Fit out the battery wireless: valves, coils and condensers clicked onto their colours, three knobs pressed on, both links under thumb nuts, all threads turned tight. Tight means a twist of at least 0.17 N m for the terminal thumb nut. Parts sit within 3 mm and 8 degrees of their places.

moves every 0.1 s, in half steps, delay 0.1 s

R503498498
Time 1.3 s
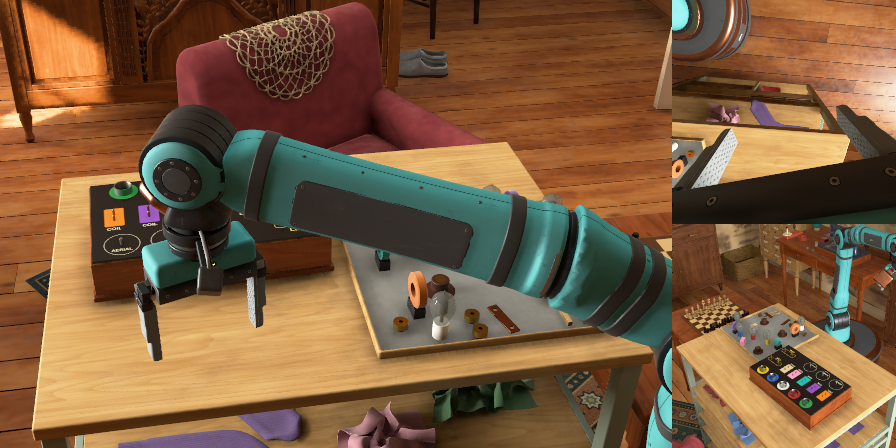C534 R461674444500600500412500452110

B501503500
B505511500
R502498499 B511524500
B517536500
B522546499
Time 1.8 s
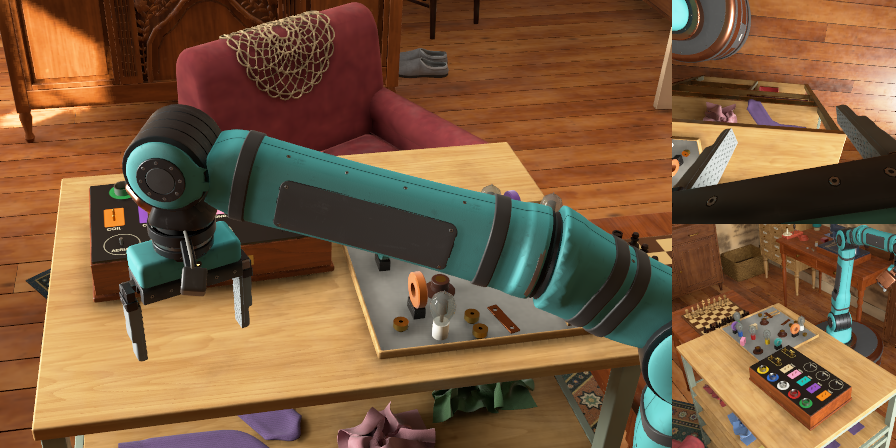C534 R455673443500600500412500452110

B525553499
B528559499
B529562500
B530563500
B528560500
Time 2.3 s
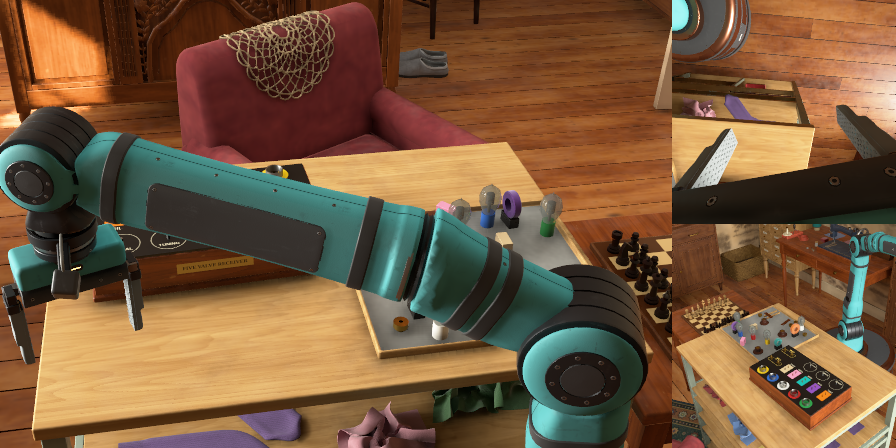C534 R423674442500600500412500452110

B526556500
B523549500
B519540500
B513528499
B507516499
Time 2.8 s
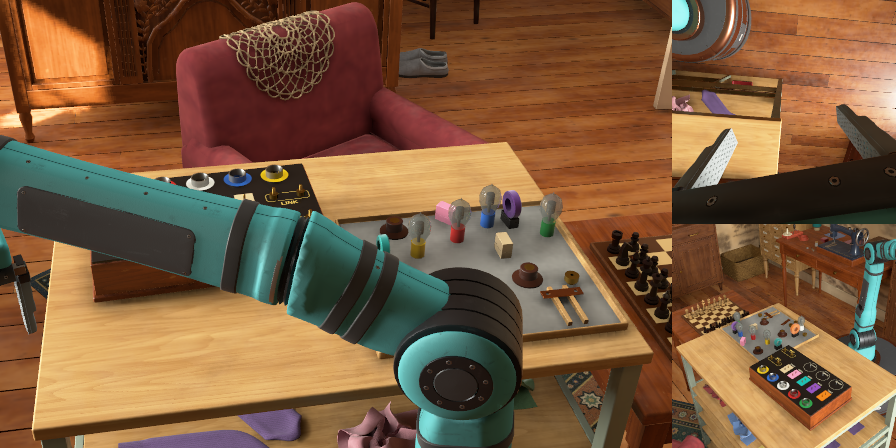C534 R395674440500600500412500452110

hold
hold
hold
hold
hold
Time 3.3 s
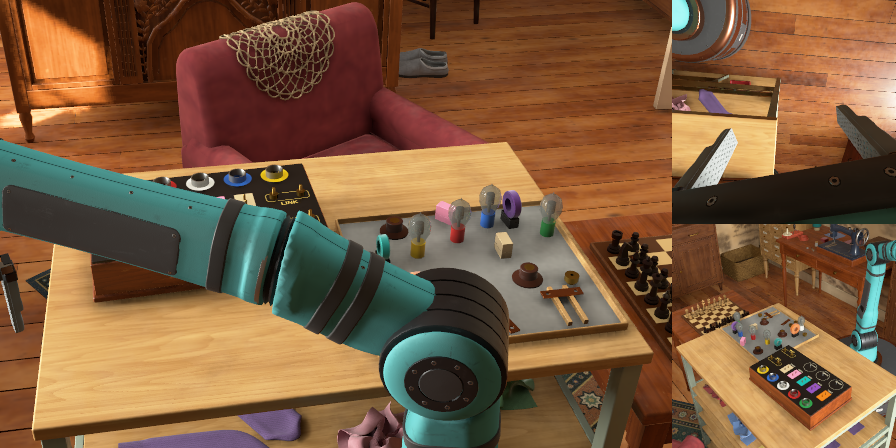C534 R393673440500600500412500453110

hold
hold
R515494507500502500460
R531490520500506500460
R558492542500512500460
R585498563500516500476
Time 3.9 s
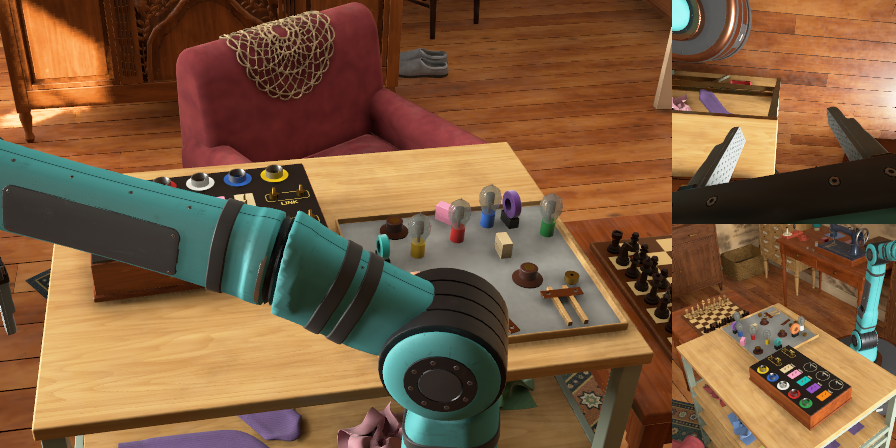C534 R394673441500600500412500453080

R605508578500520500500
R616514588500522500500
R620518590501524502500
R621520591503524501500
R621520591503524501500
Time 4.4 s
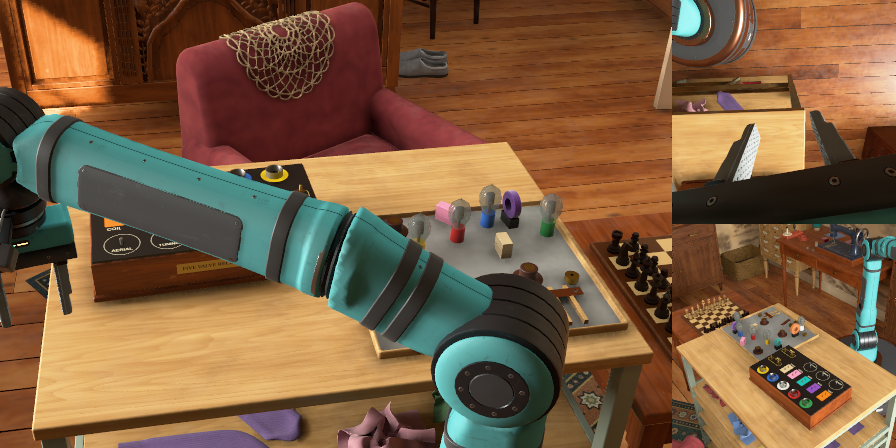C534 R412675455500600499406500465056

R621522591502522499500
R621522591502522499500
R623524590502522499500
R623522590502524499500
R621522591502524499500
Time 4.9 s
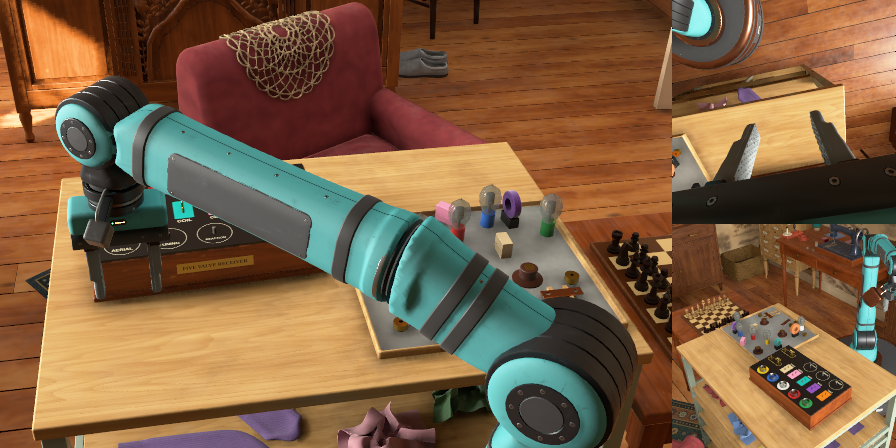C534 R435680473500600499402500480056

R621522591502524499500
R621524591502524499500
R621524591502524499500
R621522591502524499500
R621522591502524499500
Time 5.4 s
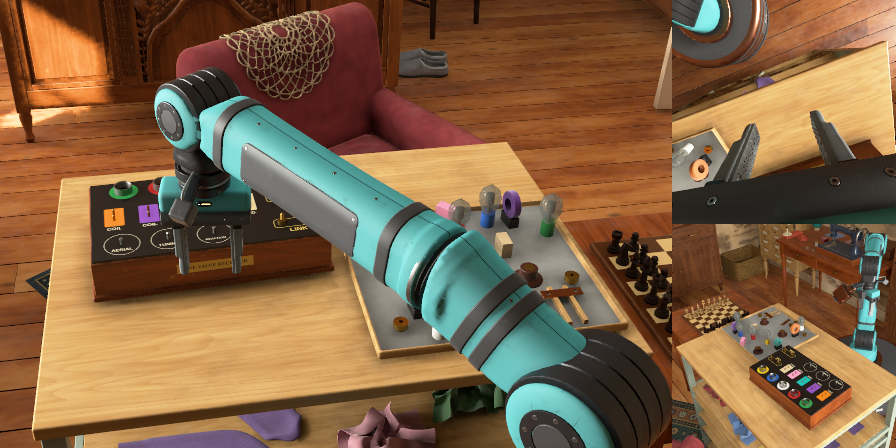C534 R458685491499600499400499496056

R620522593502522499500
R621524594502522499500
R621524594503522498500
R622524593503524498500
R621524591502524496500
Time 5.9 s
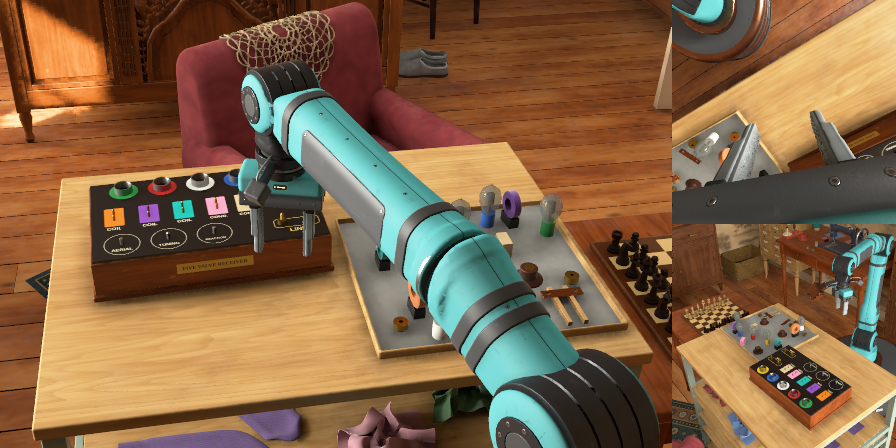C534 R481689509499600499401499512056

R621524591501524497500
R621522591501524497500
R622522593502524499500
R621522594502524499500
R621522594502524499500
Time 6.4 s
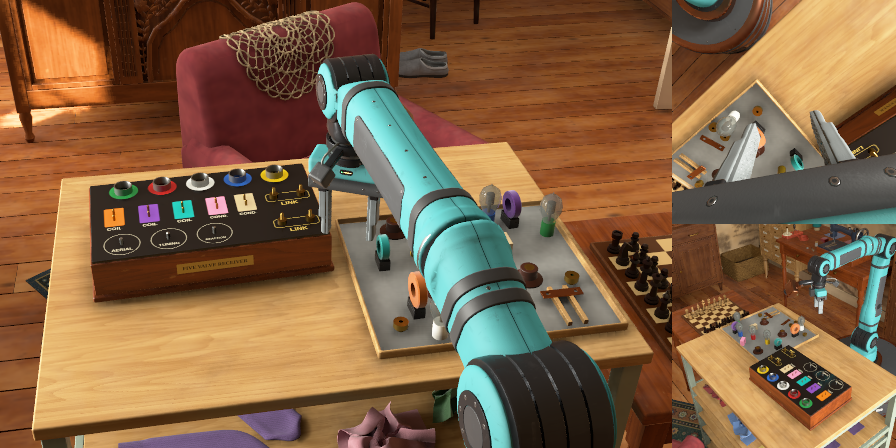C534 R504694527500600499404500528056

R620524593502522499500
R621524591501522497500
R621524591501522497500
R622522593501524497500
R621524594502524499500
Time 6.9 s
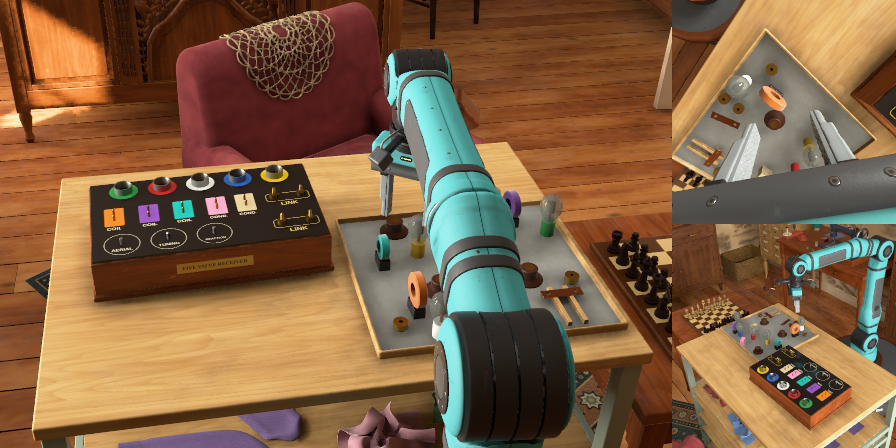C534 R527699544499600500409500542056

R620524593502524499500
R620524593502524499500
R620524593501524497500
R620524593501524497500
R620524593501524497500
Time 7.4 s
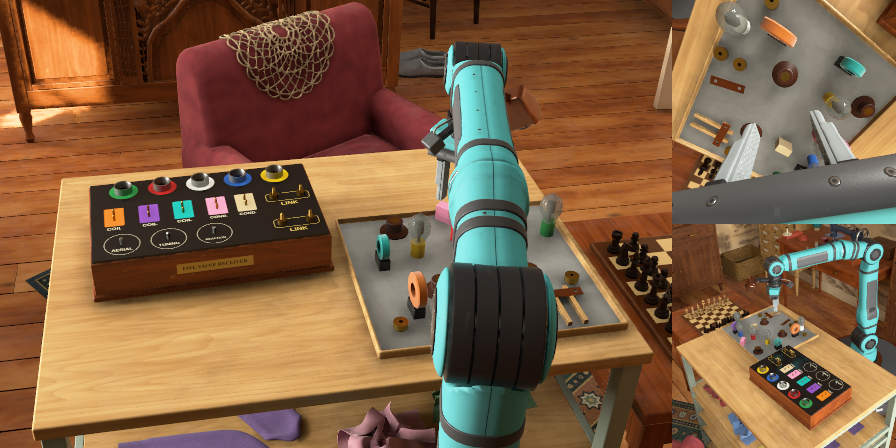C534 R550704562499600500417500556056

R618524591502524499500
R618522591502522499500
R617522589502522499500
R615522586502522499500
R611526584500522500500
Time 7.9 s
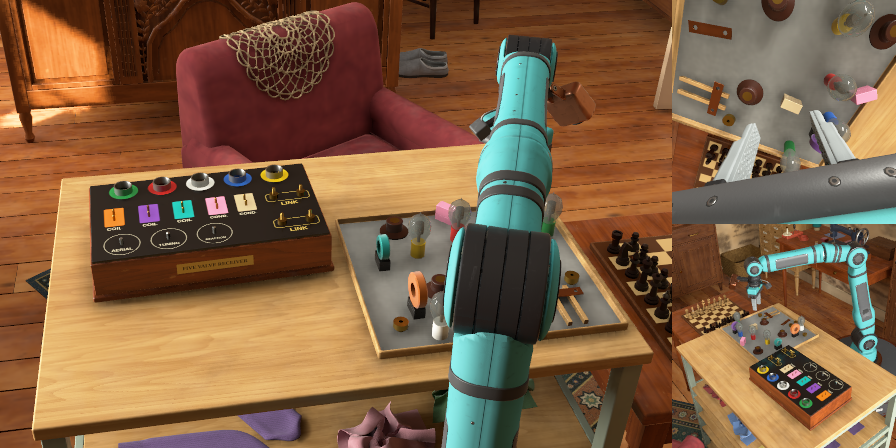C534 R573709581500600500427500569056

R606526580500522500500
R597528574500520500500
R580528559501516497500
R557526541501510497500
R533518523
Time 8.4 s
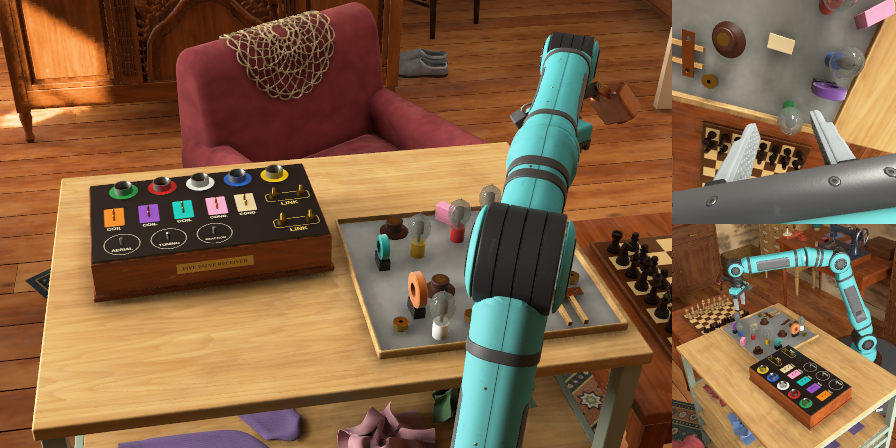C534 R593714596499600500438500578056

R516508509502504499500
hold
hold
hold
hold
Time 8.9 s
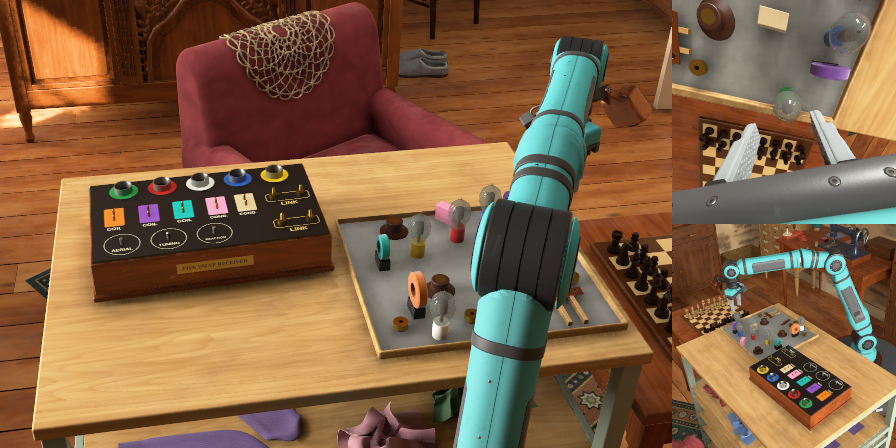C534 R598717599500600500440500580056

hold
hold
R498496497
R497494495
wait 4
R500506500
R499516503
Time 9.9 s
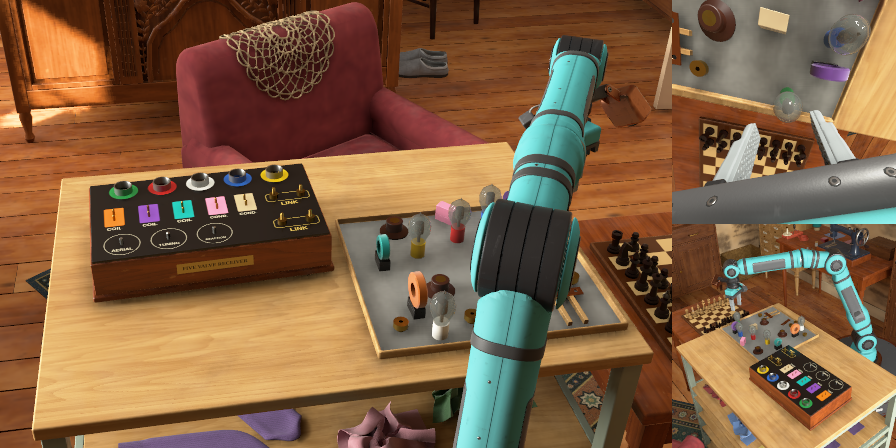C534 R597717599500600500440500580056

R498538504
R496556505
R497570502
R498572501
R499562498
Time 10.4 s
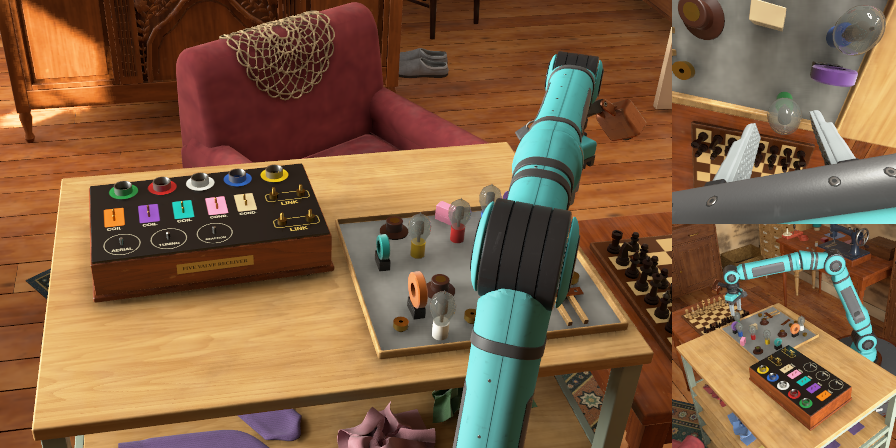C534 R597726600500600500440500580056

R499546498
R499526498
hold
hold
hold
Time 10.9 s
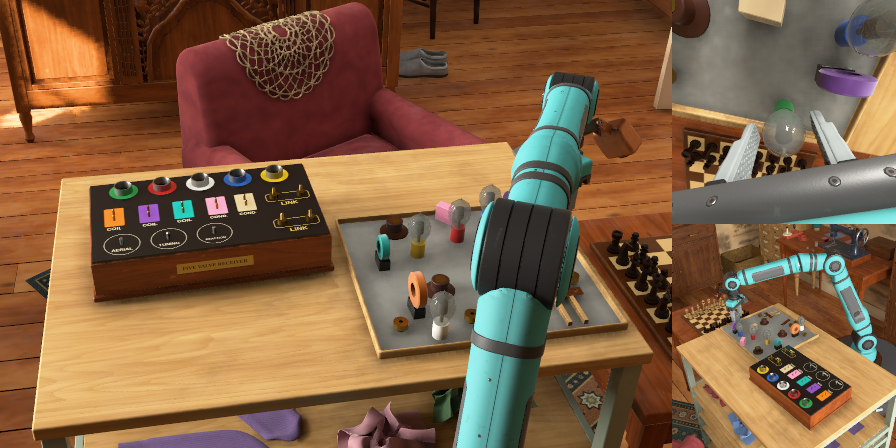C534 R597734601500600500440500580056

hold
R501498497500500500460
R499498498500500500460
R499498498500500500460
R499498498500500500490
R499498498500500500490
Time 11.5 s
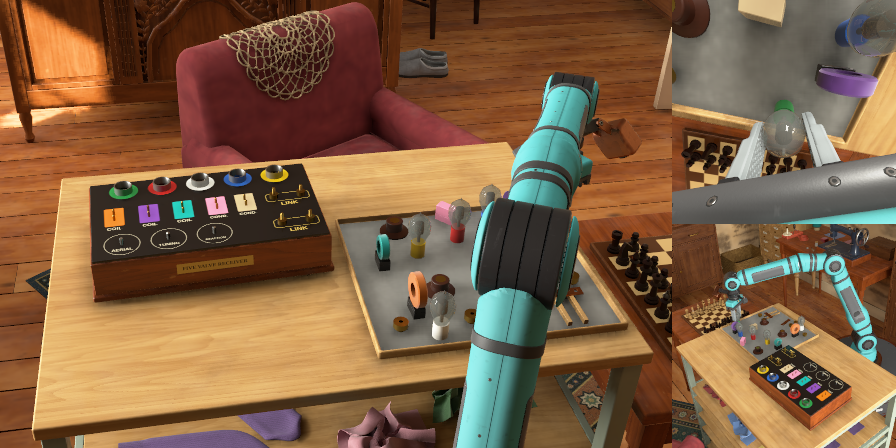C534 R597734601500600500440500580040

R501498497500500500490
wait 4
R498480497
R498460497
R493420497500498500500
R483390497
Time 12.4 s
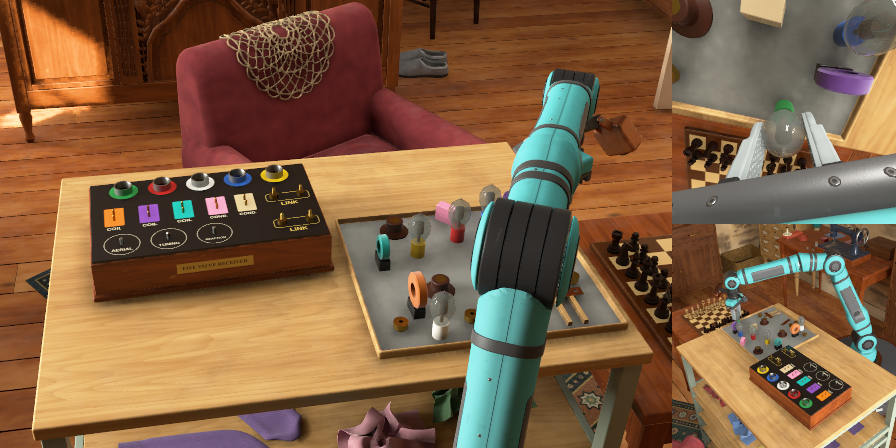C534 R597731601500600500440500580040

R456376499500494500500
R423382497500490500500
R390404498500484500500
R368428499501482502500
R356450499501480502500
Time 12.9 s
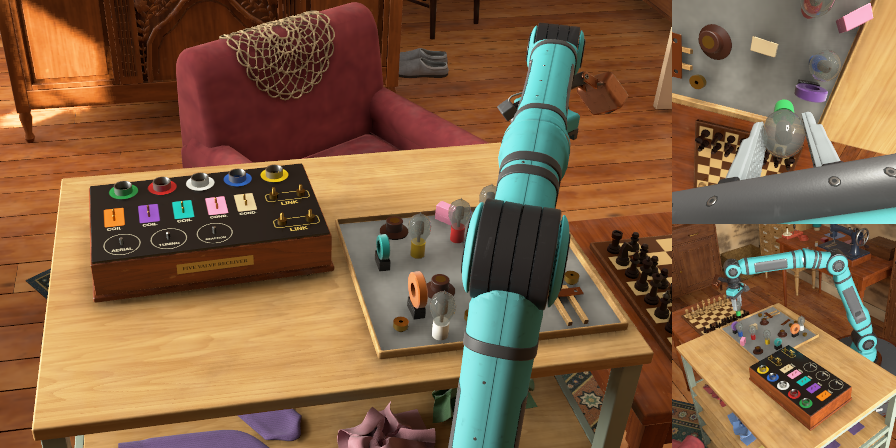C534 R585711601501600500435501576040

R351466498501480502500
R348476498500478500500
R345482497500478500500
R344486498500478500500
R344486498501478502500
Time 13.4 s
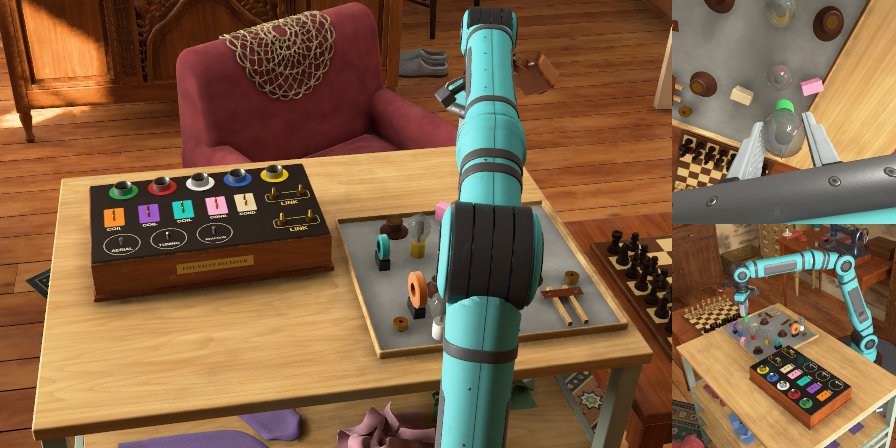C534 R559705601501600500426501568040

R344486498501478502500
R345486497499478503500
R344486498499480503500
R344486498499480503500
R344486498500480500500
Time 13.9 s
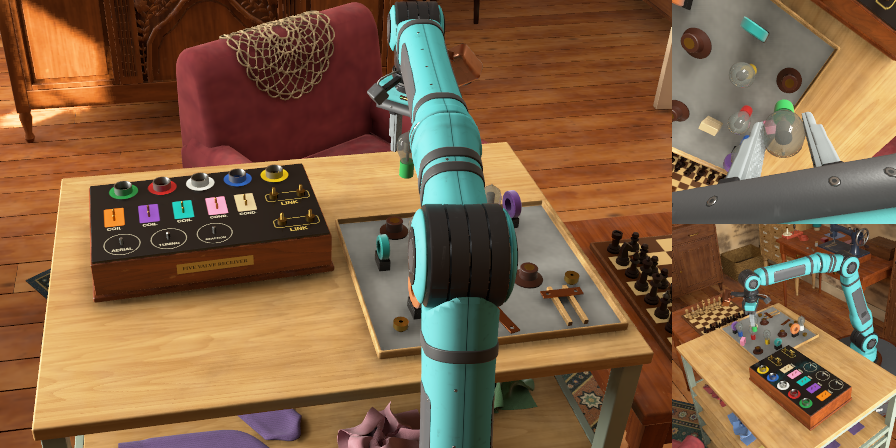C534 R526703601500600500416500555040

R344486498500478500500
R344486498500478500500
R345488497501478502500
R345486497501478502500
R345486497501478502500
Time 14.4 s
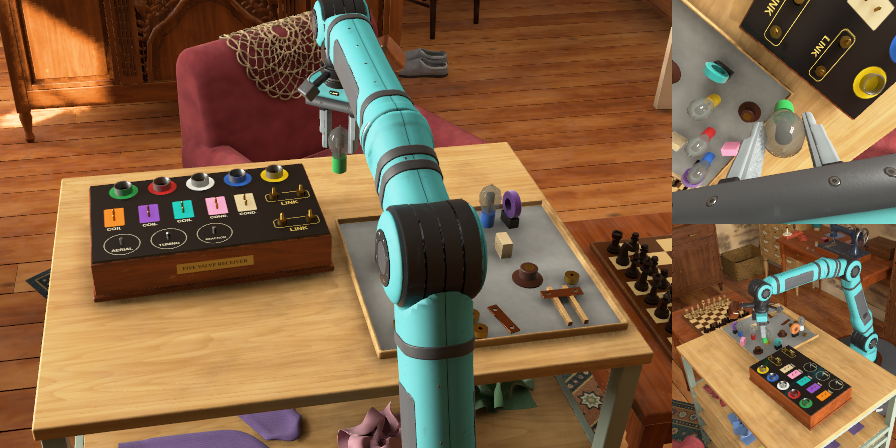C534 R496701602501600500409501542040

R344486498501478502500
R344488498498480501500
R344486498498480501500
R345486497498480501500
R345488497501478502500
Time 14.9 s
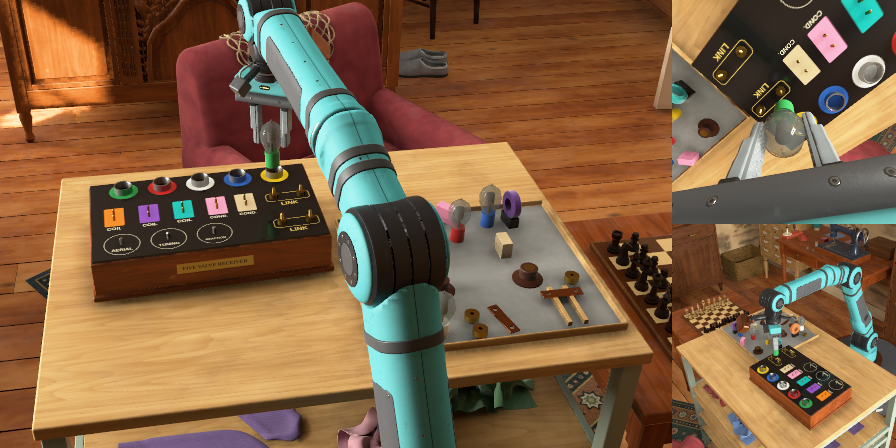C534 R466699602501600500404501529040

R345488497501478502500
R345488497501478502500
R346488499500478500500
R346490499498478501500
R351494498498480501500
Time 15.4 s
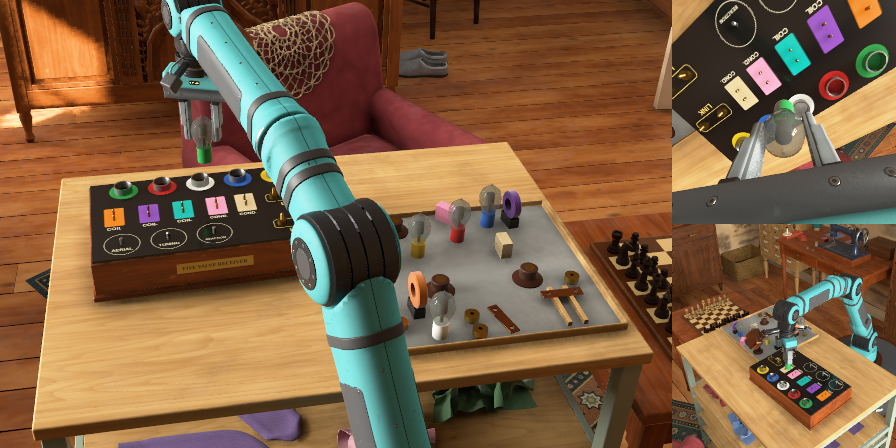C534 R436697602501600500401501514040

R355502498498480501500
R361512499501482502500
R375530499501482502500
R391546497501484502500
R423554497
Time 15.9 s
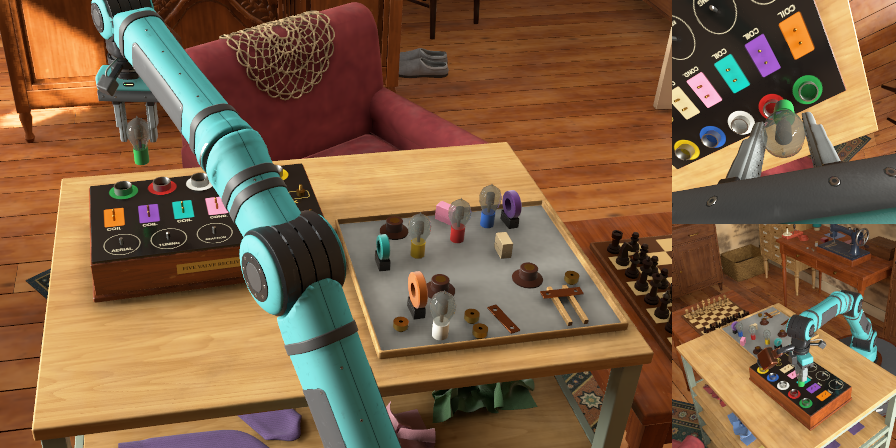C534 R409699602500600500400500501040

R453552498
R479536498
hold
hold
hold
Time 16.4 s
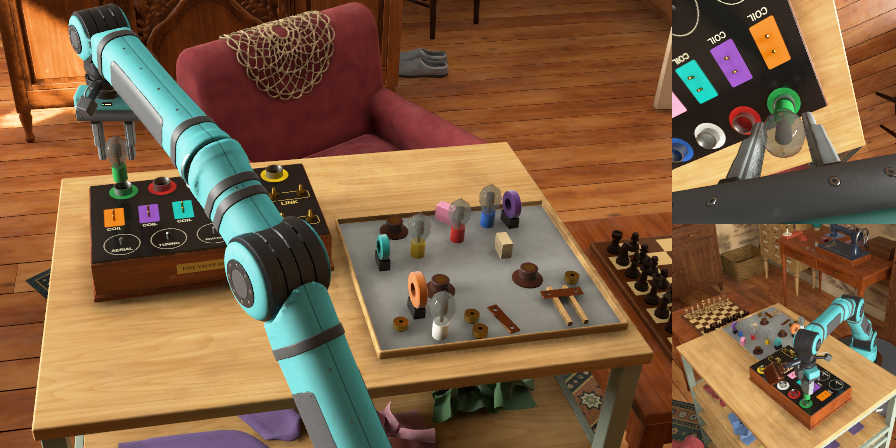C534 R400707602500600500400500498040

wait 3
R503496501500498500500
R506498501
hold
hold
R504496499
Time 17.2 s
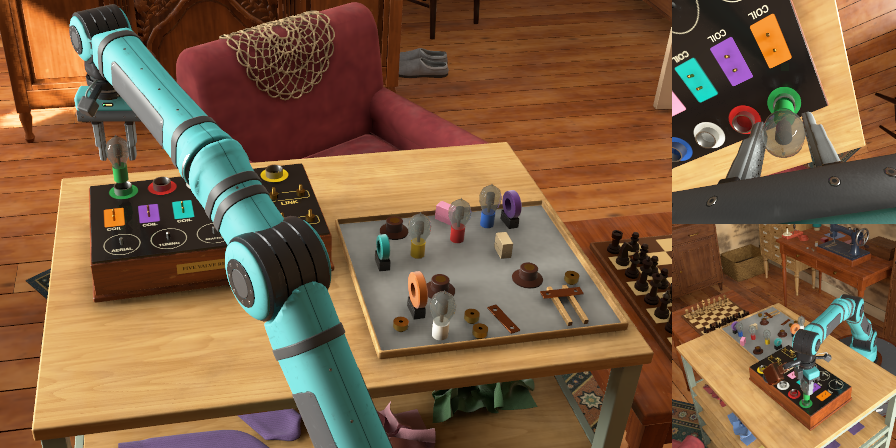C534 R400708602500600500400500497040

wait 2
R502502499
R503508501
R501512502
R501512502
R501512502
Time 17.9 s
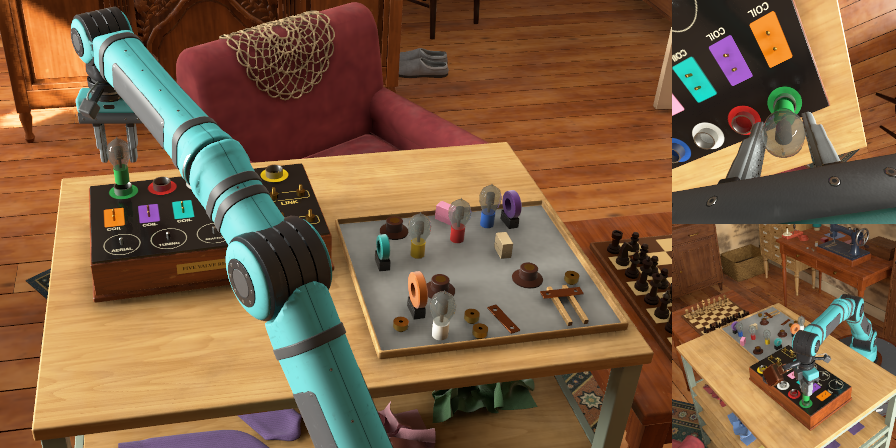C534 R401709602500600500400500497040

R502512499
R503512498
R503514498
R502514499
R502516499
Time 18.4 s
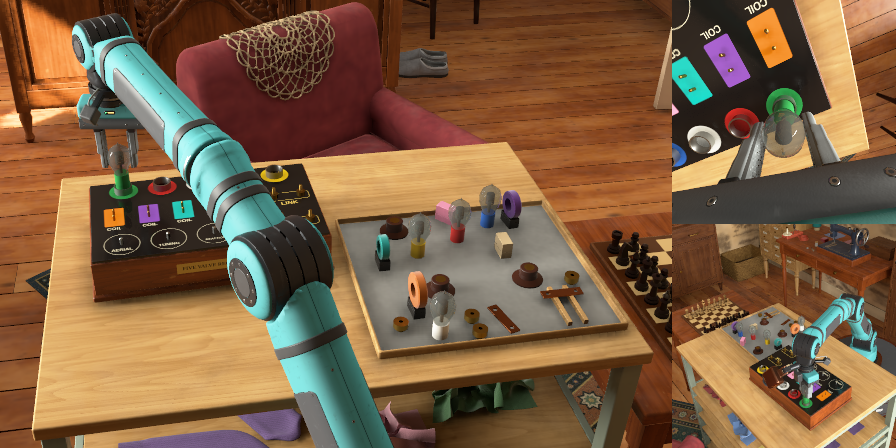C534 R401712603500600500400500497040

hold
hold
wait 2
R502506499
R502514499
R502520499
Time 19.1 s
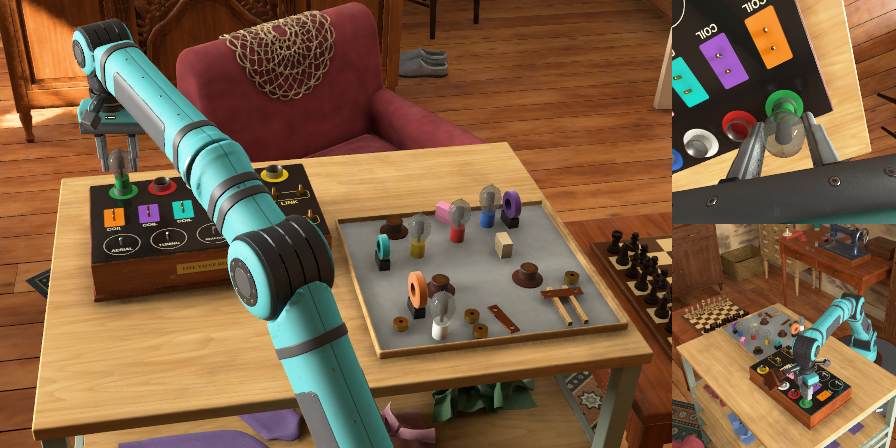C534 R401714603500600500400500497040

R503524501
R503526501
R503522501
R503514498
R503506498
R503500498
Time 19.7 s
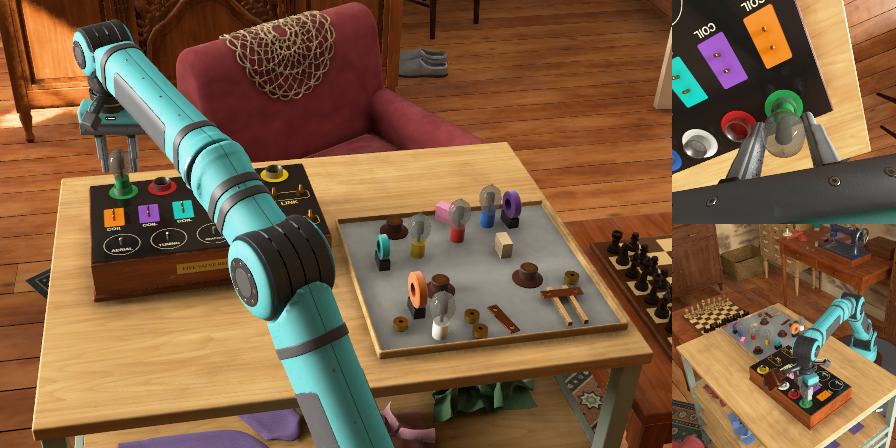C534 R400714603500600501400500497040

R503494498
R503492498
hold
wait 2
R503492498500500500516
hold
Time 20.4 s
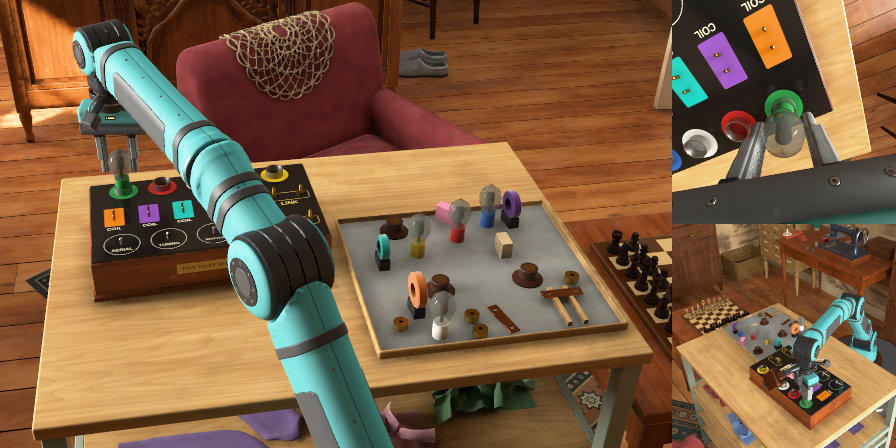C534 R400714603500600500400500497040

hold
hold
hold
hold
R503480498
R503460498
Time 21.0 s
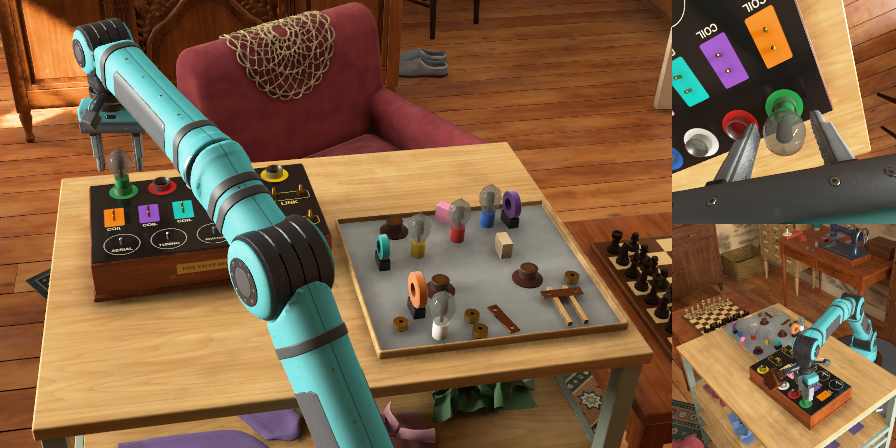C534 R401714603500600500400500497056

R511424498500502500500
R522396497
R555390496500504500500
R590404494500506500500
R624438493500510500500
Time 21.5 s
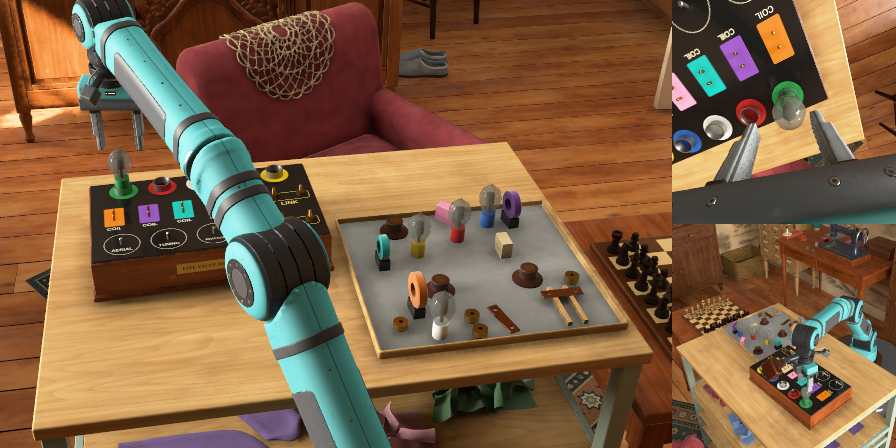C534 R403700603500600501400500498056

R644464491500512500500
R653492489500512500500
R654508491500512500500
R653518489500512500500
R654522491500512500500
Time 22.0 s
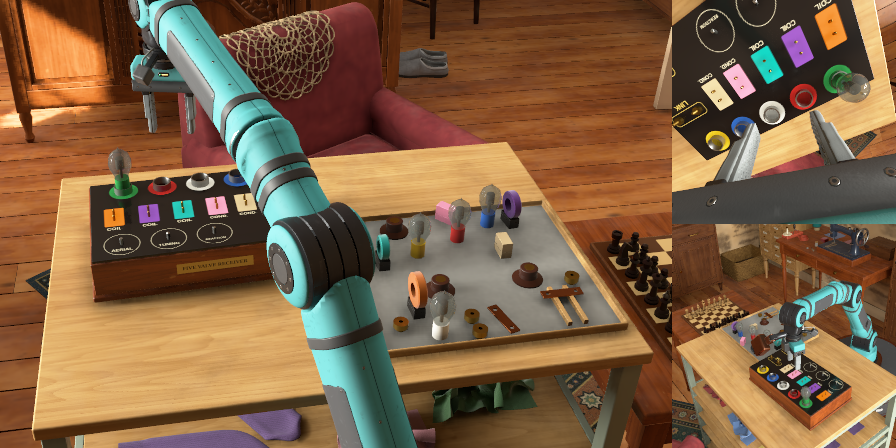C534 R429694601500600500400500505056

R653524489500512500500
R653526489500514500500
R653526489499512498500
R653526489501512497500
R653524489501512497500
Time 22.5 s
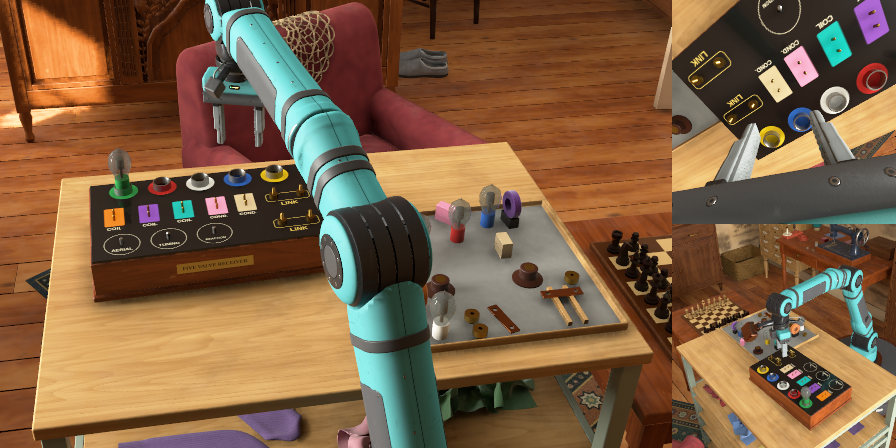C534 R458699600499600500401499514056

R653524489502512499500
R653524489502512499500
R653524489500512500500
R653526489500512500500
R652524488500514500500
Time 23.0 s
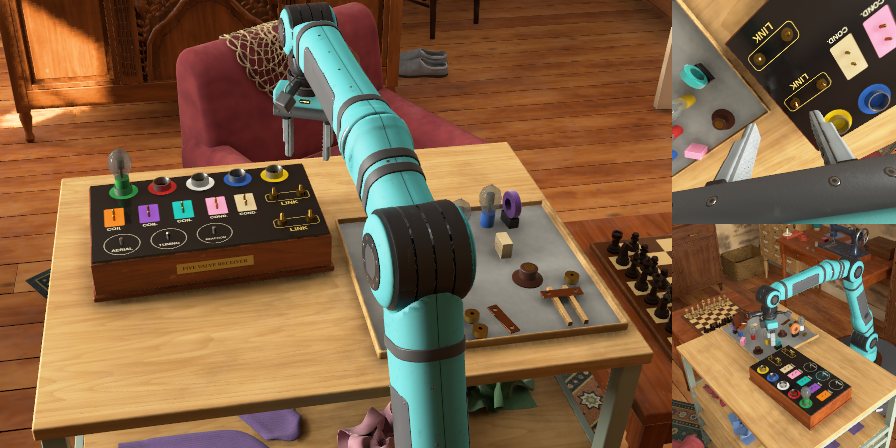C534 R488704598500600500402500521056

R651526491502514499500
R650524489501512497500
R650524489501512497500
R649526490501512497500
R646526490502512499500
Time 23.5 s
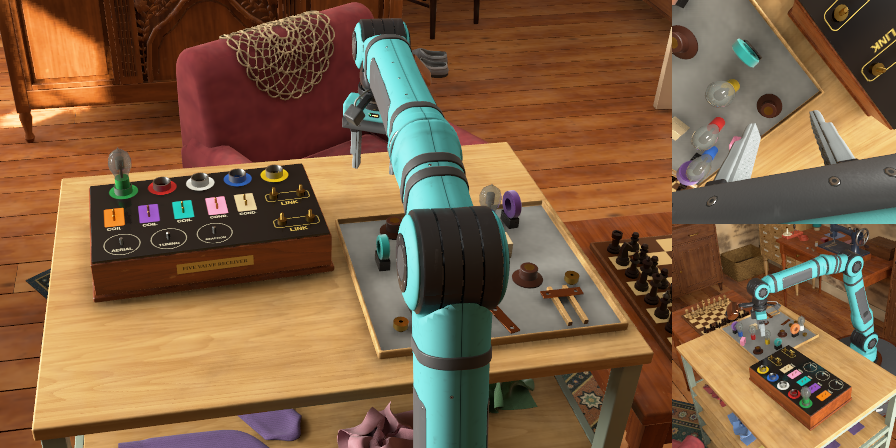C534 R517710597499600500405499530056

R643526489500512500500
R636526489500510500500
R627528490499510498500
R601530491501508497500
R573528493501506497500
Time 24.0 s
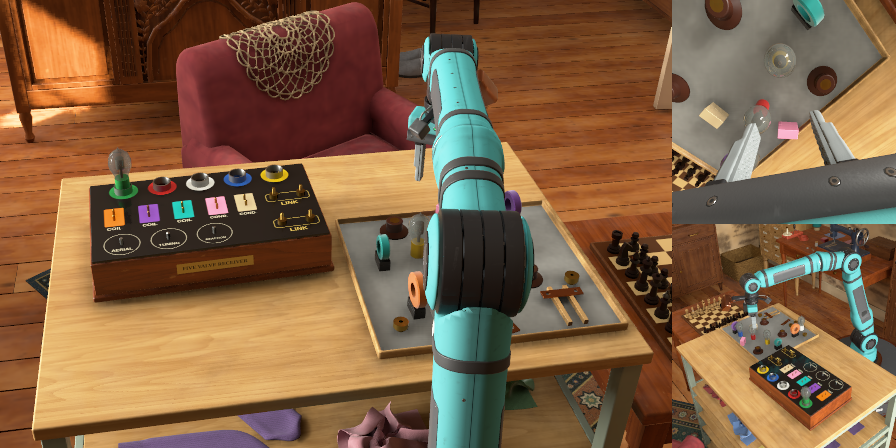C534 R545715596499600500407499537056

R543518495
hold
hold
R501498497
hold
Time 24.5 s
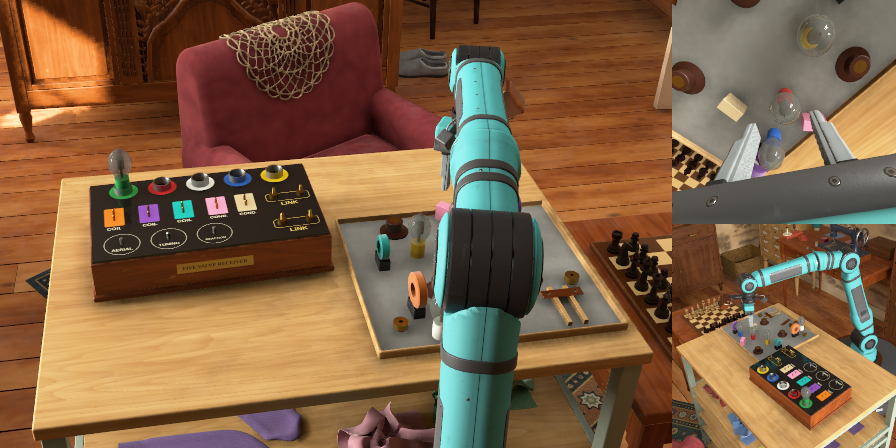C534 R555719595500600500408500540056

hold
hold
hold
R495496496
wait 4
R499504498
R499514498
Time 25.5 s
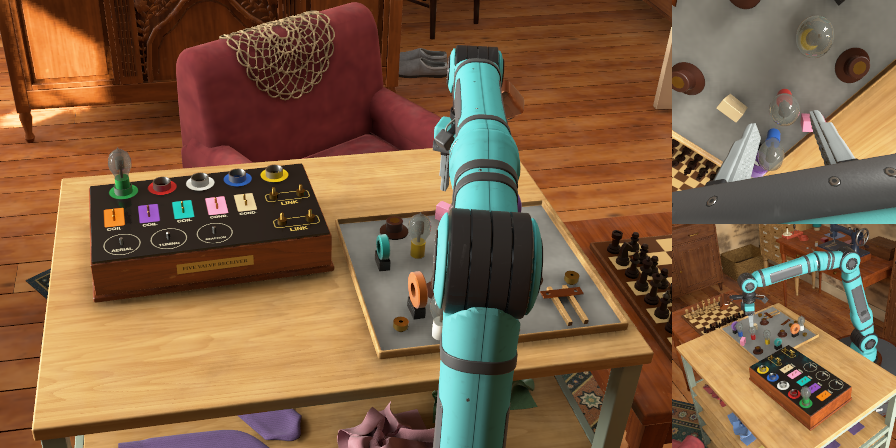C534 R554719595500600500408500540056

R499532498
R499548498
R498560497
R498562497
R498552497
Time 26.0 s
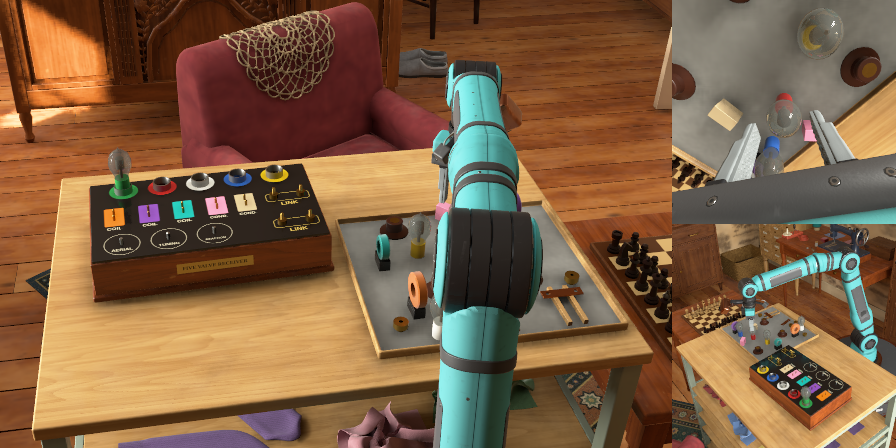C534 R554726595500600500408500540056

R501538497
R501520497
hold
R499500498
hold
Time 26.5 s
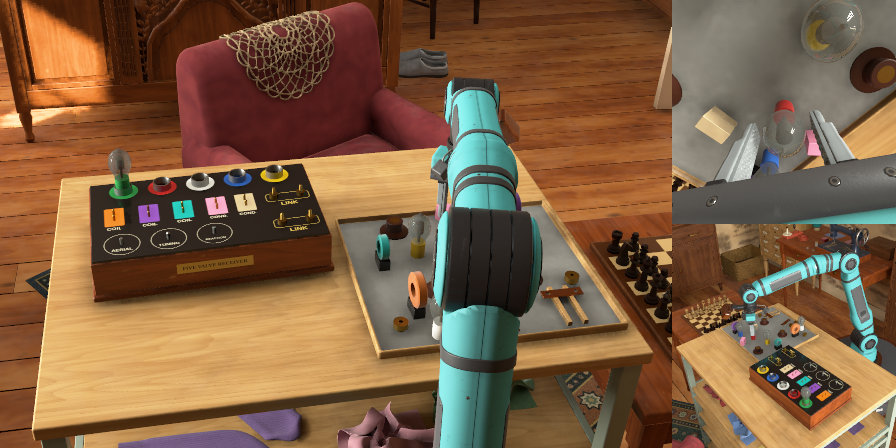C534 R554734595500600500408500540056

hold
R499498498500500500460
R501496497500500500460
R501496497500500500460
R499496496500500500490
R498496497500500500490
R498498497500500500490
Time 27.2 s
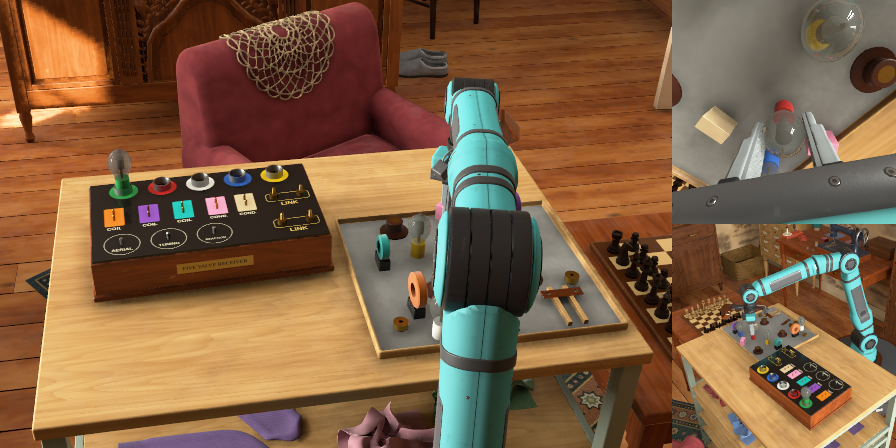C534 R554734595500600500408500540040

hold
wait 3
R497480499
R492460498
R471430500500496500500
R445408501500492500500
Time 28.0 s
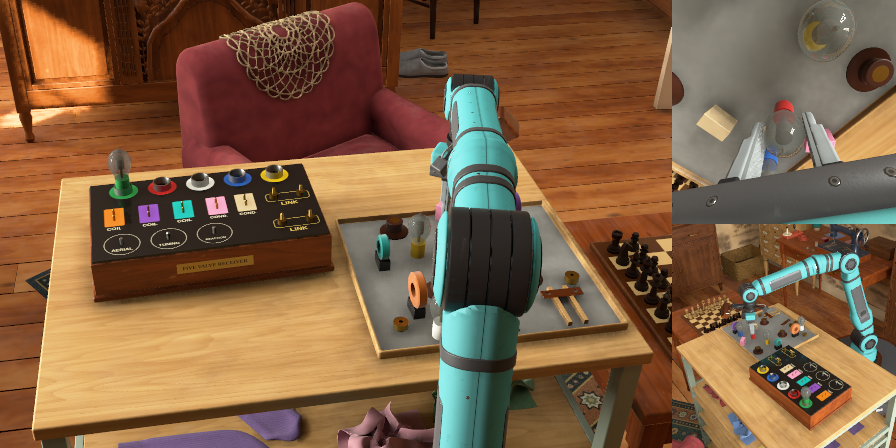C534 R554731595500600500408500540040

R413404504500488500500
R388412507500484500500
R369428507501482502500
R359442510501480502500
R353454509501480502500
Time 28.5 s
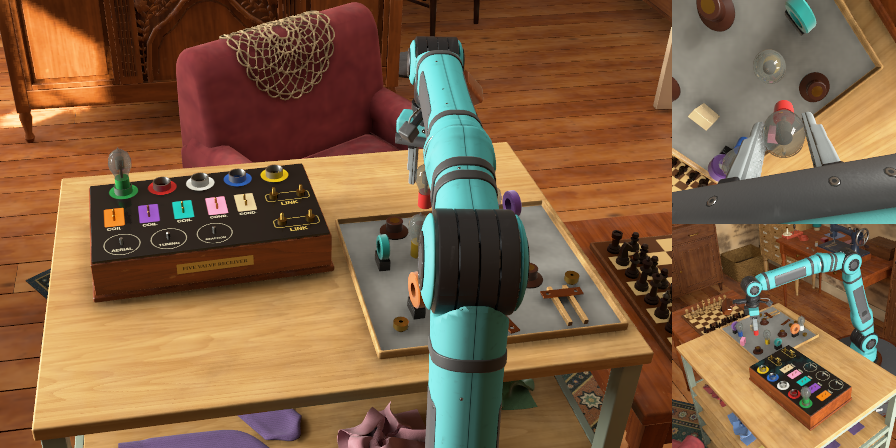C534 R535715597500600500405500531040

R350462508500480500500
R349466509500480500500
R349468509500480500500
R349468509501480502500
R349468509501480502500
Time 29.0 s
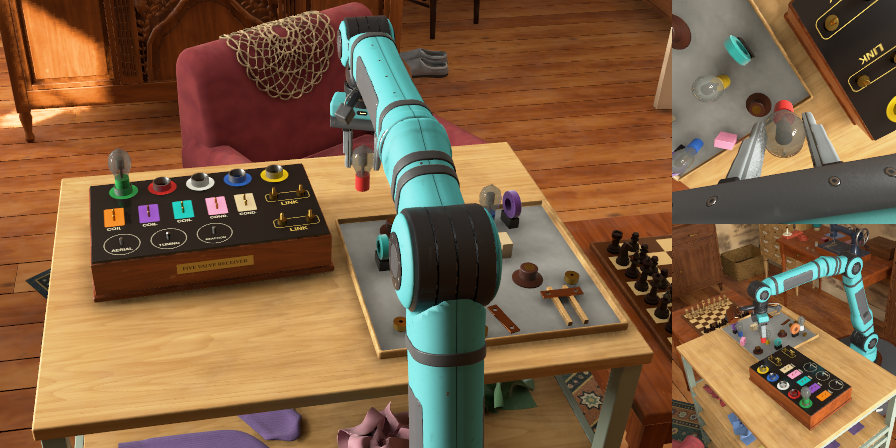C534 R507708599501600500402501518040

R349468509499480503500
R350468511498480501500
R348468512498480501500
R349468509500480500500
R349468509501478502500
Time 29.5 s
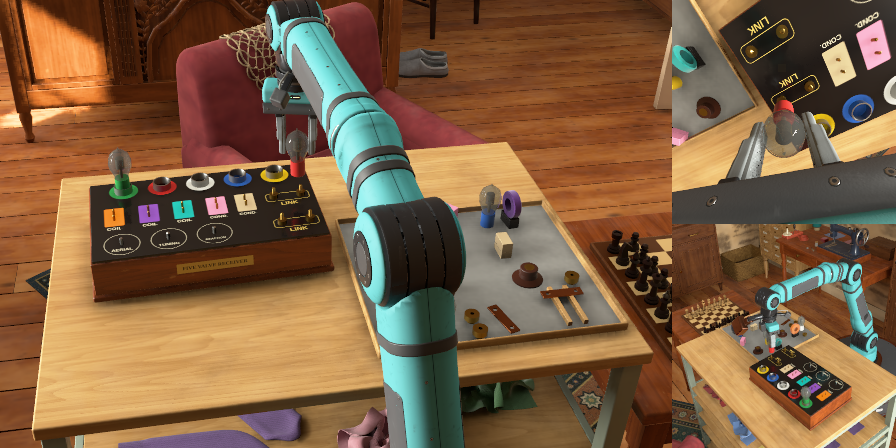C534 R477702602501600500400501504040

R349468509501478502500
R349468509501478502500
R349472509500480500500
R351476510500480500500
R356484509498480501500
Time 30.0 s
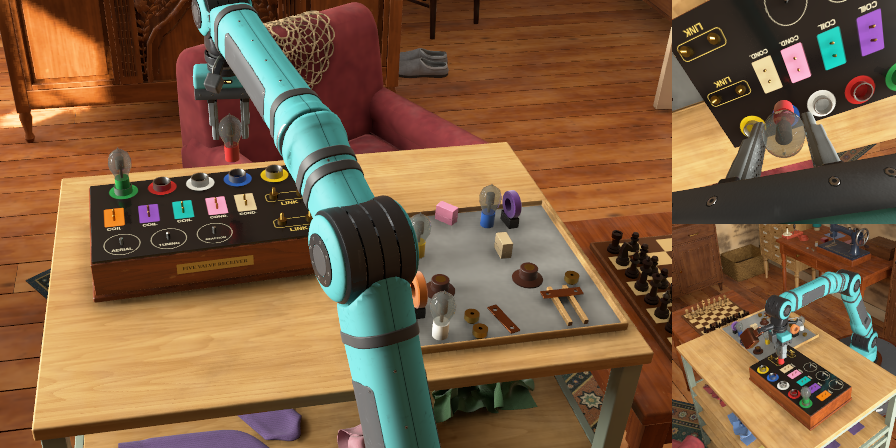C534 R448697604501600500401501490040

R361500510499482503500
R371518506499482503500
R390544506501486502500
R415564503500488500500
R445570501
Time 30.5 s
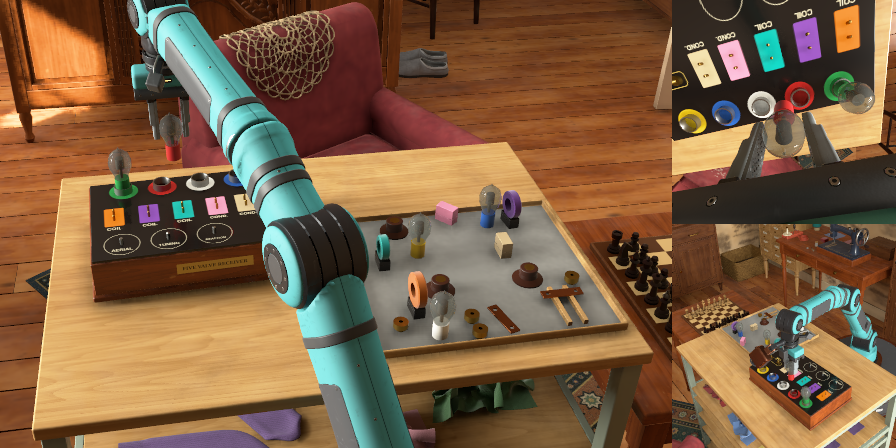C534 R422699606500600500403500478040

R472562502
R490540500
hold
hold
hold
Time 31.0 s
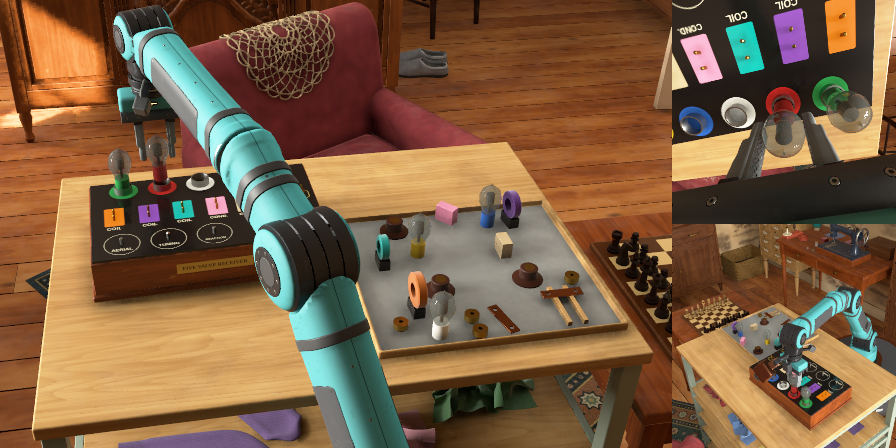C534 R417709606500600500403500476040

hold
hold
hold
hold
R504498499
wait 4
R502498499
R502500499
R502506499
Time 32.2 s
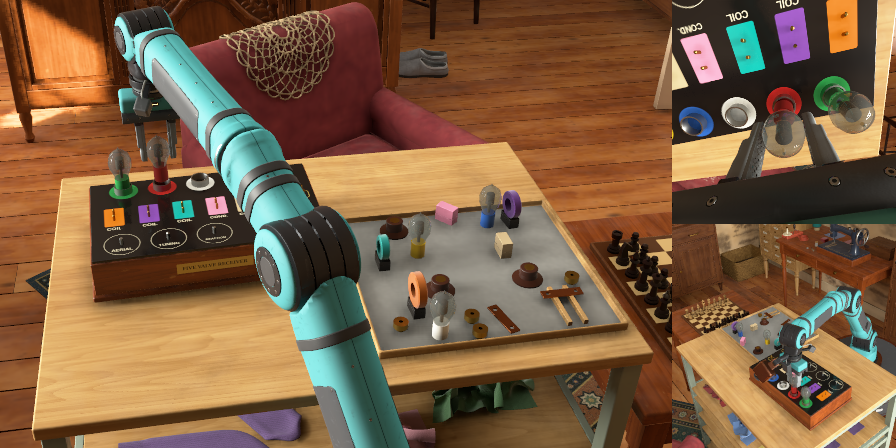C534 R417710607500600500403500476040

R502508499
R502512499
R501512497
R501514497
R501514497
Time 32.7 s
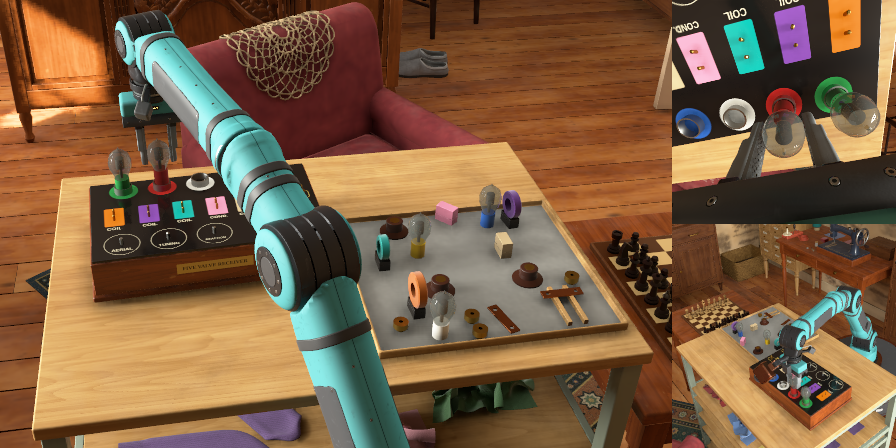C534 R417712607500600500403500476040

R502510499
hold
hold
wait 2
R502506499
R502514499
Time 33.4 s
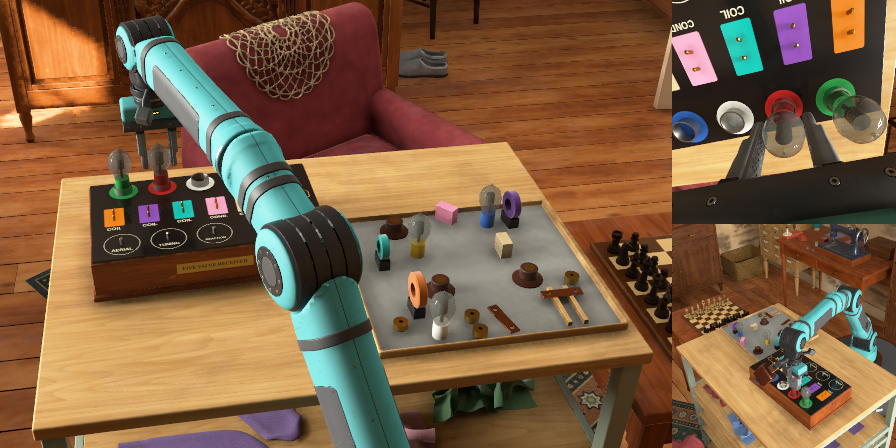C534 R417714607500600500403500476040

R502520499
R502524499
R502526499
R502524499
R502516499
R502508499
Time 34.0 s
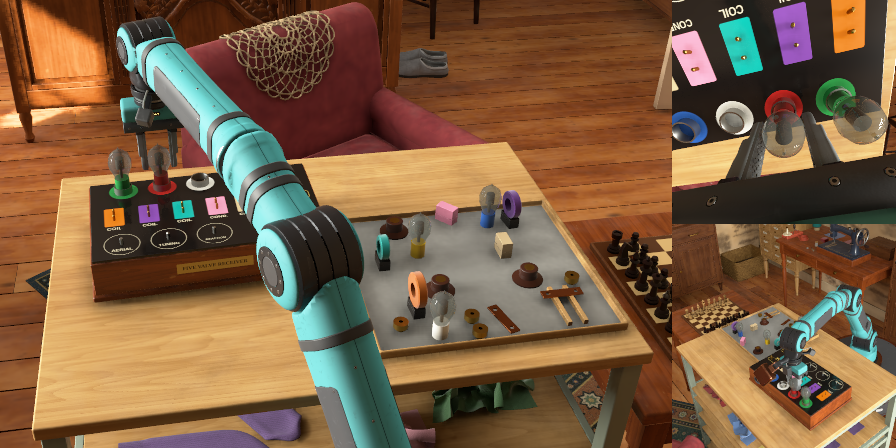C534 R417714607499600501403500476040

R502500499
R501494497
hold
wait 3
R503494498500500500516
hold
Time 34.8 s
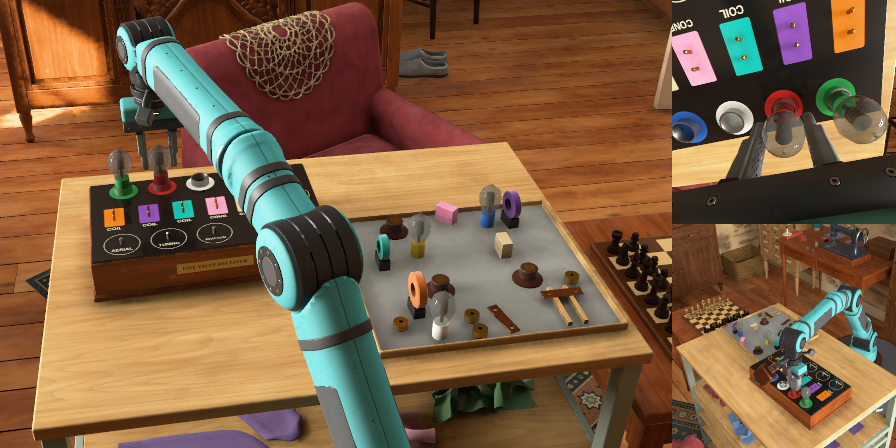C534 R417714607500600500403500476041

hold
hold
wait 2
R501480497
R502458496
R510420493
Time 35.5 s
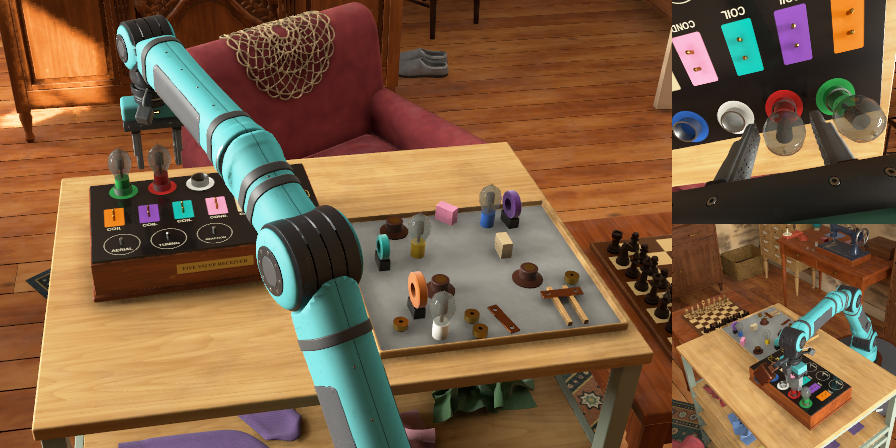C534 R417714607500600500403500476056

R523394484
R552392467500502500500
R582410446500506500500
R609442430500508500500
R626472418500510500500
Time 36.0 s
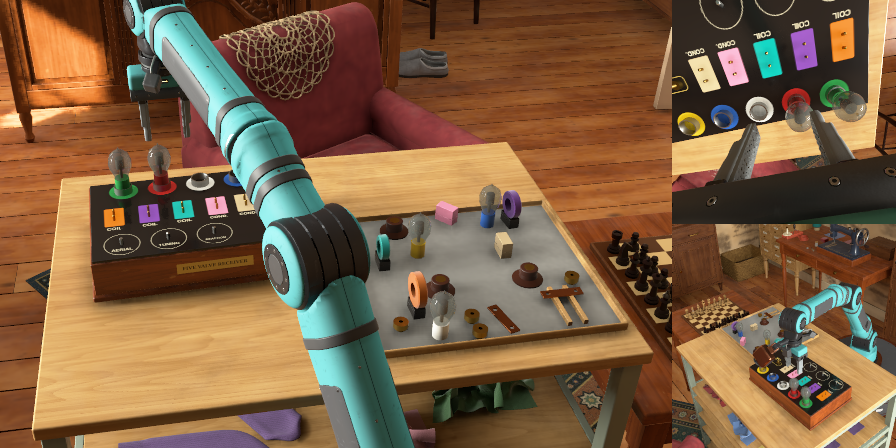C534 R425696602500600500403500477056

R631498415500508500500
R632514414500508500500
R631522415500508500500
R631524415500510500500
R631526415502510499500
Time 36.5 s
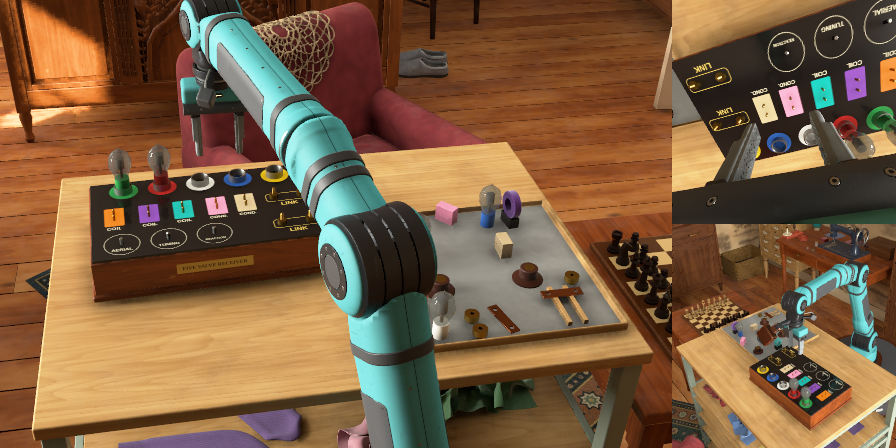C534 R450696586499600500401499483056

R631526412502510499500
R631526412501508497500
R630526413499508498500
R631526415499508498500
R631528415500508500500
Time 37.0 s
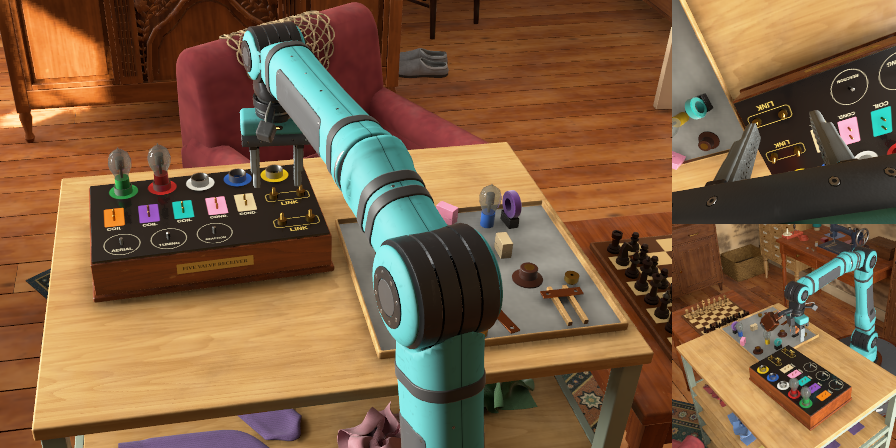C534 R475702569500600500401500489056

R630526413500510500500
R630526413500510500500
R630526413499510498500
R631528415501508497500
R631526415501508497500
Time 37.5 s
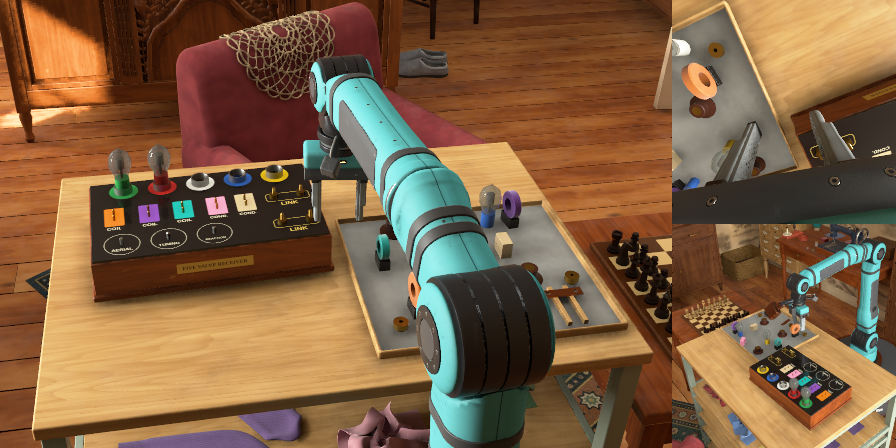C534 R501707553499600500400499496056

R628526414502508499500
R625526417500508500500
R621528419500508500500
R616530422499508498500
R608532428501508497500
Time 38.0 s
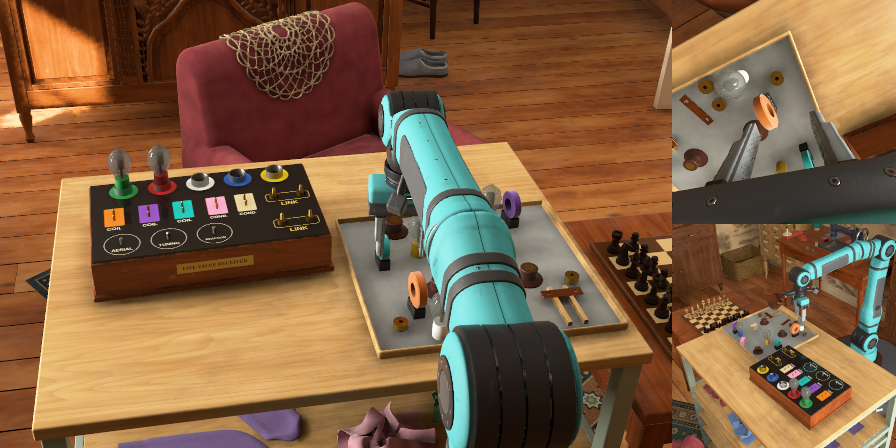C534 R525713537499600500400499501056

R588532442
R564530456501504497500
R538520474
R520510486
hold
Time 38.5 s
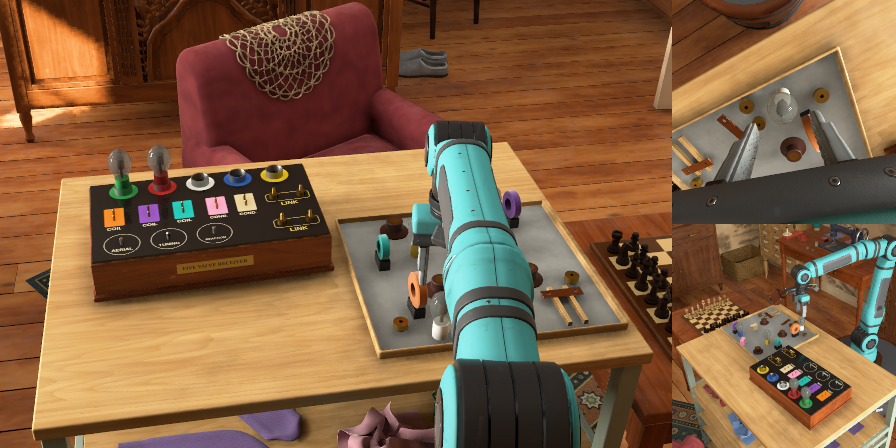C534 R540719528500600500400500504056

R502498496500500500500
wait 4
R499498498
hold
hold
R499506498
R499516498
R499534498
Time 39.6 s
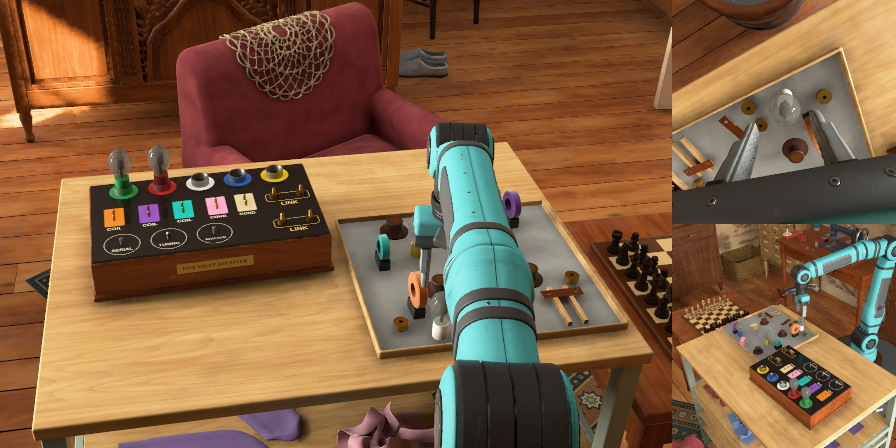C534 R540719528500600500400500504056

R499548498
R499560498
R499562498
R499552498
R499540498
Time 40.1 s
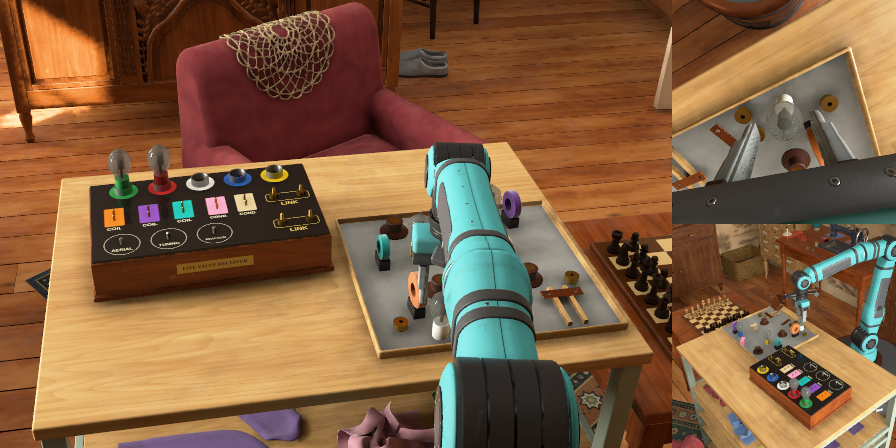C534 R540729528500600500400500504056

R499522498
hold
hold
hold
hold
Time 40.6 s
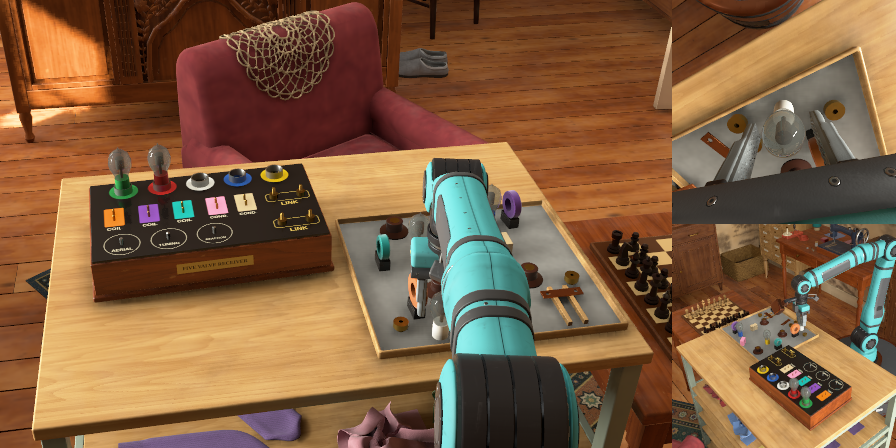C534 R540734528500600500400500504056

R501498497500500500460
R501498497500500500460
R501498497500500500460
R499498498500500500490
R499498498500500500490
R499498498500500500490
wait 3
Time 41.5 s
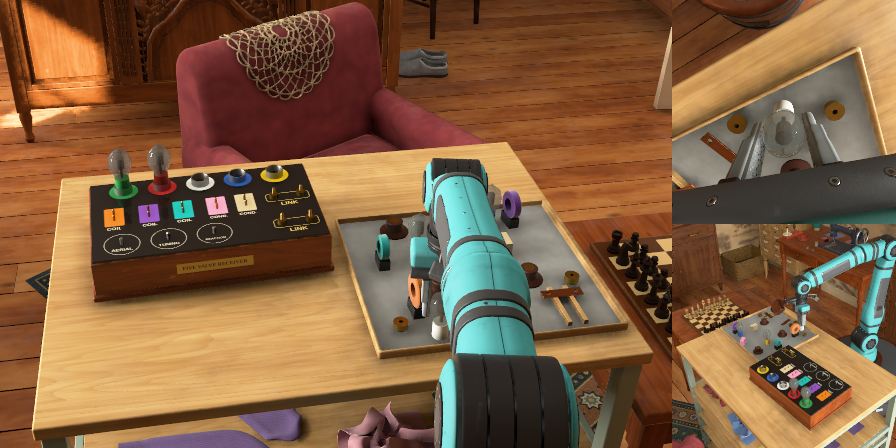C534 R540734528500600500400500504040

hold
R501482497
R501460497
R498422501
R490392507
R470378523500496500500
R445382540500492500500
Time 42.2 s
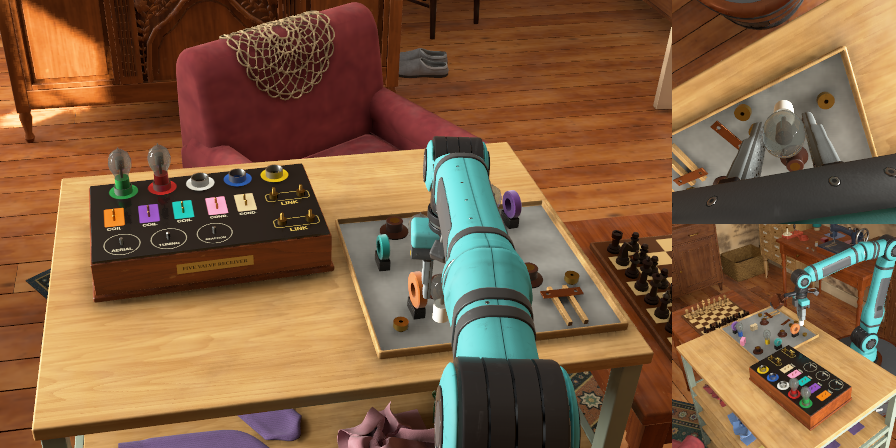C534 R539723528500600500400500504040

R420402560500488500500
R401424575500486500500
R388446584500484500500
R383462590500484500500
R381474592501484502500
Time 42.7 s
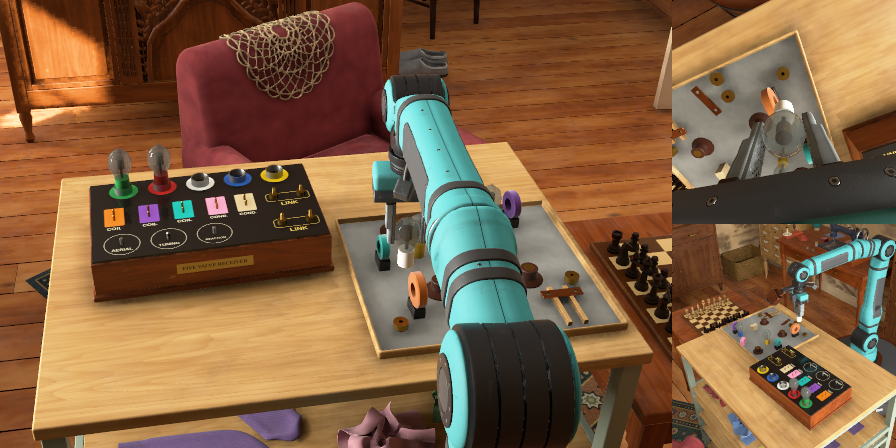C534 R523706541501600500400501496040

R379480593501484502500
R379484593499484503500
R377486592499482503500
R378486594499482503500
R379486593501482502500
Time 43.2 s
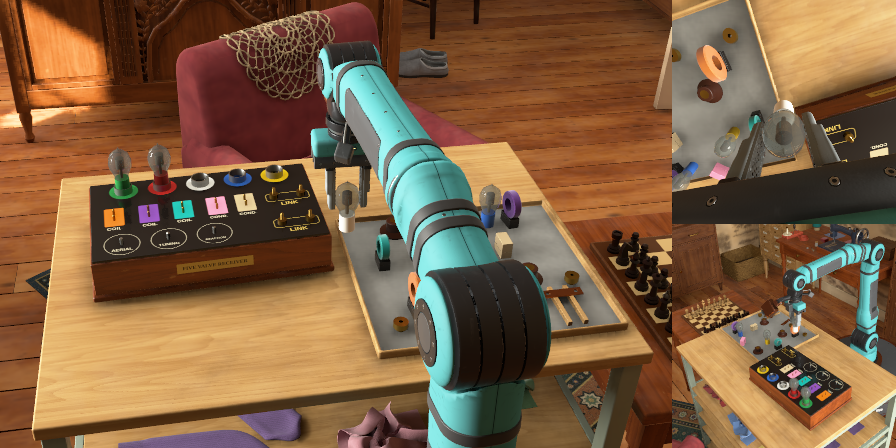C534 R499703560500600500401500485040

R379486593501484502500
R378486591500484500500
R378486591500484500500
R379486593500482500500
R379486593501482502500
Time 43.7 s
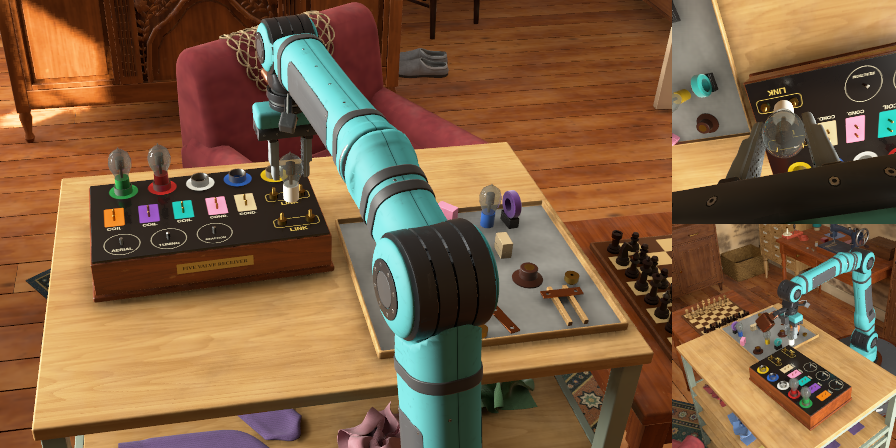C534 R476700578501600500404500474040

R379486593501482502500
R380490590501484502500
R381494589501484502500
R386502585500484500500
R392512584500484500500
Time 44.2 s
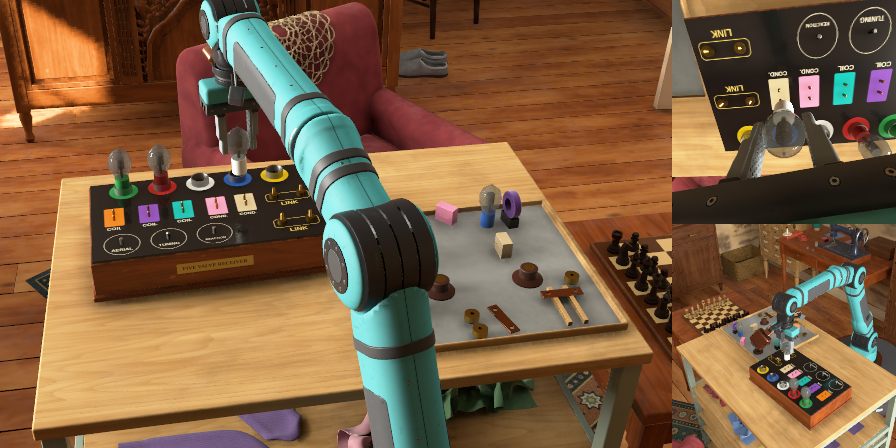C534 R453698596500600500407500463040

R403532574500486500500
R418548564501488502500
R440556544
R464554525
R485536510
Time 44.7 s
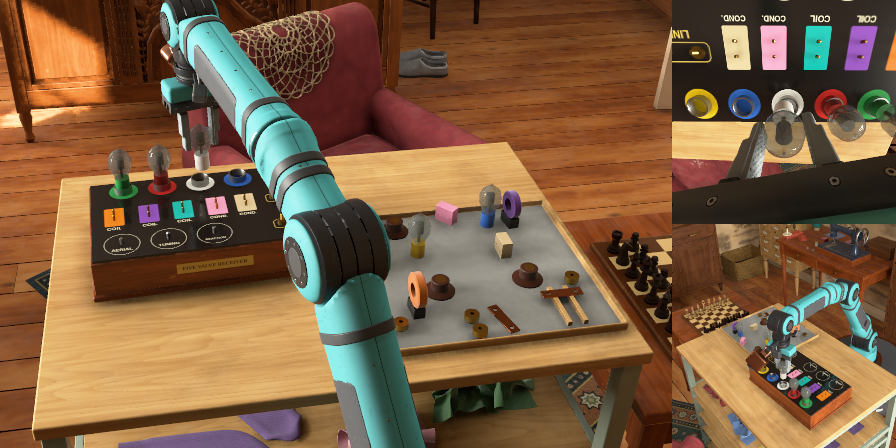C534 R435706610500600500411500455040

R497520502
R500506500500500500500
hold
hold
hold
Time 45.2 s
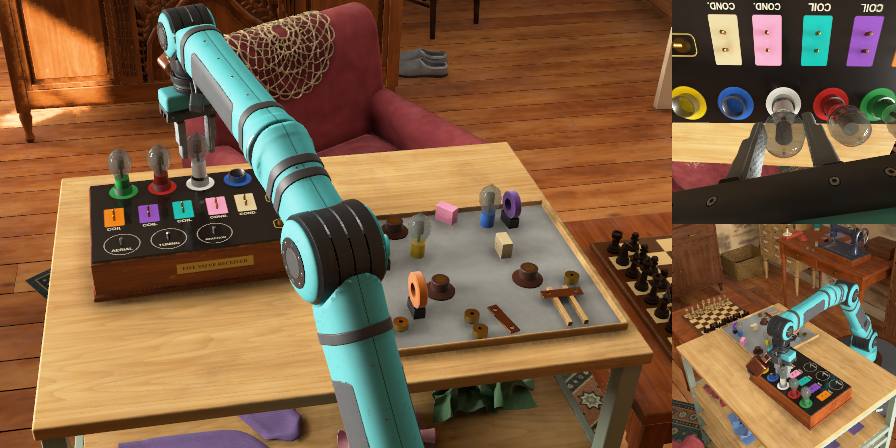C534 R434710610500600500411500455040

R502500499
R502502499
R502506499
R501508497
R501512497
R501514497
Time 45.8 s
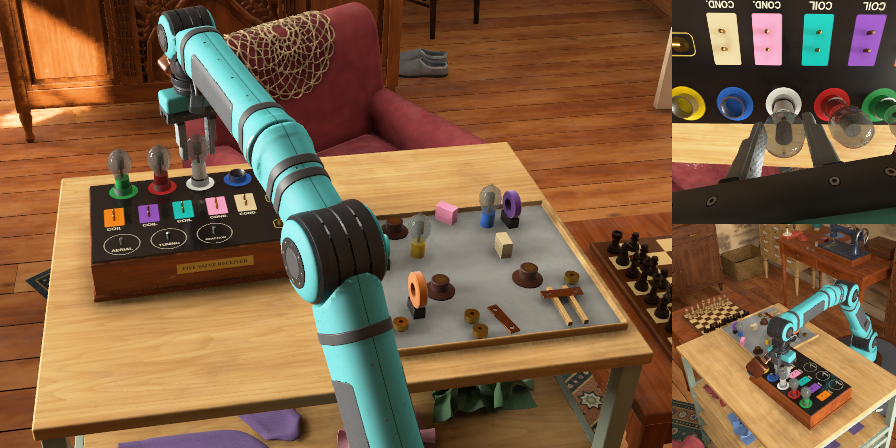C534 R434711611500600500411500455040

R501516497
R502514499
hold
hold
hold
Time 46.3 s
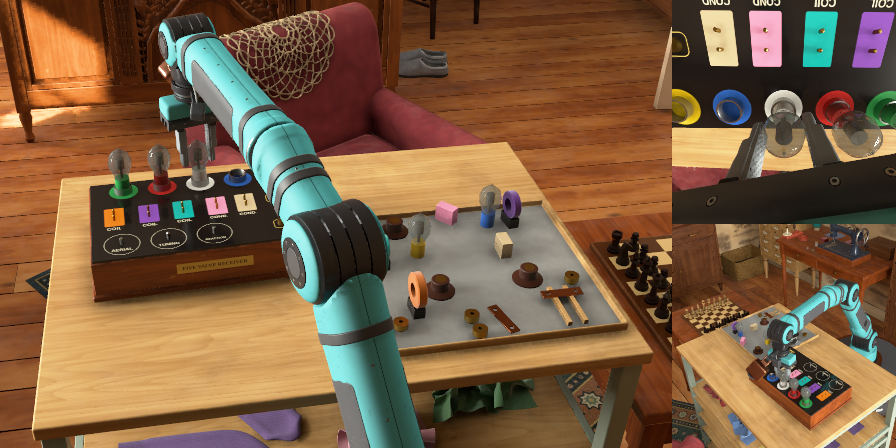C534 R434714611500600500411500455040

R501508497
R501514497
R501520497
R499526498
R500526500
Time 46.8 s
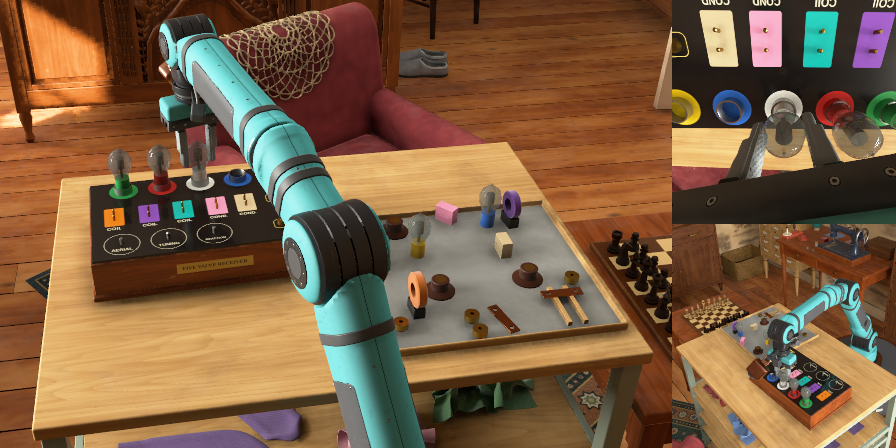C534 R434714610500600501411500455040

hold
R501516497
R501508497
R501500497
R501496497
R501494497
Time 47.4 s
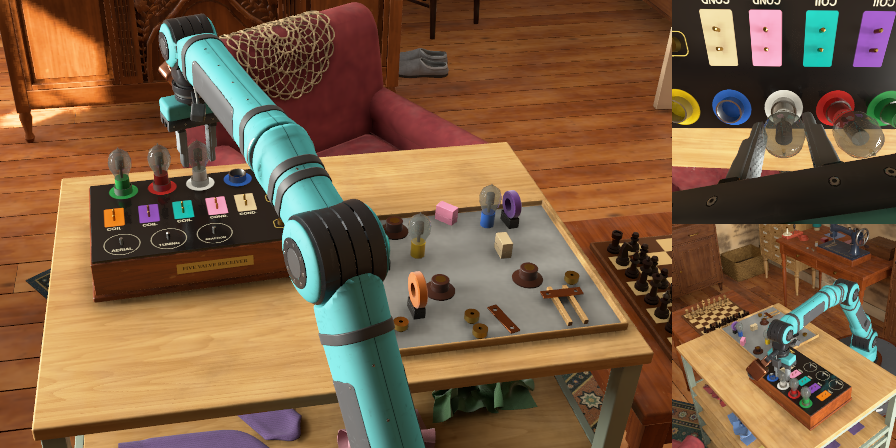C534 R434714611500600500411500455040

hold
hold
hold
R501494497500500500516
hold
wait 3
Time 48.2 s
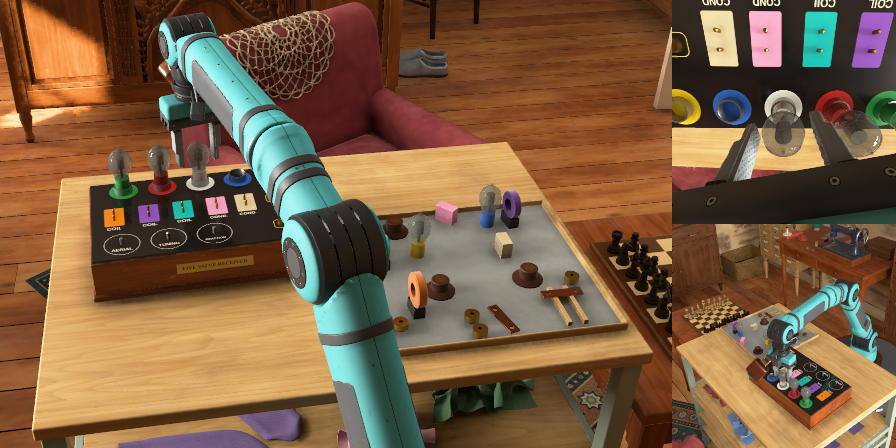C534 R434714611500600500411500455056

hold
R501482497
R502462499
R506428498
R518400498500504500500
R548396496500512500500
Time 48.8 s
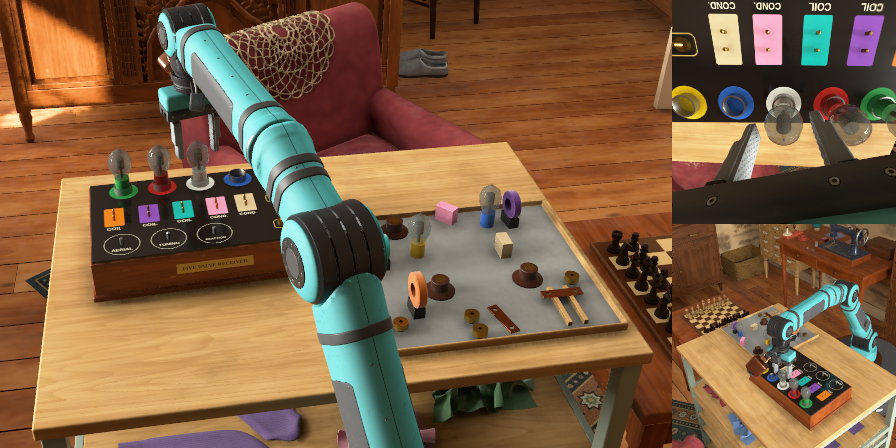C534 R434710611500600500411500455056

R583406497500522500500
R616436496500530500500
R635464495500536500500
R644492493500538500500
R646508494500538500500
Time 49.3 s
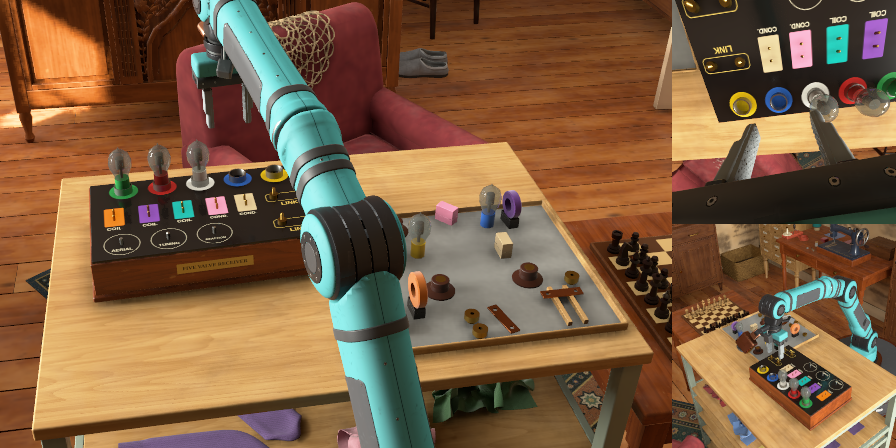C534 R452694610500600500405500470056

R646520494500538500500
R646524494501538497500
R646526494501538497500
R646526494501538497500
R646528494500538500500
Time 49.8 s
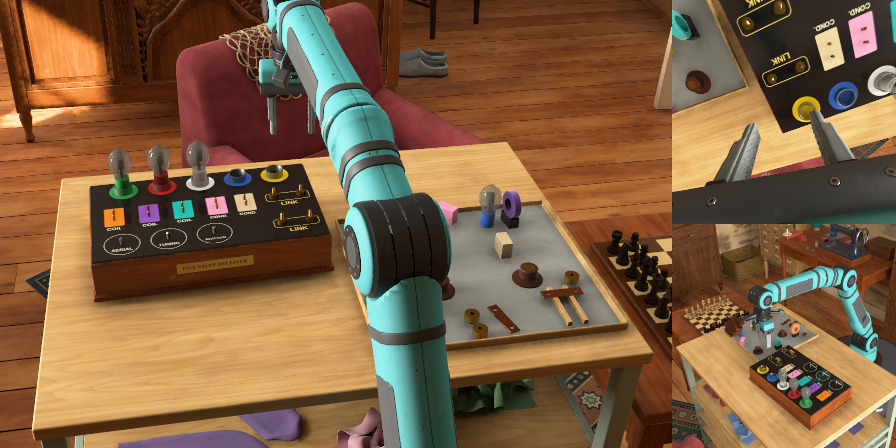C534 R481698610500600500400500495056

R645528492500540500500
R645528492500538500500
R645526492502538499500
R645526492501538497500
R645526492501538497500
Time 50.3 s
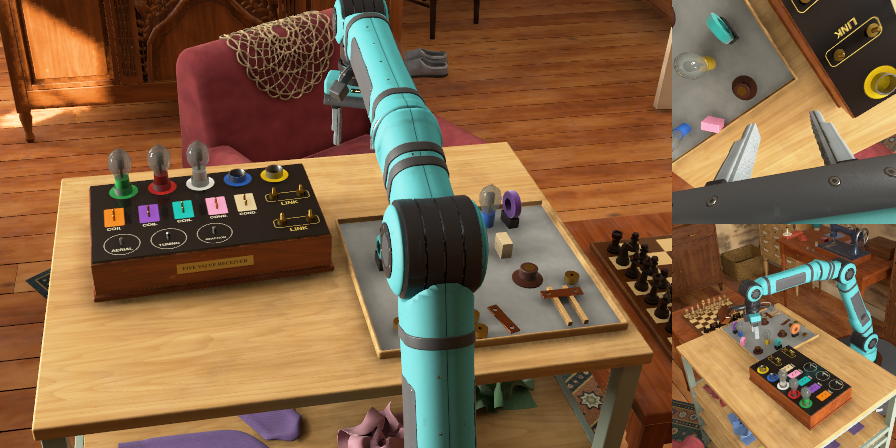C534 R506704609499600500402499519056

R646528494501538497500
R646526494502538499500
R644526493500538500500
R641526493500538500500
R638528492499538498500
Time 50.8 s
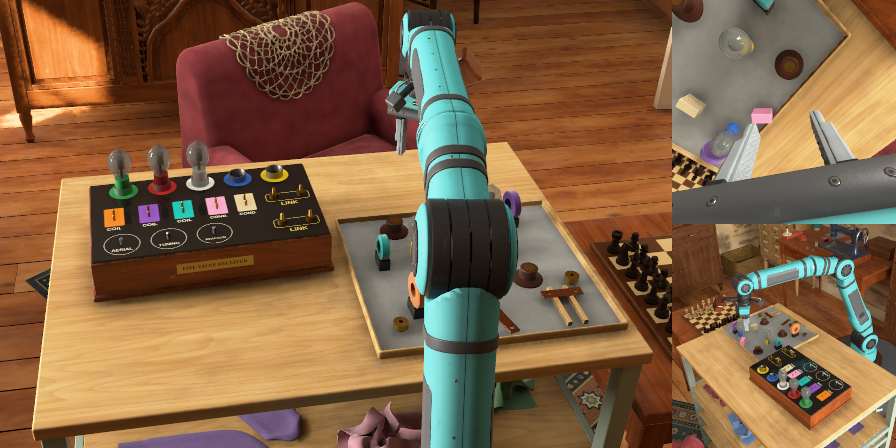C534 R537710608499600500411499546056

R635528495501536497500
R629530494501534497500
R620532495501532497500
R596532495500526500500
R570528496500518500500
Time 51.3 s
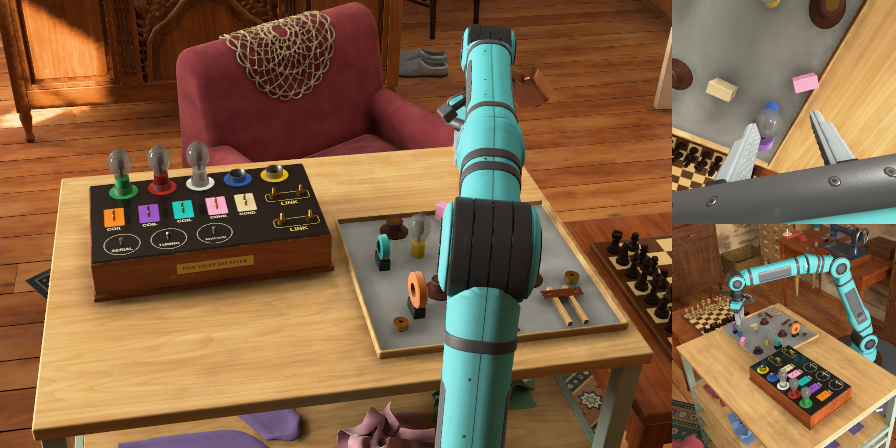C534 R561716608500600500423500564056

R538518496500510500500
hold
R505500497
hold
hold
R501504497
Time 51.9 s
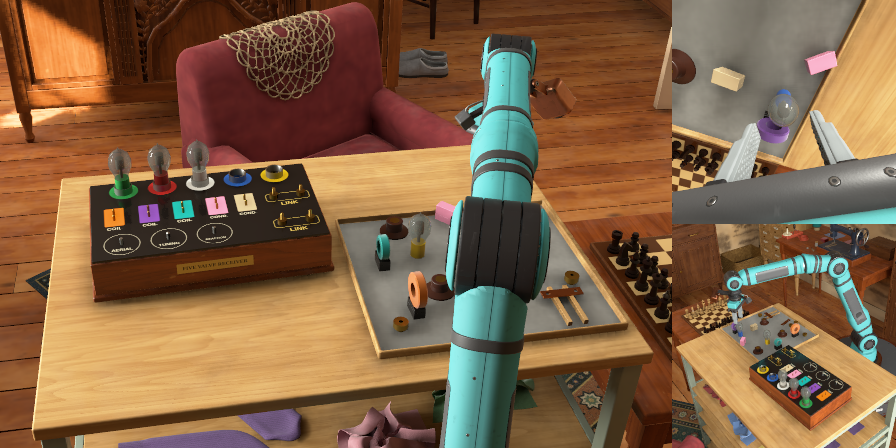C534 R570720608500600500429500570056

R501514497
R501532497
R501546497
R499558498502500499500
R501560497
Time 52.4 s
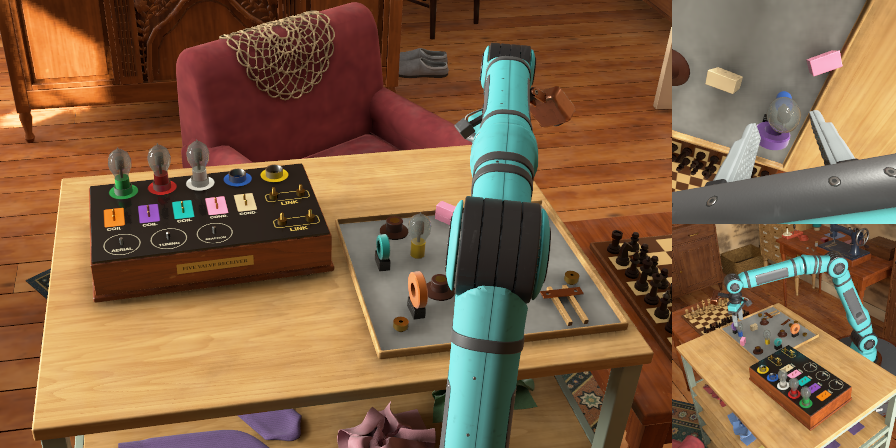C534 R570725608500600500429500570056

R499552498
R501538497
hold
R499508496
hold
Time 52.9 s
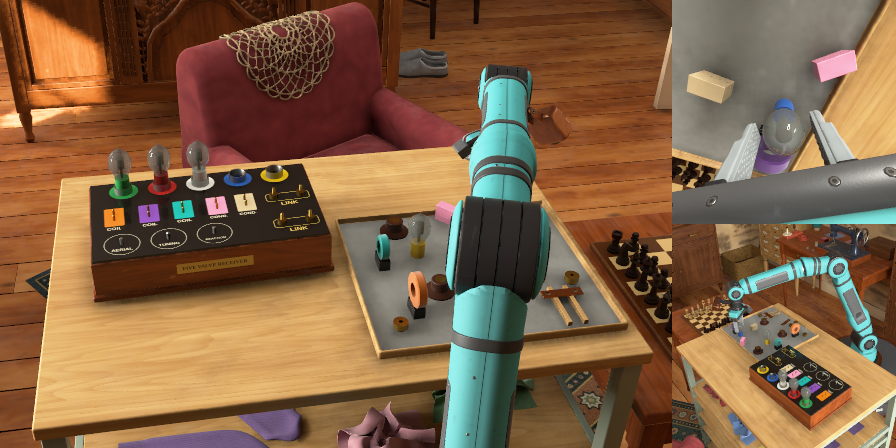C534 R570734608500600500429500570056

hold
hold
R499496498500500500460
R499496498500500500460
R499496498500500500460
R499498498500500500490
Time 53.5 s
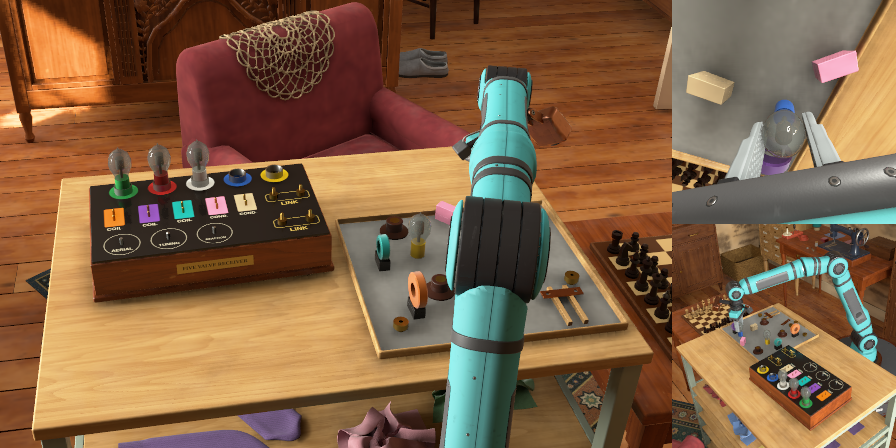C534 R570734607500600500429500570040

R499496498500500500490
R499496498500500500490
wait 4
R498482497
R491466497
R466440499500496500500
R437422500500492500500
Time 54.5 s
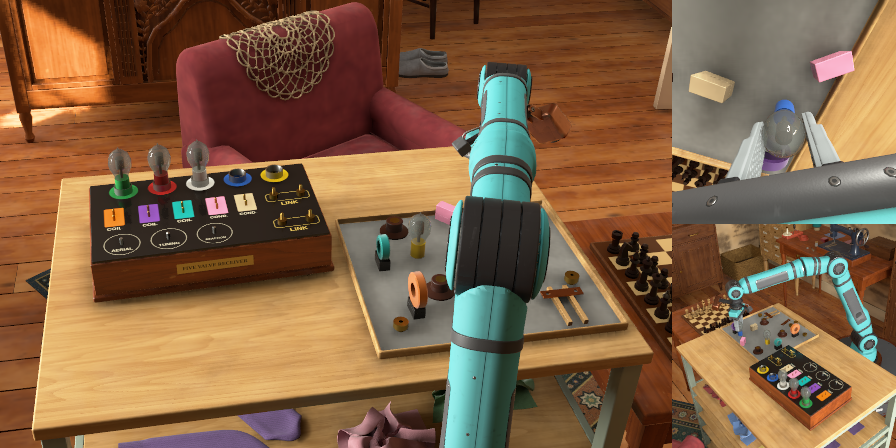C534 R569732608500600500429500570040

R406420504500486500500
R381428504500482500500
R368442506500482500500
R361454506500480500500
R356462507501480502500
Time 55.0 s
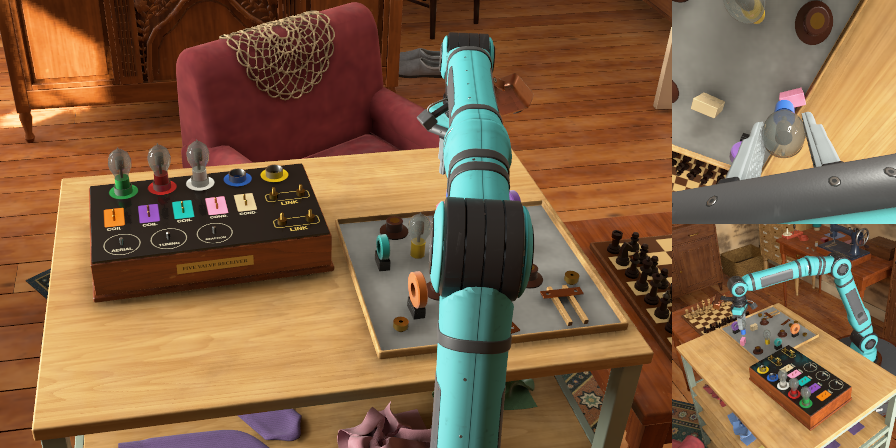C534 R550718609501600500422501563040

R355468505501480502500
R354472506501480502500
R354472506501480502500
R354474506500480500500
R354472506500480500500
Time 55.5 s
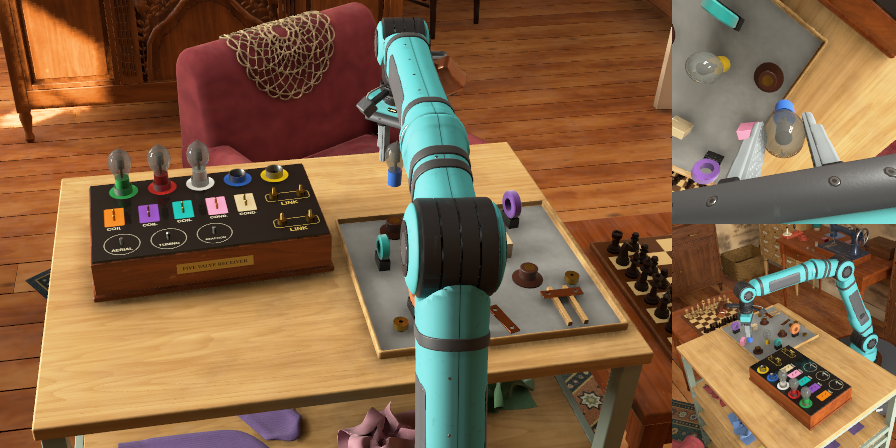C534 R522713610500600500414500552040

R354474506500480500500
R354474506499480503500
R354474506499480503500
R354472506501480502500
R355474505500480500500
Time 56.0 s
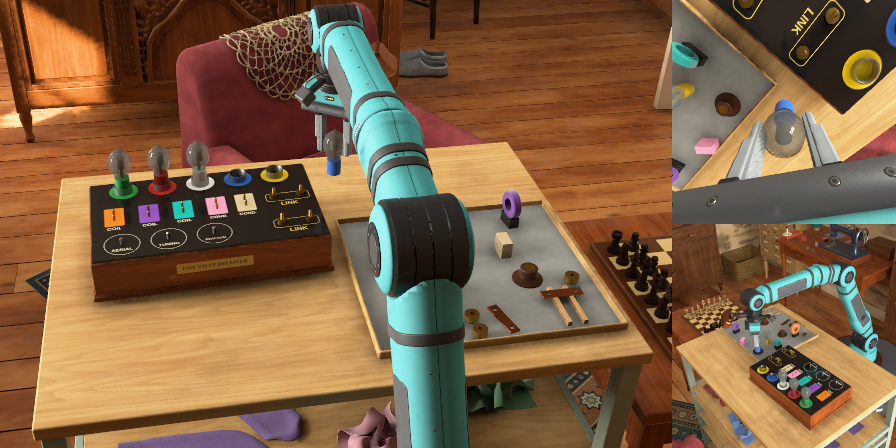C534 R494708612500600500408500540040

R356476507500480500500
R361480506500480500500
R364488506499482503500
R370498505501482502500
R381510504499484503500
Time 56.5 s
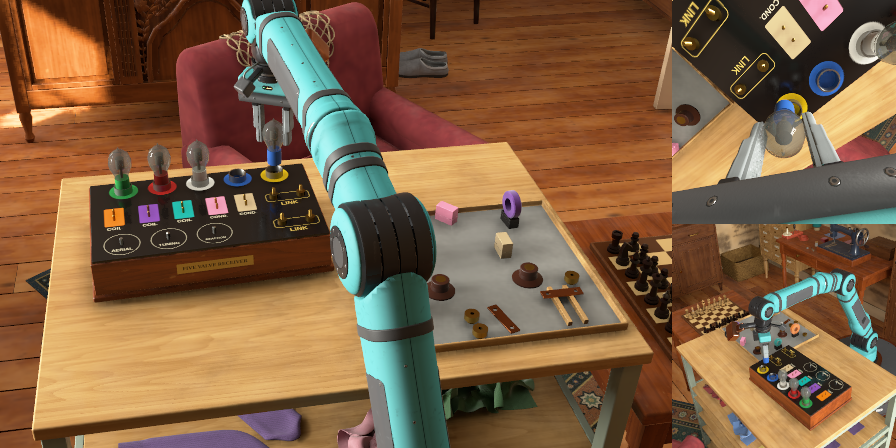C534 R467705614501600500404500527040

R409522502500488500500
R440530500500492500500
R470524499
hold
hold
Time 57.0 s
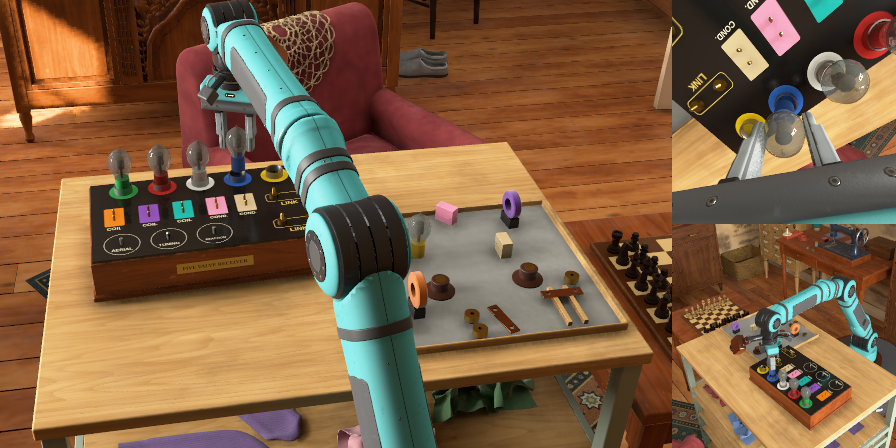C534 R452709615500600500402500521040

hold
R499498498
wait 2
R501498497
R501502497
R501506497
R501508497
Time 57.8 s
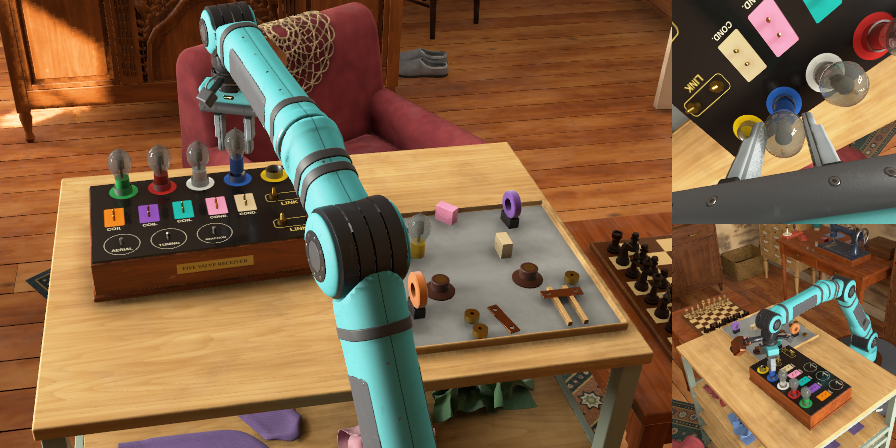C534 R452710615500600500402500520040

R501512497
R501514497
R501516497
R501514497
R501508497
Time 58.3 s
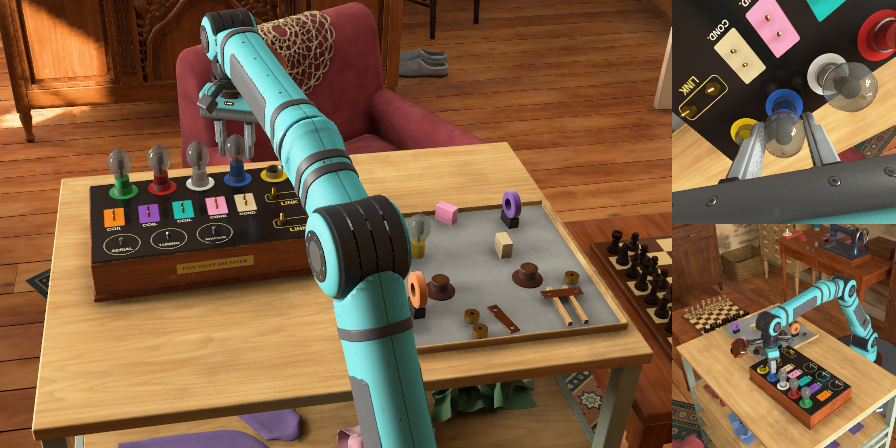C534 R452713615500600500402500520040

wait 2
R499508498
R499514498
R499520498
R499526498
hold
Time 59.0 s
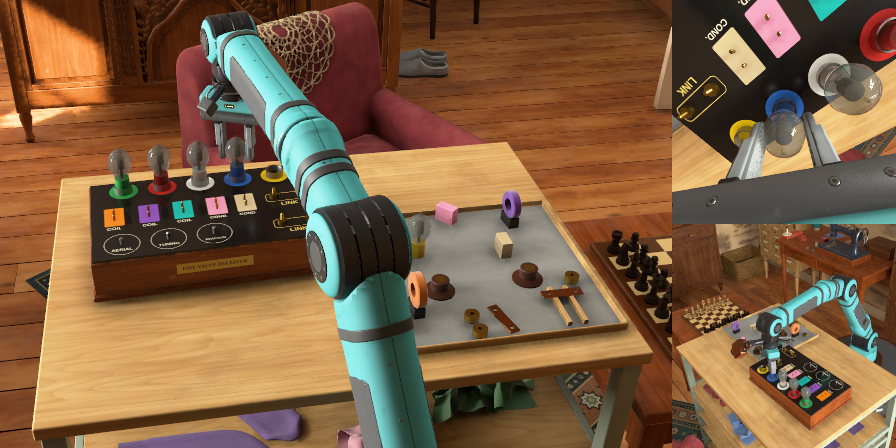C534 R452714615500600501402500520040

hold
R501516497
R501508497
R501500497
R501494497
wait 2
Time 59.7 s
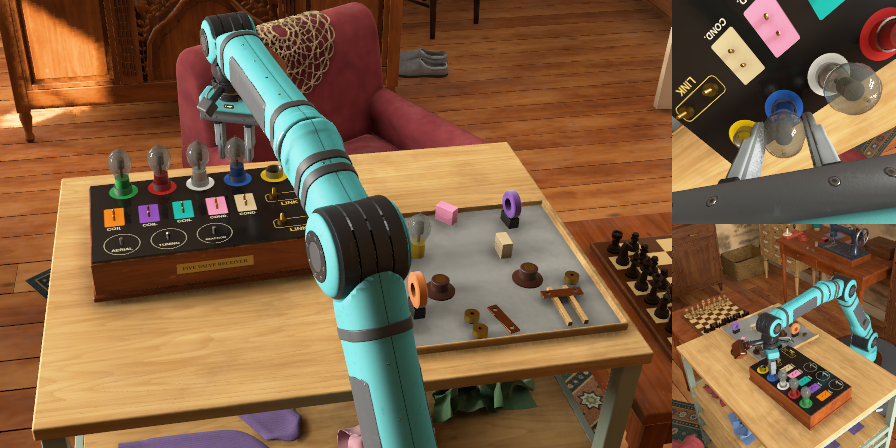C534 R452714615501600500402500520040

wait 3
R501494497500500500516
hold
hold
R501496497
hold
hold
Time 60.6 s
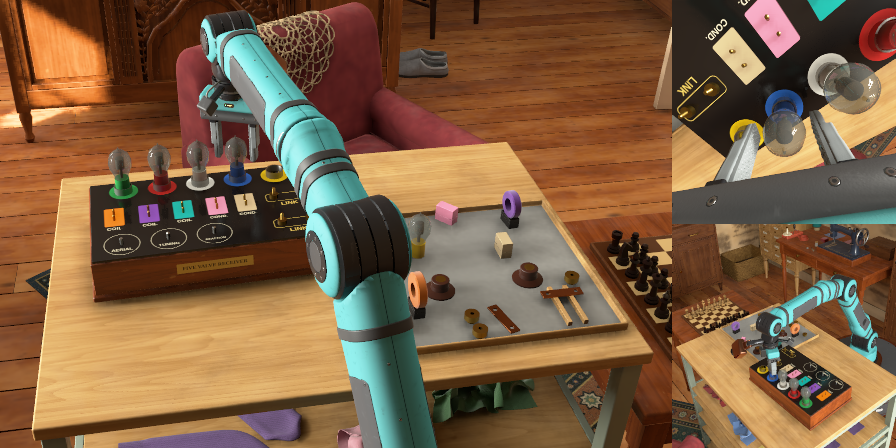C534 R452714615501600500402500520056

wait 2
R501482497
R501462497
R505426497
R516400491
R545398481
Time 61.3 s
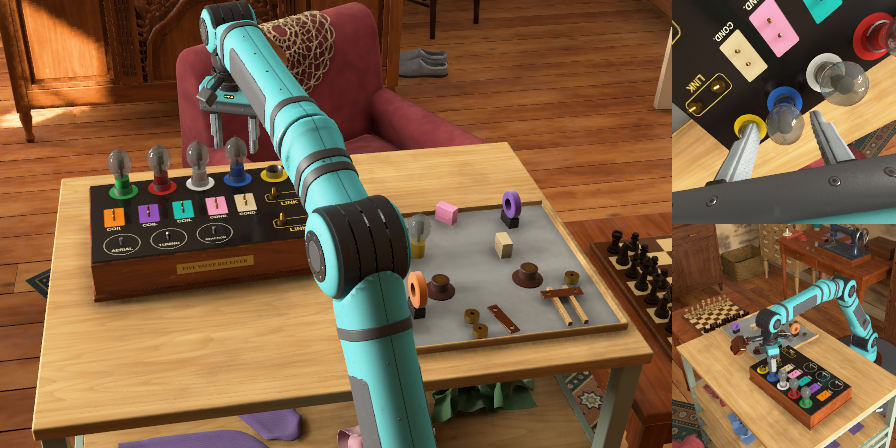C534 R452708615500600500402500520056

R578414468500502500500
R608448455
R626478450498504501500
R632506445500504500500
R637524445500506500500
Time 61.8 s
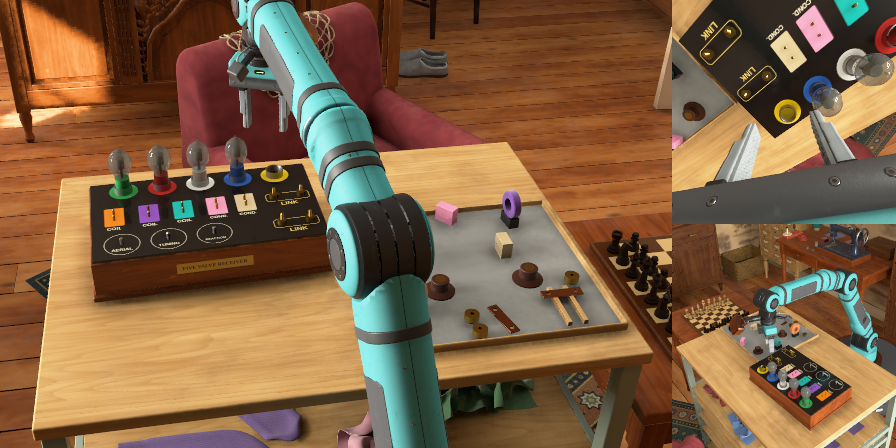C534 R469695608500600500402500522056

R635536446
R634540444500506500500
R634542444
R634542444500504500500
R632542445502504499500
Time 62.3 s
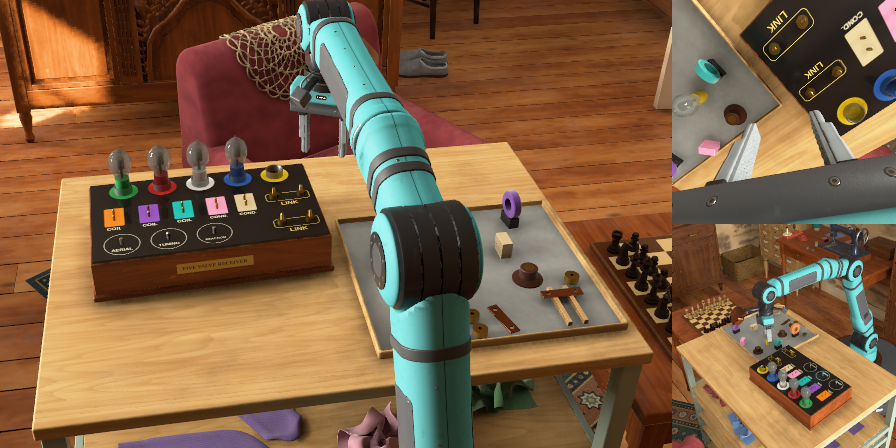C534 R495703598499600500403500525056

R631542446
R627542449502504499500
R625542448500504500500
R619544450499504498500
R609544454499504498500
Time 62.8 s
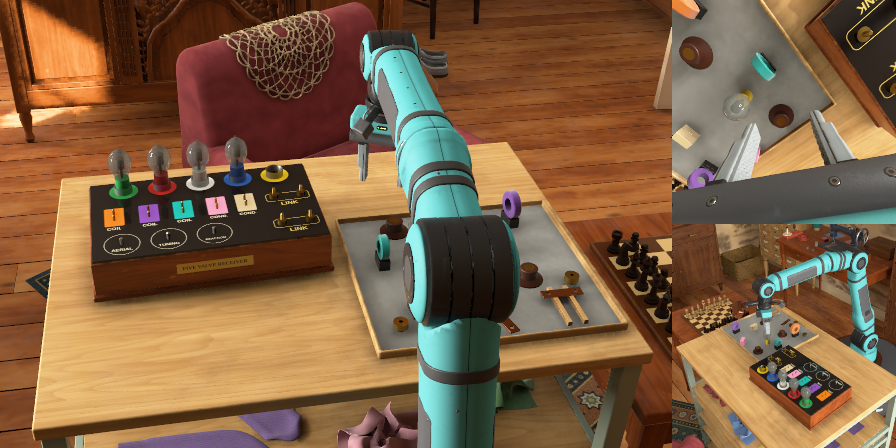C534 R520712588499600500404499528056

R586542463
R564534473
R536524482
hold
R505502494
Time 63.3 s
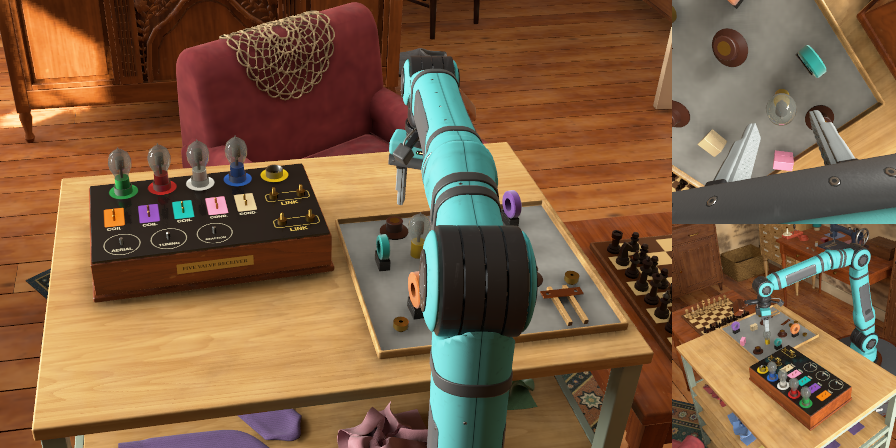C534 R535719583500600500404500529056

hold
hold
R499504498
R499514498
R499532498
R499546498
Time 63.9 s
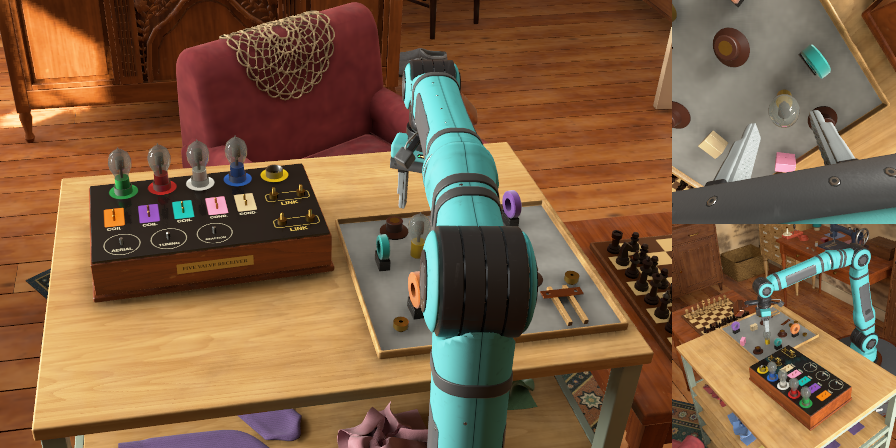C534 R535721583500600500404500529056

R499558498
R501562497
R501552497
R501538497
R499520498
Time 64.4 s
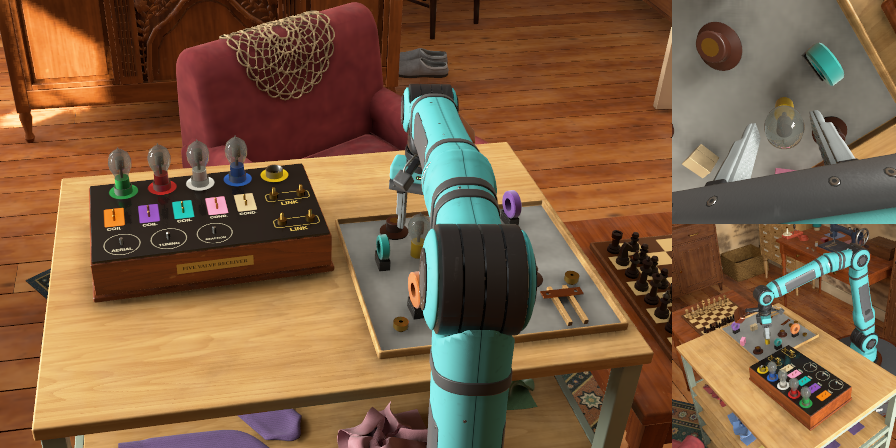C534 R535732583500600500404500529056

hold
hold
hold
hold
R499498496500502500460
R499498496500502500460
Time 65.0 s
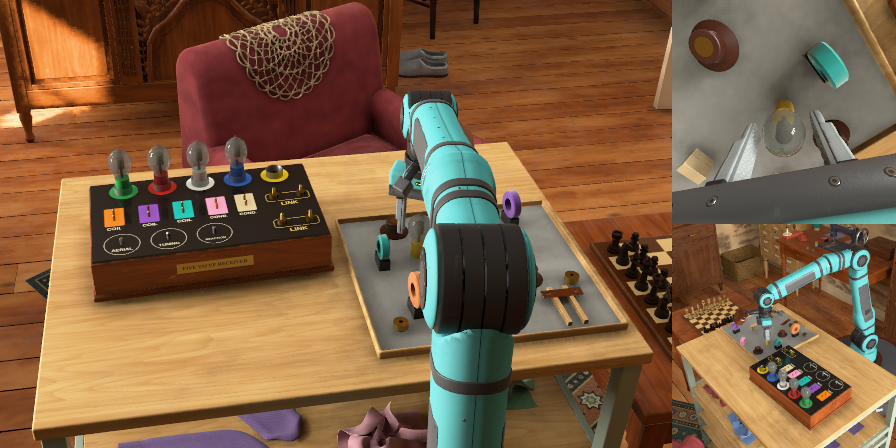C534 R535734583500600500404500529056

R501498497500500500460
R499496498500500500490
R499496498500500500490
R499496498502500499490
hold
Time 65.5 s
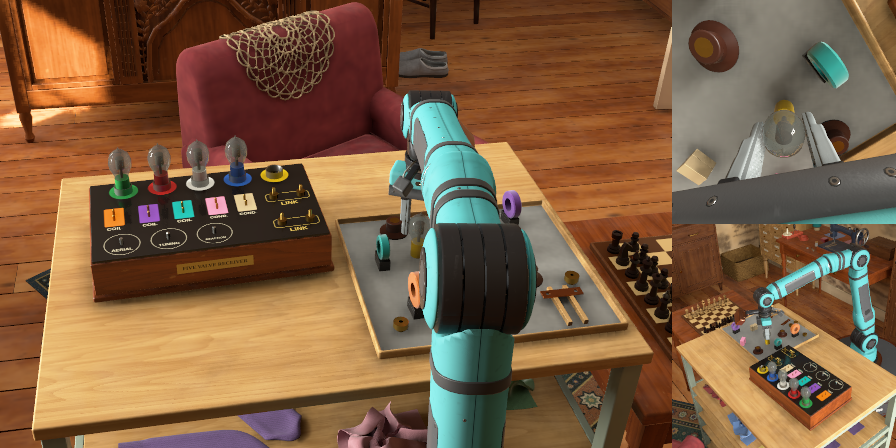C534 R535734583500600500404500529040

hold
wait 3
R491486501
R478472508500498500500
R451452524500494500500
R424438538500490500500
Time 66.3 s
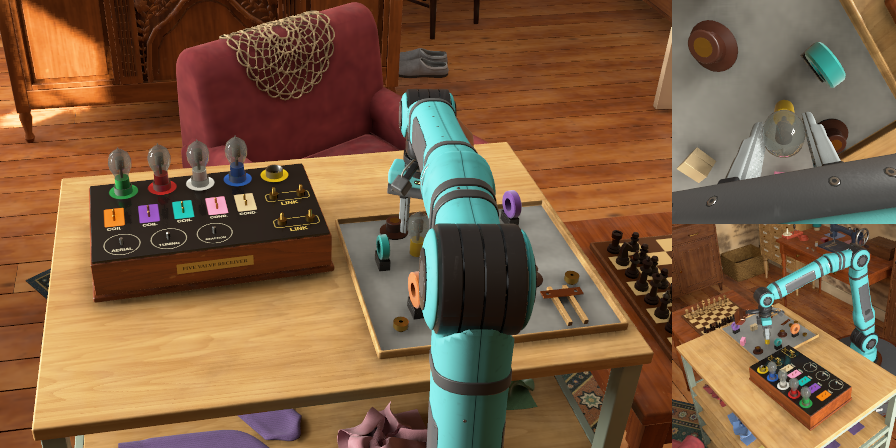C534 R534733583500600500404500529040

R400432552500486500500
R387430558500484500500
R381432563501484502500
R378436562499484503500
R376438563499484503500
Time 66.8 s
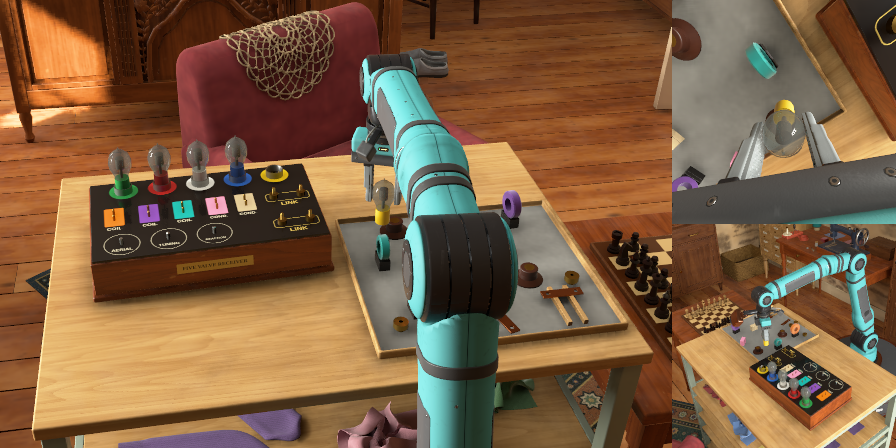C534 R516721593501600500402501521040

R376440563500484500500
R376440563500484500500
R376442563501484502500
R378448562501484502500
R381458560501484502500
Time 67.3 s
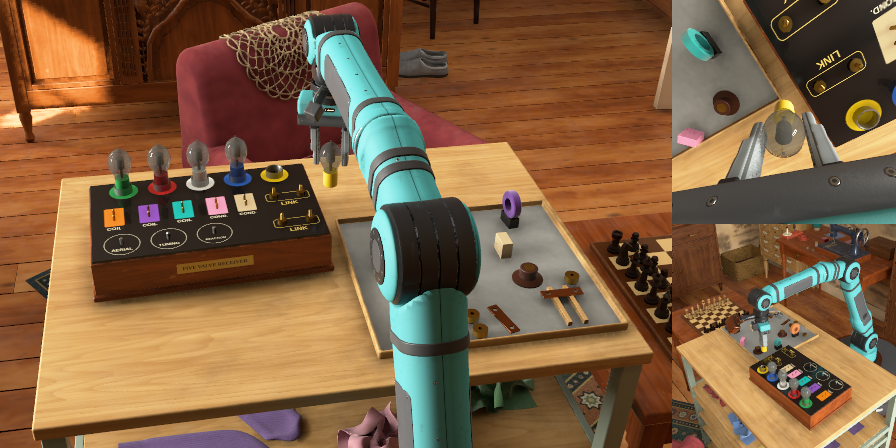C534 R493709606501600500401501510040

R387478558500484500500
R398498553500486500500
R422520539500490500500
R451532524501494502500
R477526509
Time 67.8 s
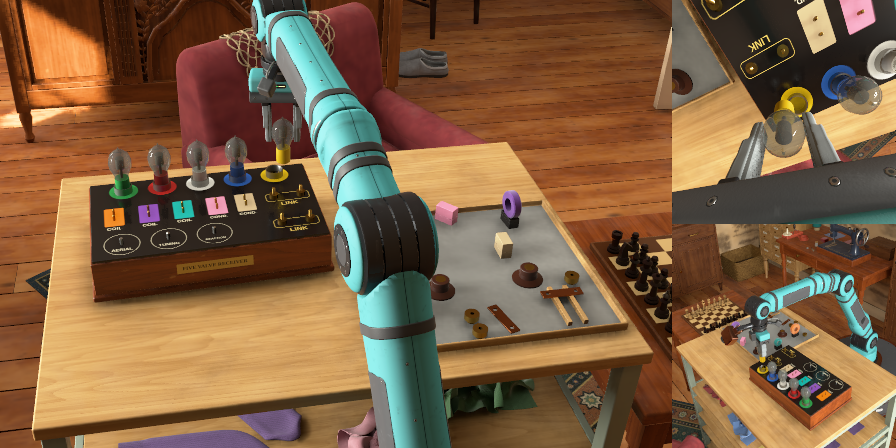C534 R472706617501600500400501500040

R491514501501498502500
hold
hold
hold
hold
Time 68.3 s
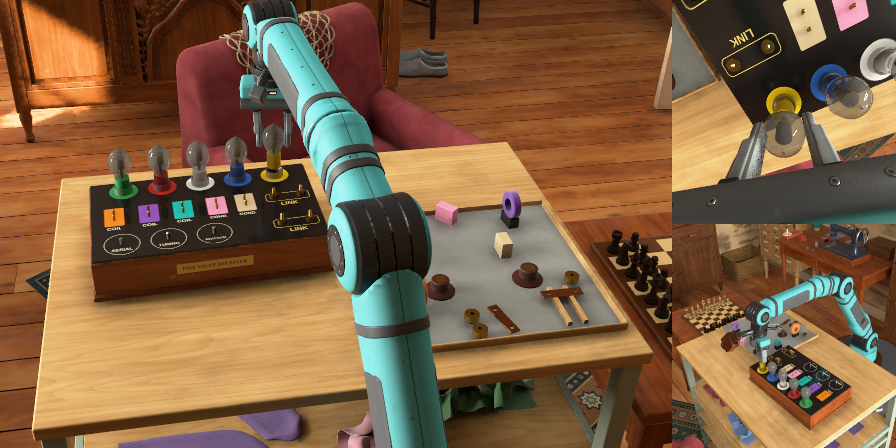C534 R469709619500600500400500498040

R501500497
R501502497
R501506497
R501508497
R501512497
R501514497
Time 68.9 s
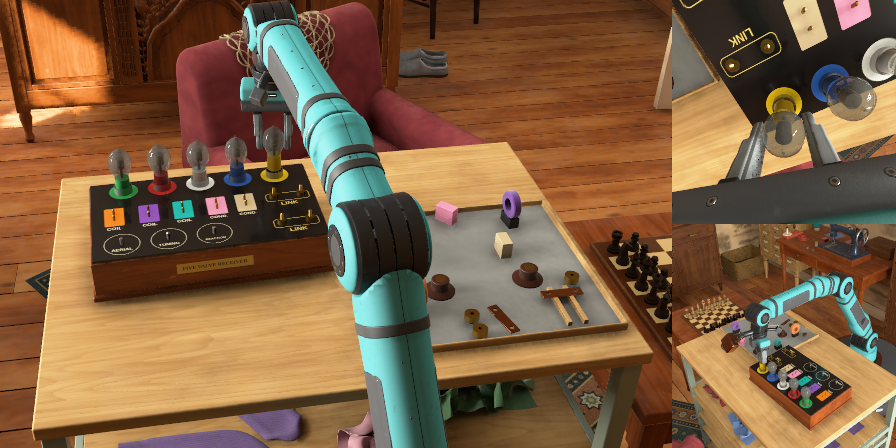C534 R469711619500600500400500498040

R501516497
R499516498
hold
hold
hold
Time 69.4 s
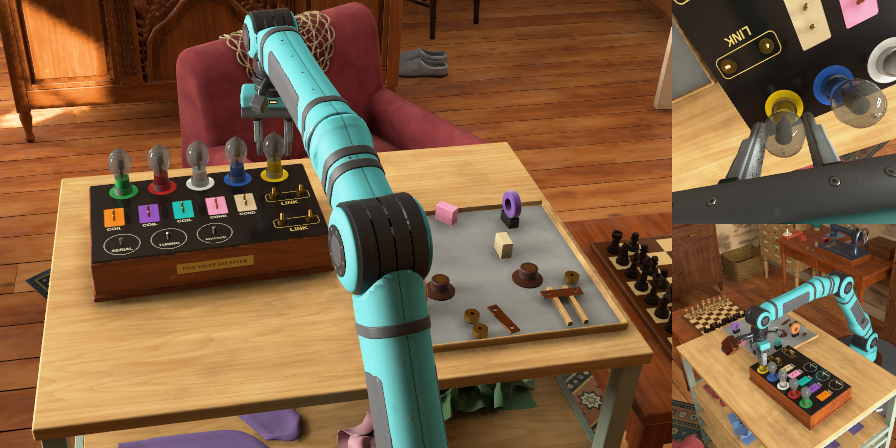C534 R469714619500600500400500498040

R501508497
R501514497
R501520497
R499526498
R499526498
hold
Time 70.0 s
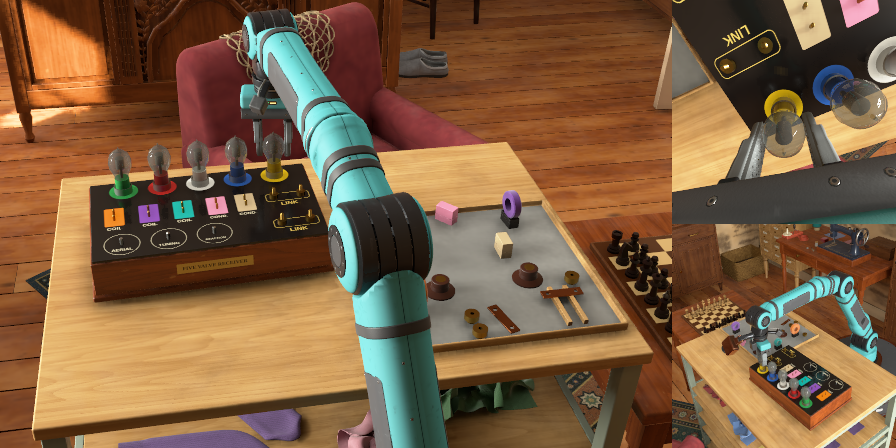C534 R468714619500600501400500498040

R501516497
R501508497
R501500497
R501494497
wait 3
R502494496500500500513
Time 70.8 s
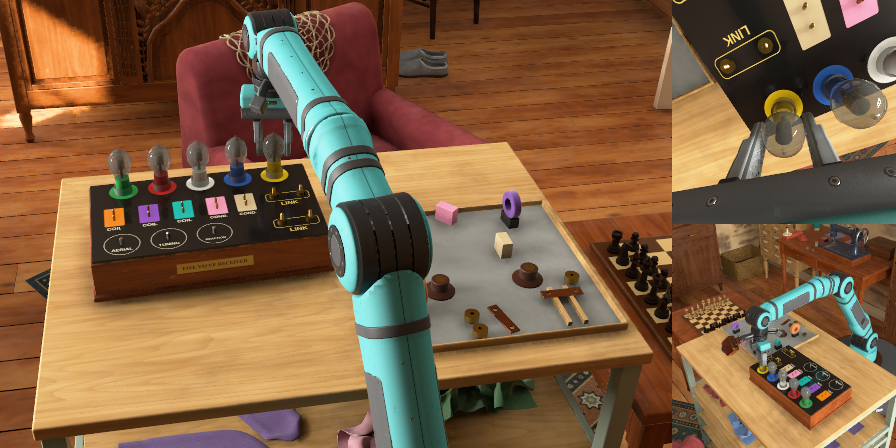C534 R468714619500600500400500498039

hold
hold
hold
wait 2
R498480497
R499462496
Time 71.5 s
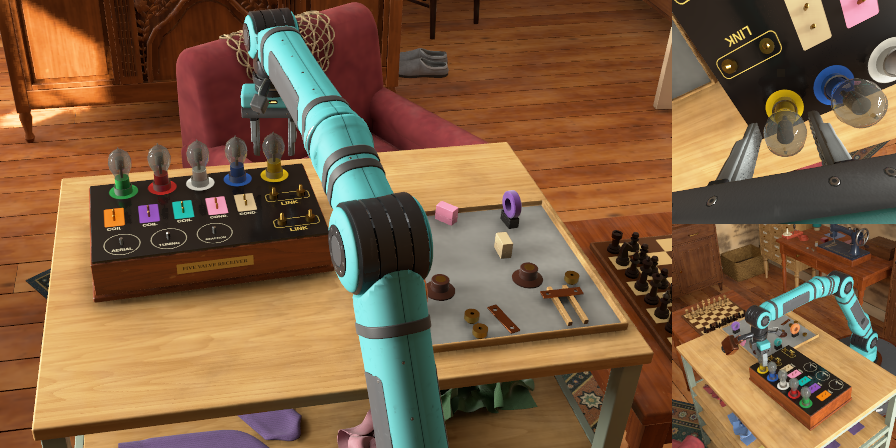C534 R469714619500600500400500498052

R503426493
R510402486
R530398462500498500500
R551414436500494500500
R573448409500492500500
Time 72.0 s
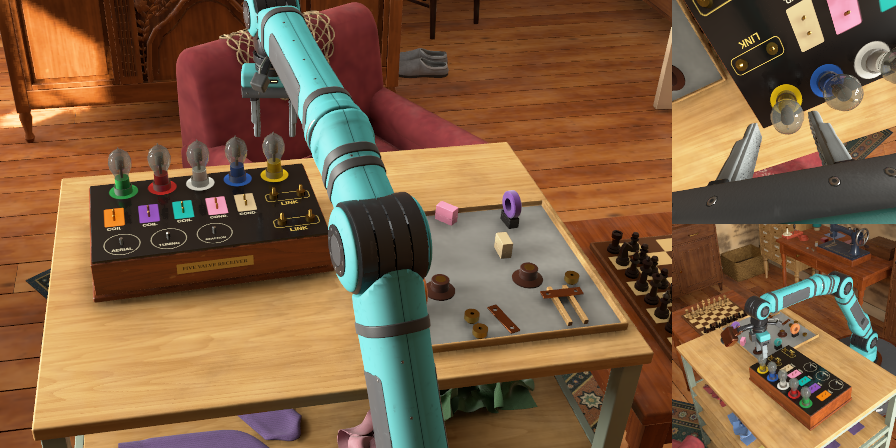C534 R470702617500600500400500498052

R584478393500492500500
R588508388500492500500
R590524387499492498500
R590536387499490498500
R589540386499490498500
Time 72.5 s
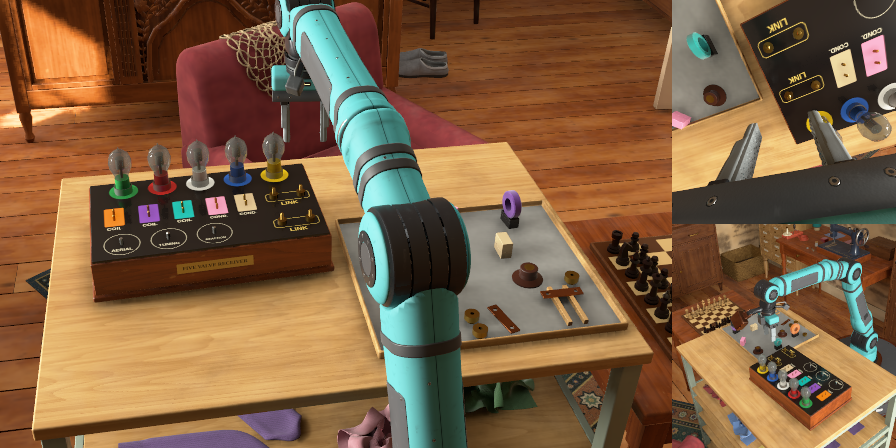C534 R485697599499600500400499493052

R590542387500490500500
R590542387500492500500
R590542387500492500500
R590542387500492500500
R588542388500490500500
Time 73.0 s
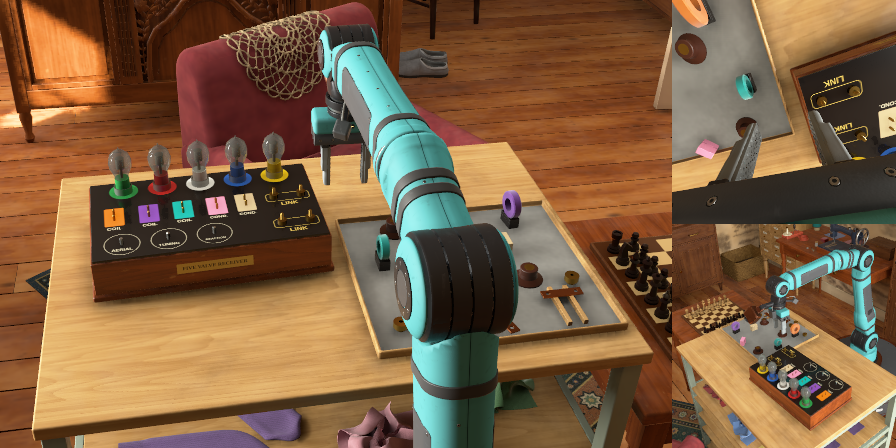C534 R503706577500600500401500487052

R588544391500490500500
R584544393499490498500
R582544397501492497500
R579544400501492497500
R573544409
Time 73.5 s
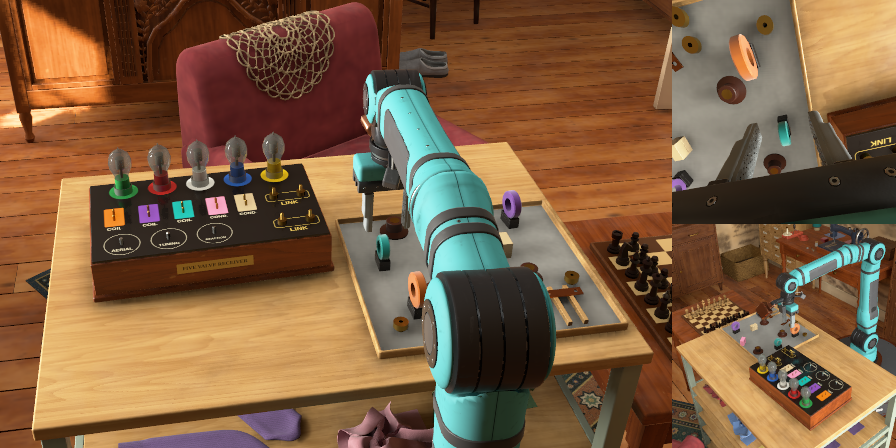C534 R520715557499600500402499481052

R560540425500494500500
R543534446
R523522467
R510512483
hold
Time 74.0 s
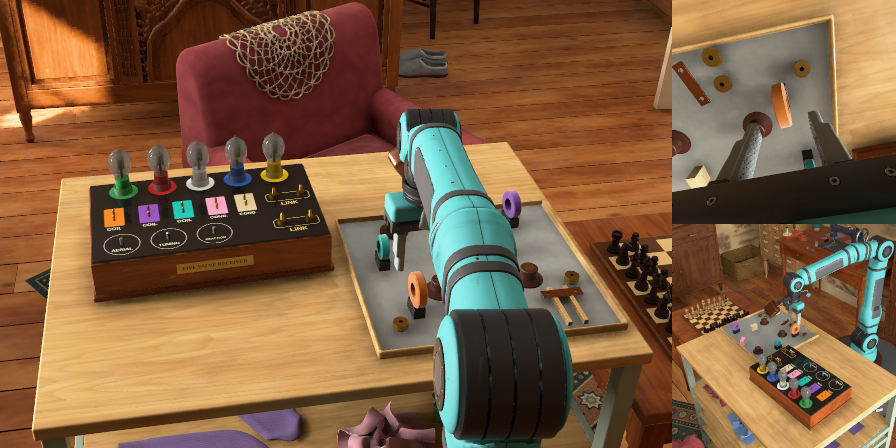C534 R531722543500600500403500477052

hold
hold
hold
R501506497500500500479
R501516497
R499536498
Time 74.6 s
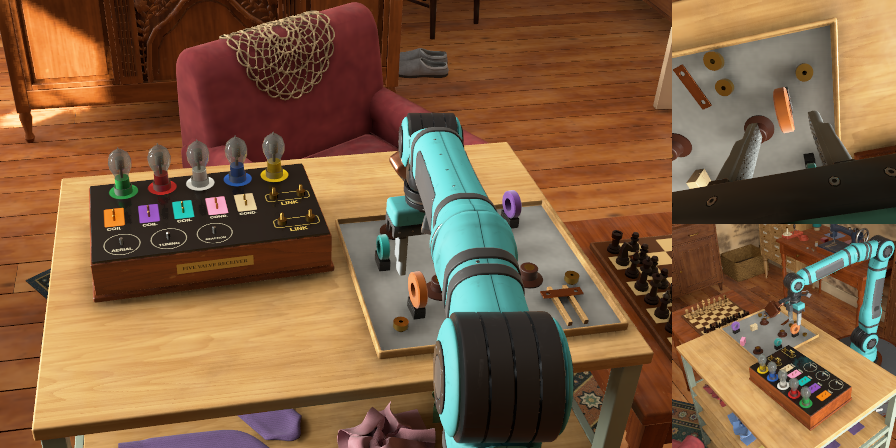C534 R531723542500600500403500477047

R499552498
R499566498
R499570498
R499560498
R501544497
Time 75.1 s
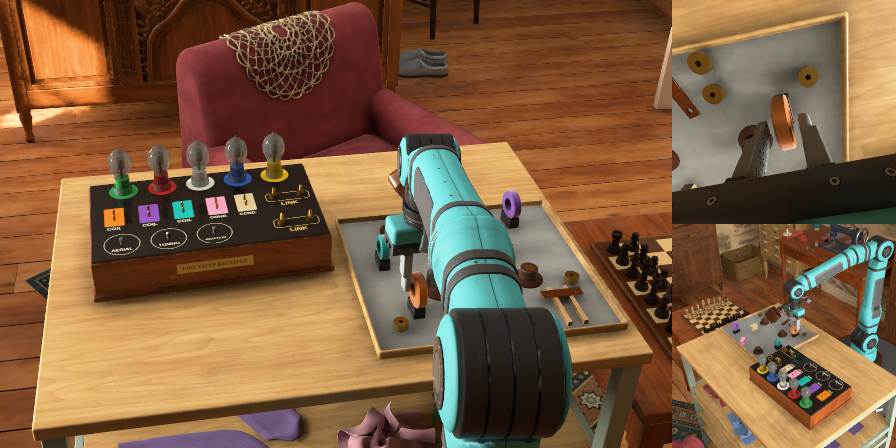C534 R531733543500600500403500477031

R501524497
hold
hold
R499498498
hold
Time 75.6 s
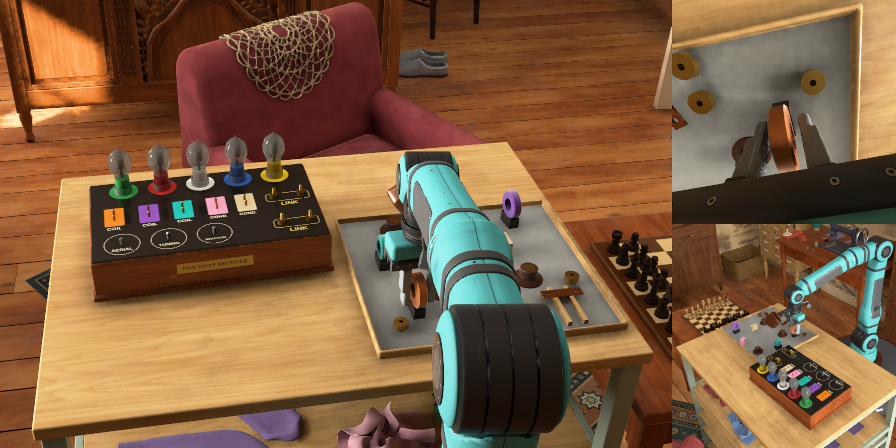C534 R531739542500600500403500477031

hold
R499498498500500500468
hold
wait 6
R497480499
R488462501
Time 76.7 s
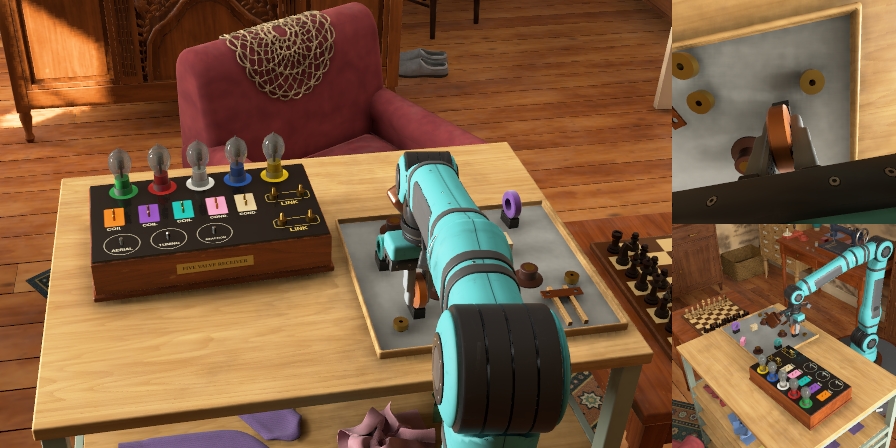C534 R531739542500600500403500477016

R462434509
R434418517
R400418528
R377428533
R364442538
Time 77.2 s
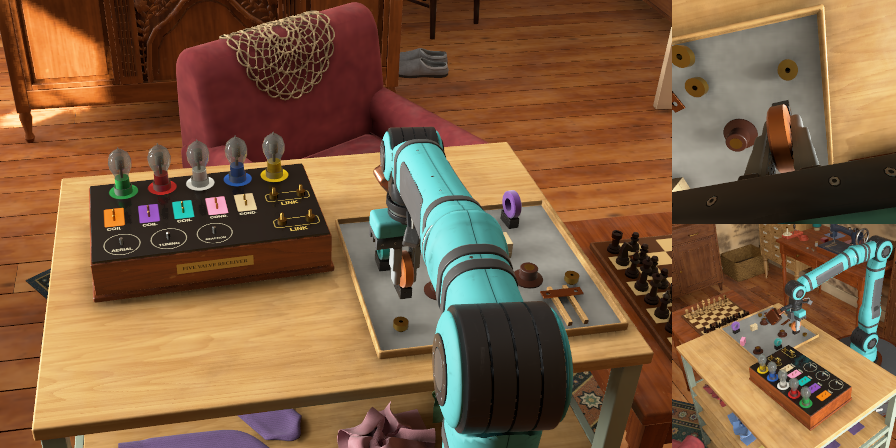C534 R525730544500600500403500477016

R357454540
R353462540
R351468542
R351472542
R351472542
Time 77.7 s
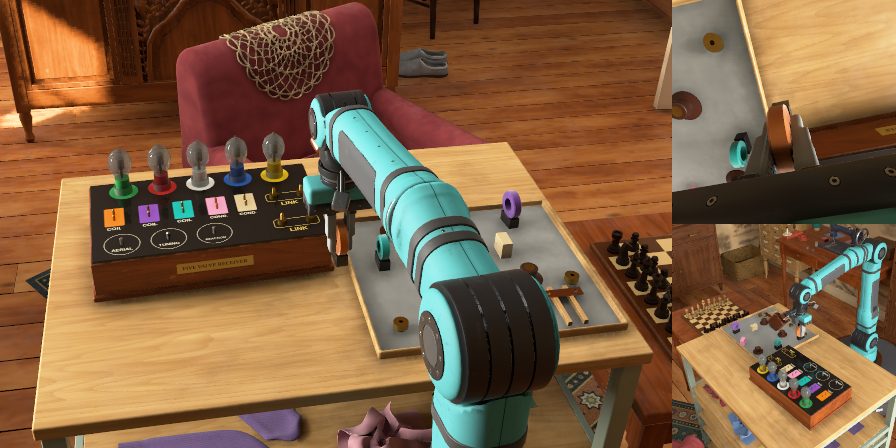C534 R496719553500600500403500477016

R351472542
R351472542
R350474543
R350474543
R351472542
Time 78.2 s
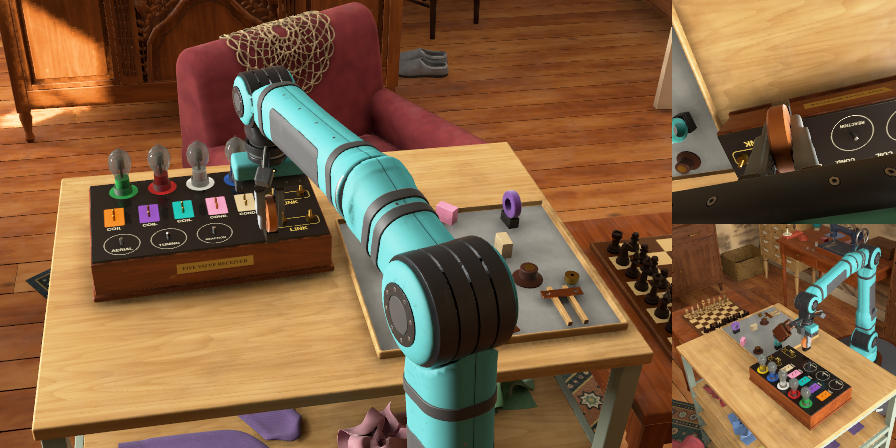C534 R468714562500600500403500477016

R351472542
R351472542
R353472540
R353474540
R356478541
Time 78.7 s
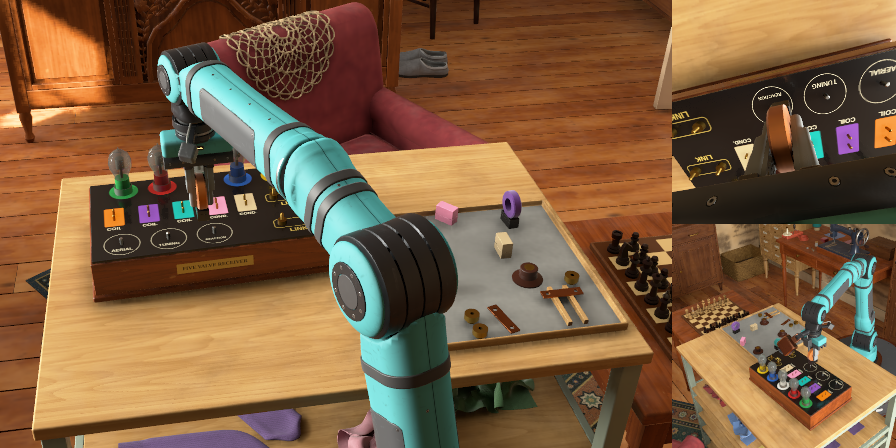C534 R438709570500600500403500477016

R360484540
R365496540
R374514536
R388532531
R420546521
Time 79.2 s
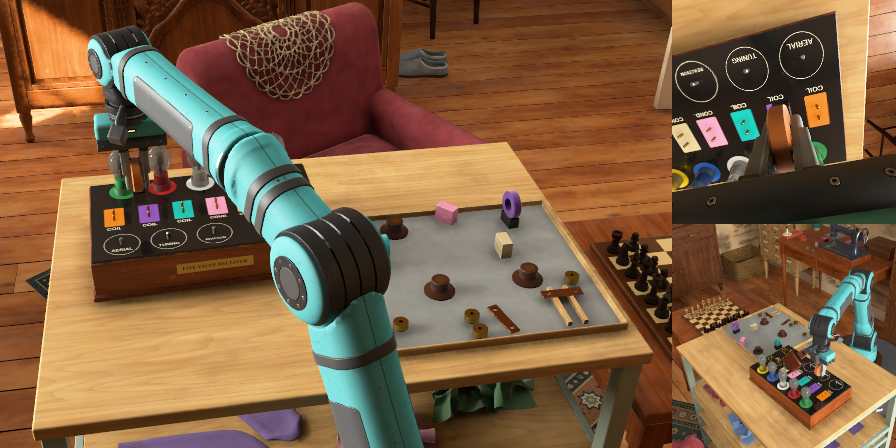C534 R411707578500600500403500477016

R451548514
R479534505
hold
hold
hold
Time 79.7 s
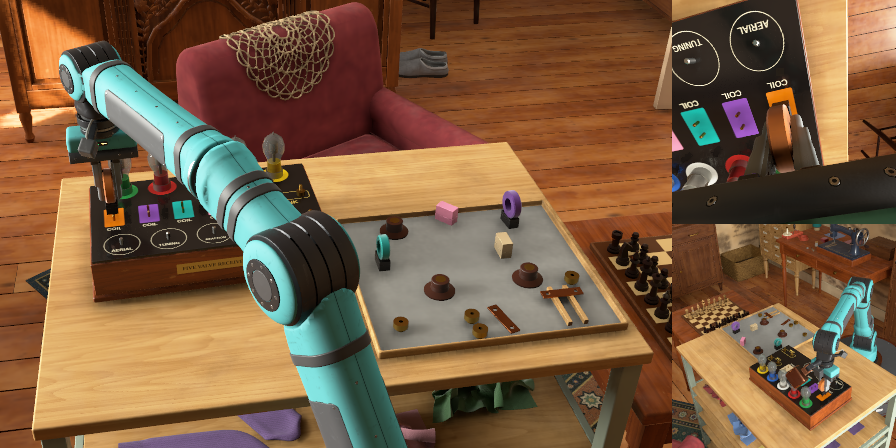C534 R400715581500600500403500477016

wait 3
R504498499
hold
R504496499
R504496499
hold
hold
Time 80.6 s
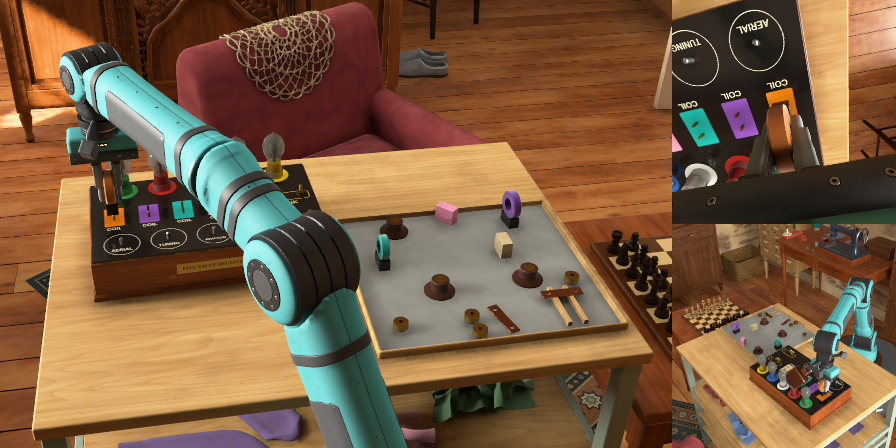C534 R400716581500600500403500477016

hold
R502500499
R502502499
R502506499
R503508498
R503510498
R503510498
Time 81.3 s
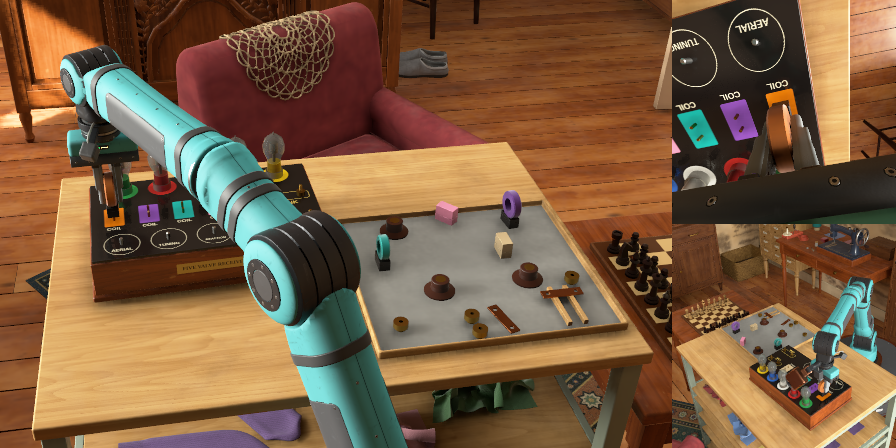C534 R400717581500600500403500477016

R502512499
R502512499
hold
hold
hold
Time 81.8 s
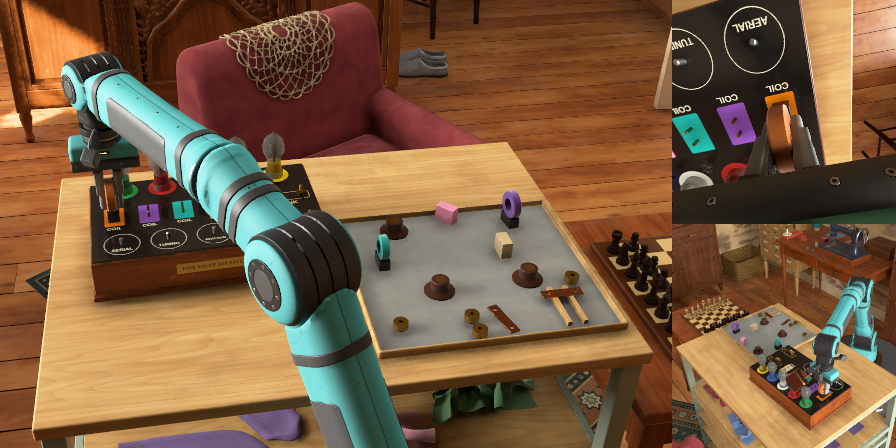C534 R400719581500600500403500477016

hold
R502510499
R502518499
R502526499
R502532499
R502532499499500498500
R502530499
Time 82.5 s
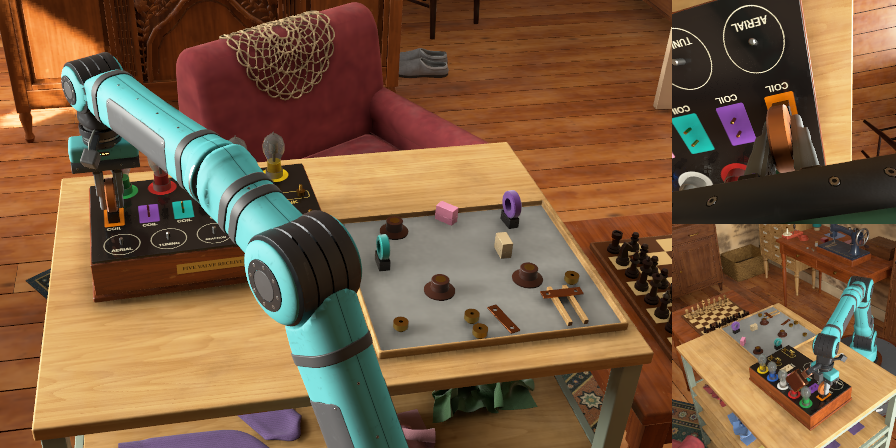C534 R400720581500600500403500477016

R502520499
R502510499
R503502498
R503494498
hold
R503492498
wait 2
R503494498500500500516
hold
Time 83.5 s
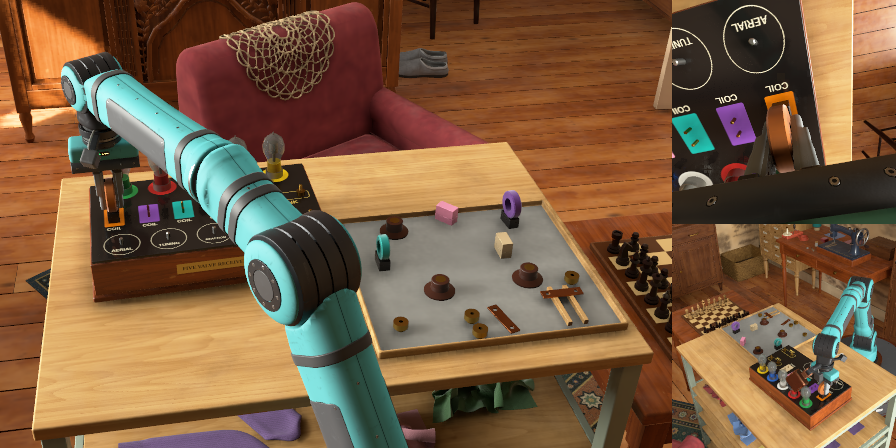C534 R400720581500600500403500477017

hold
hold
hold
hold
R502480499
R502460499
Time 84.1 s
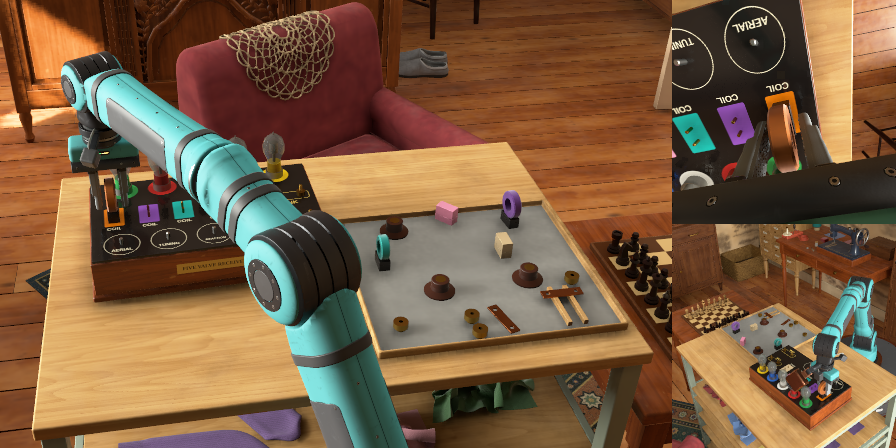C534 R400719581500600500403500477032

R504424499
R511396498
R537384497
R567390495
R605420493
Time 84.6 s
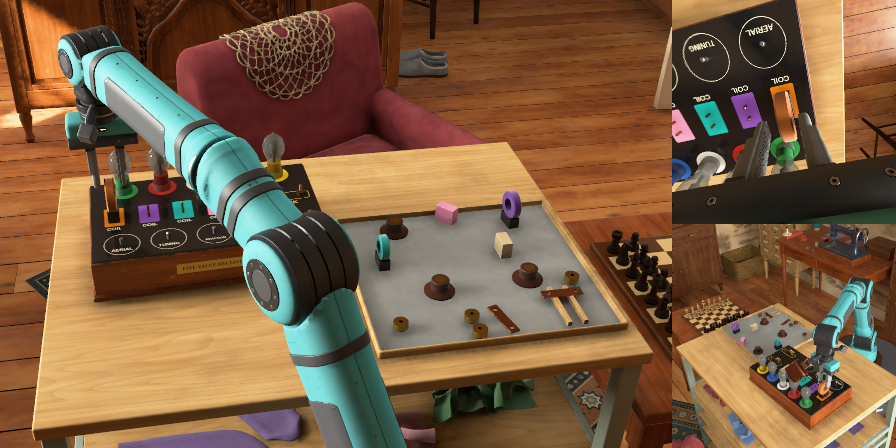C534 R401706581500600500403500477032

R628452492500502500500
R645484492
R649506490
R651520491
R649528490500502500500
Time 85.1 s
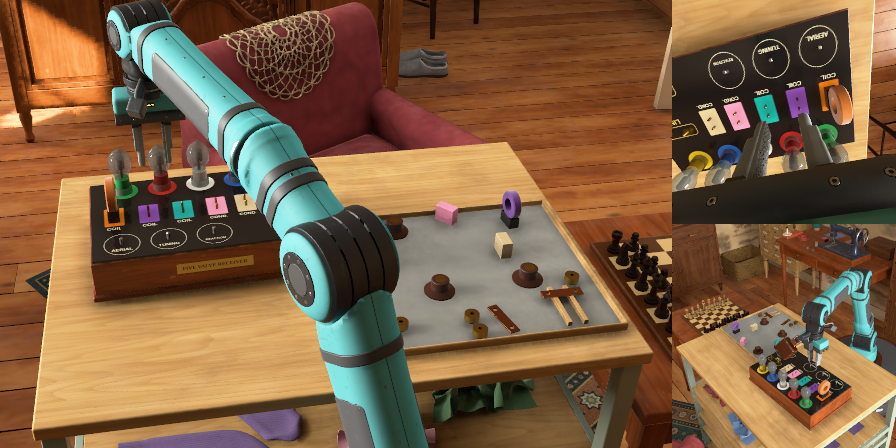C534 R424697580500600500402500478032

R649530490
R649530490
R649532490502502499500
R649532490
R649532490501502497500
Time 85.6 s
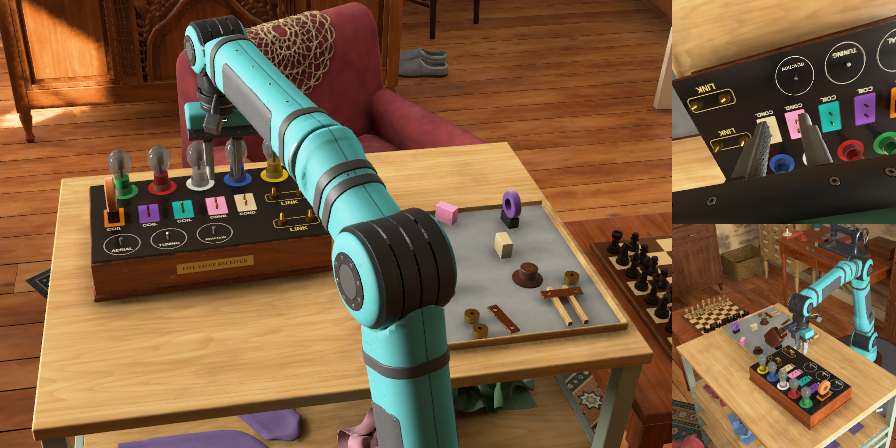C534 R453703578499600500402499479032

R649532490
R647532491499502498500
R646532490
R645532488500502500500
R643534489502502499500
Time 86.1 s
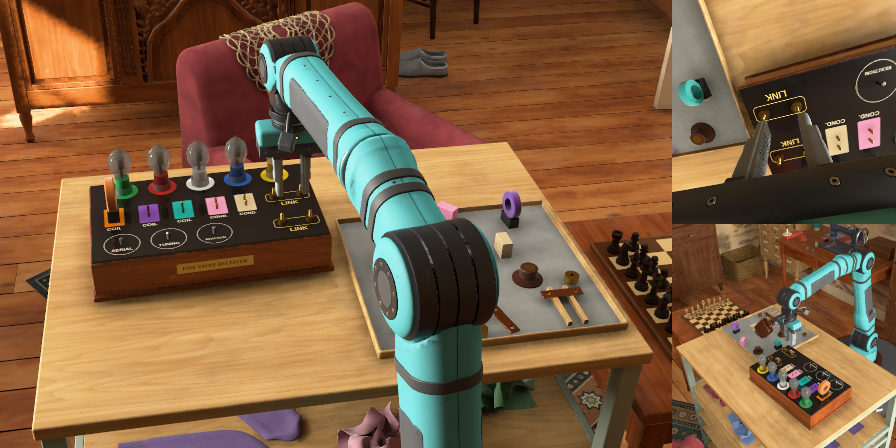C534 R482710577500600500402500480032

R636538489
R630542491502502499500
R620550490
R606556492
R580554493
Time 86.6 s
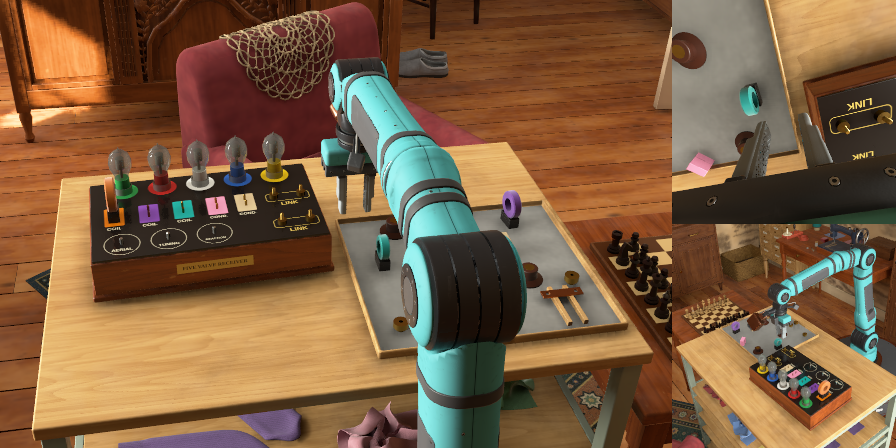C534 R508718576500600500402500481032

R553550495
R527534496
hold
hold
hold
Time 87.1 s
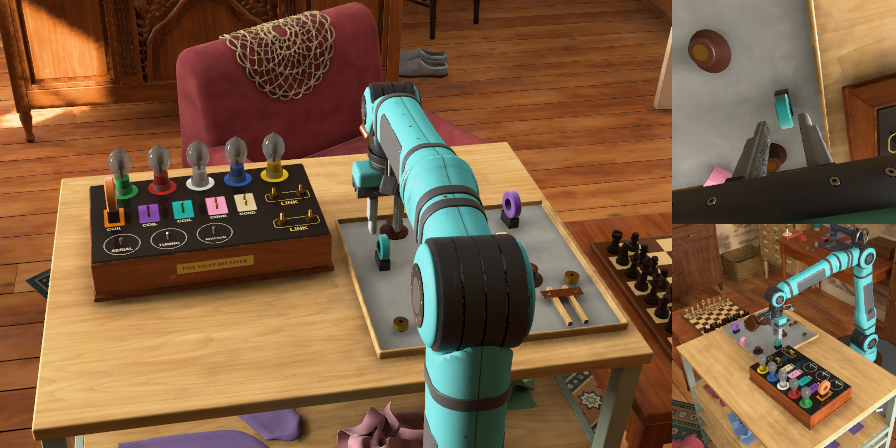C534 R519727575500600500402500481032

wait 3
R497496495
hold
hold
R498498497
hold
R499498498
hold
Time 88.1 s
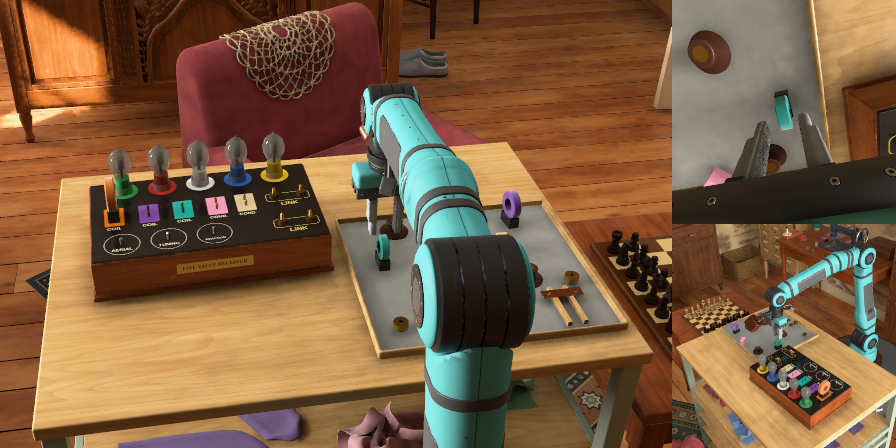C534 R519727575500600500402500481032

R499498498
R499508498
R499520498
R499544498
R499560498500502500500
R501562497
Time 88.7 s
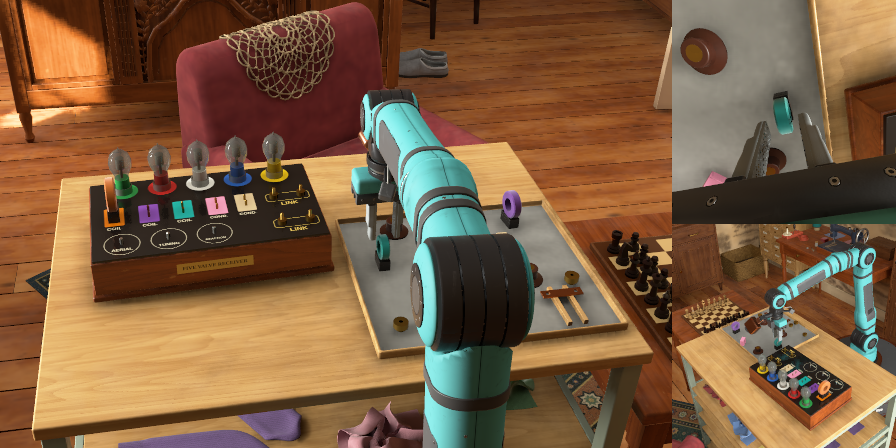C534 R518731575500600500402500481032

R501548497
R501528497
hold
hold
hold
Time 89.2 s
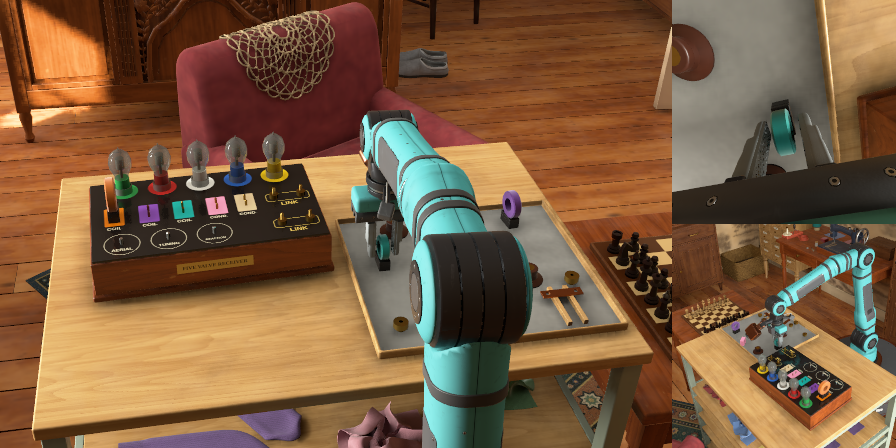C534 R519739575500600500402500482032

R498498497
hold
hold
hold
R501498497500500500468
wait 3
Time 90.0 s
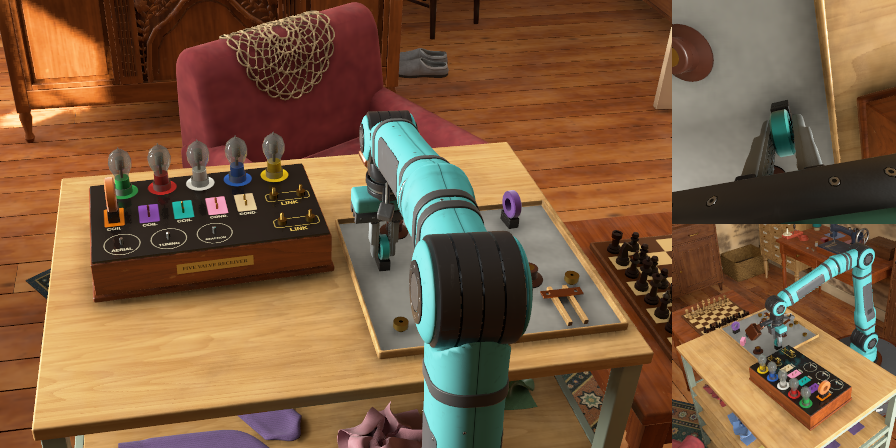C534 R518739575500600500402500482015

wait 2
R499480498
R498458497
R487420499
R474390501
R444378507
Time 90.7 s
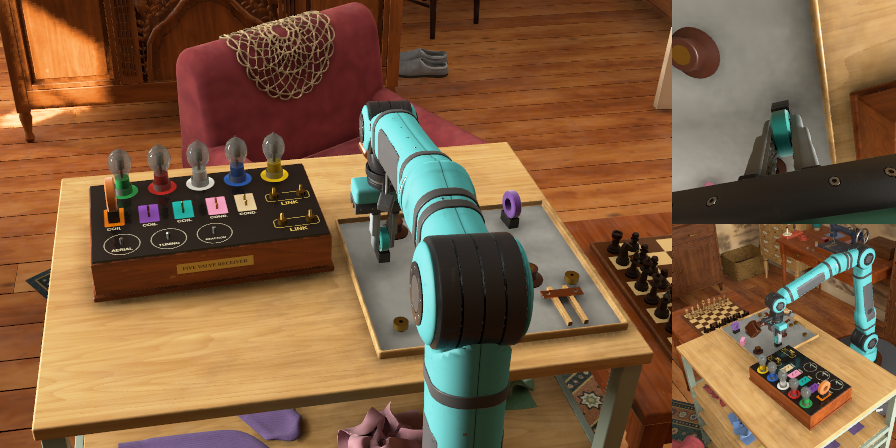C534 R518735575500600500402500482016

R413384511500498500500
R384404514
R366424517500496500500
R354440518
R350454518
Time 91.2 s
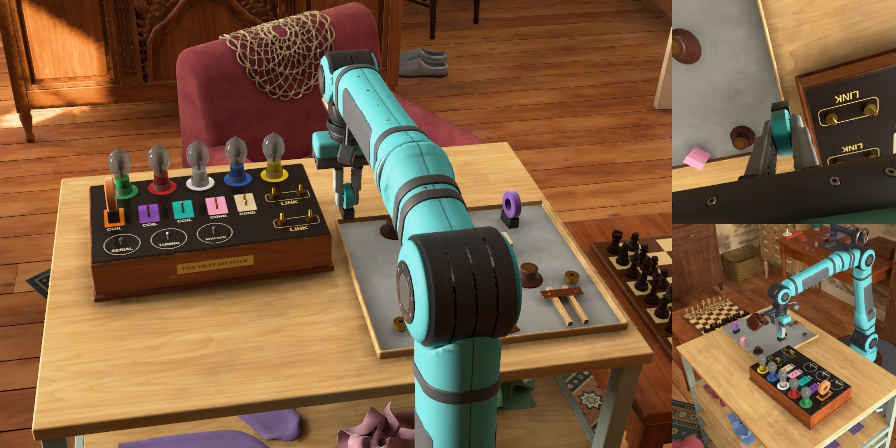C534 R502714578500600500402500481016

R347462521500498500500
R345466519
R344468520500496500500
R345468519
R347472521
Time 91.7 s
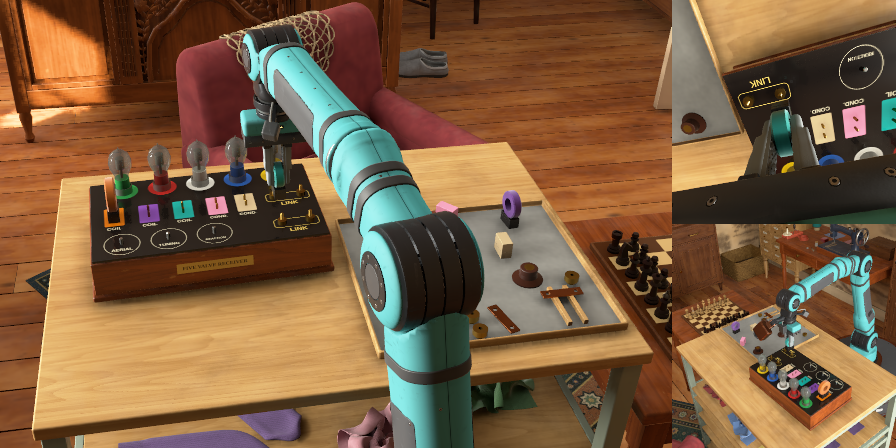C534 R470706582501600500402501479016

R349478521499498503500
R354492520
R362506518499496503500
R377532515
R397552513
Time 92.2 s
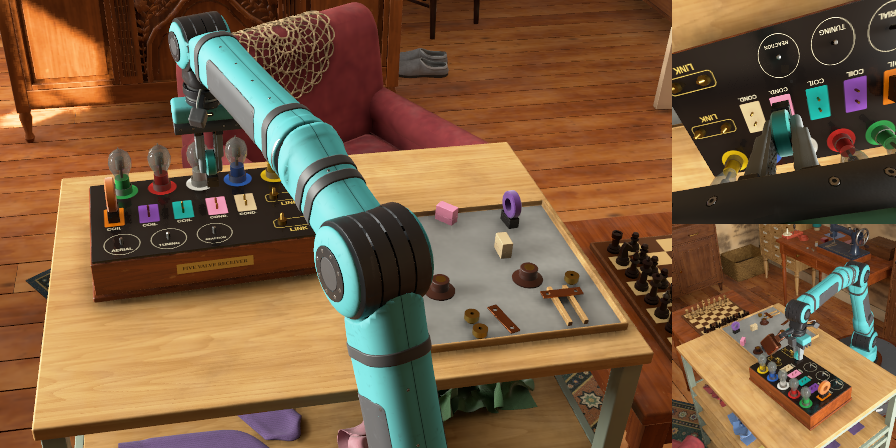C534 R441704586501600500403501478016

R430564507
R459560504
R484542501
hold
hold
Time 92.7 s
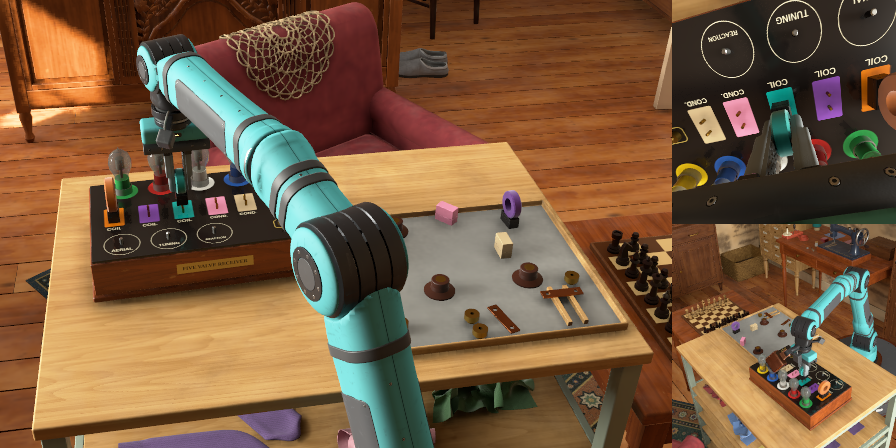C534 R429715588500600500403500477016

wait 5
R503496498
hold
hold
R502500499
R502502499
R502506499
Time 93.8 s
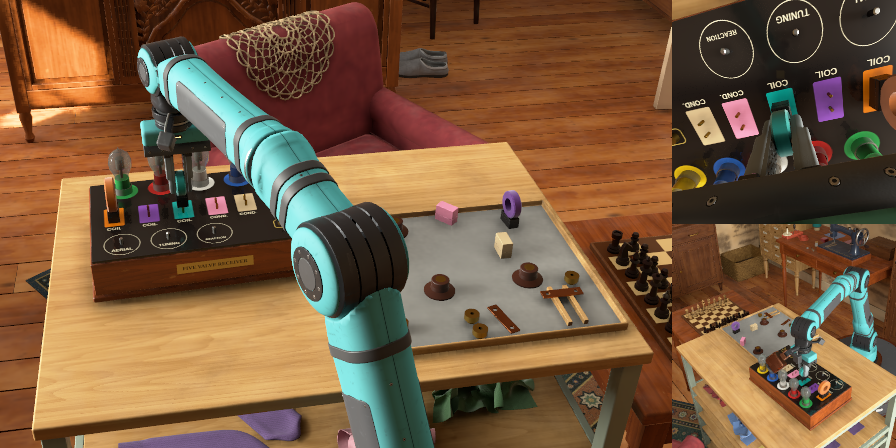C534 R429715588500600500403500477016

R502508499
R502510499
R502512499
R502514499
R501512497
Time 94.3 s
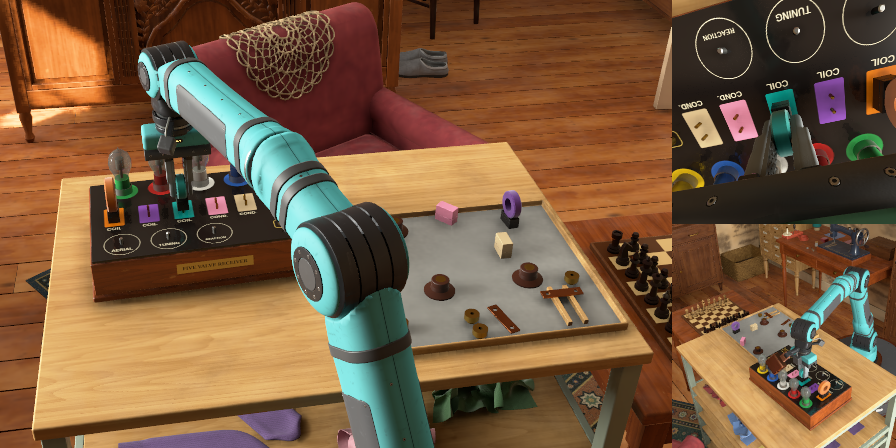C534 R430718588500600500403500477016

R501508497
hold
R502500499
R502500499
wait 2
R502510499
R502518499
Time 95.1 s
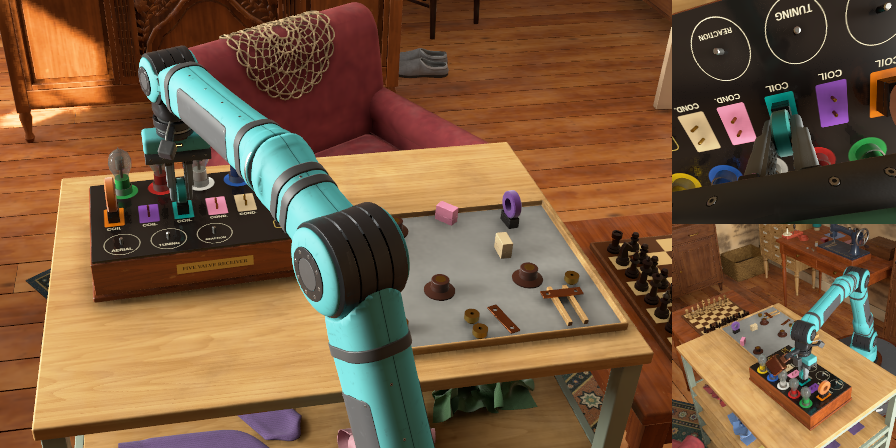C534 R430719588500600500403500477016

R502526499
R502532499
R502534499499500498500
R502530499
R502522499
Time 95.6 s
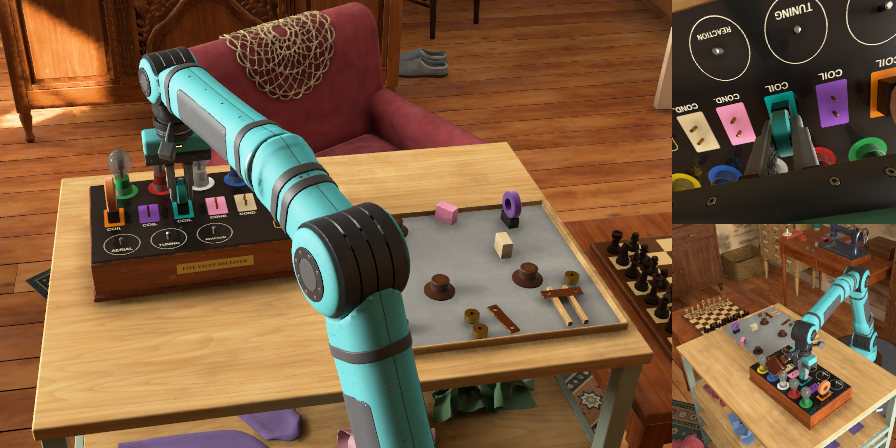C534 R429720588500600501403500477016

R502510499
R502502499
R502494499
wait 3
R503494498499500498516
hold
hold
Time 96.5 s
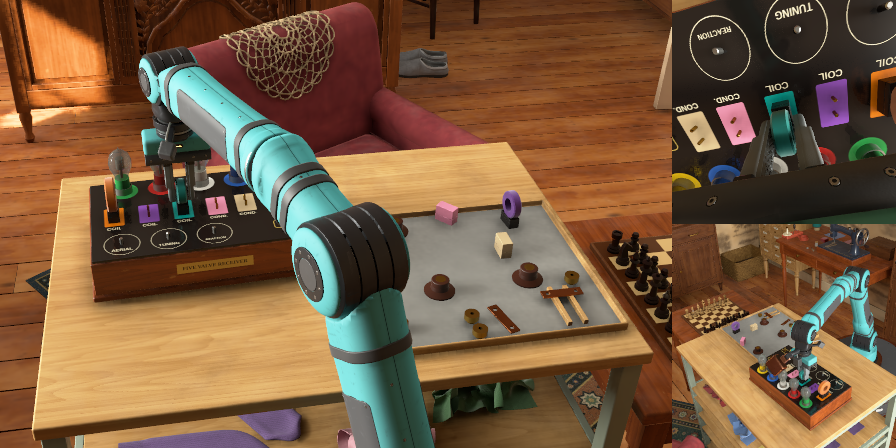C534 R430719588500600500403500477031

hold
R501496497
hold
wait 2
R502482499
R502462499
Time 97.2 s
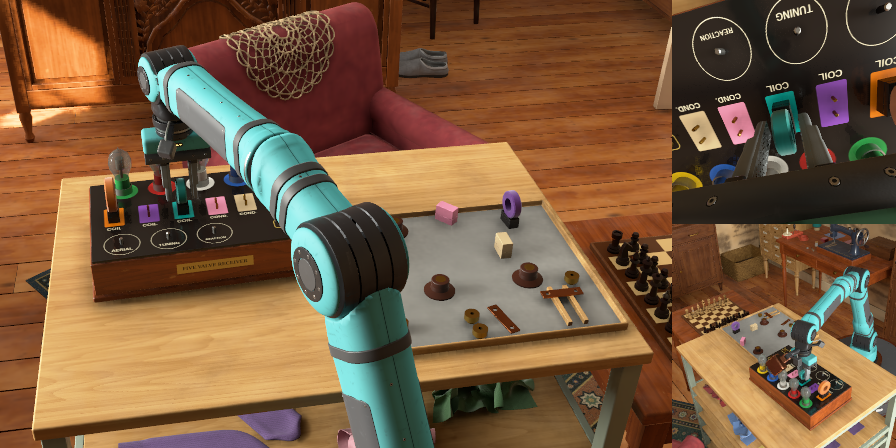C534 R430719588501600500403501477032

R510426500
R526400502
R558396506
R593410511
R625442516500498500500
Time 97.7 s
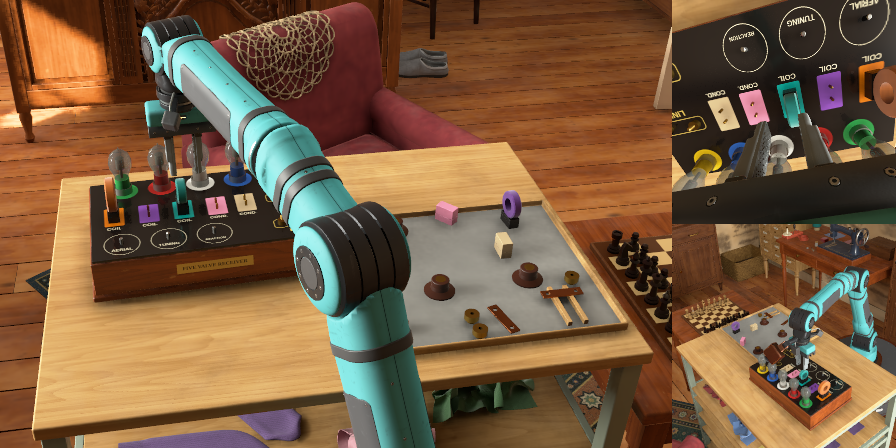C534 R434705589501600500403501477032

R641470517
R649496519
R649508519500498500500
R649518519
R649522519
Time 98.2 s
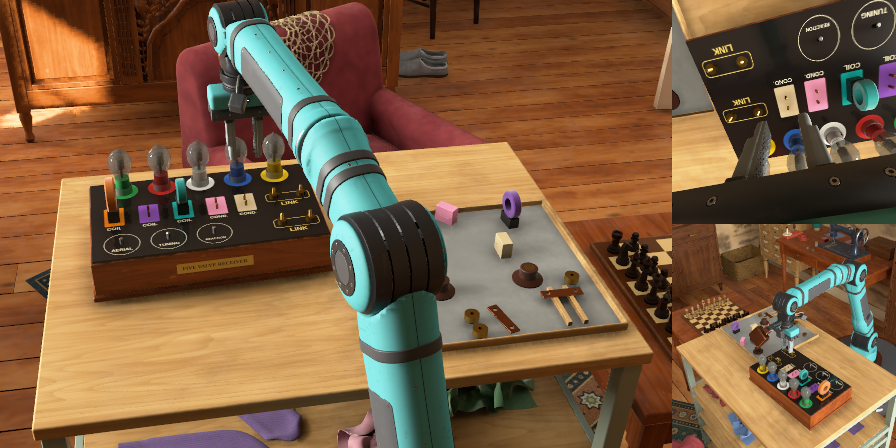C534 R458700592500600500403500476032

R651524518502498499500
R651524518
R649522519502498499500
R648524517500498500500
R646526518
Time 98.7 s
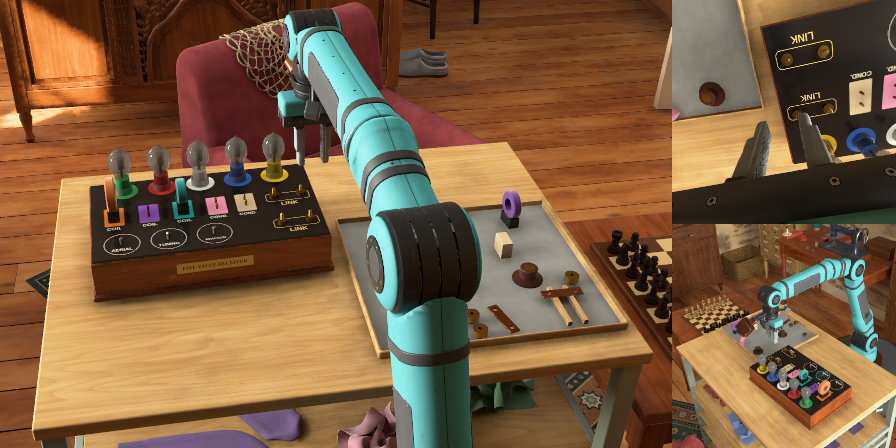C534 R490706597500600500403500475032

R648524517500498500500
R648522517
R648524517501498497500
R649524519501498497500
R648524517
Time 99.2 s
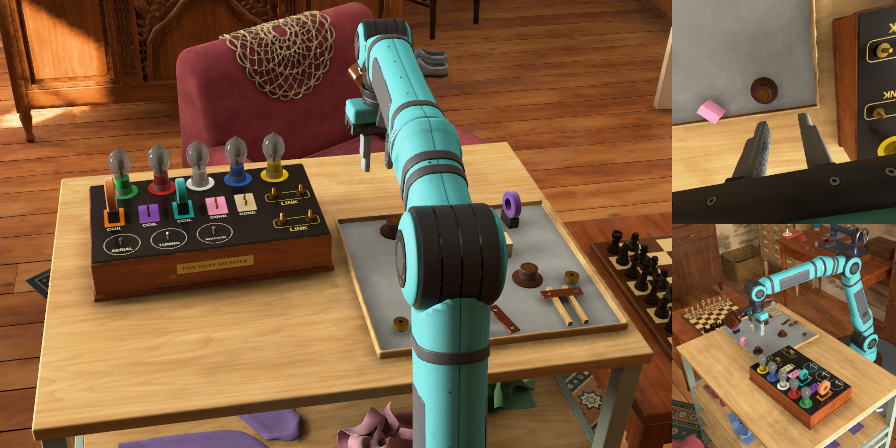C534 R516710600499600500404499474032

R648524517502498499500
R648524517502498499500
R646524518
R646524518499498498500
R642524516499498498500
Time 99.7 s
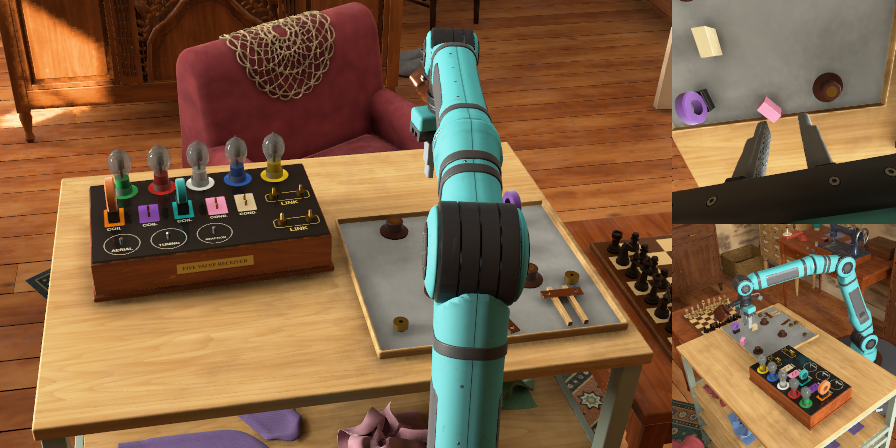C534 R547716605500600500404500472032

R638524517
R631526514502498499500
R622528515
R600530511502498499500
R573526508
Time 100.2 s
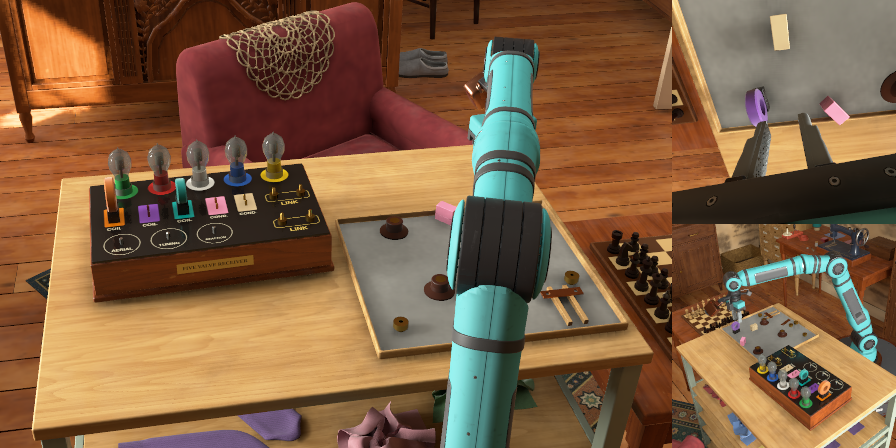C534 R571721608500600500404500471032

R541520503
hold
hold
hold
hold
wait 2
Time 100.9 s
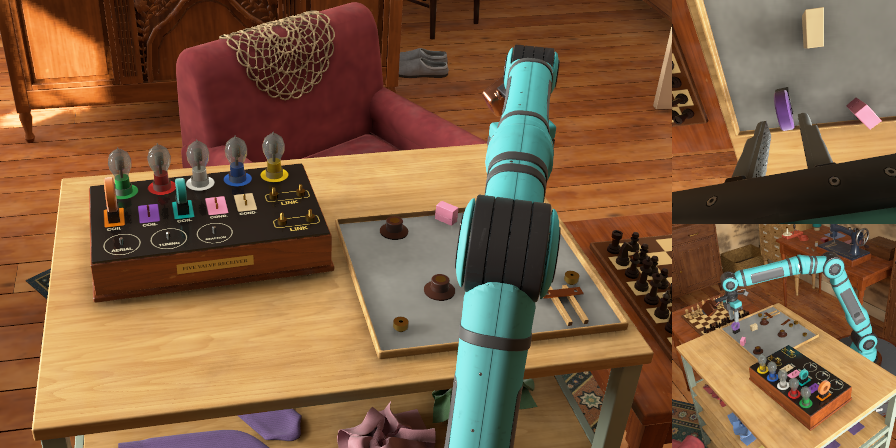C534 R581725610500600500404500471032

R498496497
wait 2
R498504497
R498512497
R498530497
R501546497
R501558497
R501560497500502500500
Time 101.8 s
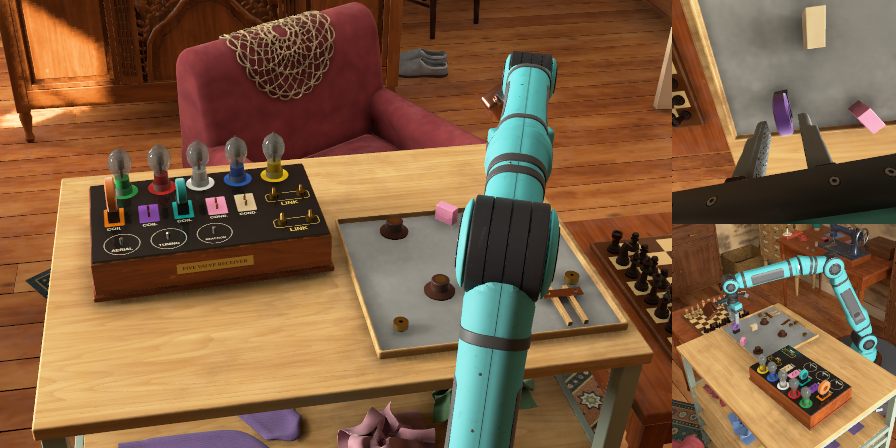C534 R580729609500600500404500471032

R501550497
R499536496
R499520496500500500500
R498508497
hold
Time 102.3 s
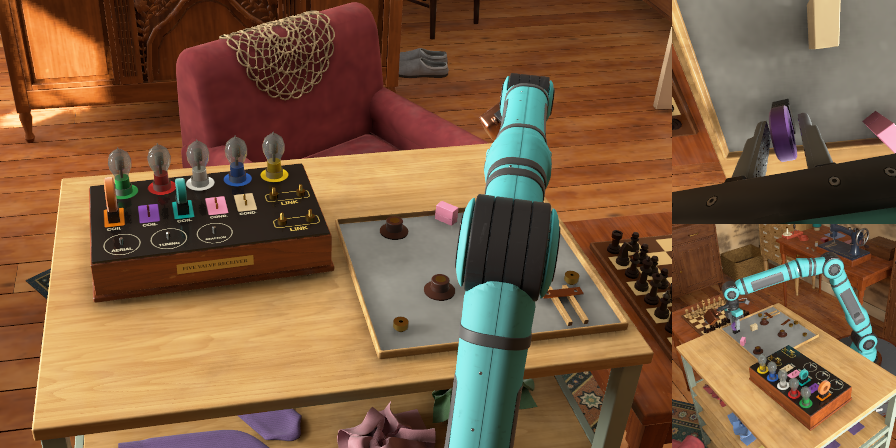C534 R581739609500600500404500471032

R499498498
hold
hold
R501496497500500500468
hold
hold
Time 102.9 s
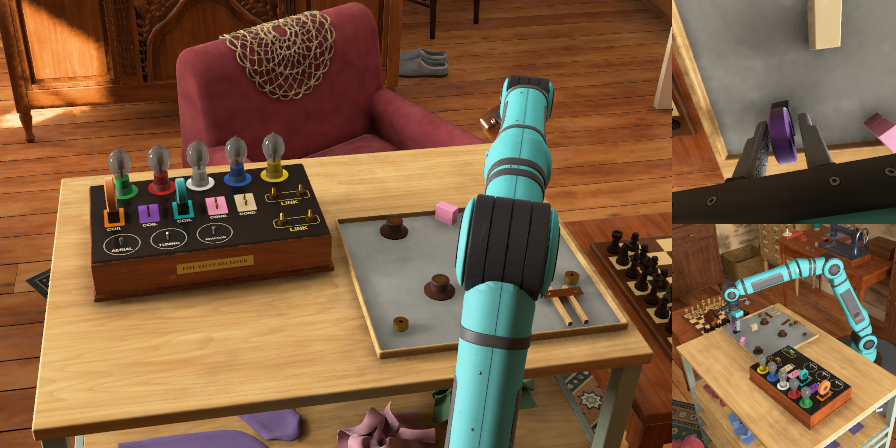C534 R581739609500600500404500471032

hold
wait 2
R491482497
R479464495
R447442490
R415430486
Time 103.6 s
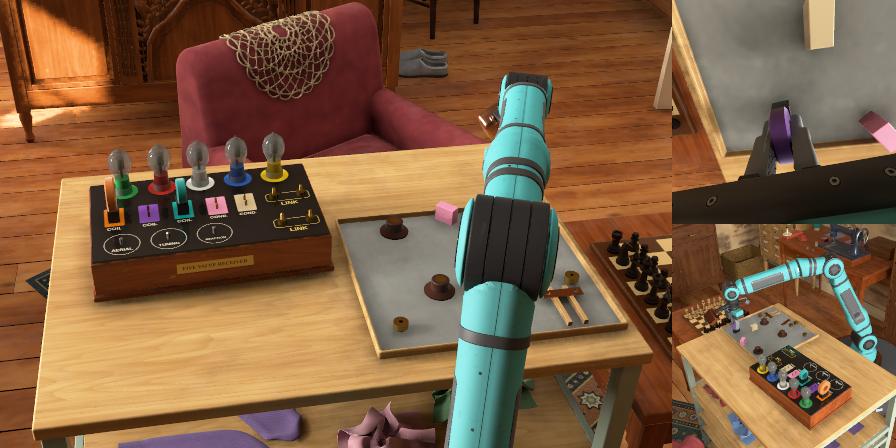C534 R579737609500600500404500471016

R383430481500502500500
R363438478
R354448474
R349454475
R347458475501502502500
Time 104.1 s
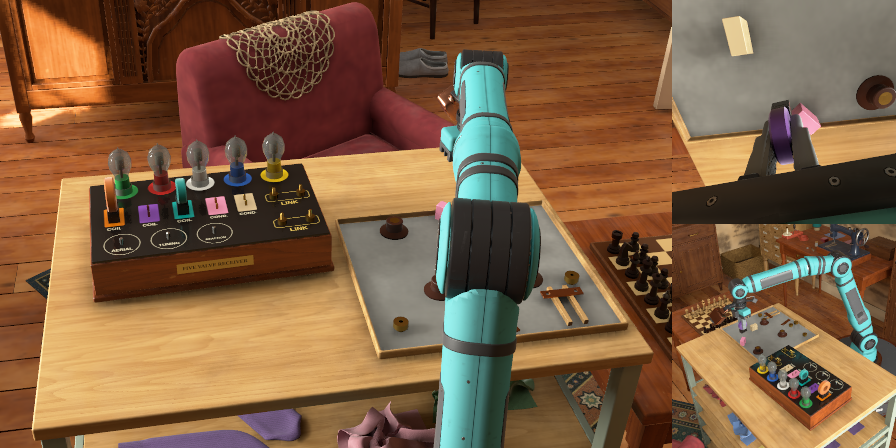C534 R556725606501600500404501472016

R347462475
R347462475
R347464475
R345464476498502501500
R344462474
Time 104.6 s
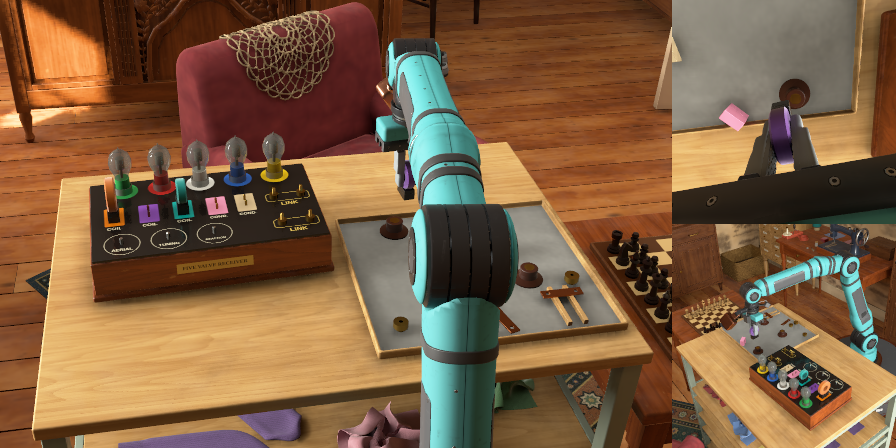C534 R527719601500600500404501473016

R345462473
R345462473501502502500
R347462475
R347464475
R347464475500502500500
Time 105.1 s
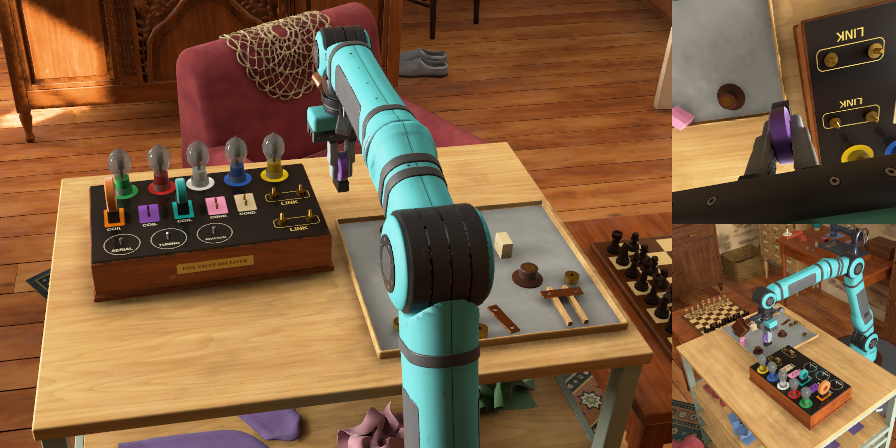C534 R497712597500600500403500474016

R347464475
R347462475
R347464475
R347464475499502503500
R347464475
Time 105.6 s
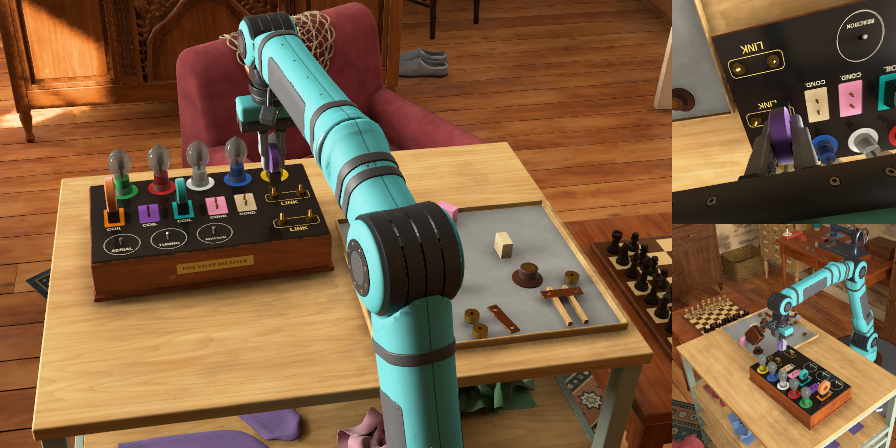C534 R467705592501600500403501475016

R347464475
R347468475500502500500
R349476475
R354486474
R362506476
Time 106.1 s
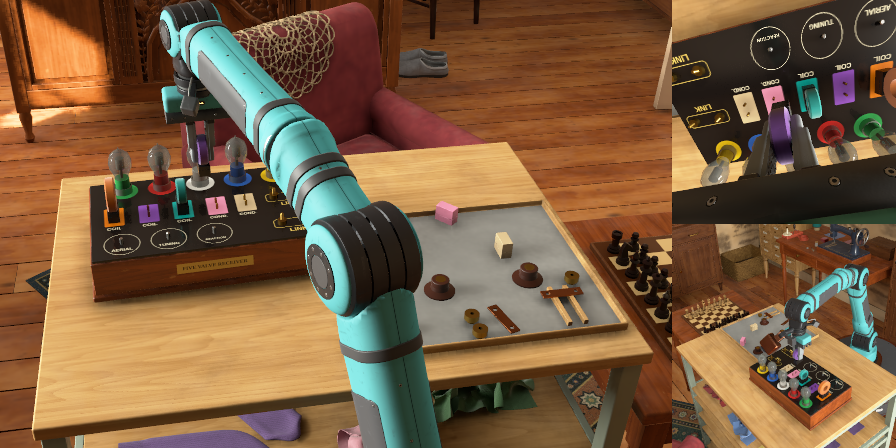C534 R437700588501600500403501476016

R374526480
R401554483499502503500
R430576487
R463578492
R484568494
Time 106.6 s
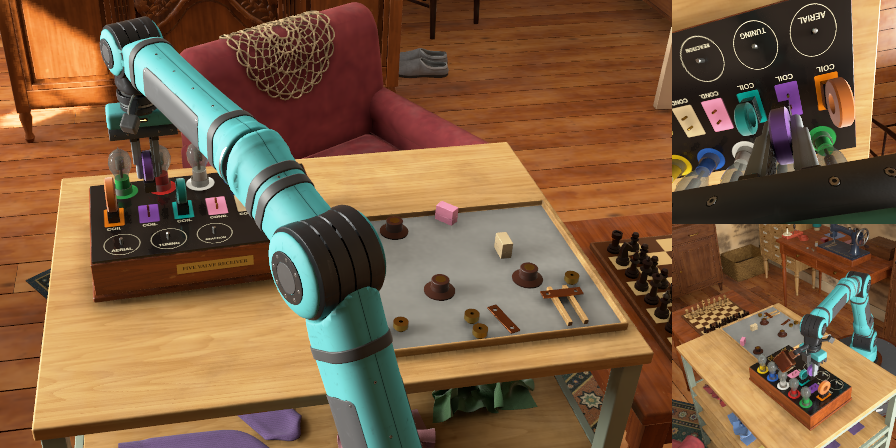C534 R416708585500600500403500477016

R496544498
hold
R502506499
hold
hold
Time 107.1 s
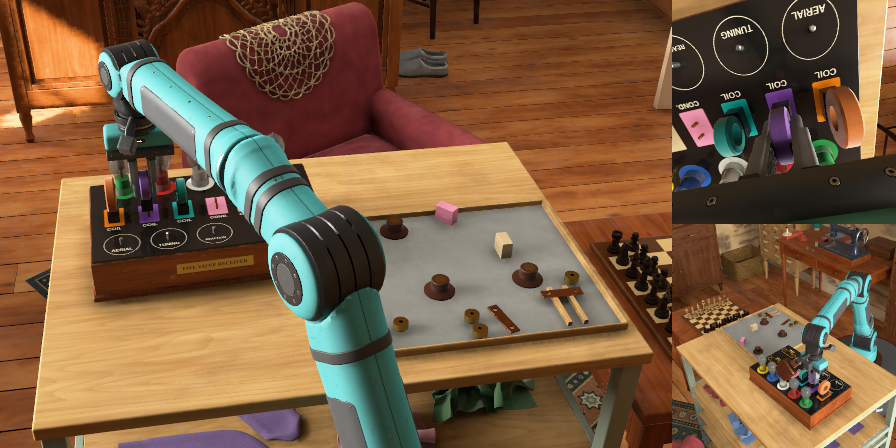C534 R415715584500600500403500477016

hold
hold
R504498499
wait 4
R502498499
R502502499
R502506499
R502510499
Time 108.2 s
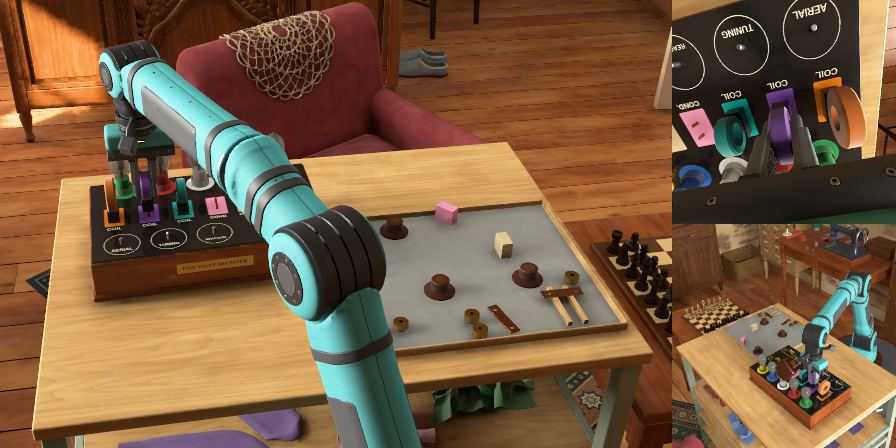C534 R415716585500600500403500477016

R502510499
R502512499
R502512499
R502512499
hold
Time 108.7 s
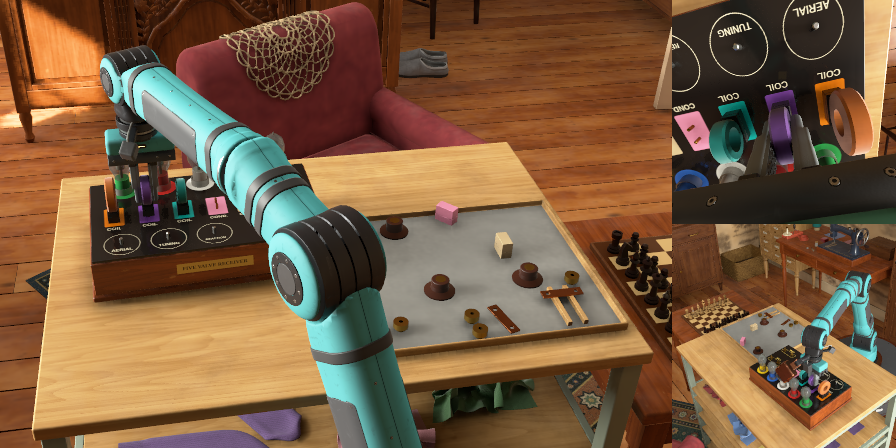C534 R415718585500600500403500477016

hold
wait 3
R502510499
R502518499
R502526499
R502532499
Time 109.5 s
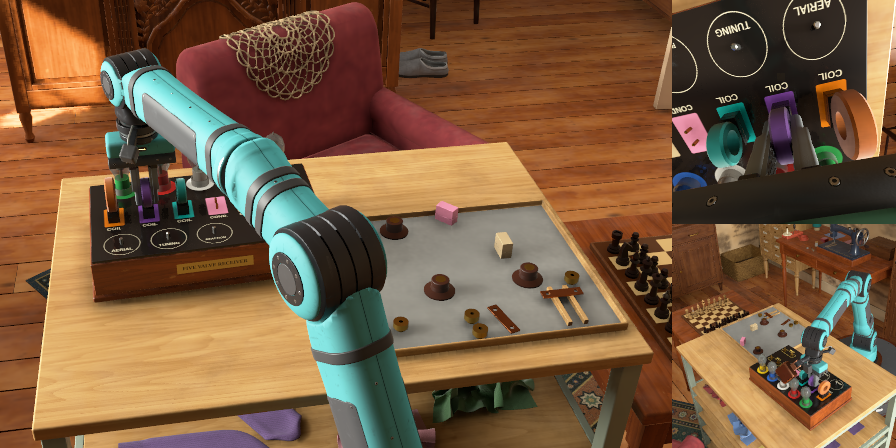C534 R415719585499600500403500477016

R502532499
R502530499
R502522499
R502510499
R502502499
R502494499
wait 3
R503494498500500500518
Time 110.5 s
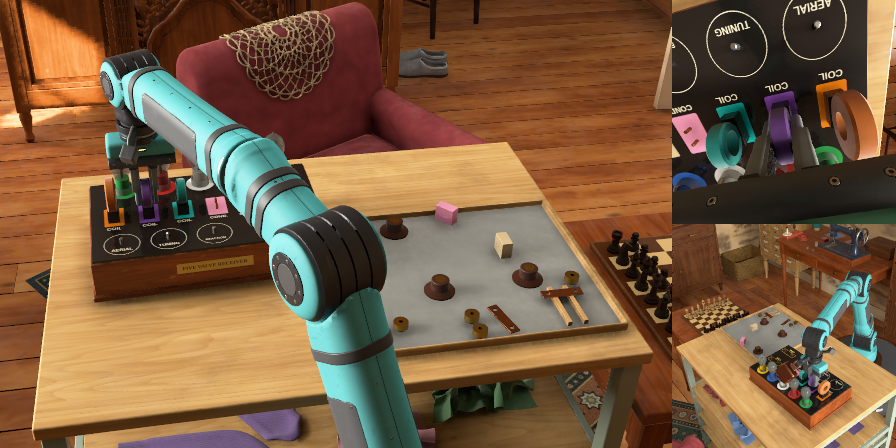C534 R415720585500600500403500477016

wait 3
R502496499
hold
hold
R502480499
R502458499
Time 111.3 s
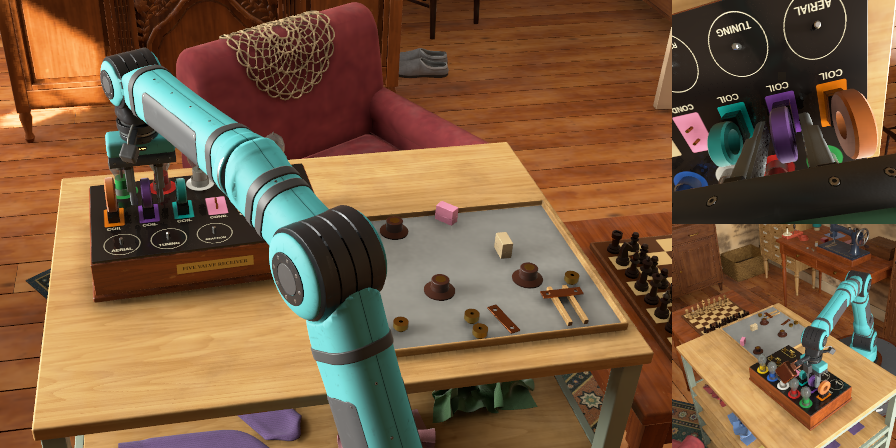C534 R415719585500600500403500477034

R507420500
R517392500500498500500
R549388508500492500500
R582404514500488500500
R620438522500484500500
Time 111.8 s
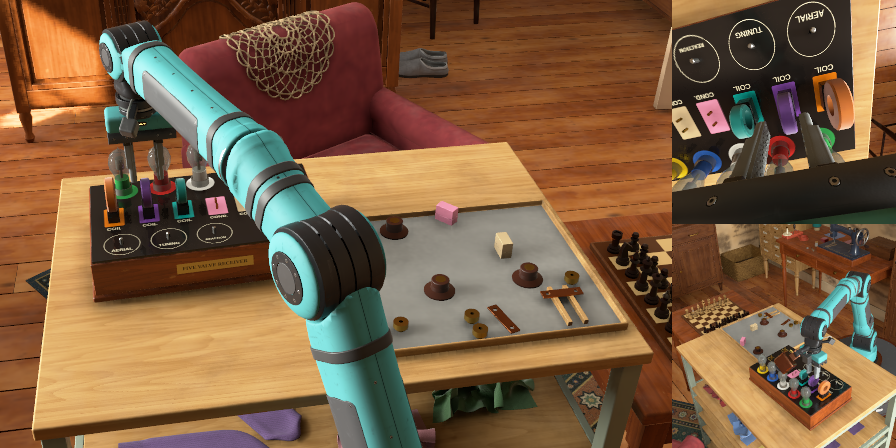C534 R417705585500600500403500476034

R641470525500482500500
R650498528500480500500
R652518527500478500500
R650528528502478499500
R652534527502478499500
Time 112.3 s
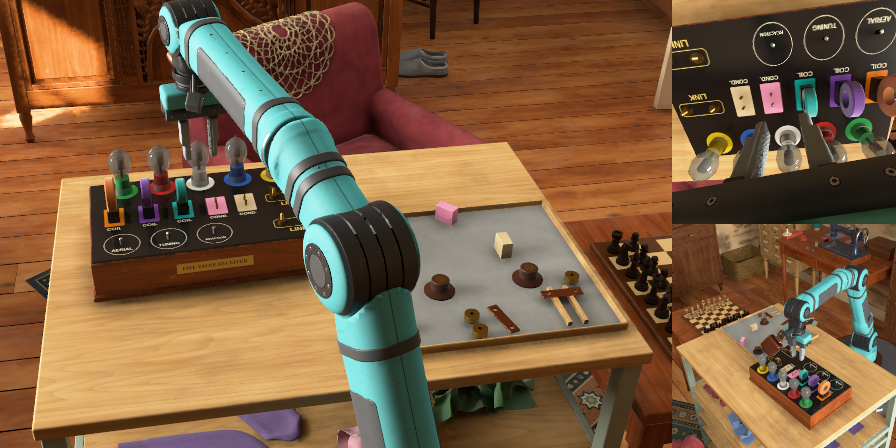C534 R442699590500600500407500464034

R652534527502478499500
R652534527499480498500
R650534528500480500500
R650536528500480500500
R650536528502478499500
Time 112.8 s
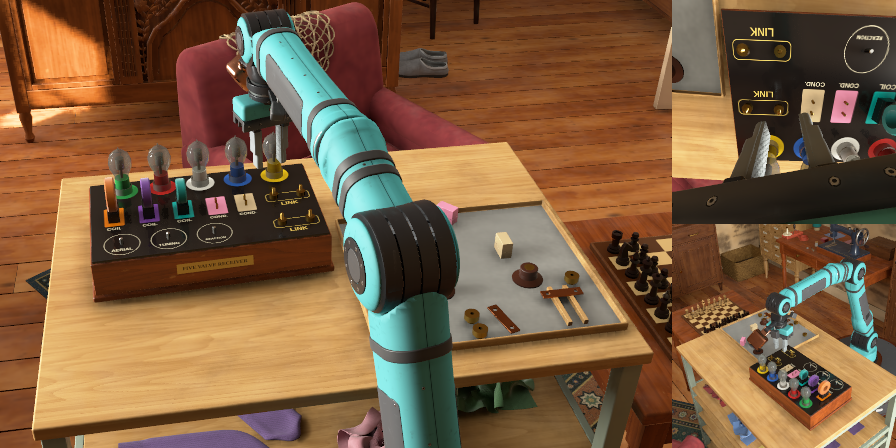C534 R471706596500600500413500451034

R649534526502478499500
R649534526501478497500
R649534526502480499500
R649536526499480498500
R649536526500480500500
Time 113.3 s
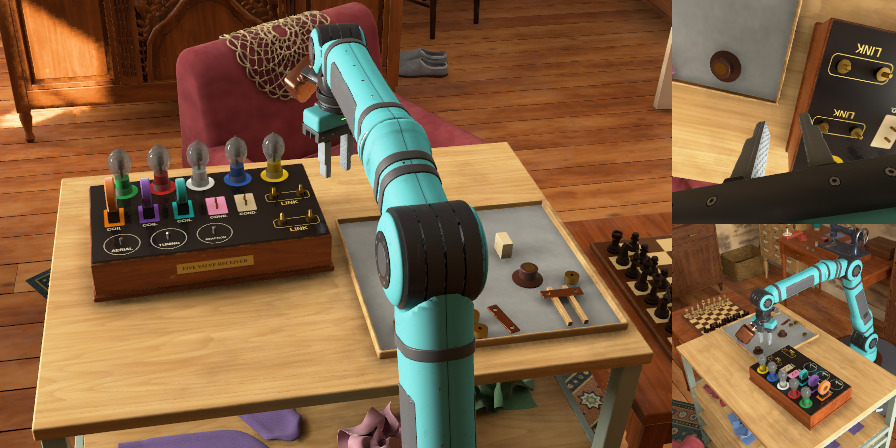C534 R497713601500600500420500440034

R648536524500478500500
R645538524502480499500
R641538525502480499500
R635542524501482497500
R625548523501482497500
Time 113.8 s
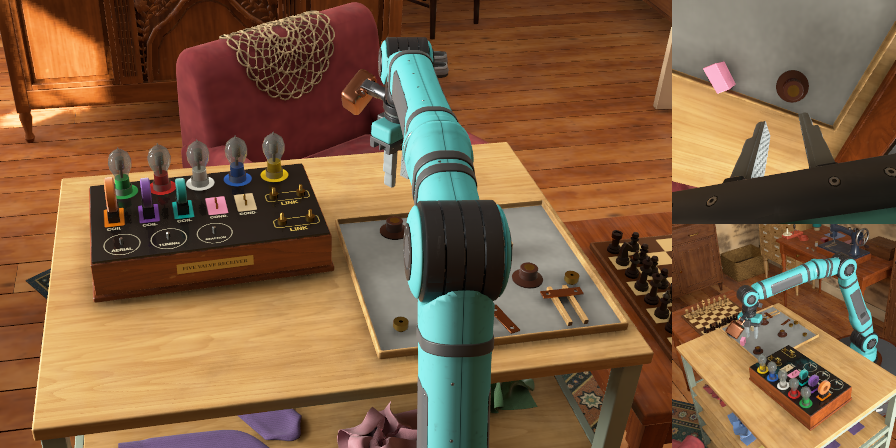C534 R529721607499600500430500429034

R613554519501484497500
R585554514502488499500
R558550506500492500500
R528534502
R512518499
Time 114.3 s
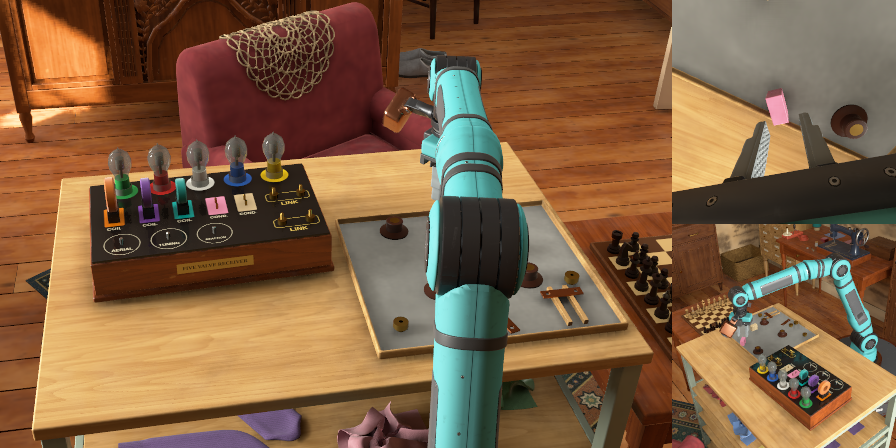C534 R549732611500600500438500422034

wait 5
R498496497
hold
hold
R498506497
R498514497
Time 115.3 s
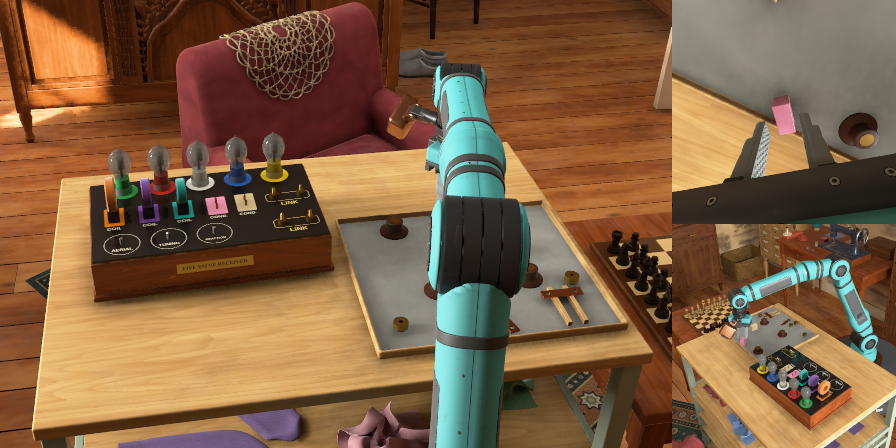C534 R551734611500600500438500421034

R498528497
R499534498
R499536498
R499530498500498500500
hold
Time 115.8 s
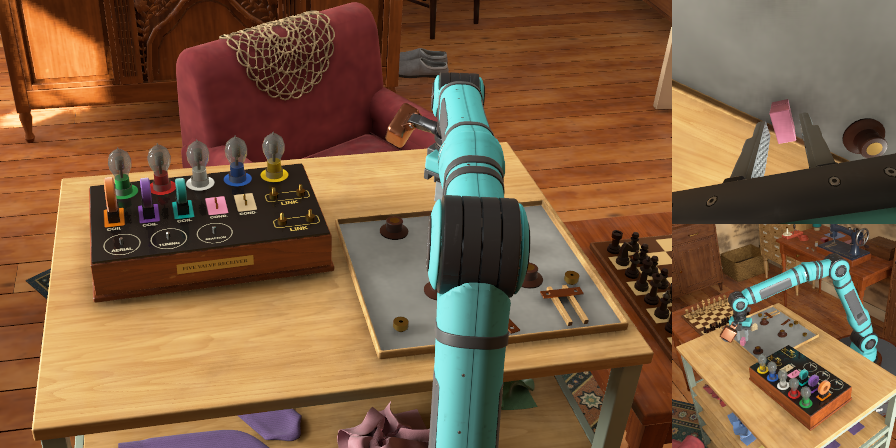C534 R551740611500600500438500421034

R501508497
hold
R501498497
hold
hold
R499496498502500499466
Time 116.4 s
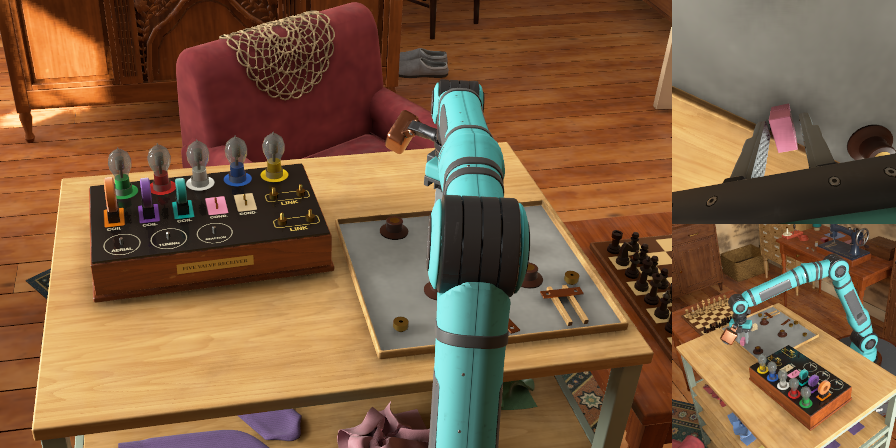C534 R551742611500600500439500421034

hold
hold
hold
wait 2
R498480497
R491458494500502500500
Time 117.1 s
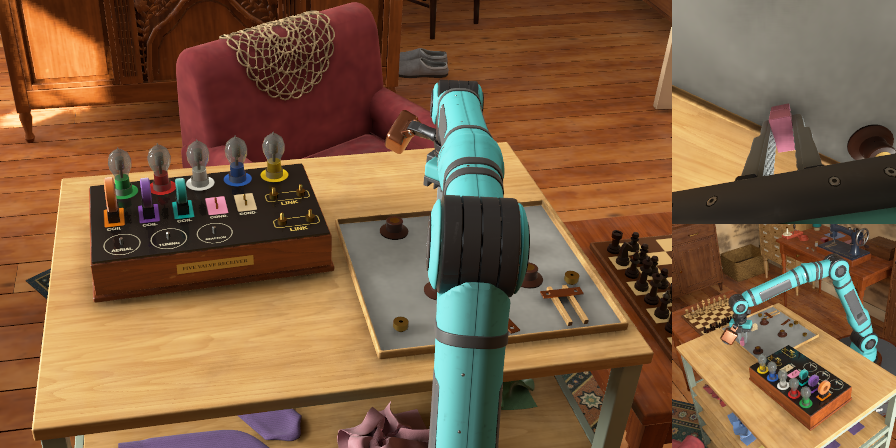C534 R551742611500600500439500421019

R470426492500506500500
R442404486500510500500
R410398482500516500500
R386406476500520500500
R367422473500524500500
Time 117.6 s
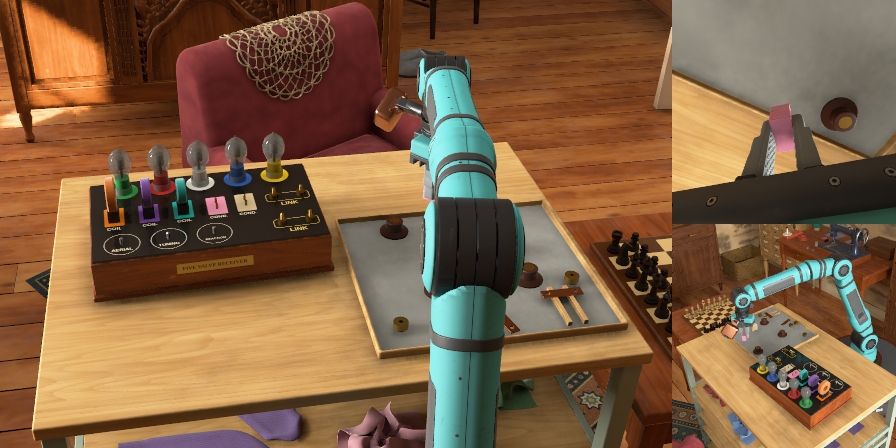C534 R544730610500600500435501424019

R359438471500526500500
R351450471500526500500
R349458471501528502500
R348460469501528502500
R348462469501528502500
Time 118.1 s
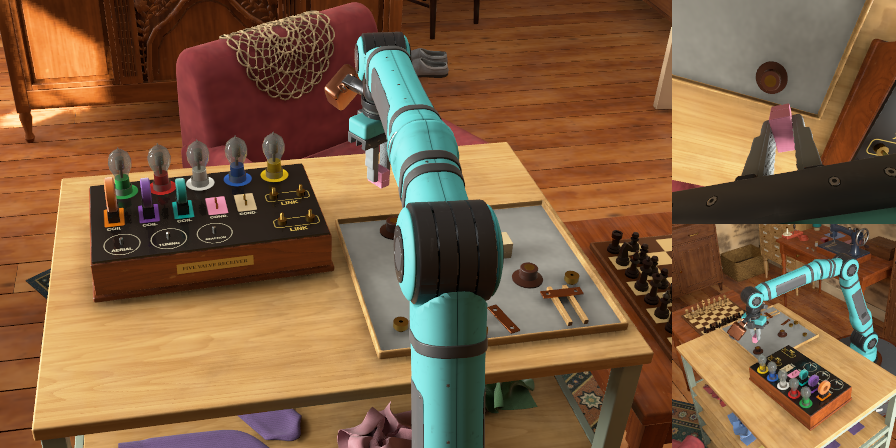C534 R514717605501600500422501437019

R348464469498528501500
R346464470498528501500
R346464470498528501500
R345464468501526502500
R348466469501526502500
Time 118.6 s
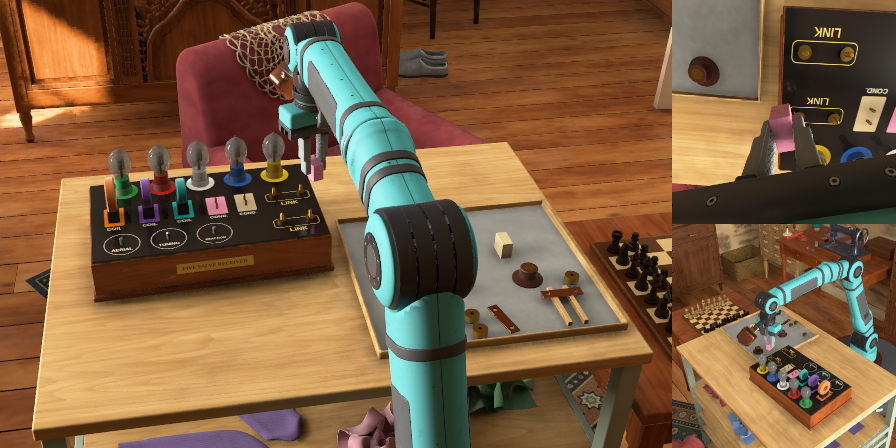C534 R484711599501600500412500453019

R350474469501526502500
R354486472500526500500
R360500473500526500500
R375524474500522500500
R395546478500520500500
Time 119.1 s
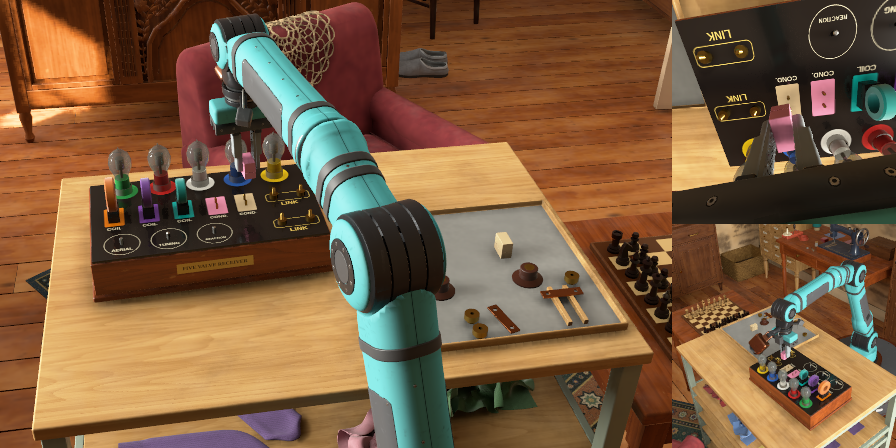C534 R456708594501600500405501470019

R428560484
R457560491
R481540494499504503500
R495520496
hold
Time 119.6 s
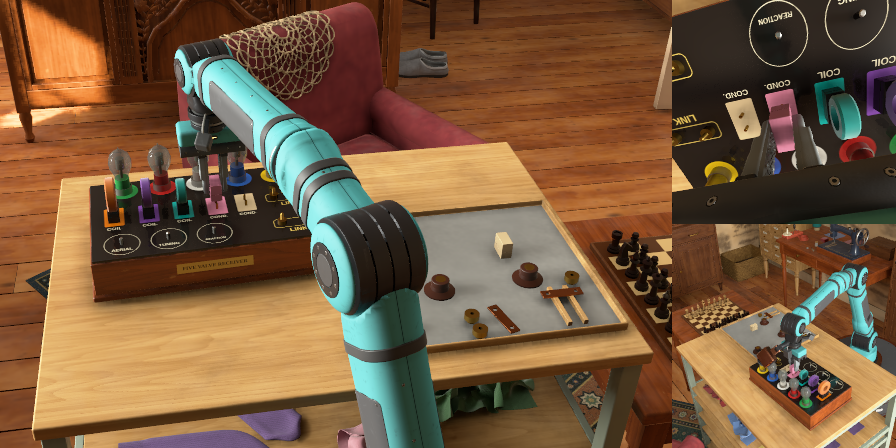C534 R444718592501600500403501477019

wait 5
R503498498
hold
hold
R502496499
hold
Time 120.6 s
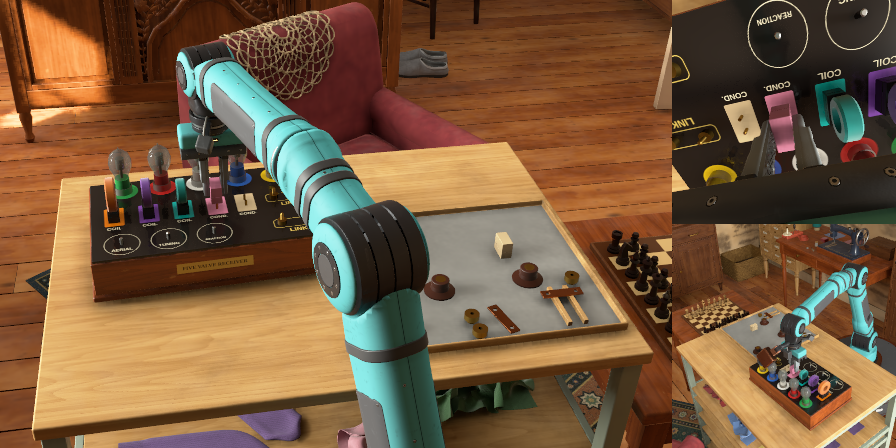C534 R444719592500600500403500477019

hold
R502500499500498500500
R502502499
R502506499
R501508497
R501512497
R501512497
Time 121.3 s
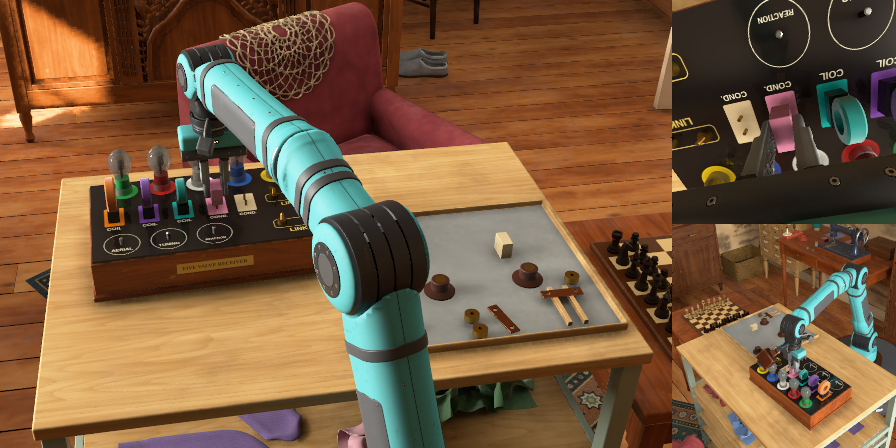C534 R444720592500600500403500476019

R501512497
R502512499
hold
hold
hold
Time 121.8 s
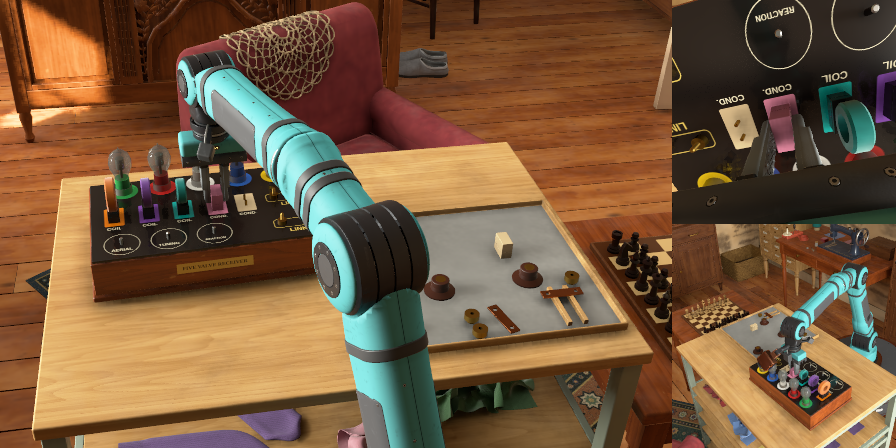C534 R444722592500600500403500476019

R501510497
R501518497
R501526497
R502532499
R502534499499500498500
R502530499
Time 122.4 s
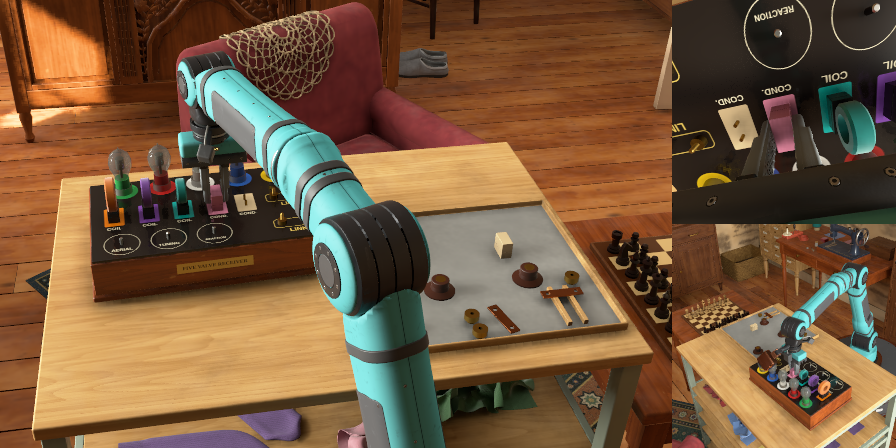C534 R444723592500600501403500476019

R502522499
R502510499
R502502499
R502494499
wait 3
R502494499499500498515
hold
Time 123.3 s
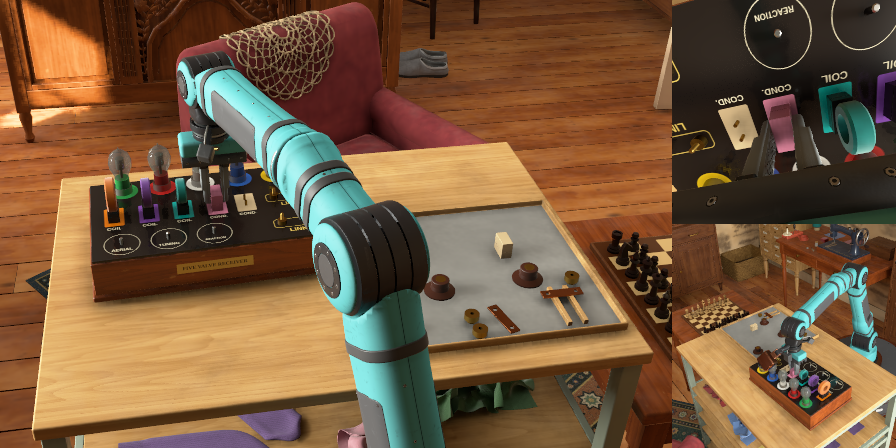C534 R444723592500600500403500476020

hold
R501496497
hold
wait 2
R502482499
R503462498
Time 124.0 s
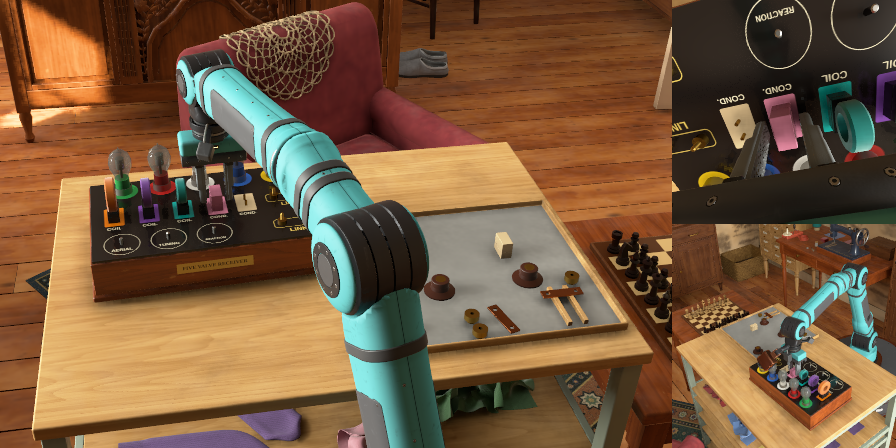C534 R444722592501600500403500476034

R518430498
R538410496
R574414495
R609434493
R632466491500502500500
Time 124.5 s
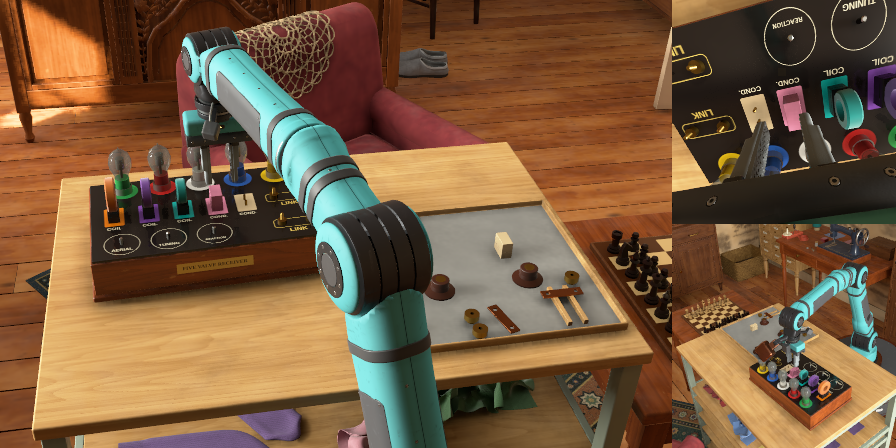C534 R447712592501600500403500476034

R647490491
R649510490
R649522490
R649528490500502500500
R649530490
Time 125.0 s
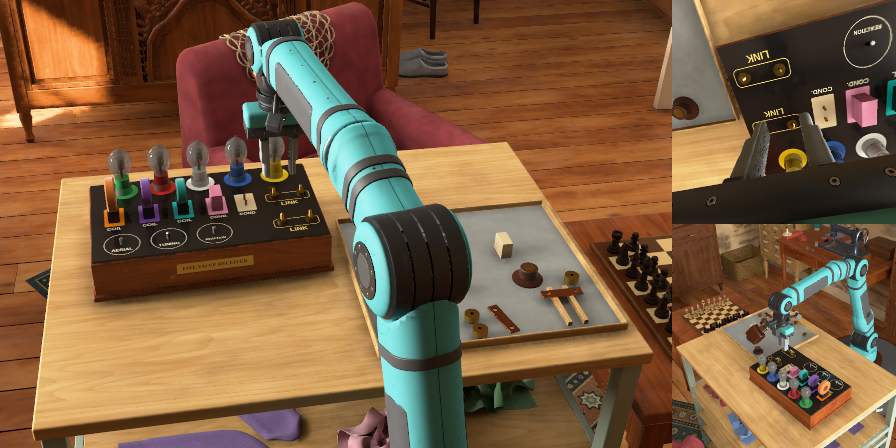C534 R473708590500600500403500477034

R647532491
R646532490502502499500
R646532490
R647532488
R649530490
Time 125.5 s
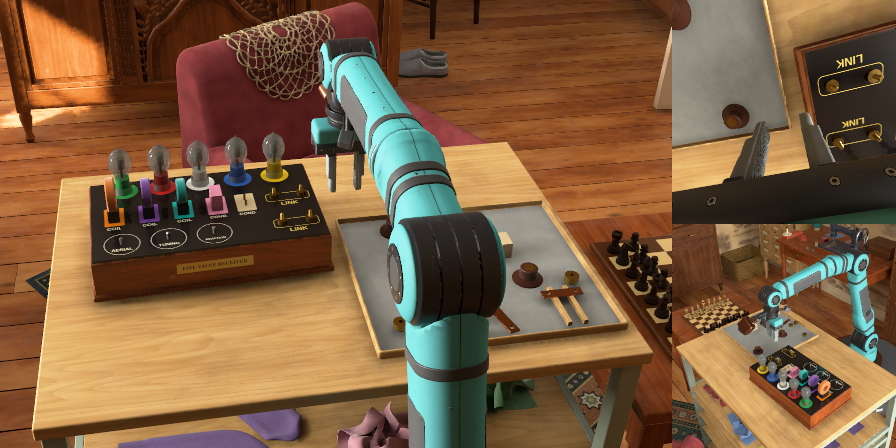C534 R504715589500600500402500479034

R647532491499502498500
R647532491
R646532490
R645532488502502499500
R643532489
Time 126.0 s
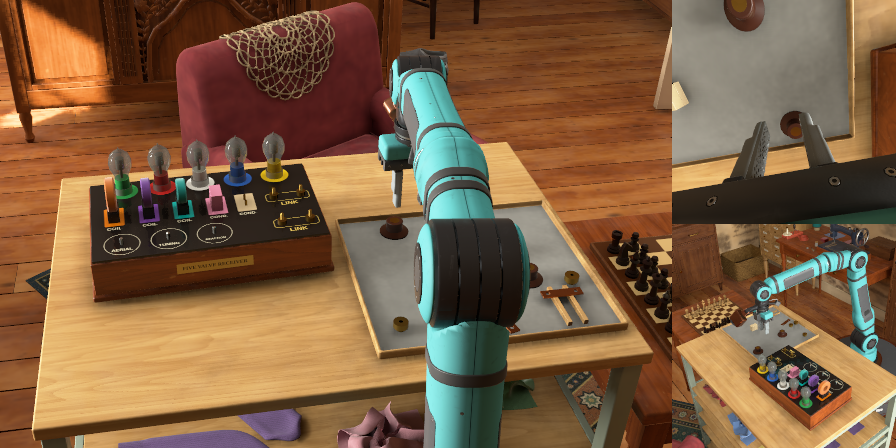C534 R533722588500600500402500479034

R640532491502502499500
R637532491
R630534491
R621534492501502497500
R596534492
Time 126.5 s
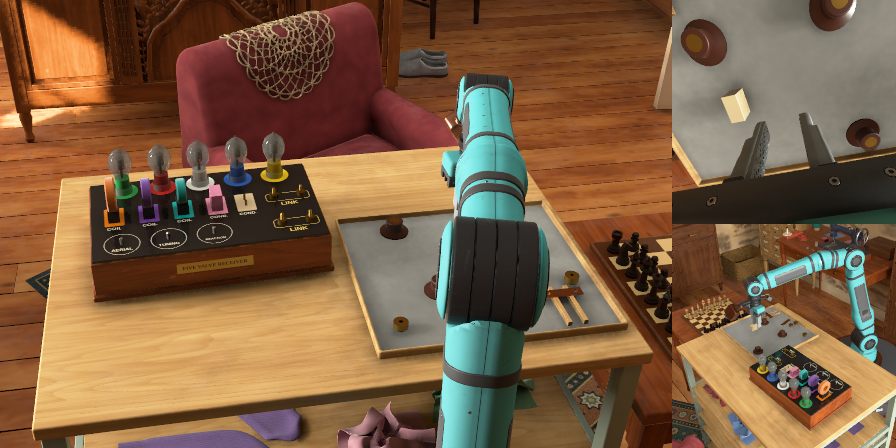C534 R560729586499600500402499481034

R570530493
R540520494
R519510496
R508502497500500500500
hold
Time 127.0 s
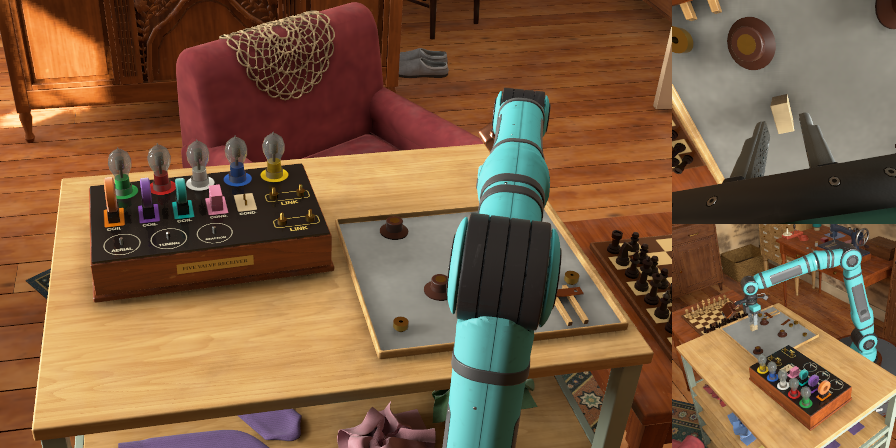C534 R574734585500600500402500481034

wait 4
R498496497
hold
hold
R498504497
R498514497
R498526497
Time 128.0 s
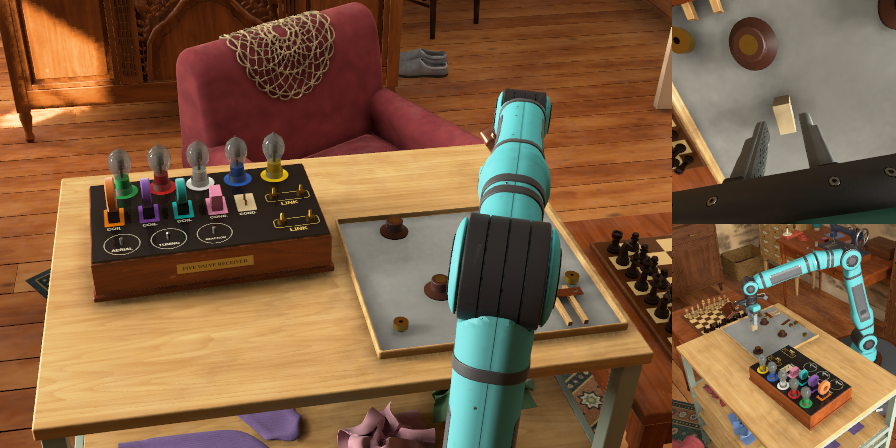C534 R574734585500600500402500481034

R498534497
R499536498
R498532497
hold
hold
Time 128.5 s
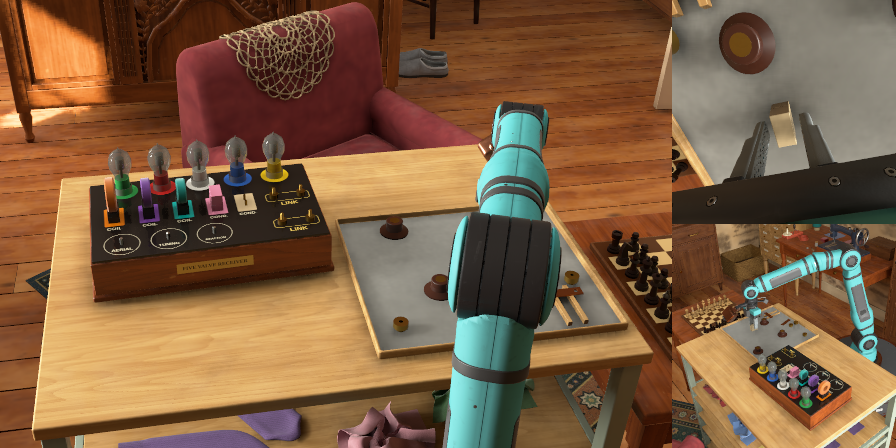C534 R574741585500600500402500481034

hold
R501498497
hold
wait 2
R499498498500498500466
hold
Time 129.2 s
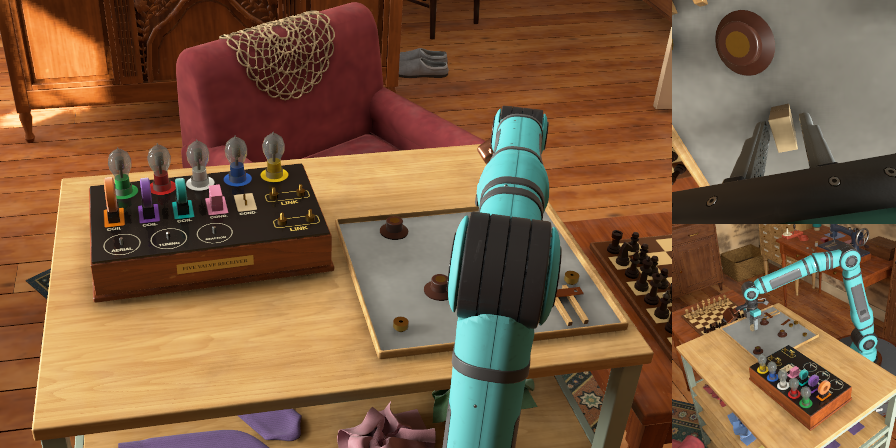C534 R574742585500600500402500481033

hold
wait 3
R489484498
R474468498
R441452502
R407442506
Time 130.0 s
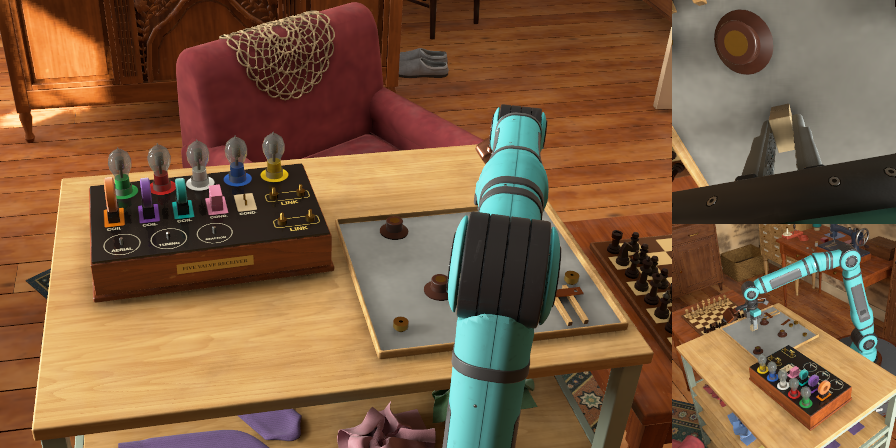C534 R573741585500600500402500481019

R378442509
R360446509
R353452509500498500500
R349454509
R349458509
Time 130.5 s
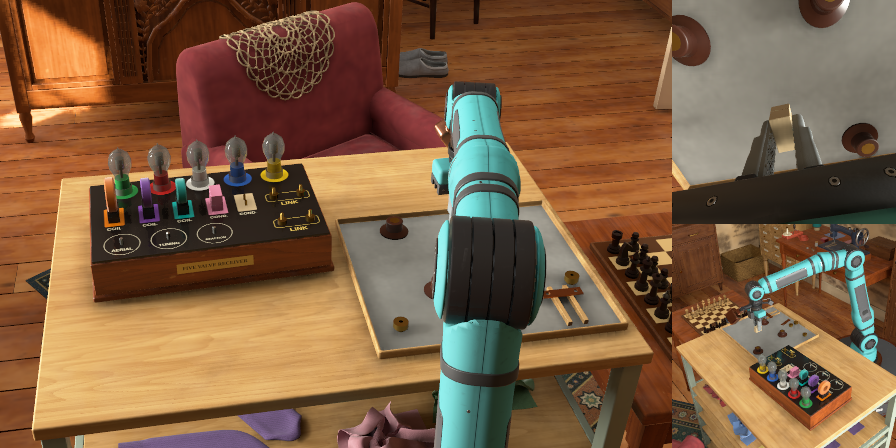C534 R551731587501600500402501480019

R348460508
R348460508501498502500
R346460509
R347460511
R347460511
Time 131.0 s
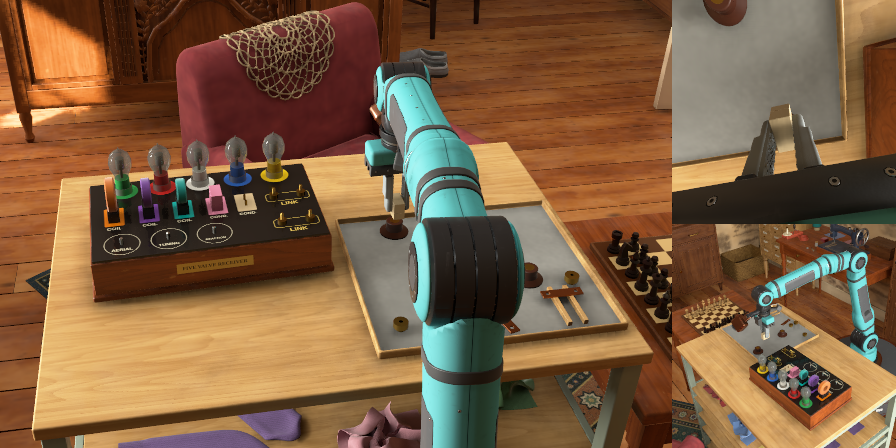C534 R525724589501600500402501479019

R347460511
R348460508499498503500
R349462509
R350464508
R351470510500498500500
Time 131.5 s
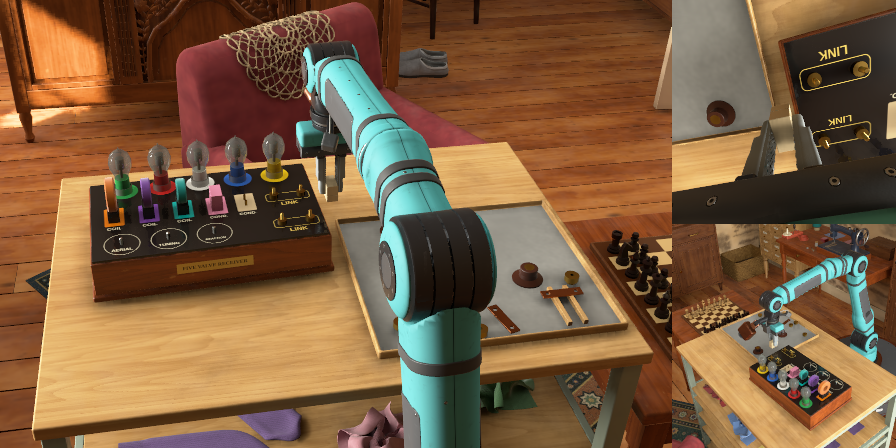C534 R492716592500600500402500478019

R355476508
R362494508500498500500
R374508507
R406526504
R439534503
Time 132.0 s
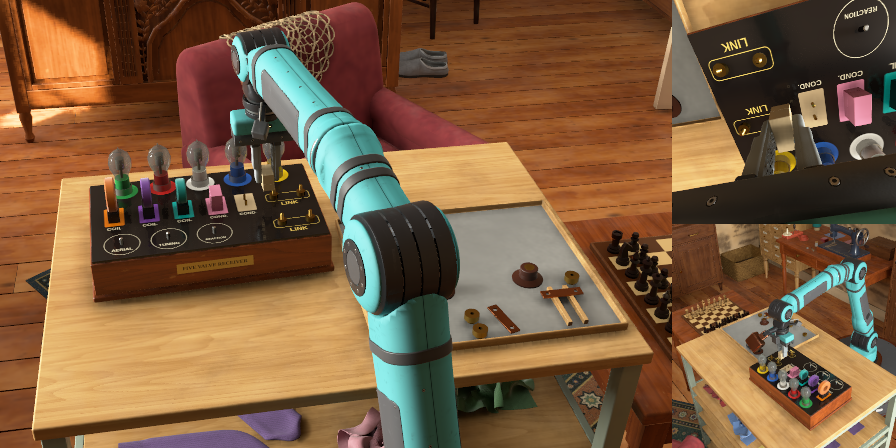C534 R465713594501600500403501477019

R471530500
R489516498
hold
hold
hold
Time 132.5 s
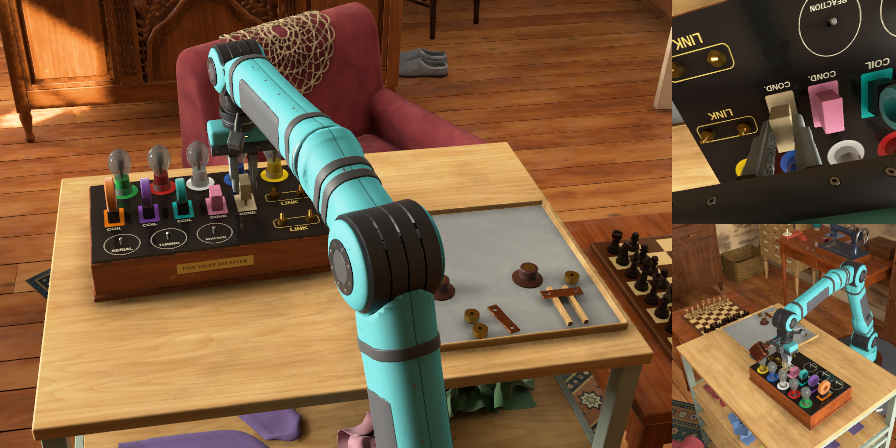C534 R457718594500600500403500477019

hold
hold
R502498499
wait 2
R502500499
R502502499
R502506499
R501508497
R501512497
R501512497
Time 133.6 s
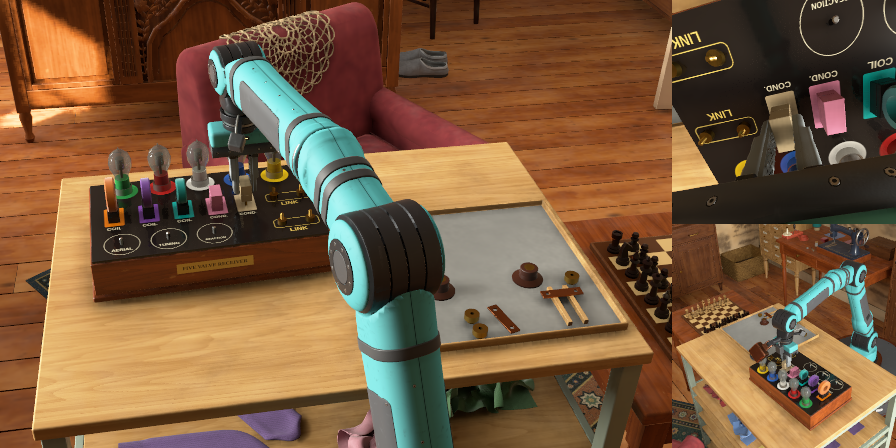C534 R457720595500600500403500477019

R501512497
R501512497
hold
hold
hold
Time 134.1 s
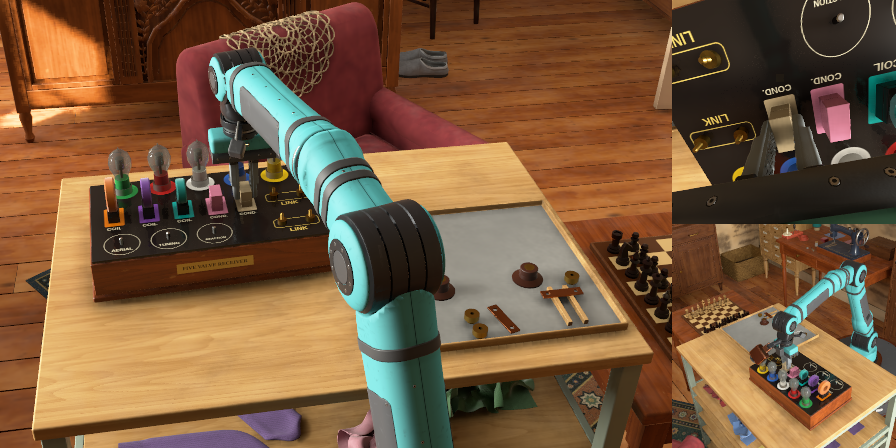C534 R457722594500600500403500477019

R502510499
R502518499
R502526499
R502532499
R502534499
R502530499
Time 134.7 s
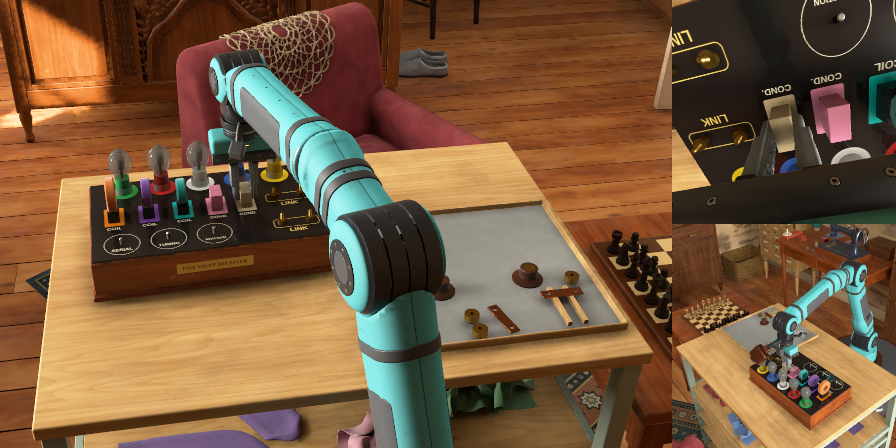C534 R457723595500600500403500477019

R502522499
R501512497
R502502499
R501496497
R502494499
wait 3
R501494497500500500527
hold
hold
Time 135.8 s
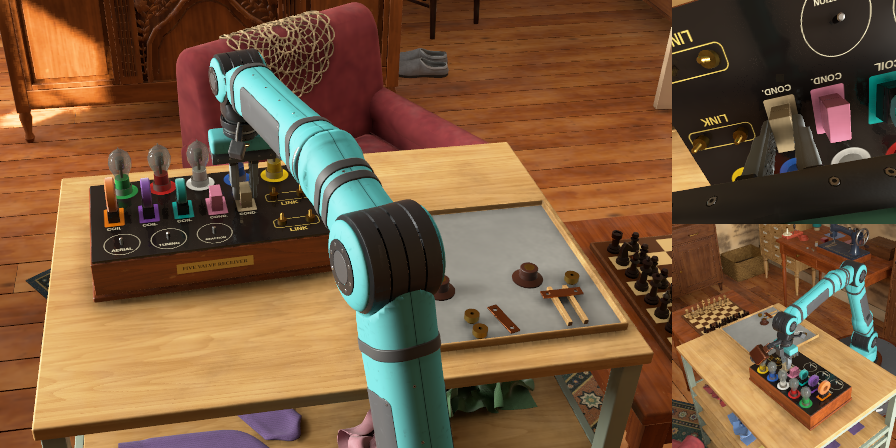C534 R457723595500600500403500477020

hold
hold
hold
R502480499
R504462499
R523434501
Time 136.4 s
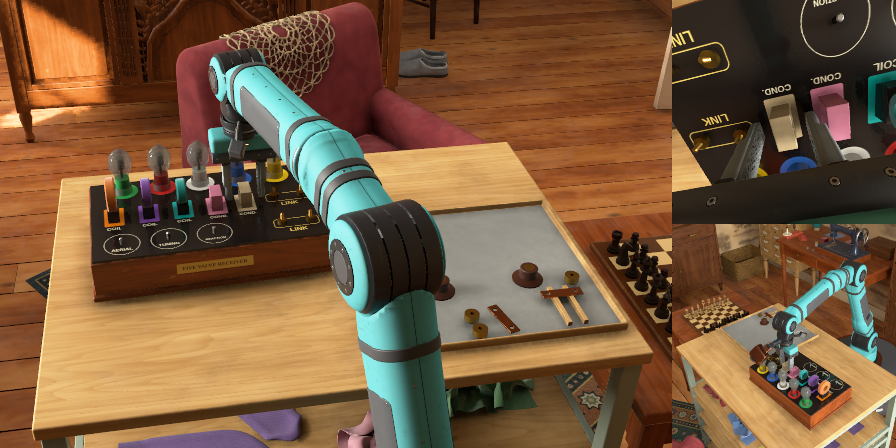C534 R457722594500600500403500477046

R547420502500502500500
R585430504500506500500
R617456507500510500500
R638490510500510500500
R646516511500512500500
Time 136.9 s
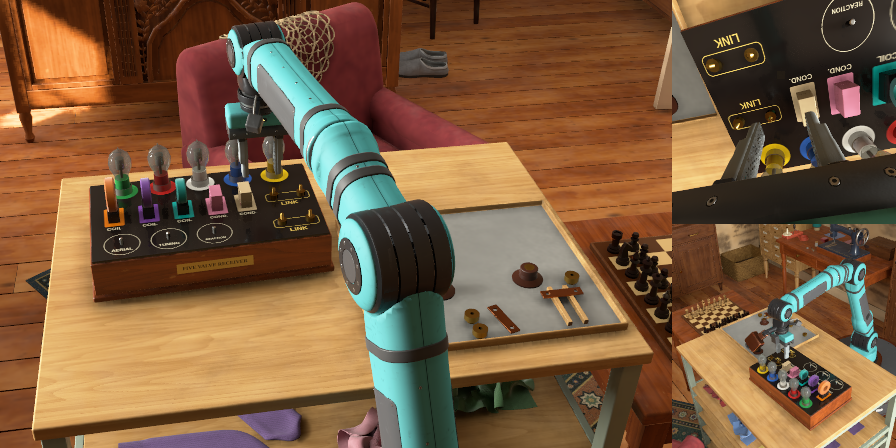C534 R467710595500600500402500479046

R646534511500510500500
R646542511502510499500
R642550509501510497500
R638552510501510497500
R632554509499510498500
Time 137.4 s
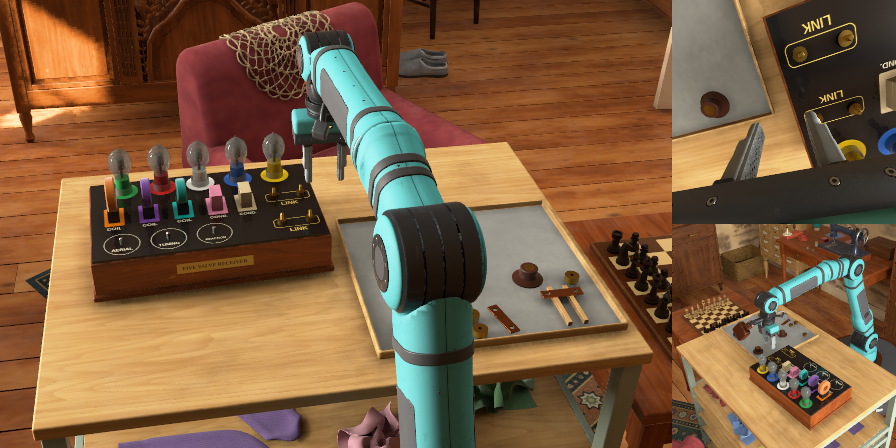C534 R492715598499600500401499486046

R625556509500510500500
R615564508500510500500
R601568506502508499500
R574566502
R547556502
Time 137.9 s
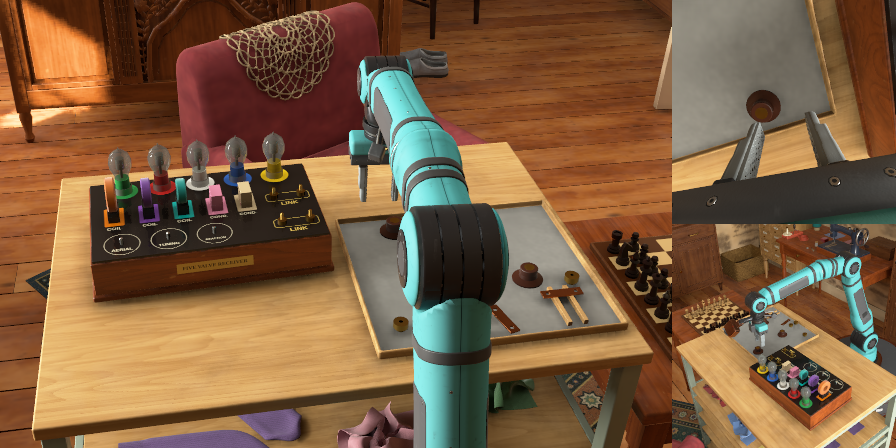C534 R519728600499600500400499493046

R523536499
hold
hold
hold
R499498498500502500500
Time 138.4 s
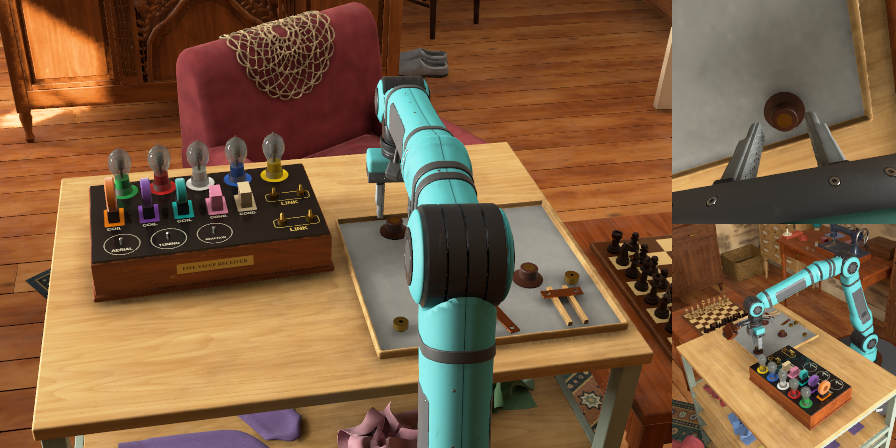C534 R525736601500600500400500494046

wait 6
R498496497
hold
hold
R499504498
R499512498
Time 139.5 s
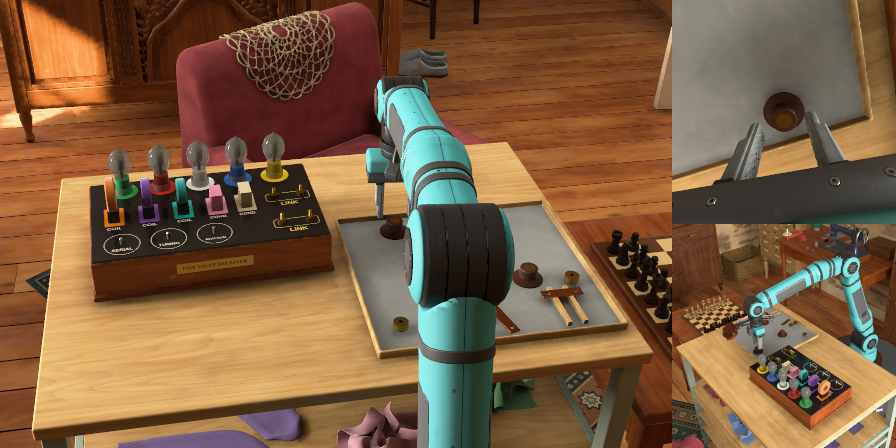C534 R525736601500600500400500495046

R499524498
R499532498
R499534498
R499530498
R499518498
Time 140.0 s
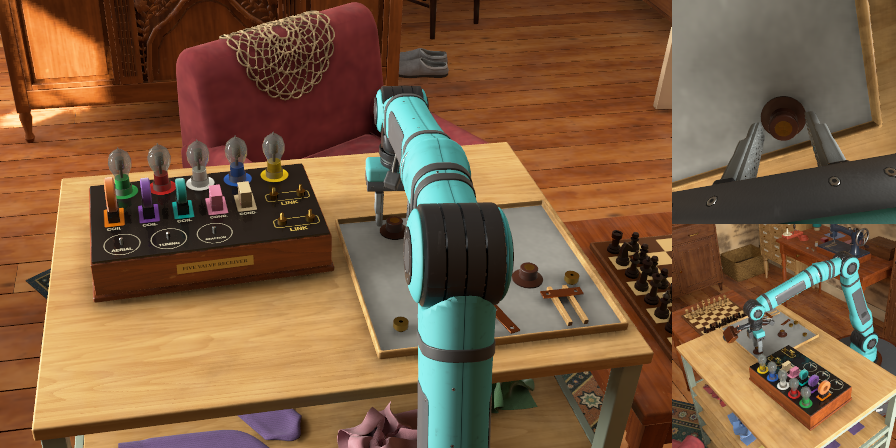C534 R525741601500600500400500495046

hold
hold
hold
R501498497500500500460
R501498497500500500460
R501498497500500500464
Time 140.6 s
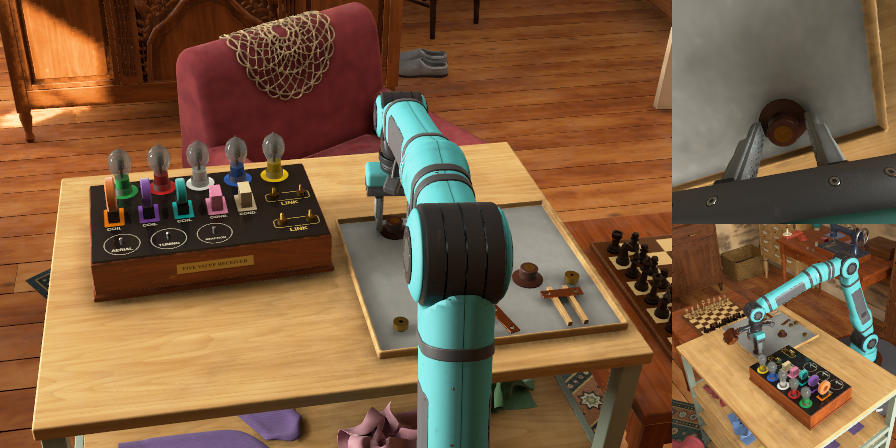C534 R525743601500600500400500495036

hold
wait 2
R499480498
R499460498
R493422497500498500500
R483392492
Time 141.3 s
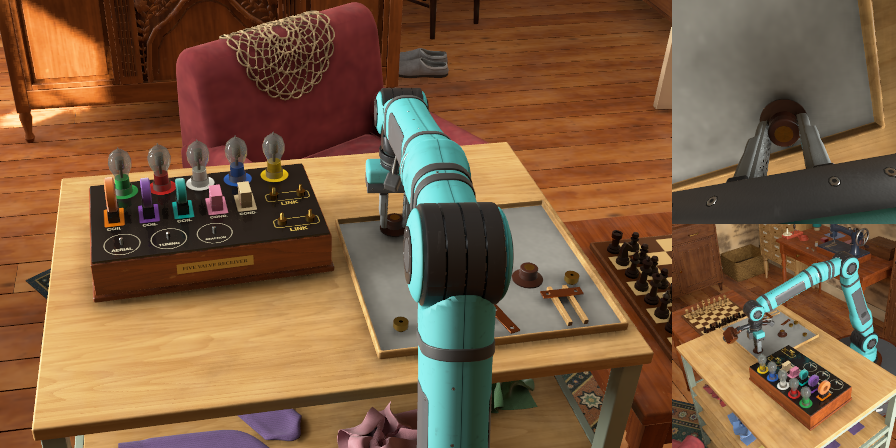C534 R525740601500600500400500495029

R457378483500492500500
R429382474502488499500
R399402463500484500500
R377424456500480500500
R365448452500478500500
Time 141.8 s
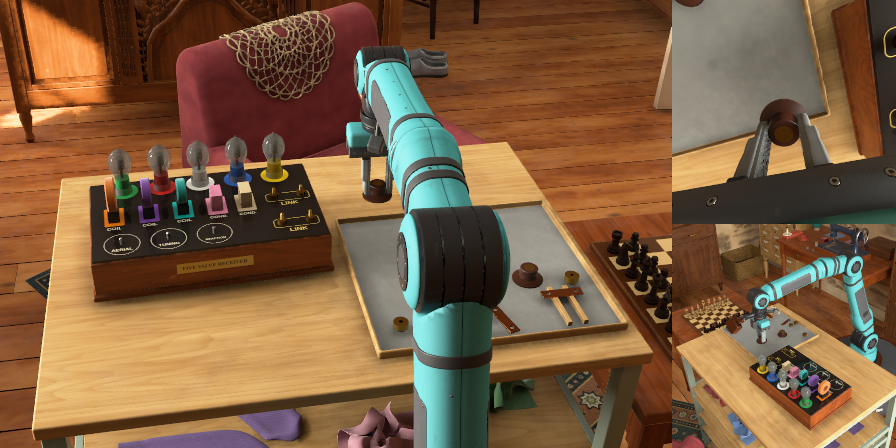C534 R514720597500600500401500488029

R358462449500476500500
R354472447501476502500
R354478447499478503500
R354482447499478503500
R354484447498478501500
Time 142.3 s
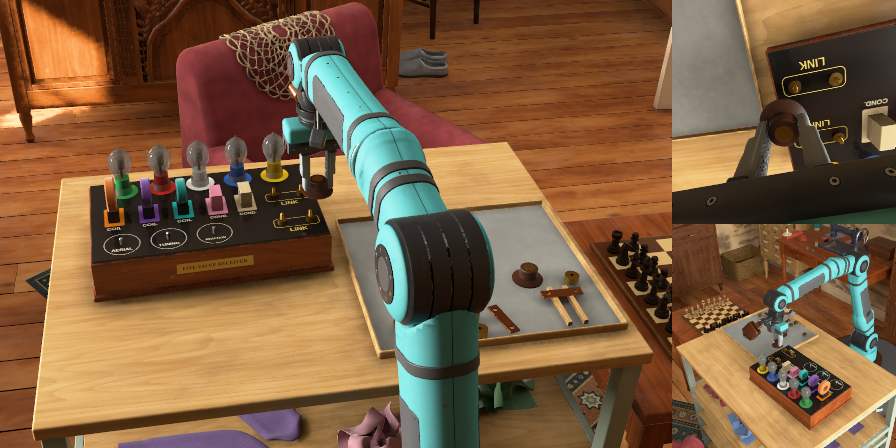C534 R487713588500600500404501473029

R353484448500476500500
R353484448500476500500
R353484448501476502500
R354484447499476503500
R354484447499476503500
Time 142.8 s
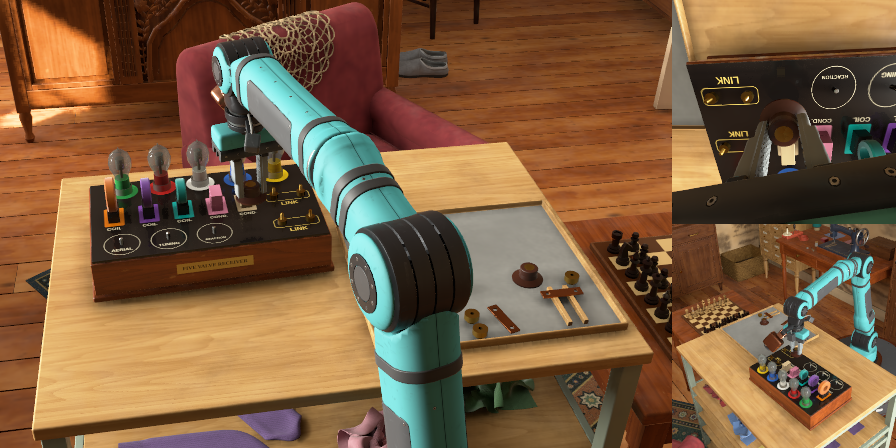C534 R458711578501600500409501458029

R356484449498476501500
R356486449500476500500
R358490449500478500500
R362498452501478502500
R369508454499480503500
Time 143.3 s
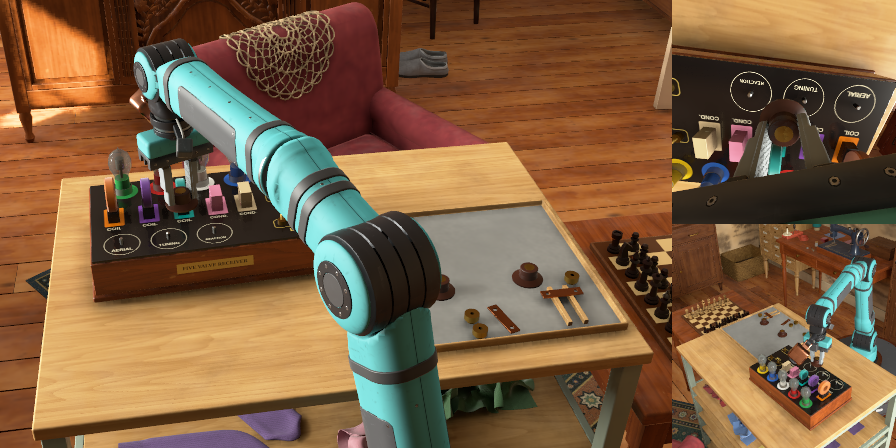C534 R430708569501600500417501444029

R381526458499480503500
R396542462498484501500
R426552473498488501500
R456550482
R482536491
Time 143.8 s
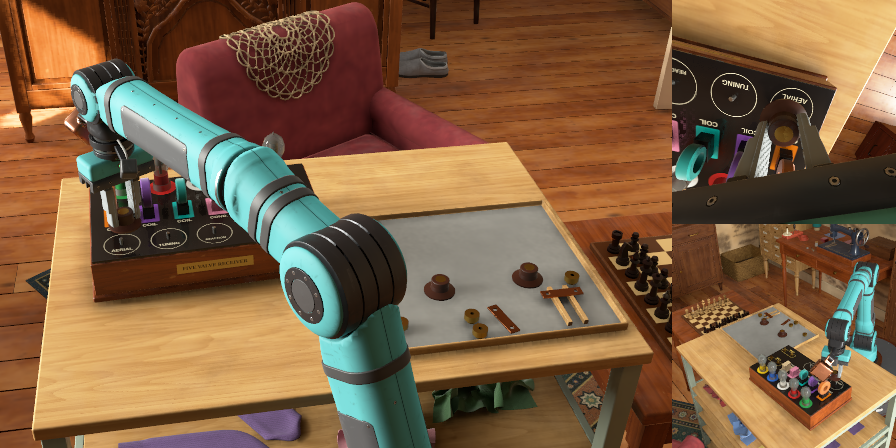C534 R409715561500600500424500435029

R495520496501498502500
hold
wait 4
R504496499
R506496501
hold
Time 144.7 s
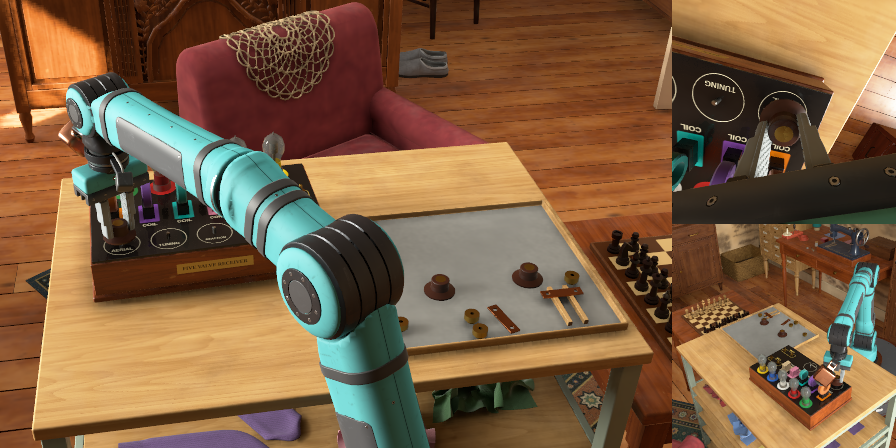C534 R407719561500600500425500434029

hold
hold
R502500499
R502502499
R502506499
R502510499
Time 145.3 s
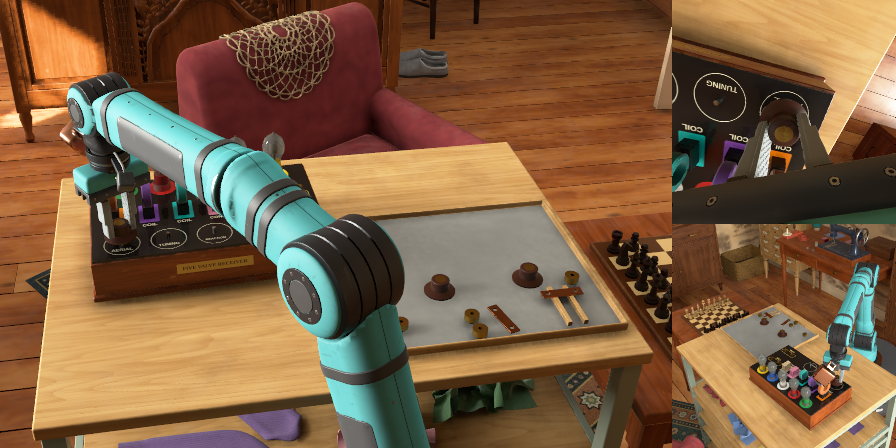C534 R408719561500600500425500434029

R502512499
R502514499
R502514499
R503514498
R503510498
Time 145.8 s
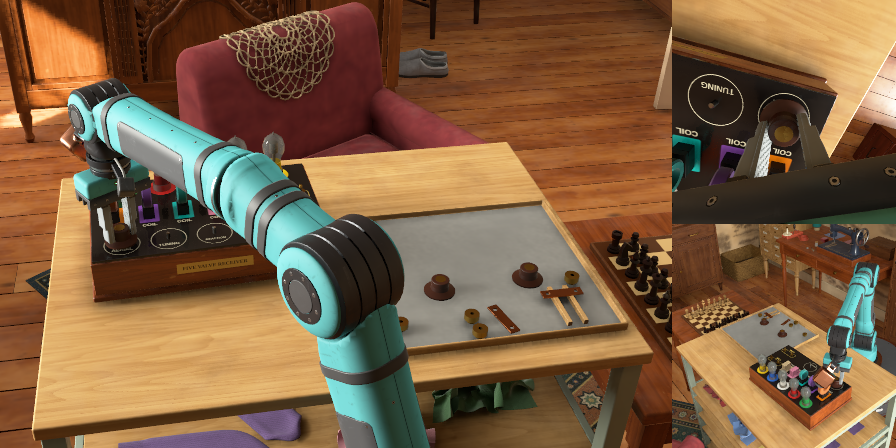C534 R408722561500600500425500434029

hold
R503500501
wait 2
R503508501
R502516499
R502524499
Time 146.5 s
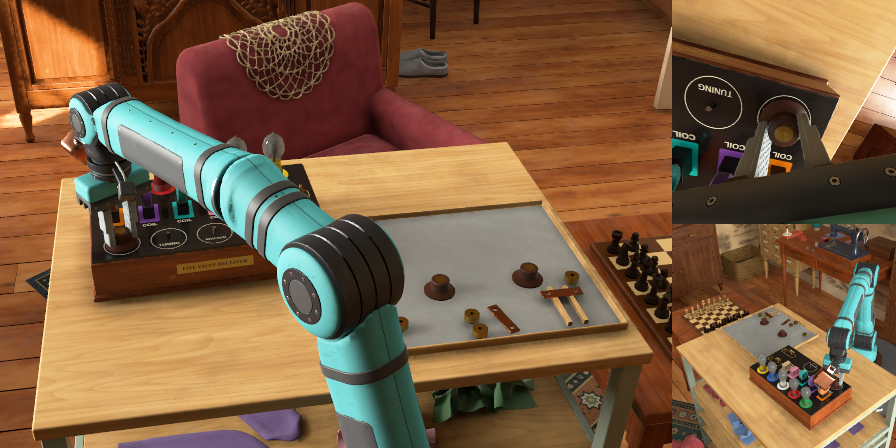C534 R408723561500600500425500434029

R502528499
R502528499
hold
R502518499
R503508498
R504500499
R504494499
hold
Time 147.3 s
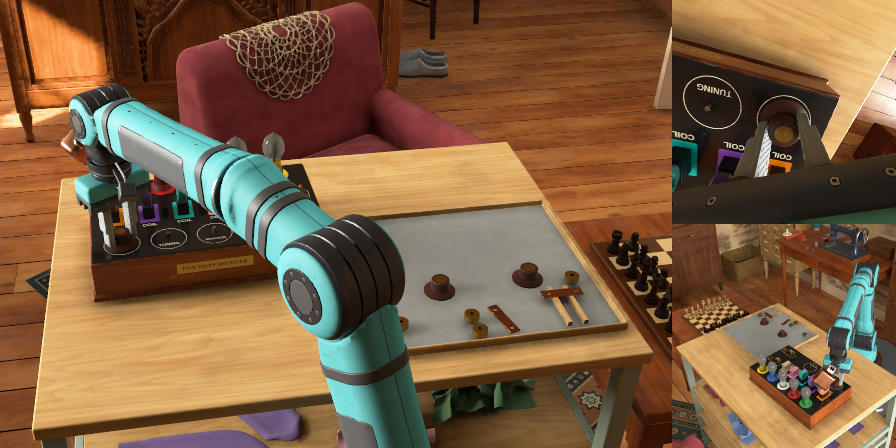C534 R408723561499600501425500434029

hold
hold
R503494498500500500517
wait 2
R502496499
hold
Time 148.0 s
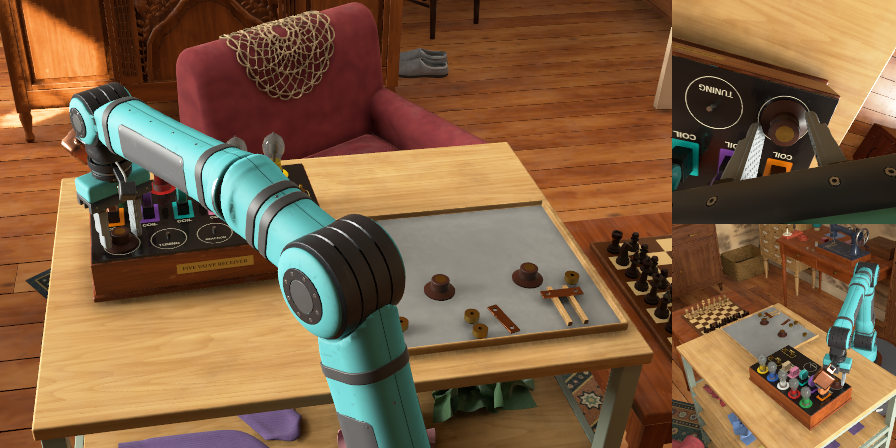C534 R408723561500600500425500434046

hold
R503480501
R509462499500502500500
R530434498500506500500
R561420497500510500500
R597426496500516500500
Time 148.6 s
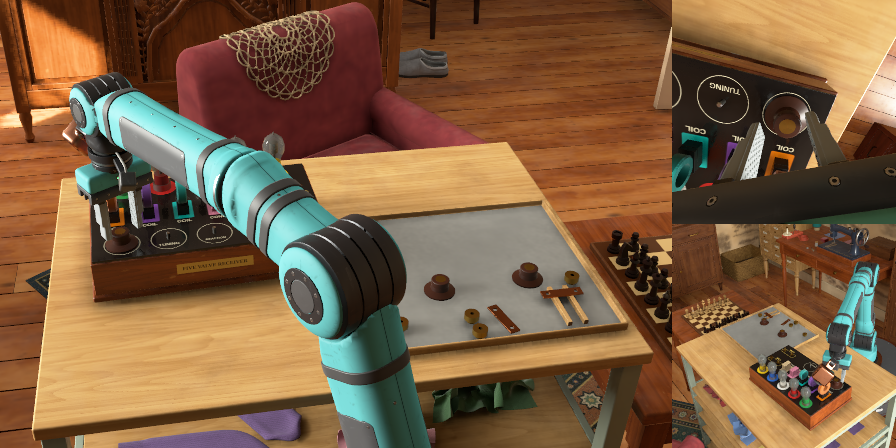C534 R410718561500600500424500435046

R625446494500520500500
R644474493500522500500
R651498493500524500500
R654512494500524500500
R654522494499524498500
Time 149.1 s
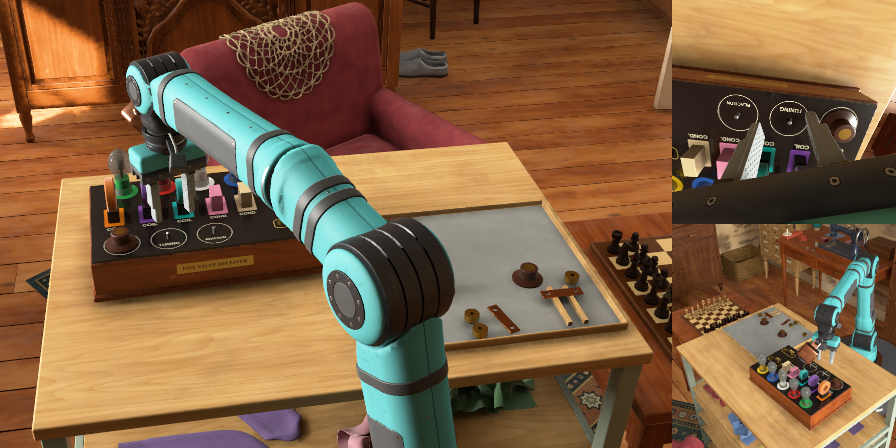C534 R434710560499600500416500446046

R652524492499524498500
R652528492499526498500
R651528493502526499500
R652528492502526499500
R652526492502524499500
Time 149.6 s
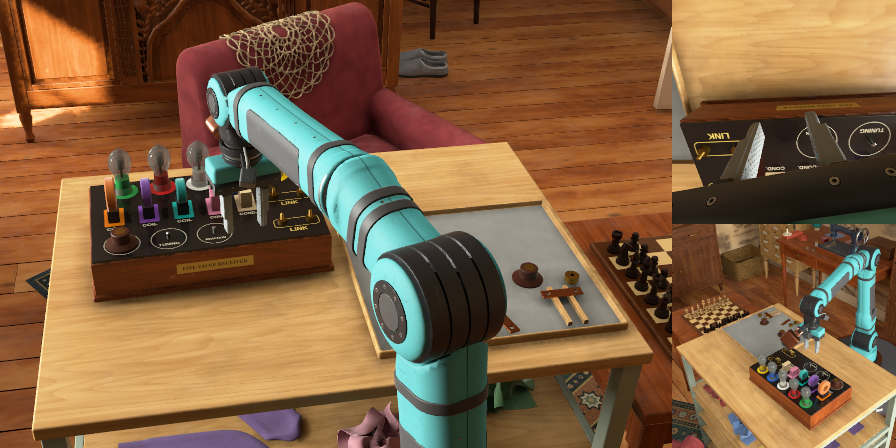C534 R463716559499600500408499461046

R651528493501524497500
R651528493499524498500
R651528493499524498500
R651526493500524500500
R651526493502524499500
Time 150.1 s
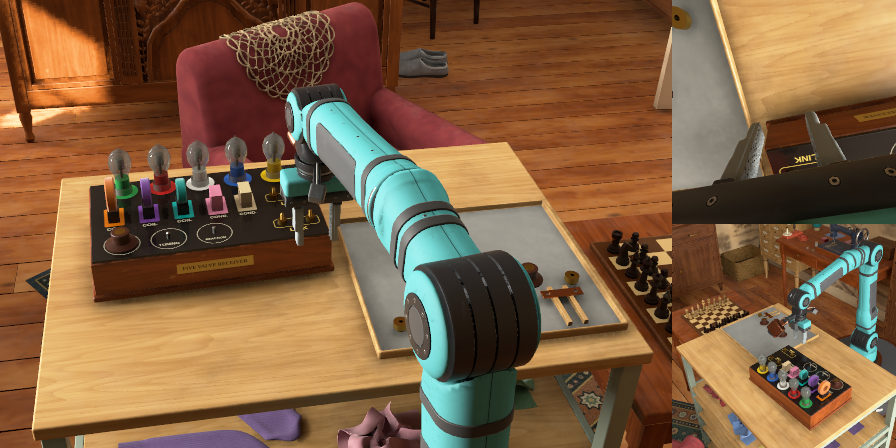C534 R492721559499600499403499477046

R650528492502524499500
R648528493501524497500
R645530492501524497500
R641530493501524497500
R634534493501522497500
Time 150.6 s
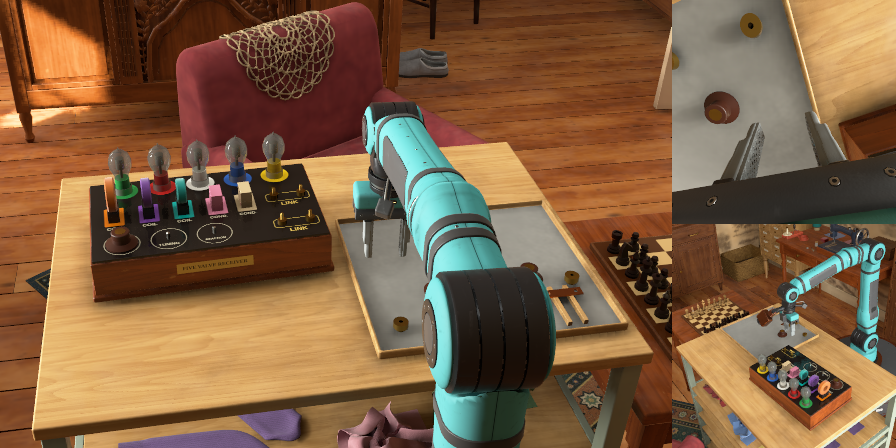C534 R521727557499600500400499493046

R622536494501520497500
R599538495499516498500
R568534497
R539526497
R518514498502502499500
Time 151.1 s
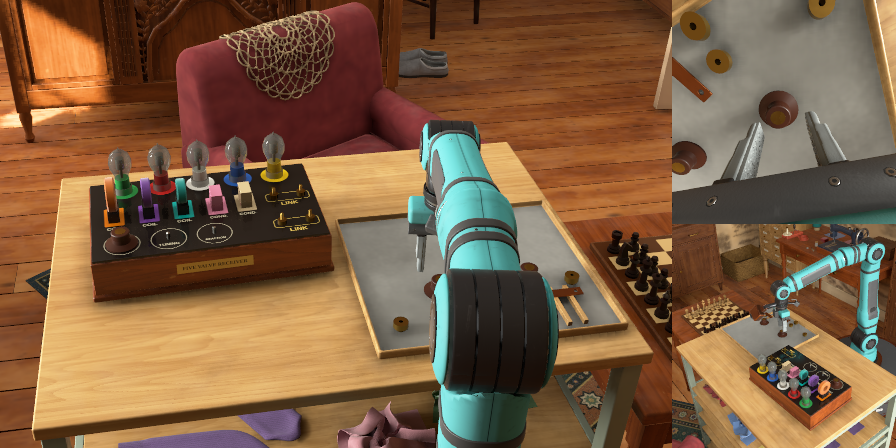C534 R541735557499600499400499505046

hold
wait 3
R499496498
R498496497
R495496496
hold
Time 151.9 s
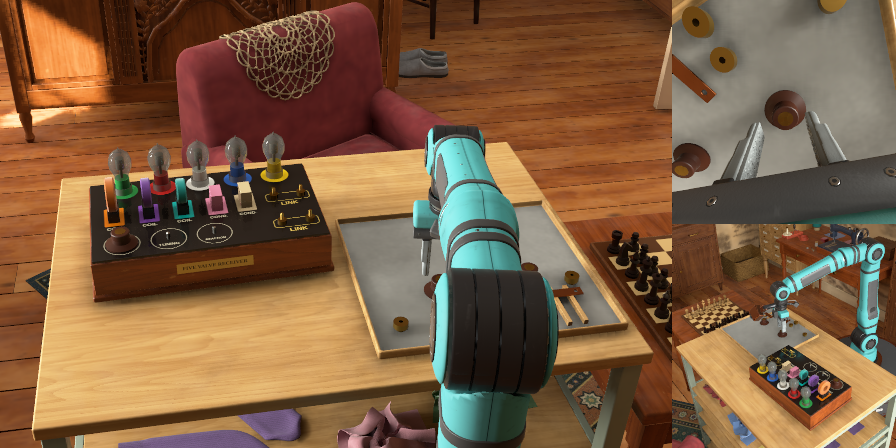C534 R543736557500600500400500505046

hold
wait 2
R499504498
R499512498
R499526498
R499534498
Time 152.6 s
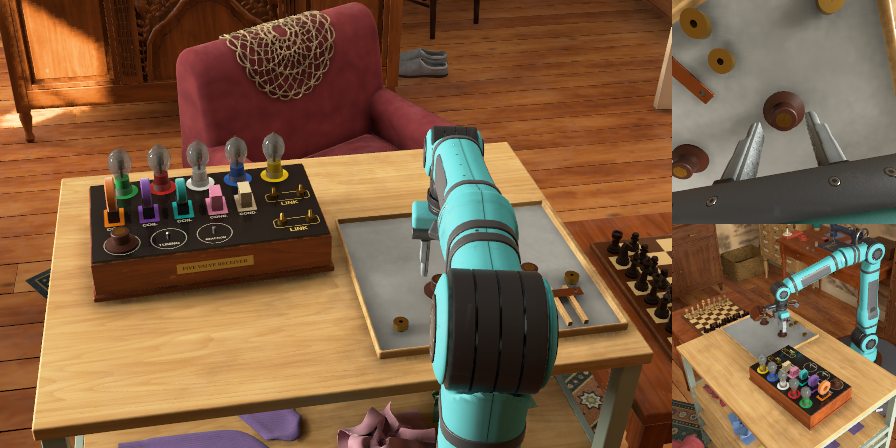C534 R542736557500600500400500505046

R501534497
R499528498
hold
R498508497
hold
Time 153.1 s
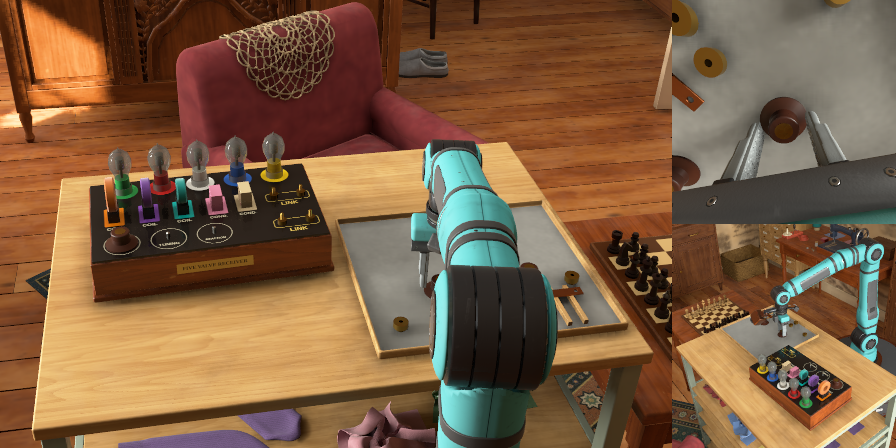C534 R542743557500600500400500505046

hold
hold
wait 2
R501498497500500500460
R501498497500500500460
R501498497500500500462
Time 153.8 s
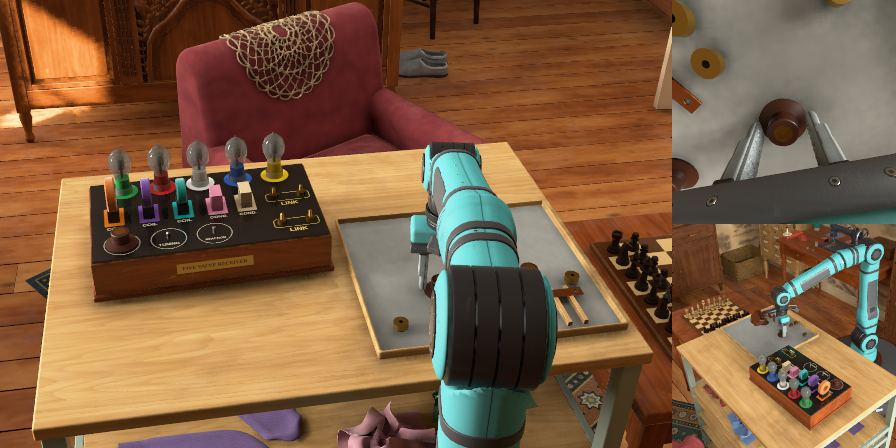C534 R542743557500600500400500505038

hold
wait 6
R496484498
R490466500500498500500
R467438501500494500500
R441420502500490500500
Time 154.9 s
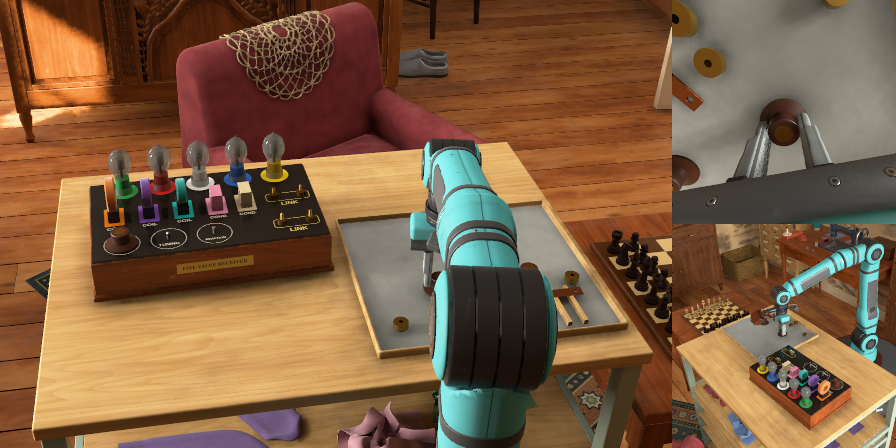C534 R542741557500600500400500505030

R409414505500484500500
R385422506500482500500
R369436507500478500500
R360448509500478500500
R356458507498476501500
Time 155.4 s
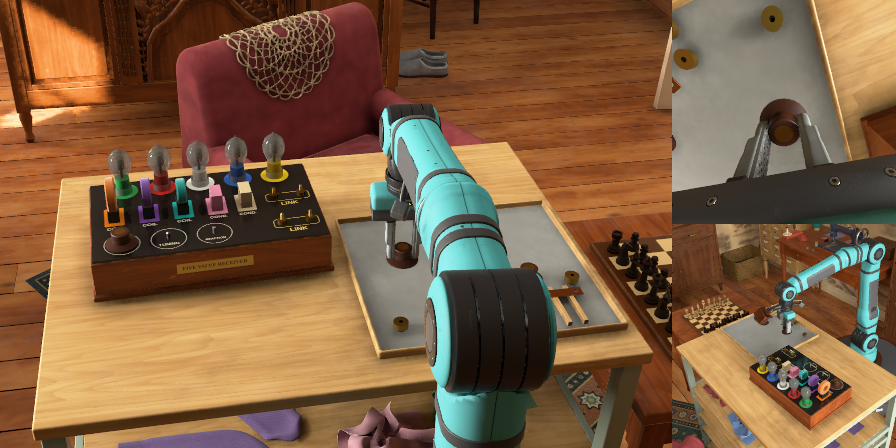C534 R526728558501600500400501495030

R355464508499476503500
R353466509499476503500
R353468509501476502500
R351468510501476502500
R353470509501476502500
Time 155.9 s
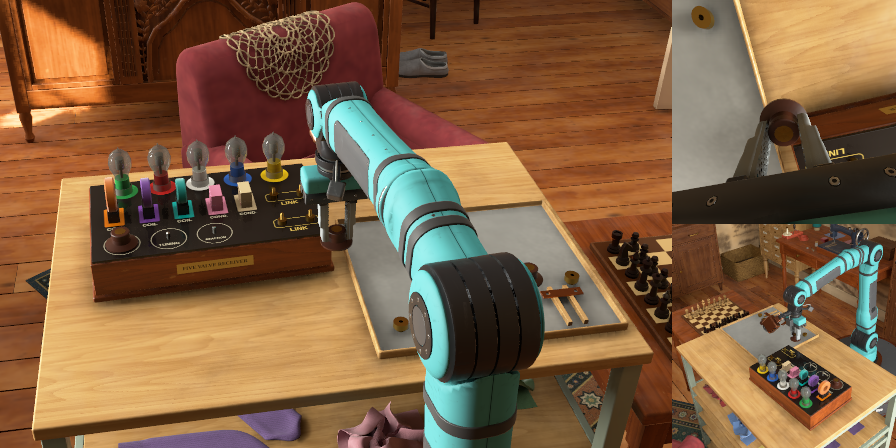C534 R495720560501600500403501478030

R354470510499476503500
R354470510498476501500
R353470509498476501500
R353470509500476500500
R354472510501476502500
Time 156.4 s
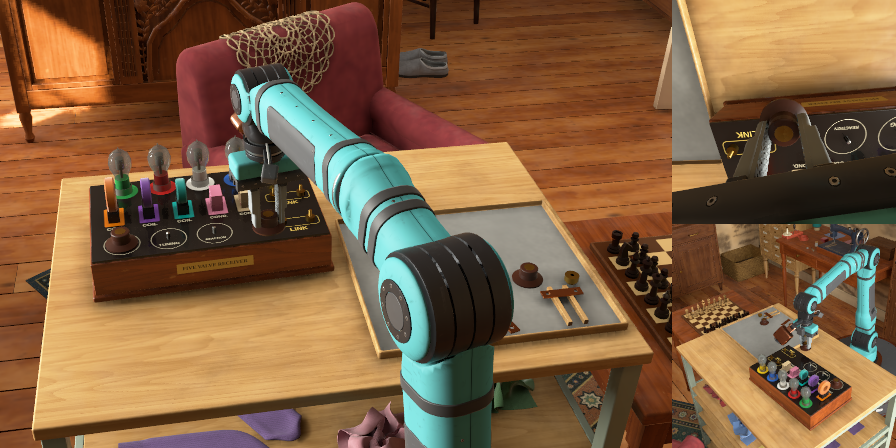C534 R467714562501600500407501462030

R359476510501476502500
R361484510499476503500
R366494510498476501500
R376514507498478501500
R390532506500482500500
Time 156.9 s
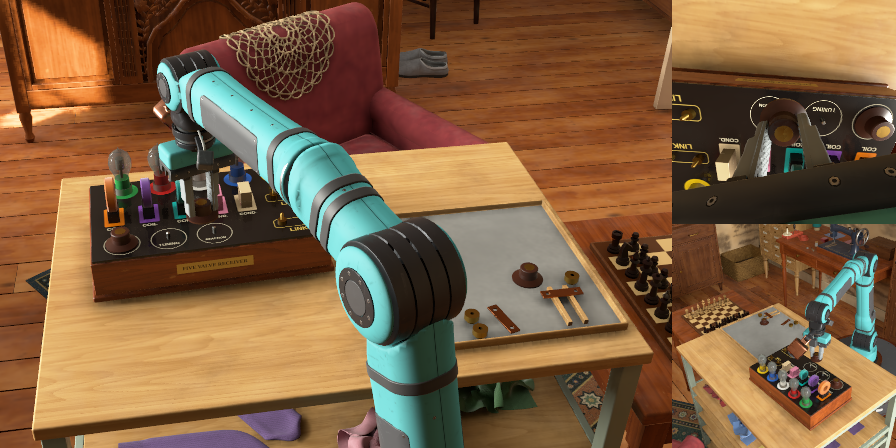C534 R439711565501600500415500447030

R422544503501488502500
R452544501
R480532499
hold
hold
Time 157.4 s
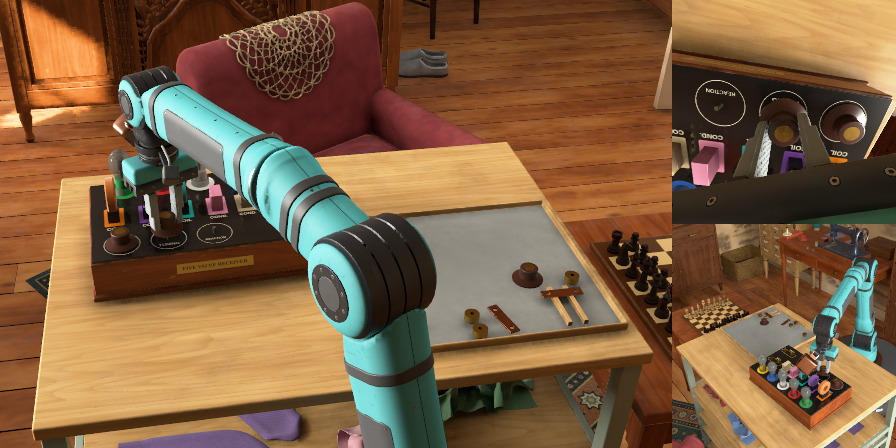C534 R426718565500600500419500442030

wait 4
R503498501
hold
R504498499
R504496499
hold
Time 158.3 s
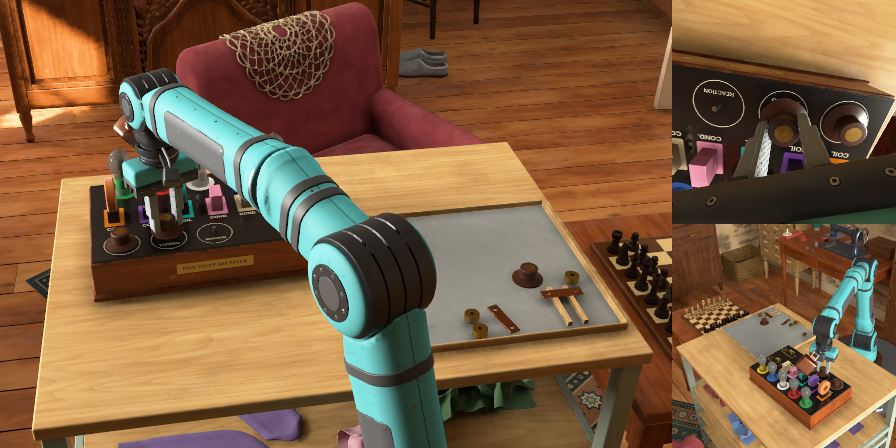C534 R426719566500600500419500442030

hold
hold
R502500499
R502504499
R502508499
R502510499
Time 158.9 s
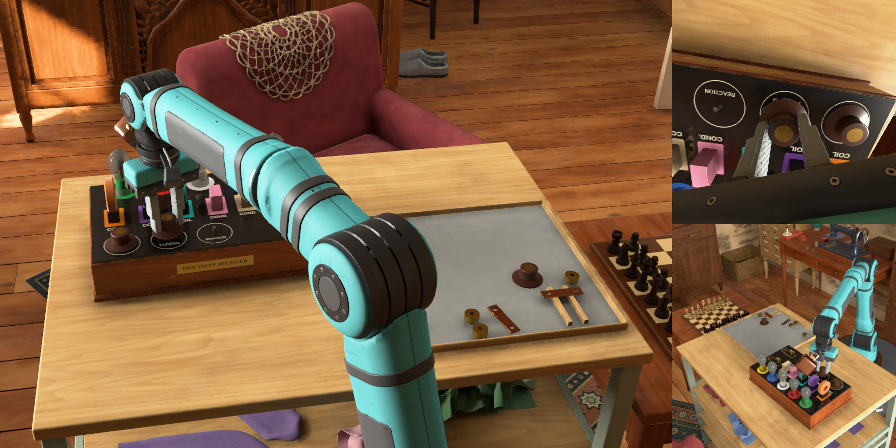C534 R427719566500600500419500442030

R502512499
R502512499
R502516499
R502514499
R502510499
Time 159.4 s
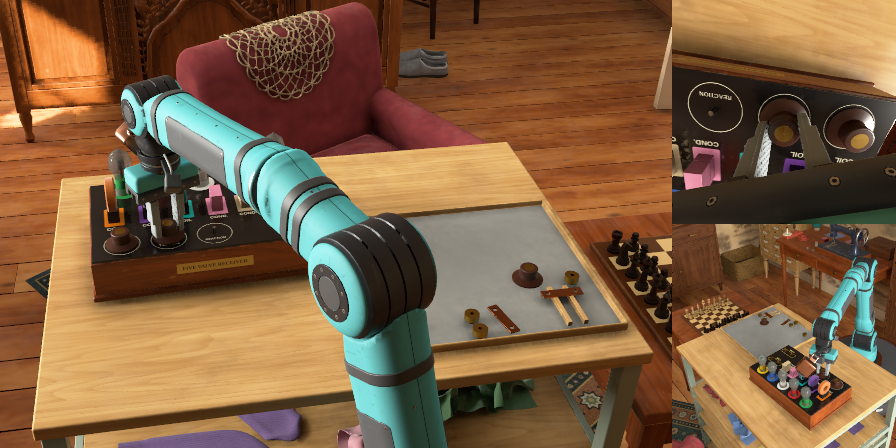C534 R427722566500600500419500442030

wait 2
R502510499
R502518499
R502524499
R502530499
hold
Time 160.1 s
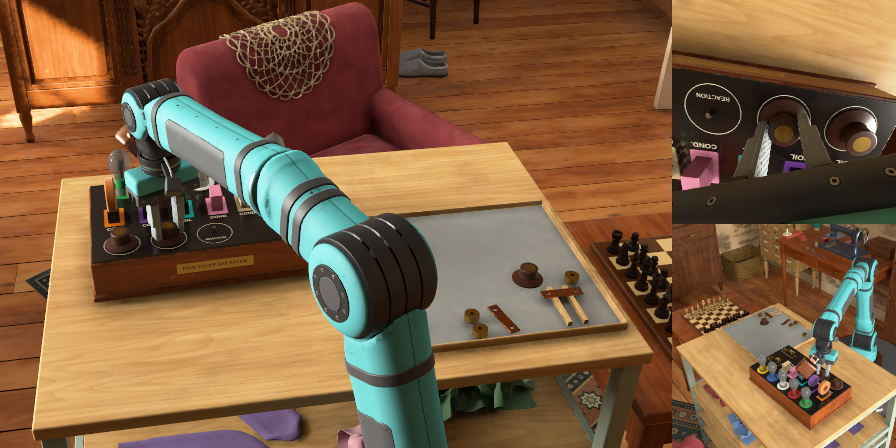C534 R427723566500600500419500442030

hold
R502520499
R502510499
R502502499499498498500
R503496498
R503494498
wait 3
R503494498499500498516
hold
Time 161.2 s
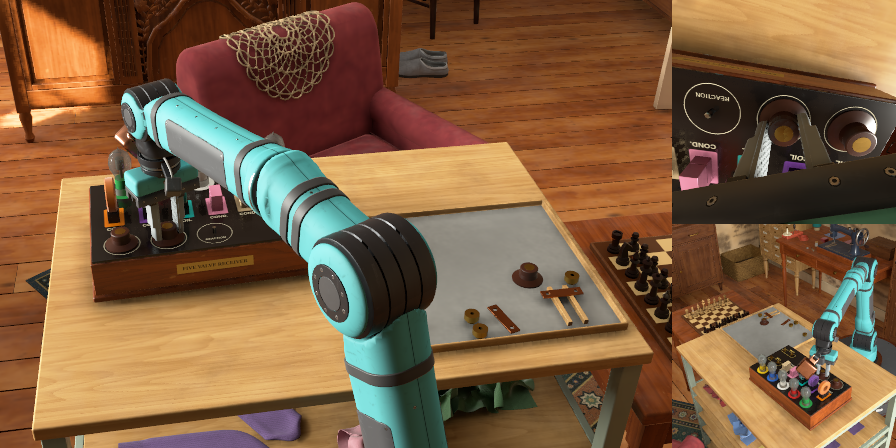C534 R427723566500600500419500441030

hold
hold
hold
hold
R502482499
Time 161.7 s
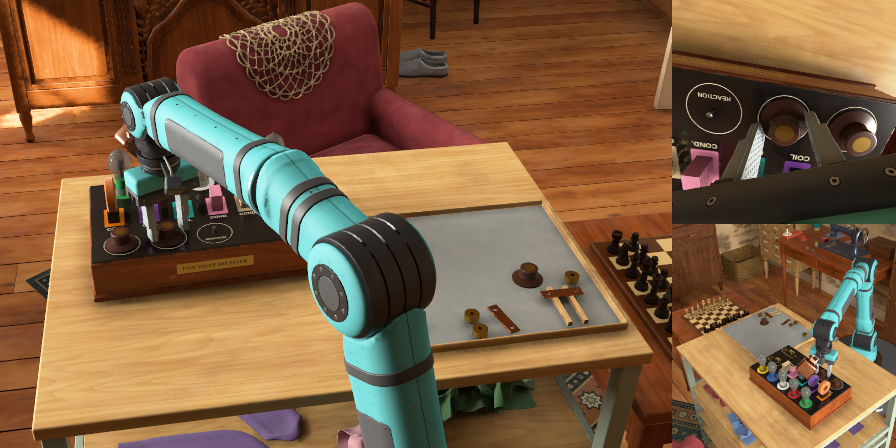C534 R427723566501600500419500441046

R507464500
R529436500501504502500
R555418499501510502500
R591422498500516500500
R620442498500520500500
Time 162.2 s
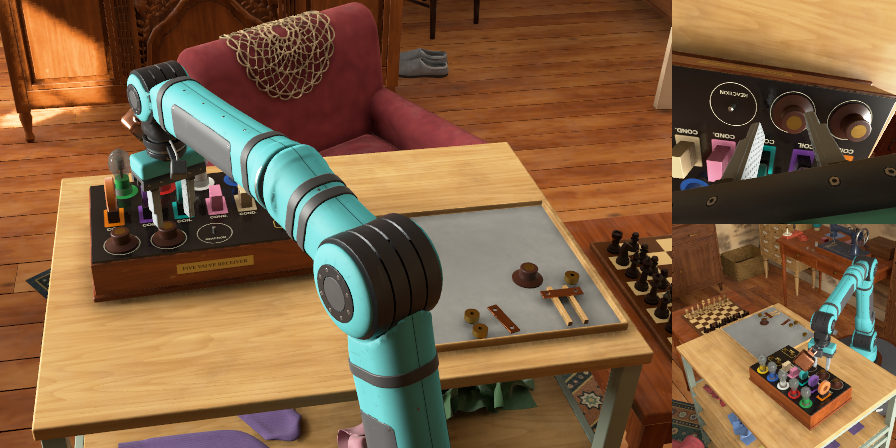C534 R430716566500600500418500443046

R640470499500524500500
R647492498500526500500
R650508499500526500500
R650516499499526498500
R650520499499524498500
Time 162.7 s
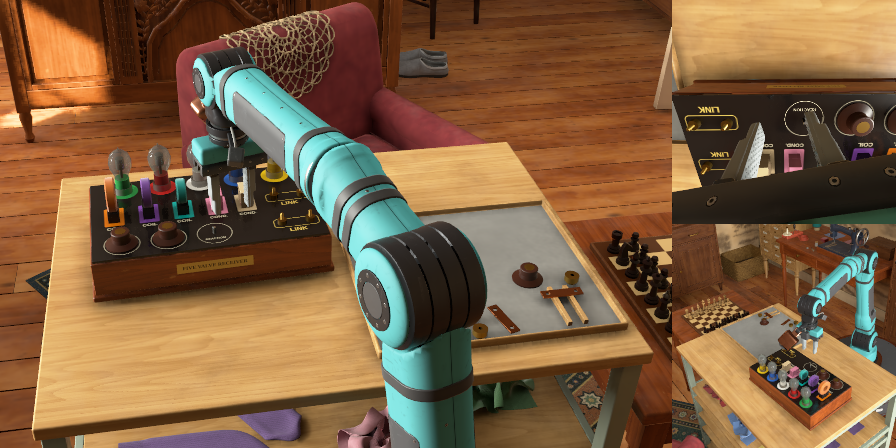C534 R458710566499600500409499458046

R650522496501524497500
R649524497502524499500
R649524497502526499500
R649524497502526499500
R650524499500526500500
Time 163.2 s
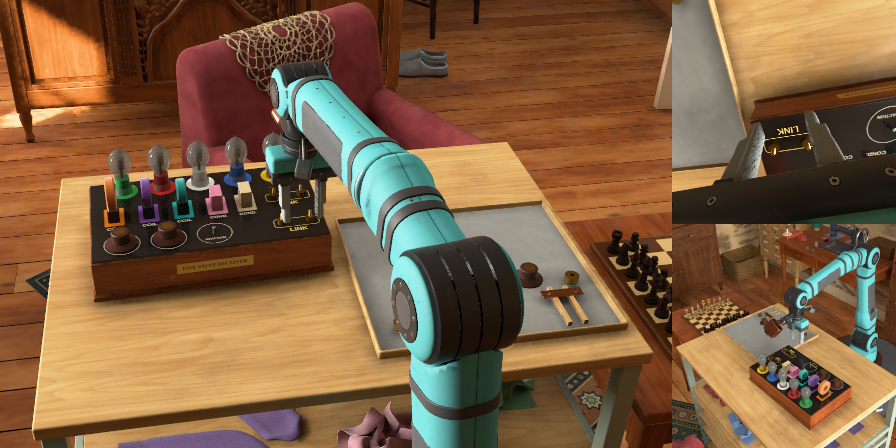C534 R486715566499600500404499474046

R650522499502524499500
R650524499499524498500
R649522497501524497500
R649522497501526497500
R649522497501526497500
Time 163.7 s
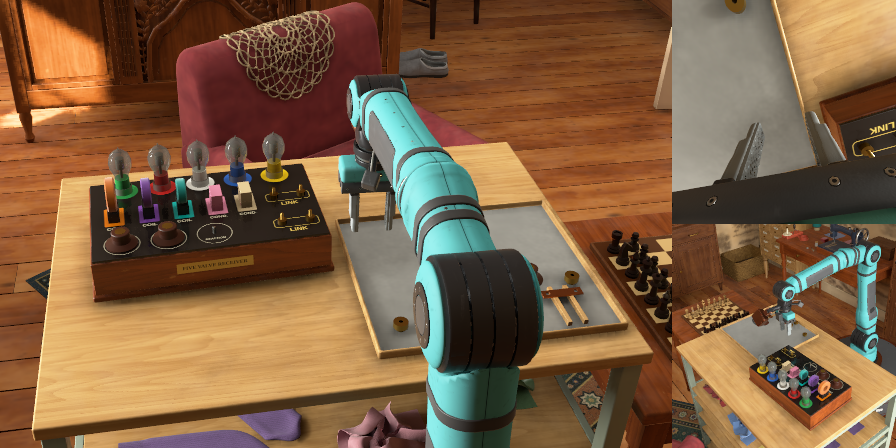C534 R515720566499600500400499490046

R649524497501526497500
R649524497499524498500
R649524497500524500500
R647524498500524500500
R645524500502526499500
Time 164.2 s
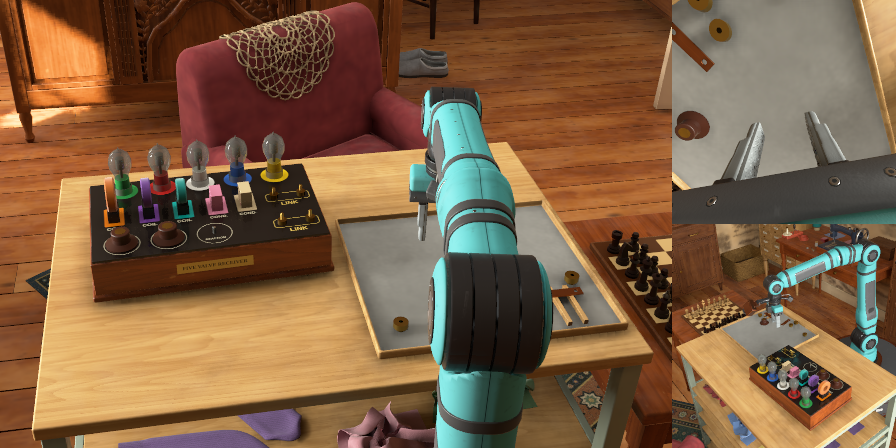C534 R541724566499600499400499506046

R643526499501524497500
R637526498501524497500
R630530498501522497500
R620532498501520497500
R595534497501516497500
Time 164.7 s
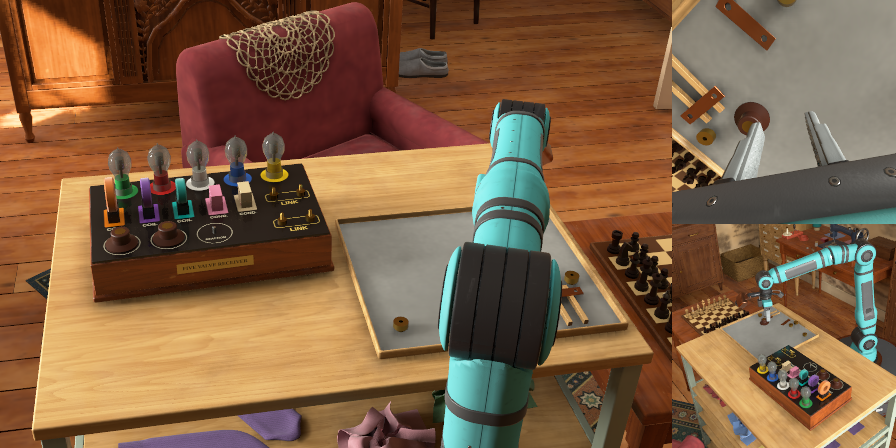C534 R571730566499600500403499524046

R568534500499512498500
R538524498
hold
hold
hold
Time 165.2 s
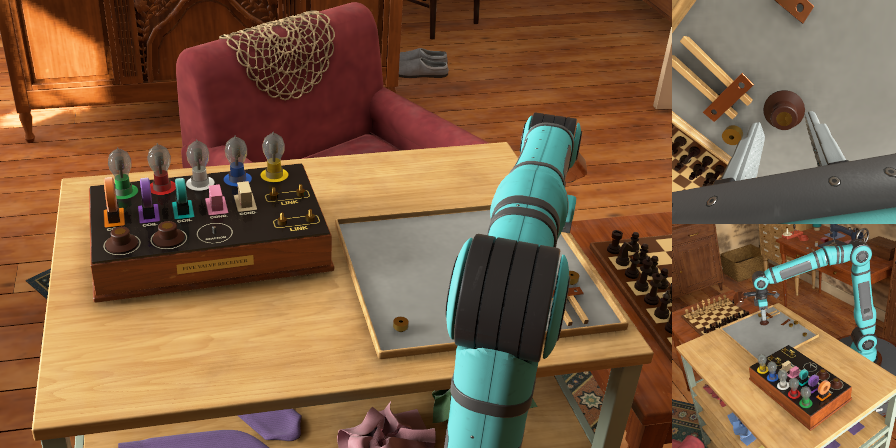C534 R582736566500600499405500530046

hold
hold
hold
R496496498
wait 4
R501504497
R499514496
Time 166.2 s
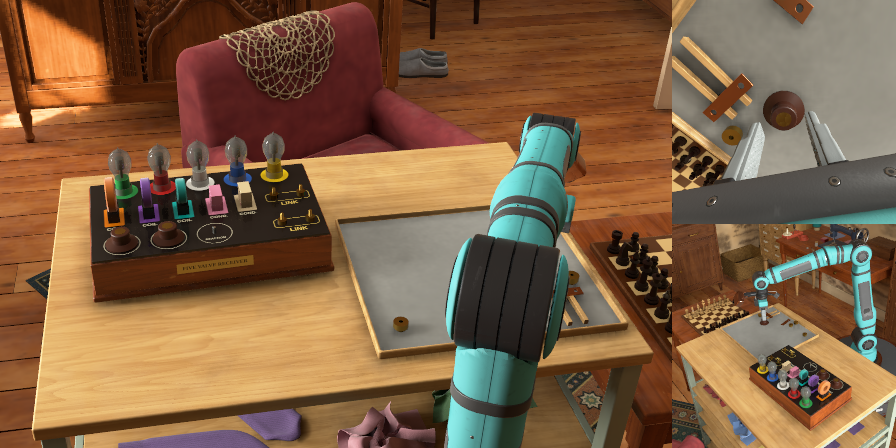C534 R582736566500600499405500530046

R499526496
R498534497
R499534498
R499528498
hold
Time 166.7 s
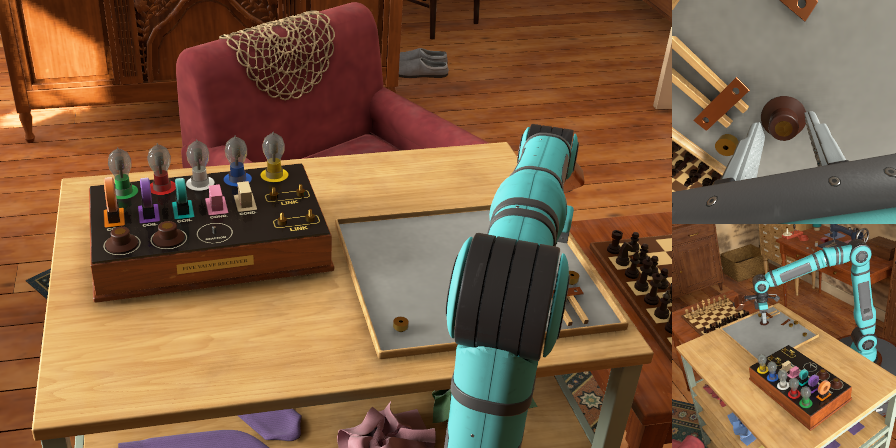C534 R582741566500600499405500530046

hold
hold
hold
R499498498502500499460
R499498498502500499460
R499498498502500499462
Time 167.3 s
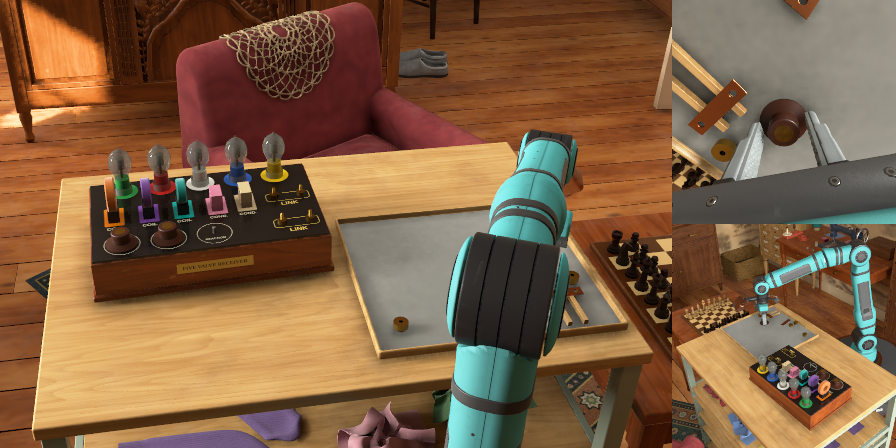C534 R582743566500600499405500530038

hold
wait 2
R491486497501498502500
R476472497501496502500
R443454498500490500500
R411446501500484500500
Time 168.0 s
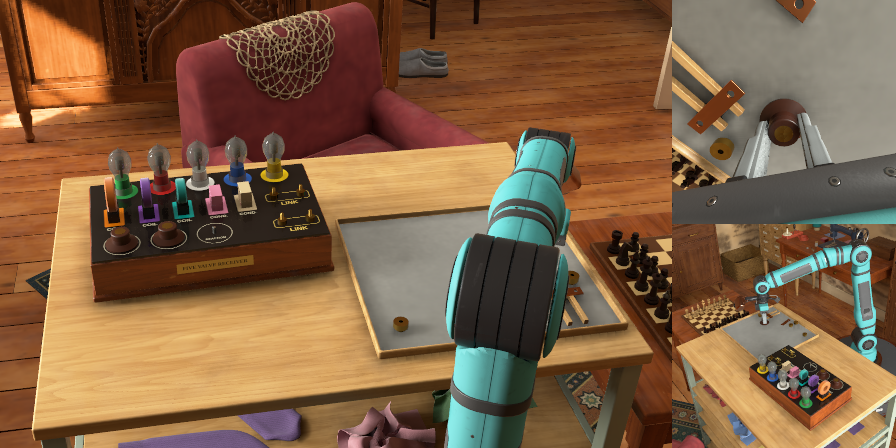C534 R580741566500600500404500529030

R380444502500480500500
R363448502500476500500
R356454502501476502500
R351460503501474502500
R351462503501474502500
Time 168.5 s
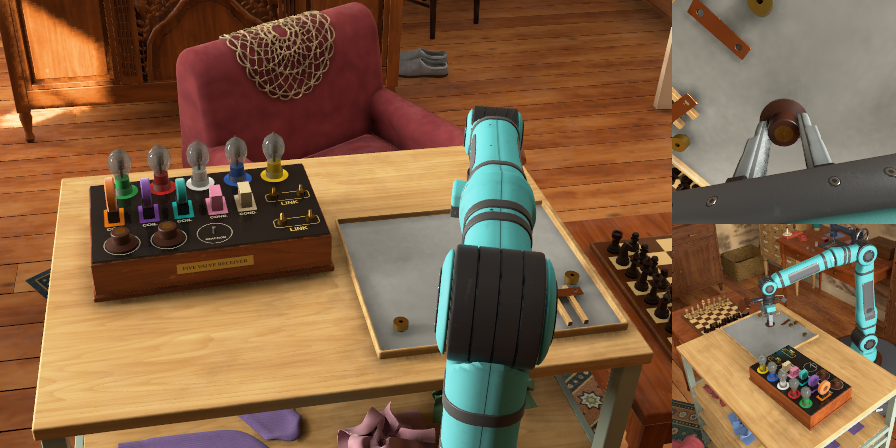C534 R557732566501600500401501515030

R350462504501474502500
R350464501498474501500
R350464501498474501500
R349464502499474503500
R349464502501474502500
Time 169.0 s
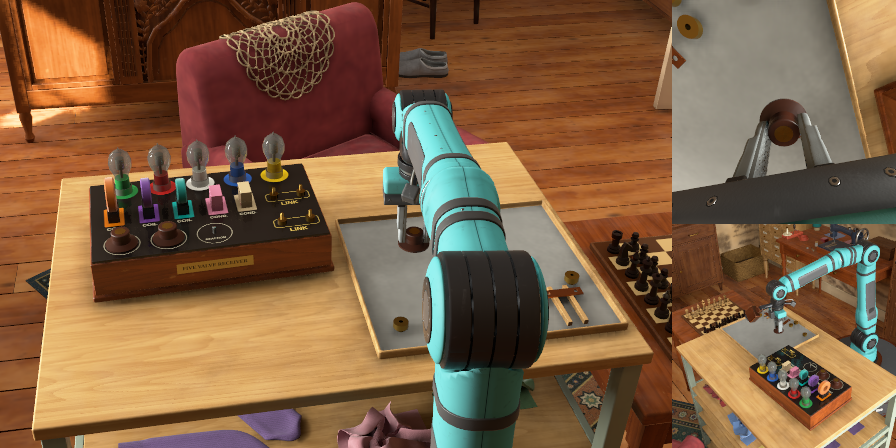C534 R531726567501600500400501499030

R349464502501474502500
R350464504501474502500
R350464504499474503500
R350464504499476503500
R349466502498476501500
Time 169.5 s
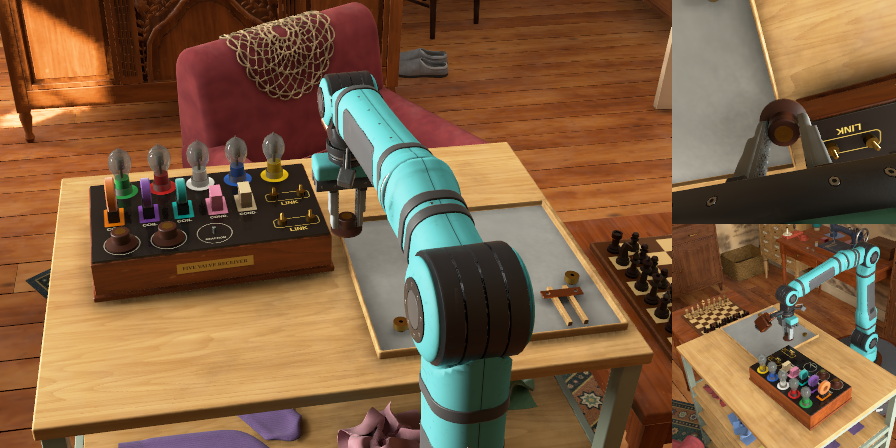C534 R499719568500600500402500480030

R349464502500474500500
R350466501500474500500
R352470504501474502500
R357478504499476503500
R361486503499476503500
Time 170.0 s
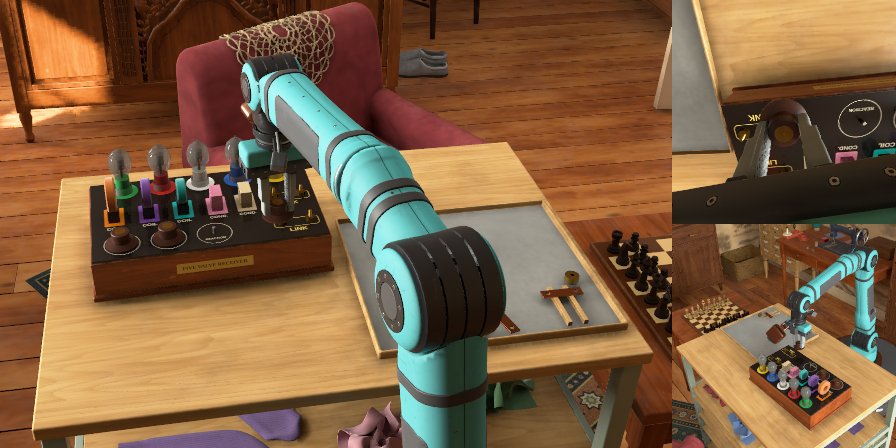C534 R470713569501600500407501463030

R370504502499478503500
R382522501501480502500
R415538500500486500500
R447542500500490500500
R476532500
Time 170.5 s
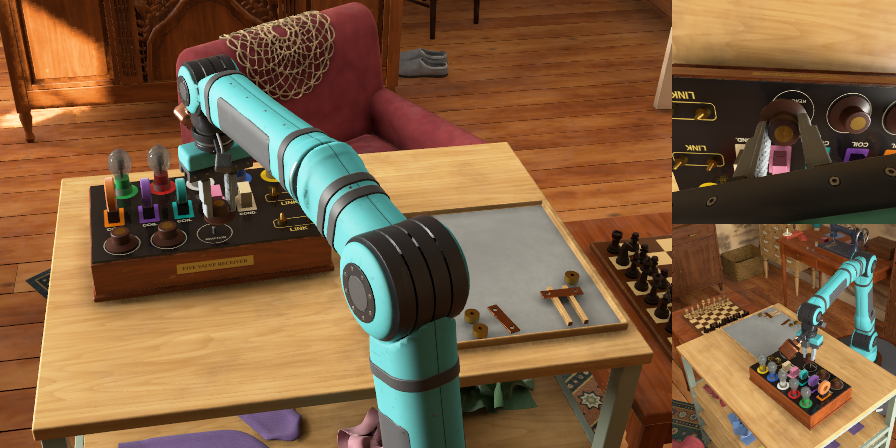C534 R447716570500600500413501451030

hold
hold
hold
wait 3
R503498498
R504498499
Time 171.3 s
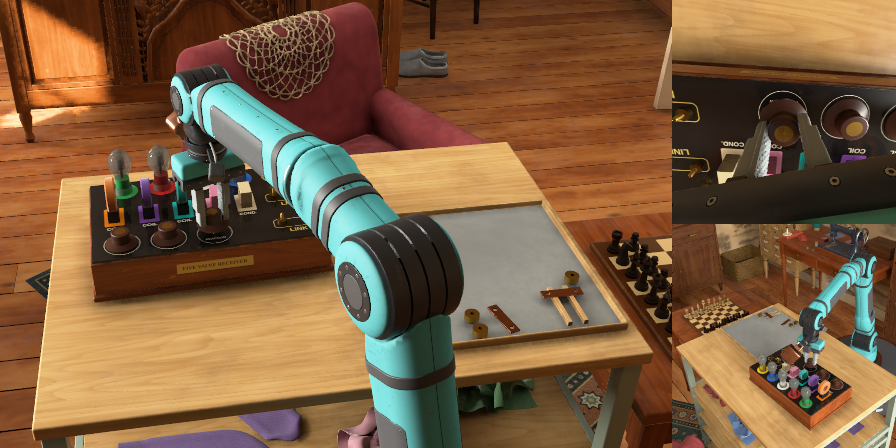C534 R445719570500600500414500450030

hold
hold
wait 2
R501500497
R501504497
R501506497
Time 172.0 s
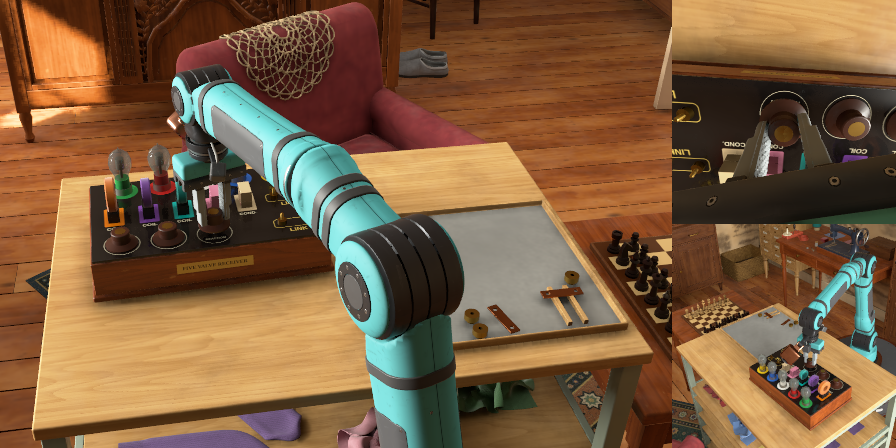C534 R446719570500600500414500450030

R502510499
R502512499
R502514499
R502514499
R502514499
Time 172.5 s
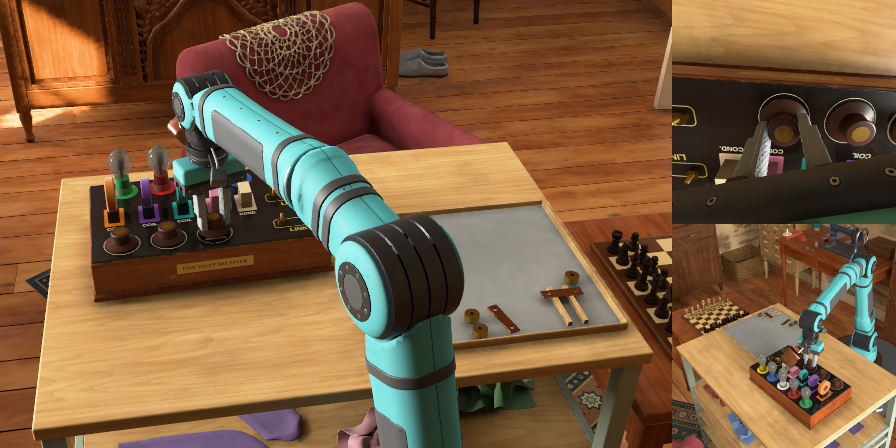C534 R446722570500600500414500450030

R501510497
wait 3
R502510499
R502518499
R502524499
R502530499
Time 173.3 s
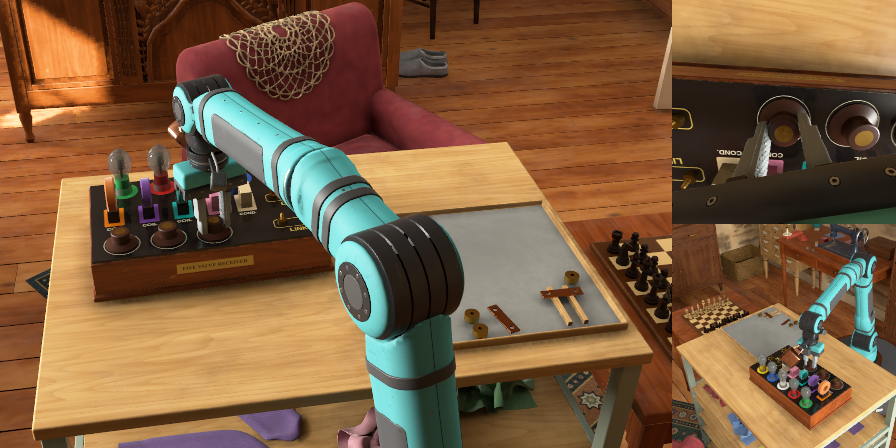C534 R446723570500600500414500450030

hold
hold
R502520499
R502510499
R502502499
R502496499
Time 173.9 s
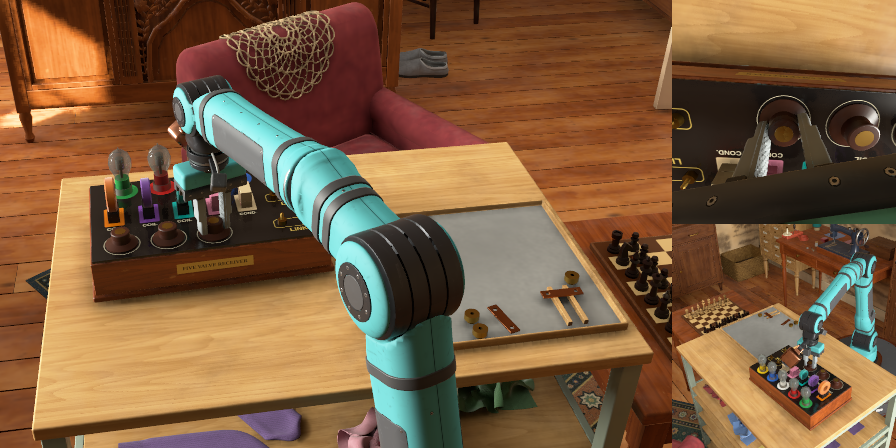C534 R446723570500600501414500450030

R502494499
hold
hold
hold
R502494499500500500513
hold
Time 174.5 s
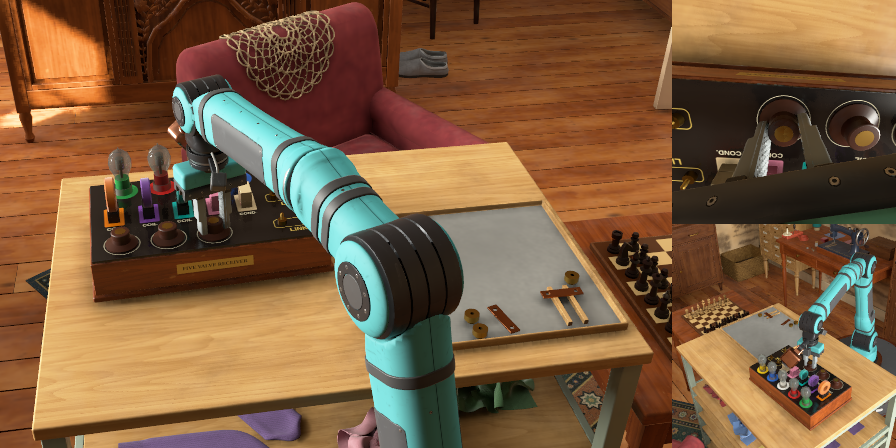C534 R446723570500600500414500450030

hold
hold
R501498497
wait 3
R502480499
R508462497
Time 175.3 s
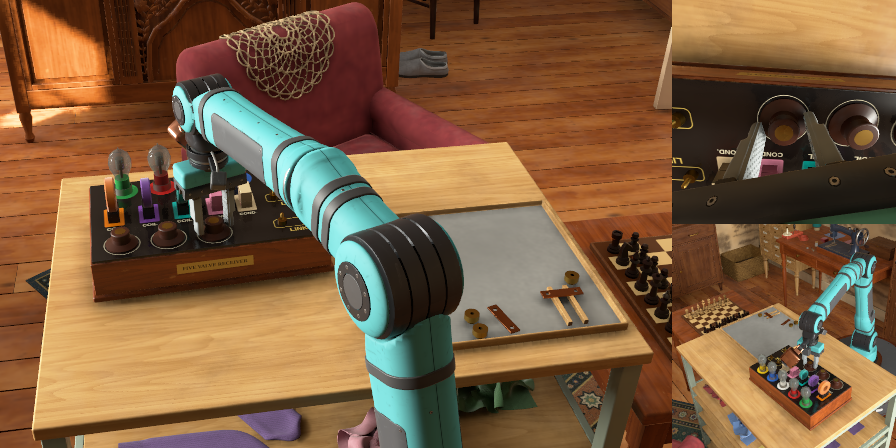C534 R446723570500600500414500450043

R530434491
R559420484501502502500
R596430473
R624454465500504500500
R641486461
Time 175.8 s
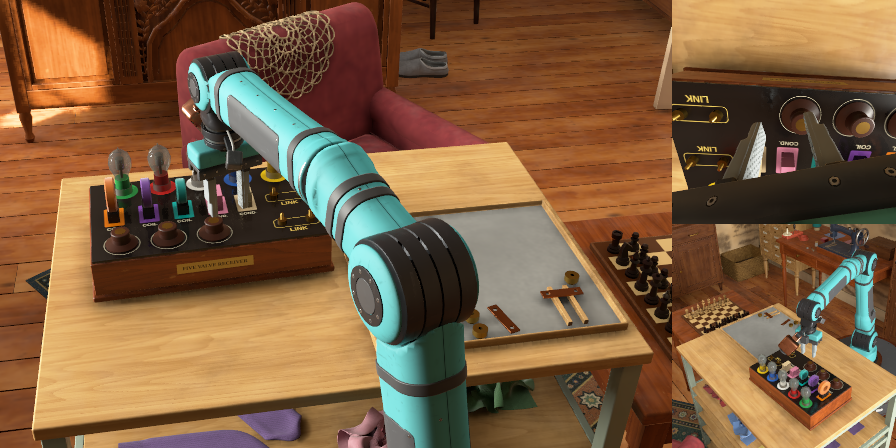C534 R455712568499600500413500450043

R647508460
R649524458500502500500
R649532458
R649536458502504499500
R647536460
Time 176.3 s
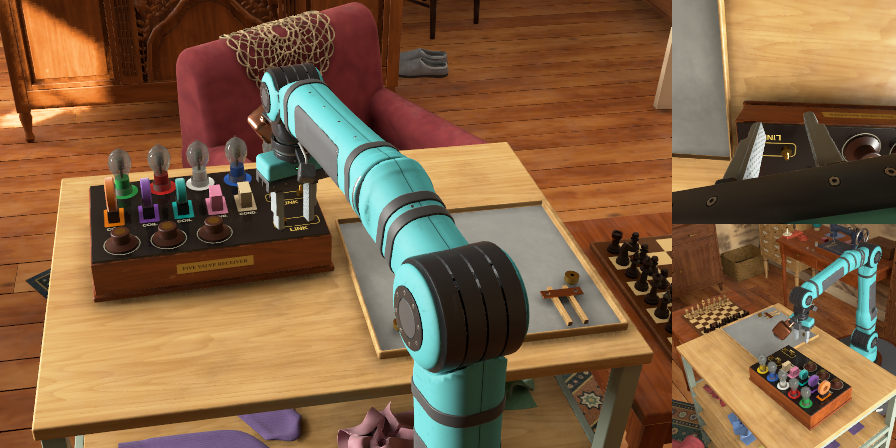C534 R483714560499600500412499452043

R647536460501504497500
R647536460
R647538460500504500500
R646536458
R646536458
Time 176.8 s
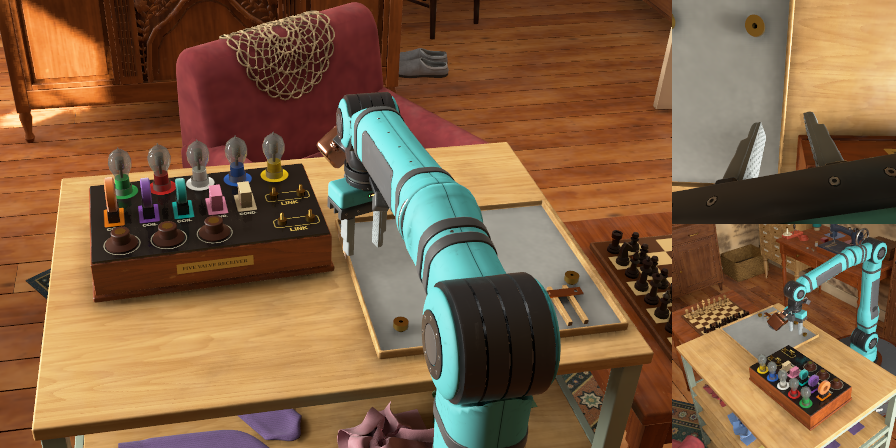C534 R512722553499600500411499454043

R647536460501502497500
R647538460501502497500
R645538461501504497500
R643536460
R638536461
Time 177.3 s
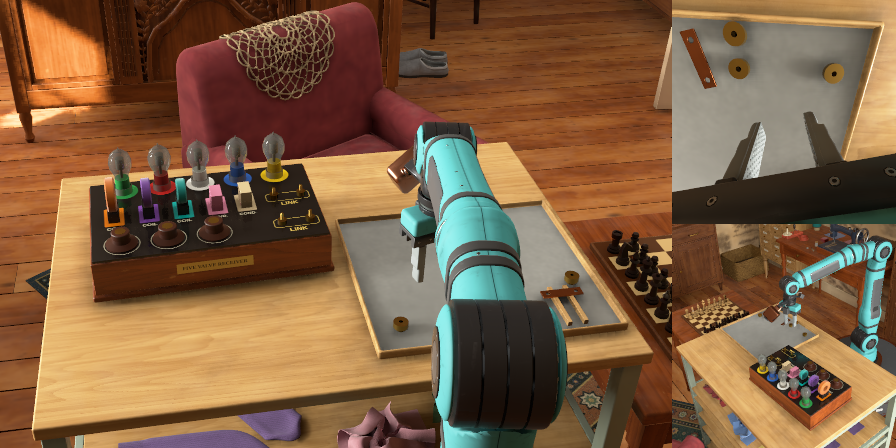C534 R540730546499600500410499456043

R632538463499502498500
R623540467
R599538471499502498500
R573534479
R544522487
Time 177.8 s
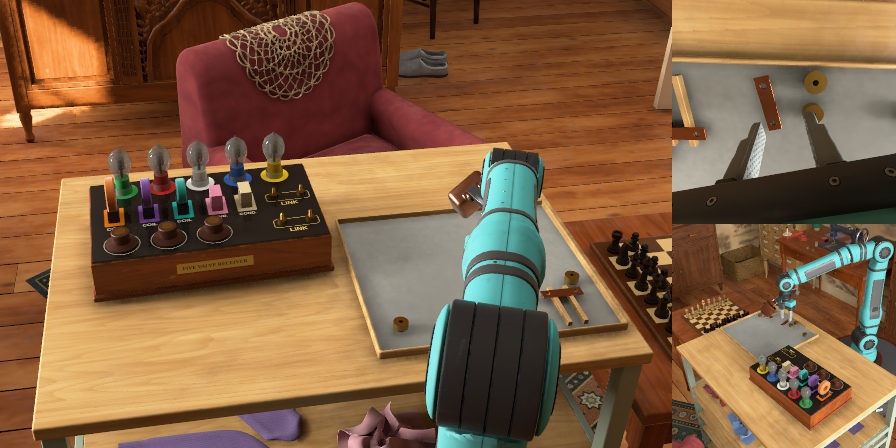C534 R563738539499600500410499457043

hold
R508502497
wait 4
R498496497
R496496498
hold
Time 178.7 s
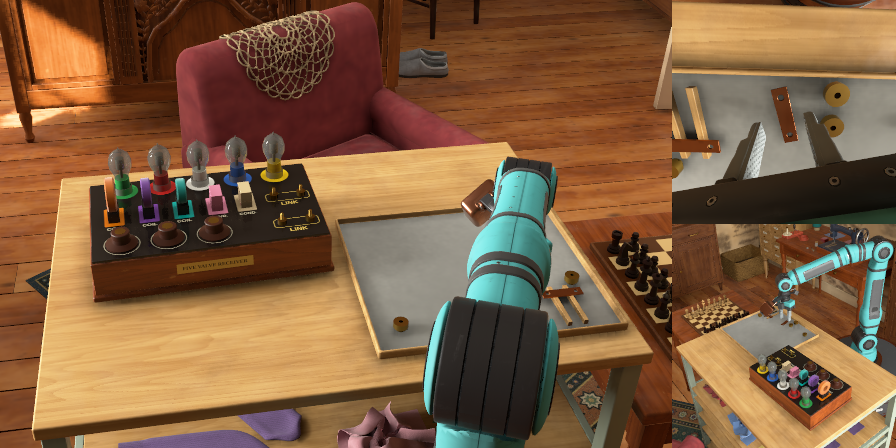C534 R568740538500600500410500457043

hold
hold
R499508498502502499487
R498520497
R498528497
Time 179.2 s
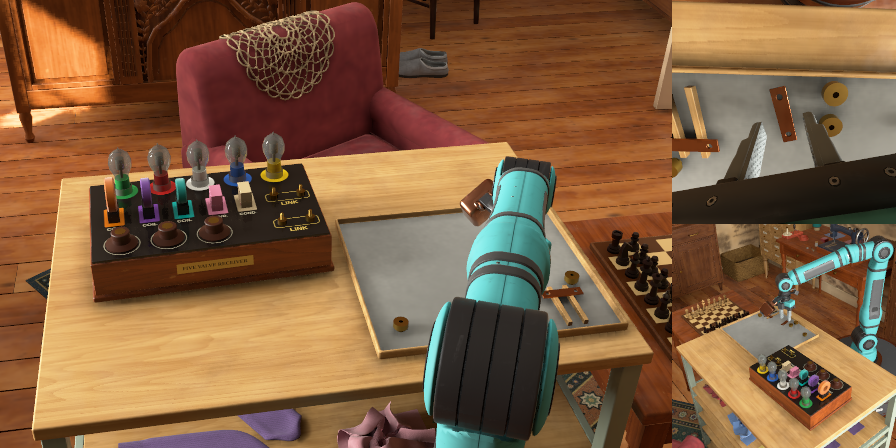C534 R567740538500600500410500457031

R498530497
R499522496
R501512497
hold
hold
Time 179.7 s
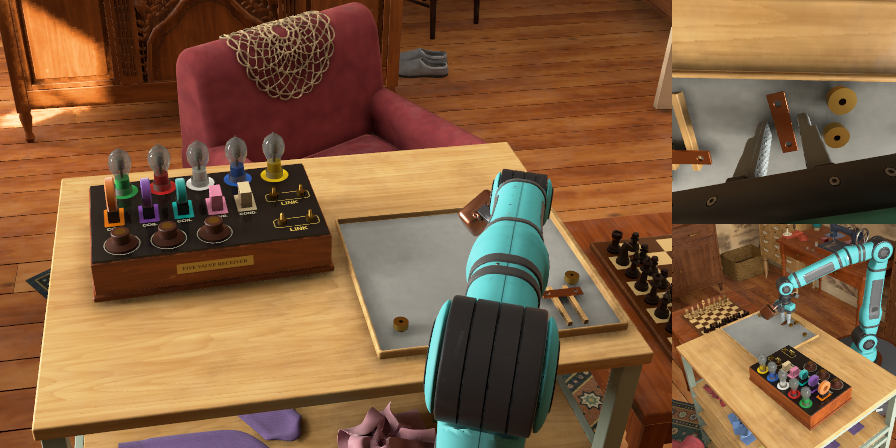C534 R567745538500600500409500458030

R499498498
hold
R499498498500500500469
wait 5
R497482499500498500500
R491464504500496500500
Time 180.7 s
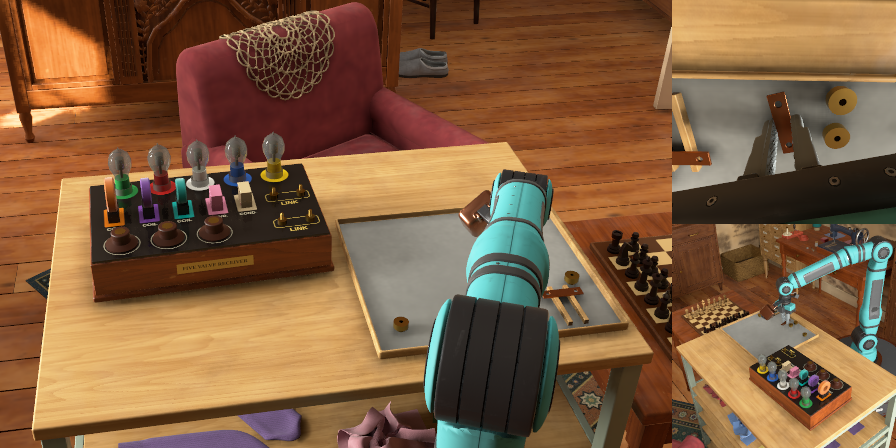C534 R567745538500600500409500458017

R468440520500486500500
R443424537500476500500
R415424553500464500500
R397430566500458500500
R386442574501452502500
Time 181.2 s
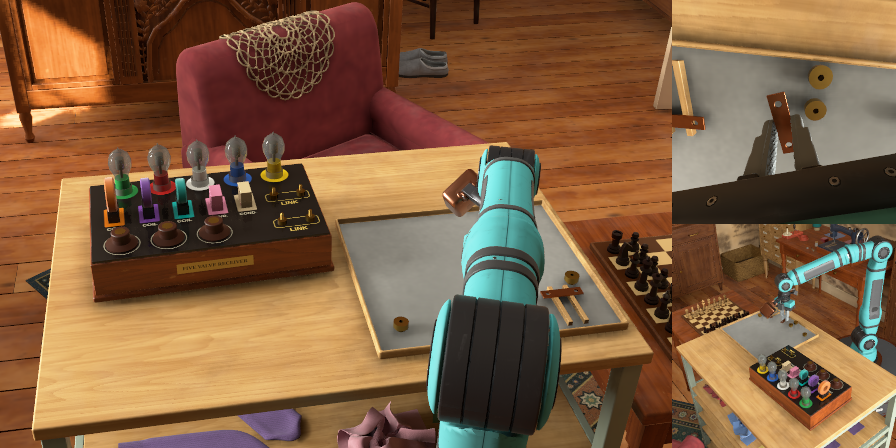C534 R560735543500600500414500449017

R381452577501450502500
R379460581501448502500
R376466581501448502500
R376468581499448503500
R376468581499448503500
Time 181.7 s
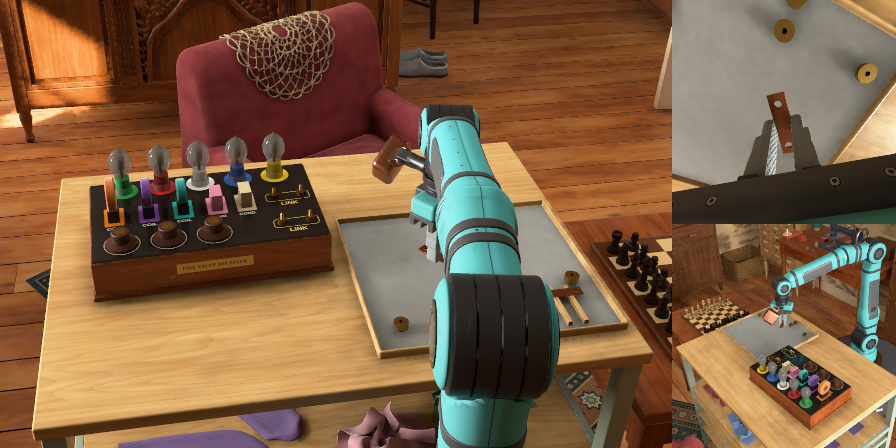C534 R538726558501600500436501423017

R376468581501448502500
R377468582500448500500
R377468582500448500500
R376468581500448500500
R376470581501448502500
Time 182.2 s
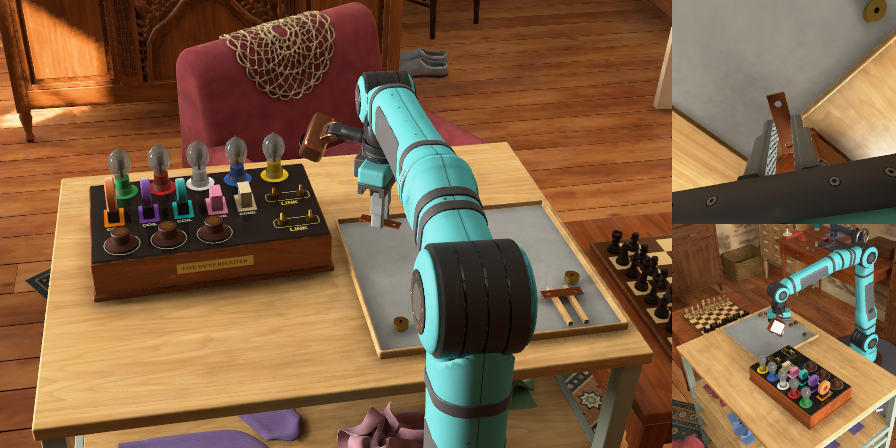C534 R514720574500600500466500406017

R377470579501448502500
R381474577501448502500
R384480578501450502500
R389492572500452500500
R396504567500456500500
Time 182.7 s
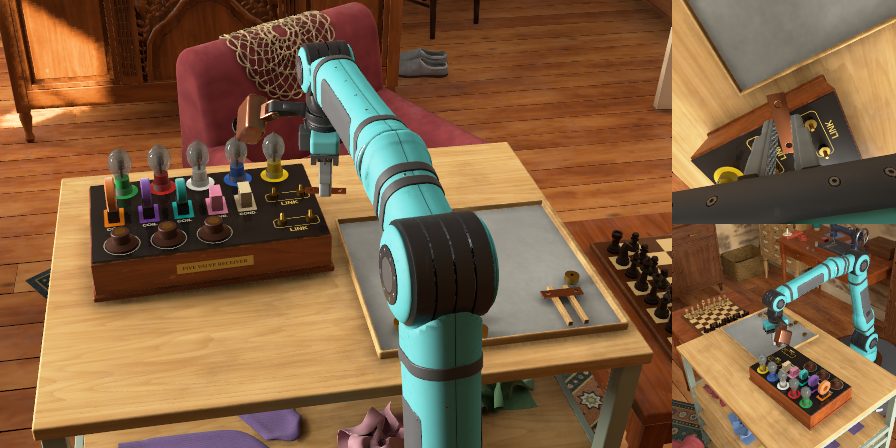C534 R491715590500600500501500400017

R420518550500466500500
R446526535500478500500
R473522516501488502500
hold
hold
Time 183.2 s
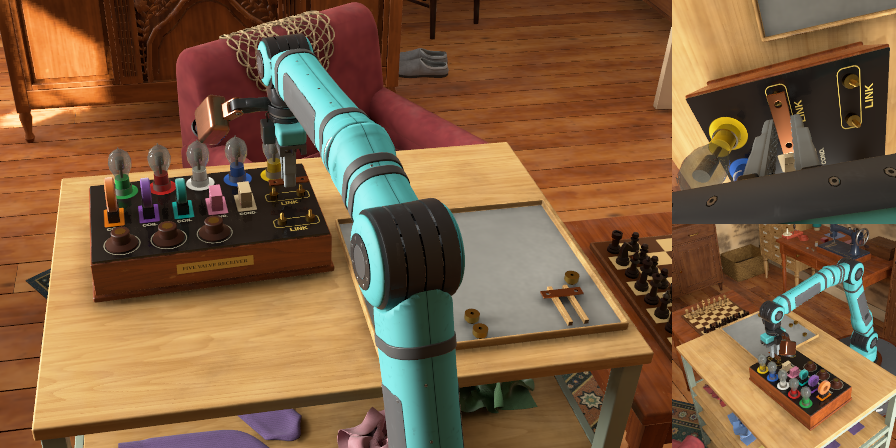C534 R476718600500600500522500403017

hold
hold
R501500497
R501502497500502500500
R501506497
R501508497
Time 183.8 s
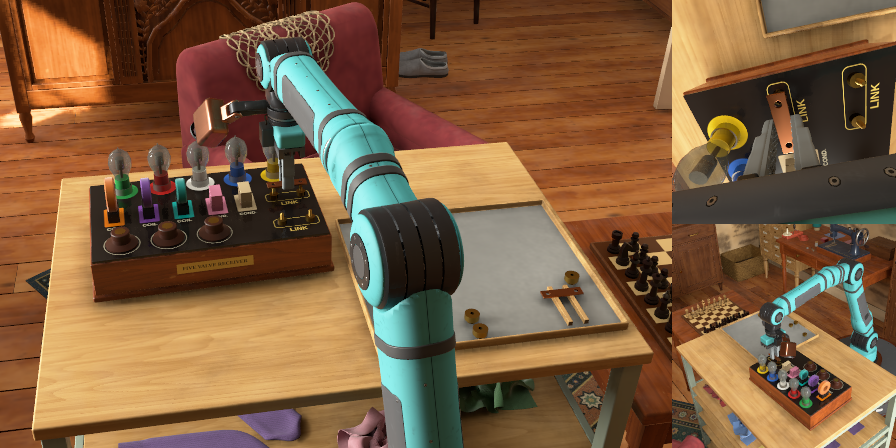C534 R475719600500600500523500403017

R501512497
R499514498
R499514498
R499514498
R499510496
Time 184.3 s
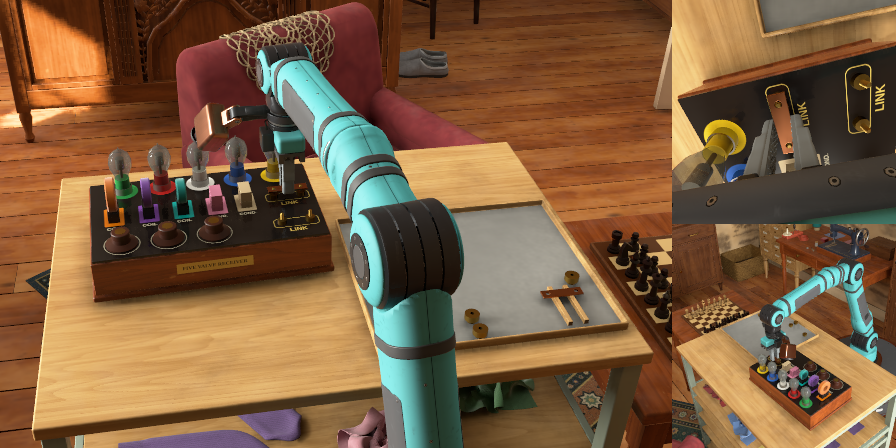C534 R475722600500600500522500403017

hold
hold
hold
hold
R500500500500500500513
hold
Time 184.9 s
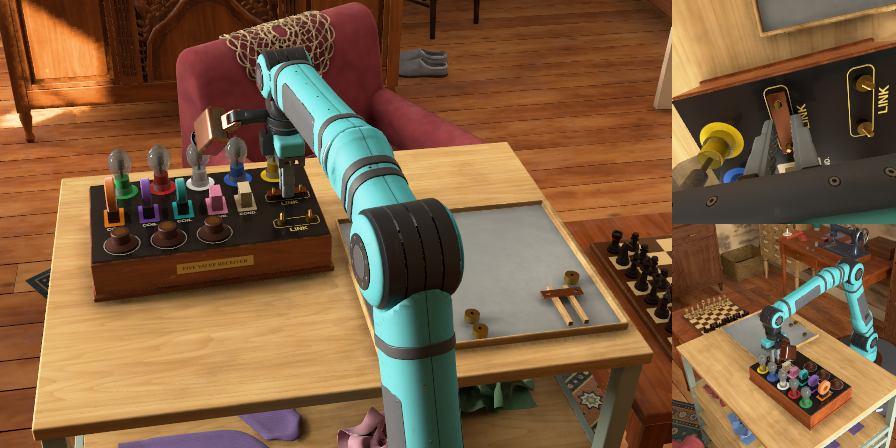C534 R475724600500600500523500403017

hold
R501496497
hold
hold
hold
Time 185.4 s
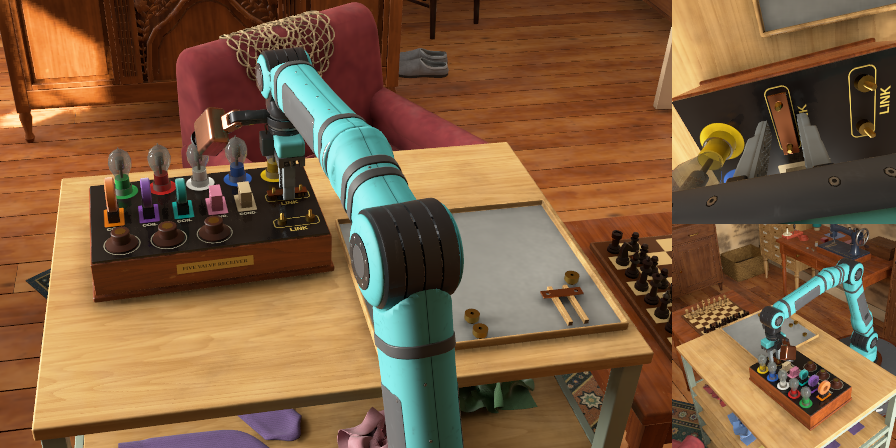C534 R475724600500600500523500403030

hold
R502480496
R508462494
R533438485
R563426471
R598436459
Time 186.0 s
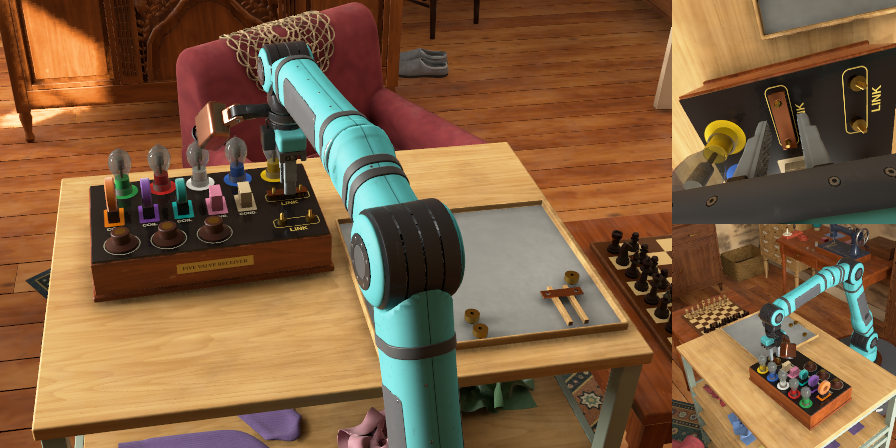C534 R477720600500600500523500403030

R622458448500502500500
R637486445
R642508441
R642520441
R641526440499502498500
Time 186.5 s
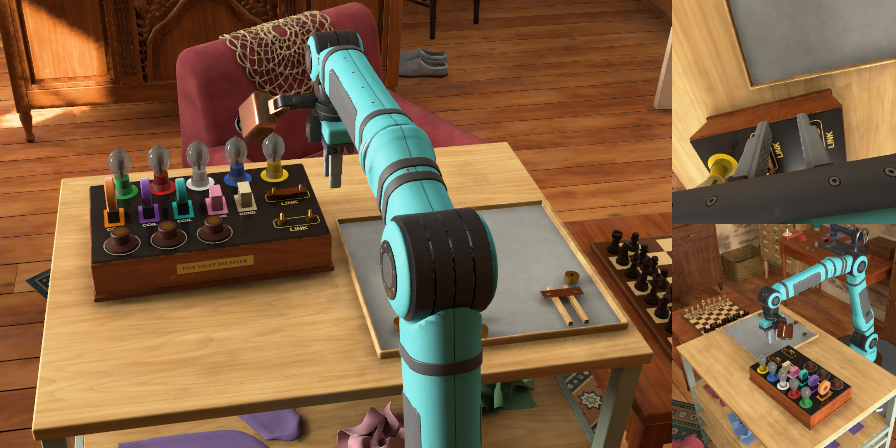C534 R496712592499600500522500402030

R641530440
R642530441
R642530441
R642530441
R641532440500502500500
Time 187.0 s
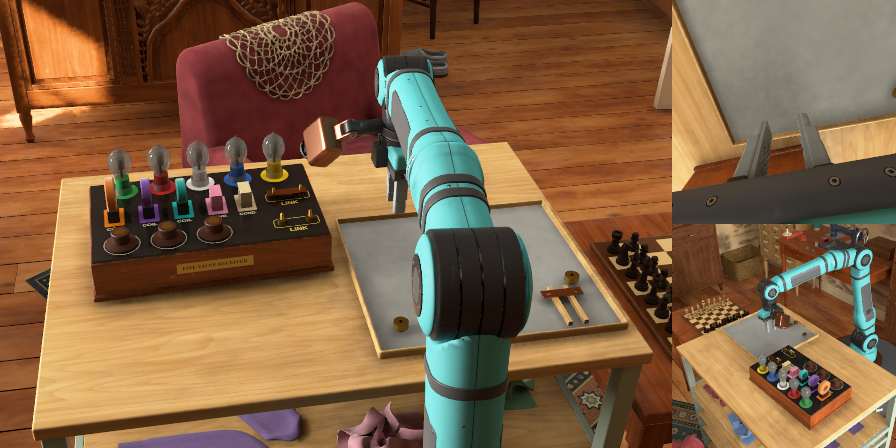C534 R526719580499600500521500402030

R641532440
R641530440
R641530440501502497500
R640530442
R640532442
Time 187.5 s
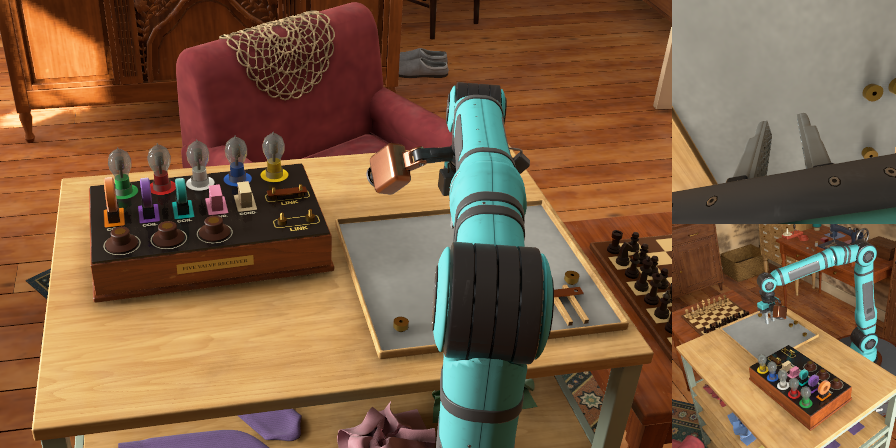C534 R554725569499600500520500402030

R636532443499502498500
R634530444
R626532447499502498500
R619534450
R595534459
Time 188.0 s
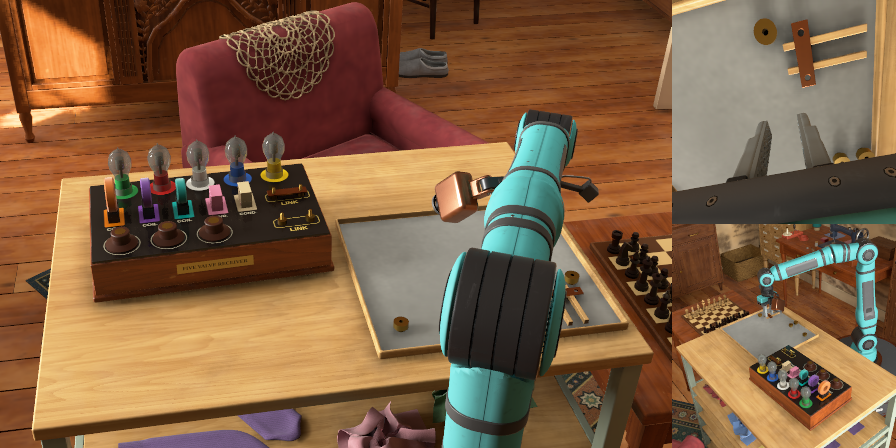C534 R580732559499600500519500402030

R569530470
R541520482
hold
hold
hold
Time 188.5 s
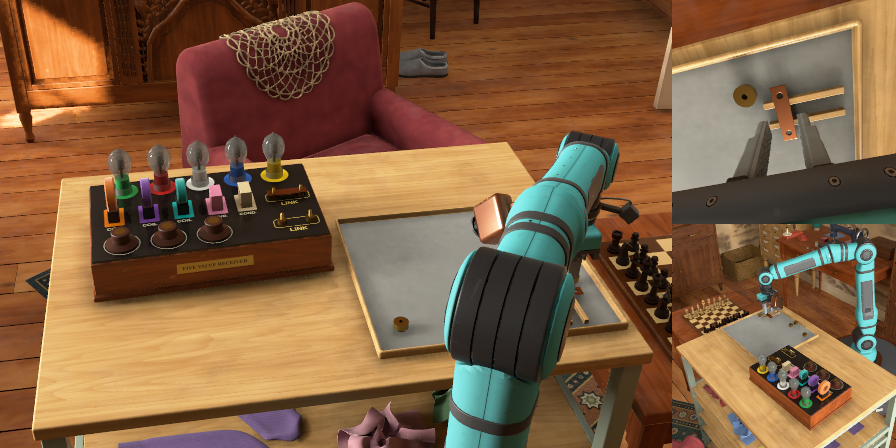C534 R594737553499600500519500402030

hold
R499508498500502500500
R499518498
R498528497
R498530497
R498522497
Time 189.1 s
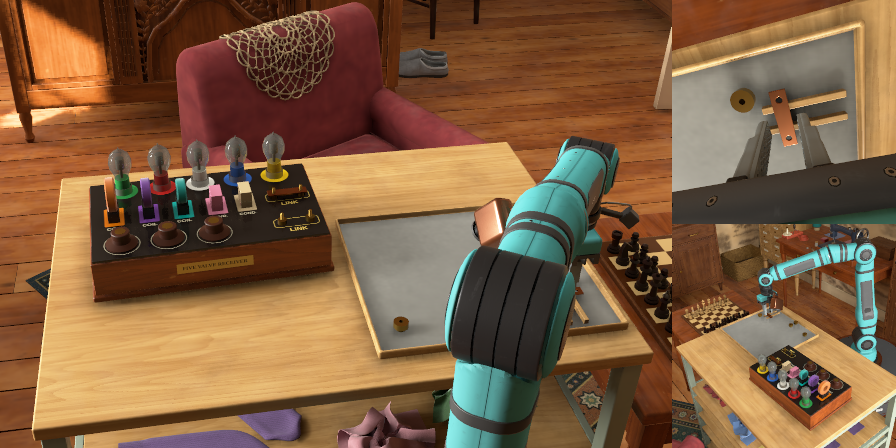C534 R594739553500600500518500402030

hold
hold
hold
R499498498500500500470
hold
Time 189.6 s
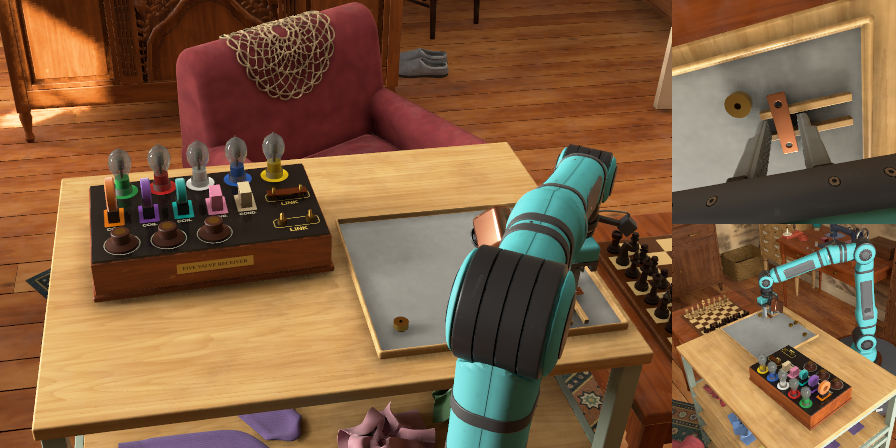C534 R594743553500600500518500402030

hold
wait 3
R490486500
R477472501
R444456510
R412446517
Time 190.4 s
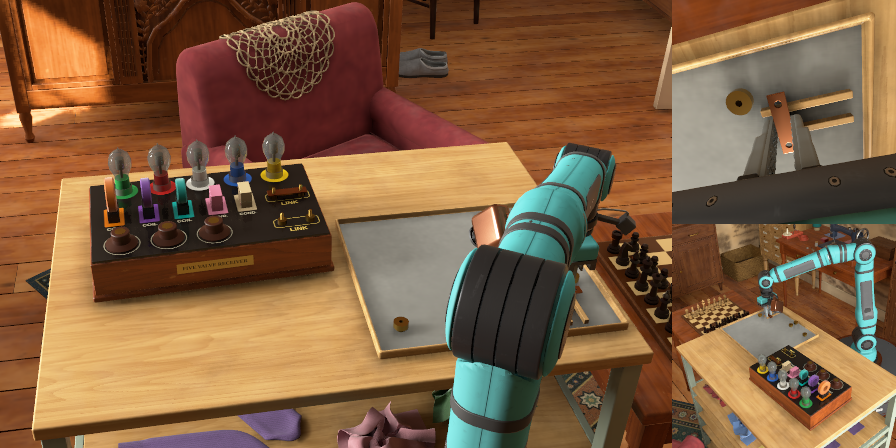C534 R593743553500600499518500402017

R382446526502498499500
R367450529
R359456531
R356460531501498502500
R355464532
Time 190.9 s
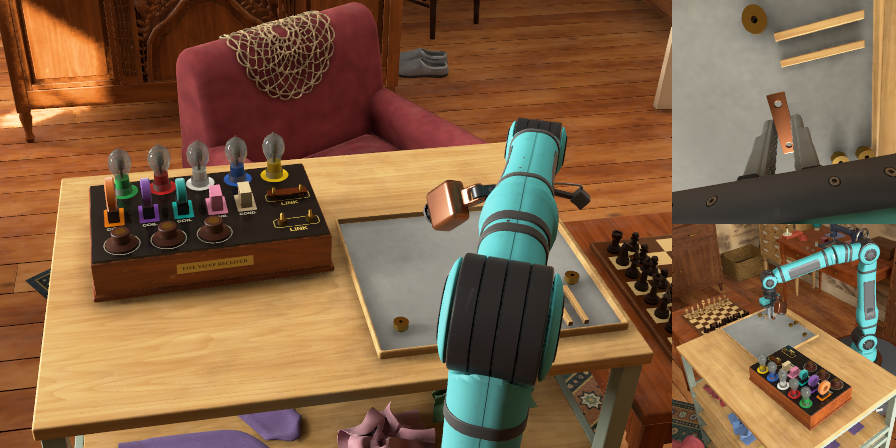C534 R572733558501600500519500402017

R353464533
R352466532499498503500
R352466532
R352466532501496502500
R352466532
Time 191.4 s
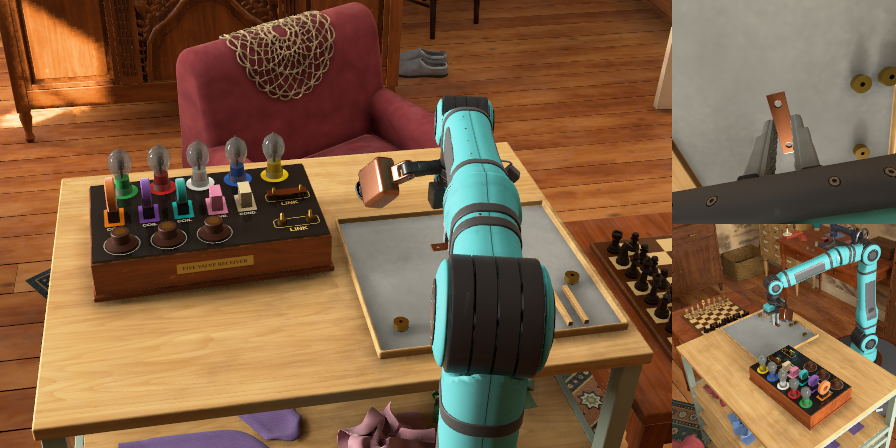C534 R544726565500600500520500402017

R352466532
R352466532
R355466532501498502500
R355468532
R357472533
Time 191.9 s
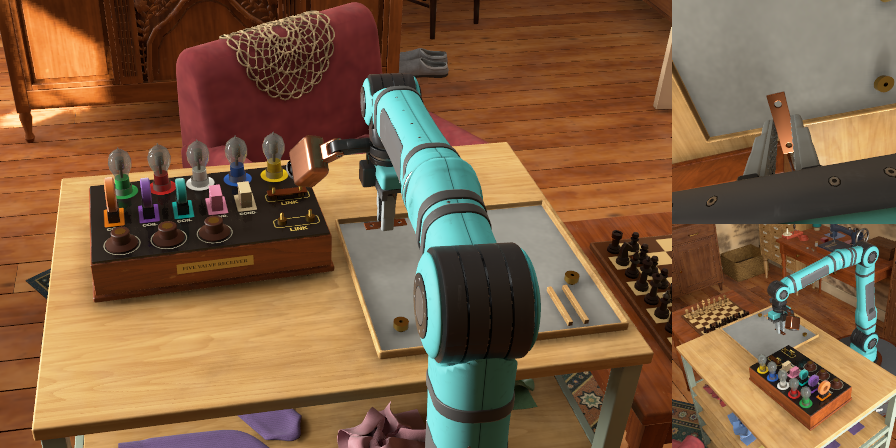C534 R516720571501600500521500402017

R361474530499498503500
R365484530
R374492526
R400508520500498500500
R430518514
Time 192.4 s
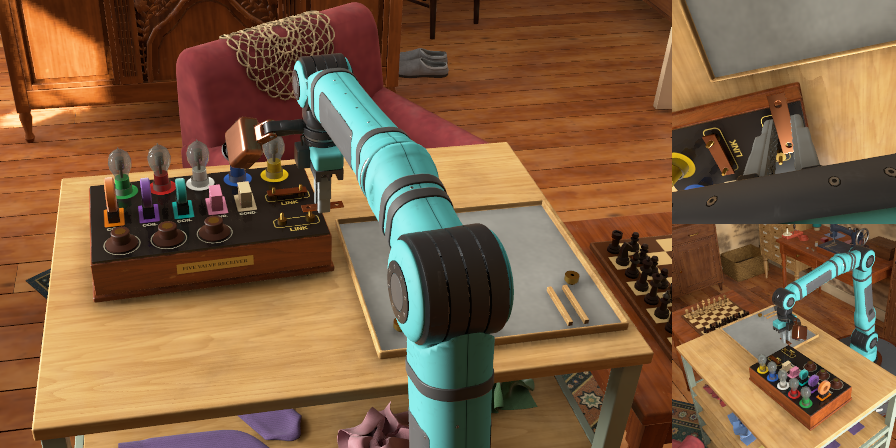C534 R489716577500600500522500402017

R461518507
hold
hold
hold
hold
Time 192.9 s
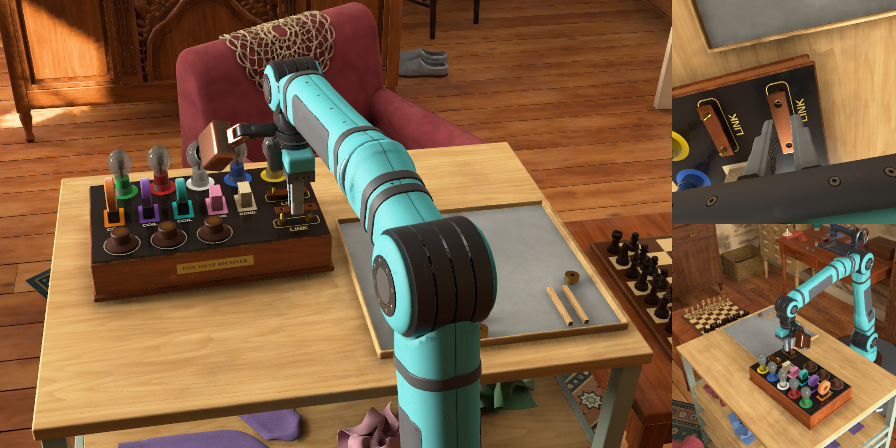C534 R480719579500600500523500403017

R501500497
R501502497
R501506497
R499510498
R499512498
R501514497
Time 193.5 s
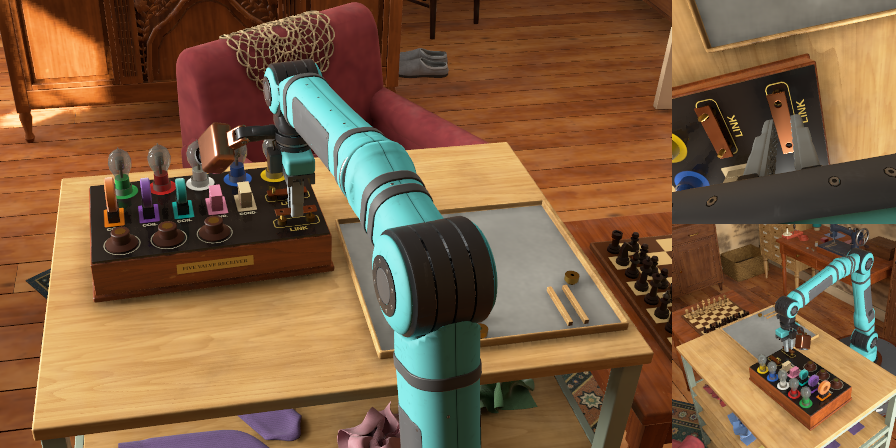C534 R480720580500600500523500403017

R501516497
R501516497
hold
hold
hold
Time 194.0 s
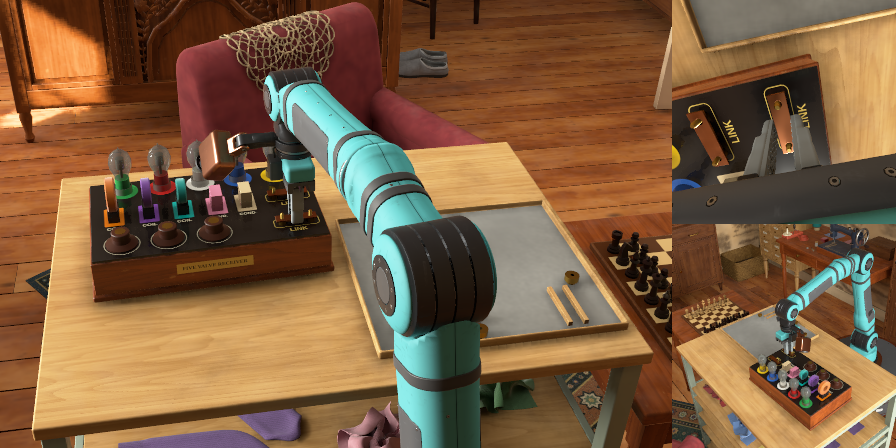C534 R480724579500600500523500403017

R501500497500500500521
hold
hold
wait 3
R501480497
R505462494500498500500
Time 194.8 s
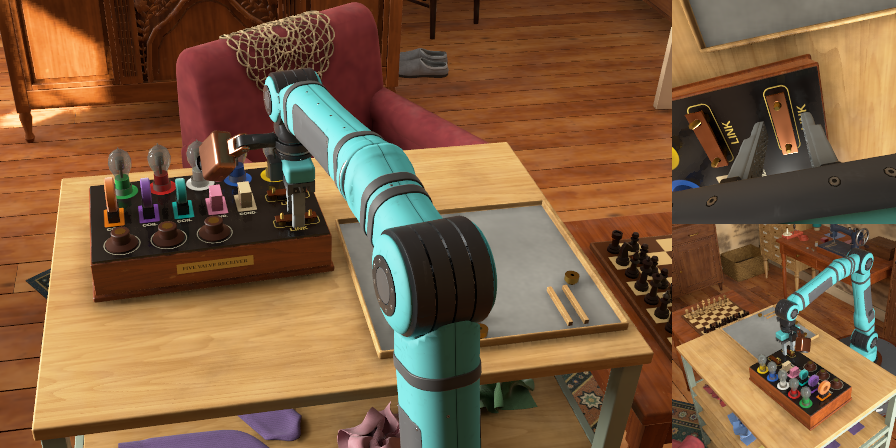C534 R480724579500600500523500403038

R522440475501494502500
R544432451501488502500
R569450421499482503500
R588480403499478503500
R596512393499476503500
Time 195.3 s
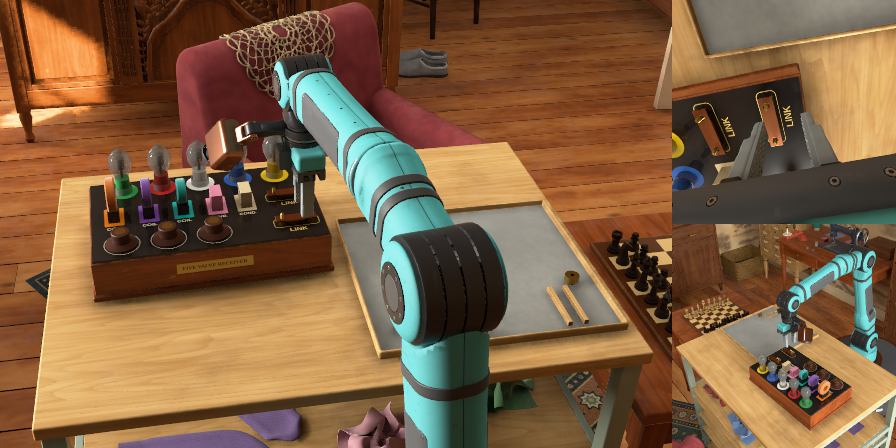C534 R485715574499600500528500404038

R599534390499476503500
R598548389498476501500
R598554391497476502500
R594556394497476502500
R592556398497476502500
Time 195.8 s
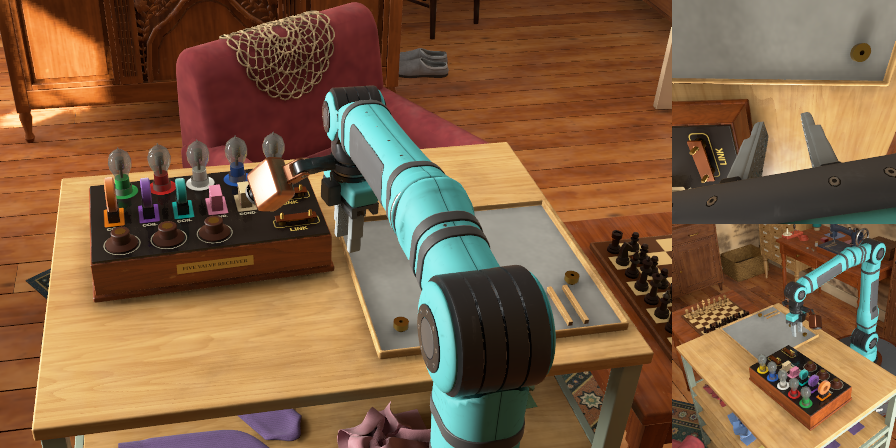C534 R504721553497600499543500410038

R587556401498478501500
R580556408498480501500
R564552427498484501500
R546544447500488500500
R527528469
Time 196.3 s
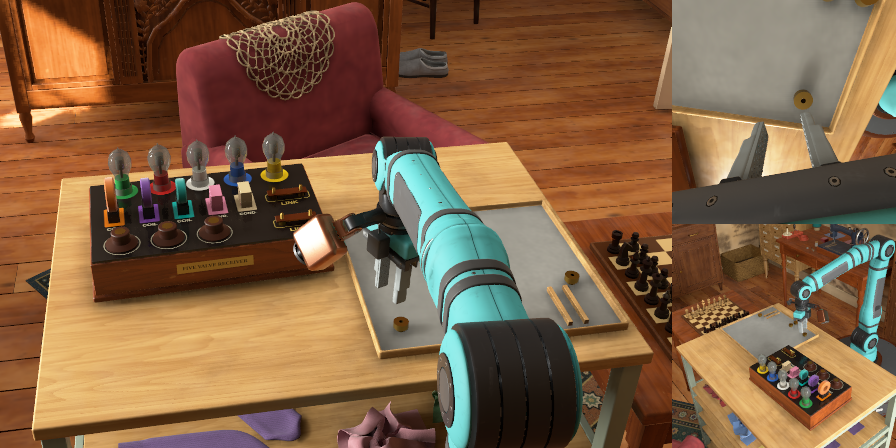C534 R521732535495600497556500417038

R513514484
hold
hold
hold
R501504497
R501514497
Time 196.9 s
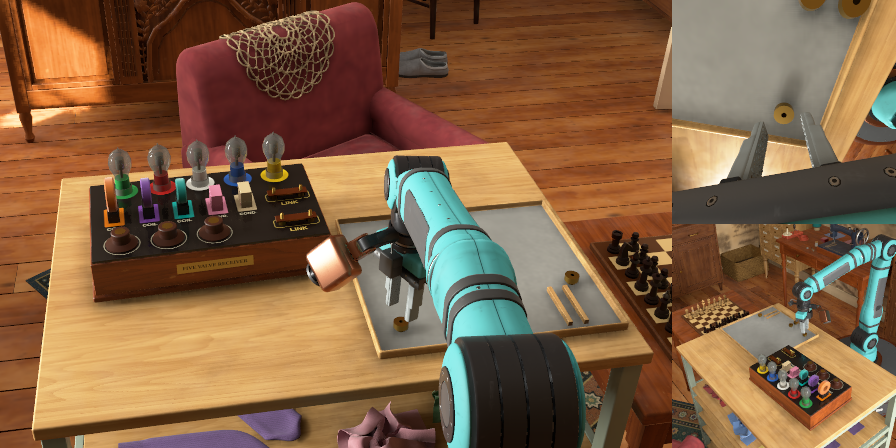C534 R524736531496600497558500419038

R501526497
R499534498
R498534497
R498530497
hold
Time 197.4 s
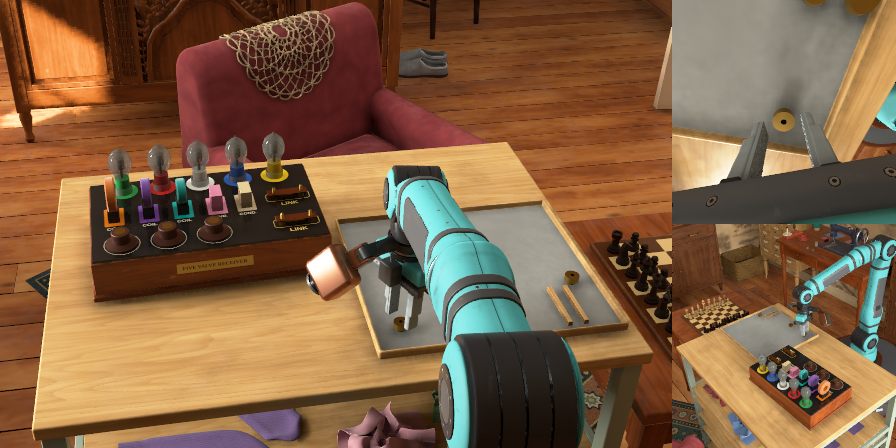C534 R524741531496600497558500419038

R501508497
hold
hold
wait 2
R501498497500500500462
hold
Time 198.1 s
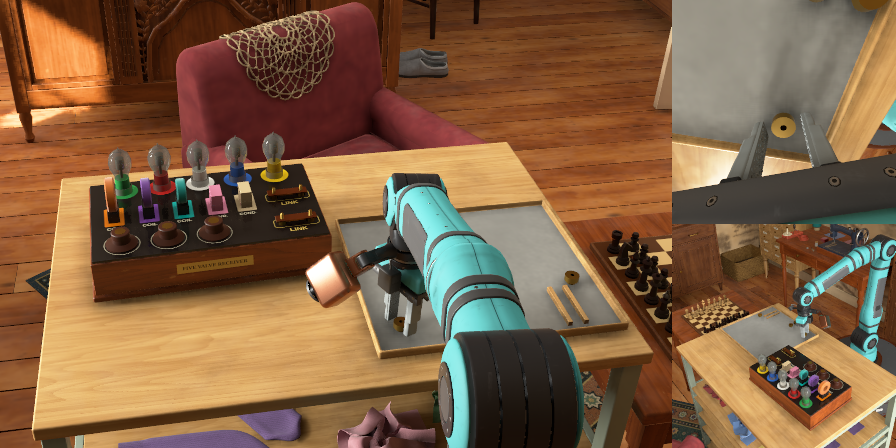C534 R524743531496600497558500419038

hold
hold
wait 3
R496484505500498500500
R487468513500494500500
R469446536500482500500
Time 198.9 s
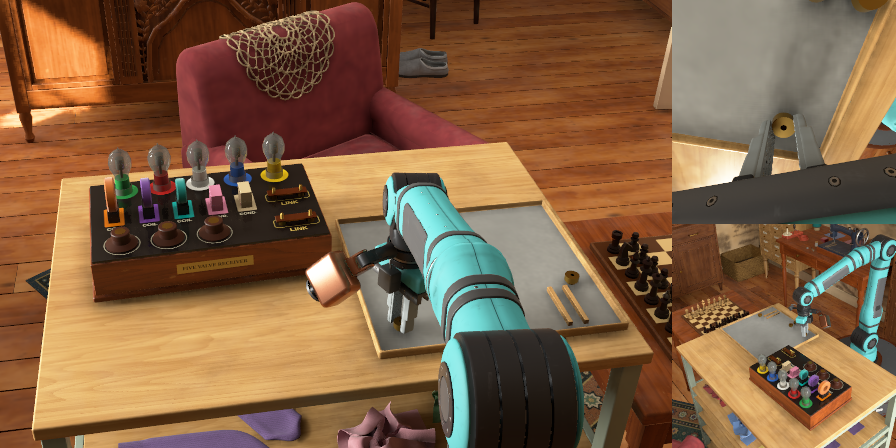C534 R524742531496600497559500419022

R449434560500470500500
R431428584500460500500
R420430599500454500500
R414436605500450500500
R411440607500450500500
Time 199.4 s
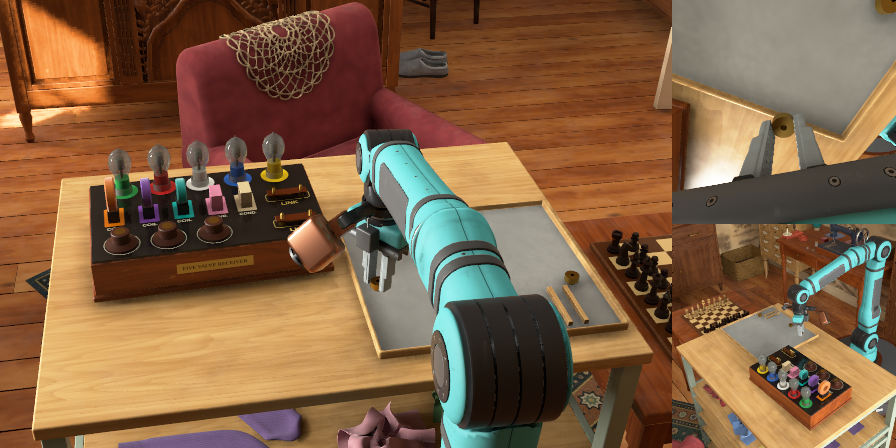C534 R513730545497600496575500434022

R409444608500448500500
R408444610501448502500
R408446610501448502500
R409446608501448502500
R409448608500448500500
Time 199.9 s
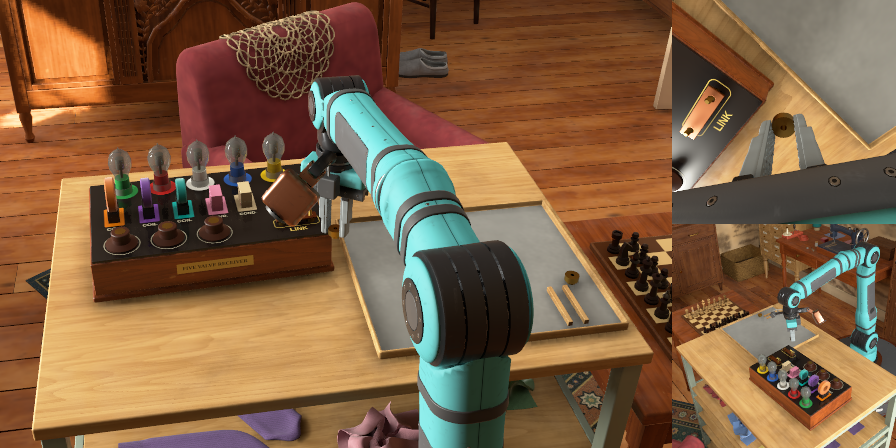C534 R497721564498600495592500460022

R410450606500448500500
R410456606500450500500
R413466603501450502500
R419486597501454502500
R428508589500458500500
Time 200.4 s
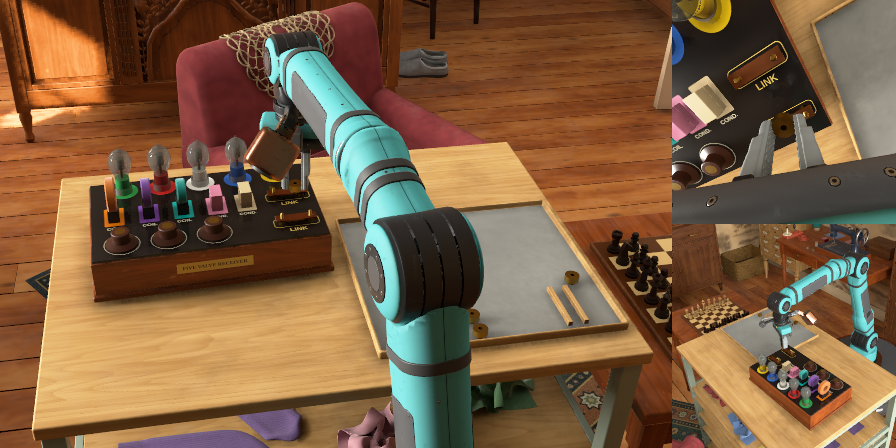C534 R478711587500600494600500497022

R446528566502468499500
R465538541502480499500
R482530517
hold
hold
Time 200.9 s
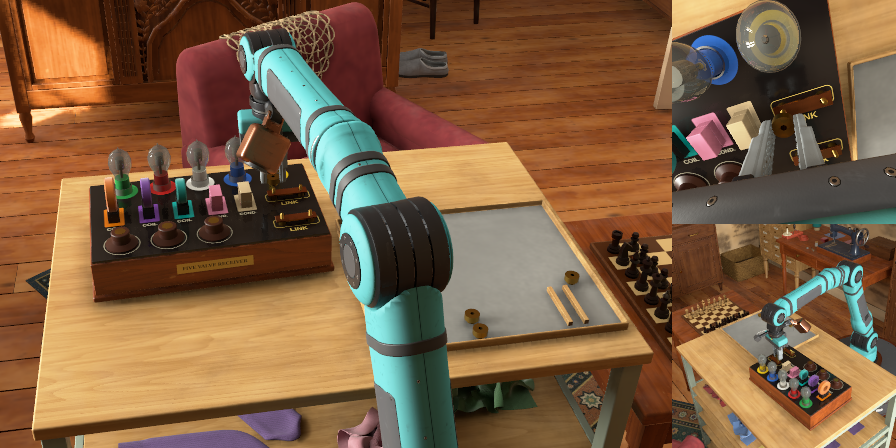C534 R469716598501600495599499515022

hold
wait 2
R501500497
R502502499
R502506499
R501508497
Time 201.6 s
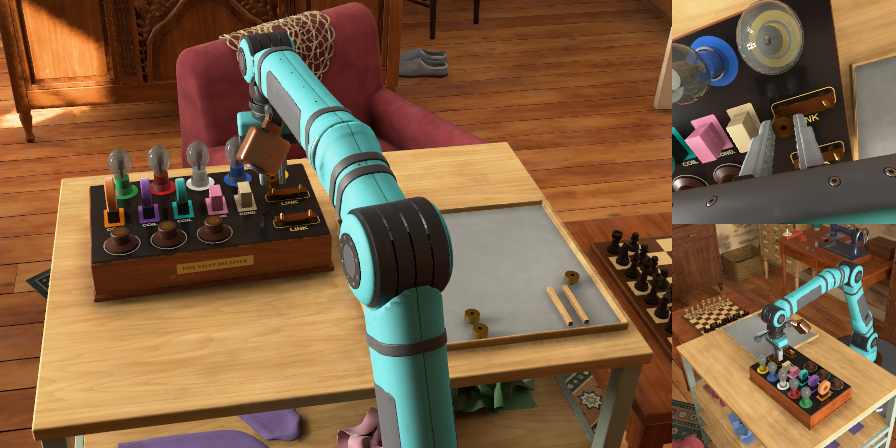C534 R469717598501600495599500515022

R501510497
R501508497
R501508497
R501508497
hold
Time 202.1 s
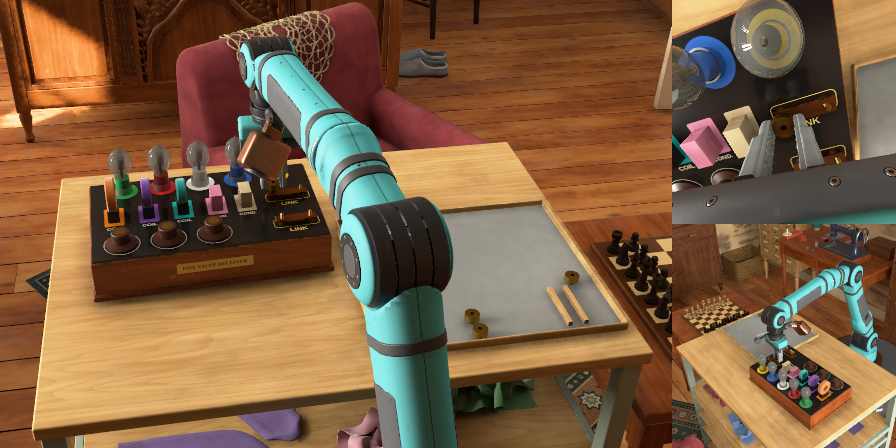C534 R469719598501600495599500515022

hold
hold
R499500498500546500500
R499500498500592500500
R499500498500634500500
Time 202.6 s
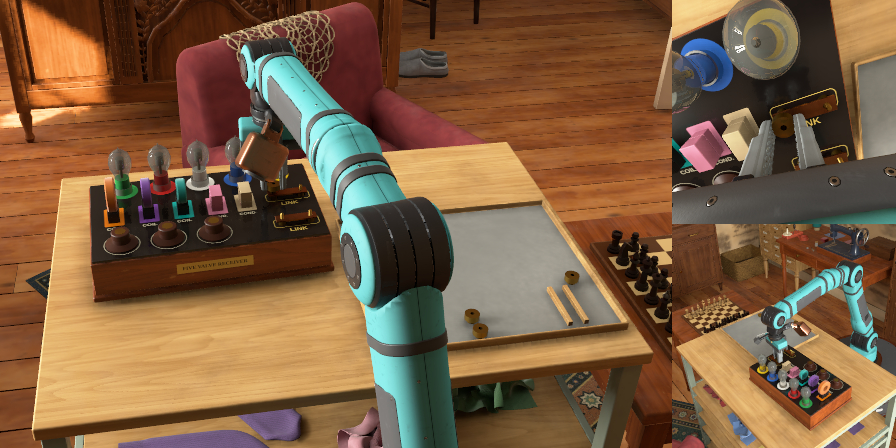C534 R469720598501600495600500506022

R499500498501650502500
R497500499501656502500
R497500499500656500500
R499500498500656500500
R499500498500654500500
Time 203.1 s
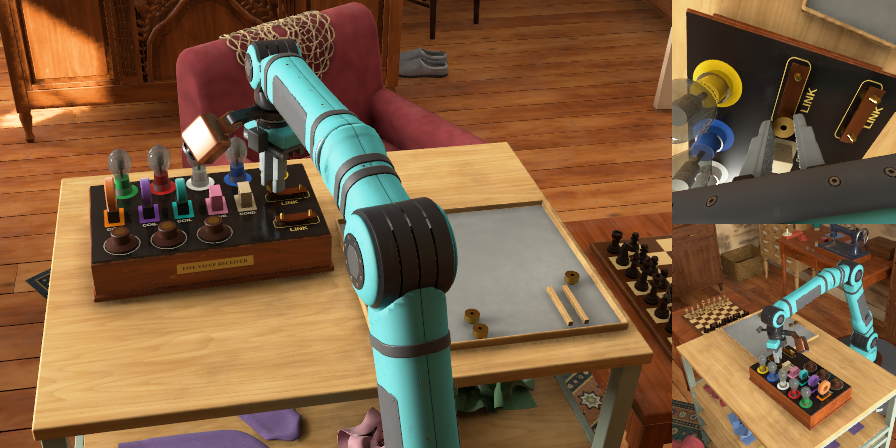C534 R469720599496600497559500420022

R500500500500652500500
R500500500500650500500
R500500500502650499500
R502500499502650499500
R502500499502650499500
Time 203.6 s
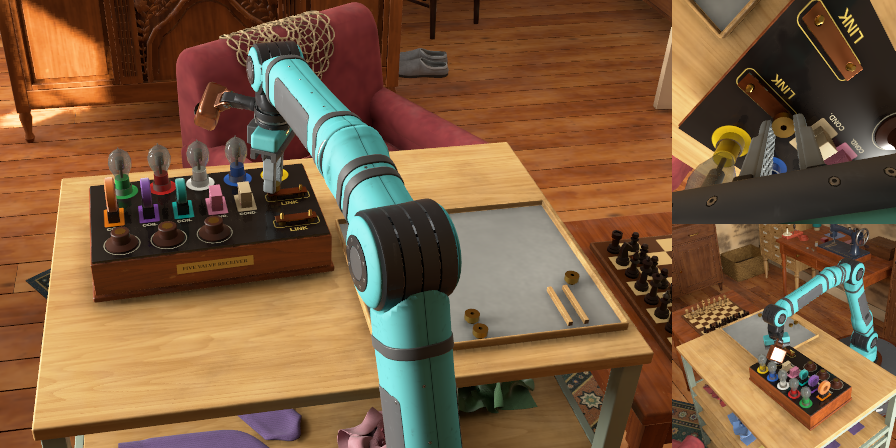C534 R469720599495600501463500407022

R502500499500650500500
R501500497500650500500
R501500497500650500500
R502498496500650500500
R502498496499650498500
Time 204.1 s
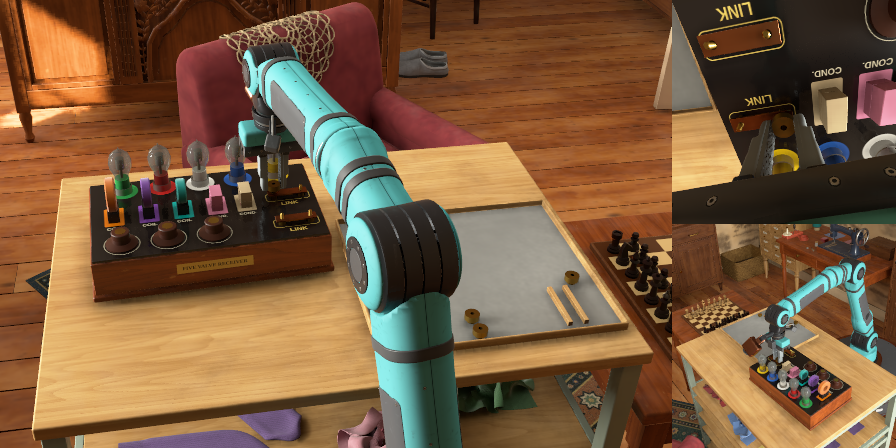C534 R469720599499600505402500481022

R502498496499650498500
R502498496499650498500
R502498496500650500500
R501498494500650500500
R499498496500650500500
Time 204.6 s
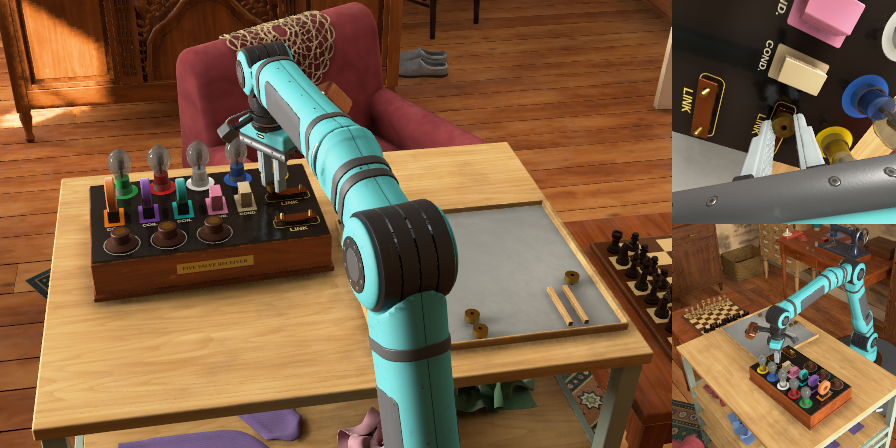C534 R470720599503600504432500573022

R499498496499652498500
R499498496500654500500
R499498496500654500500
R499498496500656500500
R499498496498656501500
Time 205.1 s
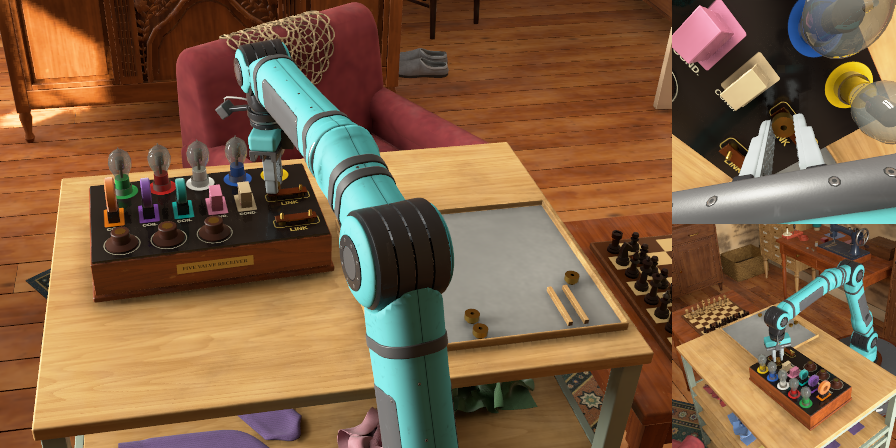C534 R470720599505600499527499596022

R498498497498642501500
R498498497498600501500
hold
hold
R499498498500506500500
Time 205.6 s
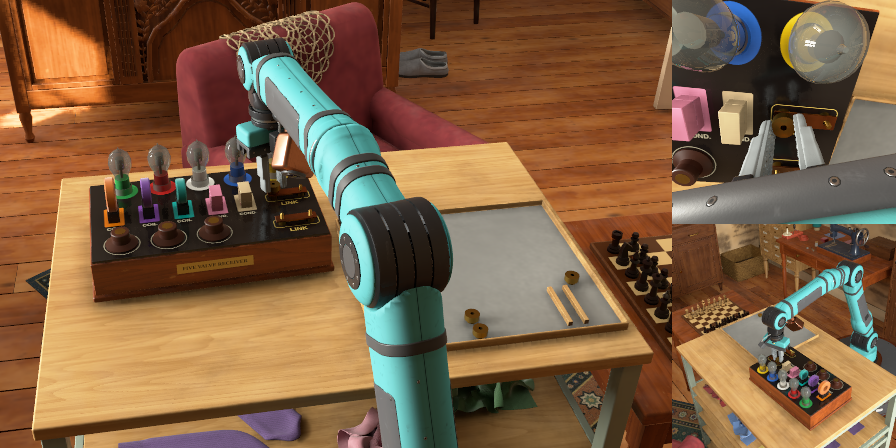C534 R470720598503600496585500553022

hold
hold
hold
R499498498500500500511
hold
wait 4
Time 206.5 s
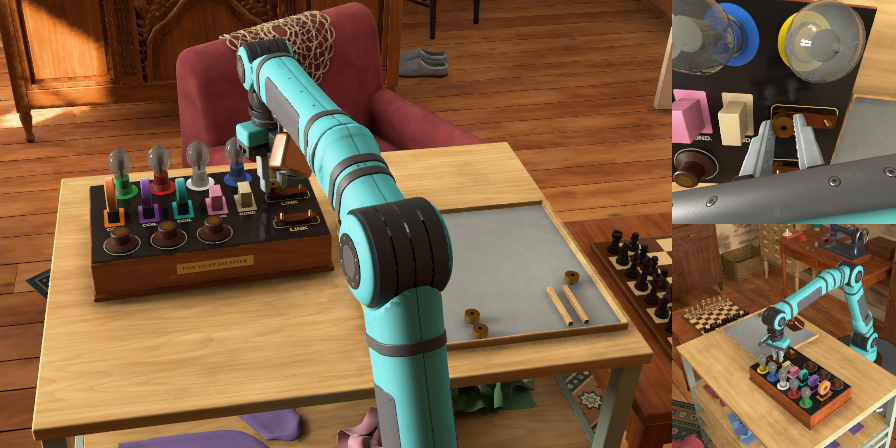C534 R470720598503600496586500551022

hold
hold
R501496497501486502500
R501496497501444502500
R501496497500400500500
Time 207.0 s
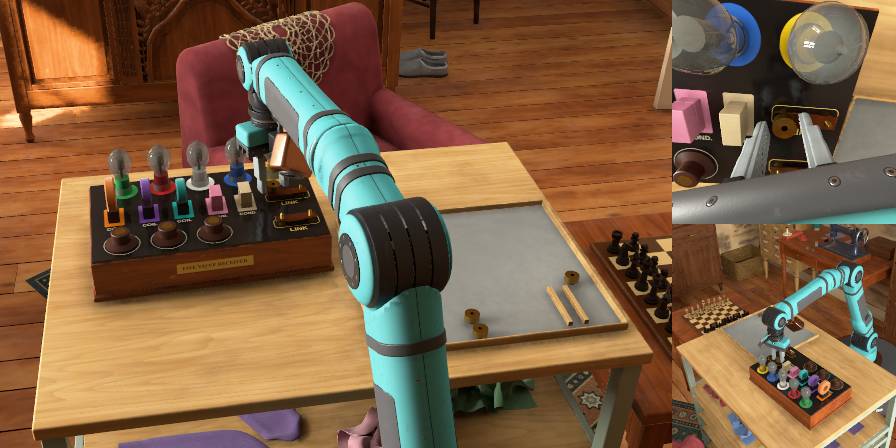C534 R469720599503600496584500554033

R501498497500364500500
R502498499500350500500
R502498499500348500500
R502496499500348500500
R499498498502350499500
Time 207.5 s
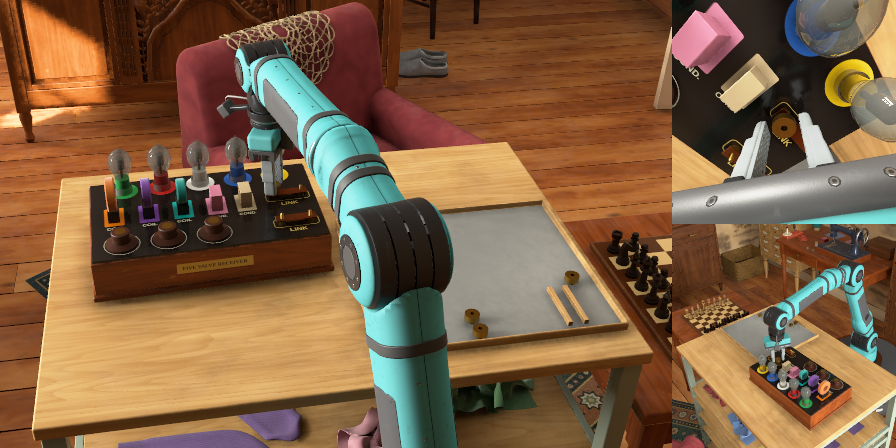C534 R470720599505600499511501599033

R499498498502350499500
R499498498502350499500
R499496498503350501500
R499496498501350502500
R499496498501352502500
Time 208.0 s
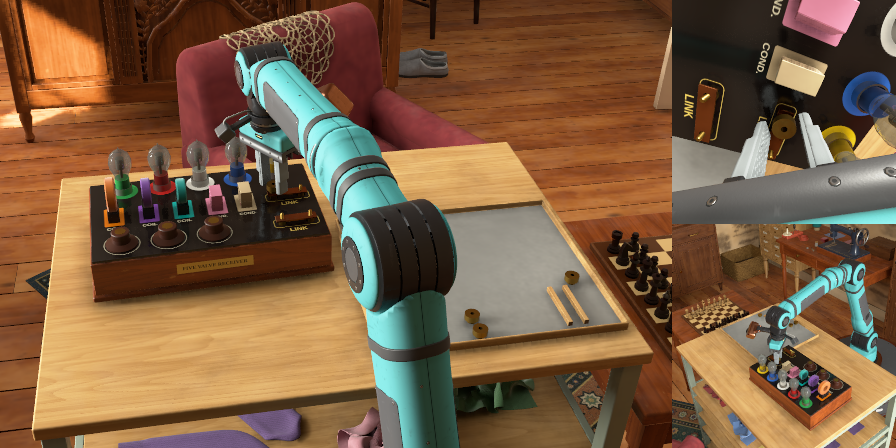C534 R469720599503600504422500562033

R499498498500352500500
R499498498500352500500
R501498497501350502500
R501498497501350502500
R501498497501350502500
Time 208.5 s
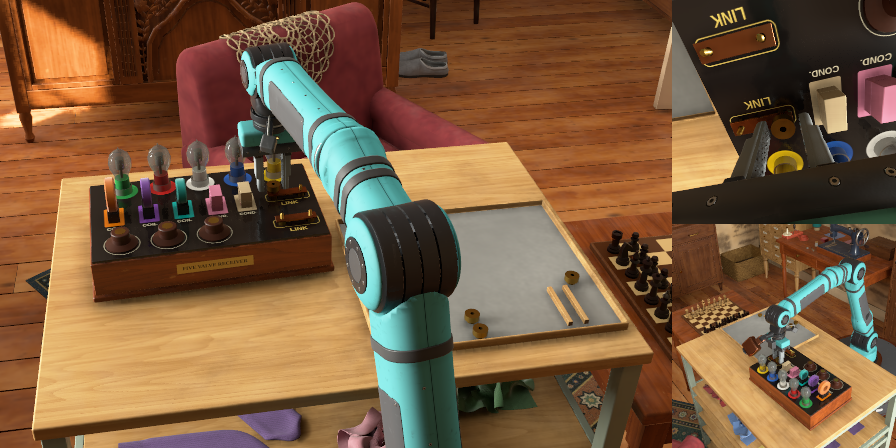C534 R469720599499600504406500467033

R499498498501350502500
R499498498500352500500
R499496498500352500500
R499496496500352500500
R499496496498350501500
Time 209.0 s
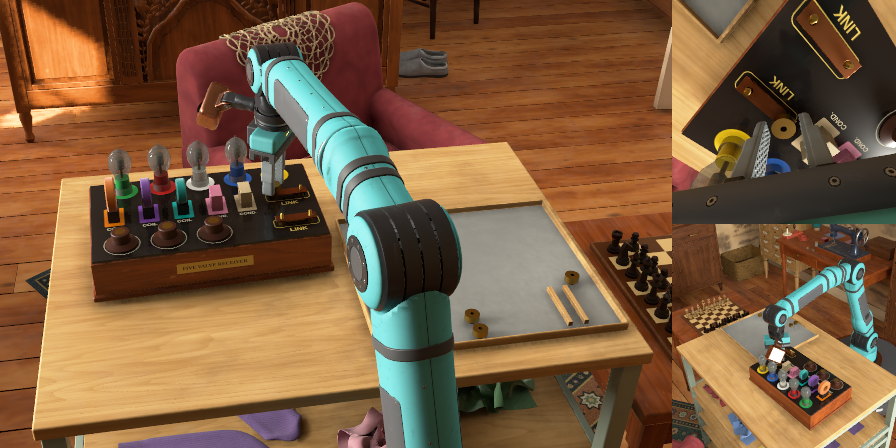C534 R469720599496600501477500403033

R501498497498350501500
R501498497498350501500
R501498497500350500500
R501496497500348500500
R501496497500360500500
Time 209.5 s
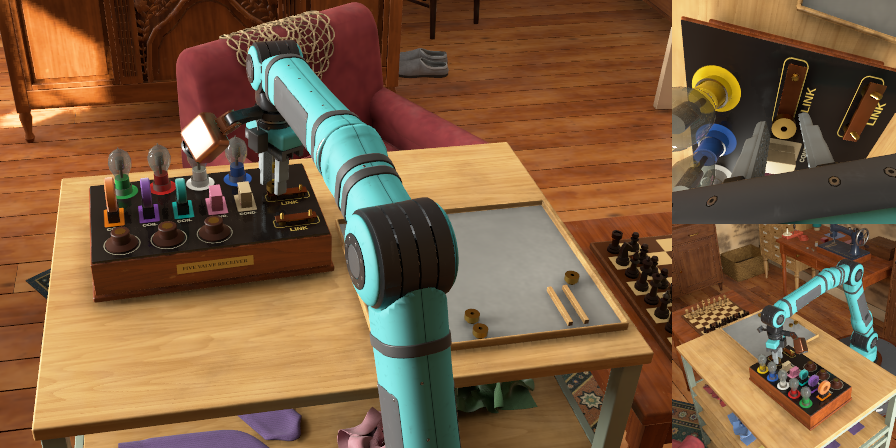C534 R469720599496600497570500429033

R499498498500400500500
hold
hold
hold
hold
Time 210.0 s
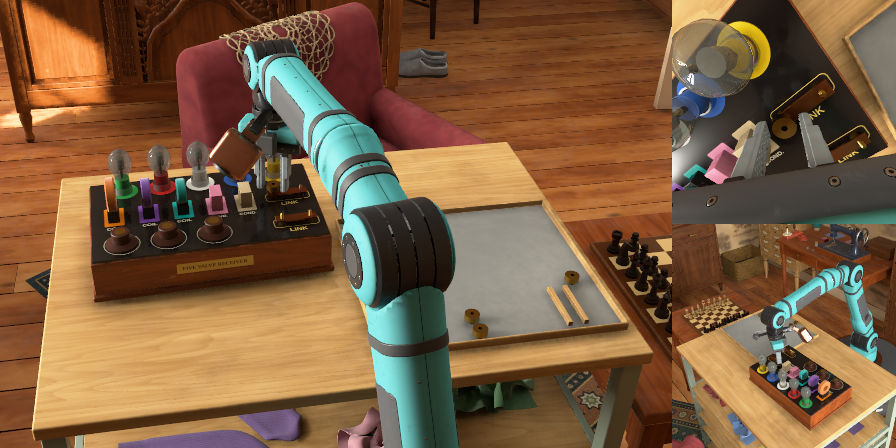C534 R469720599498600495597500475033

hold
R501496497500500500467
hold
hold
hold
R499496498500514500500
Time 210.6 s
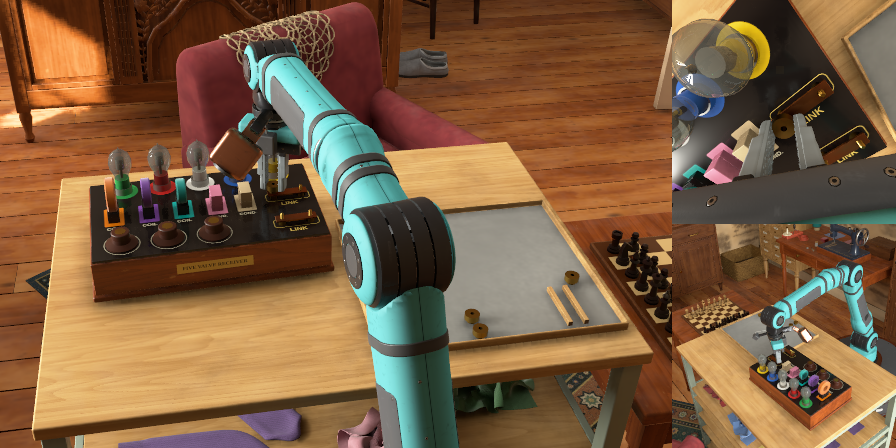C534 R469720599499600495597500475022

R499498498500556500500
R499498498500600500500
R499498498500632500500
R499498498500646500500
R499498498500648500500
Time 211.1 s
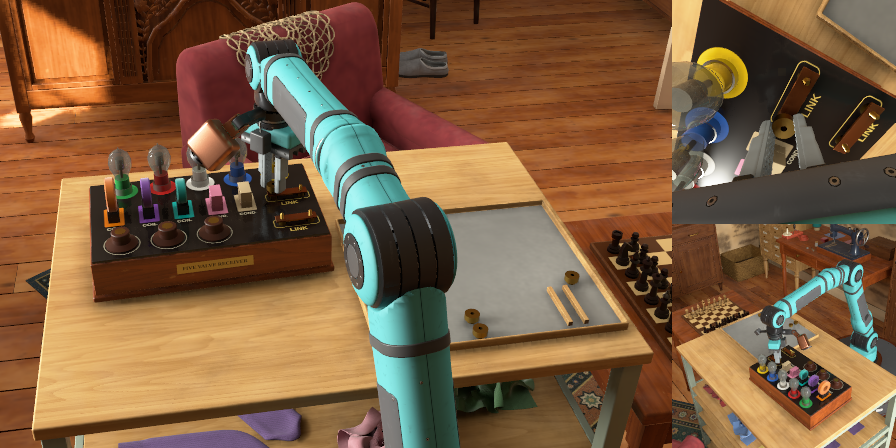C534 R469720599496600496573500432022

R499498498500650500500
R499498498500650500500
R499498498500650500500
R501498497500650500500
R501498497500648500500
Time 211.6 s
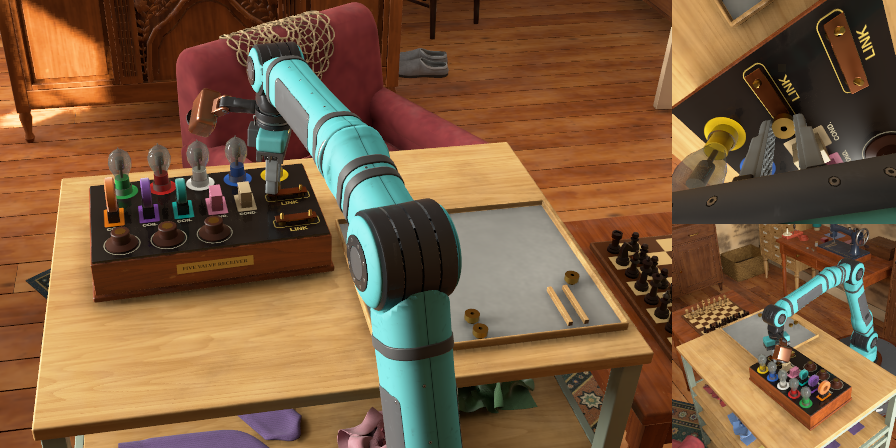C534 R469720599495600501481500402022

R501498497500648500500
R501498497500648500500
R501498497500650500500
R501498497500650500500
R501498497500650500500
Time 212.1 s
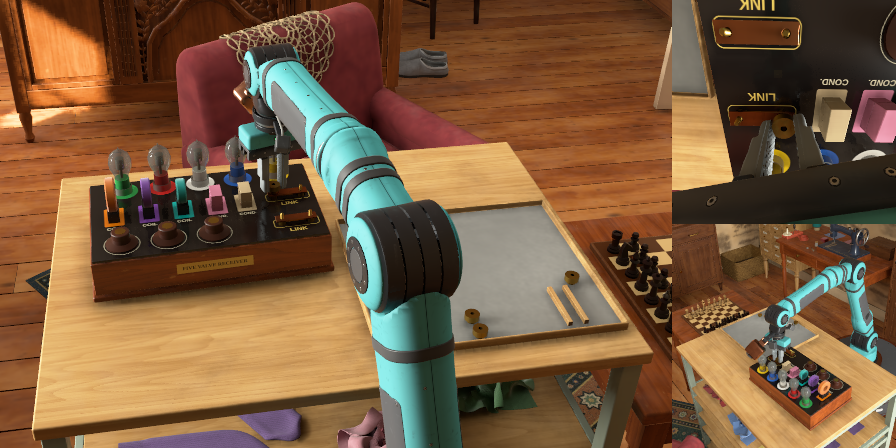C534 R469721599498600505407500463022

R501498497500650500500
R501498497500650500500
R501498497500650500500
R499498496500650500500
R499498496500650500500
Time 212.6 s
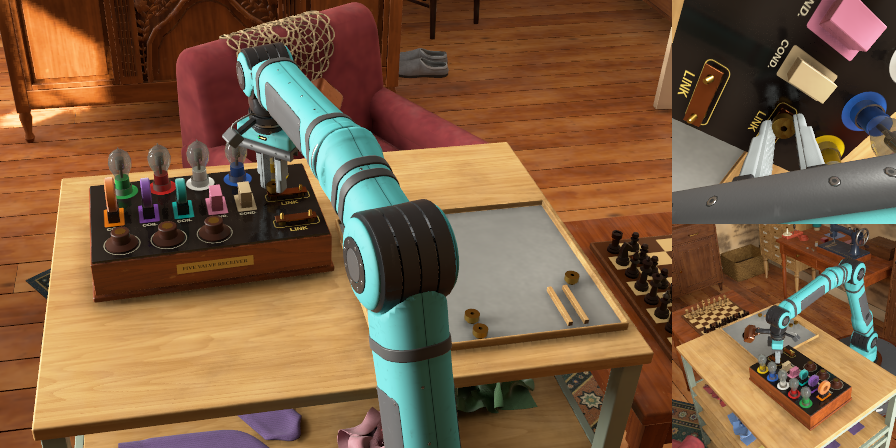C534 R470721599503600504419500559022

R499498496500648500500
R499498496500648500500
R499498496500650500500
R499498496500652500500
R498498497500654500500
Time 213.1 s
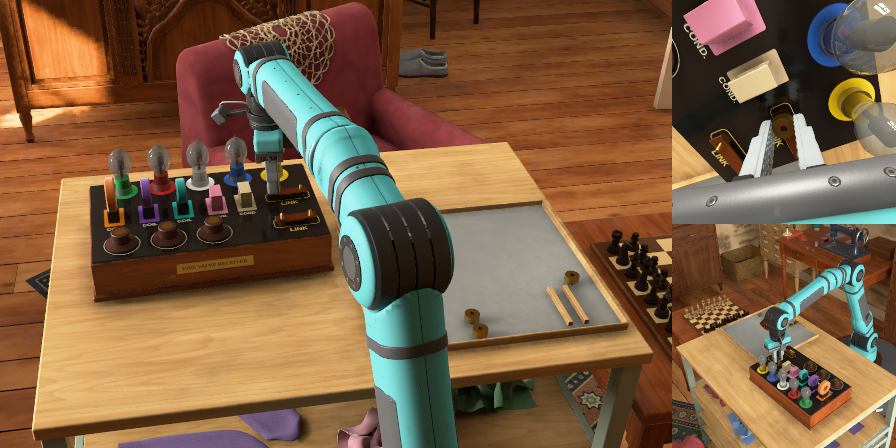C534 R470721599505600500496500600022

R498498497500656500500
R498498497500642500500
R499498498500602500500
hold
hold
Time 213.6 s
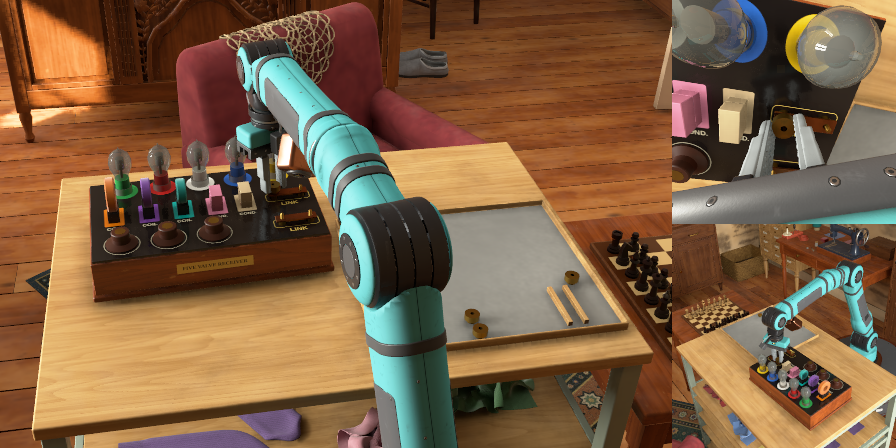C534 R470721599503600496583500556022

hold
hold
hold
R499498498500500500511
hold
hold
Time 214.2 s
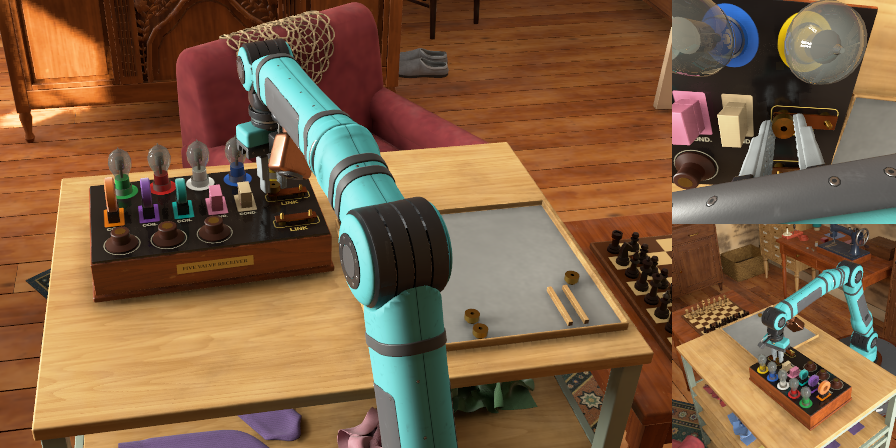C534 R469721599503600495586500551026

R501496497
R501496497501486502500
R501496497501444502500
R502496499500402500500
R502496499500368500500
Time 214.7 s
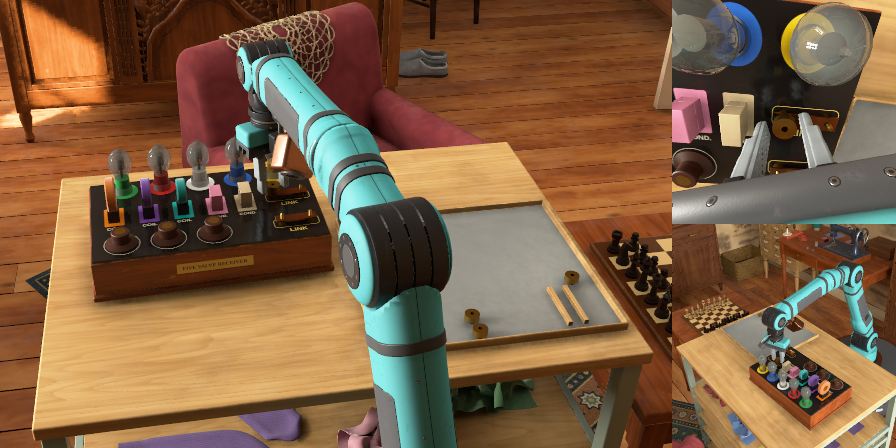C534 R469721599503600496582500557033

R502498499500354500500
R499498498500350500500
R499498498502350499500
R499496498502350499500
R499496498502348499500
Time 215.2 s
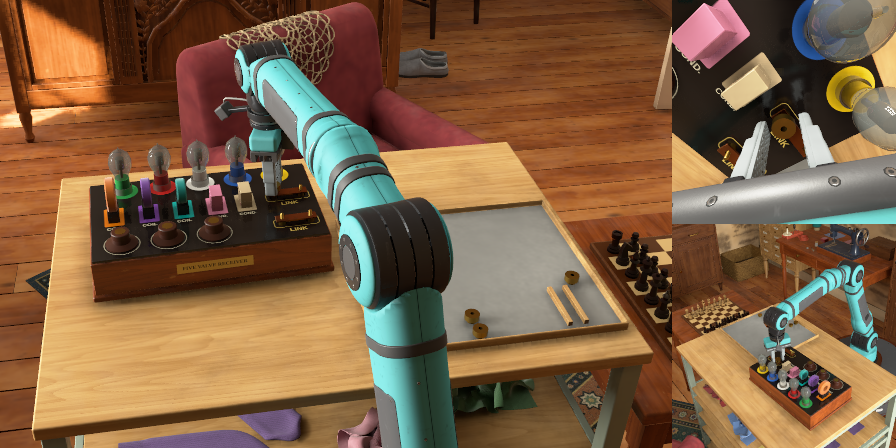C534 R469721599505600499503501600033

R501496497500348500500
R499496498501348502500
R499496498501350502500
R501496497501350502500
R501498497503350501500
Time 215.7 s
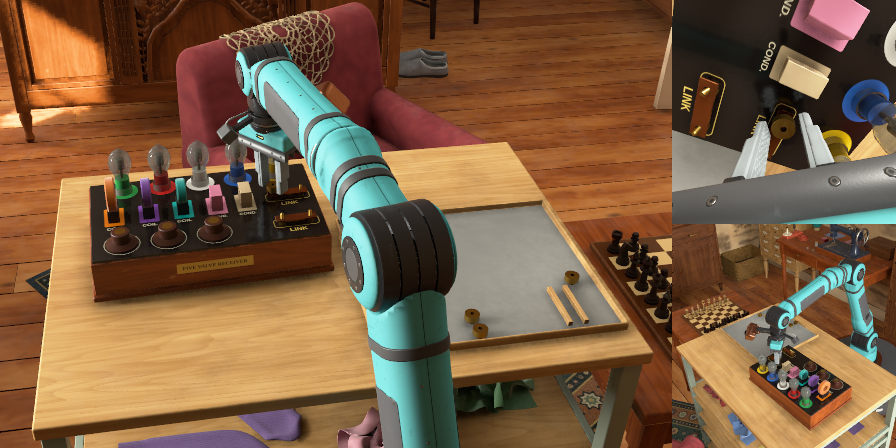C534 R469721599503600503423500563033

R499498498501348502500
R499498498501348502500
R499498498500348500500
R501498497501348502500
R501498497501348502500
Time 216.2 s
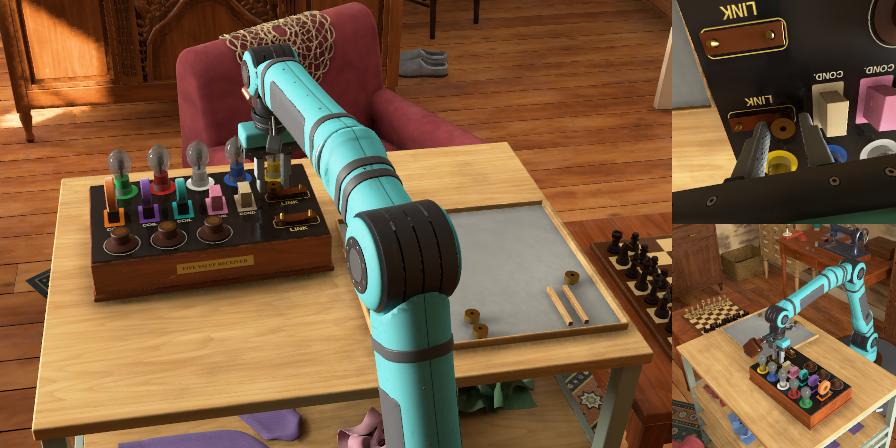C534 R469720599498600504409500458033

R501498497501350502500
R499496496500350500500
R499498496500350500500
R499496496500348500500
R501498497500358500500
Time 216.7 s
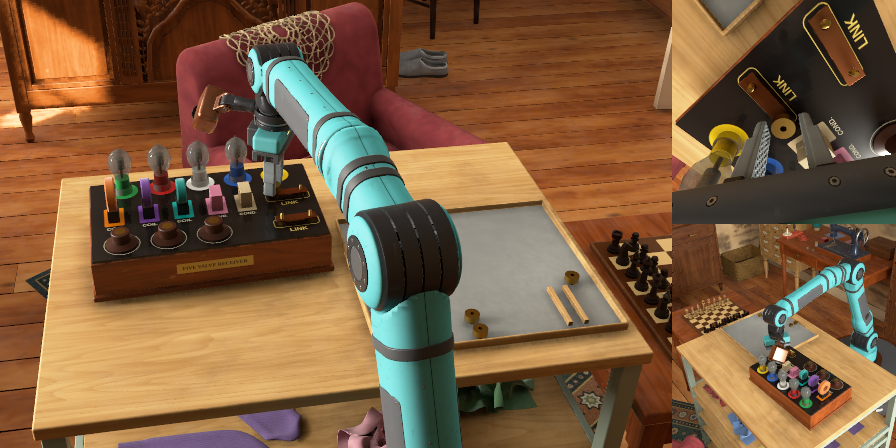C534 R469720599495600501488500401033

R501496497498398501500
hold
R499496498500478500500
hold
hold
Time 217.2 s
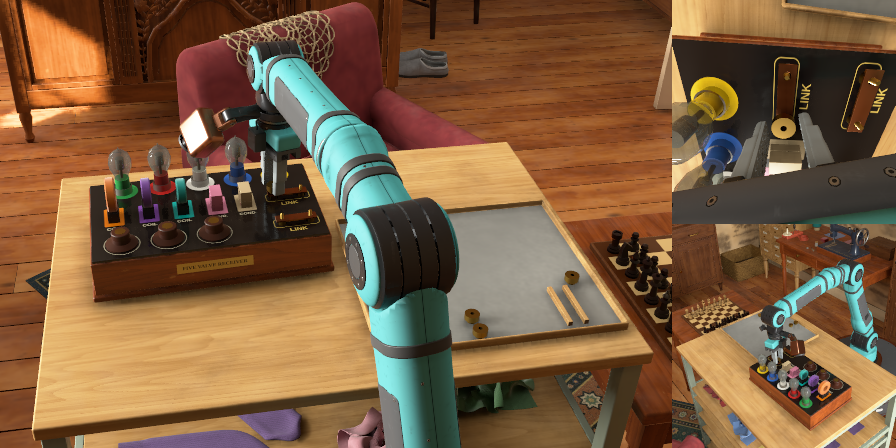C534 R469720599495600497551500414033

R501498497
R501498497500500500467
hold
hold
hold
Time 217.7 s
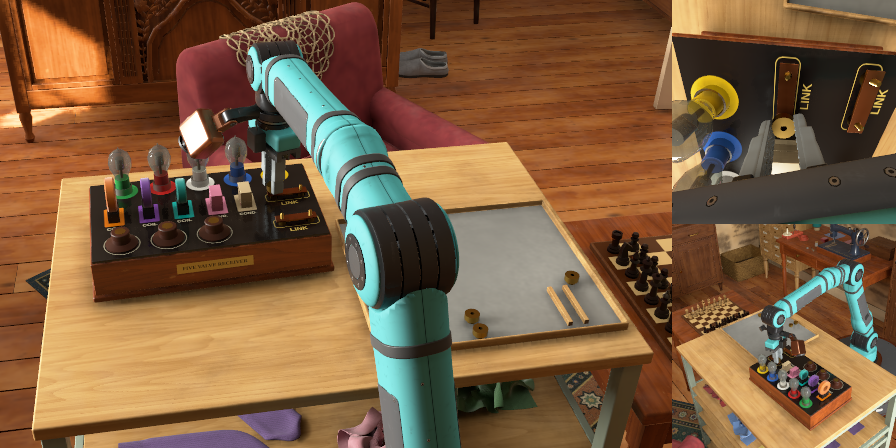C534 R469721599496600498551500414022

R501496497500510500500
R501496497500550500500
R501496497500594500500
R502496499500630500500
R502496499500644500500
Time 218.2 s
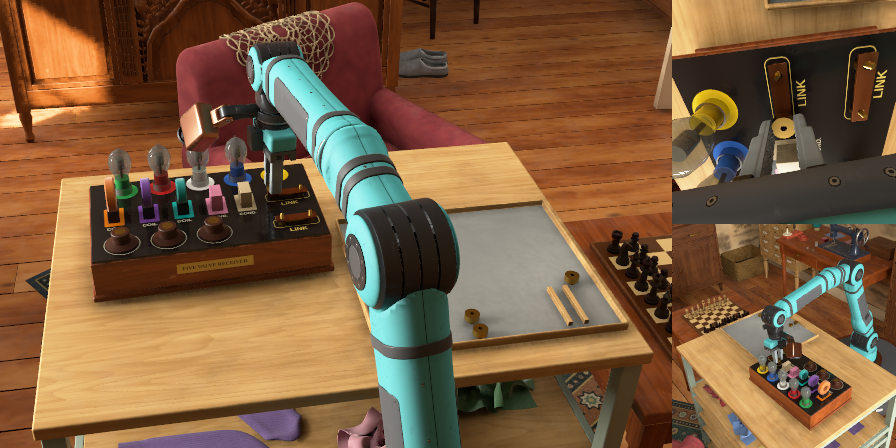C534 R469721599495600499526500403022

R502496499500650500500
R501496497500652500500
R501496497500652500500
R501496497500652500500
R501496497500652500500
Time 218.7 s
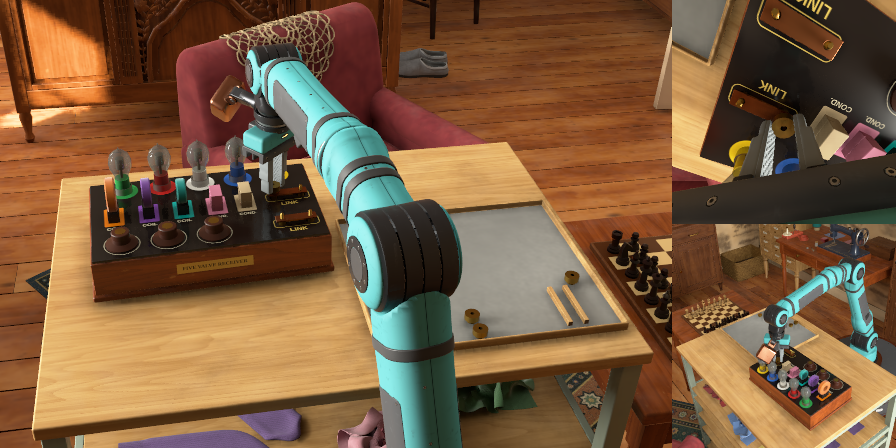C534 R469721599496600503432500426022

R502496496500652500500
R502496496500652500500
R502496496500652500500
R502496496500654500500
R499496496500654500500
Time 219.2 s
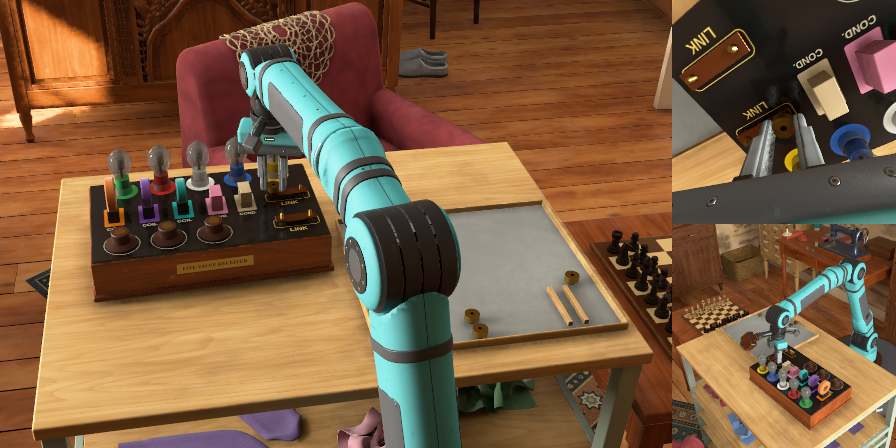C534 R469721599501600505402500519022

R499496496500654500500
R499496496500652500500
R499496496500652500500
R499496496500652500500
R499496496500652500500
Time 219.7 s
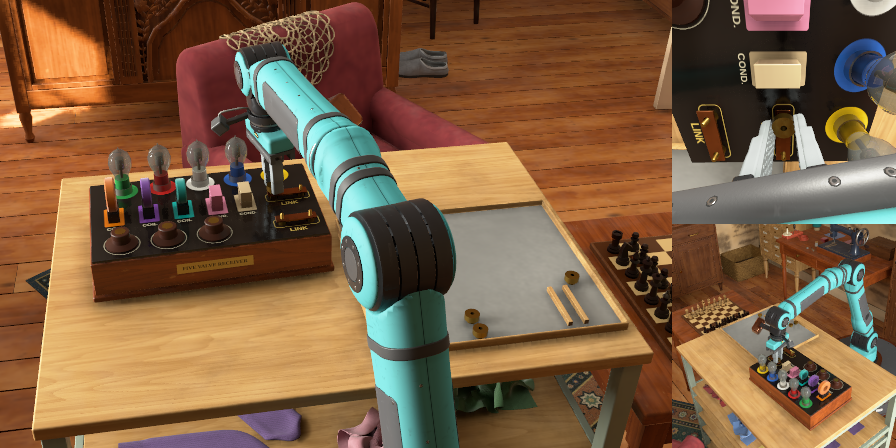C534 R470721599505600502465500594022

R499496496500652500500
R498496497500652500500
R498498497500652500500
R498498497500644500500
R498496497500606500500
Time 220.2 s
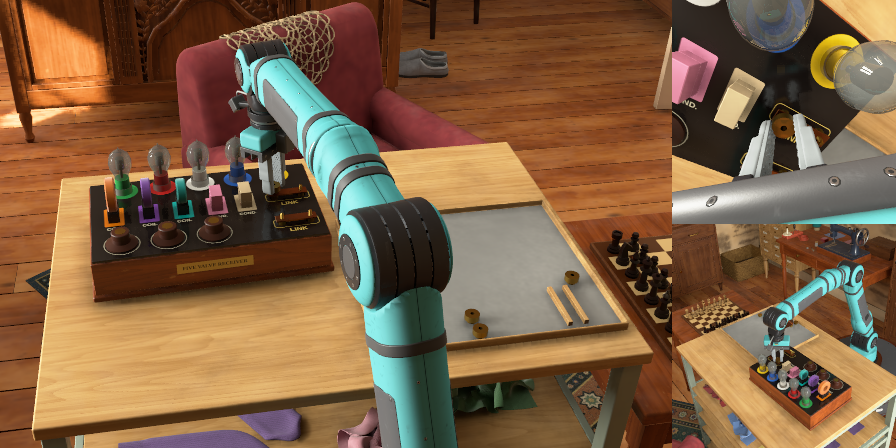C534 R470721599504600497562500579022

R499496498500562500500
hold
hold
hold
hold
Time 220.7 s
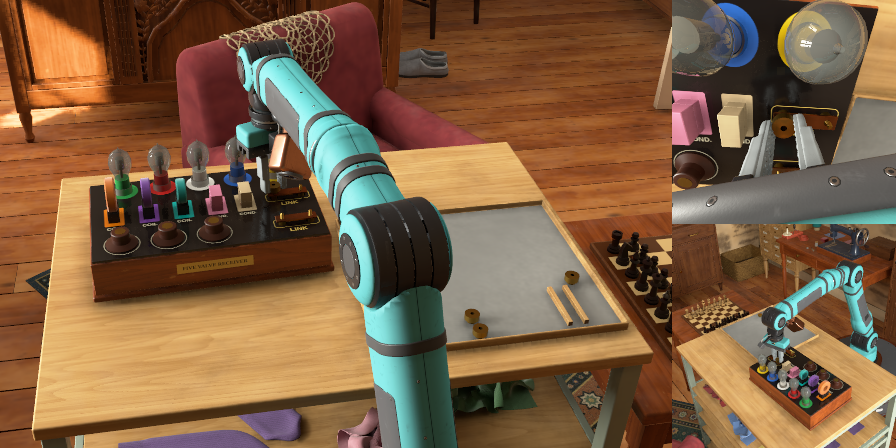C534 R470721598503600495586500551022

R499496498500498500511
hold
hold
hold
R501498497500492500500
R501498497501454502500
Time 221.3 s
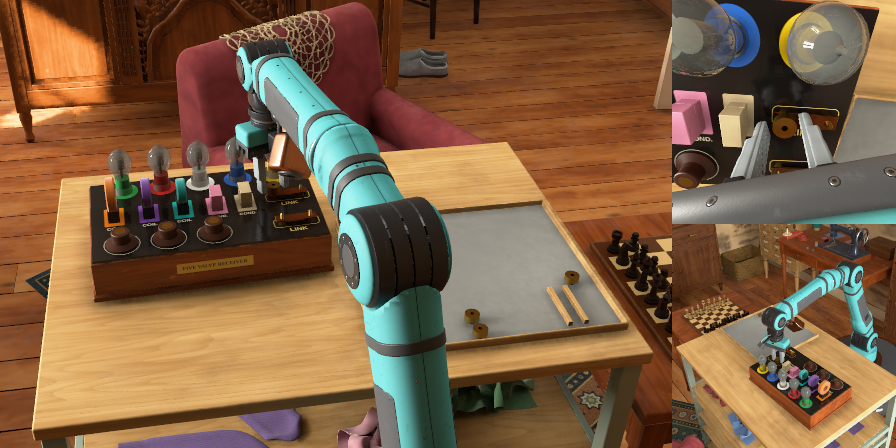C534 R469721599503600495586500551033

R501498497501408502500
R502498499500370500500
R502498499500352500500
R500498500502348499500
R499498498500348500500
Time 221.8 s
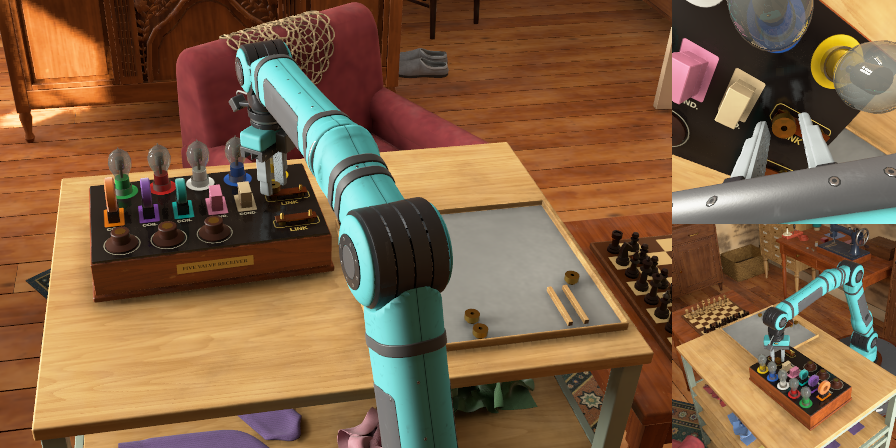C534 R470721599504600498545500589033

R499496498502348499500
R499496498502350499500
R501496497502350499500
R501496497501350502500
R499496498501350502500
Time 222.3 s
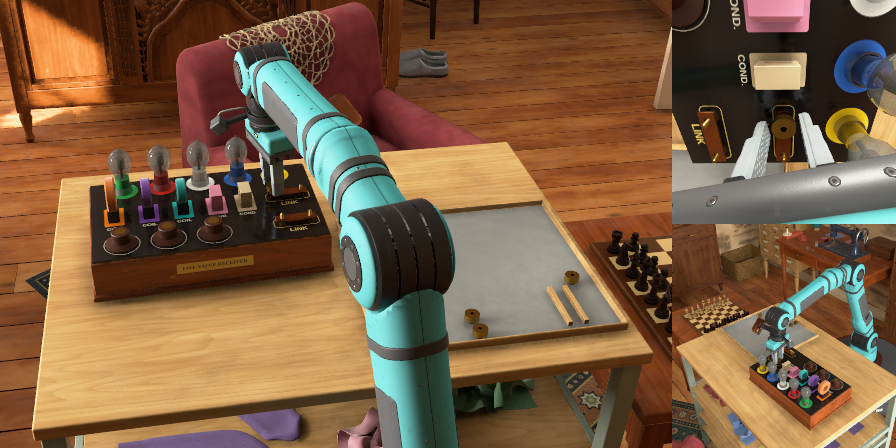C534 R469721599504600502447500585033

R499498498501352502500
R499498498501352502500
R499498498501352502500
R501498497500350500500
R501498497503350501500
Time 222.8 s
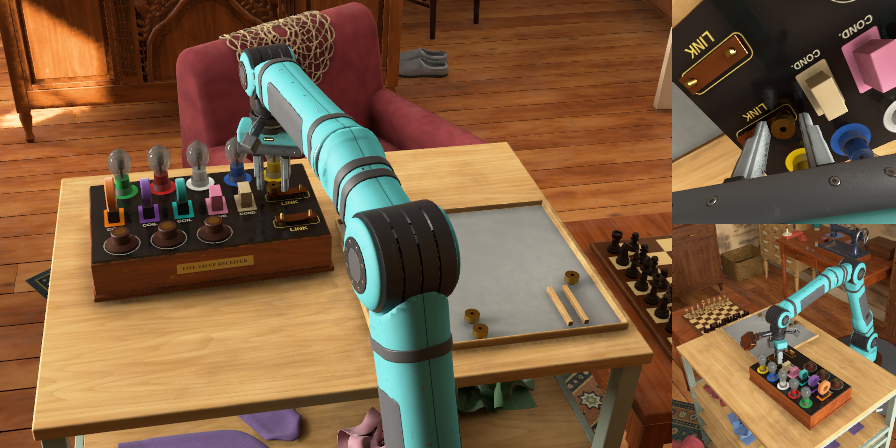C534 R469721599500600505401500511033

R501498497501350502500
R501496497501350502500
R501496497500352500500
R499498498500352500500
R498498497500352500500
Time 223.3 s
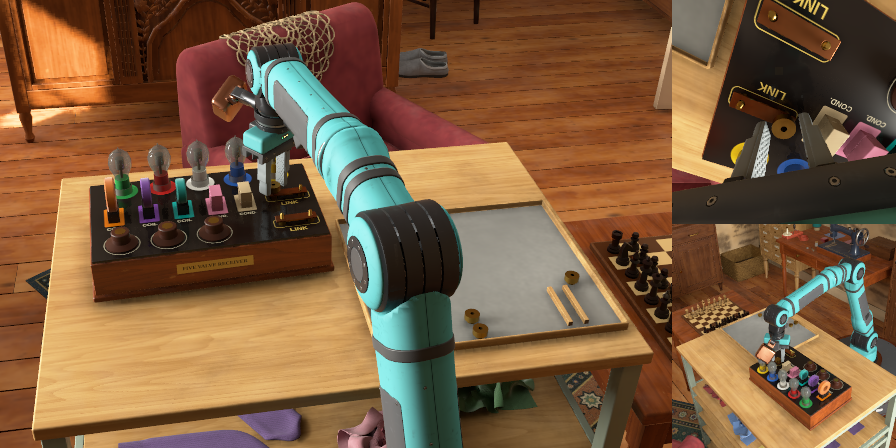C534 R469721599496600503446500416033

R498498497498350501500
R501498497498350501500
R501496497498350501500
R501496497500350500500
R501496497500348500500
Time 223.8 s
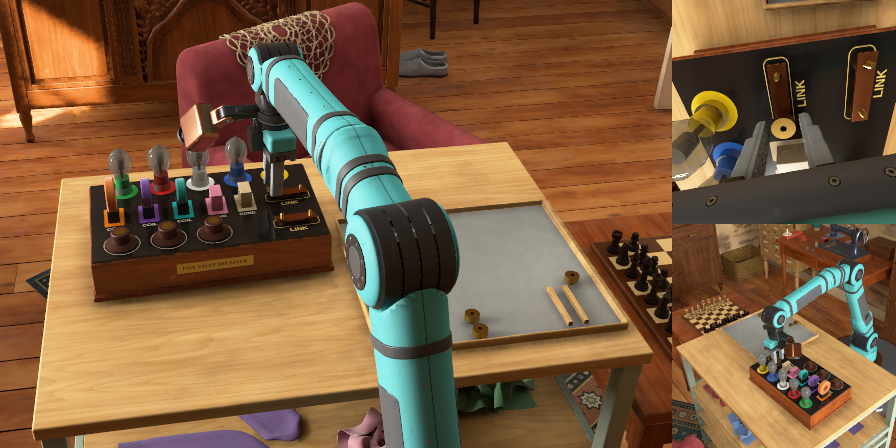C534 R469721599496600498542500409033

R502498496500354500500
R501498497500392500500
R501498497500436500500
hold
hold
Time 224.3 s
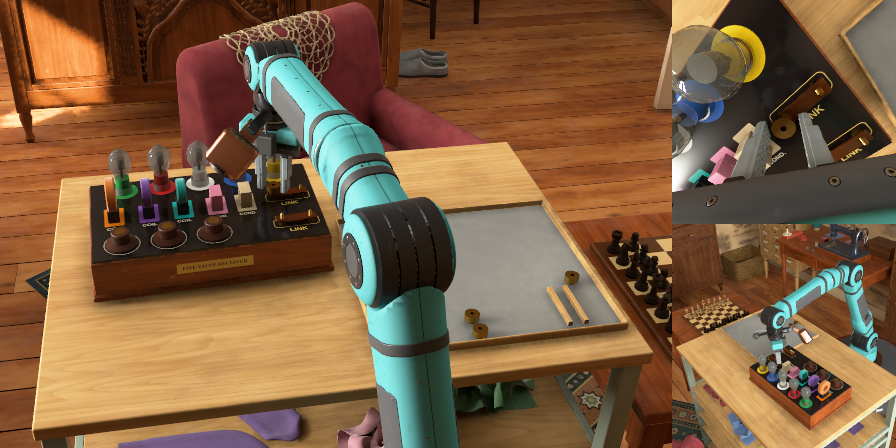C534 R469721599498600495596500472033

hold
hold
R501496497500502500467
hold
hold
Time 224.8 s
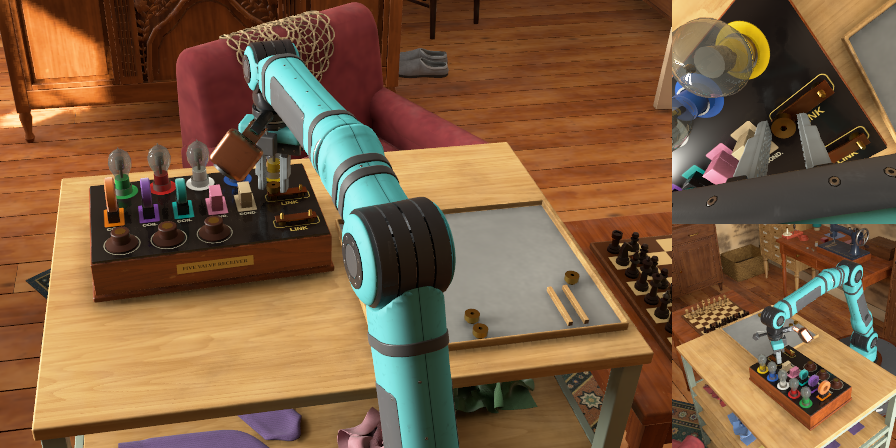C534 R469721598499600495597500476030

hold
R501498497500508500500
R499498498500546500500
R499498498499592498500
R499498498500628500500
R499498498500644500500
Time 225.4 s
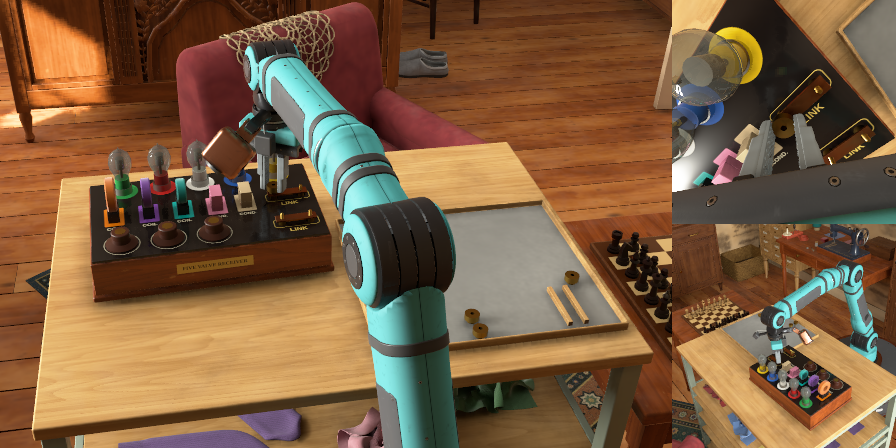C534 R469721598498600495591500458022

R499498498500648500500
R501498497500650500500
R501498497500650500500
R501498497500650500500
R501498497500650500500
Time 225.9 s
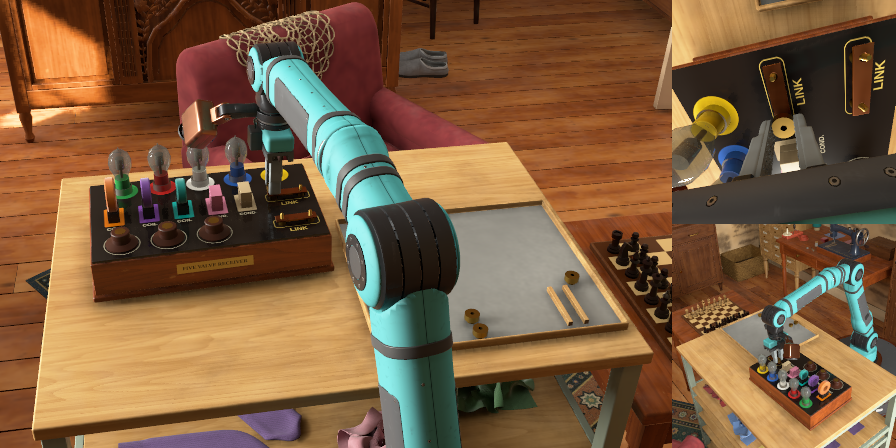C534 R469721599495600499515500401022

R501498497500650500500
R501498497500650500500
R501498497500650500500
R502498496500650500500
R502498496500650500500
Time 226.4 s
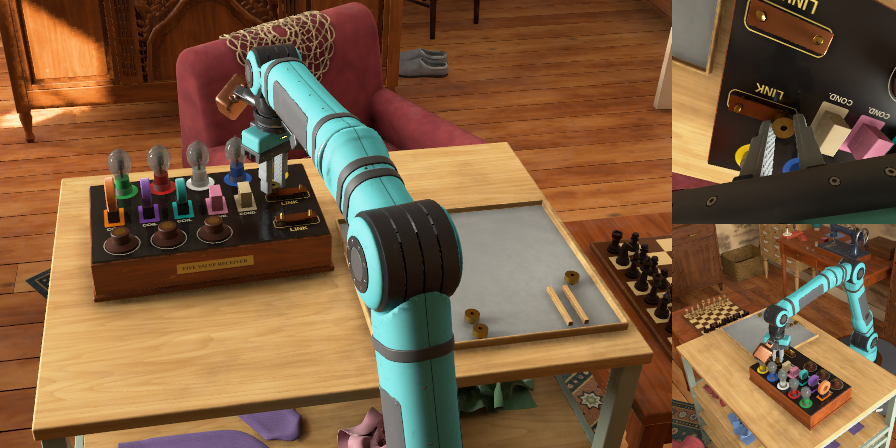C534 R469721599496600504424500435022

R502496496500650500500
R502496496500650500500
R501496494500650500500
R499496496500650500500
R501496497500652500500
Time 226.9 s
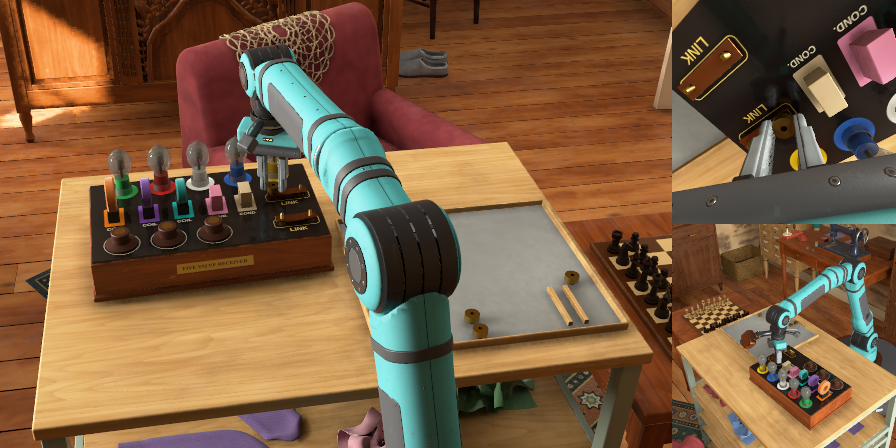C534 R469721599501600505404499528022

R501498497500654500500
R502498499500644500500
R501498497500604500500
hold
hold
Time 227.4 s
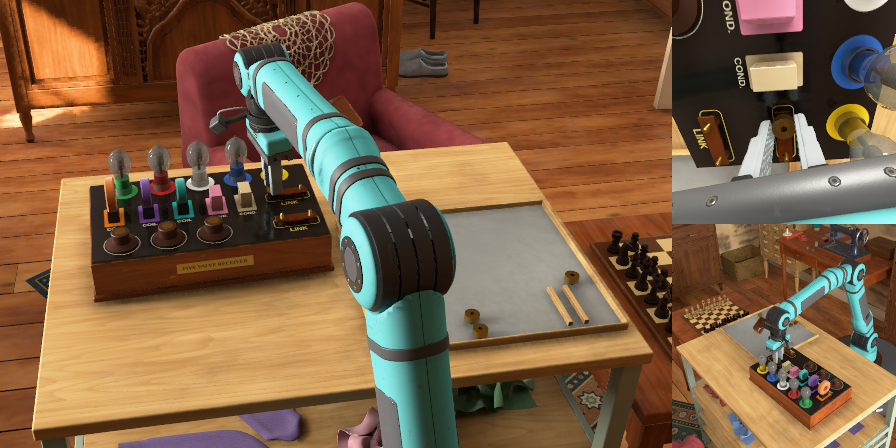C534 R469721599505600503467499594024

hold
hold
hold
R501498497498504501514
hold
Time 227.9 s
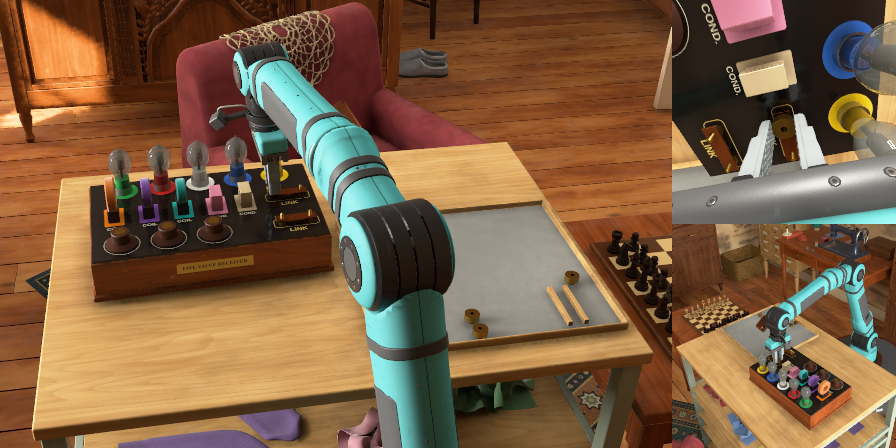C534 R469721599505600502477499597024

R501498497500502500500
hold
hold
R501496497500500500500
hold
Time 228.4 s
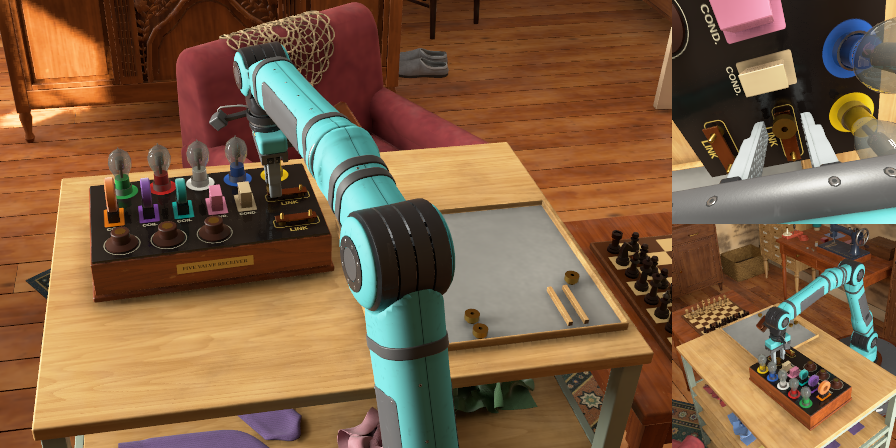C534 R469721599505600501478500597038

hold
R503480498500498500500
R510464490500494500500
R535446473500482500500
R564440451500466500500
R592454432500450500500
R610478417500440500500
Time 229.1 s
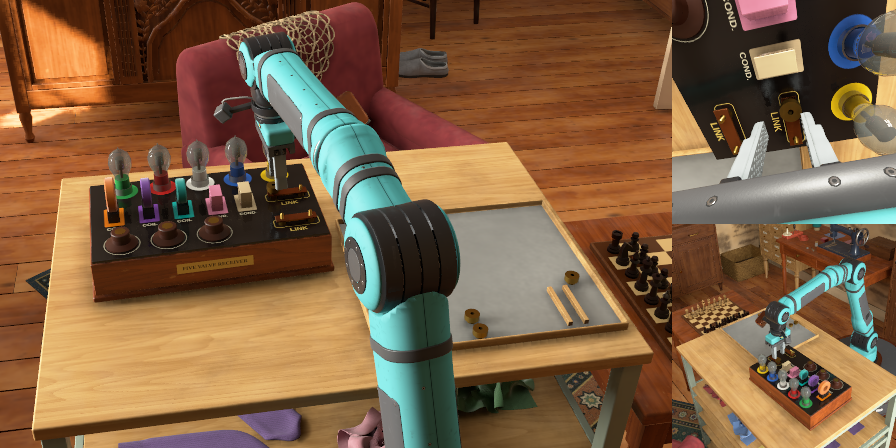C534 R473715596505600502470500596038

R619502411500434500500
R622520409500432500500
R621528407502432499500
R622534406502432499500
R622536406502432499500
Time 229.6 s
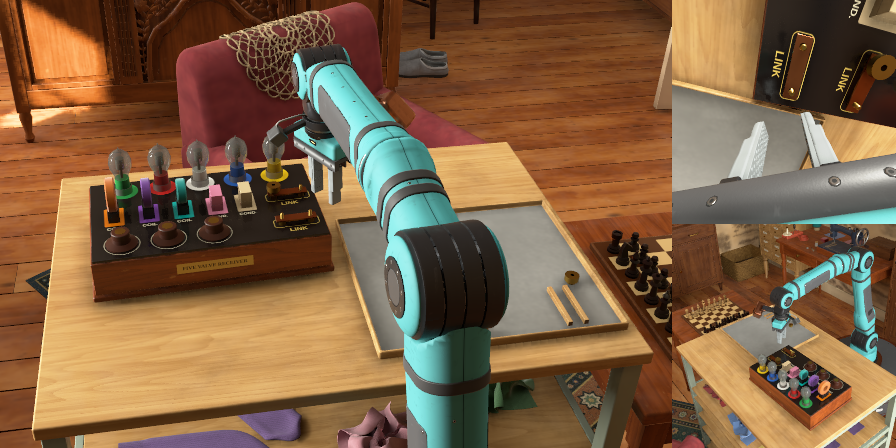C534 R496714580503600503433500575038

R621536407500432500500
R621536407500432500500
R621536407500432500500
R621536407501432497500
R619536408501432497500
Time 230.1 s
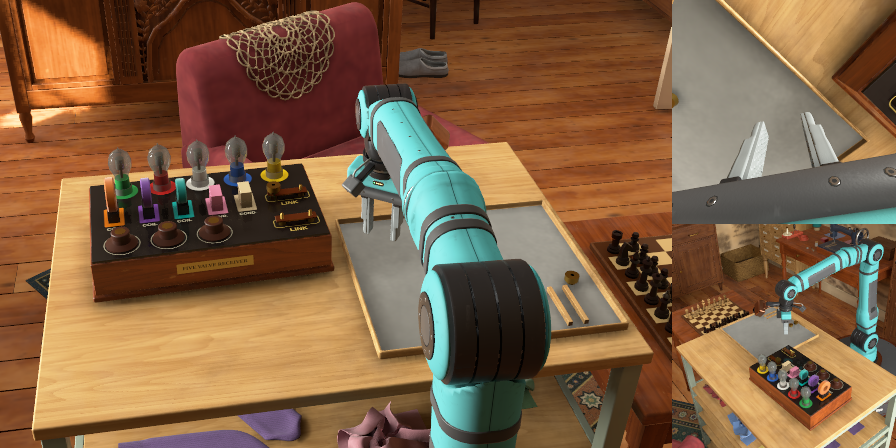C534 R519722562501600505407499537038

R616536411501434497500
R612536413500436500500
R608538416500438500500
R602540423500442500500
R582538436502454499500
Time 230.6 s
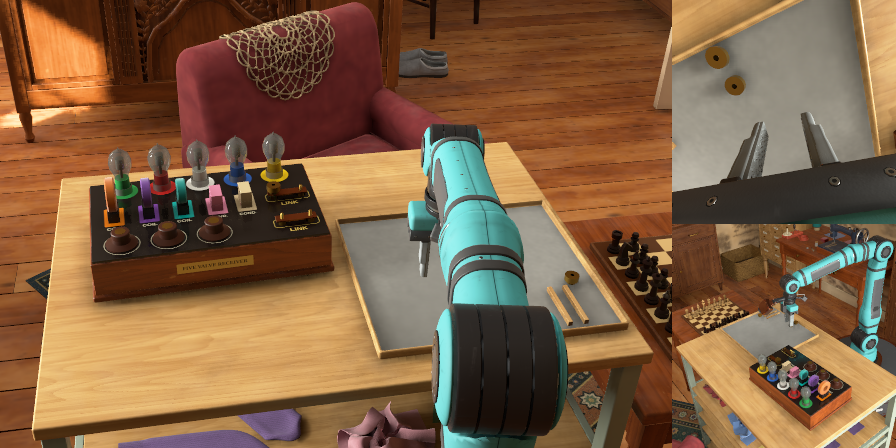C534 R542729546499600505400499494038

R559534452499466498500
R534522472
hold
hold
hold
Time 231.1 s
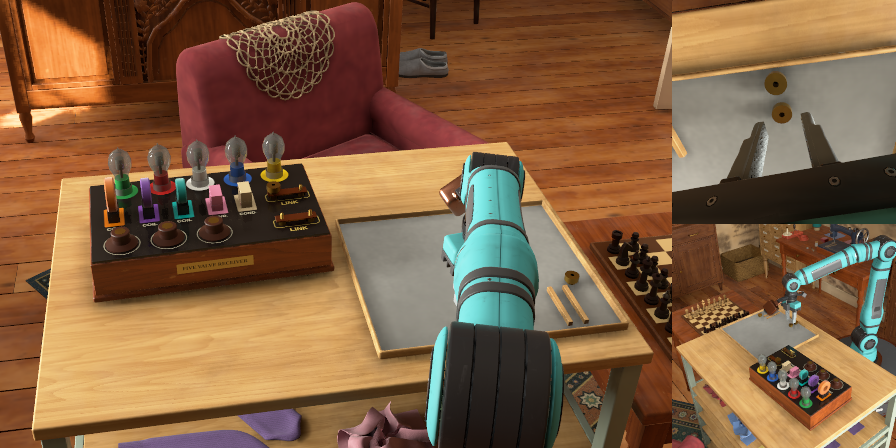C534 R553736537498600505404499471038

hold
R499506498
R499514498
R499526498
R500534500
R500534500
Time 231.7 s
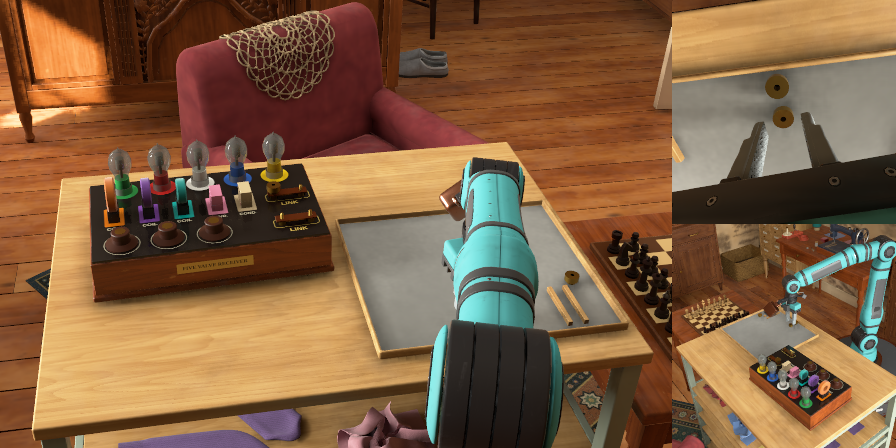C534 R554738537498600504404500471038

R500528500
R499518498
hold
R499502498503500501500
hold
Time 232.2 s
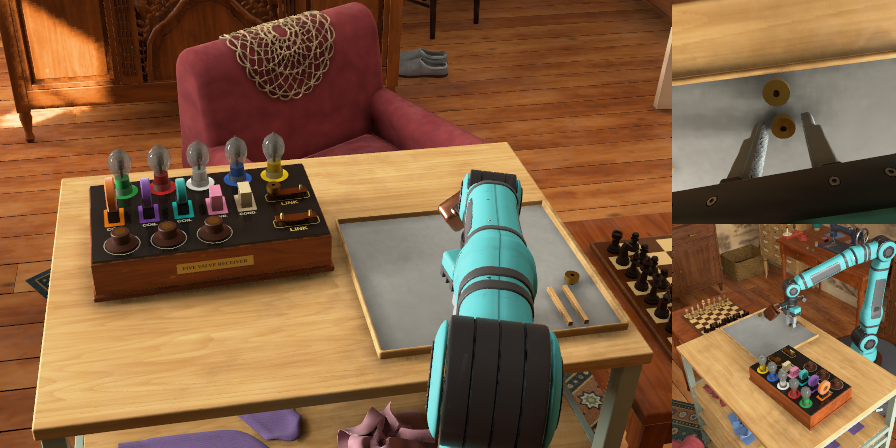C534 R554743537498600504404500471038

hold
R501496497
hold
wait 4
R501498497500500500462
hold
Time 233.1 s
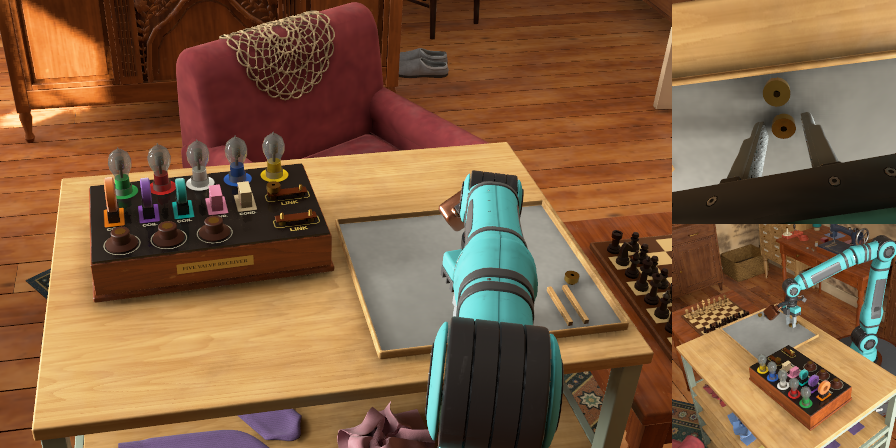C534 R554743537498600505404500471038

hold
hold
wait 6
R493486505500492500500
R483470514500480500500
R461452534500454500500
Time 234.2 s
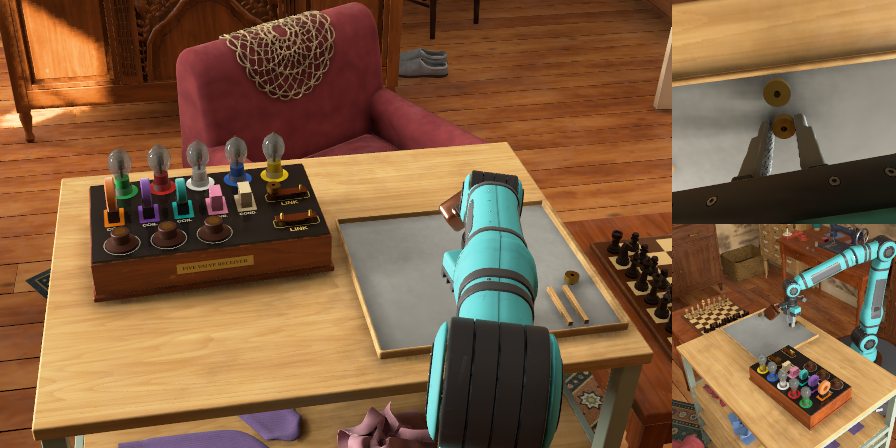C534 R554743537498600505404500471024

R435442554500428500500
R415442571500404500500
R405444580500392500500
R401450585500386500500
R399454586501384502500
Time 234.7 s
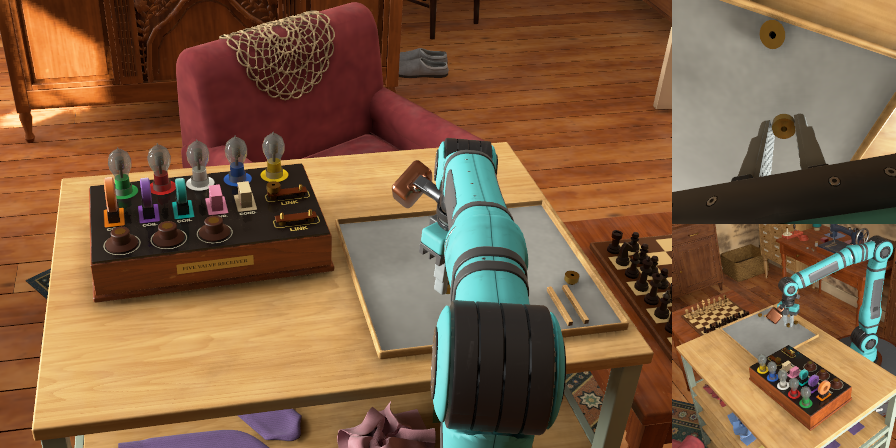C534 R542734547497600504428500431024

R398458587499384503500
R398460587499384503500
R398460587498384501500
R399460586500382500500
R399458586500382500500
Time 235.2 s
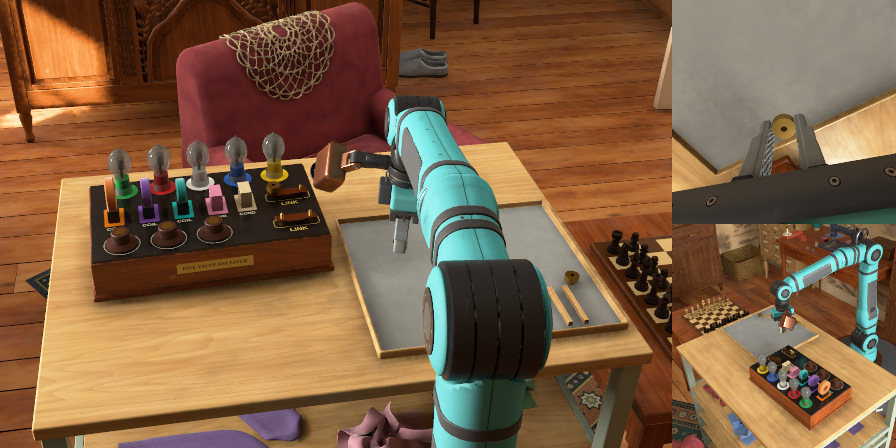C534 R523726565495600500498500400024

R399458586501384502500
R400460588500384500500
R400462588500384500500
R400464588500384500500
R401468585500384500500
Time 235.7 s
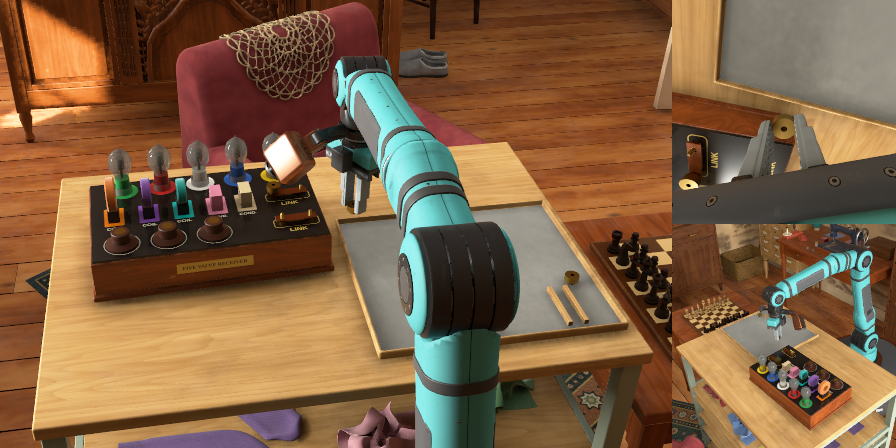C534 R503718582497600497569500428024

R402476584500386500500
R407488581500390500500
R425506564500414500500
R449518542500440500500
R473518521500468500500
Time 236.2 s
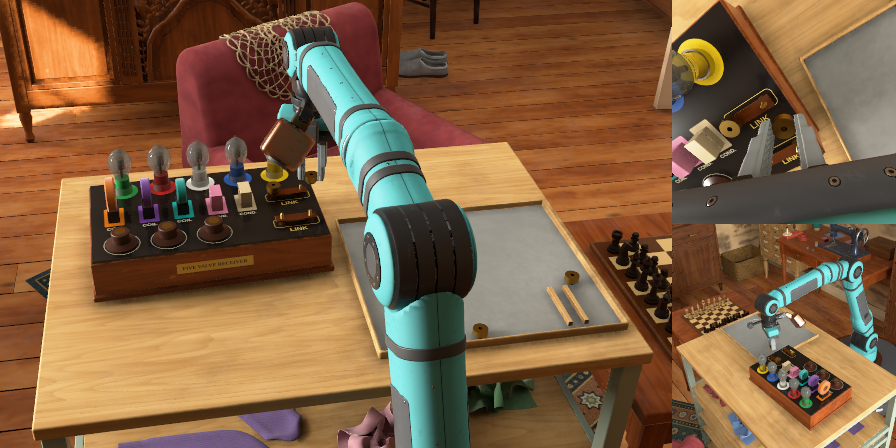C534 R485714599500600495600500495024

R488510508
hold
hold
hold
hold
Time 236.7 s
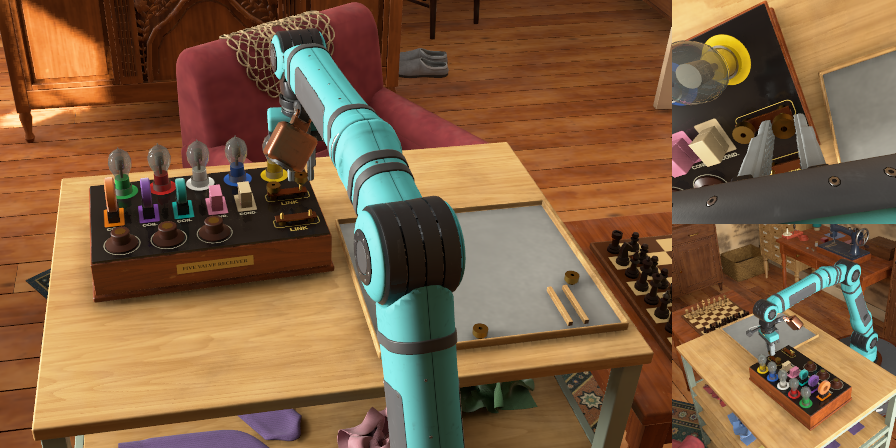C534 R482717602501600495600500509024

R501500497
R499502498
R499506498
R498508497
R499510496
R499508496
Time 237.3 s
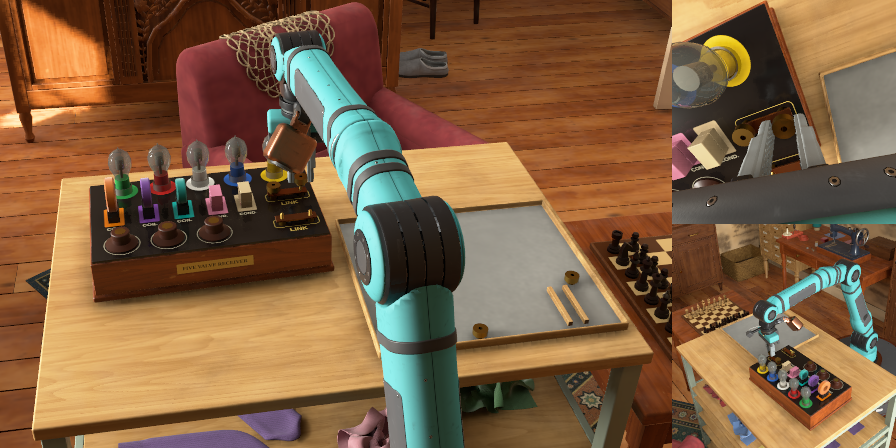C534 R482718602501600495600500509024

R501508497
R501506497
R501504497
R501502497
hold
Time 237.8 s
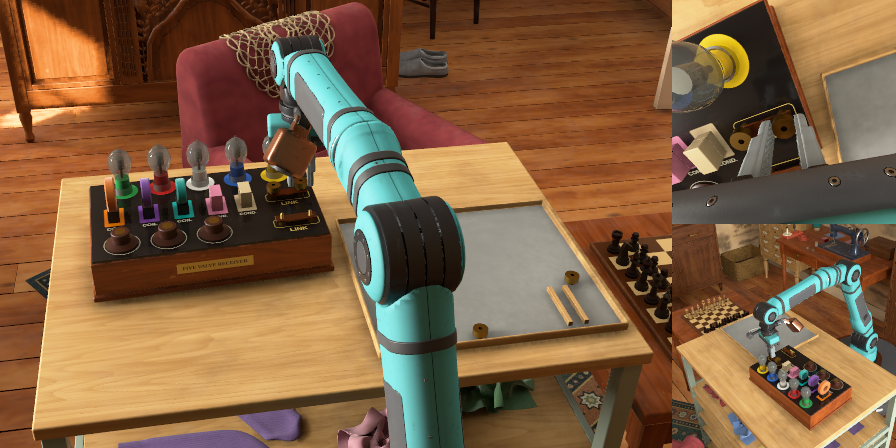C534 R482720602501600495600500509024

hold
R501502497500546500500
R501502497501592502500
R501502497501634502500
R501502497500650500500
R501502497500656500500
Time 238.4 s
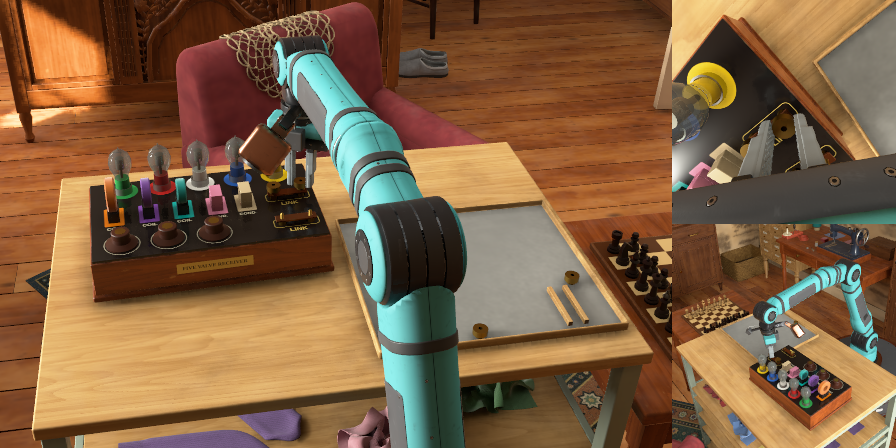C534 R481720602498600495593500464024

R501502497500658500500
R501502497500656500500
R501500497500654500500
R501500497500652500500
R501500497500650500500
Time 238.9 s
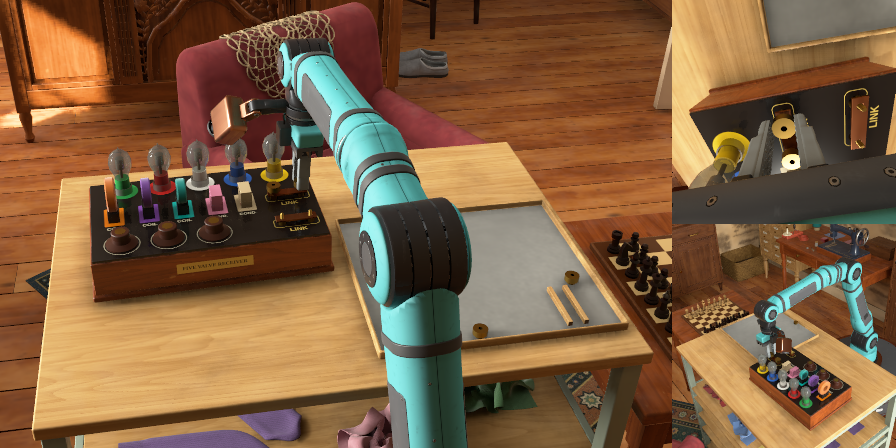C534 R481720602495600498526500403024

R501500497500650500500
R501500497500650500500
R501500497500650500500
R501500497500650500500
R501500497499650498500
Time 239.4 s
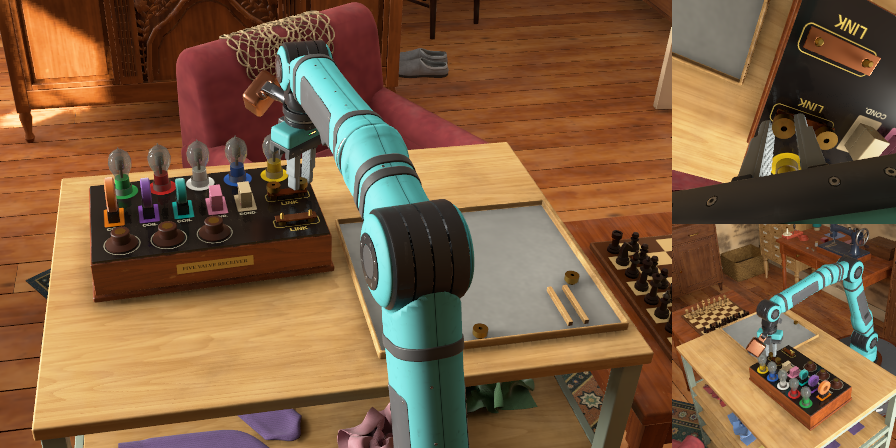C534 R481720602496600504425500433024

R501500497499650498500
R501500497500650500500
R501500497500650500500
R501500497500650500500
R501500497500650500500
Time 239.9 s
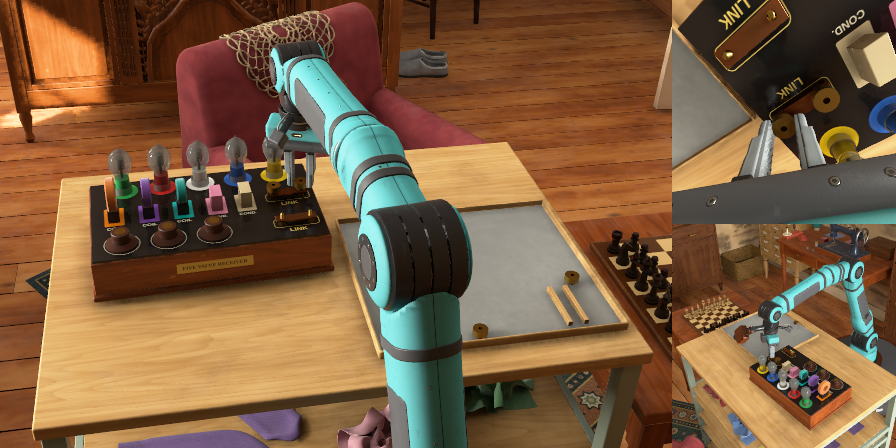C534 R482720602501600505401500517024

R501500497500650500500
R501500497500650500500
R501498497500652500500
R501498497500654500500
R501498497500656500500
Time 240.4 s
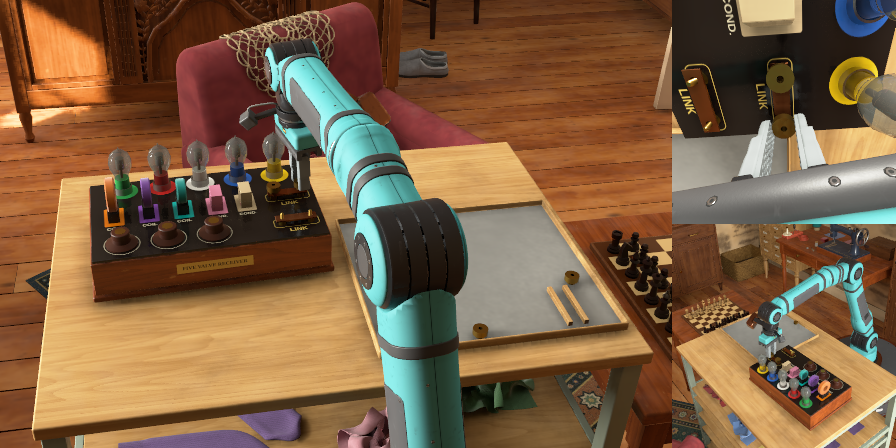C534 R482720602505600502471500596024

R501498497500656500500
R501498497500658500500
R501498497500656500500
R501498497498642501500
R501498497500600500500
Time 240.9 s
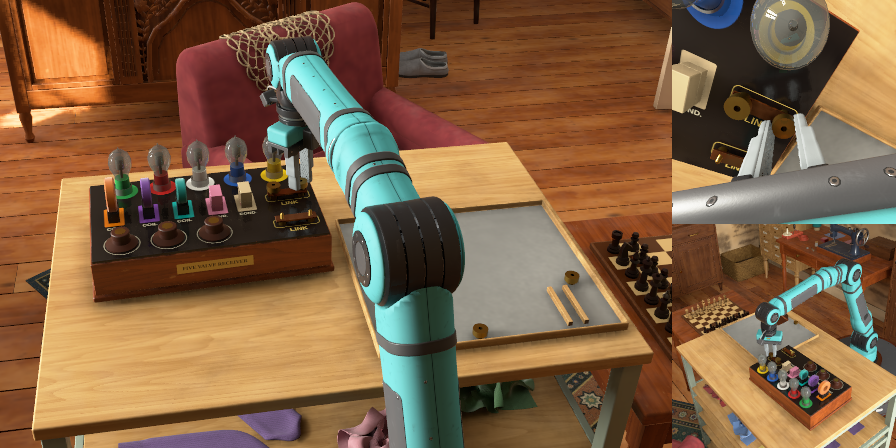C534 R482720602504600497569500573024

R501498497500556500500
hold
hold
hold
hold
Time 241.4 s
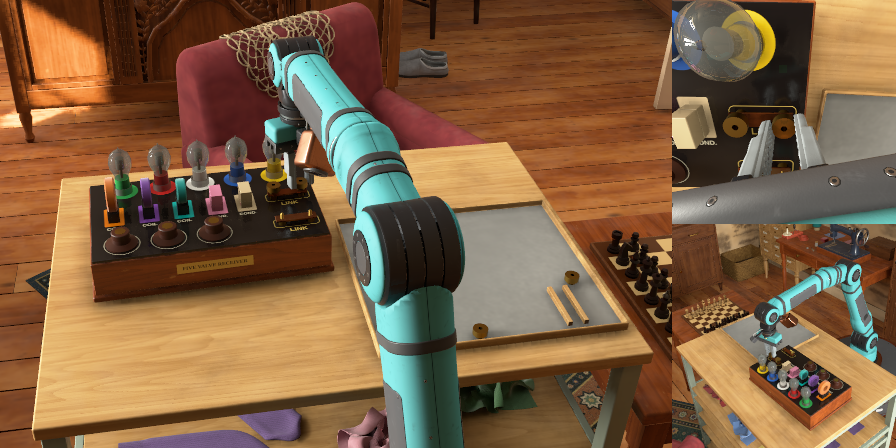C534 R482720602502600496589500546024

R501498497500500500510
hold
hold
hold
R499498498500486500500
R499498498500444500500
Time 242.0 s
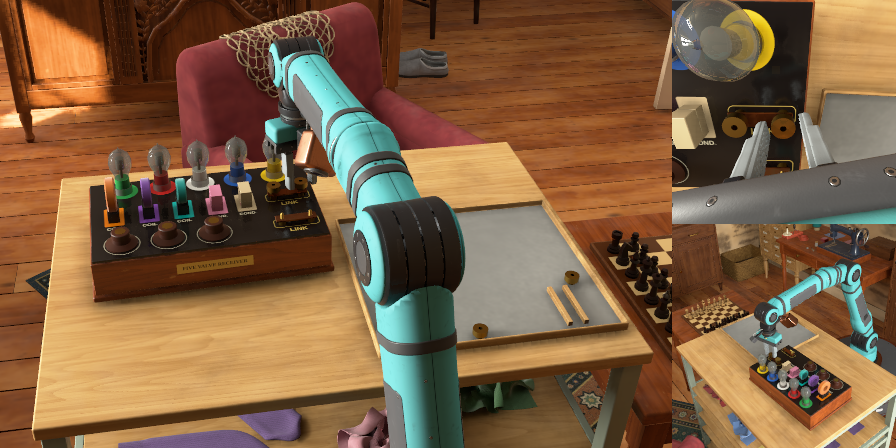C534 R482720602502600496589500546034

R499498498500398500500
R501496497500364500500
R501496497500350500500
R501496497500348500500
R499498498500348500500
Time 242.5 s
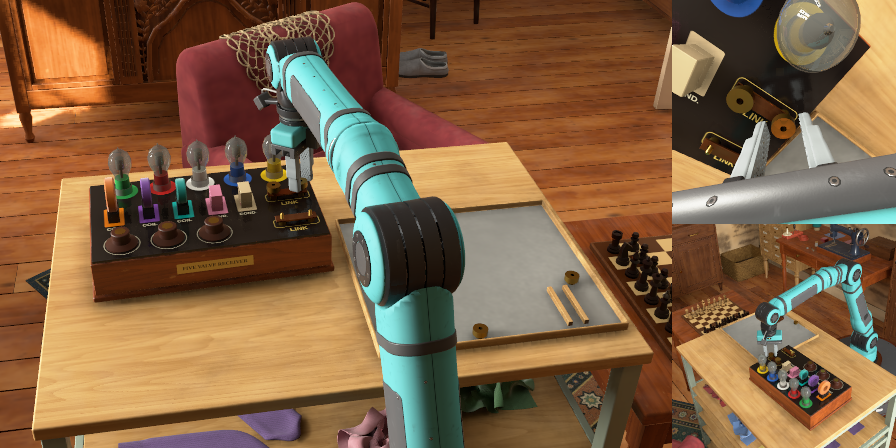C534 R482720602504600497546500589034

R499498498502350499500
R499496498502350499500
R499496498502350499500
R499496498501350502500
R499498498501350502500
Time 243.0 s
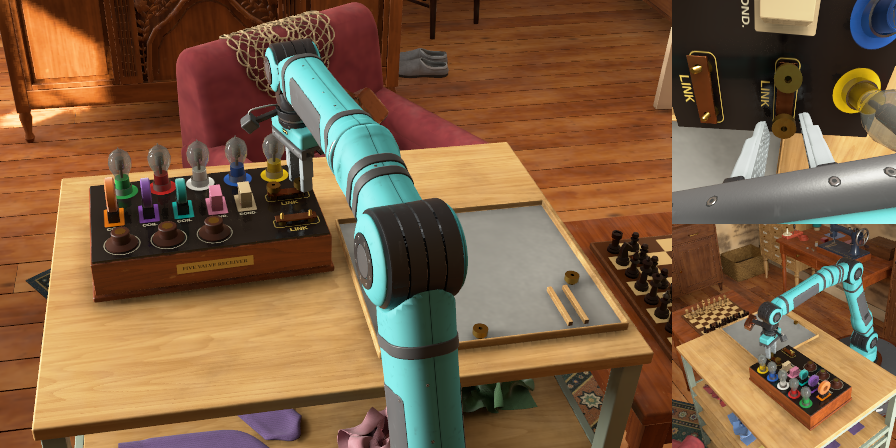C534 R482720602504600502441501580034

R501498497501352502500
R501498497503352501500
R499496498503352501500
R499496498500350500500
R499496498500350500500
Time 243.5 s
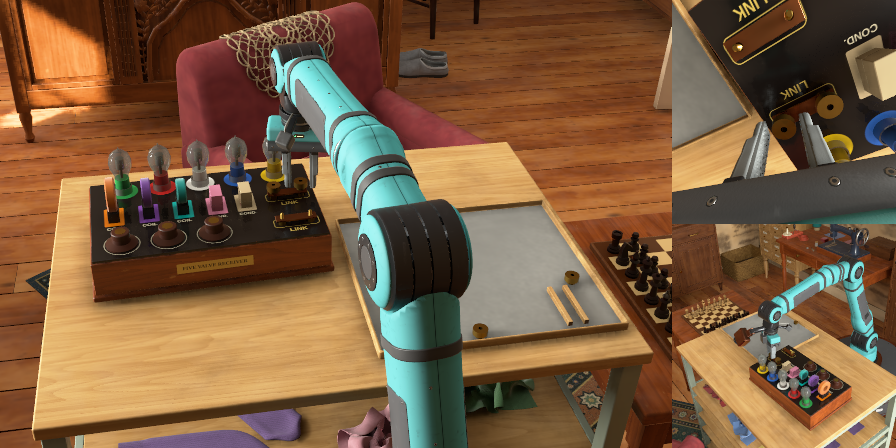C534 R481720602500600505400500493034

R501498497500350500500
R499498496501352502500
R499496496501352502500
R498496497500350500500
R498496497500350500500
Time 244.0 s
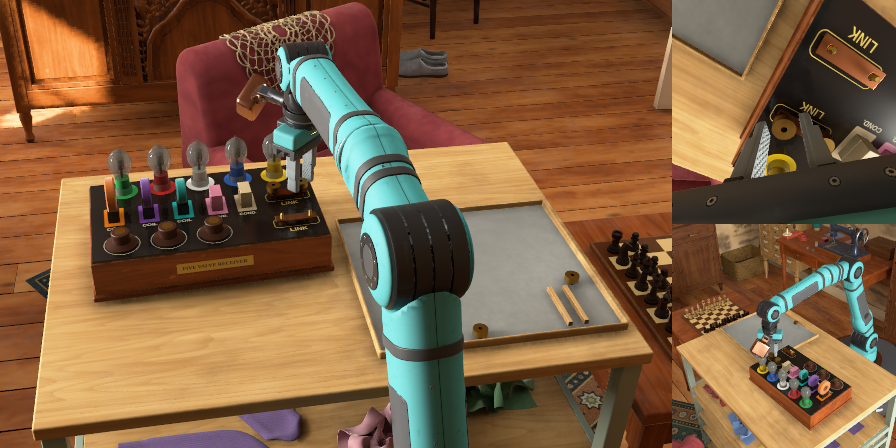C534 R482720602496600503452500412034

R498498497498350501500
R501498497498352501500
R501498497498352501500
R501498497500350500500
R501498497500348500500
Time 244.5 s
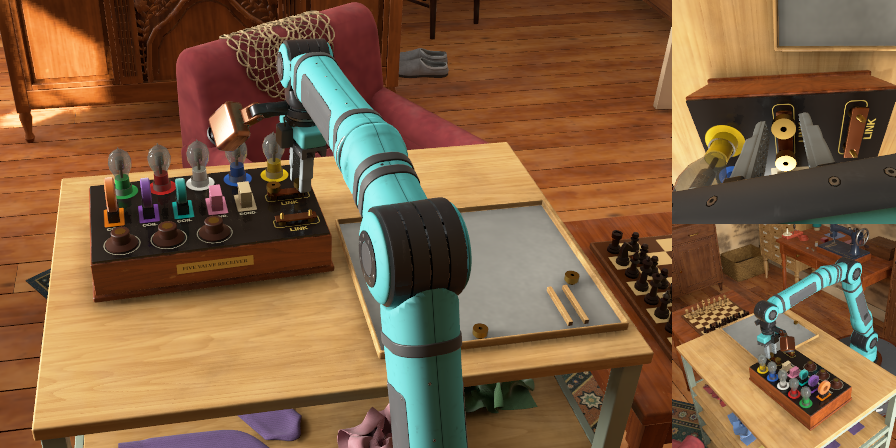C534 R481720602496600498549500413034

R501496497500360500500
R501496497499400498500
hold
hold
R499498496500494500500
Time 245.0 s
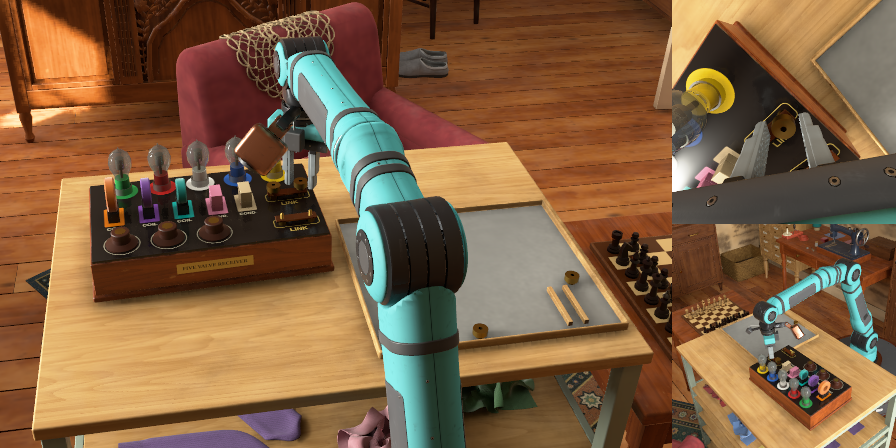C534 R482720602498600495595500468034

hold
hold
hold
R499498498500500500466
hold
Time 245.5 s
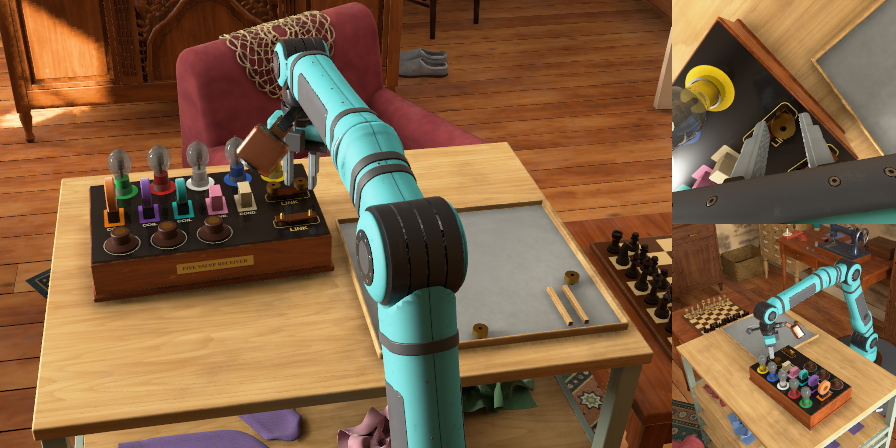C534 R482720601498600495595500470034

hold
hold
R501498497500514500500
R501498497500556500500
R501498497500602500500
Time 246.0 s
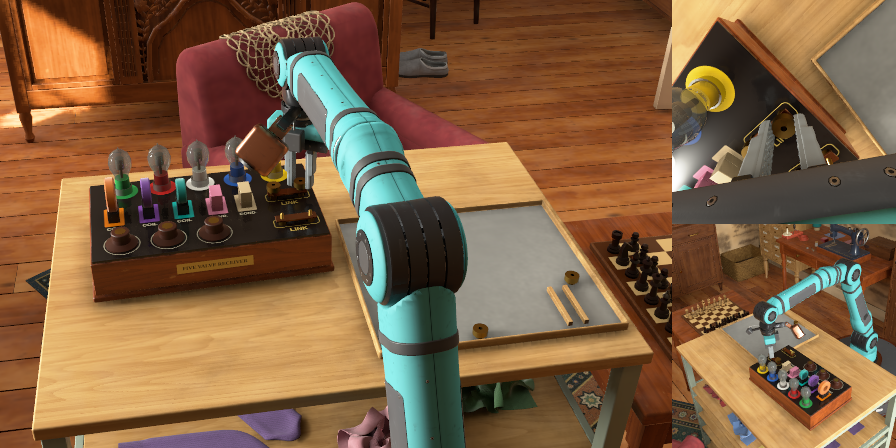C534 R481720601498600495594500467024

R499498498500634500500
R499498498500646500500
R501498497500650500500
R501498497500650500500
R502498499500650500500
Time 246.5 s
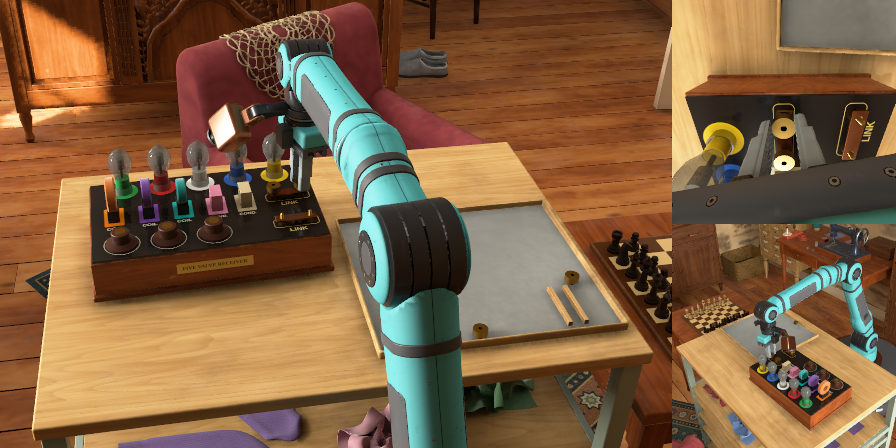C534 R481720602495600498534500406024

R502498499500650500500
R501498497500648500500
R501498497500648500500
R501498497500648500500
R501498497500650500500
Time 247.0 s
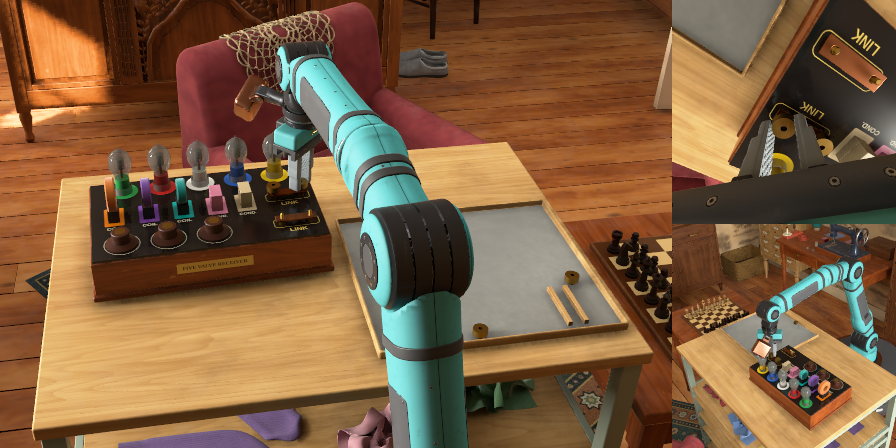C534 R481721602496600503439500420024

R502498496500650500500
R502498496500650500500
R502498496500650500500
R502498496500650500500
R502498496500650500500
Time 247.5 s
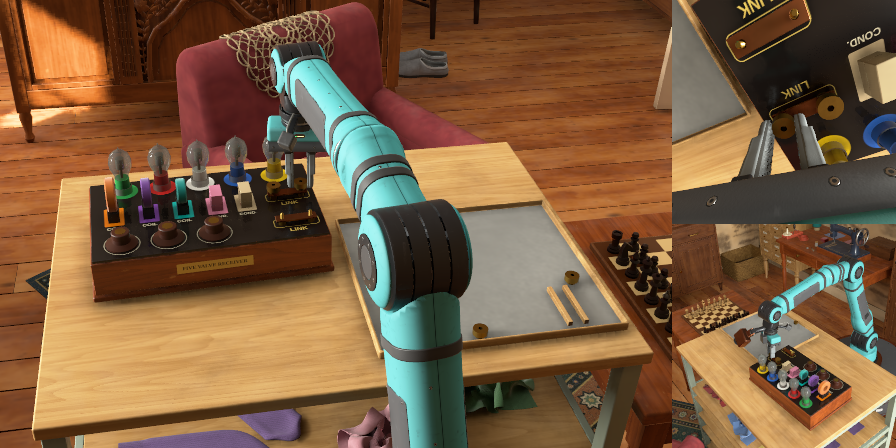C534 R482721602501600505400500509024

R501498494500650500500
R501498494500650500500
R499498496500650500500
R499498496500650500500
R499498496500650500500
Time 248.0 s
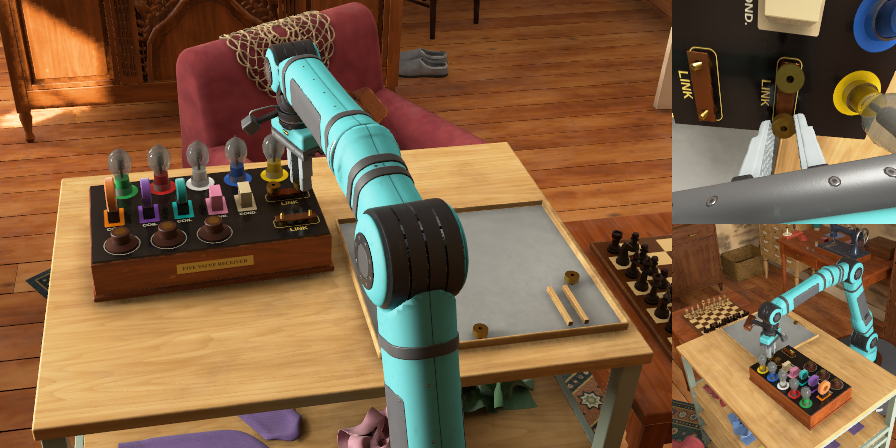C534 R482721602505600502455500589024

R499498496500650500500
R499498496500652500500
R499498496500654500500
R499498496500656500500
R499498496500642500500
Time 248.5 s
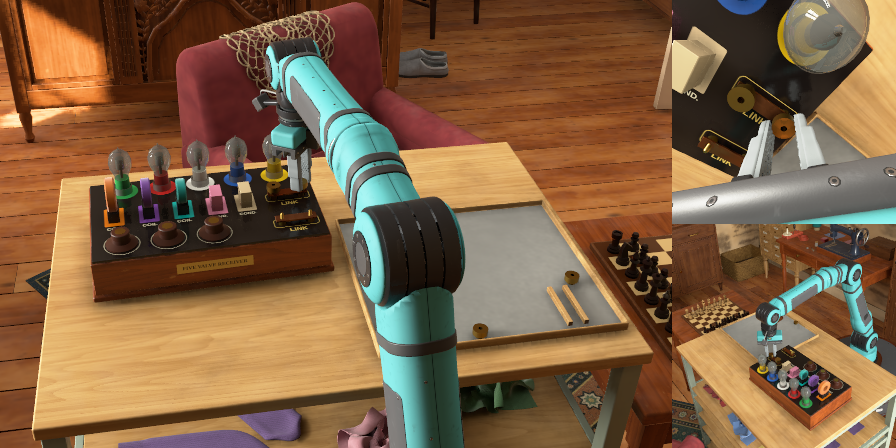C534 R482721602504600498543500590024

R501498497500600500500
hold
hold
R501498497500506500500
hold
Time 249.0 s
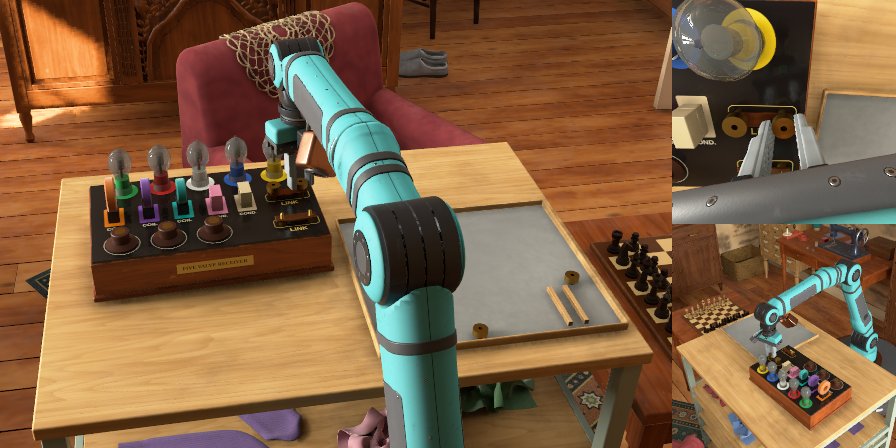C534 R482721601502600495589500546024

hold
R499498498500500500510
hold
hold
hold
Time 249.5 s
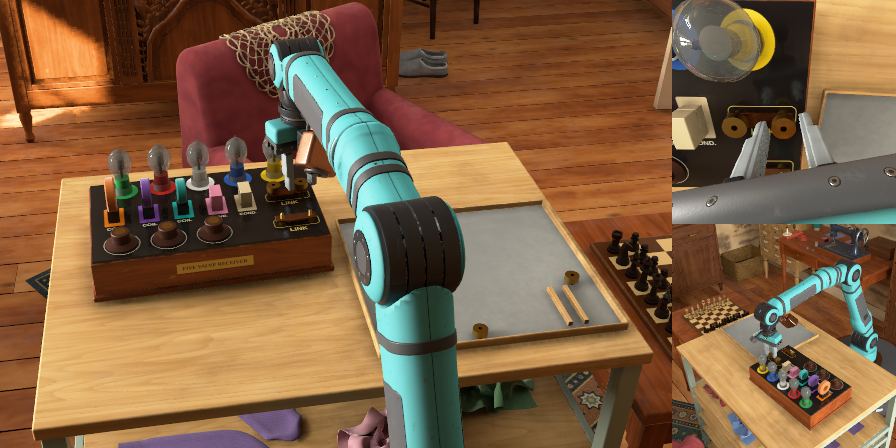C534 R482721601502600495589500546034

R501496497500488500500
R501496497500446500500
R501496497500402500500
R501496497500370500500
R501498497502356499500
R501498497502350499500
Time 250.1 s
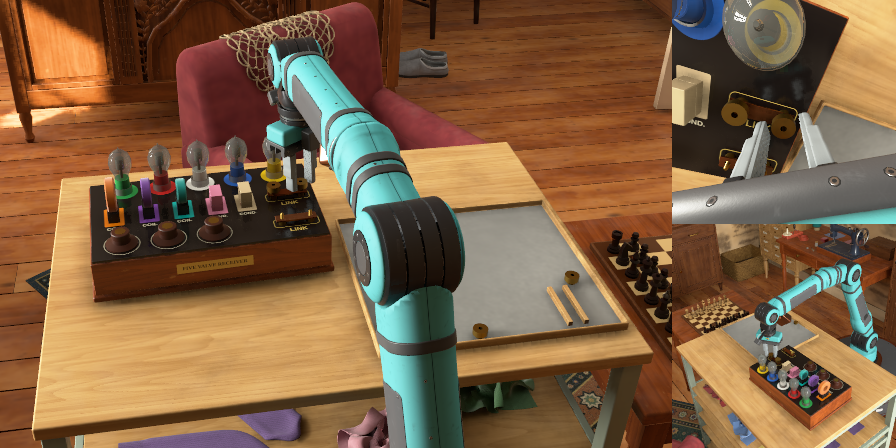C534 R482721602503600496565501576034

R499498498502348499500
R499496498500348500500
R499496498500348500500
R499496498500350500500
R499496498503350501500
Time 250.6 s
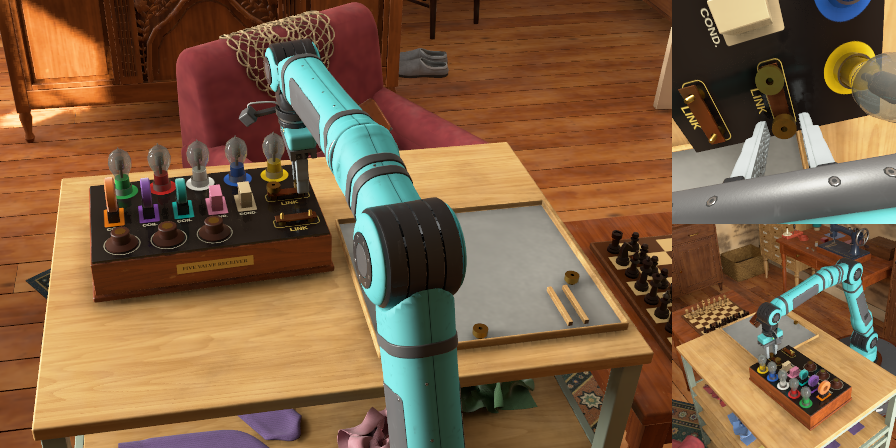C534 R482721602505600501470501595034

R499496498503350501500
R501496497501348502500
R499498498501348502500
R499498498501348502500
R499498498501348502500
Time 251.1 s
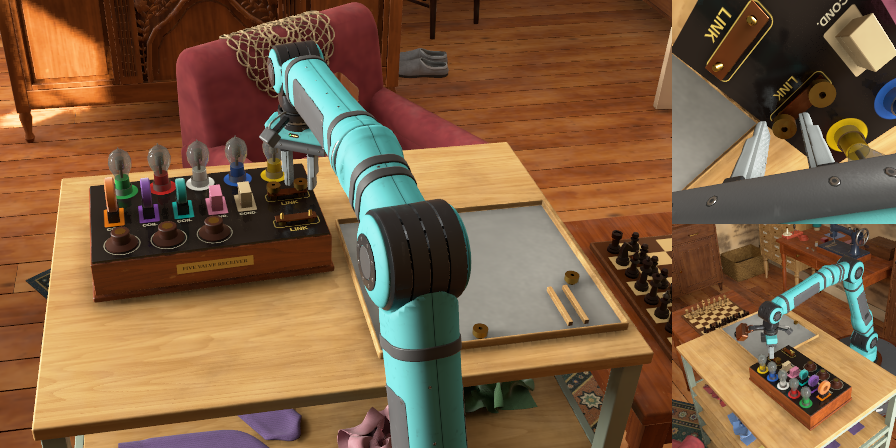C534 R482721602501600504403500524034

R501496497501348502500
R501496497501350502500
R499496498500350500500
R498496497500350500500
R498496497500348500500
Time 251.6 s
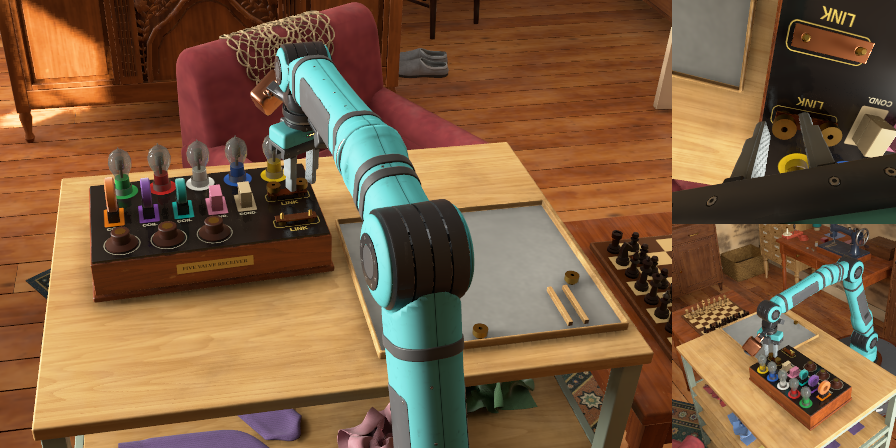C534 R482721602497600503429500430034

R499498496501348502500
R501498497501348502500
R501498497500360500500
R501498497500398500500
hold
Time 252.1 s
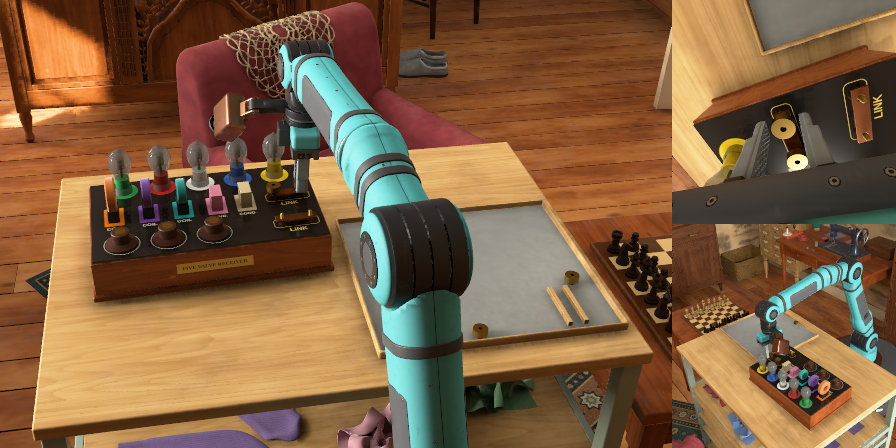C534 R481720602495600500513501401034

hold
hold
hold
hold
R499496498500500500466
hold
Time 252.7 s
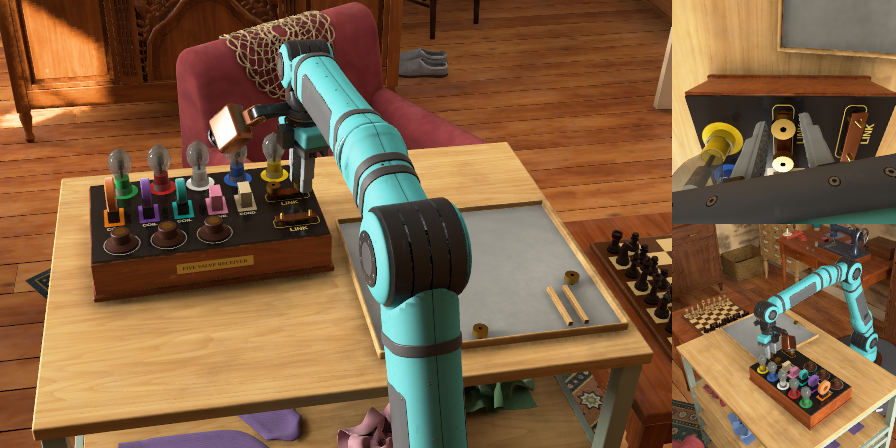C534 R482721601495600498545500411034

hold
hold
R499496496499510498500
R501496497499550498500
R501498497499594498500
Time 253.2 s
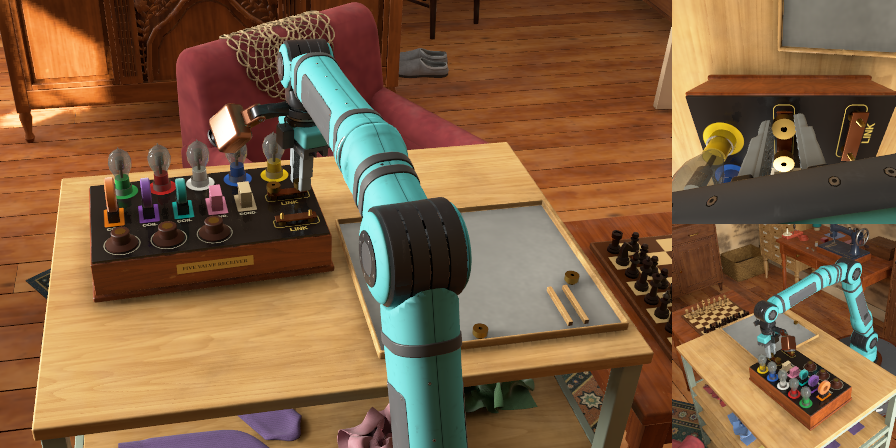C534 R481721602495600498544500410024

R501498497498628501500
R501498497500644500500
R501498497500648500500
R501498497500650500500
R501498497500652500500
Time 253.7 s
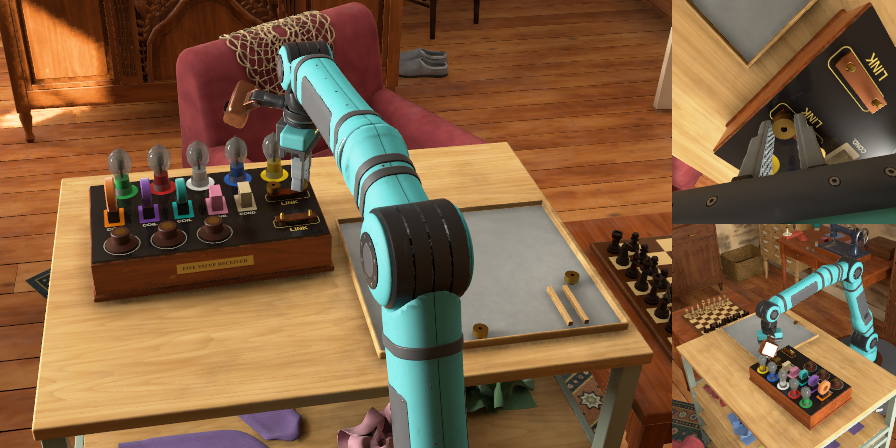C534 R481721602496600502461500408024

R501498497500652500500
R501498497500652500500
R501498497500652500500
R501498497500652500500
R501498497500652500500
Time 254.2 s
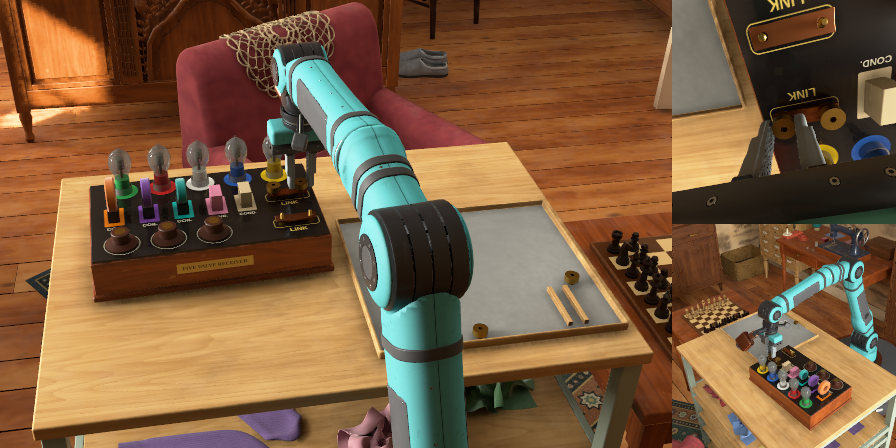C534 R482721602499600505401500486024

R501498497500650500500
R501498497500650500500
R501498497500652500500
R501498497500652500500
R502498496500652500500
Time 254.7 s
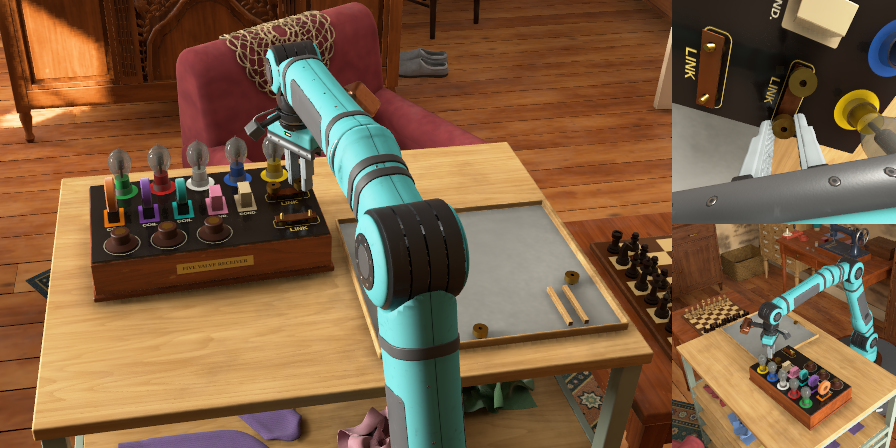C534 R482721602504600503436500577024

R502498496500652500500
R502498496500652500500
R502498496500652500500
R502498496500650500500
R502498496500650500500
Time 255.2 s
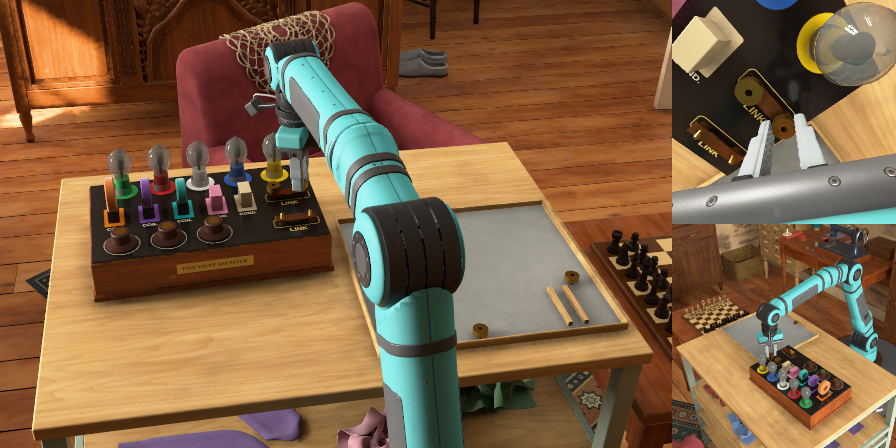C534 R482721602504600498532500595024

R501498497500644500500
R501498497500606500500
R502498496500562500500
hold
hold
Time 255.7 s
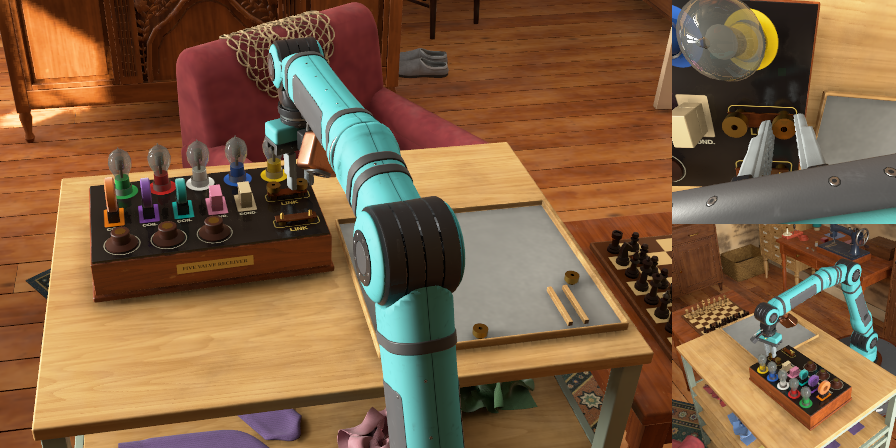C534 R482721602502600496588500547024

hold
hold
R502496496499500498510
hold
hold
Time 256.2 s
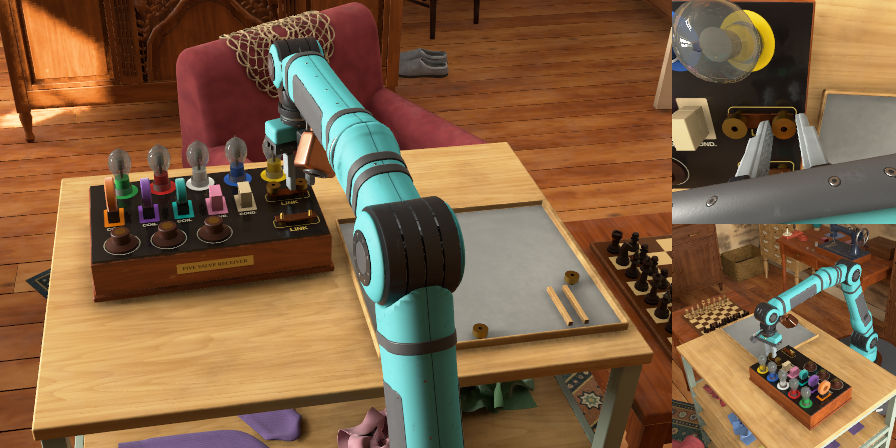C534 R482721601502600496589500545034

R499498498
R499498498500492500500
R499498498501452502500
R499498498501406502500
R499498498500368500500
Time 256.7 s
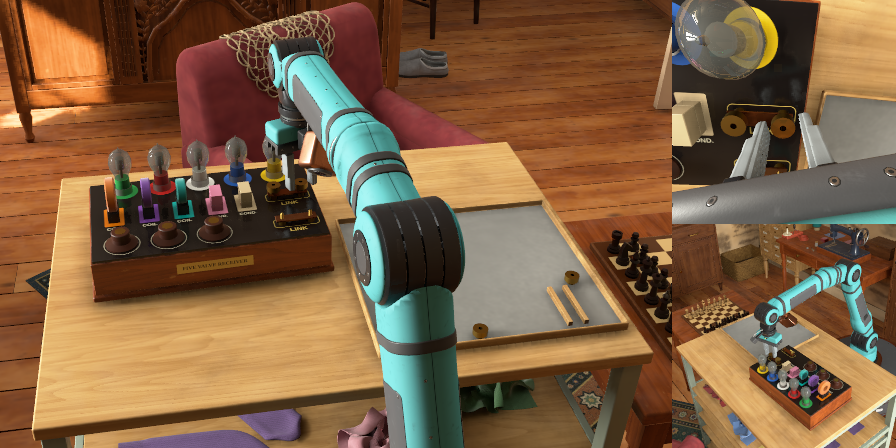C534 R482721602503600496584500555034

R499498498500352500500
R499498498500348500500
R501496497500348500500
R501496497502350499500
R499496498502350499500
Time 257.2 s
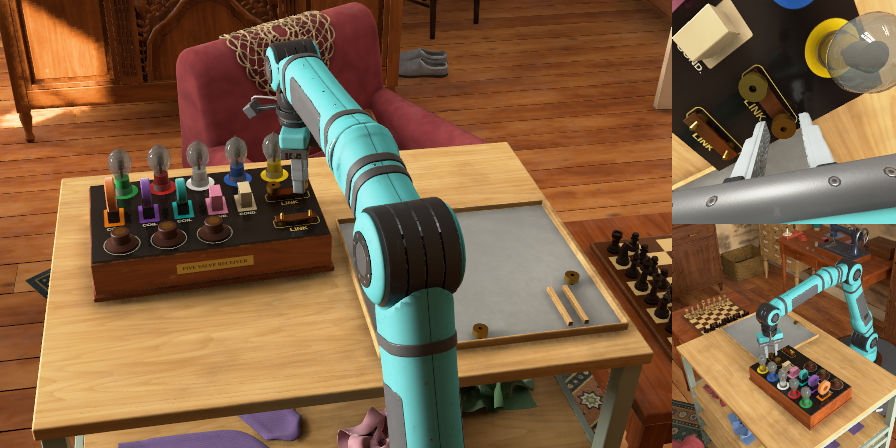C534 R482721602504600499511501599034

R499496498503350501500
R499496498503350501500
R499498498501350502500
R499498498500352500500
R499498498500352500500
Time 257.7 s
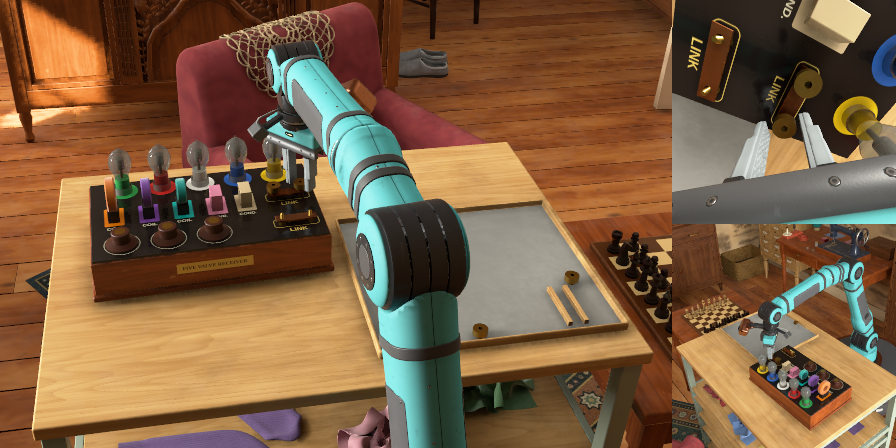C534 R482721602502600504416500554034

R499496498501352502500
R501496497501350502500
R501496497501350502500
R499498498501350502500
R498498497501352502500
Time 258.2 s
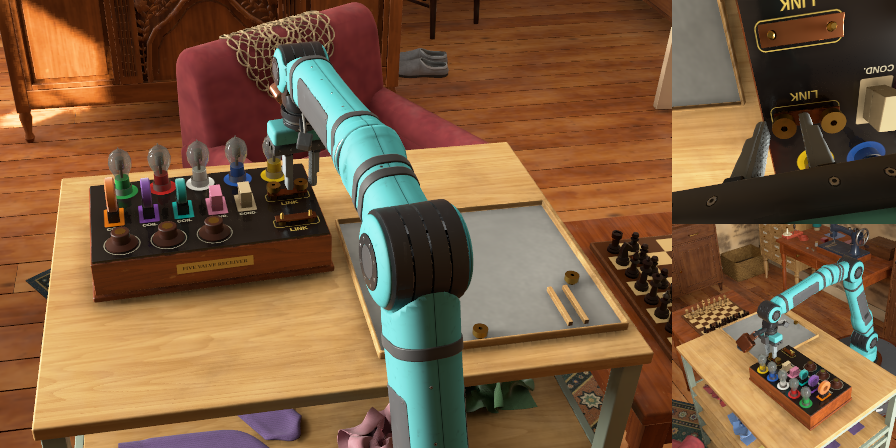C534 R482721602498600504409500458034

R498496497501352502500
R499496496500350500500
R501496497500350500500
R499498498500350500500
R499498498500352500500
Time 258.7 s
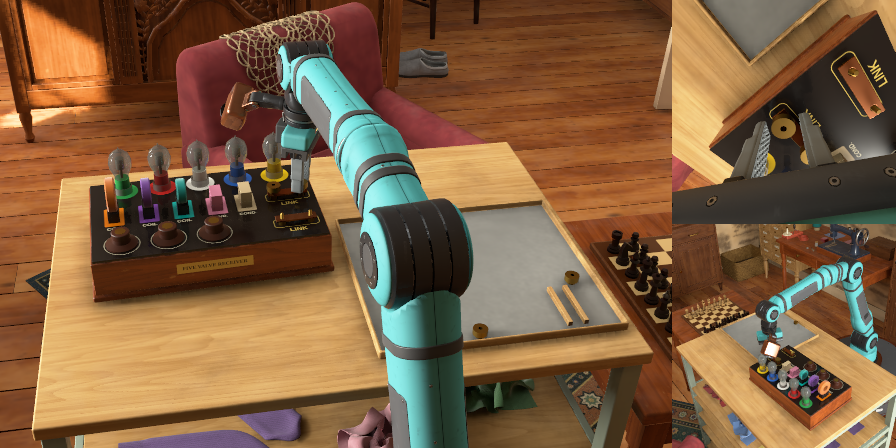C534 R481721602496600501487500401034

R501498497498352501500
R501498497498350501500
R501496497498348501500
R501496497500354500500
R499496496500392500500
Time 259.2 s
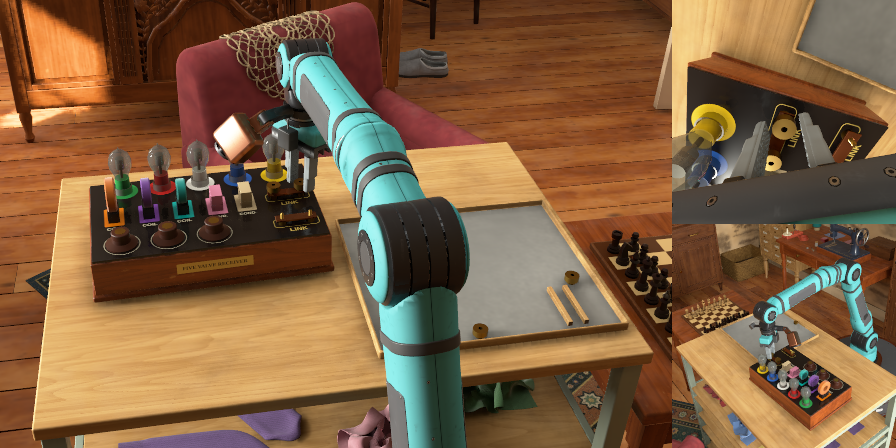C534 R481721602497600496577500436034

R501498497500436500500
hold
R499498498
hold
hold
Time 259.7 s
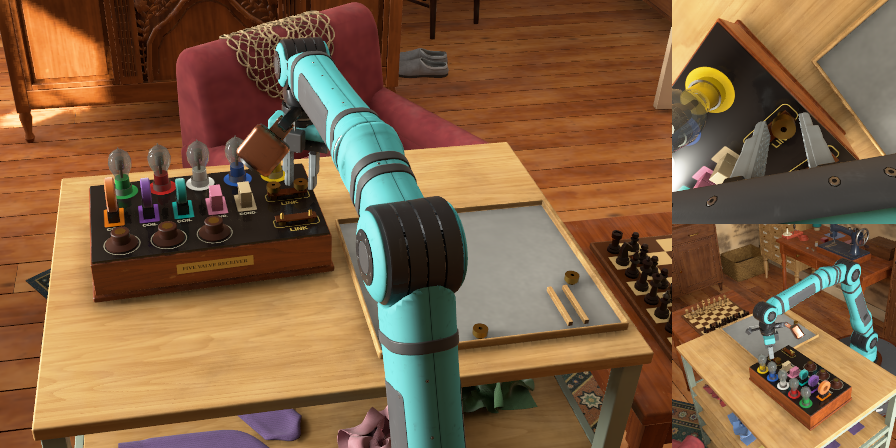C534 R482721602498600495595500469034

hold
hold
R501498497500500500466
hold
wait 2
R499496498502526499500
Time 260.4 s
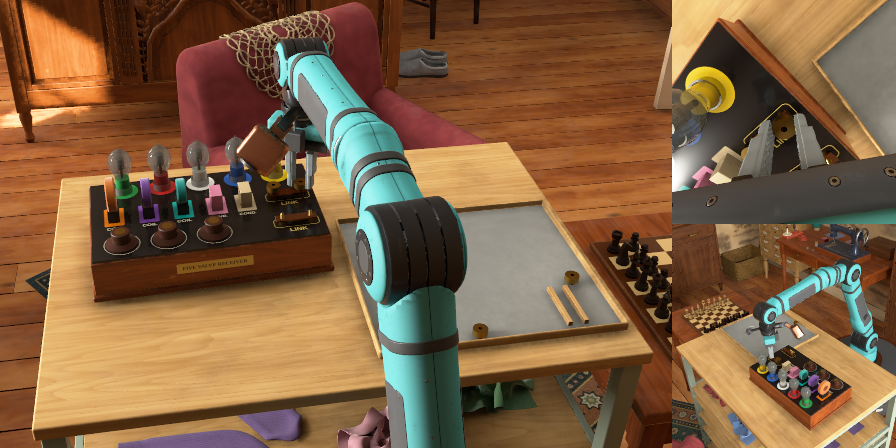C534 R482721602498600495595500469024

R499496498502570499500
R499496498499614498500
R499498498500638500500
R499498498500648500500
R499496498500650500500
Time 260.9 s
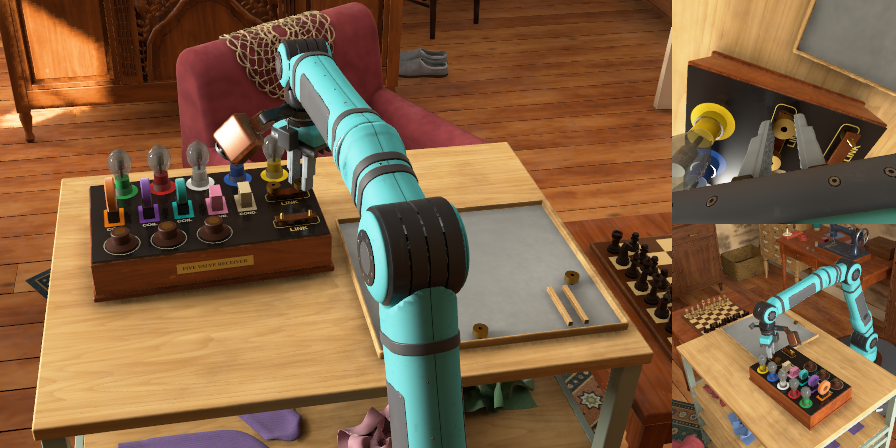C534 R481721602496600497564500423024

R499496498500650500500
R499496498500650500500
R499496498500650500500
R499496498500650500500
R499496498500650500500
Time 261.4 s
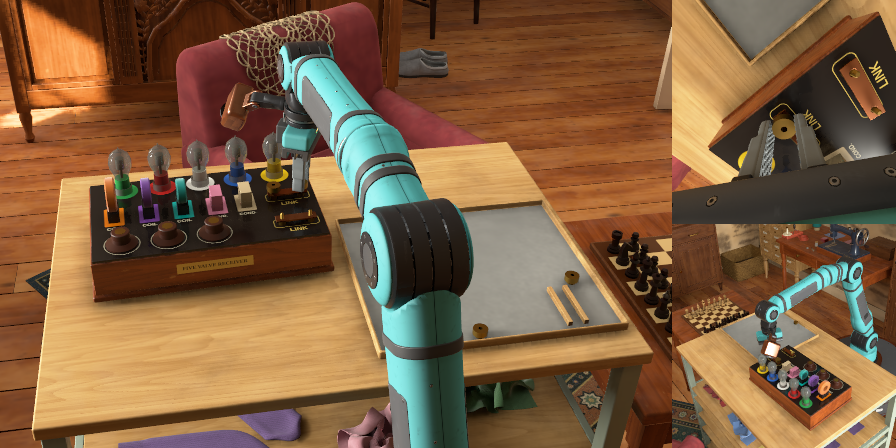C534 R481721602495600501468500405024

R499496498500648500500
R500496500500648500500
R500496500500650500500
R500496500500650500500
R500496500500650500500
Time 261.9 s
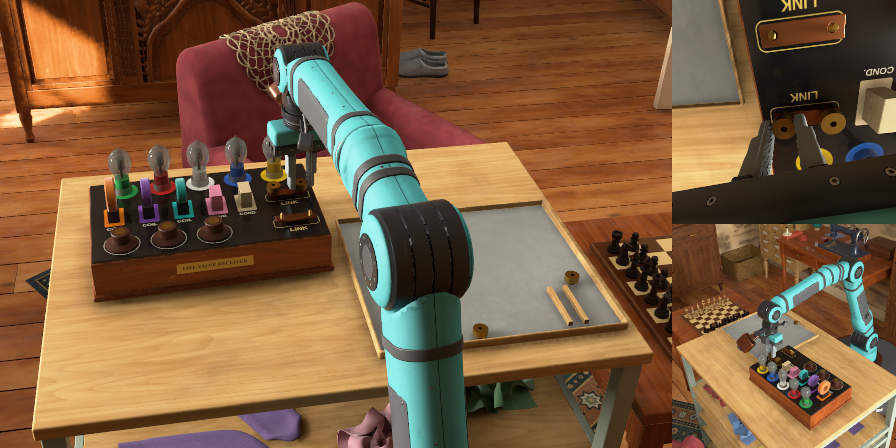C534 R482721602499600504403500476024

R500496500502650499500
R500496500502652499500
R501496497500652500500
R499498496500652500500
R499498496500650500500
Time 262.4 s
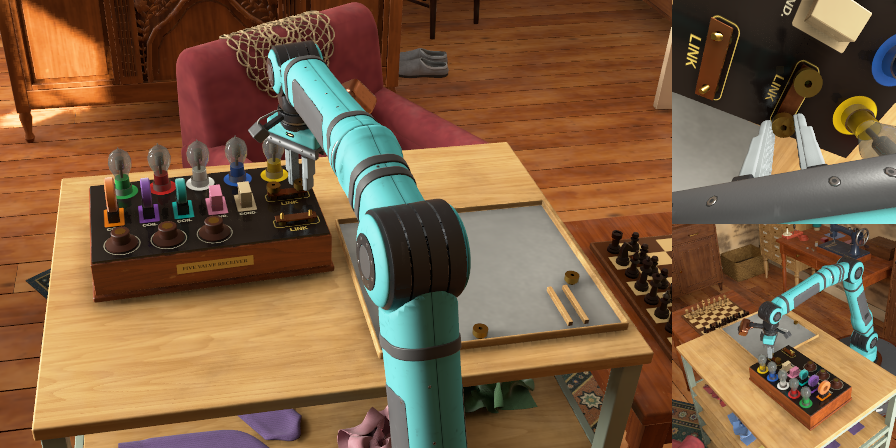C534 R482721602503600504427499569023

R498498497500624500500
R499498498500580500500
hold
hold
hold
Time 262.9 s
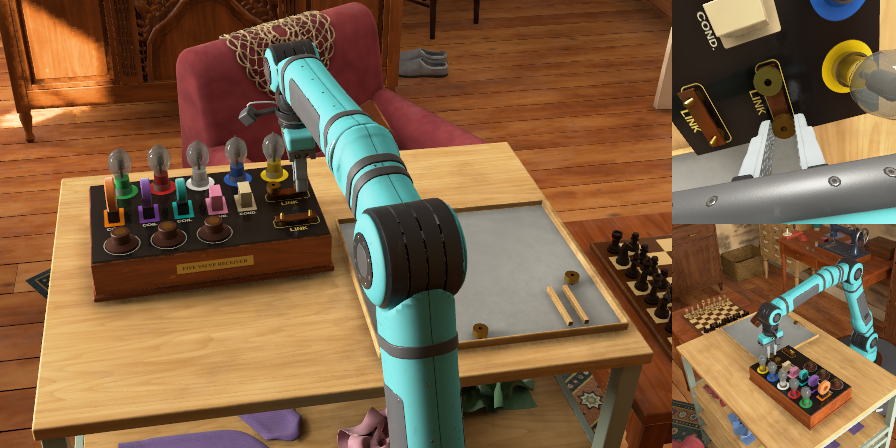C534 R482721602505600501483499599023

R499498498500502500500
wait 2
R501498497500506500500
R501498497500542500500
R501498497500586500500
R501498497500622500500
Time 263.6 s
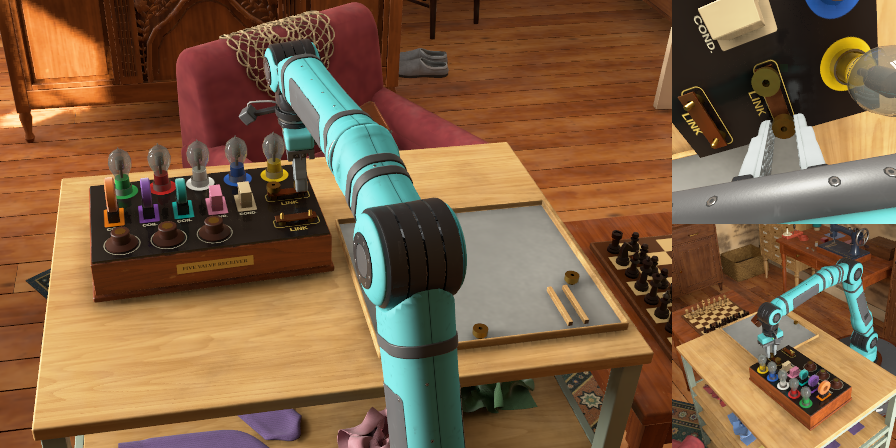C534 R482721602505600501489500599023

R501498497500632500500
R501496497500602500500
R501496497500562500500
hold
hold
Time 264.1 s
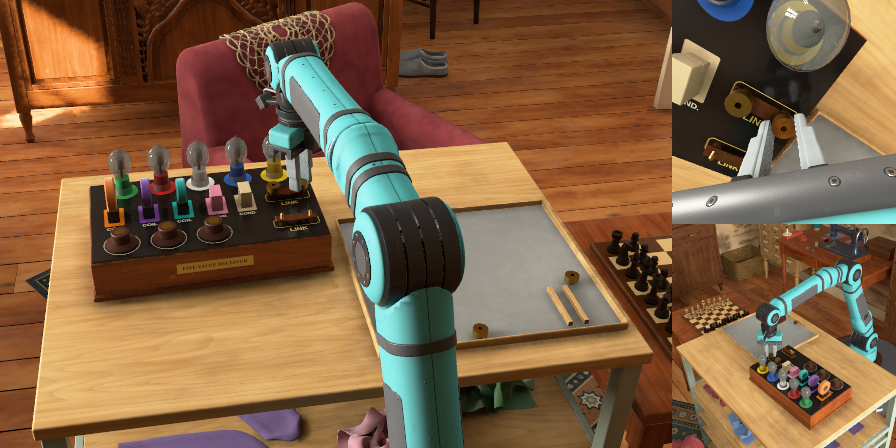C534 R482721602504600498555499583024

hold
hold
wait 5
R499496498500500500515
hold
hold
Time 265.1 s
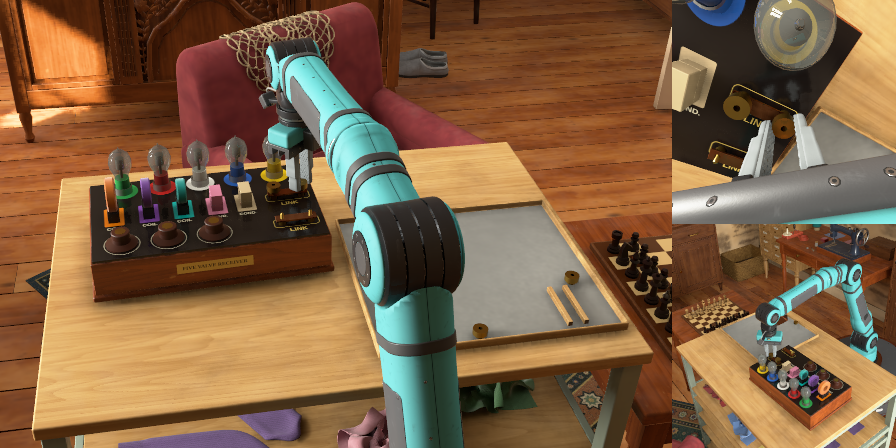C534 R482721602504600497559500581023

R501496497
hold
R501496497
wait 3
R503482498500498500500
R513466494500496500500
R540450484500484500500
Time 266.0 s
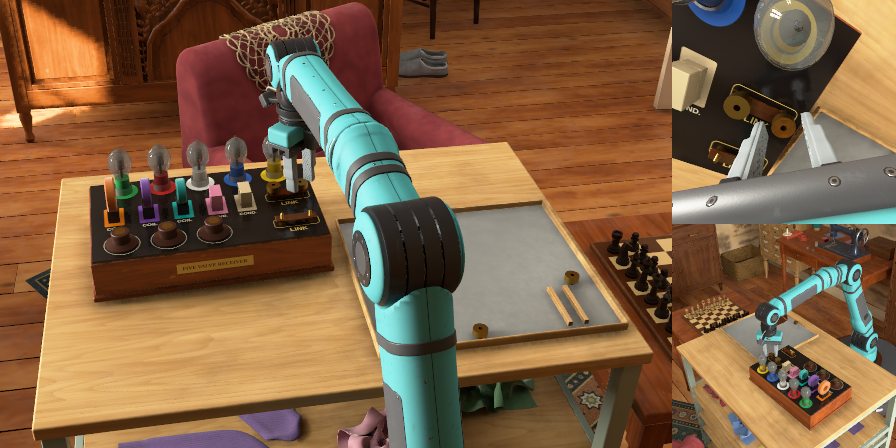C534 R482720602504600497559500581038

R574446473501472502500
R606458463501458502500
R626478457501450502500
R636502455501446502500
R641516454501446502500
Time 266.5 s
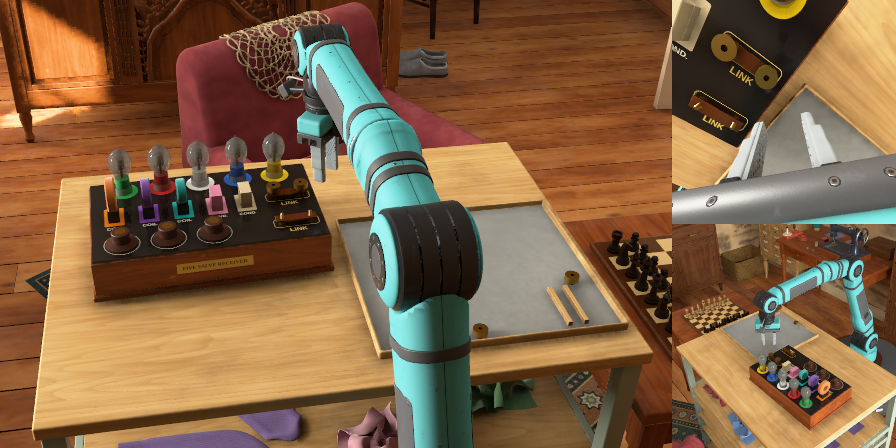C534 R496712597504600498542500591038

R640522452501446502500
R640526452502446499500
R640528452502444499500
R640530452502444499500
R640530452500444500500
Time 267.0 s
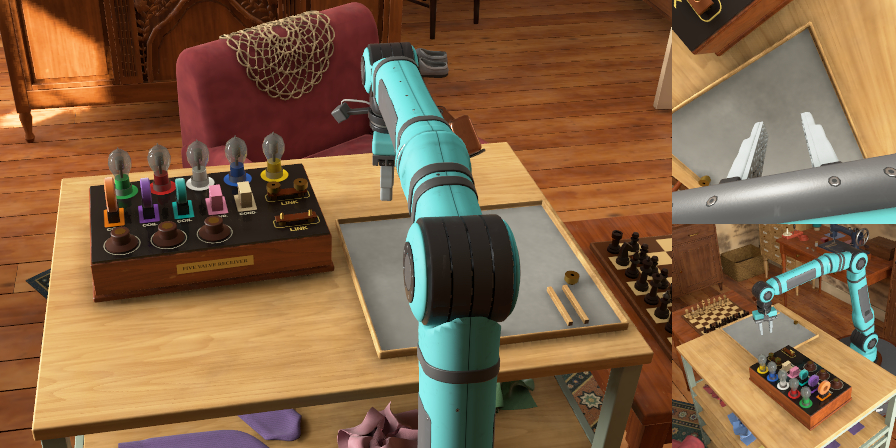C534 R523717589502600500506500600038

R640530452500446500500
R640530452500446500500
R640530452500446500500
R640530450500444500500
R640530452500444500500
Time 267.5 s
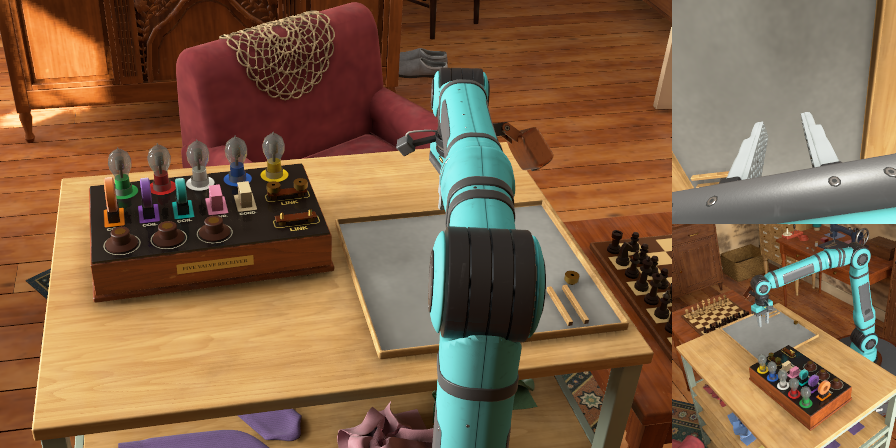C534 R550723580501600501469500595038

R639530451500446500500
R637530452500446500500
R635530453500448500500
R632530455500448500500
R624532458500450500500
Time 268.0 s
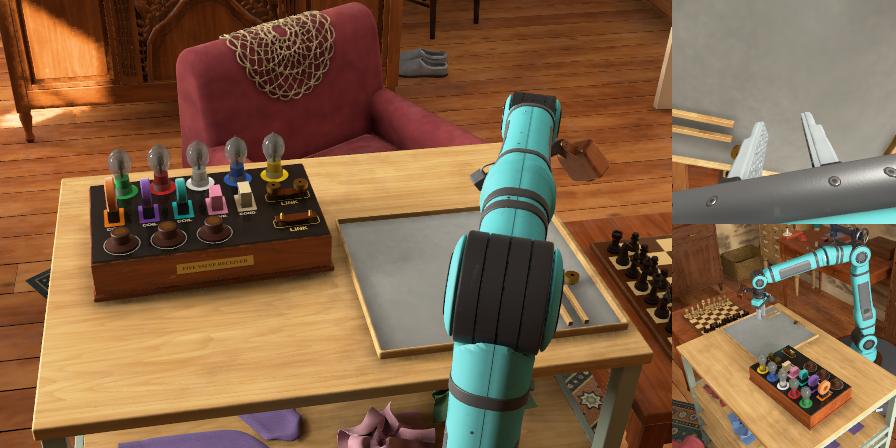C534 R577730571500600501437499578038

R615534459500454500500
R591532466499464498500
R567528474499474498500
R537520484
hold
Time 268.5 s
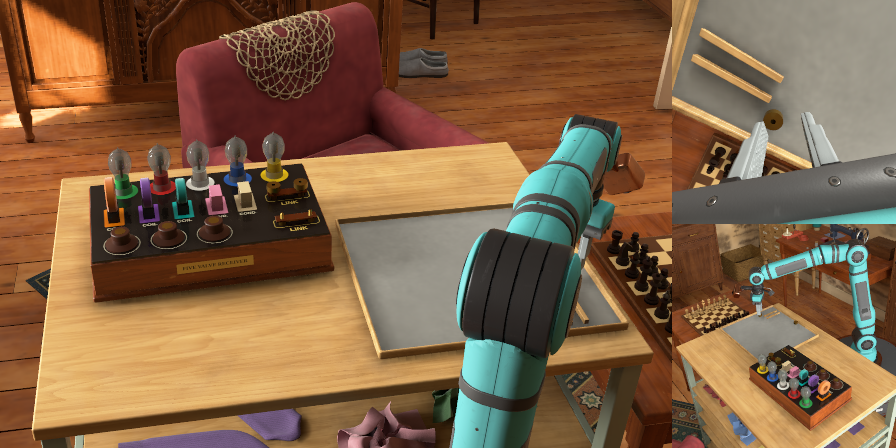C534 R598737565499600500418499557038

hold
hold
hold
R501508497
R501520497
R501530497
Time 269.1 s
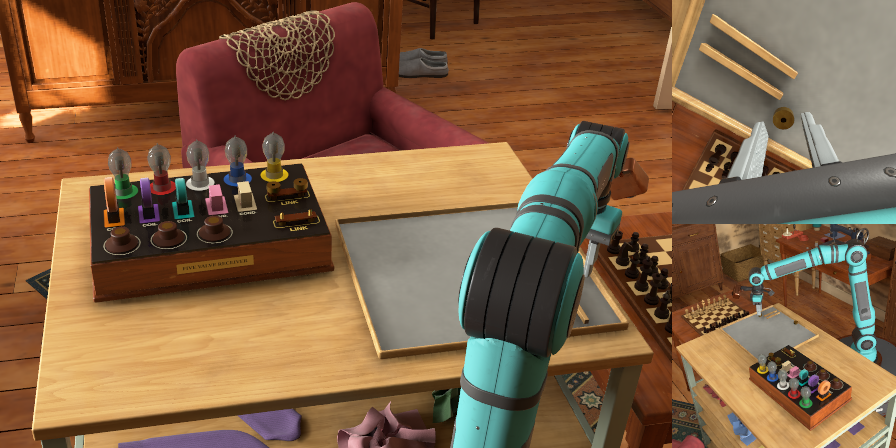C534 R601739564500600500416500554038

R501530497
R501522497
hold
hold
hold
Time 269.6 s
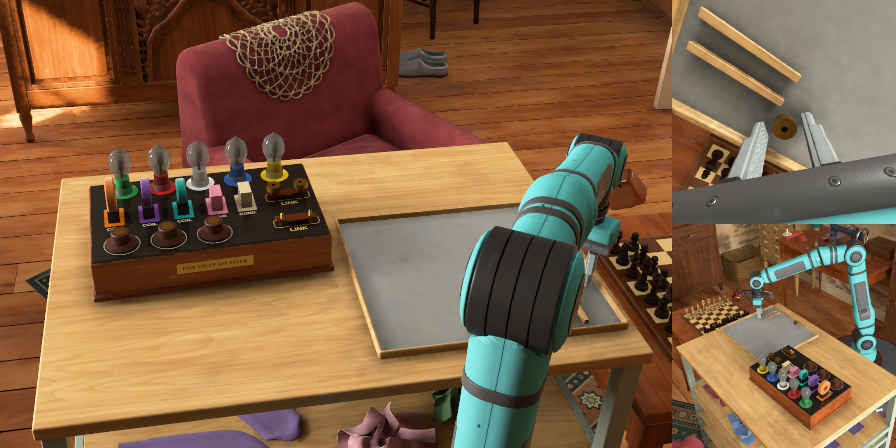C534 R601744564500600500416500554038

hold
R498498497500498500462
hold
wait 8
R490484500502494499500
R477472501502482499500
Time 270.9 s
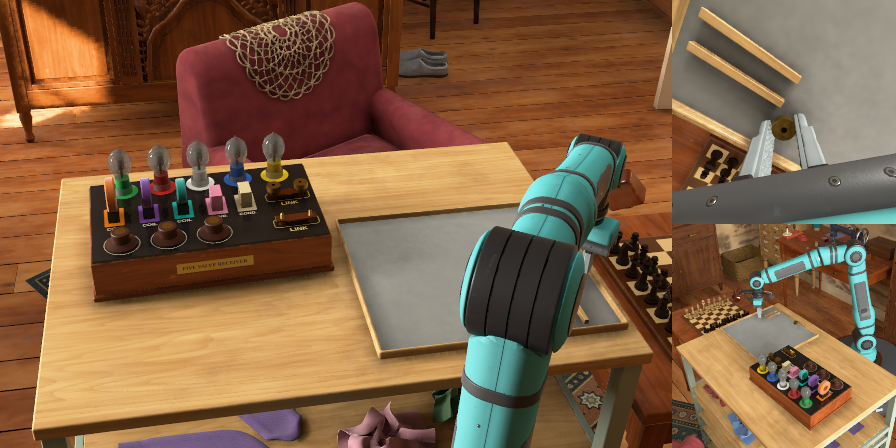C534 R601744564500600500415500553024

R446456503502454499500
R415448507500426500500
R390448510501404502500
R374452511499392503500
R370460512499388503500
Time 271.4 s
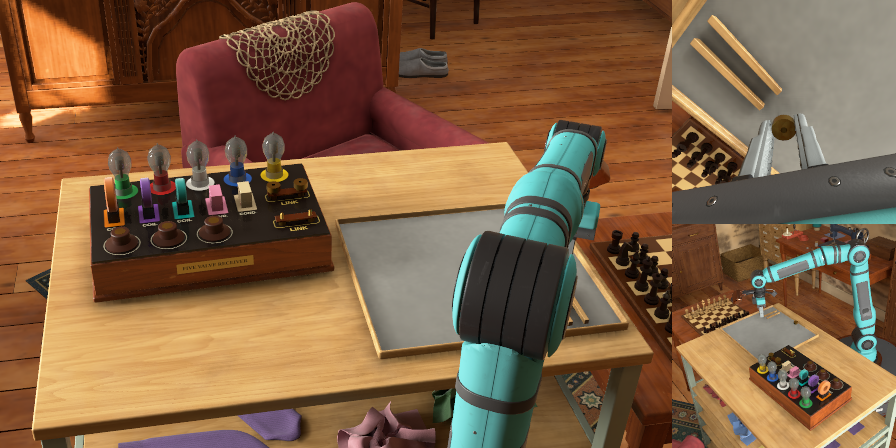C534 R590737565501600500403501524024

R368464513499384503500
R367468511501384502500
R367468511501384502500
R367468511501384502500
R365468513499384503500
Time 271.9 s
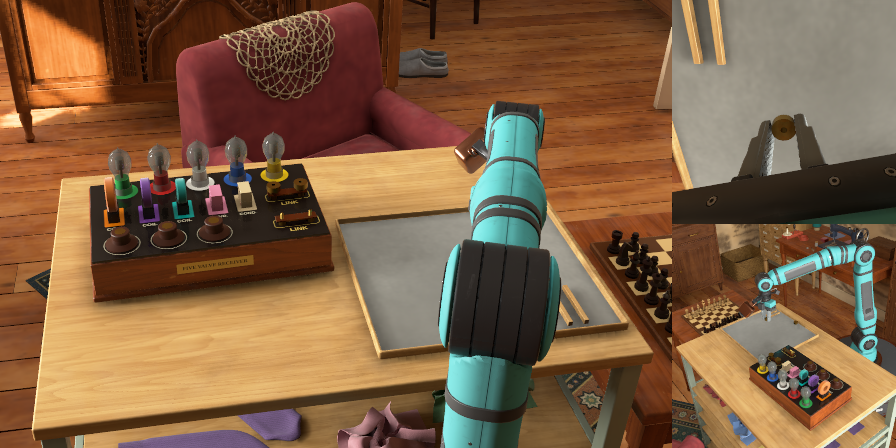C534 R568731567500600500410500456024

R367470514499384503500
R367470514499384503500
R367470514500384500500
R365470513500384500500
R365470513500384500500
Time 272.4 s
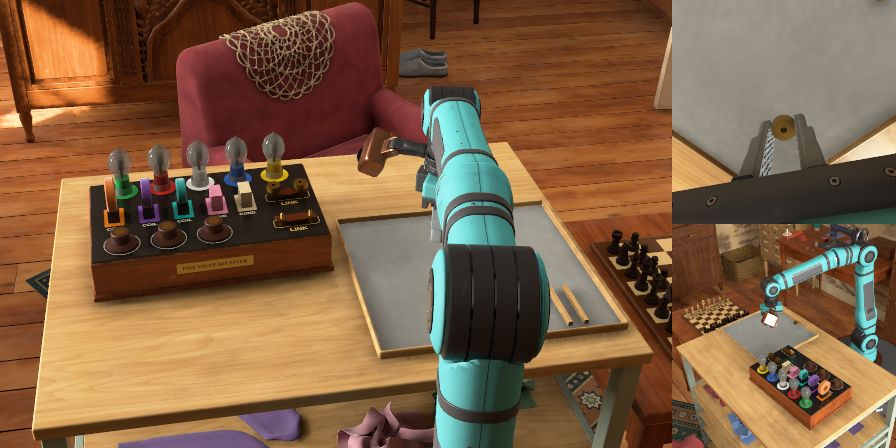C534 R540725571500600500474500403024

R367470511498384501500
R368470513498384501500
R368470513498384501500
R367470514499384503500
R367470514499384503500
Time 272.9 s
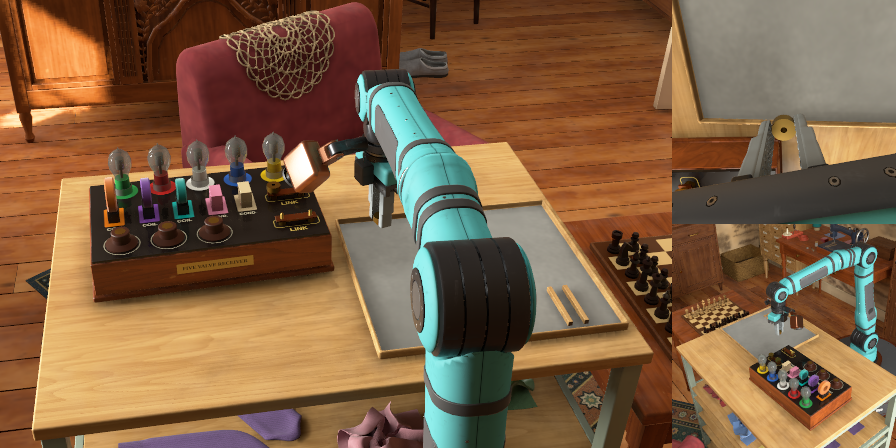C534 R514720573501600500550499413024

R367474511498384501500
R367476511500384500500
R370484512500386500500
R375492513500392500500
R399506509500412500500
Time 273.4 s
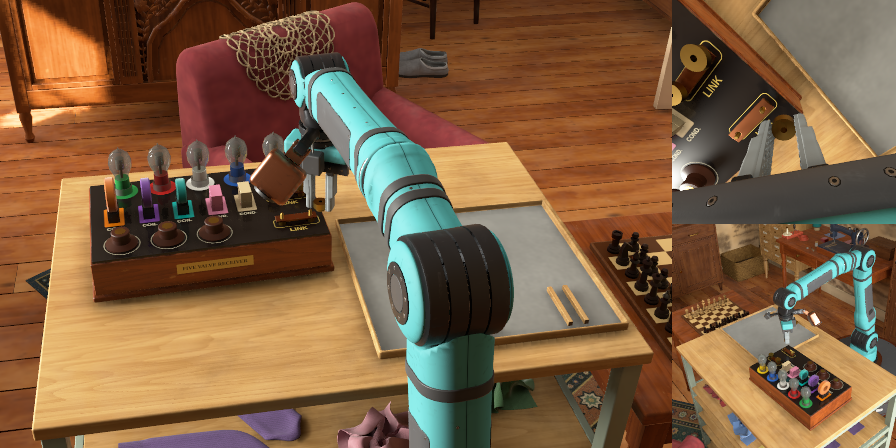C534 R488715576501600500597499474024

R429516505501438502500
R461516500501466502500
R484508499501484502500
hold
hold
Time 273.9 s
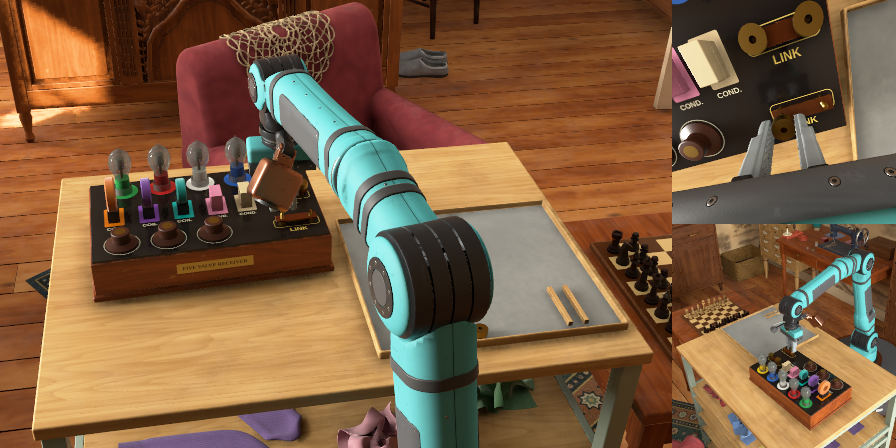C534 R474718578500600500599500516024

hold
R499500498
R499504498
R499508498
R501510497
R501510497
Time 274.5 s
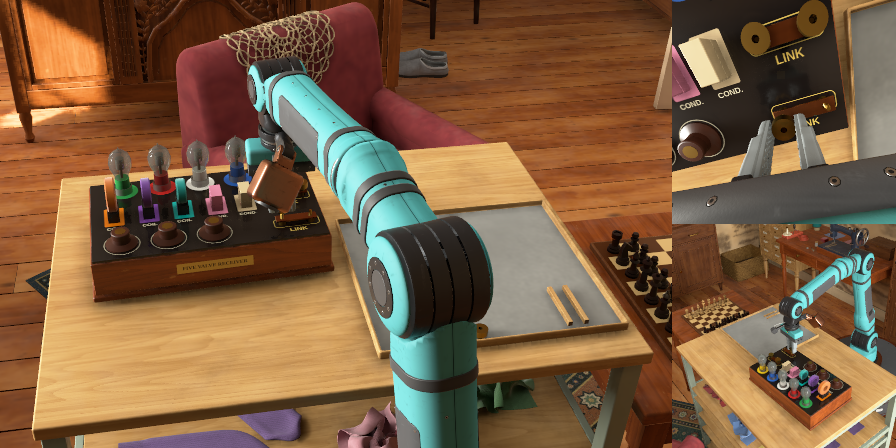C534 R474718578500600500599500517024

R501508497
R501508497
R501506497
R501504497
hold
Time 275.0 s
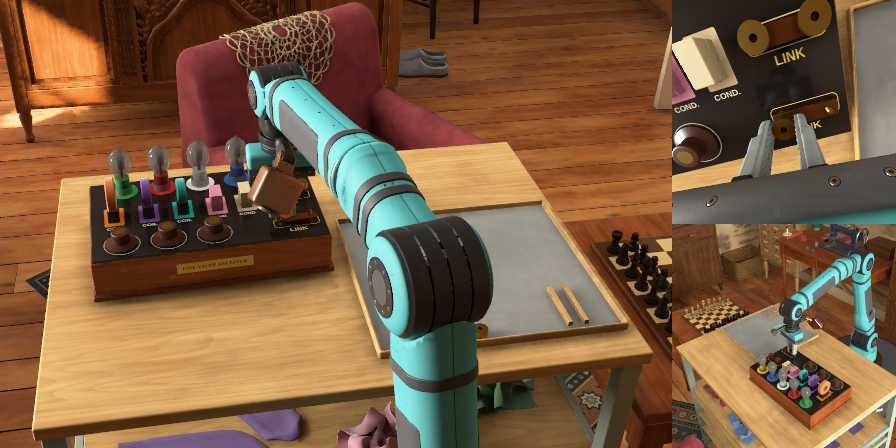C534 R474721578500600500599500517024

hold
R499500498500544500500
R499500498498588501500
R499500498498628501500
R499500498500644500500
R501500497500648500500
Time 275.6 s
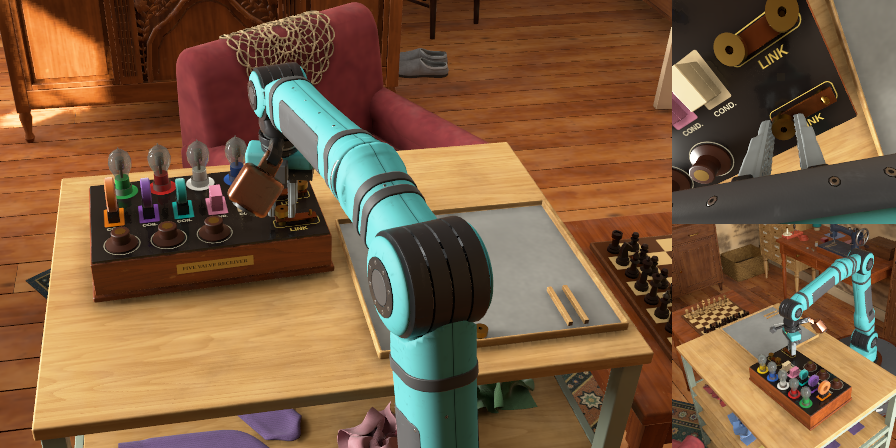C534 R474721578500600500600500492023

R501500497500650500500
R501500497500650500500
R501500497500650500500
R501500497500650500500
R501500497500650500500
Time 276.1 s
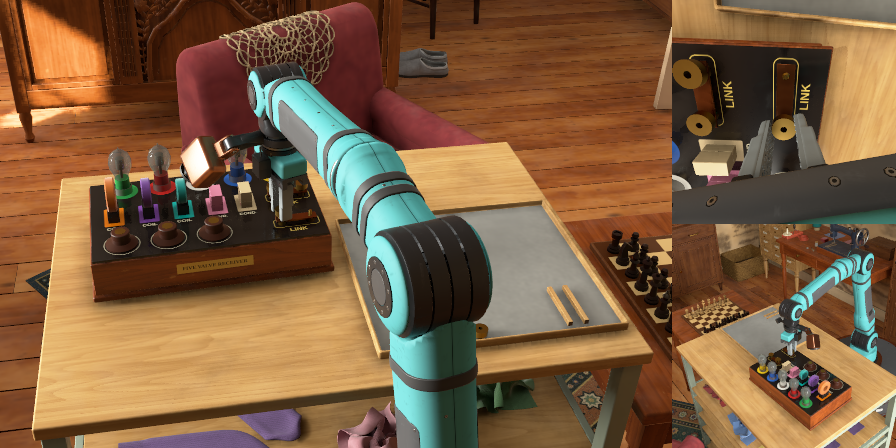C534 R474721578500600500539500408023

R501500497500650500500
R501500497500650500500
R502500496500650500500
R502500496500650500500
R502500496500650500500
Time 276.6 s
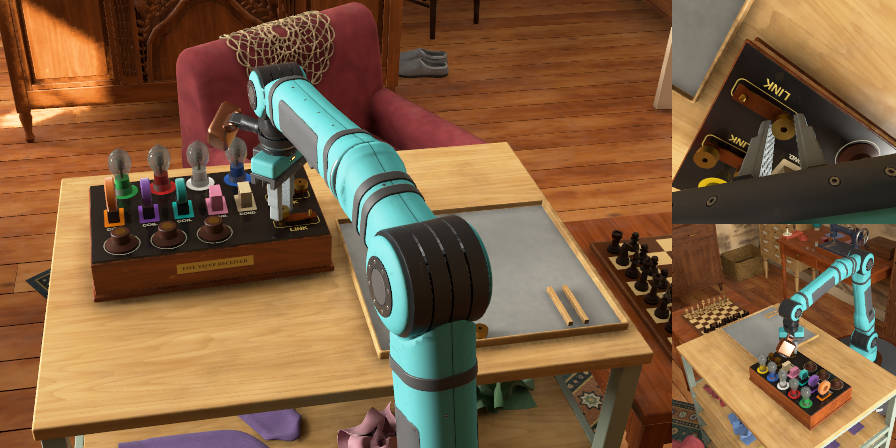C534 R474721578500600500443500418023

R502500496500650500500
R501498494500650500500
R501498494500650500500
R501498494500650500500
R501498494500650500500
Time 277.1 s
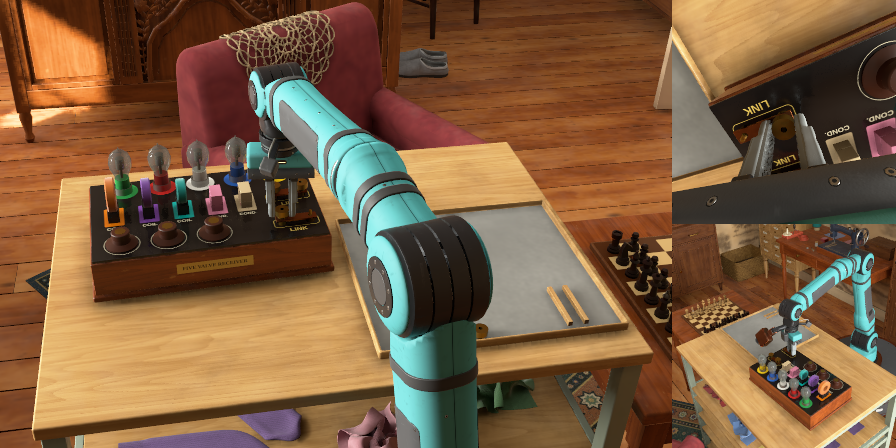C534 R474721578500600501400500504023

R499498496498650501500
R499498496498650501500
R499498496498650501500
R499498496500650500500
R499498496500650500500
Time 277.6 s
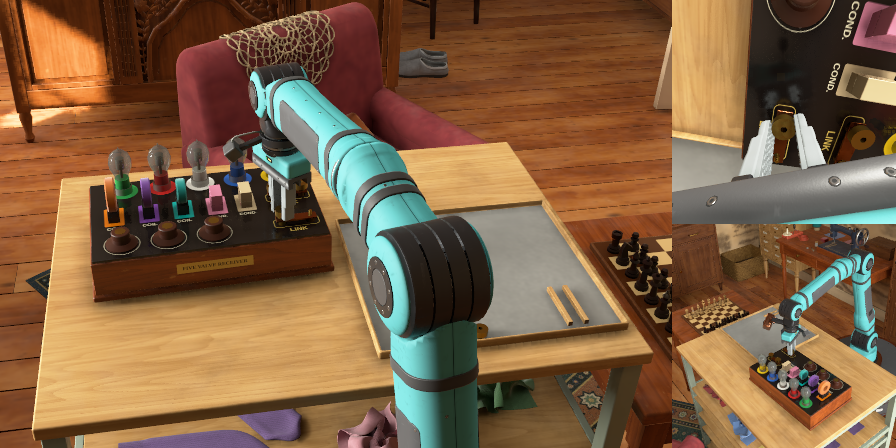C534 R474721578500600500449500586023

R499498496500650500500
R499498496500650500500
R498498497500650500500
R498498497500648500500
R498498497500620500500
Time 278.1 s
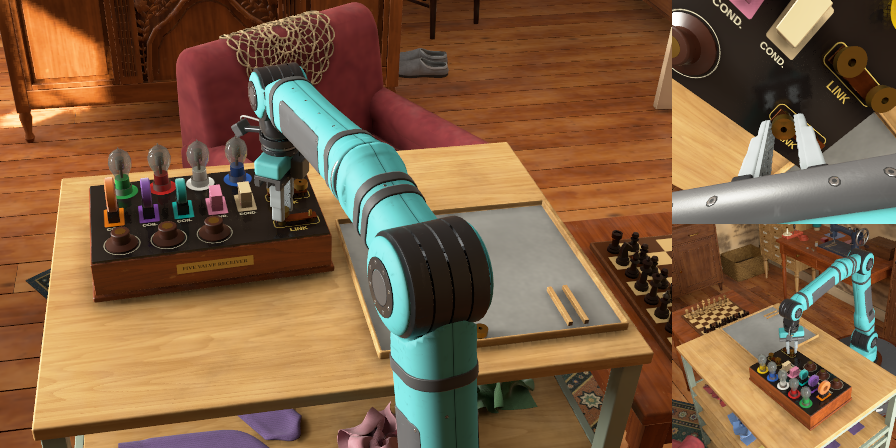C534 R474721578500600500546500589023

R499498498500578500500
hold
hold
hold
hold
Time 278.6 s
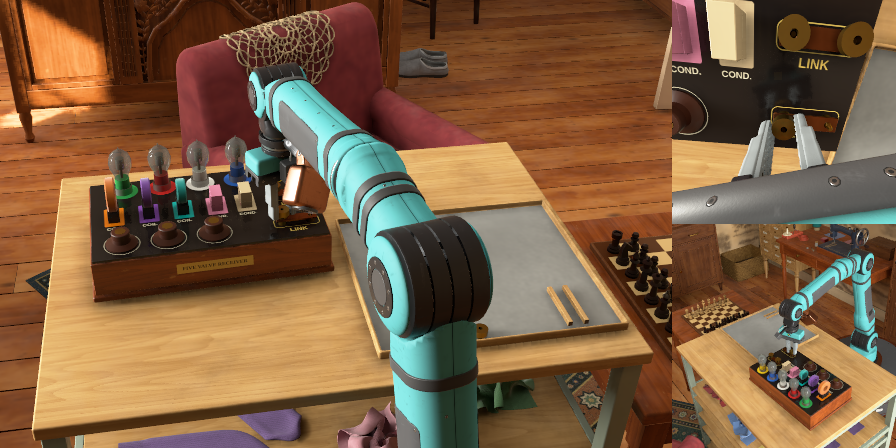C534 R474721578500600500585500552023

R499498498500500500510
hold
hold
R501496497500498500500
hold
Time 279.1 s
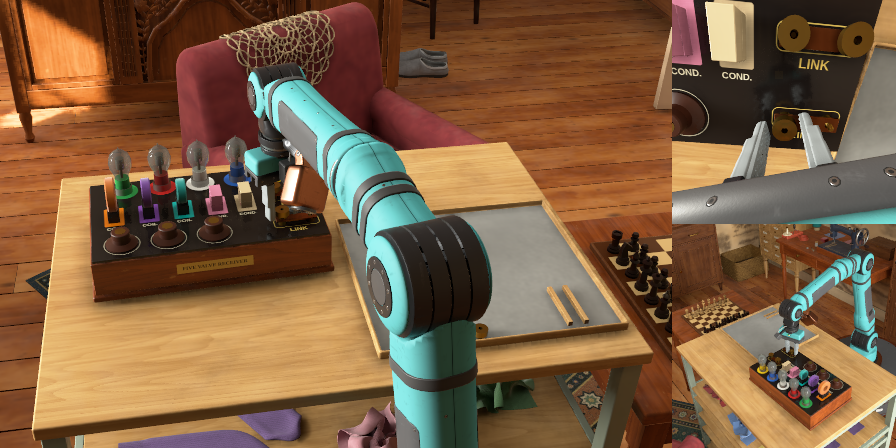C534 R474721578500600500585500552033

R501496497500470500500
R501498497500428500500
R501498497500388500500
R501498497500364500500
R501498497500354500500
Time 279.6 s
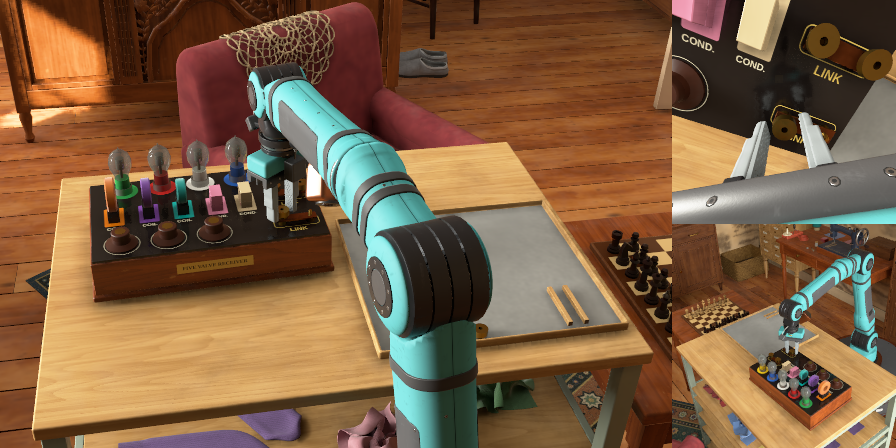C534 R474721578500600500560500580033

R501498497500352500500
R499498498500350500500
R499498498500350500500
R499498498501350502500
R501498497501352502500
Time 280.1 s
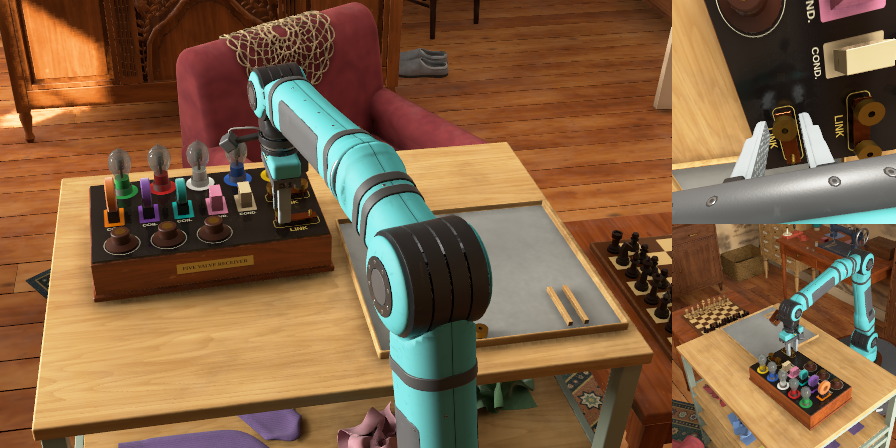C534 R474721578500600499465501594033

R502496499501352502500
R502496499503352501500
R502496499503350501500
R501498497503350501500
R501498497500350500500
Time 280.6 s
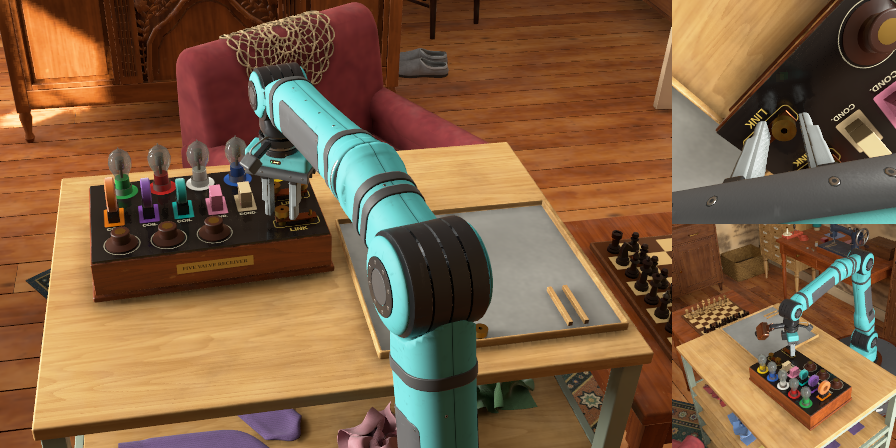C534 R474721578500600500402500521033

R501498497500350500500
R501498497500352500500
R501498497501352502500
R501496497501352502500
R499498498500350500500
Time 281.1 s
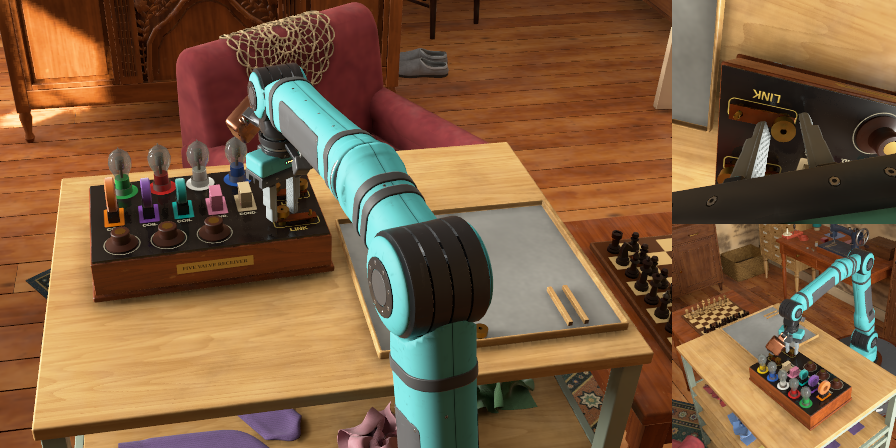C534 R474721578500600500430500429033

R499498498500350500500
R499498498500350500500
R501498497498352501500
R502496499498352501500
R502498499500352500500
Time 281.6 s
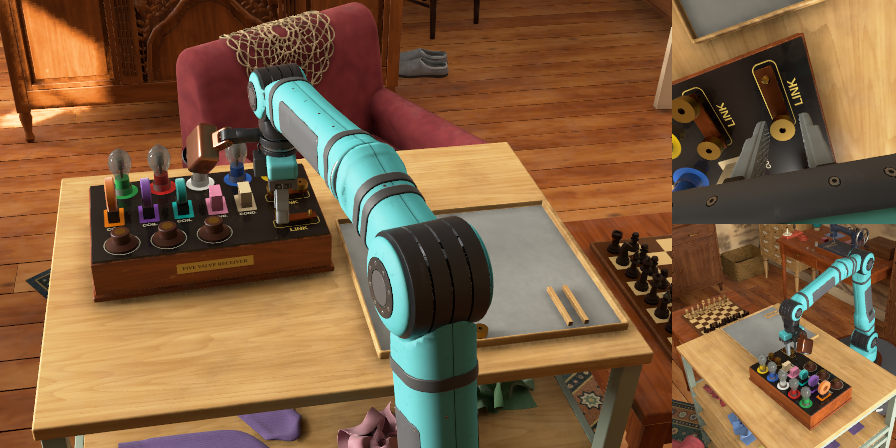C534 R474721578500600500523500403033

R502498499500350500500
R501498497500350500500
R501496497499366498500
R499496498499408498500
hold
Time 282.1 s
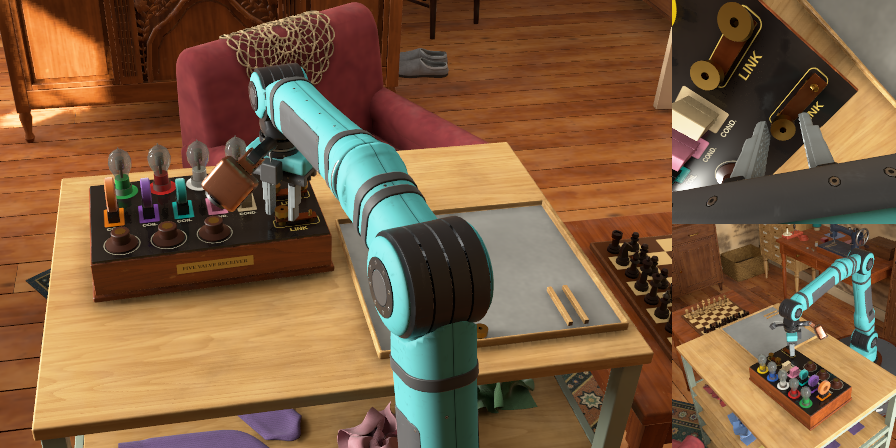C534 R474721578500600500593500464033

R499498498
R501498497
hold
hold
hold
R501498497500500500467
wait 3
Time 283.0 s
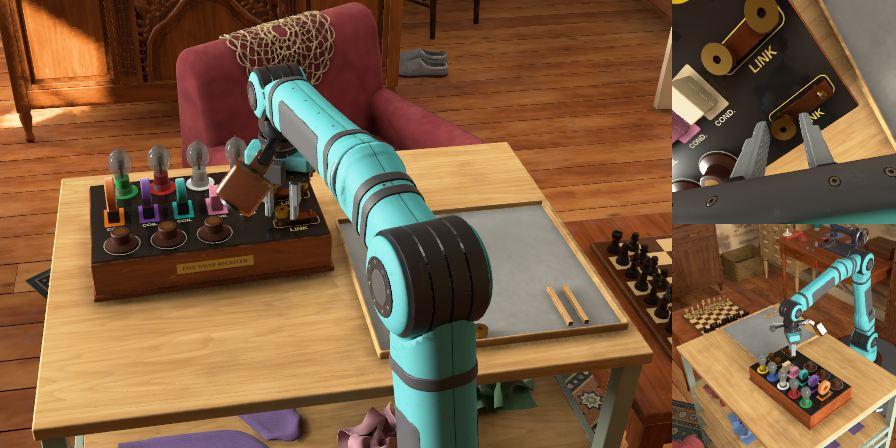C534 R474721578500600500597500477033

hold
hold
R502498499500504500500
R502498499500536500500
R502498499500580500500
R502498499500618500500
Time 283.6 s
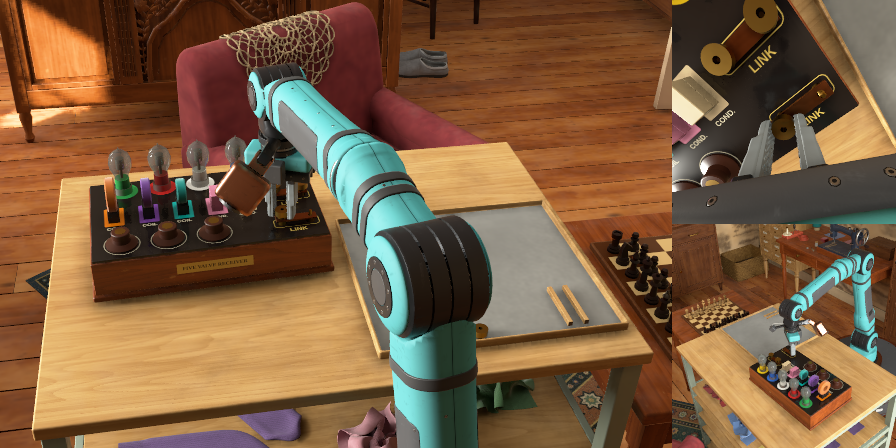C534 R474721578500600499596500474023

R502498499500640500500
R502498499500648500500
R502498499502650499500
R502498499502650499500
R502498496502650499500
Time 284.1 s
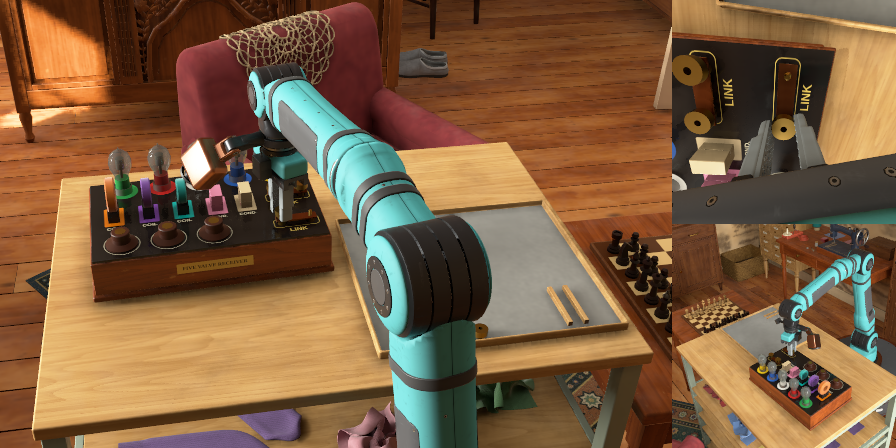C534 R474721578500600499542500409023

R502498496502650499500
R502498496500650500500
R502498496500650500500
R504498495500652500500
R504498495500652500500
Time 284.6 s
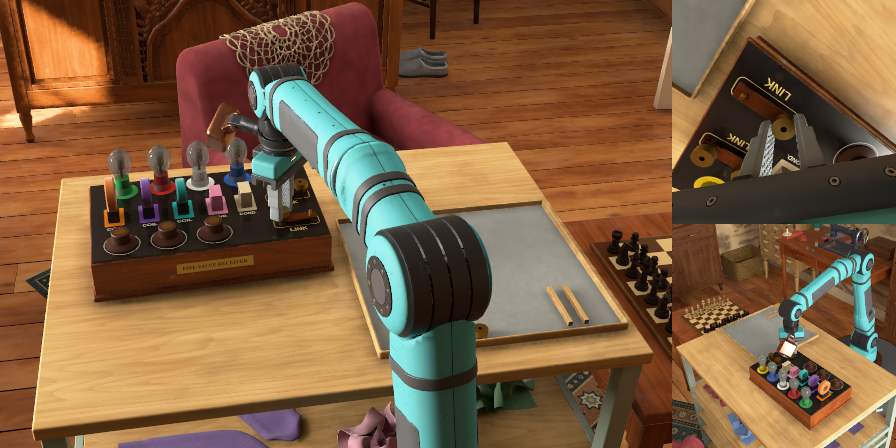C534 R474721578500600500455500411023

R503498493499650498500
R501498494499650498500
R501498497499650498500
R501498497499650498500
R501498497499650498500
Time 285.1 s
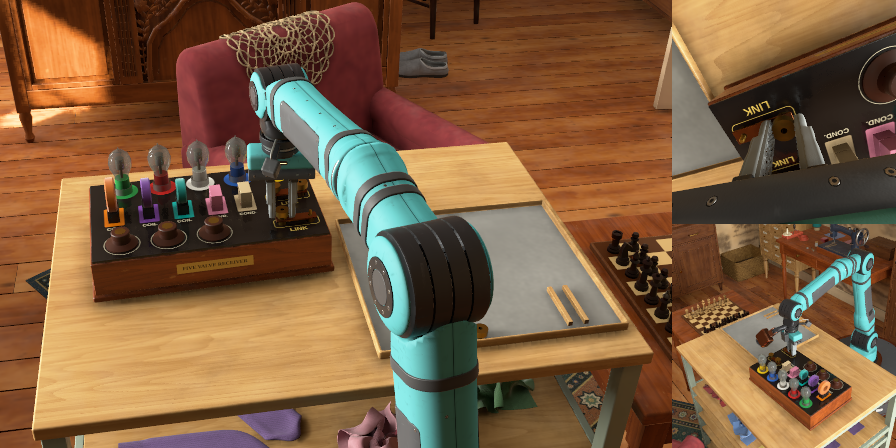C534 R474721578499600500400499491022

R499498496499650498500
R499498496499650498500
R499498496497650499500
R499498496498650501500
R499498496498650501500
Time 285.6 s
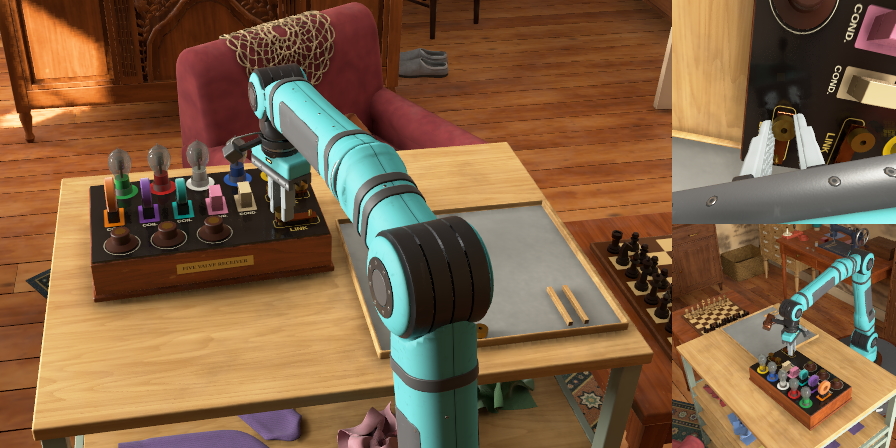C534 R474721578500600501448499585022

R499498496498650501500
R499498496498648501500
R499498496498648501500
R499498496498648501500
R499498496498626501500
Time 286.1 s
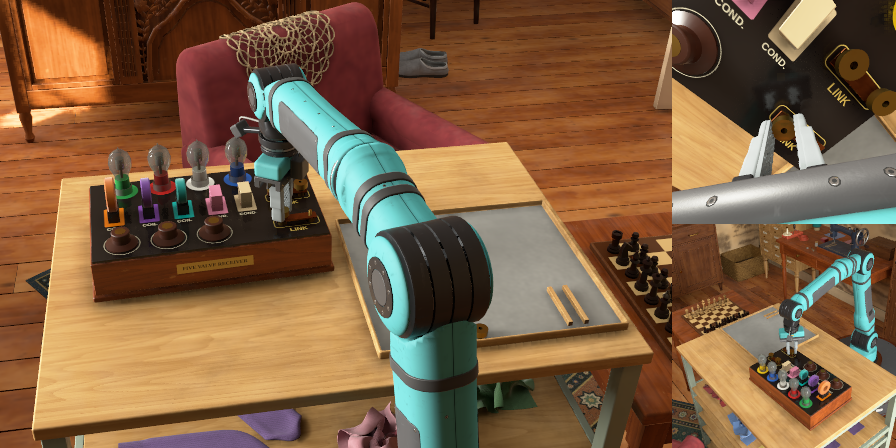C534 R474721578500600501544499590022

R499498496498584501500
hold
hold
hold
hold
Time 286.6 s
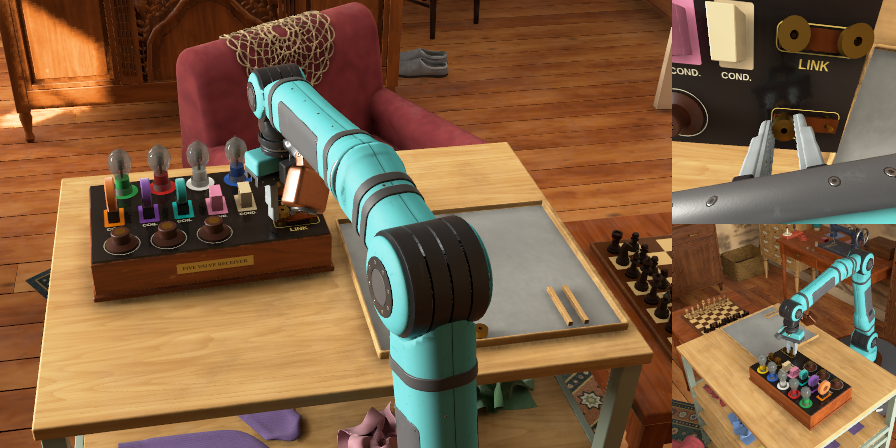C534 R474721578501600500585499553022

hold
R499498496498498501511
hold
hold
hold
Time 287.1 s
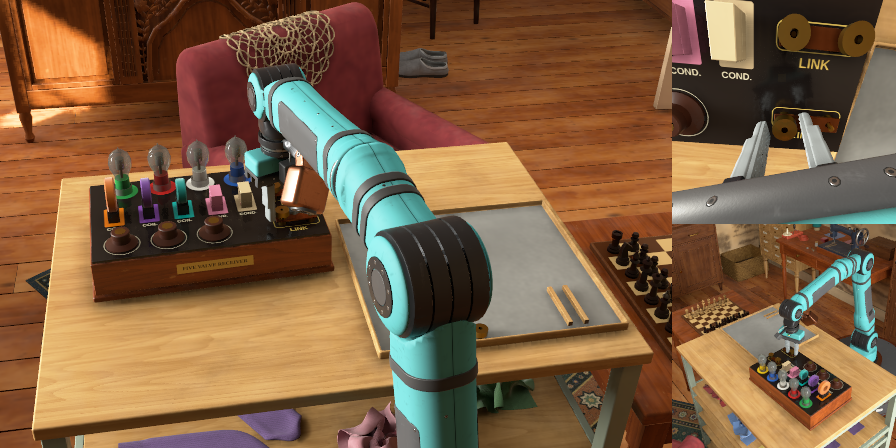C534 R474721578500600500585500552033

R502498499500476500500
R502496499500432500500
R501496497500390500500
R499496498500364500500
R499498498500352500500
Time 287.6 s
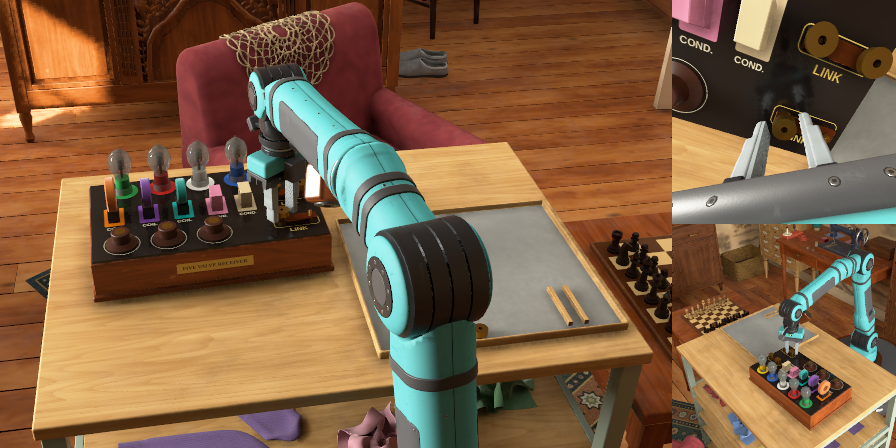C534 R474721578500600500569500573033

R499498498501350502500
R501498497501348502500
R501498497501348502500
R501498497502348499500
R502498499502350499500
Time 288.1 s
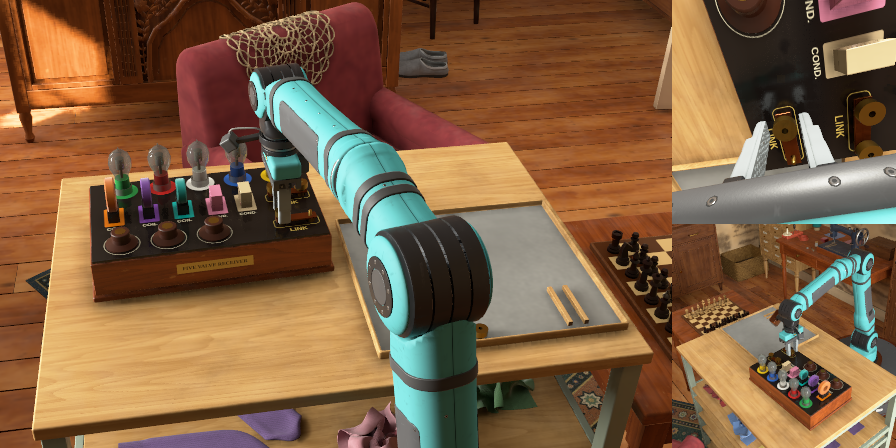C534 R474721578500600499476500597033

R500496500502350499500
R501496497501350502500
R499496498501348502500
R501498497501348502500
R501498497501348502500
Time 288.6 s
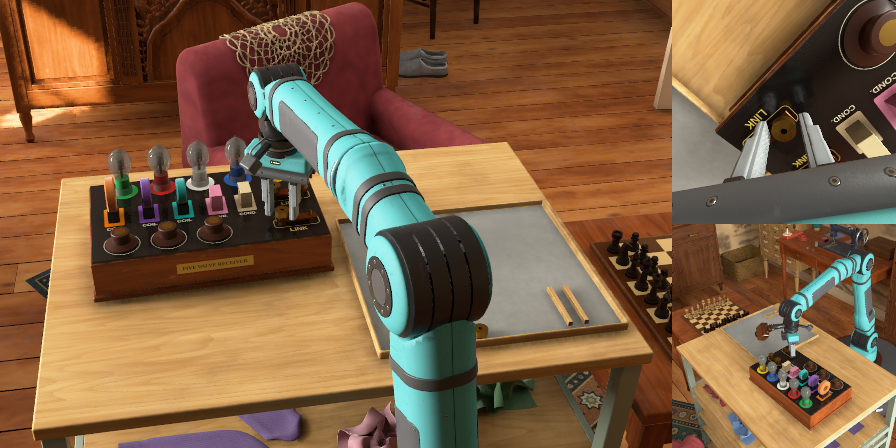C534 R474721578500600500402500520033

R501498497500348500500
R501498497500350500500
R500498500500350500500
R500498500501350502500
R500496500501348502500
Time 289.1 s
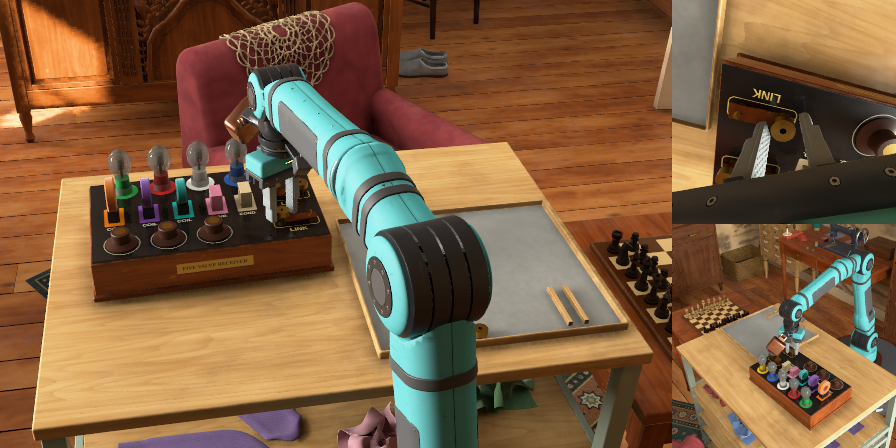C534 R474721578500600500431500427033

R501496497500348500500
R501496497500348500500
R501498497500350500500
R501498497498370501500
R501498497498412501500
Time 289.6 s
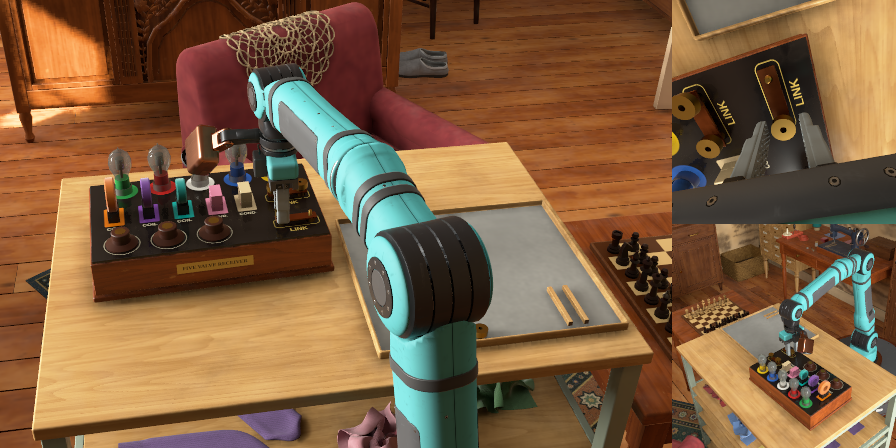C534 R474721578500600501526500403033

hold
R500498500
hold
hold
hold
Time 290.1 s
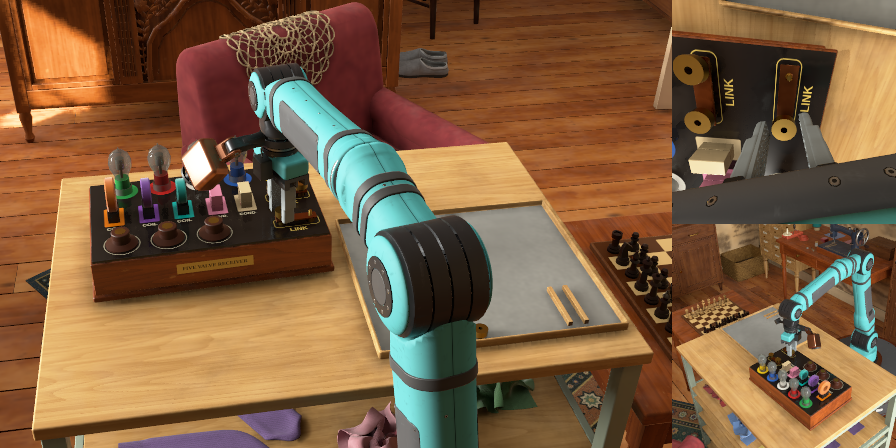C534 R474721578500600500552500415033

R501498497500500500466
hold
hold
hold
R501498497502520499500
R501498497502564499500
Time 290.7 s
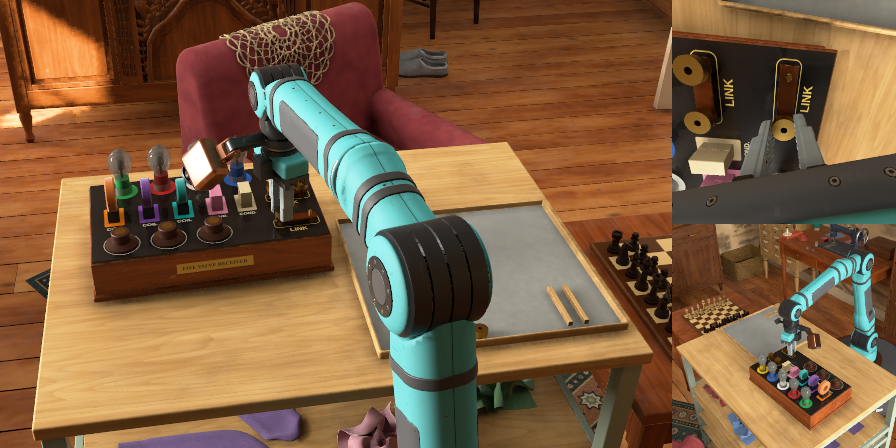C534 R474721578500600500552500415022

R501498497502606499500
R501498497502634499500
R501498497500646500500
R501498497500650500500
R501498497500652500500
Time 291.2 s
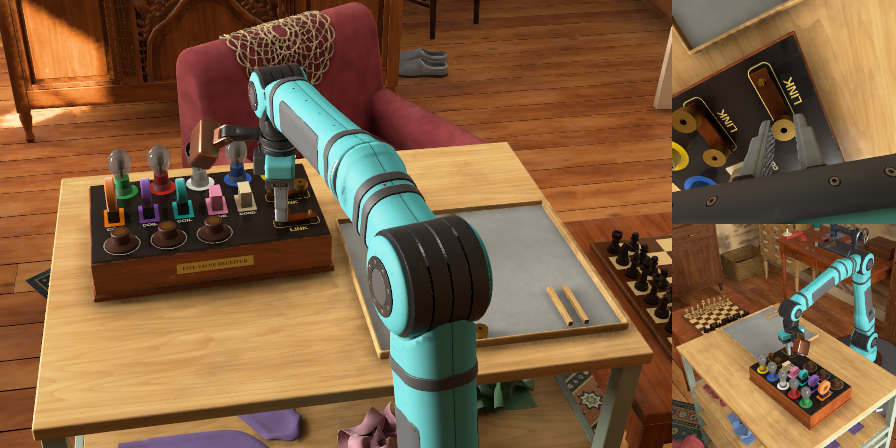C534 R474721578500600500492500400022

R501498497499652498500
R501498497499652498500
R501498497499650498500
R501498497500650500500
R501498497500650500500
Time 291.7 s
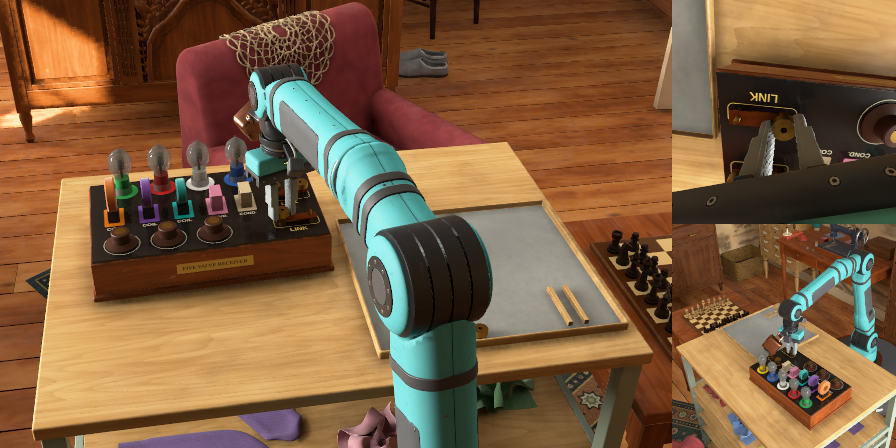C534 R474721578500600500411500455022

R499498496500652500500
R499498496500652500500
R499498496500652500500
R499498496500652500500
R498498497500652500500
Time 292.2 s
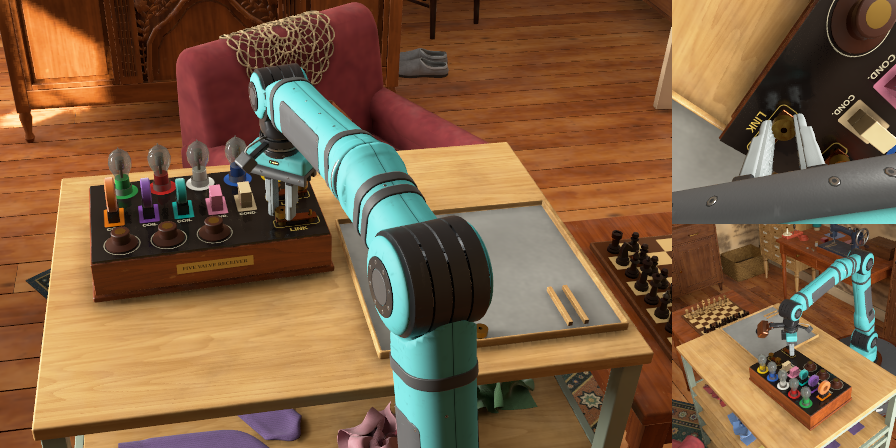C534 R474721578500600500415500552022

R498498497500650500500
R498498497500650500500
R498498497500650500500
R499498498500652500500
R499498498500652500500
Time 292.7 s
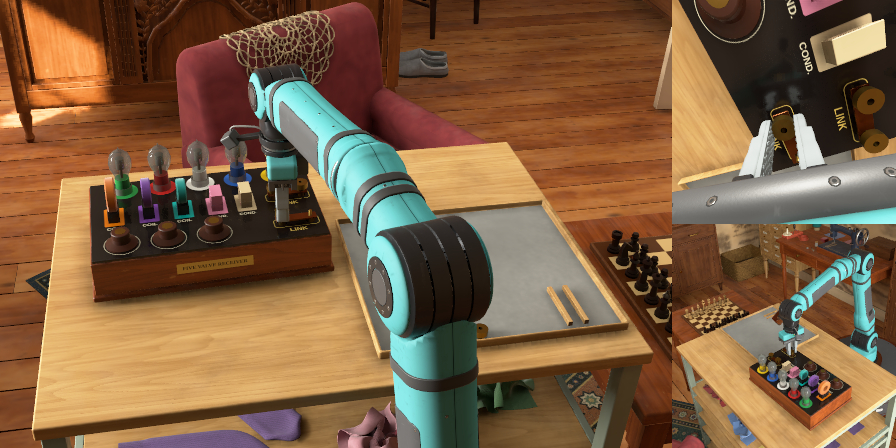C534 R474721578500600500500500600022

R499498498500652500500
R499498498500634500500
R499498498500592500500
hold
R499498498500518500500
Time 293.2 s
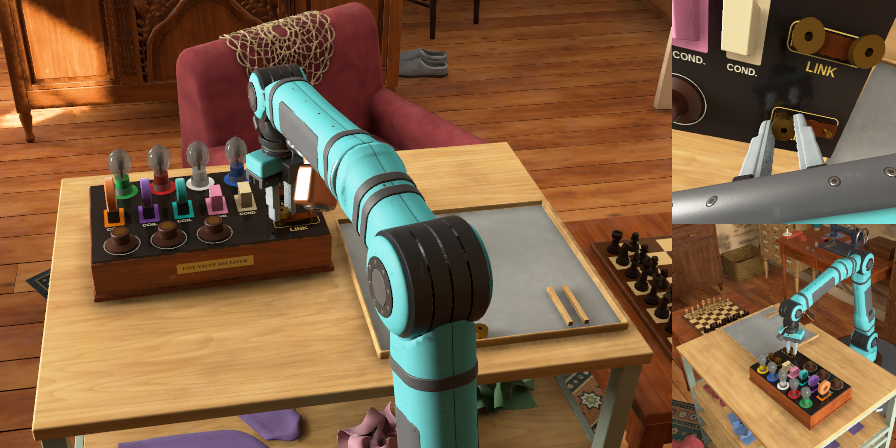C534 R474722578500600500581500559022

hold
hold
hold
R499498498500500500511
hold
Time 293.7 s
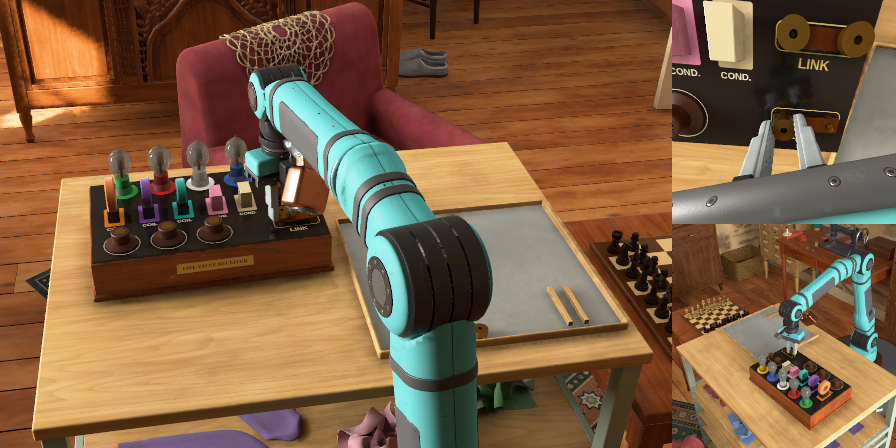C534 R474722578500600500585500552022

hold
hold
R501496497500482500500
R501496497501442502500
R501496497501398502500
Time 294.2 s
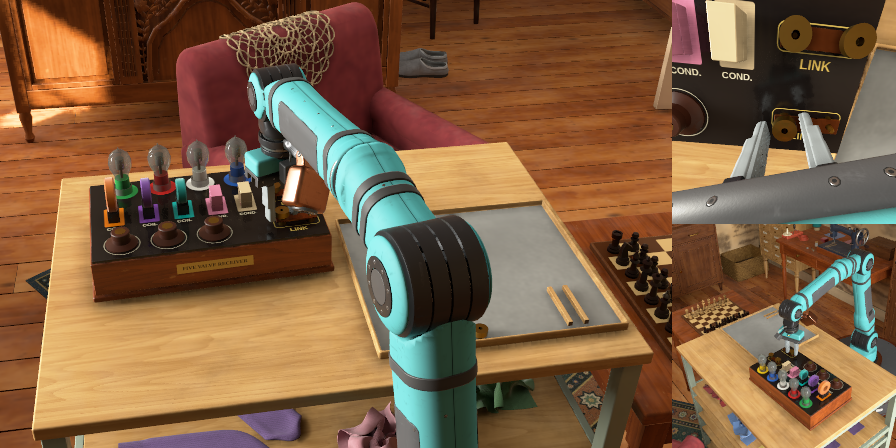C534 R474722578500600500583500555033

R501498497500368500500
R501498497500356500500
R499498498502352499500
R499498498502352499500
R501496497502350499500
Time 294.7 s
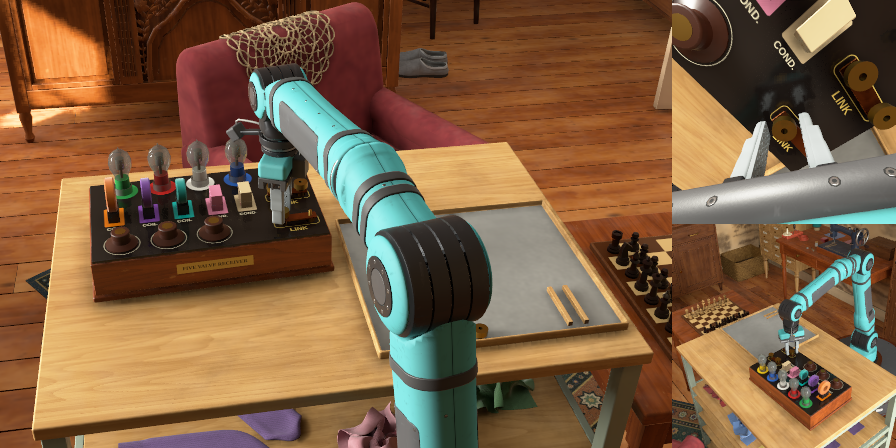C534 R474722578500600500511500599033

R501498497500350500500
R501498497500350500500
R501498497501352502500
R501496497501352502500
R501496497501352502500
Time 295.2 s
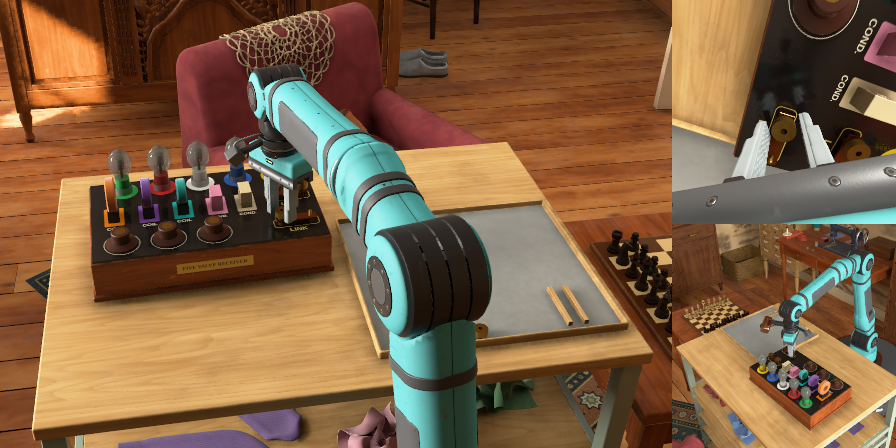C534 R474722578500600499422500563033

R502496499500350500500
R502498499500350500500
R501498497500350500500
R501498497501350502500
R501498497501352502500
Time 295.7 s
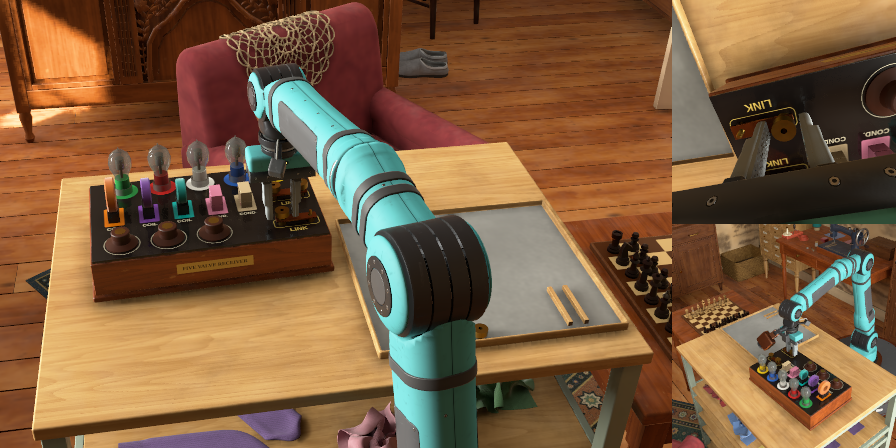C534 R474722578501600499405500468033

R501498497501352502500
R499498498500352500500
R499496498500350500500
R500496500500350500500
R502496499498350501500
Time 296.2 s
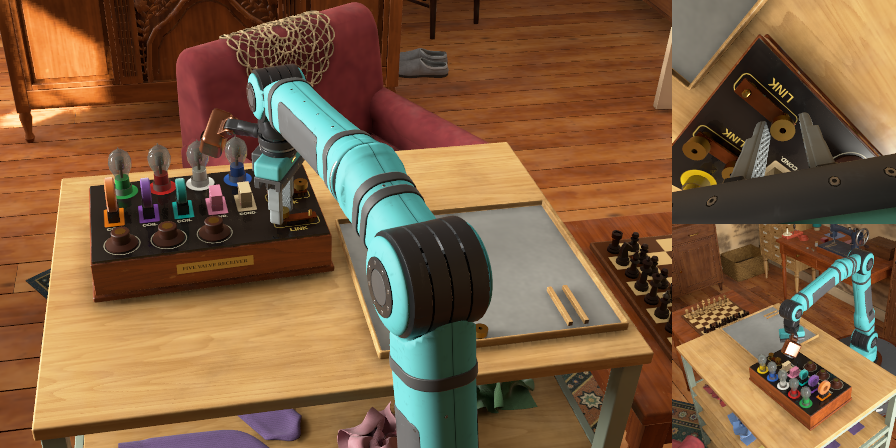C534 R474722578501600500467500406033

R502498499498350501500
R501498497498352501500
R501498497500352500500
R501498497500352500500
R501498497500358500500
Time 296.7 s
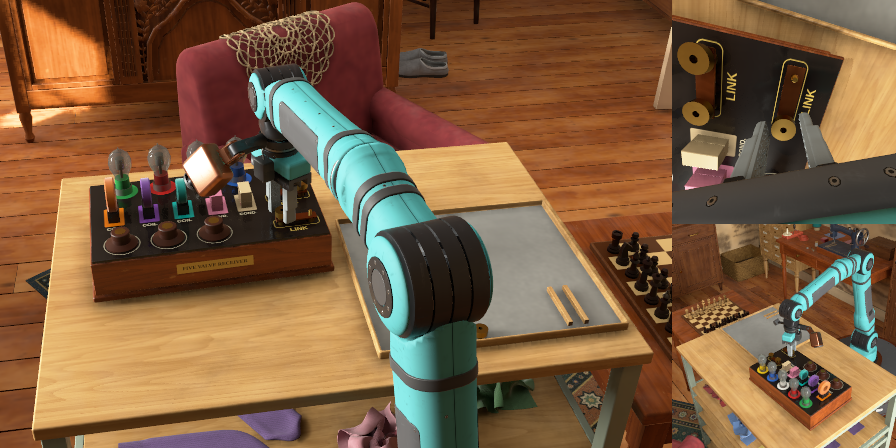C534 R474722578500600500562500422033

R499498498500394500500
hold
hold
hold
hold
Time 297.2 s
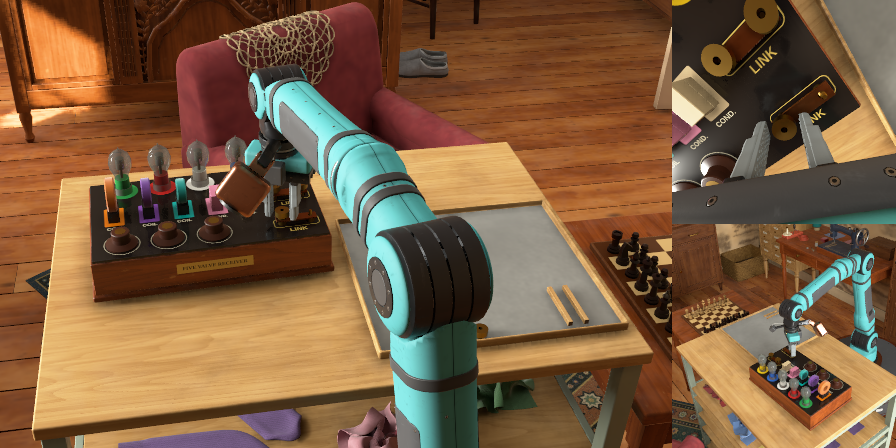C534 R474722578500600500597500476033

hold
R502498499500500500467
hold
hold
hold
R501496497500508500500
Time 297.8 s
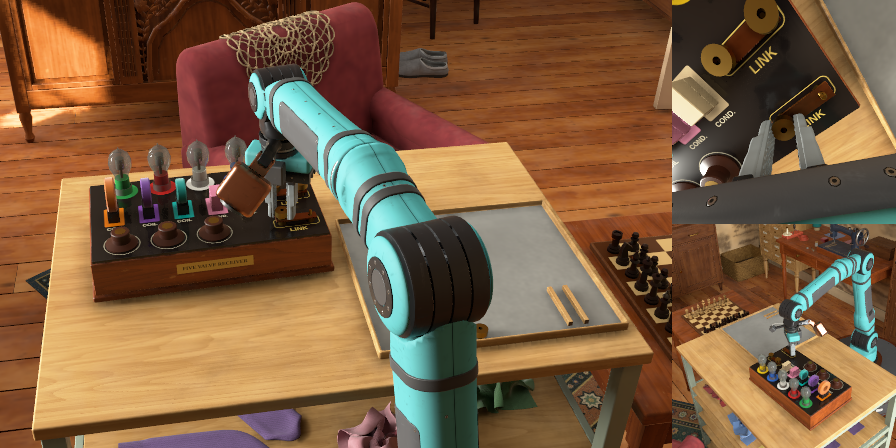C534 R474722578500600500597500477023

R501496497500544500500
R501496497500588500500
R501496497500624500500
R501496497500642500500
R501496497500648500500
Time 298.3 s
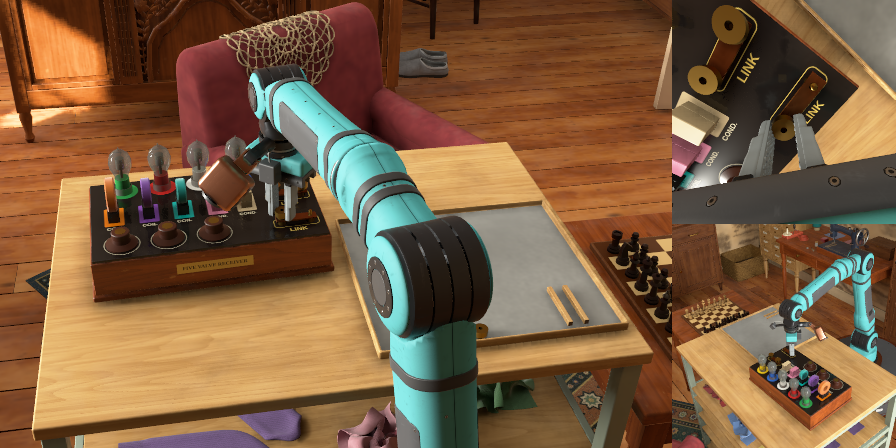C534 R474722578500600500583500445022

R501496497500650500500
R501496497500650500500
R501496497500650500500
R501496497500650500500
R501496497500650500500
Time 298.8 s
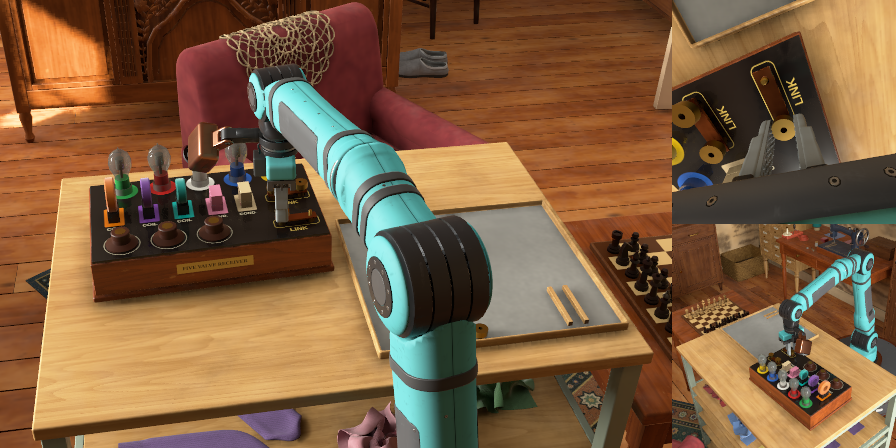C534 R474722578500600500498500400022

R501496497500648500500
R502496496500648500500
R502496496500650500500
R501496494500650500500
R499496496500650500500
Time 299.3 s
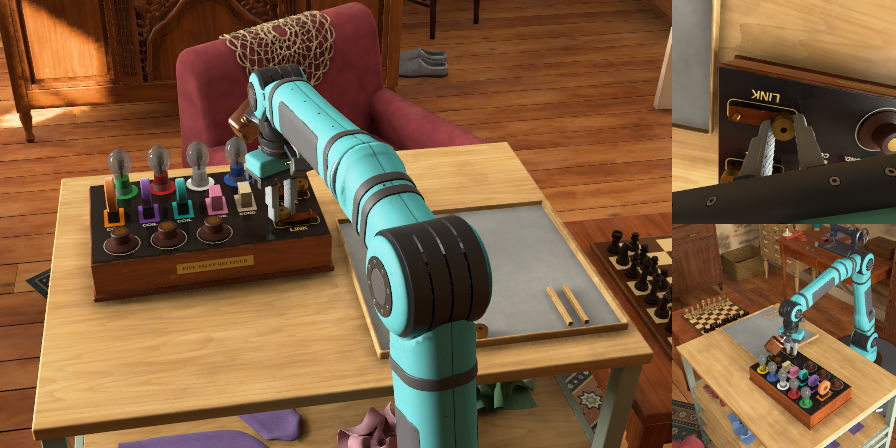C534 R474722578500600500415500448022

R499496496500650500500
R499496496500652500500
R499496496500654500500
R501498497500654500500
R502498499500652500500
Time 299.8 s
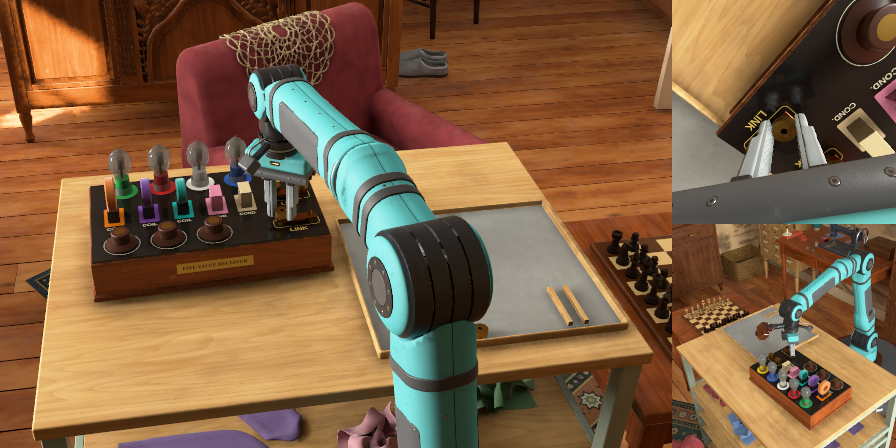C534 R474722578500600500410500544025

R502498499500644500500
R502498499500606500500
R501498497500564500500
hold
hold
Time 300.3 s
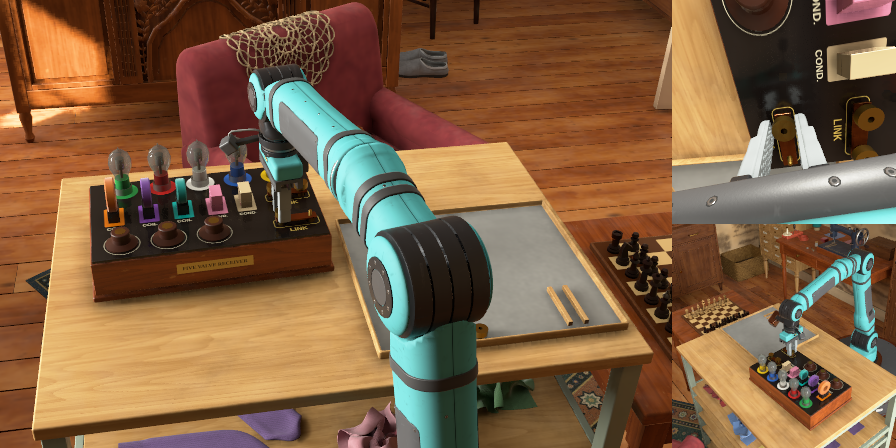C534 R474722578500600500472500596024

hold
hold
R501498497500502500514
hold
hold
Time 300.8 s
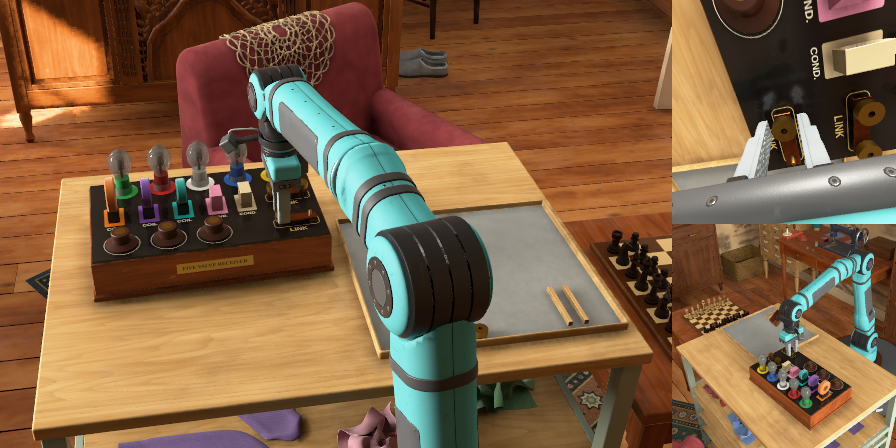C534 R474722578500600500476500597038

hold
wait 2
R502482496500498500500
R508466494500494500500
R530444480500484500500
R556436464500470500500
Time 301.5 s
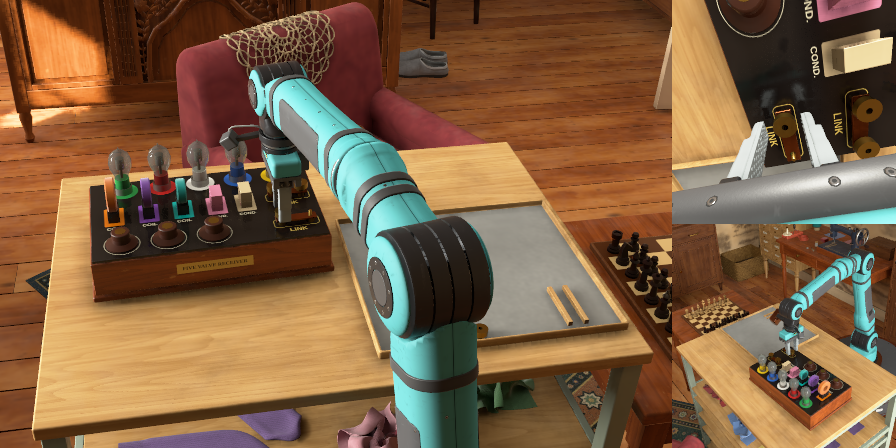C534 R475719578500600500475500597038

R585448447500454500500
R604470433500442500500
R616498425500434500500
R622516423500432500500
R622528423500432500500
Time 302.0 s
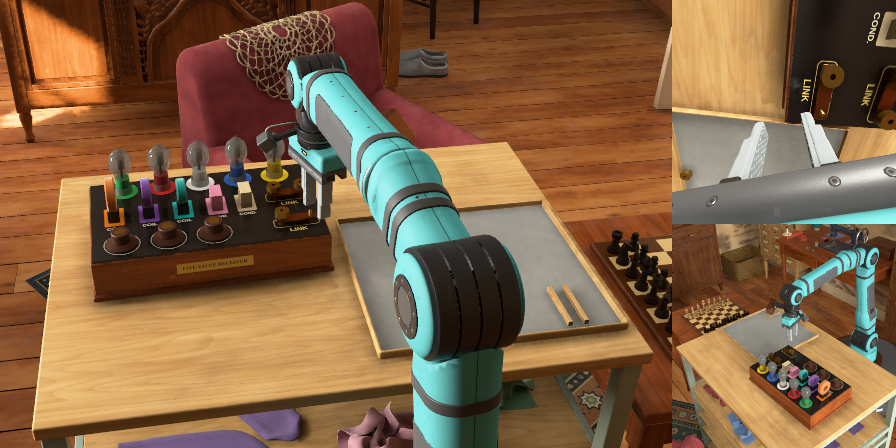C534 R492713567500600500445500583038

R622536423500432500500
R619538423502432499500
R621540422502432499500
R621538422501432497500
R621540422501434497500
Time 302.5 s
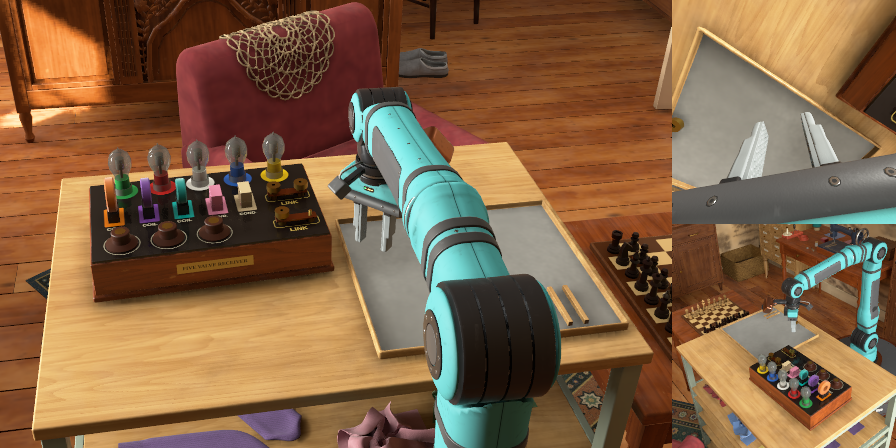C534 R513719554499600500416499554038

R619540423499434498500
R618540424500434500500
R614540426500436500500
R611540428502436499500
R606540432502440499500
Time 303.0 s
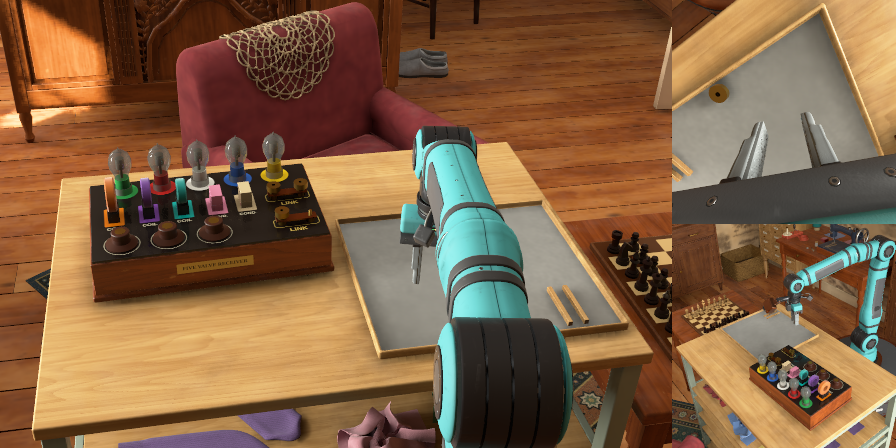C534 R538728538499600500400499508038

R598540438501444497500
R579538448499456498500
R557532463499468498500
R533522477500482500500
hold
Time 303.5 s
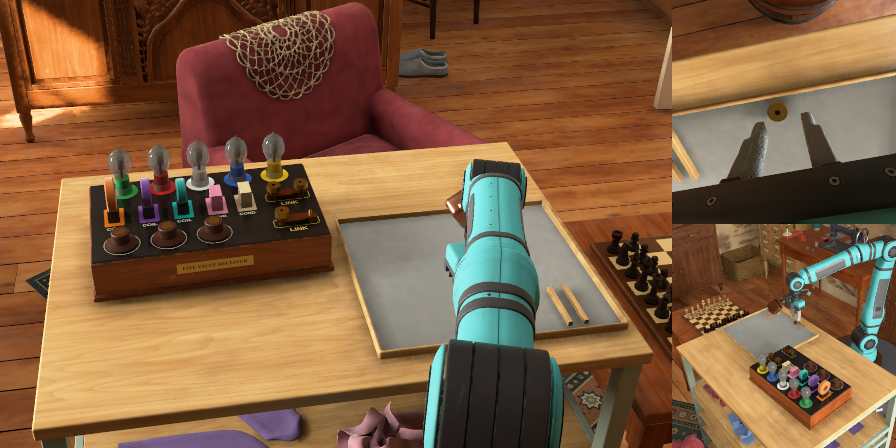C534 R555736528500600500403500476038

hold
hold
hold
R499508498
R499520498
R499528498
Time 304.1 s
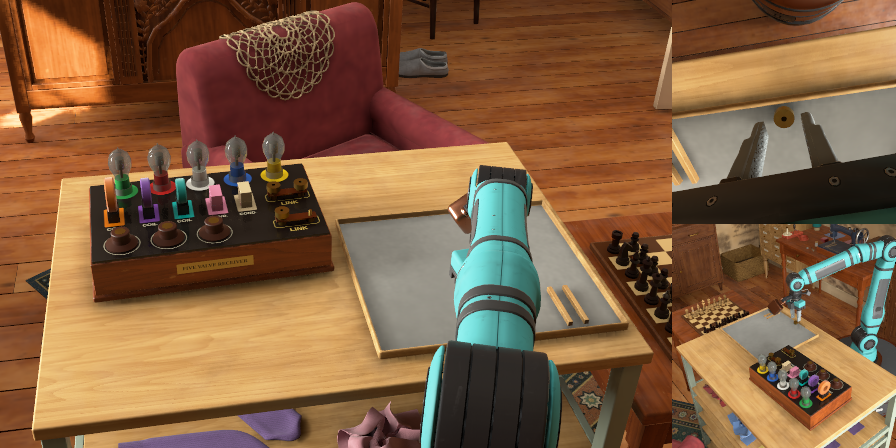C534 R556737527500600500403500474038

R499530498
R499522498
hold
hold
hold
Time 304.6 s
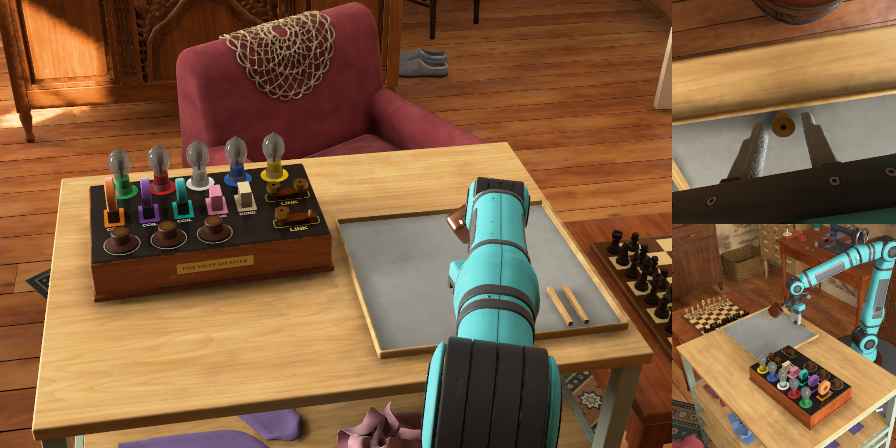C534 R556742528500600500403500474038

hold
R501498497500500500462
hold
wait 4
R493486505502490499500
R482472512502478499500
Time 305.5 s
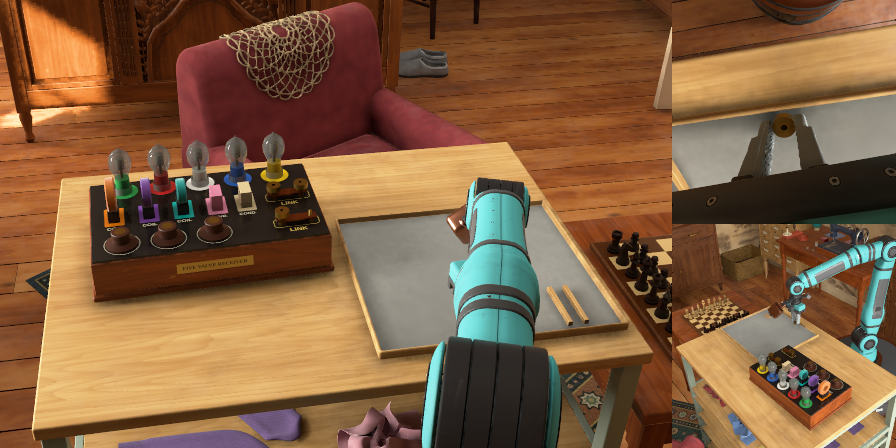C534 R556742528500600500403500474024

R458456531500450500500
R435448547500422500500
R418446561500400500500
R408448568500390500500
R405450570501386502500
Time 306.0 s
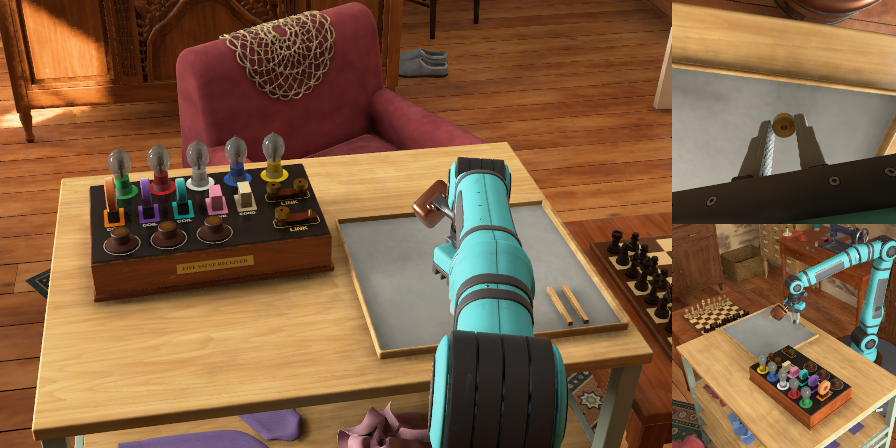C534 R548736534501600500418500443024

R405454570499384503500
R405456570499384503500
R405458570498384501500
R403458571500384500500
R403458571500384500500
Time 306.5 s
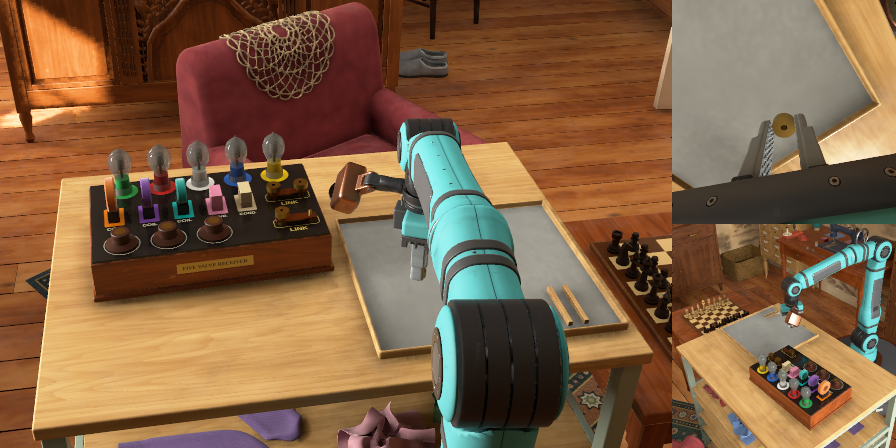C534 R530727548500600500482500402024

R403458571501384502500
R405458570499384503500
R405458570501384502500
R405460570500384500500
R405462570500384500500
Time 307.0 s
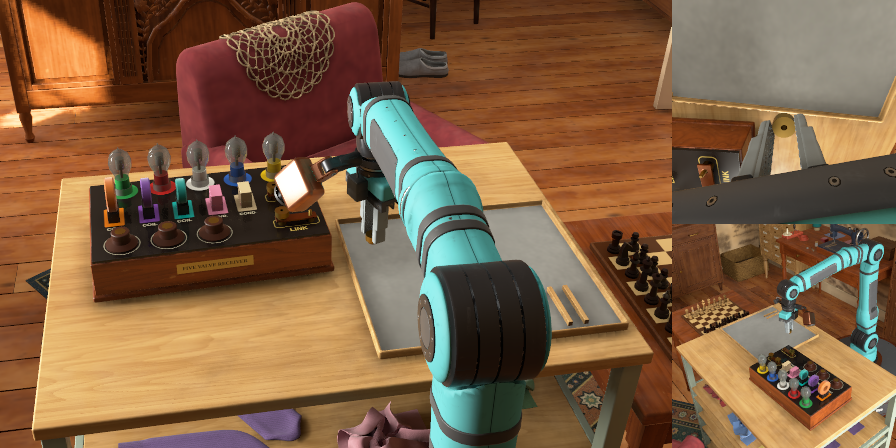C534 R511719562500600500557500418024

R405468570500384500500
R407476569500384500500
R410486567500390500500
R427502553500412500500
R448516538500438500500
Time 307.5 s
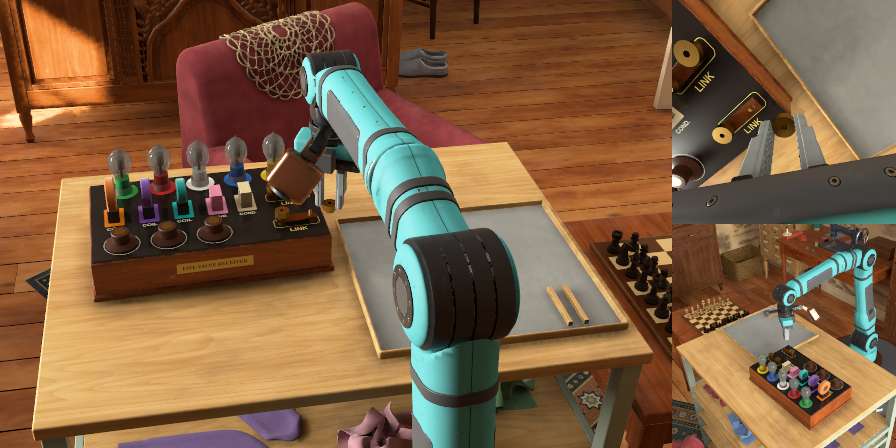C534 R493714576500600500598500481024

R472518519501466502500
hold
hold
hold
hold
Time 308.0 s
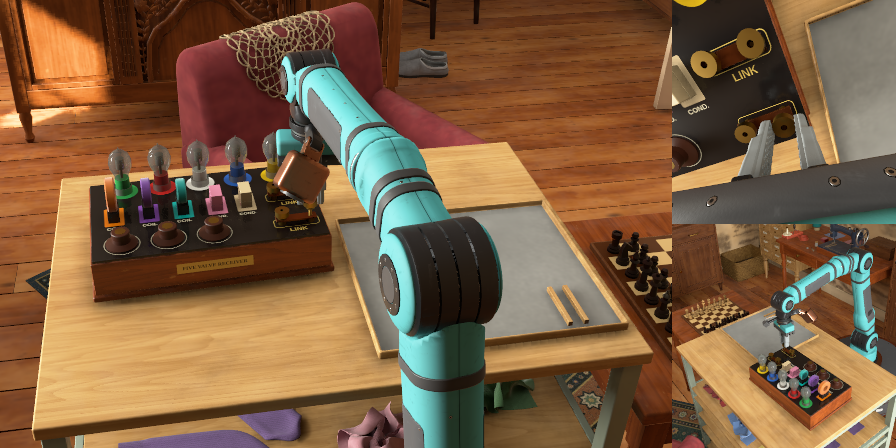C534 R486716581499600500600501509024

R501500497
R501502497
R501506497
R501508497
R501510497
R501508497
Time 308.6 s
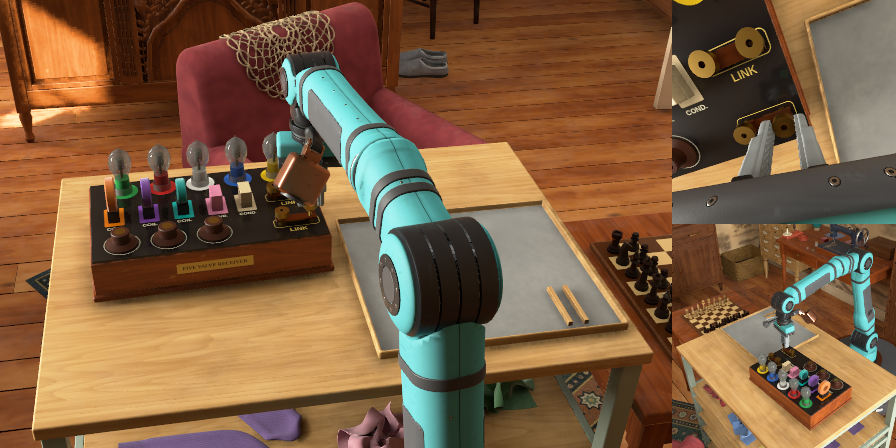C534 R486717581499600500600501509024

R501508497
R499506498
hold
R501502497
hold
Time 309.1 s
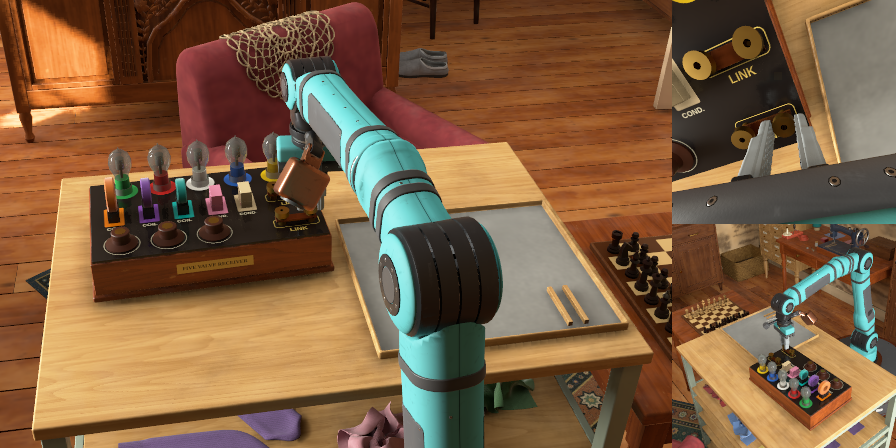C534 R486719581499600500600501509024

hold
R501502497499544498500
R501500497499588498500
R501500497499628498500
R501500497499642498500
R502500496499648498500
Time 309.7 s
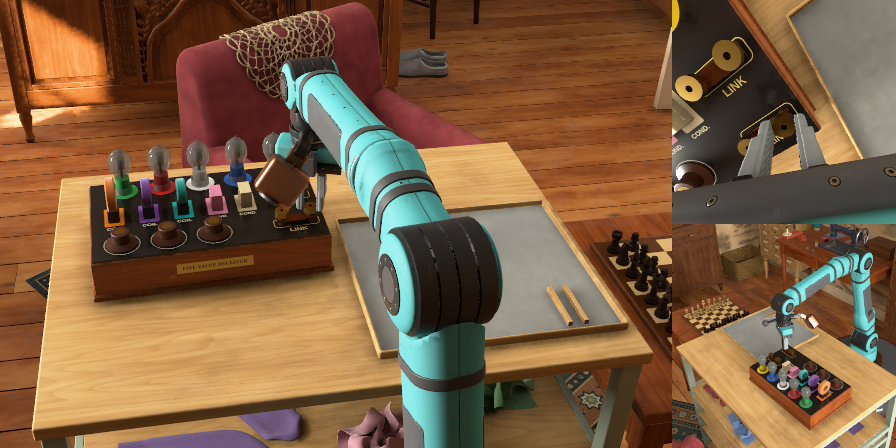C534 R486719581500600500597500475024

R502500496500650500500
R502500496500650500500
R502500496500650500500
R502500496500650500500
R502500496500650500500
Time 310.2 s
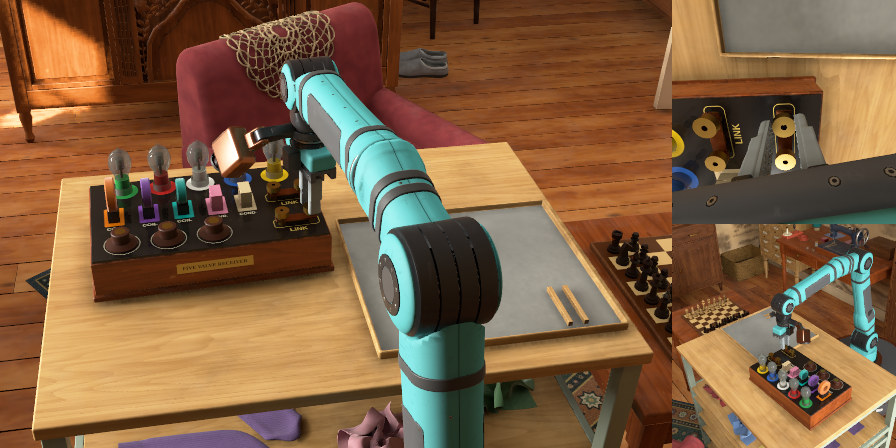C534 R486719581500600500541500409024

R502500496500650500500
R501500494499650498500
R501500494499650498500
R501500494499650498500
R501500494500650500500
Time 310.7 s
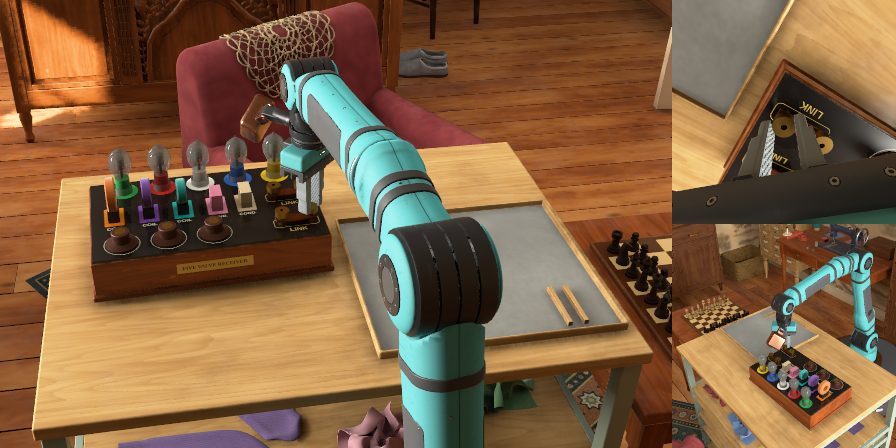C534 R486719581500600500438500422024

R501500494500650500500
R501498494500650500500
R499498496498650501500
R499498496498650501500
R499498496498650501500
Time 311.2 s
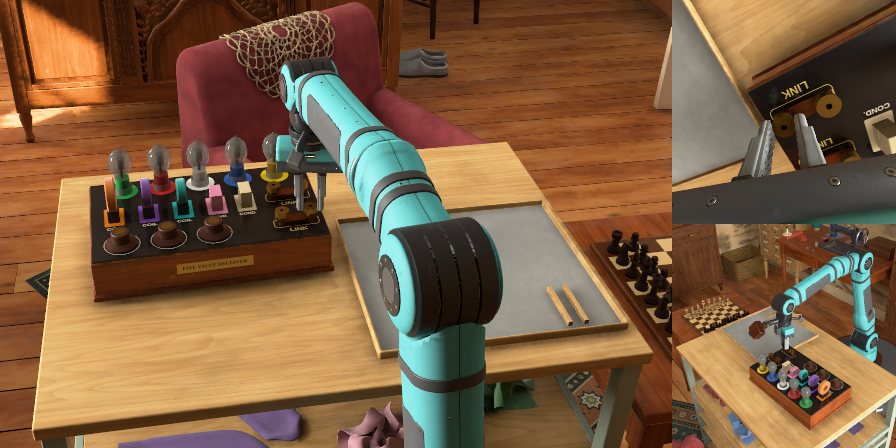C534 R486719581500600501400500500024

R499498496498650501500
R499498496498650501500
R499498496498652501500
R501498497500652500500
R501498497500650500500
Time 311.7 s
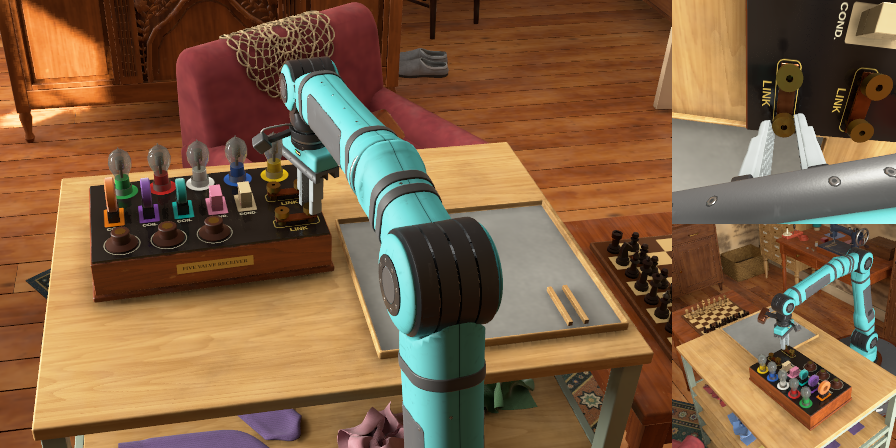C534 R486719581500600500455500589024

R501498497500650500500
R501498497498650501500
R501498497498650501500
R501498497498648501500
R501498497500620500500
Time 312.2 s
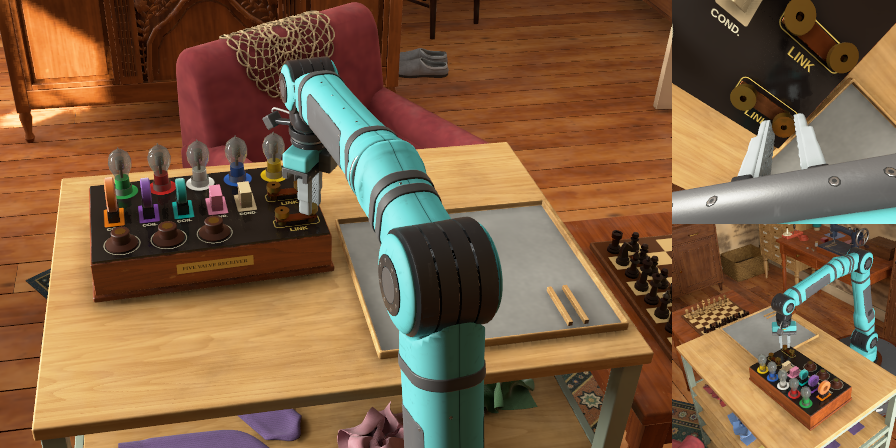C534 R486719581500600500552500585024

R501498497498578501500
hold
hold
hold
hold
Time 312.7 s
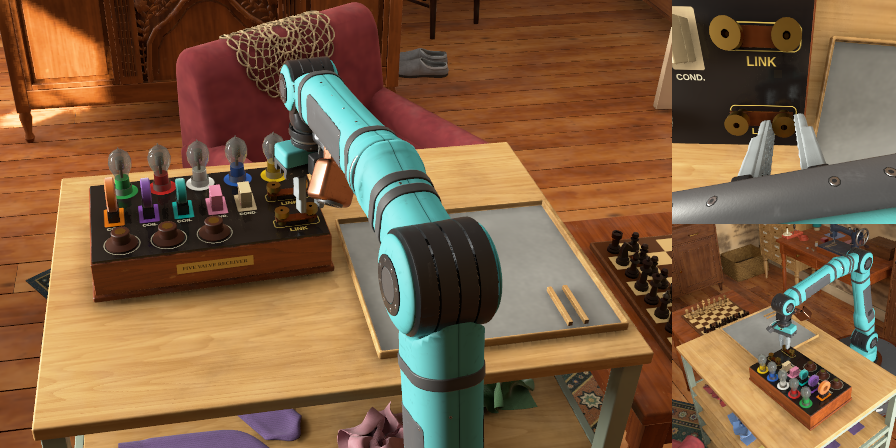C534 R486719581500600500589500546024

R501498497500500500510
hold
hold
hold
hold
R499496498500472500500
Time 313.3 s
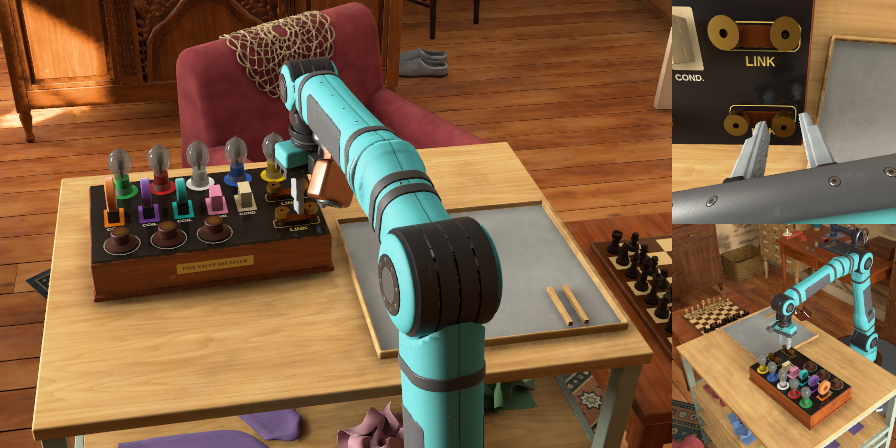C534 R487720581500600500589500546034

R499498498500428500500
R499498498500388500500
R501498497500364500500
R501498497500354500500
R501498497500352500500
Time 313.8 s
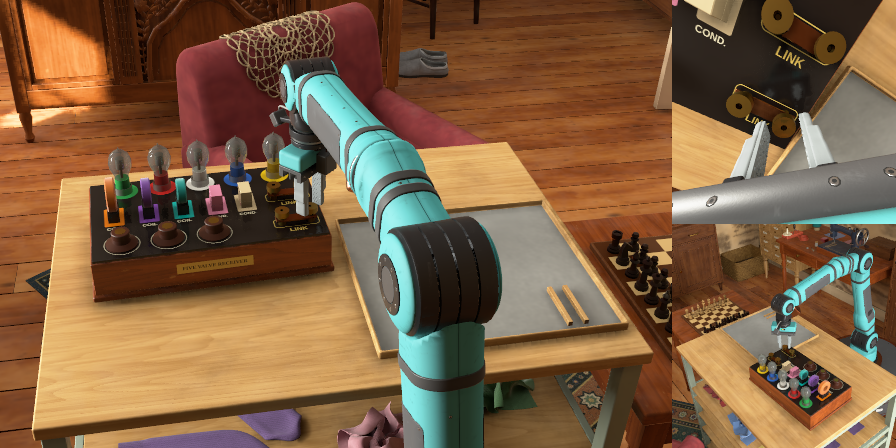C534 R486720581500600500550500586034

R501500497500350500500
R501500497500350500500
R501500497502350499500
R499498498503350501500
R499498498503352501500
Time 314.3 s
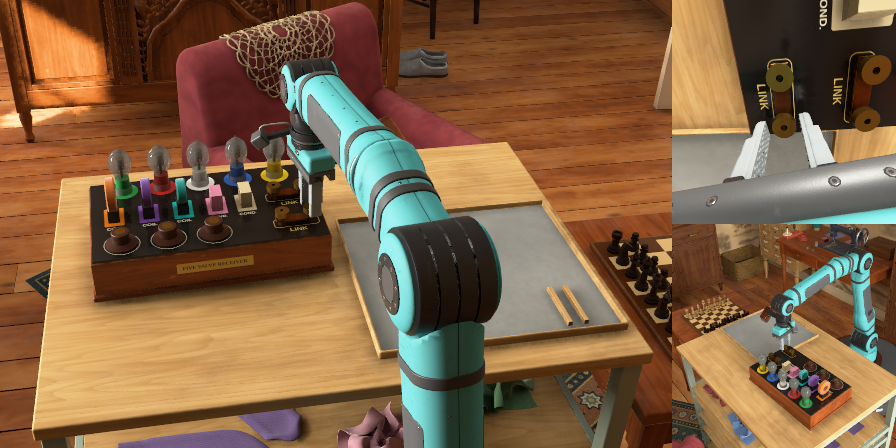C534 R487720581500600499454501589034

R501498497501352502500
R501500497500352500500
R501500497500350500500
R501500497500350500500
R501498497501350502500
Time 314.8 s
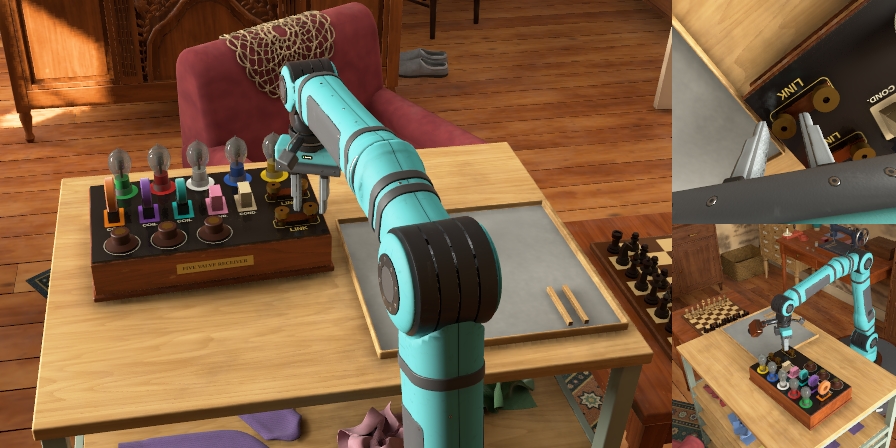C534 R486720581500600500400500508034

R501498497501350502500
R501498497501352502500
R499500498500352500500
R499500498500352500500
R499500498500350500500
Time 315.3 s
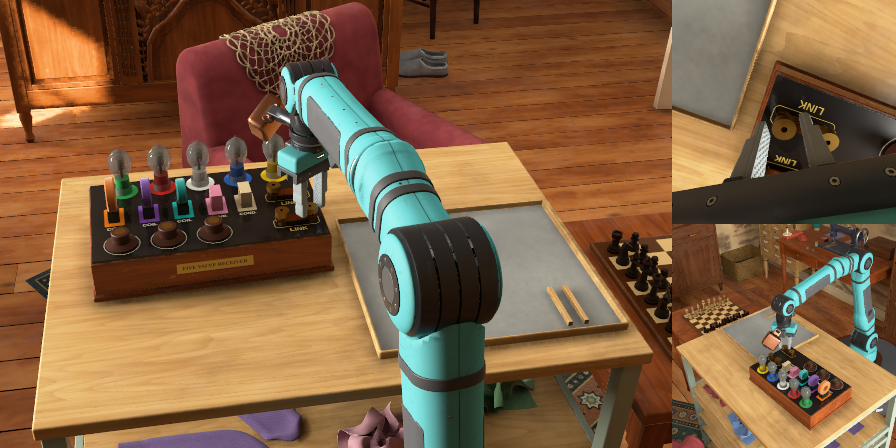C534 R486721581500600500440500420034

R501498497500350500500
R501498497500350500500
R501498497498350501500
R501500497498352501500
R501500497498352501500
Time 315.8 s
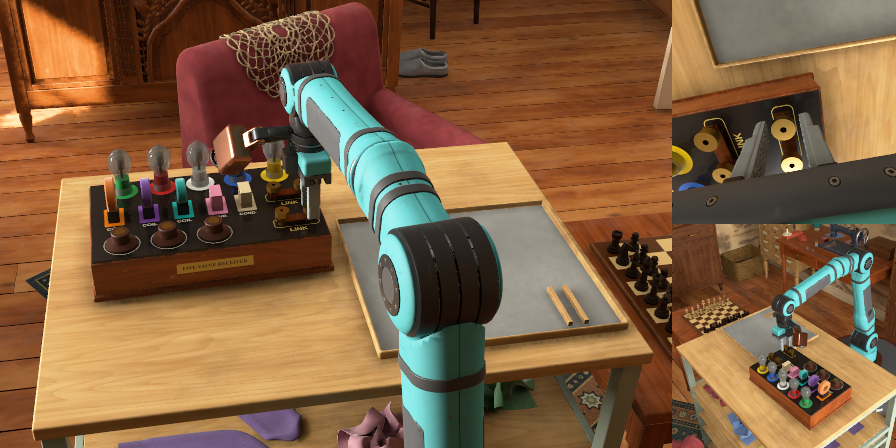C534 R486721581500600500535500407034

R501500497500352500500
R499498498500368500500
R499498498500408500500
hold
hold
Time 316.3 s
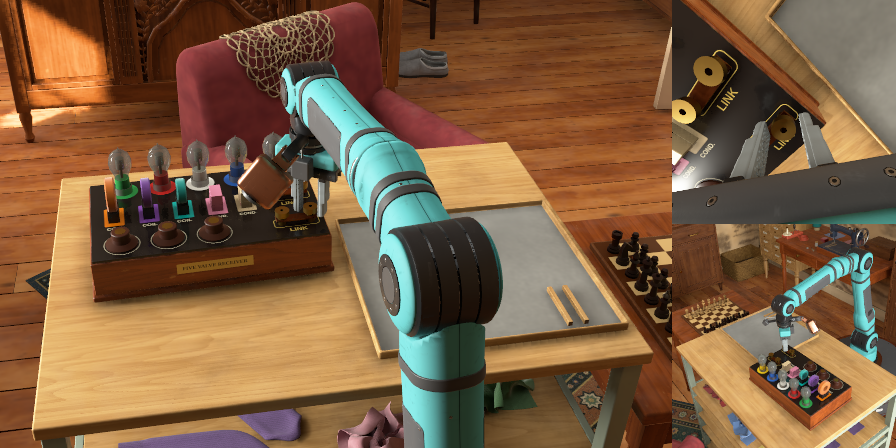C534 R486721581500600500593500462034

hold
hold
hold
R501496497500500500466
hold
hold
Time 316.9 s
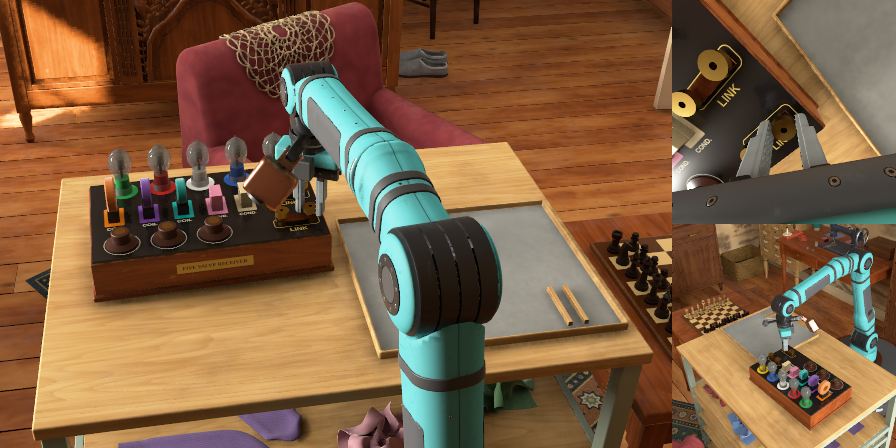C534 R486721581500600500595500470024

hold
R501496497500516500500
R501498497502558499500
R501498497502600499500
R501498497500632500500
R501498497500644500500
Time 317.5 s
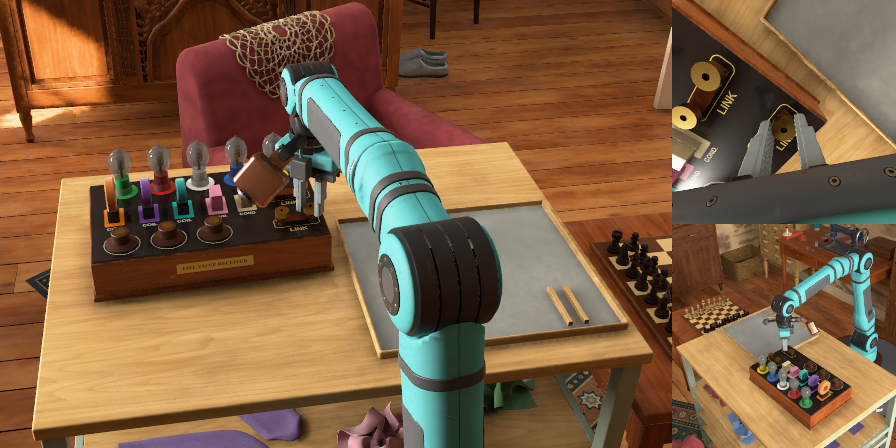C534 R486721581500600500586500449024

R501498497500648500500
R501498497500650500500
R501498497500650500500
R501498497500650500500
R501498497500650500500
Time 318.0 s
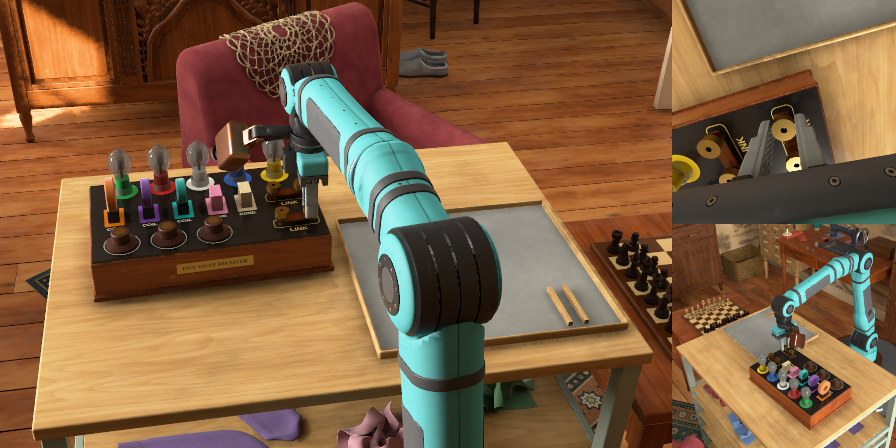C534 R486721581500600500506500400024

R501498497500650500500
R501498497500650500500
R501498494500650500500
R501498494500650500500
R499498496500650500500
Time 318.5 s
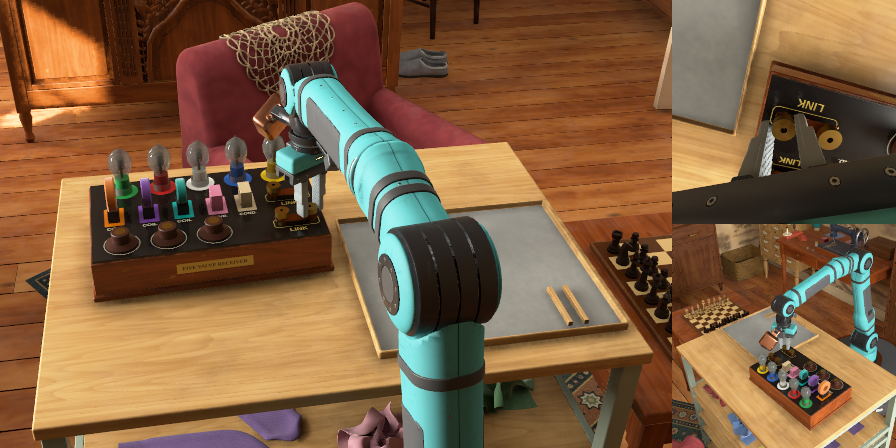C534 R486721581500600500419500442024

R499498496500650500500
R499498496500650500500
R499498496500650500500
R499498496500650500500
R499498496500650500500
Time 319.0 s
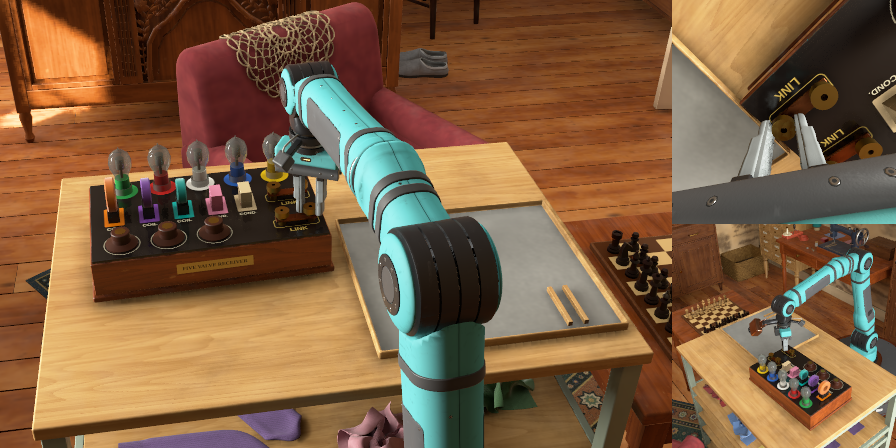C534 R486721581500600500407500537024

R499498496500650500500
R499498496500650500500
R499498496500650500500
R499498496500650500500
R499498496500650500500
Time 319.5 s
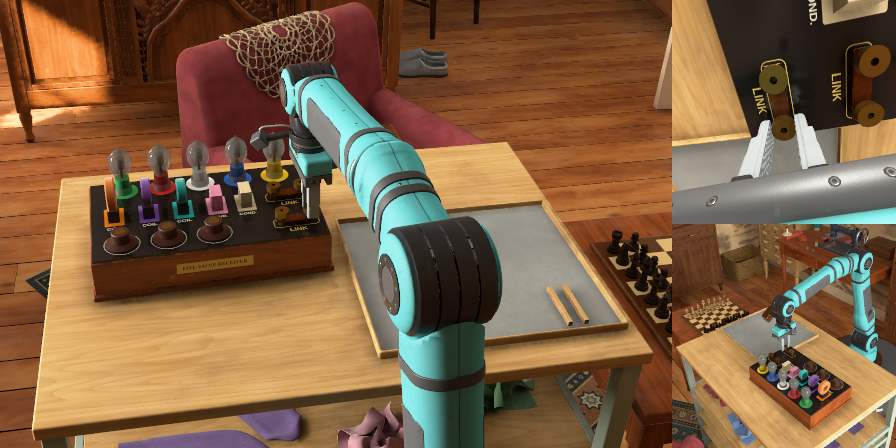C534 R487721581500600500482500598024

R499498496501650502500
R498498497500650500500
R498498497500642500500
R499498498500606500500
hold
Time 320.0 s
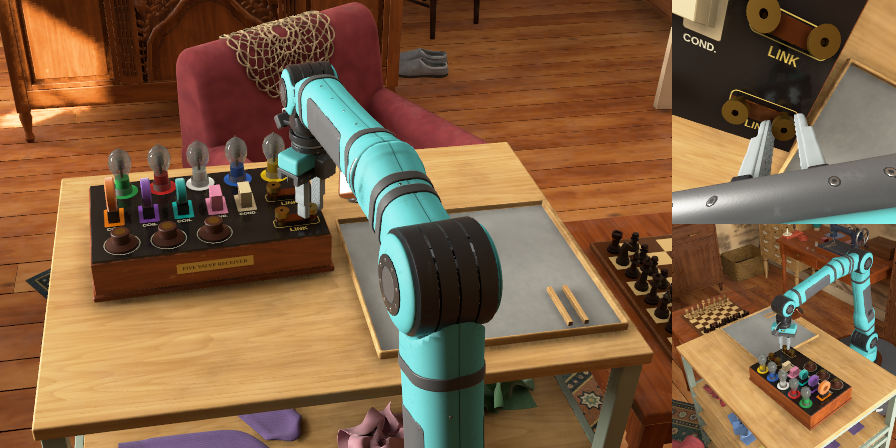C534 R486721581500600500573500568024

hold
hold
hold
hold
R501496497500500500510
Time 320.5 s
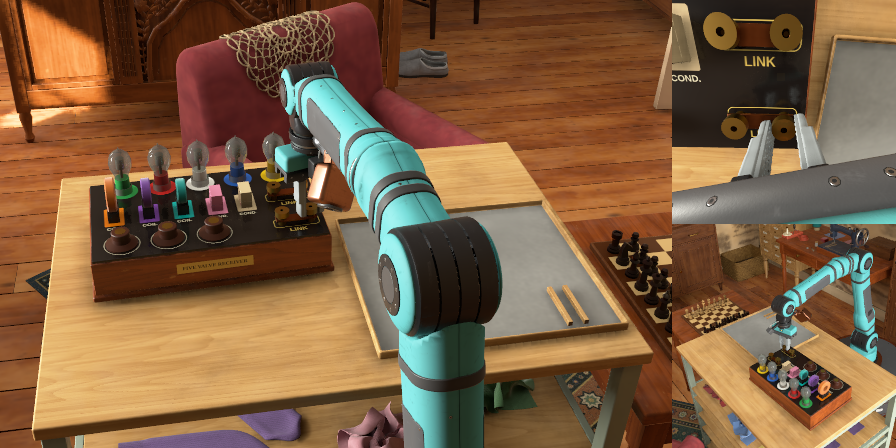C534 R486721581500600500589500546024

R501496497500500500509
hold
hold
R499498498500492500500
R499498498500456500500
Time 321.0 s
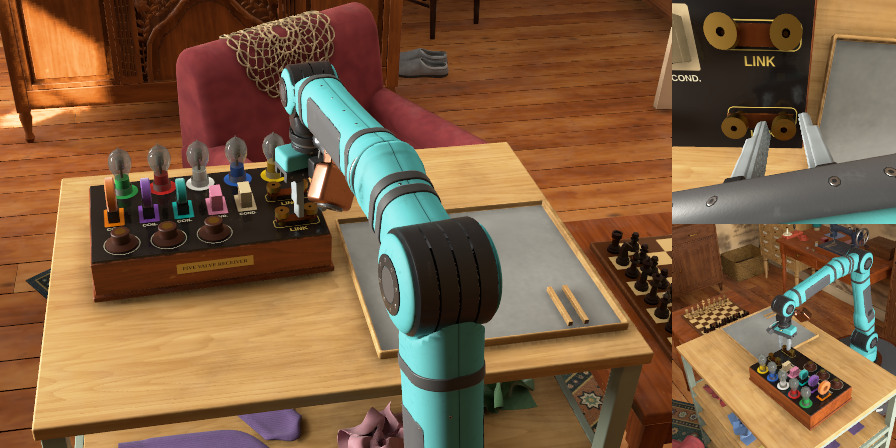C534 R487721581500600500589500546033

R499498498500410500500
R501498497500374500500
R501498497500356500500
R501498497500352500500
R501498497500350500500
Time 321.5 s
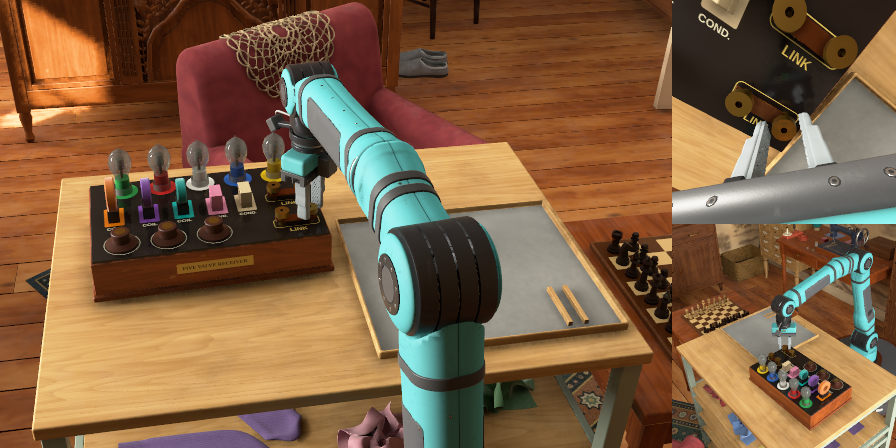C534 R486721581500600500542500591033

R501496497501348502500
R501496497501348502500
R499496498503348501500
R499498498503350501500
R498498497502350499500
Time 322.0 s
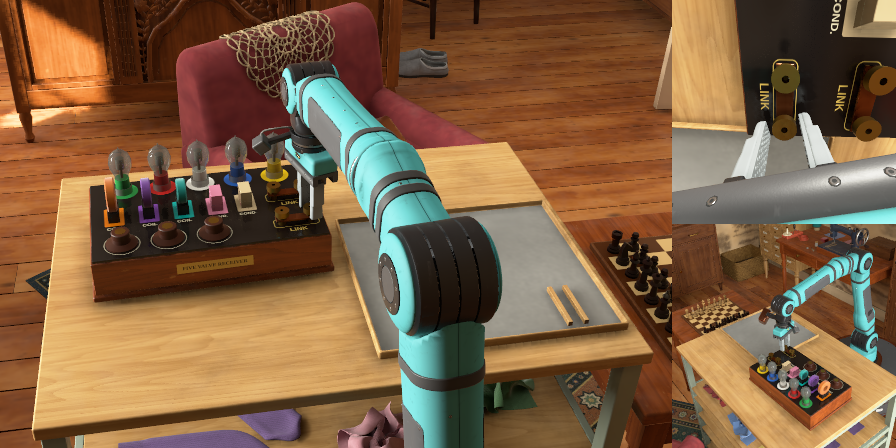C534 R486721581500600499445500583033

R501498497500350500500
R501498497500348500500
R501498497501348502500
R501496497501348502500
R501496497501348502500
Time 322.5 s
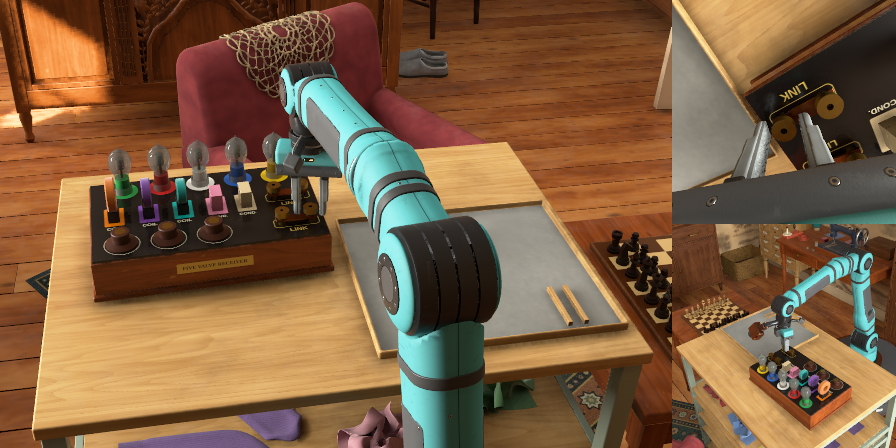C534 R486721581500600499400500497033

R501496497501350502500
R499498498500350500500
R501498497500350500500
R499498498500348500500
R501498497500348500500
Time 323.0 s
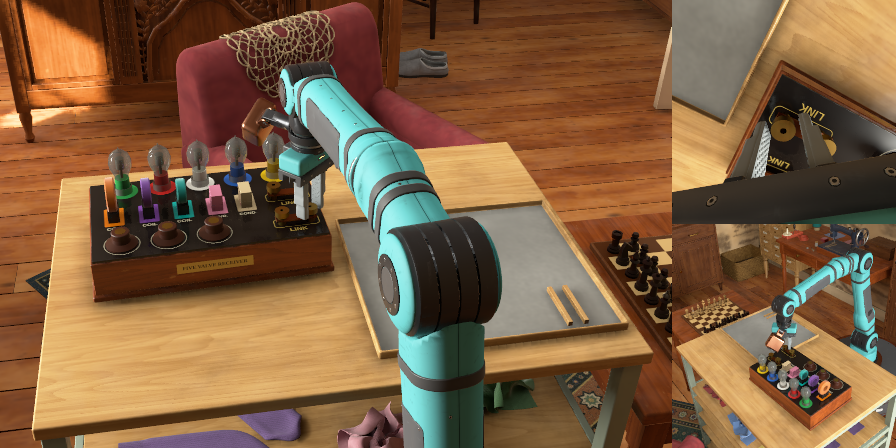C534 R486721581501600500450500413033

R501496497500348500500
R501496497498354501500
R500496500498390501500
R500498500498434501500
hold
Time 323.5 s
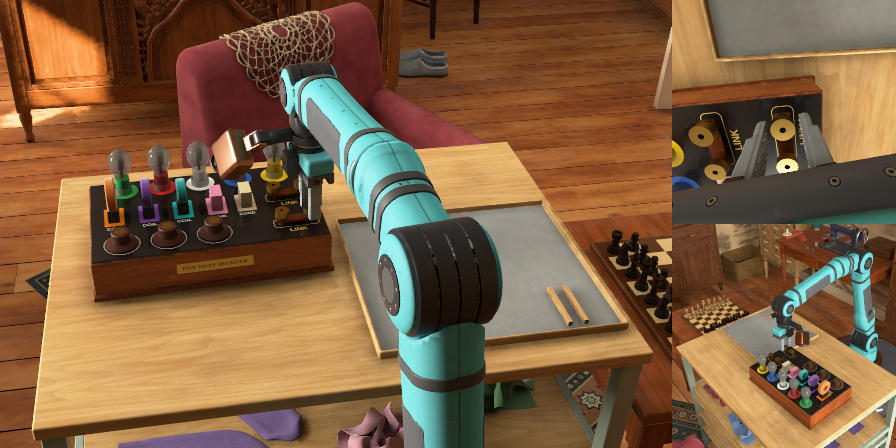C534 R486721581500600500540500408033

hold
hold
hold
R501498497500500500467
hold
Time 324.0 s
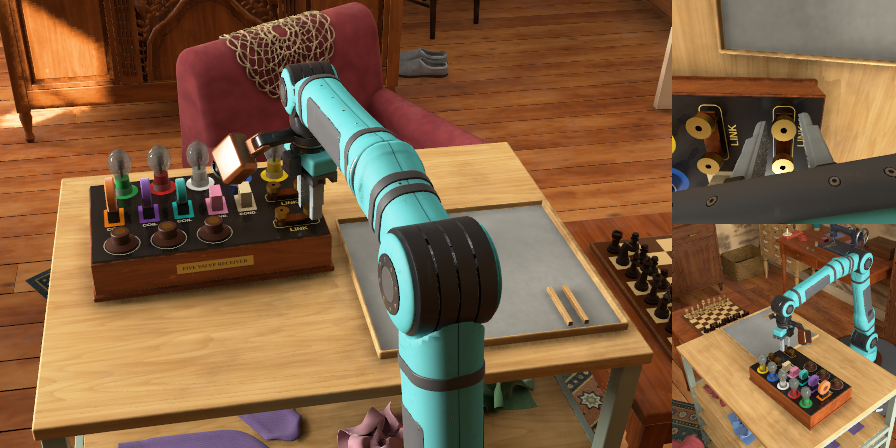C534 R486721581500600500547500411031

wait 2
R501498497500506500500
R501498497500542500500
R501498497500586500500
R501498497500624500500
R501498497500642500500
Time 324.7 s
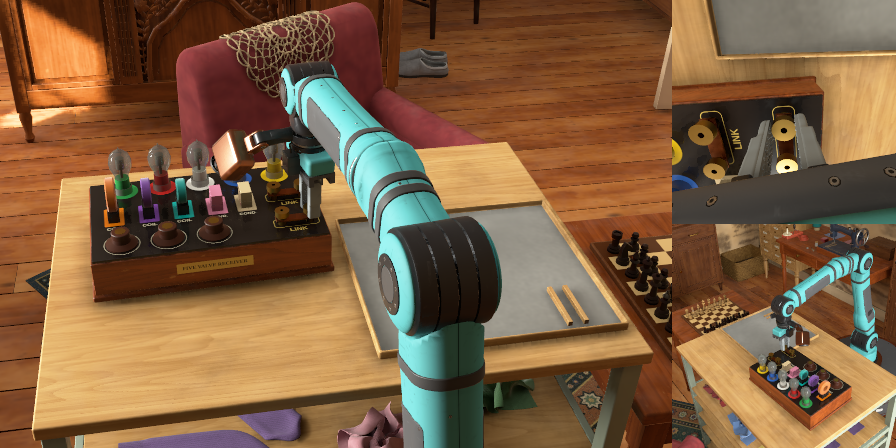C534 R486721581500600500538500407024

R501498497500648500500
R501498497500650500500
R501498497500652500500
R501498497500652500500
R501498497499652498500
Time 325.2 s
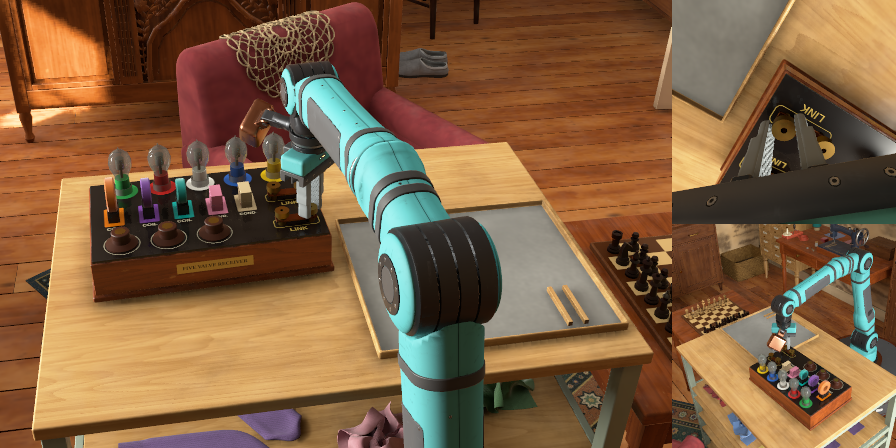C534 R486721581500600500439500421024

R501498497499650498500
R501498497499650498500
R501498497500652500500
R501498497500652500500
R501498497500652500500
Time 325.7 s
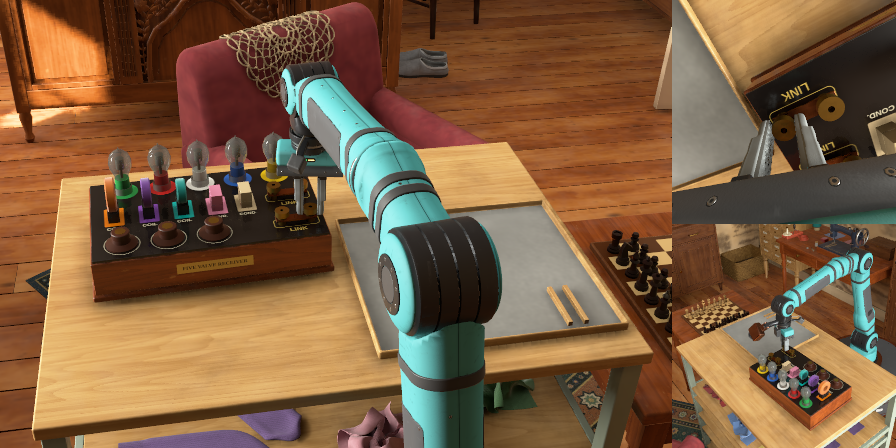C534 R486721581500600500401500511024

R501498497500652500500
R499498496500652500500
R499498496500652500500
R501498497500650500500
R501498497500650500500
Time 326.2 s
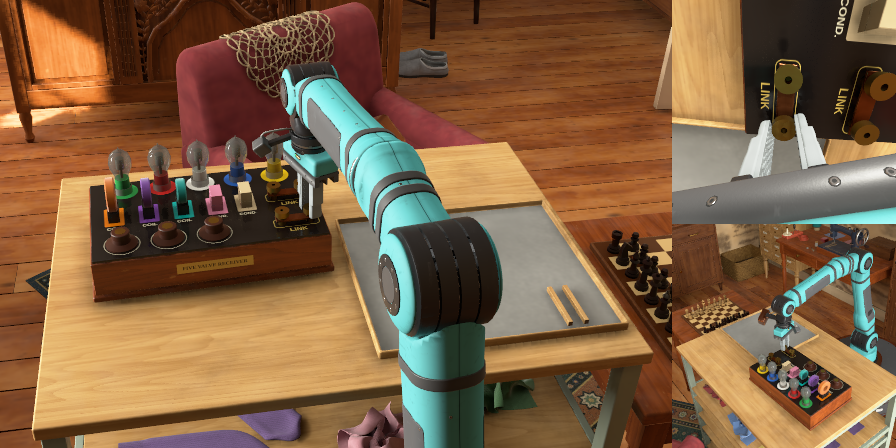C534 R486721581500600500458500591024

R501498497500650500500
R501498497500652500500
R501498497500652500500
R501498497500648500500
R501498497500614500500
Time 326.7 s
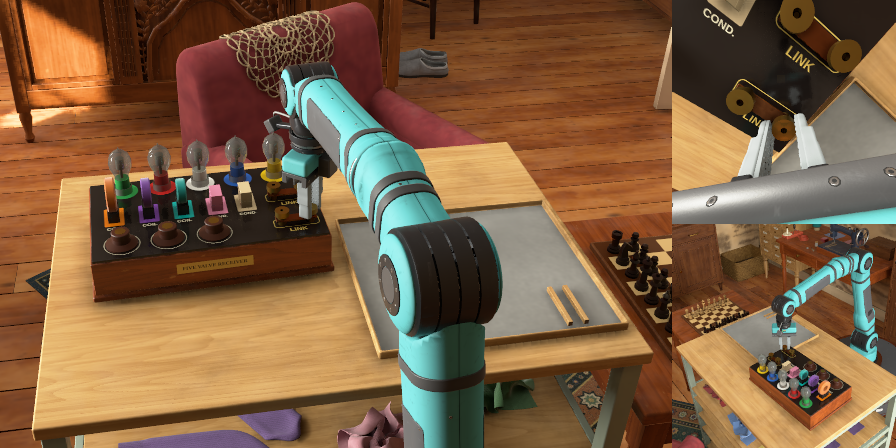C534 R486721581500600500555500584024

R501498497500570500500
hold
hold
hold
hold
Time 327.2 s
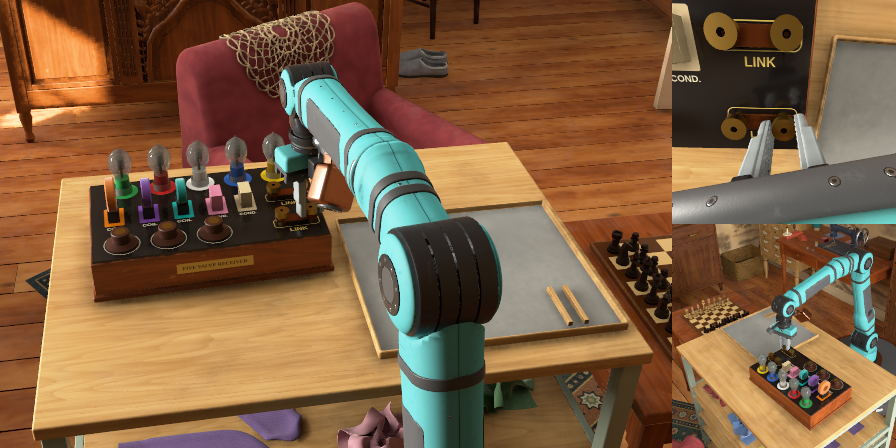C534 R486722581500600500589500546024

R501498497500500500510
R501498497500500500509
hold
hold
R499496498500498500500
R499496498500464500500
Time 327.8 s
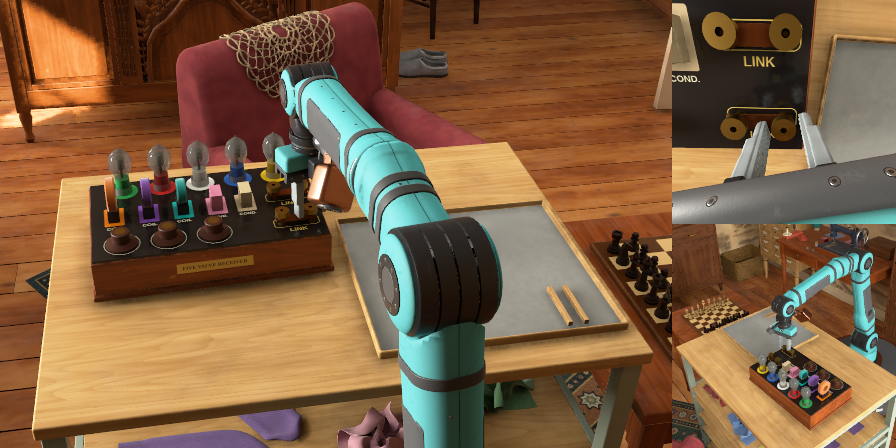C534 R487722581500600500589500546033

R499496498500420500500
R501498497500380500500
R501498497500360500500
R501498497500354500500
R501498497500352500500
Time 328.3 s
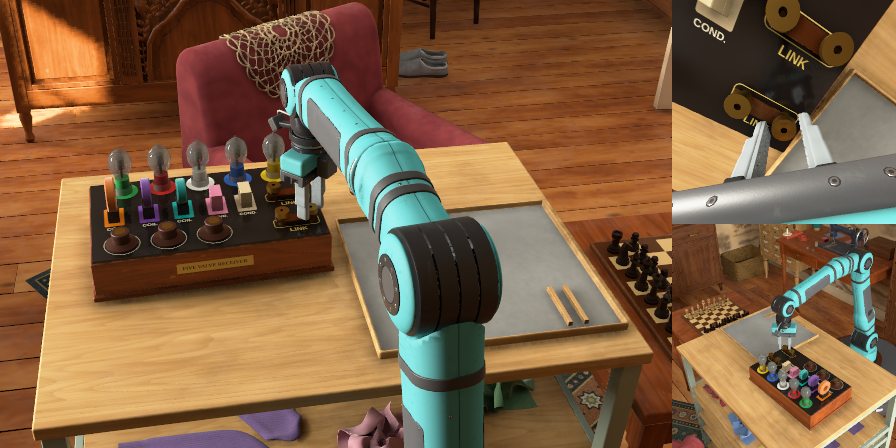C534 R486722581500600500547500588033

R499498498500352500500
R499496498500350500500
R499496498500350500500
R501496497501350502500
R501498497501352502500
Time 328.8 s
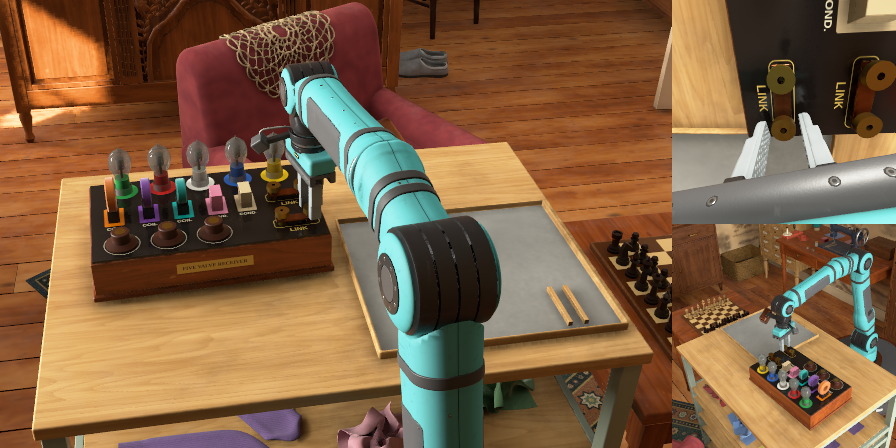C534 R486721581500600499450501587033

R501498497501352502500
R501498497503352501500
R501498497503350501500
R501498497501350502500
R501496497500350500500
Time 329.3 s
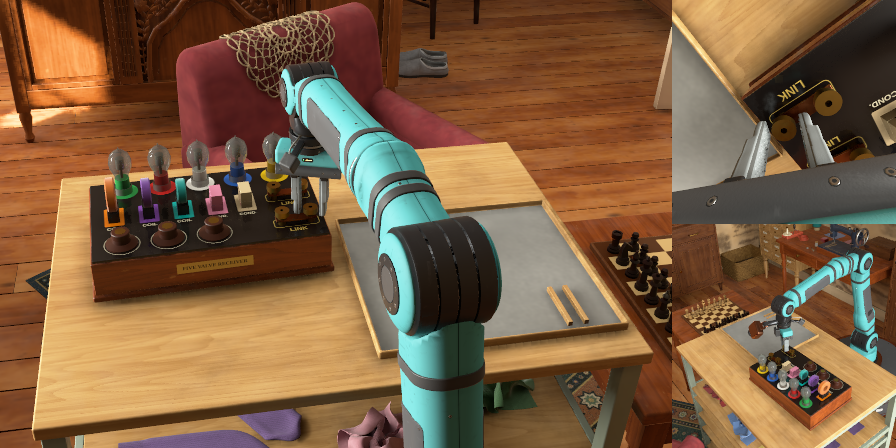C534 R486722581500600500400500505033

R499496498500350500500
R499496498500352500500
R501498497501352502500
R501498497501352502500
R501498497500350500500
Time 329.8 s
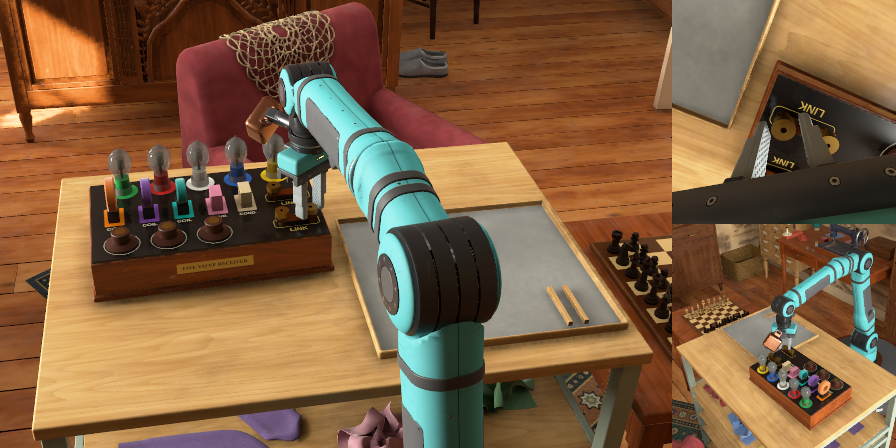C534 R486721581500600500443500418033

R501496497500350500500
R499498498500350500500
R499498498498350501500
R499498498498352501500
R501496497500352500500
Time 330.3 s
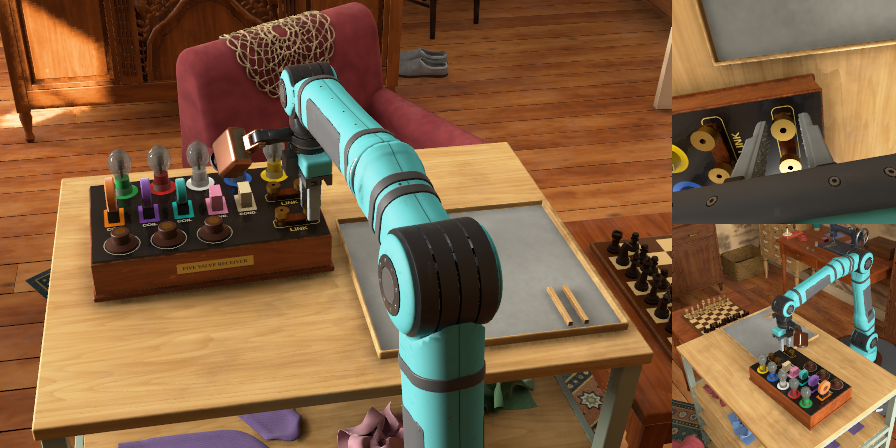C534 R486722581500600500539500408033

R502496499500352500500
R501496497500374500500
R499498498499416498500
R499498498
hold
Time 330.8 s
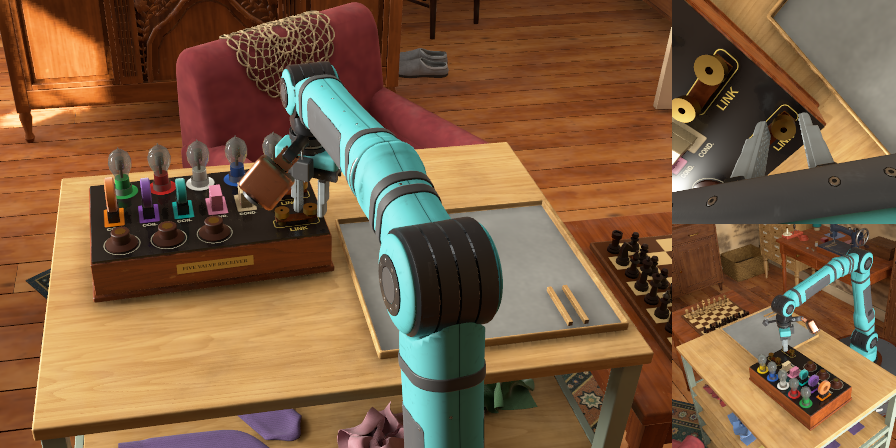C534 R486721581500600500594500467033

hold
hold
hold
R501498497500502500467
hold
hold
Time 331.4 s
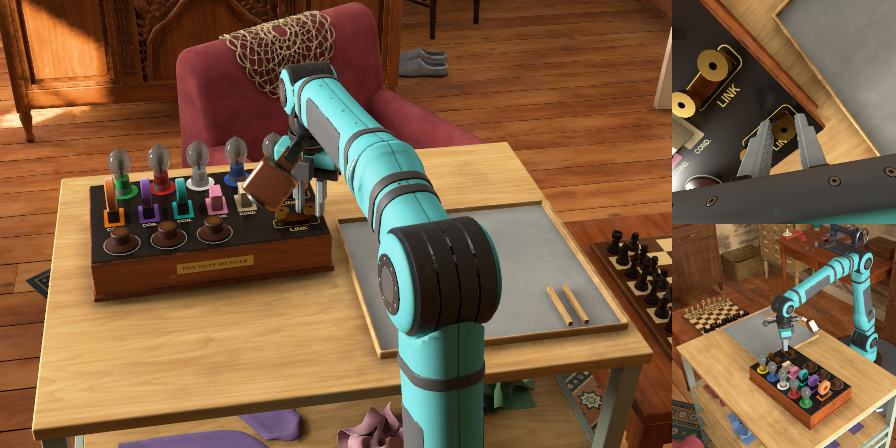C534 R486721581500600500595500470024

hold
R501498497501524502500
R501498497501566502500
R501498497501608502500
R501498497501634502500
R501498497501646502500
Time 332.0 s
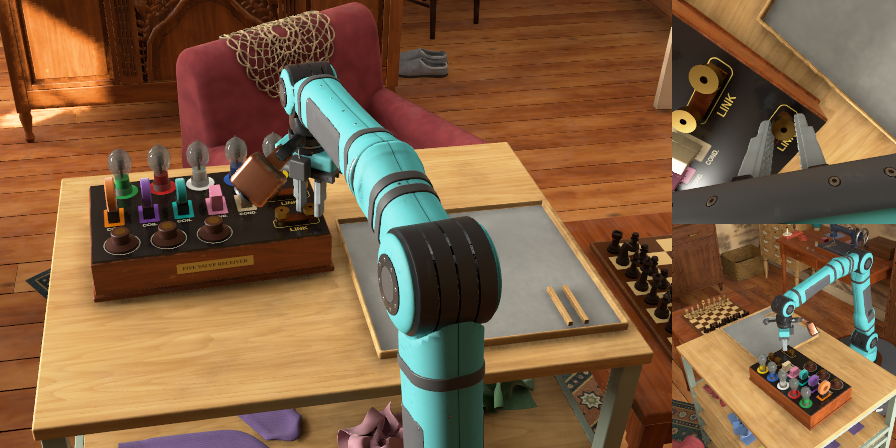C534 R486721581500600500584500446024

R501498497500650500500
R501498497502650499500
R501498497502650499500
R501498497502650499500
R501498497502652499500
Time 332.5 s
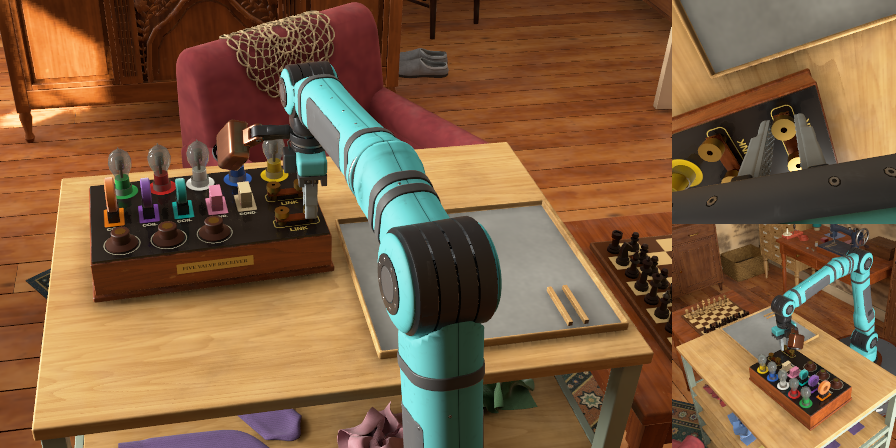C534 R486721581500600500502500400024

R501498497502652499500
R501498497502652499500
R501498497502650499500
R501498497502650499500
R501498497500650500500
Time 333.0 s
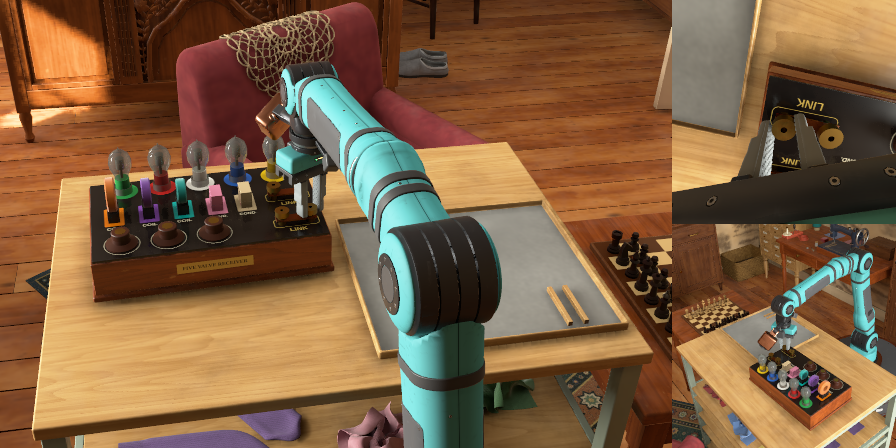C534 R486721581500600500416500445024

R501498497499650498500
R501498497499652498500
R499498496499652498500
R501498497499652498500
R501498497500650500500
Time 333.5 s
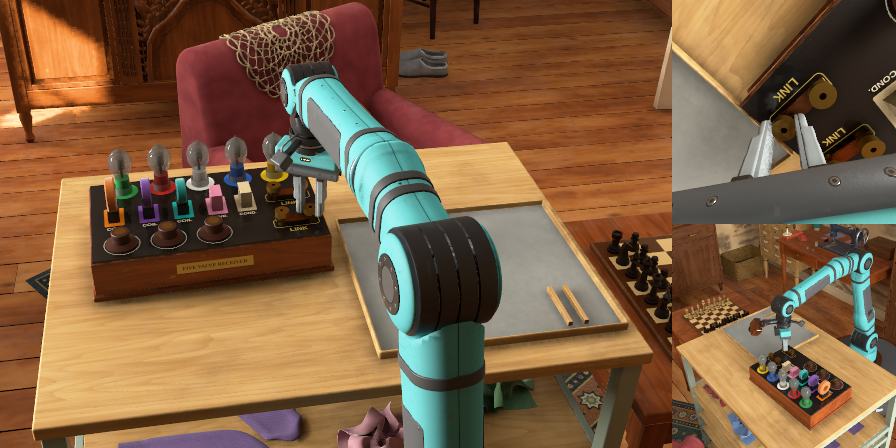C534 R486722581500600500409500542023

R501498497500650500500
R501498497500628500500
R501498497500586500500
hold
hold
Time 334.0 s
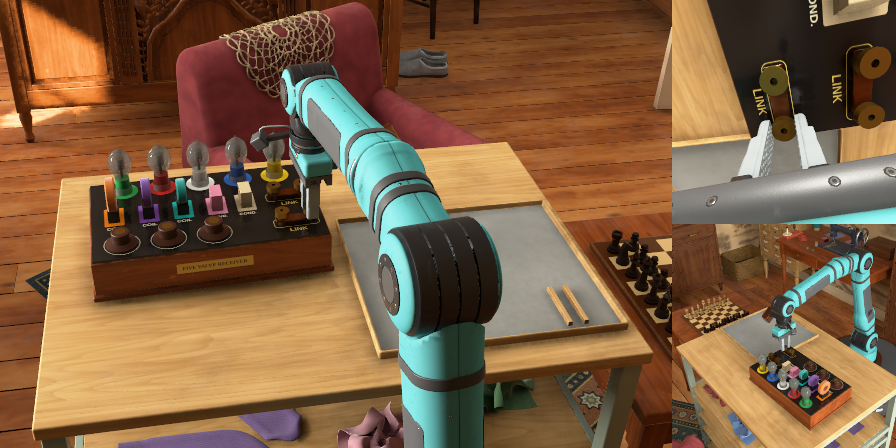C534 R486722581499600500477500597024

hold
hold
hold
R501498497499542498500
R501498497499586498500
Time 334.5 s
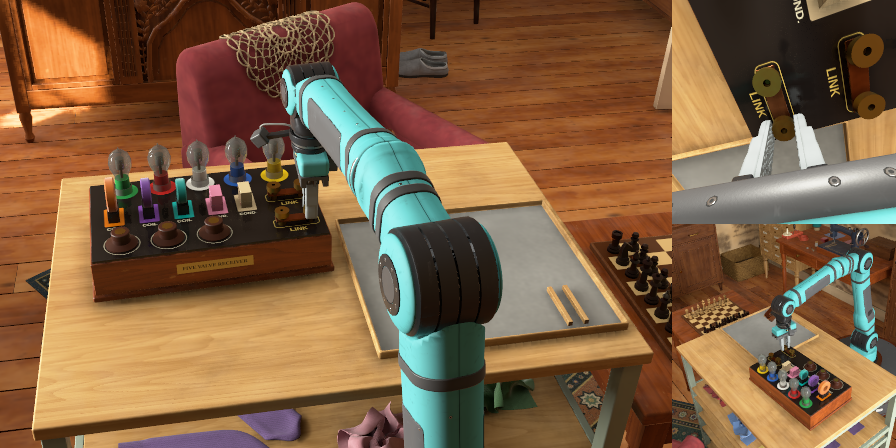C534 R486722581499600500484500599023

R501496497499624498500
R501496497500634500500
R501496497500604500500
hold
hold
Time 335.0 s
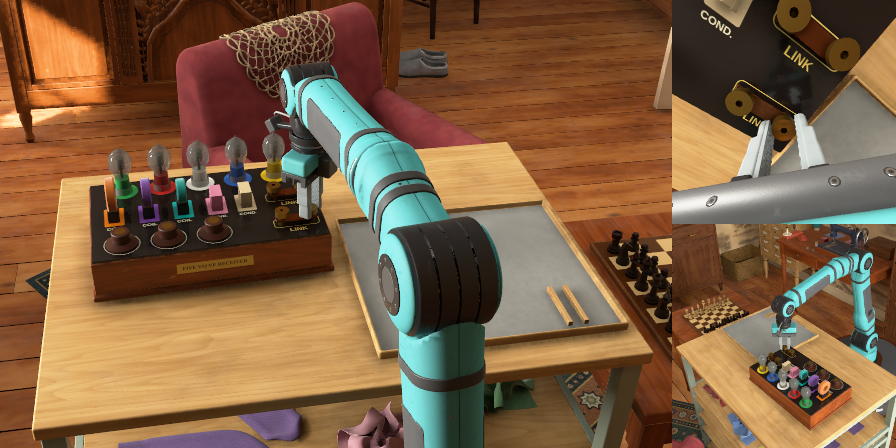C534 R486722581500600500552500585024

hold
hold
hold
R499498498500500500537
hold
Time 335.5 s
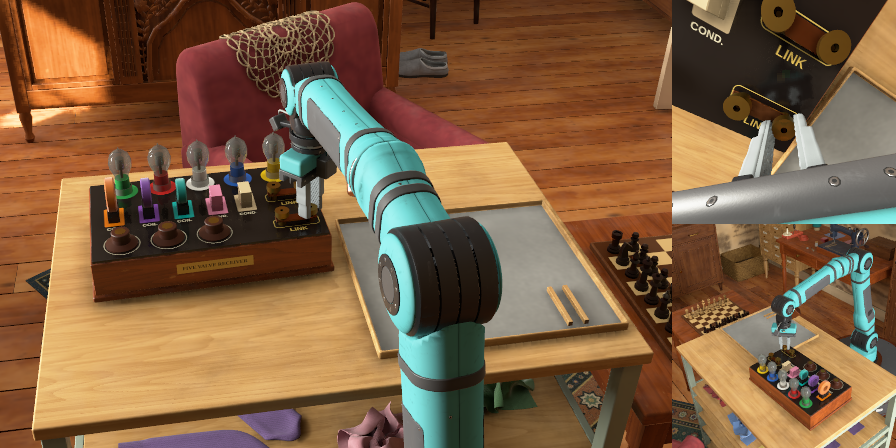C534 R486722581500600500558500582023

hold
hold
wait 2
R501480497
R501460497
R501424497
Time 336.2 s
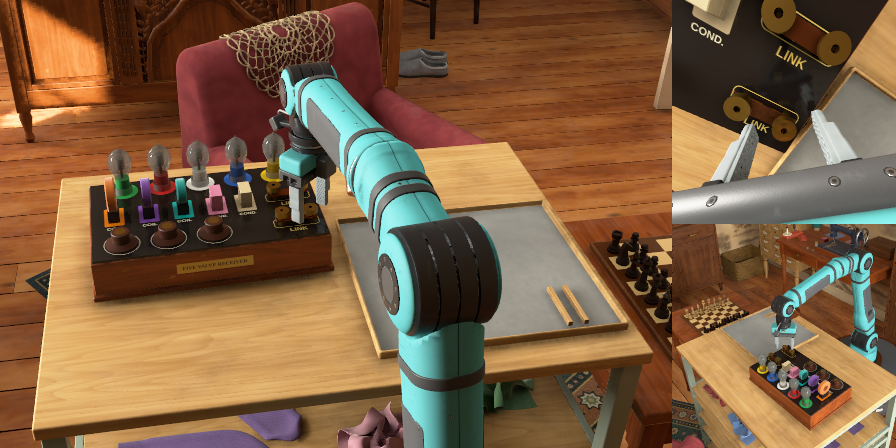C534 R486722581500600500558500582060

R501394494
R503370486
R508362470
R517374440
R525392413
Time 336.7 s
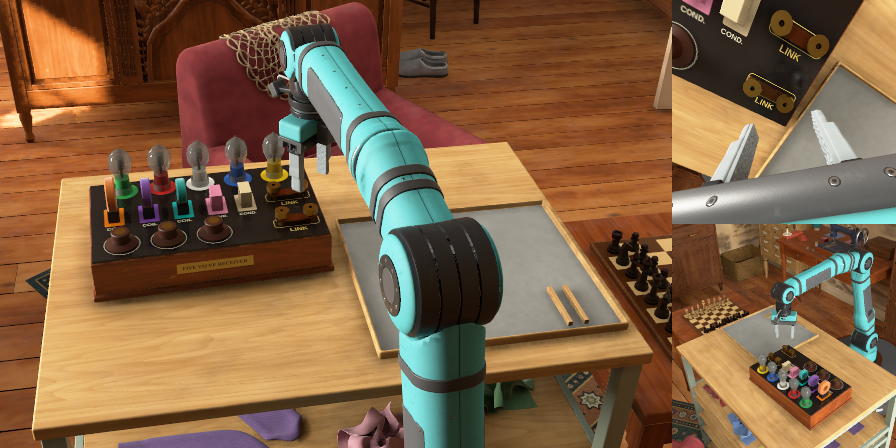C534 R487703580500600500558500582060

R532422388
R535448379
R530470392
R523484416
R514490449
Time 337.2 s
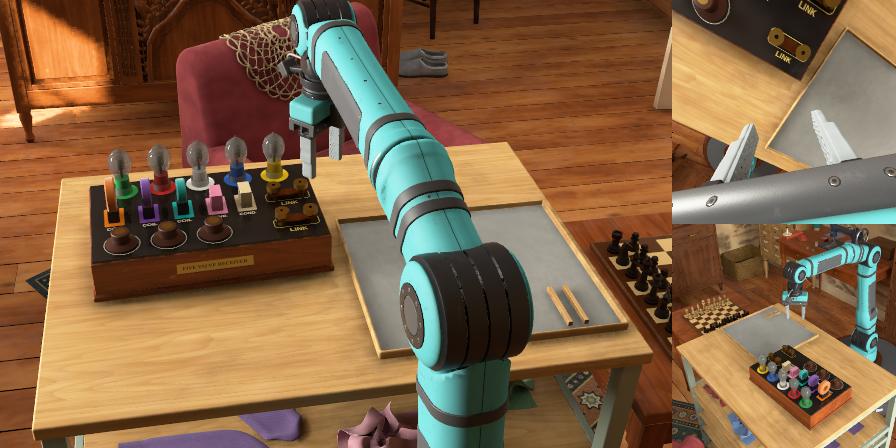C534 R492687561500600500558500582060

hold
hold
hold
hold
hold
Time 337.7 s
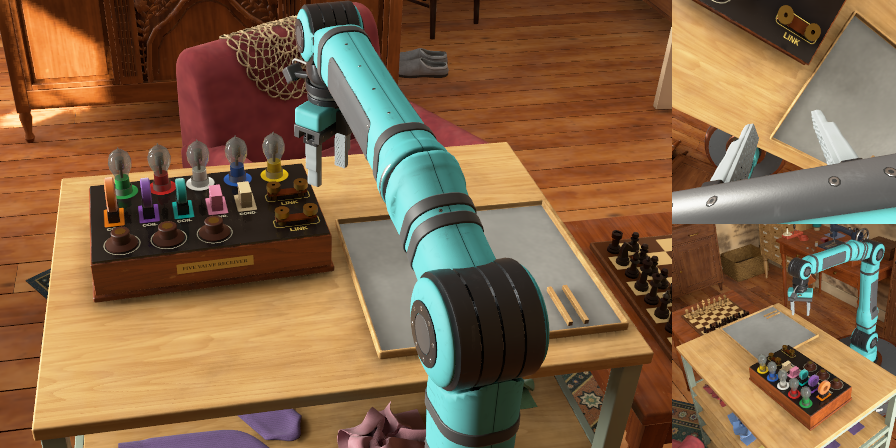C534 R494686555500600500558500582060

hold
hold
hold
hold
hold
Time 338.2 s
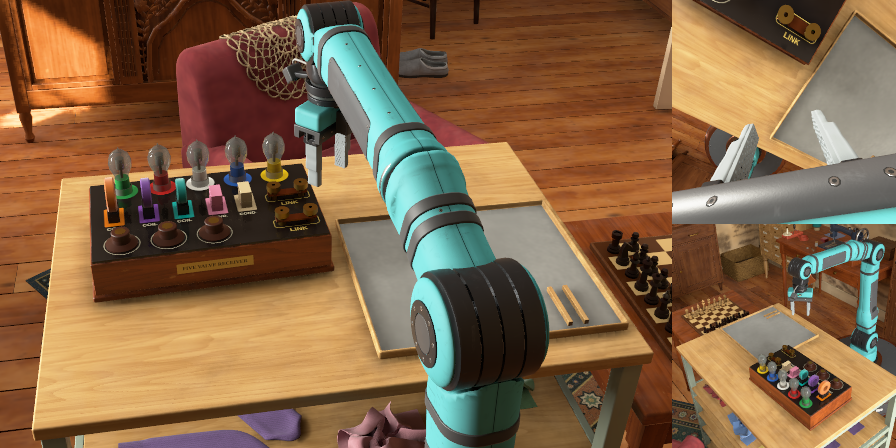C534 R494686555500600500558500582060

done
